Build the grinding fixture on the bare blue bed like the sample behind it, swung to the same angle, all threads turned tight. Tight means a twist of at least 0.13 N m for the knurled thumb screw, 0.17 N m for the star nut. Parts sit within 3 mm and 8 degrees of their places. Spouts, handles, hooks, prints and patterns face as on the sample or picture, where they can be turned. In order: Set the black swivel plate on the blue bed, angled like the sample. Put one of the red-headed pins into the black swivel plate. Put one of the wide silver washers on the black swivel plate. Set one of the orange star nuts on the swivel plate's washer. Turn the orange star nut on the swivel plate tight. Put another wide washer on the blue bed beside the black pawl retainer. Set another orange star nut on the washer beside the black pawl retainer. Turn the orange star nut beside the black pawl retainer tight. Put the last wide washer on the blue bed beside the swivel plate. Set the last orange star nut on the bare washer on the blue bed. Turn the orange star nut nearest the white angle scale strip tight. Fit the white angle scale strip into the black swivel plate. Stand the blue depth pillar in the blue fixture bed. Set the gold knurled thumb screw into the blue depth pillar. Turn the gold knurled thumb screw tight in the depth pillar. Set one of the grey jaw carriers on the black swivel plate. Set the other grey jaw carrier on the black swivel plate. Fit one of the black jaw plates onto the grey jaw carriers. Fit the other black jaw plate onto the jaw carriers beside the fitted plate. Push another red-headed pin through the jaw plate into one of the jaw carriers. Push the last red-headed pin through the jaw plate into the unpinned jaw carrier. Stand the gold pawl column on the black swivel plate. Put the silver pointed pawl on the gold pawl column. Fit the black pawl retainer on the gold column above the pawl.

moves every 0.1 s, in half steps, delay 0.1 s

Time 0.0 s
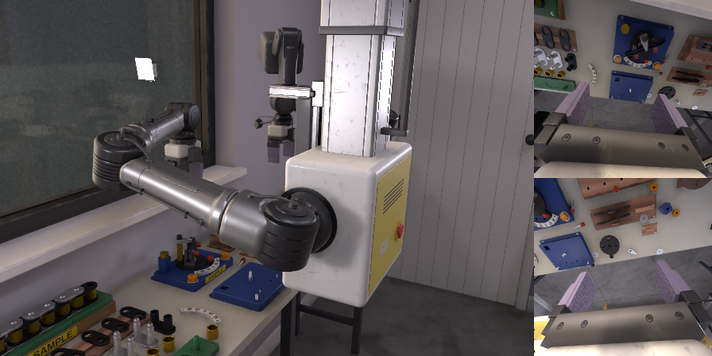C516 R512590626500600500547500588094e591561635 L444593560500600500547500588094e426558482

hold
R500498500 L500498500
R500492500e500492500 L500490500e500490500
R500482500e500480500 L500480500e500480500
R500472500e500470500 L500472500e500472500
R500464500e500464500 L500466500e500466500
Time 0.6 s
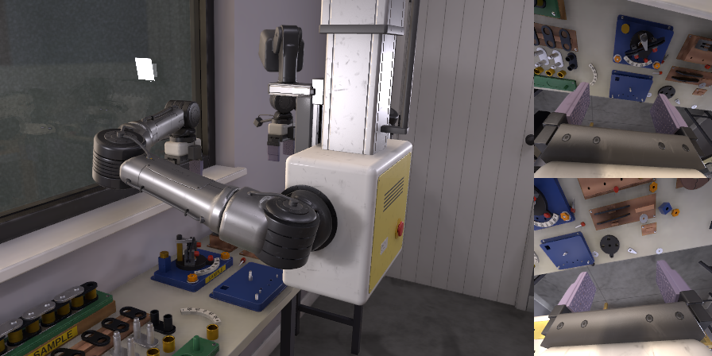C516 R512588626500600500547500588094e591559635 L444591560500600500547500588094e426556482

R500456500e500460500 L500456500e500458500
R500448500e498454499 L500448500e502452501
R500450500e498456499 L499450502e502454501
R500456500e500460500 L500456500e502458501
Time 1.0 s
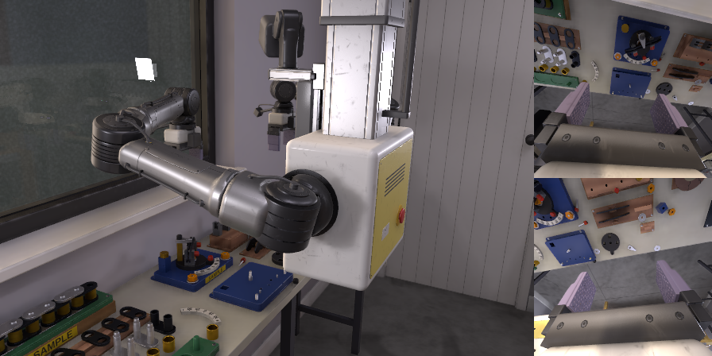C516 R512579626500600500547500588094e591550635 L444582560500600500547500588094e426548482

R500464500e500462500 L500464500e500462500
R500462500e500460500 L500462500e500462500
R500462500e500460500 L500462500e500462500
R500462500e500462500 L500462500e500462500
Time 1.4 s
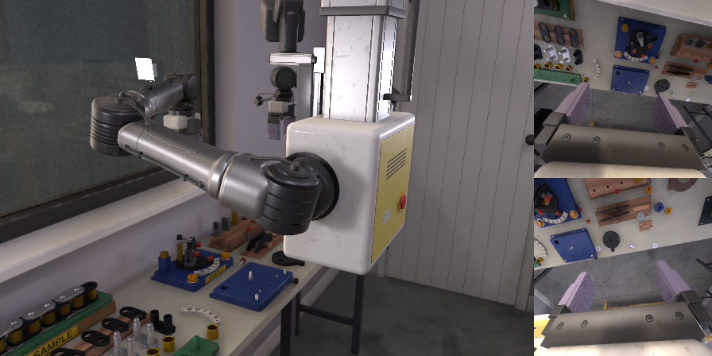C516 R512570626500600500547500588094e591542635 L444573560500600500547500588094e426539482

R500464500e500464500 L500464500e500464500
R500462500e500464500 L500462500e500464500
R500464500e500464500 L500464500e500464500
R500464500e500464500 L500466500e500464500
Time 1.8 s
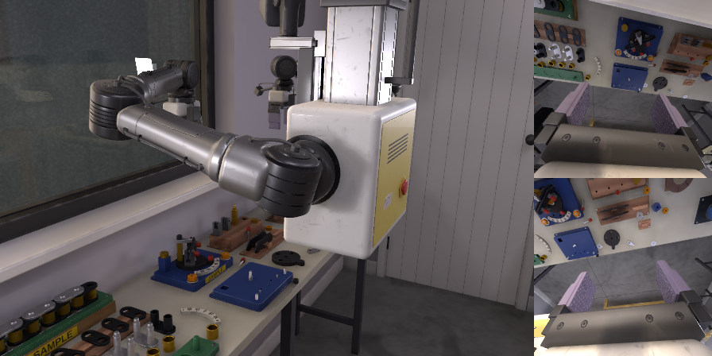C516 R512562626500600500547500588094e591534635 L444565560500600500547500588094e426531482

R500462500e500464500 L500464500e500462500
R500464500e500464500 L500464500e500464500
R500466500e500464500 L500464500e500464500
R500464500e500462500 L500464500e500464500
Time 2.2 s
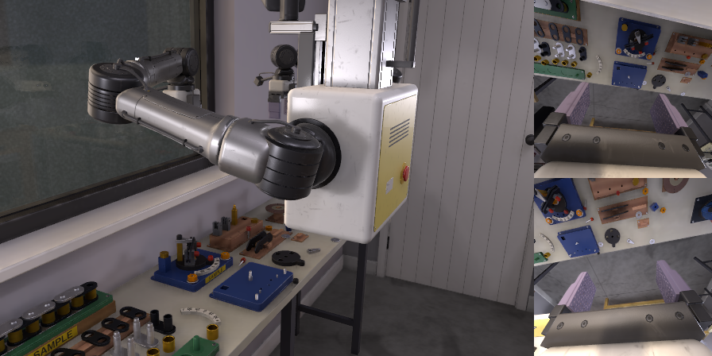C516 R512554626500600500547500588094e591526635 L444557561500600500547500588094e426524482

R500462500e500462500 L500462500e500462500
R500462500e500462500 L500462500e500462500
R500462500e500462500 L500462500e500462500
R500464500e500462500 L500464500e500462500
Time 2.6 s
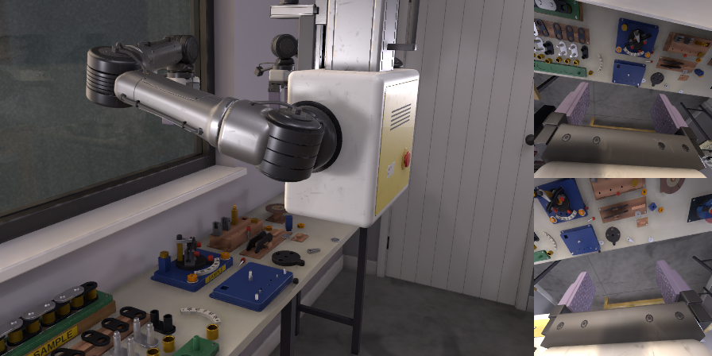C516 R512546626500600500547500588094e591518635 L444549561500600500547500588094e426516482

R500464500e500464500 L500464500e500464500
R500466500e500466500 L500466500e500466500
R500464500e500466500 L500464500e500466500
R500466500e500466500 L500466500e500466500
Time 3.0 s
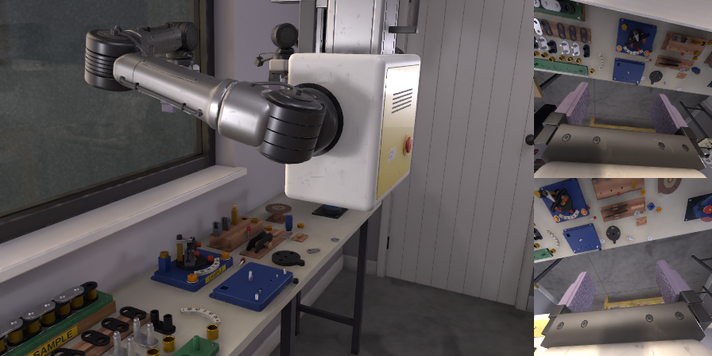C516 R512539626500600500547500588094e591511635 L444542560500600500547500588094e426508482

R500466500e500466500 L500466500e500466500
R500468500e500466500 L500468500e500466500
R500464500e500464500 L500464500e500466500
R500464500e500464500 L500464500e500466500
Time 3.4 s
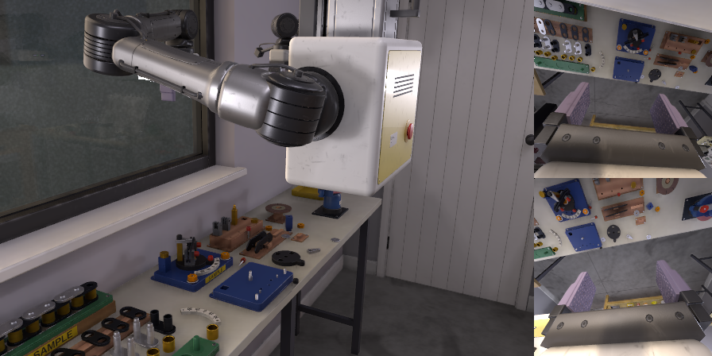C516 R512532626500600500547500588094e591503635 L444535560500600500547500588094e426501482

R500466500e500466500 L500466500e500466500
R500472500e500468500 L500472500e498468499
R500478500e502470501 L500478500e497470501
R500488500e502480501 L500488500
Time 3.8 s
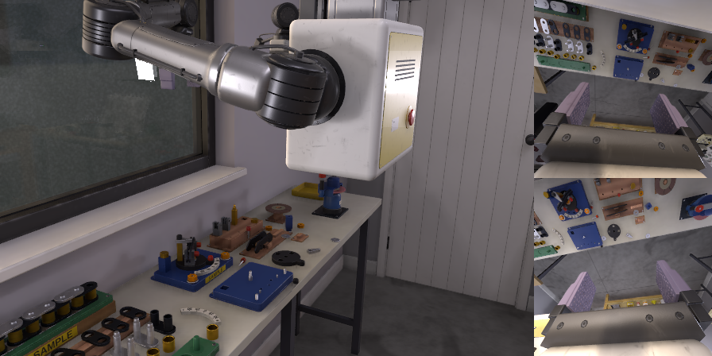C516 R512524626500600500547500588094e591496635 L444528560500600500547500588094e426494482

hold
hold
hold
hold
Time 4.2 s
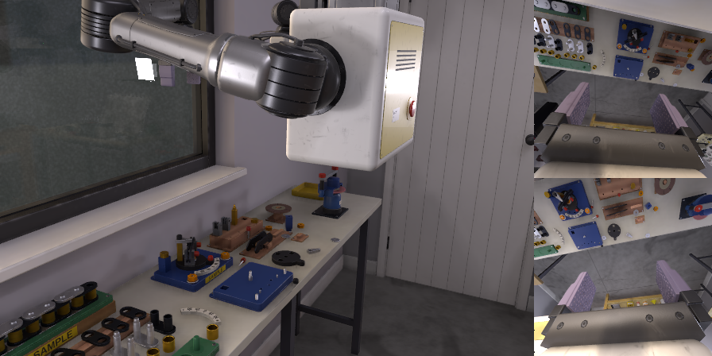C516 R512523626500600500547500588094e591494635 L444526560500600500547500588094e426492482

R500498500
B500497500
B500488501
B501473501
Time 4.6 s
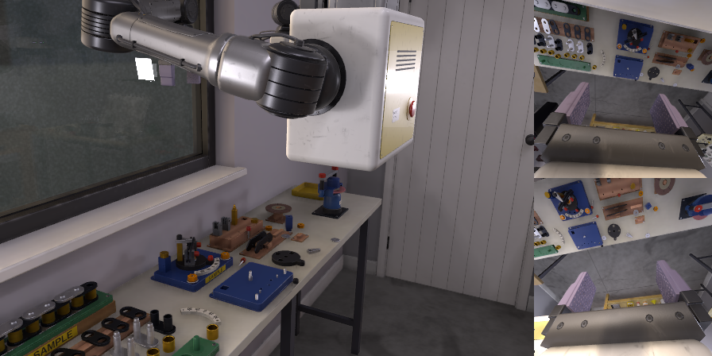C516 R512523626500600500547500588094e591494635 L444526561500600500547500588094e426491482

B501459502
B500448502
B501441502
B501438503
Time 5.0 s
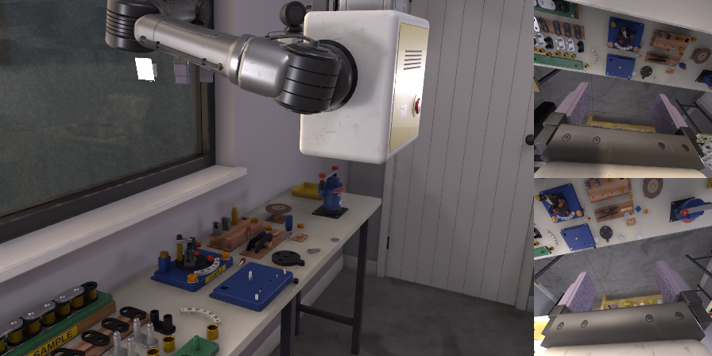C516 R520523642500600500547500588094e598494649 L452526576500600500547500588094e433491495

B500442503
B500449502
B501460501
B501473501
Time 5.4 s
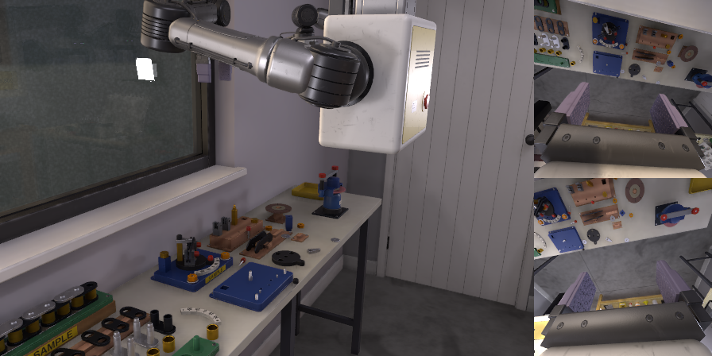C516 R530523663500600500546500589094e608494671 L463526597500600500546500589094e445491516

B500488501
hold
hold
hold
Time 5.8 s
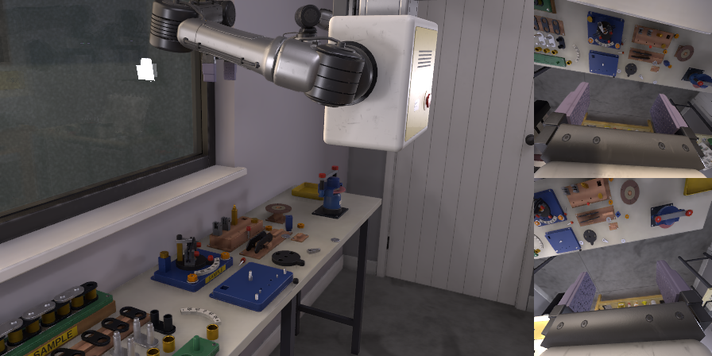C516 R531523667500600500546500589094e611494678 L465526601500600500546500589094e448491522

hold
hold
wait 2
L498506499
L496516495
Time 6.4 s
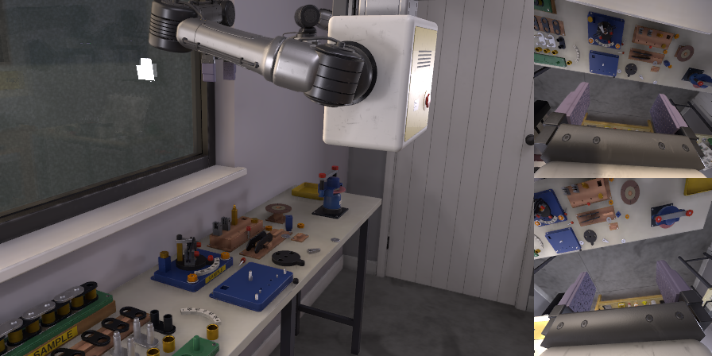C516 R531523667500600500546500589094e611494678 L465526601500600500546500589094e448491522

L493530488498502499500e490526491
L491542484e486540488
L490554479498502499500e484548484
L489566473497504498500e483556479
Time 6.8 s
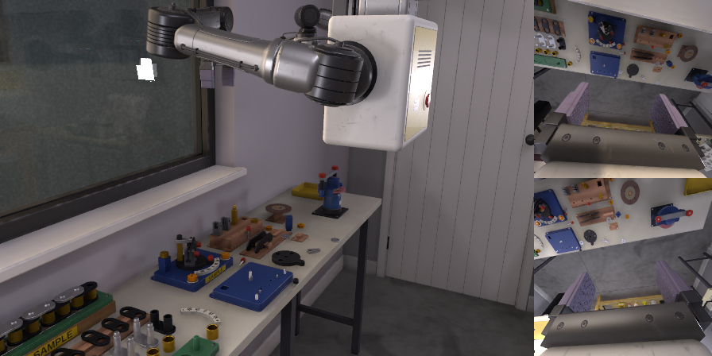C516 R531523667500600500546500589094e611494678 L463532599501600499547500588094e446496520

L490578469e482568476
L493586464497504498500e482580466
Re500498500 L497594457497504498500e486588464
L501602452498504499500e490596457
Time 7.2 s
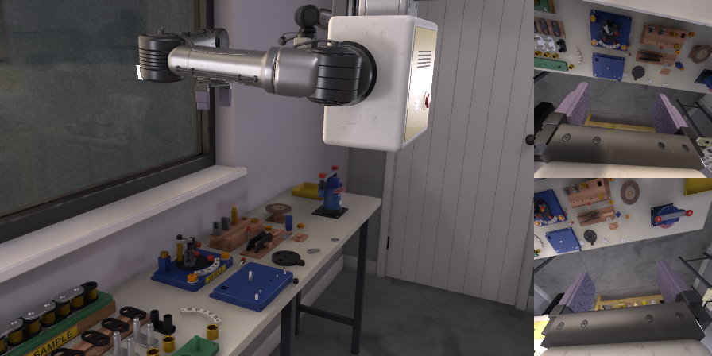C516 R531523667500600500546500589094e611493678 L461547593502600497549501587094e442510515

L507606447498506499500e495598451
L514608440497506498500e501600445
L520610434497504498500e509604441
L528608430499504497500e516602434
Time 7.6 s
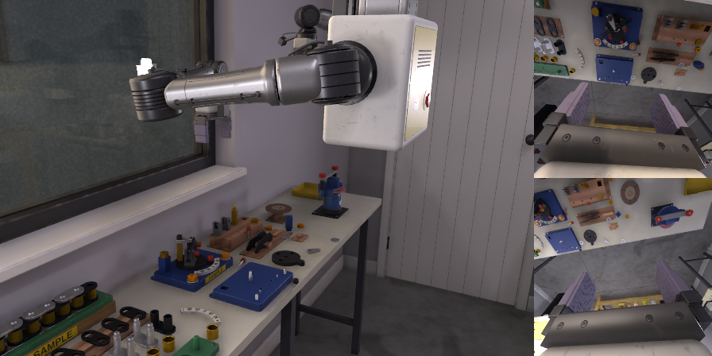C516 R531523667500600500546500589094e611494678 L463570581503600495553502585094e441531505

L536606425499504497500e524600429
L543600423498504499500e530596426
L548592421498504499500e538590426
L552584419501504498500e544584421
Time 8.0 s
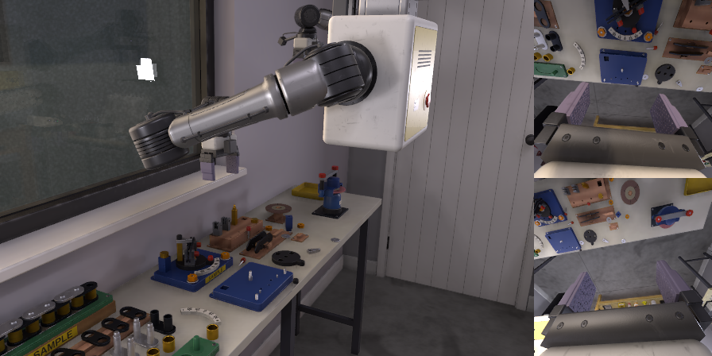C516 R531523667500600500546500589094e611494678 L470592566504600495555502583094e445552490

L558574418501504498500e548574419
L560566418e551564421
L561556420e554556423
L559544427500502500500e555546426
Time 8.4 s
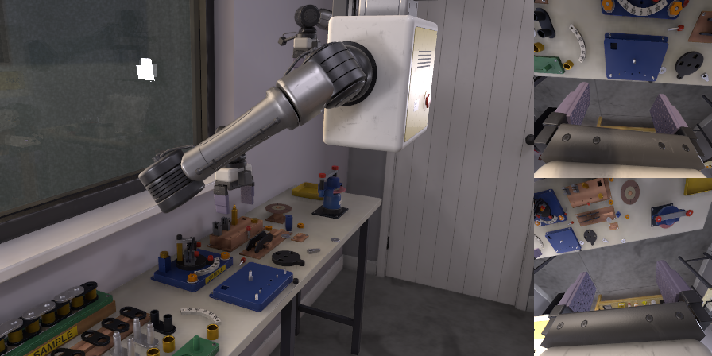C516 R531523667500600500546500589094e611494678 L481608548505600495557501582094e455568473

L557536430e554536430
L554528435501502498500e549528434
L550520440e546522439
L546514446e543516447
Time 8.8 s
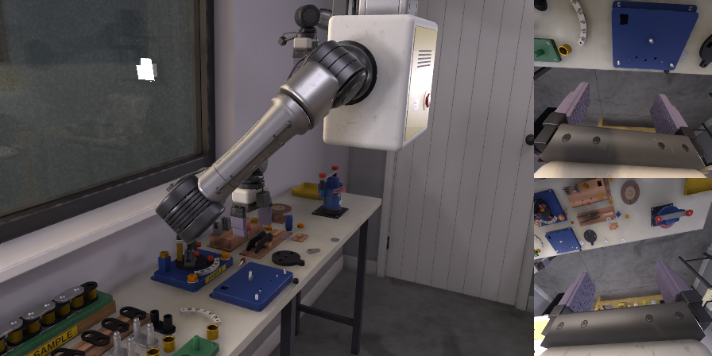C516 R531523667500600500546500589094e611494678 L493616533505600496558500581094e466576458

L540510455e537510455
L533506462e530506462
L527502467e526504469
L520502475e520502477
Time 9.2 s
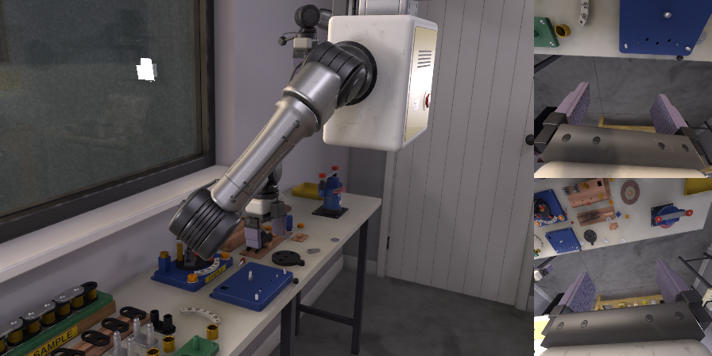C516 R531523667500600500546500589094e611494678 L502618523506600496558500581094e474579448

L513500485e513502485
L507500493
hold
hold
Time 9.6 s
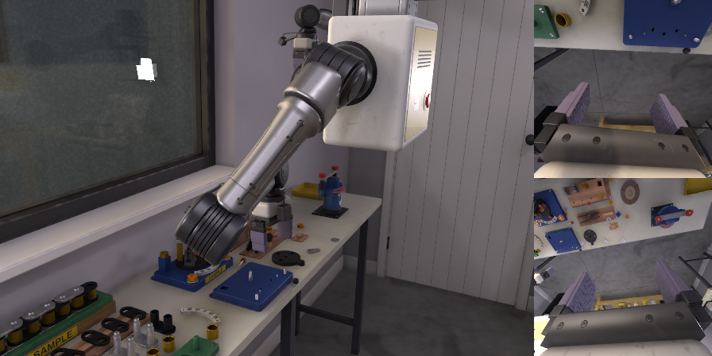C516 R531523667500600500546500589094e611494678 L505618519506600496558500581094e477579444

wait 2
R500504500
R497506501501500498500
R497510501503500495500
R496514499505500496500
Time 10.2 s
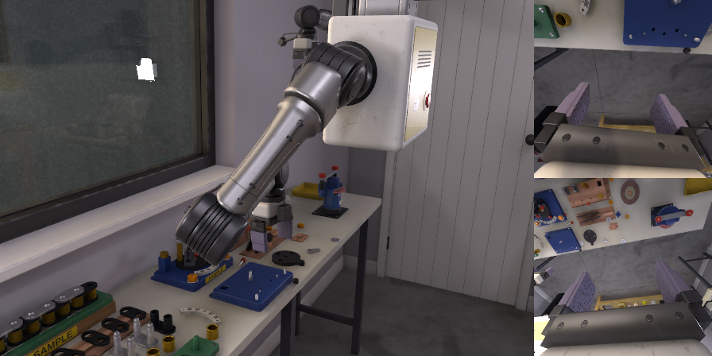C516 R531524667500600500546499589094e610494678 L505618519506600496558500581094e477579444

R496520499506500494500e488502504
R493522500506500494500e482504505
R491526499507500493500e479504505
R491530499507498493500e478502504
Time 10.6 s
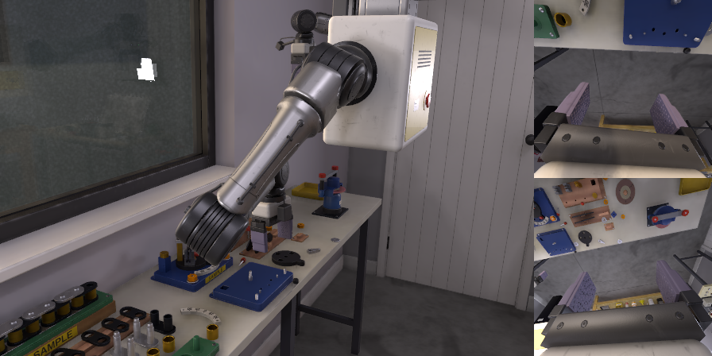C516 R530527667505600504546494589094e608493678 L505618519506600496558500581094e477579444

R491534496508498491500e477504506
R491538496508498491500e469506506
R489542495509496490500e468508508
R487546494511496491500e468510508
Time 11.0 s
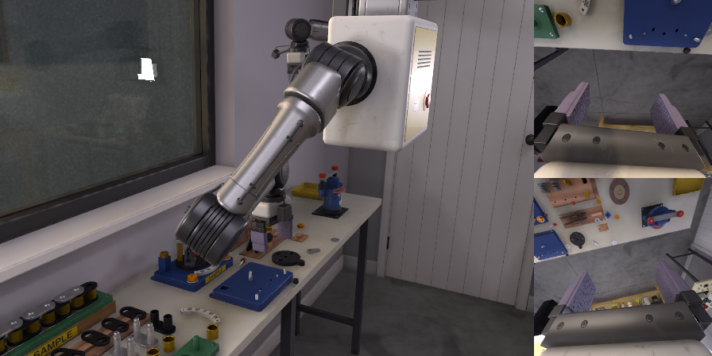C516 R528534667511599510544486589094e603494680 L505618519506600496558500581094e477579444

R488550489511496491500e466514508
R489552488508494491500e464518507
R488556485508492491500e466520508
R488560482510492492500e461526508
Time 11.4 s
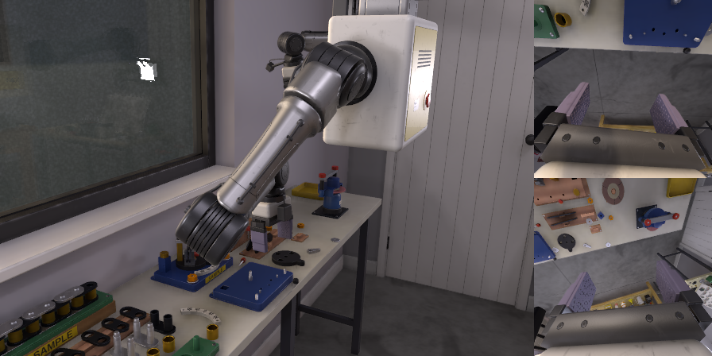C516 R526545665517597518540476589094e595497681 L505618519506600496558500581094e477579444

R488562478509492494500e459532506
R491566474507492493500e459538506
R493568471506490494500e459544504
R494570467505490496500e462546503
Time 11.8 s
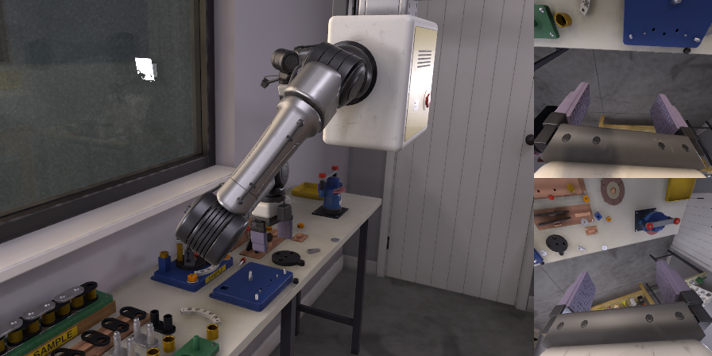C516 R523558660521594525533469589094e587503683 L505618519506600496558500581094e477579444

R496572463502490497500e467552502 L500500500
R499572458501490498500e467556499 Le500502500
R502572453500490500500e469560496
R503570449499490502500e475564495
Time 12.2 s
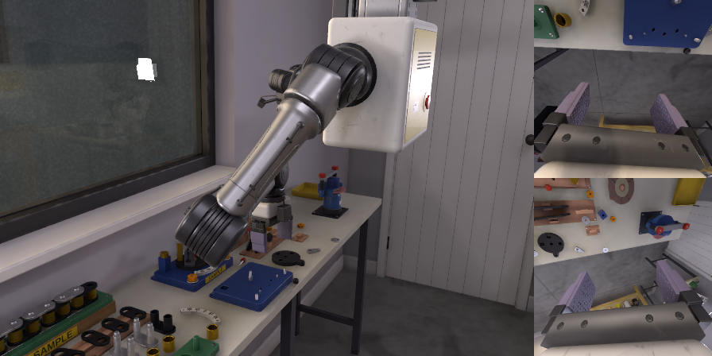C516 R522573653522593529525465590094e579515683 L505619520506600496558500581094e477580444

R505572446496490502500e478568493
R509568443494492501500e482568490
R513566441493494503500e487572487
R515564438492496504500e494576484
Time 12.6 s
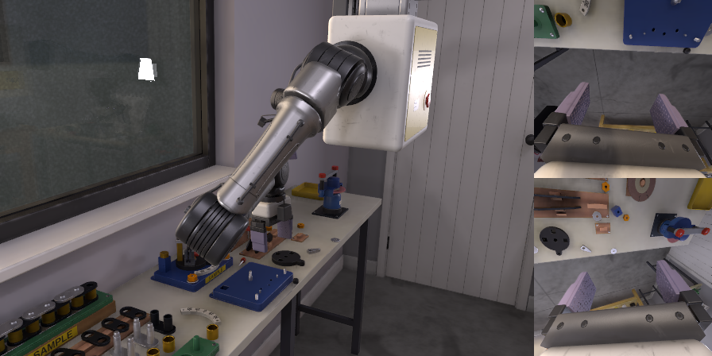C516 R523588642519594529520467592094e574528682 L505618520506600496558500581094e477579444

R518560435491496506500e498574482
R519554436489498505500e502570479
R522550435489498505500e508572477
R524546436489500505500e512570475
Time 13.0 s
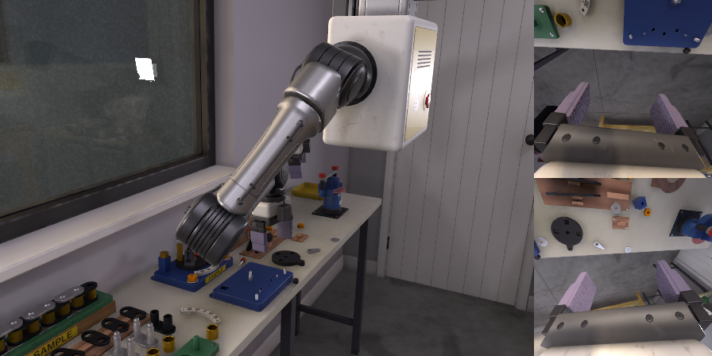C516 R527602626515596522518475595094e574548677 L505618520506600496558500581094e477579444

R525542437489502505500e515566474
R524536439488504507500e518560473
R525532442487504505500e522556471
R525528445488504504500e523554472
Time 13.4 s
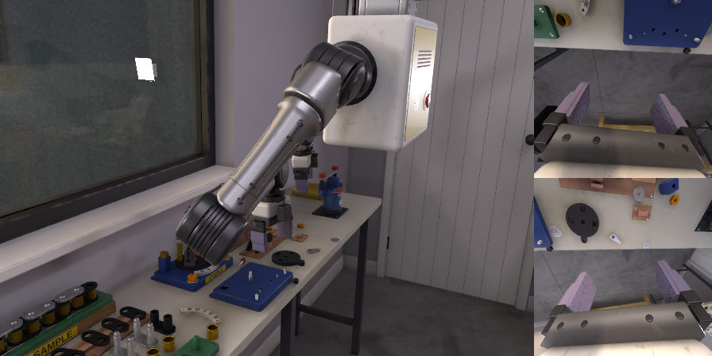C516 R532610615512598516520482596094e576558672 L505618519506600496558500581094e477579444

R525524449491506503500e525550471
R522520452491508503500e525546471
R520516456491508503500e525540473
R520514460491506503500e524536475
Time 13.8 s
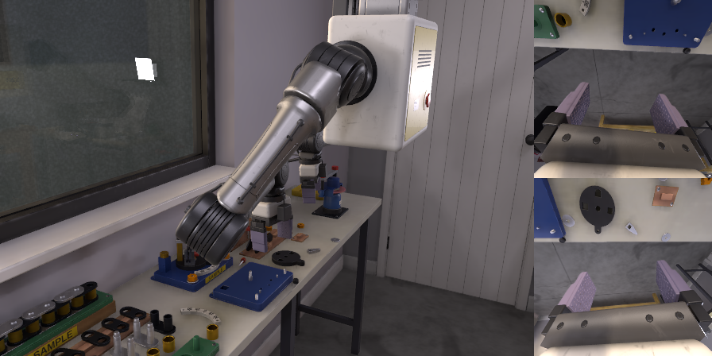C516 R537615604509599508525490596094e581568666 L505618520506600496558500581094e477579444

R519512465493506503500e523532477
R516510470493506503500e522526478
R514508476493506503500e520520482
R512506479494504501500e517518485
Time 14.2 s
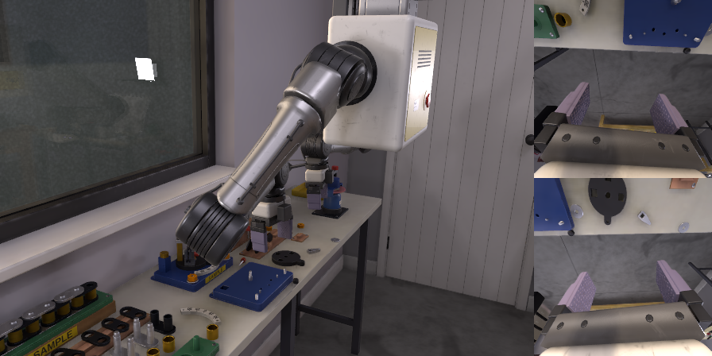C516 R540617596508600502530496595094e586575661 L505618519506600496558500581094e477579444

R510504482497504501500e513516487
R506502487497504501500e509510490
R504502493
R502502497
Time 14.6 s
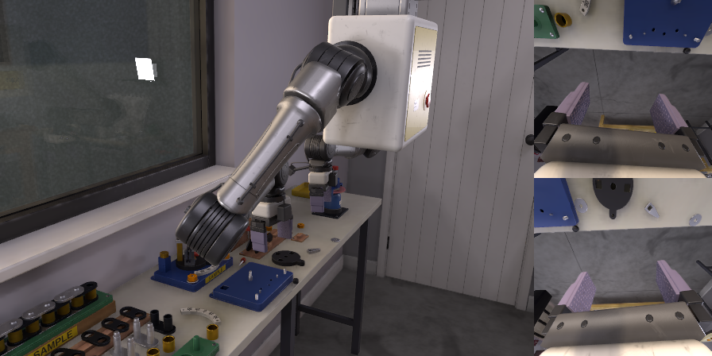C516 R542618592507600498533499594094e589578658 L505618519506600496558500581094e477579444

R501500498
hold
hold
hold
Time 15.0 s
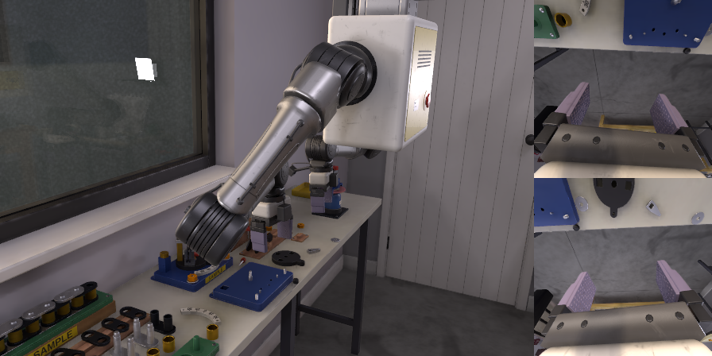C516 R543618592507600498533500594094e589579658 L505618519506600496558500581094e477579444

R492510502498502499460 L485504490
R482522505498506496460 L467510478502500501500
R467540509494512494460 L439516461
R456554511494518491500 L421522449502500504500
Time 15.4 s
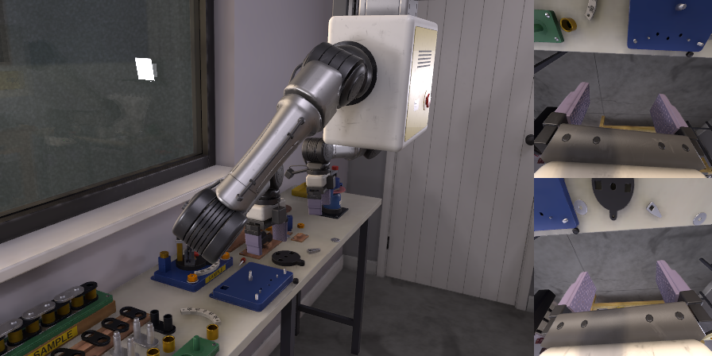C516 R540622593509600496536500593089e588579658 L500620517505600496558500581094e477576441

R447564515493520488460 L408524443
R444568515493520488460 L408526440502500504500
R446566516493520488500 L407524442
R451560515496518488500 L408526440503500502500
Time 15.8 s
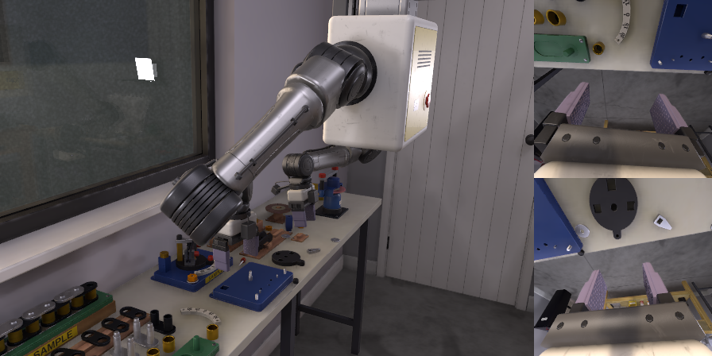C516 R529635596516598490549501587053e584582654 L482625505503600498558500581094e475562428

R462546510497514491500 L408524440504500505500
R475530505498510496500 L413524444
R491514503 L434518458
L454512471502500501500
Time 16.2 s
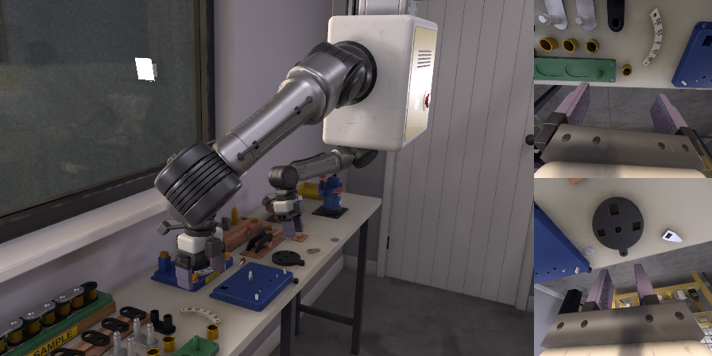C516 R522644598520597486557500582035e579586650 L463630493501600499558500581094e475552420

L477506487
L493502496
hold
hold
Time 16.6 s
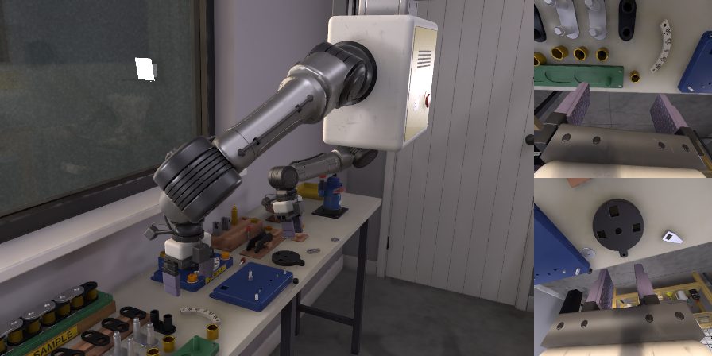C516 R522644598520597486557500582035e579586650 L458631490501600500559499581094e475549419

R505510496
R513524492 L500500500
R522538486
R527548482501500498500
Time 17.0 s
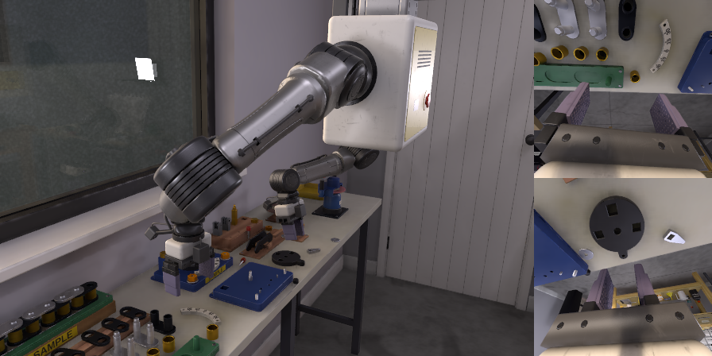C516 R524647597520597486557500582035e580586650 L459631490500600500558500581094e476549419

R528554480
R525554481500500500500
R522554486
R513550492
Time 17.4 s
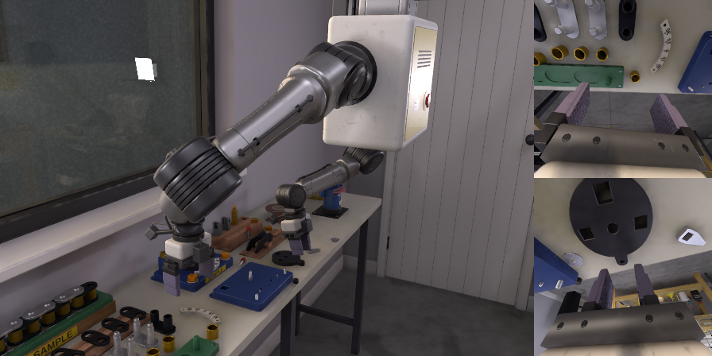C516 R530658593521597486557499582035e583590645 L459631490500600500558500581094e475549419

R505538496
R500524500
R500512500
hold
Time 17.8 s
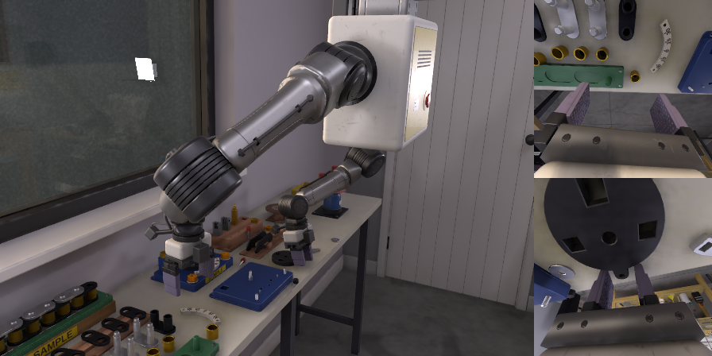C516 R531666592521597486557500582035e584592642 L459631490500600500558500581094e476549419

hold
R500500500500500500465
hold
hold
hold
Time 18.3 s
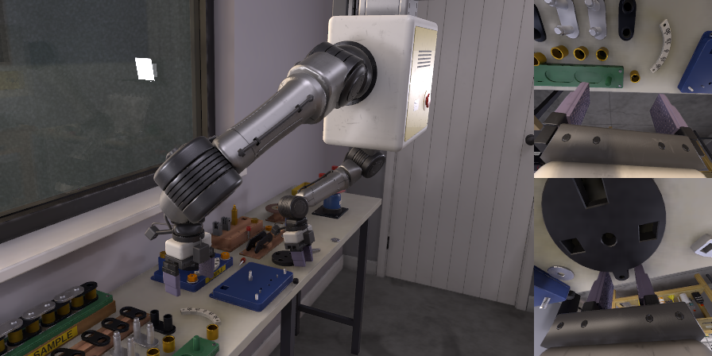C516 R531666592521597486557500582031e584592642 L459631490500600500558500581094e476549419

hold
hold
hold
hold
R500484500e498492511
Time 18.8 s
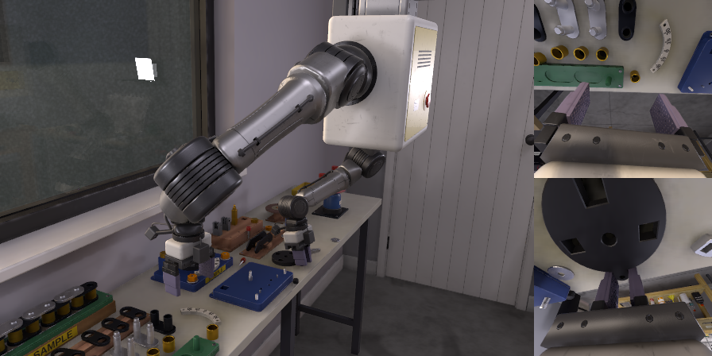C516 R531666592521597486557500582018e584592642 L459631490500600500558500581094e476549419

R498468499500498500500
R488454485500490500500
R477450466500478500500
R465456445501470503500
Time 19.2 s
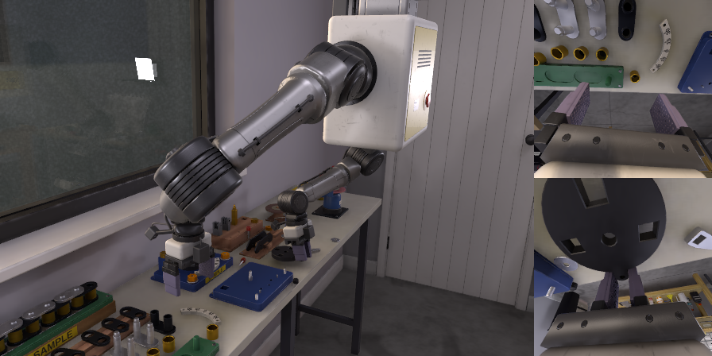C516 R530660591521597487555500584018e583591644 L459631491500600500558500581094e475549419

R456466437501466503500
R454474433500466500500
R454476433500466500500
R453478430500466500500
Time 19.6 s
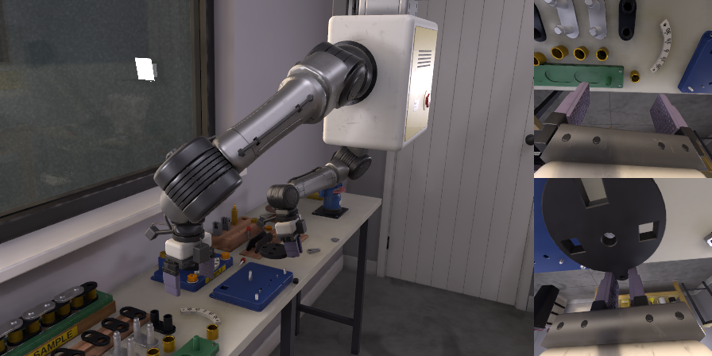C516 R522653579523597492534500594018e570594638 L459631490500600500558500581094e476549419

R453482430500466500500
R453488430500466500500e423500446
R457494435500468500500e428496446
R467504449500474500500
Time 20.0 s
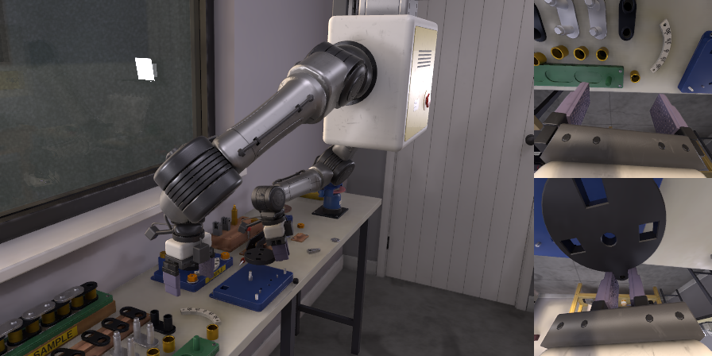C516 R511649562525597499506500600018e550595623 L459631490500600500558500581094e475550419

R481512468498484499500
R492510487498492499500
R497504498
hold
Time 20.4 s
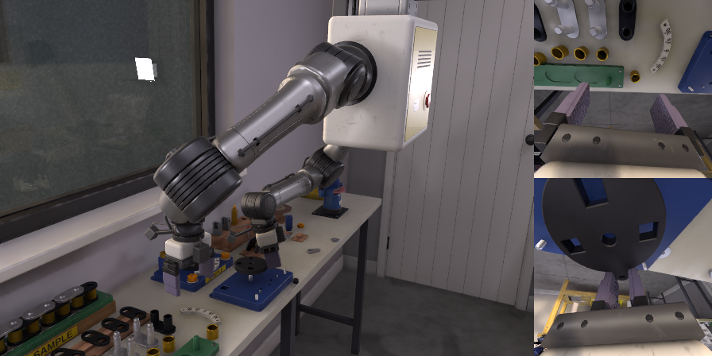C516 R507651556526597501495500600018e546594619 L459631490500600500558500581094e475550419

hold
R501512498
R503524499
R503530499
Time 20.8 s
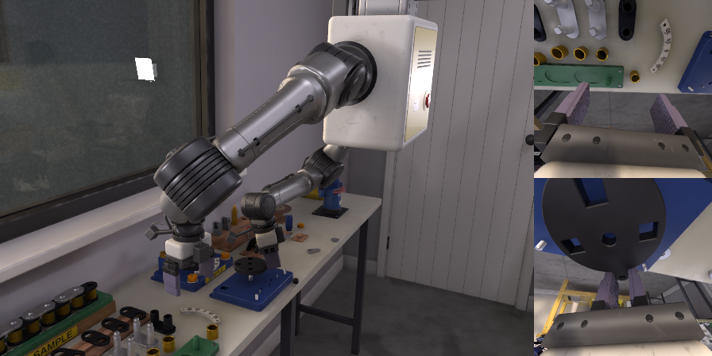C516 R507651556525597501495500600018e546595619 L459631490500600500558500581094e475549419

R500528500
R498520499
R498510499
R500504500
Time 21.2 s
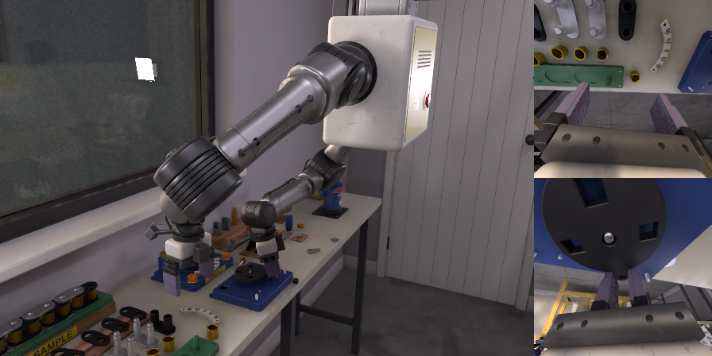C516 R507657556525597501495500600018e547596617 L459631490500600500558500581094e475549419

R502502501501500498500
hold
hold
R500506500
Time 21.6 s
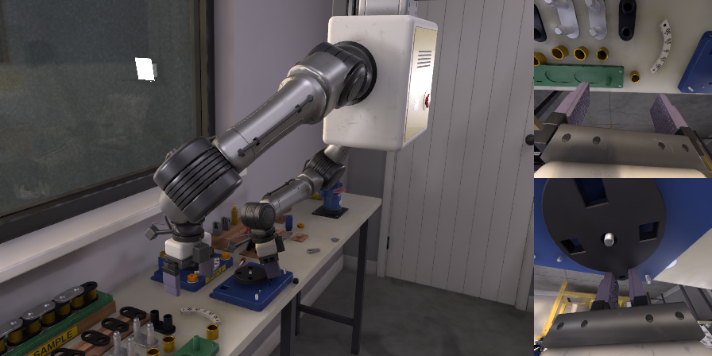C516 R507658556526597501495500600018e547596617 L458631490500600500558500581094e475549419

R500512500
R501512498
R502510501
hold
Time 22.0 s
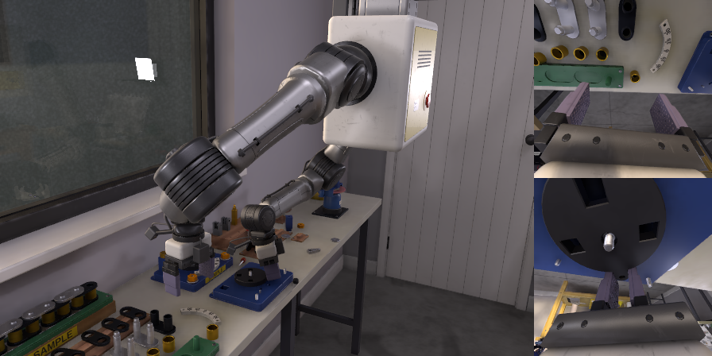C516 R507660556526597501495500600018e547596616 L459631490500600500558500581094e475550419

hold
hold
R501502498498500499510
hold
hold
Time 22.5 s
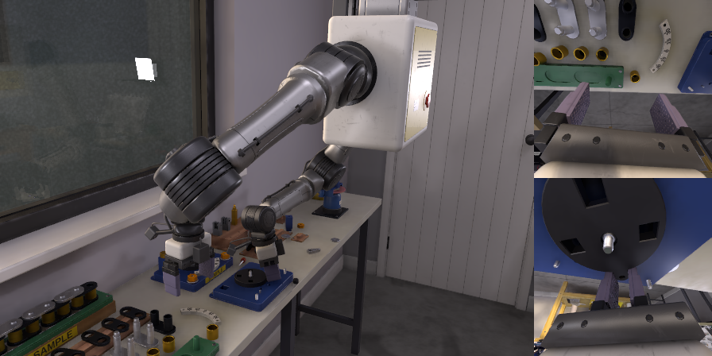C516 R507660556525597501495500600018e547596616 L459631490500600500558500581094e475549419

hold
hold
hold
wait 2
R502484501
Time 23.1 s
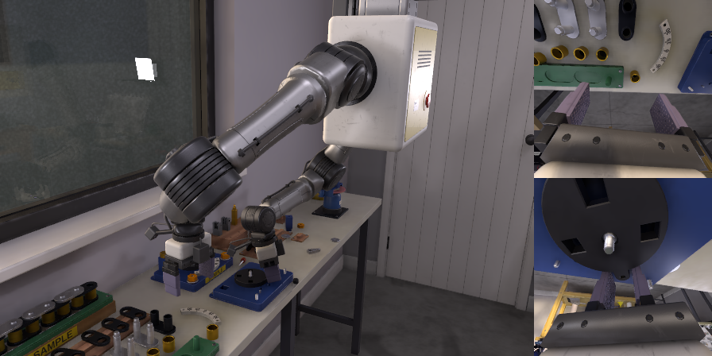C516 R507660556526597501495500600028e547596616 L459631490500600500558500581094e475550419

R499466504502502501503
R490452525502504504500
R483450547503508507500
R476462575503514509500
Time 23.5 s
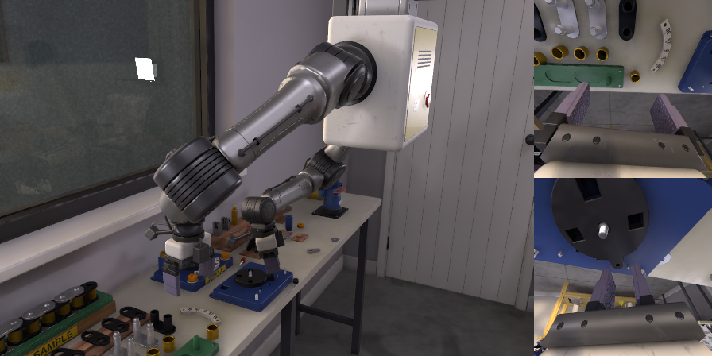C516 R506653559524597501497499600030e547595619 L459631490500600500558500581094e475549419

R472482595505516511500
R468494604507518512500e517474567
R467496606505518513500
R467496603503516514500
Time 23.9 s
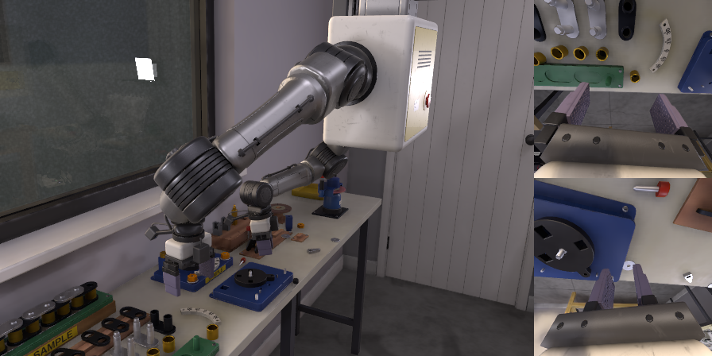C516 R500649579516599502510496599031e550591632 L459631490500600500558500581094e476549419

R468498604504516512500
R468498604504518512500
R467498603503518514500
R468498604503518514500
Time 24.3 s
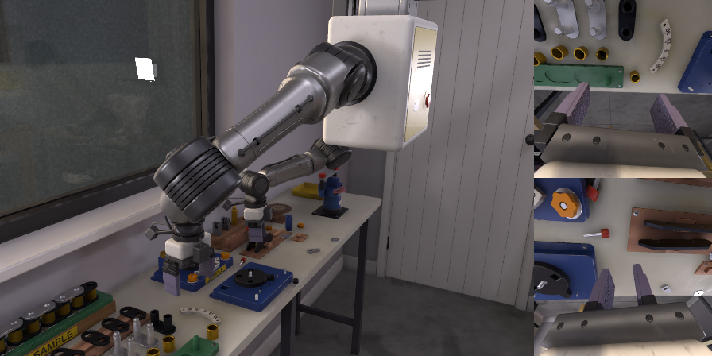C516 R493648601507600503523495597031e556586643 L459631490500600500558500581094e476549419

R470498602503518514500
R467496603503518514500
R467496603501516513500e512474532
R468496601501516513500e509474530
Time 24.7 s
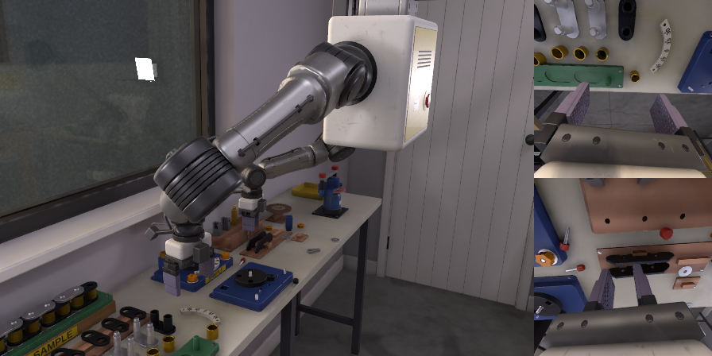C516 R487648623498600504535497593031e560581651 L459631490500600500558500581094e476549419

R471496596501516513500
R479498575501512510500
R485498548500508507500
R492500523
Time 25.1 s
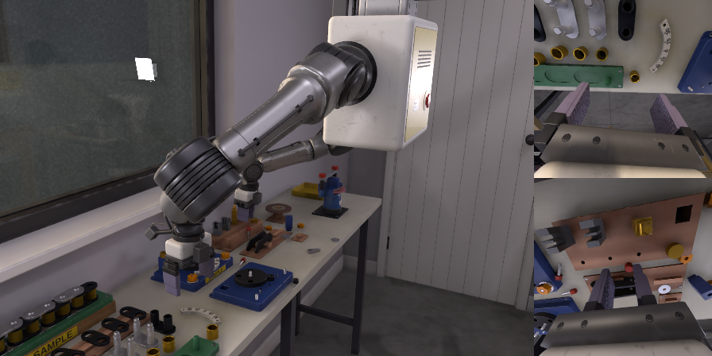C516 R482647641491599505545500590031e562577656 L459631491500600500558500581094e476549419

hold
hold
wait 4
R499500497
hold
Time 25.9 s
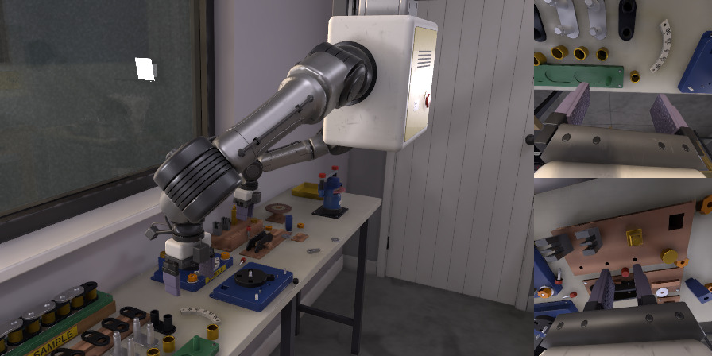C516 R481647643490599505545500589031e562576656 L459631490500600500558500581094e475549419

hold
hold
R509510497496502495500
R519522493495502489500
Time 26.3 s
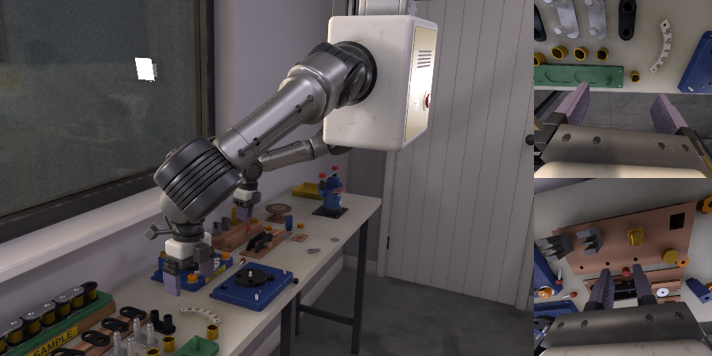C516 R481647642490599505545500589031e562576656 L459631490500600500558500581094e475550419

R522538493495500487500
R516546494493500488500
R508540496
R504526498
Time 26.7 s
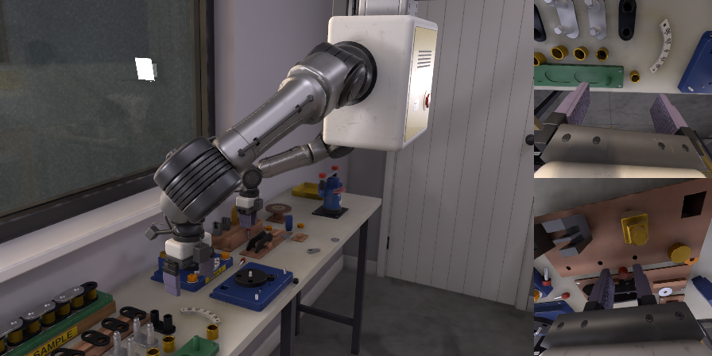C516 R485655641498600501546500589031e561579654 L459631490500600500558500581094e475550419

R502514501
hold
R500500500
R500498500498500499469
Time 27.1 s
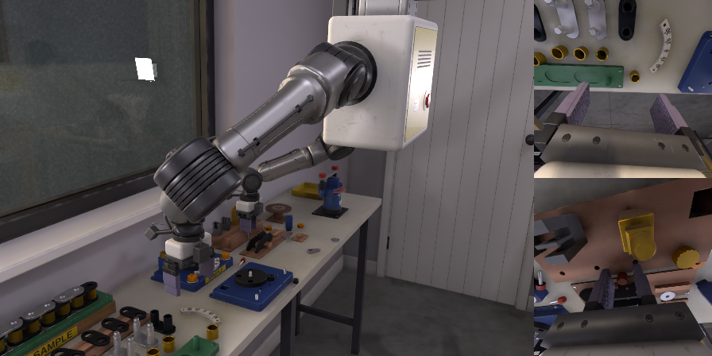C516 R485658641498600501546500589031e560580652 L459631490500600500558500581094e475550419

R500500500
hold
hold
hold
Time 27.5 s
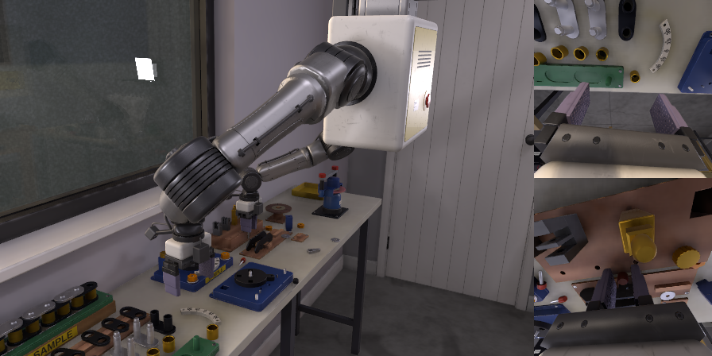C516 R485658641499600500546501589022e560580652 L459631490500600500558500581094e475550419

hold
hold
hold
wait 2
R500482500
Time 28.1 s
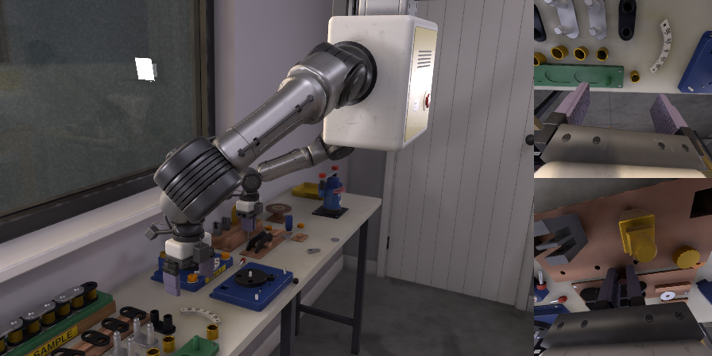C516 R485658641499600500546501589014e560580652 L459631490500600500558500581094e475549419

R500462500
R500442500
R502436494
R510444461e509486516
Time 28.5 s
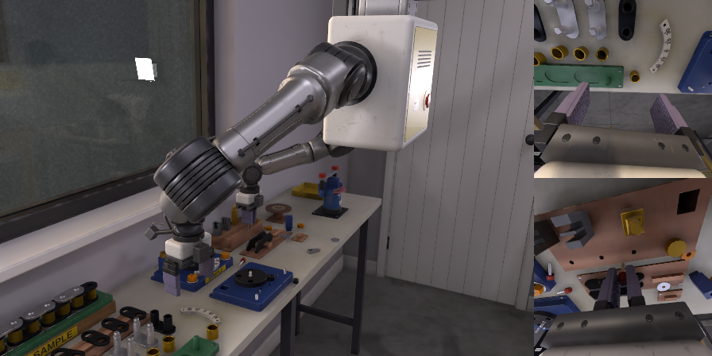C516 R485649641499600500546501589014e562578655 L459631490500600500558500581094e475549419

R519462421e506500502
R525482394
R525496387
R525502387
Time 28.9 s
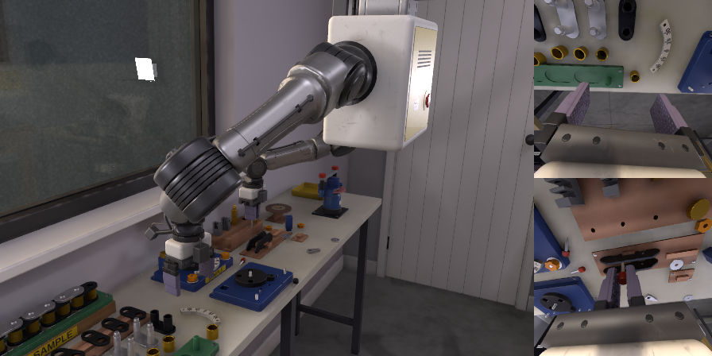C516 R489642624499600500546501589014e563577655 L459631490500600500558500581094e476549419

R527502388
R529504389
R527504388501500498500
R525504387e481532449
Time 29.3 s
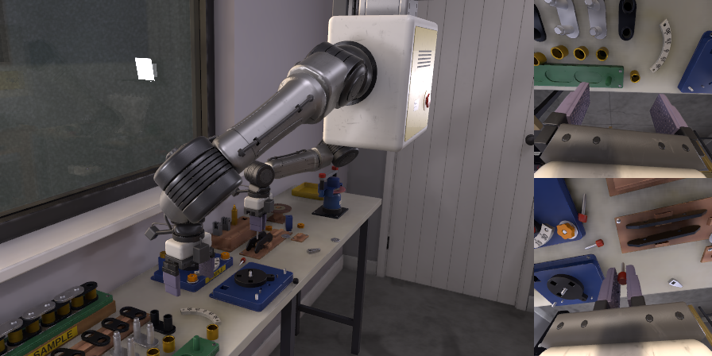C516 R494643601499600500546500589014e562585647 L459631490500600500558500581094e475549419

R525502387e481530446
R526502390e484532441
R529504389498500499500e486534435
R526510390e486532431
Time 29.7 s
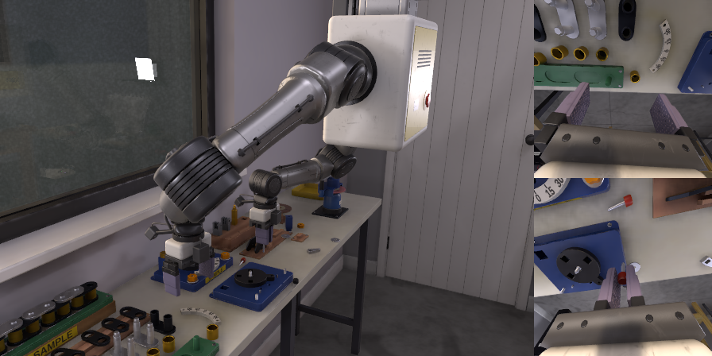C516 R501643574500600500546500589013e558593632 L459631490500600500558500581094e475550419

R524516396e489530430
R518522423
R514524451
R506514480
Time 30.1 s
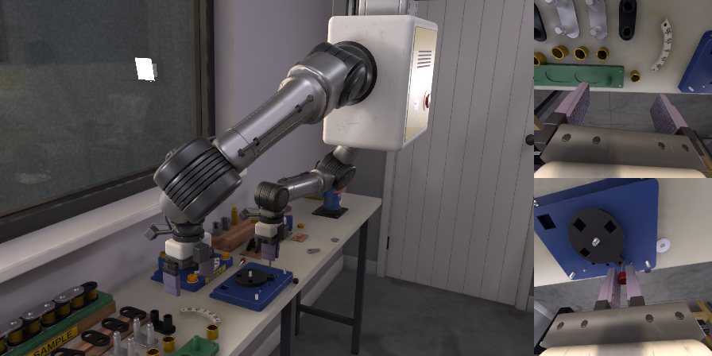C516 R504647558500600500546500589013e556598622 L459631490500600500558500581094e475550419

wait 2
R500500500
hold
R500506500
R497514501500498500500
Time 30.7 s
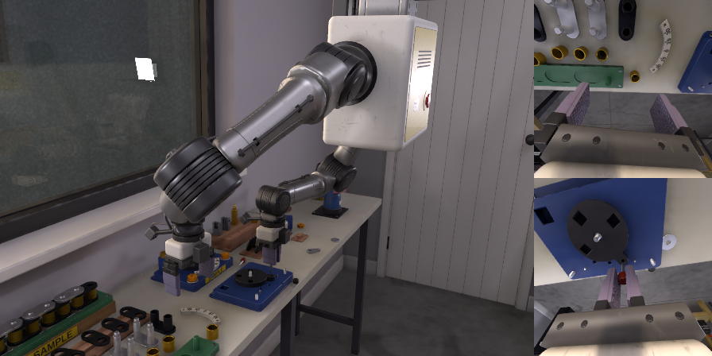C516 R505648556500600500546500589013e556599620 L459631490500600500558500581094e475550419

R499518502
R500514500
R500510500
hold
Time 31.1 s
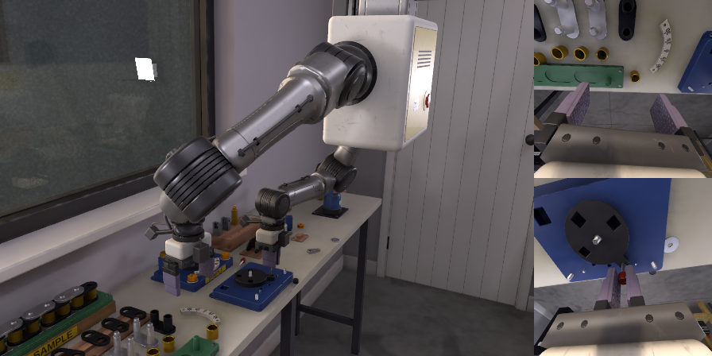C516 R505650556500600500545500589013e556599619 L459631490500600500558500581094e475549419

hold
R502506501
R504504501
hold
hold
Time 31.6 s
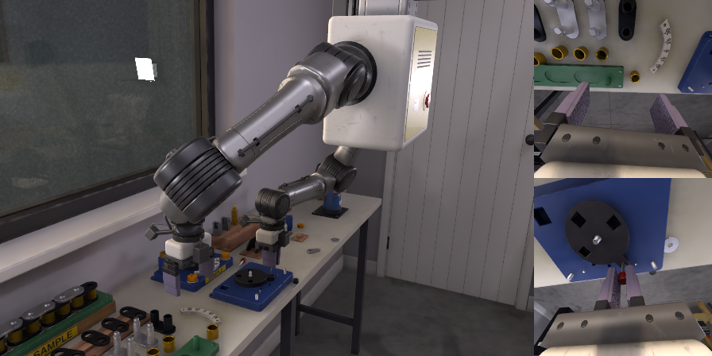C516 R505650556499600500545500589013e557599619 L459631490500600500558500581094e476550419

hold
R506504502
hold
hold
R502500501
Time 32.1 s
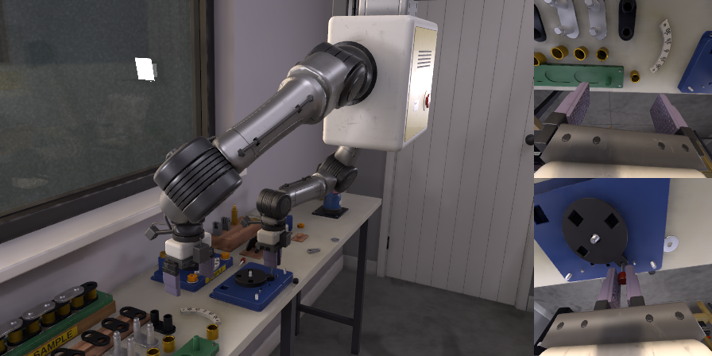C516 R505651556499600500545500589013e557599620 L459631490500600500558500581094e475550419

hold
hold
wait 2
R500504500
R498506499
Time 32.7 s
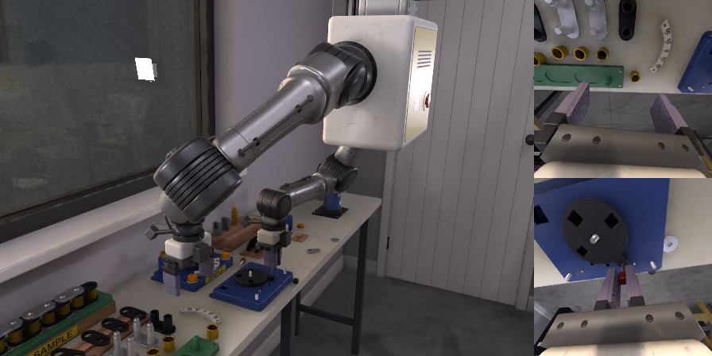C516 R505651557499600500545500589013e557599620 L458631490500600500558500581094e475549419

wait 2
R500500500
hold
R500502500
R500508500
R500514500
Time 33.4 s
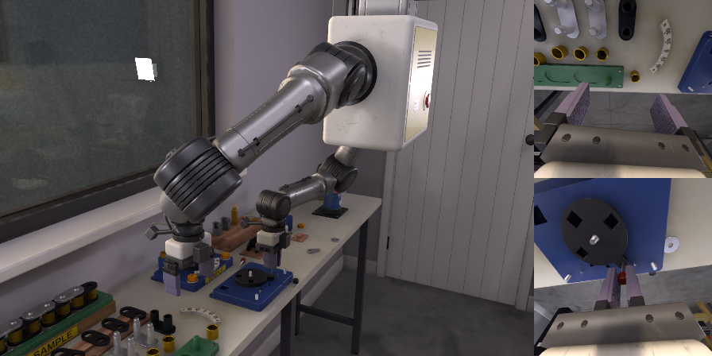C516 R505652556500600500545500589013e557599619 L459631490500600500558500581094e475549419

R500512500
hold
hold
R500510500
R500522500
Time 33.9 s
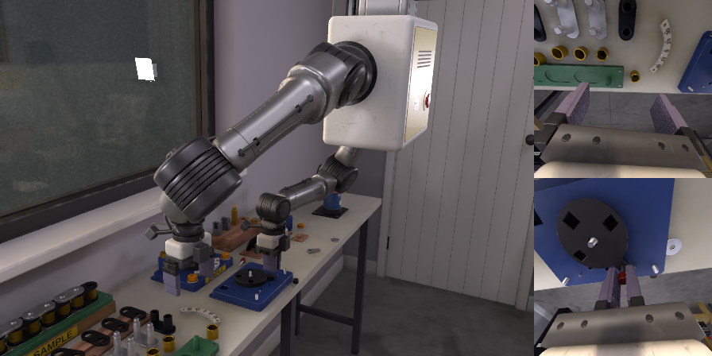C516 R505654556500600500545500589013e557599619 L459631490500600500558500581094e475549419

R500532500
R502542501
R503526502
hold
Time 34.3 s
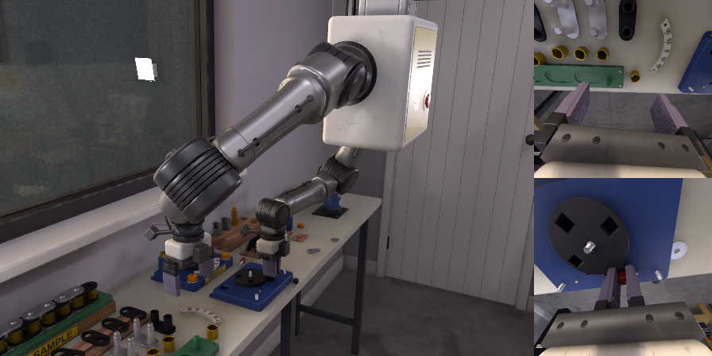C516 R505658556500600500545500589013e558600618 L459631490500600500558500581094e476550419

hold
hold
R502512504
R504514505
R504516505
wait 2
R501508503500500500511
R500502500
R500500500
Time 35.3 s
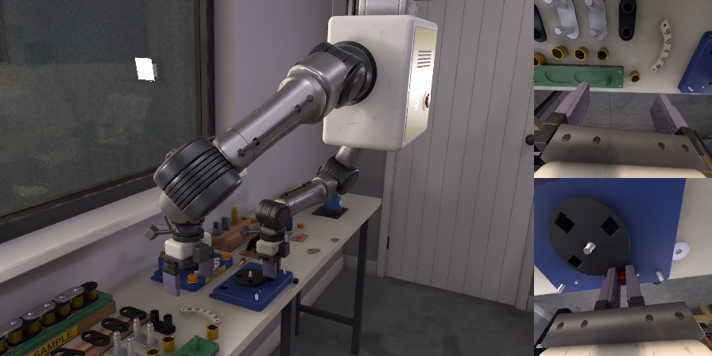C516 R505658556500600500545500589013e558600617 L458631490500600500558500581094e476550419

Re493496503
hold
hold
hold
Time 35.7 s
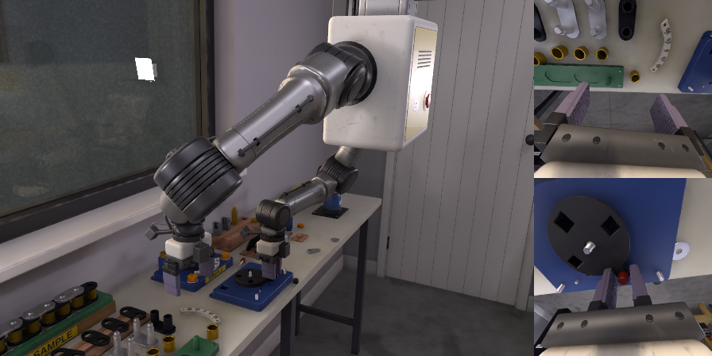C516 R505658556500600500545500589024e557600618 L459631490500600500558500581094e476549419

R500500500
hold
hold
R500482500
R499464504500500500525
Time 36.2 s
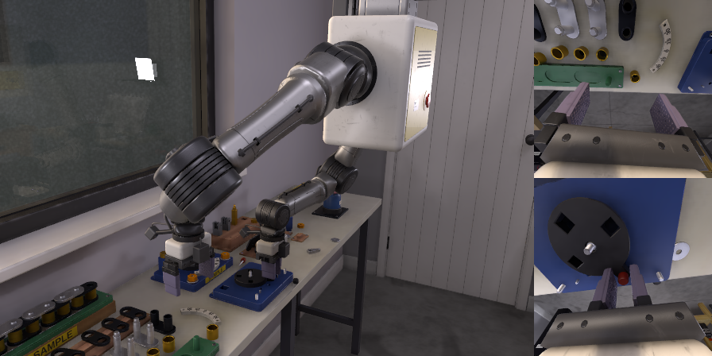C516 R505658556500600500545500589024e557599618 L459631490500600500558500581094e475549419

R503456528
R508458556
R512476585
R513496603e534472578
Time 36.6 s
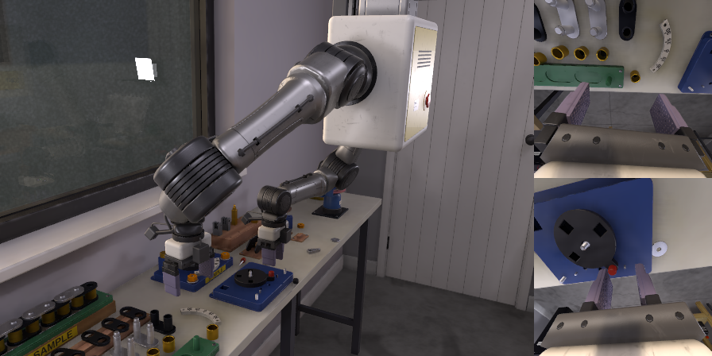C516 R506649566500600500545501589047e561597628 L459631490500600500558500581094e476549419

R516508609e538468579
R514508611e542466574
R516510609e544466568
R516510609e541464564
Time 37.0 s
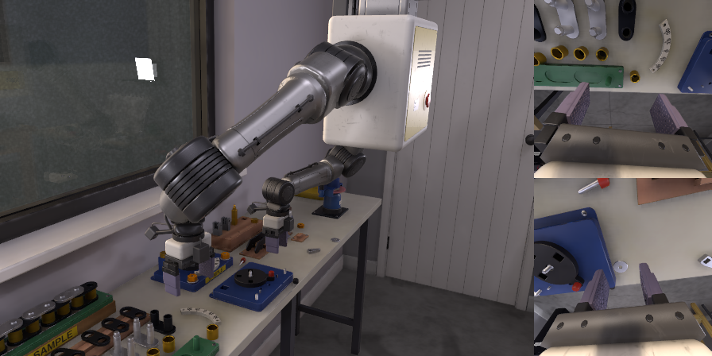C516 R509650587500600500545501589049e567591640 L459631490500600500558500581094e475549419

R514510608e540462558
R514510611e539460553
R516510609e539460550
R516510609e535460545
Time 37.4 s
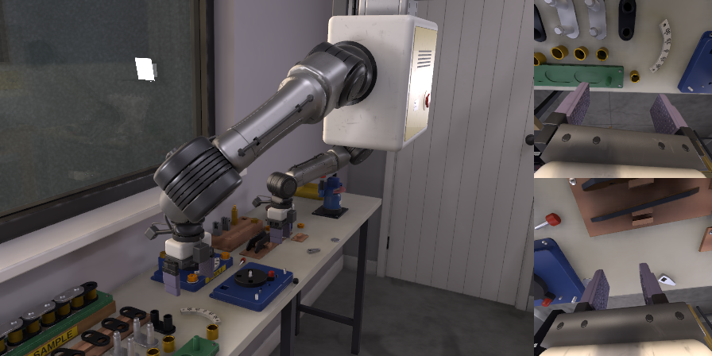C516 R512652610500600500545501589049e576583653 L459631490500600500558500581094e476549419

R514510608
R514510608
R515510607500502500500
R514508601
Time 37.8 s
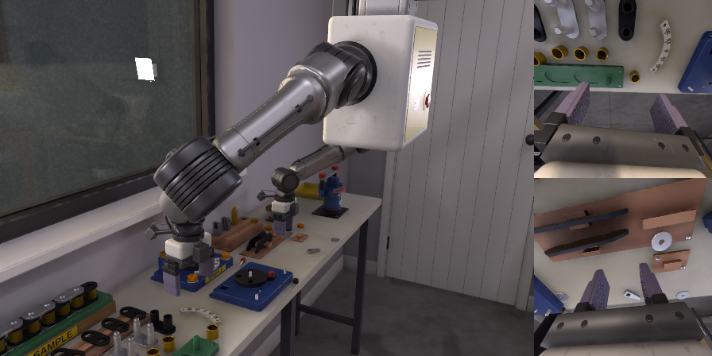C516 R516655633500600499545501589049e584575661 L459631490500600500558500581094e476549419

R511506580
R506504555
R504504527
hold
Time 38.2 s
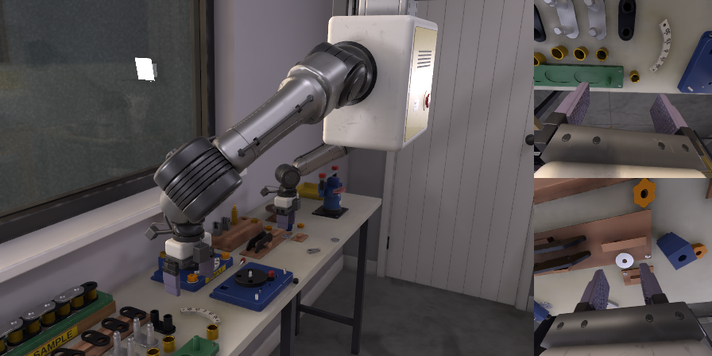C516 R518656648500600499546501589049e587570665 L459631490500600500558500581094e475549419

hold
hold
R501512498
R499526497503500499500
R499540497
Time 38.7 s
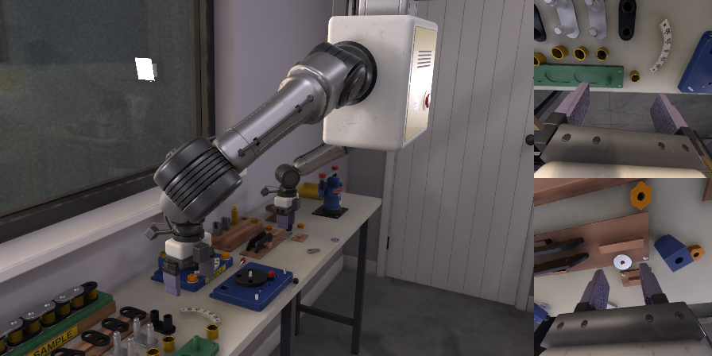C516 R518657648500600500546501589049e587570665 L459631490500600500558500581094e475549419

R498546499
R500538500
R500526500
hold
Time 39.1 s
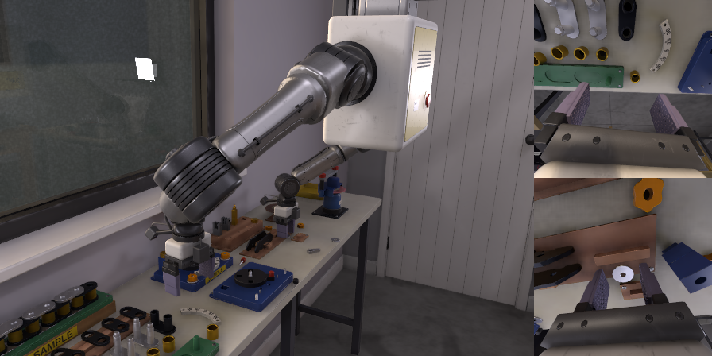C516 R518665648500600501546500589049e585575662 L459631490500600500558500581094e475550419

R500504500
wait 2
R500504500500500500460
R500506500500500500460
R500506500500500500460
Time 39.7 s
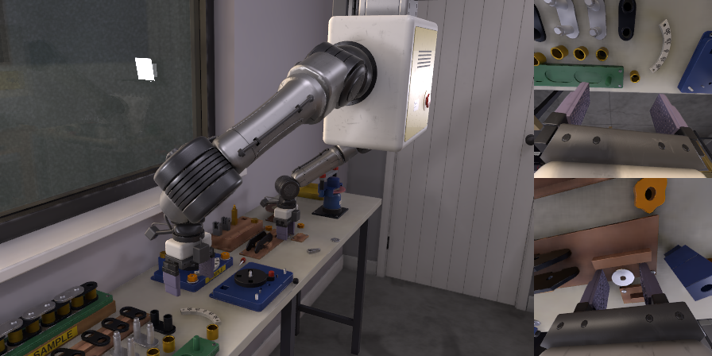C516 R518666648500600500546500589049e585575661 L459631490500600500558500581094e475549419

hold
R500506500500500500460
R499506497500500500466
hold
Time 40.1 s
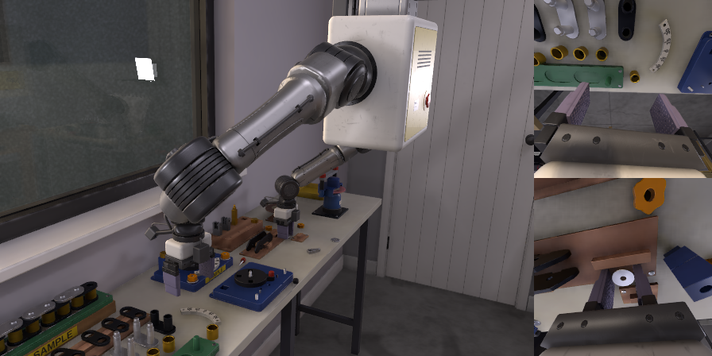C516 R518666648500600500546500589031e585575661 L459631491500600500558500581094e476550419

R501506498
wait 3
R501486498e499488509
R498468492
R487454465
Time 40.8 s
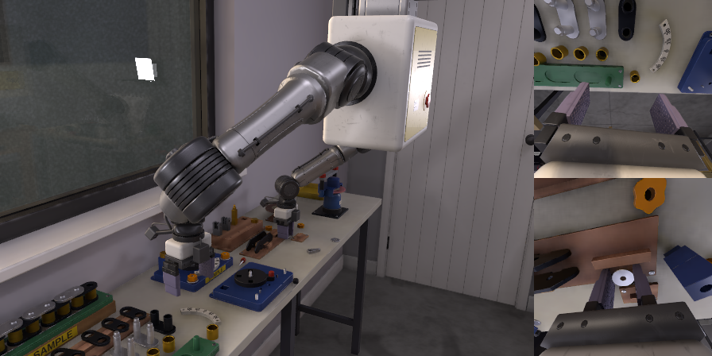C516 R518666648500600500546500589031e585574662 L459631490500600500558500581094e475549419

R478454432
R471466403
R468480394
R470486391
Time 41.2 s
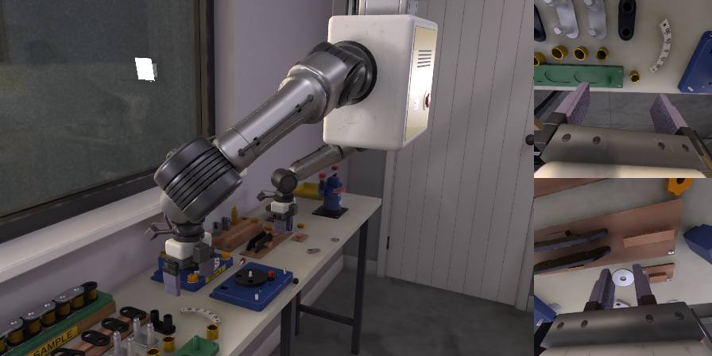C516 R514657636500600500546500589031e583575661 L459631490500600500558500581094e476549419

R468488389
R469488392e450534456
R466488393e445534453
R466488393e446534447
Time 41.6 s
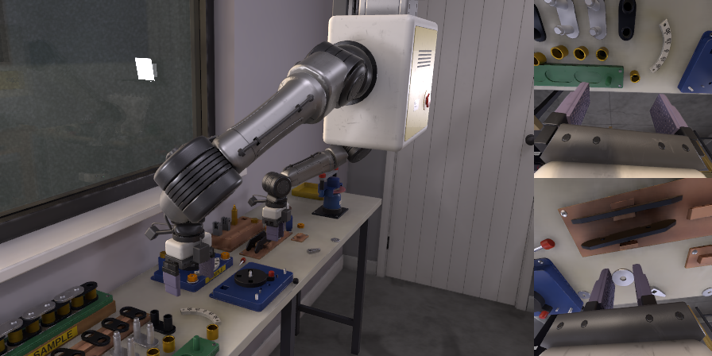C516 R507654613500600500546500589031e574583653 L459631490500600500558500581094e476549419

R470490391e446534440
R469488392
R468488394
R467488391
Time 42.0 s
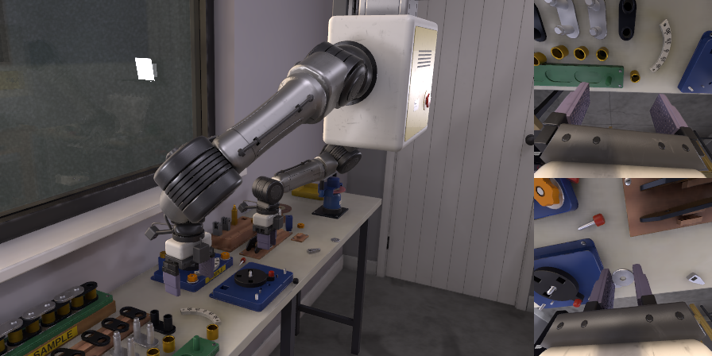C516 R500652590500600500546500589031e562590641 L459631490500600500558500581094e475549419

R468490389
R468496394e444516422
R471502401
R477510424
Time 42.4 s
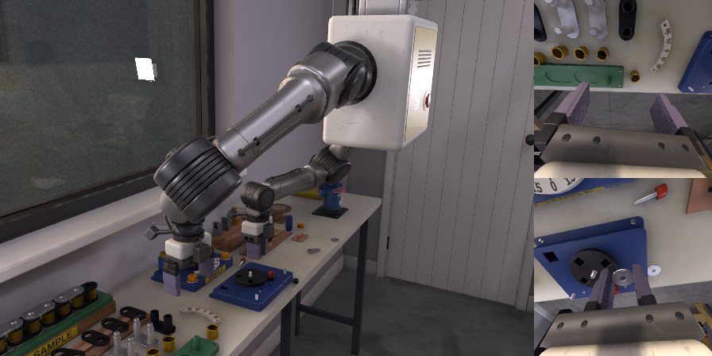C516 R493650567500600500546500589031e551594624 L459631490500600500558500581094e475549419

R487518451
R495514479
R499506494
hold
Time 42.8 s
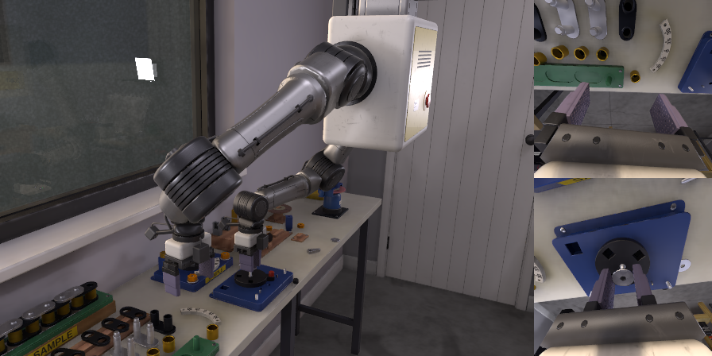C516 R490652556500600500546500589031e546596614 L459631490500600500558500581094e475549419

hold
R502508501
R502516501
R502518501
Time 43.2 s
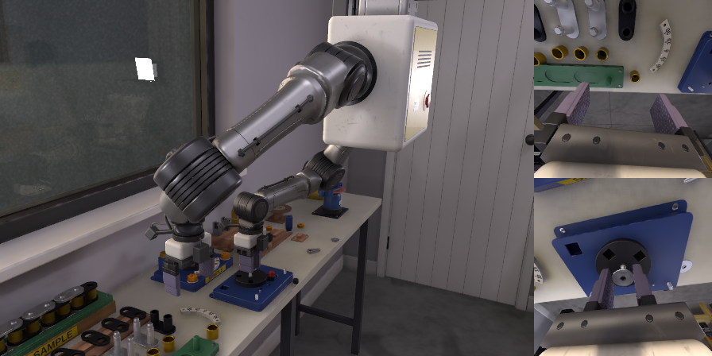C516 R490654556500600500546500589031e546596614 L459631490500600500558500581094e475549419

R500512500
hold
hold
hold
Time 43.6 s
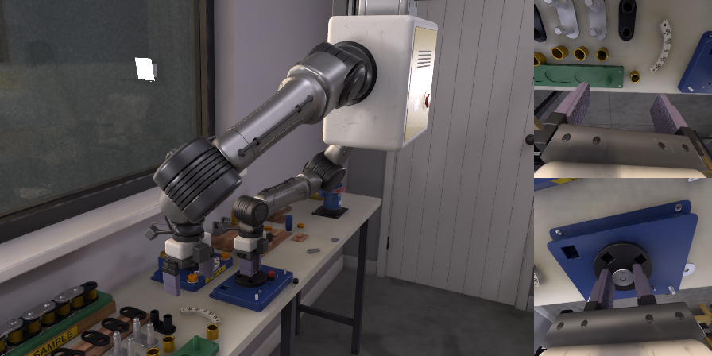C516 R490656556500600500546500589031e546596613 L458631490500600500558500581094e475549419

R500508500
R500516500
R500516500
R500510500
hold
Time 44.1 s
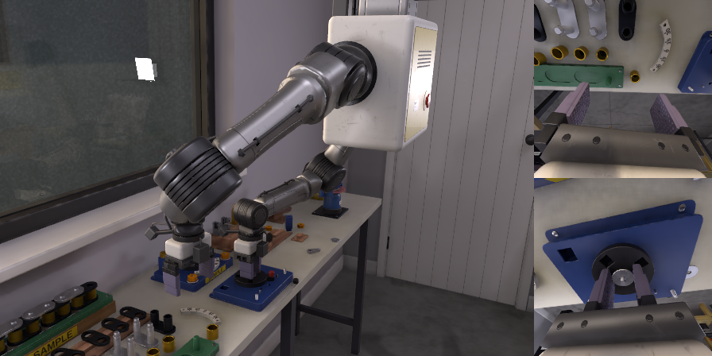C516 R490658556500600500546500589031e547597613 L459631490500600500558500581094e475549419

hold
R502502501500500500511
hold
hold
hold
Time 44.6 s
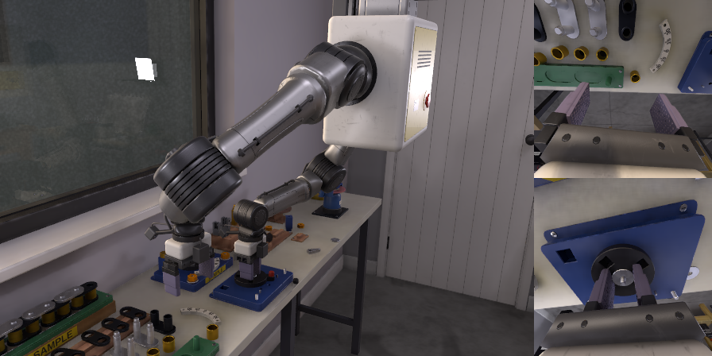C516 R490659556500600500546500589031e547597612 L458631490500600500558500581094e475549419

hold
R502502501
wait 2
R502484501
R503464507
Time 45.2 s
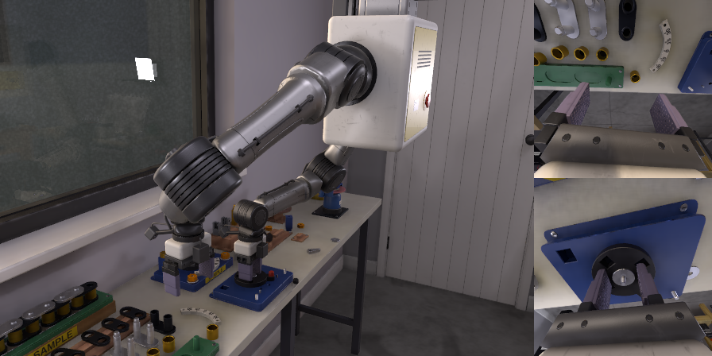C516 R490658556500600500546500589042e547597613 L458631490500600500558500581094e475550419

R509452530500496500500e503488543
R520454559500492500500
R530468585500488500500
R534482596500488500500
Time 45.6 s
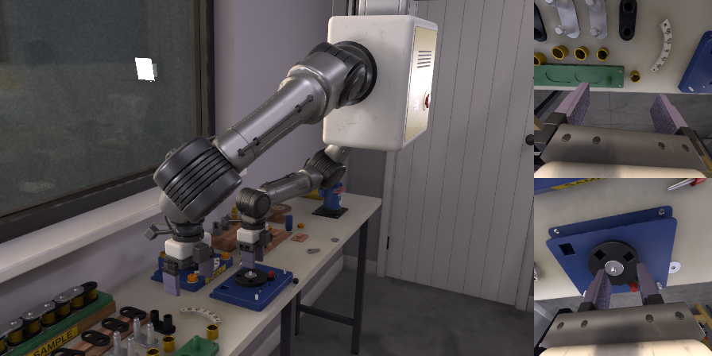C516 R492650562500600500543500590042e548595621 L458631490500600500558500581094e476549419

R536490601500488500500
R534490603500488500500e547468585
R537492602501486498500e546462582
R536492601501486498500e550460577
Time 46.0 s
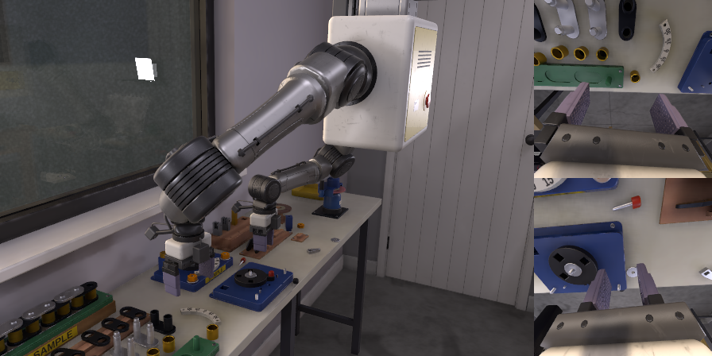C516 R501647585500600500534500594042e561588643 L459631490500600500558499581094e476549419

R536492601500488500500e553458572
R534492603500488500500
R537492602500488500500
R536492601500488500500
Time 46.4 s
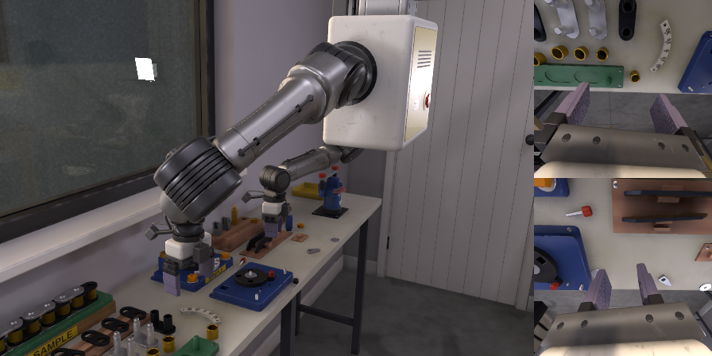C516 R507645604500600500526500597042e569581654 L459631490500600500558500581094e476549419

R536492601500488500500
R536492601500488500500
R537492602501488498500
R537492602501488498500
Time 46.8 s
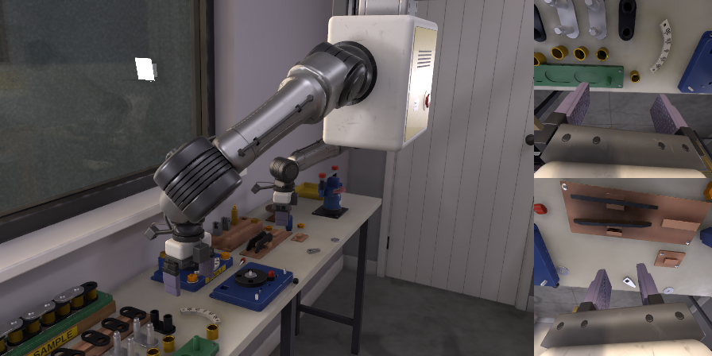C516 R515643625500600500517500599042e582570665 L459631490500600500558500581094e476549419

R534492603500488500500e544442535
R536492601500488500500e542444531
R536490601500486500500e541448525
R537494599500486500500e537454520
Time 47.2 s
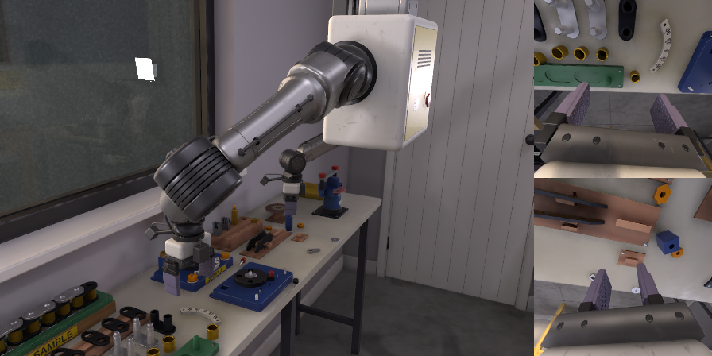C516 R523641647500600500508500600042e591559672 L459631490500600500558500581094e476549419

R534504600500488500500
R532520596500488500500
R528548577500488500500
R520570552502488501500
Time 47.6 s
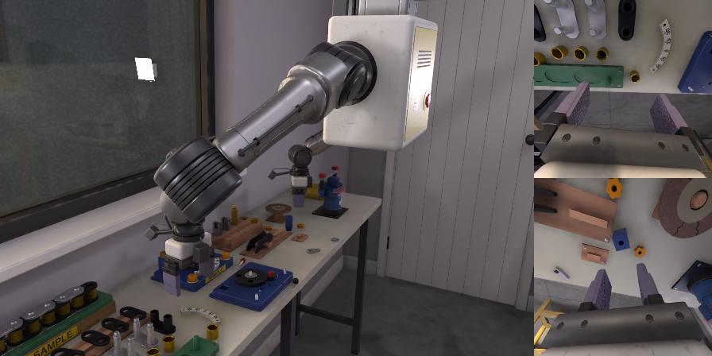C516 R530643668500600500499500600042e598551675 L459631490500600500558500581094e476549419

R511568527500490500500
R505552511
R501526503502498501500
hold
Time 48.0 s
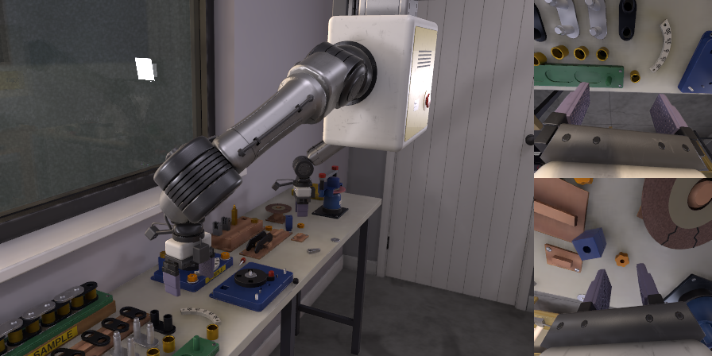C516 R533655675500600499492501600042e596557673 L459631490500600500558500581094e476549419

R500500500
hold
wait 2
R499512497501496498500
R499526497499494497500
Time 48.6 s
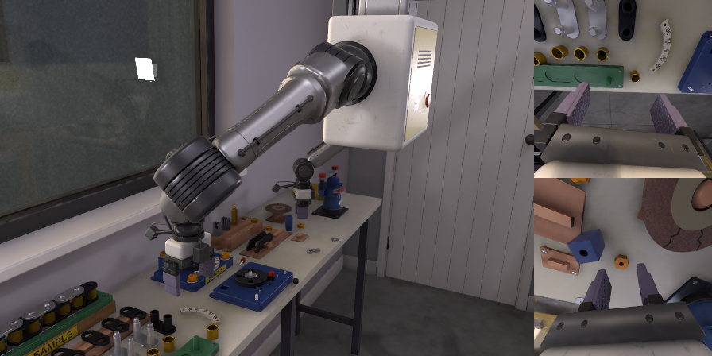C516 R533657675500600500492500600042e596557673 L459631490500600500558500581094e476549419

R498540496498494499500
R499546497500494500500
R501540498
R501526498
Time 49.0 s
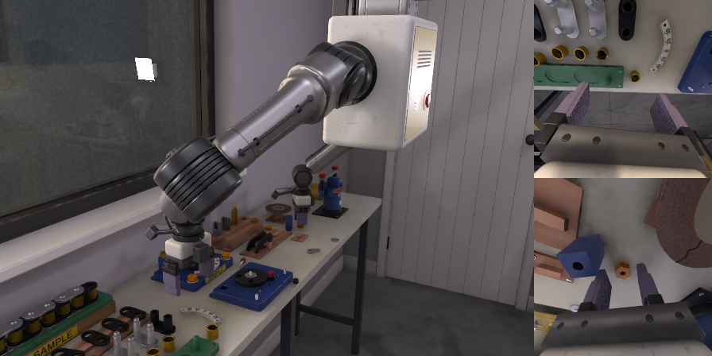C516 R533664675500600500487500599042e592562670 L459631490500600500558500581094e476549419

R500512500
hold
R500500500
R500500500500500500460
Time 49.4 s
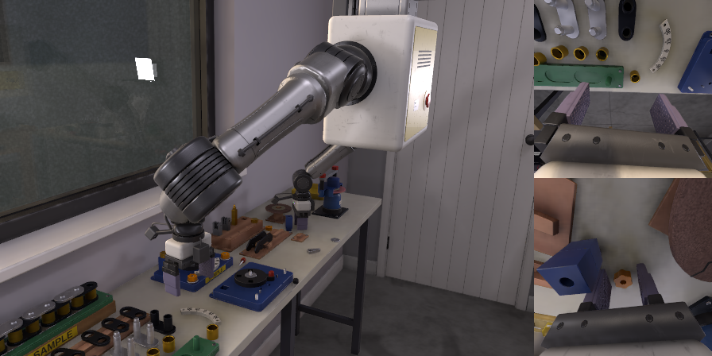C516 R533668675500600500487500599042e591564669 L459631490500600500558500581094e476549419

R500500500500500500460
R500500500500500500460
R500500500500500500464
hold
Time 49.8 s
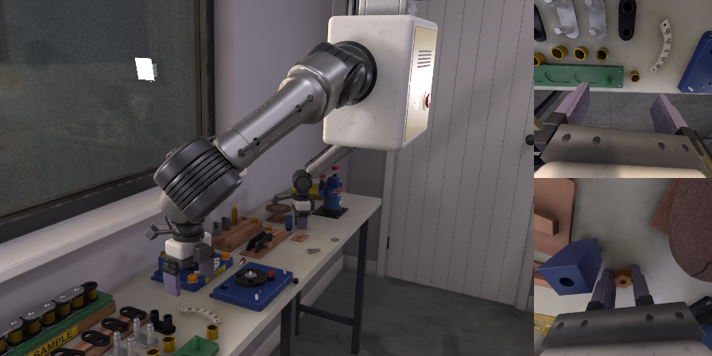C516 R533668675500600500487500599025e591564669 L459631490500600500558500581094e476549419

hold
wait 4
R500480500
R500456500500498500500
R499424502500492500500
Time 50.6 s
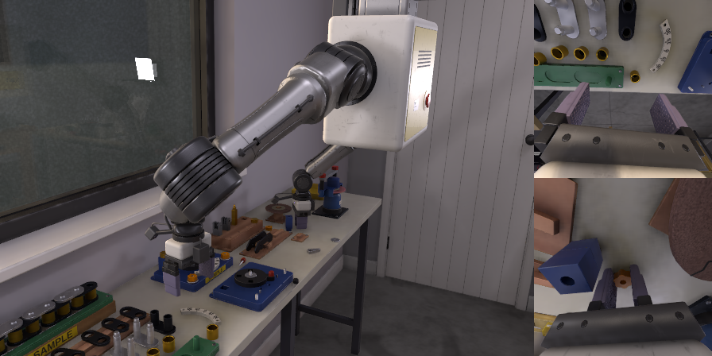C516 R533666674501600500487500599024e592563670 L459631490500600500558500581094e476549419

R497404498500484500500
R492396483500480500500
R487404462498478499500
R475430433498478499500e499474512
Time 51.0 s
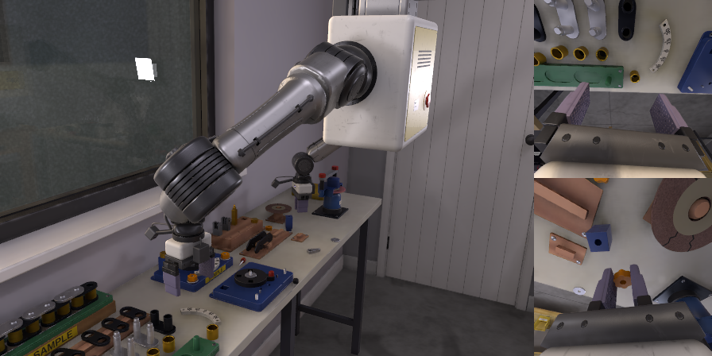C516 R533648673500600501477499597024e598553674 L459631491500600500558499581094e475549419

R468460408498478499500e479500503
R463488393500478500500e466524494
R462504392500480500500
R462510392500480500500
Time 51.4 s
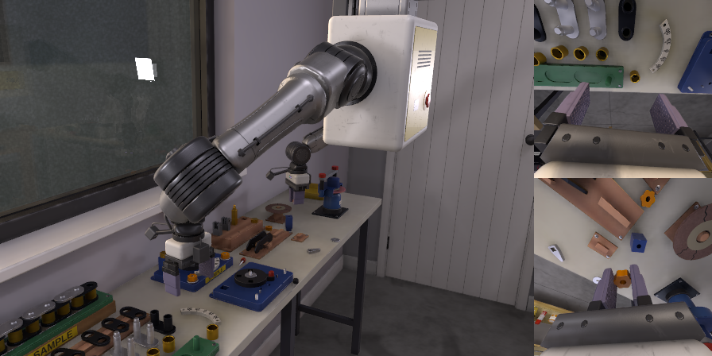C516 R527638656500600501462499593024e595552675 L459631490500600500558500581094e475549419

R462512392498478499500
R462512392497478501500
R462512392499478502500
R462510395500480500500
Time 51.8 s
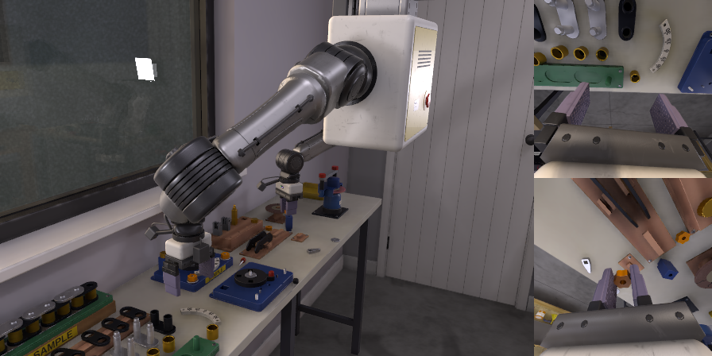C516 R518640634501600500448500586024e584562670 L459631490500600500558500581094e475549419

R463510393500480500500e429544459
R461510394500478500500
R462510395500478500500
R463512393500480500500
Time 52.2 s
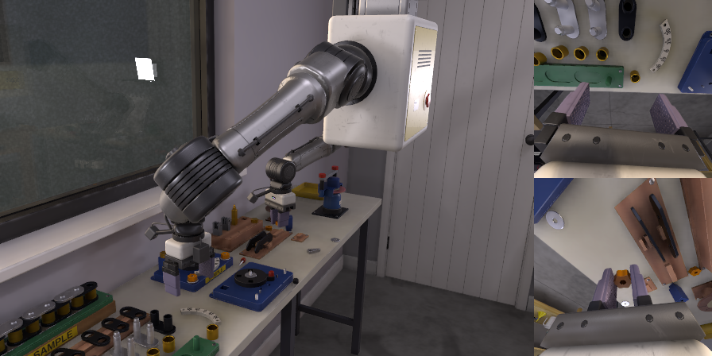C516 R510642611500600500436500577024e569572662 L459631490500600500558500581094e475549419

R463512393500480500500
R461510394500478500500
R462510395500478500500
R463510393500480500500
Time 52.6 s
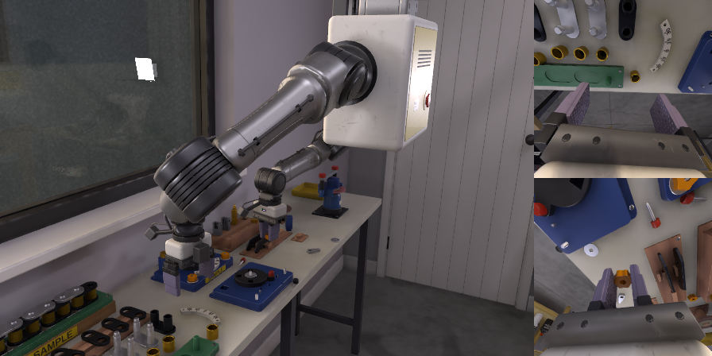C516 R502645589500600501425500566024e554580648 L459631490500600500558500581094e475549419

R463512393500480500500e433520421
R464516396497478501500e435514420
R464520403497480501500
R474524427500484500500
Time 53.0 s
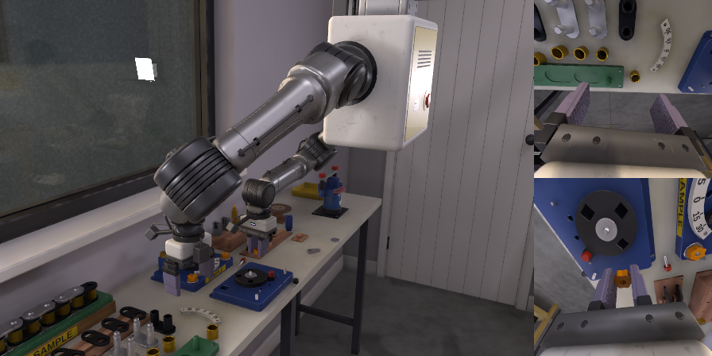C516 R494648567501600500415500553024e540585632 L459631490500600500558500581094e476550419

R484526453500490500500
R493518481500494500500
R499506494
hold
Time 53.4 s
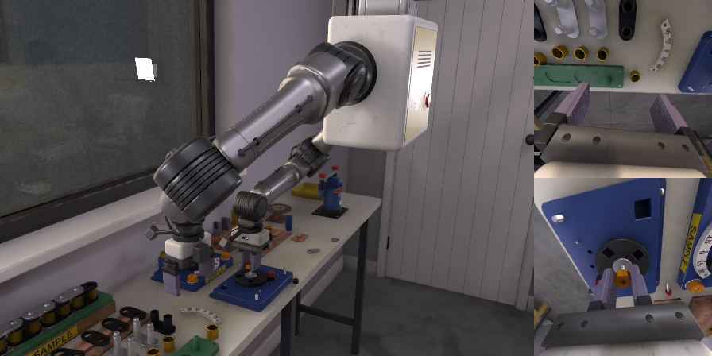C516 R490652556501600500411501546024e535587621 L459631490500600500558500581094e475550419

hold
R500508500
R502516501
R502518501499500502500
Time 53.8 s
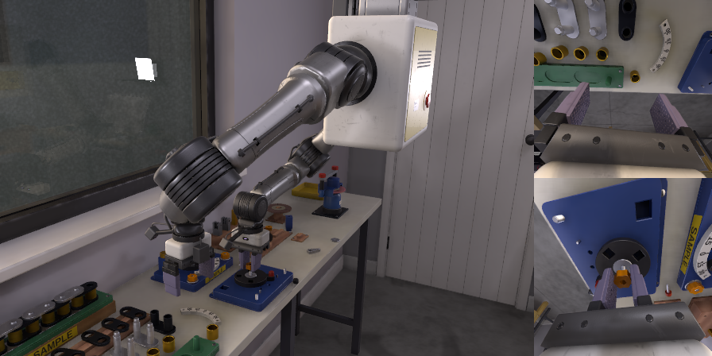C516 R490653555501600500411500546024e535587621 L459631490500600500558500581094e475549419

R500512500
hold
hold
hold
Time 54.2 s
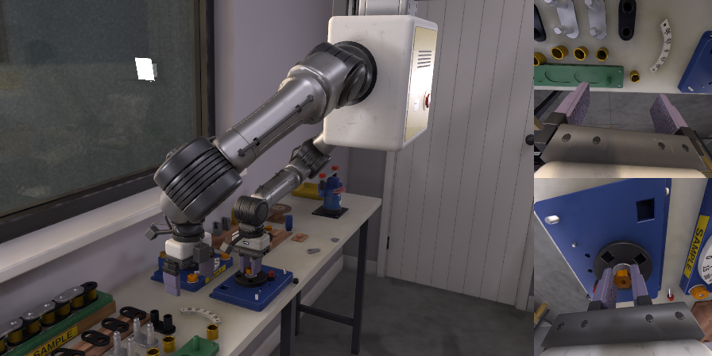C516 R490656556500600500411500546024e536588620 L459631490500600500558500581094e475549419

hold
hold
R499498502
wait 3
R500504500
R500506500
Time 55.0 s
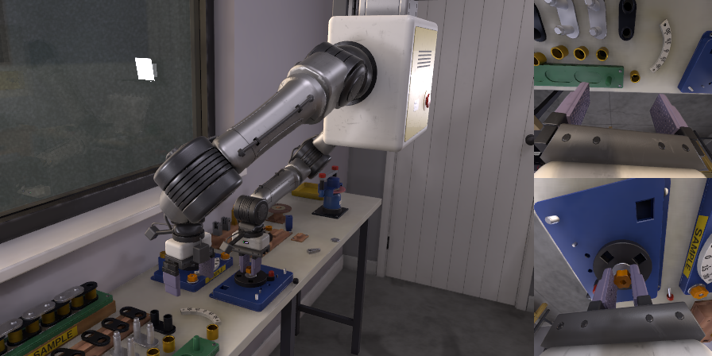C516 R490655556500600500411500546024e535588620 L459631490500600500558500581094e475549419

R500508500
R500508500
hold
hold
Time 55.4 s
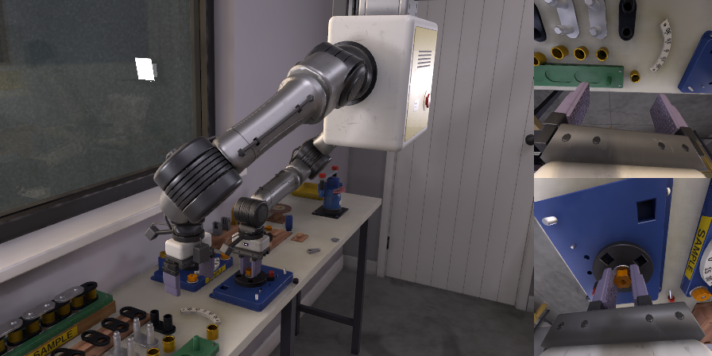C516 R490657555500600500411500546024e536588620 L459631490500600500558500581094e475549419

hold
R499502502500544500500
R499502502500586500500
R499502502500606500500
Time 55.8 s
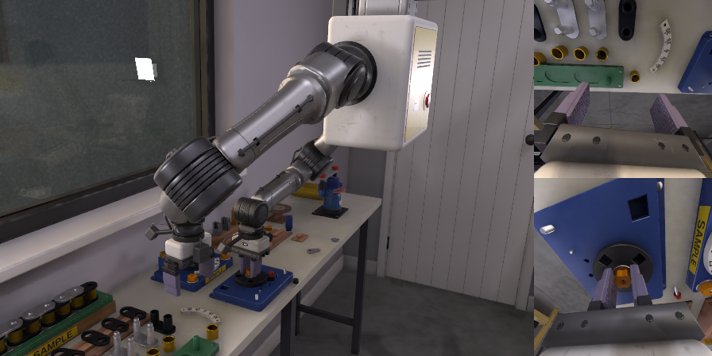C516 R490657555500600500422500563024e537589619 L459631490500600500558500581094e476550419

R499502502500608500500e538530475
R499502502500608500500
R499502502500608500500
R499502502500608500500
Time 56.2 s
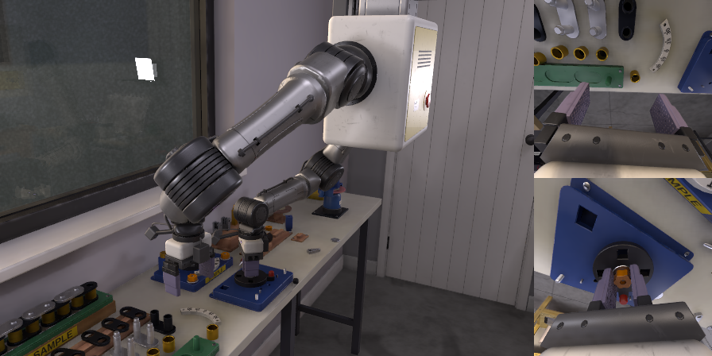C516 R490657556500600500487500599024e545596614 L459631490500600500558500581094e475549419

R499502502500608500500
R499502502500608500500e540524459
R500502500500608500500
R500502500500608500500
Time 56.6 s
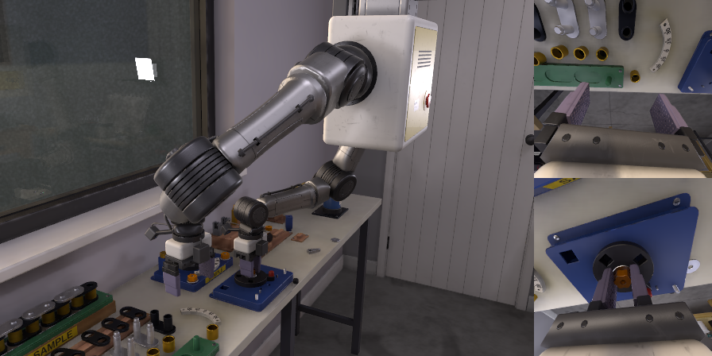C516 R490657556500600500561500580024e554601606 L459631490500600500558500581094e475549419

R500502500500608500500e536516450
R500502500500608500500
R500502500500600500500
R500502500500564500500
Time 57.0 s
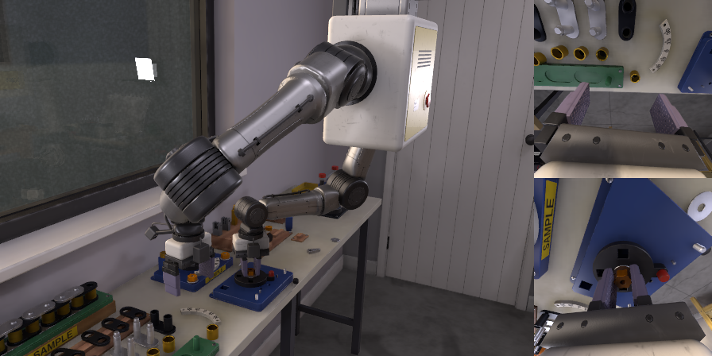C516 R490657556500600500599500514024e561605595 L459631490500600500558500581094e476549419

R500502500500526500500
hold
hold
R500502500500500500510
R500502500500500500508
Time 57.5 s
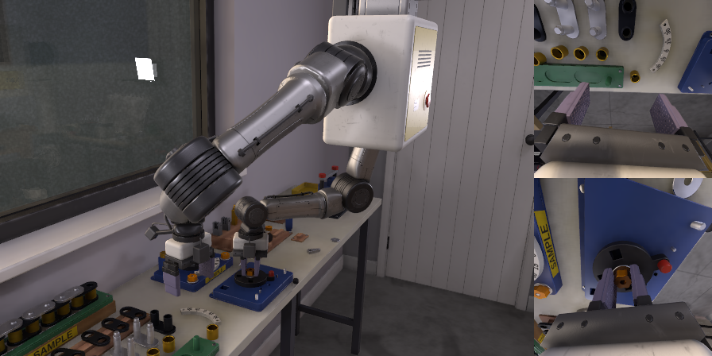C516 R490657556500600500600500495024e564606590 L459631490500600500558500581094e476549419

R500500500
hold
hold
hold
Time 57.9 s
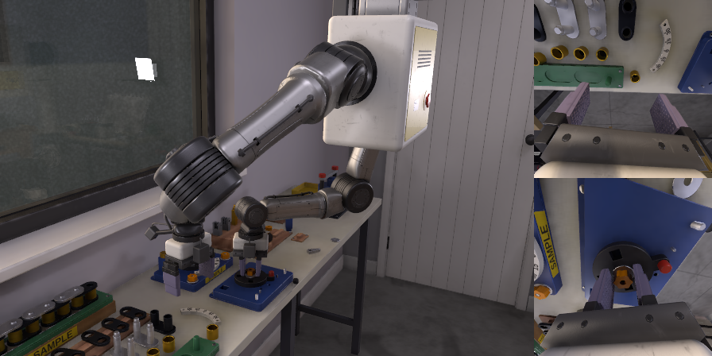C516 R490657556500600500600500495032e564606590 L459631490500600500558500581094e476549419

R500500500500492500500
R500500500500456500500e484496530
R499500502500416500500
R498500503500396500500
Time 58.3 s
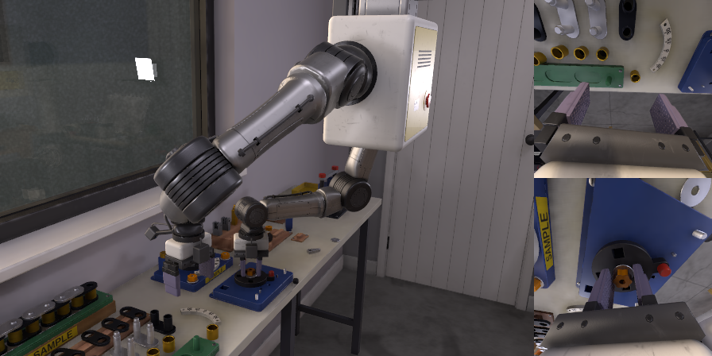C516 R490657555500600500599500516032e563606592 L459631490500600500558500581094e476549419

R499500502500392500500
R501500498498392499500e460480555
R500500500498392499500
R499500502500392500500
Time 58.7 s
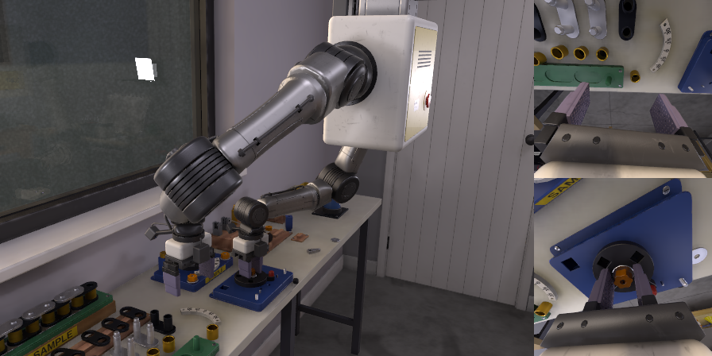C516 R490657556500600500559500581032e556602604 L459631490500600500558500581094e475549419

R500500500500392500500
R500500500500394500500
R498498499498392499500e454468536
R500498500498392499500
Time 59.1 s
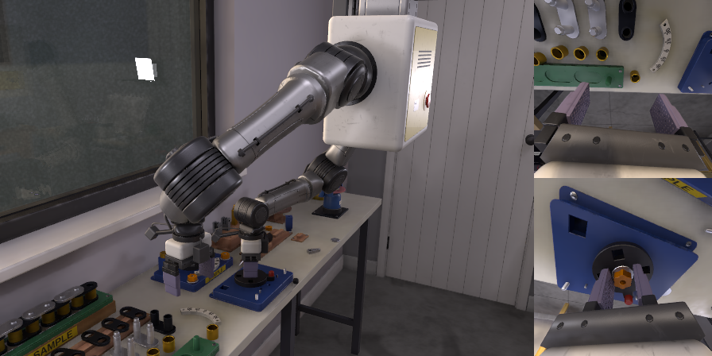C516 R490657556500600500485500599032e548597612 L459631490500600500558500581094e476549419

R499500502500392500500
R500500500500394500500
R500500500500392500500
R500500500500392500500e454462518
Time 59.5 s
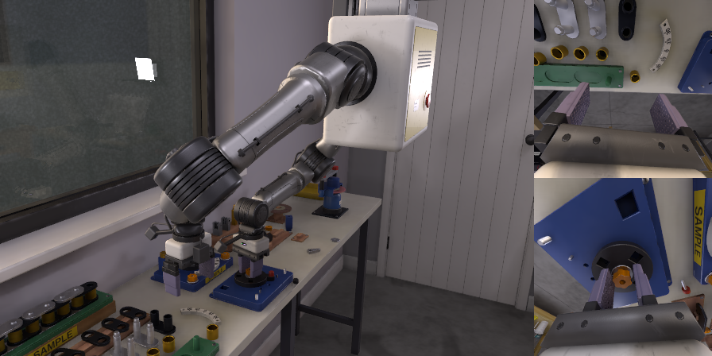C516 R490657556500600500419500559032e539591618 L459631490500600500558500581094e475550419

R500500500500392500500
R498498499501392498500
R500498500501392498500
R500500500500392500500
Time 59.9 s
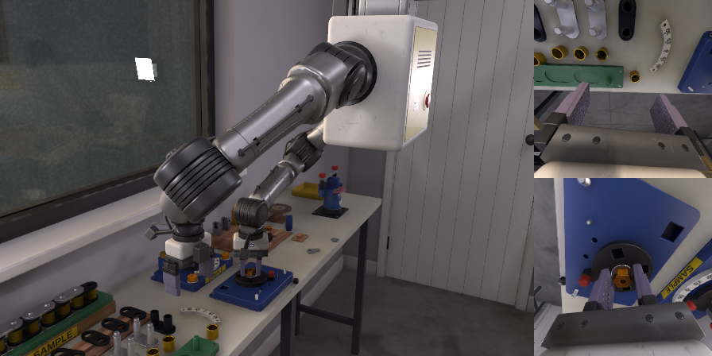C516 R490657556500600500403500474032e527581622 L459631490500600500558500581094e475549419

R500500500498394499500
R501500498498392499500
R500500500500392500500
R500500500500392500500e461458493
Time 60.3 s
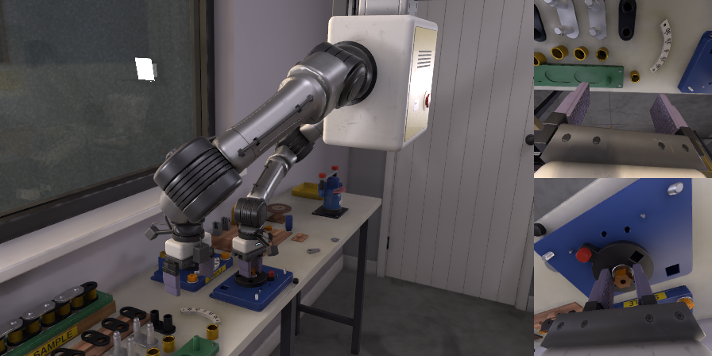C516 R490657556500600500441500419032e522575622 L459631490500600500558500581094e475549419

R500498500500400500500
R498498499500436500500
R500500500500476500500
hold
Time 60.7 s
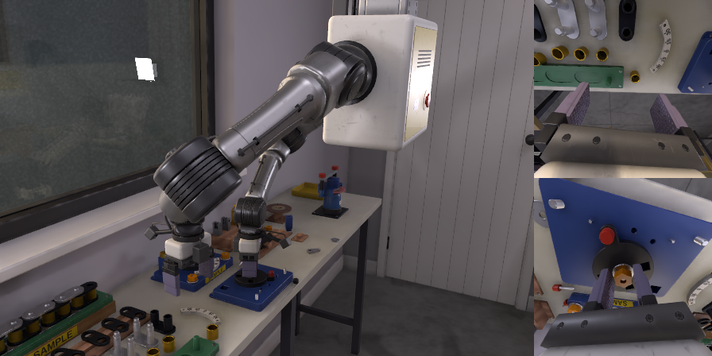C516 R490657556500600500495500400032e515568621 L458631490500600500558500581094e476549419

R500500500500500500468
R500500500
hold
hold
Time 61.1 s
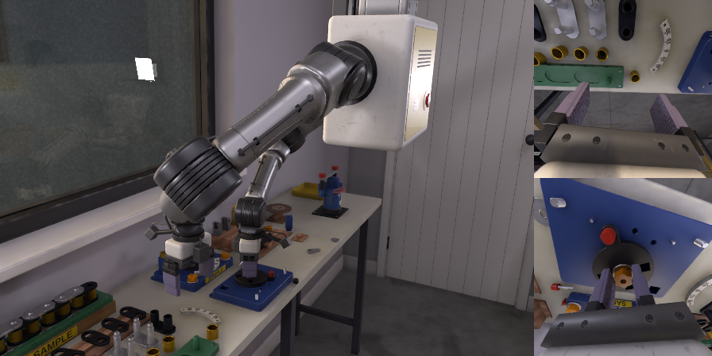C516 R490657556500600500496500400025e515568621 L459631490500600500558500581094e475549419

hold
hold
R501500503500508500500
R502500501500544500500
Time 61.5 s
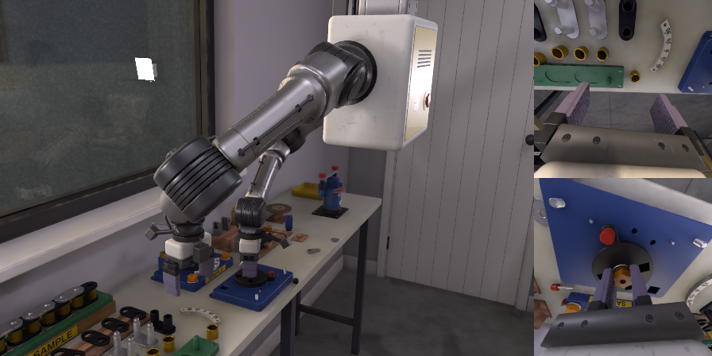C516 R490657556500600500495500400024e515568621 L459631490500600500558500581094e476549419

R502500501500584500500
R500500500500604500500
R500500500500608500500
R500500500500608500500
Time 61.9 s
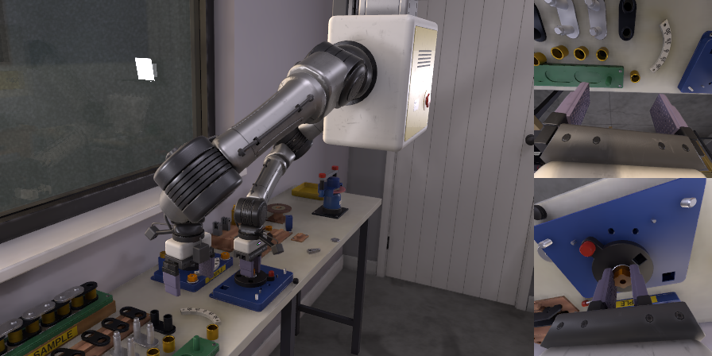C516 R490657556500600500440500420024e520573622 L459631490500600500558500581094e476549419

R500500500500608500500e534534499
R500500500500608500500
R500500500500608500500
R500502500500608500500
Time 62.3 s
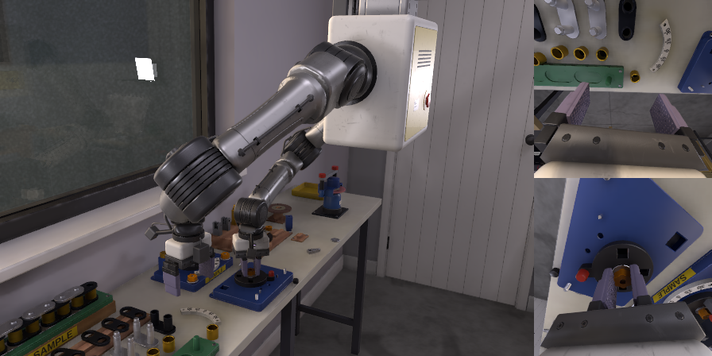C516 R490657556500600500401500486024e528581622 L459631490500600500558500581094e476549419

R500502500500608500500
R500502500500608500500
R498502499500608500500e537532484
R498502499500608500500
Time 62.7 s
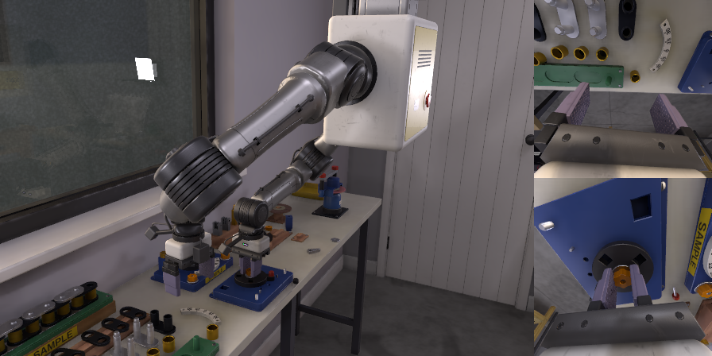C516 R490657556500600500420500560024e537589619 L459631490500600500558500581094e476549419

R497502501500608500500
R497502501500608500500
R497502501500608500500
R497502501500608500500e540526466
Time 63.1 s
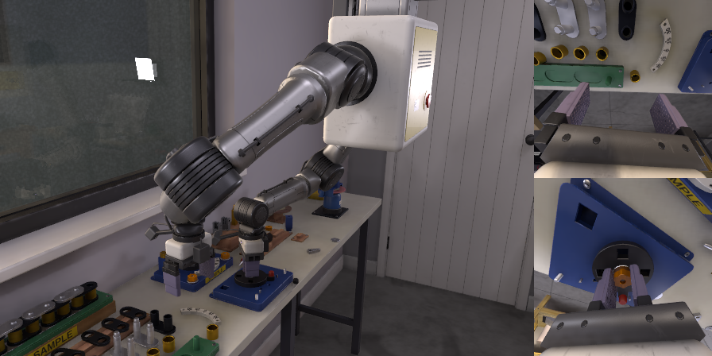C516 R490657556500600500486500599024e545596614 L459631490501600500558500581094e476550419

R497502501500608500500
R497502501500608500500
R497502501500606500500
R499502502500606500500e536518454
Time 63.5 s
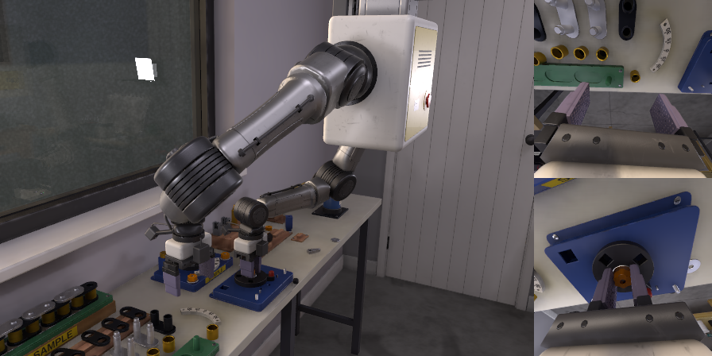C516 R490657555500600500568500574024e556602603 L459631490501600500558500581094e476549419

R499502502500608500500
R499502502500608500500
R499502502500600500500e529512447
R499502502500566500500
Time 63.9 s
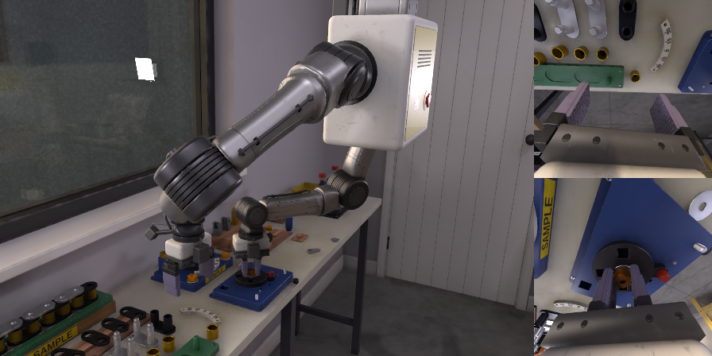C516 R490657555500600500599500515024e561605595 L459631490500600500558500581094e476549419

hold
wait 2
R501502503500498500510
R501500503500498500508
hold
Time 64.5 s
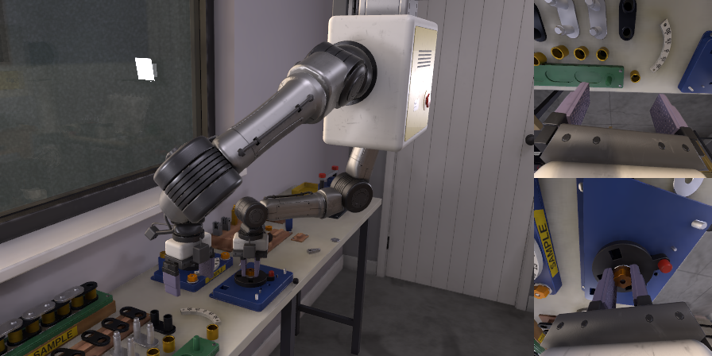C516 R490657555500600500600500495024e564606591 L459631490500600500558500581094e476549419

hold
hold
hold
hold
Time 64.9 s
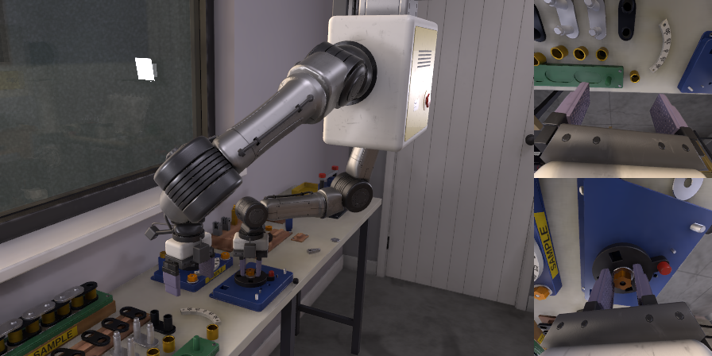C516 R490657556500600500600500495032e564606591 L459631490500600500558500581094e475549419

R498500499
R498500499500476500500
R498500499500436500500
R499500502500404500500e469488554
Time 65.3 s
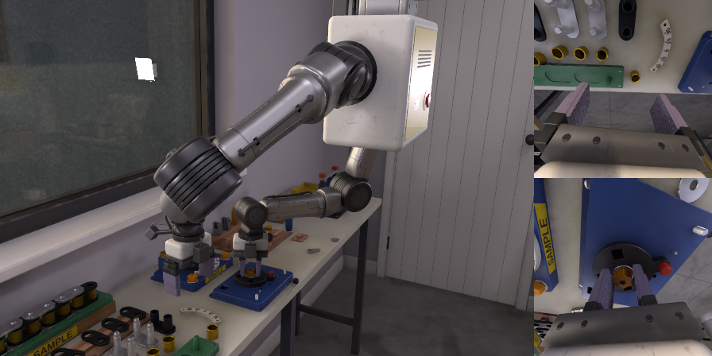C516 R490657555500600500600500508032e563606592 L459631490500600500558500581094e475549419

R501500503500394500500
R502500501500392500500
R501500498500392500500e460480553
R500500500500392500500
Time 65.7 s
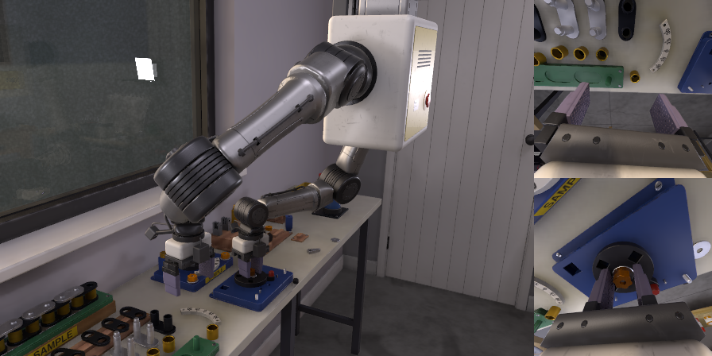C516 R490657556500600500567500575032e557603602 L459631490500600500558500581094e476549419

R499498502500392500500
R500500500498394499500
R500500500498394499500
R499500502501394498500e454466532
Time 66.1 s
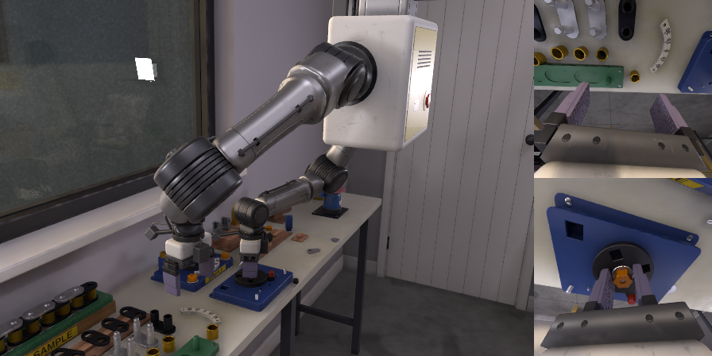C516 R490657556500600500485500599032e546596613 L459631490500600500558500581094e476550419

R500500500500392500500
R498500499500392500500
R500500500500392500500
R500498500500392500500
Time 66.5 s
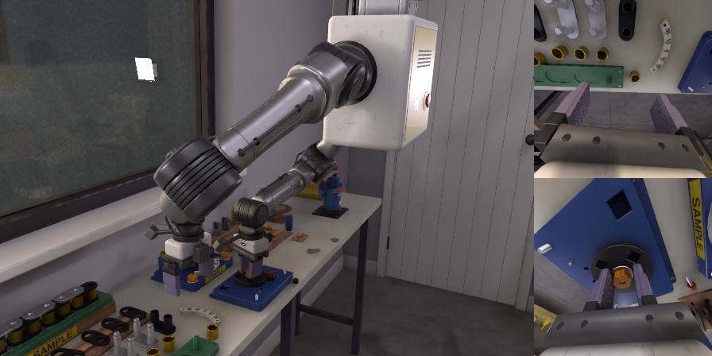C516 R490657556500600500426500567032e539591618 L459631490500600500558500581094e476549419

R500498500500390500500
R500500500500392500500e455460513
R498500499500392500500
R497500501501392498500
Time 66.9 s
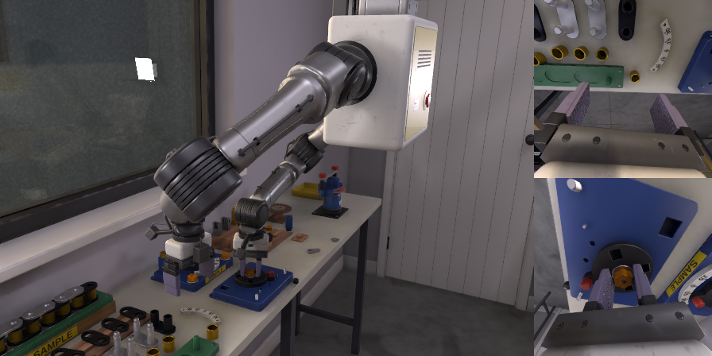C516 R490657556499600500400499494032e531584621 L459631490500600500558500581094e476549419

R500500500501392498500
R501500498498394499500
R500498500498394499500
R500498500500392500500
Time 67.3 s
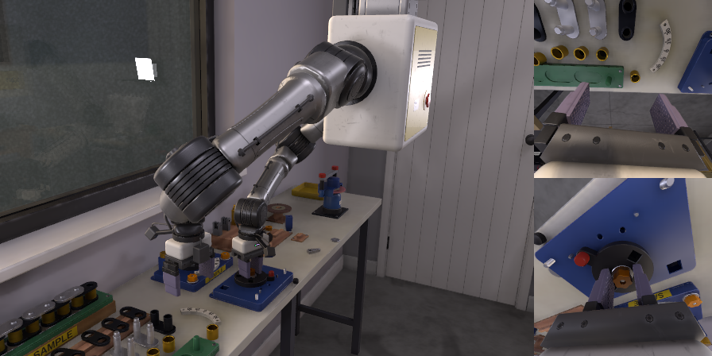C516 R490657556500600500433500426032e523576622 L459631490500600500558500581094e476549419

R500500500500392500500
R500500500500416500500
R499500502500458500500
R500500500500488500500
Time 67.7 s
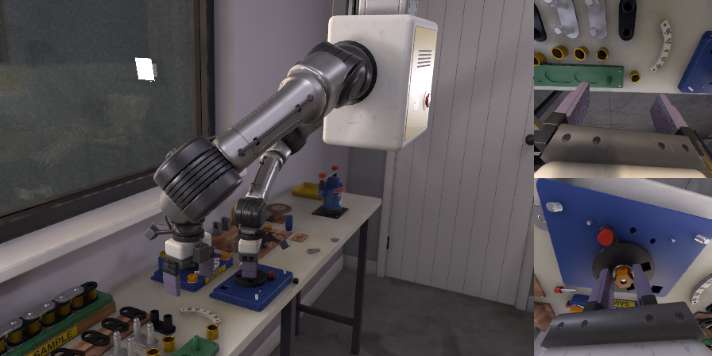C516 R490657556500600500494500400032e516569621 L459631490500600500558500581094e476549419

hold
R500500500500500500468
hold
hold
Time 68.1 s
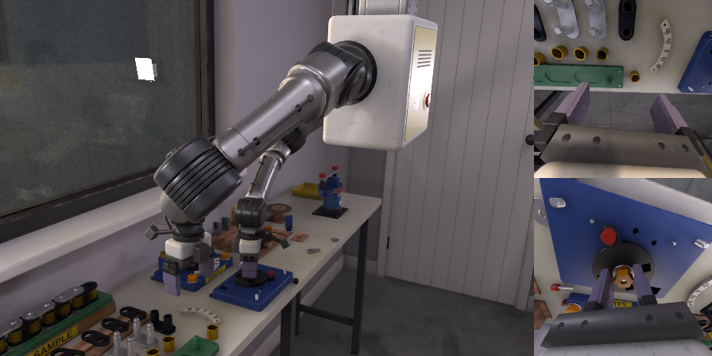C516 R490657556500600500496500400030e516569621 L459631490500600500558500581094e476549419

hold
hold
hold
R501500503500524500500e502502501
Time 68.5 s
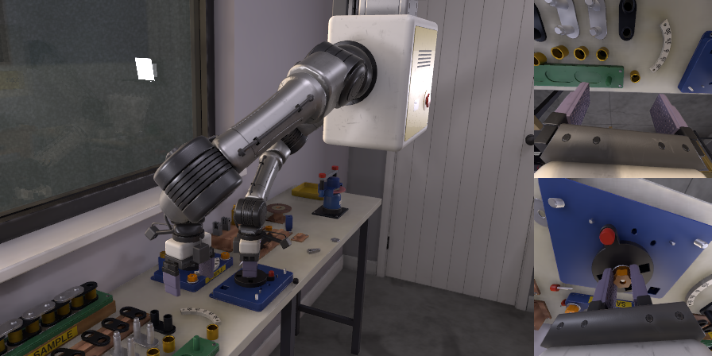C516 R490657556500600500496500400024e516569621 L459631490500600500558500581094e476549419

R502500501500566500500
R502500501500598500500
R500500500500608500500
R500500500500608500500
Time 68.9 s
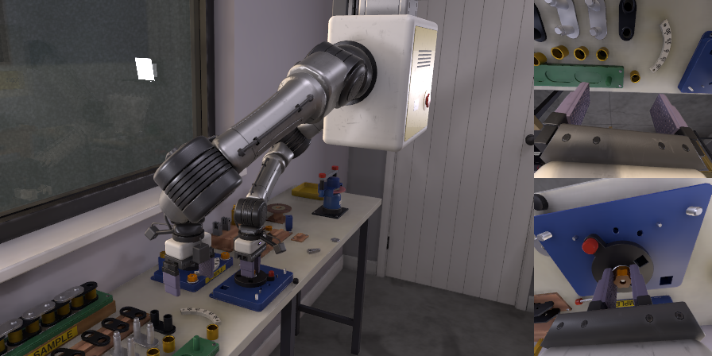C516 R490657556500600500448500414024e519572622 L459631490500600500558500581094e476549419

R500500500500608500500
R500500500500608500500
R500500500500610500500
R500500500500608500500e533532494
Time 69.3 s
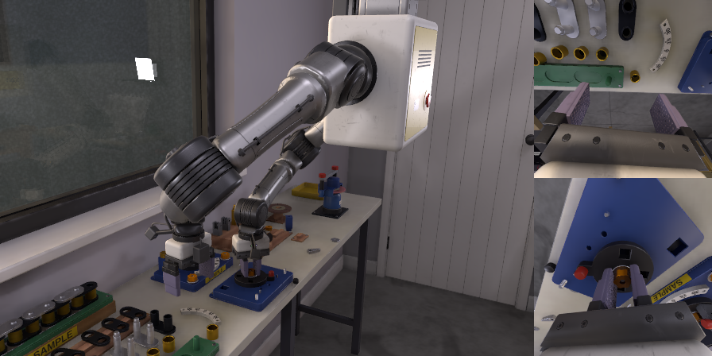C516 R490657556500600500403500476024e527580622 L459631490500600500558500581094e476549419

R500500500500608500500
R500500500500608500500
R500500500500608500500
R498500499500608500500
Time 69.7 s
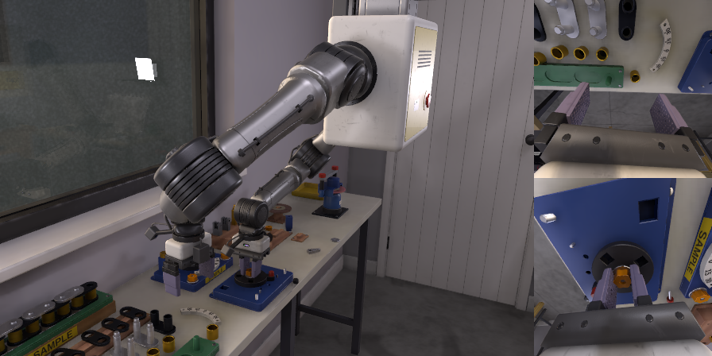C516 R490657556500600500415500552024e535587620 L459631490501600500558500581094e475549419

R497500501500608500500
R497500501500608500500e538530475
R497500501500608500500
R497500501500608500500
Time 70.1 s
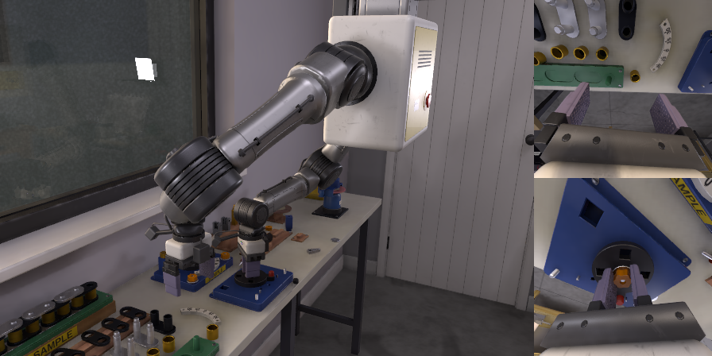C516 R490657556500600500477500597024e544595615 L459631490501600500558500581094e475549419

R497500501500606500500
R497500501500608500500e537524462
R497500501500608500500
R499500502500608500500
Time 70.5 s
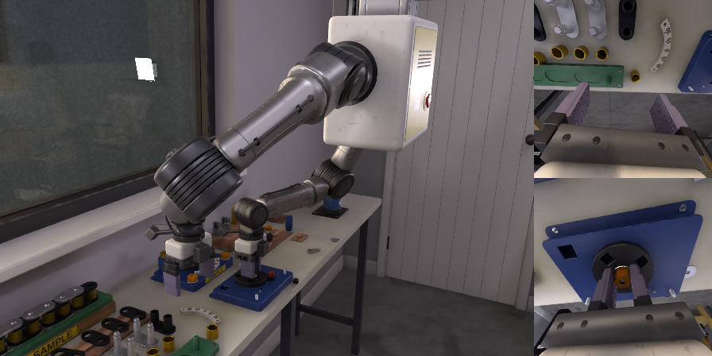C516 R490657555500600500560500580024e554602605 L459631490501600500558500581094e475549419

R499502502500608500500
R499502502500606500500e534516450
R499502502500606500500
R499502502500584500500
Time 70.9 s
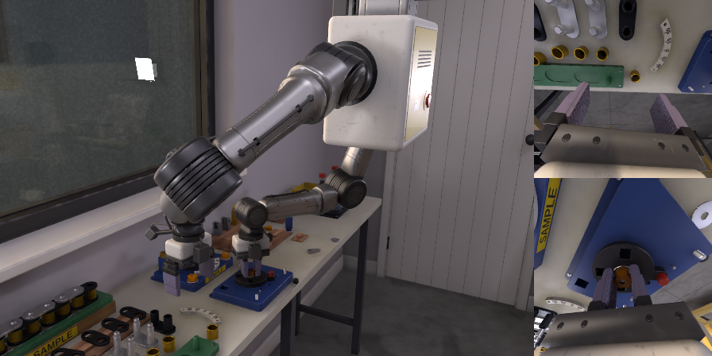C516 R490657555500600500597500524024e560605597 L459631490500600500558500581094e475549419

R499502502500544500500
hold
hold
R501502503500498500510
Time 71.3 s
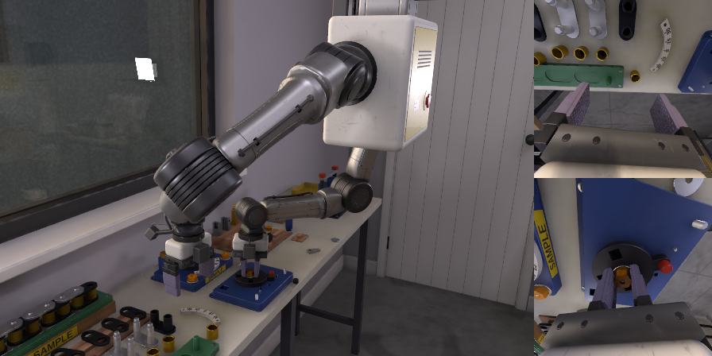C516 R490657555500600500600500494024e564606590 L459631490500600500558500581094e475550419

R501500503500498500508
hold
hold
hold
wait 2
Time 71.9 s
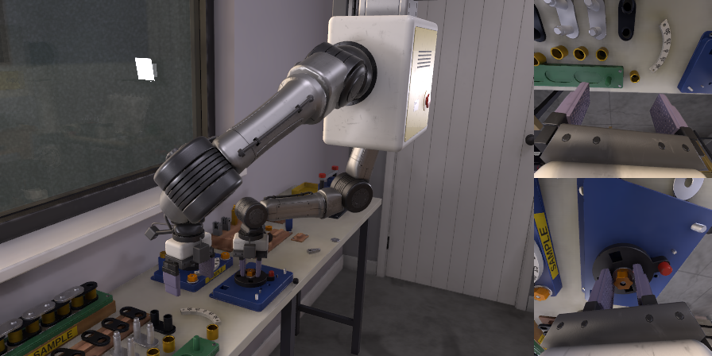C516 R490657556500600500600500495032e564606591 L459631491500600500558500581094e475550419

R498498499
R498498499500492500500
R498500499500456500500e484494528
R500500500500416500500
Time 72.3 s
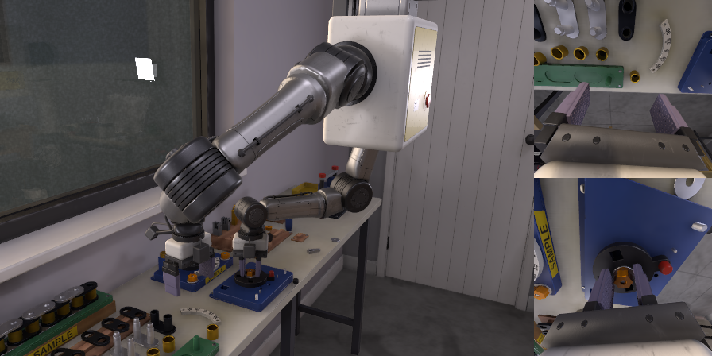C516 R490657556500600500600500497032e563606591 L459631490500600500558500581094e475550419

R499500504500396500500
R502500501500392500500e462482556
R501500498500392500500
R500500500500392500500
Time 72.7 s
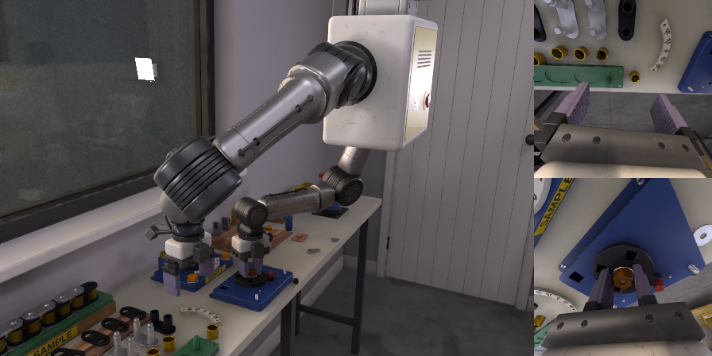C516 R490657556500600500580500560032e557603602 L459631490500600500558500581094e476549419

R500500500498392499500
R500500500498392499500
R499500502500392500500e454470539
R499500502500392500500
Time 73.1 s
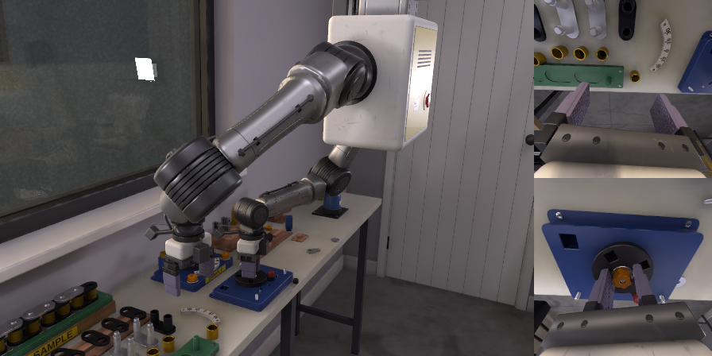C516 R490657556500600500504500600032e547597613 L459631490500600500558500581094e476549419

R499500502500394500500
R501500498500394500500
R501500498501392498500
R498498499501392498500e453462519
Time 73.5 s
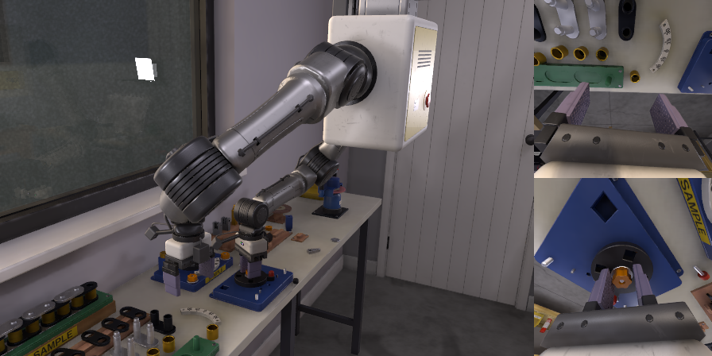C516 R490657556499600500440500580032e540592617 L459631490500600500558500581094e476549419

R498498499498392499500
R500500500498392499500
R502500501500392500500
R500500500500394500500
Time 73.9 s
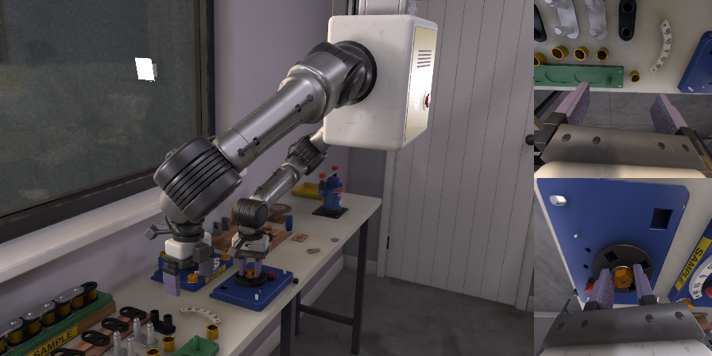C516 R490657556500600500401500513032e531584621 L459631490500600500558500581094e476549419

R498500499500392500500
R498500499500392500500
R500498500500392500500e458458501
R502498501500392500500
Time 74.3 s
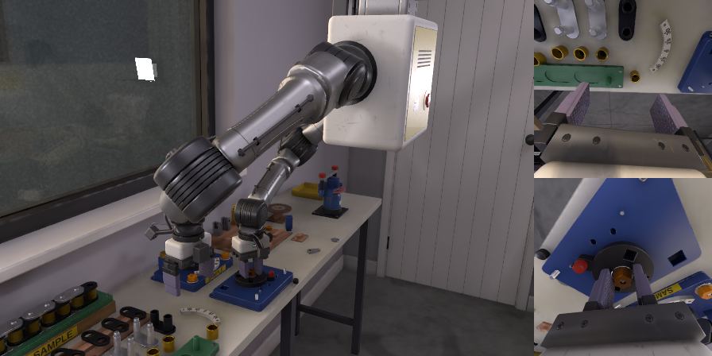C516 R490657556500600500420500440032e524577622 L459631490500600500558500581094e476549419

R499500502500392500500
R500500500501400498500
R500500500501436498500
R500498500500476500500
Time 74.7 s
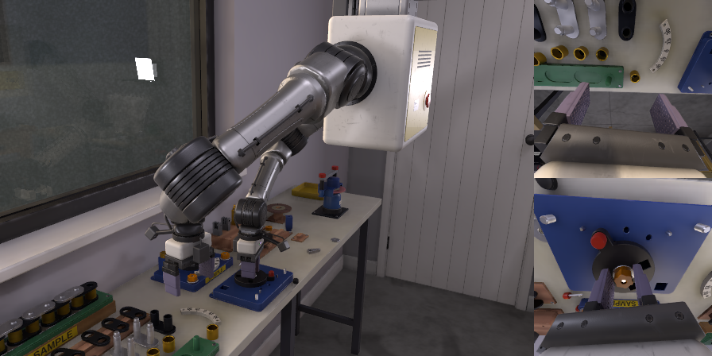C516 R490657556500600500484500401032e516569621 L459631490500600500558500581094e475549419

R500500500
R500500500500500500468
hold
hold
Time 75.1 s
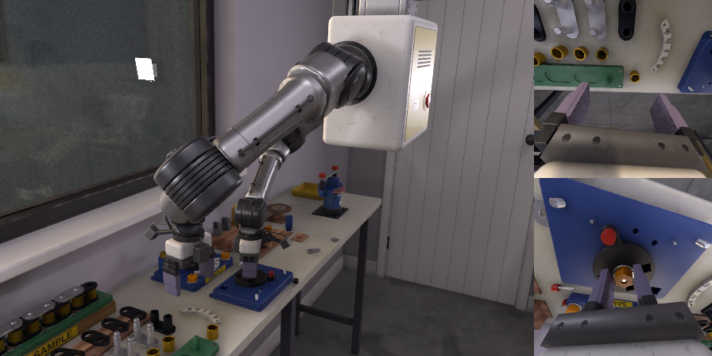C516 R490657556500600500495500400032e515568621 L459631490500600500558500581094e476549419

hold
hold
hold
R502500501500508500500
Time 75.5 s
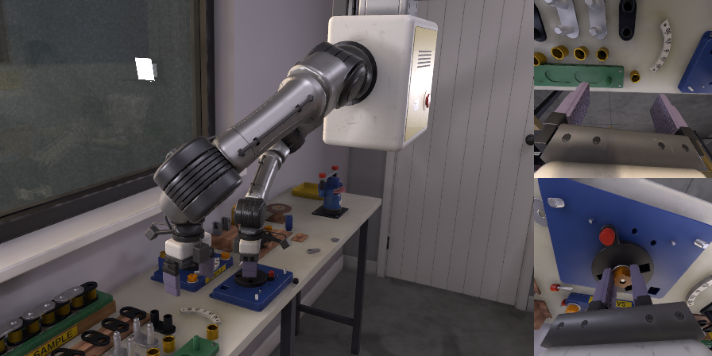C516 R490657556500600500496500400024e515568620 L459631490500600500558500581094e475549419

R502500501500544500500
R502500501500584500500
R502500501500604500500
R500500500500608500500
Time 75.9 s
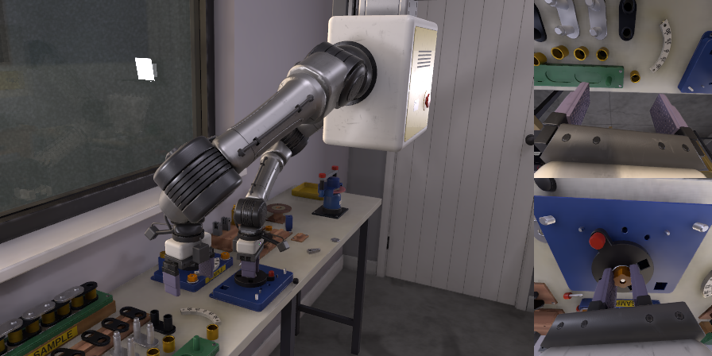C516 R490657556500600500457500410024e520573622 L459631490500600500558500581094e475549419

R500500500500608500500e532534502
R500502500500608500500
R500502500500608500500
R500502500500610500500
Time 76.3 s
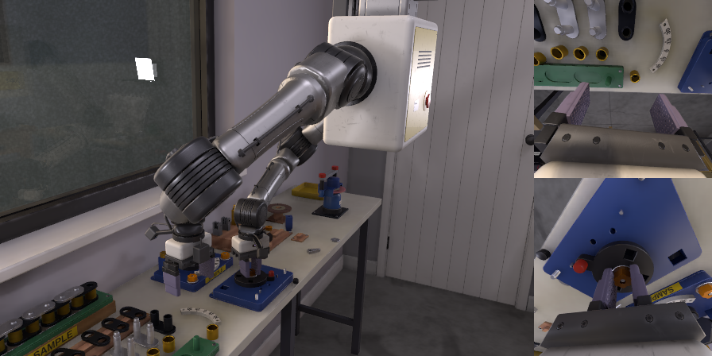C516 R490657556500600500410500457024e525579622 L459631490500600500558500581094e475550419

R500502500500608500500
R500502500500608500500
R498502499500608500500e538530487
R498502499500608500500
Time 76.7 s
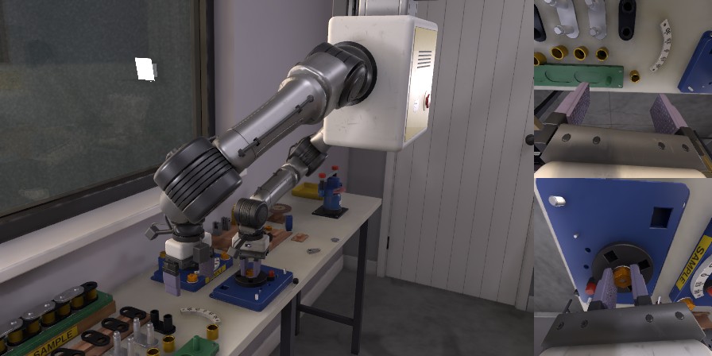C516 R490657556500600500406500534024e534587620 L459631490500600500558500581094e475550419

R498502499500608500500
R497502501500608500500
R497502501500608500500
R497502501500608500500
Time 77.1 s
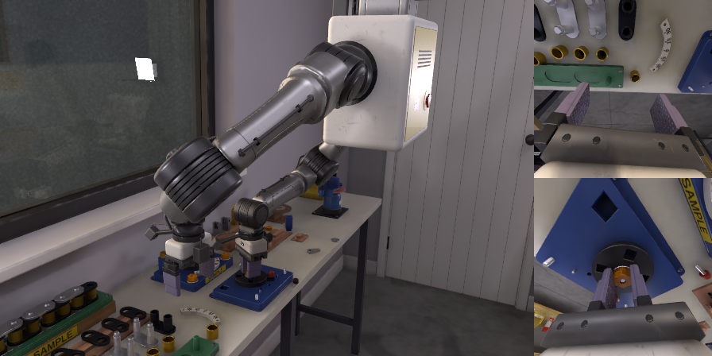C516 R490657556500600500458500591024e542593616 L459631490501600500558500581094e476549419

R497502501500608500500e537526467
R497502501500608500500
R497502501500608500500
R497502501500608500500
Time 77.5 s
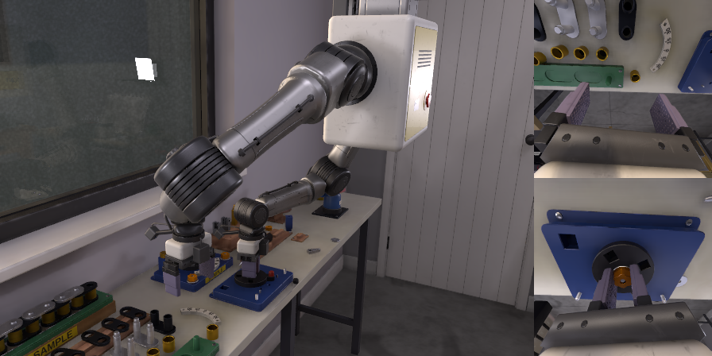C516 R490657555500600500534500594024e551599609 L459631490500600500558500581094e476549419

R498502503500608500500e536520454
R498502503500608500500
R498502503500608500500
R498502503500602500500
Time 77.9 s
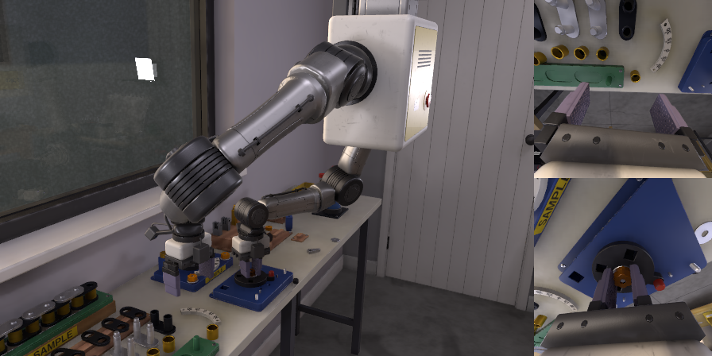C516 R490657555500600500591500542024e559604599 L459631490500600500558500581094e476549419

R498502503501566498500e517506468
hold
hold
hold
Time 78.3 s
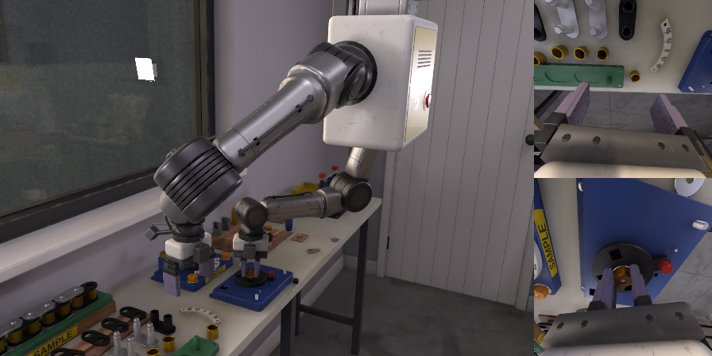C516 R490657555500600500600500495024e563606592 L459631490500600500558500581094e476550419

R501502503500500500510
R501502503500500500508
R501500503
hold
hold
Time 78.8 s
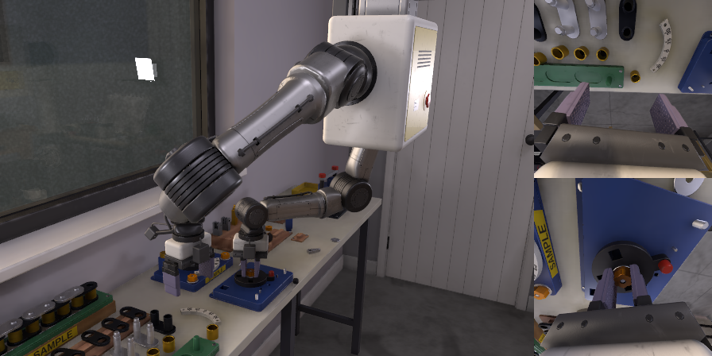C516 R490657555500600500600500494024e563606591 L458631490500600500558500581094e475549419

R498500499500498500500
hold
hold
R500500500500492500500
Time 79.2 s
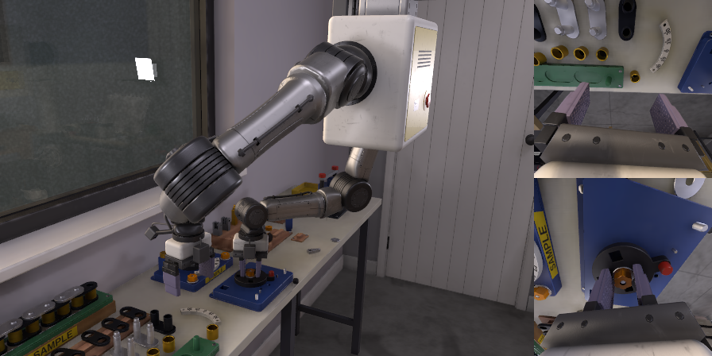C516 R490658556500600500600500495032e563606592 L459631490500600500558500581094e476549419

R500500500500456500500
R500500500500416500500
R499500502500396500500e465486556
R499498502500392500500
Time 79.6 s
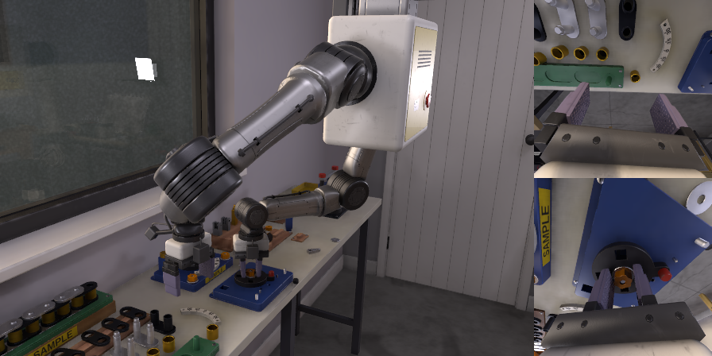C516 R490658556500600500597500525032e561605596 L459631490500600500558500581094e475549419

R500500500500392500500
R501500498498392499500
R500500500498392499500e455474545
R499500502500392500500
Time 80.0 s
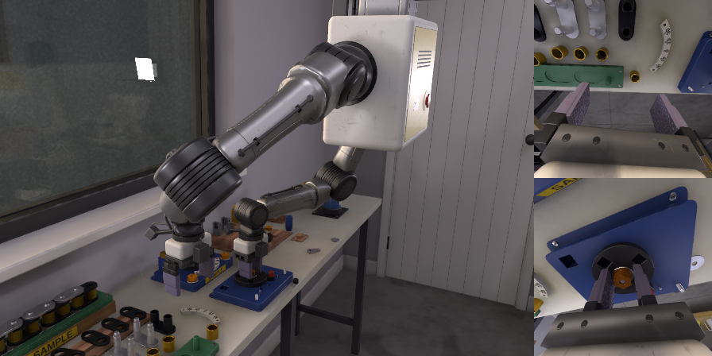C516 R490658555500600500551500586032e553601606 L459631490500600500558500581094e475549419

R499500502500392500500
R501500498500392500500
R500500500500392500500
R500498500500394500500e453464526
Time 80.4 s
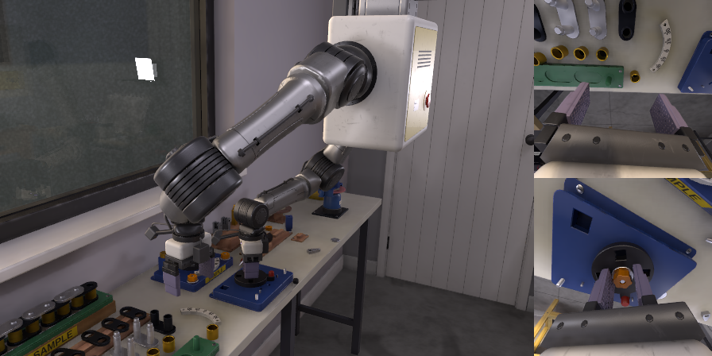C516 R490658556500600500474500597032e544595615 L459631490500600500558500581094e476549419

R500498500501392498500
R498500499501392498500
R498500499498392499500
R500500500498394499500
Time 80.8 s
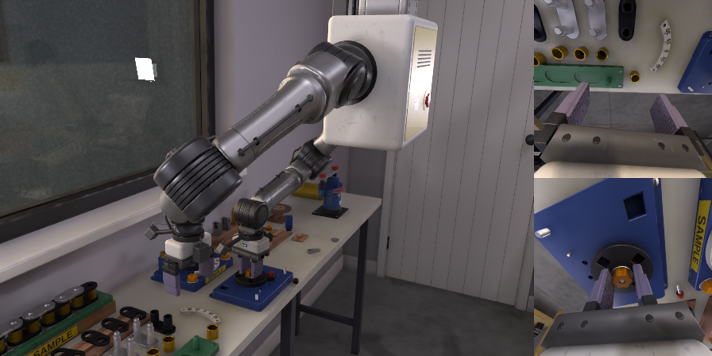C516 R490658556500600501414500550032e535588619 L458631490500600500558500581094e476549419

R499500502500394500500
R500500500500392500500
R500500500500392500500e458460505
R500498500500392500500
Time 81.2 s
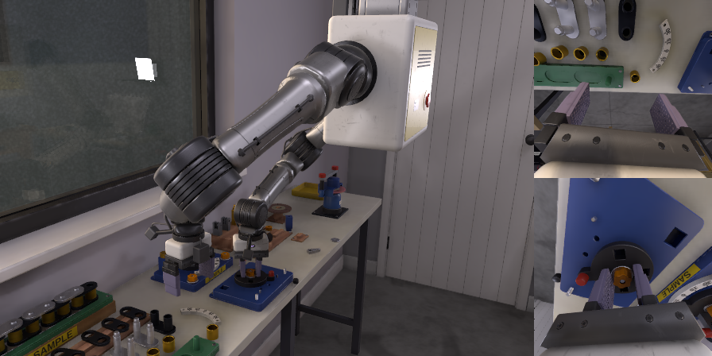C516 R490658556500600500403500475032e528581622 L459631490500600500558500581094e476549419

R500498500500392500500
R501500498500392500500
R501500498500392500500
R498500499500400500500
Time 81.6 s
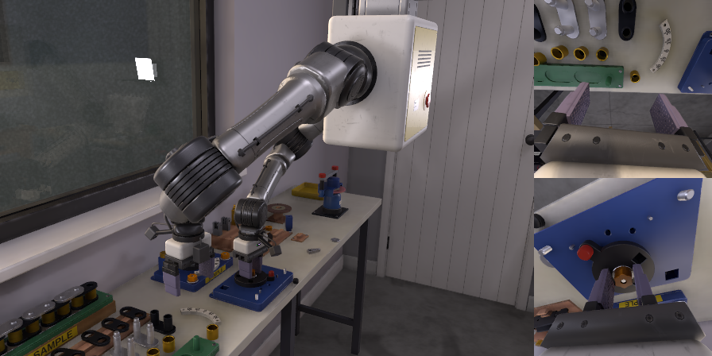C516 R490658556500600500449500414032e519573622 L459631490500600500558500581094e476549419

R499500502501436498500
R500500500501476498500
R500500500500496500500
R500500500500500500468
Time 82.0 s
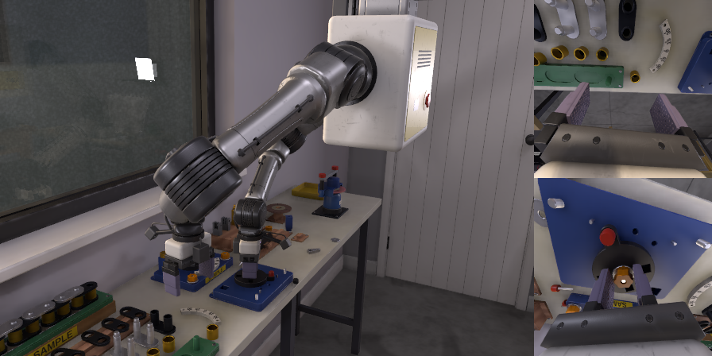C516 R490658556500600501495501400032e515568620 L459631490500600500558500581094e476549419

hold
hold
hold
hold
hold
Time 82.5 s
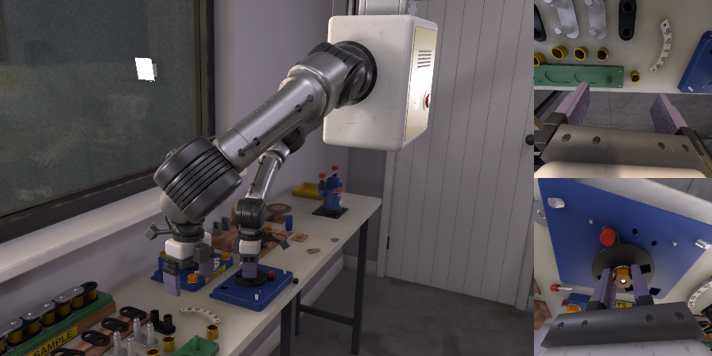C516 R490658556500600500495500400025e515568620 L459631490500600500558500581094e476549419

R501500503500506500500
R501500503500532500500
R502500501500562500500
R500500500500576500500
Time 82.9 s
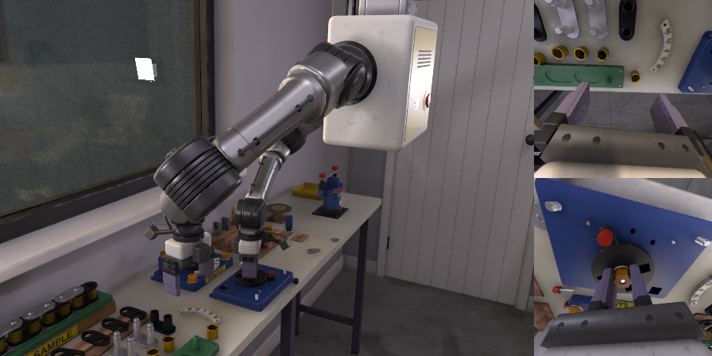C516 R490658556500600500486500401024e516569621 L458631490500600500558500581094e476549419

R500500500500580500500e523522506
R500500500500580500500
R500500500500574500500
R500500500500546500500
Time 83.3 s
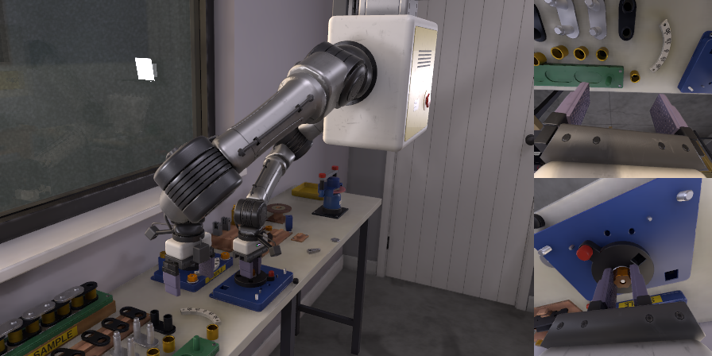C516 R490658556500600500435500424024e521574621 L459631490500600500558500581094e476549419

R500500500500518500500
hold
hold
R500500500500542500500
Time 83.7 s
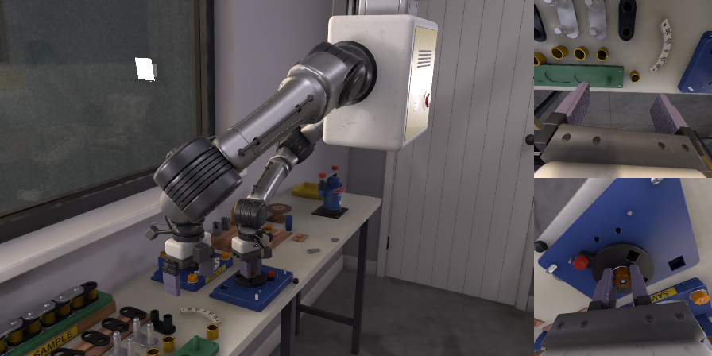C516 R490658556500600500421500439024e523576622 L459631490500600500558500581094e476549419

R500500500500588500500
R500500500500610500500
R500500500500602500500
R500500500500566500500
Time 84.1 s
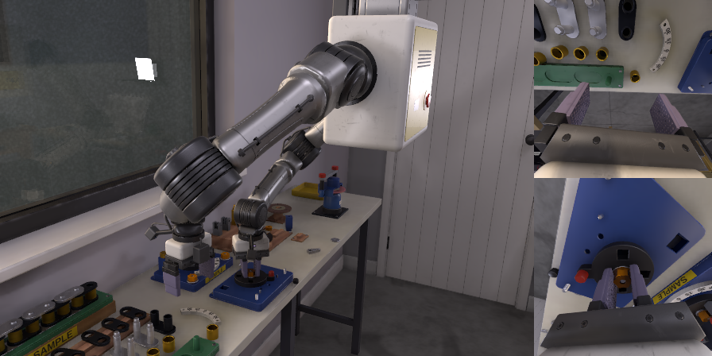C516 R490658556500600500401500485024e528582621 L459631490501600500558500581094e476549419

hold
R499500502500504500500
hold
R500500500500508500500
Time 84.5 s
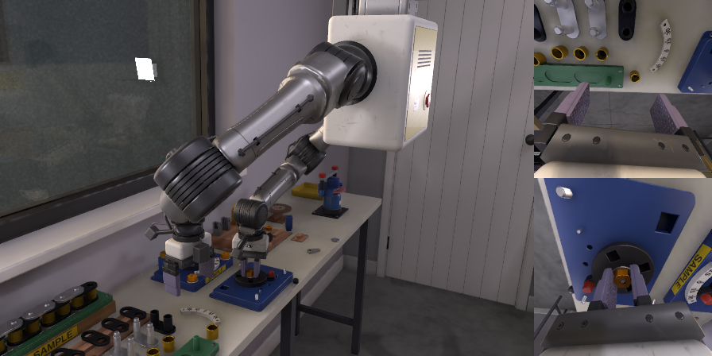C516 R490658556500600500401500514024e532585621 L459631490500600500558500581094e476549419

R500500500500544500500e511510498
R500500500500584500500
R498500499500606500500
R497500501500602500500
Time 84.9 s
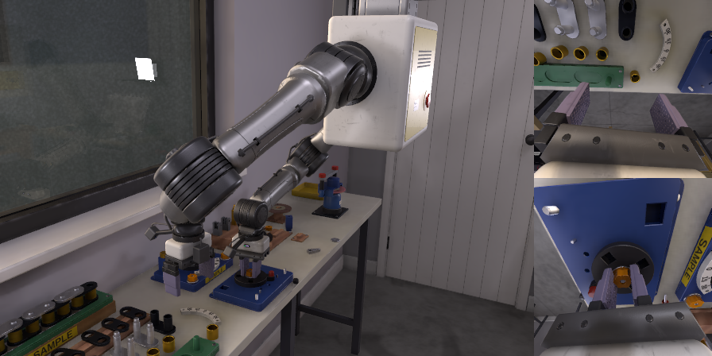C516 R490658556500600500410500544024e534587620 L459631490500600500558500581094e476550419

R499500502500566500500
hold
hold
hold
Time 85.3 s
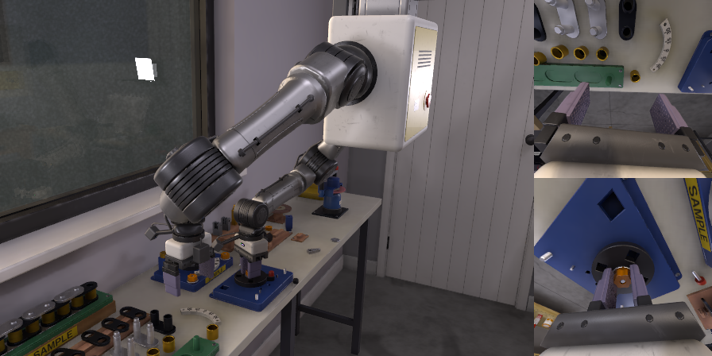C516 R490658556500600500442500581024e540592617 L459631490500600500558500581094e475549419

R497500501500544500500
R497500501502588501500
R497500501500610500500e538528472
R497500501500602500500
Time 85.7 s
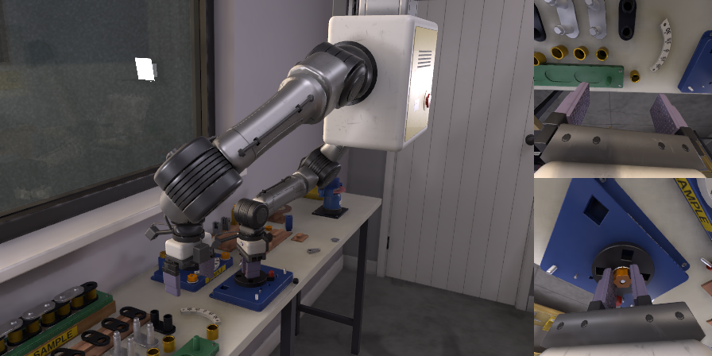C516 R490658556500600500469500595024e544595615 L459631490501600500558500581094e476549419

R499500502500566500500
R499500502500526500500
hold
hold
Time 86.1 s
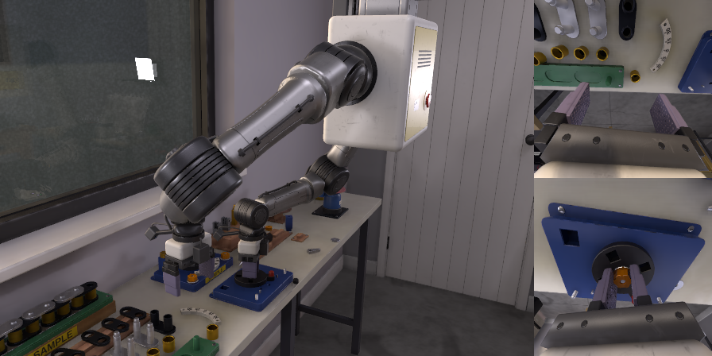C516 R490658556500600500517500599024e549598611 L459631490500600500558500581094e476549419

R499500502500540500500
R499500502500572500500
R499500502500558500500
hold
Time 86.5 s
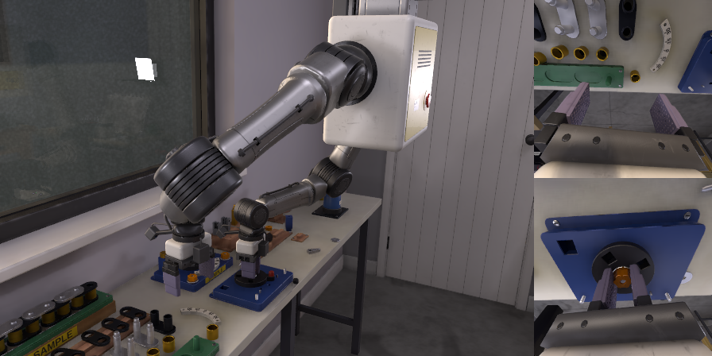C516 R490658555500600500545500589024e553601607 L459631490501600500558500581094e476549419

hold
hold
R499500502500506500510
R499500502500504500508
hold
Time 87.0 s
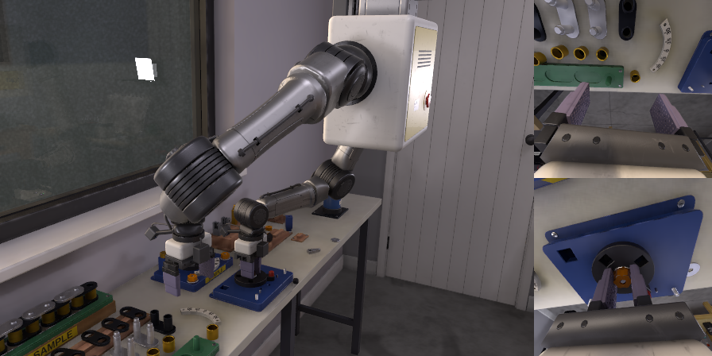C516 R490658555500600500549500587024e553601607 L459631490500600500558500581094e476549419

hold
hold
hold
hold
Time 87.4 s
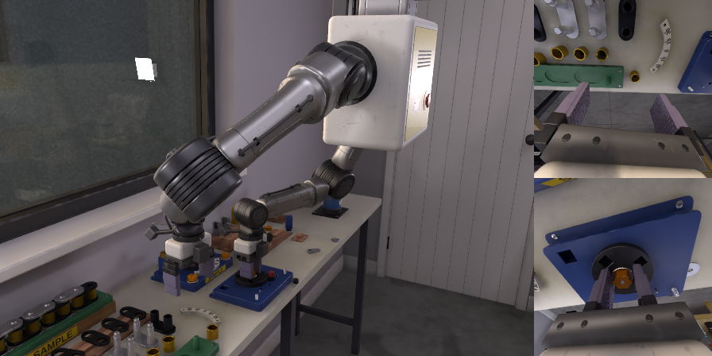C516 R490658556500600500550500587032e553601607 L459631490500600500558500581094e475549419

hold
R500482500
R502464501500498500517
R506454506500490500500e493492524
R513454513500478500500
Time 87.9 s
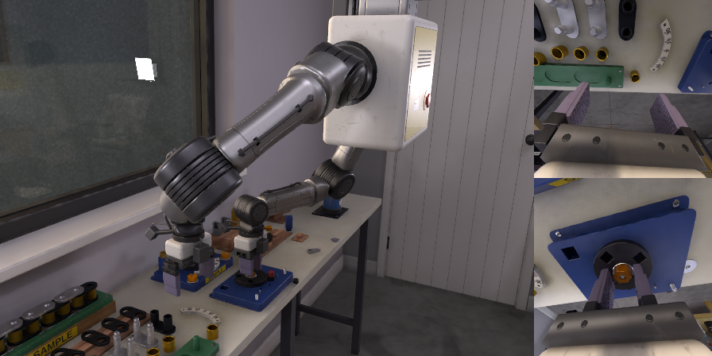C516 R490654556500600500550500587032e553601608 L459631490500600500558500581094e476549419

R520464521500468500500
R528476526501464498500
R533484530501462498500
R532486531500460500500
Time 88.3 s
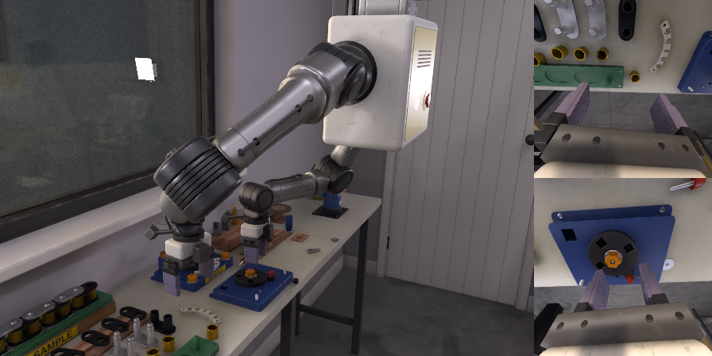C516 R494646560500600500531500595049e553598616 L459631490500600500558500581094e476549419

R532488531500460500500
R532490531500462500500
R533492530500462500500
R534492532500460500500
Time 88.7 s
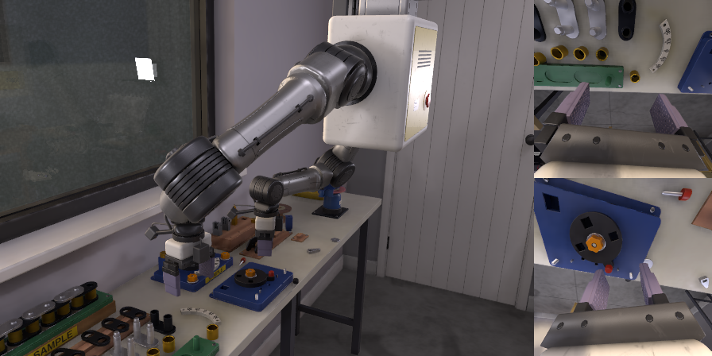C516 R501644566500600500503500600049e556596626 L459631490500600500558500581094e476549419

R534496532500460500500
R534500532500462500500
R533508530501462498500e511478544
R531516528501462498500
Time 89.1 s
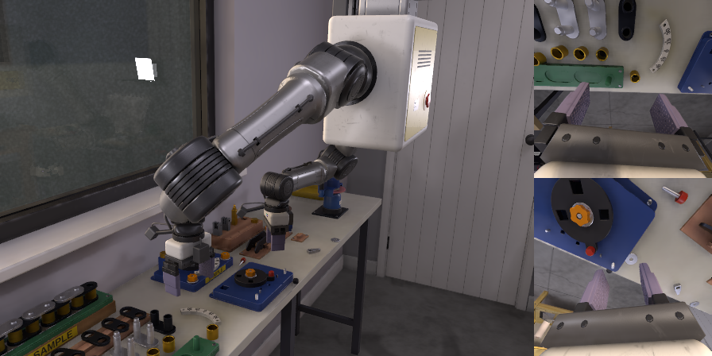C516 R508643573499600500474500597049e560592636 L459631490500600500558500581094e476549419

R527524525498462499500
R523534520498462499500
R516540516500460500500
R509542511500462500500
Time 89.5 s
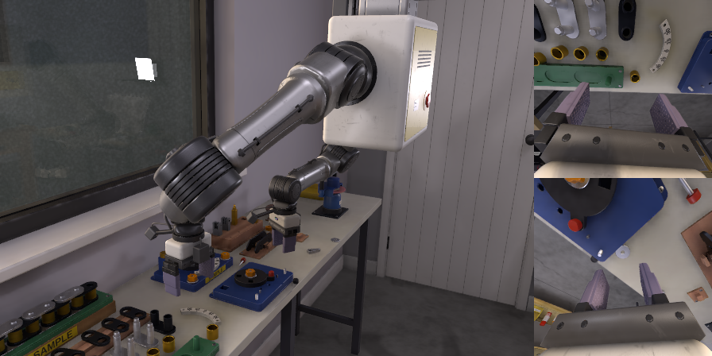C516 R514648578500600500448500585049e562588643 L459631490500600500558500581094e475549419

R506540506500466500500
R503536502500470500500
R502522501500482500500
hold
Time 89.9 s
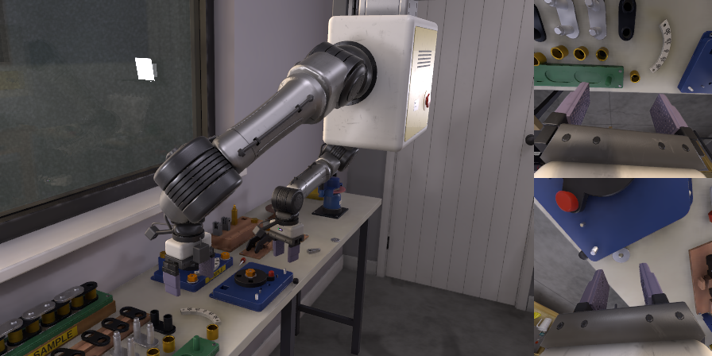C516 R516656580500600500428500569049e561587644 L459631490500600500558500581094e476549419

hold
R500498500500500500500
R500500500
R500512500
R501526498
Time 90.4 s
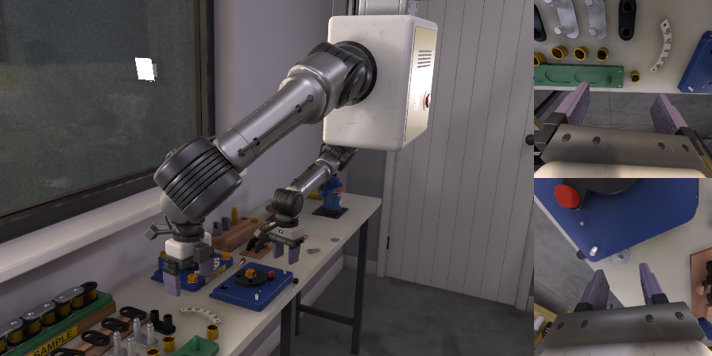C516 R516657580500600500426500567049e561587644 L459631490500600500558500581094e476549419

R501538498
R501544498
R500538500
R500526500
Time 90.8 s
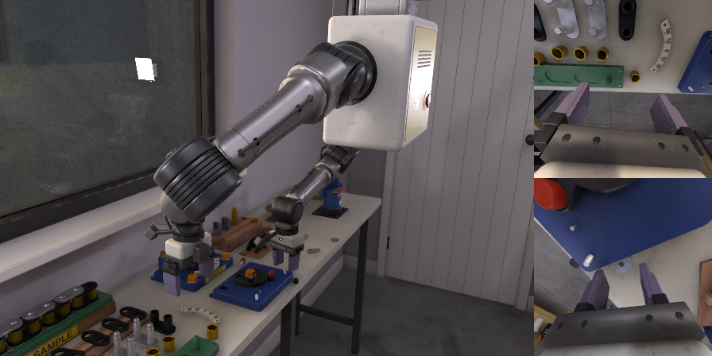C516 R516664580500600500426500567049e562589641 L459631490500600500558500581094e476549419

R500514500
R500504500
hold
hold
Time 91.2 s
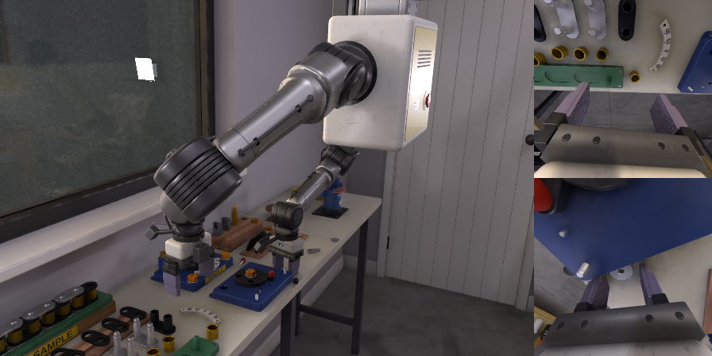C516 R516667580500600499426501567049e562590640 L459631491500600500558500581094e475549419

R500506500502500501460
R500508500502500501460
R500508500503500499460
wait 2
R494508506503502502460
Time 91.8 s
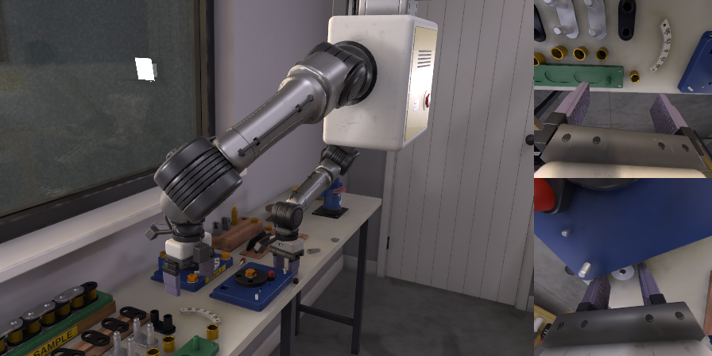C516 R517667579501600498425502567041e562590640 L459631490501600500558500581094e476549419

R492508509
hold
hold
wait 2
R497494508
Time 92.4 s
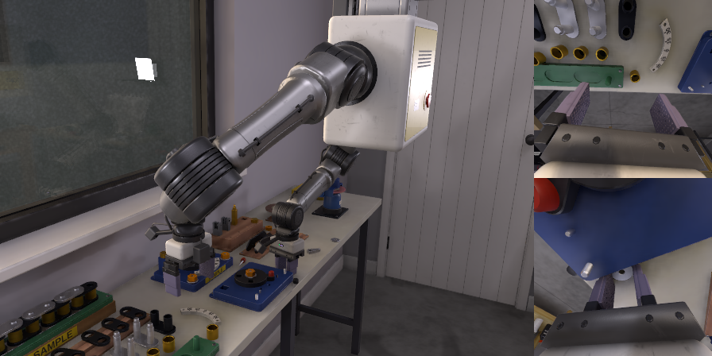C516 R516667579501600498426502567031e562590640 L459631490501600500558500581094e476549419

R497476508e492490512
R498444499
R502424489
R503436463
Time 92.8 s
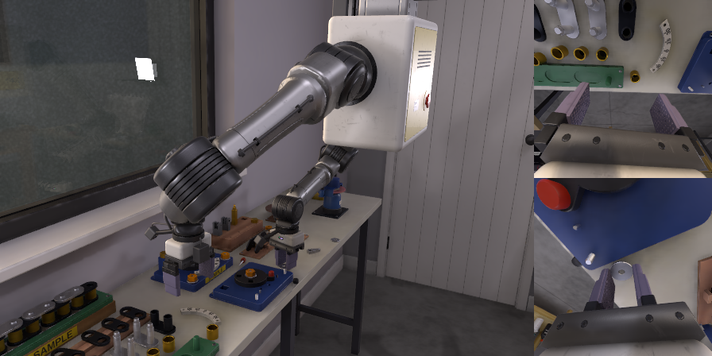C516 R516660579500600500426500567031e561588642 L459631490500600500558500581094e476550419

R501462441
R500492442
R500514464
R501516488
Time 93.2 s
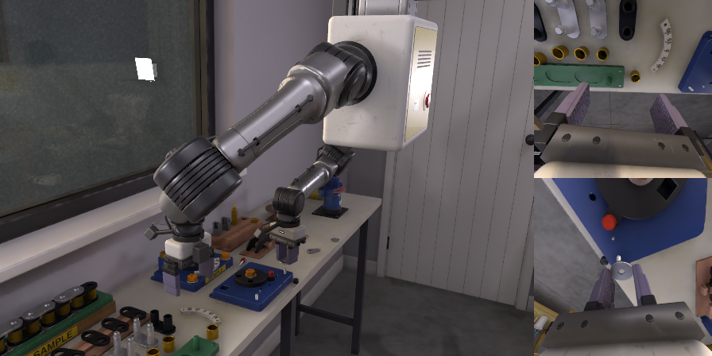C516 R516654569500600500426500567031e558590638 L458631490500600500558500581094e475549419

hold
hold
R502510501
R503520502
R503520502
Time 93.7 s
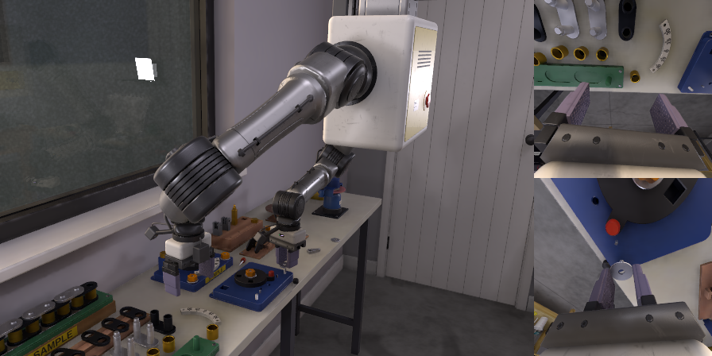C516 R516656569500600500426500567031e558591636 L459631490500600500558500581094e475549419

R502512501
R500506500
hold
hold
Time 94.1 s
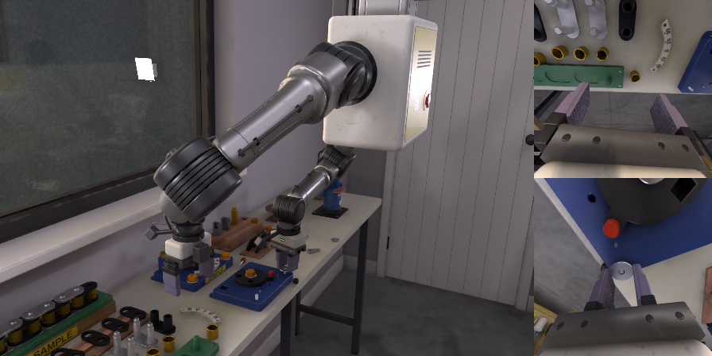C516 R517659569500600500426500567031e558592636 L459631490500600500558500581094e475549419

hold
R502508501
R502516501
R502516501
R502512501
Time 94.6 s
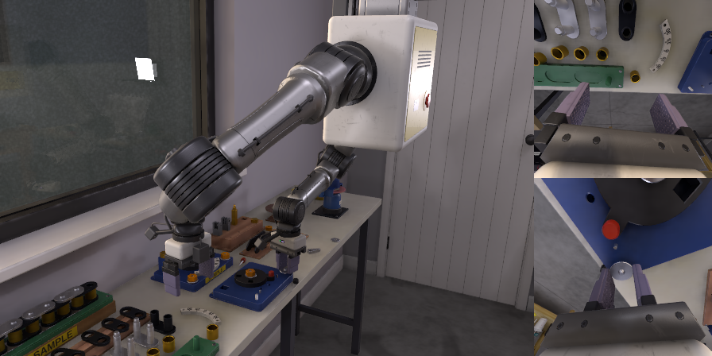C516 R517660569500600500426500567031e559592635 L458631490500600500558500581094e475549419

hold
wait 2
R501502503500500500511
hold
hold
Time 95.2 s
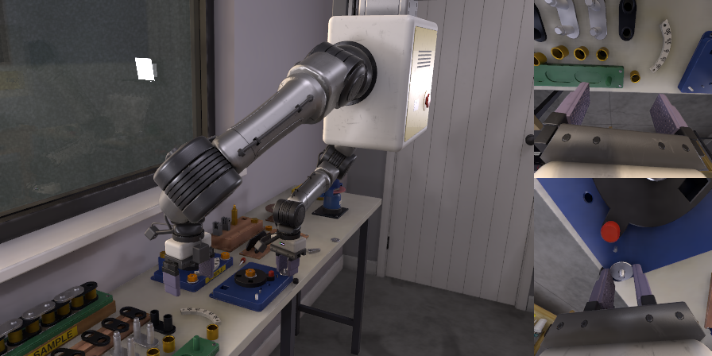C516 R517662569500600500426500567031e559592635 L458631490500600500558500581094e475549419

hold
R500500500
hold
hold
hold
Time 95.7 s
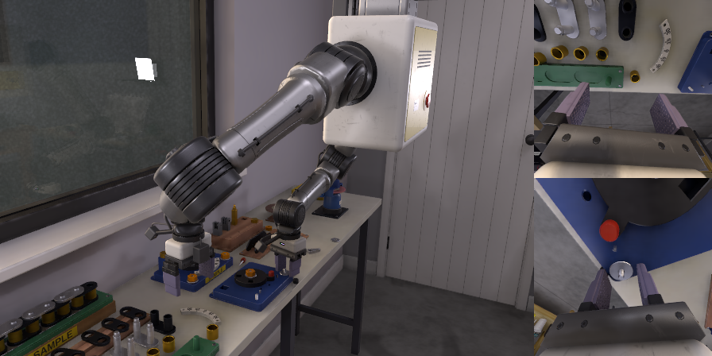C516 R517662569500600500426500567042e559592635 L459631490500600500558500581094e476549419

R500480500
R499460504500502500500
R495452533499514497500
R492458565499528494500
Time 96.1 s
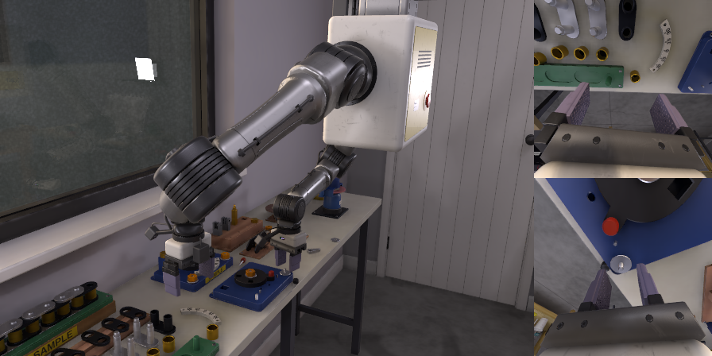C516 R517656570500600500427500568042e559591636 L459631490500600500558500581094e475549419

R488470589497536493500e526468558
R489482599497538493500e529464558
R487490602500538493500
R487494602500538493500
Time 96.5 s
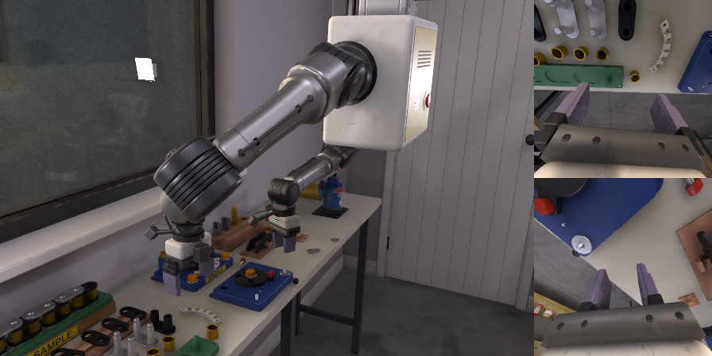C516 R515651588504600498447504585042e564585647 L458631490500600500558500581094e476549419

R487494602498538492500
R488492603498538492500
R490492601500538493500
R487492602503540492500
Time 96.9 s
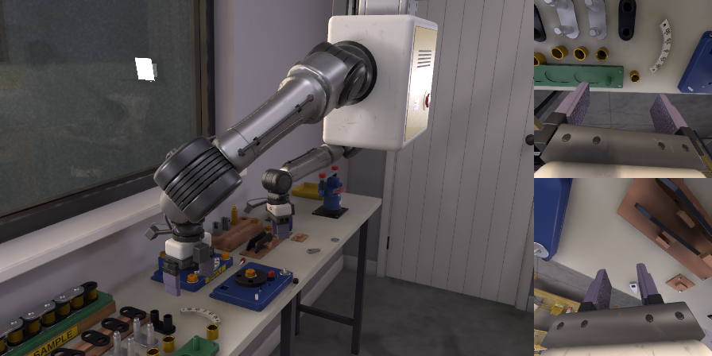C516 R512649610509599495473508596042e571579656 L459631490500600500558500581094e476549419

R487492602501538491500
R487492602501538491500
R488494603503538492500
R488494600504538491500
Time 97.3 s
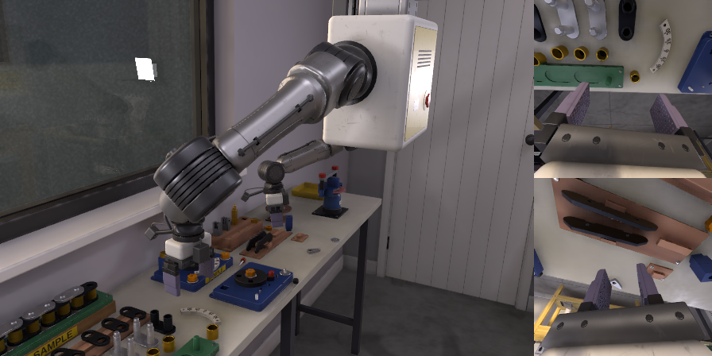C516 R510648632514599492502507600042e574573662 L459631490500600500558500581094e476549419

R488496600504538491500
R487502602504538491500
R489518599504538491500e479492503
R490532587504536491500e467500495
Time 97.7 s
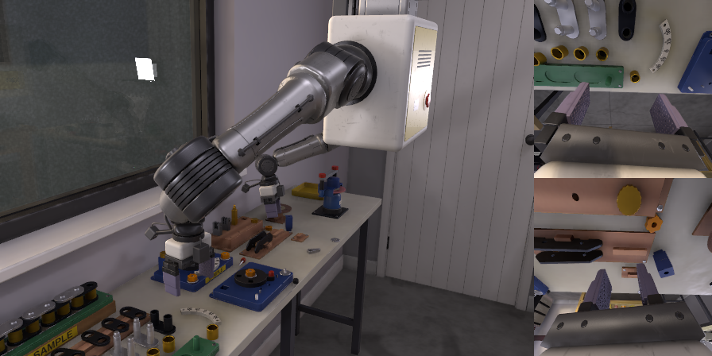C516 R507648653518598490530504595042e574570664 L459631490500600500558500581094e476549419

R492538562504528491500
R495536535503518495500
R499524516502510497500
hold
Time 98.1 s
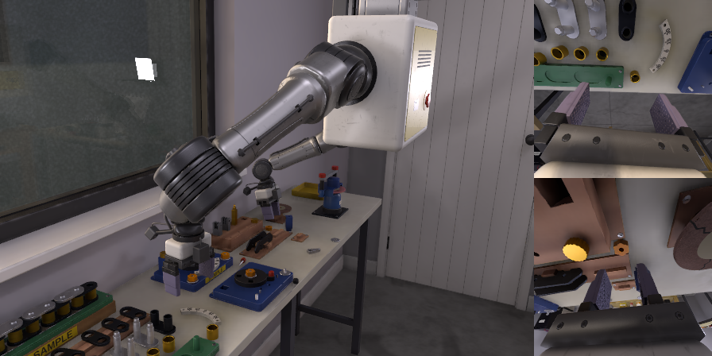C516 R506655665522597488547500588042e568571662 L459631490500600500558500581094e476549419

hold
hold
R500512500502500501500
R498526499502502501500
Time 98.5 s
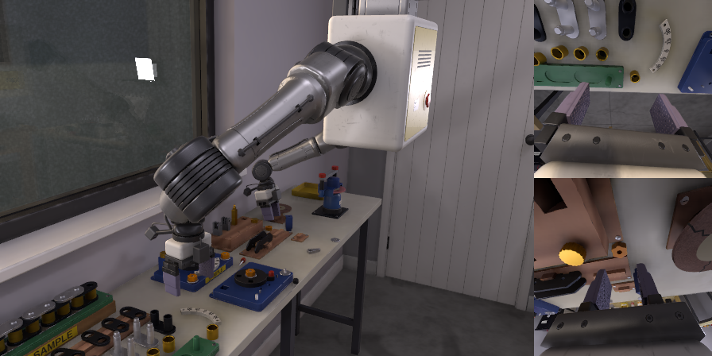C516 R506656665522597488548500588042e567572662 L459631490500600500558500581094e475549419

R499540497500504500500
R499544497499504502500
R501538498
R500526500
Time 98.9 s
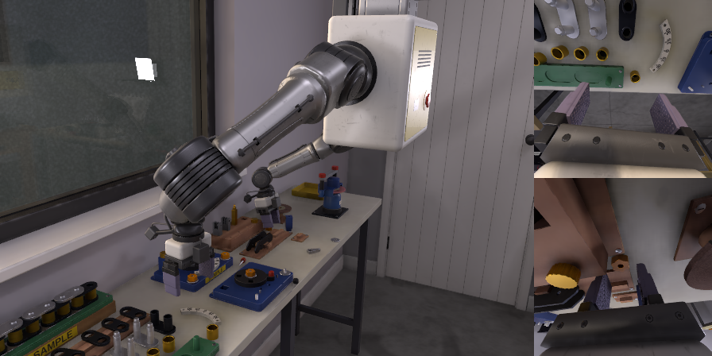C516 R506664665521597488550500587042e565575658 L459631490500600500558500581094e476549419

R499512502
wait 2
R500500500500500500460
R500500500500500500460
R500500500500500500460
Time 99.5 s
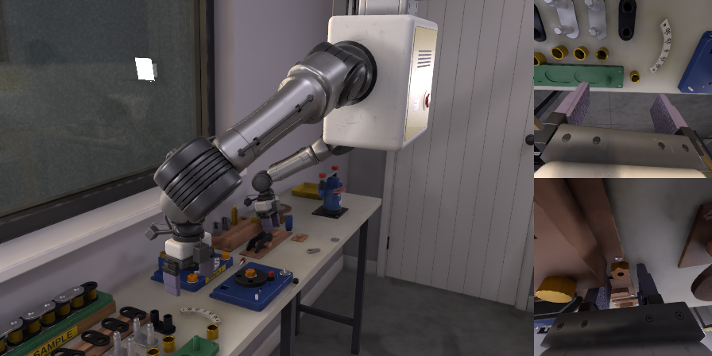C516 R506666665521597488550500587042e563576656 L459631490500600500558500581094e476549419

hold
R500500500500500500465
hold
hold
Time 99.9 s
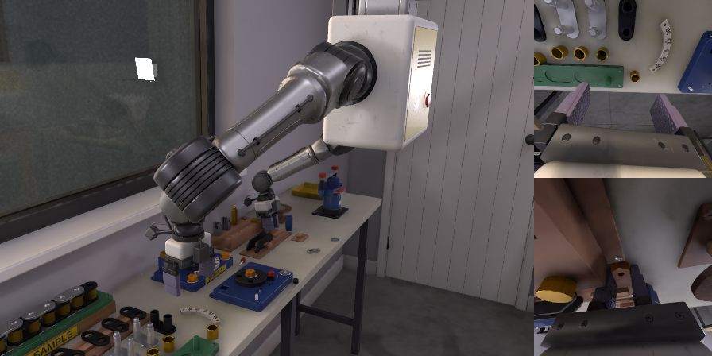C516 R506666665521597488550500587024e563576656 L459631490500600500558500581094e476549419

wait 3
R500482500
R501462496
R502438482500494500500
R505430460500488500500
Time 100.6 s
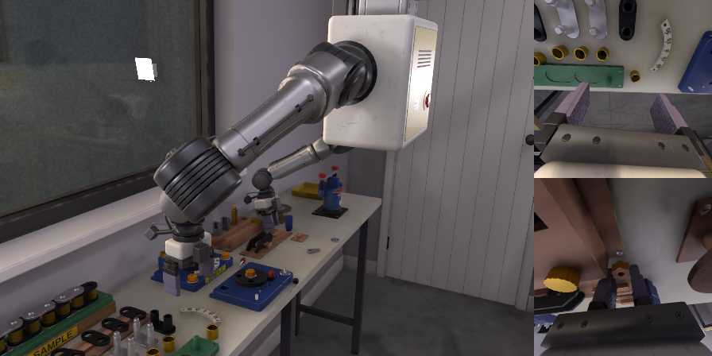C516 R506661664521597488549500587024e567574660 L459631490500600500558500581094e476549419

R511444430500486500500
R515468406500484500500
R517488393500482500500e509506497
R516496390500482500500
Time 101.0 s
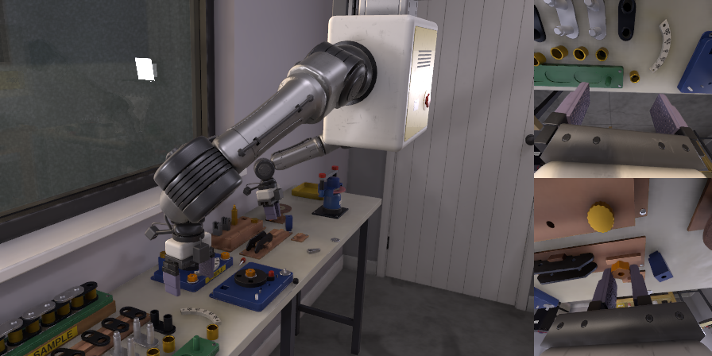C516 R508651652521597491541500591024e572572662 L459631491501600500558500581094e476549419

R515498392500484500500
R515500392498484499500
R515500392498484499500
R514500394500482500500
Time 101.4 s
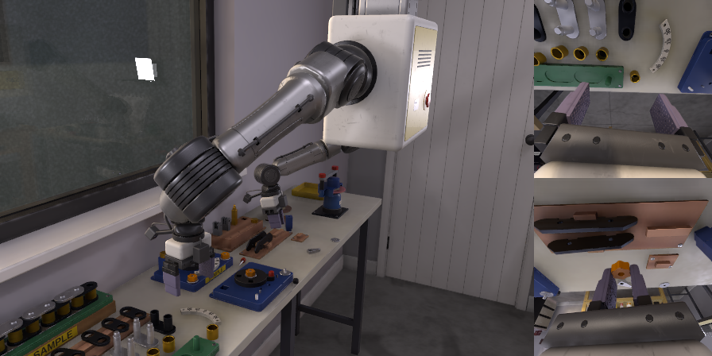C516 R511650629522597494529500596024e571576659 L459631490501600500558500581094e476549419

R514500394500482500500
R514498394500484500500
R514498394498484499500
R515500392498484499500e469530457
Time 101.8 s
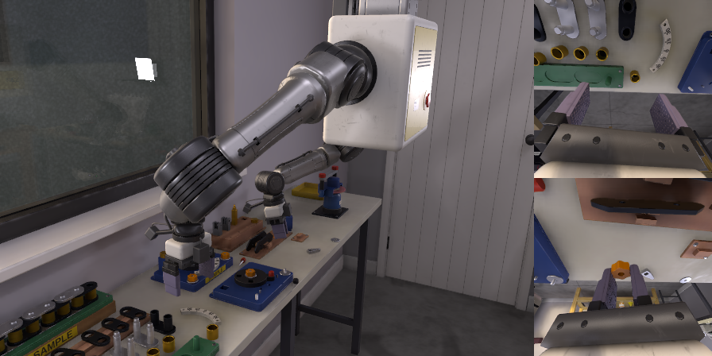C516 R513650606523597497517499599024e568582652 L459631490500600500558500581094e476549419

R514500394500482500500
R513500395500482500500
R514504396498484499500
R513512402498486499500
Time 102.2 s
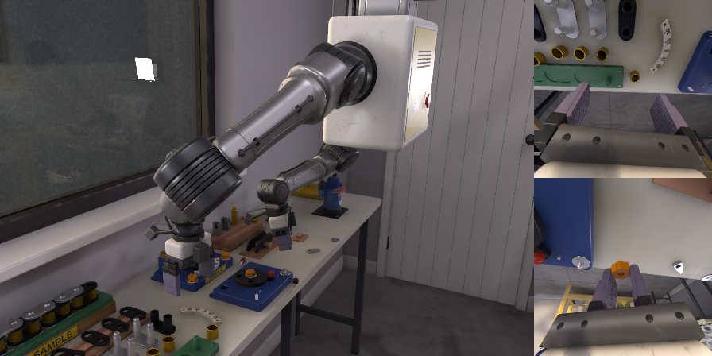C516 R517650581524597499503500600024e560590638 L459631490500600500558500581094e475550419

R510520427500488500500
R507520454500492500500
R503514481501496498500
hold
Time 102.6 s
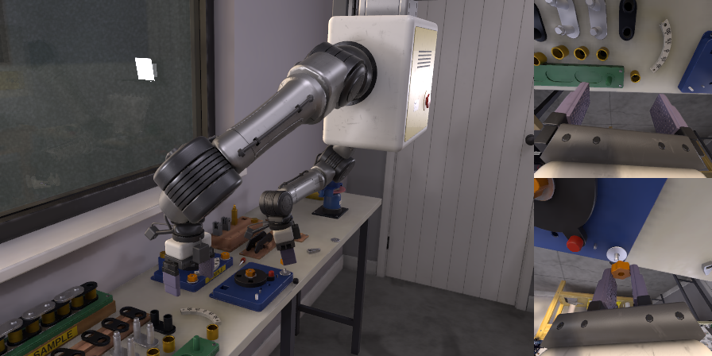C516 R518653568524597501496500600024e557594631 L458631490500600500558500581094e475550419

hold
hold
R500510500
R500520500
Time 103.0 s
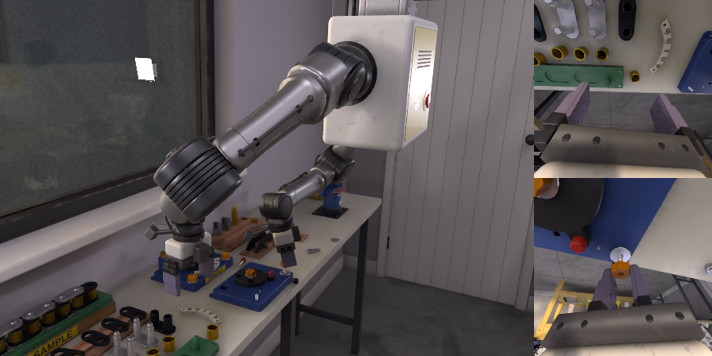C516 R518654567524597502495500600024e556594630 L459631490500600500558500581094e475550419

R501520498
R500512500
hold
hold
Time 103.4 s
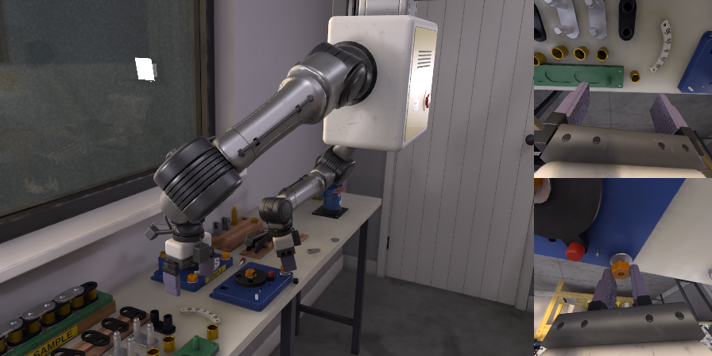C516 R519657567525597501495500600024e557595629 L459631490500600500558500581094e475550419

hold
R500502500
R500506500
R500508500
R502508501
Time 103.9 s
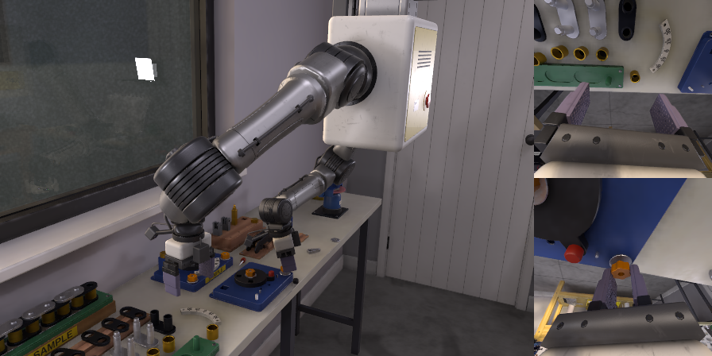C516 R518658567524597501495500600024e557595628 L459631490500600500558500581094e475550419

hold
hold
R502504501500500500510
R502504501500500500508
hold
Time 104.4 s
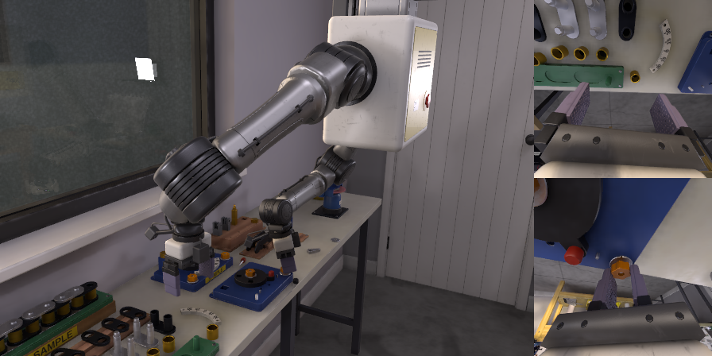C516 R518659567524597501495500600024e557595628 L458631490500600500558500581094e475550419

hold
hold
R498500499
hold
hold
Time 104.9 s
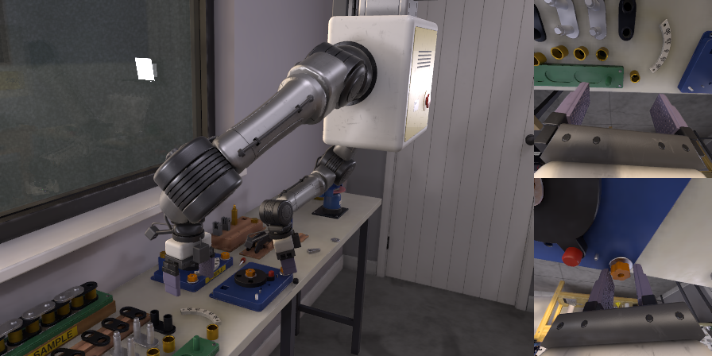C516 R518659567524597501495500600032e557595628 L459631490500600500558500581094e475550419

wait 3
R493498500498500513500
R487498498498500528500
R486496500499500533500
R486496500499500531500e517496518
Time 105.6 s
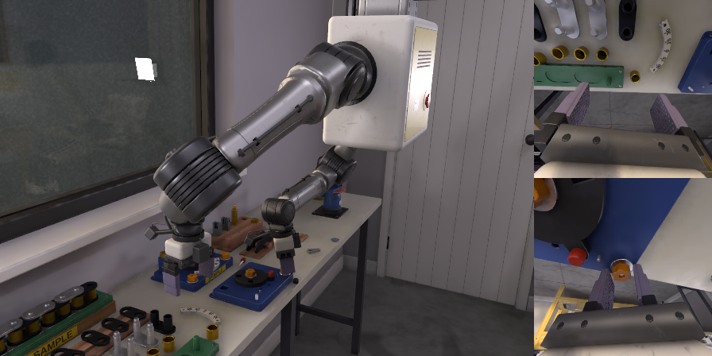C516 R517659567515599500495500600032e559595630 L458631490500600500558500581094e476549419

R490498501498500521500e508496513
hold
R500500500
R500500500500500500468
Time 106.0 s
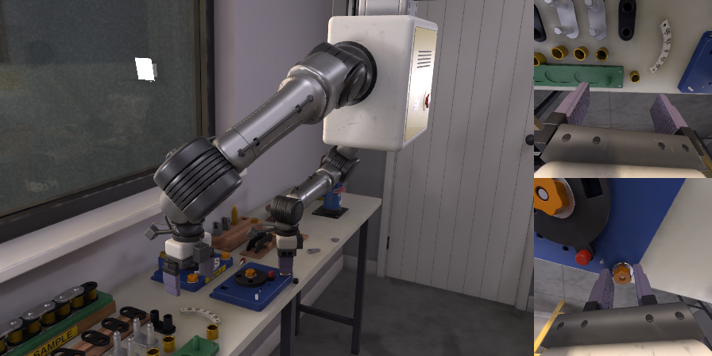C516 R515658567500600500495500600032e561595632 L459631490500600500558500581094e475550419

R500500500
R500500500
hold
hold
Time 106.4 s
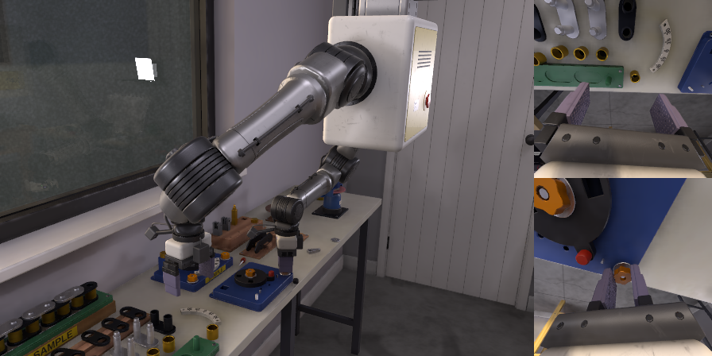C516 R515658567500600500495500600024e561595632 L459631490500600500558500581094e475550419

hold
hold
R500502500
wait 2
R500504500500542500500
R500504500500584500500
R500504500500604500500
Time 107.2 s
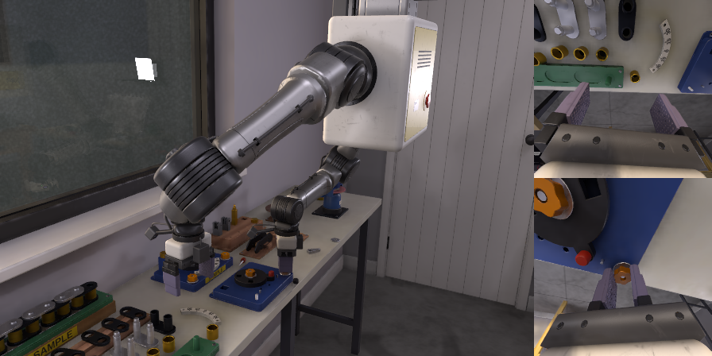C516 R515658567500600500505500600024e563596631 L459631491500600500558500581094e476550419

R500502500500604500500e549526463
R500502500500604500500
R499504502500606500500
R500504500500604500500e548522450
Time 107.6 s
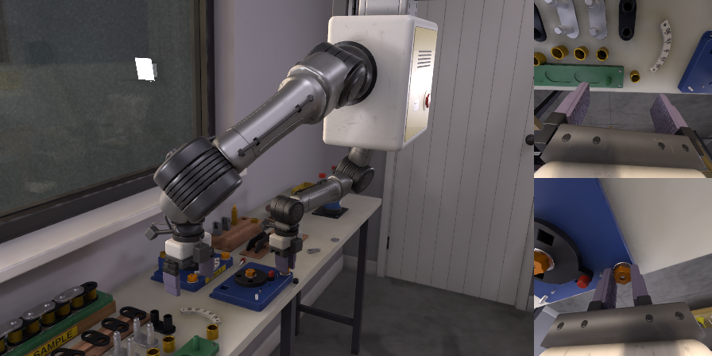C516 R515658567500600500572500570024e573601623 L459631490500600500558500581094e475549419

R499504502500598500500
R501504503500562500500
R501504503500526500500
hold
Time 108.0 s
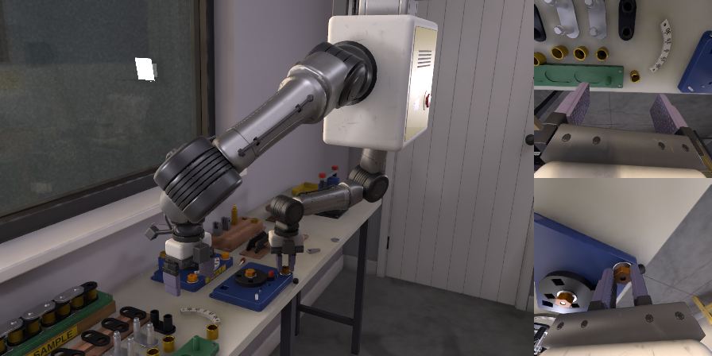C516 R515658567500600500599500514024e581605614 L459631490501600500558500581094e475549419

hold
R502502501500500500510
R502502501500500500508
hold
R502502501500492500500
R500500500500454500500
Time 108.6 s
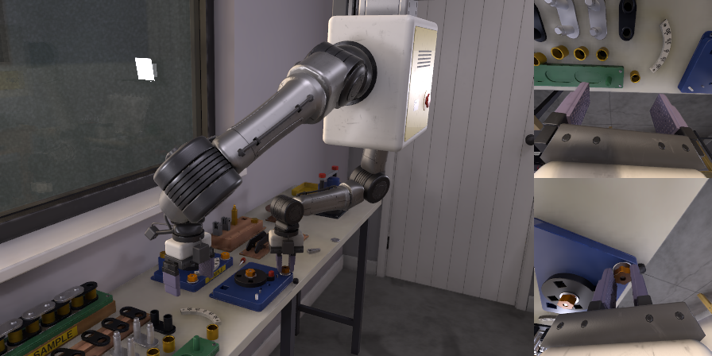C516 R515659567500600500599500511028e582605613 L458631490500600500558500581094e476549419

R497498501500414500500e459482550
R496498502500394500500
R501500503500390500500
R503500499500388500500e446472548
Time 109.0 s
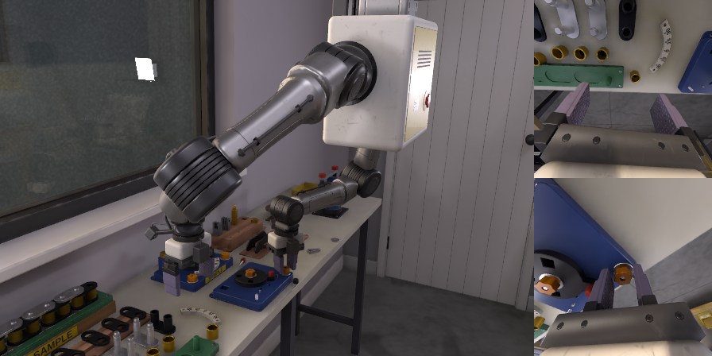C516 R515659567500600500581500558032e575602621 L458631490500600500558500581094e476549419

R501500498500390500500
R497500501500390500500
R500500500499390497500e440466535
R502500501501390498500
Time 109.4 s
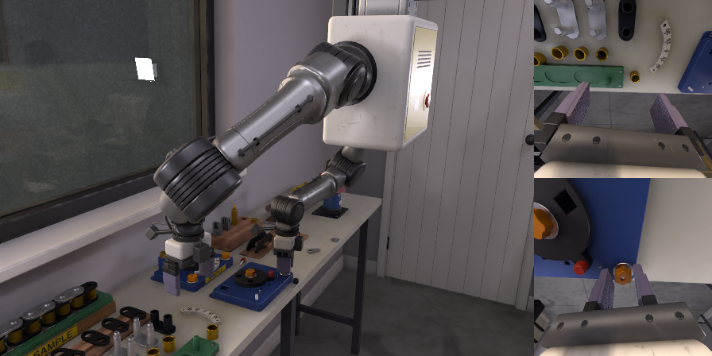C516 R515659567499600500504500600032e561595632 L459631490500600500558500581094e475549419

R499500502500390500500
R501500498500390500500
R500500500500388500500e437460518
R498498499500390500500
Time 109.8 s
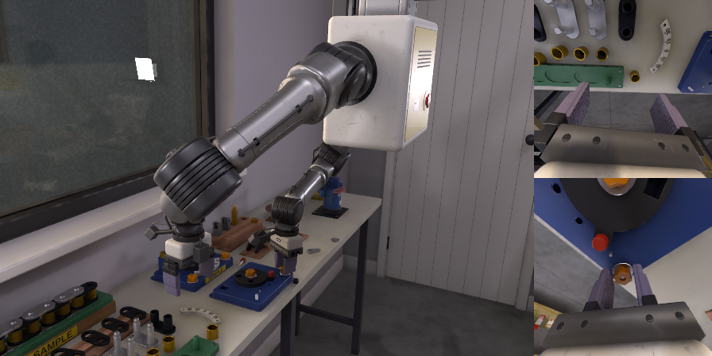C516 R515659567499600500438499579032e552589636 L459631490500600500558500581094e475550419

R497498501501390498500
R501500498501390498500
R500500500500390500500e438454499
R500500500500388500500
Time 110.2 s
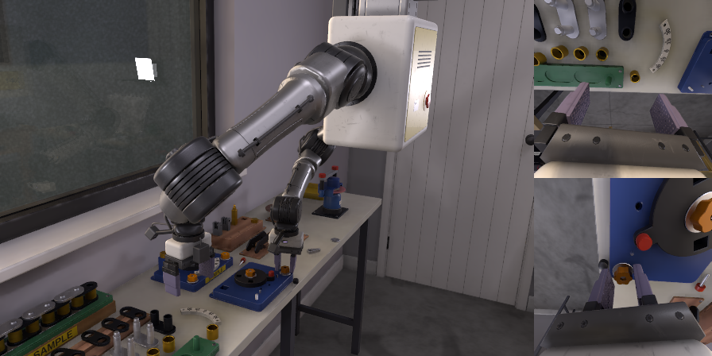C516 R515659567500600500401500510032e540581638 L459631490500600500558500581094e476550419

R499500502500388500500
R500500500501390498500
R500498500501392498500e458468486
R498498499500390500500e483486493
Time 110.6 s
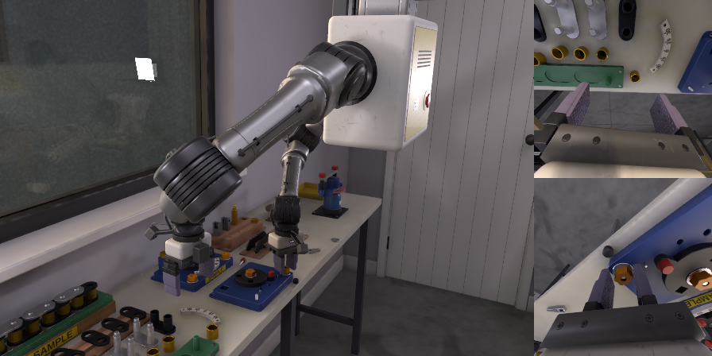C516 R515659567499600500424500435032e527571636 L459631490500600500558500581094e476549419

R503500499500388500500e500500500
R502500501500390500500e498498499
R500500500500390500500e497498498
R497500501500390500500e498500499
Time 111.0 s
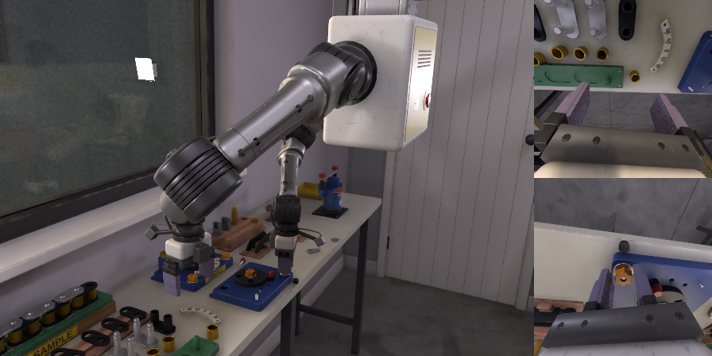C516 R515659567500600500494500400032e525569635 L459631490500600500558500581094e475549419

R500500500500396500500e500502500
R500500500500434500500e502502501
R500500500500474500500
hold
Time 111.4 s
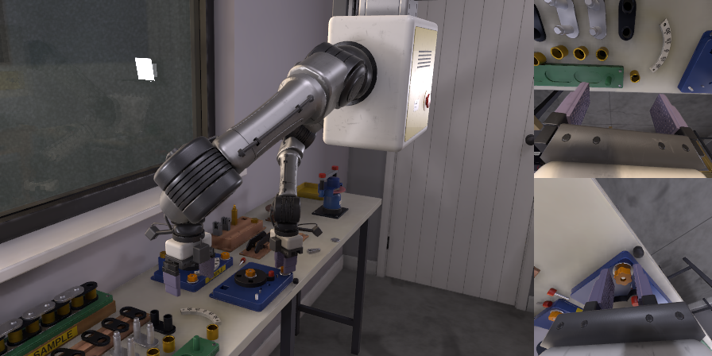C516 R515659567500600500558500419032e524569635 L459631490500600500558500581094e476550419

R500500500500500500468
hold
hold
hold
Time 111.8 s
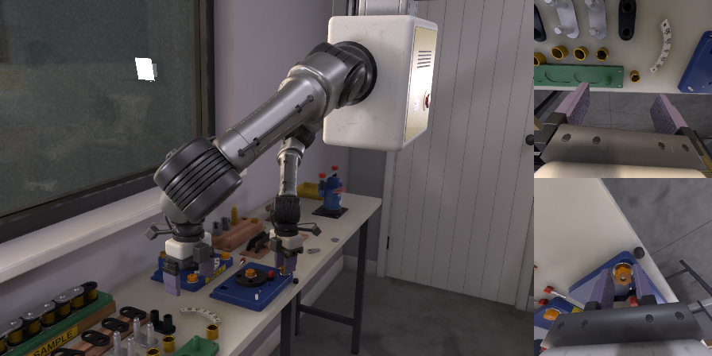C516 R515659567500600500560500420027e524569635 L459631490500600500558500581094e475550419

hold
hold
R500500500500508500500
R500500500500546500500
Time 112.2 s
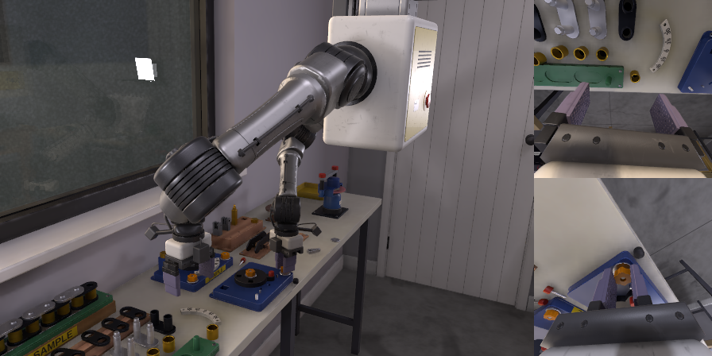C516 R515659567500600500559500419024e524569635 L459631490500600500558500581094e475550419

R500500500500586500500
R500500500500606500500
R500500500500610500500
R500500500500610500500
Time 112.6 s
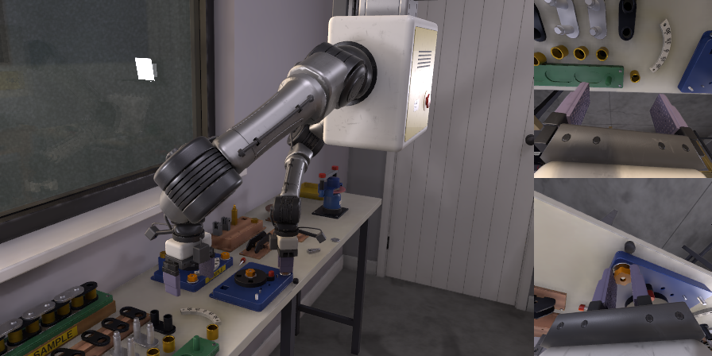C516 R515659567500600500503500400024e532575638 L459631490500600500558500581094e476550419

R500500500500612500500
R500500500500610500500
R500500500500610500500
R499500502500610500500
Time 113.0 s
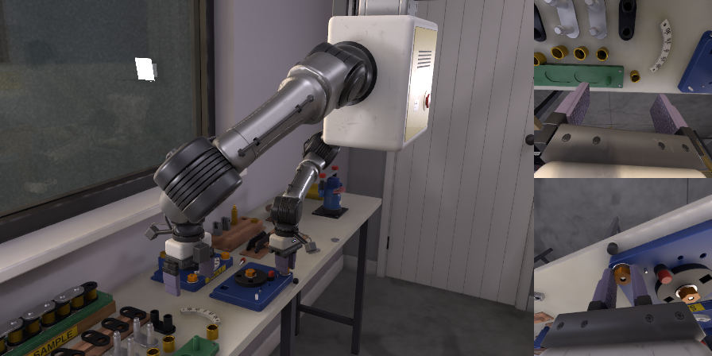C516 R515659567500600500423500436024e548587637 L459631490500600500558500581094e476549419

R499500502500612500500
R499502502499610502500
R501502503499610502500
R502502501499610502500
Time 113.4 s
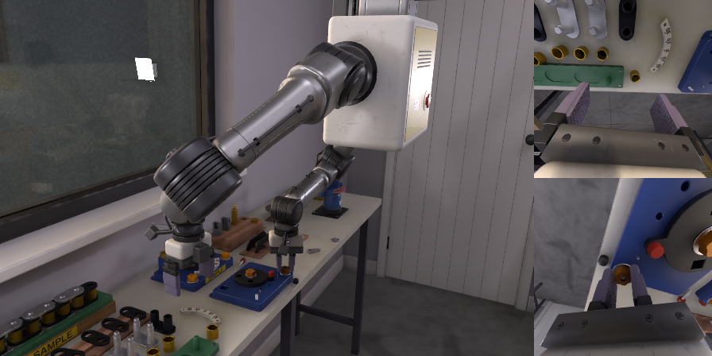C516 R515659566500600500400500501024e557593634 L459631490500600500558500581094e475549419

R502502501499612502500
R502502501500610500500
R502502501500610500500
R502502501500610500500
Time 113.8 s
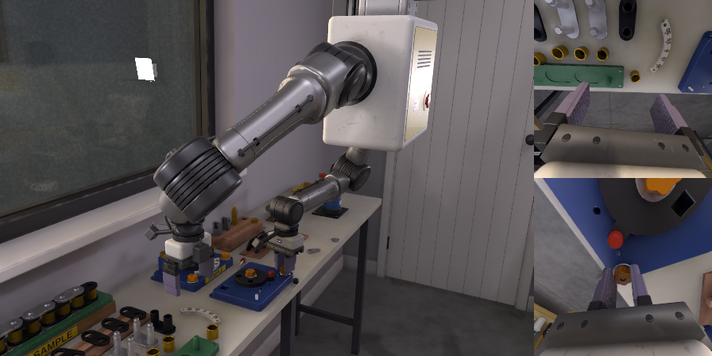C516 R515659567500600500432500573024e569599626 L458631490500600500558500581094e475550419

R502502501500610500500e550522451
R502502501500610500500
R502502501500610500500
R502502501500610500500
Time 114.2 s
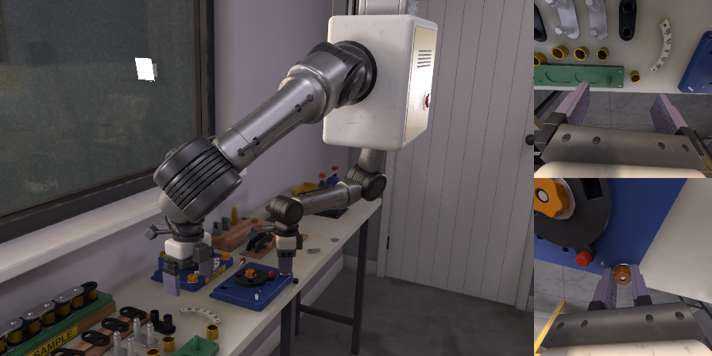C516 R515659567500600500505500600024e580604616 L458631490500600500558500581094e476549419

R503502499500612500500
R503502499500610500500e539512428
R501502498500610500500
R501502498500610500500
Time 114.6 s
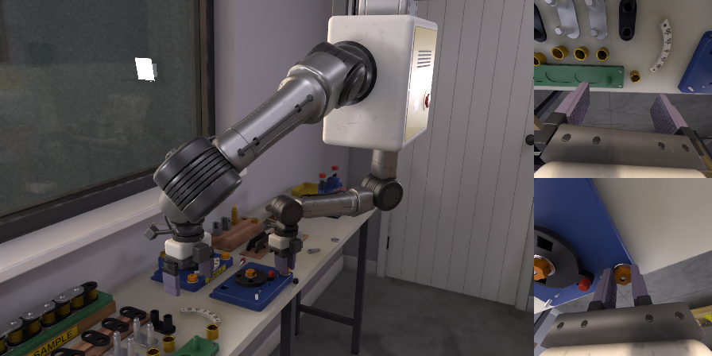C516 R515659567500600500576500565024e589608601 L458631490500600500558500581094e475549419

R501502498500602500500
R501502498500566500500e516498451
hold
hold
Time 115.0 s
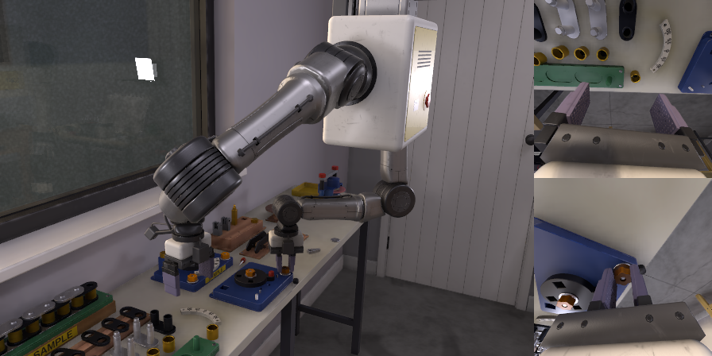C516 R515659567500600500599500511024e594608586 L458631490500600500558500581094e475549419

hold
R501502498500498500510
R501500498500498500508
hold
R501500498500492500500
R501500498500454500500
R497498498499412502500
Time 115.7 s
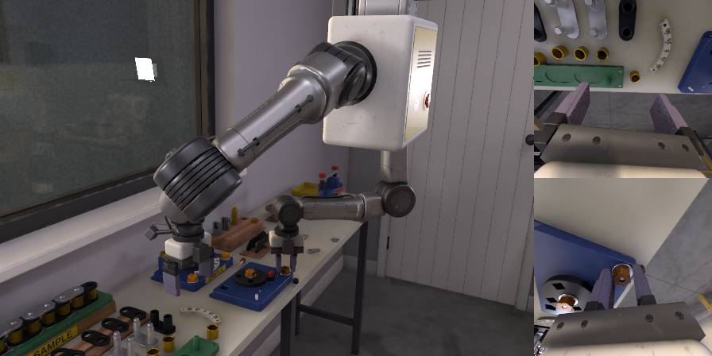C516 R515659567500600500599500512032e595608586 L459631490500600500558500581094e475550419

R496498499499392502500
R497500501500388500500e462494585
R500500500500390500500
R500500500500390500500
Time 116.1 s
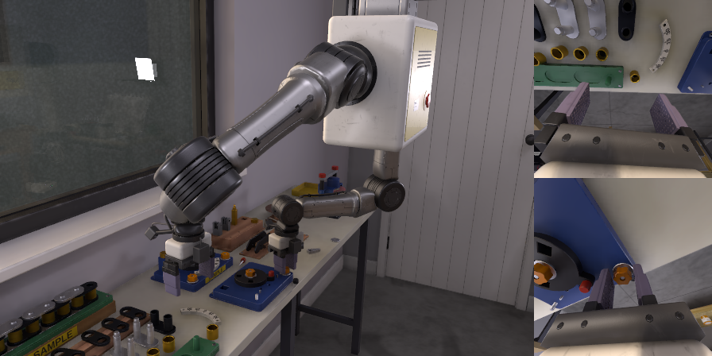C516 R515659567500600500568500574032e589608601 L459631490500600500558500581094e476549419

R501500498500390500500
R500500500500390500500e448480566
R499500502500390500500
R499500502500390500500
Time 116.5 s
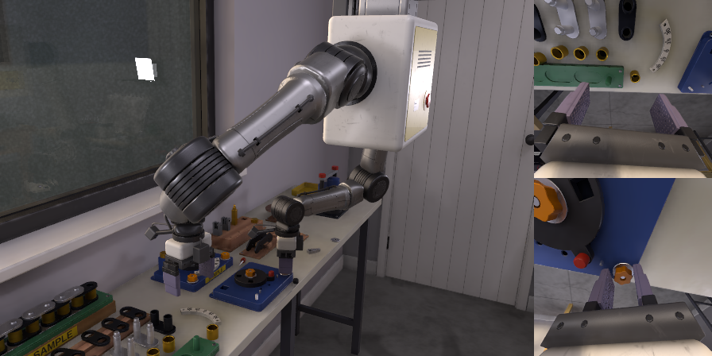C516 R515659567499600500494500600032e580604616 L459631490500600500558500581094e475549419

R499500497500390500500
R501500498501390498500
R500498500501390498500
R499498502500390500500
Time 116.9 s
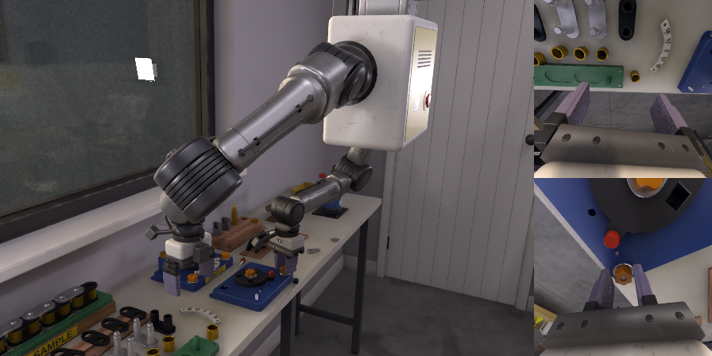C516 R515659567499600500424499564032e569599627 L459631490500600500558500581094e476549419

R500500500498390499500
R500500500500390500500
R498500499500390500500e437462525
R498500499500390500500
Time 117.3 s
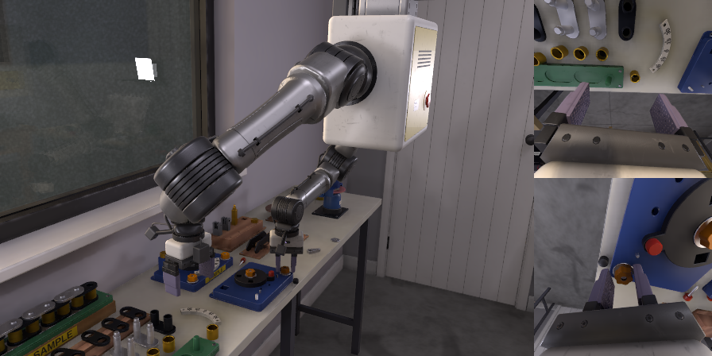C516 R515659567499600500401499490032e558592634 L459631490500600500558500581094e476549419

R499500502501390498500
R500500500501388498500
R501498498500390500500
R498498499500390500500
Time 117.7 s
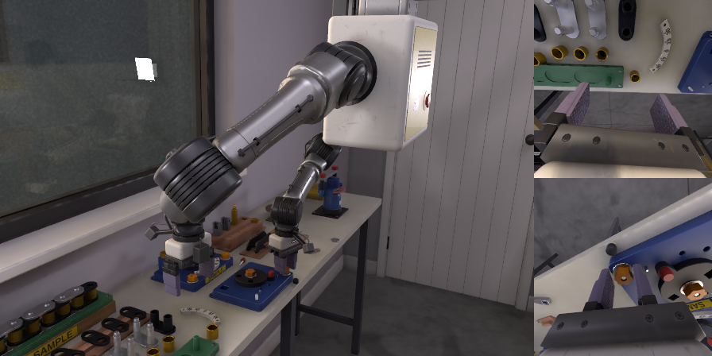C516 R515659567500600500439500421032e545584637 L459631490500600500558500581094e476549419

R500500500500390500500
R500500500500388500500
R500500500500390500500
R500500500501398498500
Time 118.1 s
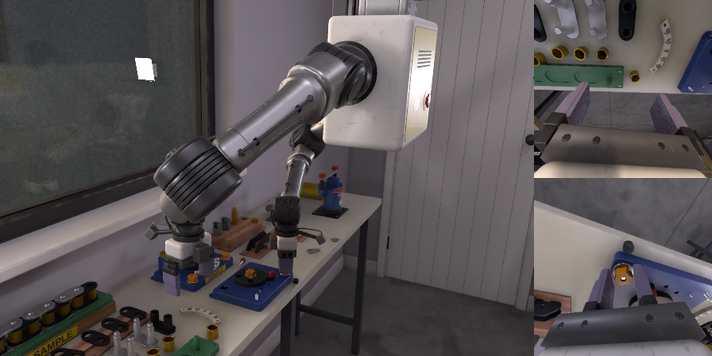C516 R515659567499600500514500401032e532575637 L459631490500600500558500581094e476549419

R498500499501434498500
R500498500
hold
R500500500500500500468
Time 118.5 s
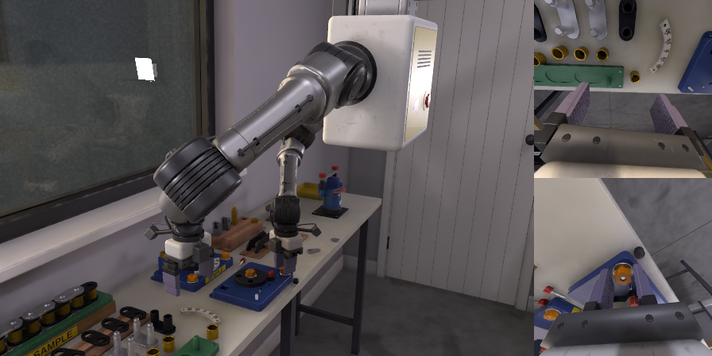C516 R515659567500600500560500420032e524569635 L458631490500600500558500581094e475549419

R498500499
hold
hold
hold
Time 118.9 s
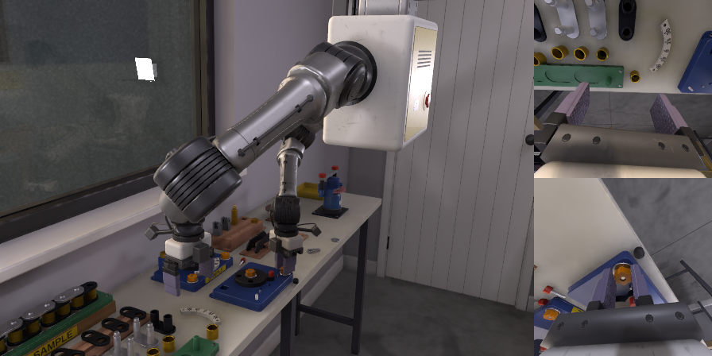C516 R515659567500600500560500420025e524569635 L459631490500600500558500581094e475549419

hold
R500500500500508500500
R500500500500546500500
R500500500500586500500
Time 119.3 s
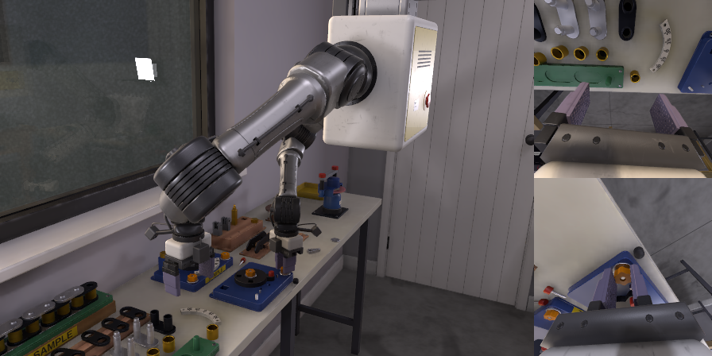C516 R515659567500600500555500417024e526571636 L459631490500600500558500581094e475549419

R500500500499606502500
R500500500497610501500
R500500500498610499500
R500500500499612502500
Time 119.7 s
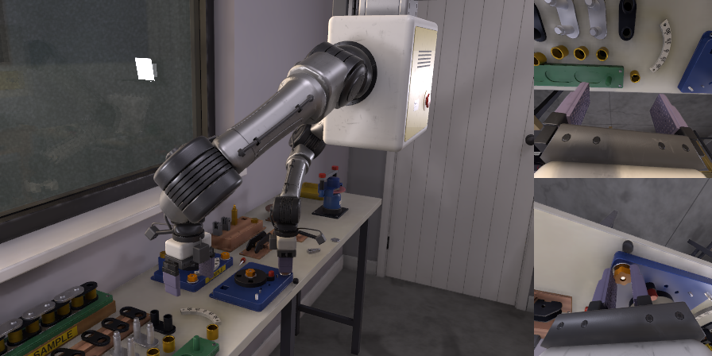C516 R515659567500600500482500402024e539580638 L459631490500600500558500581094e476549419

R500500500499610502500
R500500500499610502500
R500502500499610502500
R500502500499612502500
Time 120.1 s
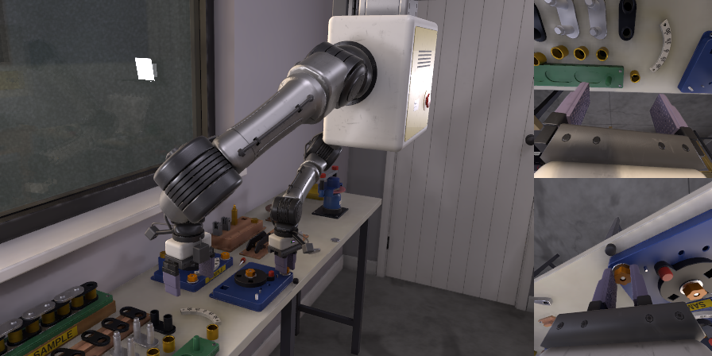C516 R515659567500600500423500436024e548587637 L459631490500600500558500581094e475549419

R500502500499612502500
R500502500499610502500
R500502500499610502500
R500502500499610502500
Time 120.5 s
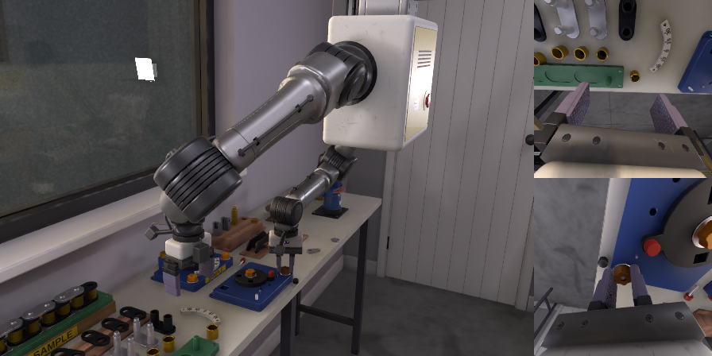C516 R515659567501600500402500522024e563596630 L459631490500600500558500581094e475549419

R500502500499610502500
R500502500501610503500e552526463
R500502500501612503500
R500502500501612503500
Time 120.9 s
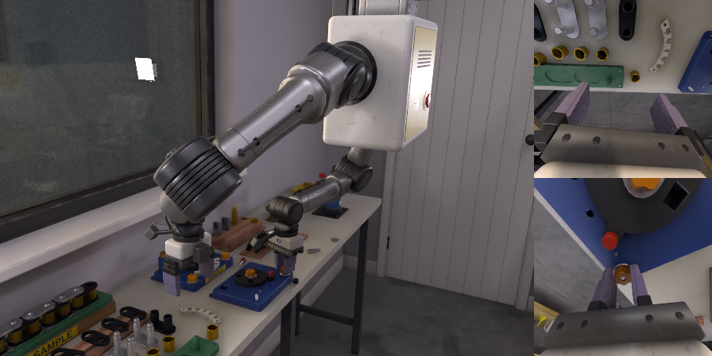C516 R515659567500600500439500579024e572601624 L459631490500600500558500581094e475549419

R500502500502612501500
R500502500502610501500
R500502500502610501500
R500502500502610501500e543514433
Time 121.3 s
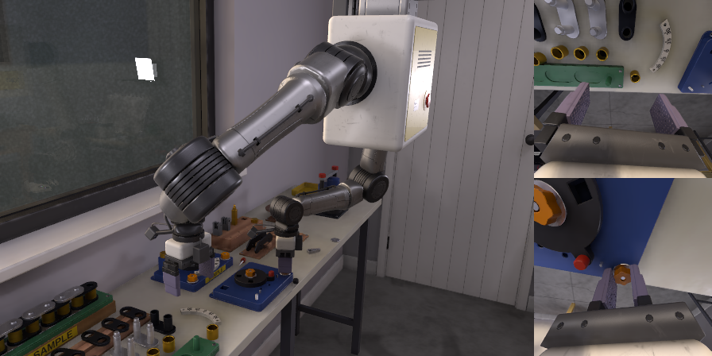C516 R515659567500600499516500599024e582606612 L459631490500600500558500581094e476549419

R500502500500610500500
R500502500500610500500
R500502500500612500500
R500502500500602500500e526500421
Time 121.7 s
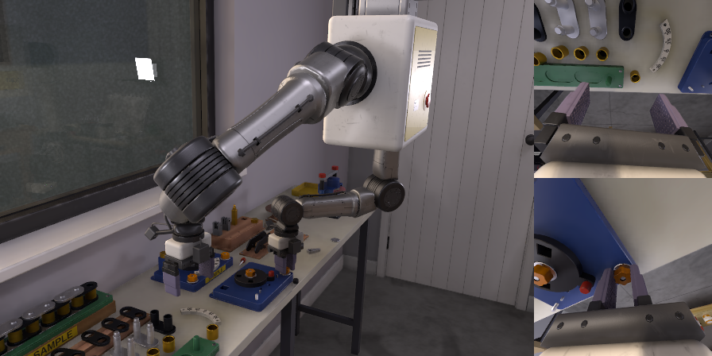C516 R515659567500600500582501557024e591608597 L459631490500600500558500581094e476549419

R502502501500564500500
R502502501500526500500
hold
hold
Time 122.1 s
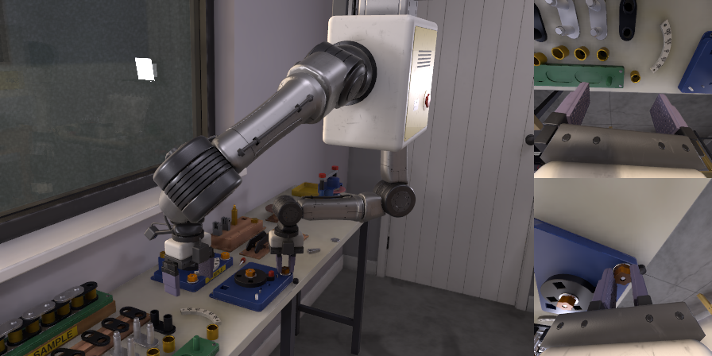C516 R515659567499600500599501511024e595608586 L458631490500600500558500581094e476549419

R500502500500498500510
R500500500500498500508
hold
R500500500500490500500
R498500499500452500500
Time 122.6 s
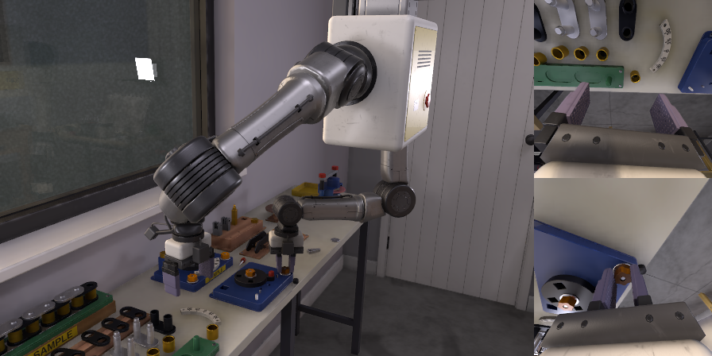C516 R515659567500600500599500510028e595608585 L458631490500600500558500581094e476549419

R497498498500412500500
R497498501500392500500e467498589
R500500500500390500500
R500500500500390500500
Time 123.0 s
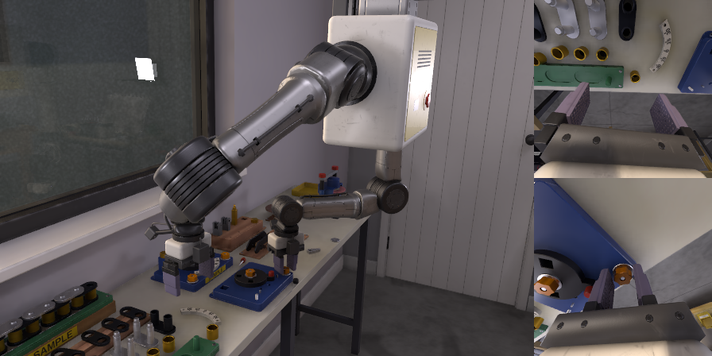C516 R515659567500600500581500559032e591608597 L459631490500600500558500581094e476549419

R501500498500390500500
R500500500500390500500
R500500500500388500500e449480569
R498500499498390499500
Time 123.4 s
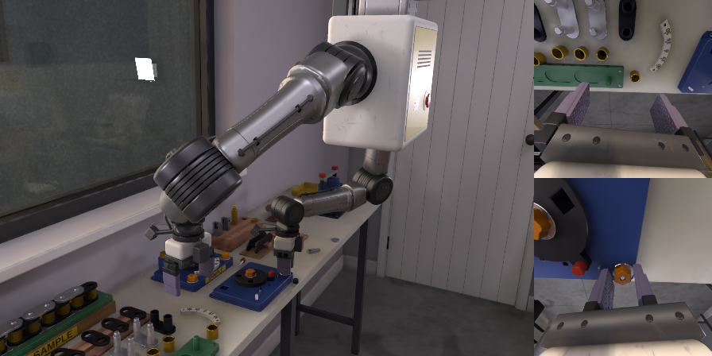C516 R515659567499600500514500599032e583605613 L459631490500600500558500581094e475549419

R500500500498390499500
R500500500500390500500
R500500500500390500500
R498498499500392500500
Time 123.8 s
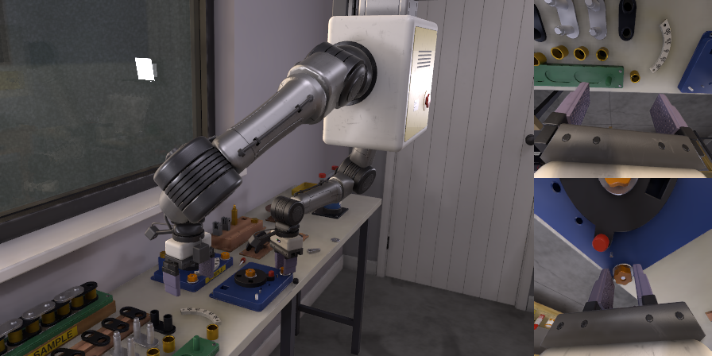C516 R515659567499600500438500578032e572600625 L459631490500600500558500581094e475549419

R500500500500390500500
R500500500501390498500
R499500502501390498500
R498498499500390500500e437460525
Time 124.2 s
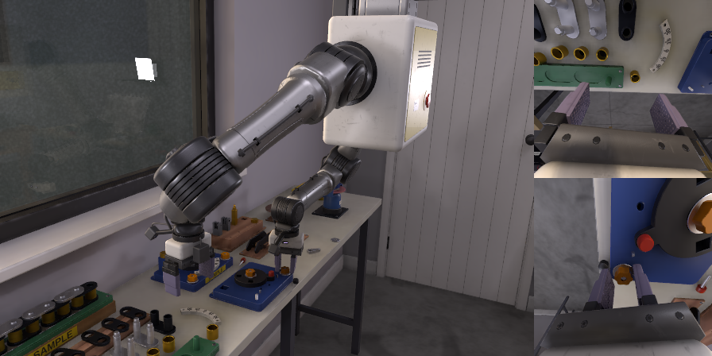C516 R515659567500600500400500510032e560594632 L459631490500600500558500581094e475549419

R500500500500390500500
R500500500500390500500
R500500500500390500500
R500498500500390500500
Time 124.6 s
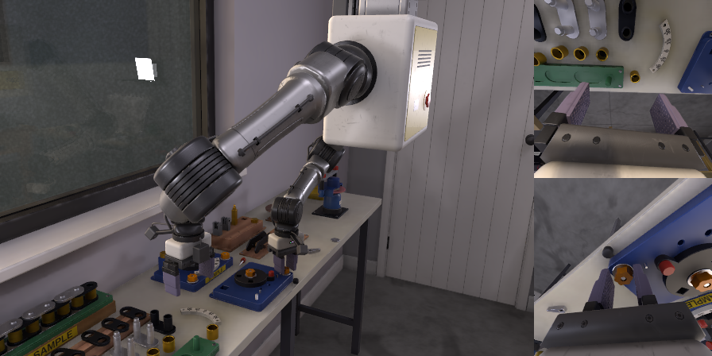C516 R515659567500600500424500435032e548586637 L459631490500600500558500581094e476549419

R498498499500388500500
R498500499500388500500
R500500500501390498500
R500500500501390498500
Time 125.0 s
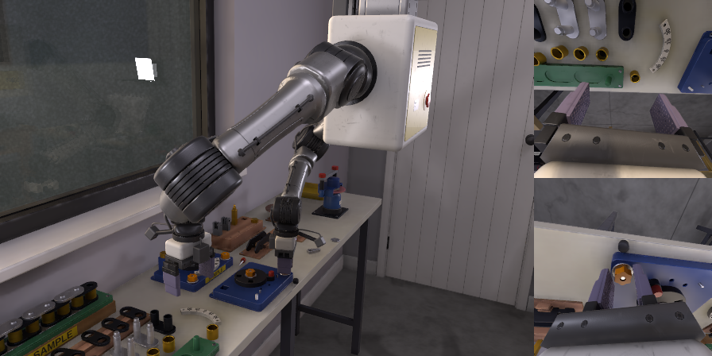C516 R515659567499600500494500400032e535577638 L459631490500600500558500581094e476549419

R500500500500398500500
R500500500500436500500
R500498500498476499500
hold
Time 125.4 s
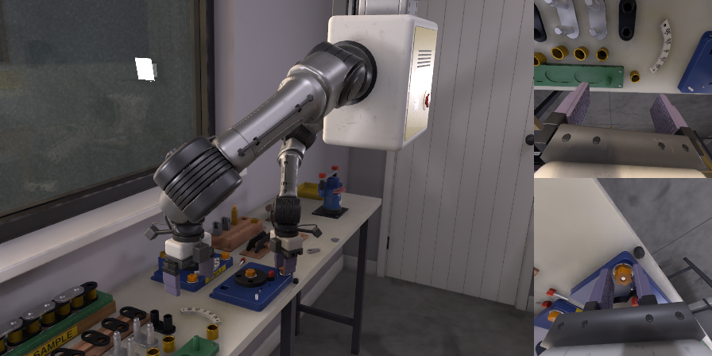C516 R515659567499600500558501419032e525569635 L458631490500600500558500581094e476549419

R500500500500500500468
hold
hold
hold
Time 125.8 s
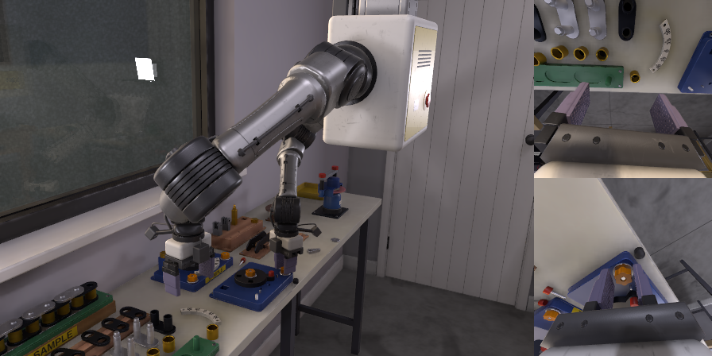C516 R515659567499600500560500420032e524569635 L459631490500600500558500581094e475549419

hold
hold
R500500500500508500500
R500500500500544500500
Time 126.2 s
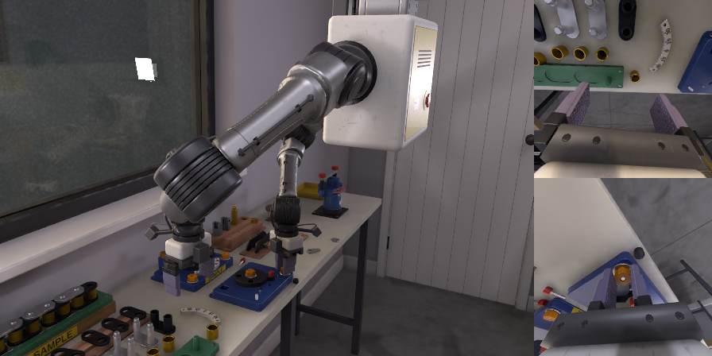C516 R515659567499600500560500420024e524569635 L459631490500600500558500581094e476549419

R500500500500586500500
R500500500500606500500
R500500500500610500500
R500500500498610499500
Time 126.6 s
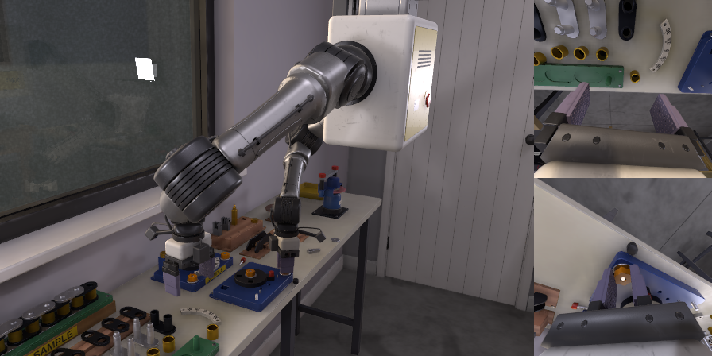C516 R515659567499600500513500401024e532575637 L459631490500600500558500581094e476549419

R500500500498612499500
R500500500498612499500
R500500500498610499500
R500500500499610502500
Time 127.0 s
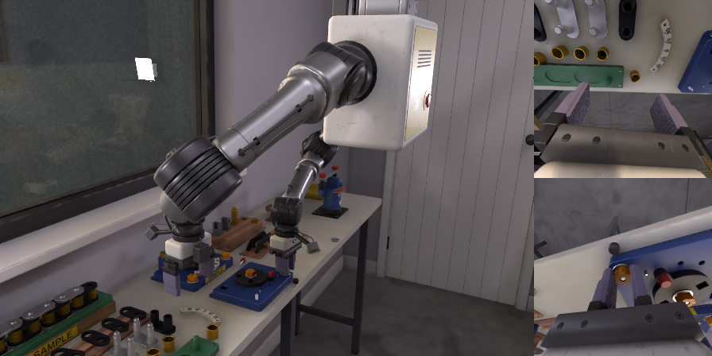C516 R515659567500600500437500422024e545584637 L459631490500600500558500581094e476549419

R499500502499610502500
R500500500499610502500
R500500500499610502500
R502500501499612502500
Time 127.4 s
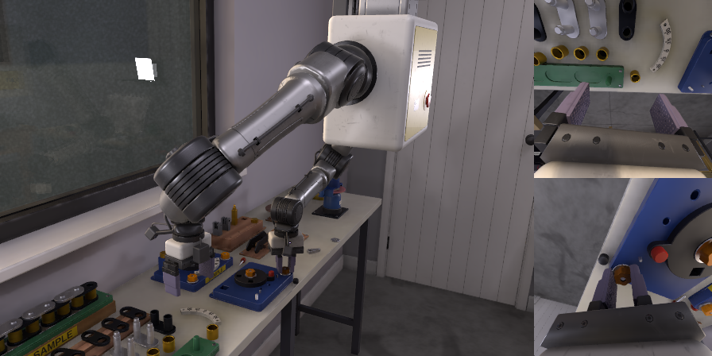C516 R515659567500600500400500491024e557592633 L459631490500600500558500581094e476549419

R502500501499612502500
R502500501499610502500
R502500501499610502500e551526464
R502500501499610502500
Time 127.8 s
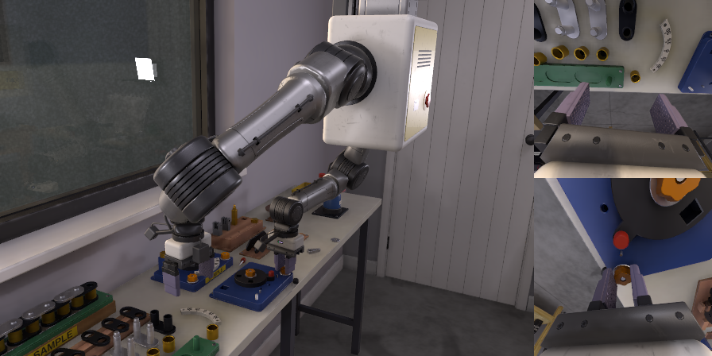C516 R515659567500600500425500566024e569599626 L458631490500600500558500581094e476549419

R502500501499610502500
R502502501499610502500
R502502501500610500500
R502502501500610500500
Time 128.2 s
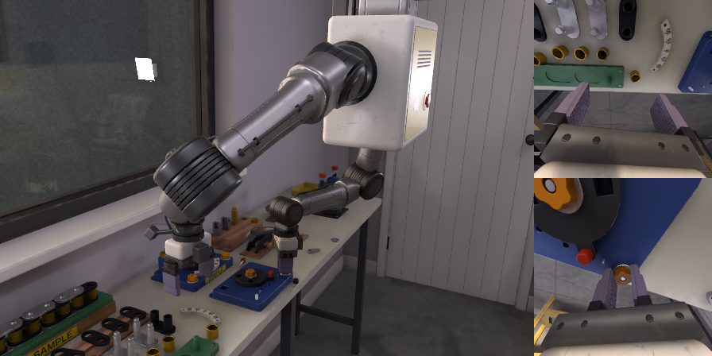C516 R515659567500600500496500600024e580604616 L458631490500600500558500581094e475549419

R502502501500610500500
R503502499500610500500e541512429
R501502498500610500500
R501502498500610500500
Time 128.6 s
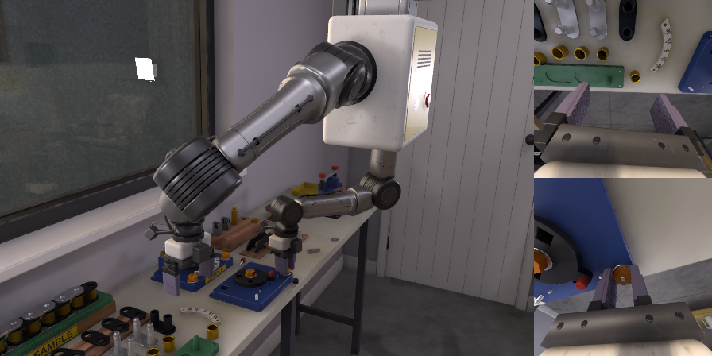C516 R515659567500600500569500573024e589608601 L458631490500600500558500581094e476549419

R501502498500604500500
R501502498500566500500e515498450
R501502498500524500500
hold
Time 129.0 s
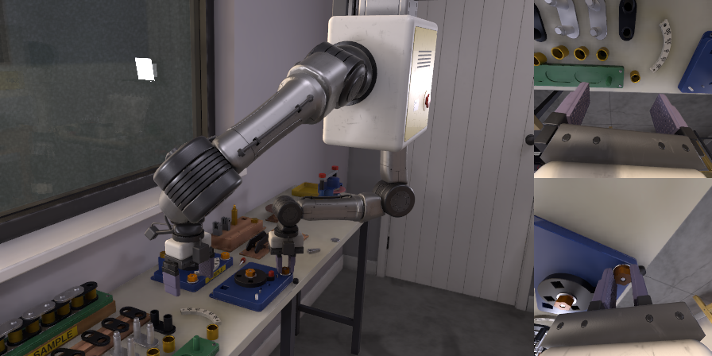C516 R515659567500600500599500513024e594608586 L458631490500600500558500581094e475549419

R501502498500500500500
hold
R501502498500498500510
R501500498500498500508
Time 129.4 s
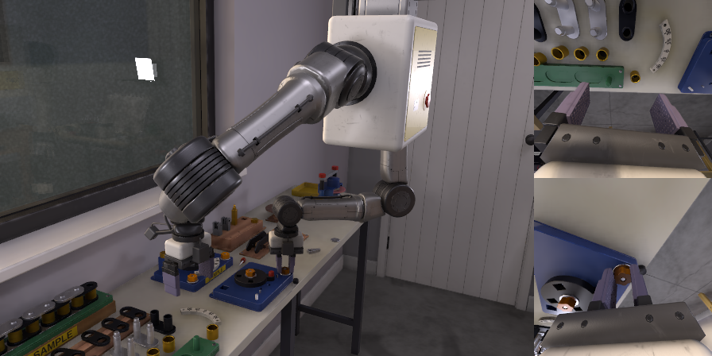C516 R515659567500600500599500510024e594608586 L458631490500600500558500581094e476549419

hold
hold
R497498498500490500500
R497498498500454500500
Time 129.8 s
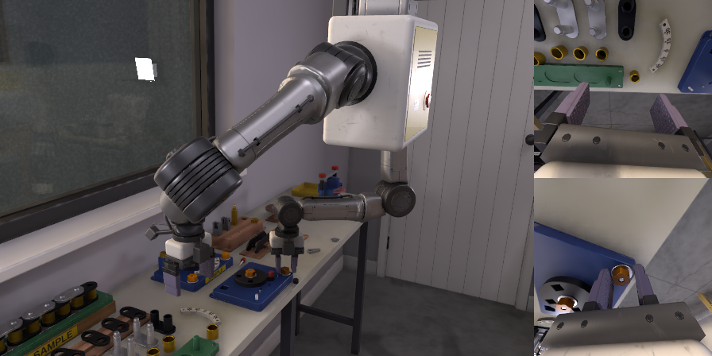C516 R515660567500600500599500511032e595608586 L459631490500600500558500581094e475549419

R498498499500416500500
R499500502500396500500e470498584
R499500502500392500500
R500500500500392500500
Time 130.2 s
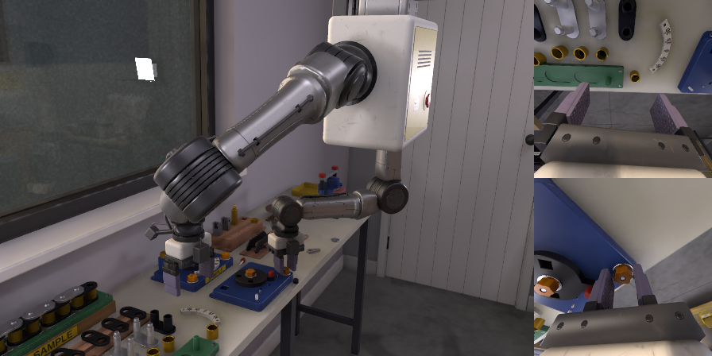C516 R515659567500600500582500557032e591608597 L459631490500600500558500581094e475549419

R501500498500392500500
R500500500498392499500
R499500502498392499500e451480569
R499500502500392500500
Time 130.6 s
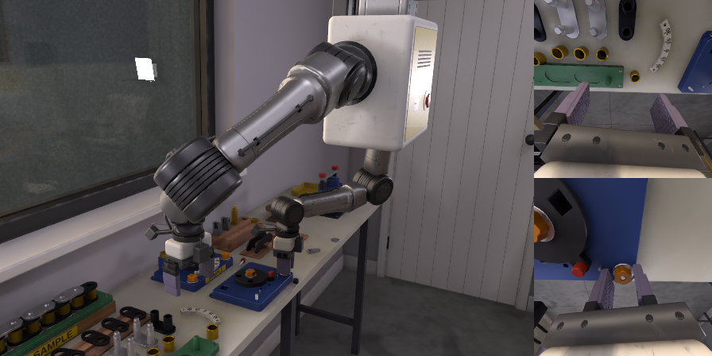C516 R515659567500600500517500599032e583606612 L459631490500600500558500581094e475549419

R500500500500394500500
R501500498500394500500
R500500500500394500500
R500500500500392500500
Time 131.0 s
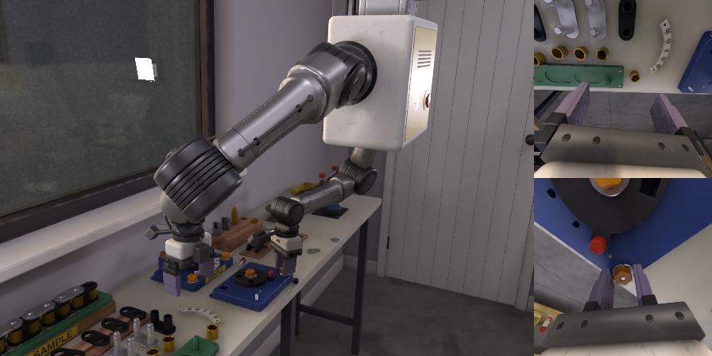C516 R515659567499600500443499582032e572601624 L459631490500600500558500581094e476549419

R500500500500392500500
R500500500501392498500
R500500500501392498500e438464531
R498498499500392500500
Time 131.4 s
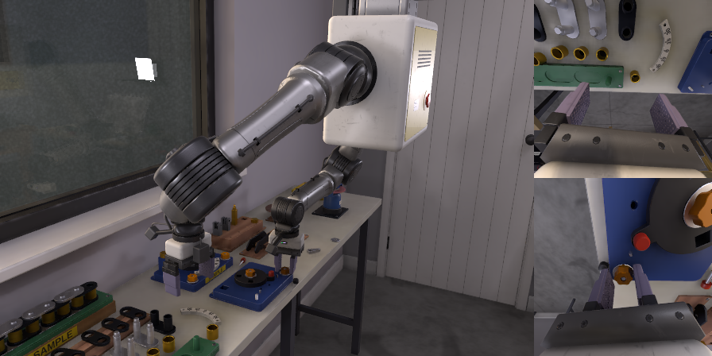C516 R515660567499600500402499517032e561595632 L459631490500600500558500581094e476549419

R500498500498394499500
R500500500499394497500
R500500500500392500500
R498500499500392500500
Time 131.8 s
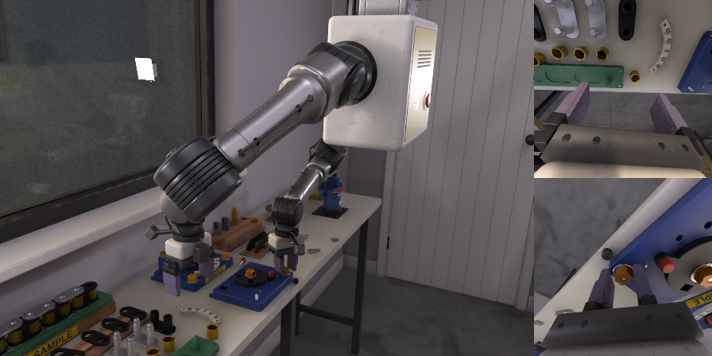C516 R515659567500600500418500443032e549587636 L459631490500600500558500581094e476549419

R500500500500392500500
R500500500500392500500
R500498500500400500500
R500498500500436500500
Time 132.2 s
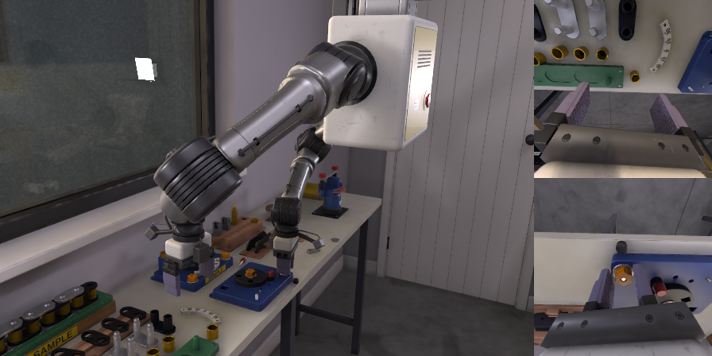C516 R515660567499600500483500401032e537579638 L459631490500600500558500581094e476549419

R500500500500476500500
hold
R500500500500502500468
hold
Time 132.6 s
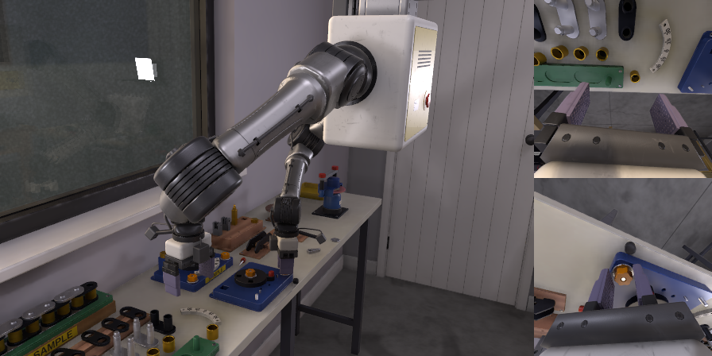C516 R515659567499600500512500401032e533575637 L459631490500600500558500581094e476549419

hold
hold
hold
hold
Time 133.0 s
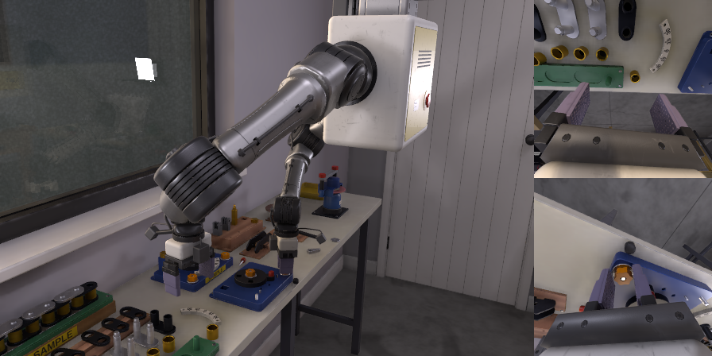C516 R515659567499600500511500401026e533576637 L459631490500600500558500581094e476549419

hold
hold
R500500500501506498500
R500500500500544500500
R500500500500586500500
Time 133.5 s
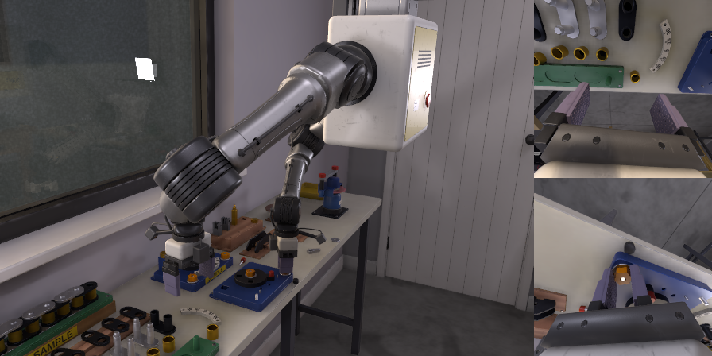C516 R515659567499600500510500400024e533576637 L459631490500600500558500581094e475549419

R500500500500608500500
R500500500498612499500
R500500500498612499500
R500502500498612499500
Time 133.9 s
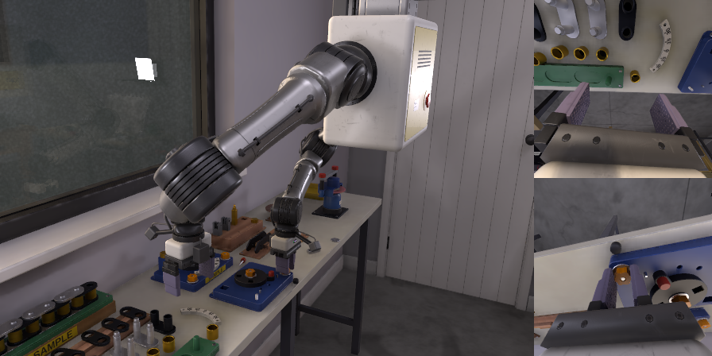C516 R515659567499600500443500418024e544584637 L459631490500600500558500581094e475549419

R500502500498612499500
R500502500498612499500
R500502500498612499500
R502502501497612501500
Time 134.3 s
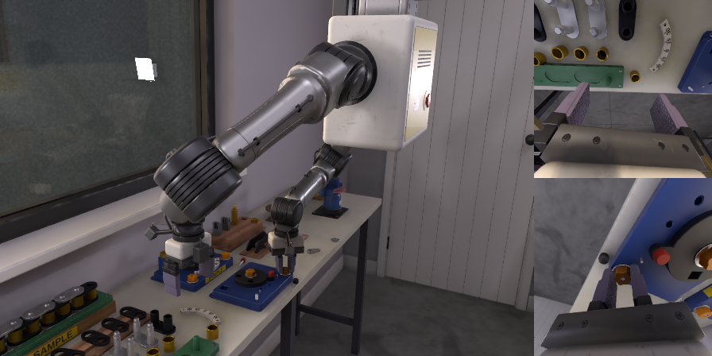C516 R515659567500600500401500485024e556592634 L459631490500600500558500581094e475549419

R502502501499612502500e552530473
R502502501499612502500
R502502501499612502500
R502502501499610502500
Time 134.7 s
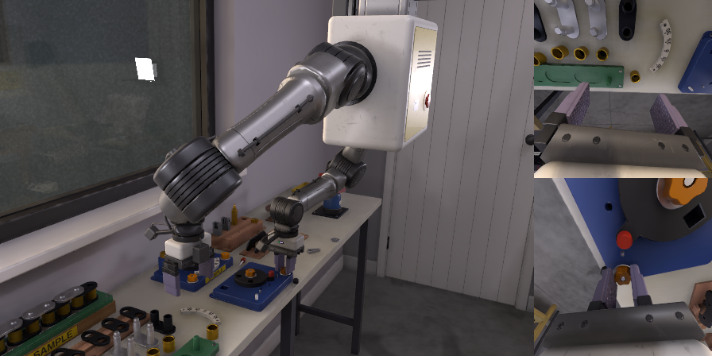C516 R515659567500600500421500562024e568599627 L458631490500600500558500581094e476550419

R502502501499612502500
R502502501500606500500
R502502501500570500500
R502502501500532500500
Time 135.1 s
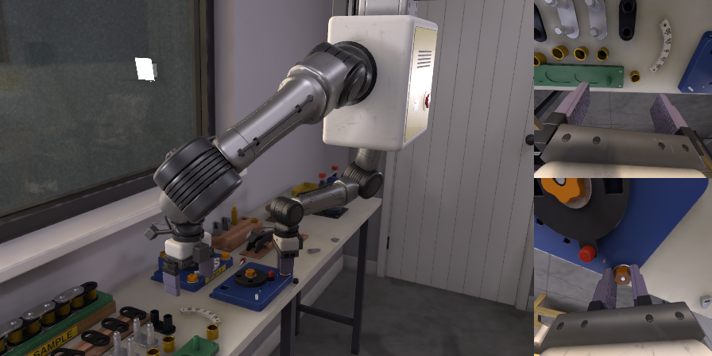C516 R515659567500600500492500600024e580604616 L458631490500600500558500581094e475549419

hold
hold
R502502501500508500510
R502502501500508500508
hold
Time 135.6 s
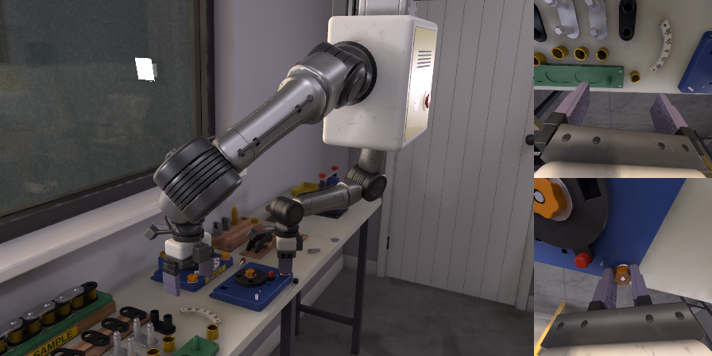C516 R515659567500600500497500600024e580605616 L458631490500600500558500581094e476550419

hold
hold
hold
hold
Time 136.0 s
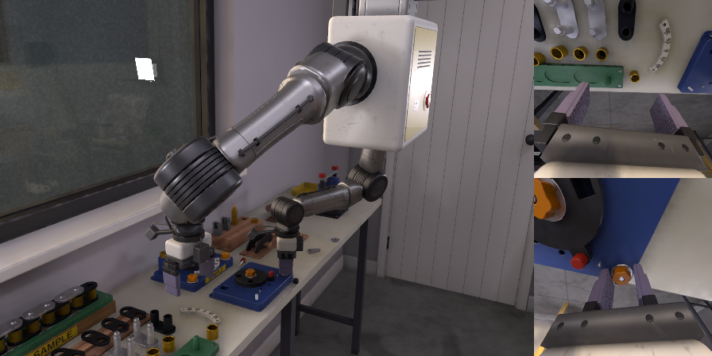C516 R515660567500600500500500600032e581605615 L459631491500600500558500581094e475550419

hold
hold
R500482500
R502466504500500500517
R515460527500504500500
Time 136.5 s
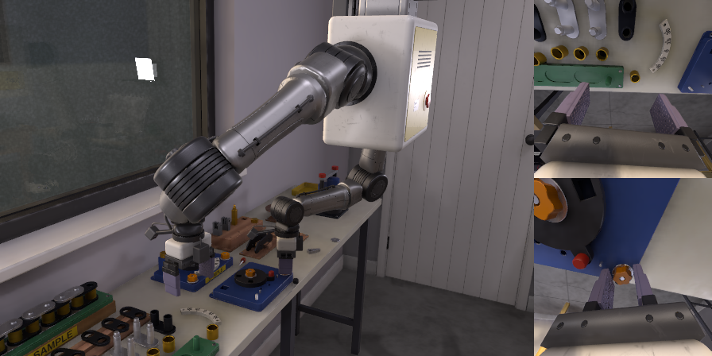C516 R515658567500600500501500600032e581605615 L459631490500600500558500581094e475550419

R534464554500510500500e537484549
R547480577500514500500
R553496589500514500500
R555508590498516499500
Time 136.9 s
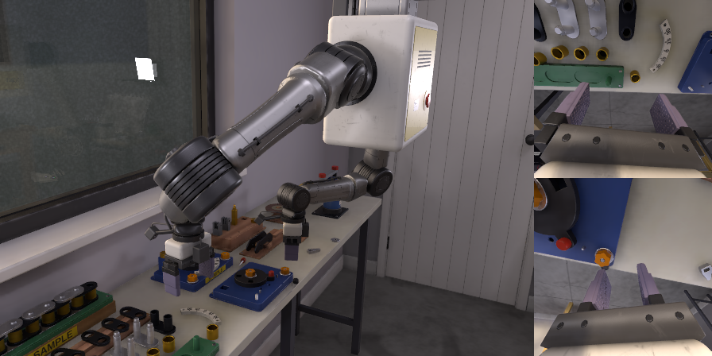C516 R521651577499600500507500600047e588602624 L459631490500600500558499581094e476549419

R556508593500516500500
R554508595500516500500
R556508593500516500500
R554510592500516500500
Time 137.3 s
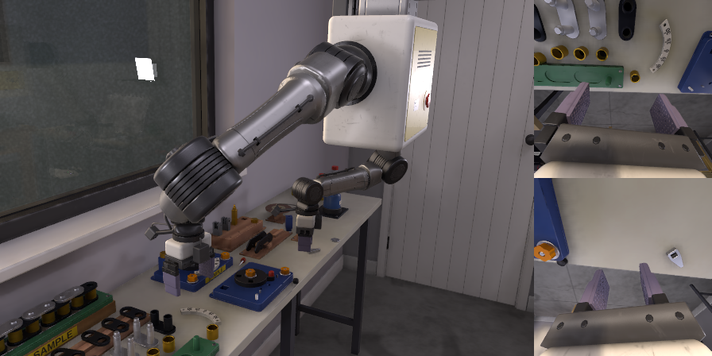C516 R533653596499600500518500598049e603594636 L459631490501600500558499581094e476549419

R554510592501516498500
R554508592501516498500
R554508592500516500500e546436550
R556510593500516500500
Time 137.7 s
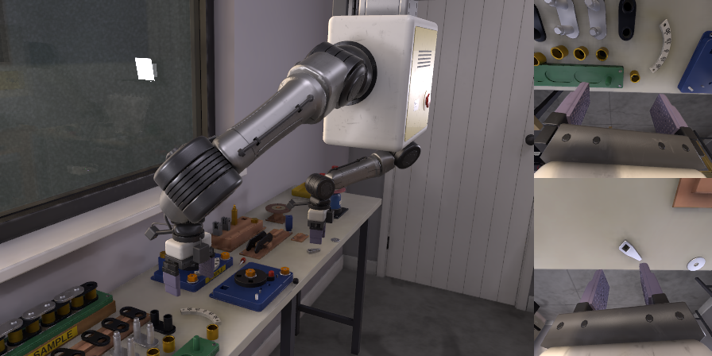C516 R544655615500600500529500596049e615583647 L459631490500600500558500581094e476549419

R556508593500516500500
R555508587500514500500
R551508585500514500500
R539506567500512500500
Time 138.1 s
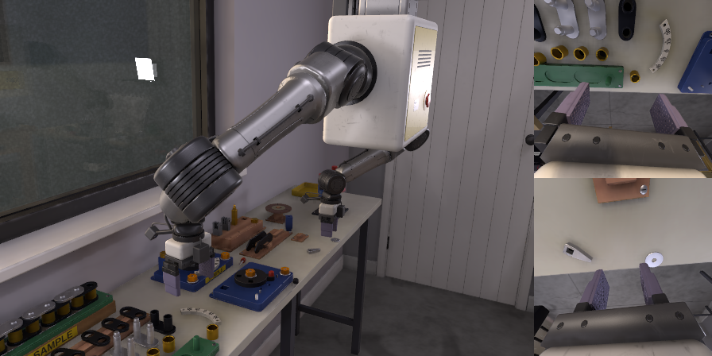C516 R556656634500600500540500592049e623569656 L459631490500600500558500581094e476549419

R525504546500508500500
R513502521
hold
hold
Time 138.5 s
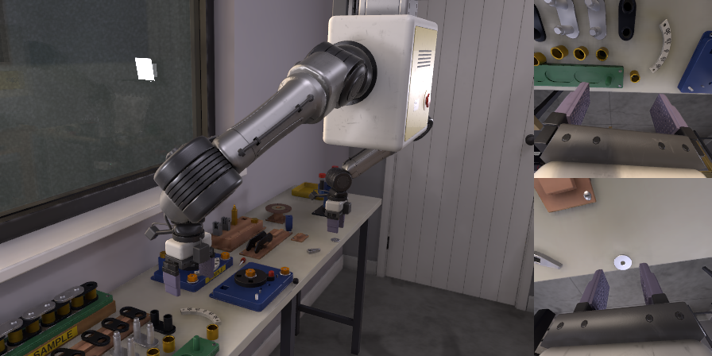C516 R562657645500600500546500589049e626562659 L459631490500600500558500581094e476549419

hold
hold
R499512497
R499526497
R499540497
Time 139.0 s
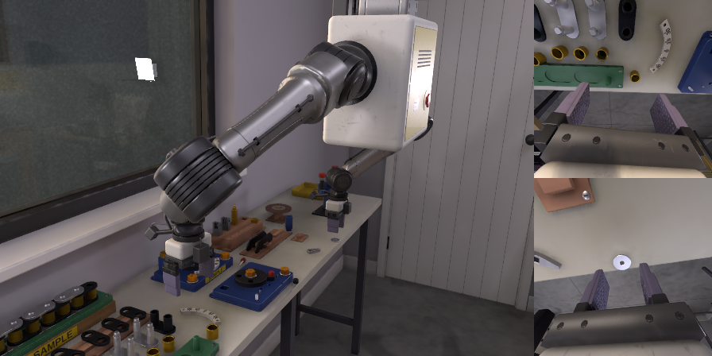C516 R562658645500600500545500589049e626563659 L459631491500600500558500581094e476549419

R499544497
R500538500
R500526500
R502514501
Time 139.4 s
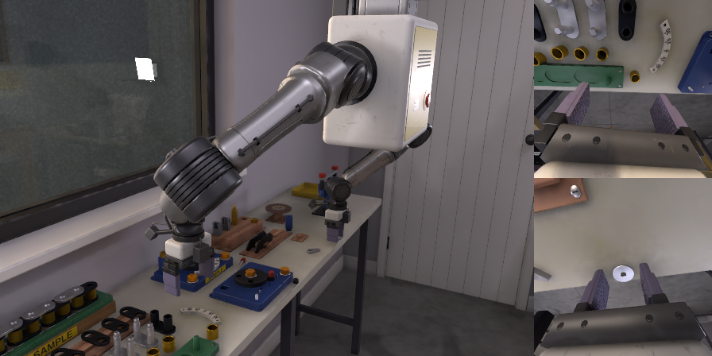C516 R562666644500600500545501589049e625569655 L459631490500600500558500581094e475549419

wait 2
R500504500500500500460
R500506500500500500460
R500506500500500500460
hold
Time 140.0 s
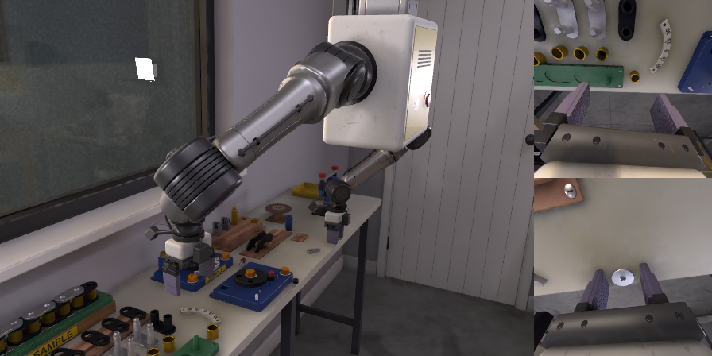C516 R562668644500600500545500589049e624570655 L459631490500600500558500581094e475549419

hold
R500506500500500500461
hold
hold
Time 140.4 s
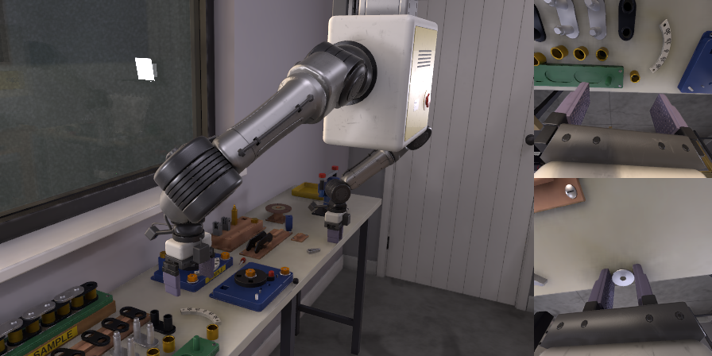C516 R562668644500600500545500589032e624570655 L459631490500600500558500581094e476549419

hold
hold
R503484499
R499464494
R481454468
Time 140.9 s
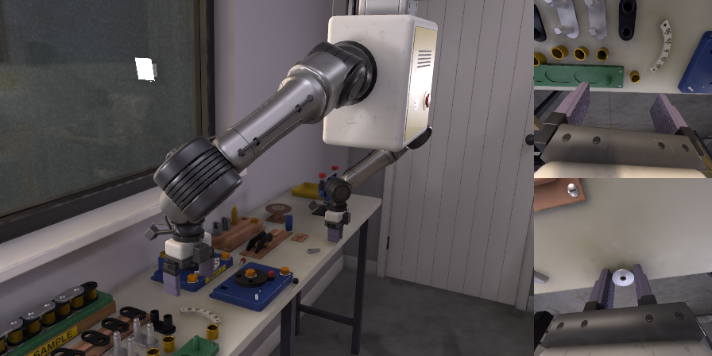C516 R562666644500600500545500589031e625569655 L459631490500600500558500581094e476549419

R461456433
R447468407
R443480402
R442486400
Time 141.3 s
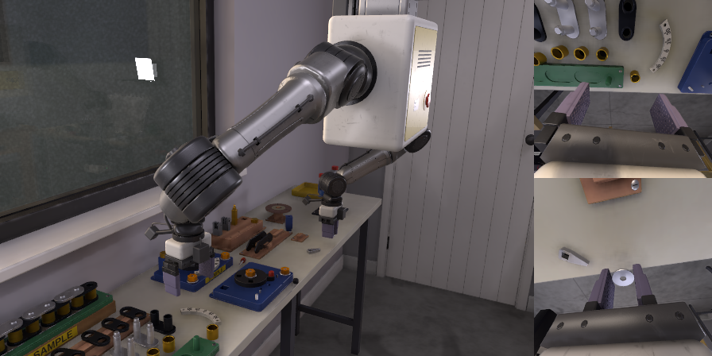C516 R554658630500600500545500589031e624572653 L459631490500600500558500581094e476549419

R442488400
R443488399e451566448
R443488399e446562444
R443488402e445560439
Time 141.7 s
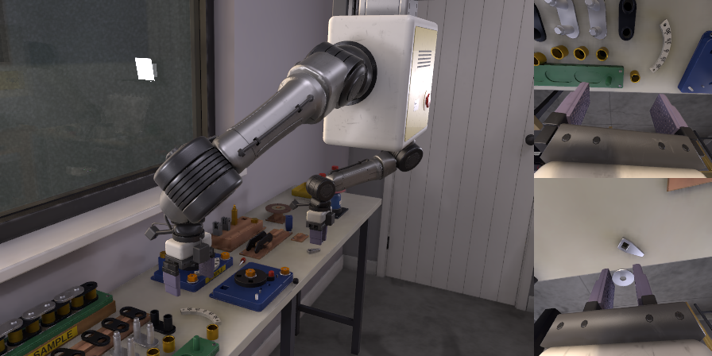C516 R542655609500600500545500589031e615586643 L459631490500600500558500581094e475549419

R443488399e442556432
R444488400e439552430
R443488402e435546428
R442488400e432540425
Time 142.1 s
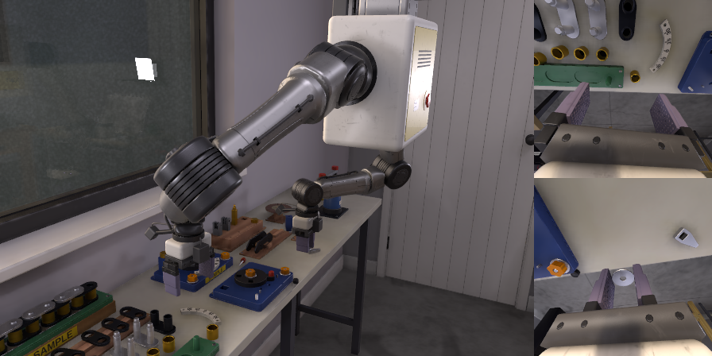C516 R530652588500600500545500589031e603598629 L459631490500600500558500581094e475549419

R443488399e432534423
R443488402e432528423
R444488400e431522420
R443486402e431514420
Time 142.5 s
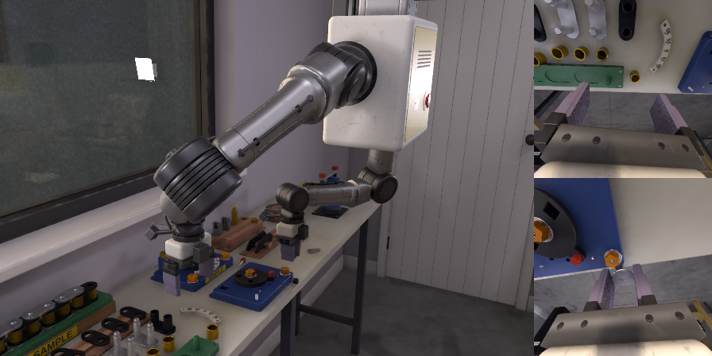C516 R517650567500600500545500589031e588605613 L459631490500600500558500581094e475550419

R443488399e430508417
R442490400e430502417
R444496400e434494419
R446512405e437488421
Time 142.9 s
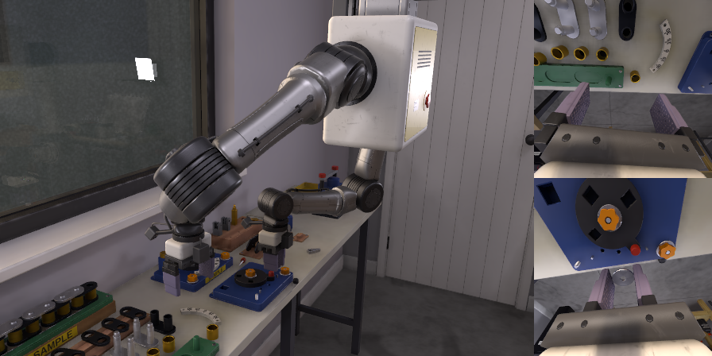C516 R505648546500600500545500589031e573607596 L459631490500600500558500581094e475550419

R450528413e444486426
R465538438e459488446
R480536462
R493524486
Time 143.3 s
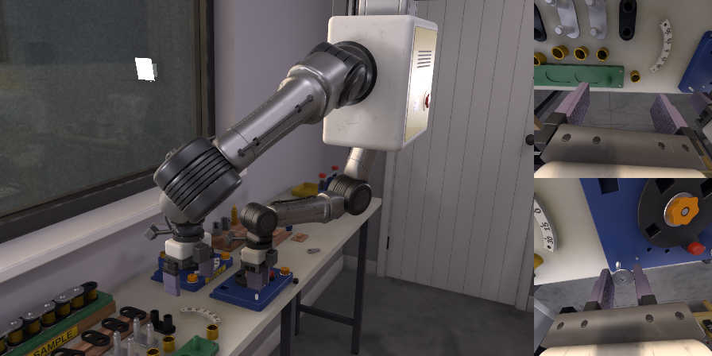C516 R496654530500600500545500589031e561605581 L458631490500600500558500581094e476550419

hold
hold
hold
R500512500
R500520500500502500500e492498509
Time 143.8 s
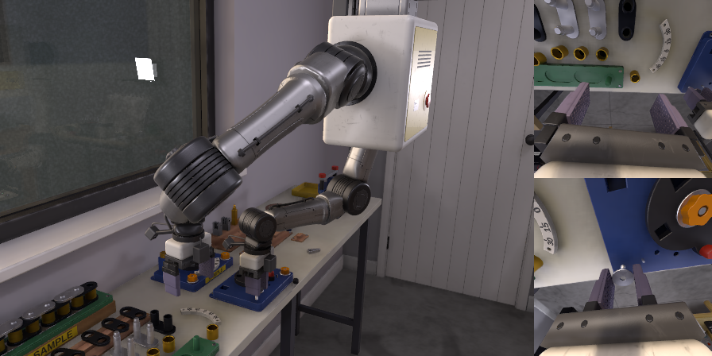C516 R495656529500600500545500589031e560604579 L459631490500600500558500581094e475549419

R500518500e487498515
R499512502e488498514
Re494498508
hold
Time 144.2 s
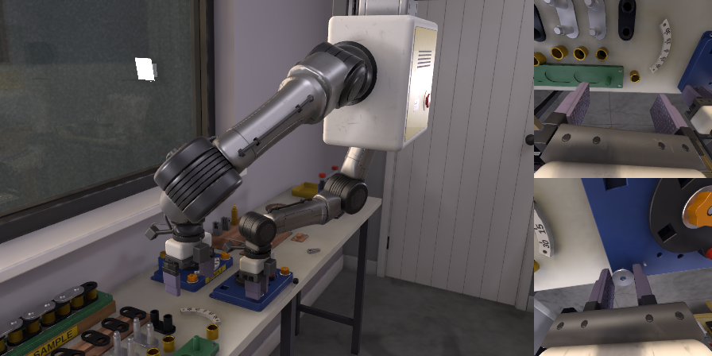C516 R495658529500600500546500589031e558604581 L459631491500600500558500581094e476549419

hold
hold
R498506503
R498504506
hold
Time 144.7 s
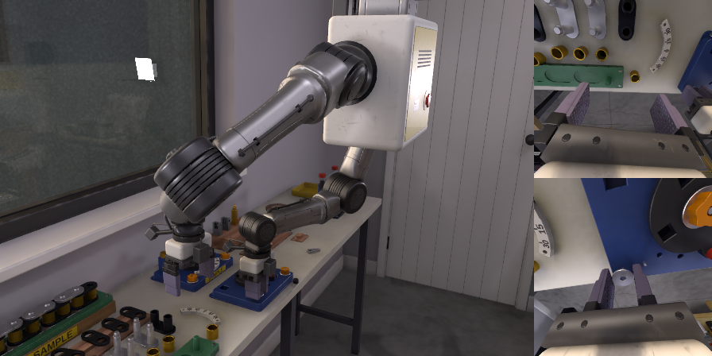C516 R495658529500600500546500589031e557604581 L459631490501600500558500581094e476549419

hold
hold
hold
hold
R500510500
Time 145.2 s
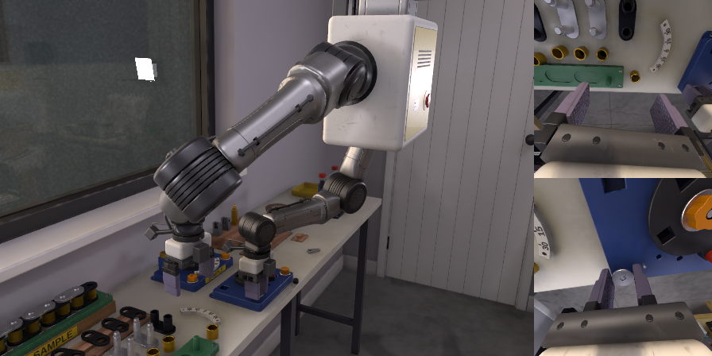C516 R495659529500600500546500589031e557604581 L459631490500600500558500581094e475549419

R500520500
R501520498
R501512498
hold
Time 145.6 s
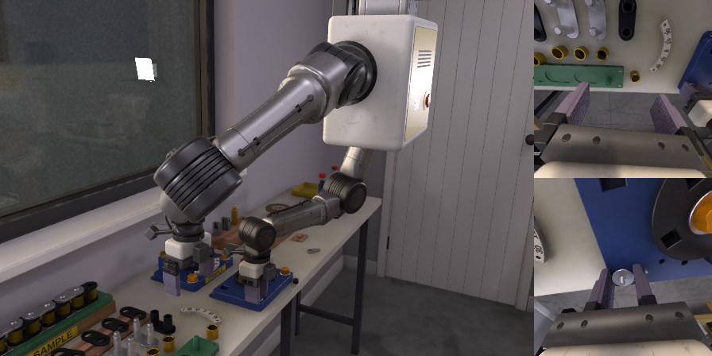C516 R495662529500600500546500589031e557604581 L459631490500600500558500581094e476549419

hold
R500502500500500500510
R500502500500500500507
hold
R500502500
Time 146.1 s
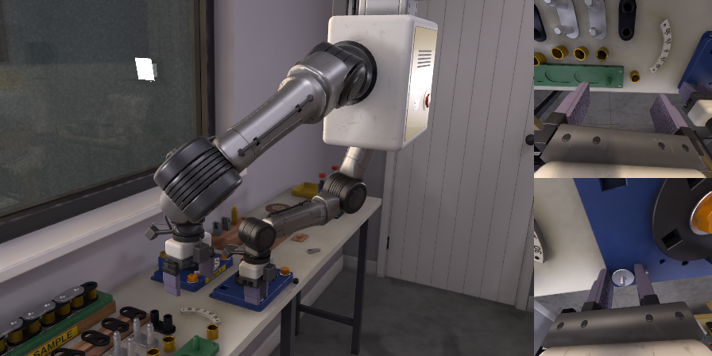C516 R495662529500600500546500589039e557603581 L459631491500600500558500581094e476549419

hold
hold
R500484500 L495500489
R499464504500498500505 L487500477
R503450531502486501500 L479500457
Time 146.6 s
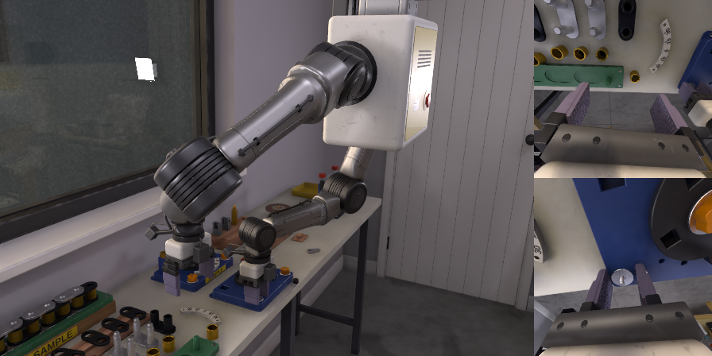C516 R495661529500600500546500589038e557604581 L458631490500600500559500581094e476549418

R509450566504474501500 L470498444
R511460594507466500500 L466500436
R511472606507464497500e505498600 L468500437
R512480612507464497500e506492605 L476500450499500502500
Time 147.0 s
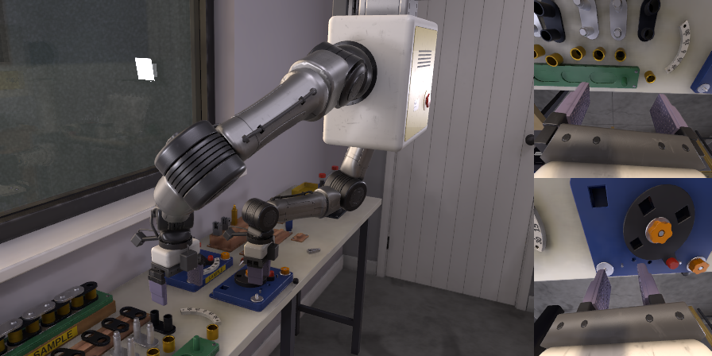C516 R497651541499600503532498595043e559605593 L453631479501600500558499581094e477542414

R513482613507464497500e510486603 L484500470
R514484611507464497500e512480600 L495500487
R513484610507462497500
R513482610508462496500 L500500500
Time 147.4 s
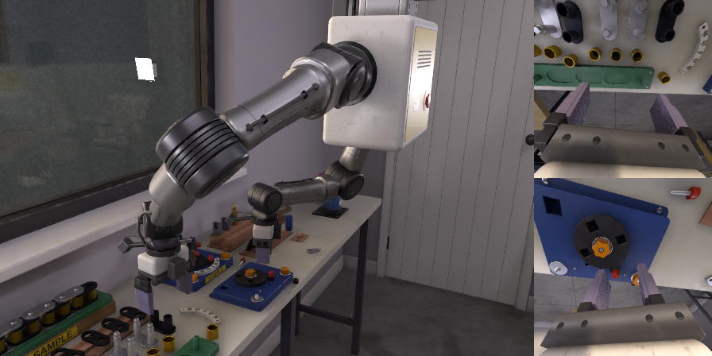C516 R500647567500600508502492600043e562600620 L449631471500600500559500581094e478538412

R513482610508464496500
R513482610508464496500
R513482610508464496500 L500500500
R513482610506464494500
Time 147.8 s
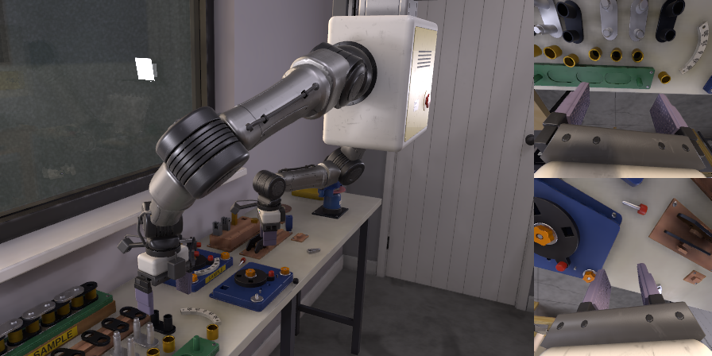C516 R502643587500599512478488597043e565595634 L449631471500600500558500581094e478538412

R513484610506464494500
R513484610506464494500
R513482610507464493500
R511482609507464493500e525438567
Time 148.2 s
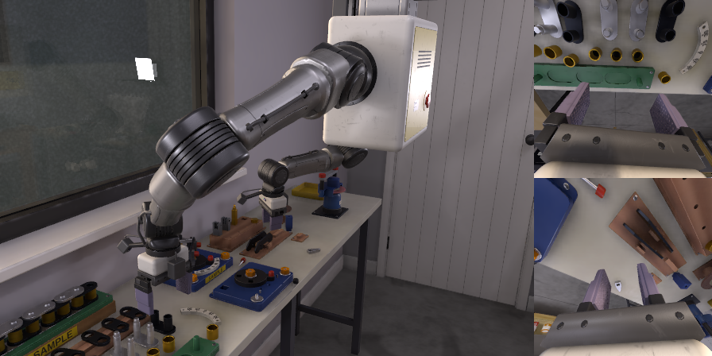C516 R505640610500599517453485587043e571584651 L449631471500600500558500581094e478538412

R513482610507464493500
R513482610507466493500
R514482608507466493500
R514482608506464492500
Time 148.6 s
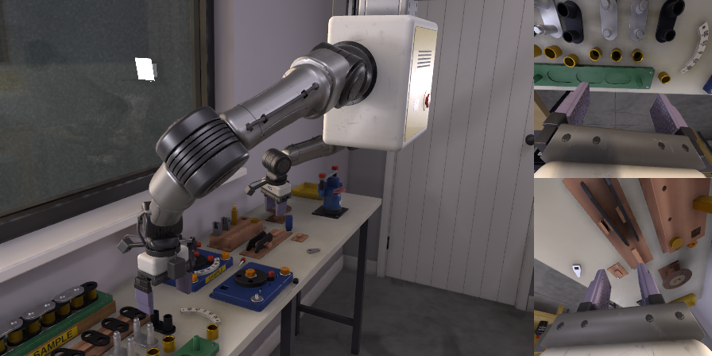C516 R508636634500598521431484571043e577571664 L449631471500600500558500581094e478538412

R510484610507464490500
R500494611507464490500
R486506606507464490500
R468524594508466491500
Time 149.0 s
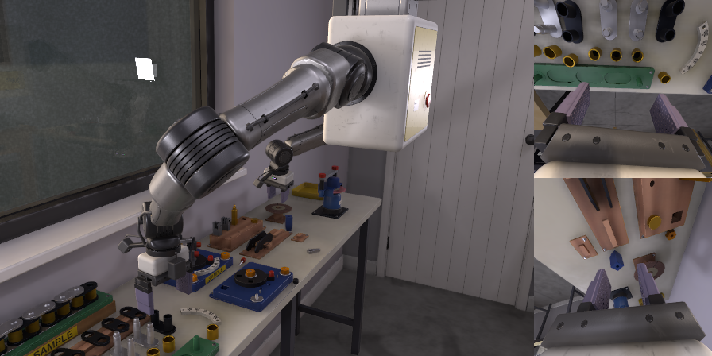C516 R510633657500597526414487550043e582561671 L449631472500600500558500581094e478538412

R449542579508466491500
R434556559507464490500
R425564546507464490500
R423568540507464490500
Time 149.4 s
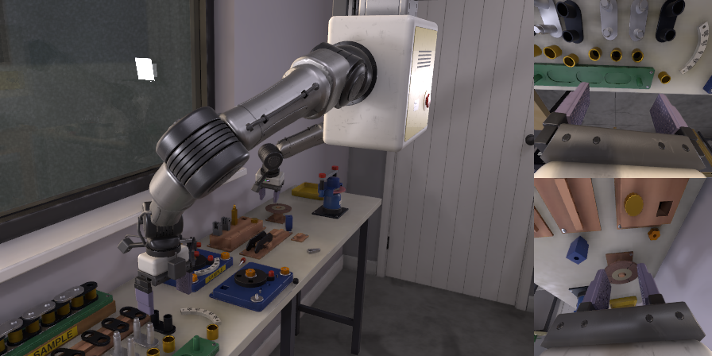C516 R501641675500595530404492526043e574562670 L449631471500600500558500581094e478538412

R426564535507468490500
R442552526507474490500
R457536517504482493500
R478518507502490497500
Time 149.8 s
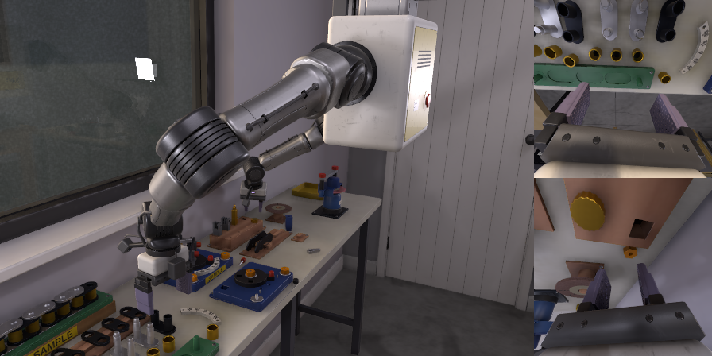C516 R486654683500594534400499503043e556568661 L449631471500600500558500581094e478538412

hold
hold
hold
hold
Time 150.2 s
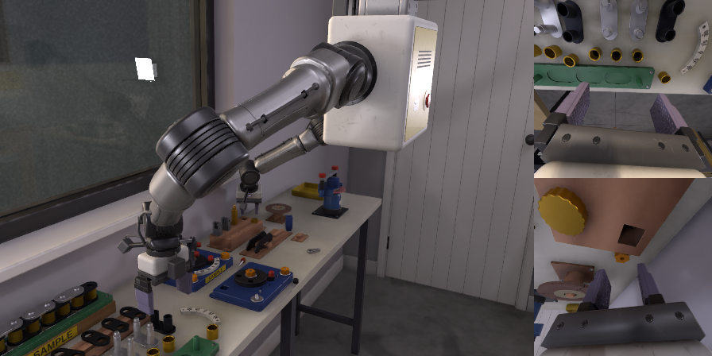C516 R484656684500594535400500499043e552569659 L449631471500600500558500581094e478538412

hold
R500502500
R499504497
R499502497
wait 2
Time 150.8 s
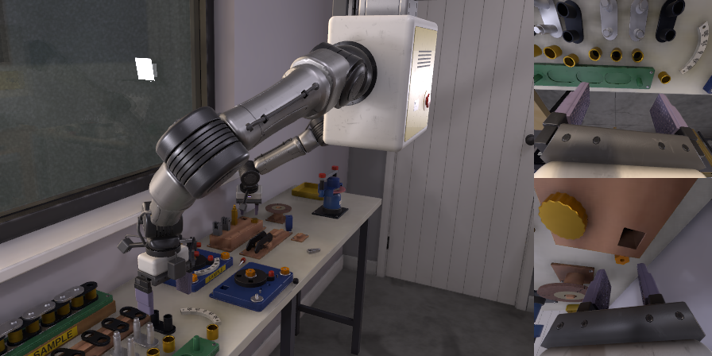C516 R484656683500594535400500499043e552569658 L449631471500600500558500581094e478538412

R501510506500502500500
R501522510
R501534513500502500500
R500540514500502500500
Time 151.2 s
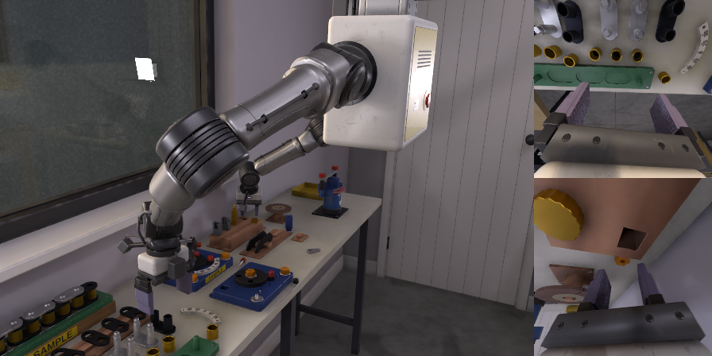C516 R484658684500594535400500500043e551570657 L449631471500600500558500581094e478538412

R499534512
R499524509
hold
hold
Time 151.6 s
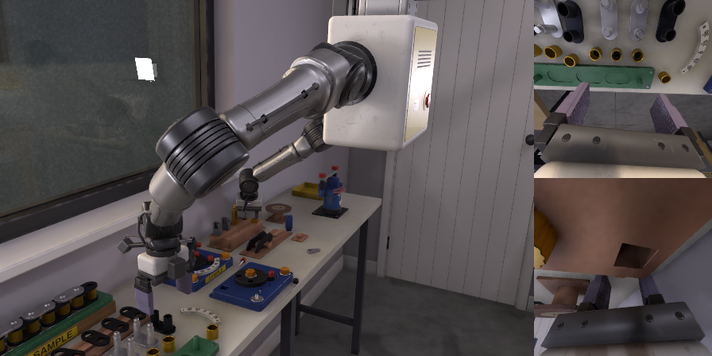C516 R484665687501594535400500501043e546573651 L449631471500600500558500581094e478538412

hold
R500500500502500501460
R500500500502500501460
R500500500500500500460
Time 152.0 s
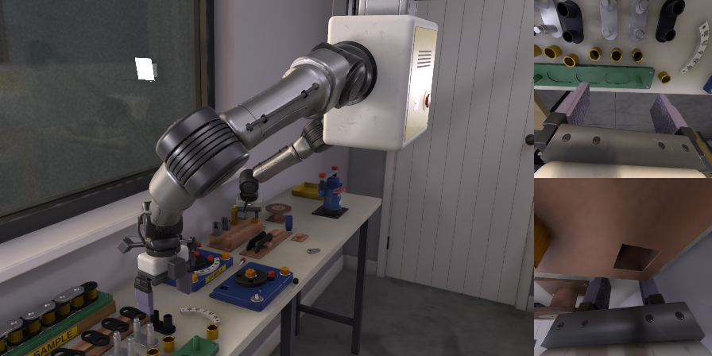C516 R484666687500594535400500501043e546573651 L449631471500600500558500581094e478538412

R500500500
R500500500500502500464
R500500500
R500500500500500500500
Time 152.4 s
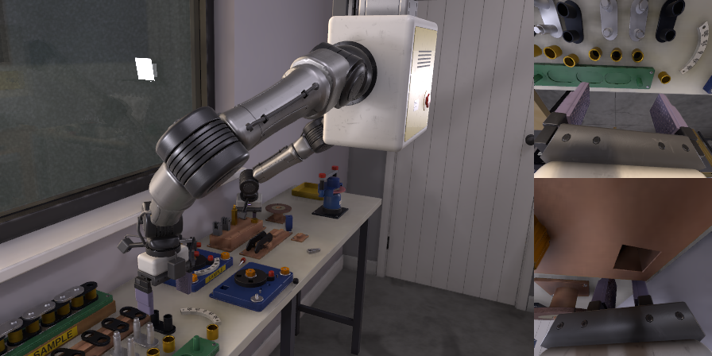C516 R484666687500594535400500501025e546573651 L449631471500600500558500581094e478538412

hold
hold
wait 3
R502482497
R507460493
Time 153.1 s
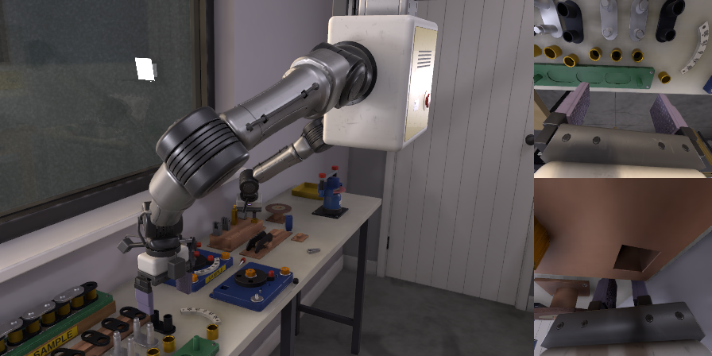C516 R484666687500594535400500501024e546573651 L449631471500600500558500581094e478538412

R525438488500496500500e559462564
R543426476498492499500
R558428457498490499500
R557438440498490499500
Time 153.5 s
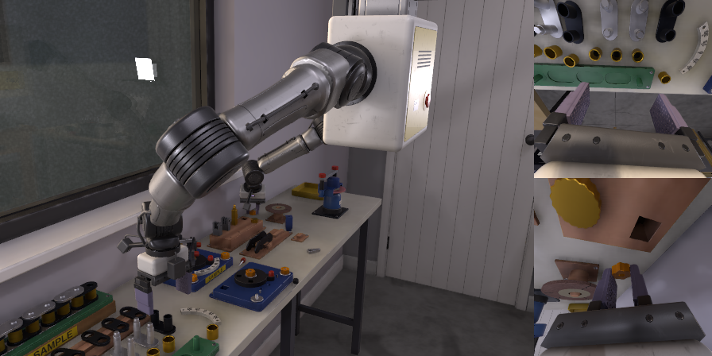C516 R488654684499593536400500498024e557567662 L449631471500600500558500581094e478538412

R544460416498488499500
R525478399498488499500
R511494387498490499500
R501502385498490499500
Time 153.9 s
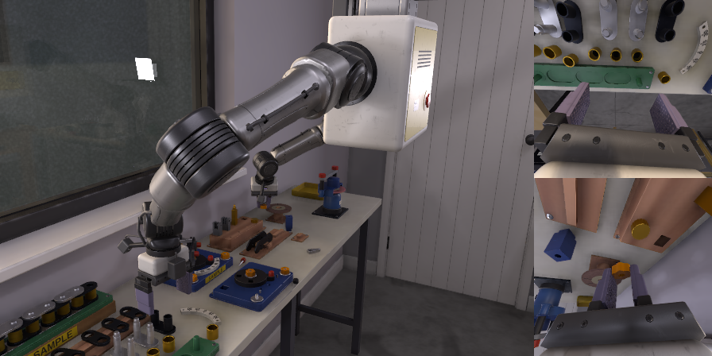C516 R497644668496594535400500490024e569563669 L449631472500600500558500581094e478538412

R497506387498488499500
R497506387500488500500
R498506388500490500500
R498506388498490499500
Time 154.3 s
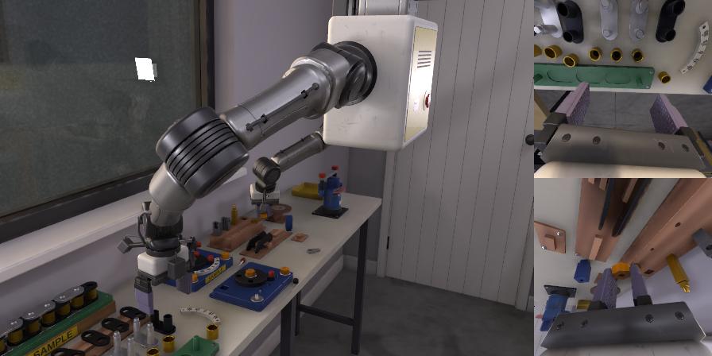C516 R497645641494594534402500482024e564570662 L449631471500600500558500581094e478538412

R496504388498488499500
R496504388500488500500
R498506388500490500500e459532453
R498506388500488500500
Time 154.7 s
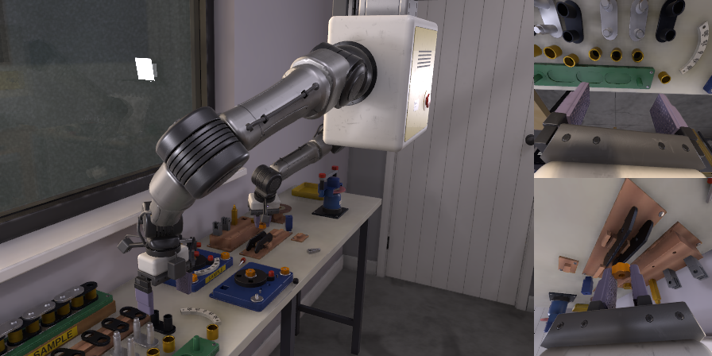C516 R496645620491594533403500475024e559576656 L449631471500600500558500581094e478538412

R496504388499488502500
R496504388499490502500
R498506388500490500500
R498504388500488500500
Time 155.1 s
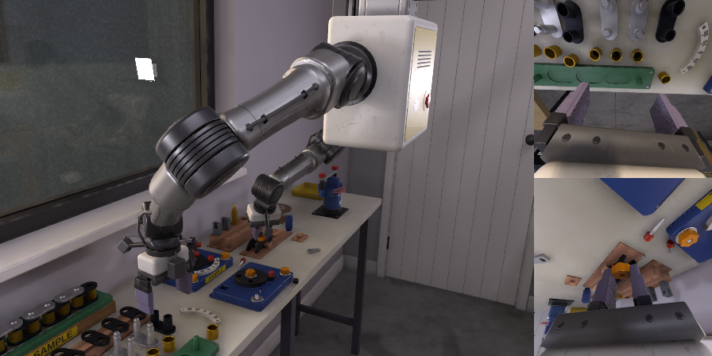C516 R496647597488594532406499467024e550583644 L449631471500600500558500581094e478538412

R498504388500488500500
R497504390500488500500
R497506390500490500500
R498504388500490500500
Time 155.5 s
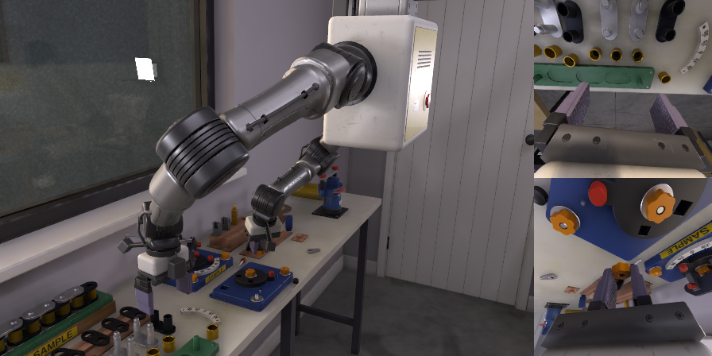C516 R495648573486594531409500459024e542589628 L449631471500600500558500581094e478538412

R498504388500490500500
R498506388500488500500
R496510391502488501500
R497514397502490501500
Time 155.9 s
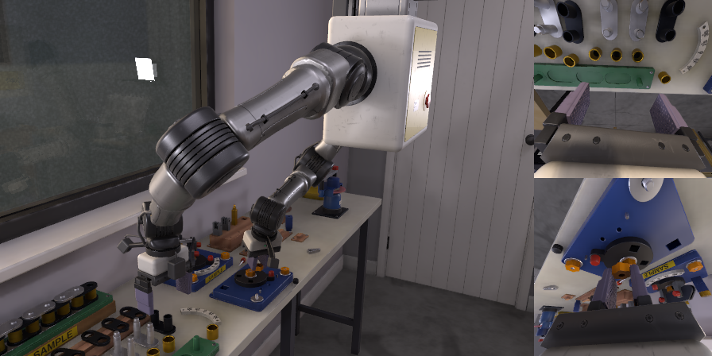C516 R494649550483594531412500452024e536592608 L449631471500600500558500581094e478538412

R500520418500492500500
R500524447500494500500
R501518477
R500506493499498502500
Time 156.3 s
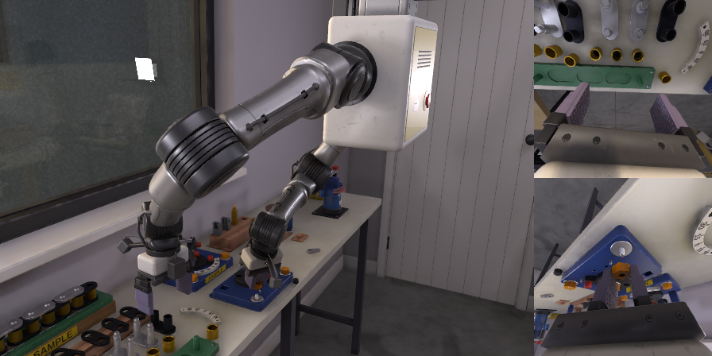C516 R494653532481593531415500447024e534593592 L449631471500600500558500581094e478538412

R500500500
hold
hold
hold
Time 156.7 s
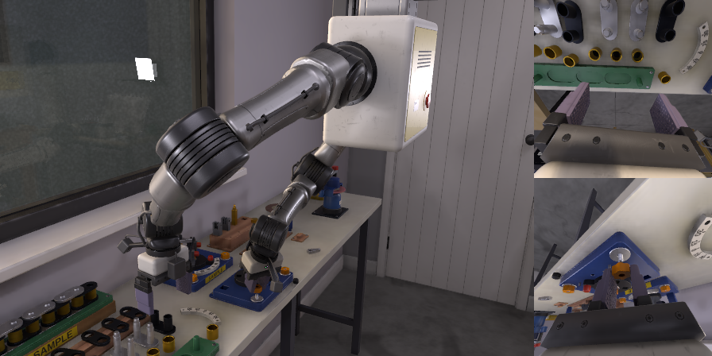C516 R494654531480593530416499446024e534593591 L449631471500600500558500581094e478538412

R500510500
R500520500501500498500
R500518500
R500512500
hold
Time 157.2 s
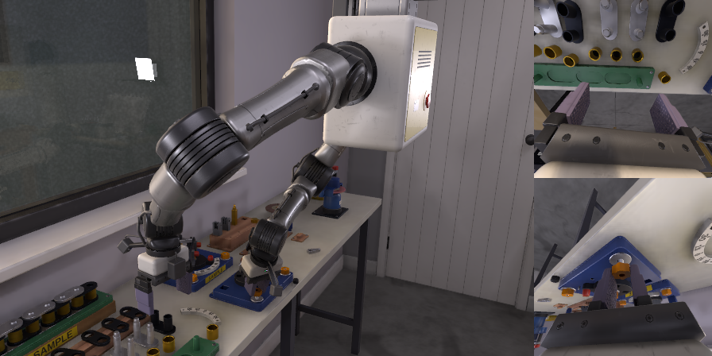C516 R494657531481593530416500446024e534593590 L449631471500600500558500581094e478538412

hold
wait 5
R500502500
R500504500
R502506501
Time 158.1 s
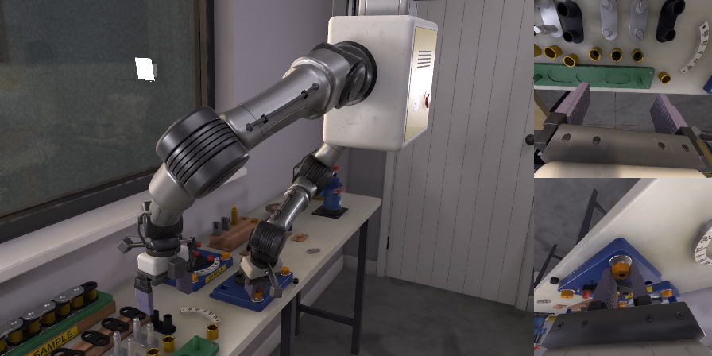C516 R494657531481593530416500446024e535593590 L449631471500600500558500581094e478538412

R502508501
hold
hold
R501504503500500500510
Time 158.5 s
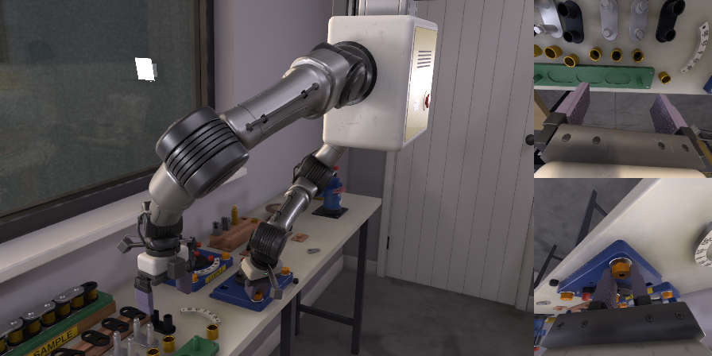C516 R494658531481593530416500446024e535594589 L449631471500600500558500581094e478538412

R501504503500500500508
hold
hold
hold
hold
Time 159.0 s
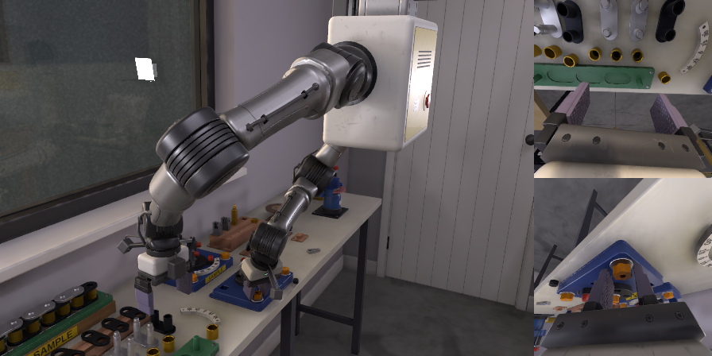C516 R494659532481593530416500446032e535594590 L449631471500600500558500581094e478538412

hold
hold
R501500496488500492500
R503500492478500485500
R503500495473500482500
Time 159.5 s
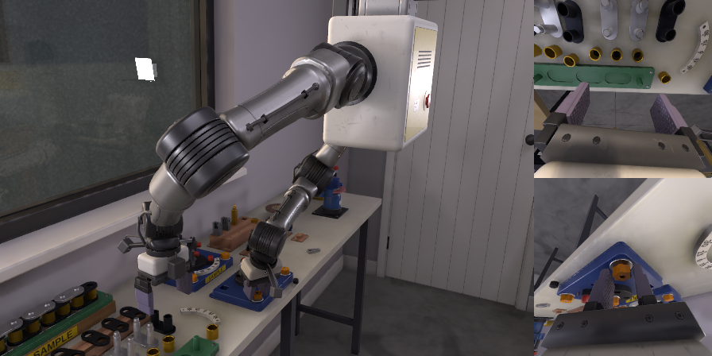C516 R494659531486596523416500446032e535594591 L449631471500600500558500581094e478538412

R504498493472500481500
R504498493471500483500
R504498493472500484500
R502500497483500489500
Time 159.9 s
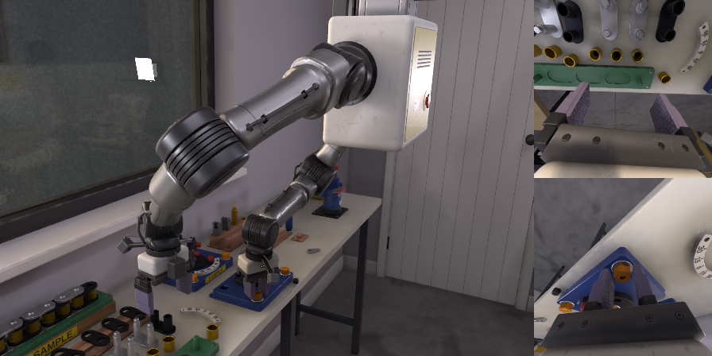C516 R495658529496600505416500446032e537595595 L449631471500600500558500581094e478538412

hold
hold
R500500500500500500468
hold
hold
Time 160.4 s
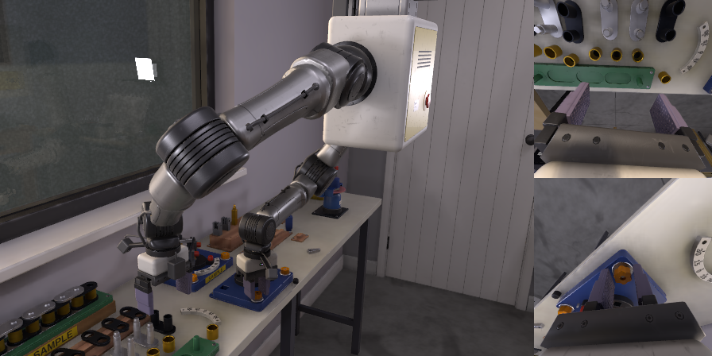C516 R495658529500600500416500446032e538595597 L449631471500600500558500581094e478538412

hold
hold
hold
hold
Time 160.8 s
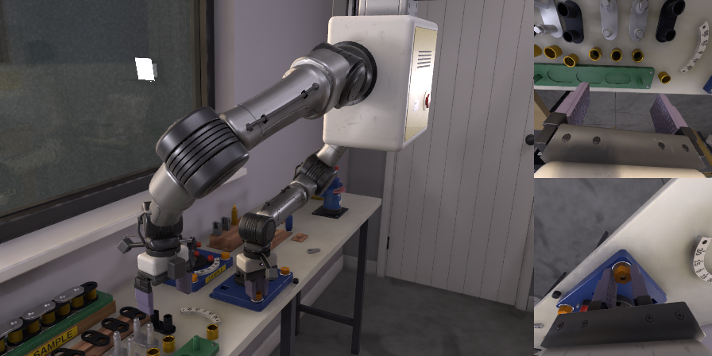C516 R495658529500600500416500446024e538595597 L449631471500600500558500581094e478538412

R500502500
hold
R503504499
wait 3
R503504499500542500500
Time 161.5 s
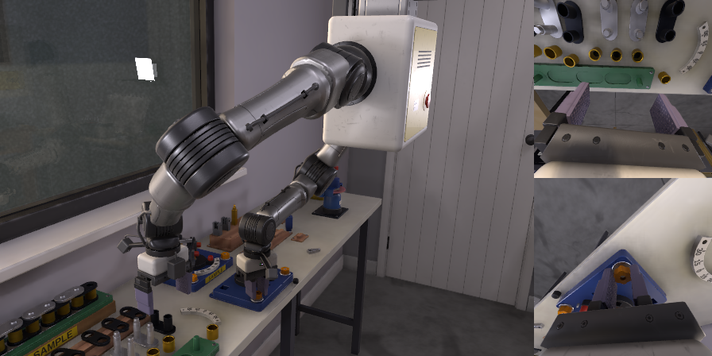C516 R495658529500600500416500446024e538595597 L449631471500600500558500581094e478538412

R503504499500586500500
R501504498500606500500
R501504498500608500500e542520473
R500504500500608500500
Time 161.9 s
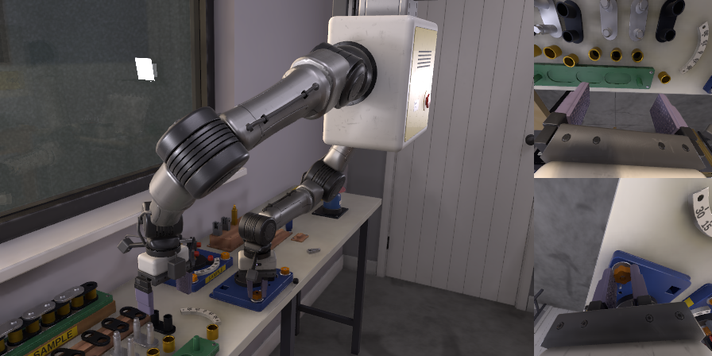C516 R495658529500600500400500501024e543598594 L449631472500600500558500581094e478538412

R500504500500608500500
R498504499500608500500
R498504499500610500500
R498504499500610500500
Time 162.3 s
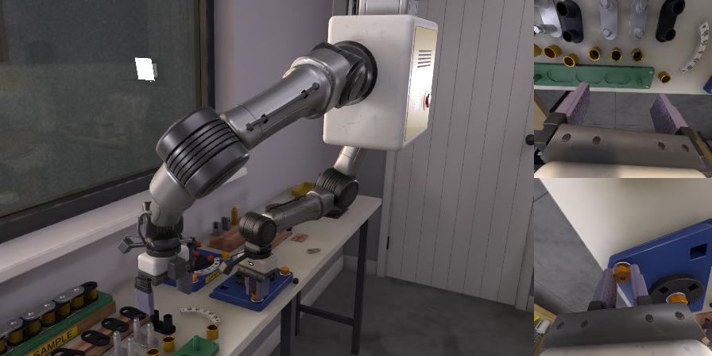C516 R496658529500600500429500571024e552602587 L449631471500600500558500581094e478538412

R497504501500608500500e531508465
R497504501500606500500e512504486
R497504501500608500500e501500498
R497504501500608500500e502500497
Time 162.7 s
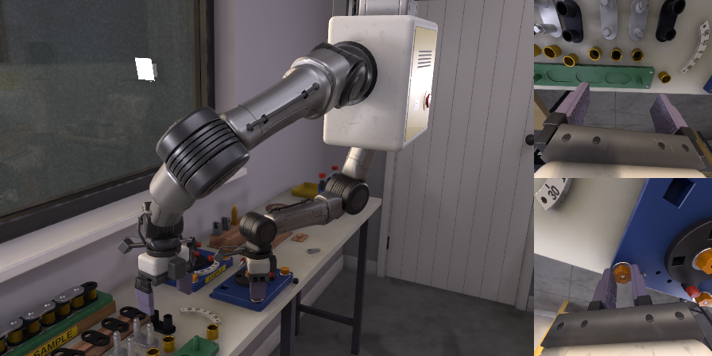C516 R496658529500600500508500600024e559604580 L449631471500600500558500581094e478538412

R498504503500610500500e503500495
R498504503500610500500e500500500
R498504503500608500500e498500503
R498504503500608500500e500500500
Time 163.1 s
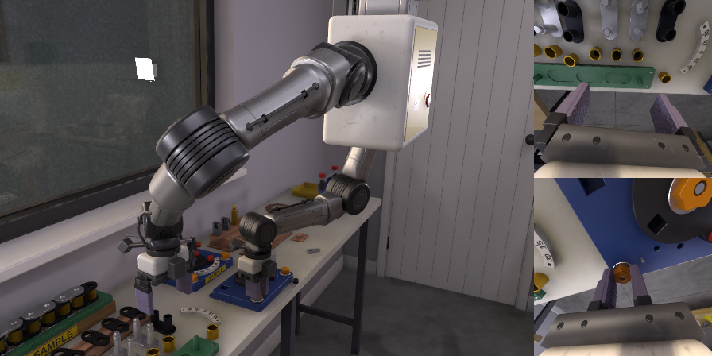C516 R496658529500600500569500572024e559604579 L449631471500600500558500581094e478538412

R498504503500608500500e501500498
R499504504500608500500e500500500
R499504504500602500500e504502498
R499504504500564500500
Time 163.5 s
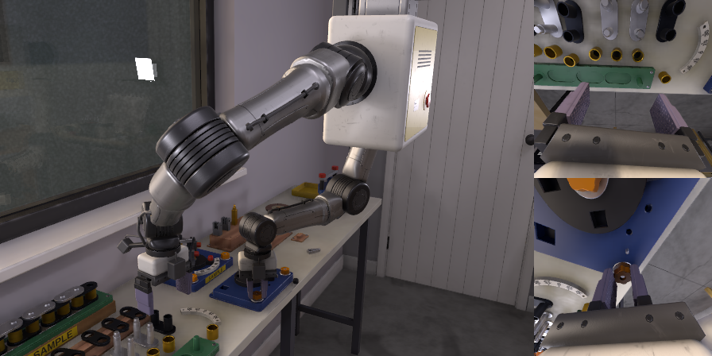C516 R495659528500600500600500503024e559604579 L449631471500600500558500581094e478538412

R501504506500526500500
hold
hold
R501504506501500498510
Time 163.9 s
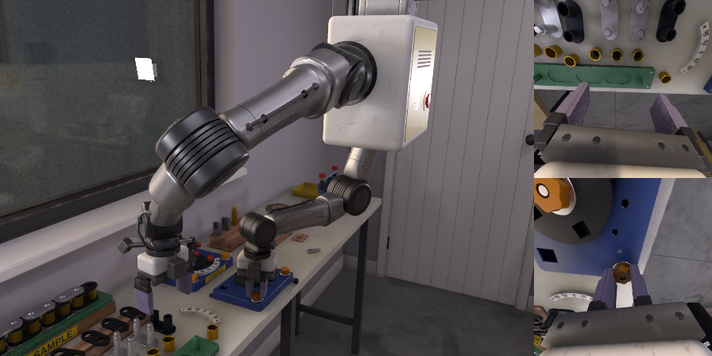C516 R495659528500600500599500484024e560604578 L449631471500600500558500581094e478538412

R501502506501500498508
hold
hold
R500500500500500500500
hold
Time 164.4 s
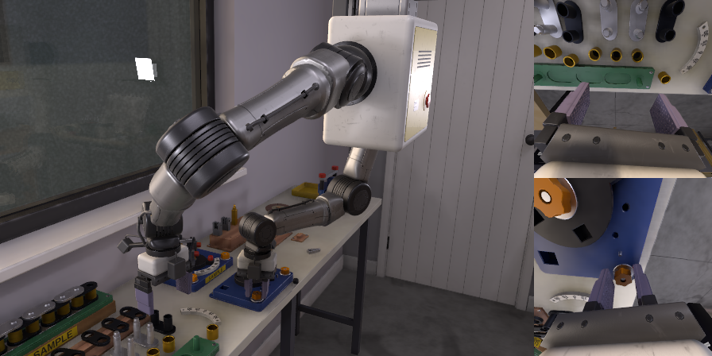C516 R495659529500600500599500483032e560604578 L449631472500600500558500581094e478538412

R499498497500492500500
R500500500500456500500
R500500500500418500500e465492541
R499500502500396500500
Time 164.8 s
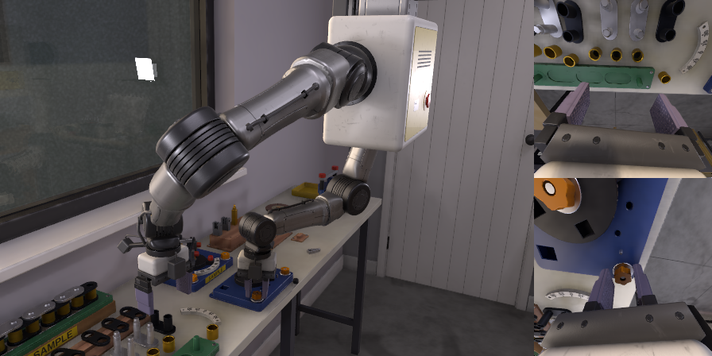C516 R495659529500600500600500496032e559604580 L449631471500600500558500581094e478538412

R498500503500392500500
R500500500500392500500e455484542
R500500500500392500500
R499500502500392500500
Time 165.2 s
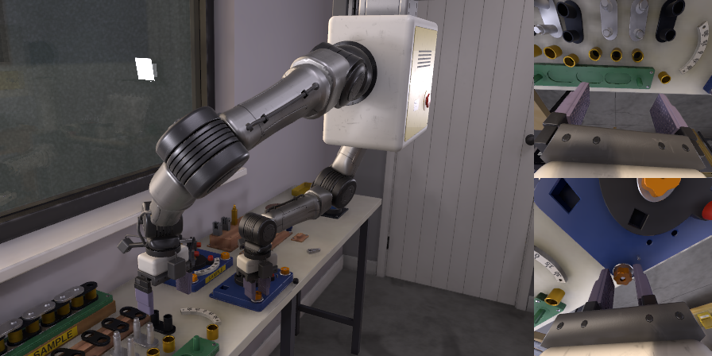C516 R495659529499600500568500574032e547600591 L449631471500600500558500581094e478538412

R500500500498392499500
R501500498499392497500e451472527
R500500500501394498500
R499500502500394500500
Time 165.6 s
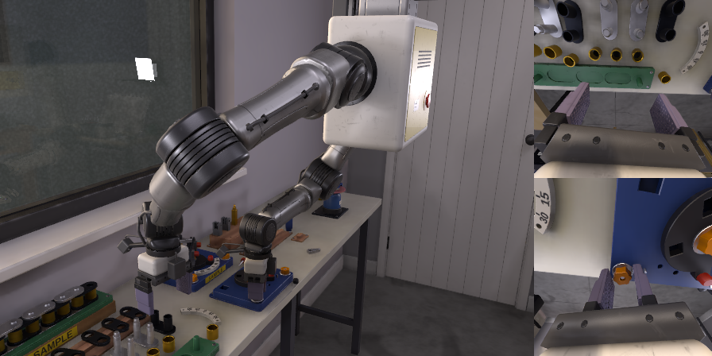C516 R495659529500600500505500600032e540596596 L449631471500600500558500581094e478538412

R500500500500392500500
R500500500500392500500e452464514
R498498499500392500500
R498498499500394500500
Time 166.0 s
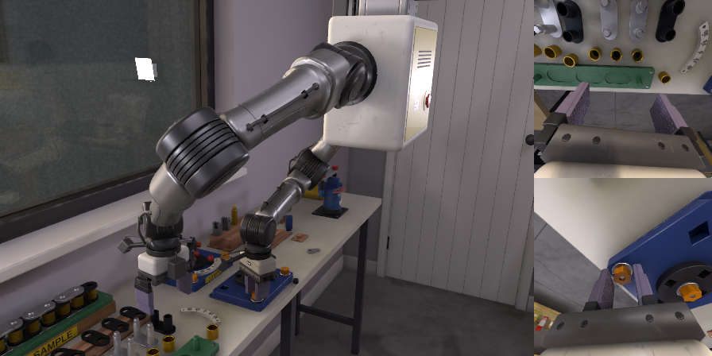C516 R495659529500600500433499574032e531590599 L449631471500600500558500581094e478538412

R501500498499392497500
R502500501501392498500
R499500502500392500500e460462499
R500500500500392500500
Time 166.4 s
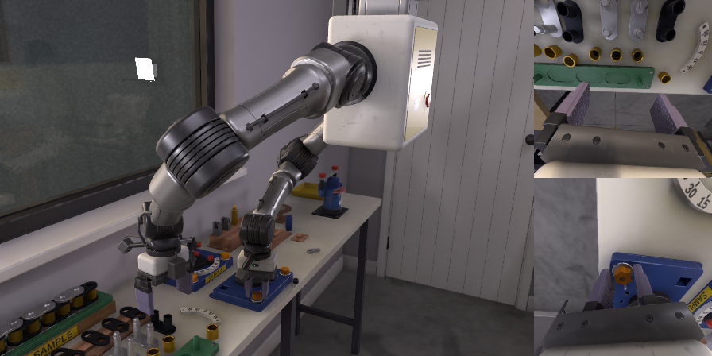C516 R495659529500600500400500506032e522583600 L449631471500600500558500581094e478538412

R500500500500392500500
R501498498500392500500
R500498500501392498500e483482496
R498500499501392498500e496496499
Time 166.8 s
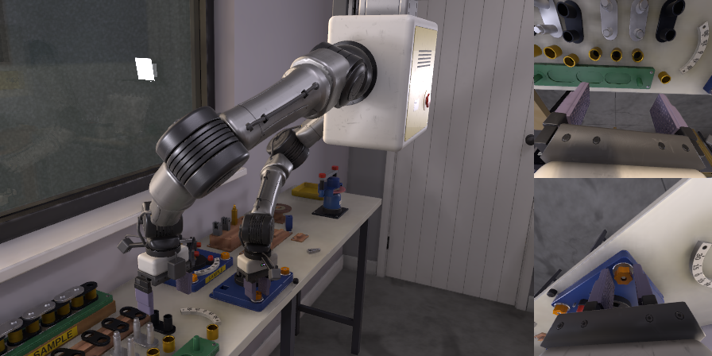C516 R495659529499600500432500426032e514575599 L449631471500600500558500581094e478538412

R500500500500400500500e498498499
R500500500500436500500
hold
R500500500500496500500
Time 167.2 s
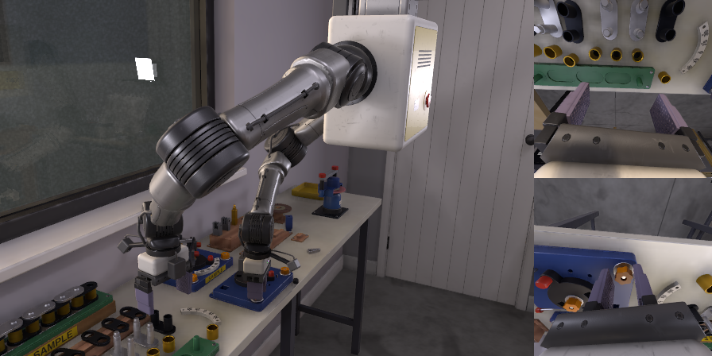C516 R495659529500600500482500402032e514574599 L449631471500600500558500581094e478538412

R502500501498500499468
hold
hold
hold
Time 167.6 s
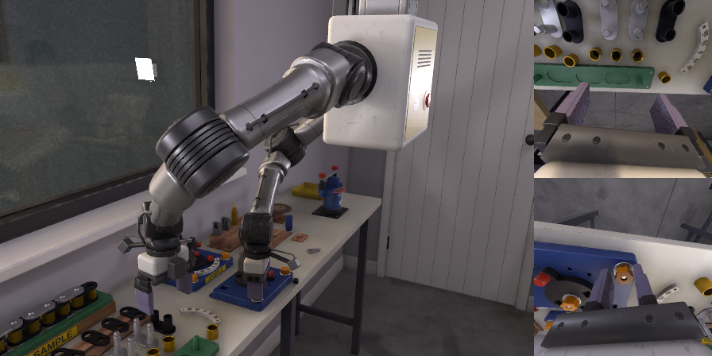C516 R495659529500600500484500401032e514574599 L449631471500600500558500581094e478538412

hold
R501500503
R501500503502508501500
R501500503502544501500
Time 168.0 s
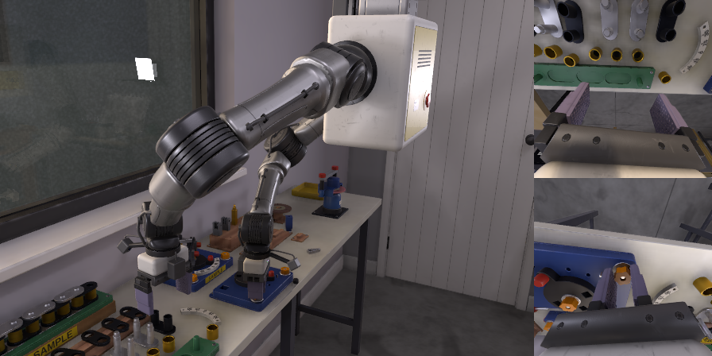C516 R495659529500600499484499401024e514574599 L449631471500600500558500581094e478538412

R501500503500584500500
R501500503501604498500
R501500503501608498500
R501500503500608500500
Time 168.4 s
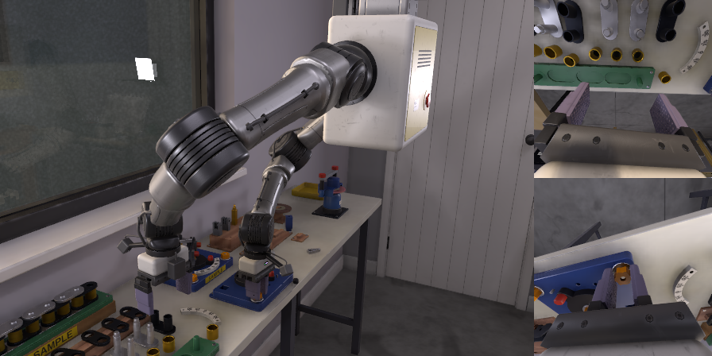C516 R495659529500600499431499427024e520581600 L449631471500600500558500581094e478538412

R501500503501608498500
R501500503501608498500e535532495
R499500502501610498500
R499500502501610498500
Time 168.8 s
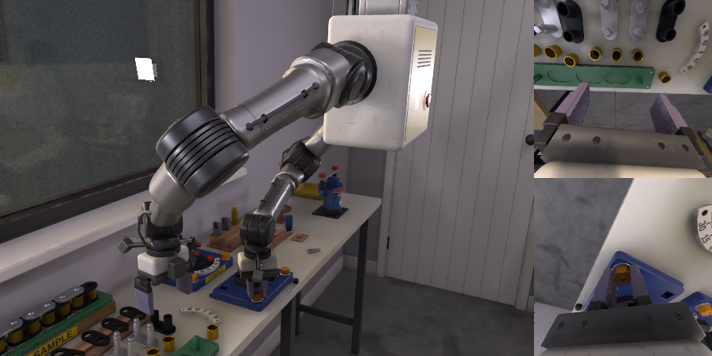C516 R495659529500600500400500497024e528588600 L449631471500600500558500581094e478538412

R499500502501608498500
R499502502500608500500
R499502502500608500500e542528485
R499502502498608499500
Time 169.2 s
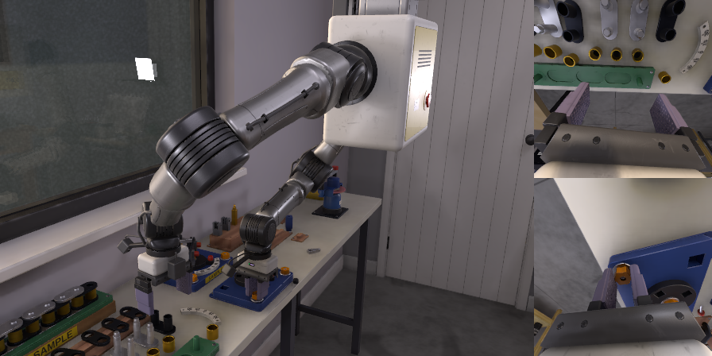C516 R495659529500600500428500569024e538595597 L449631471500600500558500581094e478538412

R499502502498608499500
R499502502500608500500
R499502502500608500500
R499502502500608500500e543520469
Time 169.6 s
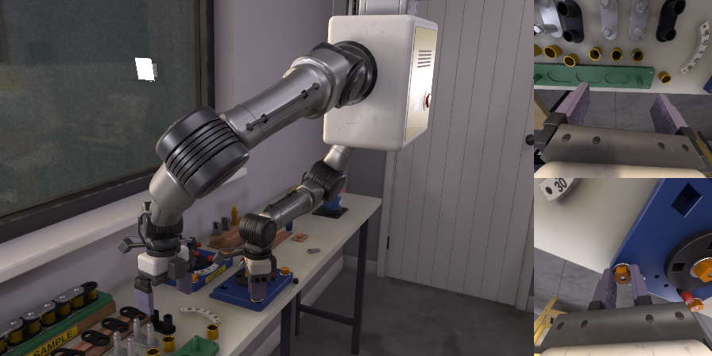C516 R495659529500600500488500599024e545599592 L449631471500600500558500581094e478538412

R499502502500608500500
R499502502500608500500
R499502502499608502500e544512460
R501502503499608502500e536508464
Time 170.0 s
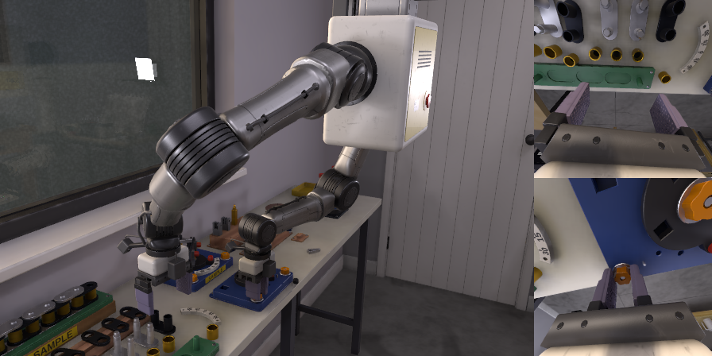C516 R495659529500600500561500579024e554603584 L449631471500600500558500581094e478538412

R501502503500608500500e522504478
R501502503500608500500e506502494
R501502503499600502500e502502501
R501502503500564500500
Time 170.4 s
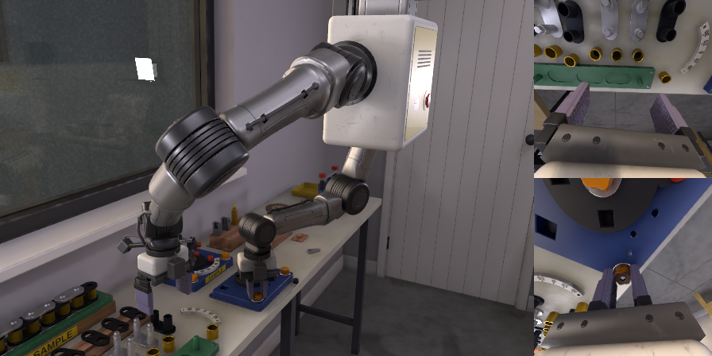C516 R495659529500600500599500512024e559604579 L449631471500600500558500581094e478538412

R501502503500526500500
hold
hold
R501502503502498501510
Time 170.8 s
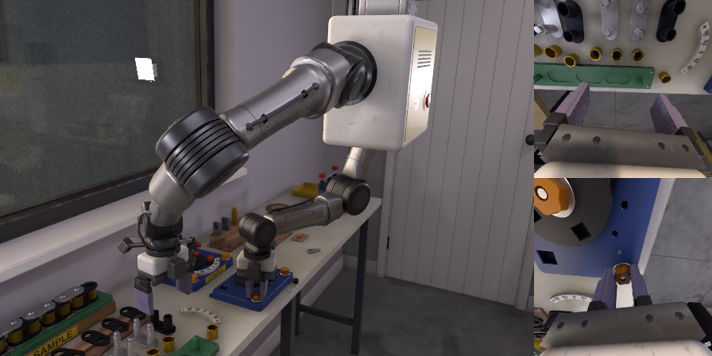C516 R495659529501600500598499483024e559604579 L449631471500600500558500581094e478538412

R501502503502498501508
R501500503
hold
hold
R499498497499498502500
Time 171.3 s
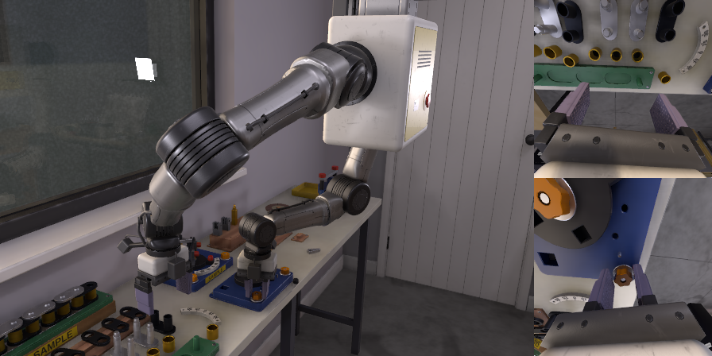C516 R495659530500600501599500483032e560604579 L449631472500600500558500581094e478538412

hold
hold
R500500500500492500500
R498500499500456500500e477496523
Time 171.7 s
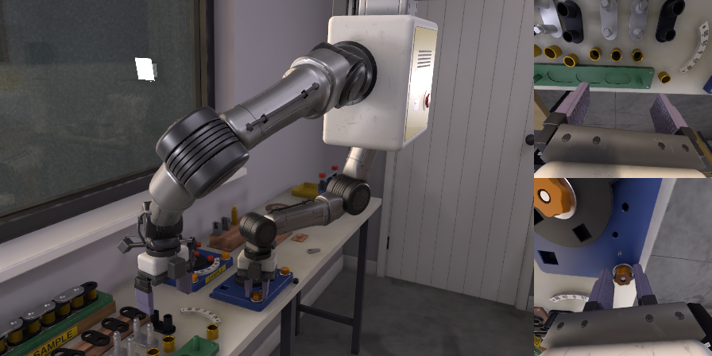C516 R495659529500600500599500485032e559604579 L449631471500600500558500581094e478538412

R498500499500416500500
R498500503500396500500
R502500501500392500500e454484544
R501500498500392500500
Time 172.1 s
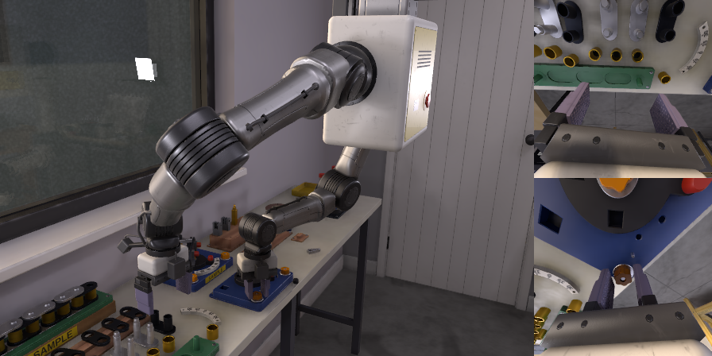C516 R495659529500600500591500542032e554603585 L449631471500600500558500581094e478538412

R499500502500392500500
R500500500499392497500
R500500500499394497500e449474529
R498500499500392500500
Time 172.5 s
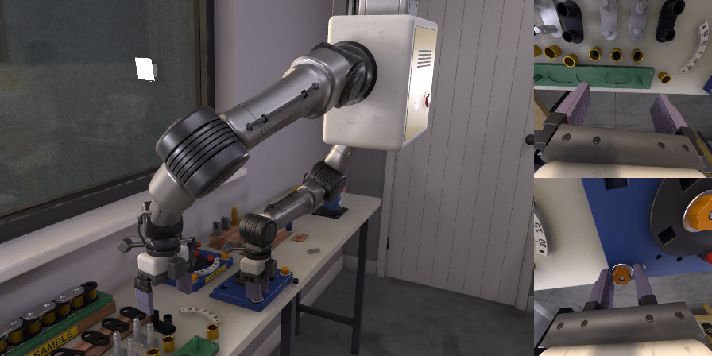C516 R496659529500600500534500594032e545599593 L449631471500600500558500581094e478538412

R499500502500392500500
R500500500500392500500
R500498500500392500500e453468516
R498498499500392500500
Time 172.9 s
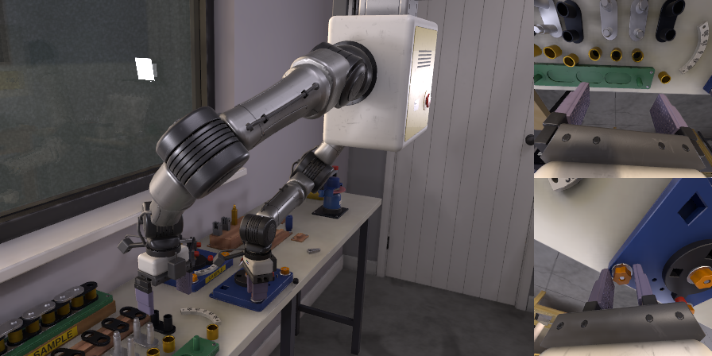C516 R495659529499600500449499586032e532591599 L449631471500600500558500581094e478538412

R498500499498394499500
R501500498499392497500
R502500501501392498500e457462503
R500500500500392500500
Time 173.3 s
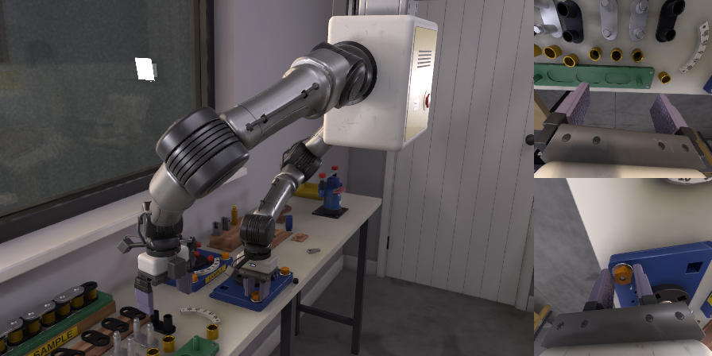C516 R495659529500600500406500534032e526586600 L449631471500600500558500581094e478538412

R498500499500392500500
R500500500500392500500
R500498500500392500500
R500498500500394500500
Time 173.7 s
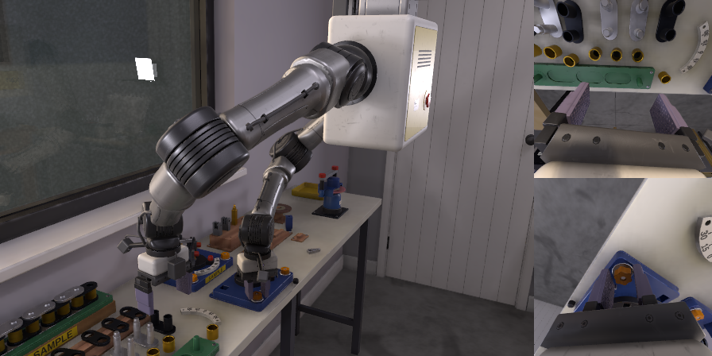C516 R495659529500600500409500458032e518579600 L449631471500600500558500581094e478538412

R500500500500392500500e483482496
R500500500500392500500e497498501
R502500501500398500500e502504501
R500500500500436500500
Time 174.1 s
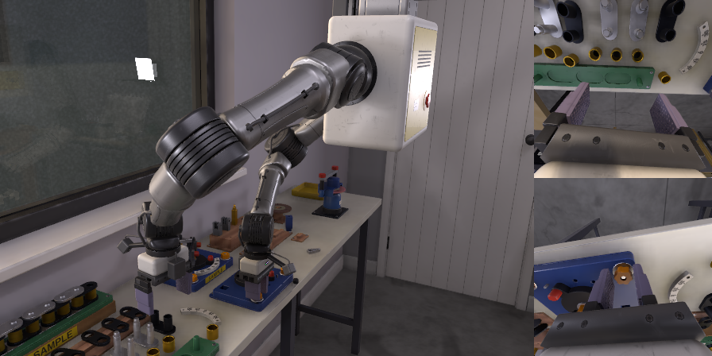C516 R495659529500600500473500404032e514575599 L449631471500600500558500581094e478538412

R498500499500476500500
R498500499500496500500
R500500500500500500468
hold
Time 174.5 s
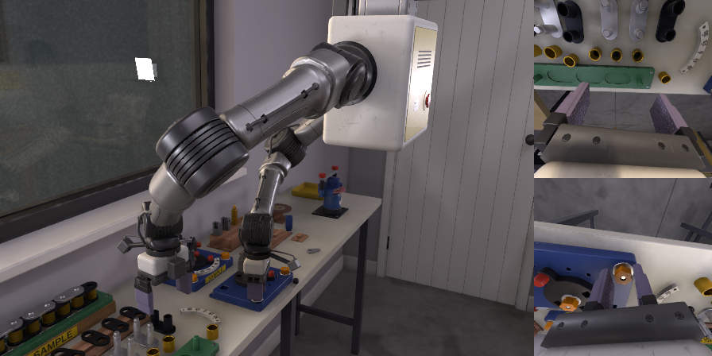C516 R495659529500600500484500401032e514575599 L449631471500600500558500581094e478538412

hold
hold
hold
hold
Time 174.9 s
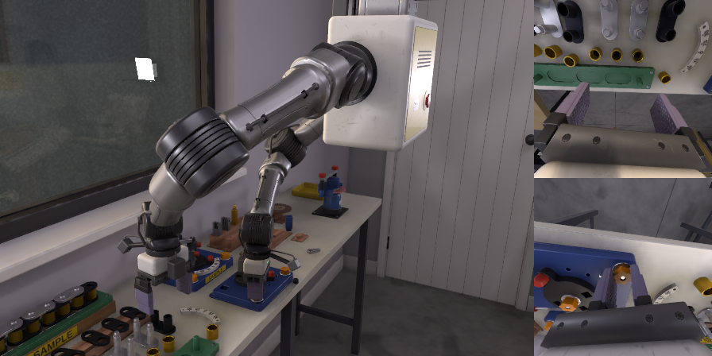C516 R495659529500600500484500401024e514575599 L449631471500600500558500581094e478538412

R502500501500508500500
R502500501500544500500
R502500501500582500500
R502500501500604500500
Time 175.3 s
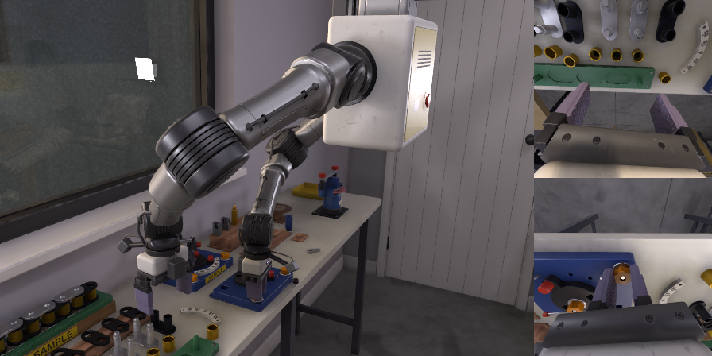C516 R495659529500600500464500407024e515576599 L449631471500600500558500581094e478538412

R502500501500608500500
R502500501500610500500
R502500501500608500500
R502500501500608500500
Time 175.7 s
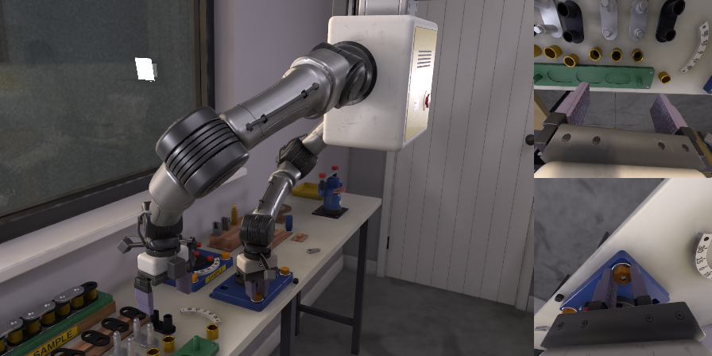C516 R495659529500600500409500459024e523584600 L449631471500600500558500581094e478538412

R500500500500610500500
R500500500500610500500
R500500500500608500500e541530489
R500500500500608500500
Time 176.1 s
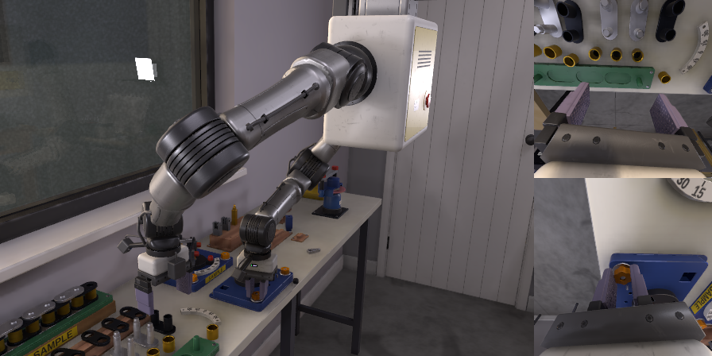C516 R495659529500600500407500536024e532591599 L449631471500600500558500581094e478538412

R500502500500608500500
R499502502500608500500
R499502502499608502500e543524479
R499502502499608502500
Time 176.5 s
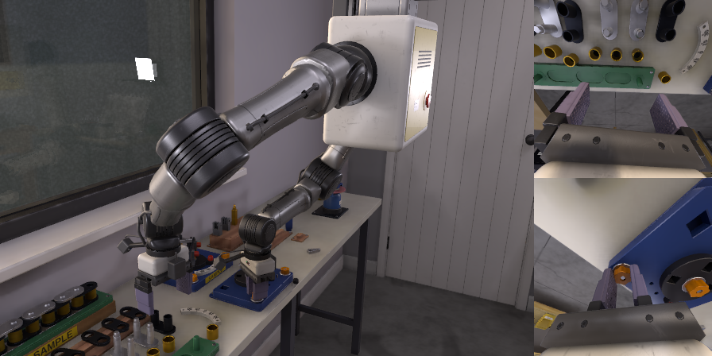C516 R495659529500600500460500591024e541597595 L449631471500600500558500581094e478538412

R499502502500608500500
R499502502500608500500
R499502502500608500500
R499502502500608500500e542514463
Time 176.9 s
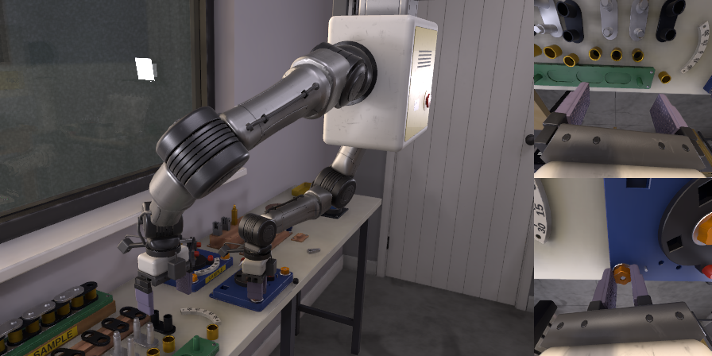C516 R495659529500600500536500593024e551602588 L449631471500600500558500581094e478538412

R499502502500608500500
R499502502500606500500e531506468
R501502503502608501500e514502486
R501502503502608501500e502500501
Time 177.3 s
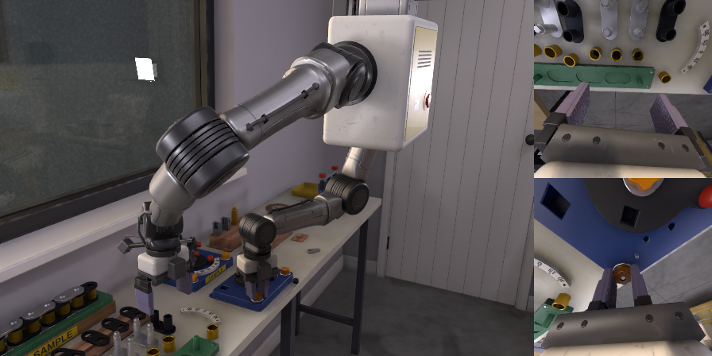C516 R495659529500600500591500541024e559604580 L449631471500600500558500581094e478538412

R501502503502602501500e498500503
R501502503500564500500
R501502503500524500500
hold
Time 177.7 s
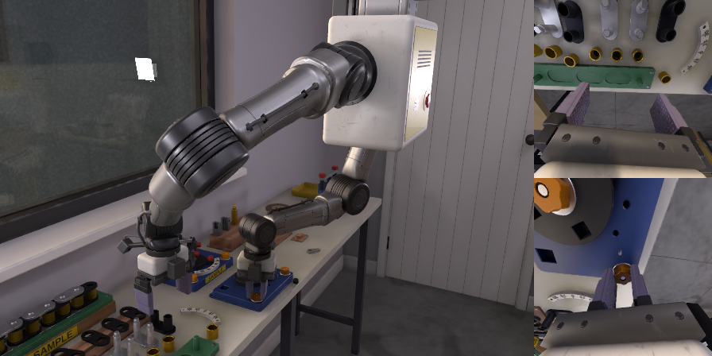C516 R495659529500600500599500484024e559604579 L449631471500600500558500581094e478538412

hold
R501502503502498501510
R501500503502498501508
hold
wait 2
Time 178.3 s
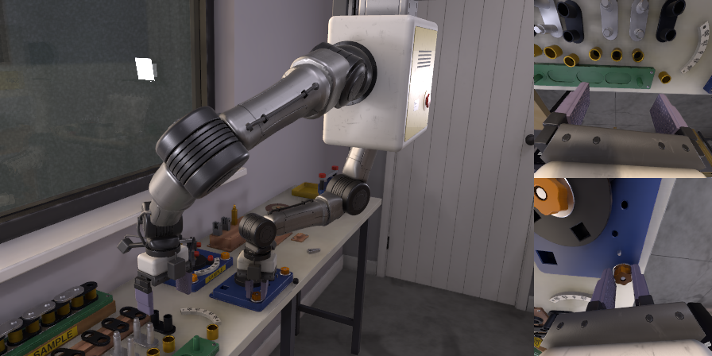C516 R495659529500600500599500483031e559604579 L449631471500600500558500581094e478538412

hold
hold
hold
R500500500500492500500
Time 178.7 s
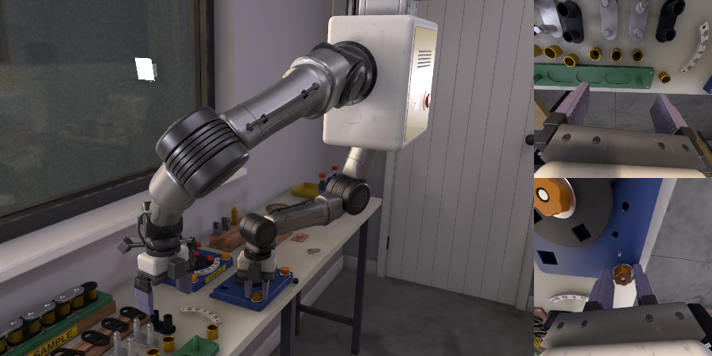C516 R495659529500600500599500483032e559604579 L449631471500600500558500581094e478538412

R500500500500458500500e480496523
R500500500500420500500
R498500503500400500500
R500500500498396499500e455486542
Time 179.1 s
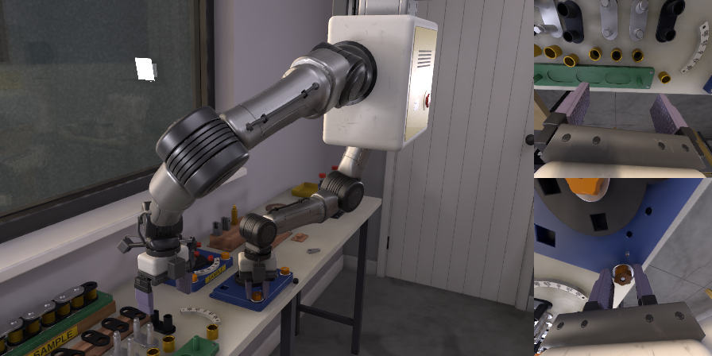C516 R495659529499600500598500522032e556603583 L449631471500600500558500581094e478538412

R501500498499396497500
R499500502501396498500
R500500500500394500500e454478532
R500500500500394500500
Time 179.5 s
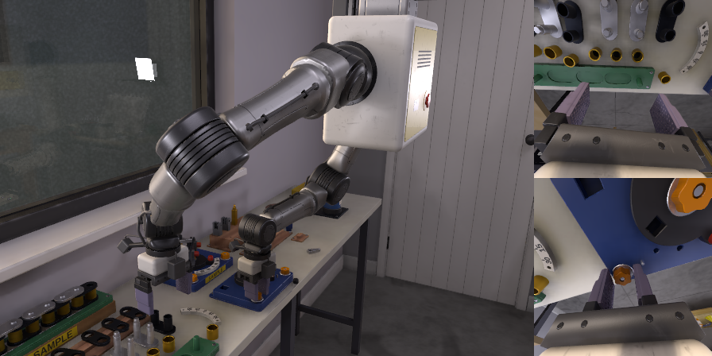C516 R495659529500600500555500583032e547600591 L449631471500600500558500581094e478538412

R499498502500396500500
R500500500498396499500
R501500498498396499500e453470519
R500500500500396500500
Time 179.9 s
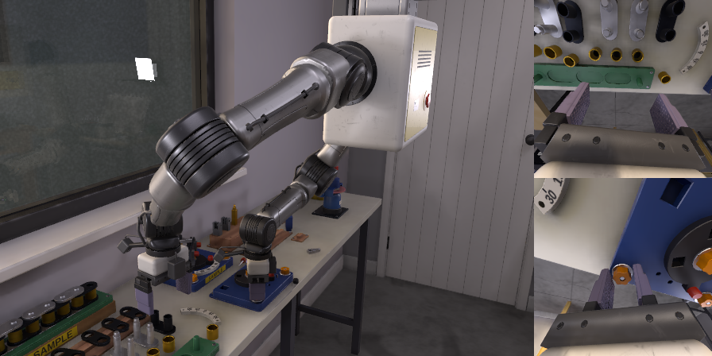C516 R495659529500600500482500598032e538595597 L449631471500600500558500581094e478538412

R497498501500396500500
R500500500501396498500
R501500498501396498500e456466504
R500500500500396500500
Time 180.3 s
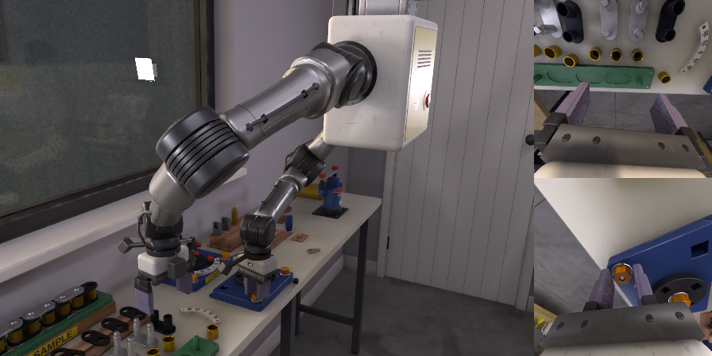C516 R495659529500600500419500559032e529588600 L449631471500600500558500581094e478538412

R497498501500394500500
R500498500500394500500
R501500498500396500500
R500500500500396500500e465462495
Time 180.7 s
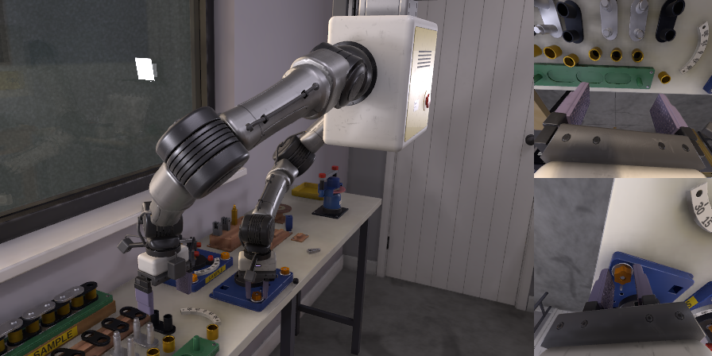C516 R495659529500600500403500478032e519580600 L449631471500600500558500581094e478538412

R500500500500396500500
R497500501501402498500e483482496
R500500500501438498500
R503500499498476499500
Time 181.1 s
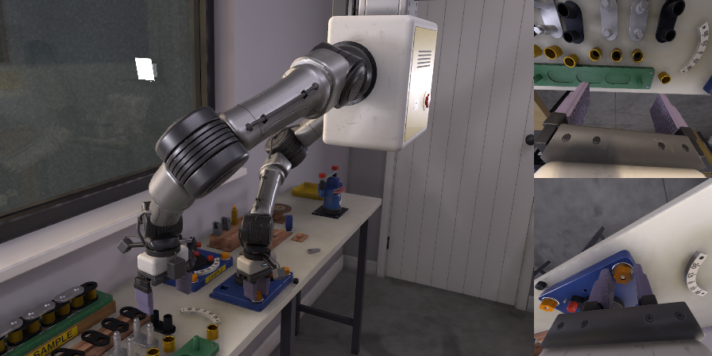C516 R495659529500600500433500425032e515575599 L449631471500600500558500581094e478538412

hold
R500500500500500500468
hold
hold
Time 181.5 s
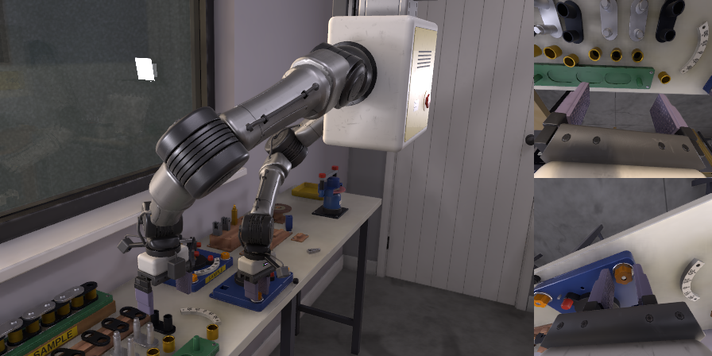C516 R495659529500600500437500423032e515575599 L449631471500600500558500581094e478538412

hold
hold
hold
R501500503500508500500
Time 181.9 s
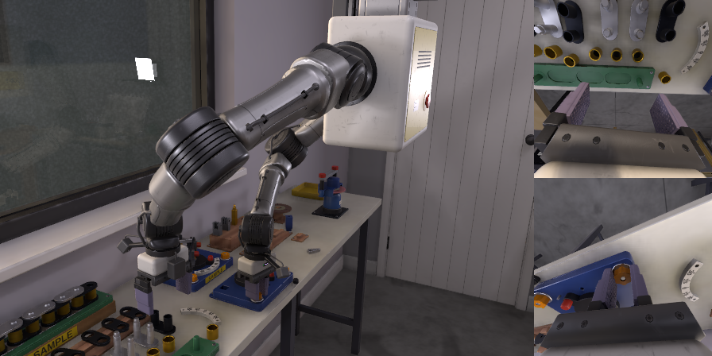C516 R495659529500600500437500423024e515575599 L449631471500600500558500581094e478538412

R501500503500542500500
R501500503500580500500
R501500503500602500500
R501500503500606500500
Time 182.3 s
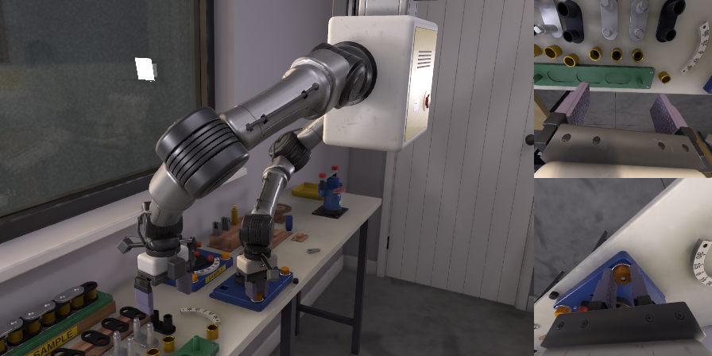C516 R495659529500600500412500452024e517578600 L449631471500600500558500581094e478538412

R501500503500606500500
R499500502500606500500
R499500502500606500500
R499500502500606500500
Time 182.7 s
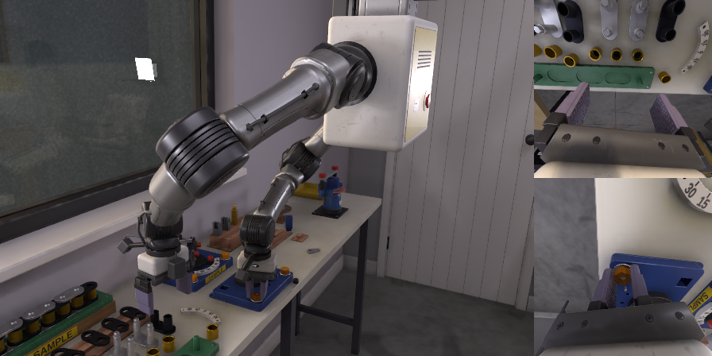C516 R495659529500600500404500526024e525586600 L449631471500600500558500581094e478538412

R499500502500604500500e539528492
R499500502500604500500
R499500502500604500500
R499500502500604500500
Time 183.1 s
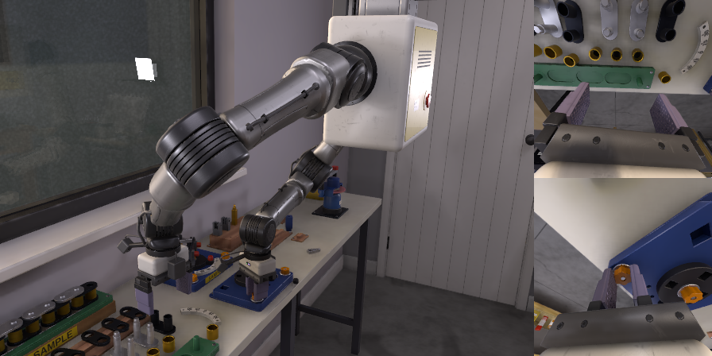C516 R495659529500600500448500586024e534593598 L449631471500600500558500581094e478538412

R499500502500604500500e541524482
R499500502500604500500
R499500502500604500500
R499500502500606500500
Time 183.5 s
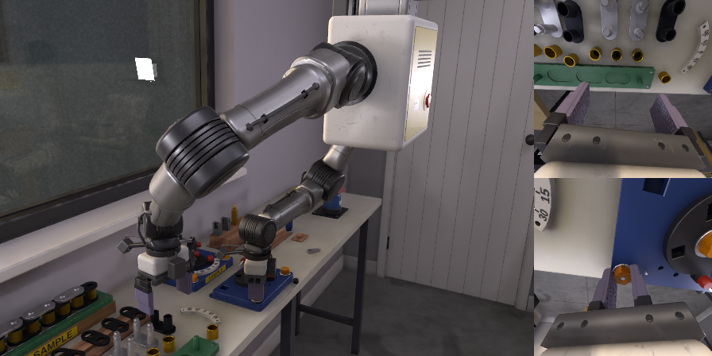C516 R495659529500600500531500595024e546599592 L449631471500600500558500581094e478538412

R499502502500606500500e543518469
R499502502500604500500
R499502502500604500500
R501502503500604500500e541512460
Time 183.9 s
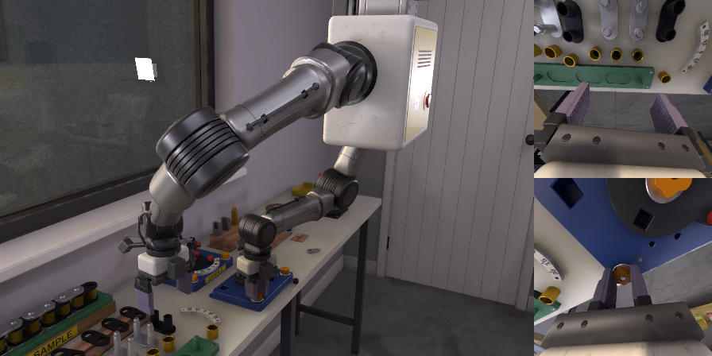C516 R495659529500600500583500556024e552602586 L449631471500600500558500581094e478538412

R501502503500604500500e529508471
R501502503500598500500e519504479
R501502503500564500500
hold
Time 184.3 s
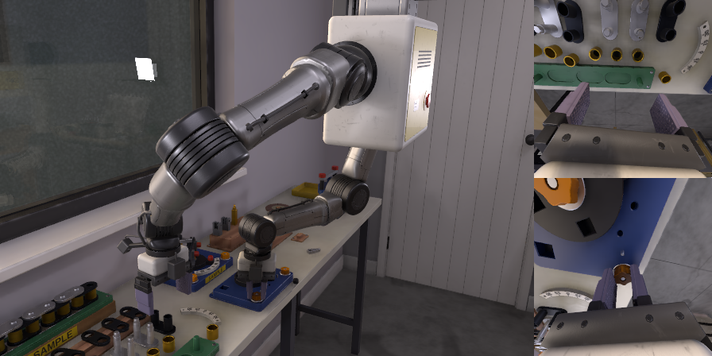C516 R495659529500600500599500488024e559604579 L449631471500600500558500581094e478538412

hold
hold
R501502503500498500510
R501500503500498500508
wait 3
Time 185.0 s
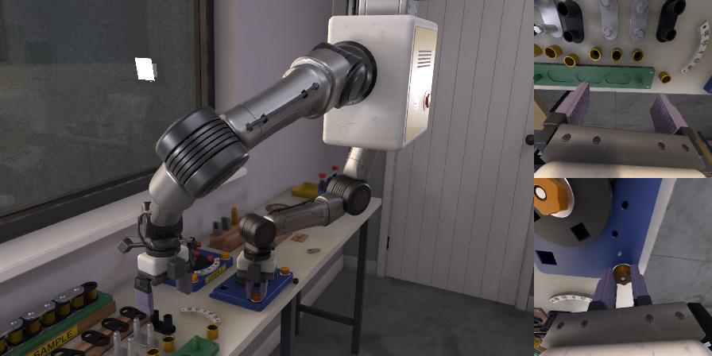C516 R495659529500600500599500483028e560604578 L449631471500600500558500581094e478538412

hold
hold
hold
R500500500500478500500
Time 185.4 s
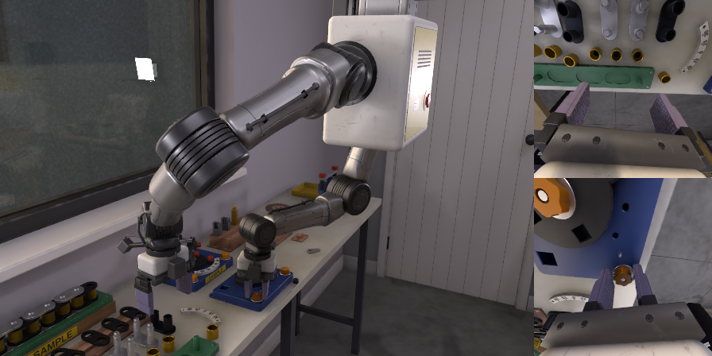C516 R495659529500600500599500484032e560604579 L449631471500600500558500581094e478538412

R499500497500438500500e473494530
R498500499500406500500
R498500503500396500500
R502500501500396500500
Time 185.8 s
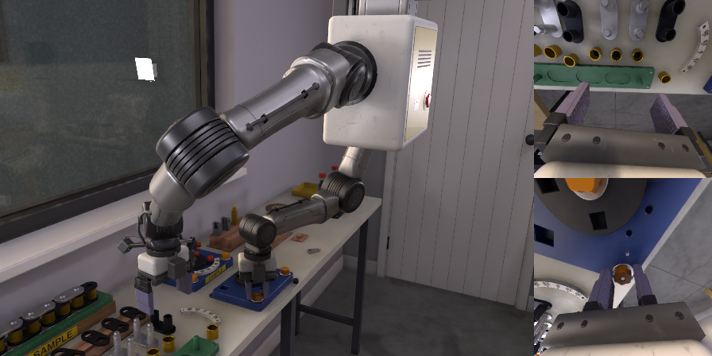C516 R495659529500600500595500531032e553602586 L449631471500600500558500581094e478538412

R501500498500396500500e454482539
R500500500500396500500
R498500503500394500500
R500498500499394497500
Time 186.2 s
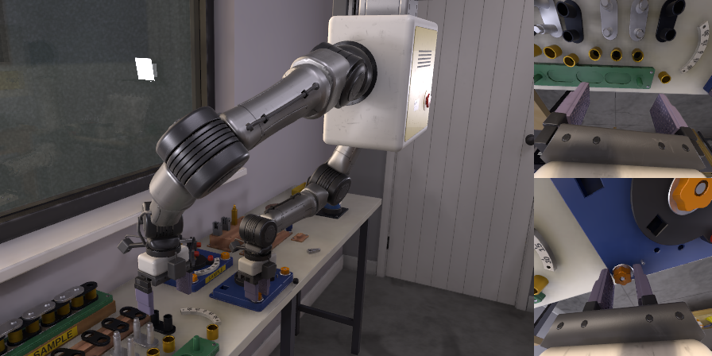C516 R495659529499600500556500583032e546600592 L449631471500600500558500581094e478538412

R501498498499396497500e452472525
R498500499500396500500
R499500502500396500500
R500500500498396499500
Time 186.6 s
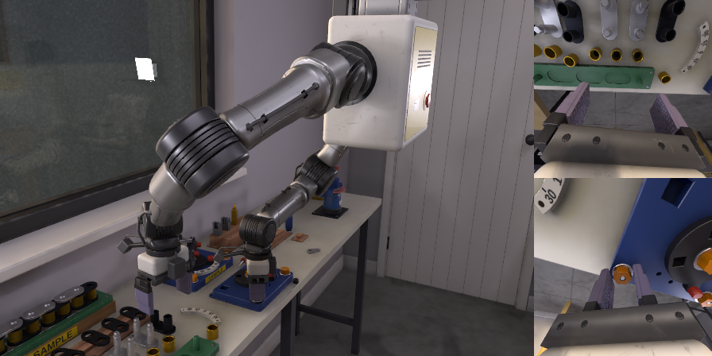C516 R495659529500600500482500598032e537594597 L449631471500600500558500581094e478538412

R500500500498396499500e455468513
R498500499500396500500
R500498500500396500500
R501500498500394500500
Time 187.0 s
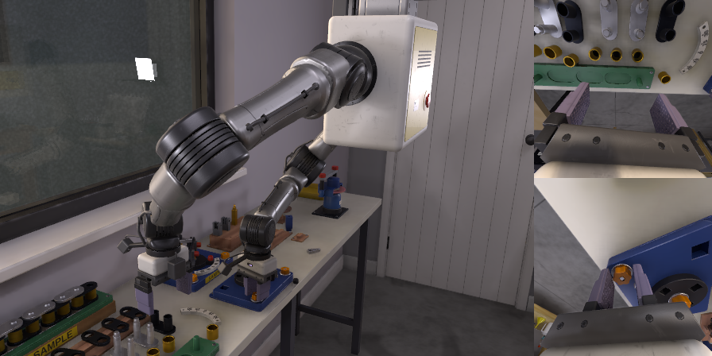C516 R495659529500600500420500559032e528588600 L449631471500600500558500581094e478538412

R500500500500396500500
R500498500500396500500e461464498
R500498500500396500500
R499500502500396500500
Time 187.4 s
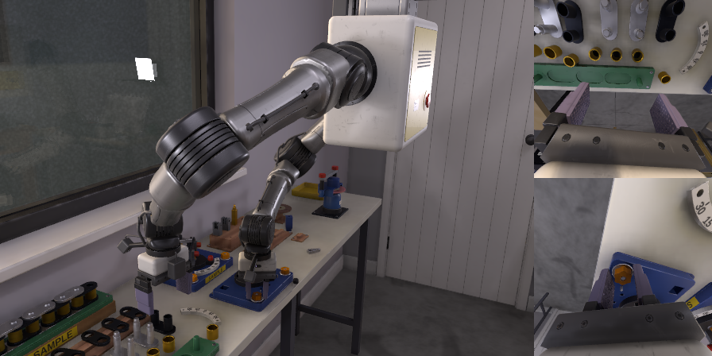C516 R495659529500600500401500487032e520581600 L449631471500600500558500581094e478538412

R500500500501396498500
R500500500501418498500
R500500500500458500500e494494498
R500500500
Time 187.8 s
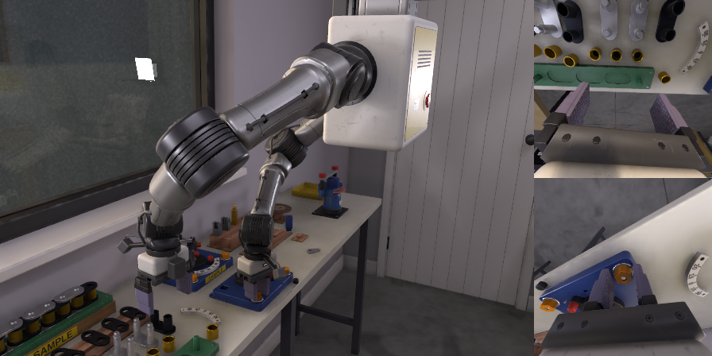C516 R495659529500600500433500426032e514575599 L449631471500600500558500581094e478538412

hold
R498500499500502500468
hold
hold
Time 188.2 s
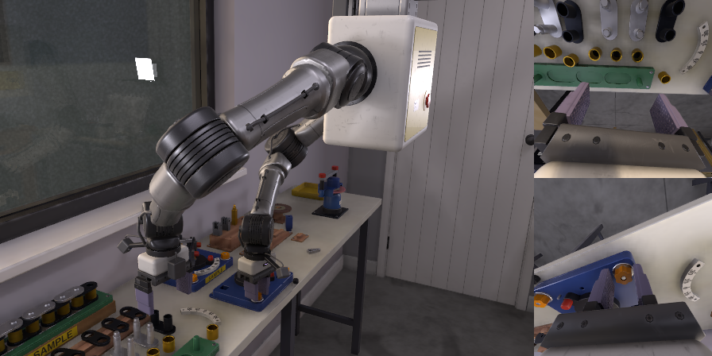C516 R495659529500600500437500423032e514575599 L449631471500600500558500581094e478538412

hold
hold
R502500501
R502500501500522500500
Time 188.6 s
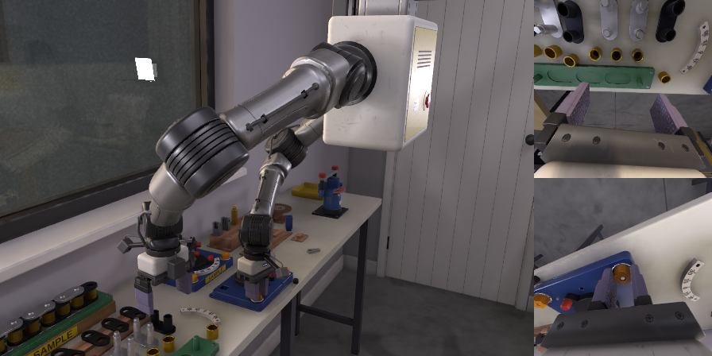C516 R495659529500600500436500423024e514575599 L449631471500600500558500581094e478538412

R502500501500562500500
R502500501500590500500
R502500501500602500500
R500500500500604500500
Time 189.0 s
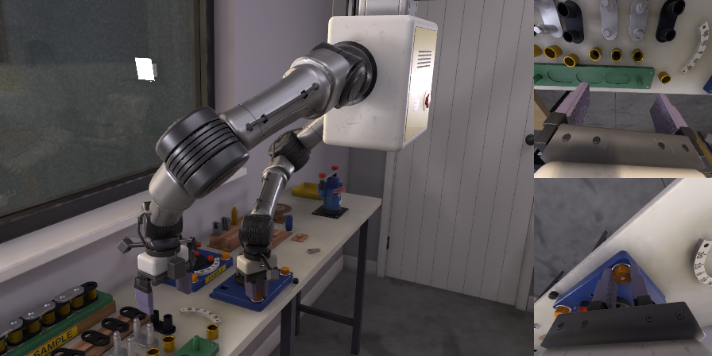C516 R495659529500600500413500451024e518579600 L449631471500600500558500581094e478538412

R500500500500604500500e533530501
R500500500500602500500
R500500500500602500500
R500500500500604500500
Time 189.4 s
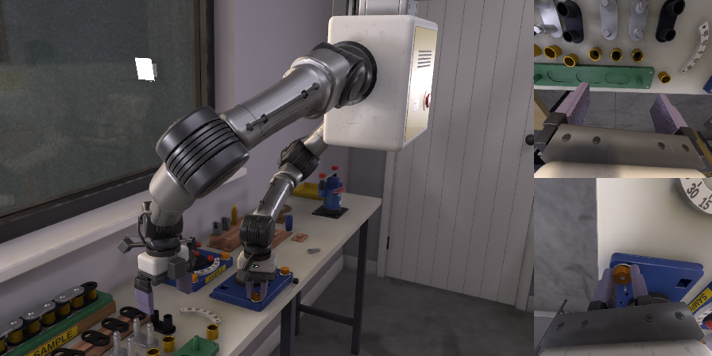C516 R495659529500600500403500524024e525586600 L449631471500600500558500581094e478538412

R500500500500604500500
R500500500500602500500e538528490
R497500501500600500500
R497500501500602500500
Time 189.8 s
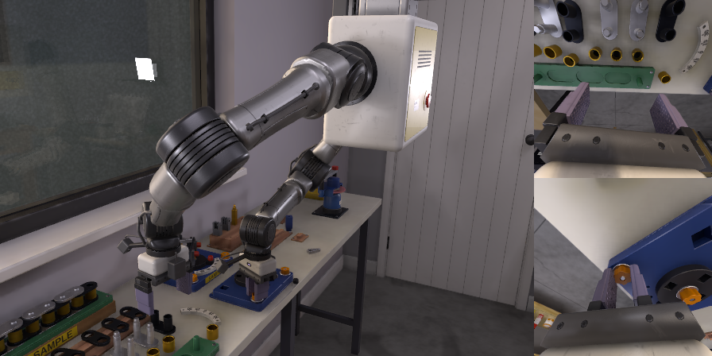C516 R496660529500600500445500584024e534592598 L449631471500600500558500581094e478538412

R497502501500602500500
R497502501500602500500e541522479
R499502502500604500500
R498502503500584500500
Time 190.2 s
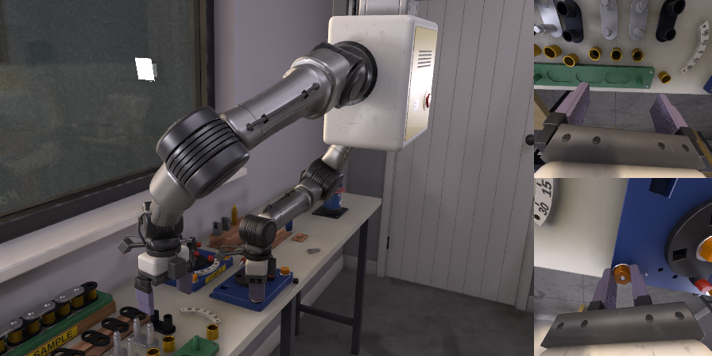C516 R496660529500600500515500599024e543598594 L449631471500600500558500581094e478538412

R498502503500546500500
hold
hold
hold
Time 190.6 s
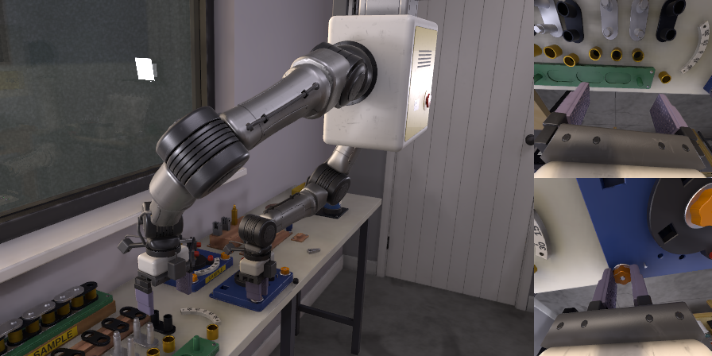C516 R496660529501600500548500588024e547600591 L449631471500600500558500581094e478538412

R498502503502508501510
R498502503502508501508
hold
hold
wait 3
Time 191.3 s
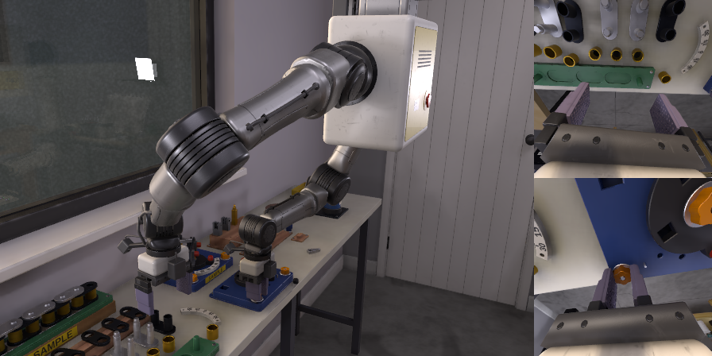C516 R496660529500600500548500587025e547600591 L449631471500600500558500581094e478538412

hold
hold
hold
hold
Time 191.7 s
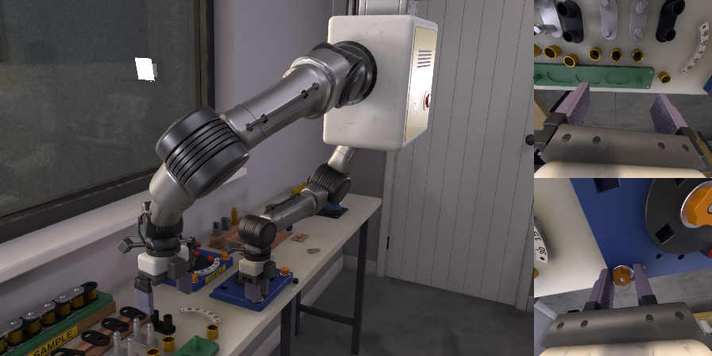C516 R495660529500600500551500586032e547600591 L449631471500600500558500581094e478538412

R500480500 L505506513500500500460
R502460504 L513514531500498500460
R509448533 L524528557500494500460
R521448565e516502573 L532536577500492500500e484562538
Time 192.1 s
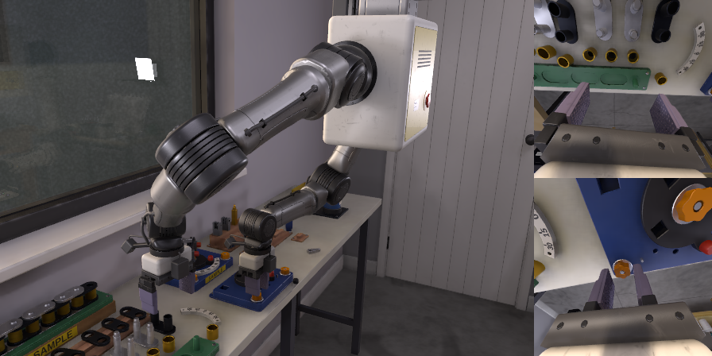C516 R496654530500600500551500586032e547600592 L450633475500600500558500582094e478540413

R531458591 L538542591500492500500
R534470603 L537540592502490501460
R535476606 L539542589500490500460
R537478607 L539542589500492500467
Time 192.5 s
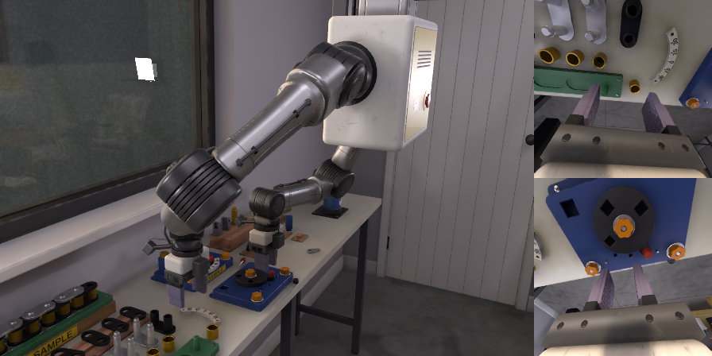C516 R502646548500600500551500586032e553601609 L458642494500600500552500586062e475555422

R536478608e548480597 L536542589500492500500
R536480608e548474597 L533538583500492500500
R534480607e551470592 L527530564500492500500
R536478604e556466586 L517520543
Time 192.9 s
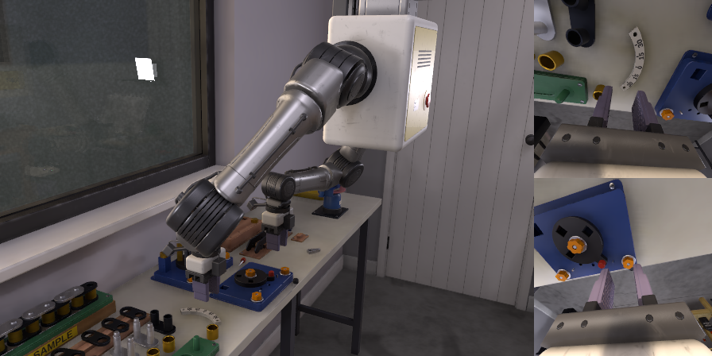C516 R510641571500600500551500586032e564597629 L466650512500600500547500588033e475571435

R534478603e555460583 L508510520
R534480603
R533478604
R536478604
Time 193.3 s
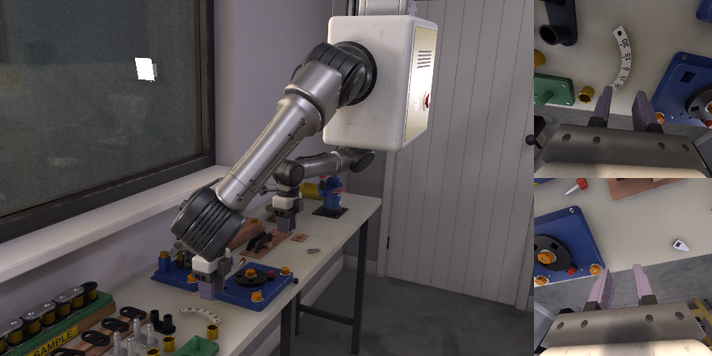C516 R517637593500600500551500586032e576589646 L468652516500600500545500589033e476575440

R534480603
R532480599
R524484579
R518490553
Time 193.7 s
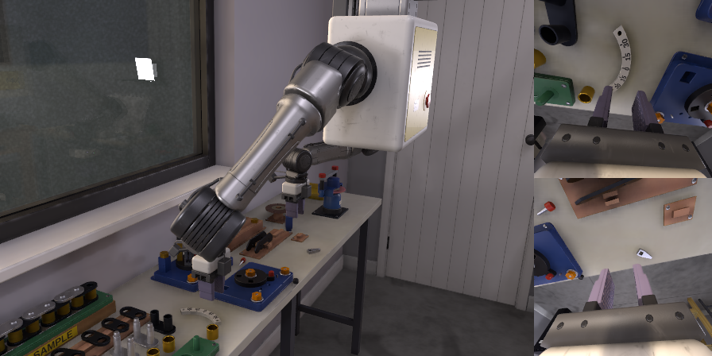C516 R524632614500600500551500586032e589577660 L468652516500600500546500589033e476575440

R508494524
R503498507
hold
hold
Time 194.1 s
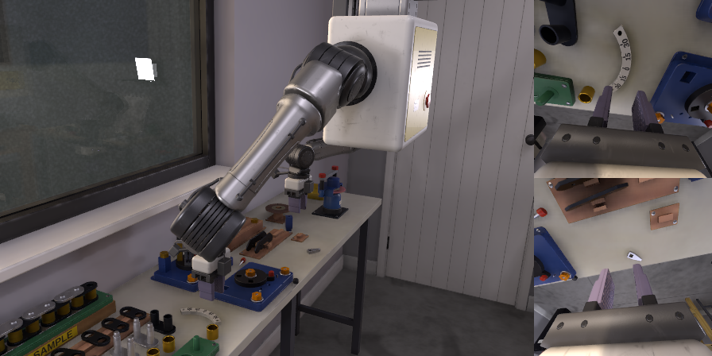C516 R526631619500600500551500586032e593572664 L467652515500600500546500589033e476575440

L493510503
L487522505
L479536510
L477546513
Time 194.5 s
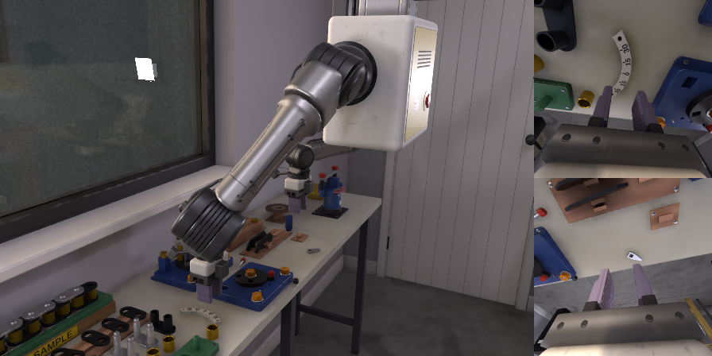C516 R526631619500600500551500586032e593572664 L466655516500600500546500589033e476576441

L481550511
L488546507
L496536502
L498526499
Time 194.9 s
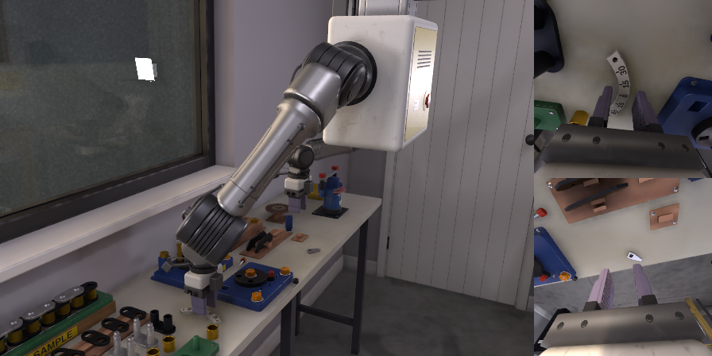C516 R526631619500600500551500586032e593572663 L462665518500600500546500589033e477580447

hold
L500504500
hold
L500500500500498500467
hold
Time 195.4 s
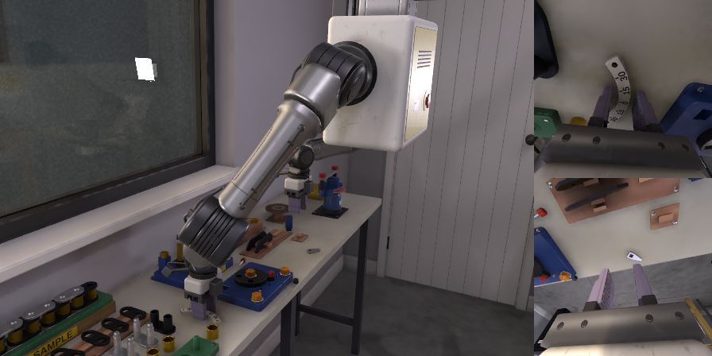C516 R526631619500600500551500586032e593572663 L462667518500600500545500589033e478582448

hold
hold
hold
hold
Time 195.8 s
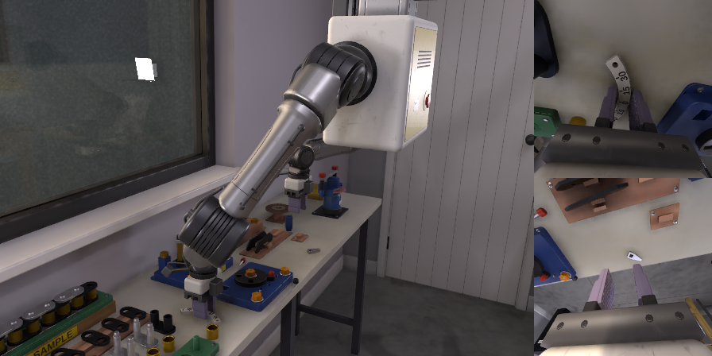C516 R526631619500600500551500586032e593572663 L462667518500600500545500589018e478582448

hold
hold
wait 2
L500482500
L500464500500504500500
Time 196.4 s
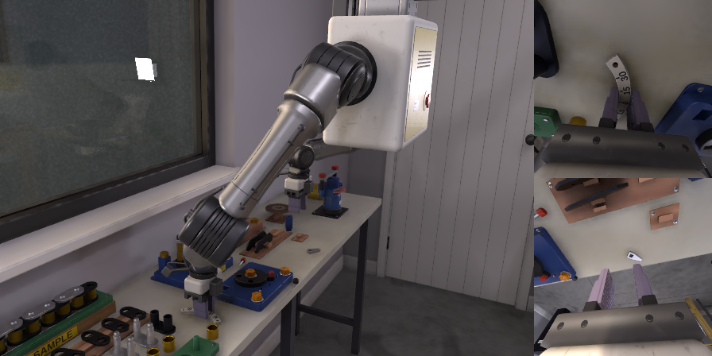C516 R526631619500600500551500586032e593572663 L462666518500600500545500589017e477581448

L500448500500514500500e480472484
L503442502500526500500
L510438507500534500500
L518442512501536498500
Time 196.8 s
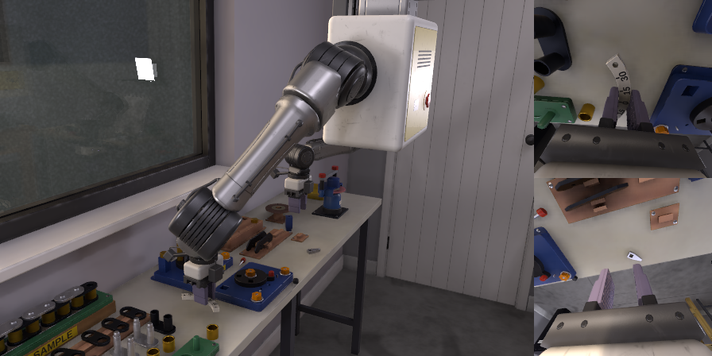C516 R526631619500600500551500586032e593572663 L463656519499600500556500583017e474577445

L528450519501538498500
L535458523500538500500
L543468526498538499500
L548476530500536500500
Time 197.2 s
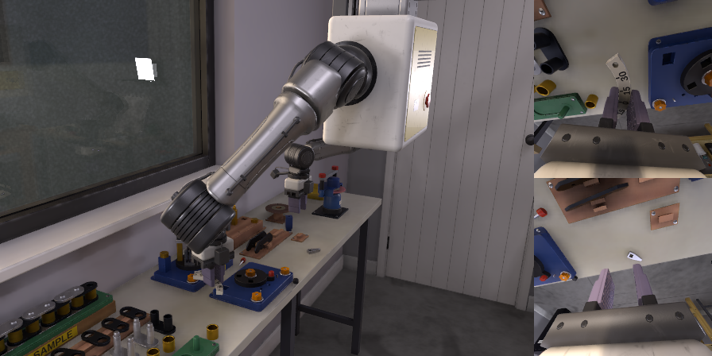C516 R526631619500600500551500586032e593572663 L469646522500600501577500564017e471574444

L548484532500536500500
L551490535500536500500
L551492535500538500500
L551492535500538500500
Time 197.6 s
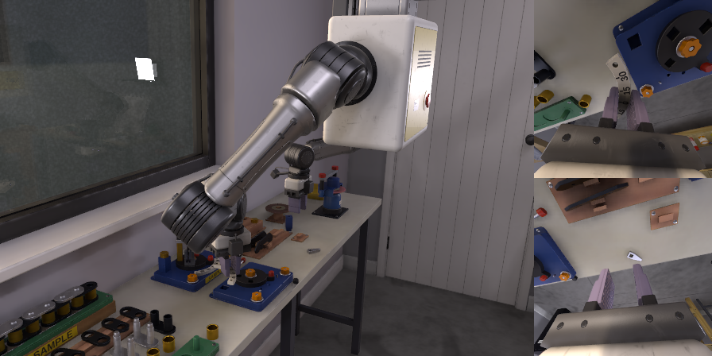C516 R526631619500600500551500586032e593572663 L479643529500600500591500542017e470576449

L551494532500536500500
L553494533500536500500
L553496533500538500500e494514544
L551498535500538500500e493512546
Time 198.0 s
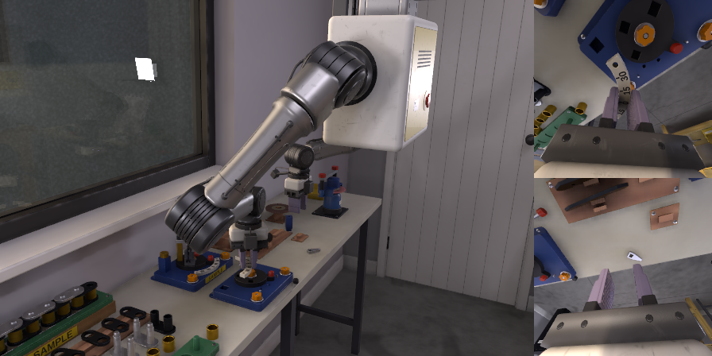C516 R526631619500600500551500586032e593572663 L491641536500600500599500516017e470580457

L550502534500536500500
L549510531500536500500
L546524529500538500500
L538536526500538500500
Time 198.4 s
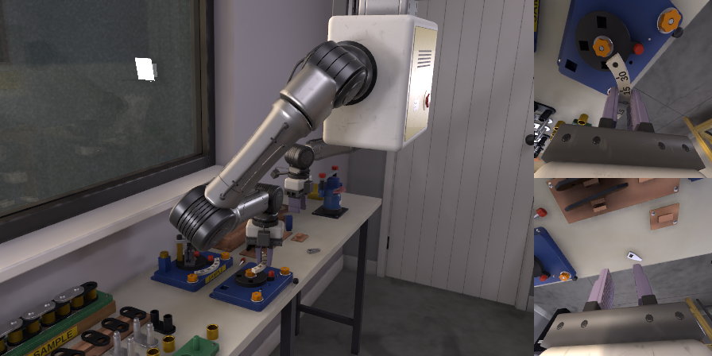C516 R526631619500600500551500586032e593572663 L502644543500600500599500484017e470584469

L530546520501536498500
L521552512501536498500
L511550505500532500500
L505540503500524500500
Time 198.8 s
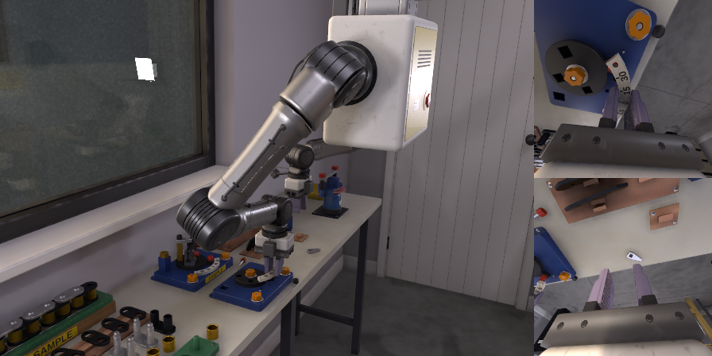C516 R526631619500600500551500586032e593572663 L507654546500600500592500460017e472586475

L502522501500514500500
hold
L500500500
hold
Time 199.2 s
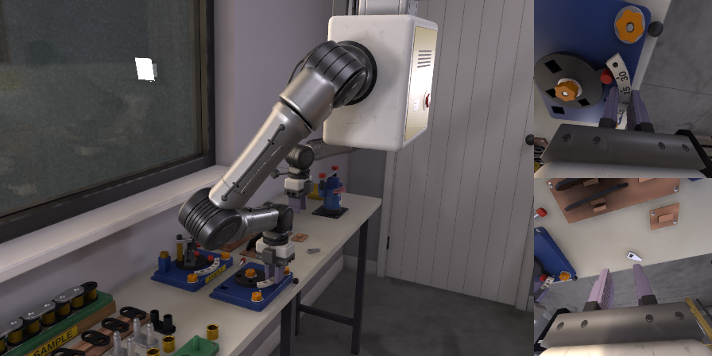C516 R526631619500600500551500586032e593572663 L507657547500600500589500454017e472587476

hold
L500508500
L500518500
L500518500
L500510500
L500504500
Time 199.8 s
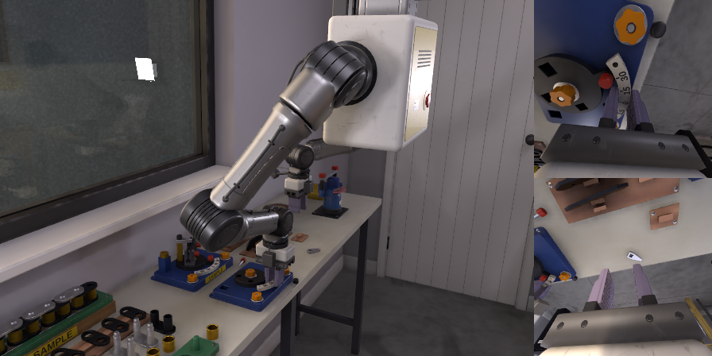C516 R526631619500600500551500586032e593572663 L507660547500600500589500454017e473588477

hold
L500500500
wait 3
L500502500
L500506500
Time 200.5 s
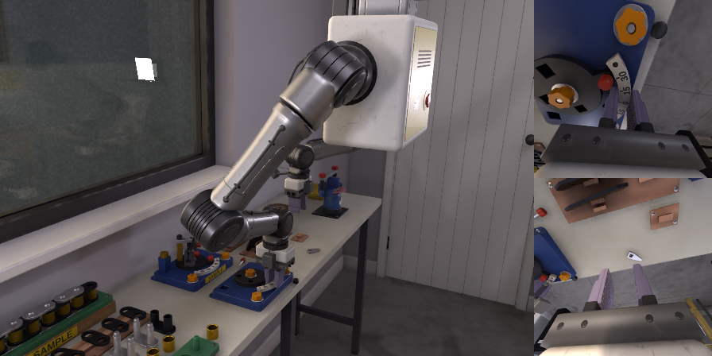C516 R526631619500600500551500586032e593572663 L507660547500600500589500454017e473588477

L500508500
L500508500
hold
L500502500
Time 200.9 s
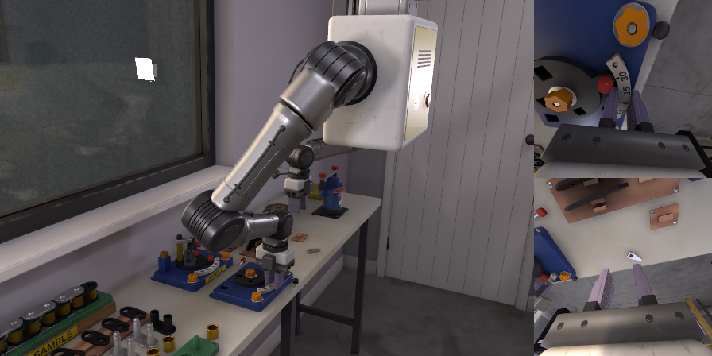C516 R526631619500600500551500586032e593572663 L507662547500600500589500454017e474588477

hold
hold
L500502500500500500510
hold
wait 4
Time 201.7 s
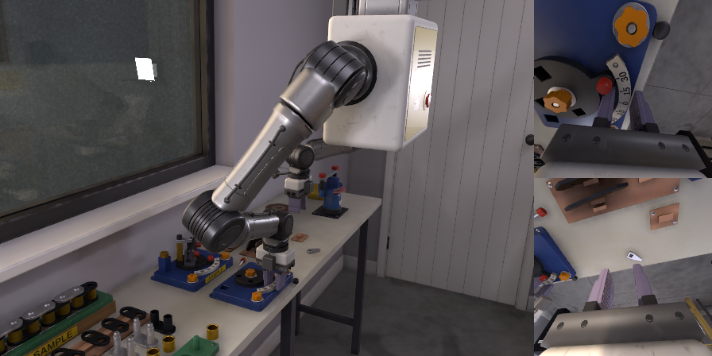C516 R526631619500600500551500586032e593572663 L507662547500600500589500454027e474588477

hold
hold
R499506516500494500509 L500482500
R497512534500488500500 L498464496
R493518560500478500500 L483448482e472474477
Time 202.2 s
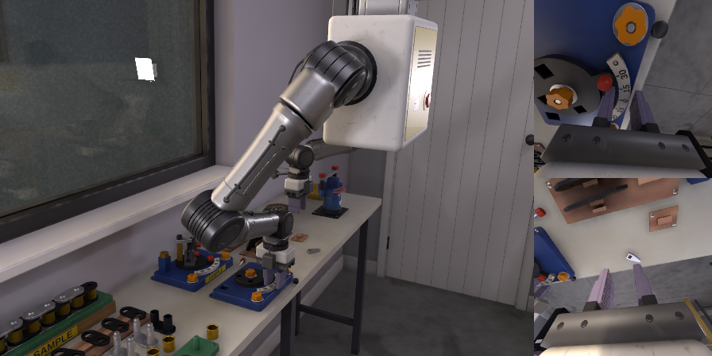C516 R526632621500600500548500588032e593571664 L507659547500600500589500454027e474588477

R490526580500470500500 L467444459e464460454
R489530591500466500500 L450452438
R490532594500464500500 L440466424
R493532596500464500500 L437472419
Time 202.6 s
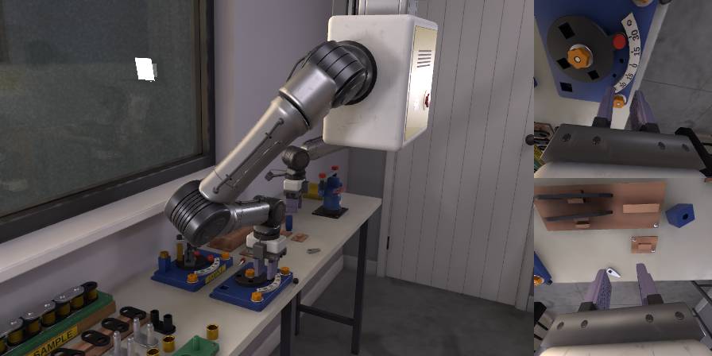C516 R524637638500600500528500596041e595565668 L499649537500600501589500454027e467581468

R489532599500464500500 L435474418
R490530594500466500500 L435476418
R491528588500468500500 L435476418
R495522569502474501500e487490508 L434476415
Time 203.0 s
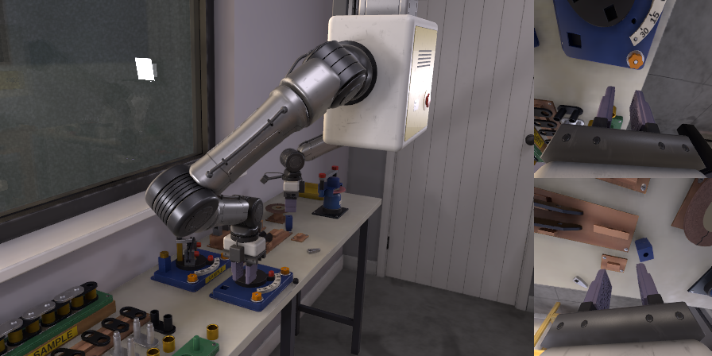C516 R522644658500600500503500600041e594562670 L486644520500600501589500454027e463568450

R495514547502482501500 L436476416
R497506522500490500500 L435476418
L435476418e512430436
L435476418e515432442
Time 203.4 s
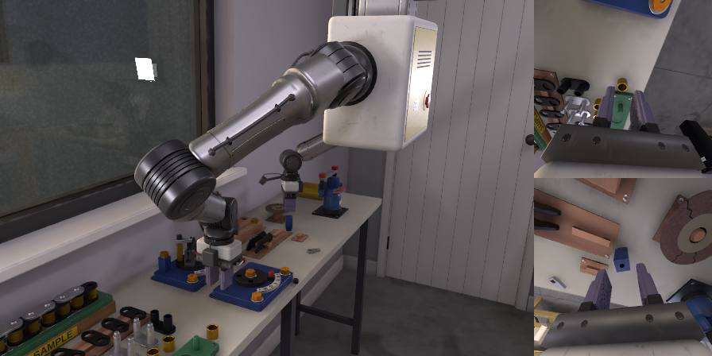C516 R521647666500600500492500600041e592560671 L472638502500600501589500454027e464554433

L437476419e520436446
L438476420e524442451
L440478424e523450458
L454482440e518462469
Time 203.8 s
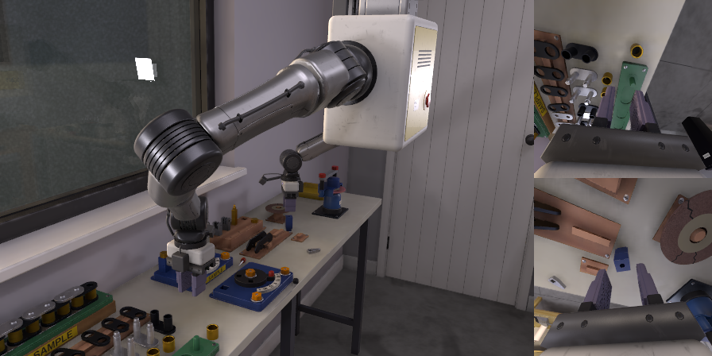C516 R521647666500600500492500600041e592560671 L458633485500600501589500454027e468540421

L469488460
L486494481
hold
hold
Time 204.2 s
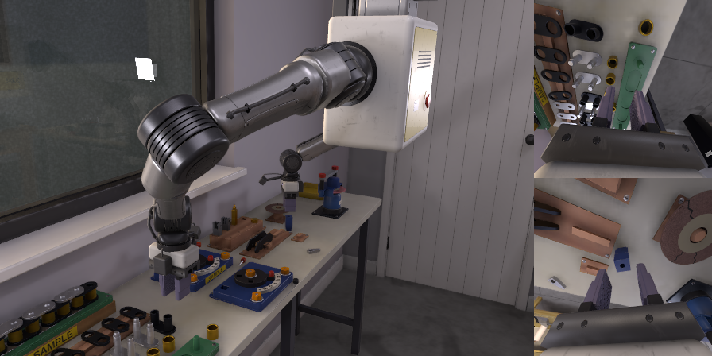C516 R521647666500600500492500600041e592560671 L453631478500600501589500454027e471534416

hold
R500514500
R501528498
R499542497
R499546497 L498500499
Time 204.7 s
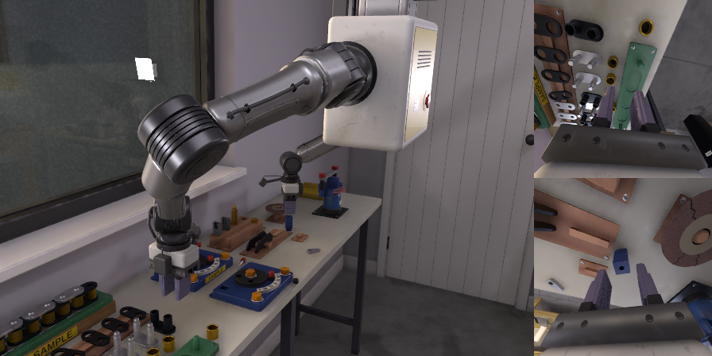C516 R521649666500600500492500600041e592562671 L453631478500600500589500454027e471534416

R500538500
R500526500
R501514503
R500506500
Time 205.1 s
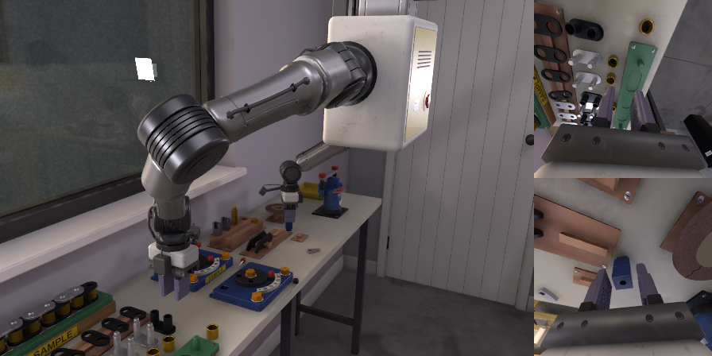C516 R521657666500600500492500600041e589566668 L453631478500600500589500454027e471534416

hold
R500498500500500500460
hold
hold
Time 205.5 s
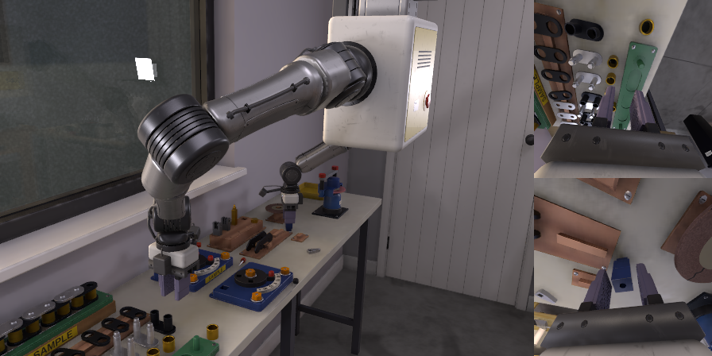C516 R521658666500600500492500600041e589566668 L452631478500600500589500454027e471534416

hold
hold
hold
hold
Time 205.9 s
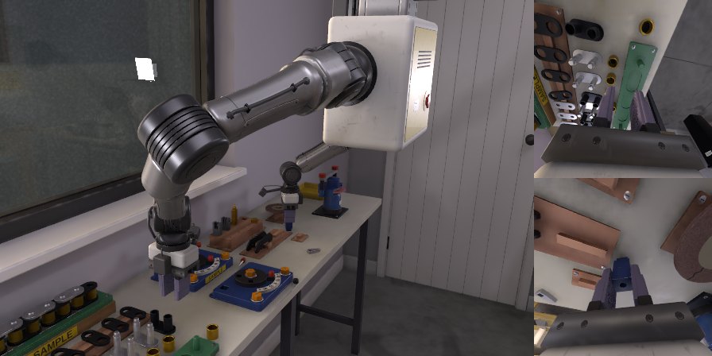C516 R521658666500600500492500600025e589566668 L452631478500600500589500454027e471534416

hold
R500482500
R498462496500502500500
R491438482502506501500
R485428461500508500500
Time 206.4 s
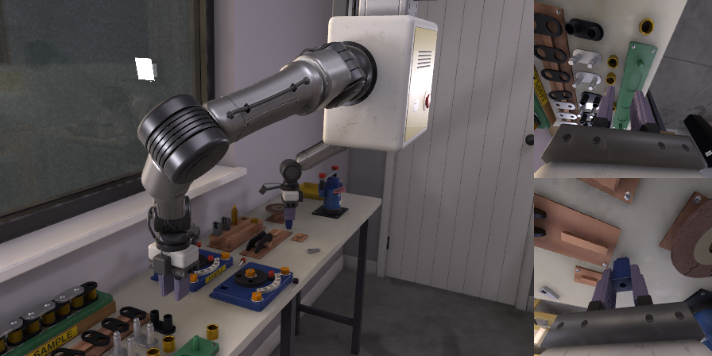C516 R521654666500600500492500600025e590564669 L453631478500600500589500454027e471534416

R474442432500510500500 L500500500
R465466412500512500500
R459486400500512500500
R460494398498512499500e454536476
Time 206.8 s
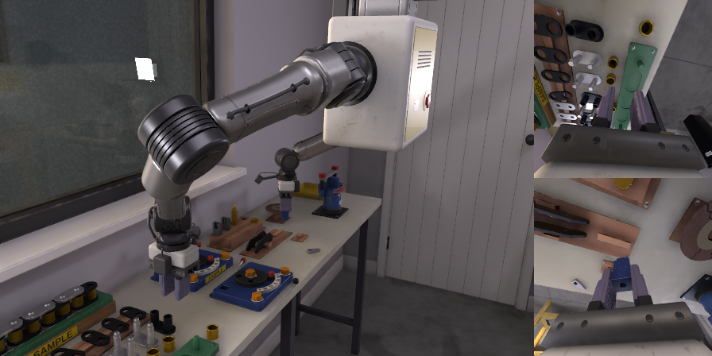C516 R516643653500600501500499600025e589564670 L453631478500600500589500454027e471534417

R460498398498512499500
R460498398500512500500
R461498397500512500500
R462498399500512500500
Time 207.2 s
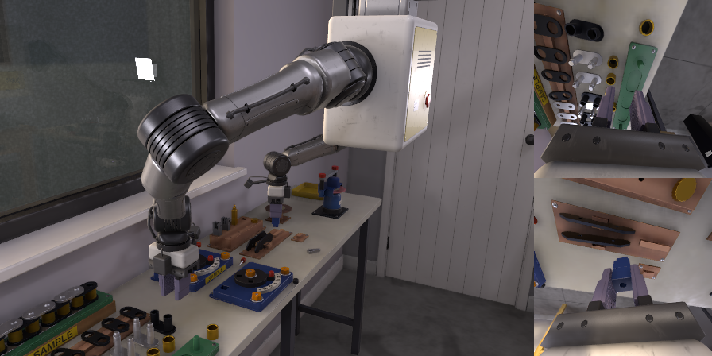C516 R508642632500600500509500600025e579572663 L452631478500600500589500454027e471534417

R461498401499512502500
R460498398499512502500
R460498398500512500500e440536443
R460496398500512500500e438532439
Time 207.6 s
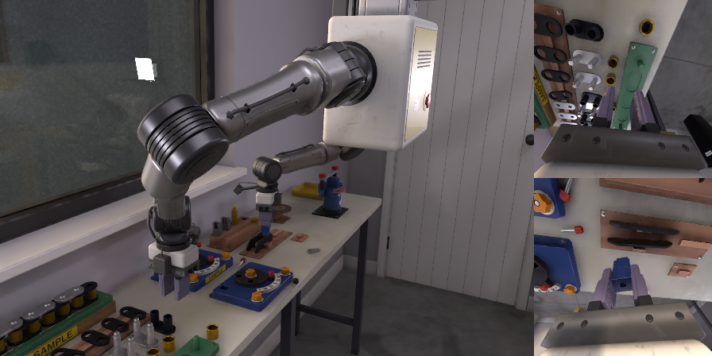C516 R499641611500600500518500598025e568582653 L453631478500600500589500454027e471534417

R461496401500514500500e441530434
R462496399500512500500e444530429
R462498399500512500500e444526426
R460496398499512502500e444522422
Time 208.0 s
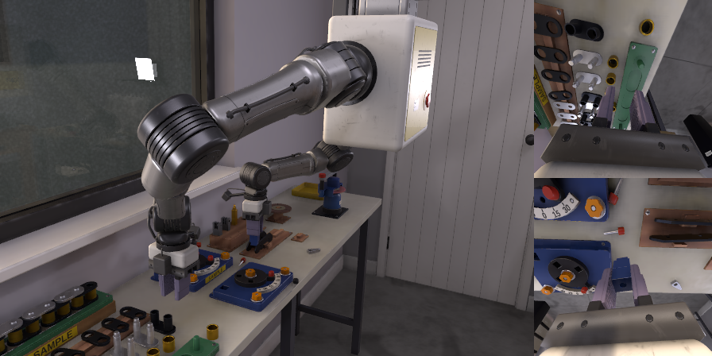C516 R490641587500600500528500596025e552589635 L453631478500600500589500454027e471534417

R460496398499512502500e447516418
R462498399500512500500e449512415
R462502399500512500500e451508412
R462508399500512500500e455504409
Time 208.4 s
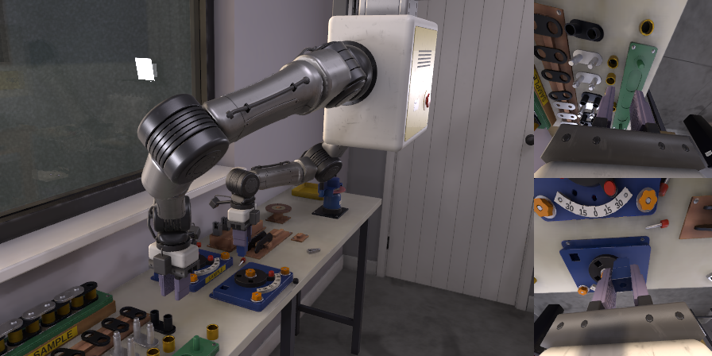C516 R482640568500600500535500594025e544592622 L453631478500600500589500454027e471534417

R464522406499512502500e461502411
R468536416499512502500
R477540441500508500500
R486536467500506500500
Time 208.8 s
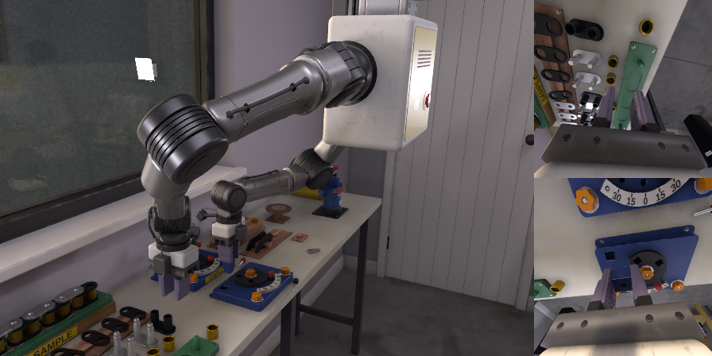C516 R474645549500600500544500590025e535592603 L452631478500600500589500454027e471534417

R493520488
hold
R500500500
hold
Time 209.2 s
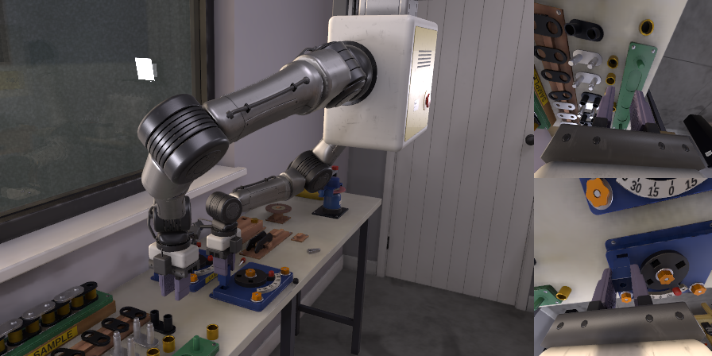C516 R473650544500600500546500589025e534592597 L453631478500600500589500454027e471534417

hold
R500508500
R499516502
R500518500
R500510500
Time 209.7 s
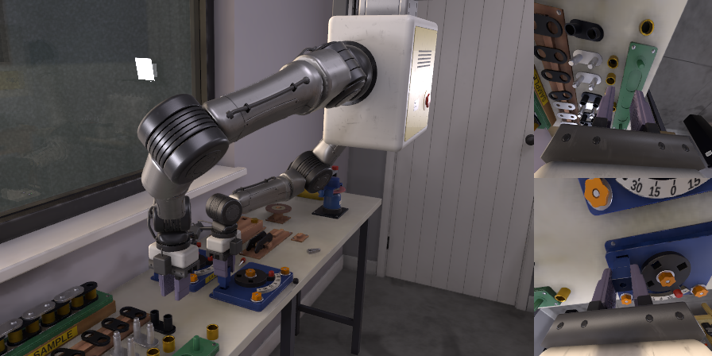C516 R473652544500600500546500589025e534592596 L453631478500600500589500454027e471534417

R500504500
hold
hold
R500512500
R502522501
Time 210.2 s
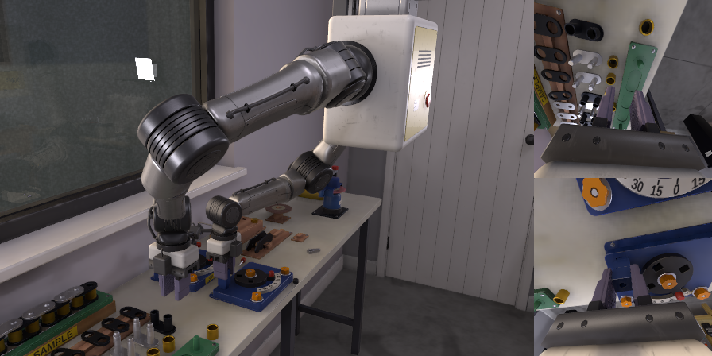C516 R473653544500600500546500589025e534592596 L453631478500600500589500454027e471534417

R502522501
R502516501
R502512501
hold
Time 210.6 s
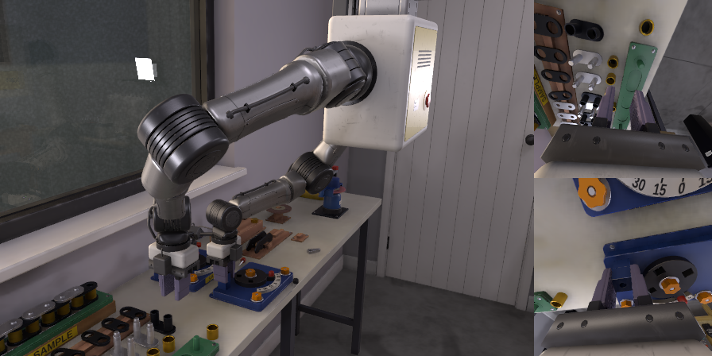C516 R473655544500600500546500589025e534593595 L452631478500600500589500454027e471534417

hold
R502512501
R503514502
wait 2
R502508501500500500510
R500502500500500500509
hold
R500500500
hold
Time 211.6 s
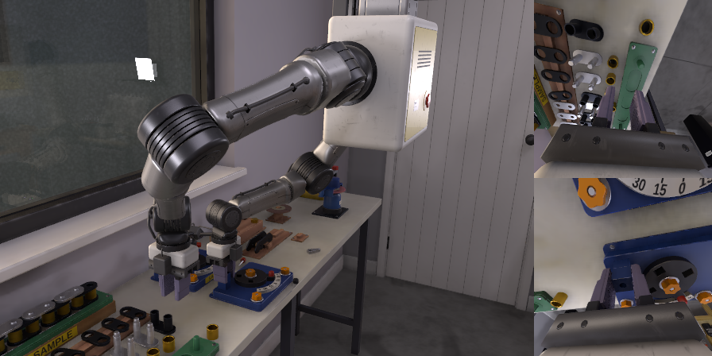C516 R473655544500600500546500589032e534593595 L453631478500600500589500454027e471534417

hold
R499500502
hold
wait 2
R500482500
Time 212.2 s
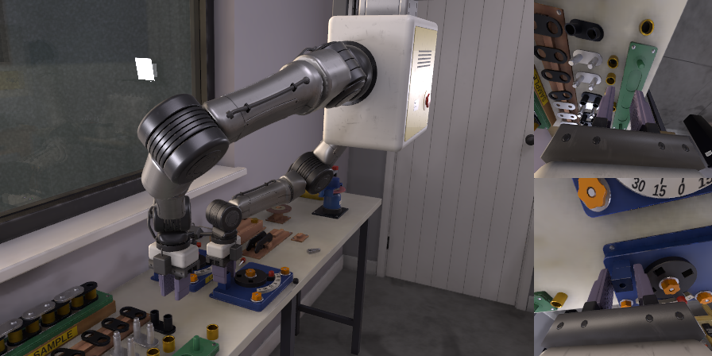C516 R472655544500600500546500589034e534593595 L452631478500600500589500454027e471534417

R501462503500500500506
R502446518
R505446542500498500500e503496553
R510464574500496500500e513496574
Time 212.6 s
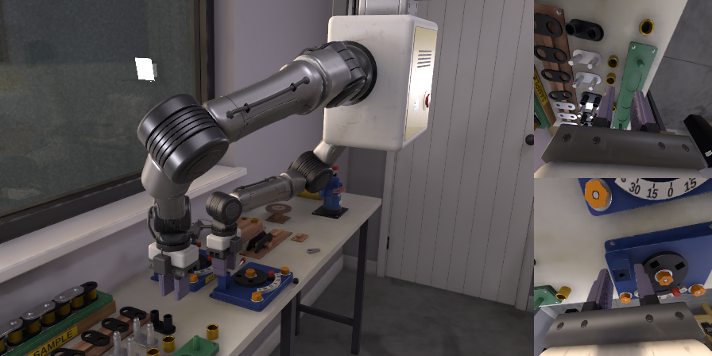C516 R473648545500600500546500589040e534593598 L452631478500600500589500454027e471534417

R514486601501494498500e524496586
R518500613501492498500
R517504615500492500500
R515504614500494500500
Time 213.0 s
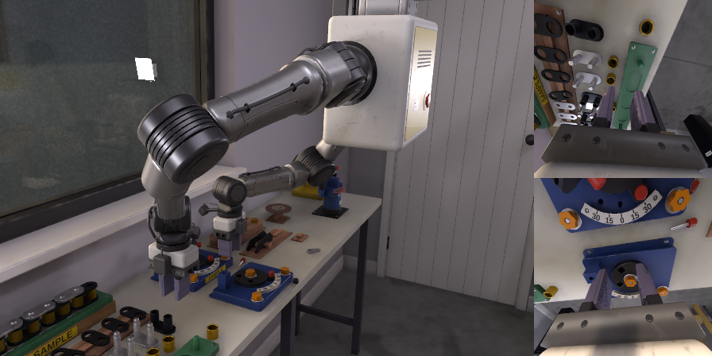C516 R475644564500600500542500591040e539592615 L453631478500600500589500454027e471534417

R515504614500494500500
R515506614500494500500
R515506614500494500500e536476575
R515504614500492500500
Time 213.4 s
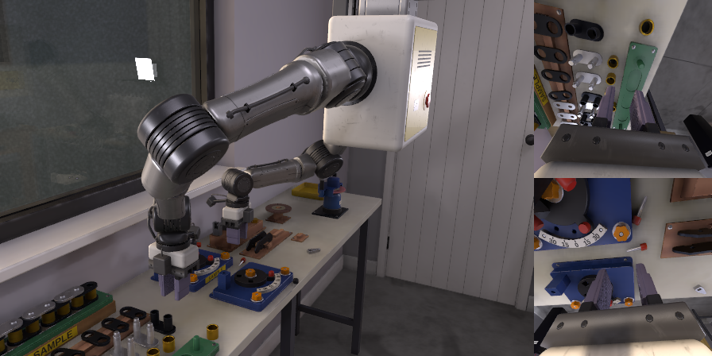C516 R479645588500600500538500593040e548589632 L452631478500600500589500454027e471534417

R515504614500492500500
R518506613500494500500
R516506612500494500500
R515504614501494498500
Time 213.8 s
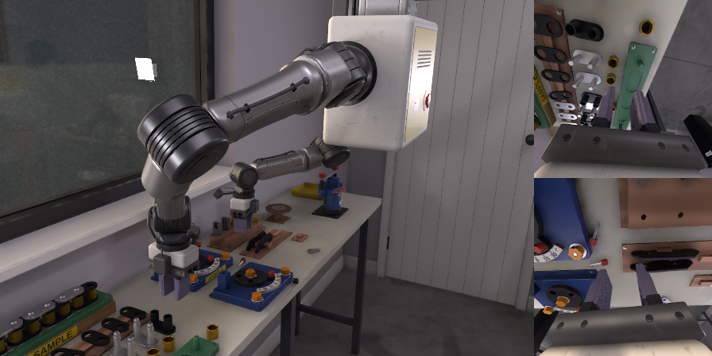C516 R483646612500600499533501594040e556584645 L453631478500600500589500454027e471534417

R515504614501494498500
R515504614500494500500
R516506612500492500500
R516504612502492501500e520468535
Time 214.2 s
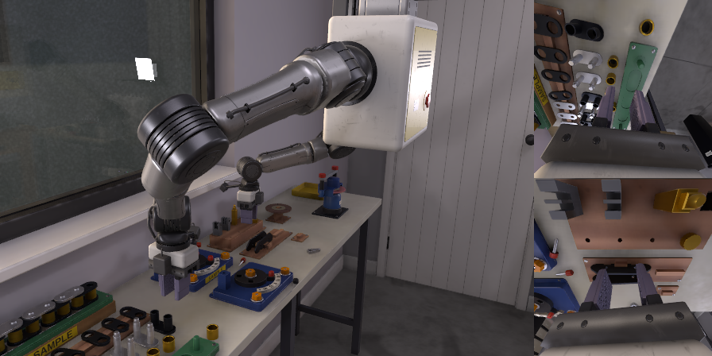C516 R486646636500600500528500596040e562578654 L452631478500600500589500454027e471534417

R515504607502494501500
R512502585500496500500
R508502556
R504502527500498500500
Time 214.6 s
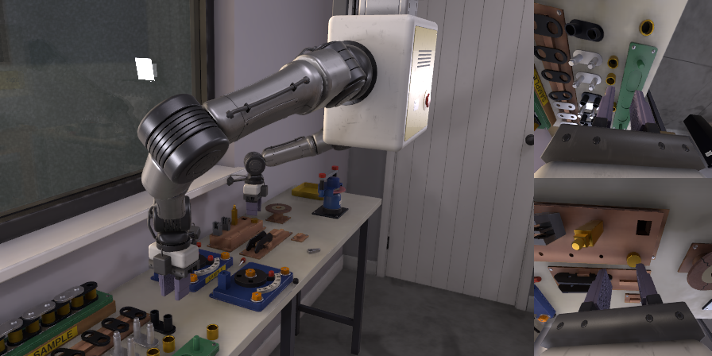C516 R489647659500600500524500597040e566572661 L453631478500600500589500454027e471534417

hold
hold
hold
R500500500
R500502500
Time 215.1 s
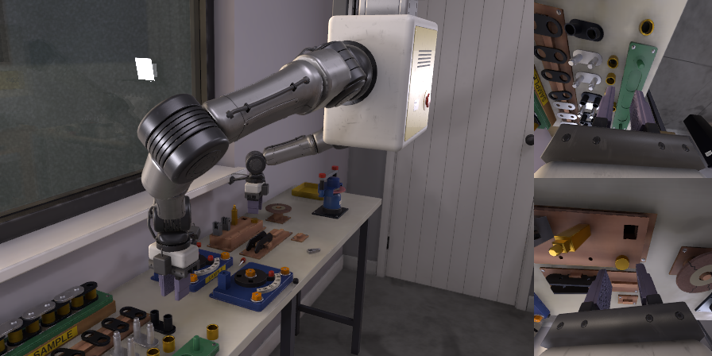C516 R490647661500600500523500597040e566572661 L453631478500600500589500454027e471534417

R498512499
R498524499
R499536497
R501542498
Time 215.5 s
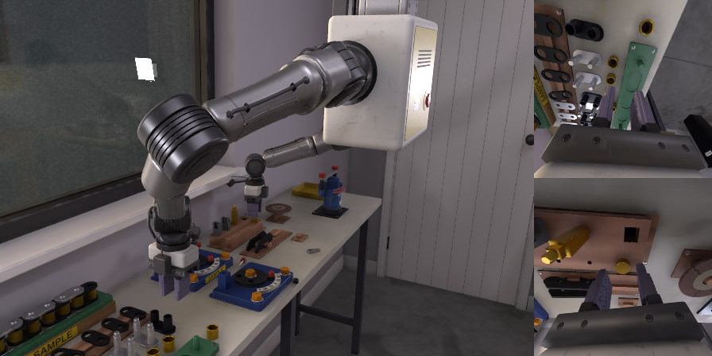C516 R489651661500600500523500597040e565573660 L452631478500600500589500454027e471534417

R501538498
R500526500
R499512502
hold
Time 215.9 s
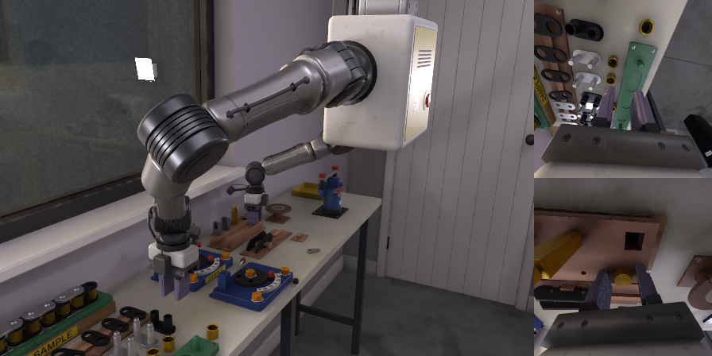C516 R489658661500600500523500597040e563576657 L453631478500600500589500454027e471534417

R500500500
R500500500500500500460
hold
hold
hold
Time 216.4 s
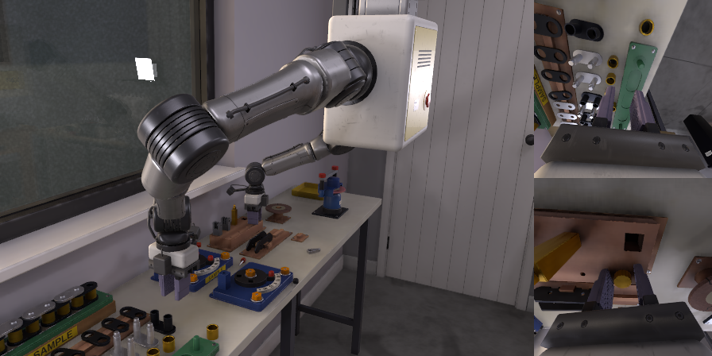C516 R489658661500600500523500597029e563576656 L453631478500600500589500454027e471534417

hold
hold
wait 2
R500482500
R499462497
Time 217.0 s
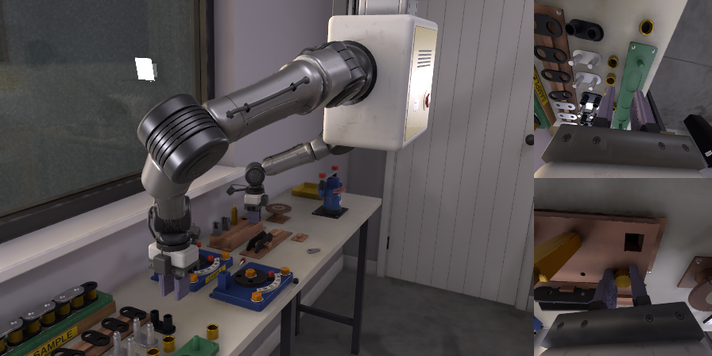C516 R489658661500600500523500597023e563576656 L453631478500600500589500454027e471534417

R496446481500490500500
R495444458500480500500
R490458428500470500500
R487480409500464500500
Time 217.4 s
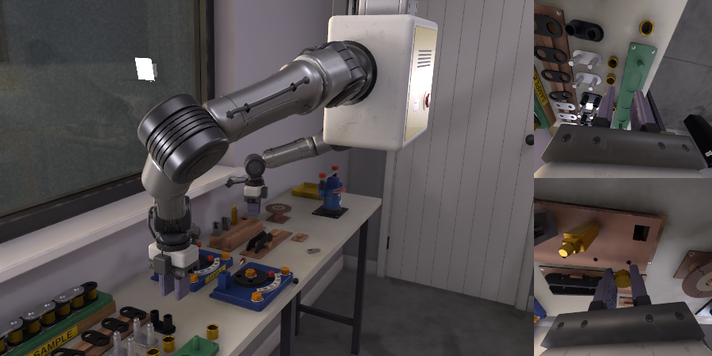C516 R489648657500600500516500599023e565573660 L453631478500600500589500454027e471534417

R486492396500462500500e474508485
R487494395500462500500
R486494399500460500500
R484494398498460499500
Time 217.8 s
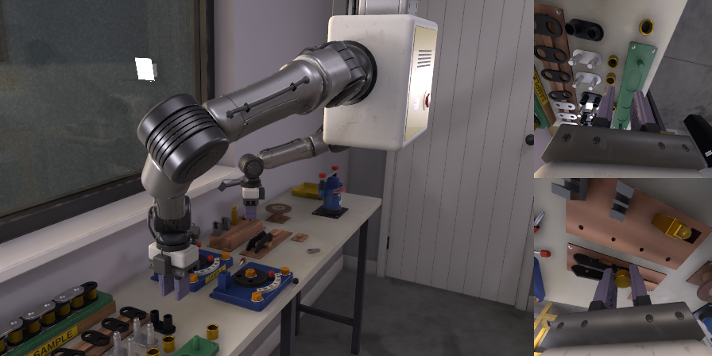C516 R486645636500600501489499599023e561575657 L452631478500600500589500454027e471534417

R484494398498460499500
R486494396500462500500
R487496397500462500500
R486494399500462500500
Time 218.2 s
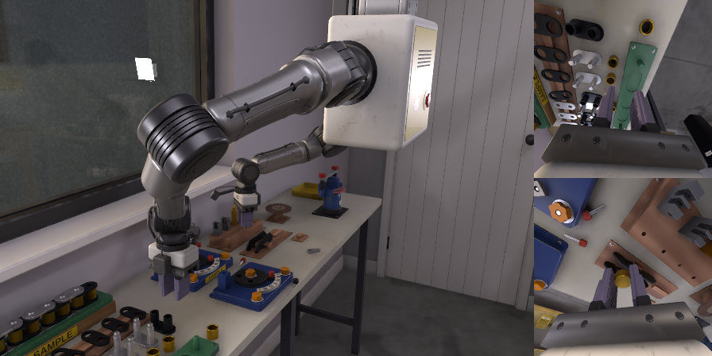C516 R483644615500600500461500592023e554578651 L452631478500600500589500454027e471534417

R486494399500462500500
R484494398500460500500e448506455
R486496399500460500500e446504451
R484494398500460500500e448504445
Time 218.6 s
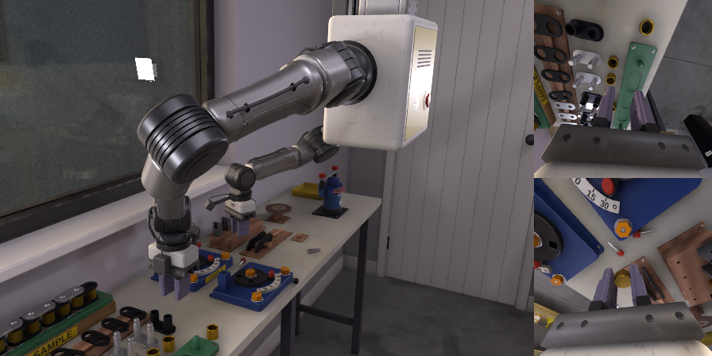C516 R480643593500600500437500578023e544580641 L453631478500600500589500454027e471534417

R486494399500462500500e449504439
R487494397498462499500e450502438
R487494397498462499500
R486496399500462500500
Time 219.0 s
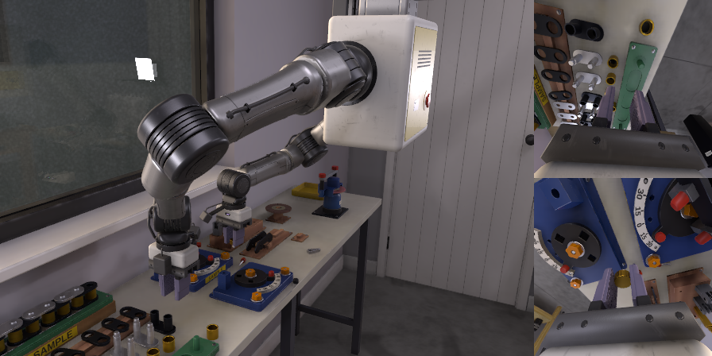C516 R476642572500600500417500556023e533581629 L453631478500600500589500454027e471534417

R486502399500462500500
R487508402500462500500
R490514426499470502500
R492518451499478502500
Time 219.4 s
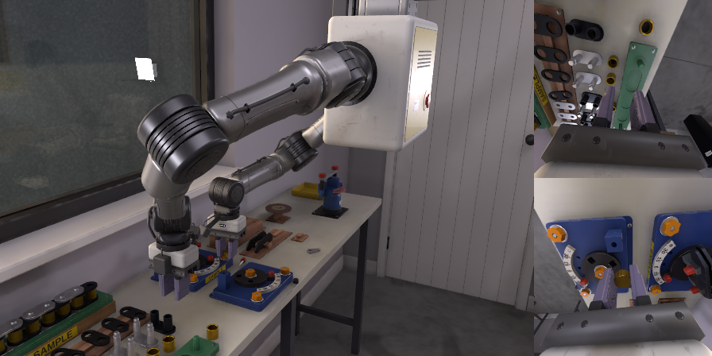C516 R473642551501600500405501531023e523581613 L452631478500600500589500454027e471534417

R497514479
R500506493500496500500
hold
hold
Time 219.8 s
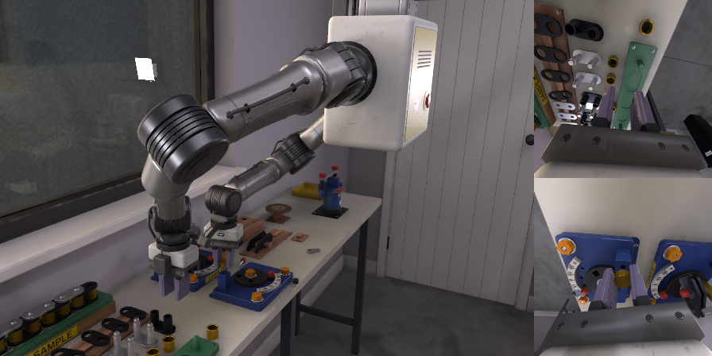C516 R472645544500600500402500522023e521581607 L453631478500600500589500454027e471534417

R499508502
R499516502
R500516500
R500510500
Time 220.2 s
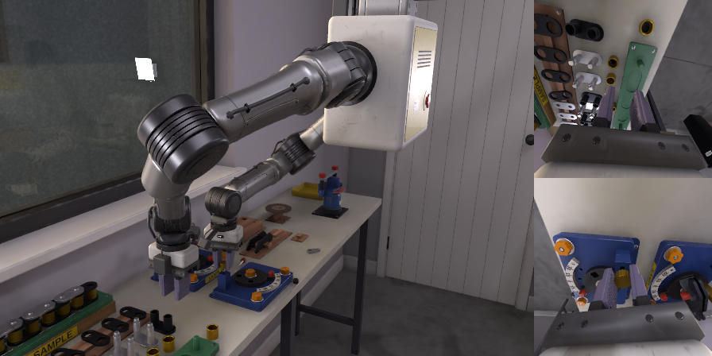C516 R472647544500600500402500521023e522581606 L453631478500600500589500454027e471534417

hold
hold
R500500500
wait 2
R500504500
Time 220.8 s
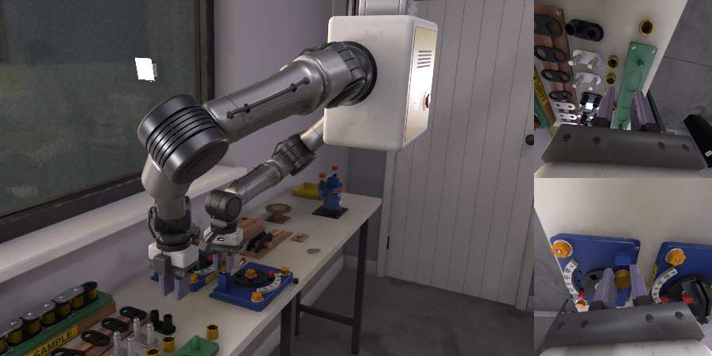C516 R472648544500600500402500521023e522582606 L453631478500600500589500454027e471534417

R500508500
R500510500
R500508500
hold
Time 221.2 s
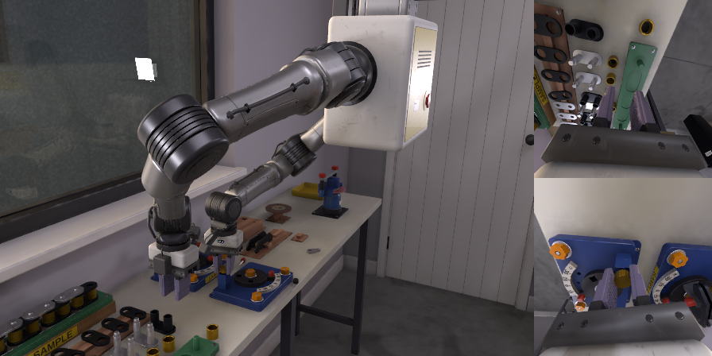C516 R472650544500600500402500521023e522582605 L453631478500600500589500454027e471534417

hold
R499506502500542500500
R500506500500586500500
R500504500502606501500e526526486
R500504500502608501500
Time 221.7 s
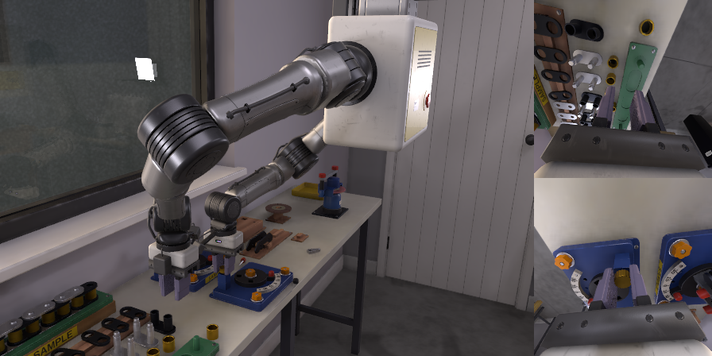C516 R472650544500600500418500557023e526586603 L453631478500600500589500454027e471534417

R499504502500608500500
R499504502499606502500
R500504500500608500500
R500504500500608500500e531522472
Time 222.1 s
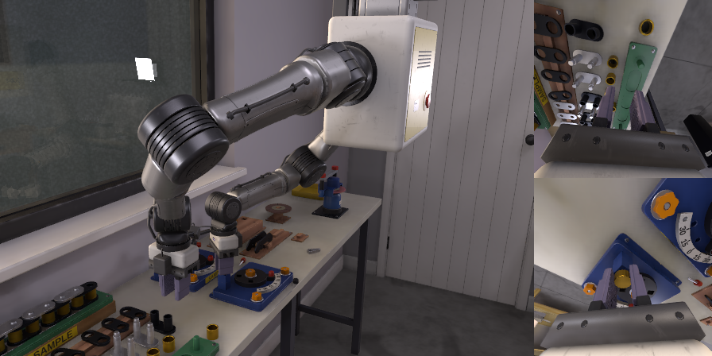C516 R472650544500600500471500596023e530590600 L453631478500600500589500454027e471534417

R500504500502608501500
R500504500500608500500
R500504500500608500500
R500504500500608500500e528518466
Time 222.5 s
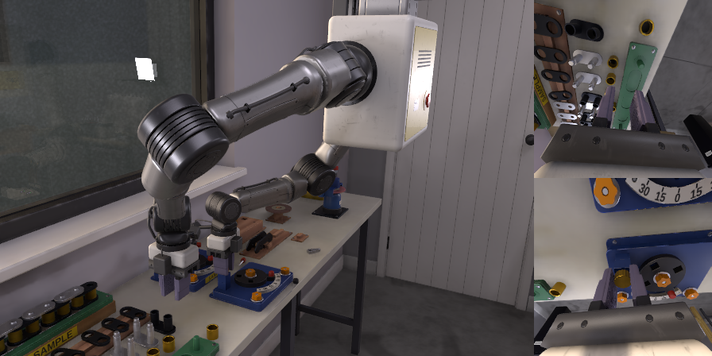C516 R472650544500600500546500589023e537594593 L453631478500600500589500454027e471534417

R500504500500608500500e518512476
R500504500500608500500e513506485
R500504500500606500500e504502493
R500504500500600500500e500500500
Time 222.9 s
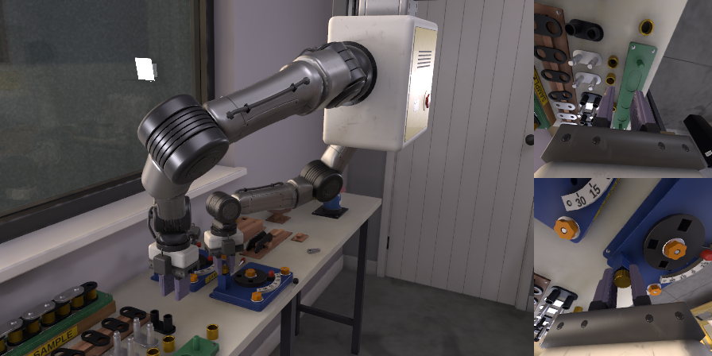C516 R472650544500600500595500532023e541597588 L453631478500600500589500454027e471534417

R500504500500564500500
R500504500500526500500
hold
hold
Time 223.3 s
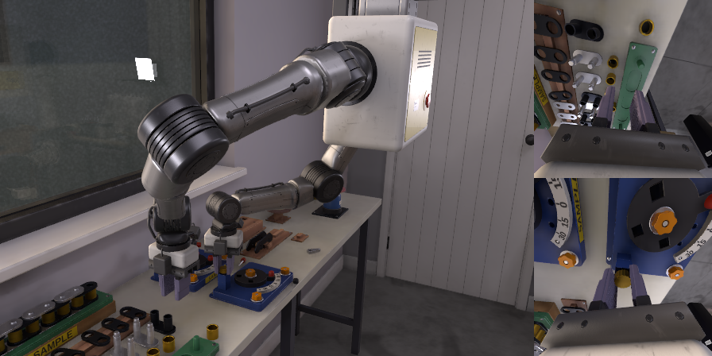C516 R472650544500600500599500485023e541597588 L453631478500600500589500454027e471534417

R500504500500500500510
R500504500500500500508
hold
R500502500
hold
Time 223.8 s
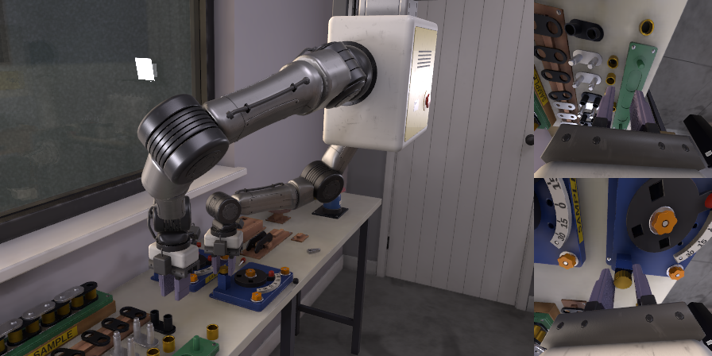C516 R472650544500600500599500484031e541597588 L453631478500600500589500454027e471534417

hold
R499500502500494500500
R499500502500458500500e485492522
R500500500500416500500
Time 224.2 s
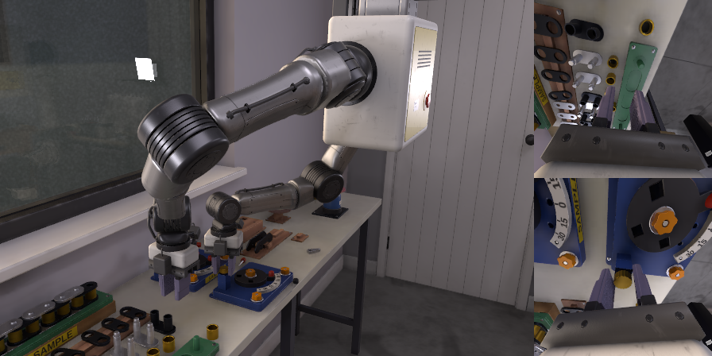C516 R472650544500600500599500486031e541597588 L453631478500600500589500454027e471534417

R499500502500396500500
R500500500500394500500e470478538
R500500500500392500500
R500500500500392500500
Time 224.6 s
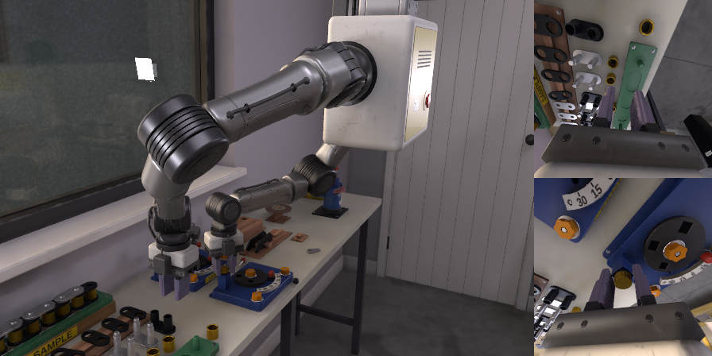C516 R472650544500600500586500551031e535594595 L453631478500600500589500454027e471534417

R500500500498392499500
R500500500498392499500
R500498500500394500500e467470524
R500500500500394500500
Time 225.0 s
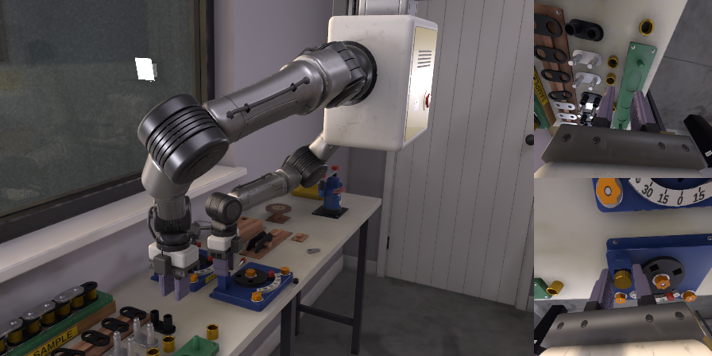C516 R472650544500600500524500597031e529589601 L453631478500600500589500454027e471534417

R500500500500392500500
R500500500500392500500
R500500500500392500500
R500500500501392498500e468468512
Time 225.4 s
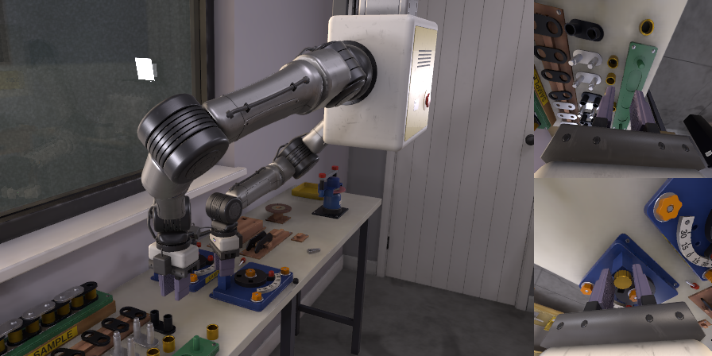C516 R472650544500600500449500586031e523583605 L453631478500600500589500454027e471534417

R500500500501392498500
R500498500500392500500
R500498500498392499500
R500500500500392500500
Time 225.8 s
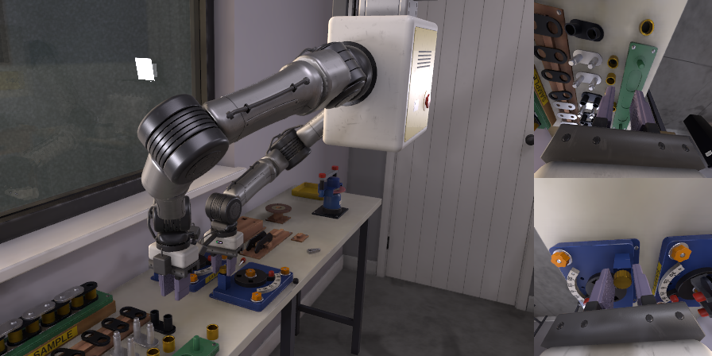C516 R472650544500600500403500525031e517577607 L452631478500600500589500454027e471534417

R498500499500392500500
R501500498500392500500e477468499
R500500500500392500500
R499500502500392500500
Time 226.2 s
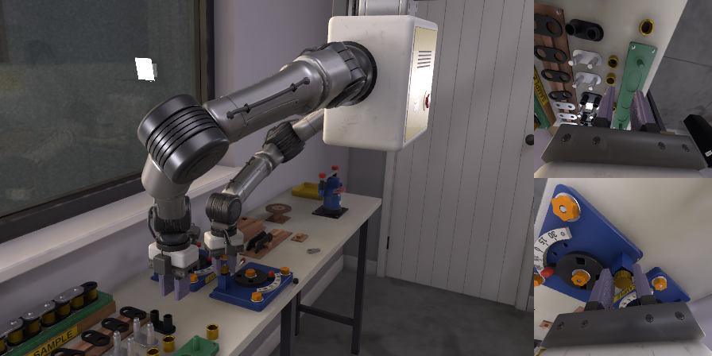C516 R473650544500600500414500449031e513571607 L453631478500600500589500454027e471534417

R500500500500392500500
R500498500500400500500
R500500500500436500500
R500500500
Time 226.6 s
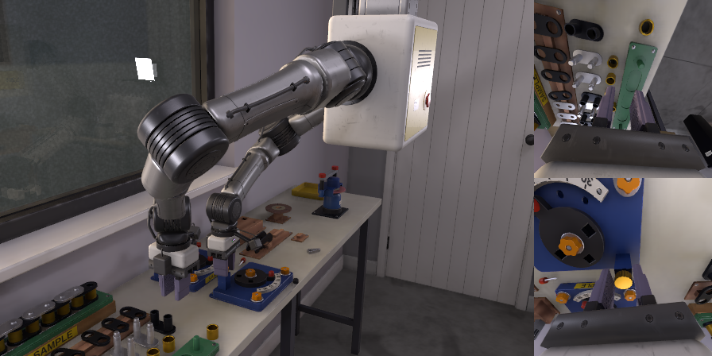C516 R472650544500600500473500404031e509566606 L453631478500600500589500454027e471534417

hold
R500500500500500500469
hold
hold
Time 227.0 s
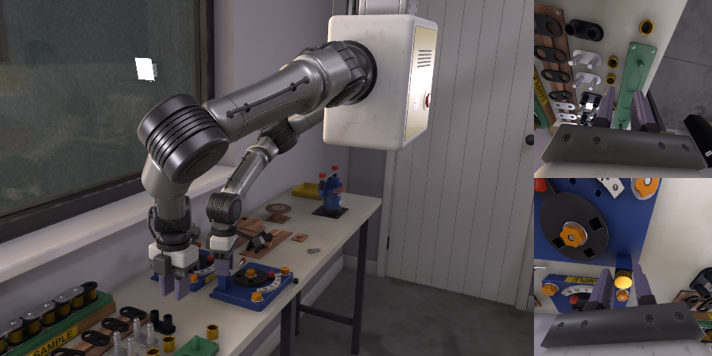C516 R472650544500600500484500401031e509565606 L453631478500600500589500454027e471534417

hold
hold
hold
R500500500500508500500
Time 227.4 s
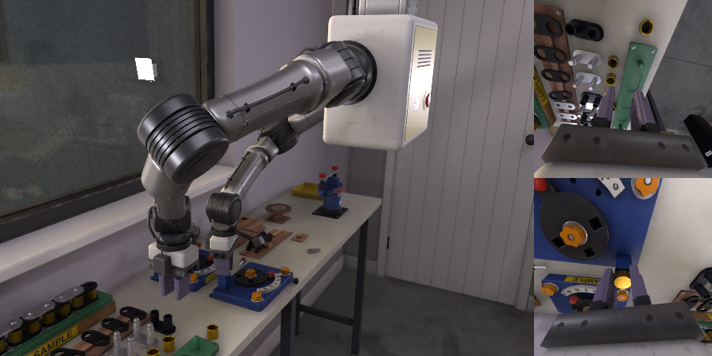C516 R472650544500600500484500401023e509565606 L453631478500600500589500454027e471534417

R500500500500544500500e502506501
R500500500500584500500
R500500500500604500500
R500500500500606500500
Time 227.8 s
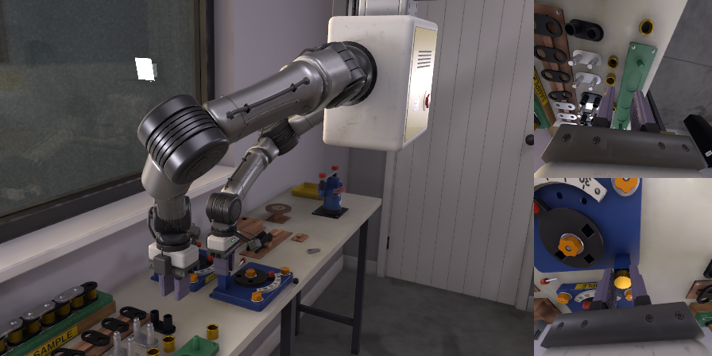C516 R472650544500600500455500411023e509567607 L453631478500600500589500454027e471534417

R500500500500606500500
R500500500500608500500e520522499
R500500500500608500500
R500500500500610500500
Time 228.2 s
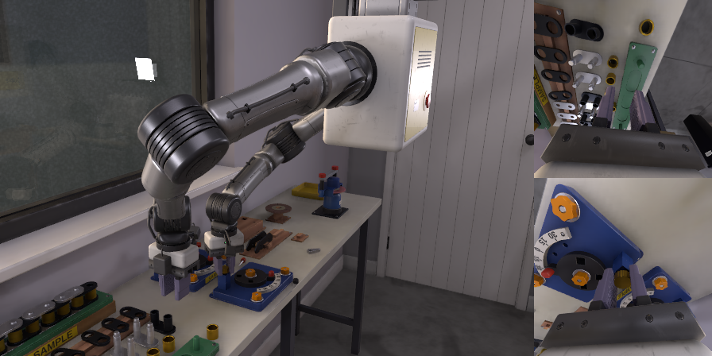C516 R473650544500600500405500468023e514572607 L453631478500600500589500454027e471534417

R500500500500610500500
R498500499500608500500
R498500499500608500500e522526493
R498502499499606502500
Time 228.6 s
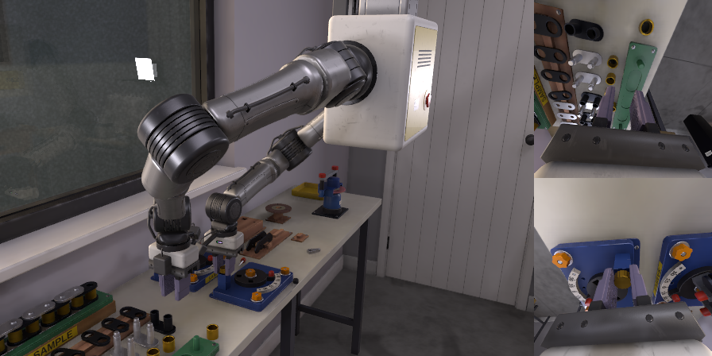C516 R473650544500600500411500545023e519579606 L453631478500600500589500454027e471534417

R500502500499608502500
R499502502499608502500
R497502501500608500500e526526486
R497502501500608500500
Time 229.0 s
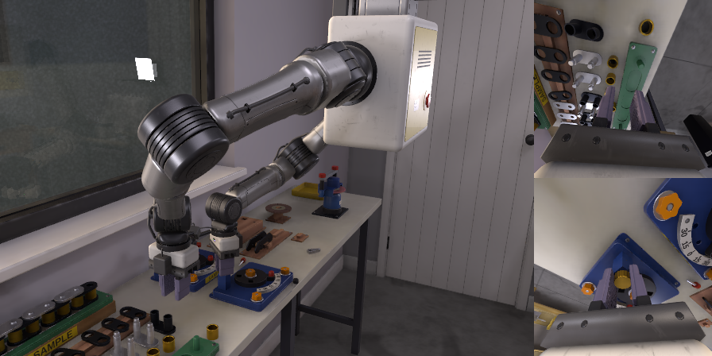C516 R473650544500600500468500595023e525585604 L453631478500600500589500454027e471534417

R497502501502608501500
R499502502502608501500
R499502502502608501500e528522476
R499502502502608501500
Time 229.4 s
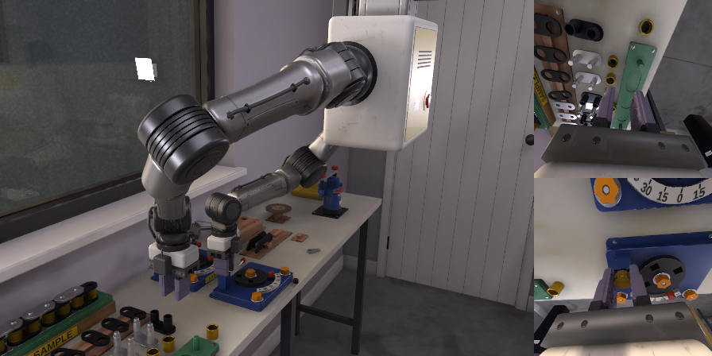C516 R473650544501600500544500590023e531590599 L453631478500600500589500454027e471534417

R499502502502608501500
R499502502502608501500
R499502502502608501500e527518467
R499502502500600500500
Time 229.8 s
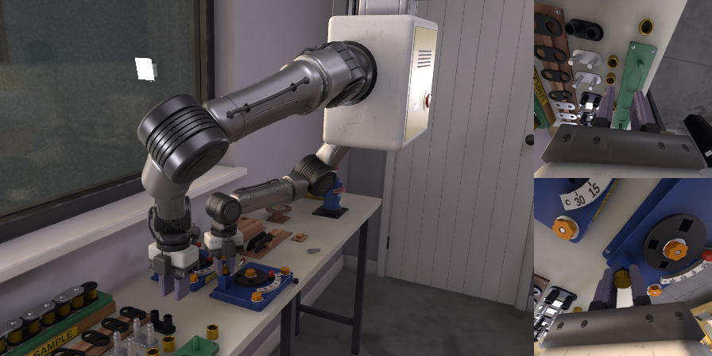C516 R472650544500600500595500532023e537595593 L453631478500600500589500454027e471534417

R499502502500564500500
R499502502502526501500
hold
hold
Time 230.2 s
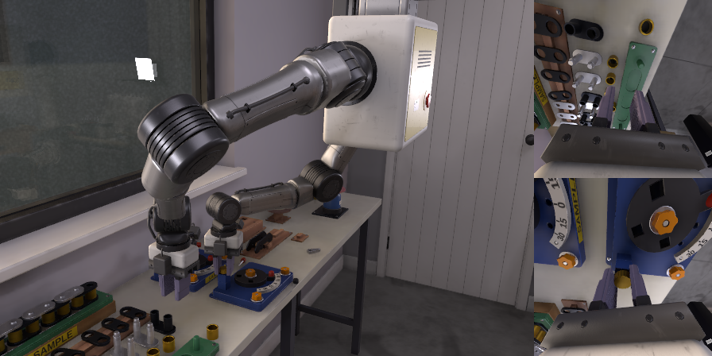C516 R472650544500600500599500483023e541597588 L453631478500600500589500454027e471534417

R499502502502498501510
R499500502502498501508
hold
R500498500500498500500
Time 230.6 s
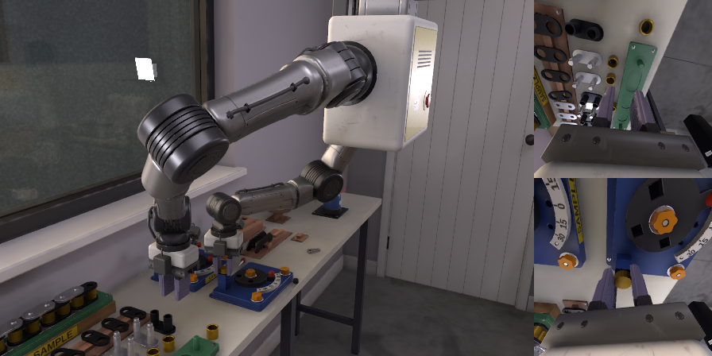C516 R472651544500600500599500483029e541597588 L453631478500600500589500454027e471534417

hold
R501500498
R501500498500492500500
R501500498500456500500
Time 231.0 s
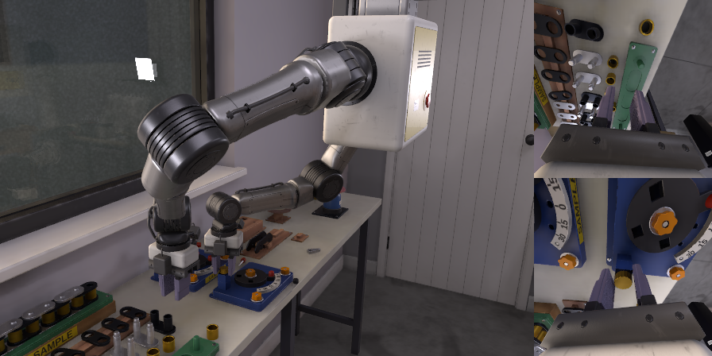C516 R472650544500600500599500484031e541597588 L453631478500600500589500454027e471534417

R498500499500416500500
R499500502500396500500e467480538
R499500502500392500500
R499500502500392500500
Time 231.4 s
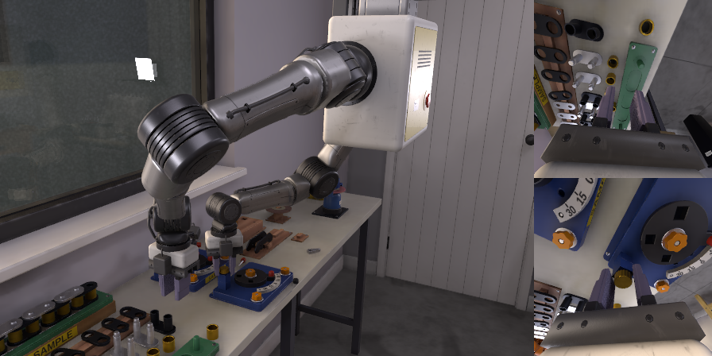C516 R472650544500600500594500533031e537595593 L452631478500600500589500454027e471534417

R500500500500392500500
R500500500500392500500e465474530
R500500500500392500500
R500498500501394498500
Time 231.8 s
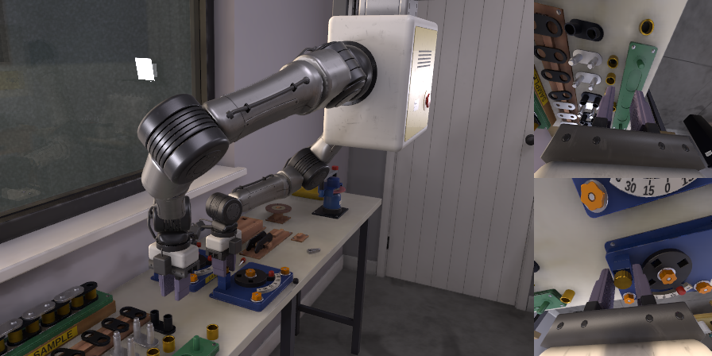C516 R472650544499600500543500590031e530590600 L453631478500600500589500454027e471534417

R500500500499394497500
R500500500498392499500
R499500502500392500500e470468516
R500500500500392500500
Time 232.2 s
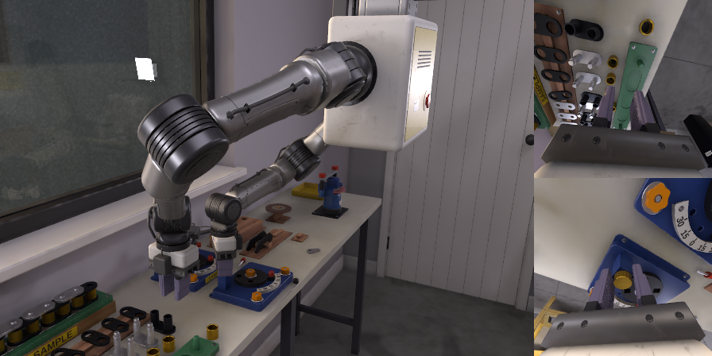C516 R472650544500600500467500594031e524584604 L452631478500600500589500454027e471534417

R498500499500392500500
R501500498500392500500
R500498500500392500500
R500498500500394500500e472468505
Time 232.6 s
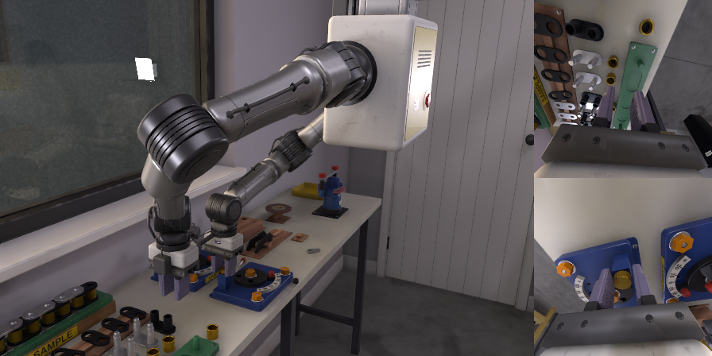C516 R472651544500600500410500543031e519578606 L453631478500600500589500454027e471534417

R500500500500392500500
R500500500500392500500
R500500500501392498500
R500500500501392498500
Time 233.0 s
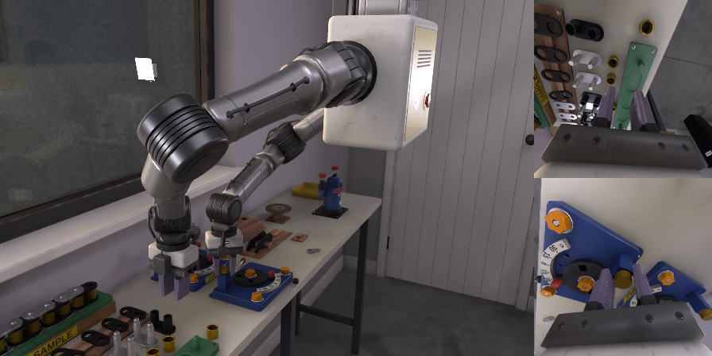C516 R472650544500600500406500467031e514572607 L453631478500600500589500454027e471534417

R500498500500392500500
R500498500500392500500e479472498
R500500500500398500500
R500500500500436500500
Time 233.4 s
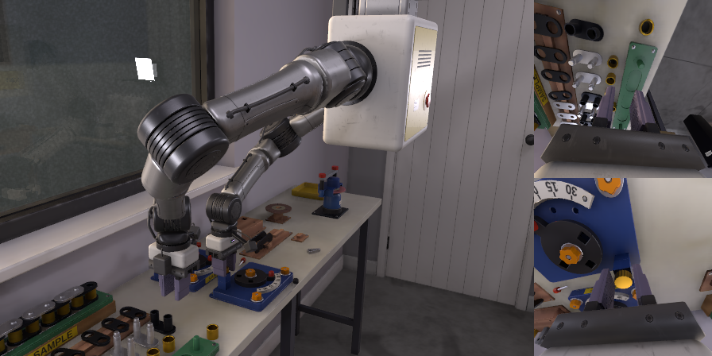C516 R473650544500600500457500410031e510567606 L453631478500600500589500454027e471534417

hold
R500500500
R497500501500500500469
hold
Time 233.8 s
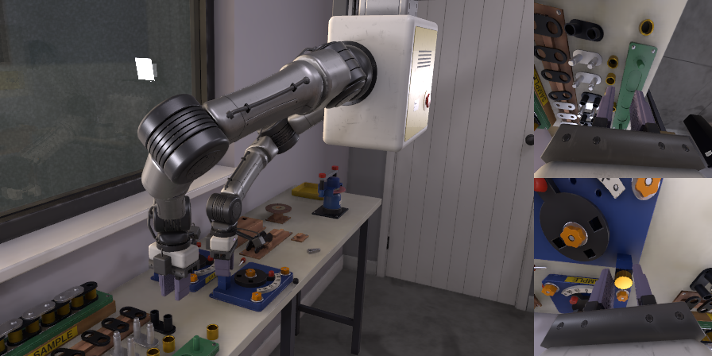C516 R473650544500600500484500401031e508565606 L453631478500600500589500454027e471534417

R500500500
hold
hold
hold
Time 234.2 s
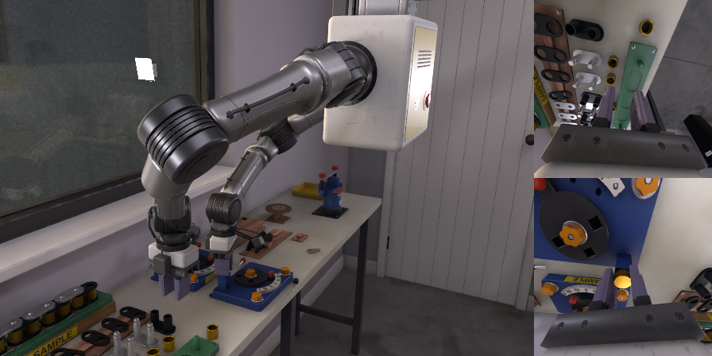C516 R472650544500600500484500401023e508565606 L452631478500600500589500454027e471534417

R500500500500508500500
R500500500500544500500
R500500500500584500500e512516503
R500500500500604500500
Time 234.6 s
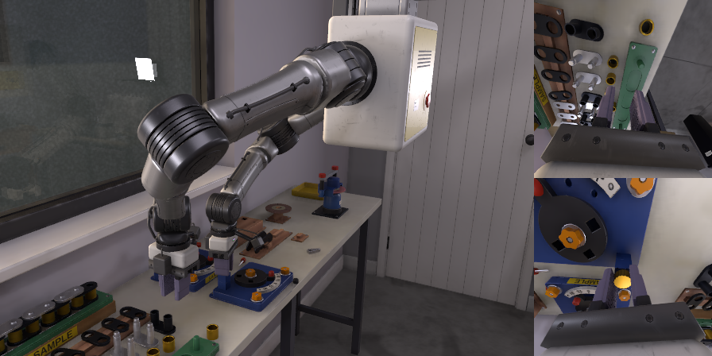C516 R472650544500600500472500404023e509566606 L453631478500600500589500454027e471534417

R500500500500606500500
R500500500500608500500
R500502500500608500500e519524501
R500502500499608502500
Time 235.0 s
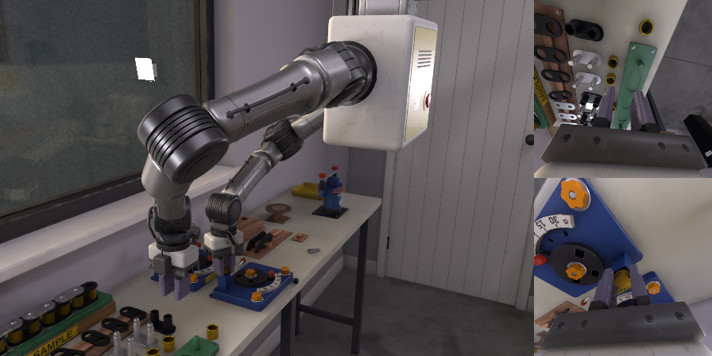C516 R472650544500600501409500459023e514572607 L453631478500600500589500454027e471534417

R500502500499608502500
R498502499499610502500
R498502499500608500500e523526494
R498502499500608500500
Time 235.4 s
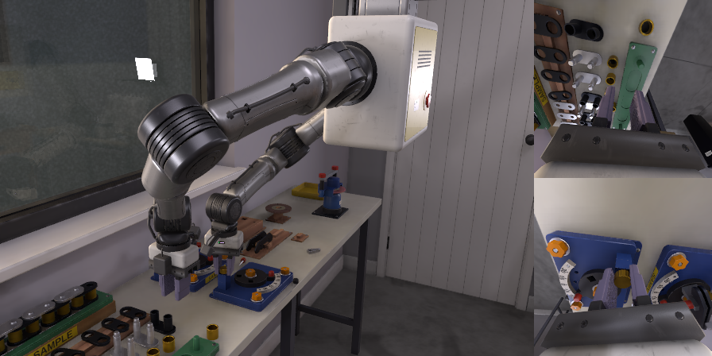C516 R473650544500600500403500526023e517577606 L453631478500600500589500454027e471534417

R498502499499608502500
R498502499499608502500
R497502501499608502500e527526489
R497502501500608500500
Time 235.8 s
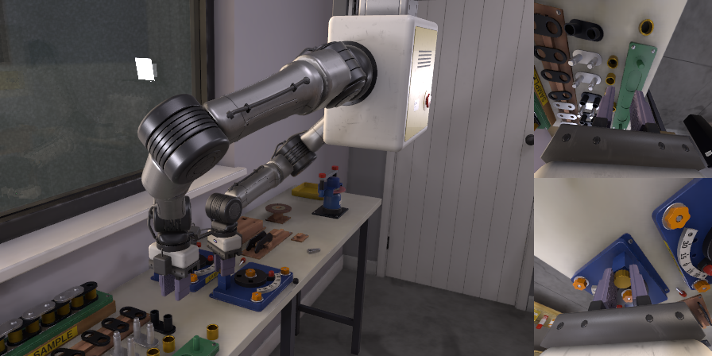C516 R473650544501600500450500587023e523583605 L453631478500600500589500454027e471534417

R497502501502608501500
R497502501502608501500
R497502501501608503500
R499502502501608503500e529524479
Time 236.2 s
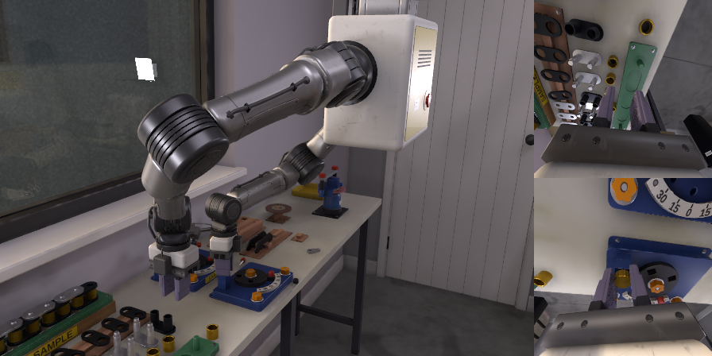C516 R473650544501600500526500597023e529588601 L453631478500600500589500454027e471534417

R499502502502608501500
R499502502502608501500
R499502502502608501500e528522469
R499502502500608500500
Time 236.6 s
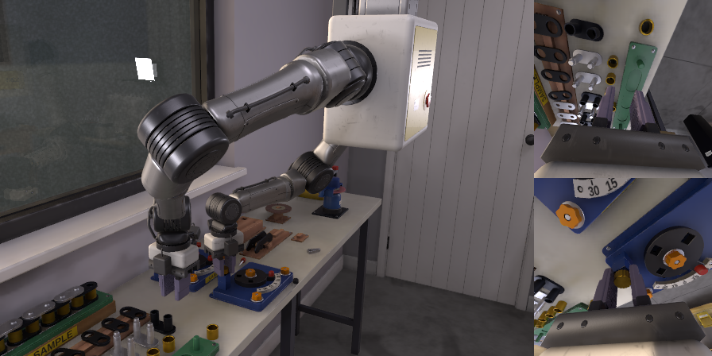C516 R473651544500600500591500541023e537594594 L453631478500600500589500454027e471534417

R499502502500602500500
R499502502502566501500
hold
hold
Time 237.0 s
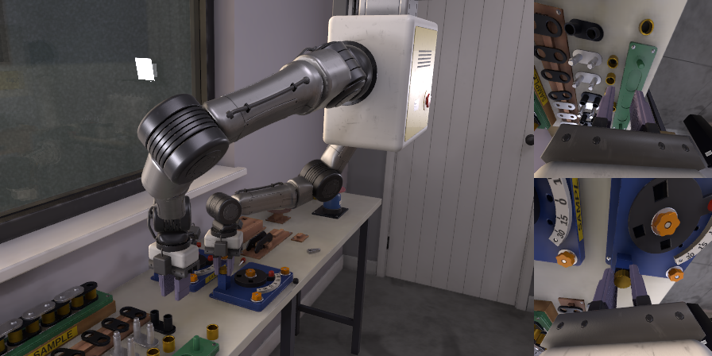C516 R472651544500600499599500485023e541597589 L453631478500600500589500454027e471534417

hold
R501502503501498498510
R501500503501498498508
hold
hold
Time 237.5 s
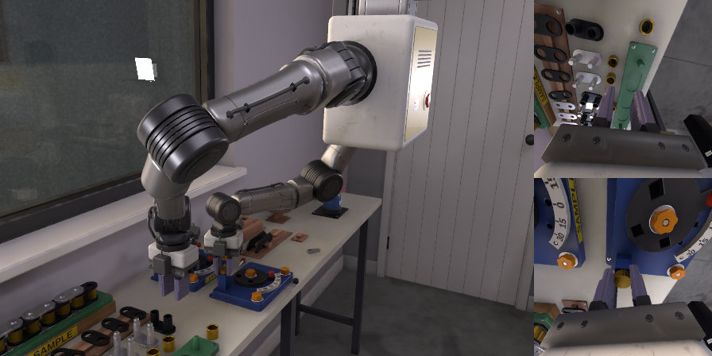C516 R472651544500600499599500484023e541597588 L452631478500600500589500454027e471534417

hold
hold
hold
hold
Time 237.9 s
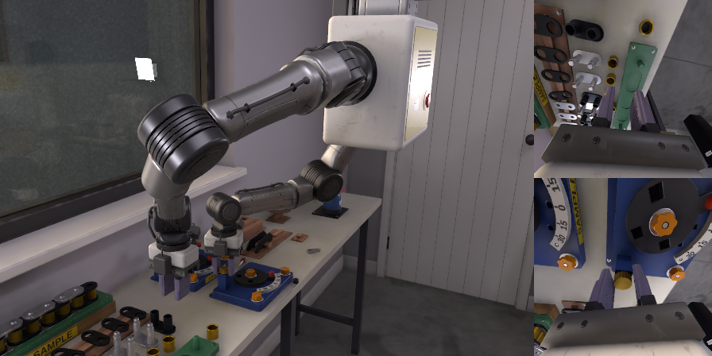C516 R473651544501600500599499484031e541597589 L453631478500600500589500454027e471534417

R498500499500476500500
R498500499500436500500e479488527
R500500500500404500500
R501500503500392500500
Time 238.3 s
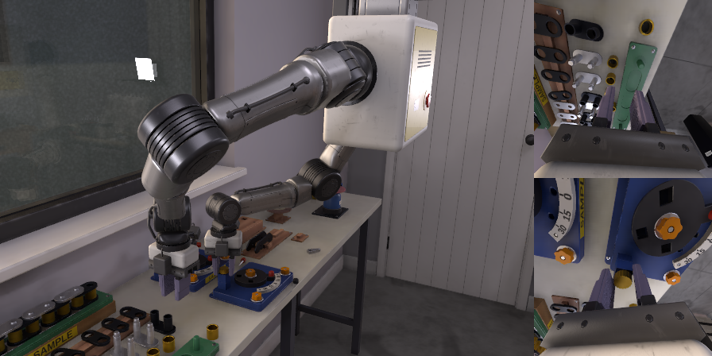C516 R472651544500600500600500505031e539596591 L453631478500600500589500454027e471534417

R500500500500392500500e469478535
R500500500500392500500
R499500502498394499500
R500500500498394499500
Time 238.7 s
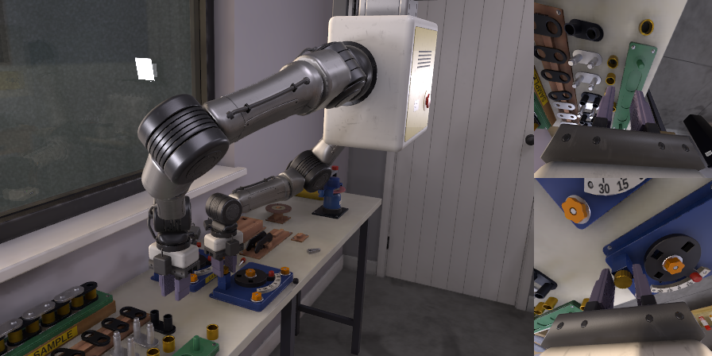C516 R472651544500600501567500574031e532591598 L453631478500600500589500454027e471534417

R500498500500394500500e467470524
R500498500500392500500
R499500502500392500500
R500502500500392500500
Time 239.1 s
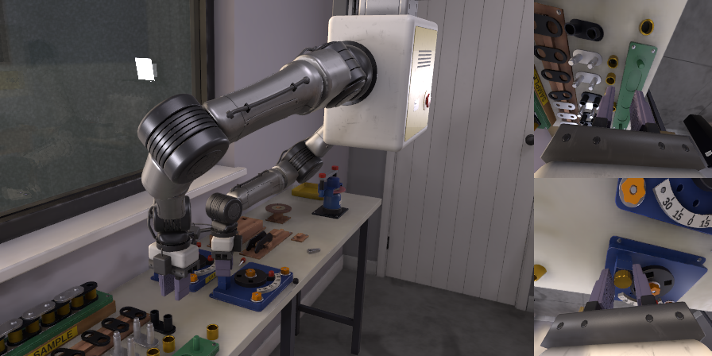C516 R472650544500600500496500600031e526586603 L452631478500600500589500454027e471534417

R500500500500392500500
R500498500501392498500e469468510
R500500500501392498500
R498500499500392500500
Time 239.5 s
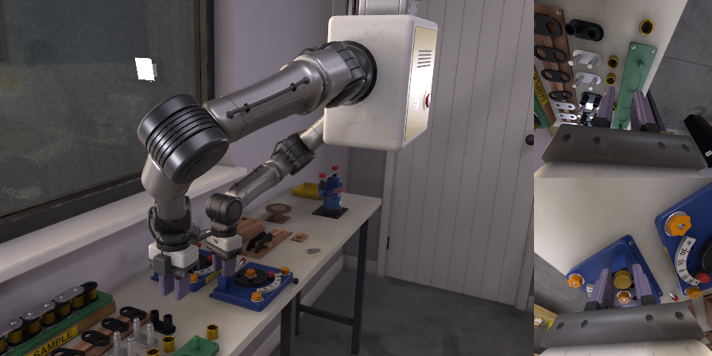C516 R473651544500600500426500568031e520580606 L453631478500600500589500454027e471534417

R501500498498392499500
R501498498498392499500
R500500500500392500500e474468502
R500500500500392500500
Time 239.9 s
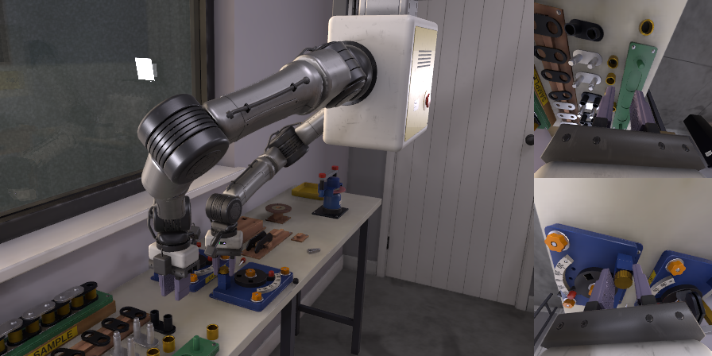C516 R473651544500600500400500496031e516574607 L453631478500600500589500454027e471534417

R499500502500392500500
R500500500500392500500
R500498500500392500500
R498498499500392500500
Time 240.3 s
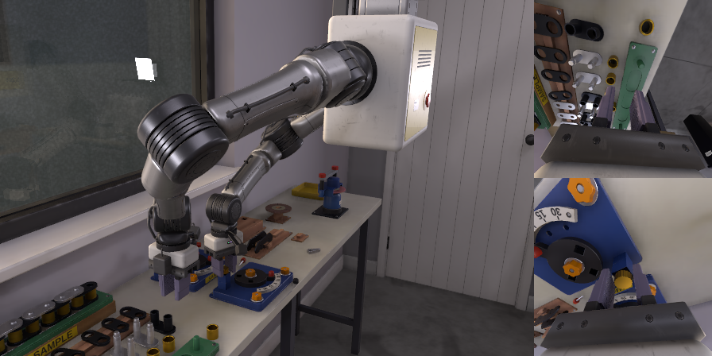C516 R473651544500600500432500426031e511569607 L453631478500600500589500454027e471534417

R500500500500416500500e483478496
R500500500500456500500
hold
hold
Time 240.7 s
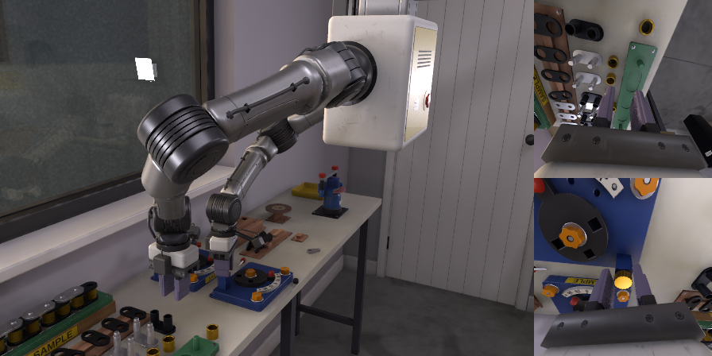C516 R472651544500600500485500401031e508564606 L453631478500600500589500454027e471534417

R500500500500502500469
hold
hold
hold
hold
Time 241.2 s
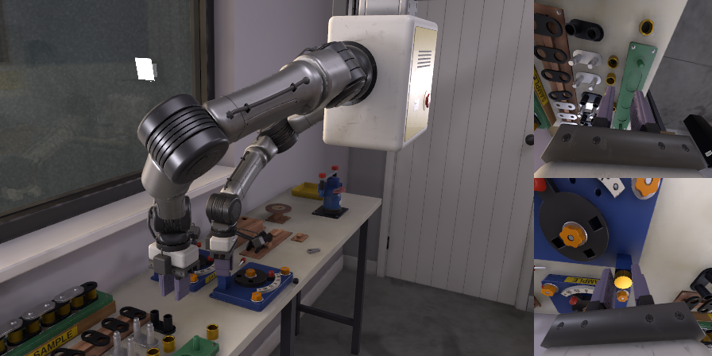C516 R472651544500600500484500401024e508564606 L453631478500600500589500454027e471534417

hold
R500500500500524500500
R500500500500564500500
R500500500500596500500
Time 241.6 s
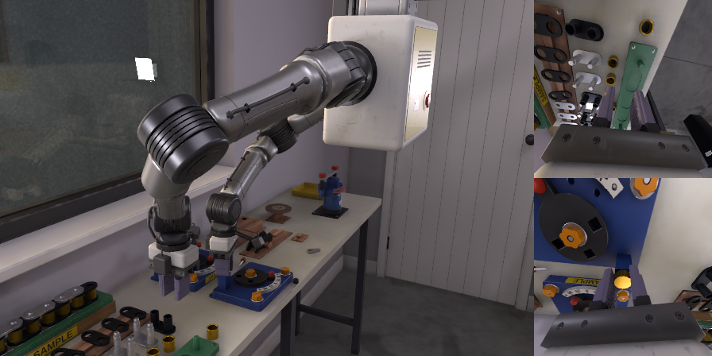C516 R472651544500600500478500402023e508565606 L452631478500600500589500454027e471534417

R500500500500608500500
R500500500500608500500e516522501
R500502500500608500500
R500502500500608500500
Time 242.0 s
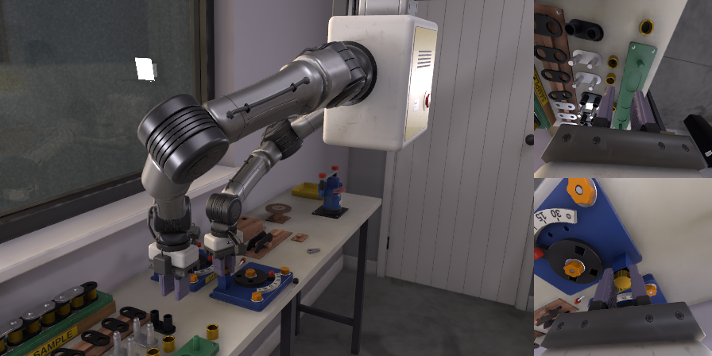C516 R473651544500600500419500442023e512570607 L453631478500600500589500454027e471534417

R500502500500608500500
R500502500500608500500
R500502500500608500500e521526497
R500502500500608500500
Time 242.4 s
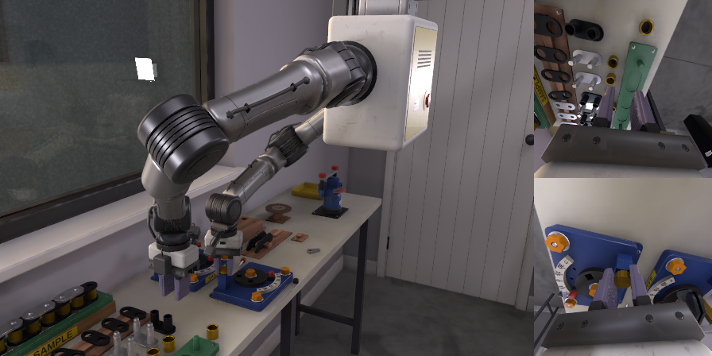C516 R473651544500600500401500517023e517576606 L453631478500600500589500454027e471534417

R498502499500608500500
R498502499502608501500
R500502500502608501500
R499502502499608502500e527526489
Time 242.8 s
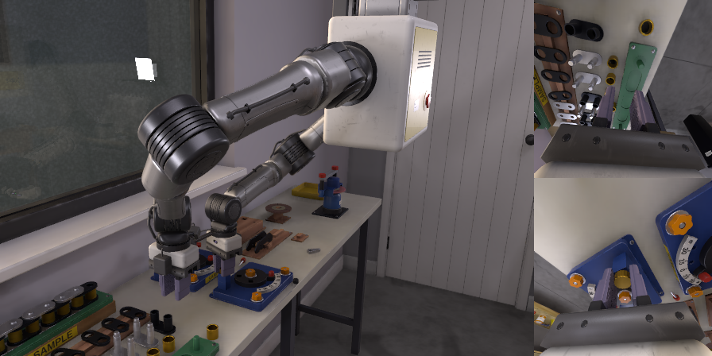C516 R473651544501600500442500581023e522582605 L453631478500600500589500454027e471534417

R499502502499608502500
R499502502500608500500
R499502502502608501500
R499502502502608501500e527524477
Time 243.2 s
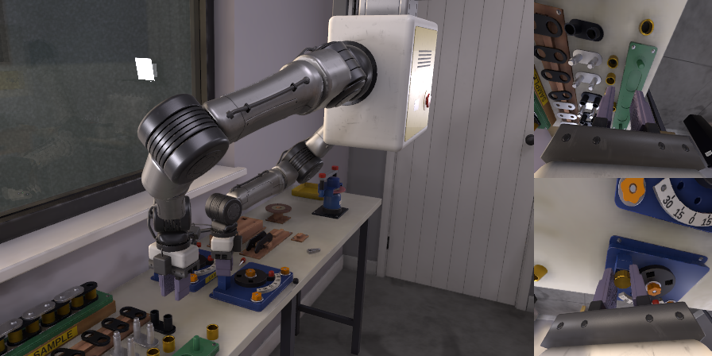C516 R473651544500600499517500599023e528587602 L453631478500600500589500454027e471534417

R499502502502606501500
R499502502502608501500
R499502502502608501500e527522470
R499502502500608500500
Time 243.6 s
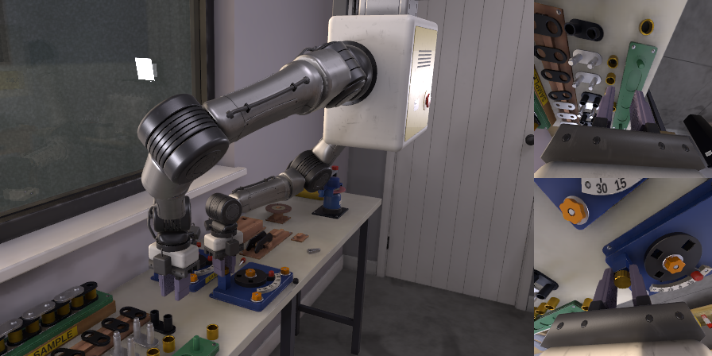C516 R473651544500600500582500558023e534593596 L453631478500600500589500454027e471534417

R499502502500606500500
R500502500502584501500
R500502500502542501500
hold
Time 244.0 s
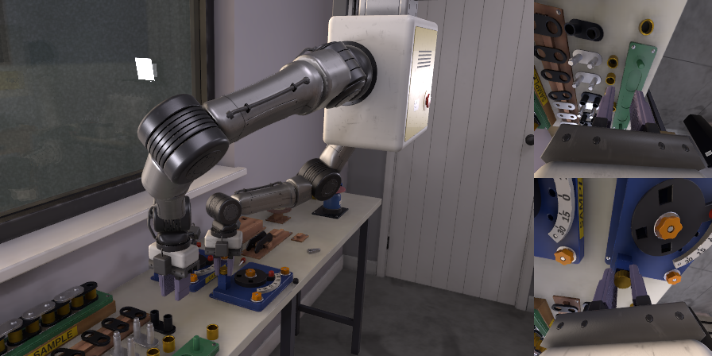C516 R472651544500600500599500489023e540597590 L453631478500600500589500454027e471534417

hold
R499502502500500500510
R499502502500500500508
R499500502
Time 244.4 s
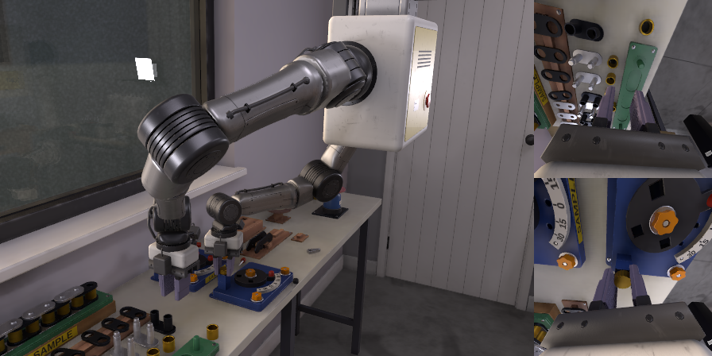C516 R472651544500600500599500484023e541597589 L453631478500600500589500454027e471534417

R500500500
hold
hold
R501500498500492500500
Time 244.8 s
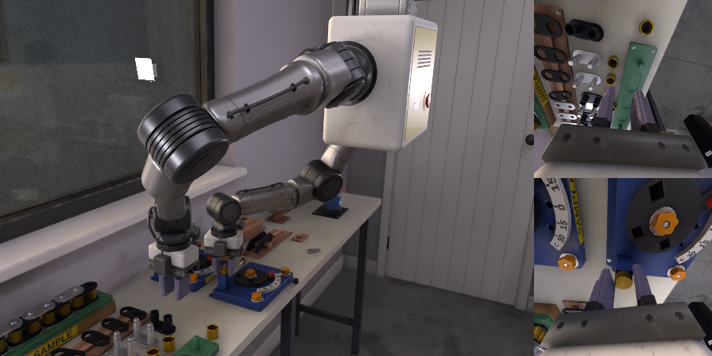C516 R472651544500600500599500484031e540597589 L453631478500600500589500454027e471534417

R501500498500456500500e482490519
R500500500500416500500
R498500503500396500500
R500500500500392500500
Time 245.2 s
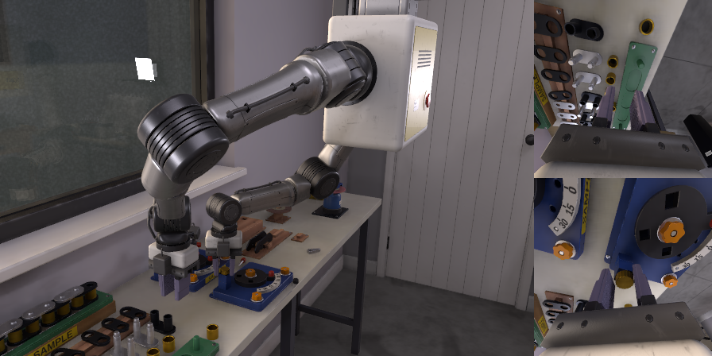C516 R472651544500600500599500514031e538595592 L452631478500600500589500454027e471534417

R501500498500392500500e466476533
R502500501500392500500
R499500504501394498500
R500500500500392500500
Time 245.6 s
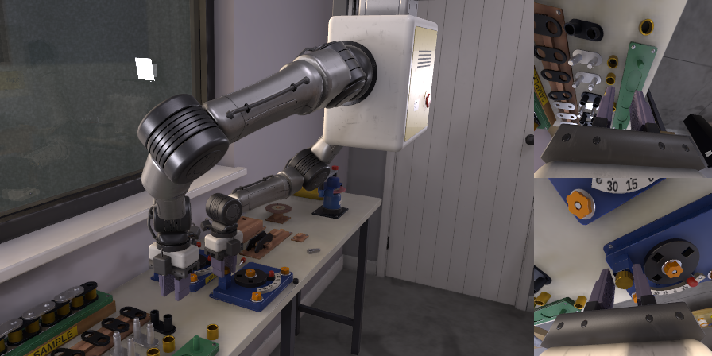C516 R472651544500600500560500580031e531590599 L453631478500600500589500454027e471534417

R499500497500392500500
R500500500500392500500e468470519
R500500500501392498500
R499498502501392498500
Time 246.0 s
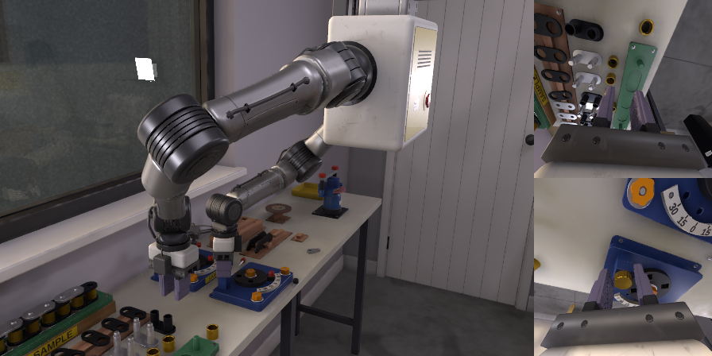C516 R473651544499600500486500599034e525585603 L453631478500600500589500454027e471534417

R500500500500392500500
R499500502500392500500
R499500502500392500500e470468509
R500500500500392500500
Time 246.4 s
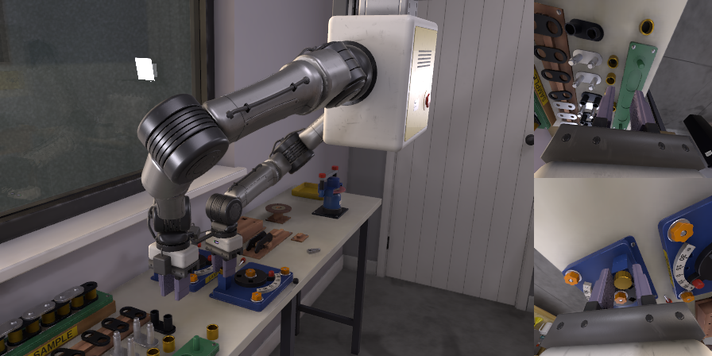C516 R472651544500600500420500560031e520579606 L452631478500600500589500454027e471534417

R500498500500392500500
R500500500501392498500
R500500500501392498500
R498500499500392500500
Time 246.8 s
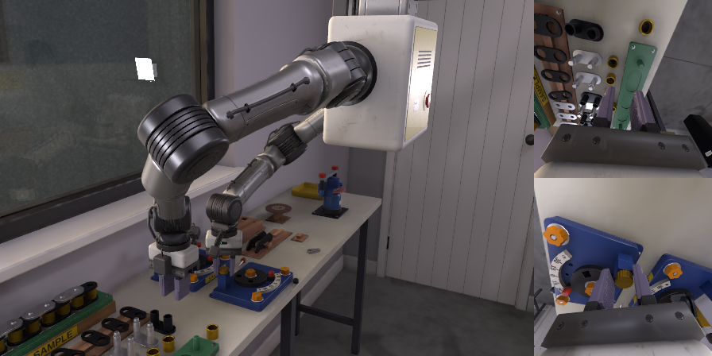C516 R473651544500600500401500486031e514573607 L453631478500600500589500454027e471534417

R498500499500392500500e478470497
R499500497500390500500
R500500500500392500500
R502500501498400499500
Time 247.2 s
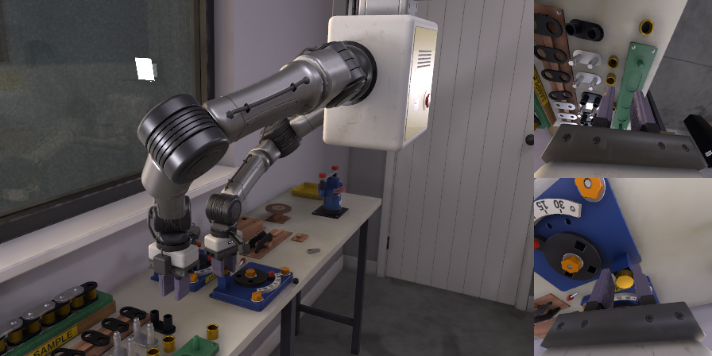C516 R472651544500600500440500420031e510567606 L452631478500600500589500454027e471534417

R500500500500436500500
R500500500500474500500
hold
R500500500500500500490
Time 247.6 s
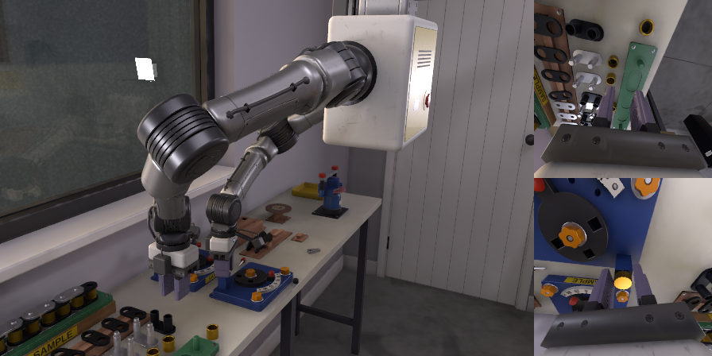C516 R472651544500600500484500401031e508565606 L452631478500600500589500454027e471534417

R500500500500500500490
R500500500500500500490
hold
hold
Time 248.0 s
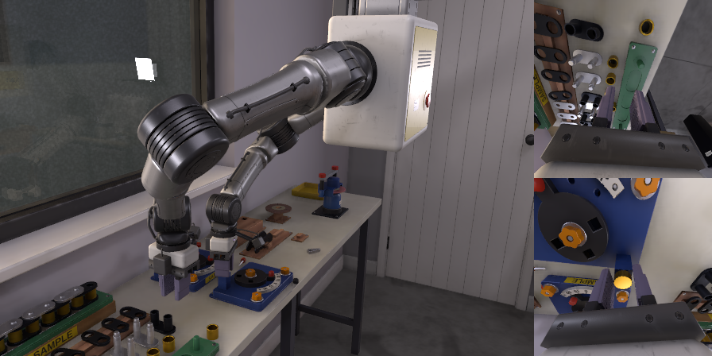C516 R472651544500600500483500402030e508565606 L453631478500600500589500454027e471534417

hold
R500500500500500500500
R500500500500538500500e502504501
R502500501500580500500
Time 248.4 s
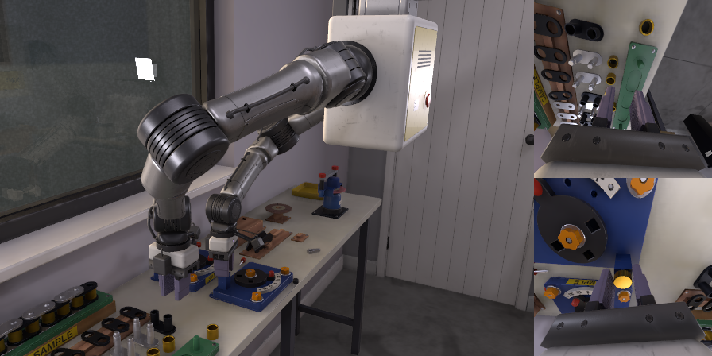C516 R472651544500600500476500403029e508565606 L453631478500600500589500454027e471534417

R502500501500600500490
R500500500500606500490
R500502500500610500490
R500502500500610500490e518524498
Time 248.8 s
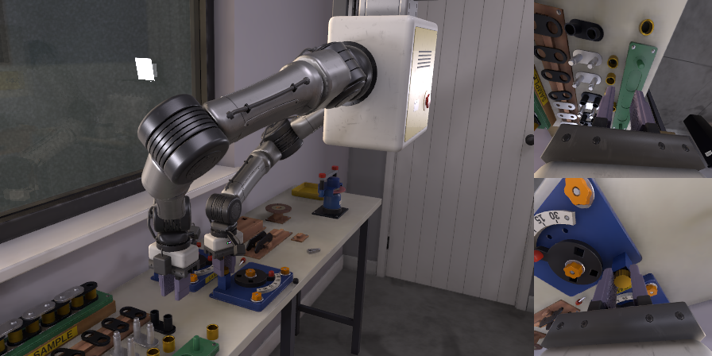C516 R472651544500600500417500444024e511569607 L453631478500600500589500454027e471534416

R500502500500612500500
R500502500500614500500
R498502499500614500500
R498502499500612500500e523528494
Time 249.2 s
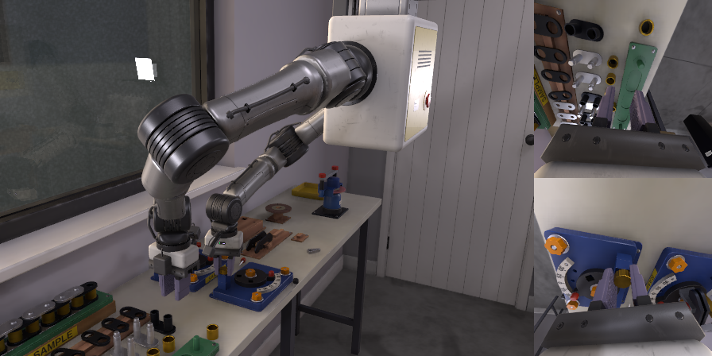C516 R473651544500600500405500531023e517577606 L453631478500600500589500454027e471534417

R498502499500614500500
R498502499500614500500
R498502499499612502500
R497504501499614502500e528526487
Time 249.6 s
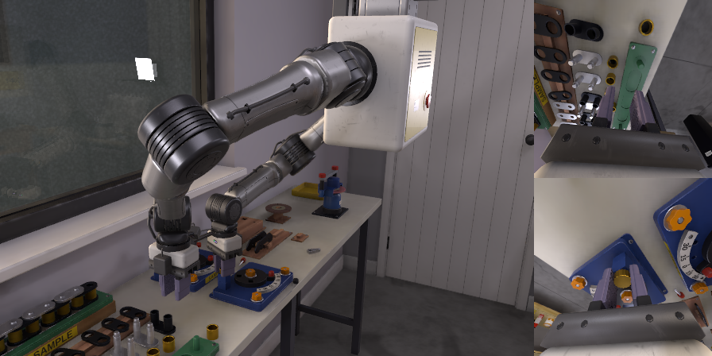C516 R473651544500600500447500585023e521581605 L453631478500600500589500454027e471534417

R497504501500616500500
R497504501500608500500
R497504501500570500500
R496504502500530500500
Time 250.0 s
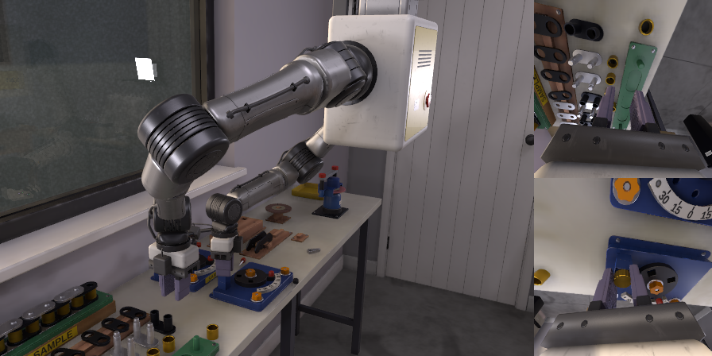C516 R473651544500600500520500598023e527587602 L453631478500600500589500454027e471534417

hold
hold
R496504502500506500510
R496504502500506500508
hold
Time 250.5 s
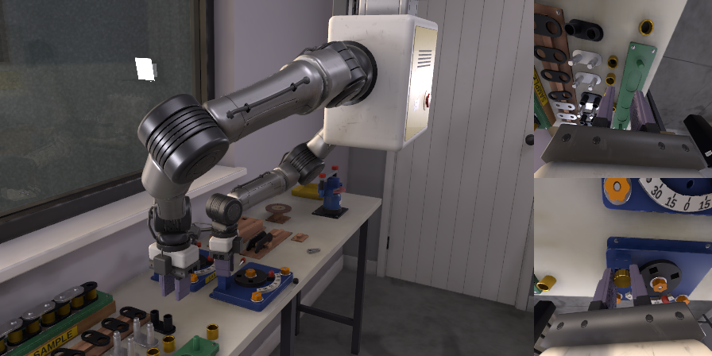C516 R473651544500600500524500597028e528588601 L453631478500600500589500454027e471534417

hold
hold
hold
hold
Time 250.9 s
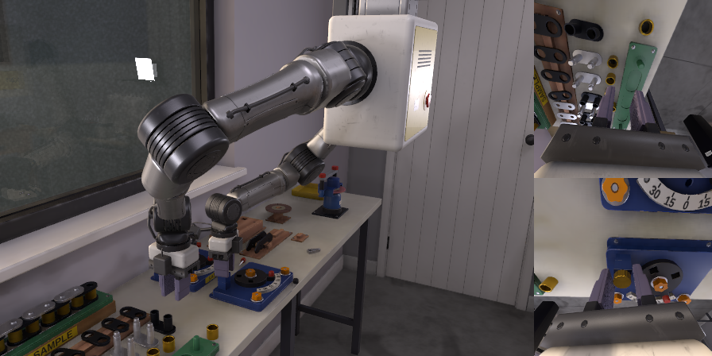C516 R473651544501600500526500597031e528588601 L453631478500600500589500454027e471534417

hold
R499488502
R497470505
R494452520501502503500
R491448542502504504500
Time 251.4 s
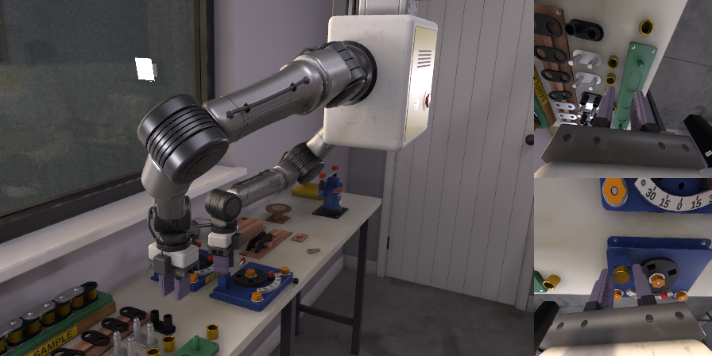C516 R472647545500600500526500596031e528587602 L453631478500600500589500454027e471534417

R488464572504504505500e502486564
R483484593504506508500e509486573
R481496603504508508500
R481498603503508507500
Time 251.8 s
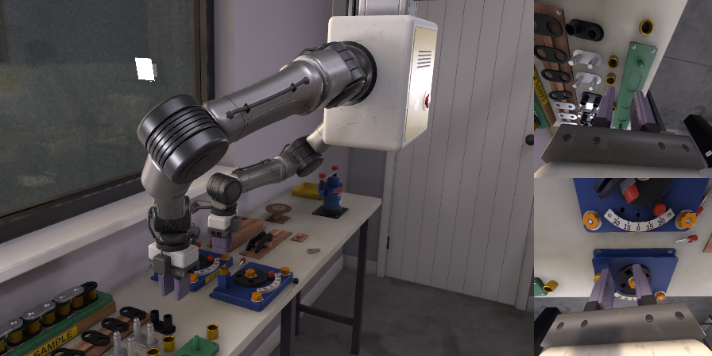C516 R469640561495600503531499595031e529585615 L452631478500600500589500454027e471534417

R481500603503506507500
R482500606503506509500
R482500606503508509500
R480500605504508508500e520480557
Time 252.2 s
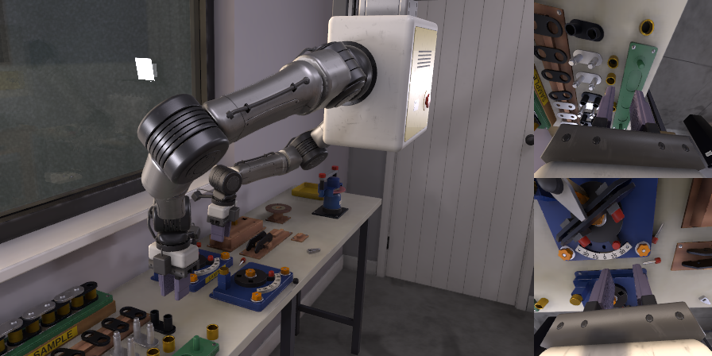C516 R466640583490599505536499593031e534583628 L452631478500600500589500454027e471534417

R480500602503506507500e518478553
R480498605502506508500e521480548
R483500604503508509500e521482543
R482500601504508508500
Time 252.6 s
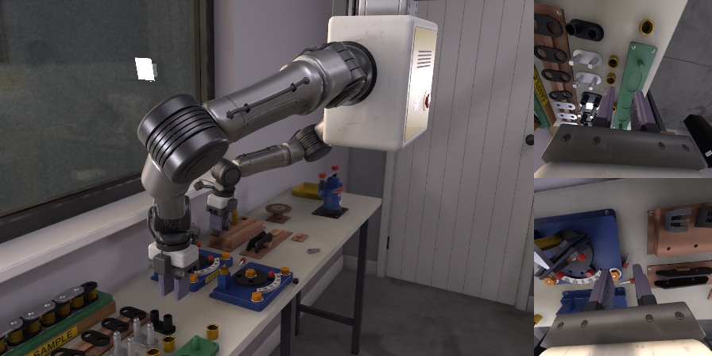C516 R462640605485599508540499592031e538579639 L452631478500600500589500454027e471534417

R481500600504508508500
R483498597502506508500
R487500576501504506500
R491500549502504504500
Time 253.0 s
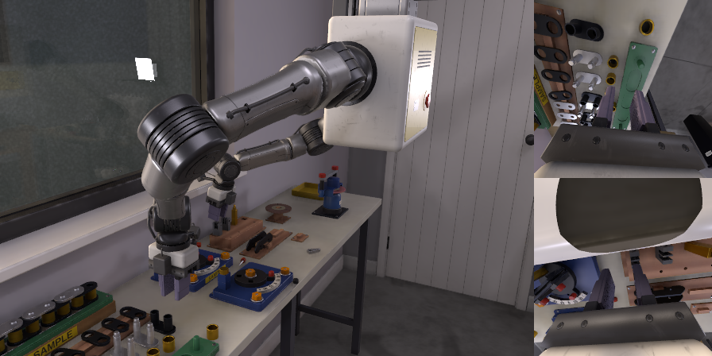C516 R458640625479597510545500589031e542575646 L453631478500600500589500454027e471534417

R494500523501502503500
hold
hold
hold
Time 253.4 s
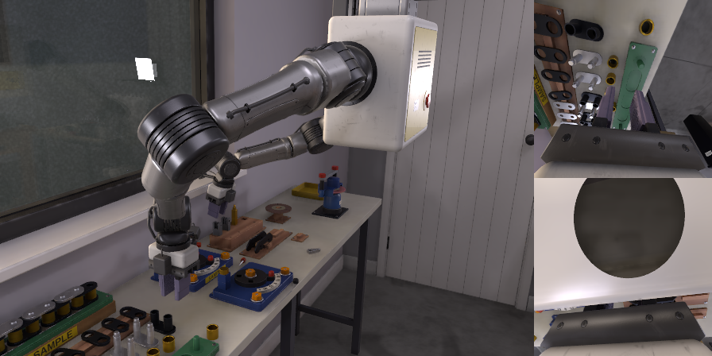C516 R457640630478597511546500589031e543574648 L453631478500600500589500454027e471534417

hold
hold
R499500497
hold
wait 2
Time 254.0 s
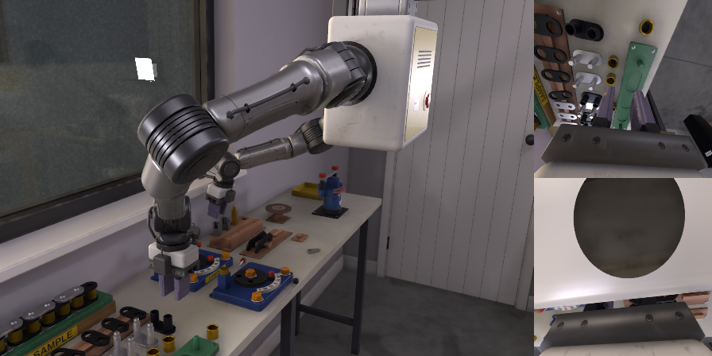C516 R457640629478597511546500589031e543574648 L452631478500600500589500454027e471534417

R502512501
R502524501501500498500
R503538499
R501544498499498497500
R501538498
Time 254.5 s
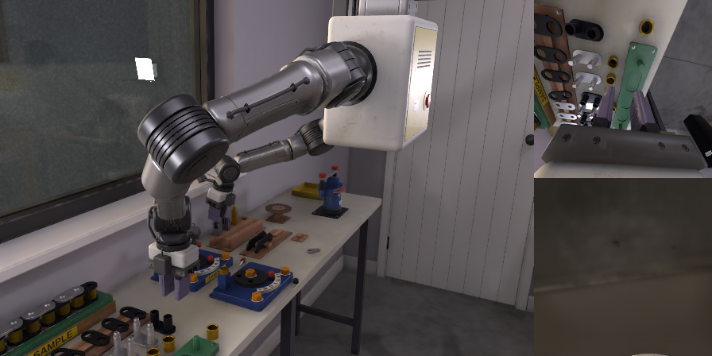C516 R458644630479597512546499589031e542576646 L453631478500600500589500454027e471534417

R500524500
R500512500
hold
hold
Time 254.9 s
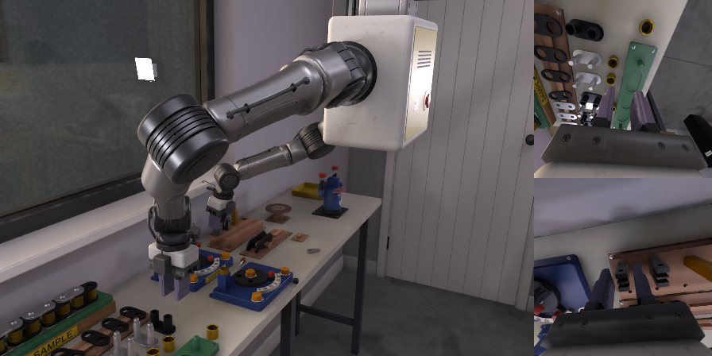C516 R458650630480597511545499589031e542577644 L453631478500600500589500454027e471534417

R500500500500500500469
hold
hold
hold
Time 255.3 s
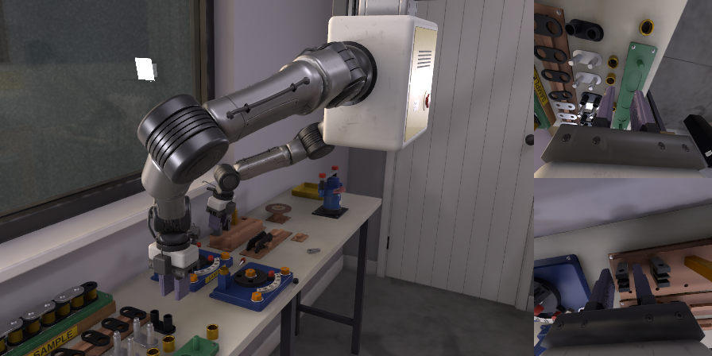C516 R458650629480597511545499589030e542578643 L453631478500600500589500454027e471534417

hold
hold
hold
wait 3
R498484499
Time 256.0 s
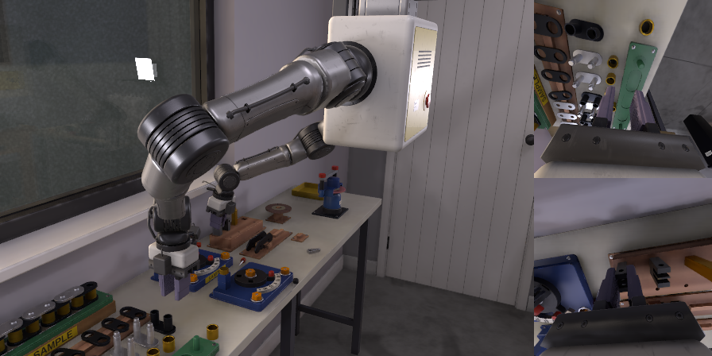C516 R458650629480597511545499589015e542578643 L453631478500600500589500454027e471534417

R499466497e500484517
R505450486500496500500
R514446468500492500500
R530464441500486500500
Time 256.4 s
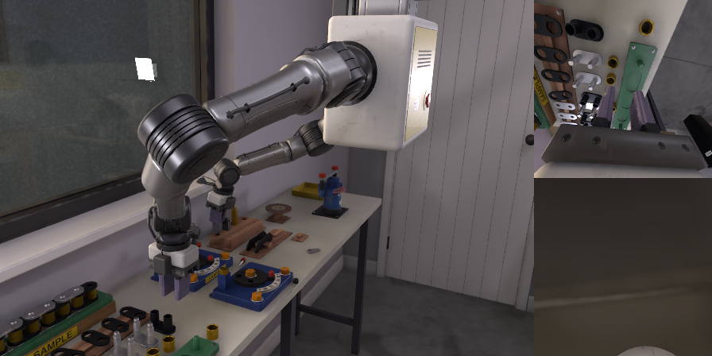C516 R458644628480597511544499590015e542575646 L452631478500600500589500454027e471534417

R540484419500482500500
R546500406498480499500
R546502403498478499500
R545502405500478500500e506516484
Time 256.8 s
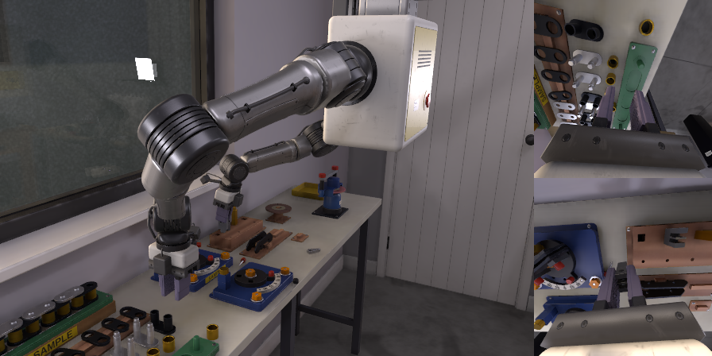C516 R466639613478597508533499594015e546577647 L453631478500600500589500454027e471534417

R546504406500480500500e502516482
R546504406500480500500
R545504405499478502500
R545504405499478502500
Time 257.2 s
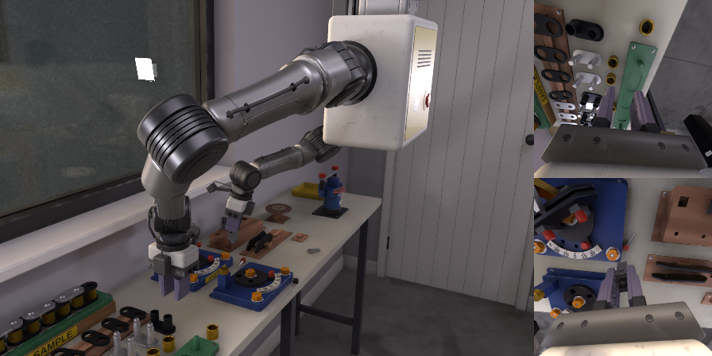C516 R475640593477597505518499598015e547581643 L452631478500600500589500454027e471534417

R546506406499480502500
R545510408500480500500
R540516416500480500500e491520463
R528522437499484502500e493514471
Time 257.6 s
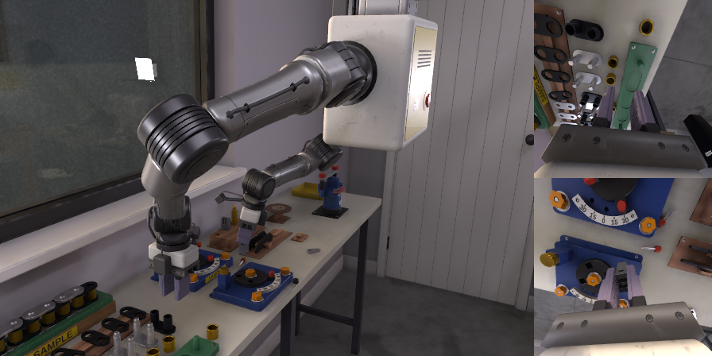C516 R485641573476597501503500600015e547586636 L453631478500600500589500454027e471534417

R517522463499490502500
R510514485
R503504495
hold
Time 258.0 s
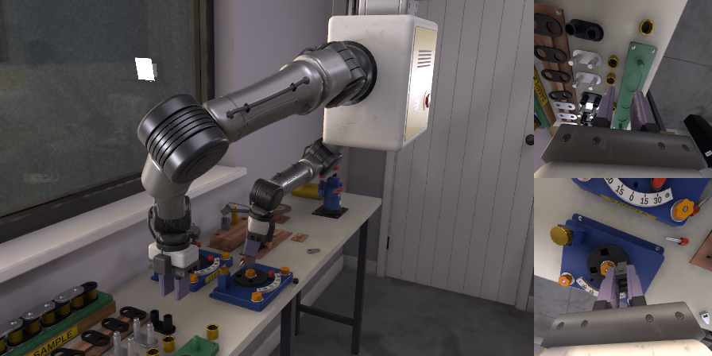C516 R489645564475597499495500600015e546589631 L453631478500600500589500454027e471534417

hold
hold
hold
R499500502
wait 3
R500508500
R502516501500498500500
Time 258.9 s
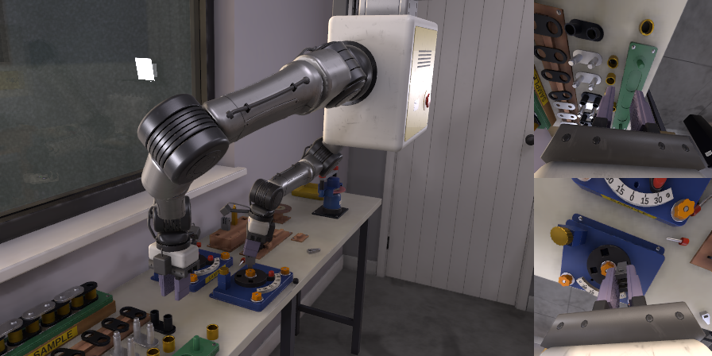C516 R489646564475597499495500600015e546589631 L453631478500600500589500454027e471534417

R502516501
R500510500
R500506500
hold
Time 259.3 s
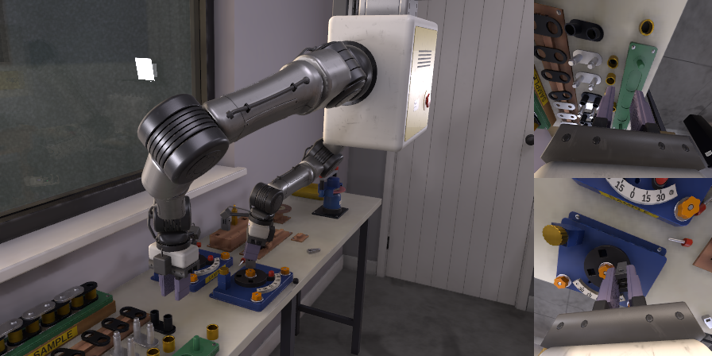C516 R489648564475597499494500600015e547589631 L453631478500600500589500454027e471534417

hold
R500512500
R500520500
R500526500
R502520501
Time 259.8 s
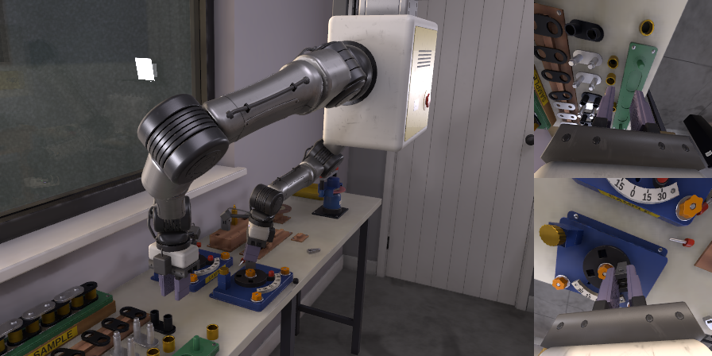C516 R489650564475597498494500600015e547590630 L453631478500600500589500454027e471534417

hold
hold
R502512501
R502514501
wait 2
R502508501500500500510
R500502500
R500500500
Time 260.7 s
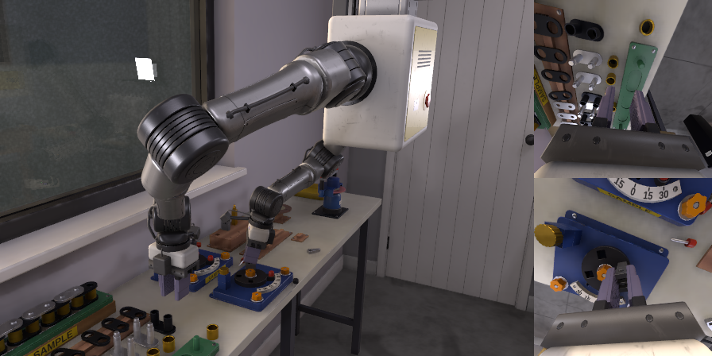C516 R489651564475597499494500600015e547590630 L452631478500600500589500454027e471534417

hold
hold
hold
hold
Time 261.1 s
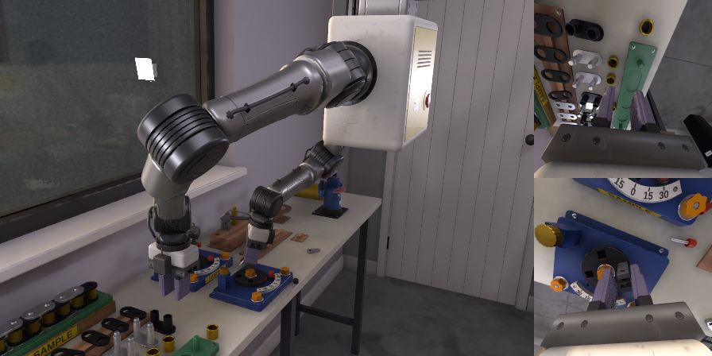C516 R489651564475597499494500600025e547590630 L453631478500600500589500454027e471534417

R500500500
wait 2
R500482500
R499462502500500500506
R493446517500504500500
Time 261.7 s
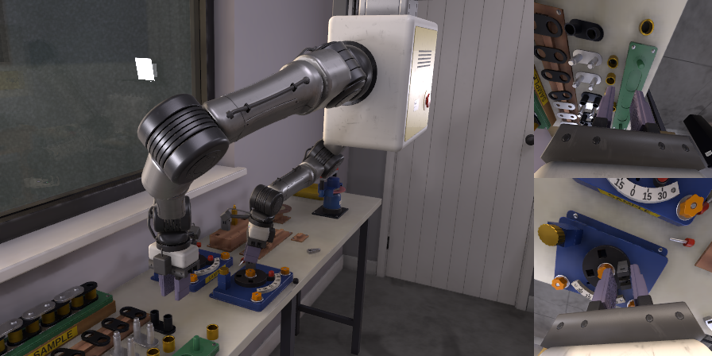C516 R489648564475597498494500600025e547590630 L453631478500600500589500454027e471534417

R487444537501508498500e492476533
R477460569501514498500e499472545
R468480594500520500500e510472550
R465496606500522500500
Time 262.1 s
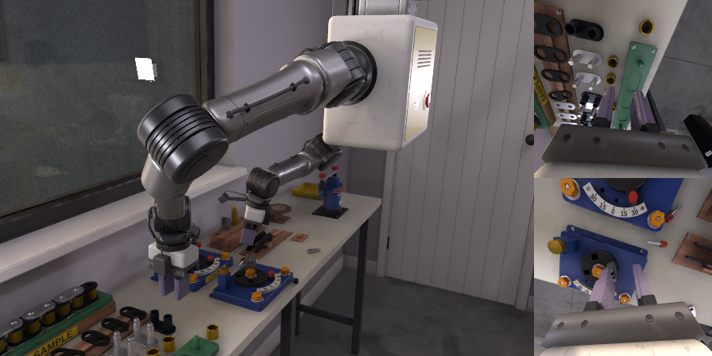C516 R486639574476597501502500600031e546586637 L452631478500600500589500454027e471534417

R463502608500522500500
R462502610500522500500
R464502611500522500500
R465502609500522500500
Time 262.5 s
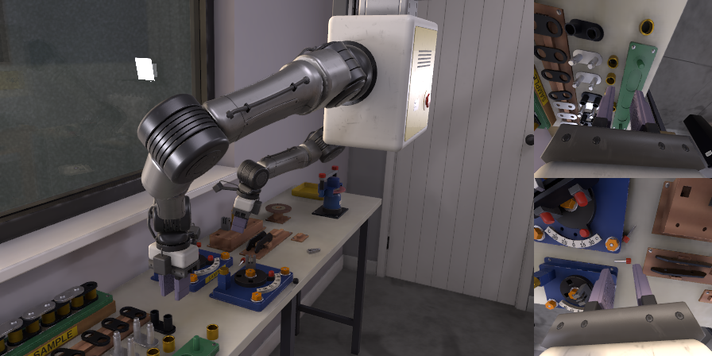C516 R478639597476597504518500598031e550580646 L453631478500600500589500454027e471534417

R463502608500522500500e504474529
R463502608500522500500e499474526
R463502608502522501500
R465502606502522501500
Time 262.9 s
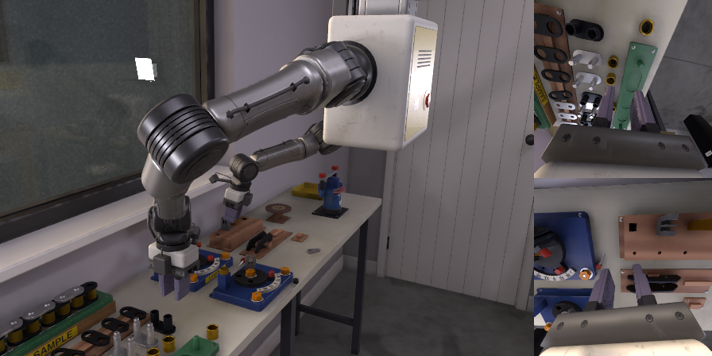C516 R470639620478597508534500594031e552575652 L452631478500600500589500454027e471534417

R466502600502520501500
R474500579500514500500
R483500554500510500500
R492500526502506501500
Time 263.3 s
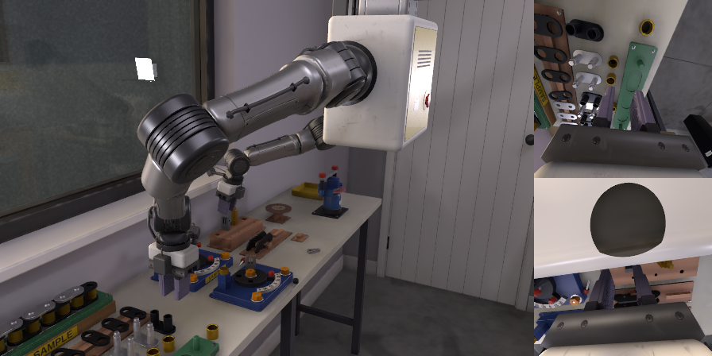C516 R464639639479597511545500589031e550572655 L452631478500600500589500454027e471534417

hold
hold
hold
R500514500498500499500
R500526500
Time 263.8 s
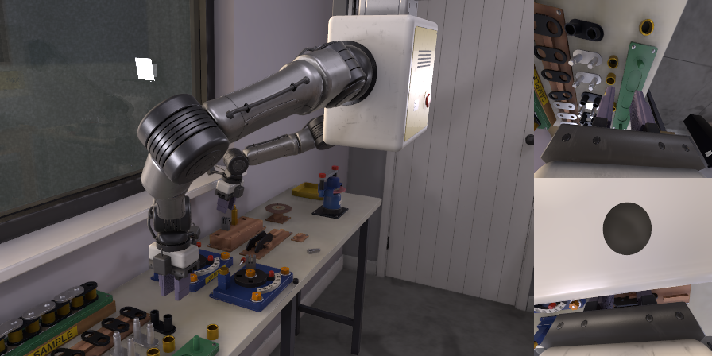C516 R464639642478597512547500588031e550572655 L453631478500600500589500454027e471534417

R501538498
R501544498
R500538500
R500524500
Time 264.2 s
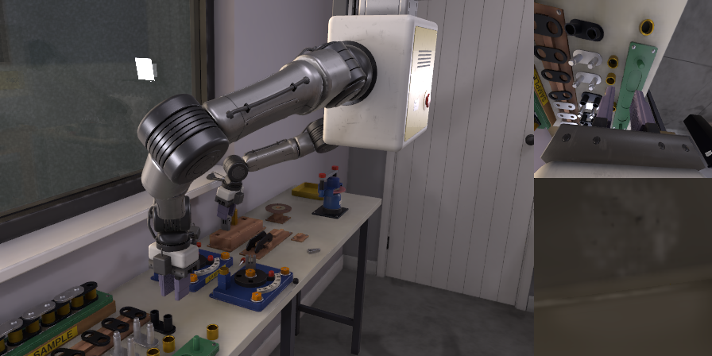C516 R464647641479597511547500588031e549574652 L453631478500600500589500454027e471534417

R500512500
hold
hold
R500500500498500499469
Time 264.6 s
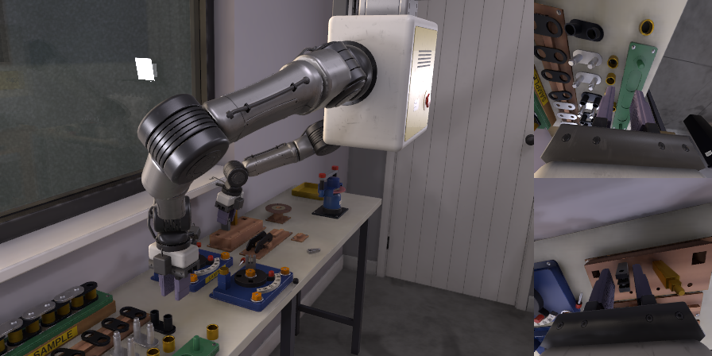C516 R464650641479597511547500588031e548576650 L453631478500600500589500454027e471534417

hold
hold
hold
hold
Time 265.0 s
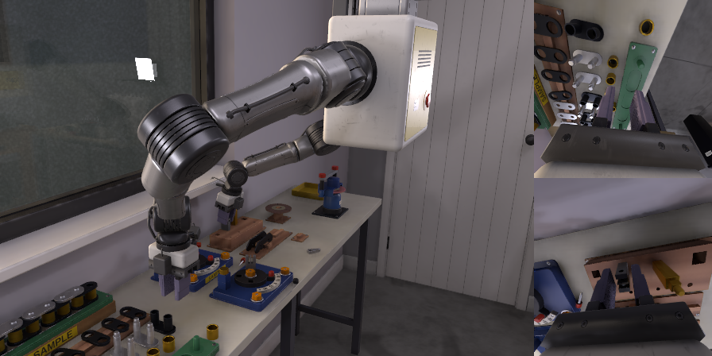C516 R464650641479597511547500588023e548576650 L453631478500600500589500454027e471534417

hold
hold
hold
R500482500
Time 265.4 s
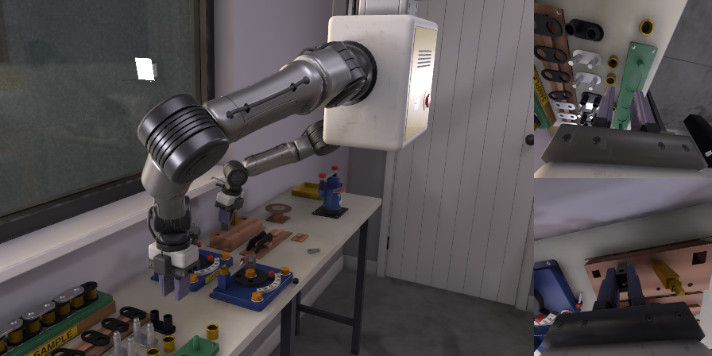C516 R464650641479597511547500588015e548576650 L453631478500600500589500454027e471534417

R502462497e504482519
R506444477500496500500e508478524
R512442453500492500500
R522456421500486500500
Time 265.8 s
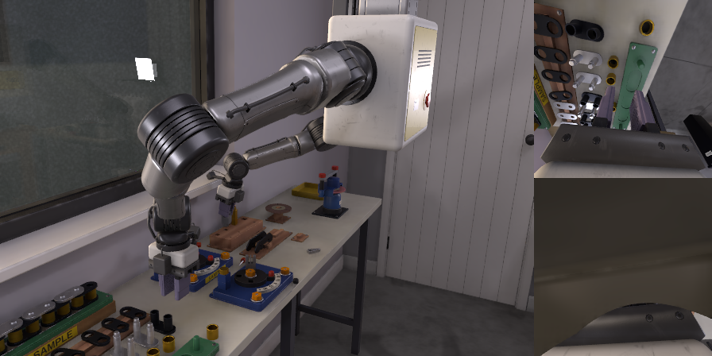C516 R465642638479597510545500589015e549573653 L452631478500600500589500454027e471534417

R528472401501484498500
R530484390501484498500
R530486388498484499500
R532488389498484499500e490518479
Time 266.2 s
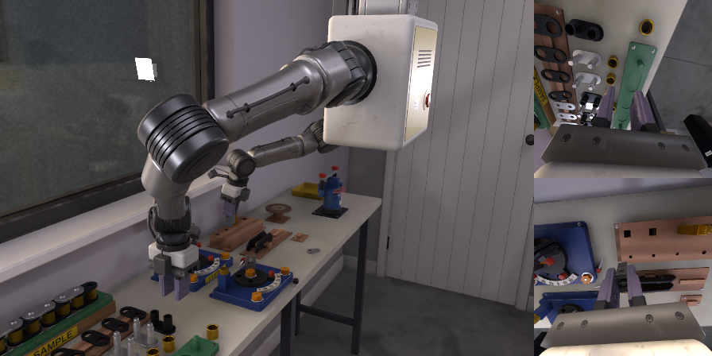C516 R470636618478597509535499594015e551574653 L453631478500600500589500454027e471534417

R533488390500484500500e485518476
R530488390500482500500e482520469
R530488390498482499500e482522462
R530488390500484500500e479522457
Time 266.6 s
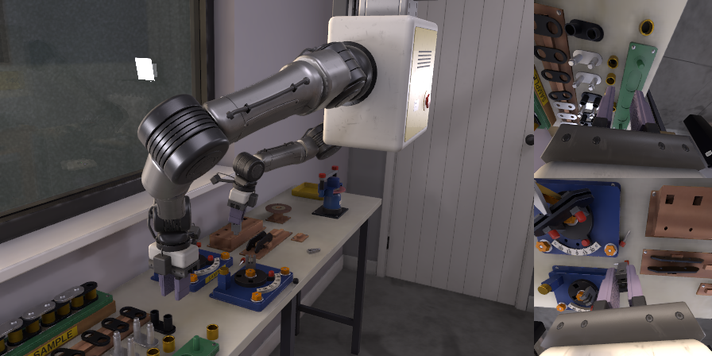C516 R477633594477597505523500597015e548578647 L453631478500600500589500454027e471534417

R532488389500484500500e476522453
R532488389500484500500e474522449
R530488390499484502500
R530496390499484502500
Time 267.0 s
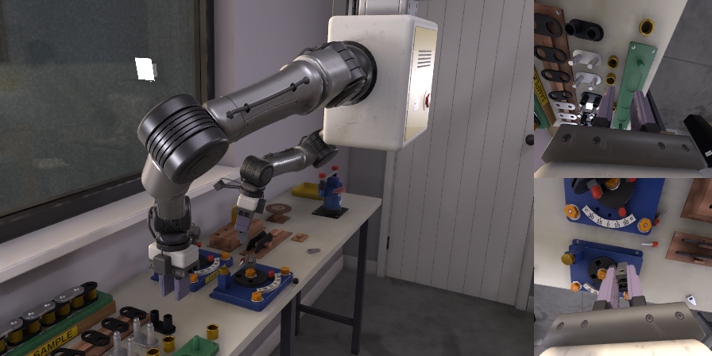C516 R483631571477597503512500599015e543583637 L453631478500600500589500454027e471534417

R530510395500482500500
R526542411500482500500
R519568433500484500500
R513570463499488502500e504516469
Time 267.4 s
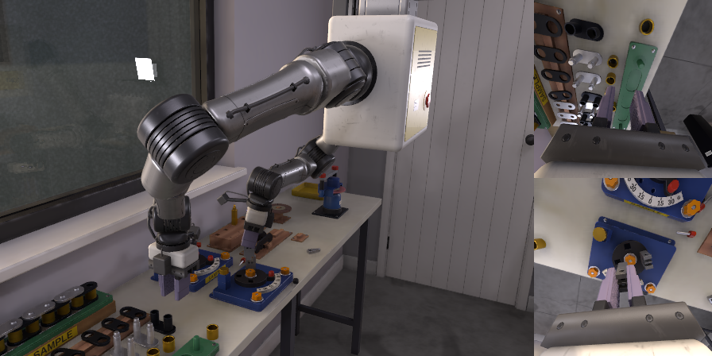C516 R489636551476597500499500600015e539588624 L452631478500600500589500454027e471534417

R505552486499492502500
R500528500
hold
hold
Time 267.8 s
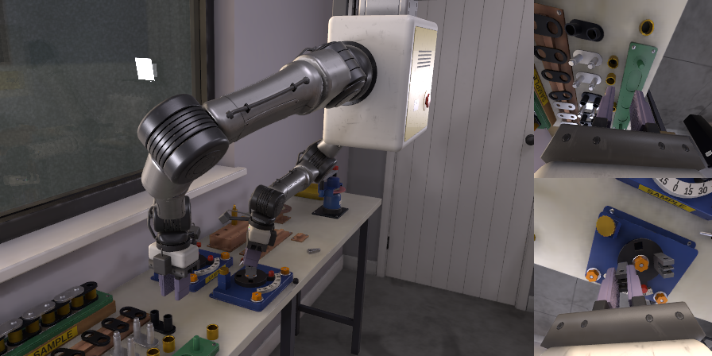C516 R490645547475597498494500600015e540591619 L453631478500600500589500454027e471534417

hold
R499510502
R499518502502498501500
R500516500
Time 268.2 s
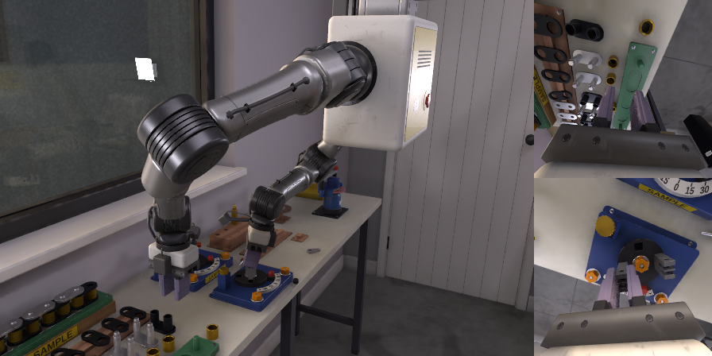C516 R490647547475597498494500600015e540591619 L452631478500600500589500454027e471534417

R500510500
hold
hold
R499512502
R499522502
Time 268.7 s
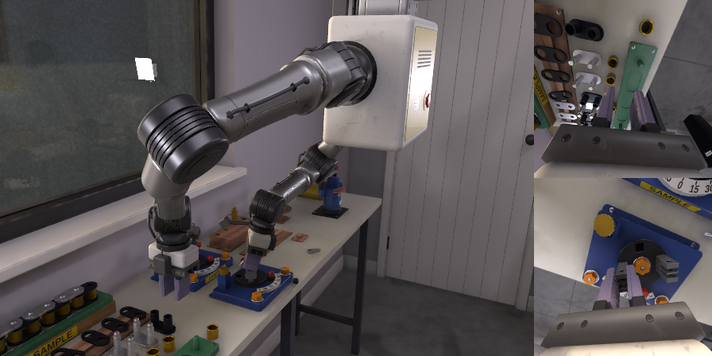C516 R490648547475597499494500600015e541592619 L453631478500600500589500454027e471534417

R501526503
R501528503
R501530503
hold
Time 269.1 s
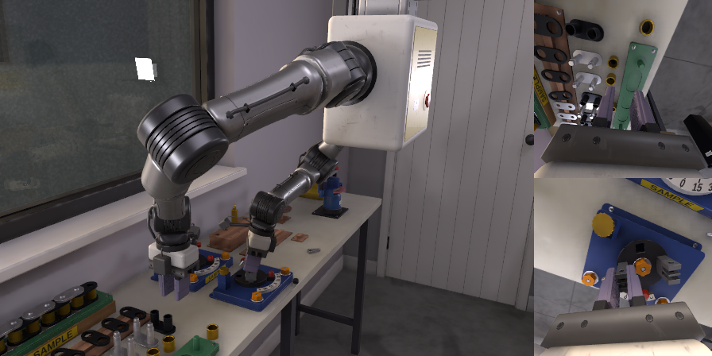C516 R490650547475597498493500600015e541592618 L453631478500600500589500454027e471534417

hold
hold
R502514501
R503516502
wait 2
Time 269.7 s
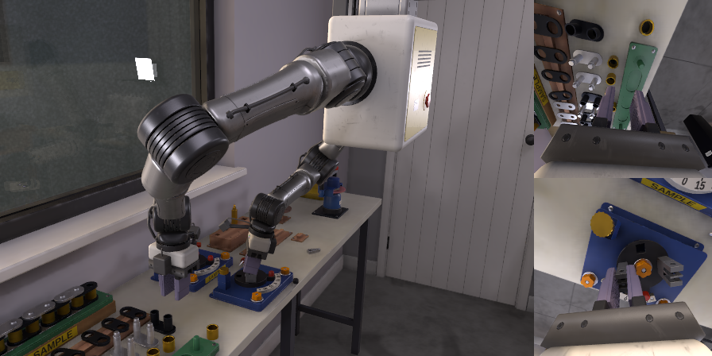C516 R490651547475597498494500600015e541592618 L452631478500600500589500454027e471534417

hold
R503524502
R505530503
R505532503
hold
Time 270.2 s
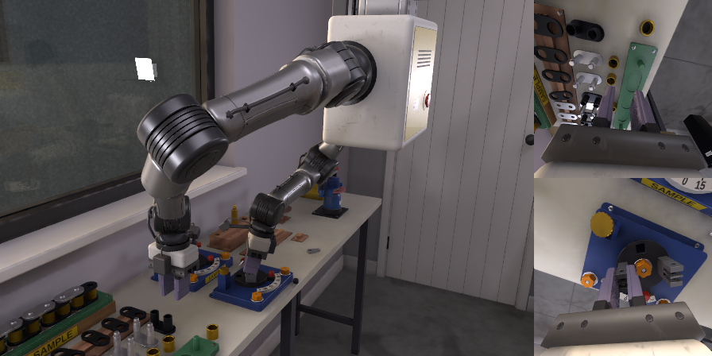C516 R490651547475597498493500600015e542592618 L452631478500600500589500454027e471534417

hold
R503516502502500501510
R499504502
R499500502
hold
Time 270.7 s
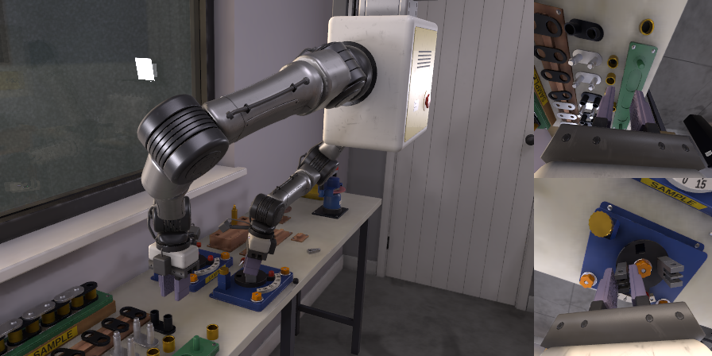C516 R490651547476597499493500600025e542593618 L453631478500600500589500454027e471534417

hold
hold
hold
R500482500e493492507
R501464503500500500496e489488512
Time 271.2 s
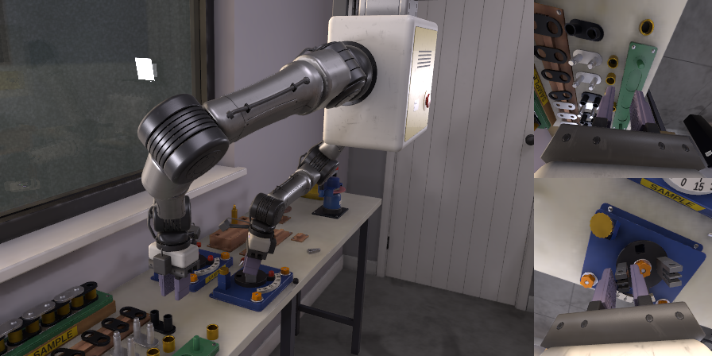C516 R490651548475597499493500600025e542592618 L453631478500600500589500454027e471534417

R502448516501494498500e488482525
R505448532503486495500e489476541
R506464562506476494500e495468562
R508486585509468494500e504462577
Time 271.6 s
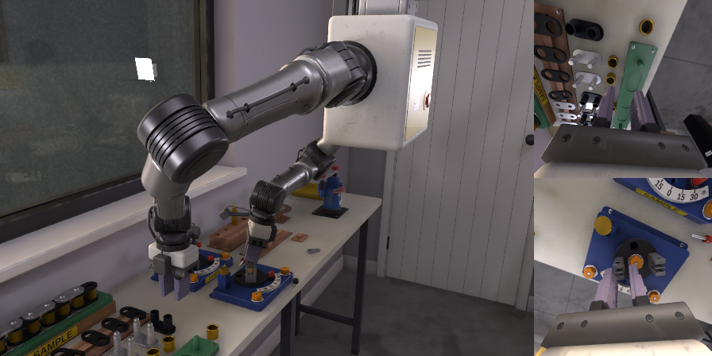C516 R490641551476597498489499599021e539589623 L453631478500600500589500454027e471534417

R512502597508464491500e510458582
R512506597508462491500e512456578
R510508596508462491500e516454573
R512508597507462490500e519454568
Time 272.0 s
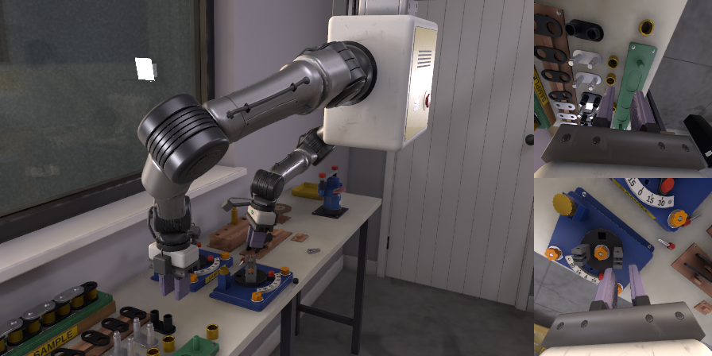C516 R492640569482598499464494593021e541580640 L453631478500600500589500454027e471534417

R512508597506462492500e521452565
R512508597506464492500
R512508597506464492500
R510508596504462491500
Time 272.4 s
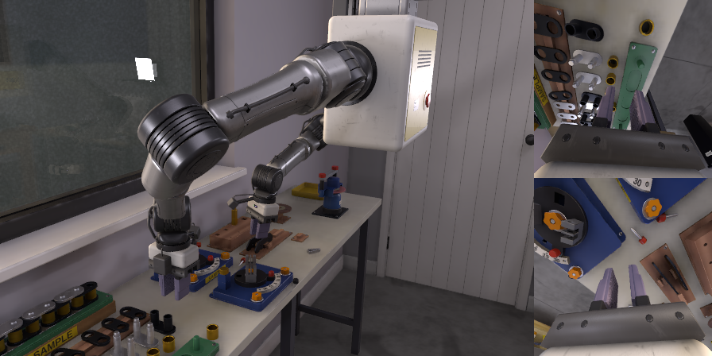C516 R495641590488599499440493580021e546570654 L453631478500600500589500454027e471534417

R510506596504462491500
R512506597504462491500
R512508597503462492500
R511508592503464492500e519458532
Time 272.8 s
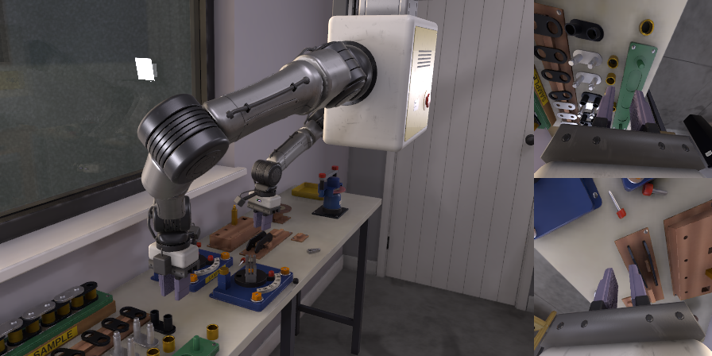C516 R498643610495600500420496560021e551561663 L452631478500600500589500454027e471534417

R509506573502470494500
R505502554501478496500
R504502527
R502502511501496498500
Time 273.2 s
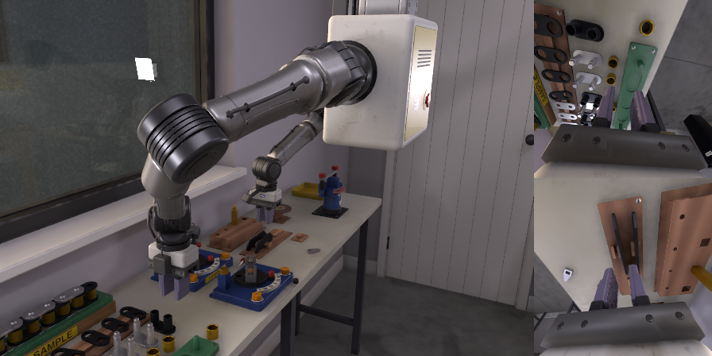C516 R500644627499600500408499540021e555554669 L452631478500600500589500454027e471534417

hold
hold
hold
hold
R501518498498500499500
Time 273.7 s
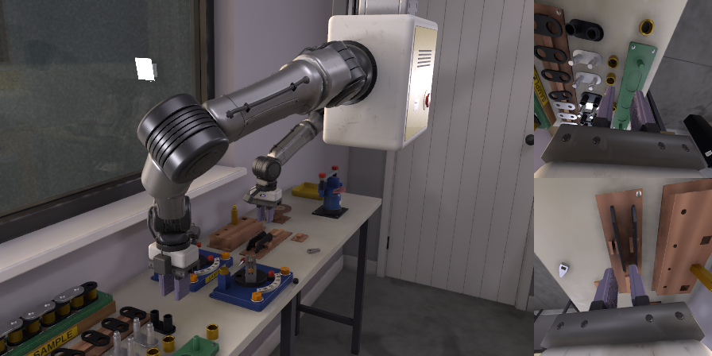C516 R500644628500600500408500539021e555554669 L453631478500600500589500454027e471534417

R503538499
R503558499
R502564501497500501500
R503556499
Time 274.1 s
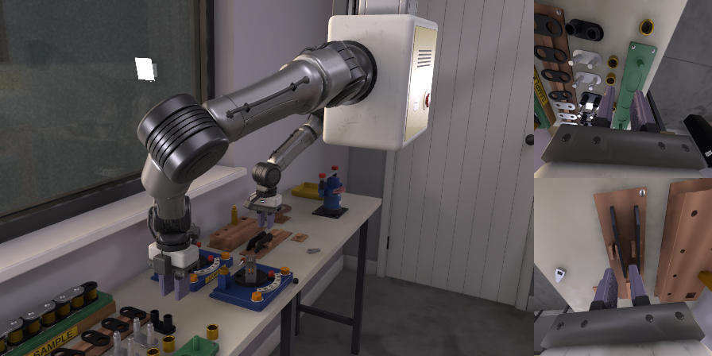C516 R500651628500600500408500539021e554558667 L453631478500600500589500454027e471534417

R502536501
R500516500
hold
R500500500
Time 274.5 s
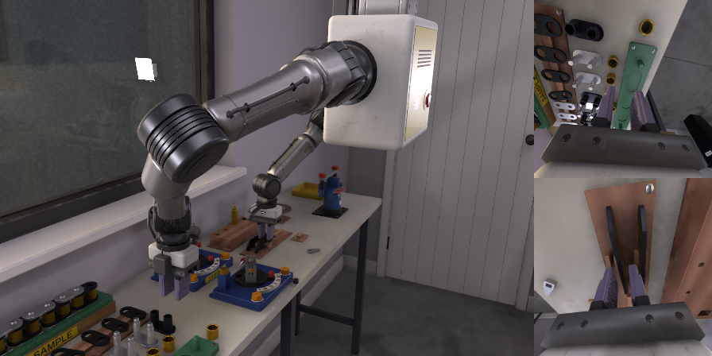C516 R500660628500600498408501539021e554562663 L453631478500600500589500454027e471534417

R500500500500500500479
hold
R500500500
hold
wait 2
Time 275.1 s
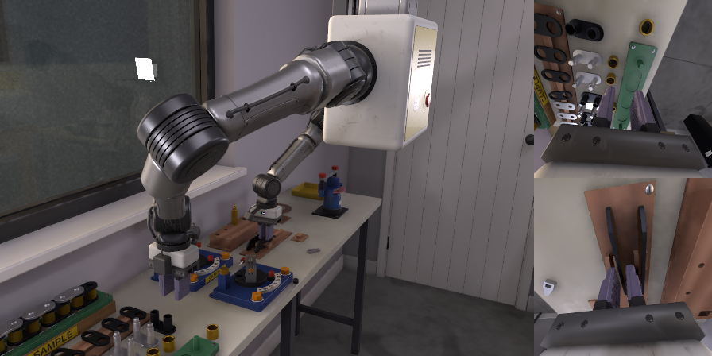C516 R500660628500600498408501539009e554562663 L453631478500600500589500454027e471534417

hold
hold
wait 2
R500484500
R499466497
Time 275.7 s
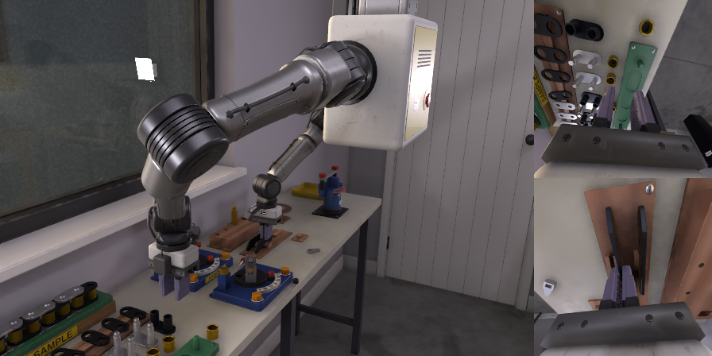C516 R500660628500600498408501539004e554562664 L453631478500600500589500454027e471534417

R497446486500496500500
R494436469500492500500e488470514
R489440442500488500500e473478501
R484452417500484500500e458494484
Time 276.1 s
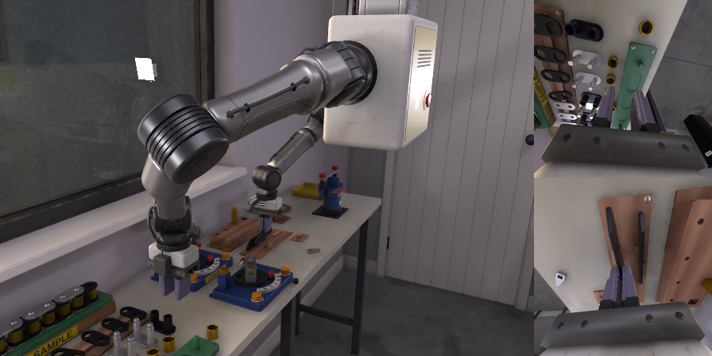C516 R500650624500600499407501537004e553558666 L453631478500600500589500454027e471534417

R482462401500482500500e449504473
R483466400500482500500
R485466401500482500500
R483468400500480500500
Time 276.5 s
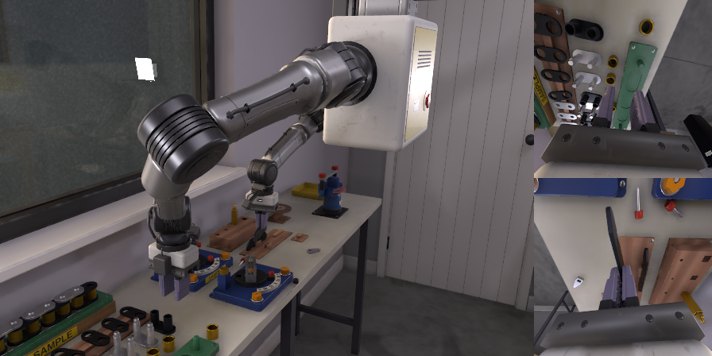C516 R497641606500600499403501525004e543558662 L453631478500600500589500454027e471534417

R482468401500482500500
R483468400499482502500
R483472400499482502500e438504439
R483480400500480500500
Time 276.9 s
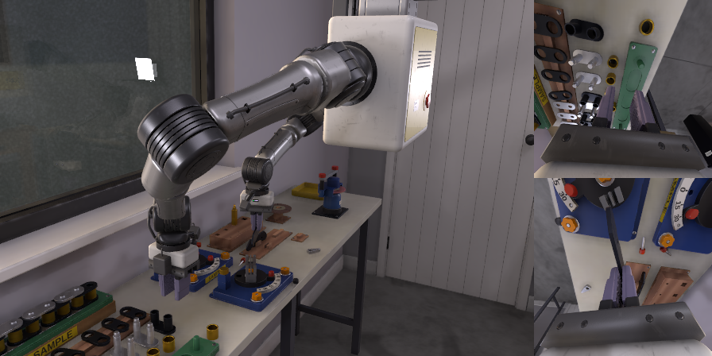C516 R493635585500600499401500512004e531560651 L452631478500600500589500454027e471534417

R483498404500482500500
R485518411500484500500
R492530437500486500500
R496528463500490500500
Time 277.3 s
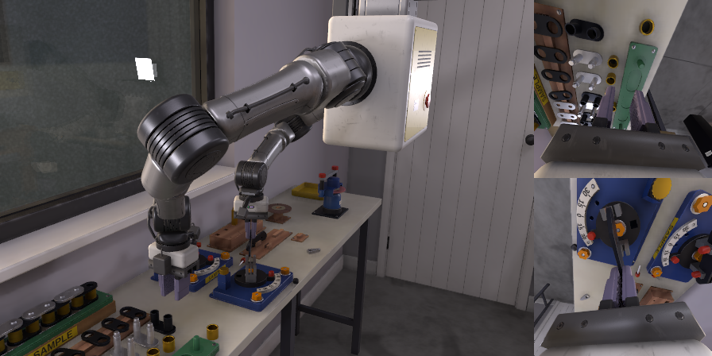C516 R489634565500600500400500499004e520563636 L452631478500600500589500454027e471534417

R498518489
R499506497
hold
hold
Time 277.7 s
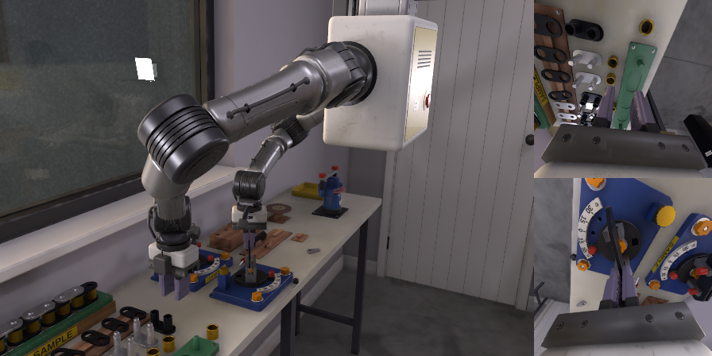C516 R489638560500600500400500494004e518565631 L453631478500600500589500454027e471534417

R500512500498500499500
R500522500
R500520500
R500510500
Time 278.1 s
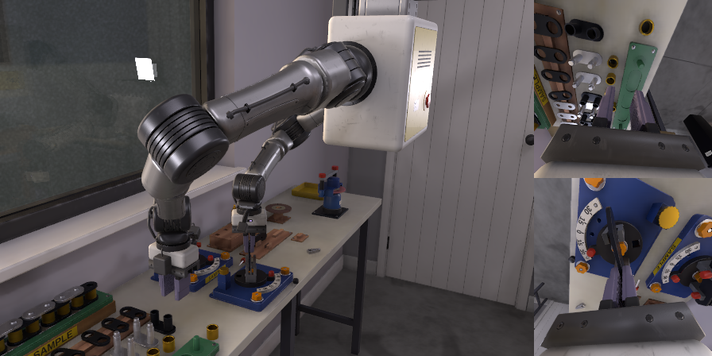C516 R489641560501600499400501494004e519567630 L453631478500600500589500454027e471534417

R500504500
hold
hold
R500512500
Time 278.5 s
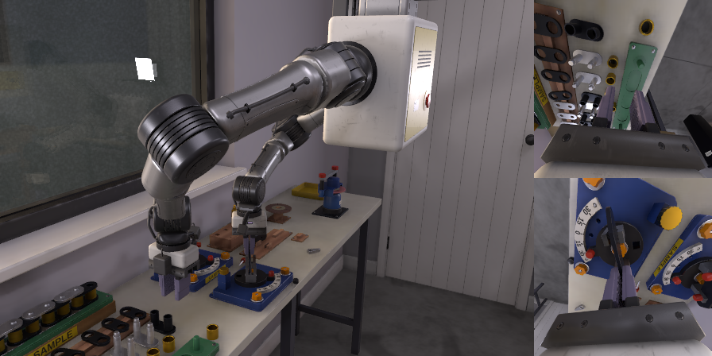C516 R489642560501600499400501494004e519567630 L453631478500600500589500454027e471534417

R500524500
R500524500
R500512500
hold
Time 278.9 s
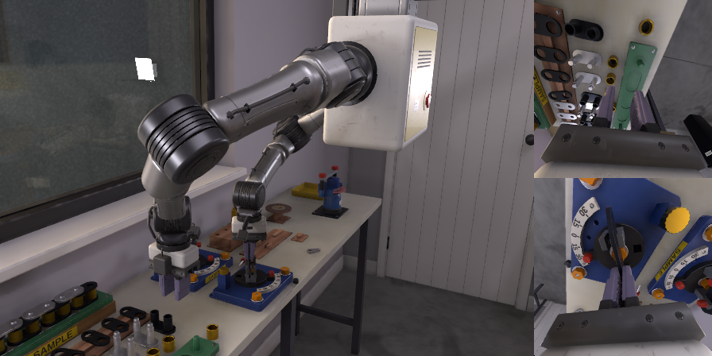C516 R489646560501600499400501494004e520569629 L453631478500600500589500454027e471534417

hold
R500498500
R500496500
R499496502
hold
R499502502
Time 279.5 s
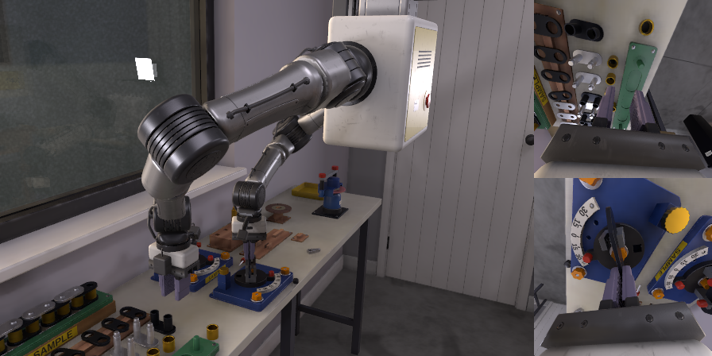C516 R489646560501600499400501494004e520569629 L453631478500600500589500454027e471534417

R500504500
hold
hold
R500498500
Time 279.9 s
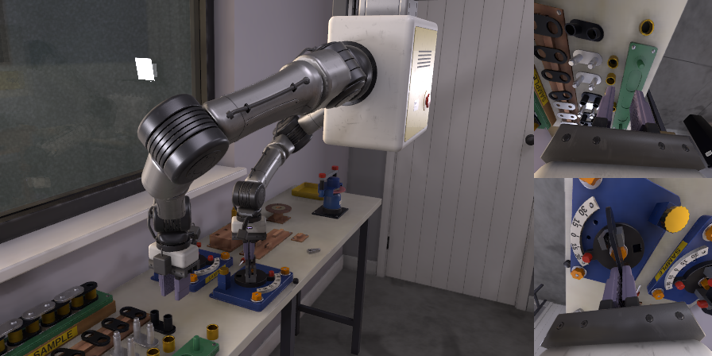C516 R489646560501600499400501494004e520569629 L452631478500600500589500454027e471534417

R500496500
R501496498
R499498497
R499502497
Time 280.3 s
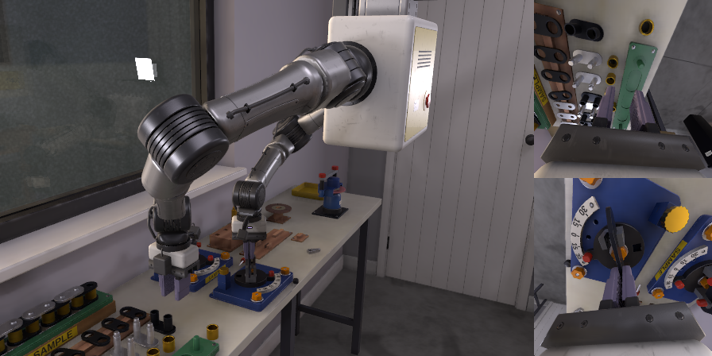C516 R489646560501600499400501494004e520569629 L453631478500600500589500454027e471534417

R501504498
hold
R500502500
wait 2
R500498500
R500496500
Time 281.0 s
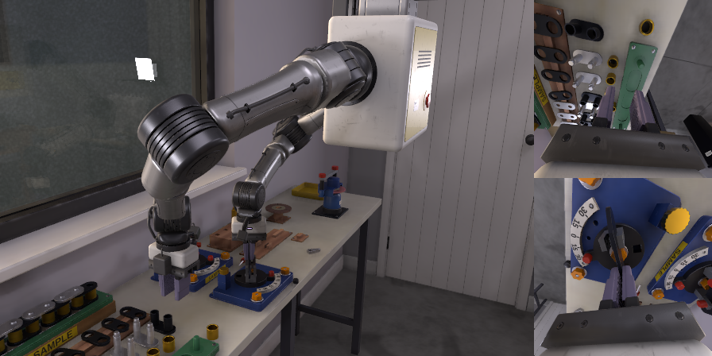C516 R489646560501600500400501494004e520569628 L452631478500600500589500454027e471534417

R501496503
R499498504
R499502504
R499504502
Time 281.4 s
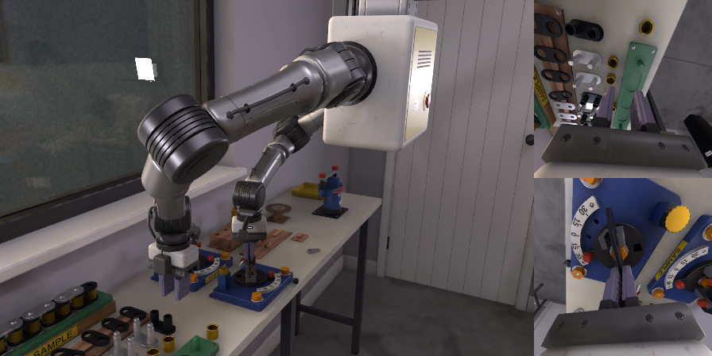C516 R489646560501600499400501494004e520569629 L453631478500600500589500454027e471534417

R500504500
R500504500
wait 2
R500500500
R500496500
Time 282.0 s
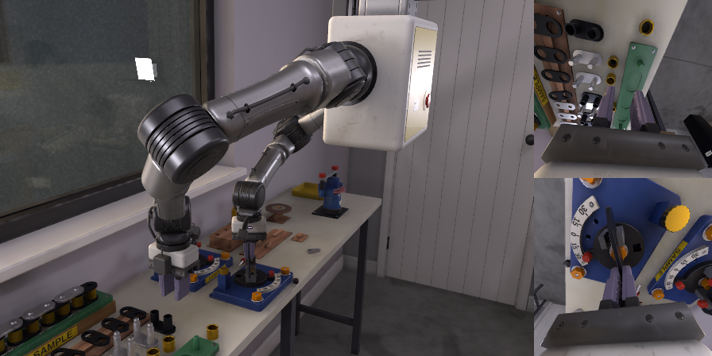C516 R489646560501600498400501494004e521569629 L453631478500600500589500454027e471534417

R499496497
R499496494
R501502496
R499504497
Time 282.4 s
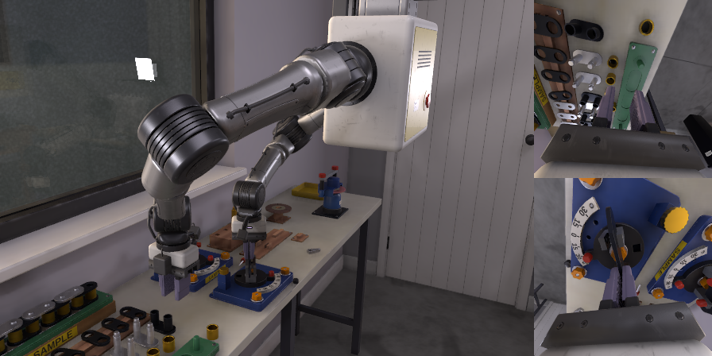C516 R489646559501600499400501494004e520569629 L453631478500600500589500454027e471534417

R500504500
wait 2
R500498500
R500496500
R499496502
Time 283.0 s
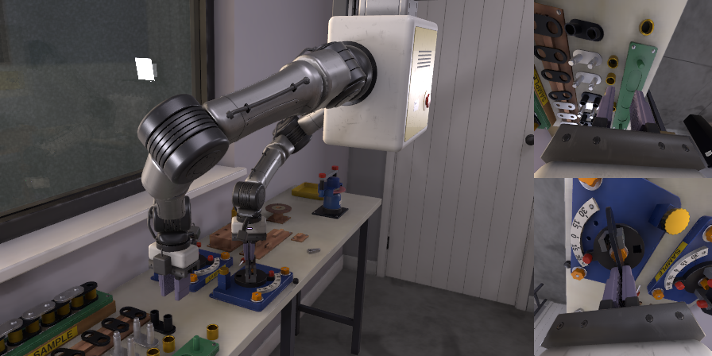C516 R489646559501600500400501494004e520569628 L452631478500600500589500454027e471534417

R501498503
R501502503
R500504500
R500504500
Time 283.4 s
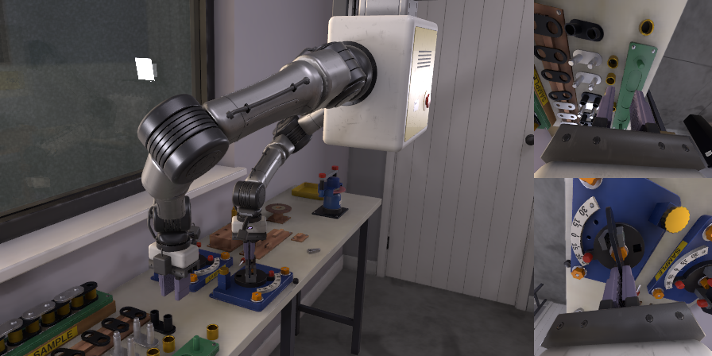C516 R489646560501600499400501494004e520569629 L453631478500600500589500454027e471534417

hold
hold
R500500500
R500496500
hold
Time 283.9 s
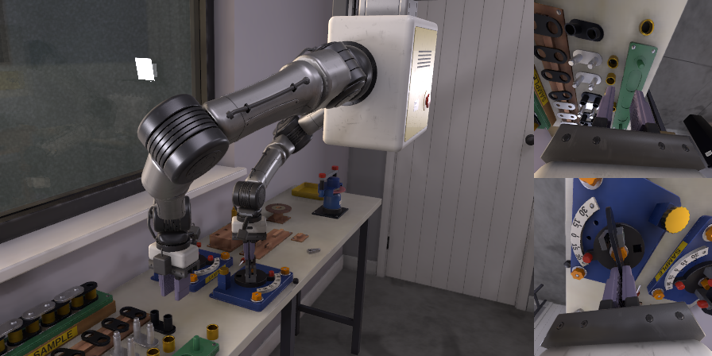C516 R489646560501600499400501494004e521569629 L453631478500600500589500454027e471534417

hold
R498502499
R498504499
Re495496497
hold
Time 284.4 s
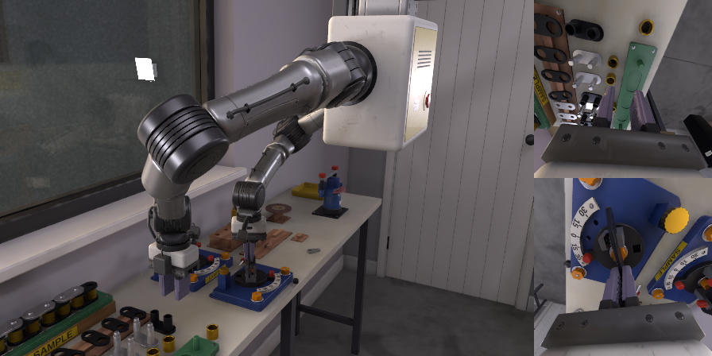C516 R489646560501600499400501494004e520569629 L453631478500600500589500454027e471534417

R500502500
hold
R500498500
R500470500
R500444500
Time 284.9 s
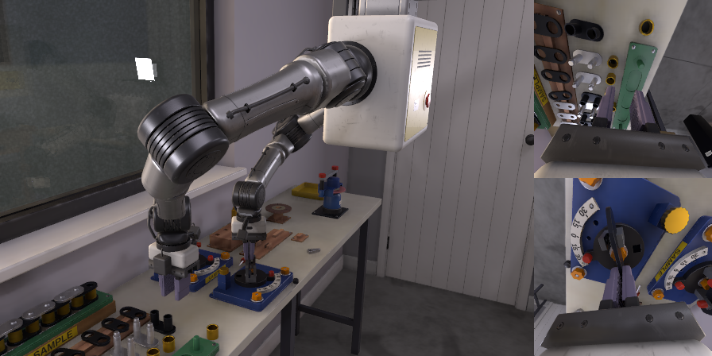C516 R489646560501600499400501494004e520569629 L453631478500600500589500454027e471534417

R499452502
hold
hold
hold
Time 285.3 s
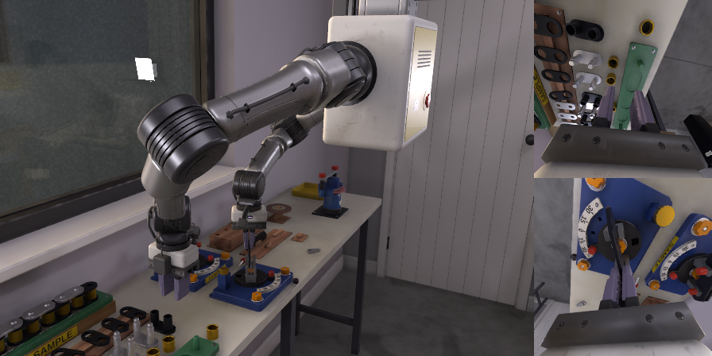C516 R489638560501600499400501494004e519565631 L453631478500600500589500454027e471534417

R500512500
R500522500
R500520500
R500510500
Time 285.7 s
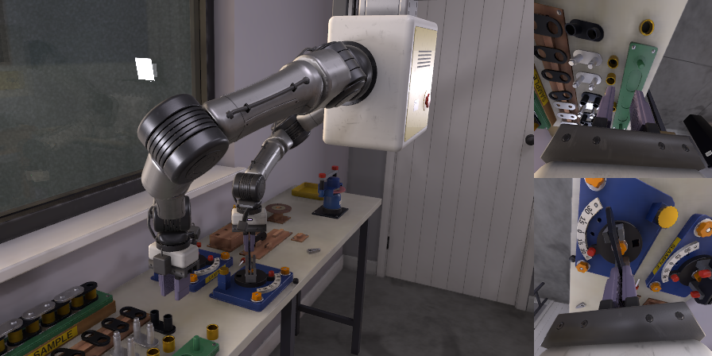C516 R489641560501600499400501494004e519566630 L453631478500600500589500454027e471534417

R500510500
hold
hold
hold
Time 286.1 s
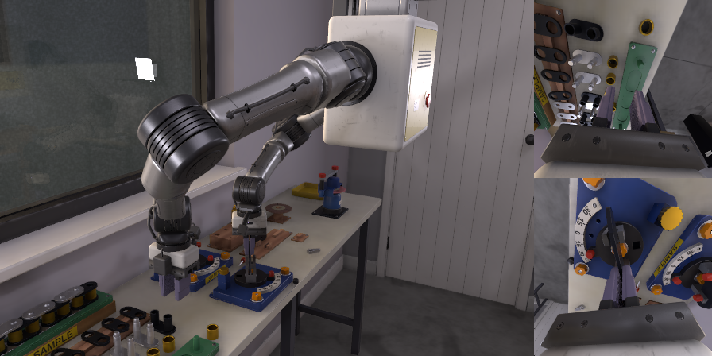C516 R489642560501600499400501494004e519567630 L453631478500600500589500454027e471534417

R500512500
R500524500
R500522500
R498510499
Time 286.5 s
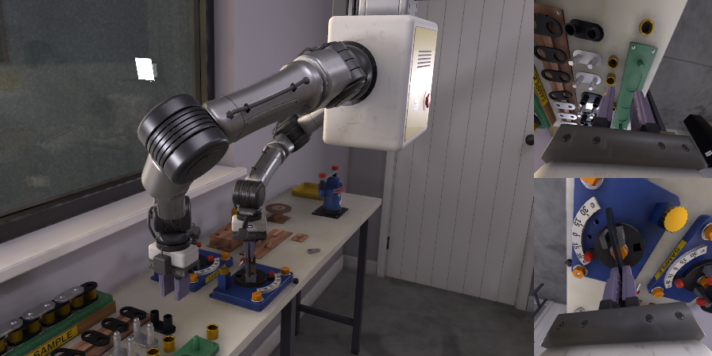C516 R489646560501600499400501494004e520569629 L453631478500600500589500454027e471534417

R500504500
hold
hold
R500498500
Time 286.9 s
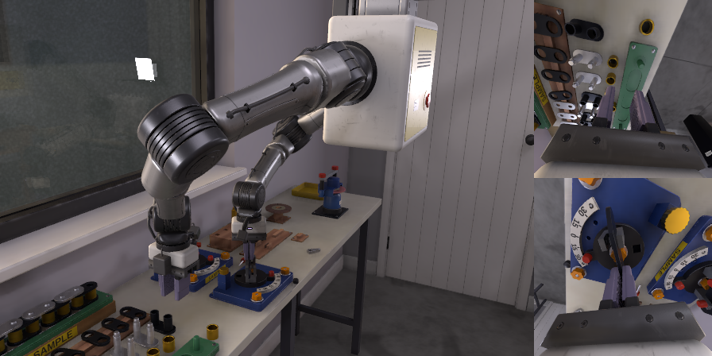C516 R489646560501600500400501494004e520569629 L452631478500600500589500454027e471534417

R500496500
hold
R501498503
R501500503
R500504500
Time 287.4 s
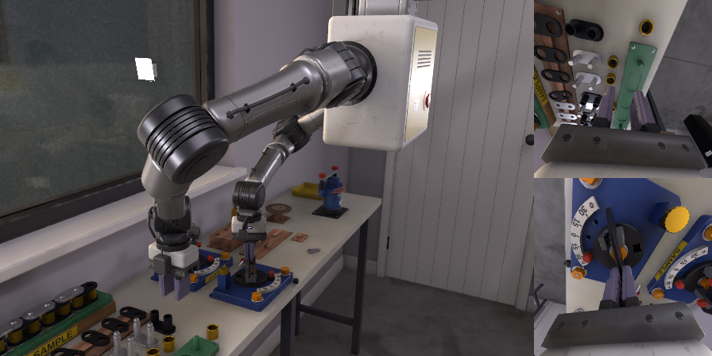C516 R489646560501600499400501494004e520569629 L453631478500600500589500454027e471534417

hold
R500504500
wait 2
R500498500
R500496500
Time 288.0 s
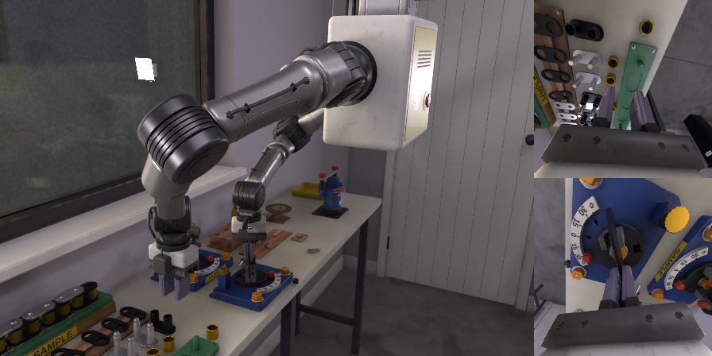C516 R489646560501600498400501494004e520569629 L453631478500600500589500454027e471534417

R501496498
R499498497
R499502497
R499504497
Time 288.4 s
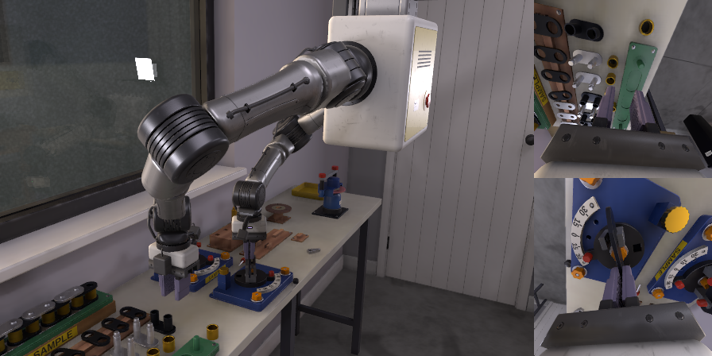C516 R489646560501600499400501494004e520569629 L453631478500600500589500454027e471534417

hold
R500502500
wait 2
R500498500
R500496500
R501496503
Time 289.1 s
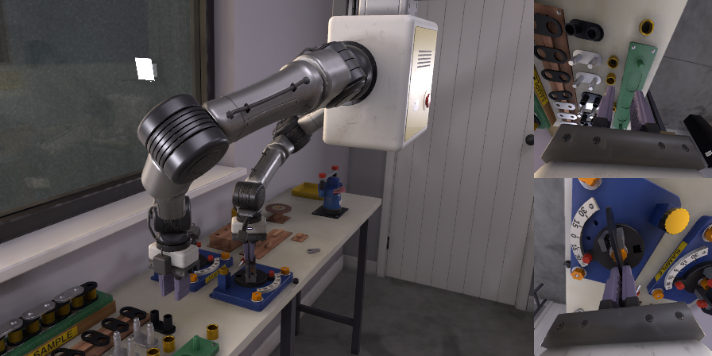C516 R489646559501600500400501494004e520569628 L453631478500600500589500454027e471534417

R499498504
R499502504
R499504502
hold
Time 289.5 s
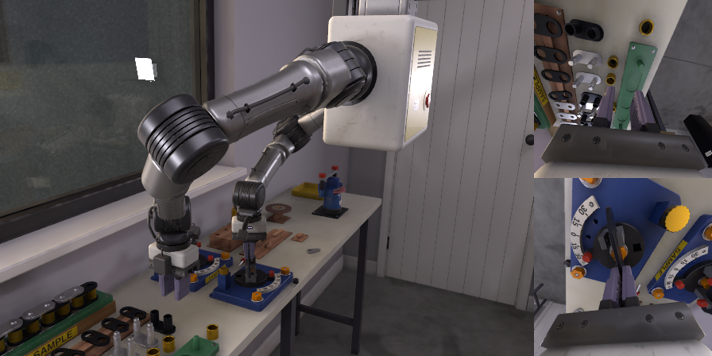C516 R489646560501600499400501494004e520569629 L453631478500600500589500454027e471534417

hold
R500500500
R500496500
R501496498
R501496496
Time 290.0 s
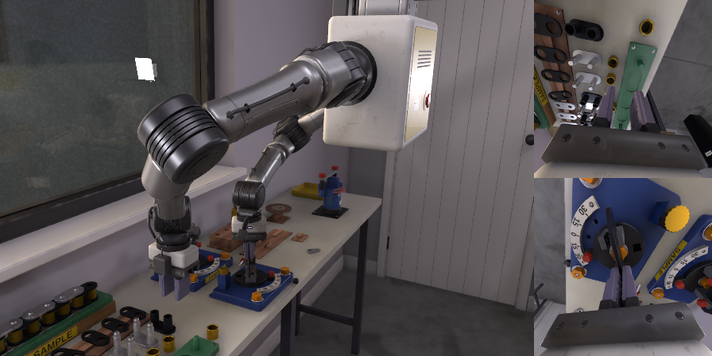C516 R489646560501600499400501494004e520569629 L453631478500600500589500454027e471534417

R499502494
R499504497
R501504498
hold
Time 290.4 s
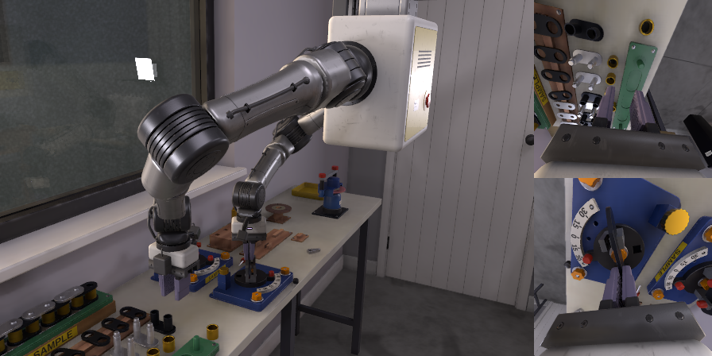C516 R489646559501600500400501494004e520569628 L452631478500600500589500454027e471534417

hold
R500498500
R500496500
R499496502
R499498504
R499502504
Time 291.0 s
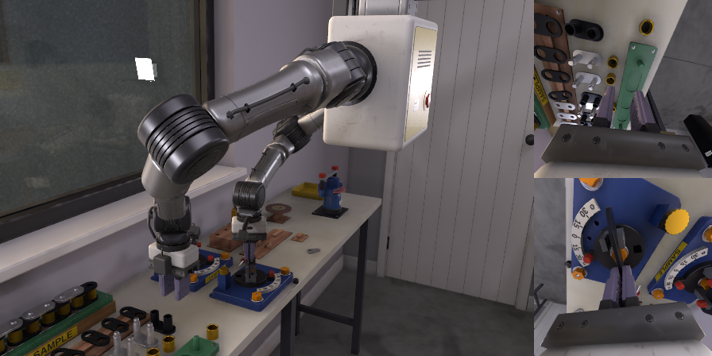C516 R489646559501600499400501494004e520569629 L453631478500600500589500454027e471534417

R499504502
R500504500
hold
hold
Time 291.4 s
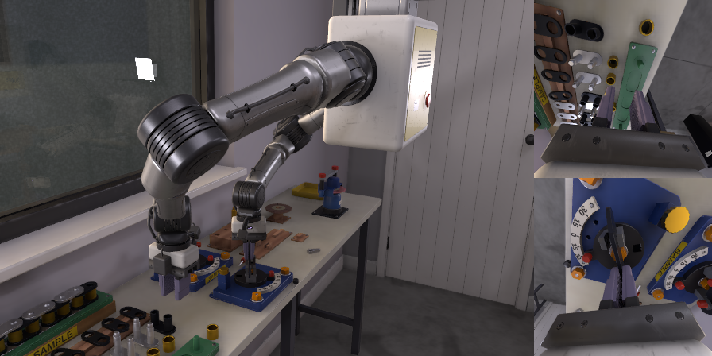C516 R489646560501600498400501494004e521569629 L452631478500600500589500454027e471534417

R500498500
R500496500
hold
R499498497
R499502497
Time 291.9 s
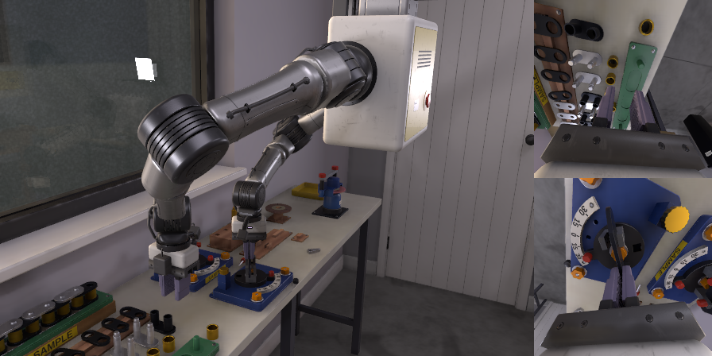C516 R489646560501600499400501494004e520569629 L453631478500600500589500454027e471534417

R501504498
hold
R500502500
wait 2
R500470500e491480510
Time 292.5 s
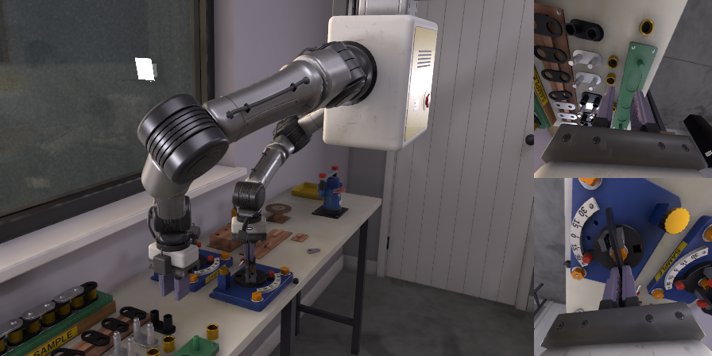C516 R489646559501600500400501494004e520569628 L452631478500600500589500454027e471534417

R502442501
R498452503
R499482502
hold
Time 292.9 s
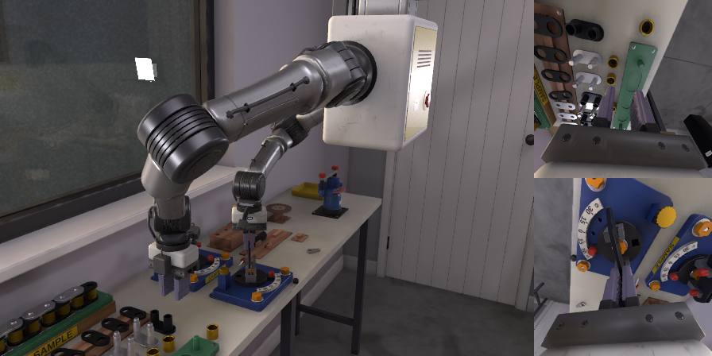C516 R489638560500600499400500494004e519565631 L452631478500600500589500454027e471534417

hold
R516498494
R537500489
R564500480
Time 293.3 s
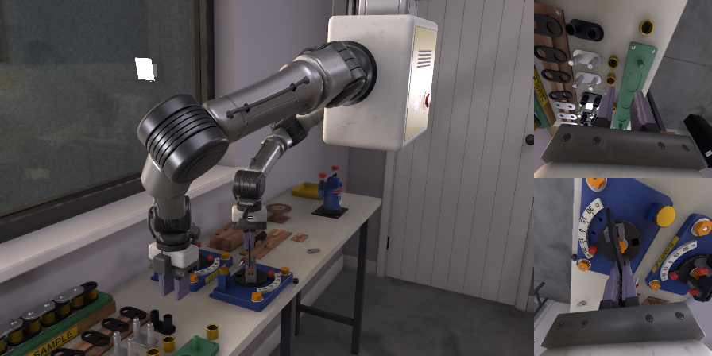C516 R490638559501600499400501494004e519565631 L452631478500600500589500454027e471534417

R576500477
R571500478
R550498483
R526498491
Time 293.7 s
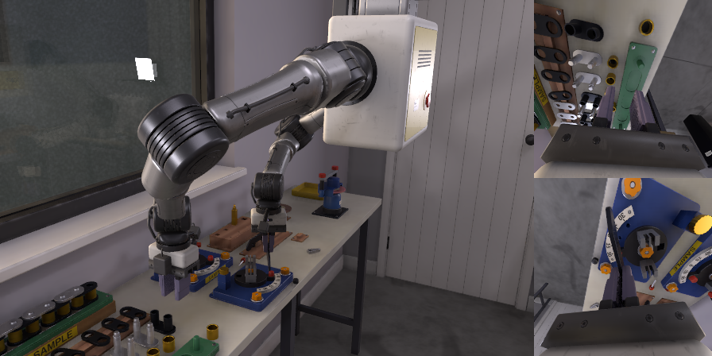C516 R504638555500600499400500494004e522569631 L453631478500600500589500454027e471534417

hold
hold
hold
R504496515 L508502517500506500505
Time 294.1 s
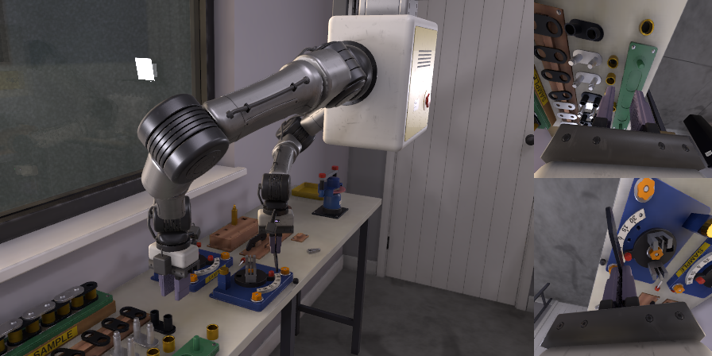C516 R507638554501600499400501494004e523570631 L453631478500600500589500454027e471534417

R509492533 L516504540500514500500
R516488562 L530508571500524500500
R522486582e530468573 L538512593500530500500
R526484594 L543512604500534500500
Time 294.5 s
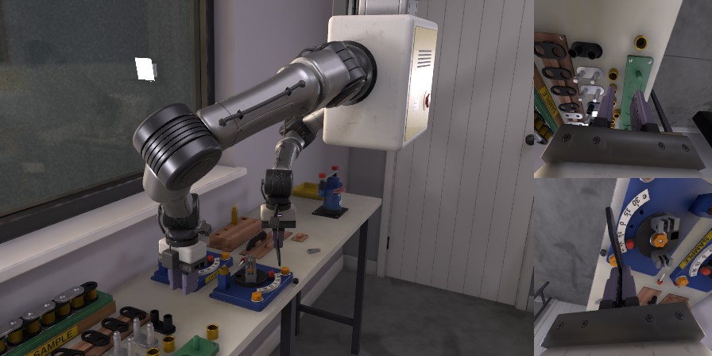C516 R510637562501600499400501494004e526568637 L457632488500600500583500444031e468538420

R528482598 L545512605500536500500
R529482597 L545512605500536500500
R527482596 L545512605500536500500
R526480597 L542512606500536500500e466548597
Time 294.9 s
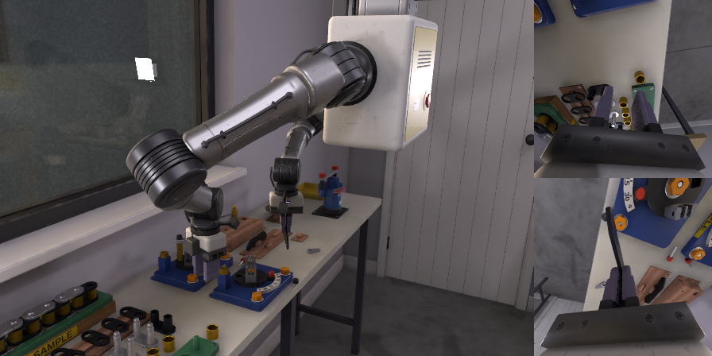C516 R516633583501600499400501494004e536560655 L467635510500600500565500424032e460550436

R528482598 L543512604500536500500e468542604
R529484597502500501500 L543512604500536500500
R527486596 L545512605500536500500
R526490594 L545512605500536500500
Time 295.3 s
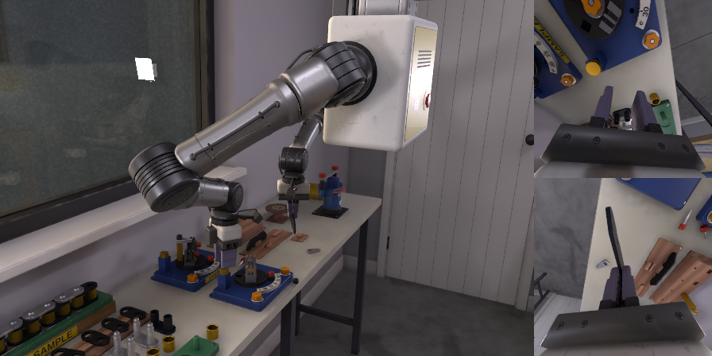C516 R522630603500600500400500494004e551550669 L476637532500600500543500410032e454560457

R525498589e568454539 L545510605500536500500
R519508566 L544510602500536500500
R511514541 L541510597500534500500
R505510518 L531508576500526500500
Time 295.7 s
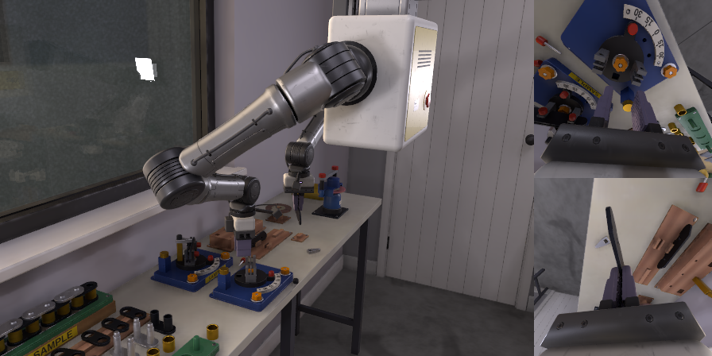C516 R526630619500600500400500494004e565542677 L486640554500600500518500402032e454567481

L520506552500518500500
L509504526500510500500
R499500497 L503500507
hold
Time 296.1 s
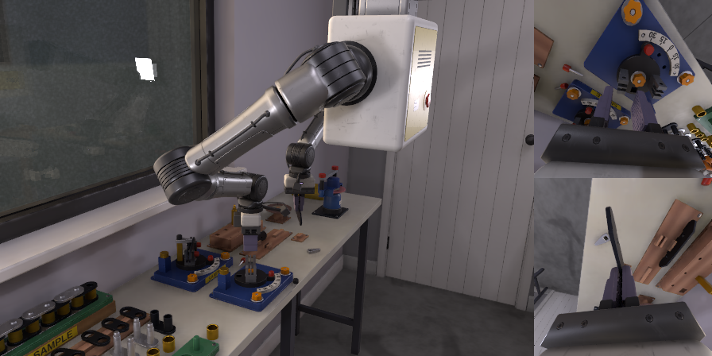C516 R527631621500600500400500494004e567542677 L489641564500600499506499400032e455569494

L500500500
L500502500
L500512500
L500526500
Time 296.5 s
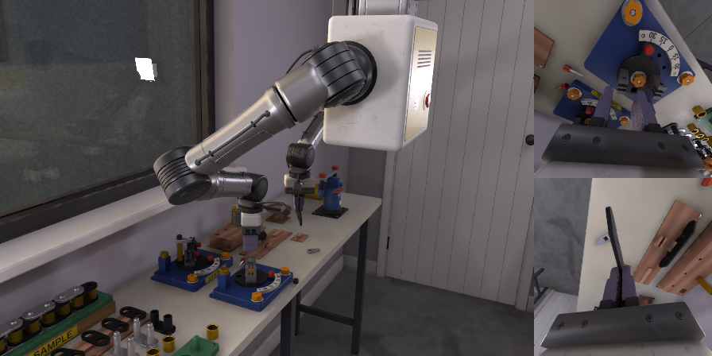C516 R527631621500600500400500494004e567542677 L490641564500600500506500400032e456569494

L500540500
L500546500
L500540500502500501500
L500528500
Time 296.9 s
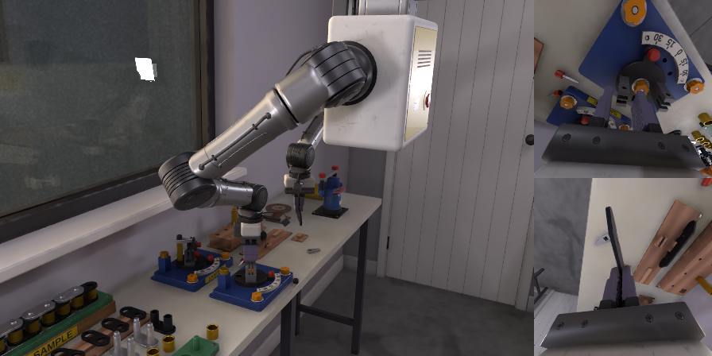C516 R527631621500600500400500494004e567542677 L489650564500600499506499400032e458572495

hold
L500504500
hold
L500500500500500500468
hold
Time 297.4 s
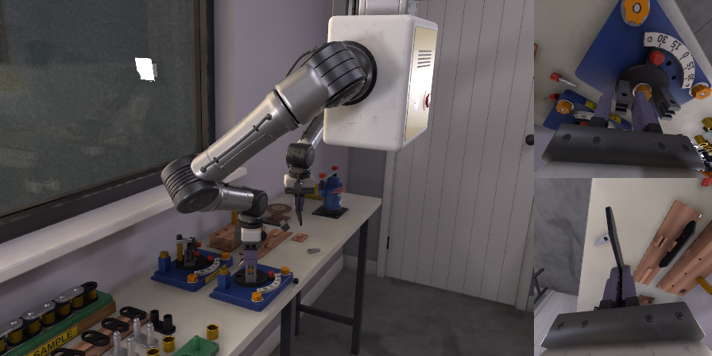C516 R527631621500600500400500494004e567542677 L490652564500600500506500400032e459574495

hold
hold
hold
hold
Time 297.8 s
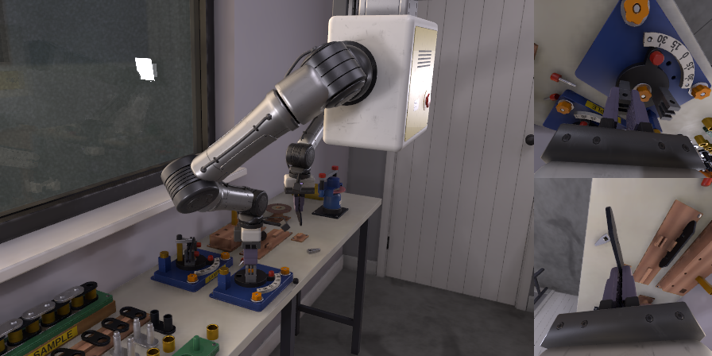C516 R527631621500600500400500494004e567542677 L490652564500600500506500400015e459574495

hold
hold
L500498500
hold
L500496500
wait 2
L500506500
L501514498
L502522497
L502528497
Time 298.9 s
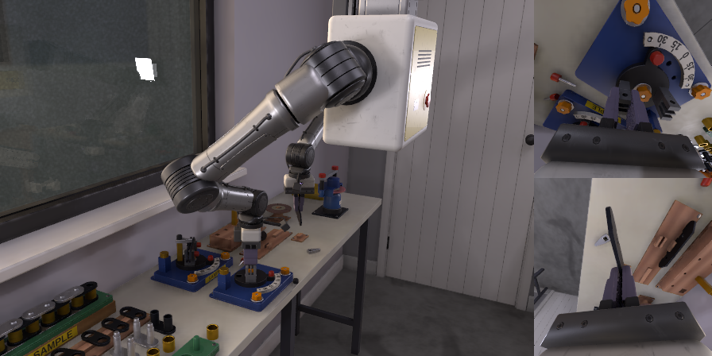C516 R527631620500600500400500494004e567542677 L490652564500600500506500400015e459574495

L503530495
hold
hold
L501516498
L500506500
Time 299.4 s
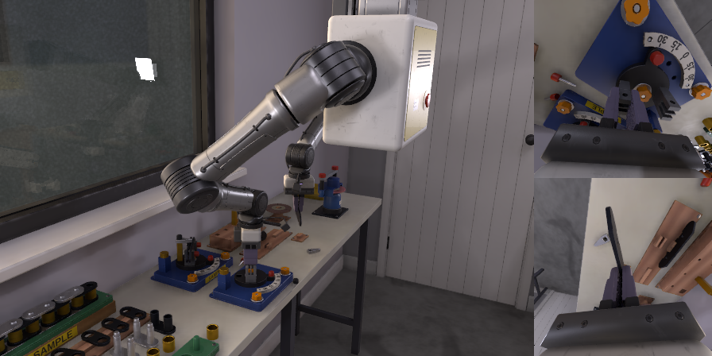C516 R526631620500600500400500494004e567542677 L490652564500600501506501400015e460574495

L500502500
L500500500500500500510
hold
hold
hold
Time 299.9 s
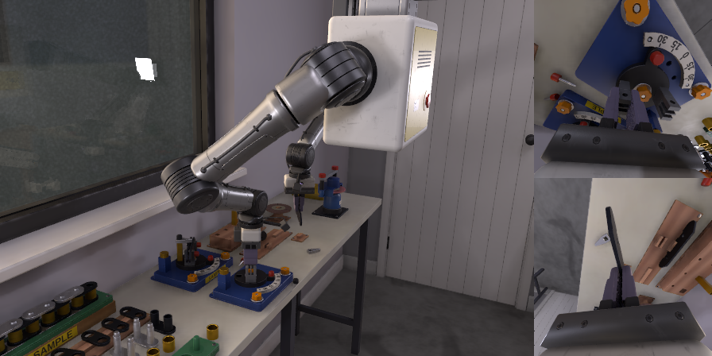C516 R527631621500600500400500494004e567542677 L490652564500600500506500400018e459574495

hold
hold
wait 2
L500484500
L500466500
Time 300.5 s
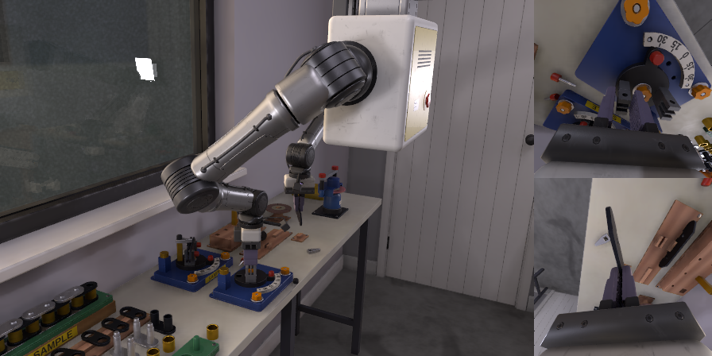C516 R527631621500600500400500494004e567542677 L490652564500600500506500400025e459574495

L498456496
L501460488
L503468466
L505480446
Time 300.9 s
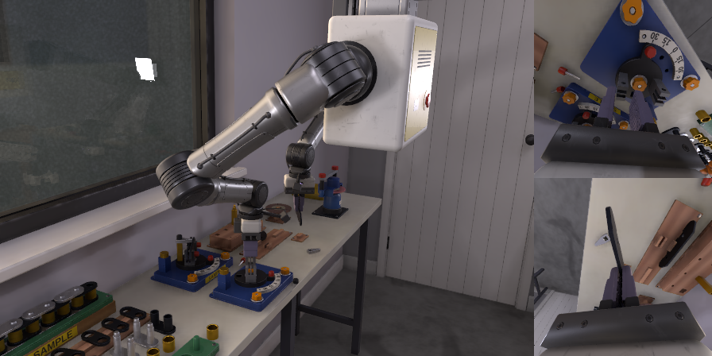C516 R527631621500600500400500494004e567542677 L490644563500600500506500400025e457571493

L503498432e489488444
L503514435
L503528456
L503538478
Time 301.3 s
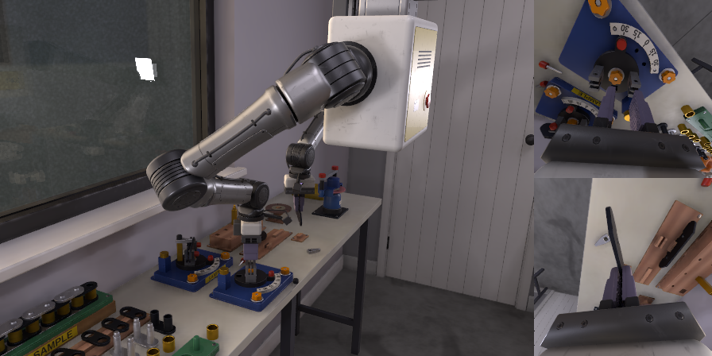C516 R527631620500600500400500494004e567542677 L490643550499600500506501400025e454568482

L502542494
L500540500
L500526500
hold
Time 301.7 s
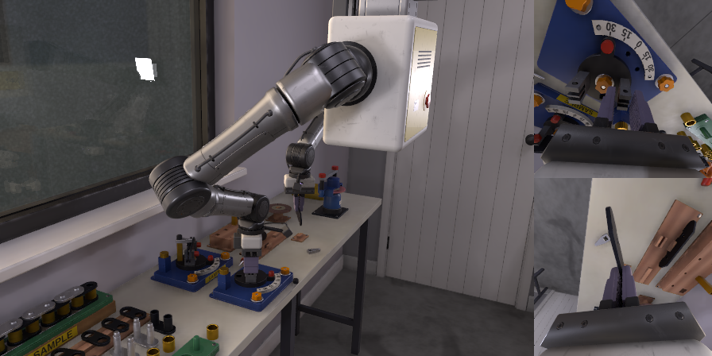C516 R527631621500600500400500494004e567542677 L491651547500600500506500400025e457572481

hold
L500500500500500500475
hold
hold
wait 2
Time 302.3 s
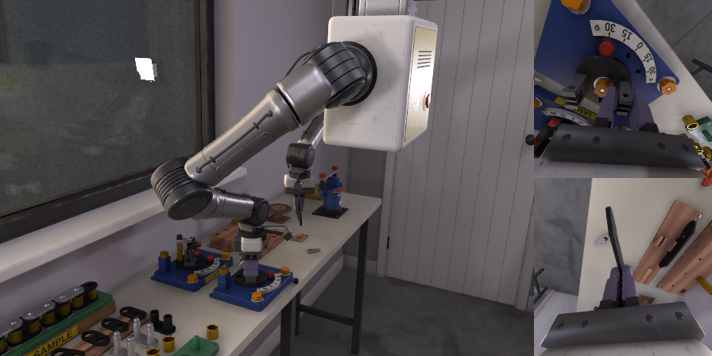C516 R527631621500600500400500494004e567542677 L491652547500600500506500400024e457572481

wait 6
L500498500
hold
hold
hold
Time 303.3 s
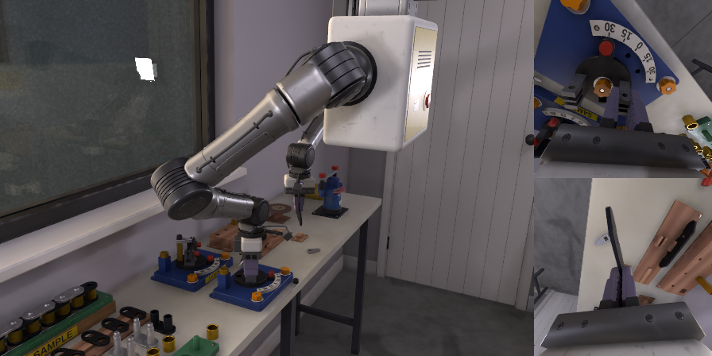C516 R527631621500600500400500494004e567542677 L491652547500600500506500400015e457572481

hold
L500496500
hold
hold
L500494500
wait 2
L500496500500500500511
L500498500
hold
L498500499
L498502499
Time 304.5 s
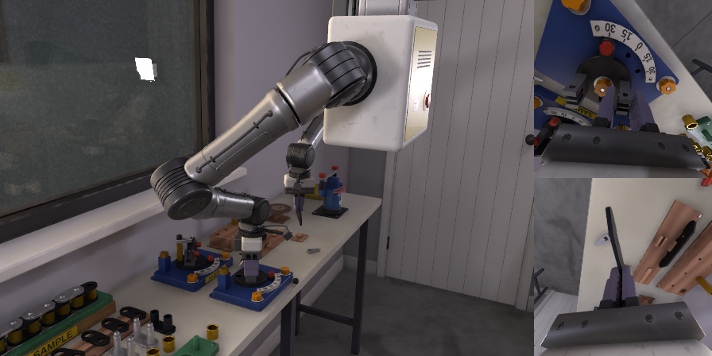C516 R527631621500600500400500494004e567542677 L491652547500600501506501400026e457572481

hold
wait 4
L500502500
hold
hold
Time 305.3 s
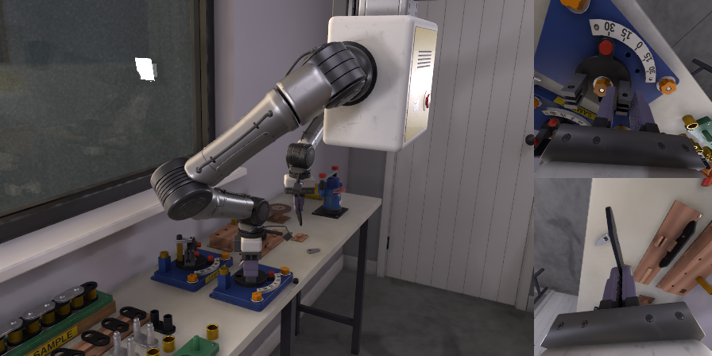C516 R527631621500600500400500494004e567542677 L491652547500600500506500400026e457572481

hold
L500482500
L499464502
L498454506
L498458513
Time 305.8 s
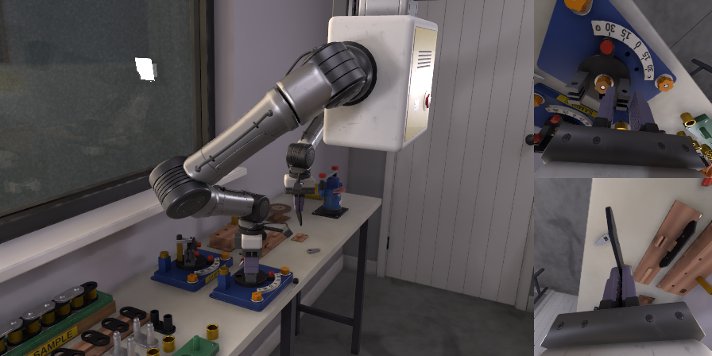C516 R527631621500600500400500494004e567542677 L491649547500600500506501400026e456571480

L498468535
L496480555
L496496567
L496512563
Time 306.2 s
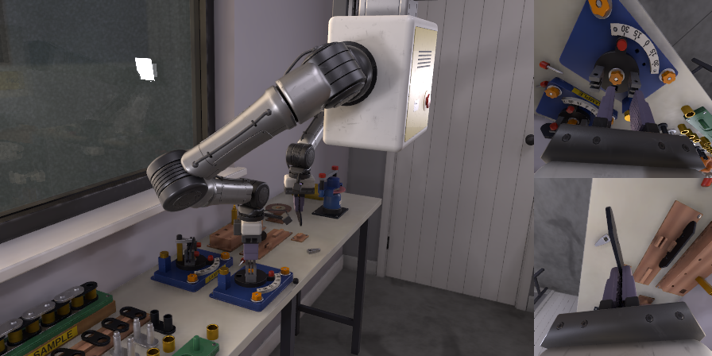C516 R527631620500600500400500494004e567542677 L490642554499600500506501400026e455569485

L497526544
L499536523
L500542507
L500540500
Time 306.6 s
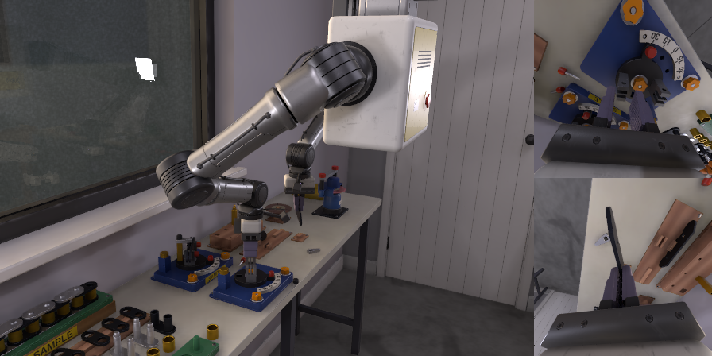C516 R527631621500600500400500494004e567542677 L490647564500600500506500400026e457572494

L498524499
L500508500
hold
L500500500500500500474
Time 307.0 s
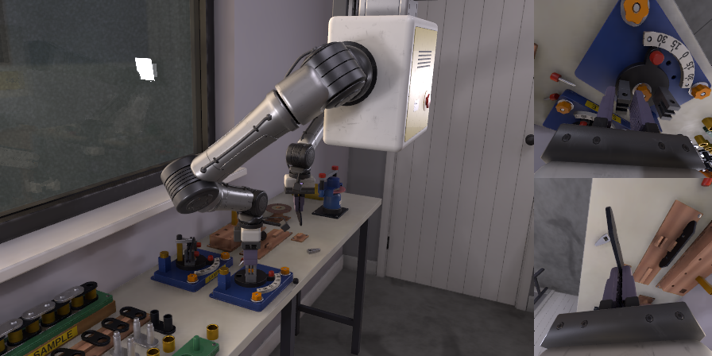C516 R527631621500600500400500494004e567542677 L490652564500600500506500400026e459574495

hold
hold
hold
hold
hold
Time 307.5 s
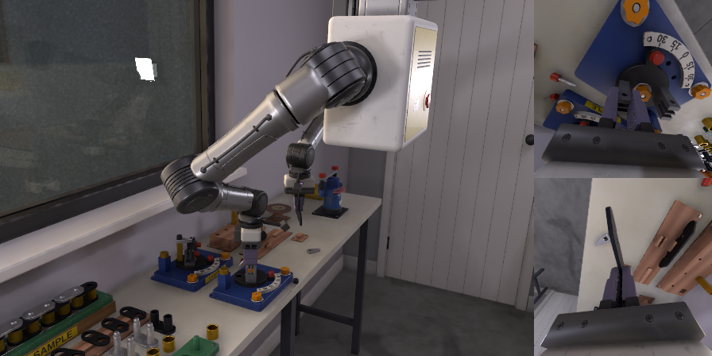C516 R527631621500600500400500494004e567542677 L490652564500600500506500400015e459574495

hold
hold
L500498500
L500496500
hold
hold
L500498500500500500511
hold
L500500500
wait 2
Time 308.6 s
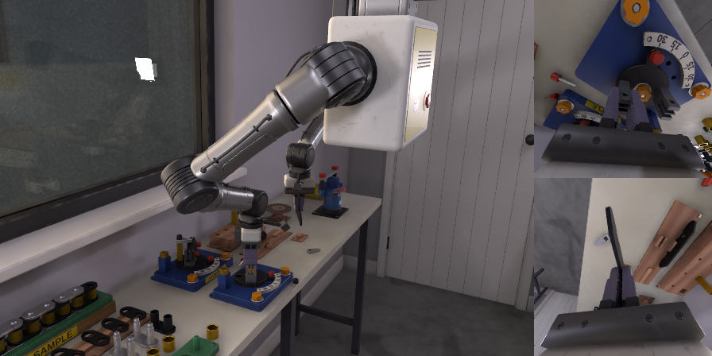C516 R527631621500600500400500494004e567542677 L490652564499600500506501400021e459574495

hold
hold
hold
R490500486 L499484502
R480500469 L499466502
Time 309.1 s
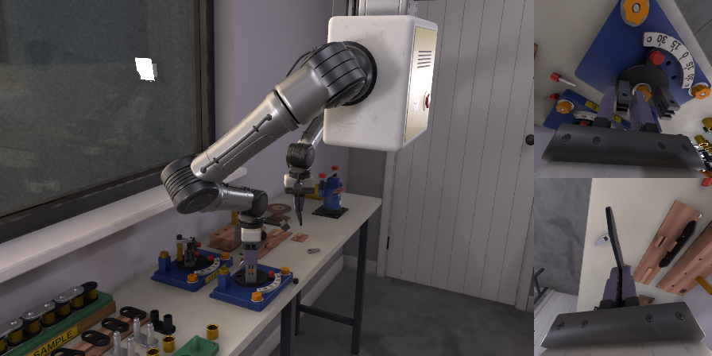C516 R527631620500600500400500494004e567542677 L490652564500600500506500400026e459574495

R465500445 L497448498
R454502425 L497442491
R449502415 L484446463e471464464
R447502411 L469460431
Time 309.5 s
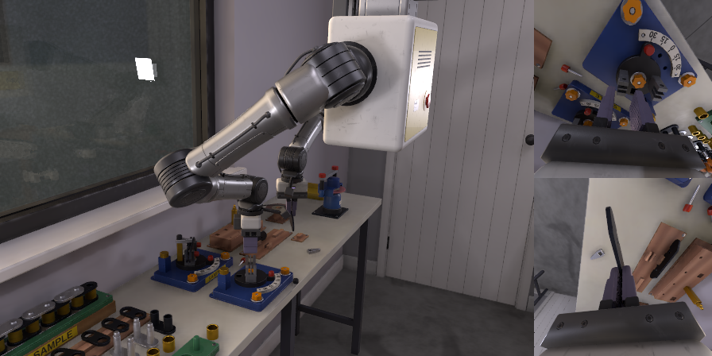C516 R519632608500600500400500494004e556547673 L489641563499600501506501400026e456570493

R445502410 L462474409498500499500
R444504407e418528435 L462484402
R448504409e422524430 L461490404
R445502410497500501500e428524428 L459492403
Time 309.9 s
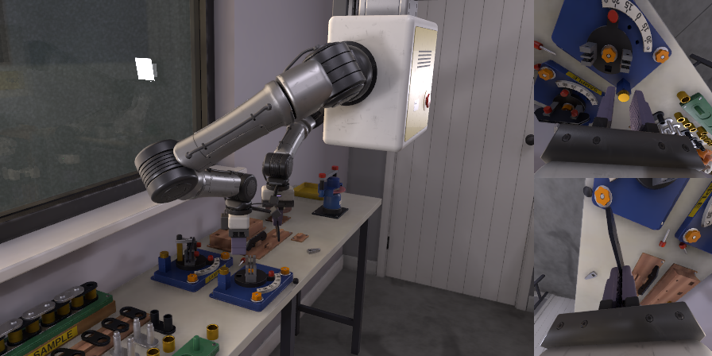C516 R507633589500600500400500494004e539554661 L481636544500600500506500400026e451562476

R445502410 L459492403
R447504411 L461492404
R449510415 L460492406
R452516422 L460492406
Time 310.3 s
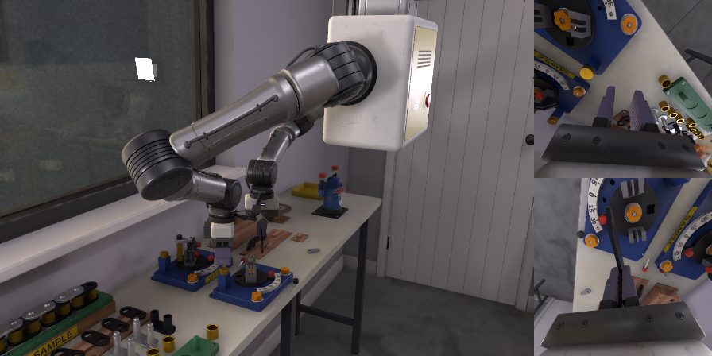C516 R496634570500600499400500494004e524559645 L473634524500600500506500400026e452554455

R464520442 L459492403
R479520464 L461492404
R492514487 L463492408
L464492413
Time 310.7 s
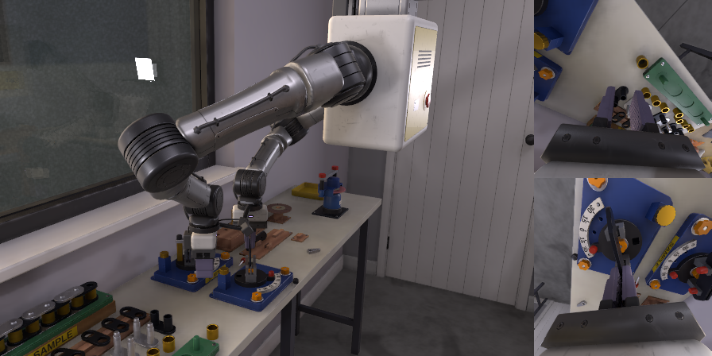C516 R489638559500600499400500494004e518564632 L464632504500600500506500400026e457544437

L469494431
L480496455
R499498502 L490498479
hold
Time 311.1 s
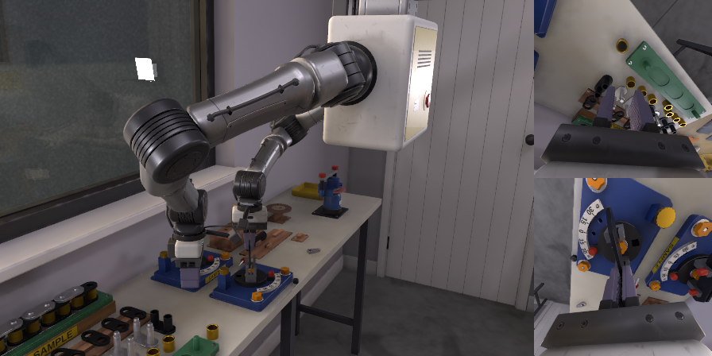C516 R489638559500600499400500494004e518564631 L459631491500600500506500400026e463537425

hold
hold
R500510500
R500522500
R500522500
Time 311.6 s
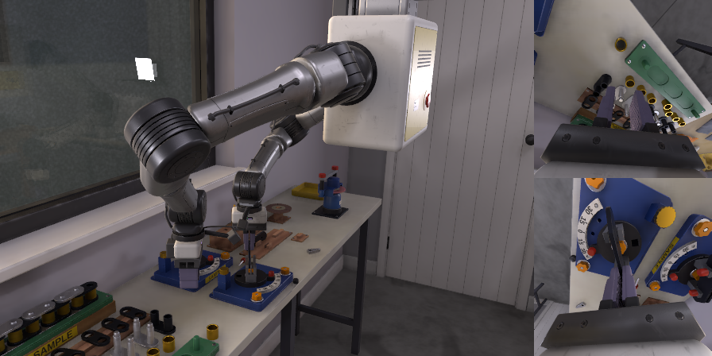C516 R489640560500600499400500494004e518564631 L458631490500600500506500400026e463536425

R500512500
hold
hold
hold
R500512500
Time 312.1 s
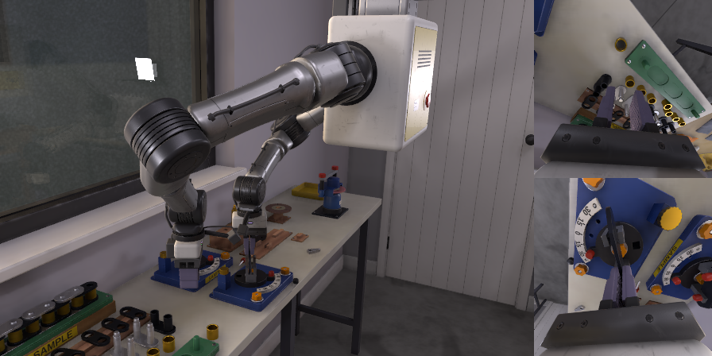C516 R489642560500600499400500494004e519566630 L458631490500600500506500400026e463536425

R500524500
R501522498
R498510499
R499504502
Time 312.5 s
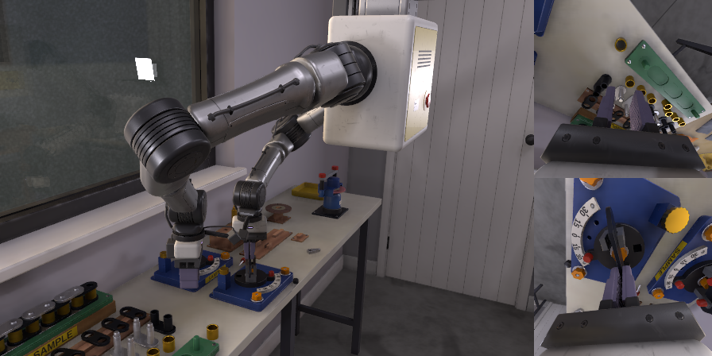C516 R489646559500600499400500494004e519568629 L459631490500600500506500400026e463536425

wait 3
R500500500
R500502500
hold
hold
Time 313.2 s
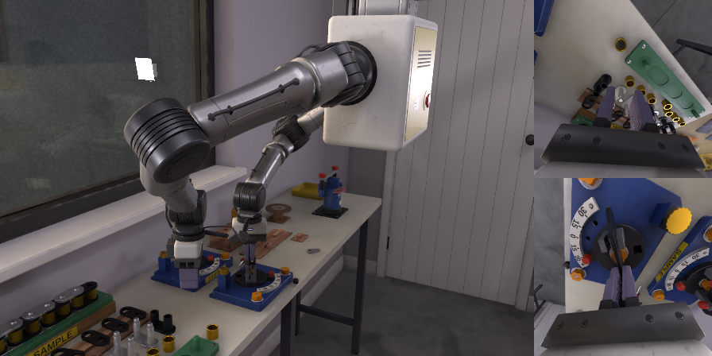C516 R489647560500600499400500494004e520568629 L458631490500600500506500400026e463536425

R500502500503500499510
hold
hold
R500502500500500500500
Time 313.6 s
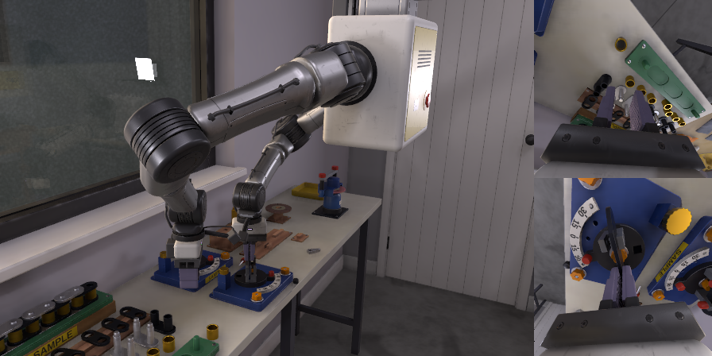C516 R489647560500600499400500494004e519568628 L458631490500600500506500400026e463536425

hold
hold
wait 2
R500482500e491486506
R501464506500502500507
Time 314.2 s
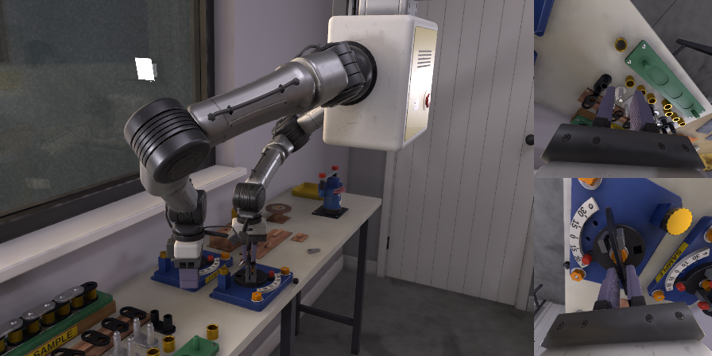C516 R489647559500600499400500494014e519569628 L458631490500600500506500400026e463536425

R501458534500508500500
R505466568500514500500
R507484597500520500500
R509504608500524500500
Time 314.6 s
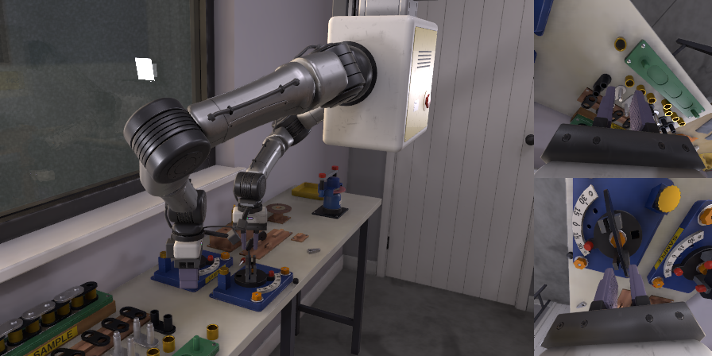C516 R489640566500600499400500500021e520564636 L458631490500600500506500400026e463536425

R509516612500524500500
R507518611500524500500e553482565
R506516613500524500500
R508516614503524499500
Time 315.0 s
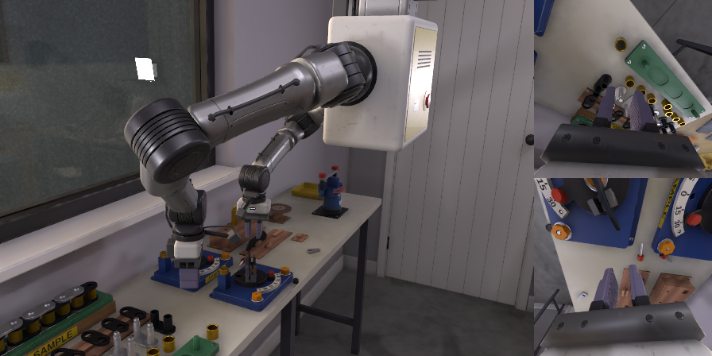C516 R491642589500600499401500517021e532560651 L459631490500600500506500400026e463536425

R511518613501524498500
R508518609500522500500
R506516610500522500500
R506514605500522500500
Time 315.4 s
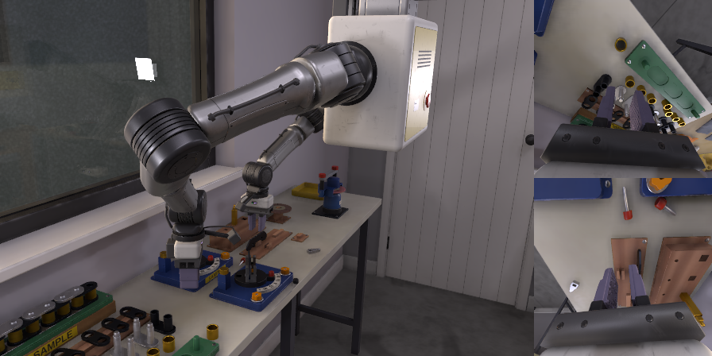C516 R493645613500600499406500533021e544557662 L458631490500600500506500400026e463536425

R506512584502518501500e530486523
R505508557502512501500
R501504527
R500502507500502500500
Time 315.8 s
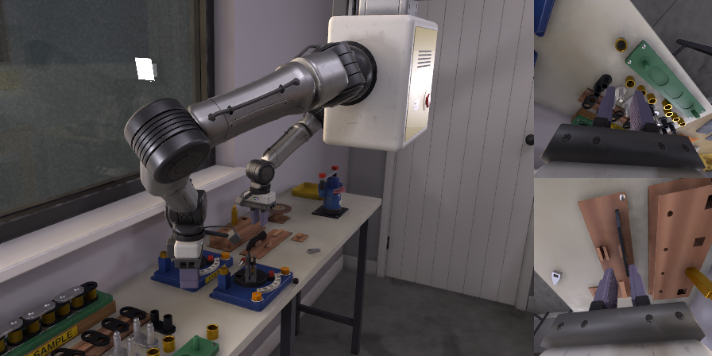C516 R495648631500600500411500545021e551555667 L458631491500600500506500400026e463536425

hold
hold
hold
hold
R500510500
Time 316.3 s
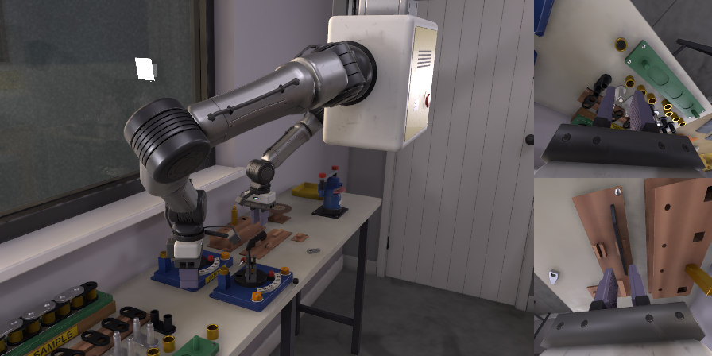C516 R495648632500600500411500546021e551555667 L458631490500600500506500400026e463536425

R500524500
R500538500
R500544500499500497500
R500538500
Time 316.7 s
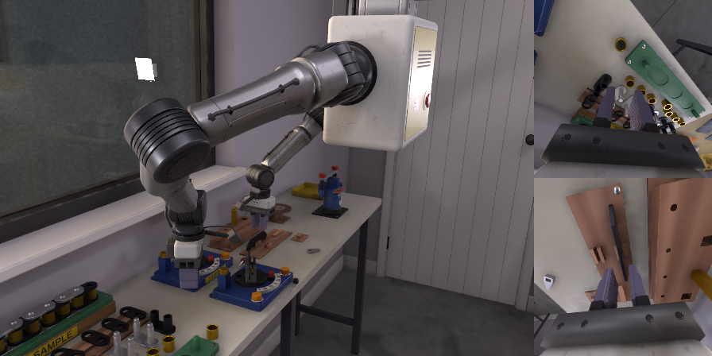C516 R495654632500600500411500546021e551557665 L458631490500600500506500400026e463536425

R500524500500500500500
R500512500
hold
hold
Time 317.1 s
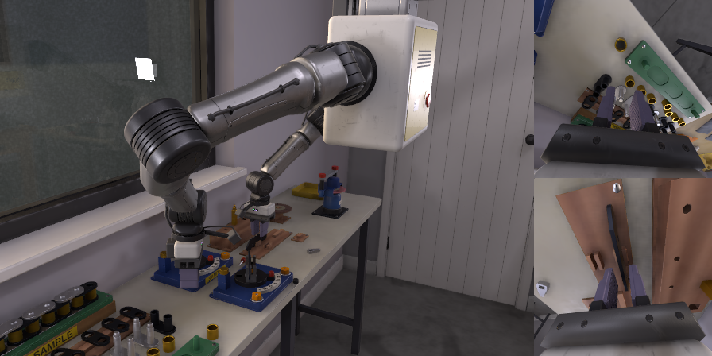C516 R495658632501600500411501546021e550561663 L459631490500600500506500400026e463536425

hold
R500500500500500500479
hold
hold
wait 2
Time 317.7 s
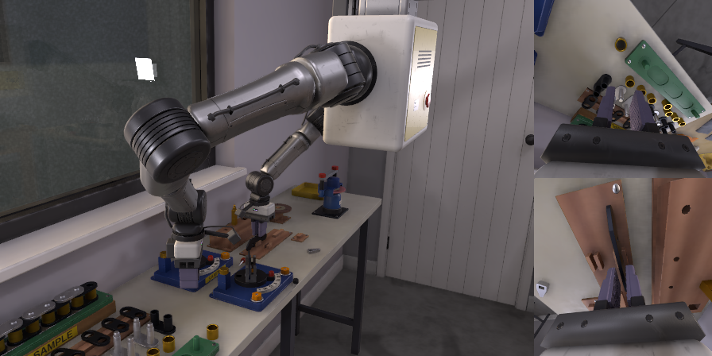C516 R494658632501600500411501546008e549561663 L458631490500600500506500400026e463536425

hold
hold
hold
R500484500
R499464497
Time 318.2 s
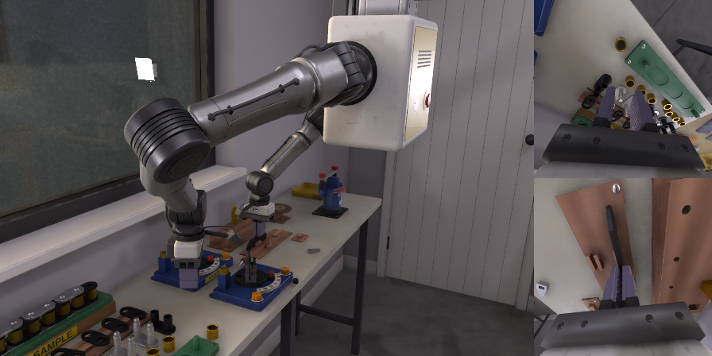C516 R494658632501600500411501546004e549561663 L458631490500600500506500400026e463536425

R498444484500496500500
R499436466500490500500
R498440436500484500500e479476503
R495454410500480500500e463488487
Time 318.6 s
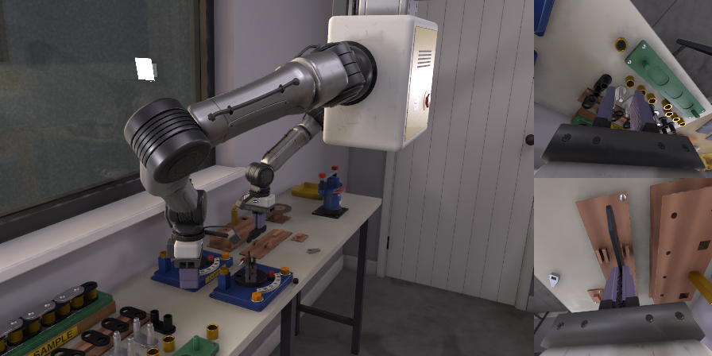C516 R494648628501600500410501543004e550556666 L458631491500600500506500400026e463536425

R493464396500478500500e454500476
R495468393500478500500e452508468
R495468396500480500500e450506464 L500500500
R495468396497480501500e447506460
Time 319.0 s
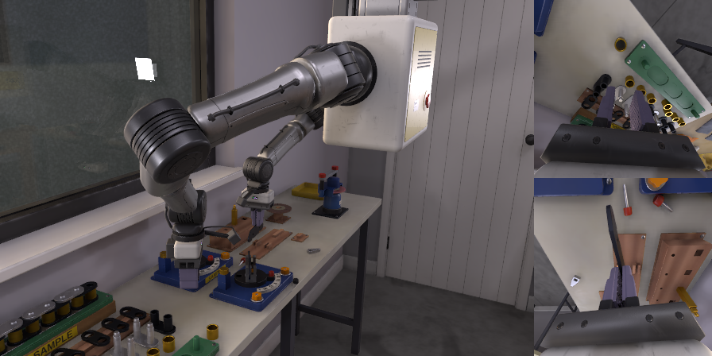C516 R493640608501600501404500529004e541555662 L458631490500600500506500400026e463536425

R495468396497478501500e445506453
R495470396500478500500
R495472396500478500500
R495480396500480500500
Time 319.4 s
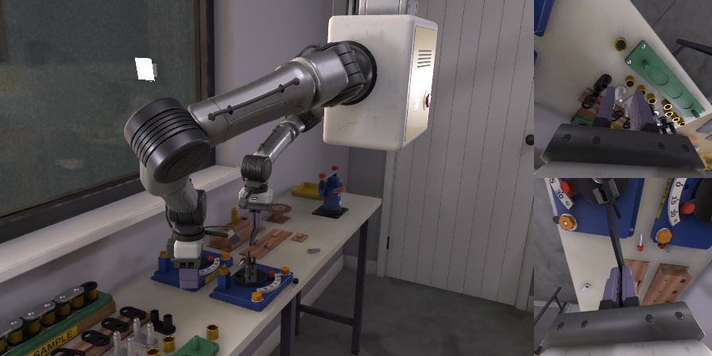C516 R492633586500600500401500514004e530556652 L458631490500600500506500400026e463536425

R496498398500480500500
R496518406499480502500
R497530433497484501500
R498530460498490499500
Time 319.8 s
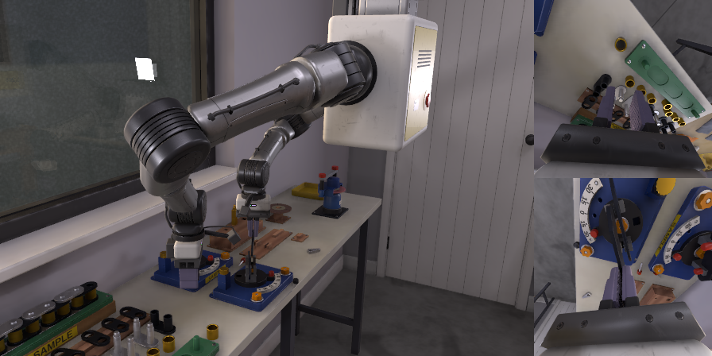C516 R491633565500600501400500499004e519561637 L458631490500600500506500400026e463536425

R499518487
R499506497
hold
hold
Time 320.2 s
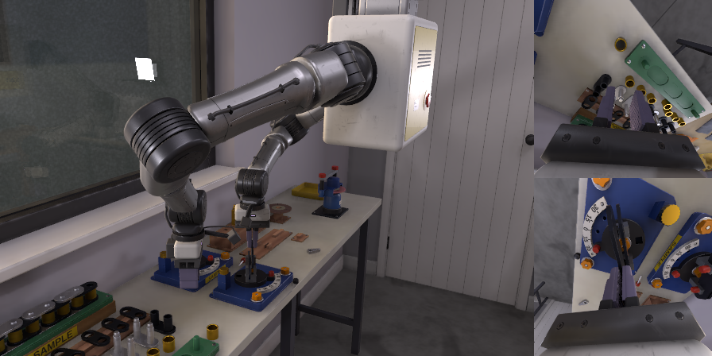C516 R491637560500600500400500494004e518564632 L458631490500600500506500400026e463536425

R500510500
R500522500501498498500
R501520498
R500510500500500500500
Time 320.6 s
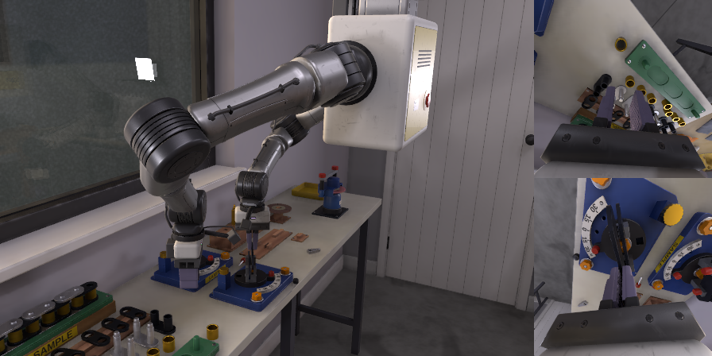C516 R491640560501600500400501494004e518565631 L458631490500600500506500400026e463536425

R499504502
hold
hold
R500500500
R500496500
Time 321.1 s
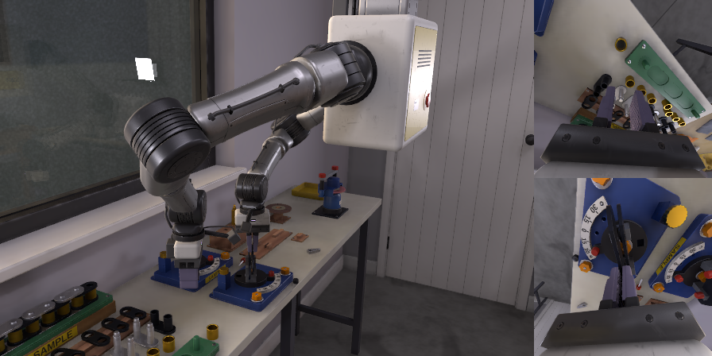C516 R491641560501600499400501493004e519565631 L458631490500600500506500400026e463536425

hold
hold
R500500500
R500504500
hold
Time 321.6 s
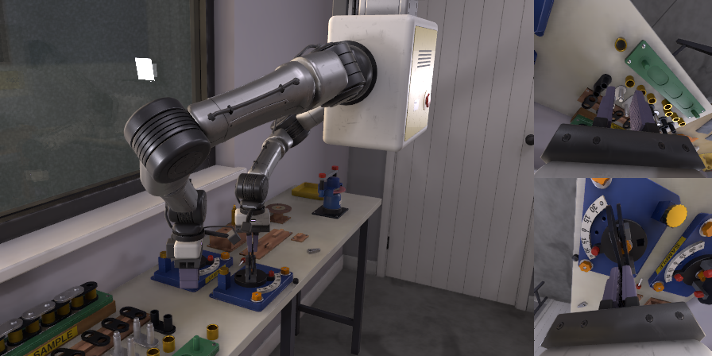C516 R491640560501600500400501494004e518565631 L458631490500600500506500400026e463536425

hold
R500498500
R499496502
Re493492500
hold
R498502499
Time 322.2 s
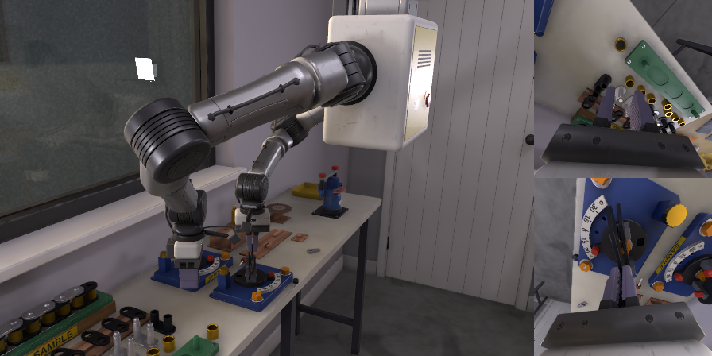C516 R491640560501600500400501494004e518565631 L458631490500600500506500400026e463536425

R499504497
R500504500
hold
hold
R500500500
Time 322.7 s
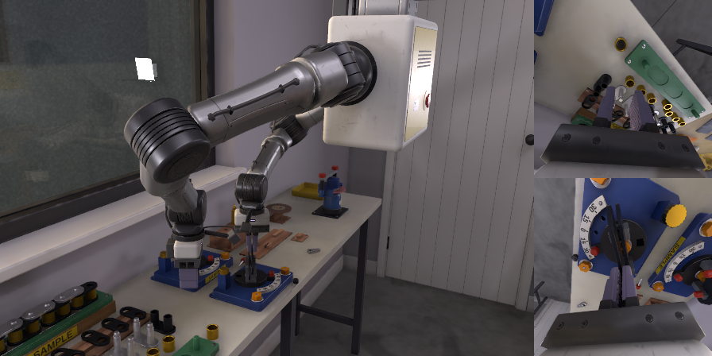C516 R491640560501600500400501494004e518564631 L458631490500600500506500400026e463536425

R500496500
R503496499
hold
R503502499
R502506501
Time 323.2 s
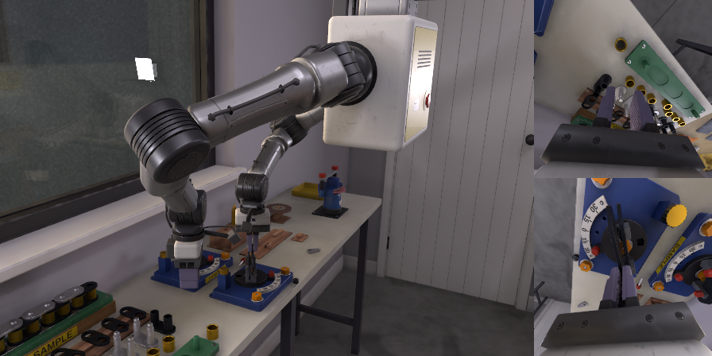C516 R491640560501600500400501494004e518564631 L458631490500600500506500400026e463536425

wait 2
R500500500
R500496500
R497496501
R494498501
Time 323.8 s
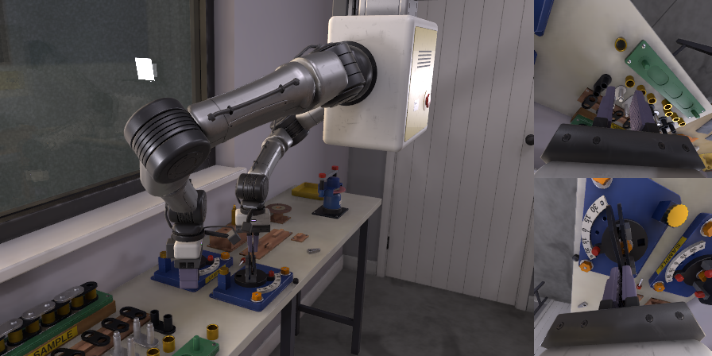C516 R491640560501600500400501494004e518565631 L458631490500600500506500400026e463536425

R496502499
R498504499
hold
hold
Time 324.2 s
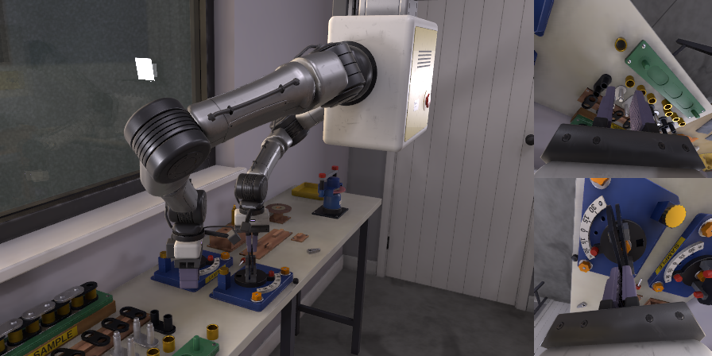C516 R491640560501600500400501494004e518565631 L458631490500600500506500400026e463536425

R500498500
R500496500
R502496501
hold
R502502501
R501506498
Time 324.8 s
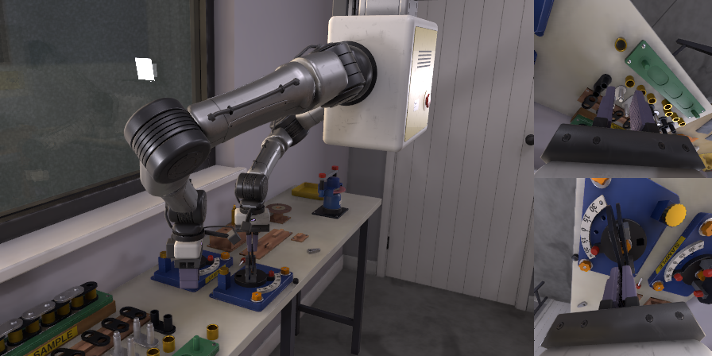C516 R491640560501600500400501494004e518565631 L458631490500600500506500400026e463536425

hold
hold
hold
R499506502
R499512502
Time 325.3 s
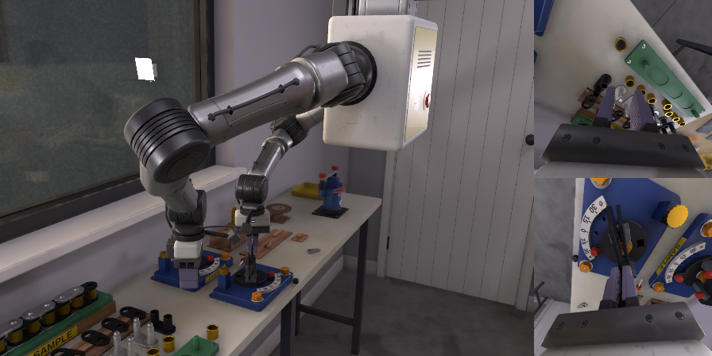C516 R491641560501600500400501494004e518565631 L458631490500600500506500400026e463536425

R500516500
R500516500
R500512500
R500508500
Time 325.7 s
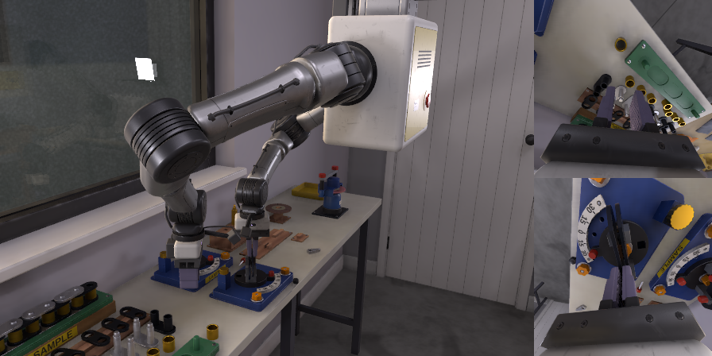C516 R491644560501600500400501494004e519567630 L458631490500600500506500400026e463536425

R500504500
hold
hold
R500500500500500500510
R500498500
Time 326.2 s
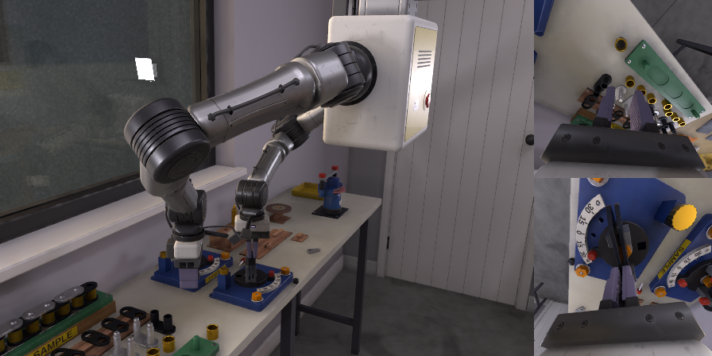C516 R491645560501600500400501494004e519567630 L458631490500600500506500400026e463536425

hold
hold
hold
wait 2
R500484500
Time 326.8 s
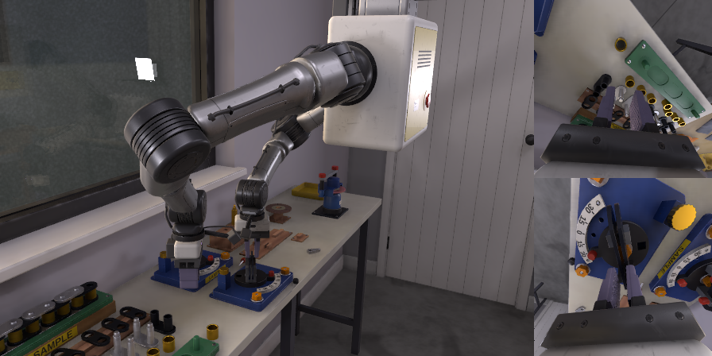C516 R491645560501600500400501494014e519567630 L458631490500600500506500400026e463536425

R499468504500502500517
R493466532500508500500
R486478563500516500500
R483502590500522500500
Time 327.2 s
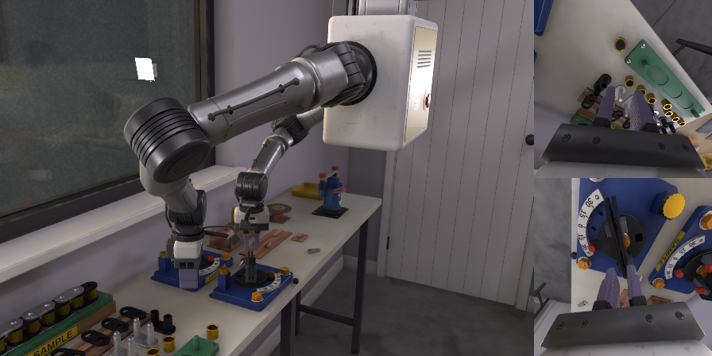C516 R490639564501600500400501498020e519564633 L458631490500600500506500400026e463536425

R482524599500524500500
R482538599502524501500e536496546
R481544596502526501500e533498537
R481552589500526500500
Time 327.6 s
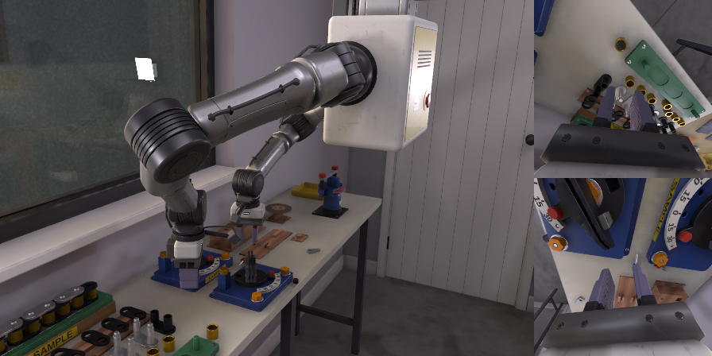C516 R486645584500600500401500515031e526562644 L458631490500600500506500400026e463536425

R485558576499524502500
R491552552499518502500
R494538530502512501500
R497520512
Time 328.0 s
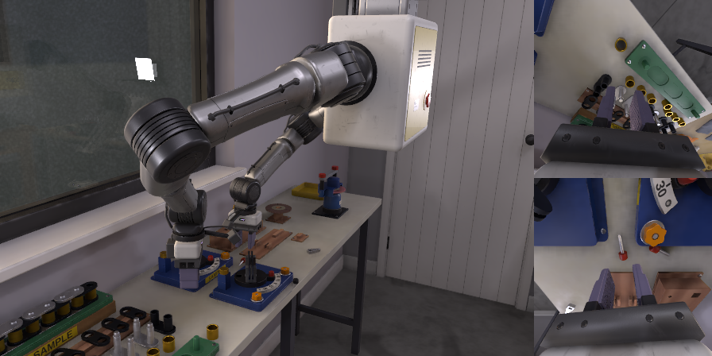C516 R484655598500600500405500530031e532565648 L458631490500600500506500400026e463536425

R498506503
hold
hold
R501512498
R503526499
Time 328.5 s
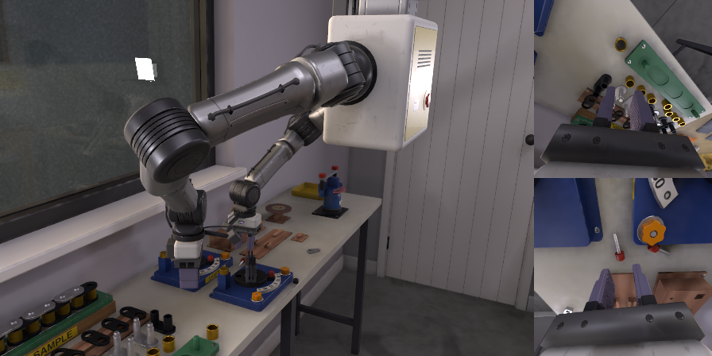C516 R483657599500600501405500531031e533566647 L458631490500600500506500400026e463536425

R504540498498500499500
R501544498
R500536500
R500524500
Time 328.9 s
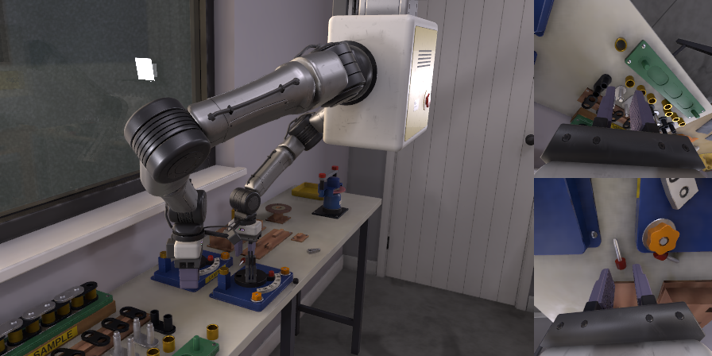C516 R484664599500600500405500531031e533570643 L458631490500600500506500400026e463536425

R500512500
hold
hold
R500500500500502500469
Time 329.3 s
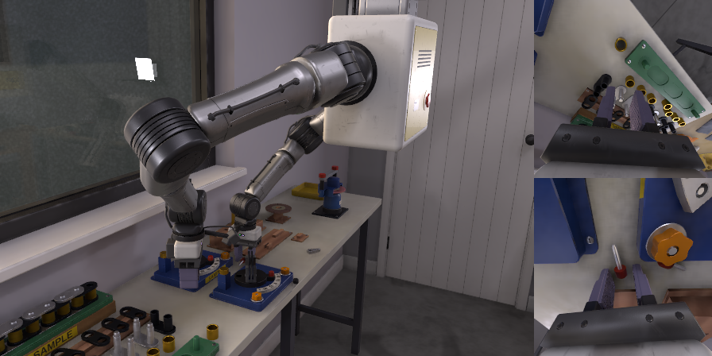C516 R484668599500600500405500531031e533572642 L458631490500600500506500400026e463536425

hold
hold
hold
hold
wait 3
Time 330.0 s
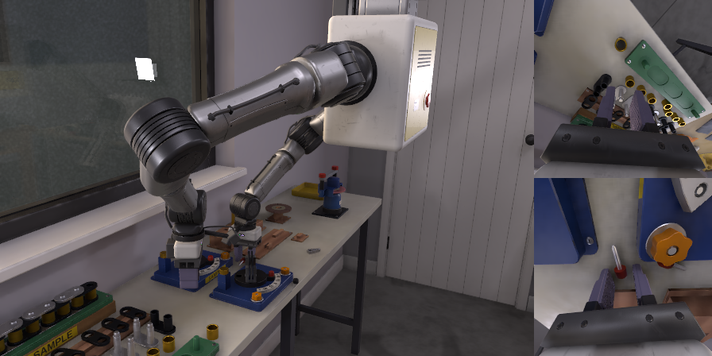C516 R484668599500600500405500532031e533572642 L458631490500600500506500400026e463536425

hold
hold
hold
hold
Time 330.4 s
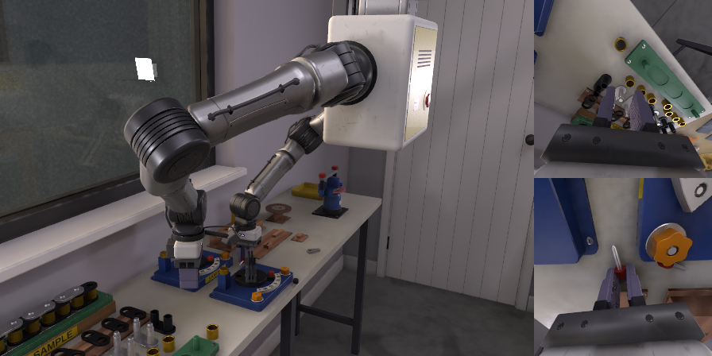C516 R484668599500600500405500532014e533572642 L458631490500600500506500400026e463536425

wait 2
R500482500 L508502517506494494474
R501462498499502502500 L515504534514486490500
R506452492493512500500 L521504551521480487500
R515454481485524497500e513484531 L527504557523476487500
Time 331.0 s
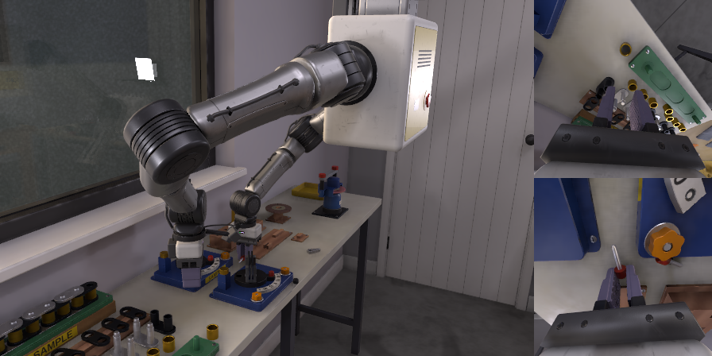C516 R484664599500600500405500533014e534571644 L460631494503600505511504401026e463537426

R523460470482530495500 L530504559524476485500e492514516
R526464465482532495500 L529504561524476482500
R528468461480534494500 L526502561522476481500
R530472460480534494500 L527502559523476480500
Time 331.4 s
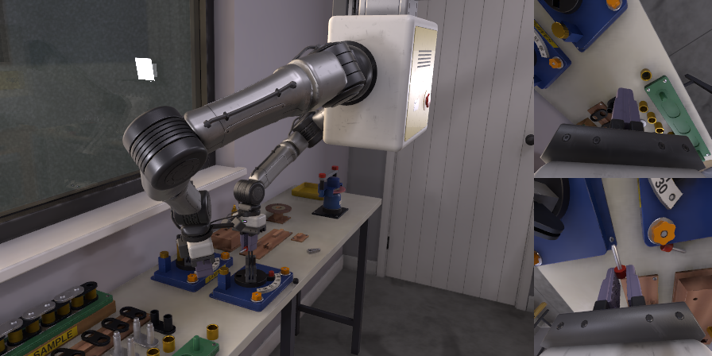C516 R488655593501599488414507550014e537568649 L466632506512597523529518406000e461540429

R530472460481532492500 L527504559522476478500
R529472457480532491500 L527504559522476478500
R530472460481532489500 L527502559520478477500
R530472460479532488500 L529502561521478476500
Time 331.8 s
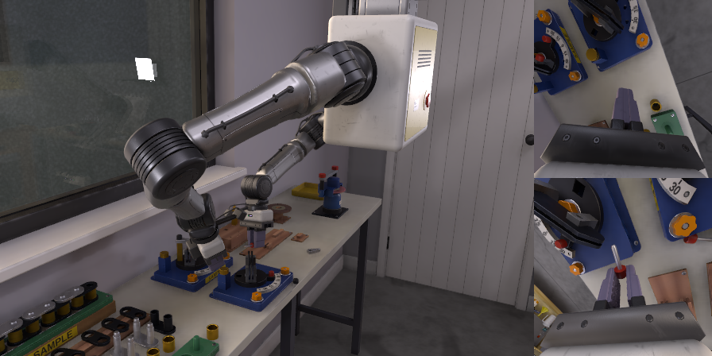C516 R494649585501597474429519568014e544571652 L471633519521589540548526417000e461546433

R530472460480532487500 L526502561520478475500
R530472460481530485500 L527502559520480475500
R531476458481530485500 L527500559520482475500
R532484456481530485500 L527500557519482472500
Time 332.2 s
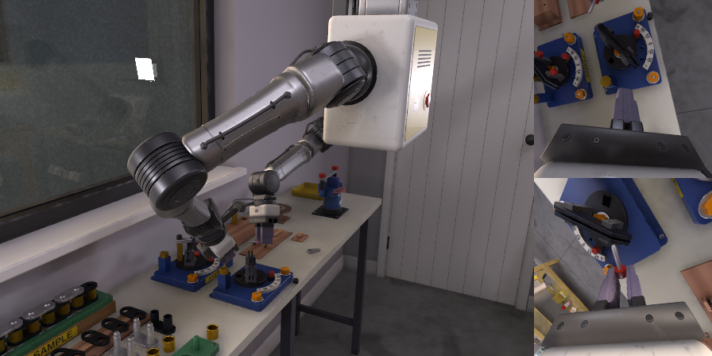C516 R500643576503592460449536578014e549573653 L478633532529578556566527429000e460552438

R532498456481530482500e523520494 L527500559517482471500
R530512460481528482500 L526502558517482471500
R523530470482528480500 L526502558517484471500
R517542478482526480500 L528504555518486469500
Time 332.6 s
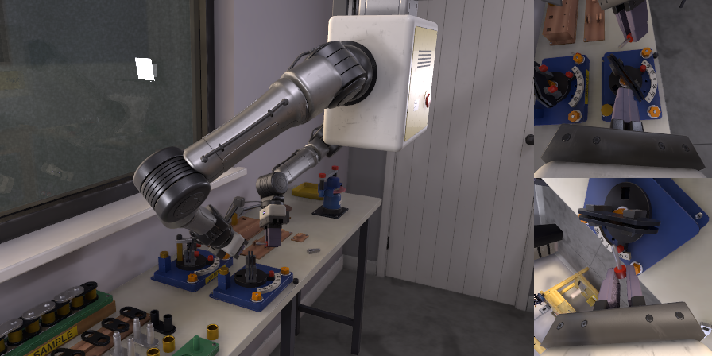C516 R506642567503585447472552581014e555578652 L483634544535563569579520442000e461560443

R509544487483524482500 L528508555517486468500
R502536494487520487500 L525512556517488468500
R500522500493512493500 L520516545515490471500
R500508500498504496500 L515518532511492476500
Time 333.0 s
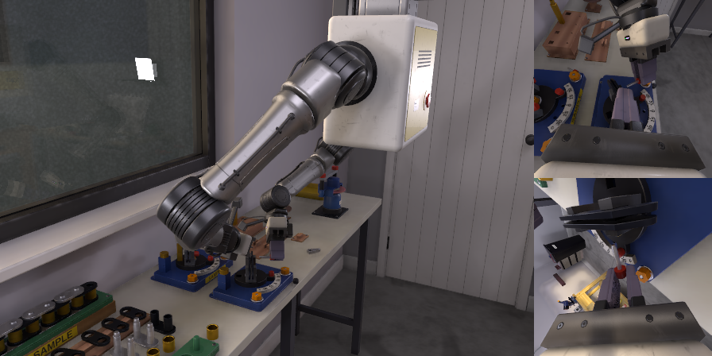C516 R509650564504577437493563577014e559584648 L489635556540545580587507452000e470575447

L508512517506494487500
hold
R499500502 L498500499500500500500
L501500498
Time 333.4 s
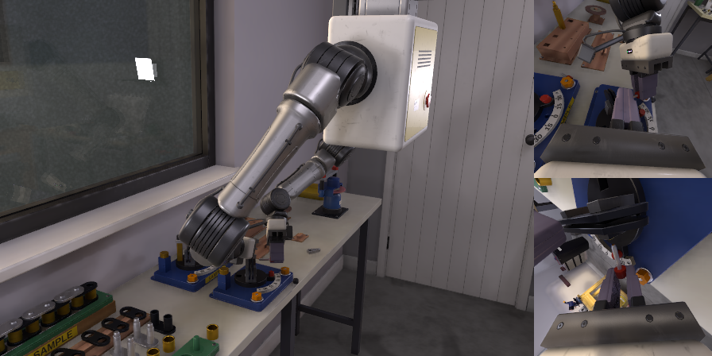C516 R509651564504577436496564577014e560584647 L491638560541536584590500456000e477582450

hold
hold
hold
R496500499 L500510500e499502504
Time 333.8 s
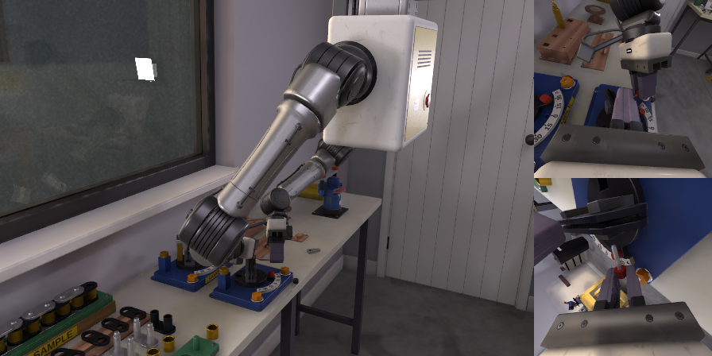C516 R509651564504577436496564577014e560584647 L491638560542536583589499455000e477582450

R491500499 L501520498e504508508
R487498498 L503524499
R489498498 L503522499
R489500498 L501516498
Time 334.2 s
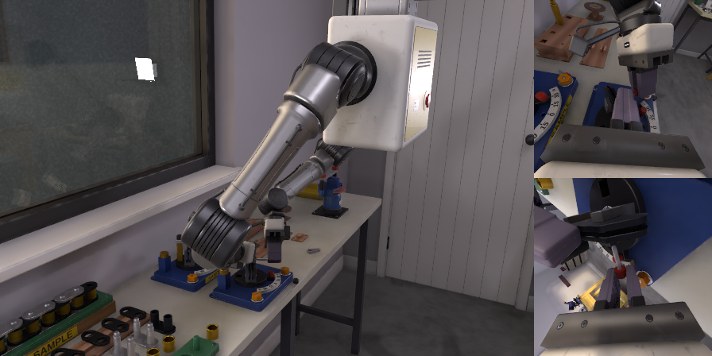C516 R506651564504577436495564577014e558584646 L491641560542535584589500455000e479584451

R491502499
hold
hold
hold
hold
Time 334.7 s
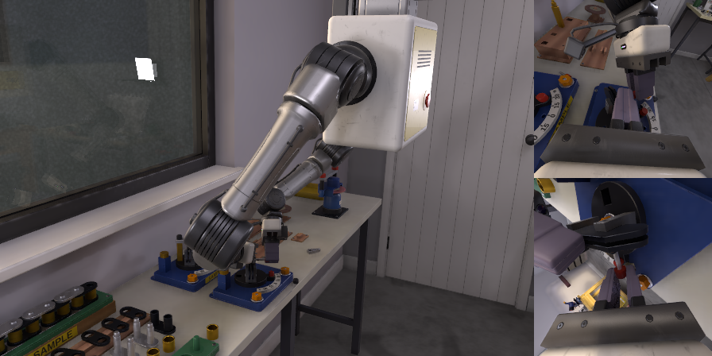C516 R505651564504577436496564577014e557584646 L491641560542534584589500455000e479585451

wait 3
R495500497
R489500498
R489498498
hold
hold
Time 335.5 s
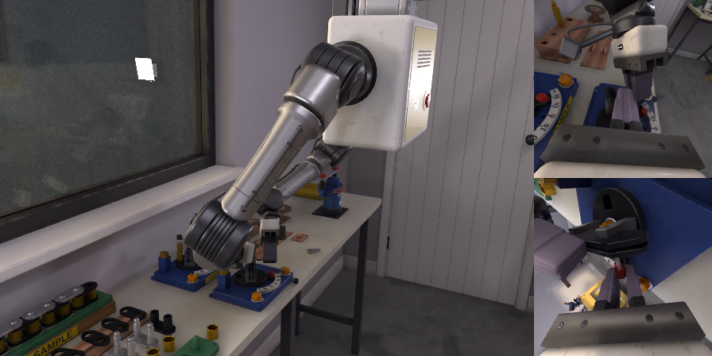C516 R504651564504577436496564577014e556584645 L491641560542534584589500455000e479585451

R501500498
R498500499
R489500498
R481500497
R473500497
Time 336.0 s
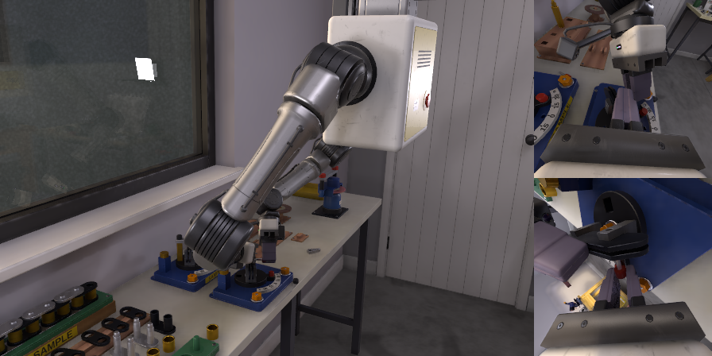C516 R503651563504577436496564577014e556584645 L491641561542534584589500455000e479585451

R473500497
R482500498
hold
hold
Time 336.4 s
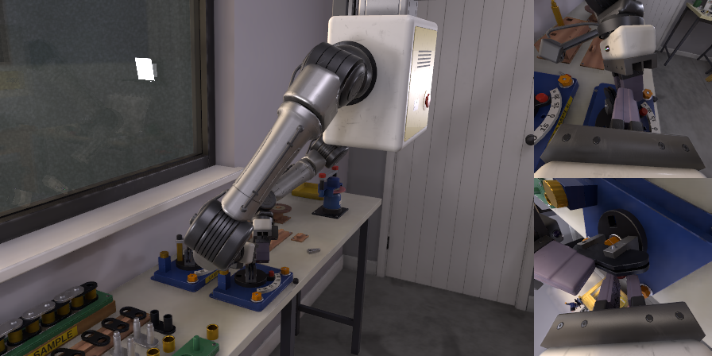C516 R498651563505577436496564577014e553584643 L491641561542534584589500455000e479585451

hold
R498500499499500502510
R501500498
hold
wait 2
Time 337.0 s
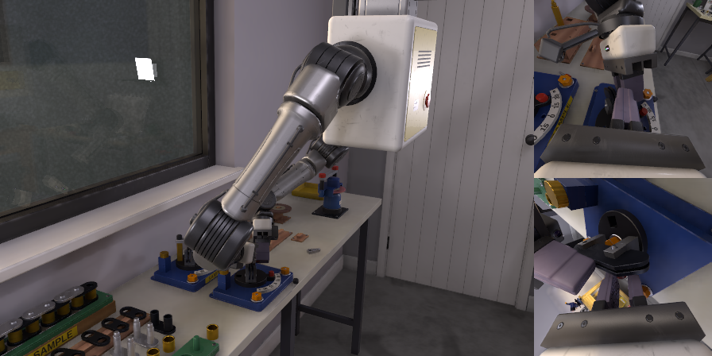C516 R498651563504576436495565576021e553584643 L491641560542534584589500455000e479585451

hold
hold
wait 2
R503486507 L503498495
R502470516501500498489 L503480492493500503500
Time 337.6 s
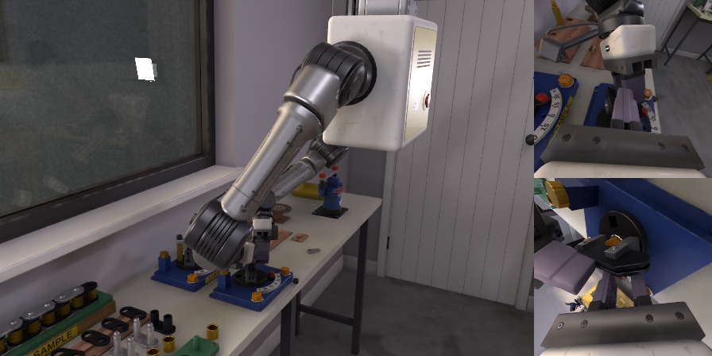C516 R498651563504576436495565576024e553584643 L491641560542535584589500455000e479585451

R498456525505504496500 L492458483488500507500
R492452530509510494500 L480452465481500511500
R483460537514516490500 L470468441471500514500e410392483
R476474539519522486500 L467486427466502515500
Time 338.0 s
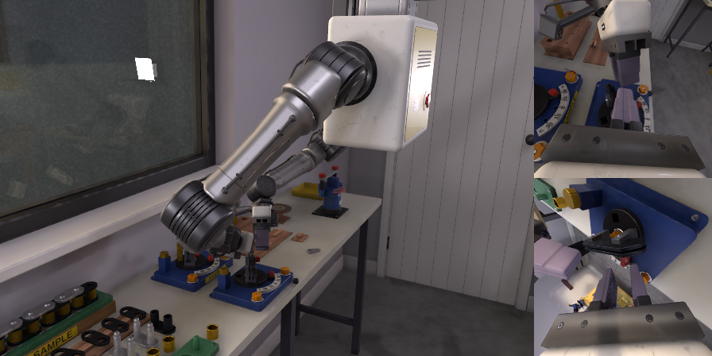C516 R498642569503579439501561579018e553580648 L489633555539546580590500456000e470575447

R468488544523524484500e475474512 L462496421464502517500e431390492
R465500544523526484500e472478505 L461500418464500517500e459412482
R464510543522526486500 L464502418464500517500
R463514540521526487500 L464502418462500518500
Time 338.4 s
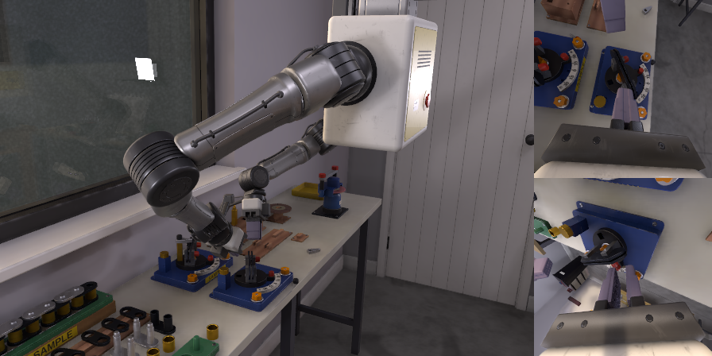C516 R491640578503587452522547586013e549575651 L481632538532569565589500455000e456553445

R462516539522528488500 L463502419462500518500
R460516541521528490500 L461502418463500519500
R462518539521528490500 L461500418464500517500
R462518539523528491500 L461500418464500517500
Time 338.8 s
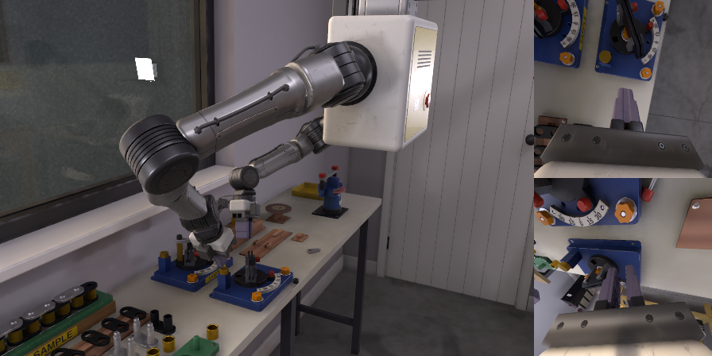C516 R483643586502594465543531585013e544574649 L473632521522587544589500455000e458544436

R460518538522530493500 L461500418464500517500
R460516541522530496500 L462498417464500517500
R462518542522530496500 L464498418464500517500e507472478
R462518539521530497500 L464498421464500517500
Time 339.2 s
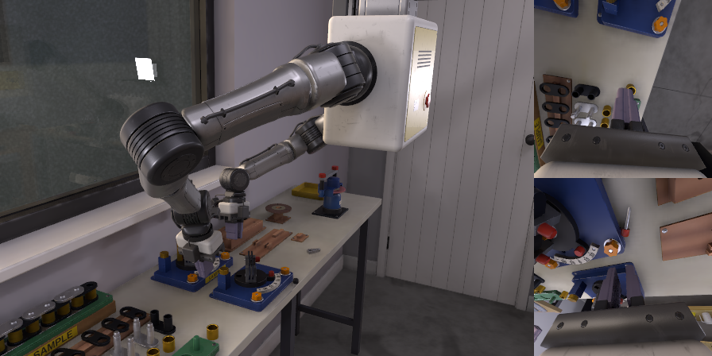C516 R474647596501598482564513576013e538573645 L464632501509598517590500455000e461537428

R460518538521530497500 L467498434468500515500
R463516538521528497500e470494477 L477498448476500510500
R467514535519526501500e472492481 L487498472488500507500
R473510530516522501500
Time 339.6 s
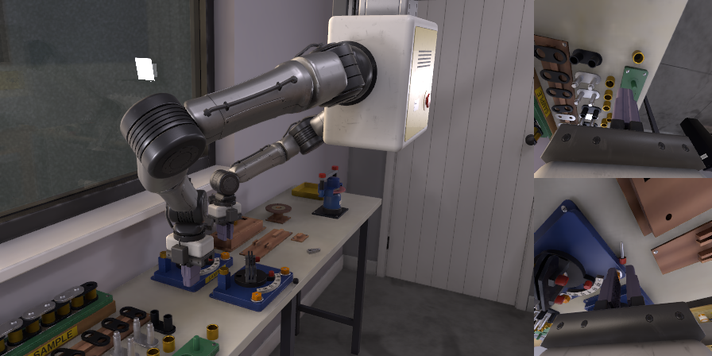C516 R467651603501600495577503564013e534573641 L459631491501600501590500456000e461535426

R486506517509512501500 L500500500
hold
hold
hold
hold
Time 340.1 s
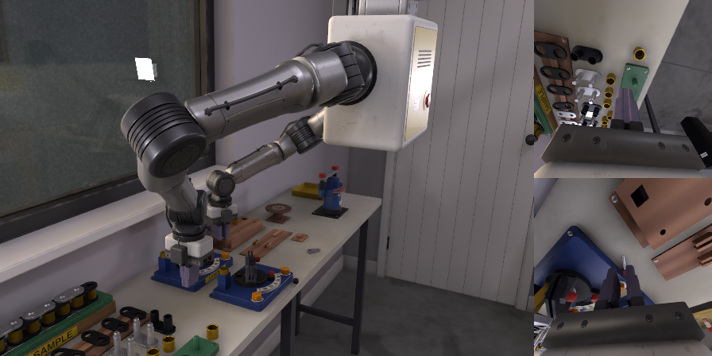C516 R464652606500600500582500558013e531572639 L459631490500600500590500456000e462534426

hold
R498502499
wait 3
R500512500
R500524500500502500500
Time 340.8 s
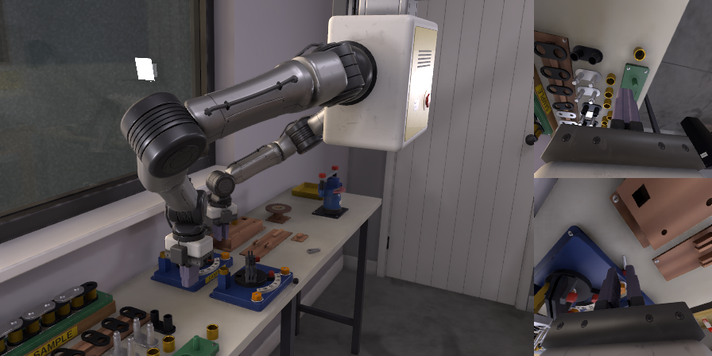C516 R464652606500600500582500558013e531572639 L459631490500600500590500456000e462534426

R502540501500504500500
R502552501500504500500
R502552501
R500546500500502500500
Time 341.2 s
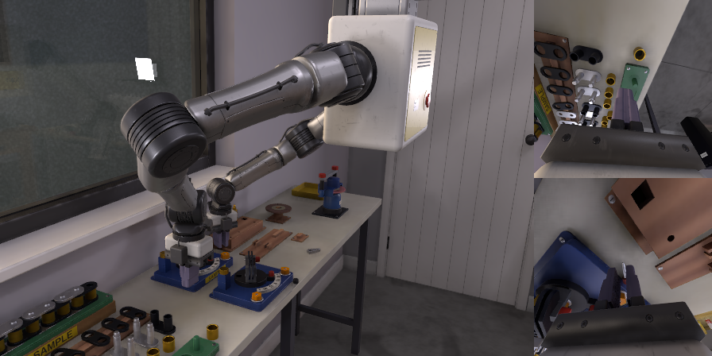C516 R464661606500600500583500556013e530577633 L459631490500600500590500456000e462534426

R499534502
R500524500
hold
R500504500
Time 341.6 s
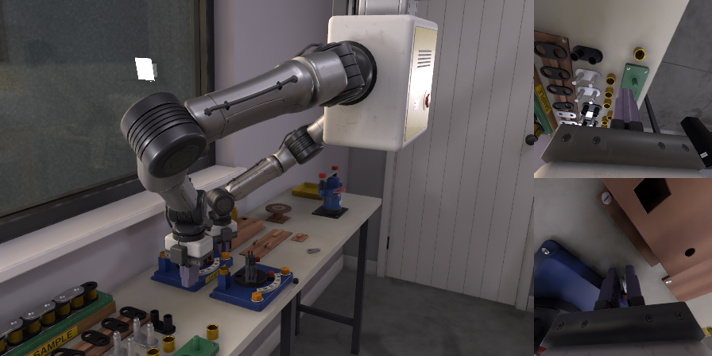C516 R464667606500600500583500555013e530579629 L459631490500600500590500456000e462534426

hold
R500502500500500500487
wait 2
R500502500503500499500
hold
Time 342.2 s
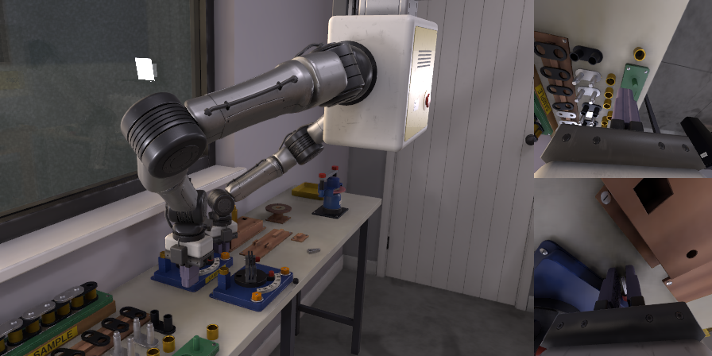C516 R464667606500600499583500555011e530579629 L459631490500600500590500456000e462535426

hold
hold
hold
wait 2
R500484507
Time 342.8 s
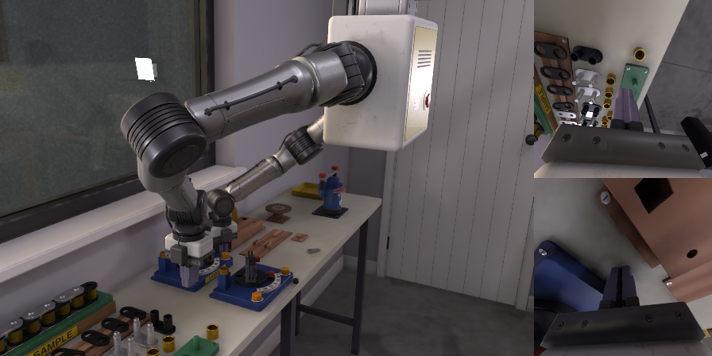C516 R464668606500600501583500555004e530579629 L459631490500600500590500456000e462534426

R508468513500498500500
R538460511500488500500e531482564
R575464500500476500500e550484577
R601476486498468499500e560490572
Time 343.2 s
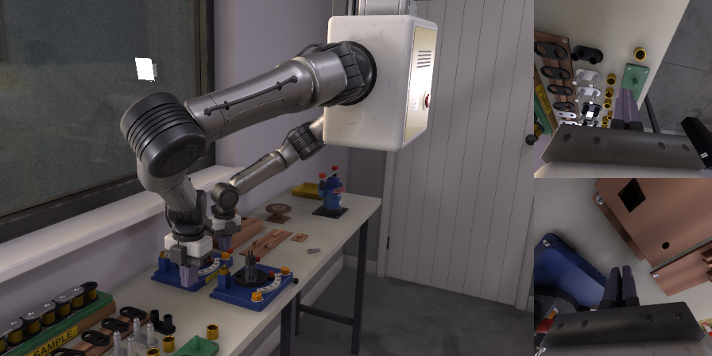C516 R469661608499600501580500560004e533577636 L458631490500600500590500456000e462535426

R608488476498464499500e561496556
R611496471498464499500e559500545
R611500471499466497500e555500537
R610506473501466498500e550502529
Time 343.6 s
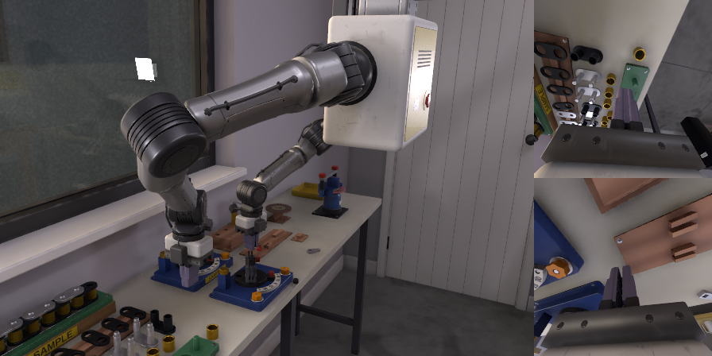C516 R491658603500600500562500578004e546575649 L458631490500600500590500456000e462534426

R601512476500466500500e546504521
R577520479498474499500e534506511
R549522487498482499500
R521514495
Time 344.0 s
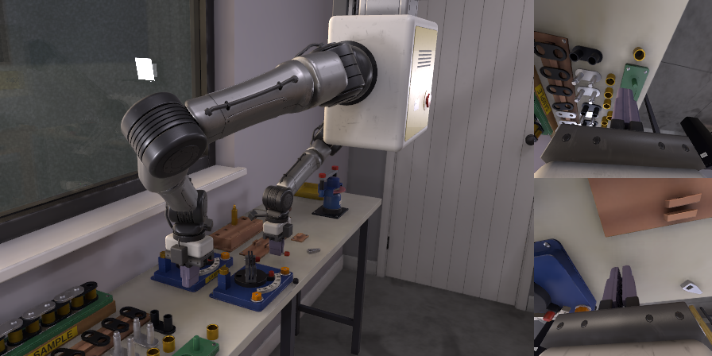C516 R510661598500600500545500590004e555576654 L459631490500600500590500456000e462534426

hold
hold
hold
hold
R500510500
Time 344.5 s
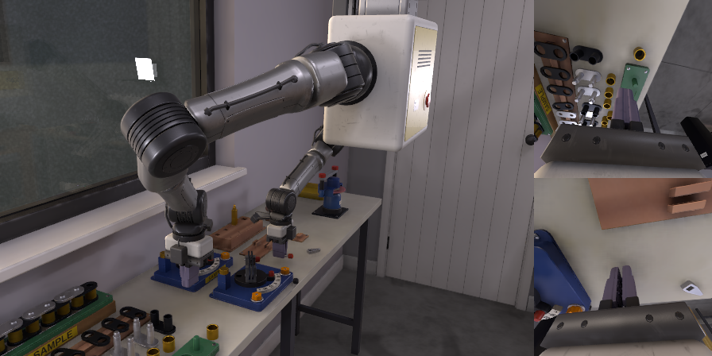C516 R512663598500600500542500591004e556577653 L459631490500600500590500456000e462534426

R499520502
R500524500
R500522500
R500514500
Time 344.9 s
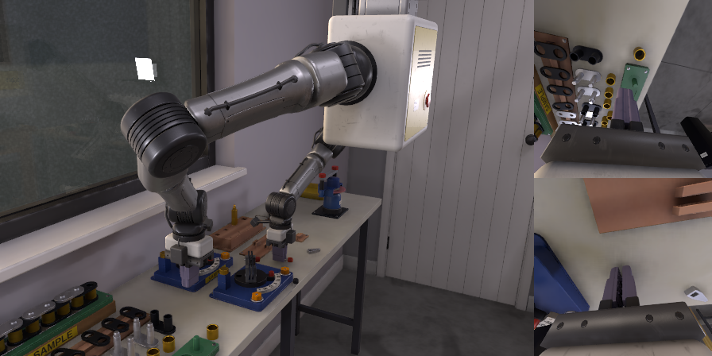C516 R512666598500600500542500591004e556578652 L459631490500600500590500456000e462534426

hold
hold
R500500500502500501510
hold
hold
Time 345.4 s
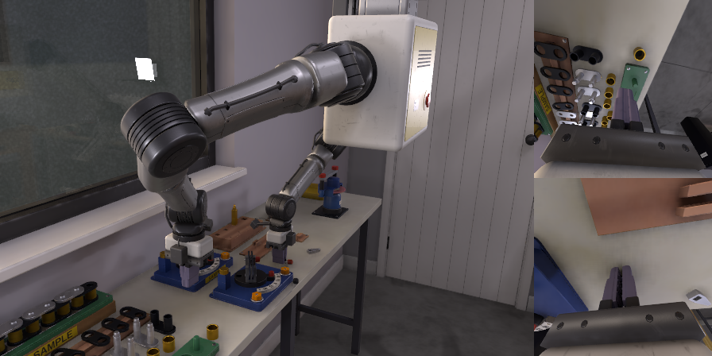C516 R511668598500600500542500591004e556579651 L459631490500600500590500456000e462534426

hold
hold
hold
hold
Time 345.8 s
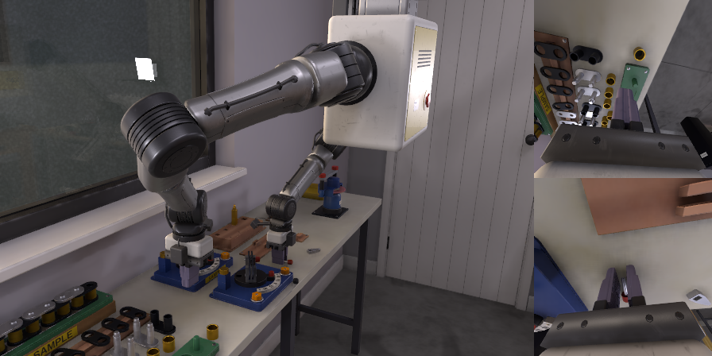C516 R512668598500600500542500591014e556579651 L459631490500600500590500456000e462534426

hold
R500488500
R500472500
R503454499
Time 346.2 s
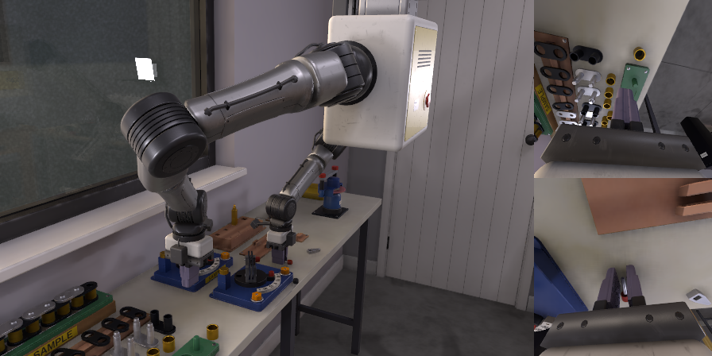C516 R512667598500600500542500591014e556579651 L459631490500600500590500456000e462534426

R512446496502500504517e508480524
R537458484507500512500e524492518
R558480474509500518500e539510507
R557496473508500517500
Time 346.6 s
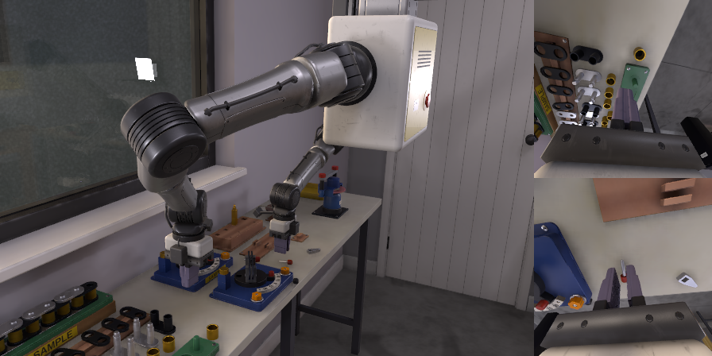C516 R514657596495600503542500591014e559576656 L458631491500600500590500456000e462535426

R537500481504500512500
R514500493503500507500 L497500501
hold
R501500498
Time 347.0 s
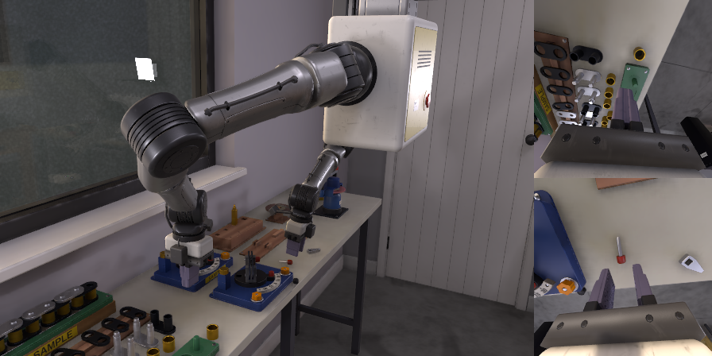C516 R523656592486599507542500591031e565578655 L458631490500600500590500456000e462535426

hold
hold
hold
R498512499500504500500
R498524496500508500500
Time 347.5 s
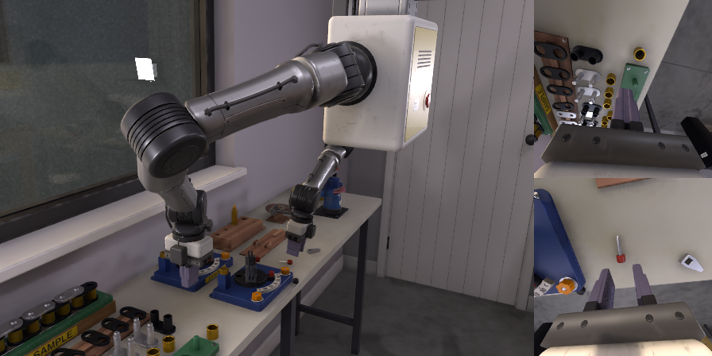C516 R523656592486599507542500591031e565578655 L458631490500600500590500456000e462535426

R499538494498510499500
R499544497498510499500
R499538502500508500500
R500524500e497506491
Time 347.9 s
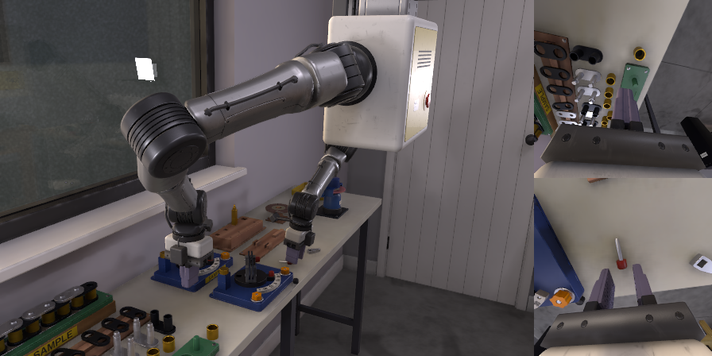C516 R523664591487599507548500588031e566582652 L459631490500600500590500456000e462535426

R500512500
hold
hold
R500500500500500500469
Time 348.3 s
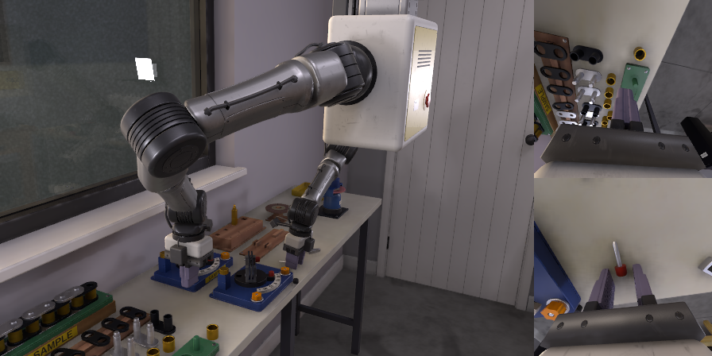C516 R523667591487599508550500587031e565583650 L458631490500600500590500456000e462534426

hold
hold
hold
hold
hold
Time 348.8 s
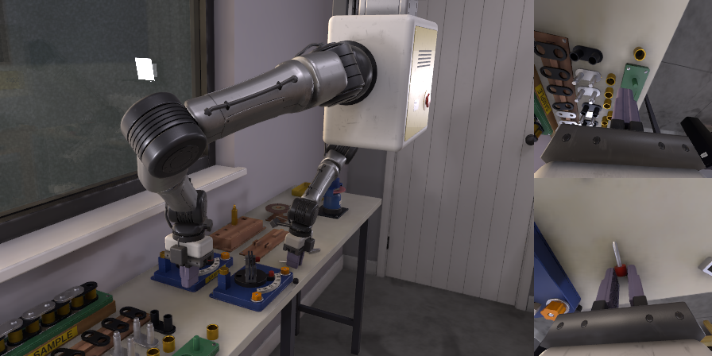C516 R523667592487599508550500587015e565583650 L459631490500600500590500456000e462534426

hold
hold
R500482500 L509502518506494502500
R499466497497498501500 L519502537514488505500
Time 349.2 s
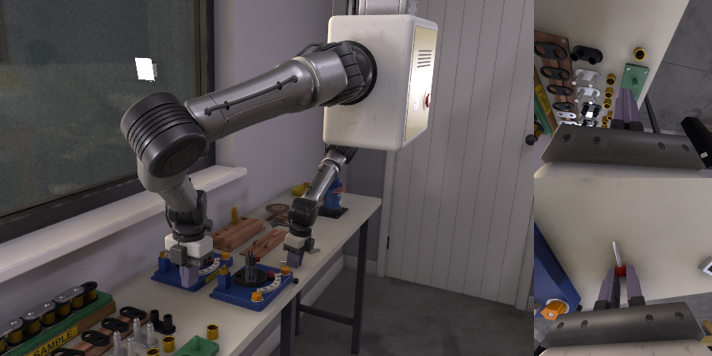C516 R523667591487599508550500587013e565583650 L459631491500600500590500456000e462534426

R494452484491492503500 L530504556523482506500
R490450464479484505500 L535506567527476506500
R485456444474480507500e486486510 L537506571528474505500
R482464437473480508500e481492504 L537504573531474504500
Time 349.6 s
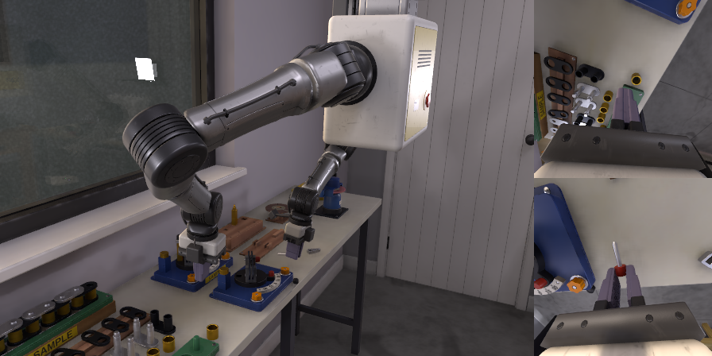C516 R521657586484599497543510590013e566580653 L465632503495599516595510471000e462539428

R479468431472480510500e481498497 L536504572531476504500
R479470431471478512500 L538504569531476501500
R479472431471478512500 L537504571532476500500
R479474431472480513500 L536504572533476498500
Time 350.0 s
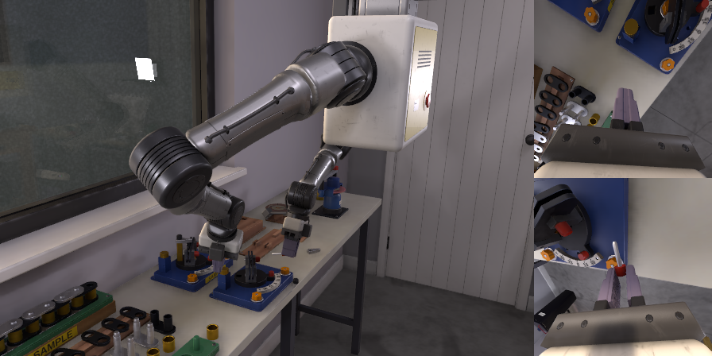C516 R517650572479594474527531591013e562579653 L473633518488593536598516491000e463548431

R480480429471480514500 L537504571533476498500e520558521
R480486426470480516500 L538504569533476498500e524560521
R479500431473480515500 L535504570534478496500
R481514434473482515500 L535506570535480495500
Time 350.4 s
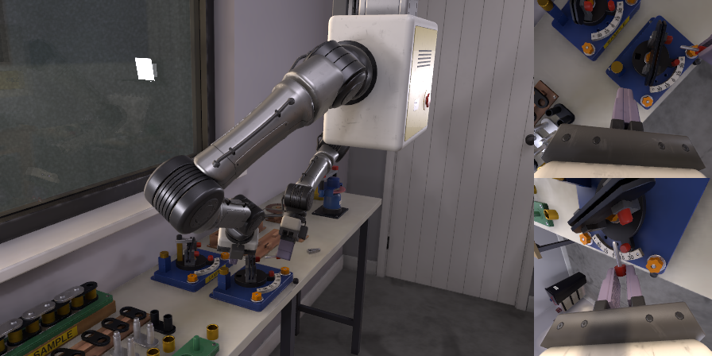C516 R512646557475584452509552585013e558581650 L481634533482582555598514512000e467561435

R486524449477486513500e481514475 L536508568535480495500
R492526468482490512500e483510482 L536512565533482494500
R496516485490494508500e491504492 L529518553529486493500
Re498502496 L520522538522488496500
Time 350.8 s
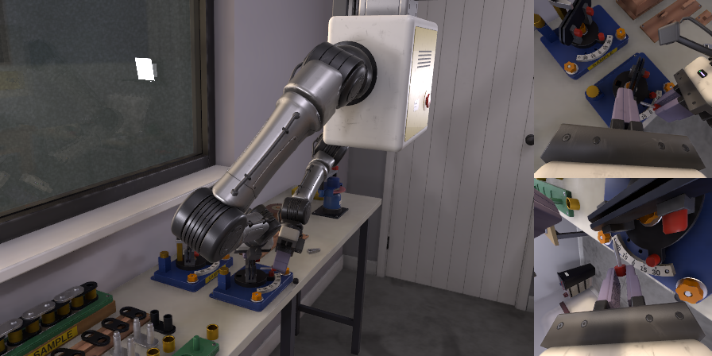C516 R510651547473573438496564577013e554584644 L488636547477568570596504527000e476575440

L512516518512494496500
hold
hold
hold
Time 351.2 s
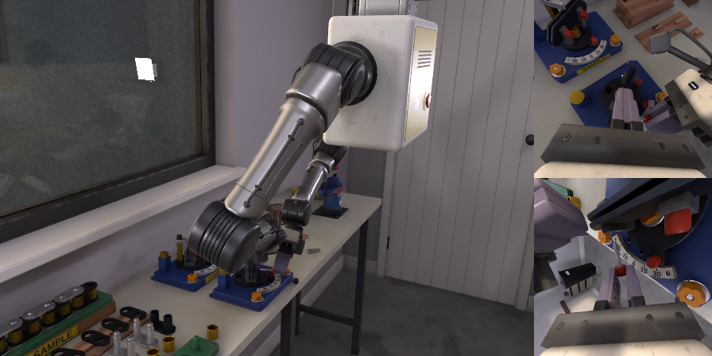C516 R510651547473573437495564576013e554584644 L490639550476563574595500531000e483582441

R496502499 L500510500
R490502501 L500518500
R488500499 L501522498502498501500
R488500499 L501522498
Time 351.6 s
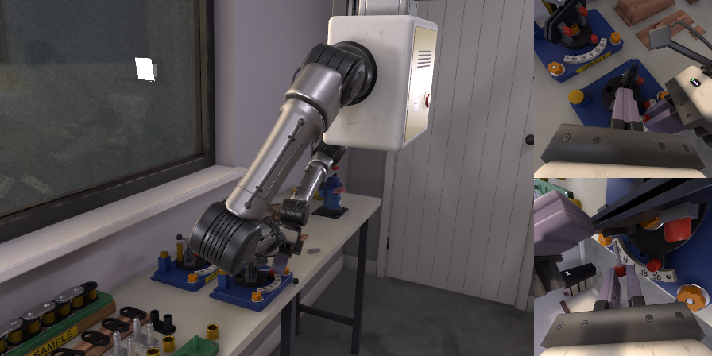C516 R508651547473573437495564576013e552584643 L490641550475562574595500532000e484583442

R491500499 L504516498
R490500501
hold
L504516498496500499500
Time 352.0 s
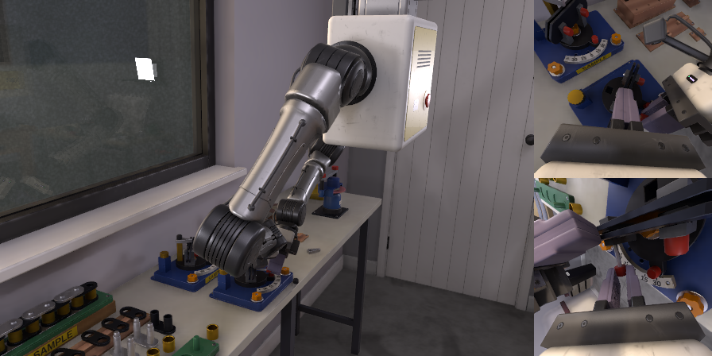C516 R506652547473573437495564576013e550583643 L490641550475561575595500532000e485583441

hold
R503500499
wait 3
R506500499
hold
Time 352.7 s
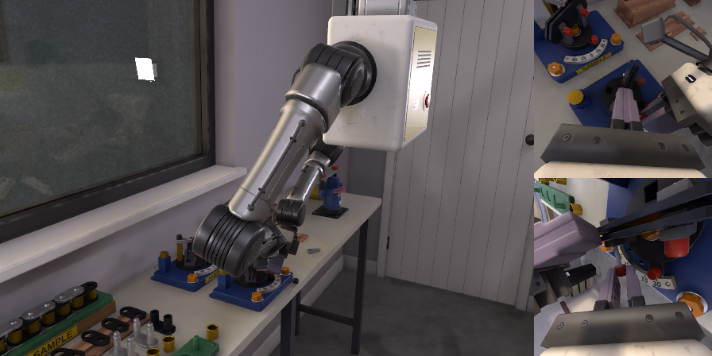C516 R506652547473573437495564576013e550583643 L490641550475561575595500532000e485583441

hold
hold
R494500498
R487500498
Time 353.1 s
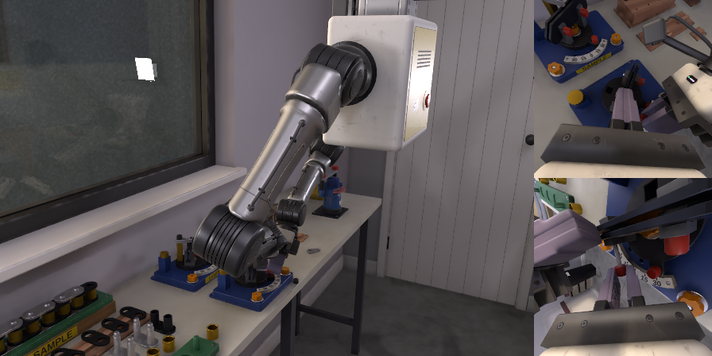C516 R506652547473573437495564576013e551583643 L490641550475561575595500532000e485583441

hold
hold
R503500499
hold
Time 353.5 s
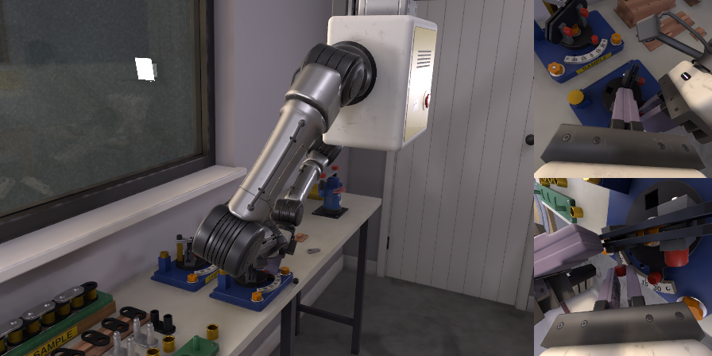C516 R504652547473573437495564576013e549583643 L490641550475561575595500532000e485583441

R500500500
R492500497
R482500498
R475500498
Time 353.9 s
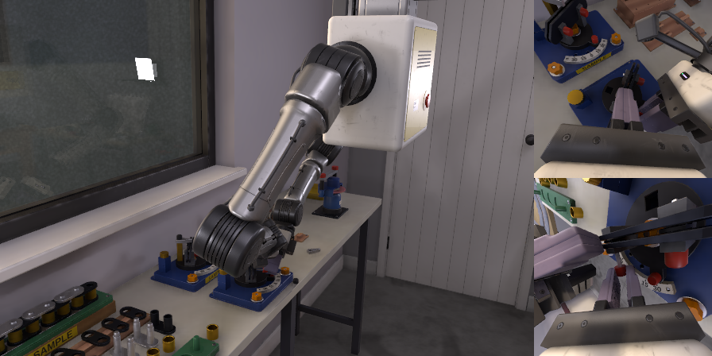C516 R503652547473573437495564576013e548583642 L490641550475561575595500532000e485583441

R477500499
R487500498
hold
hold
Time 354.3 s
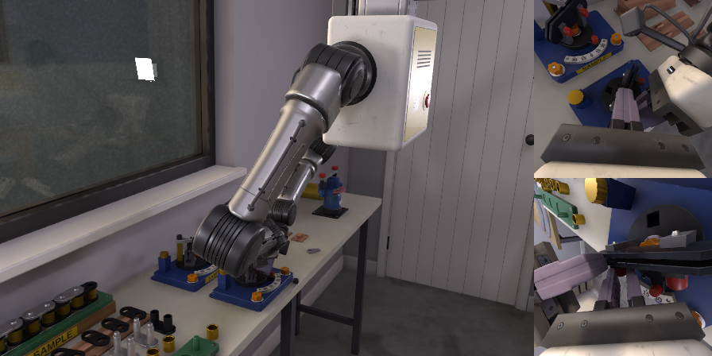C516 R499652547473573437495564576013e544581641 L490641550475561575595500532000e485583441

R500500500500500500510
hold
R503500499
hold
hold
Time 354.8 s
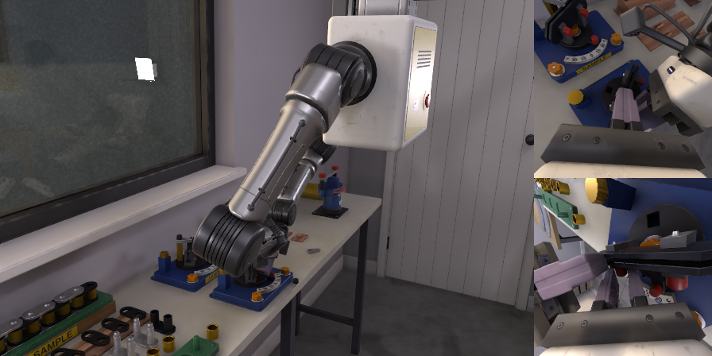C516 R499651547473573437495564576022e544581641 L490641550475561575595500532000e485583441

hold
hold
hold
R502488511 L502498497
R500472524501500498508 L502478494497500498540e479484498
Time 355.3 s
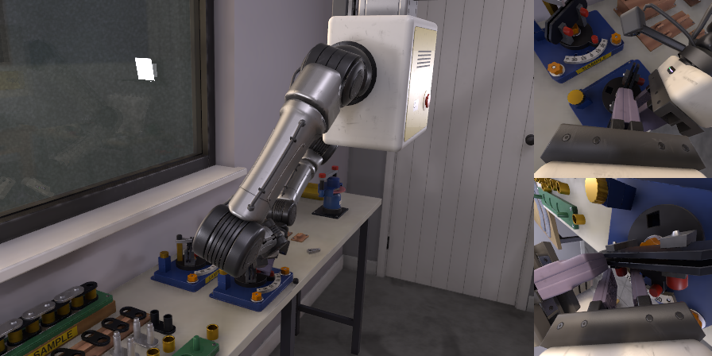C516 R499651547473573437495564576023e544581641 L490641550475561575595500532000e485583441

R499458545504502498500 L489458481489500495540
R495452562507504497500 L474452456478500493540
R498460585512508496500 L462466428468500490540
R503474603517512492500e521444562 L456484415463500487540
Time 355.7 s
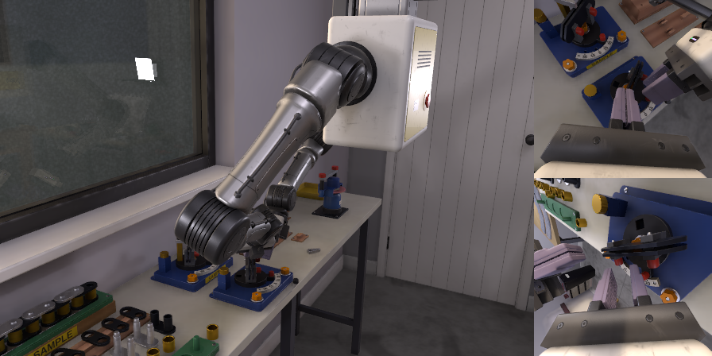C516 R499642557473576440498562579028e545575649 L487634544477570568595500532005e478576439

R506486613521514490500 L452496410463500487540
R502488615521514490500 L450498406463500487532
R501490614521514490500 L449500403461500486500
R493490614522516493500 L451500404461500486500e477428473
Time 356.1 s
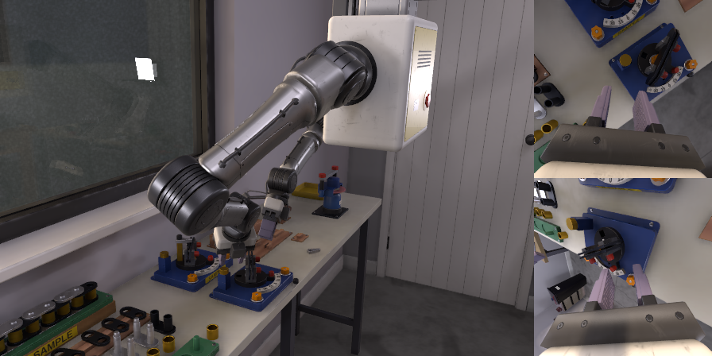C516 R500639581473585455510549587031e551564662 L477632524484587546595500532041e470560431

R481490615522516493500 L450498406461500486500e481434478
R473492612522516493500 L450498406461500486500e489444481
R462492610522516493500 L450496406462500489500e496452481
R455492607523516494500 L452496407463500487500
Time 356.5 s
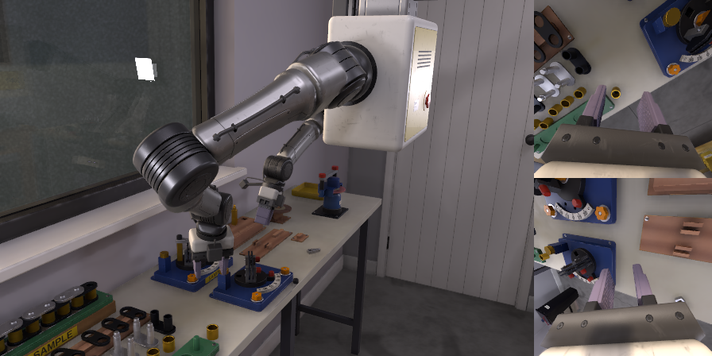C516 R496637605474592472523534591031e555554669 L466632505494598520595500532050e466546426

R450494603523516494500e480464508 L461498425471500490500
R447494604522516496500 L473498448478500493500
R446492606522516496500 L487500472488500497500
R448492605522516496500
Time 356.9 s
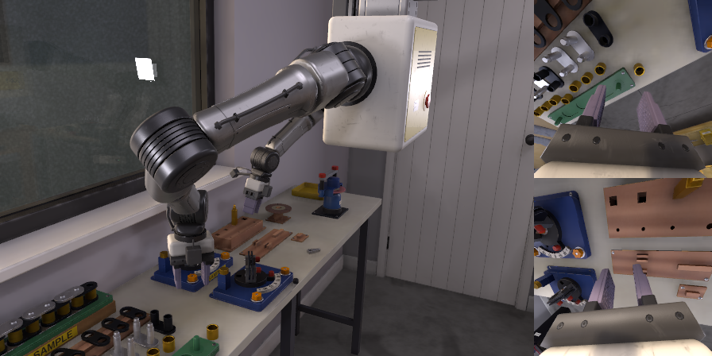C516 R484635630475597492536516592031e552545672 L459631490500600500595500532050e466539423

R448492602522516496500
R452492596521516497500e473482494
R461492575516512498500
R474494553511508498500
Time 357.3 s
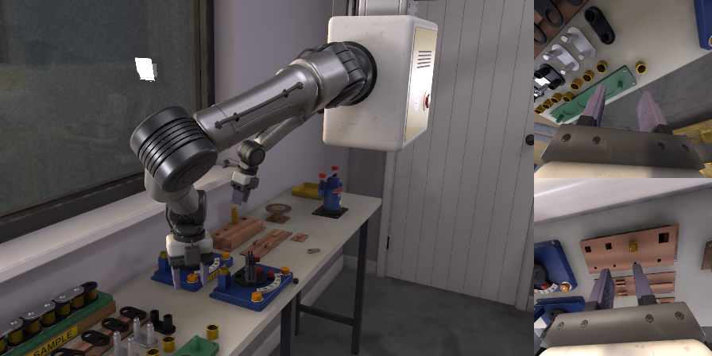C516 R475633648478597507546504589031e548542671 L459631490500600500595500532050e466539423

R488498525507504500500
L500500500
hold
hold
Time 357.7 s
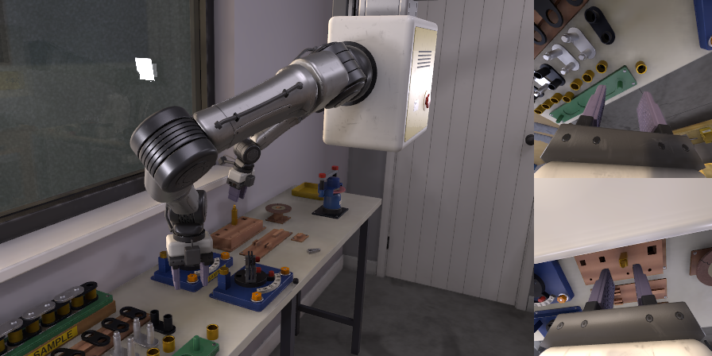C516 R473633653478597512548500588031e546541670 L459631490500600500595500532050e466539423

hold
hold
hold
R497502501
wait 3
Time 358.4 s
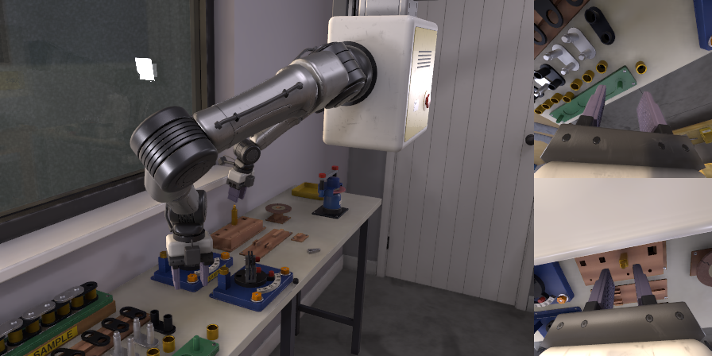C516 R472633653478597512548500588031e546542670 L459631490500600500595500532050e466539423

R502514501500504500500
R500532500500506500500
R496550502500508500500
R491556506500508500500
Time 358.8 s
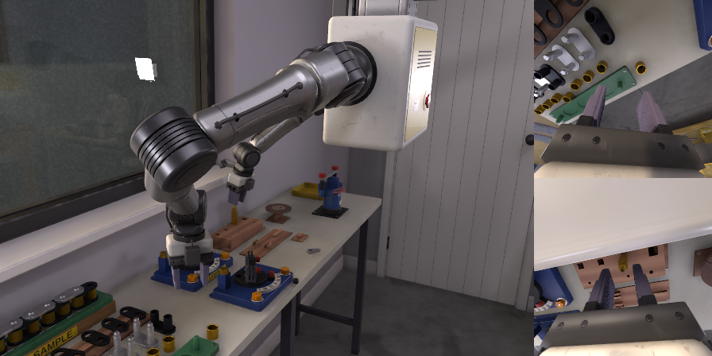C516 R472638653478597513550500586031e545544669 L459631490500600500595500532050e466539423

R491546506
R493530503
R496514502
hold
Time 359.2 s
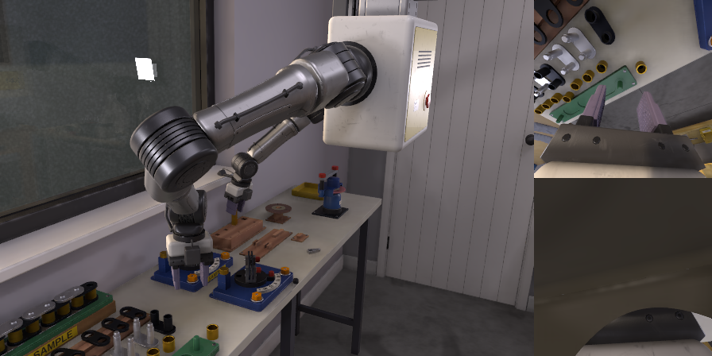C516 R471646654479597513553500585031e542550665 L459631490500600500595500532050e466539423

hold
R500500500500500500469
hold
hold
hold
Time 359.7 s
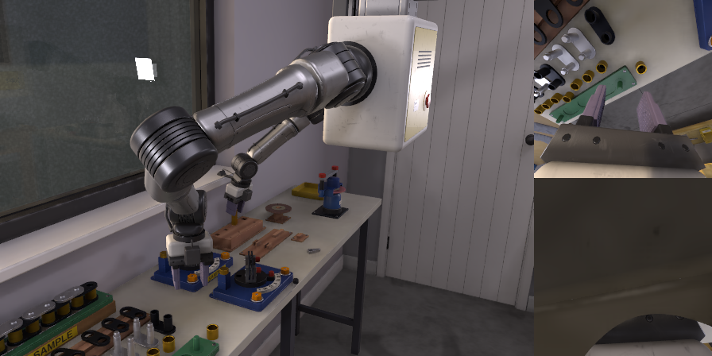C516 R471646654479597513553500585026e542551665 L459631490500600500595500532050e466539423

hold
hold
hold
hold
R500482500e500484507
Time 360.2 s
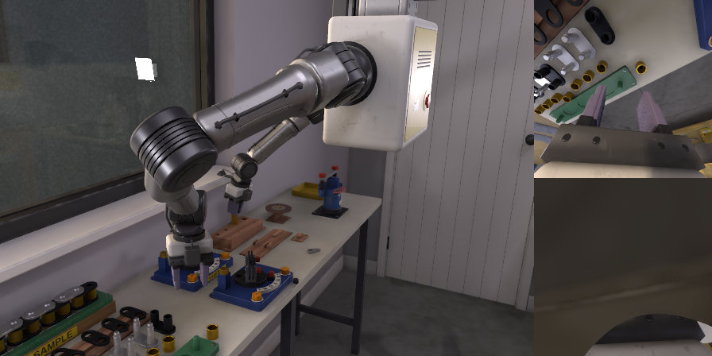C516 R471646654479597513553500585015e542551665 L459631490500600500595500532050e466539423

R499462497e503472514
R503442478498496499500e507464519
R505436453498492499500e503464517
R509448422500488500500
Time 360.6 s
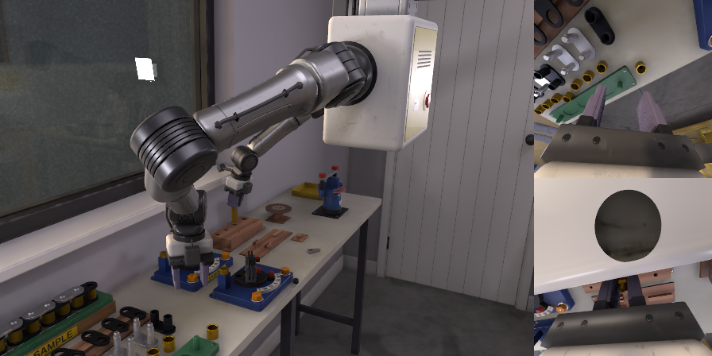C516 R471638651479597512551500586014e543546667 L459631490500600500595500532050e466539423

R512464400501484498500
R513474388499482497500
R511476387498484499500e469500482
R510478389500484500500e465502477
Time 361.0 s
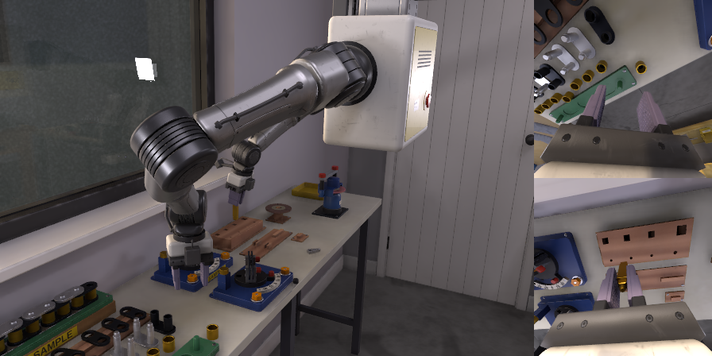C516 R473630630479597510541500591014e541543667 L459631490500600500595500532050e466539423

R513478388500484500500e461506472
R513478388498482499500e459508468
R513478388498482499500e454508462
R513476388498484499500e451506458
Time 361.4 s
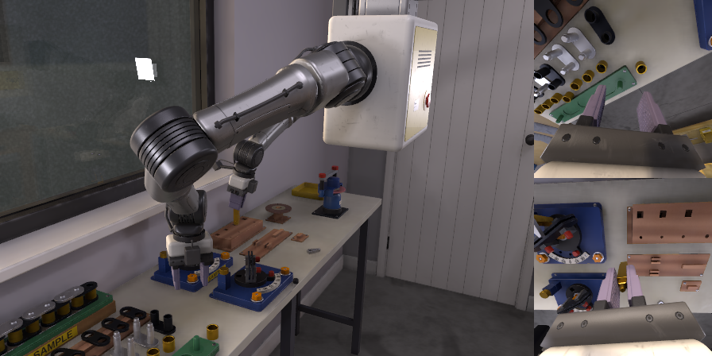C516 R476625607478597507530500596014e533544661 L459631490500600500595500532050e466539423

R513478388500484500500e450508452
R511478387500484500500e449510447
R511478387500482500500e448512438
R513480388500482500500e450512435
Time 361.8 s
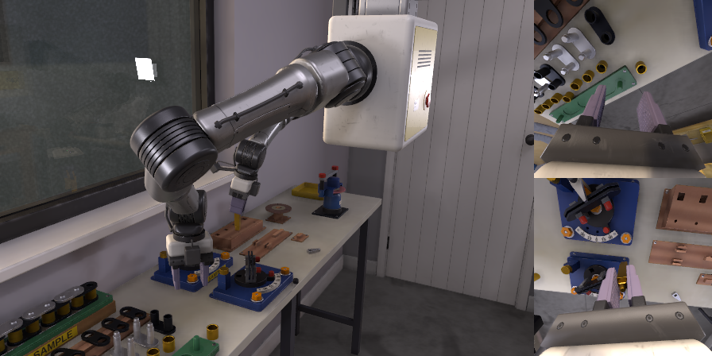C516 R478621583477597505518500598014e522545651 L459631490500600500595500532050e466539423

R513488391499484502500e453514430
R512516397499484502500e461528425
R510548410500484500500e474542427
R506580444500484500500e494552445
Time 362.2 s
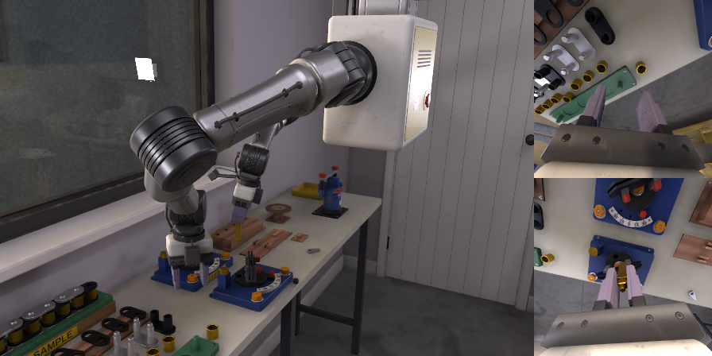C516 R480622561476597502506500600014e512549637 L459631490500600500595500532050e466539423

R503594473499484502500e507550464
R503584495499486502500e512540479
R502558501500490500500
R499528502
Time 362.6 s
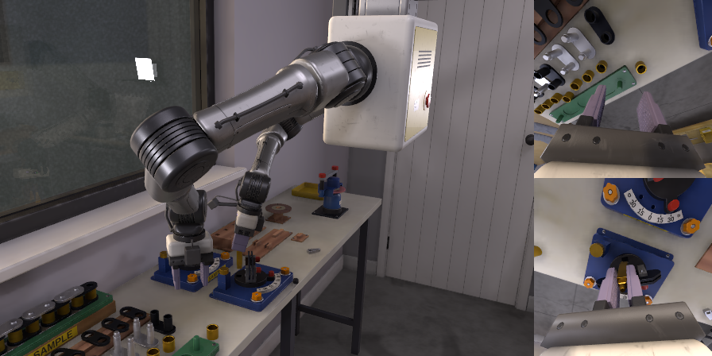C516 R481640555476597499495500600014e513560627 L459631490500600500595500532050e466539423

hold
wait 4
R499498502
hold
hold
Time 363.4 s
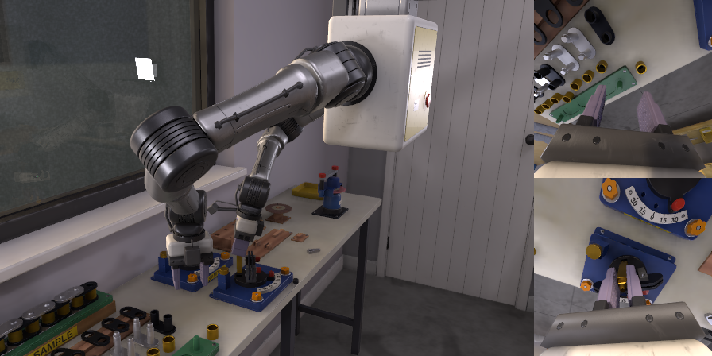C516 R481641555476597499494500600014e513561627 L459631490500600500595500532050e466539423

hold
R500508500
R500518500
R500518500
R500510500
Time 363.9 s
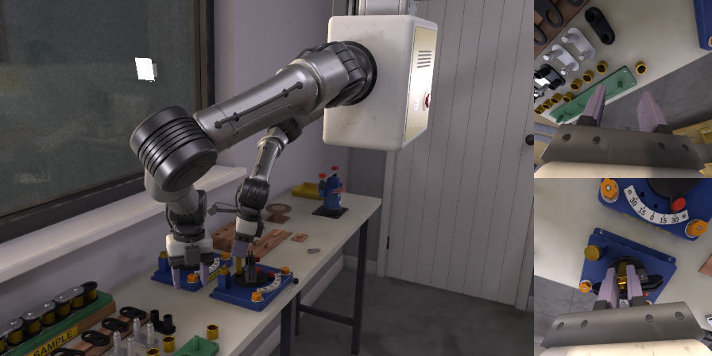C516 R481643555476597499494500600014e513562626 L459631490500600500595500532050e466539423

R500504500
hold
R500500500
hold
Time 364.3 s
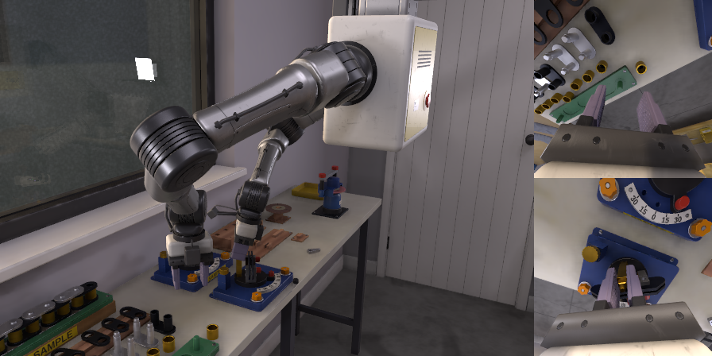C516 R481644555476597499494500600014e514563626 L459631490500600500595500532050e466539423

R500500500
R500508500
R500518500
R502518501
R502512501
hold
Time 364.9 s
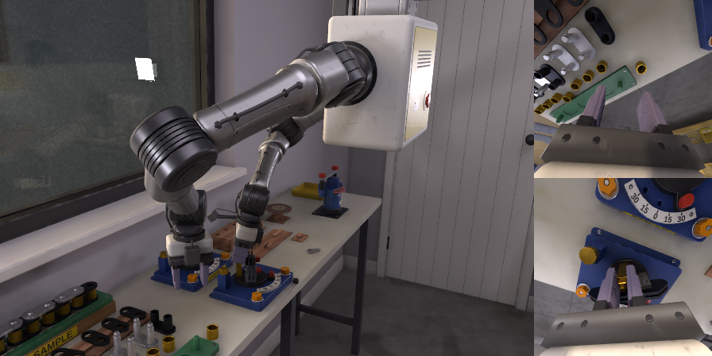C516 R481647555476597499494500600014e514564625 L459631490500600500595500532050e466539423

hold
R502504501
R500500500
R500498500
R500496500
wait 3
R502506501
R503514502
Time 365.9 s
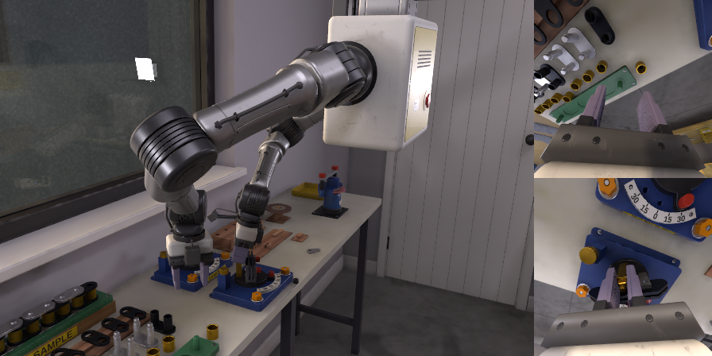C516 R481647555476597499494500600014e514564625 L459631490500600500595500532050e466539423

R503520502
R505526503
R505528503
Re503508495
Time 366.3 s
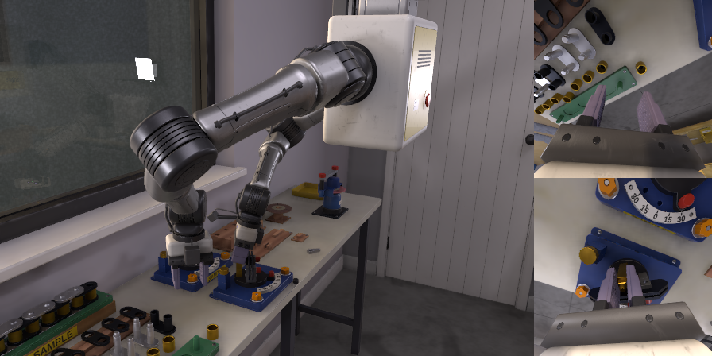C516 R481647555475597499494500600014e515565625 L459631490500600500595500532050e466539423

hold
hold
R503518502
R502508501
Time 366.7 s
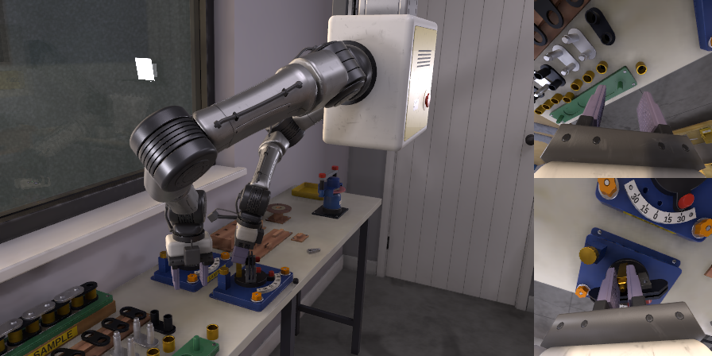C516 R481647555475597499494500600014e514564625 L458631490500600500595500532050e466539423

R501502503
R499498502
R500496500
hold
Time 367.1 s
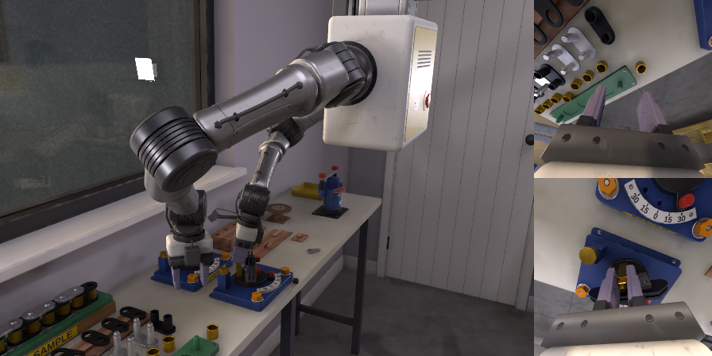C516 R481647555476597498494500600014e514564625 L459631490500600500595500532050e466539423

hold
hold
R500496500
hold
R500496500
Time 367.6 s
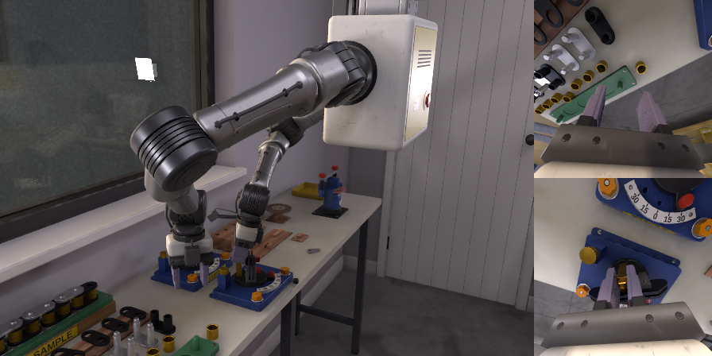C516 R481647555476597499494500600014e514564625 L459631490500600500595500532050e466539423

hold
hold
hold
R500492500
R500484500
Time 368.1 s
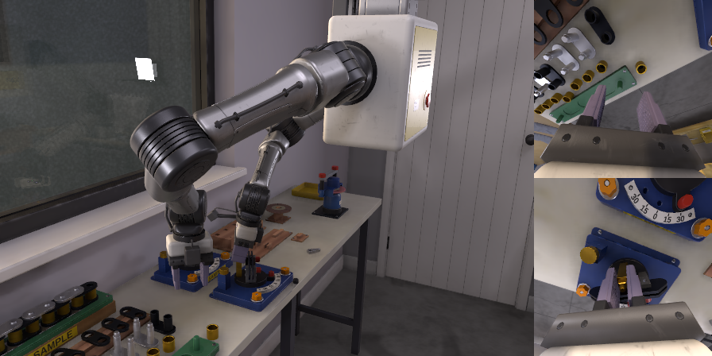C516 R481646555476597499494500600014e514564625 L459631490500600500595500532050e466539423

R500480500
R500482500
hold
hold
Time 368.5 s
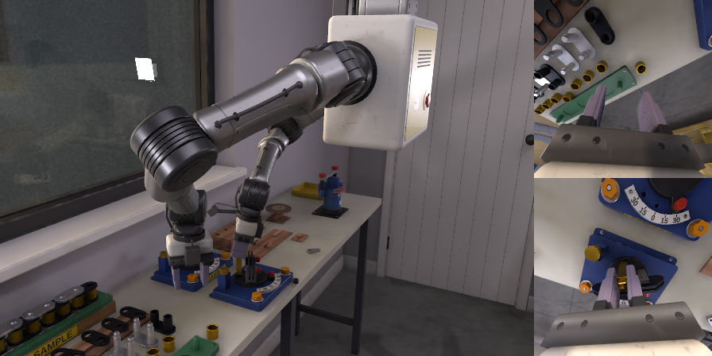C516 R481643555476597499494500600014e514562626 L459631490500600500595500532050e466539423

R502500501
hold
hold
R500504500
R500508500
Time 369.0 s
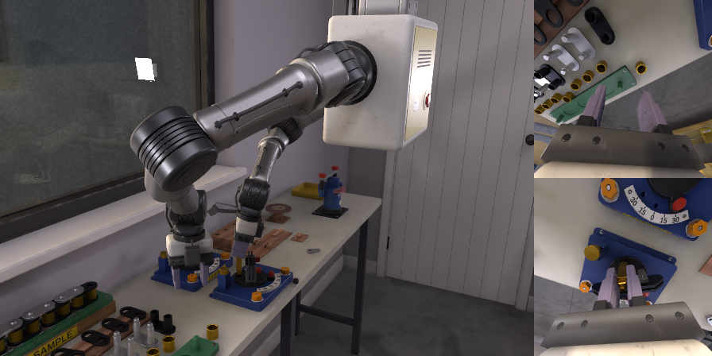C516 R481643555476597499494500600014e514562626 L459631490500600500595500532050e466539423

R500510500
R500508500
hold
hold
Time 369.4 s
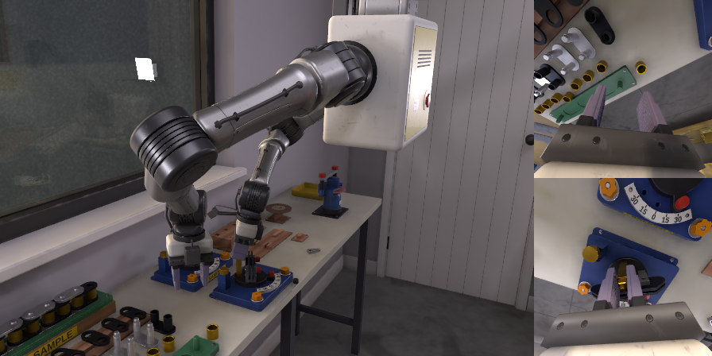C516 R481644555476597499494500600014e514563626 L459631490500600500595500532050e466539423

hold
R500506500e496498495
R500514500
R500516500
R502514501
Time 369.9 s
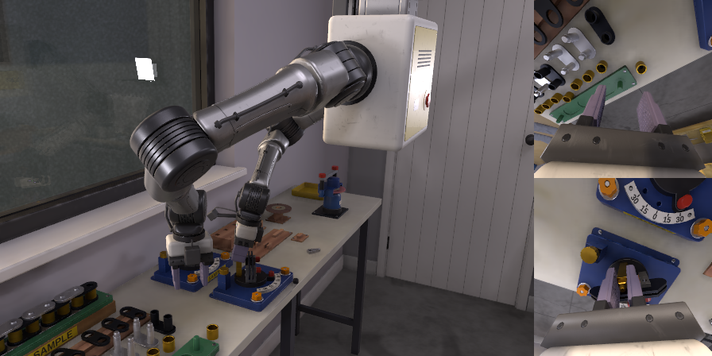C516 R481646555476597499494500600014e514563625 L459631490500600500595500532050e466539423

R502510501
R503512502
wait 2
R502508501
R502506501
R500502500
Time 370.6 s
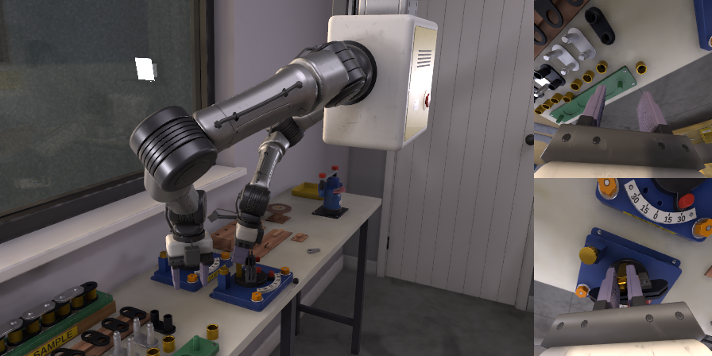C516 R481647555475597499494500600014e514564625 L459631490500600500595500532050e466539423

hold
R500500500
hold
R500498500
hold
hold
R500500500
R500500500500500500510
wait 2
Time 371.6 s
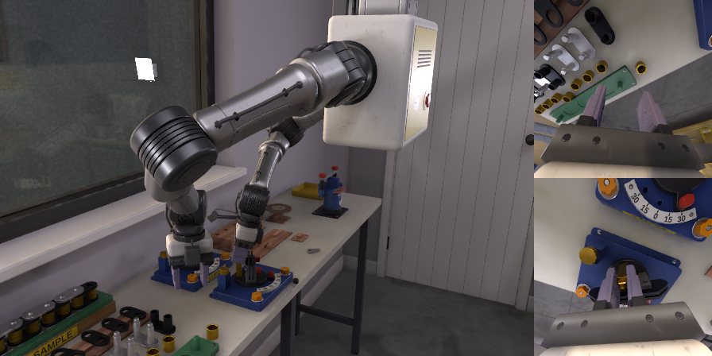C516 R481647555476597499494500600014e514564625 L459631490500600500595500532050e466539423

hold
hold
hold
R500484500
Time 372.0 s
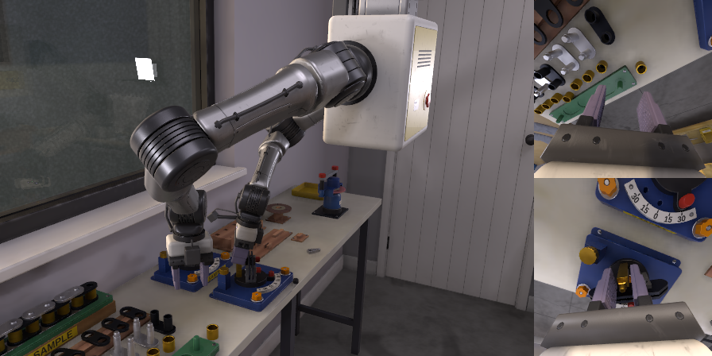C516 R481647555476597499494500600024e514564625 L459631490500600500595500532050e466539423

R500464500
R499446502e486468517
R506442506500500500511e487462523
R529458532502496497500
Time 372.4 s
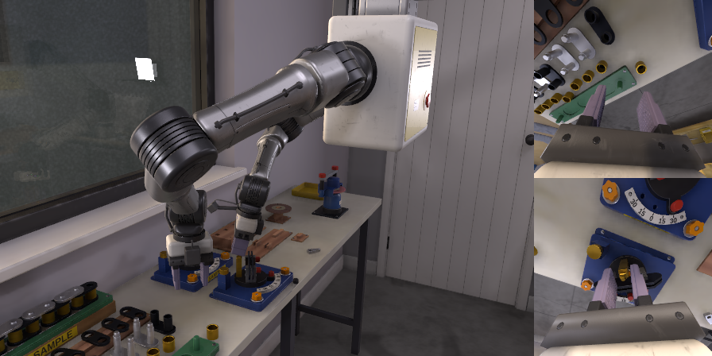C516 R481639555476597499494500600024e513561627 L459631490500600500595500532050e466539423

R554484560503492492500
R570510579504488491500e537486573
R574526584503486492500e542490570
R573532581501488491500e546492565
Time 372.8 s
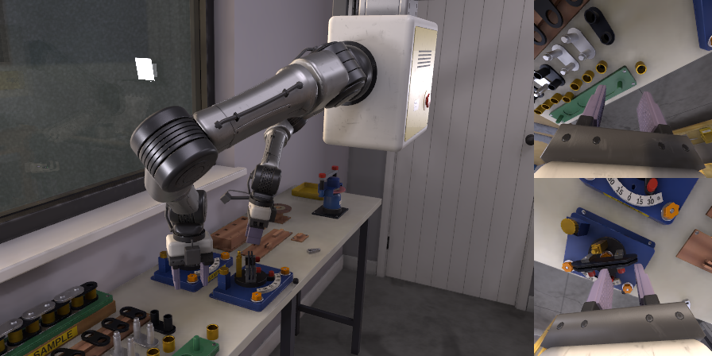C516 R493636568480598499488498599035e517556638 L459631490500600500595500532050e466539423

R573534581502488489500
R573534581502488489500
R573534581502488489500e574510562
R572534580502488489500e591520561
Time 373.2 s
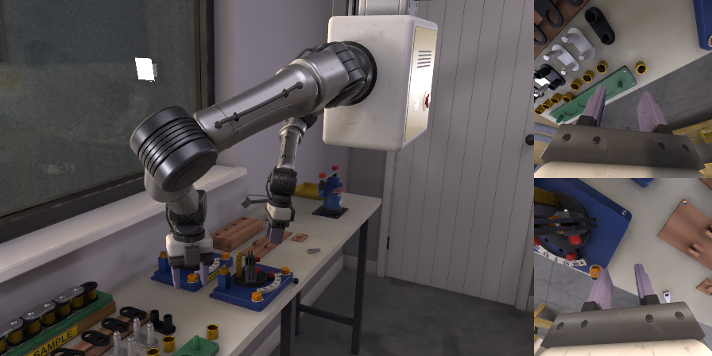C516 R508643585487599499479498598035e528554652 L459631490500600500595500532050e466539423

R573534581504488491500e598518559
R573534581503488492500e600512553
R572534580501488491500e592502545
R572534580501488491500e591500540
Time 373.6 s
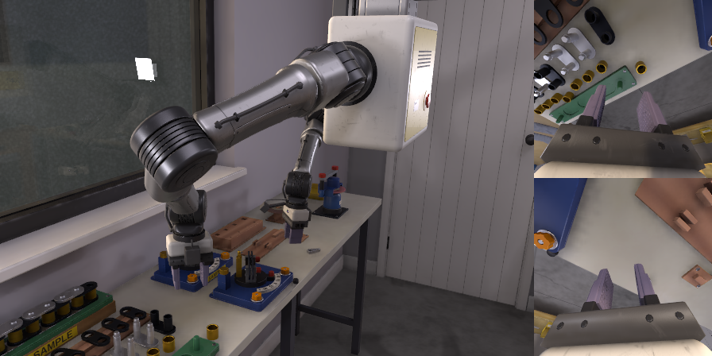C516 R524650602494600499470499595035e548558664 L459631490500600500595500532050e466539423

R568532575501488491500e580496532
R555524559500490493500e564494524
R535516541501494496500e549498514
R515508520e530502506
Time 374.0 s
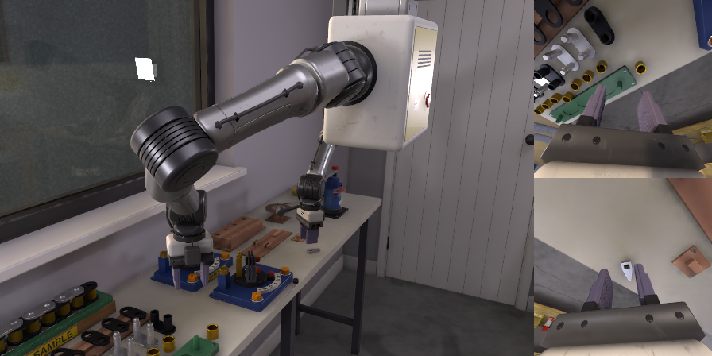C516 R536656616499600499462500593035e564557670 L459631490500600500595500532050e466539423

Re511502502
hold
R500500500
hold
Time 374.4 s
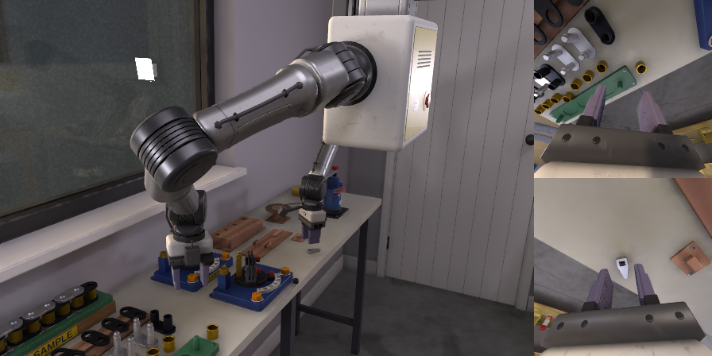C516 R538657617500600500462500593035e568557671 L459631490500600500595500532050e466539423

hold
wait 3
R501512498500498500500
R501526498
R499538497500498500500
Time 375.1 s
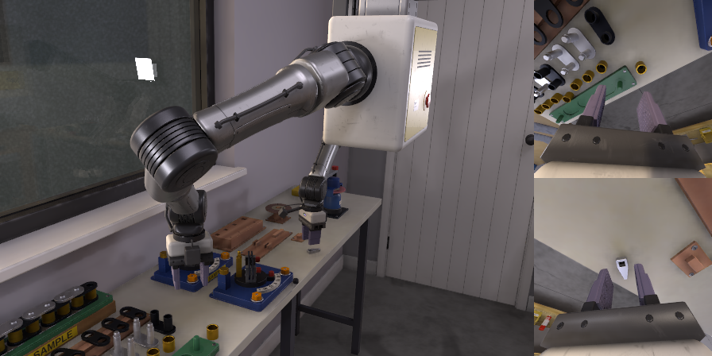C516 R538659617500600500462500592035e568558671 L459631490500600500595500532050e466539423

R498544499500498500500
R500536500
R501524498
R500512500
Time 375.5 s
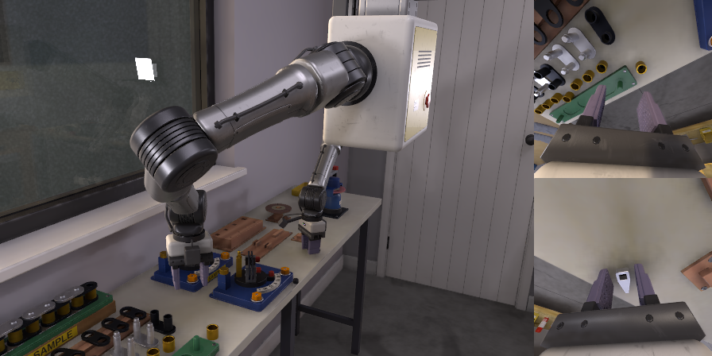C516 R538666617500600500461500592035e566563668 L459631490500600500595500532050e466539423

hold
hold
R500500500500500500464
hold
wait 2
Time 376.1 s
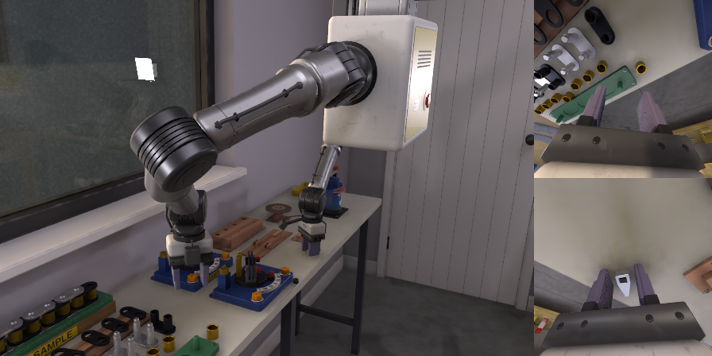C516 R538668617500600500461500592035e566564667 L459631490500600500595500532050e466539423

hold
hold
hold
hold
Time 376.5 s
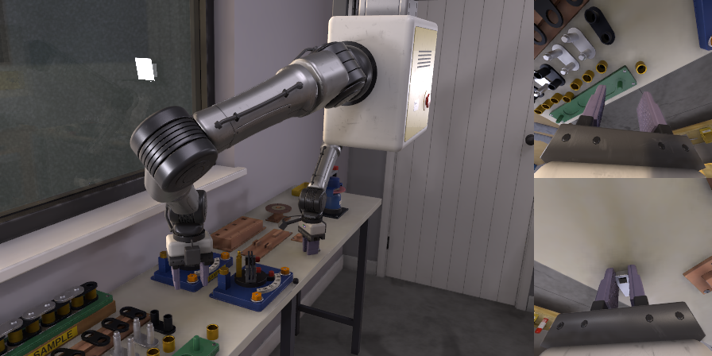C516 R538668617500600500461500592018e566564667 L459631490500600500595500532050e466539423

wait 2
R500480500
R496460495
R476446474500506500500
R453442449500510500500e458492494
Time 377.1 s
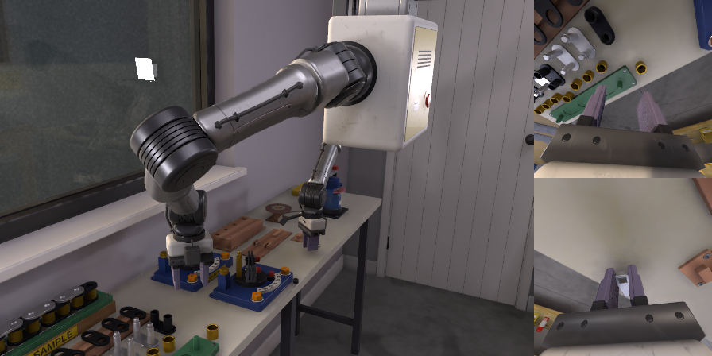C516 R537662616500600500461500592018e567562669 L459631490500600500595500532050e466539423

R435448428500512500500e438504478
R427458422500512500500e430514465
R428464418498512499500e427518458
R428464418500512500500e426518453
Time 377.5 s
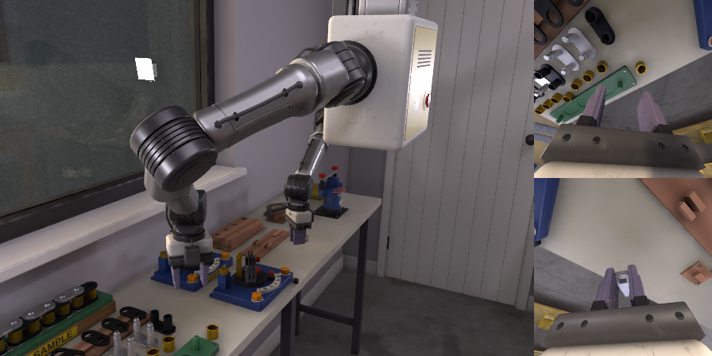C516 R524652601500600500469500595018e556562665 L459631490500600500595500532050e466539423

R426464416500514500500e426518448
R426464416500514500500e428516442
R425466418500512500500e429512438
R425466418500512500500e431508434
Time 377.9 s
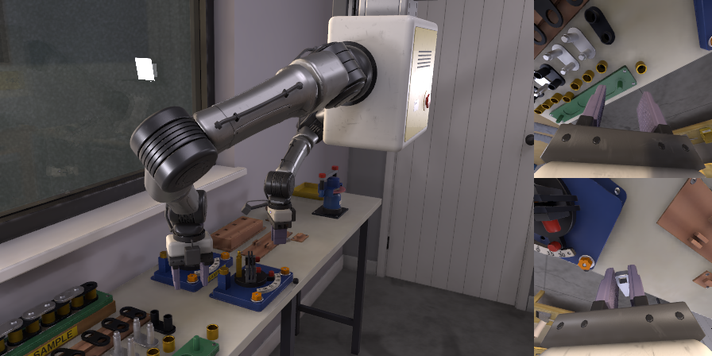C516 R508644584500600500479500598018e541566654 L459631490500600500595500532050e466539423

R426466416500514500500e433506431
R428466418500514500500e437504429
R428472418499512502500e440504424
R430480421499512502500
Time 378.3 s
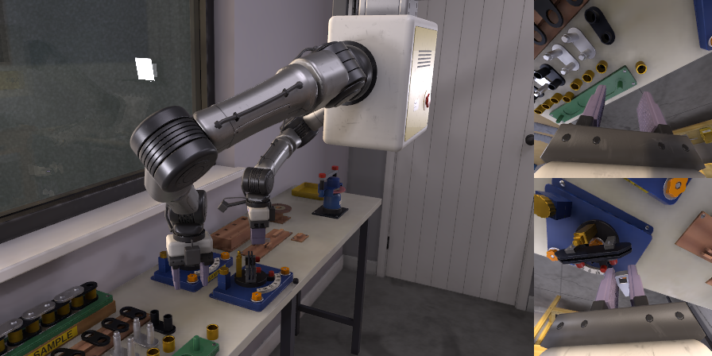C516 R493637567500600500488500599018e526567640 L459631490500600500595500532050e466539423

R445496439500508500500
R466510460500506500500
R483510482
hold
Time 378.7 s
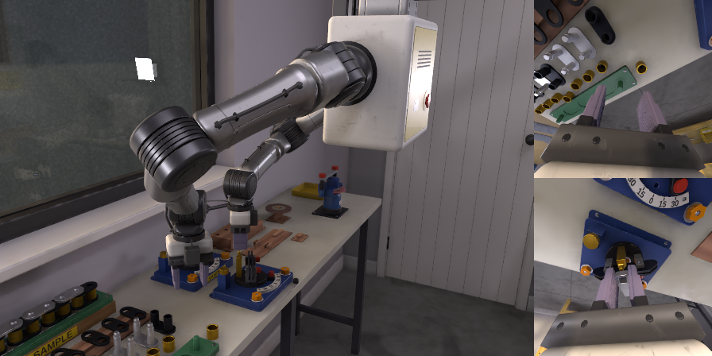C516 R482637555500600500494500600018e518569626 L459631490500600500595500532050e466539423

hold
hold
R502510501
R502518501
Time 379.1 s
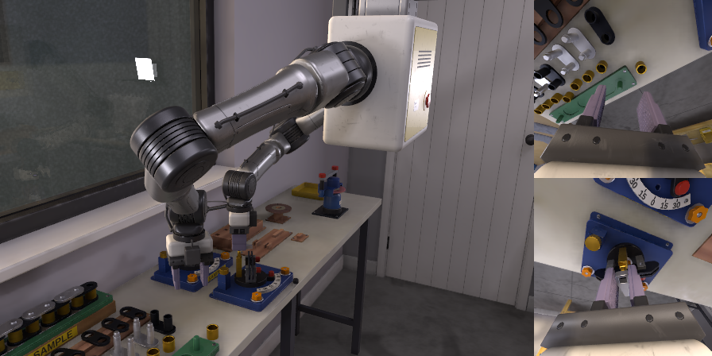C516 R482637555500600500494500600018e518569625 L459631490500600500595500532050e466539423

R502520501
R499516502
R498514499500502500500
R500510500
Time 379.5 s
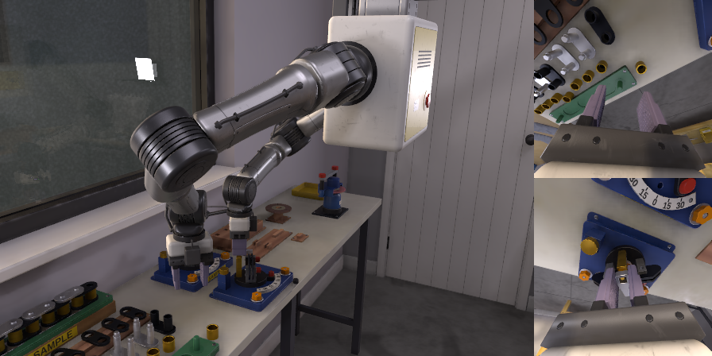C516 R482641555500600500494500600018e519571624 L459631490500600500595500532050e466539423

hold
R500502500
hold
hold
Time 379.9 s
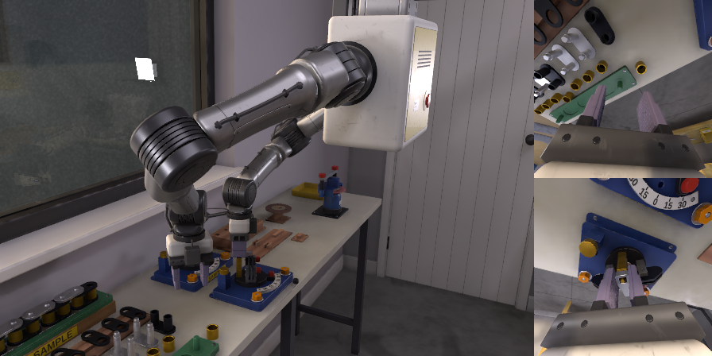C516 R482642555500600500495500600018e519571624 L459631490500600500595500532050e466539423

R500502500
R500506500
R500510500
R500508500
hold
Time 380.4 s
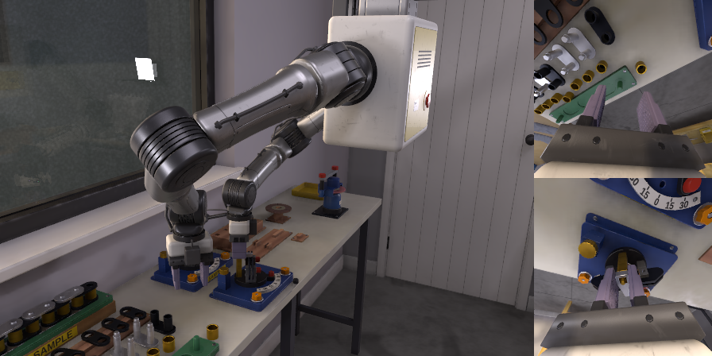C516 R482644555500600500495500600018e519572623 L459631490500600500595500532050e466539423

hold
R502504501500500500510
hold
hold
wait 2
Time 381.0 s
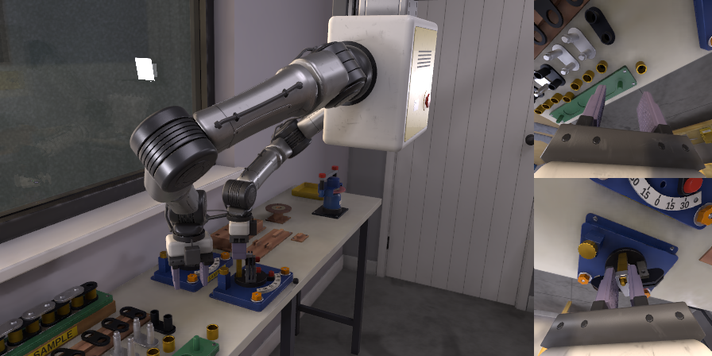C516 R482644555500600500495500600022e519572623 L459631490500600500595500532050e466539423

hold
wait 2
R500484500
R502466501500500500504e491482510
R515446503499508497500e493476522
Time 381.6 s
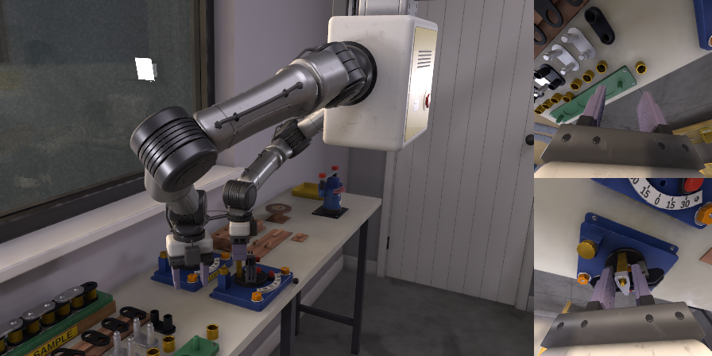C516 R482643555500600500495500600028e519572624 L459631490500600500595500532050e466539423

R533442505498516496500
R561472510499522494500
R586512515499526494500
R596540514497530493500
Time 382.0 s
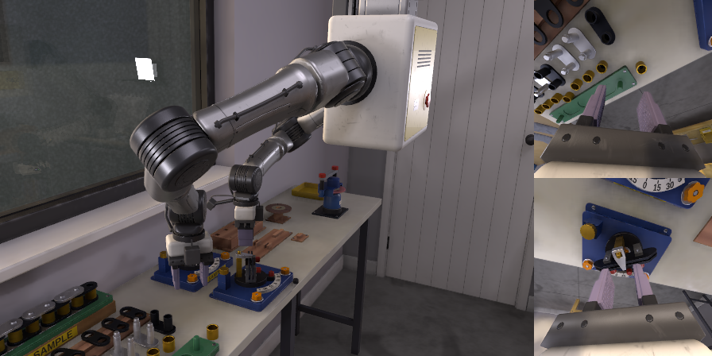C516 R489634556502600499505501600032e521569629 L459631490500600500595500532050e466539423

R595550513498530492500
R592554514498530492500e562540522
R589554514500528493500
R586556515500528493500
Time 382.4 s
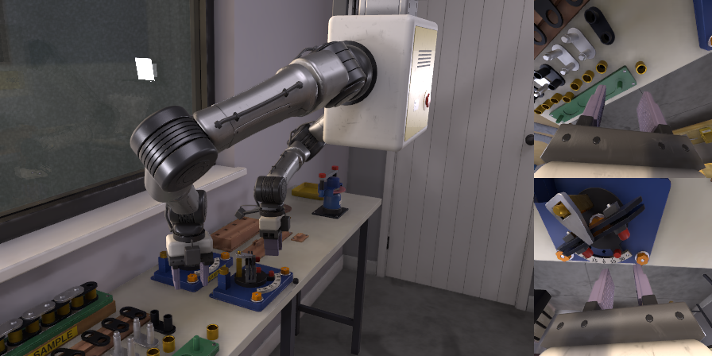C516 R509643559507600497526502597032e534578635 L459631490500600500595500532050e466539423

R577554511499526494500
R557544509501520496500
R534532506499512497500
R513518502499506497500
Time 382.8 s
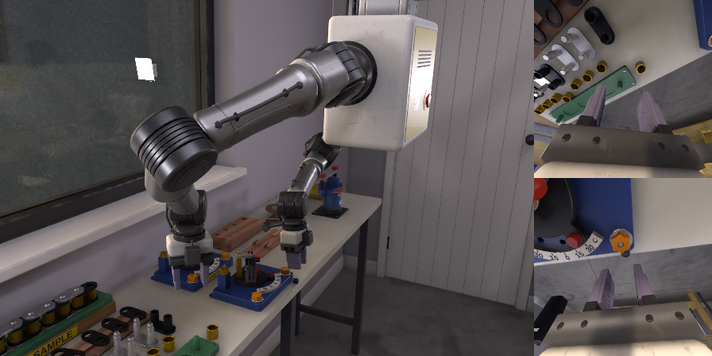C516 R525654562510599495543500590032e547585638 L459631490500600500595500532050e466539423

hold
hold
hold
hold
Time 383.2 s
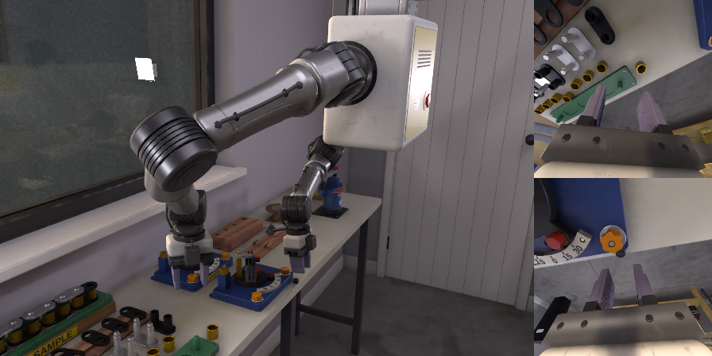C516 R526656562511599495546500589032e549586637 L459631490500600500595500532050e466539423

hold
R500512500
R499526502
R500538500
R500542500499500502500e502510487
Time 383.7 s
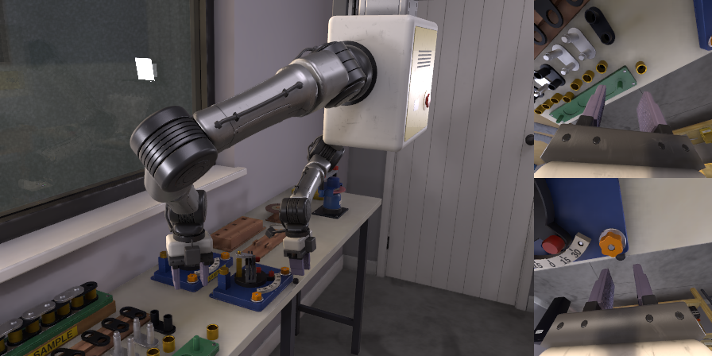C516 R526659562511599495546500589032e549587637 L459631490500600500595500532050e466539423

R501536498e501508488
R500524500
R500512500
hold
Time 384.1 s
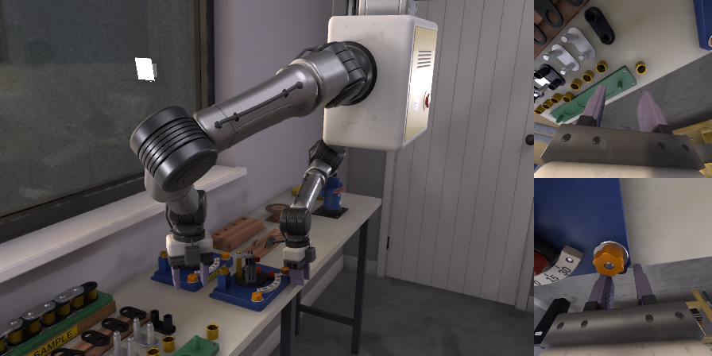C516 R526666562511599494546500589032e550589634 L459631490500600500595500532050e466539423

hold
R499500502500500500468
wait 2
R500500500
hold
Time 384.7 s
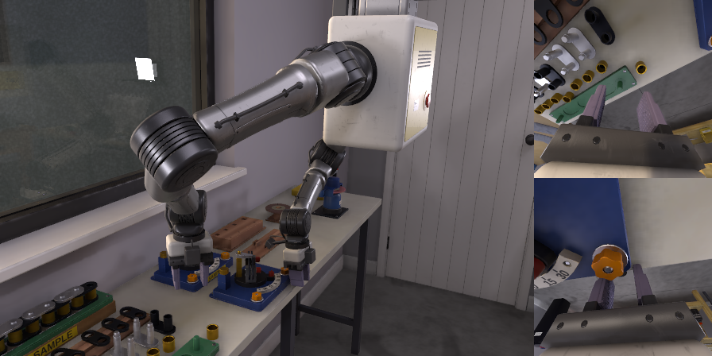C516 R526667562511599494546500589028e550589634 L459631490500600500595500532050e466539423

hold
hold
hold
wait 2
R500484500
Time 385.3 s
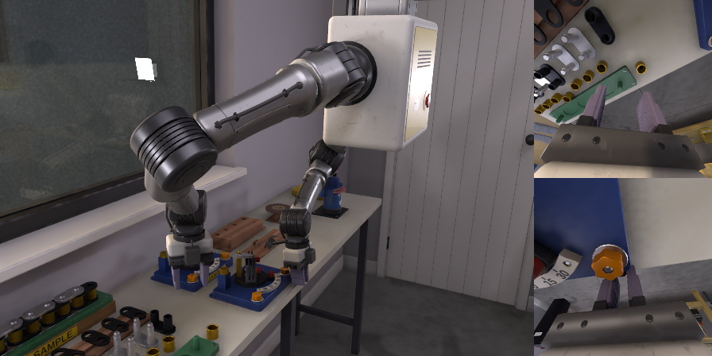C516 R526667562511599494546500589015e550589634 L459631490500600500595500532050e466539423

R500464500
R494436498
R485416497e477474520
R468410493e462470513
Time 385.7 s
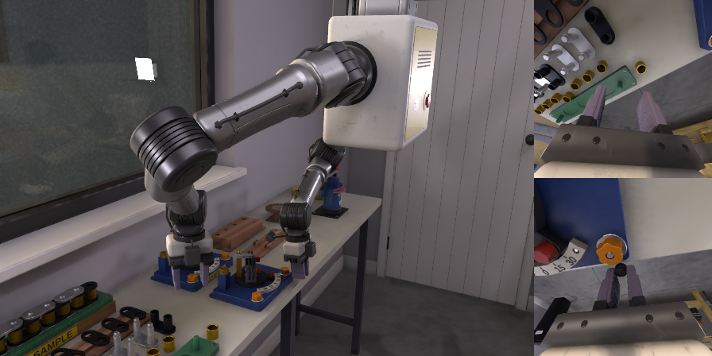C516 R526660562510599494546500589015e549587637 L459631490500600500595500532050e466539423

R449416490e451470501
R429430484
R414446481
R405460480
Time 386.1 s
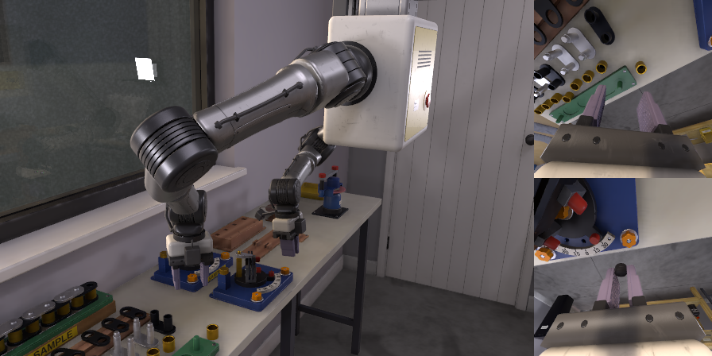C516 R516642560511599494546500589015e540581638 L459631490500600500595500532050e466539423

R404470478
R404478478
R410486480
R431500485
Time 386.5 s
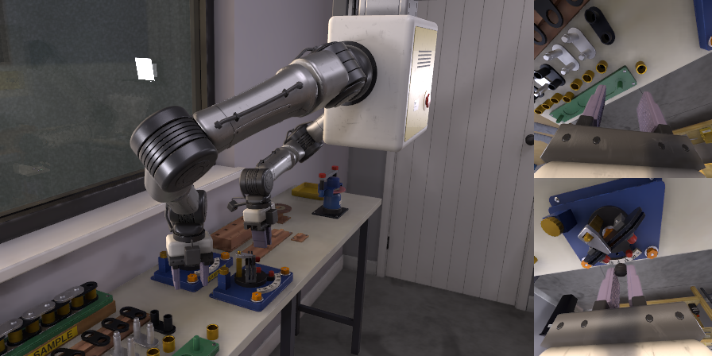C516 R496635556511599494546500589015e528577630 L459631490500600500595500532050e466539423

R458512491e476490474
R481512497e486494488
Re495498497
R502500501500498500500
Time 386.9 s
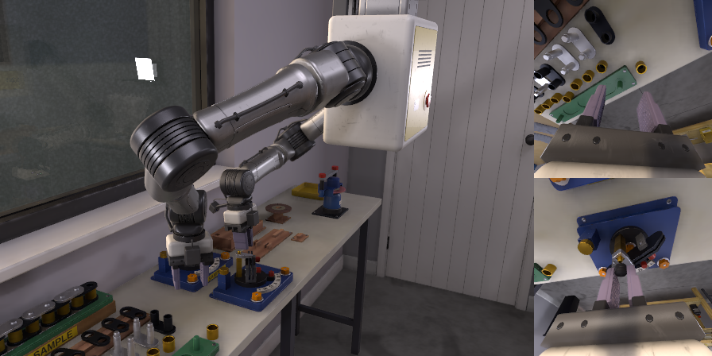C516 R485636553511599494546500589015e523575624 L459631490500600500595500532050e466539423

R502500501
hold
R500502500
R501510498
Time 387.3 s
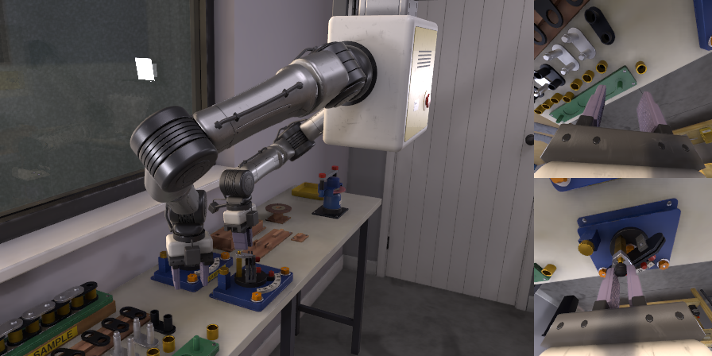C516 R485636554511599494545500589015e523575624 L459631490500600500595500532050e466539423

R500518500
R500516500
R500510500
hold
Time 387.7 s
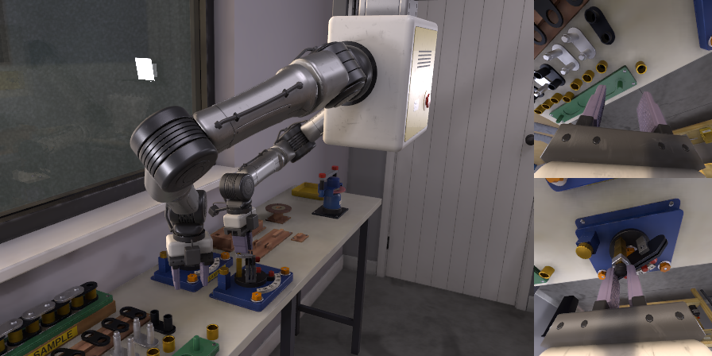C516 R485639554511599494545500589015e523576624 L459631490500600500595500532050e466539423

hold
hold
R500504500
R500508500
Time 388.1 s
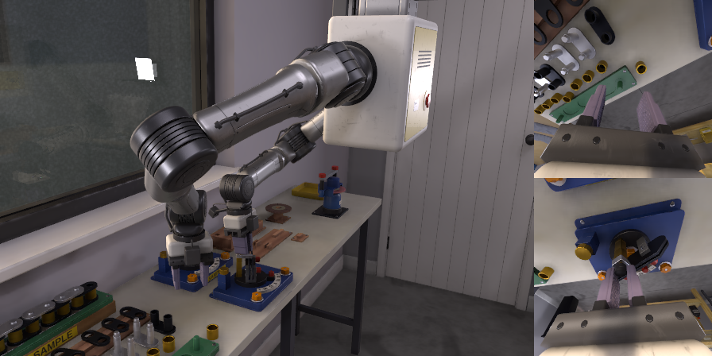C516 R485639554511599494545500589015e523576623 L459631490500600500595500532050e466539423

R500508500
hold
hold
R502508501
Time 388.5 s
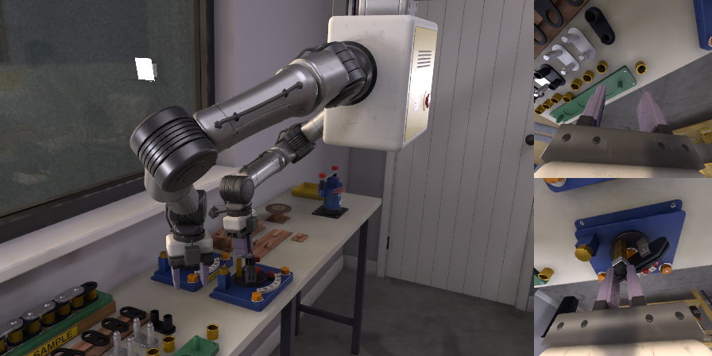C516 R485640554511599494545500589015e523576623 L459631490500600500595500532050e466539423

R503510499
R504514501
R503516502
hold
hold
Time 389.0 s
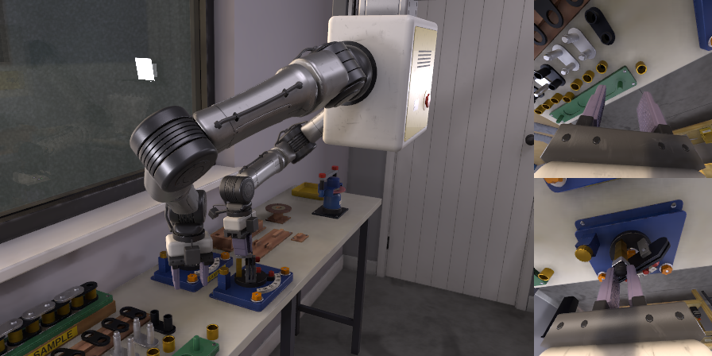C516 R485641553510599494545500589015e524576623 L459631490500600500595500532050e466539423

R503510502
R502504501501502498510
R502502501
hold
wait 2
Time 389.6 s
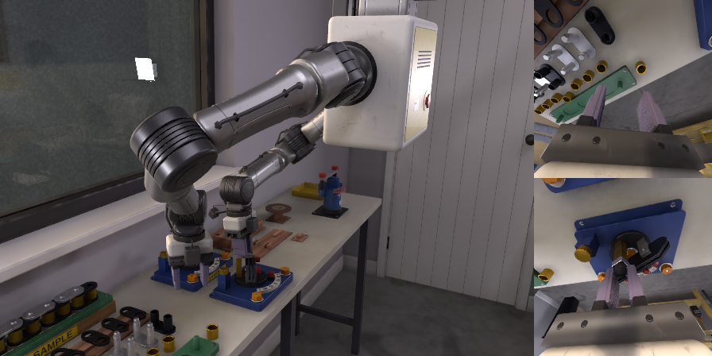C516 R485641554511599495546500589021e524577623 L459631490500600500595500532050e466539423

hold
hold
hold
R500484500
R502466497500500500540
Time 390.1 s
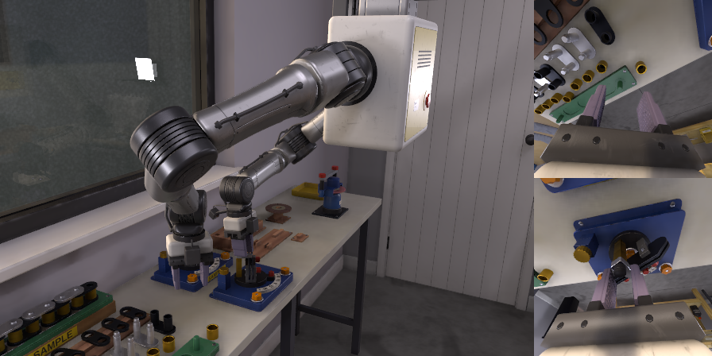C516 R485641554511599495546500589025e524577623 L459631490500600500595500532050e466539423

R521452487501500503540
R544448477502500504540
R571460466504500505540e505502503
R586474459503500507540e509512494
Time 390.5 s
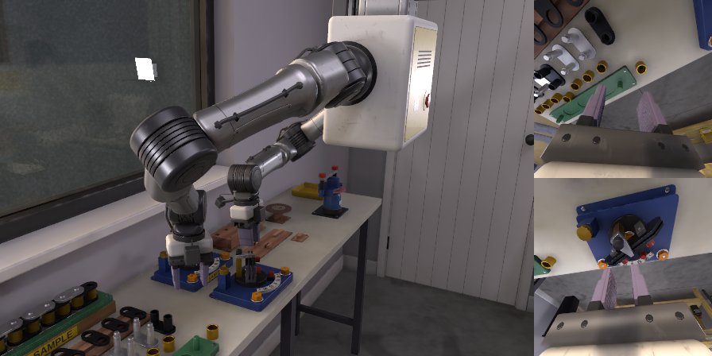C516 R492630550509600496546500589029e523575625 L459631490500600500595500532050e466539423

R593484452503500507540e514522483
R593486452504500508540e513528473
R593486452506500506533e513530466
R585488456504502505500e513528463
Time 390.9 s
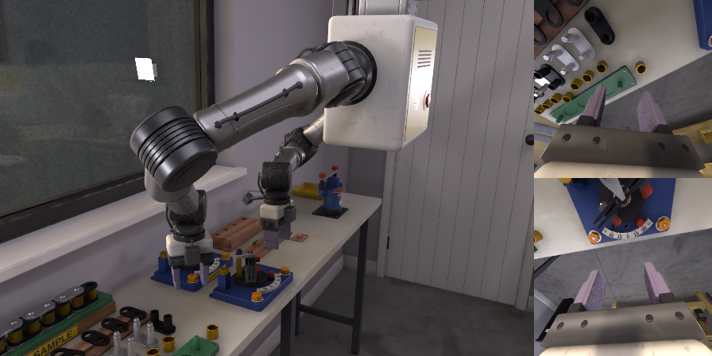C516 R511627540503600499546500589065e526579622 L459631490500600500595500532050e466539423

R567492465502502504500
R544494477501500503500
R521496490
R507500497
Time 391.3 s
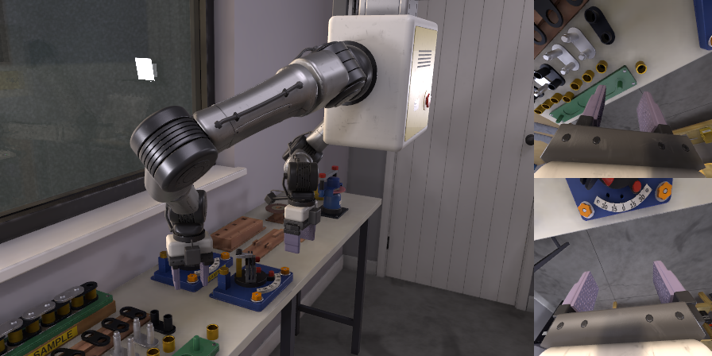C516 R523625534500600500546500589085e528584615 L459631490500600500595500532050e466539423

R500500500500500500500
hold
hold
hold
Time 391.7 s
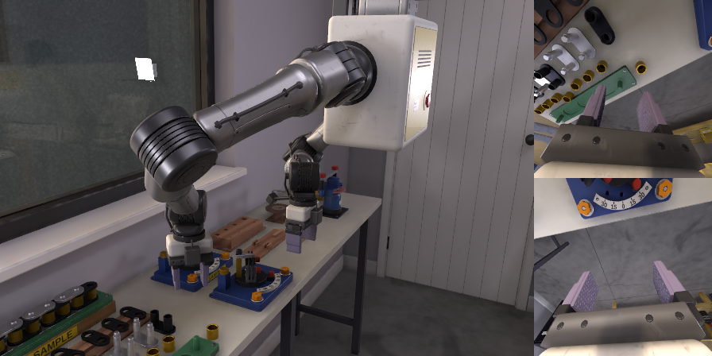C516 R524625534500600500546500589085e528584615 L459631490500600500595500532050e466539423

hold
hold
hold
hold
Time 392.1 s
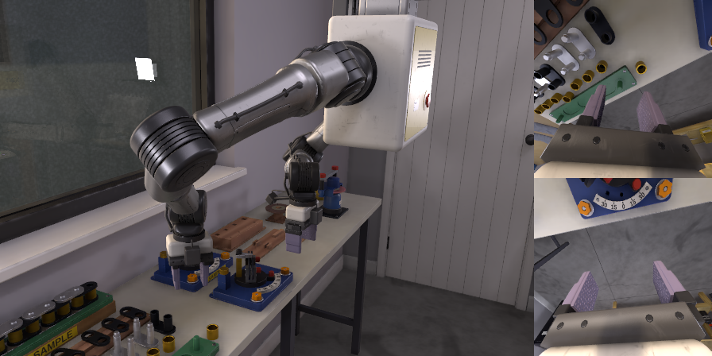C516 R524625534500600500546500589085e528584615 L459631490500600500595500532050e466539423

done
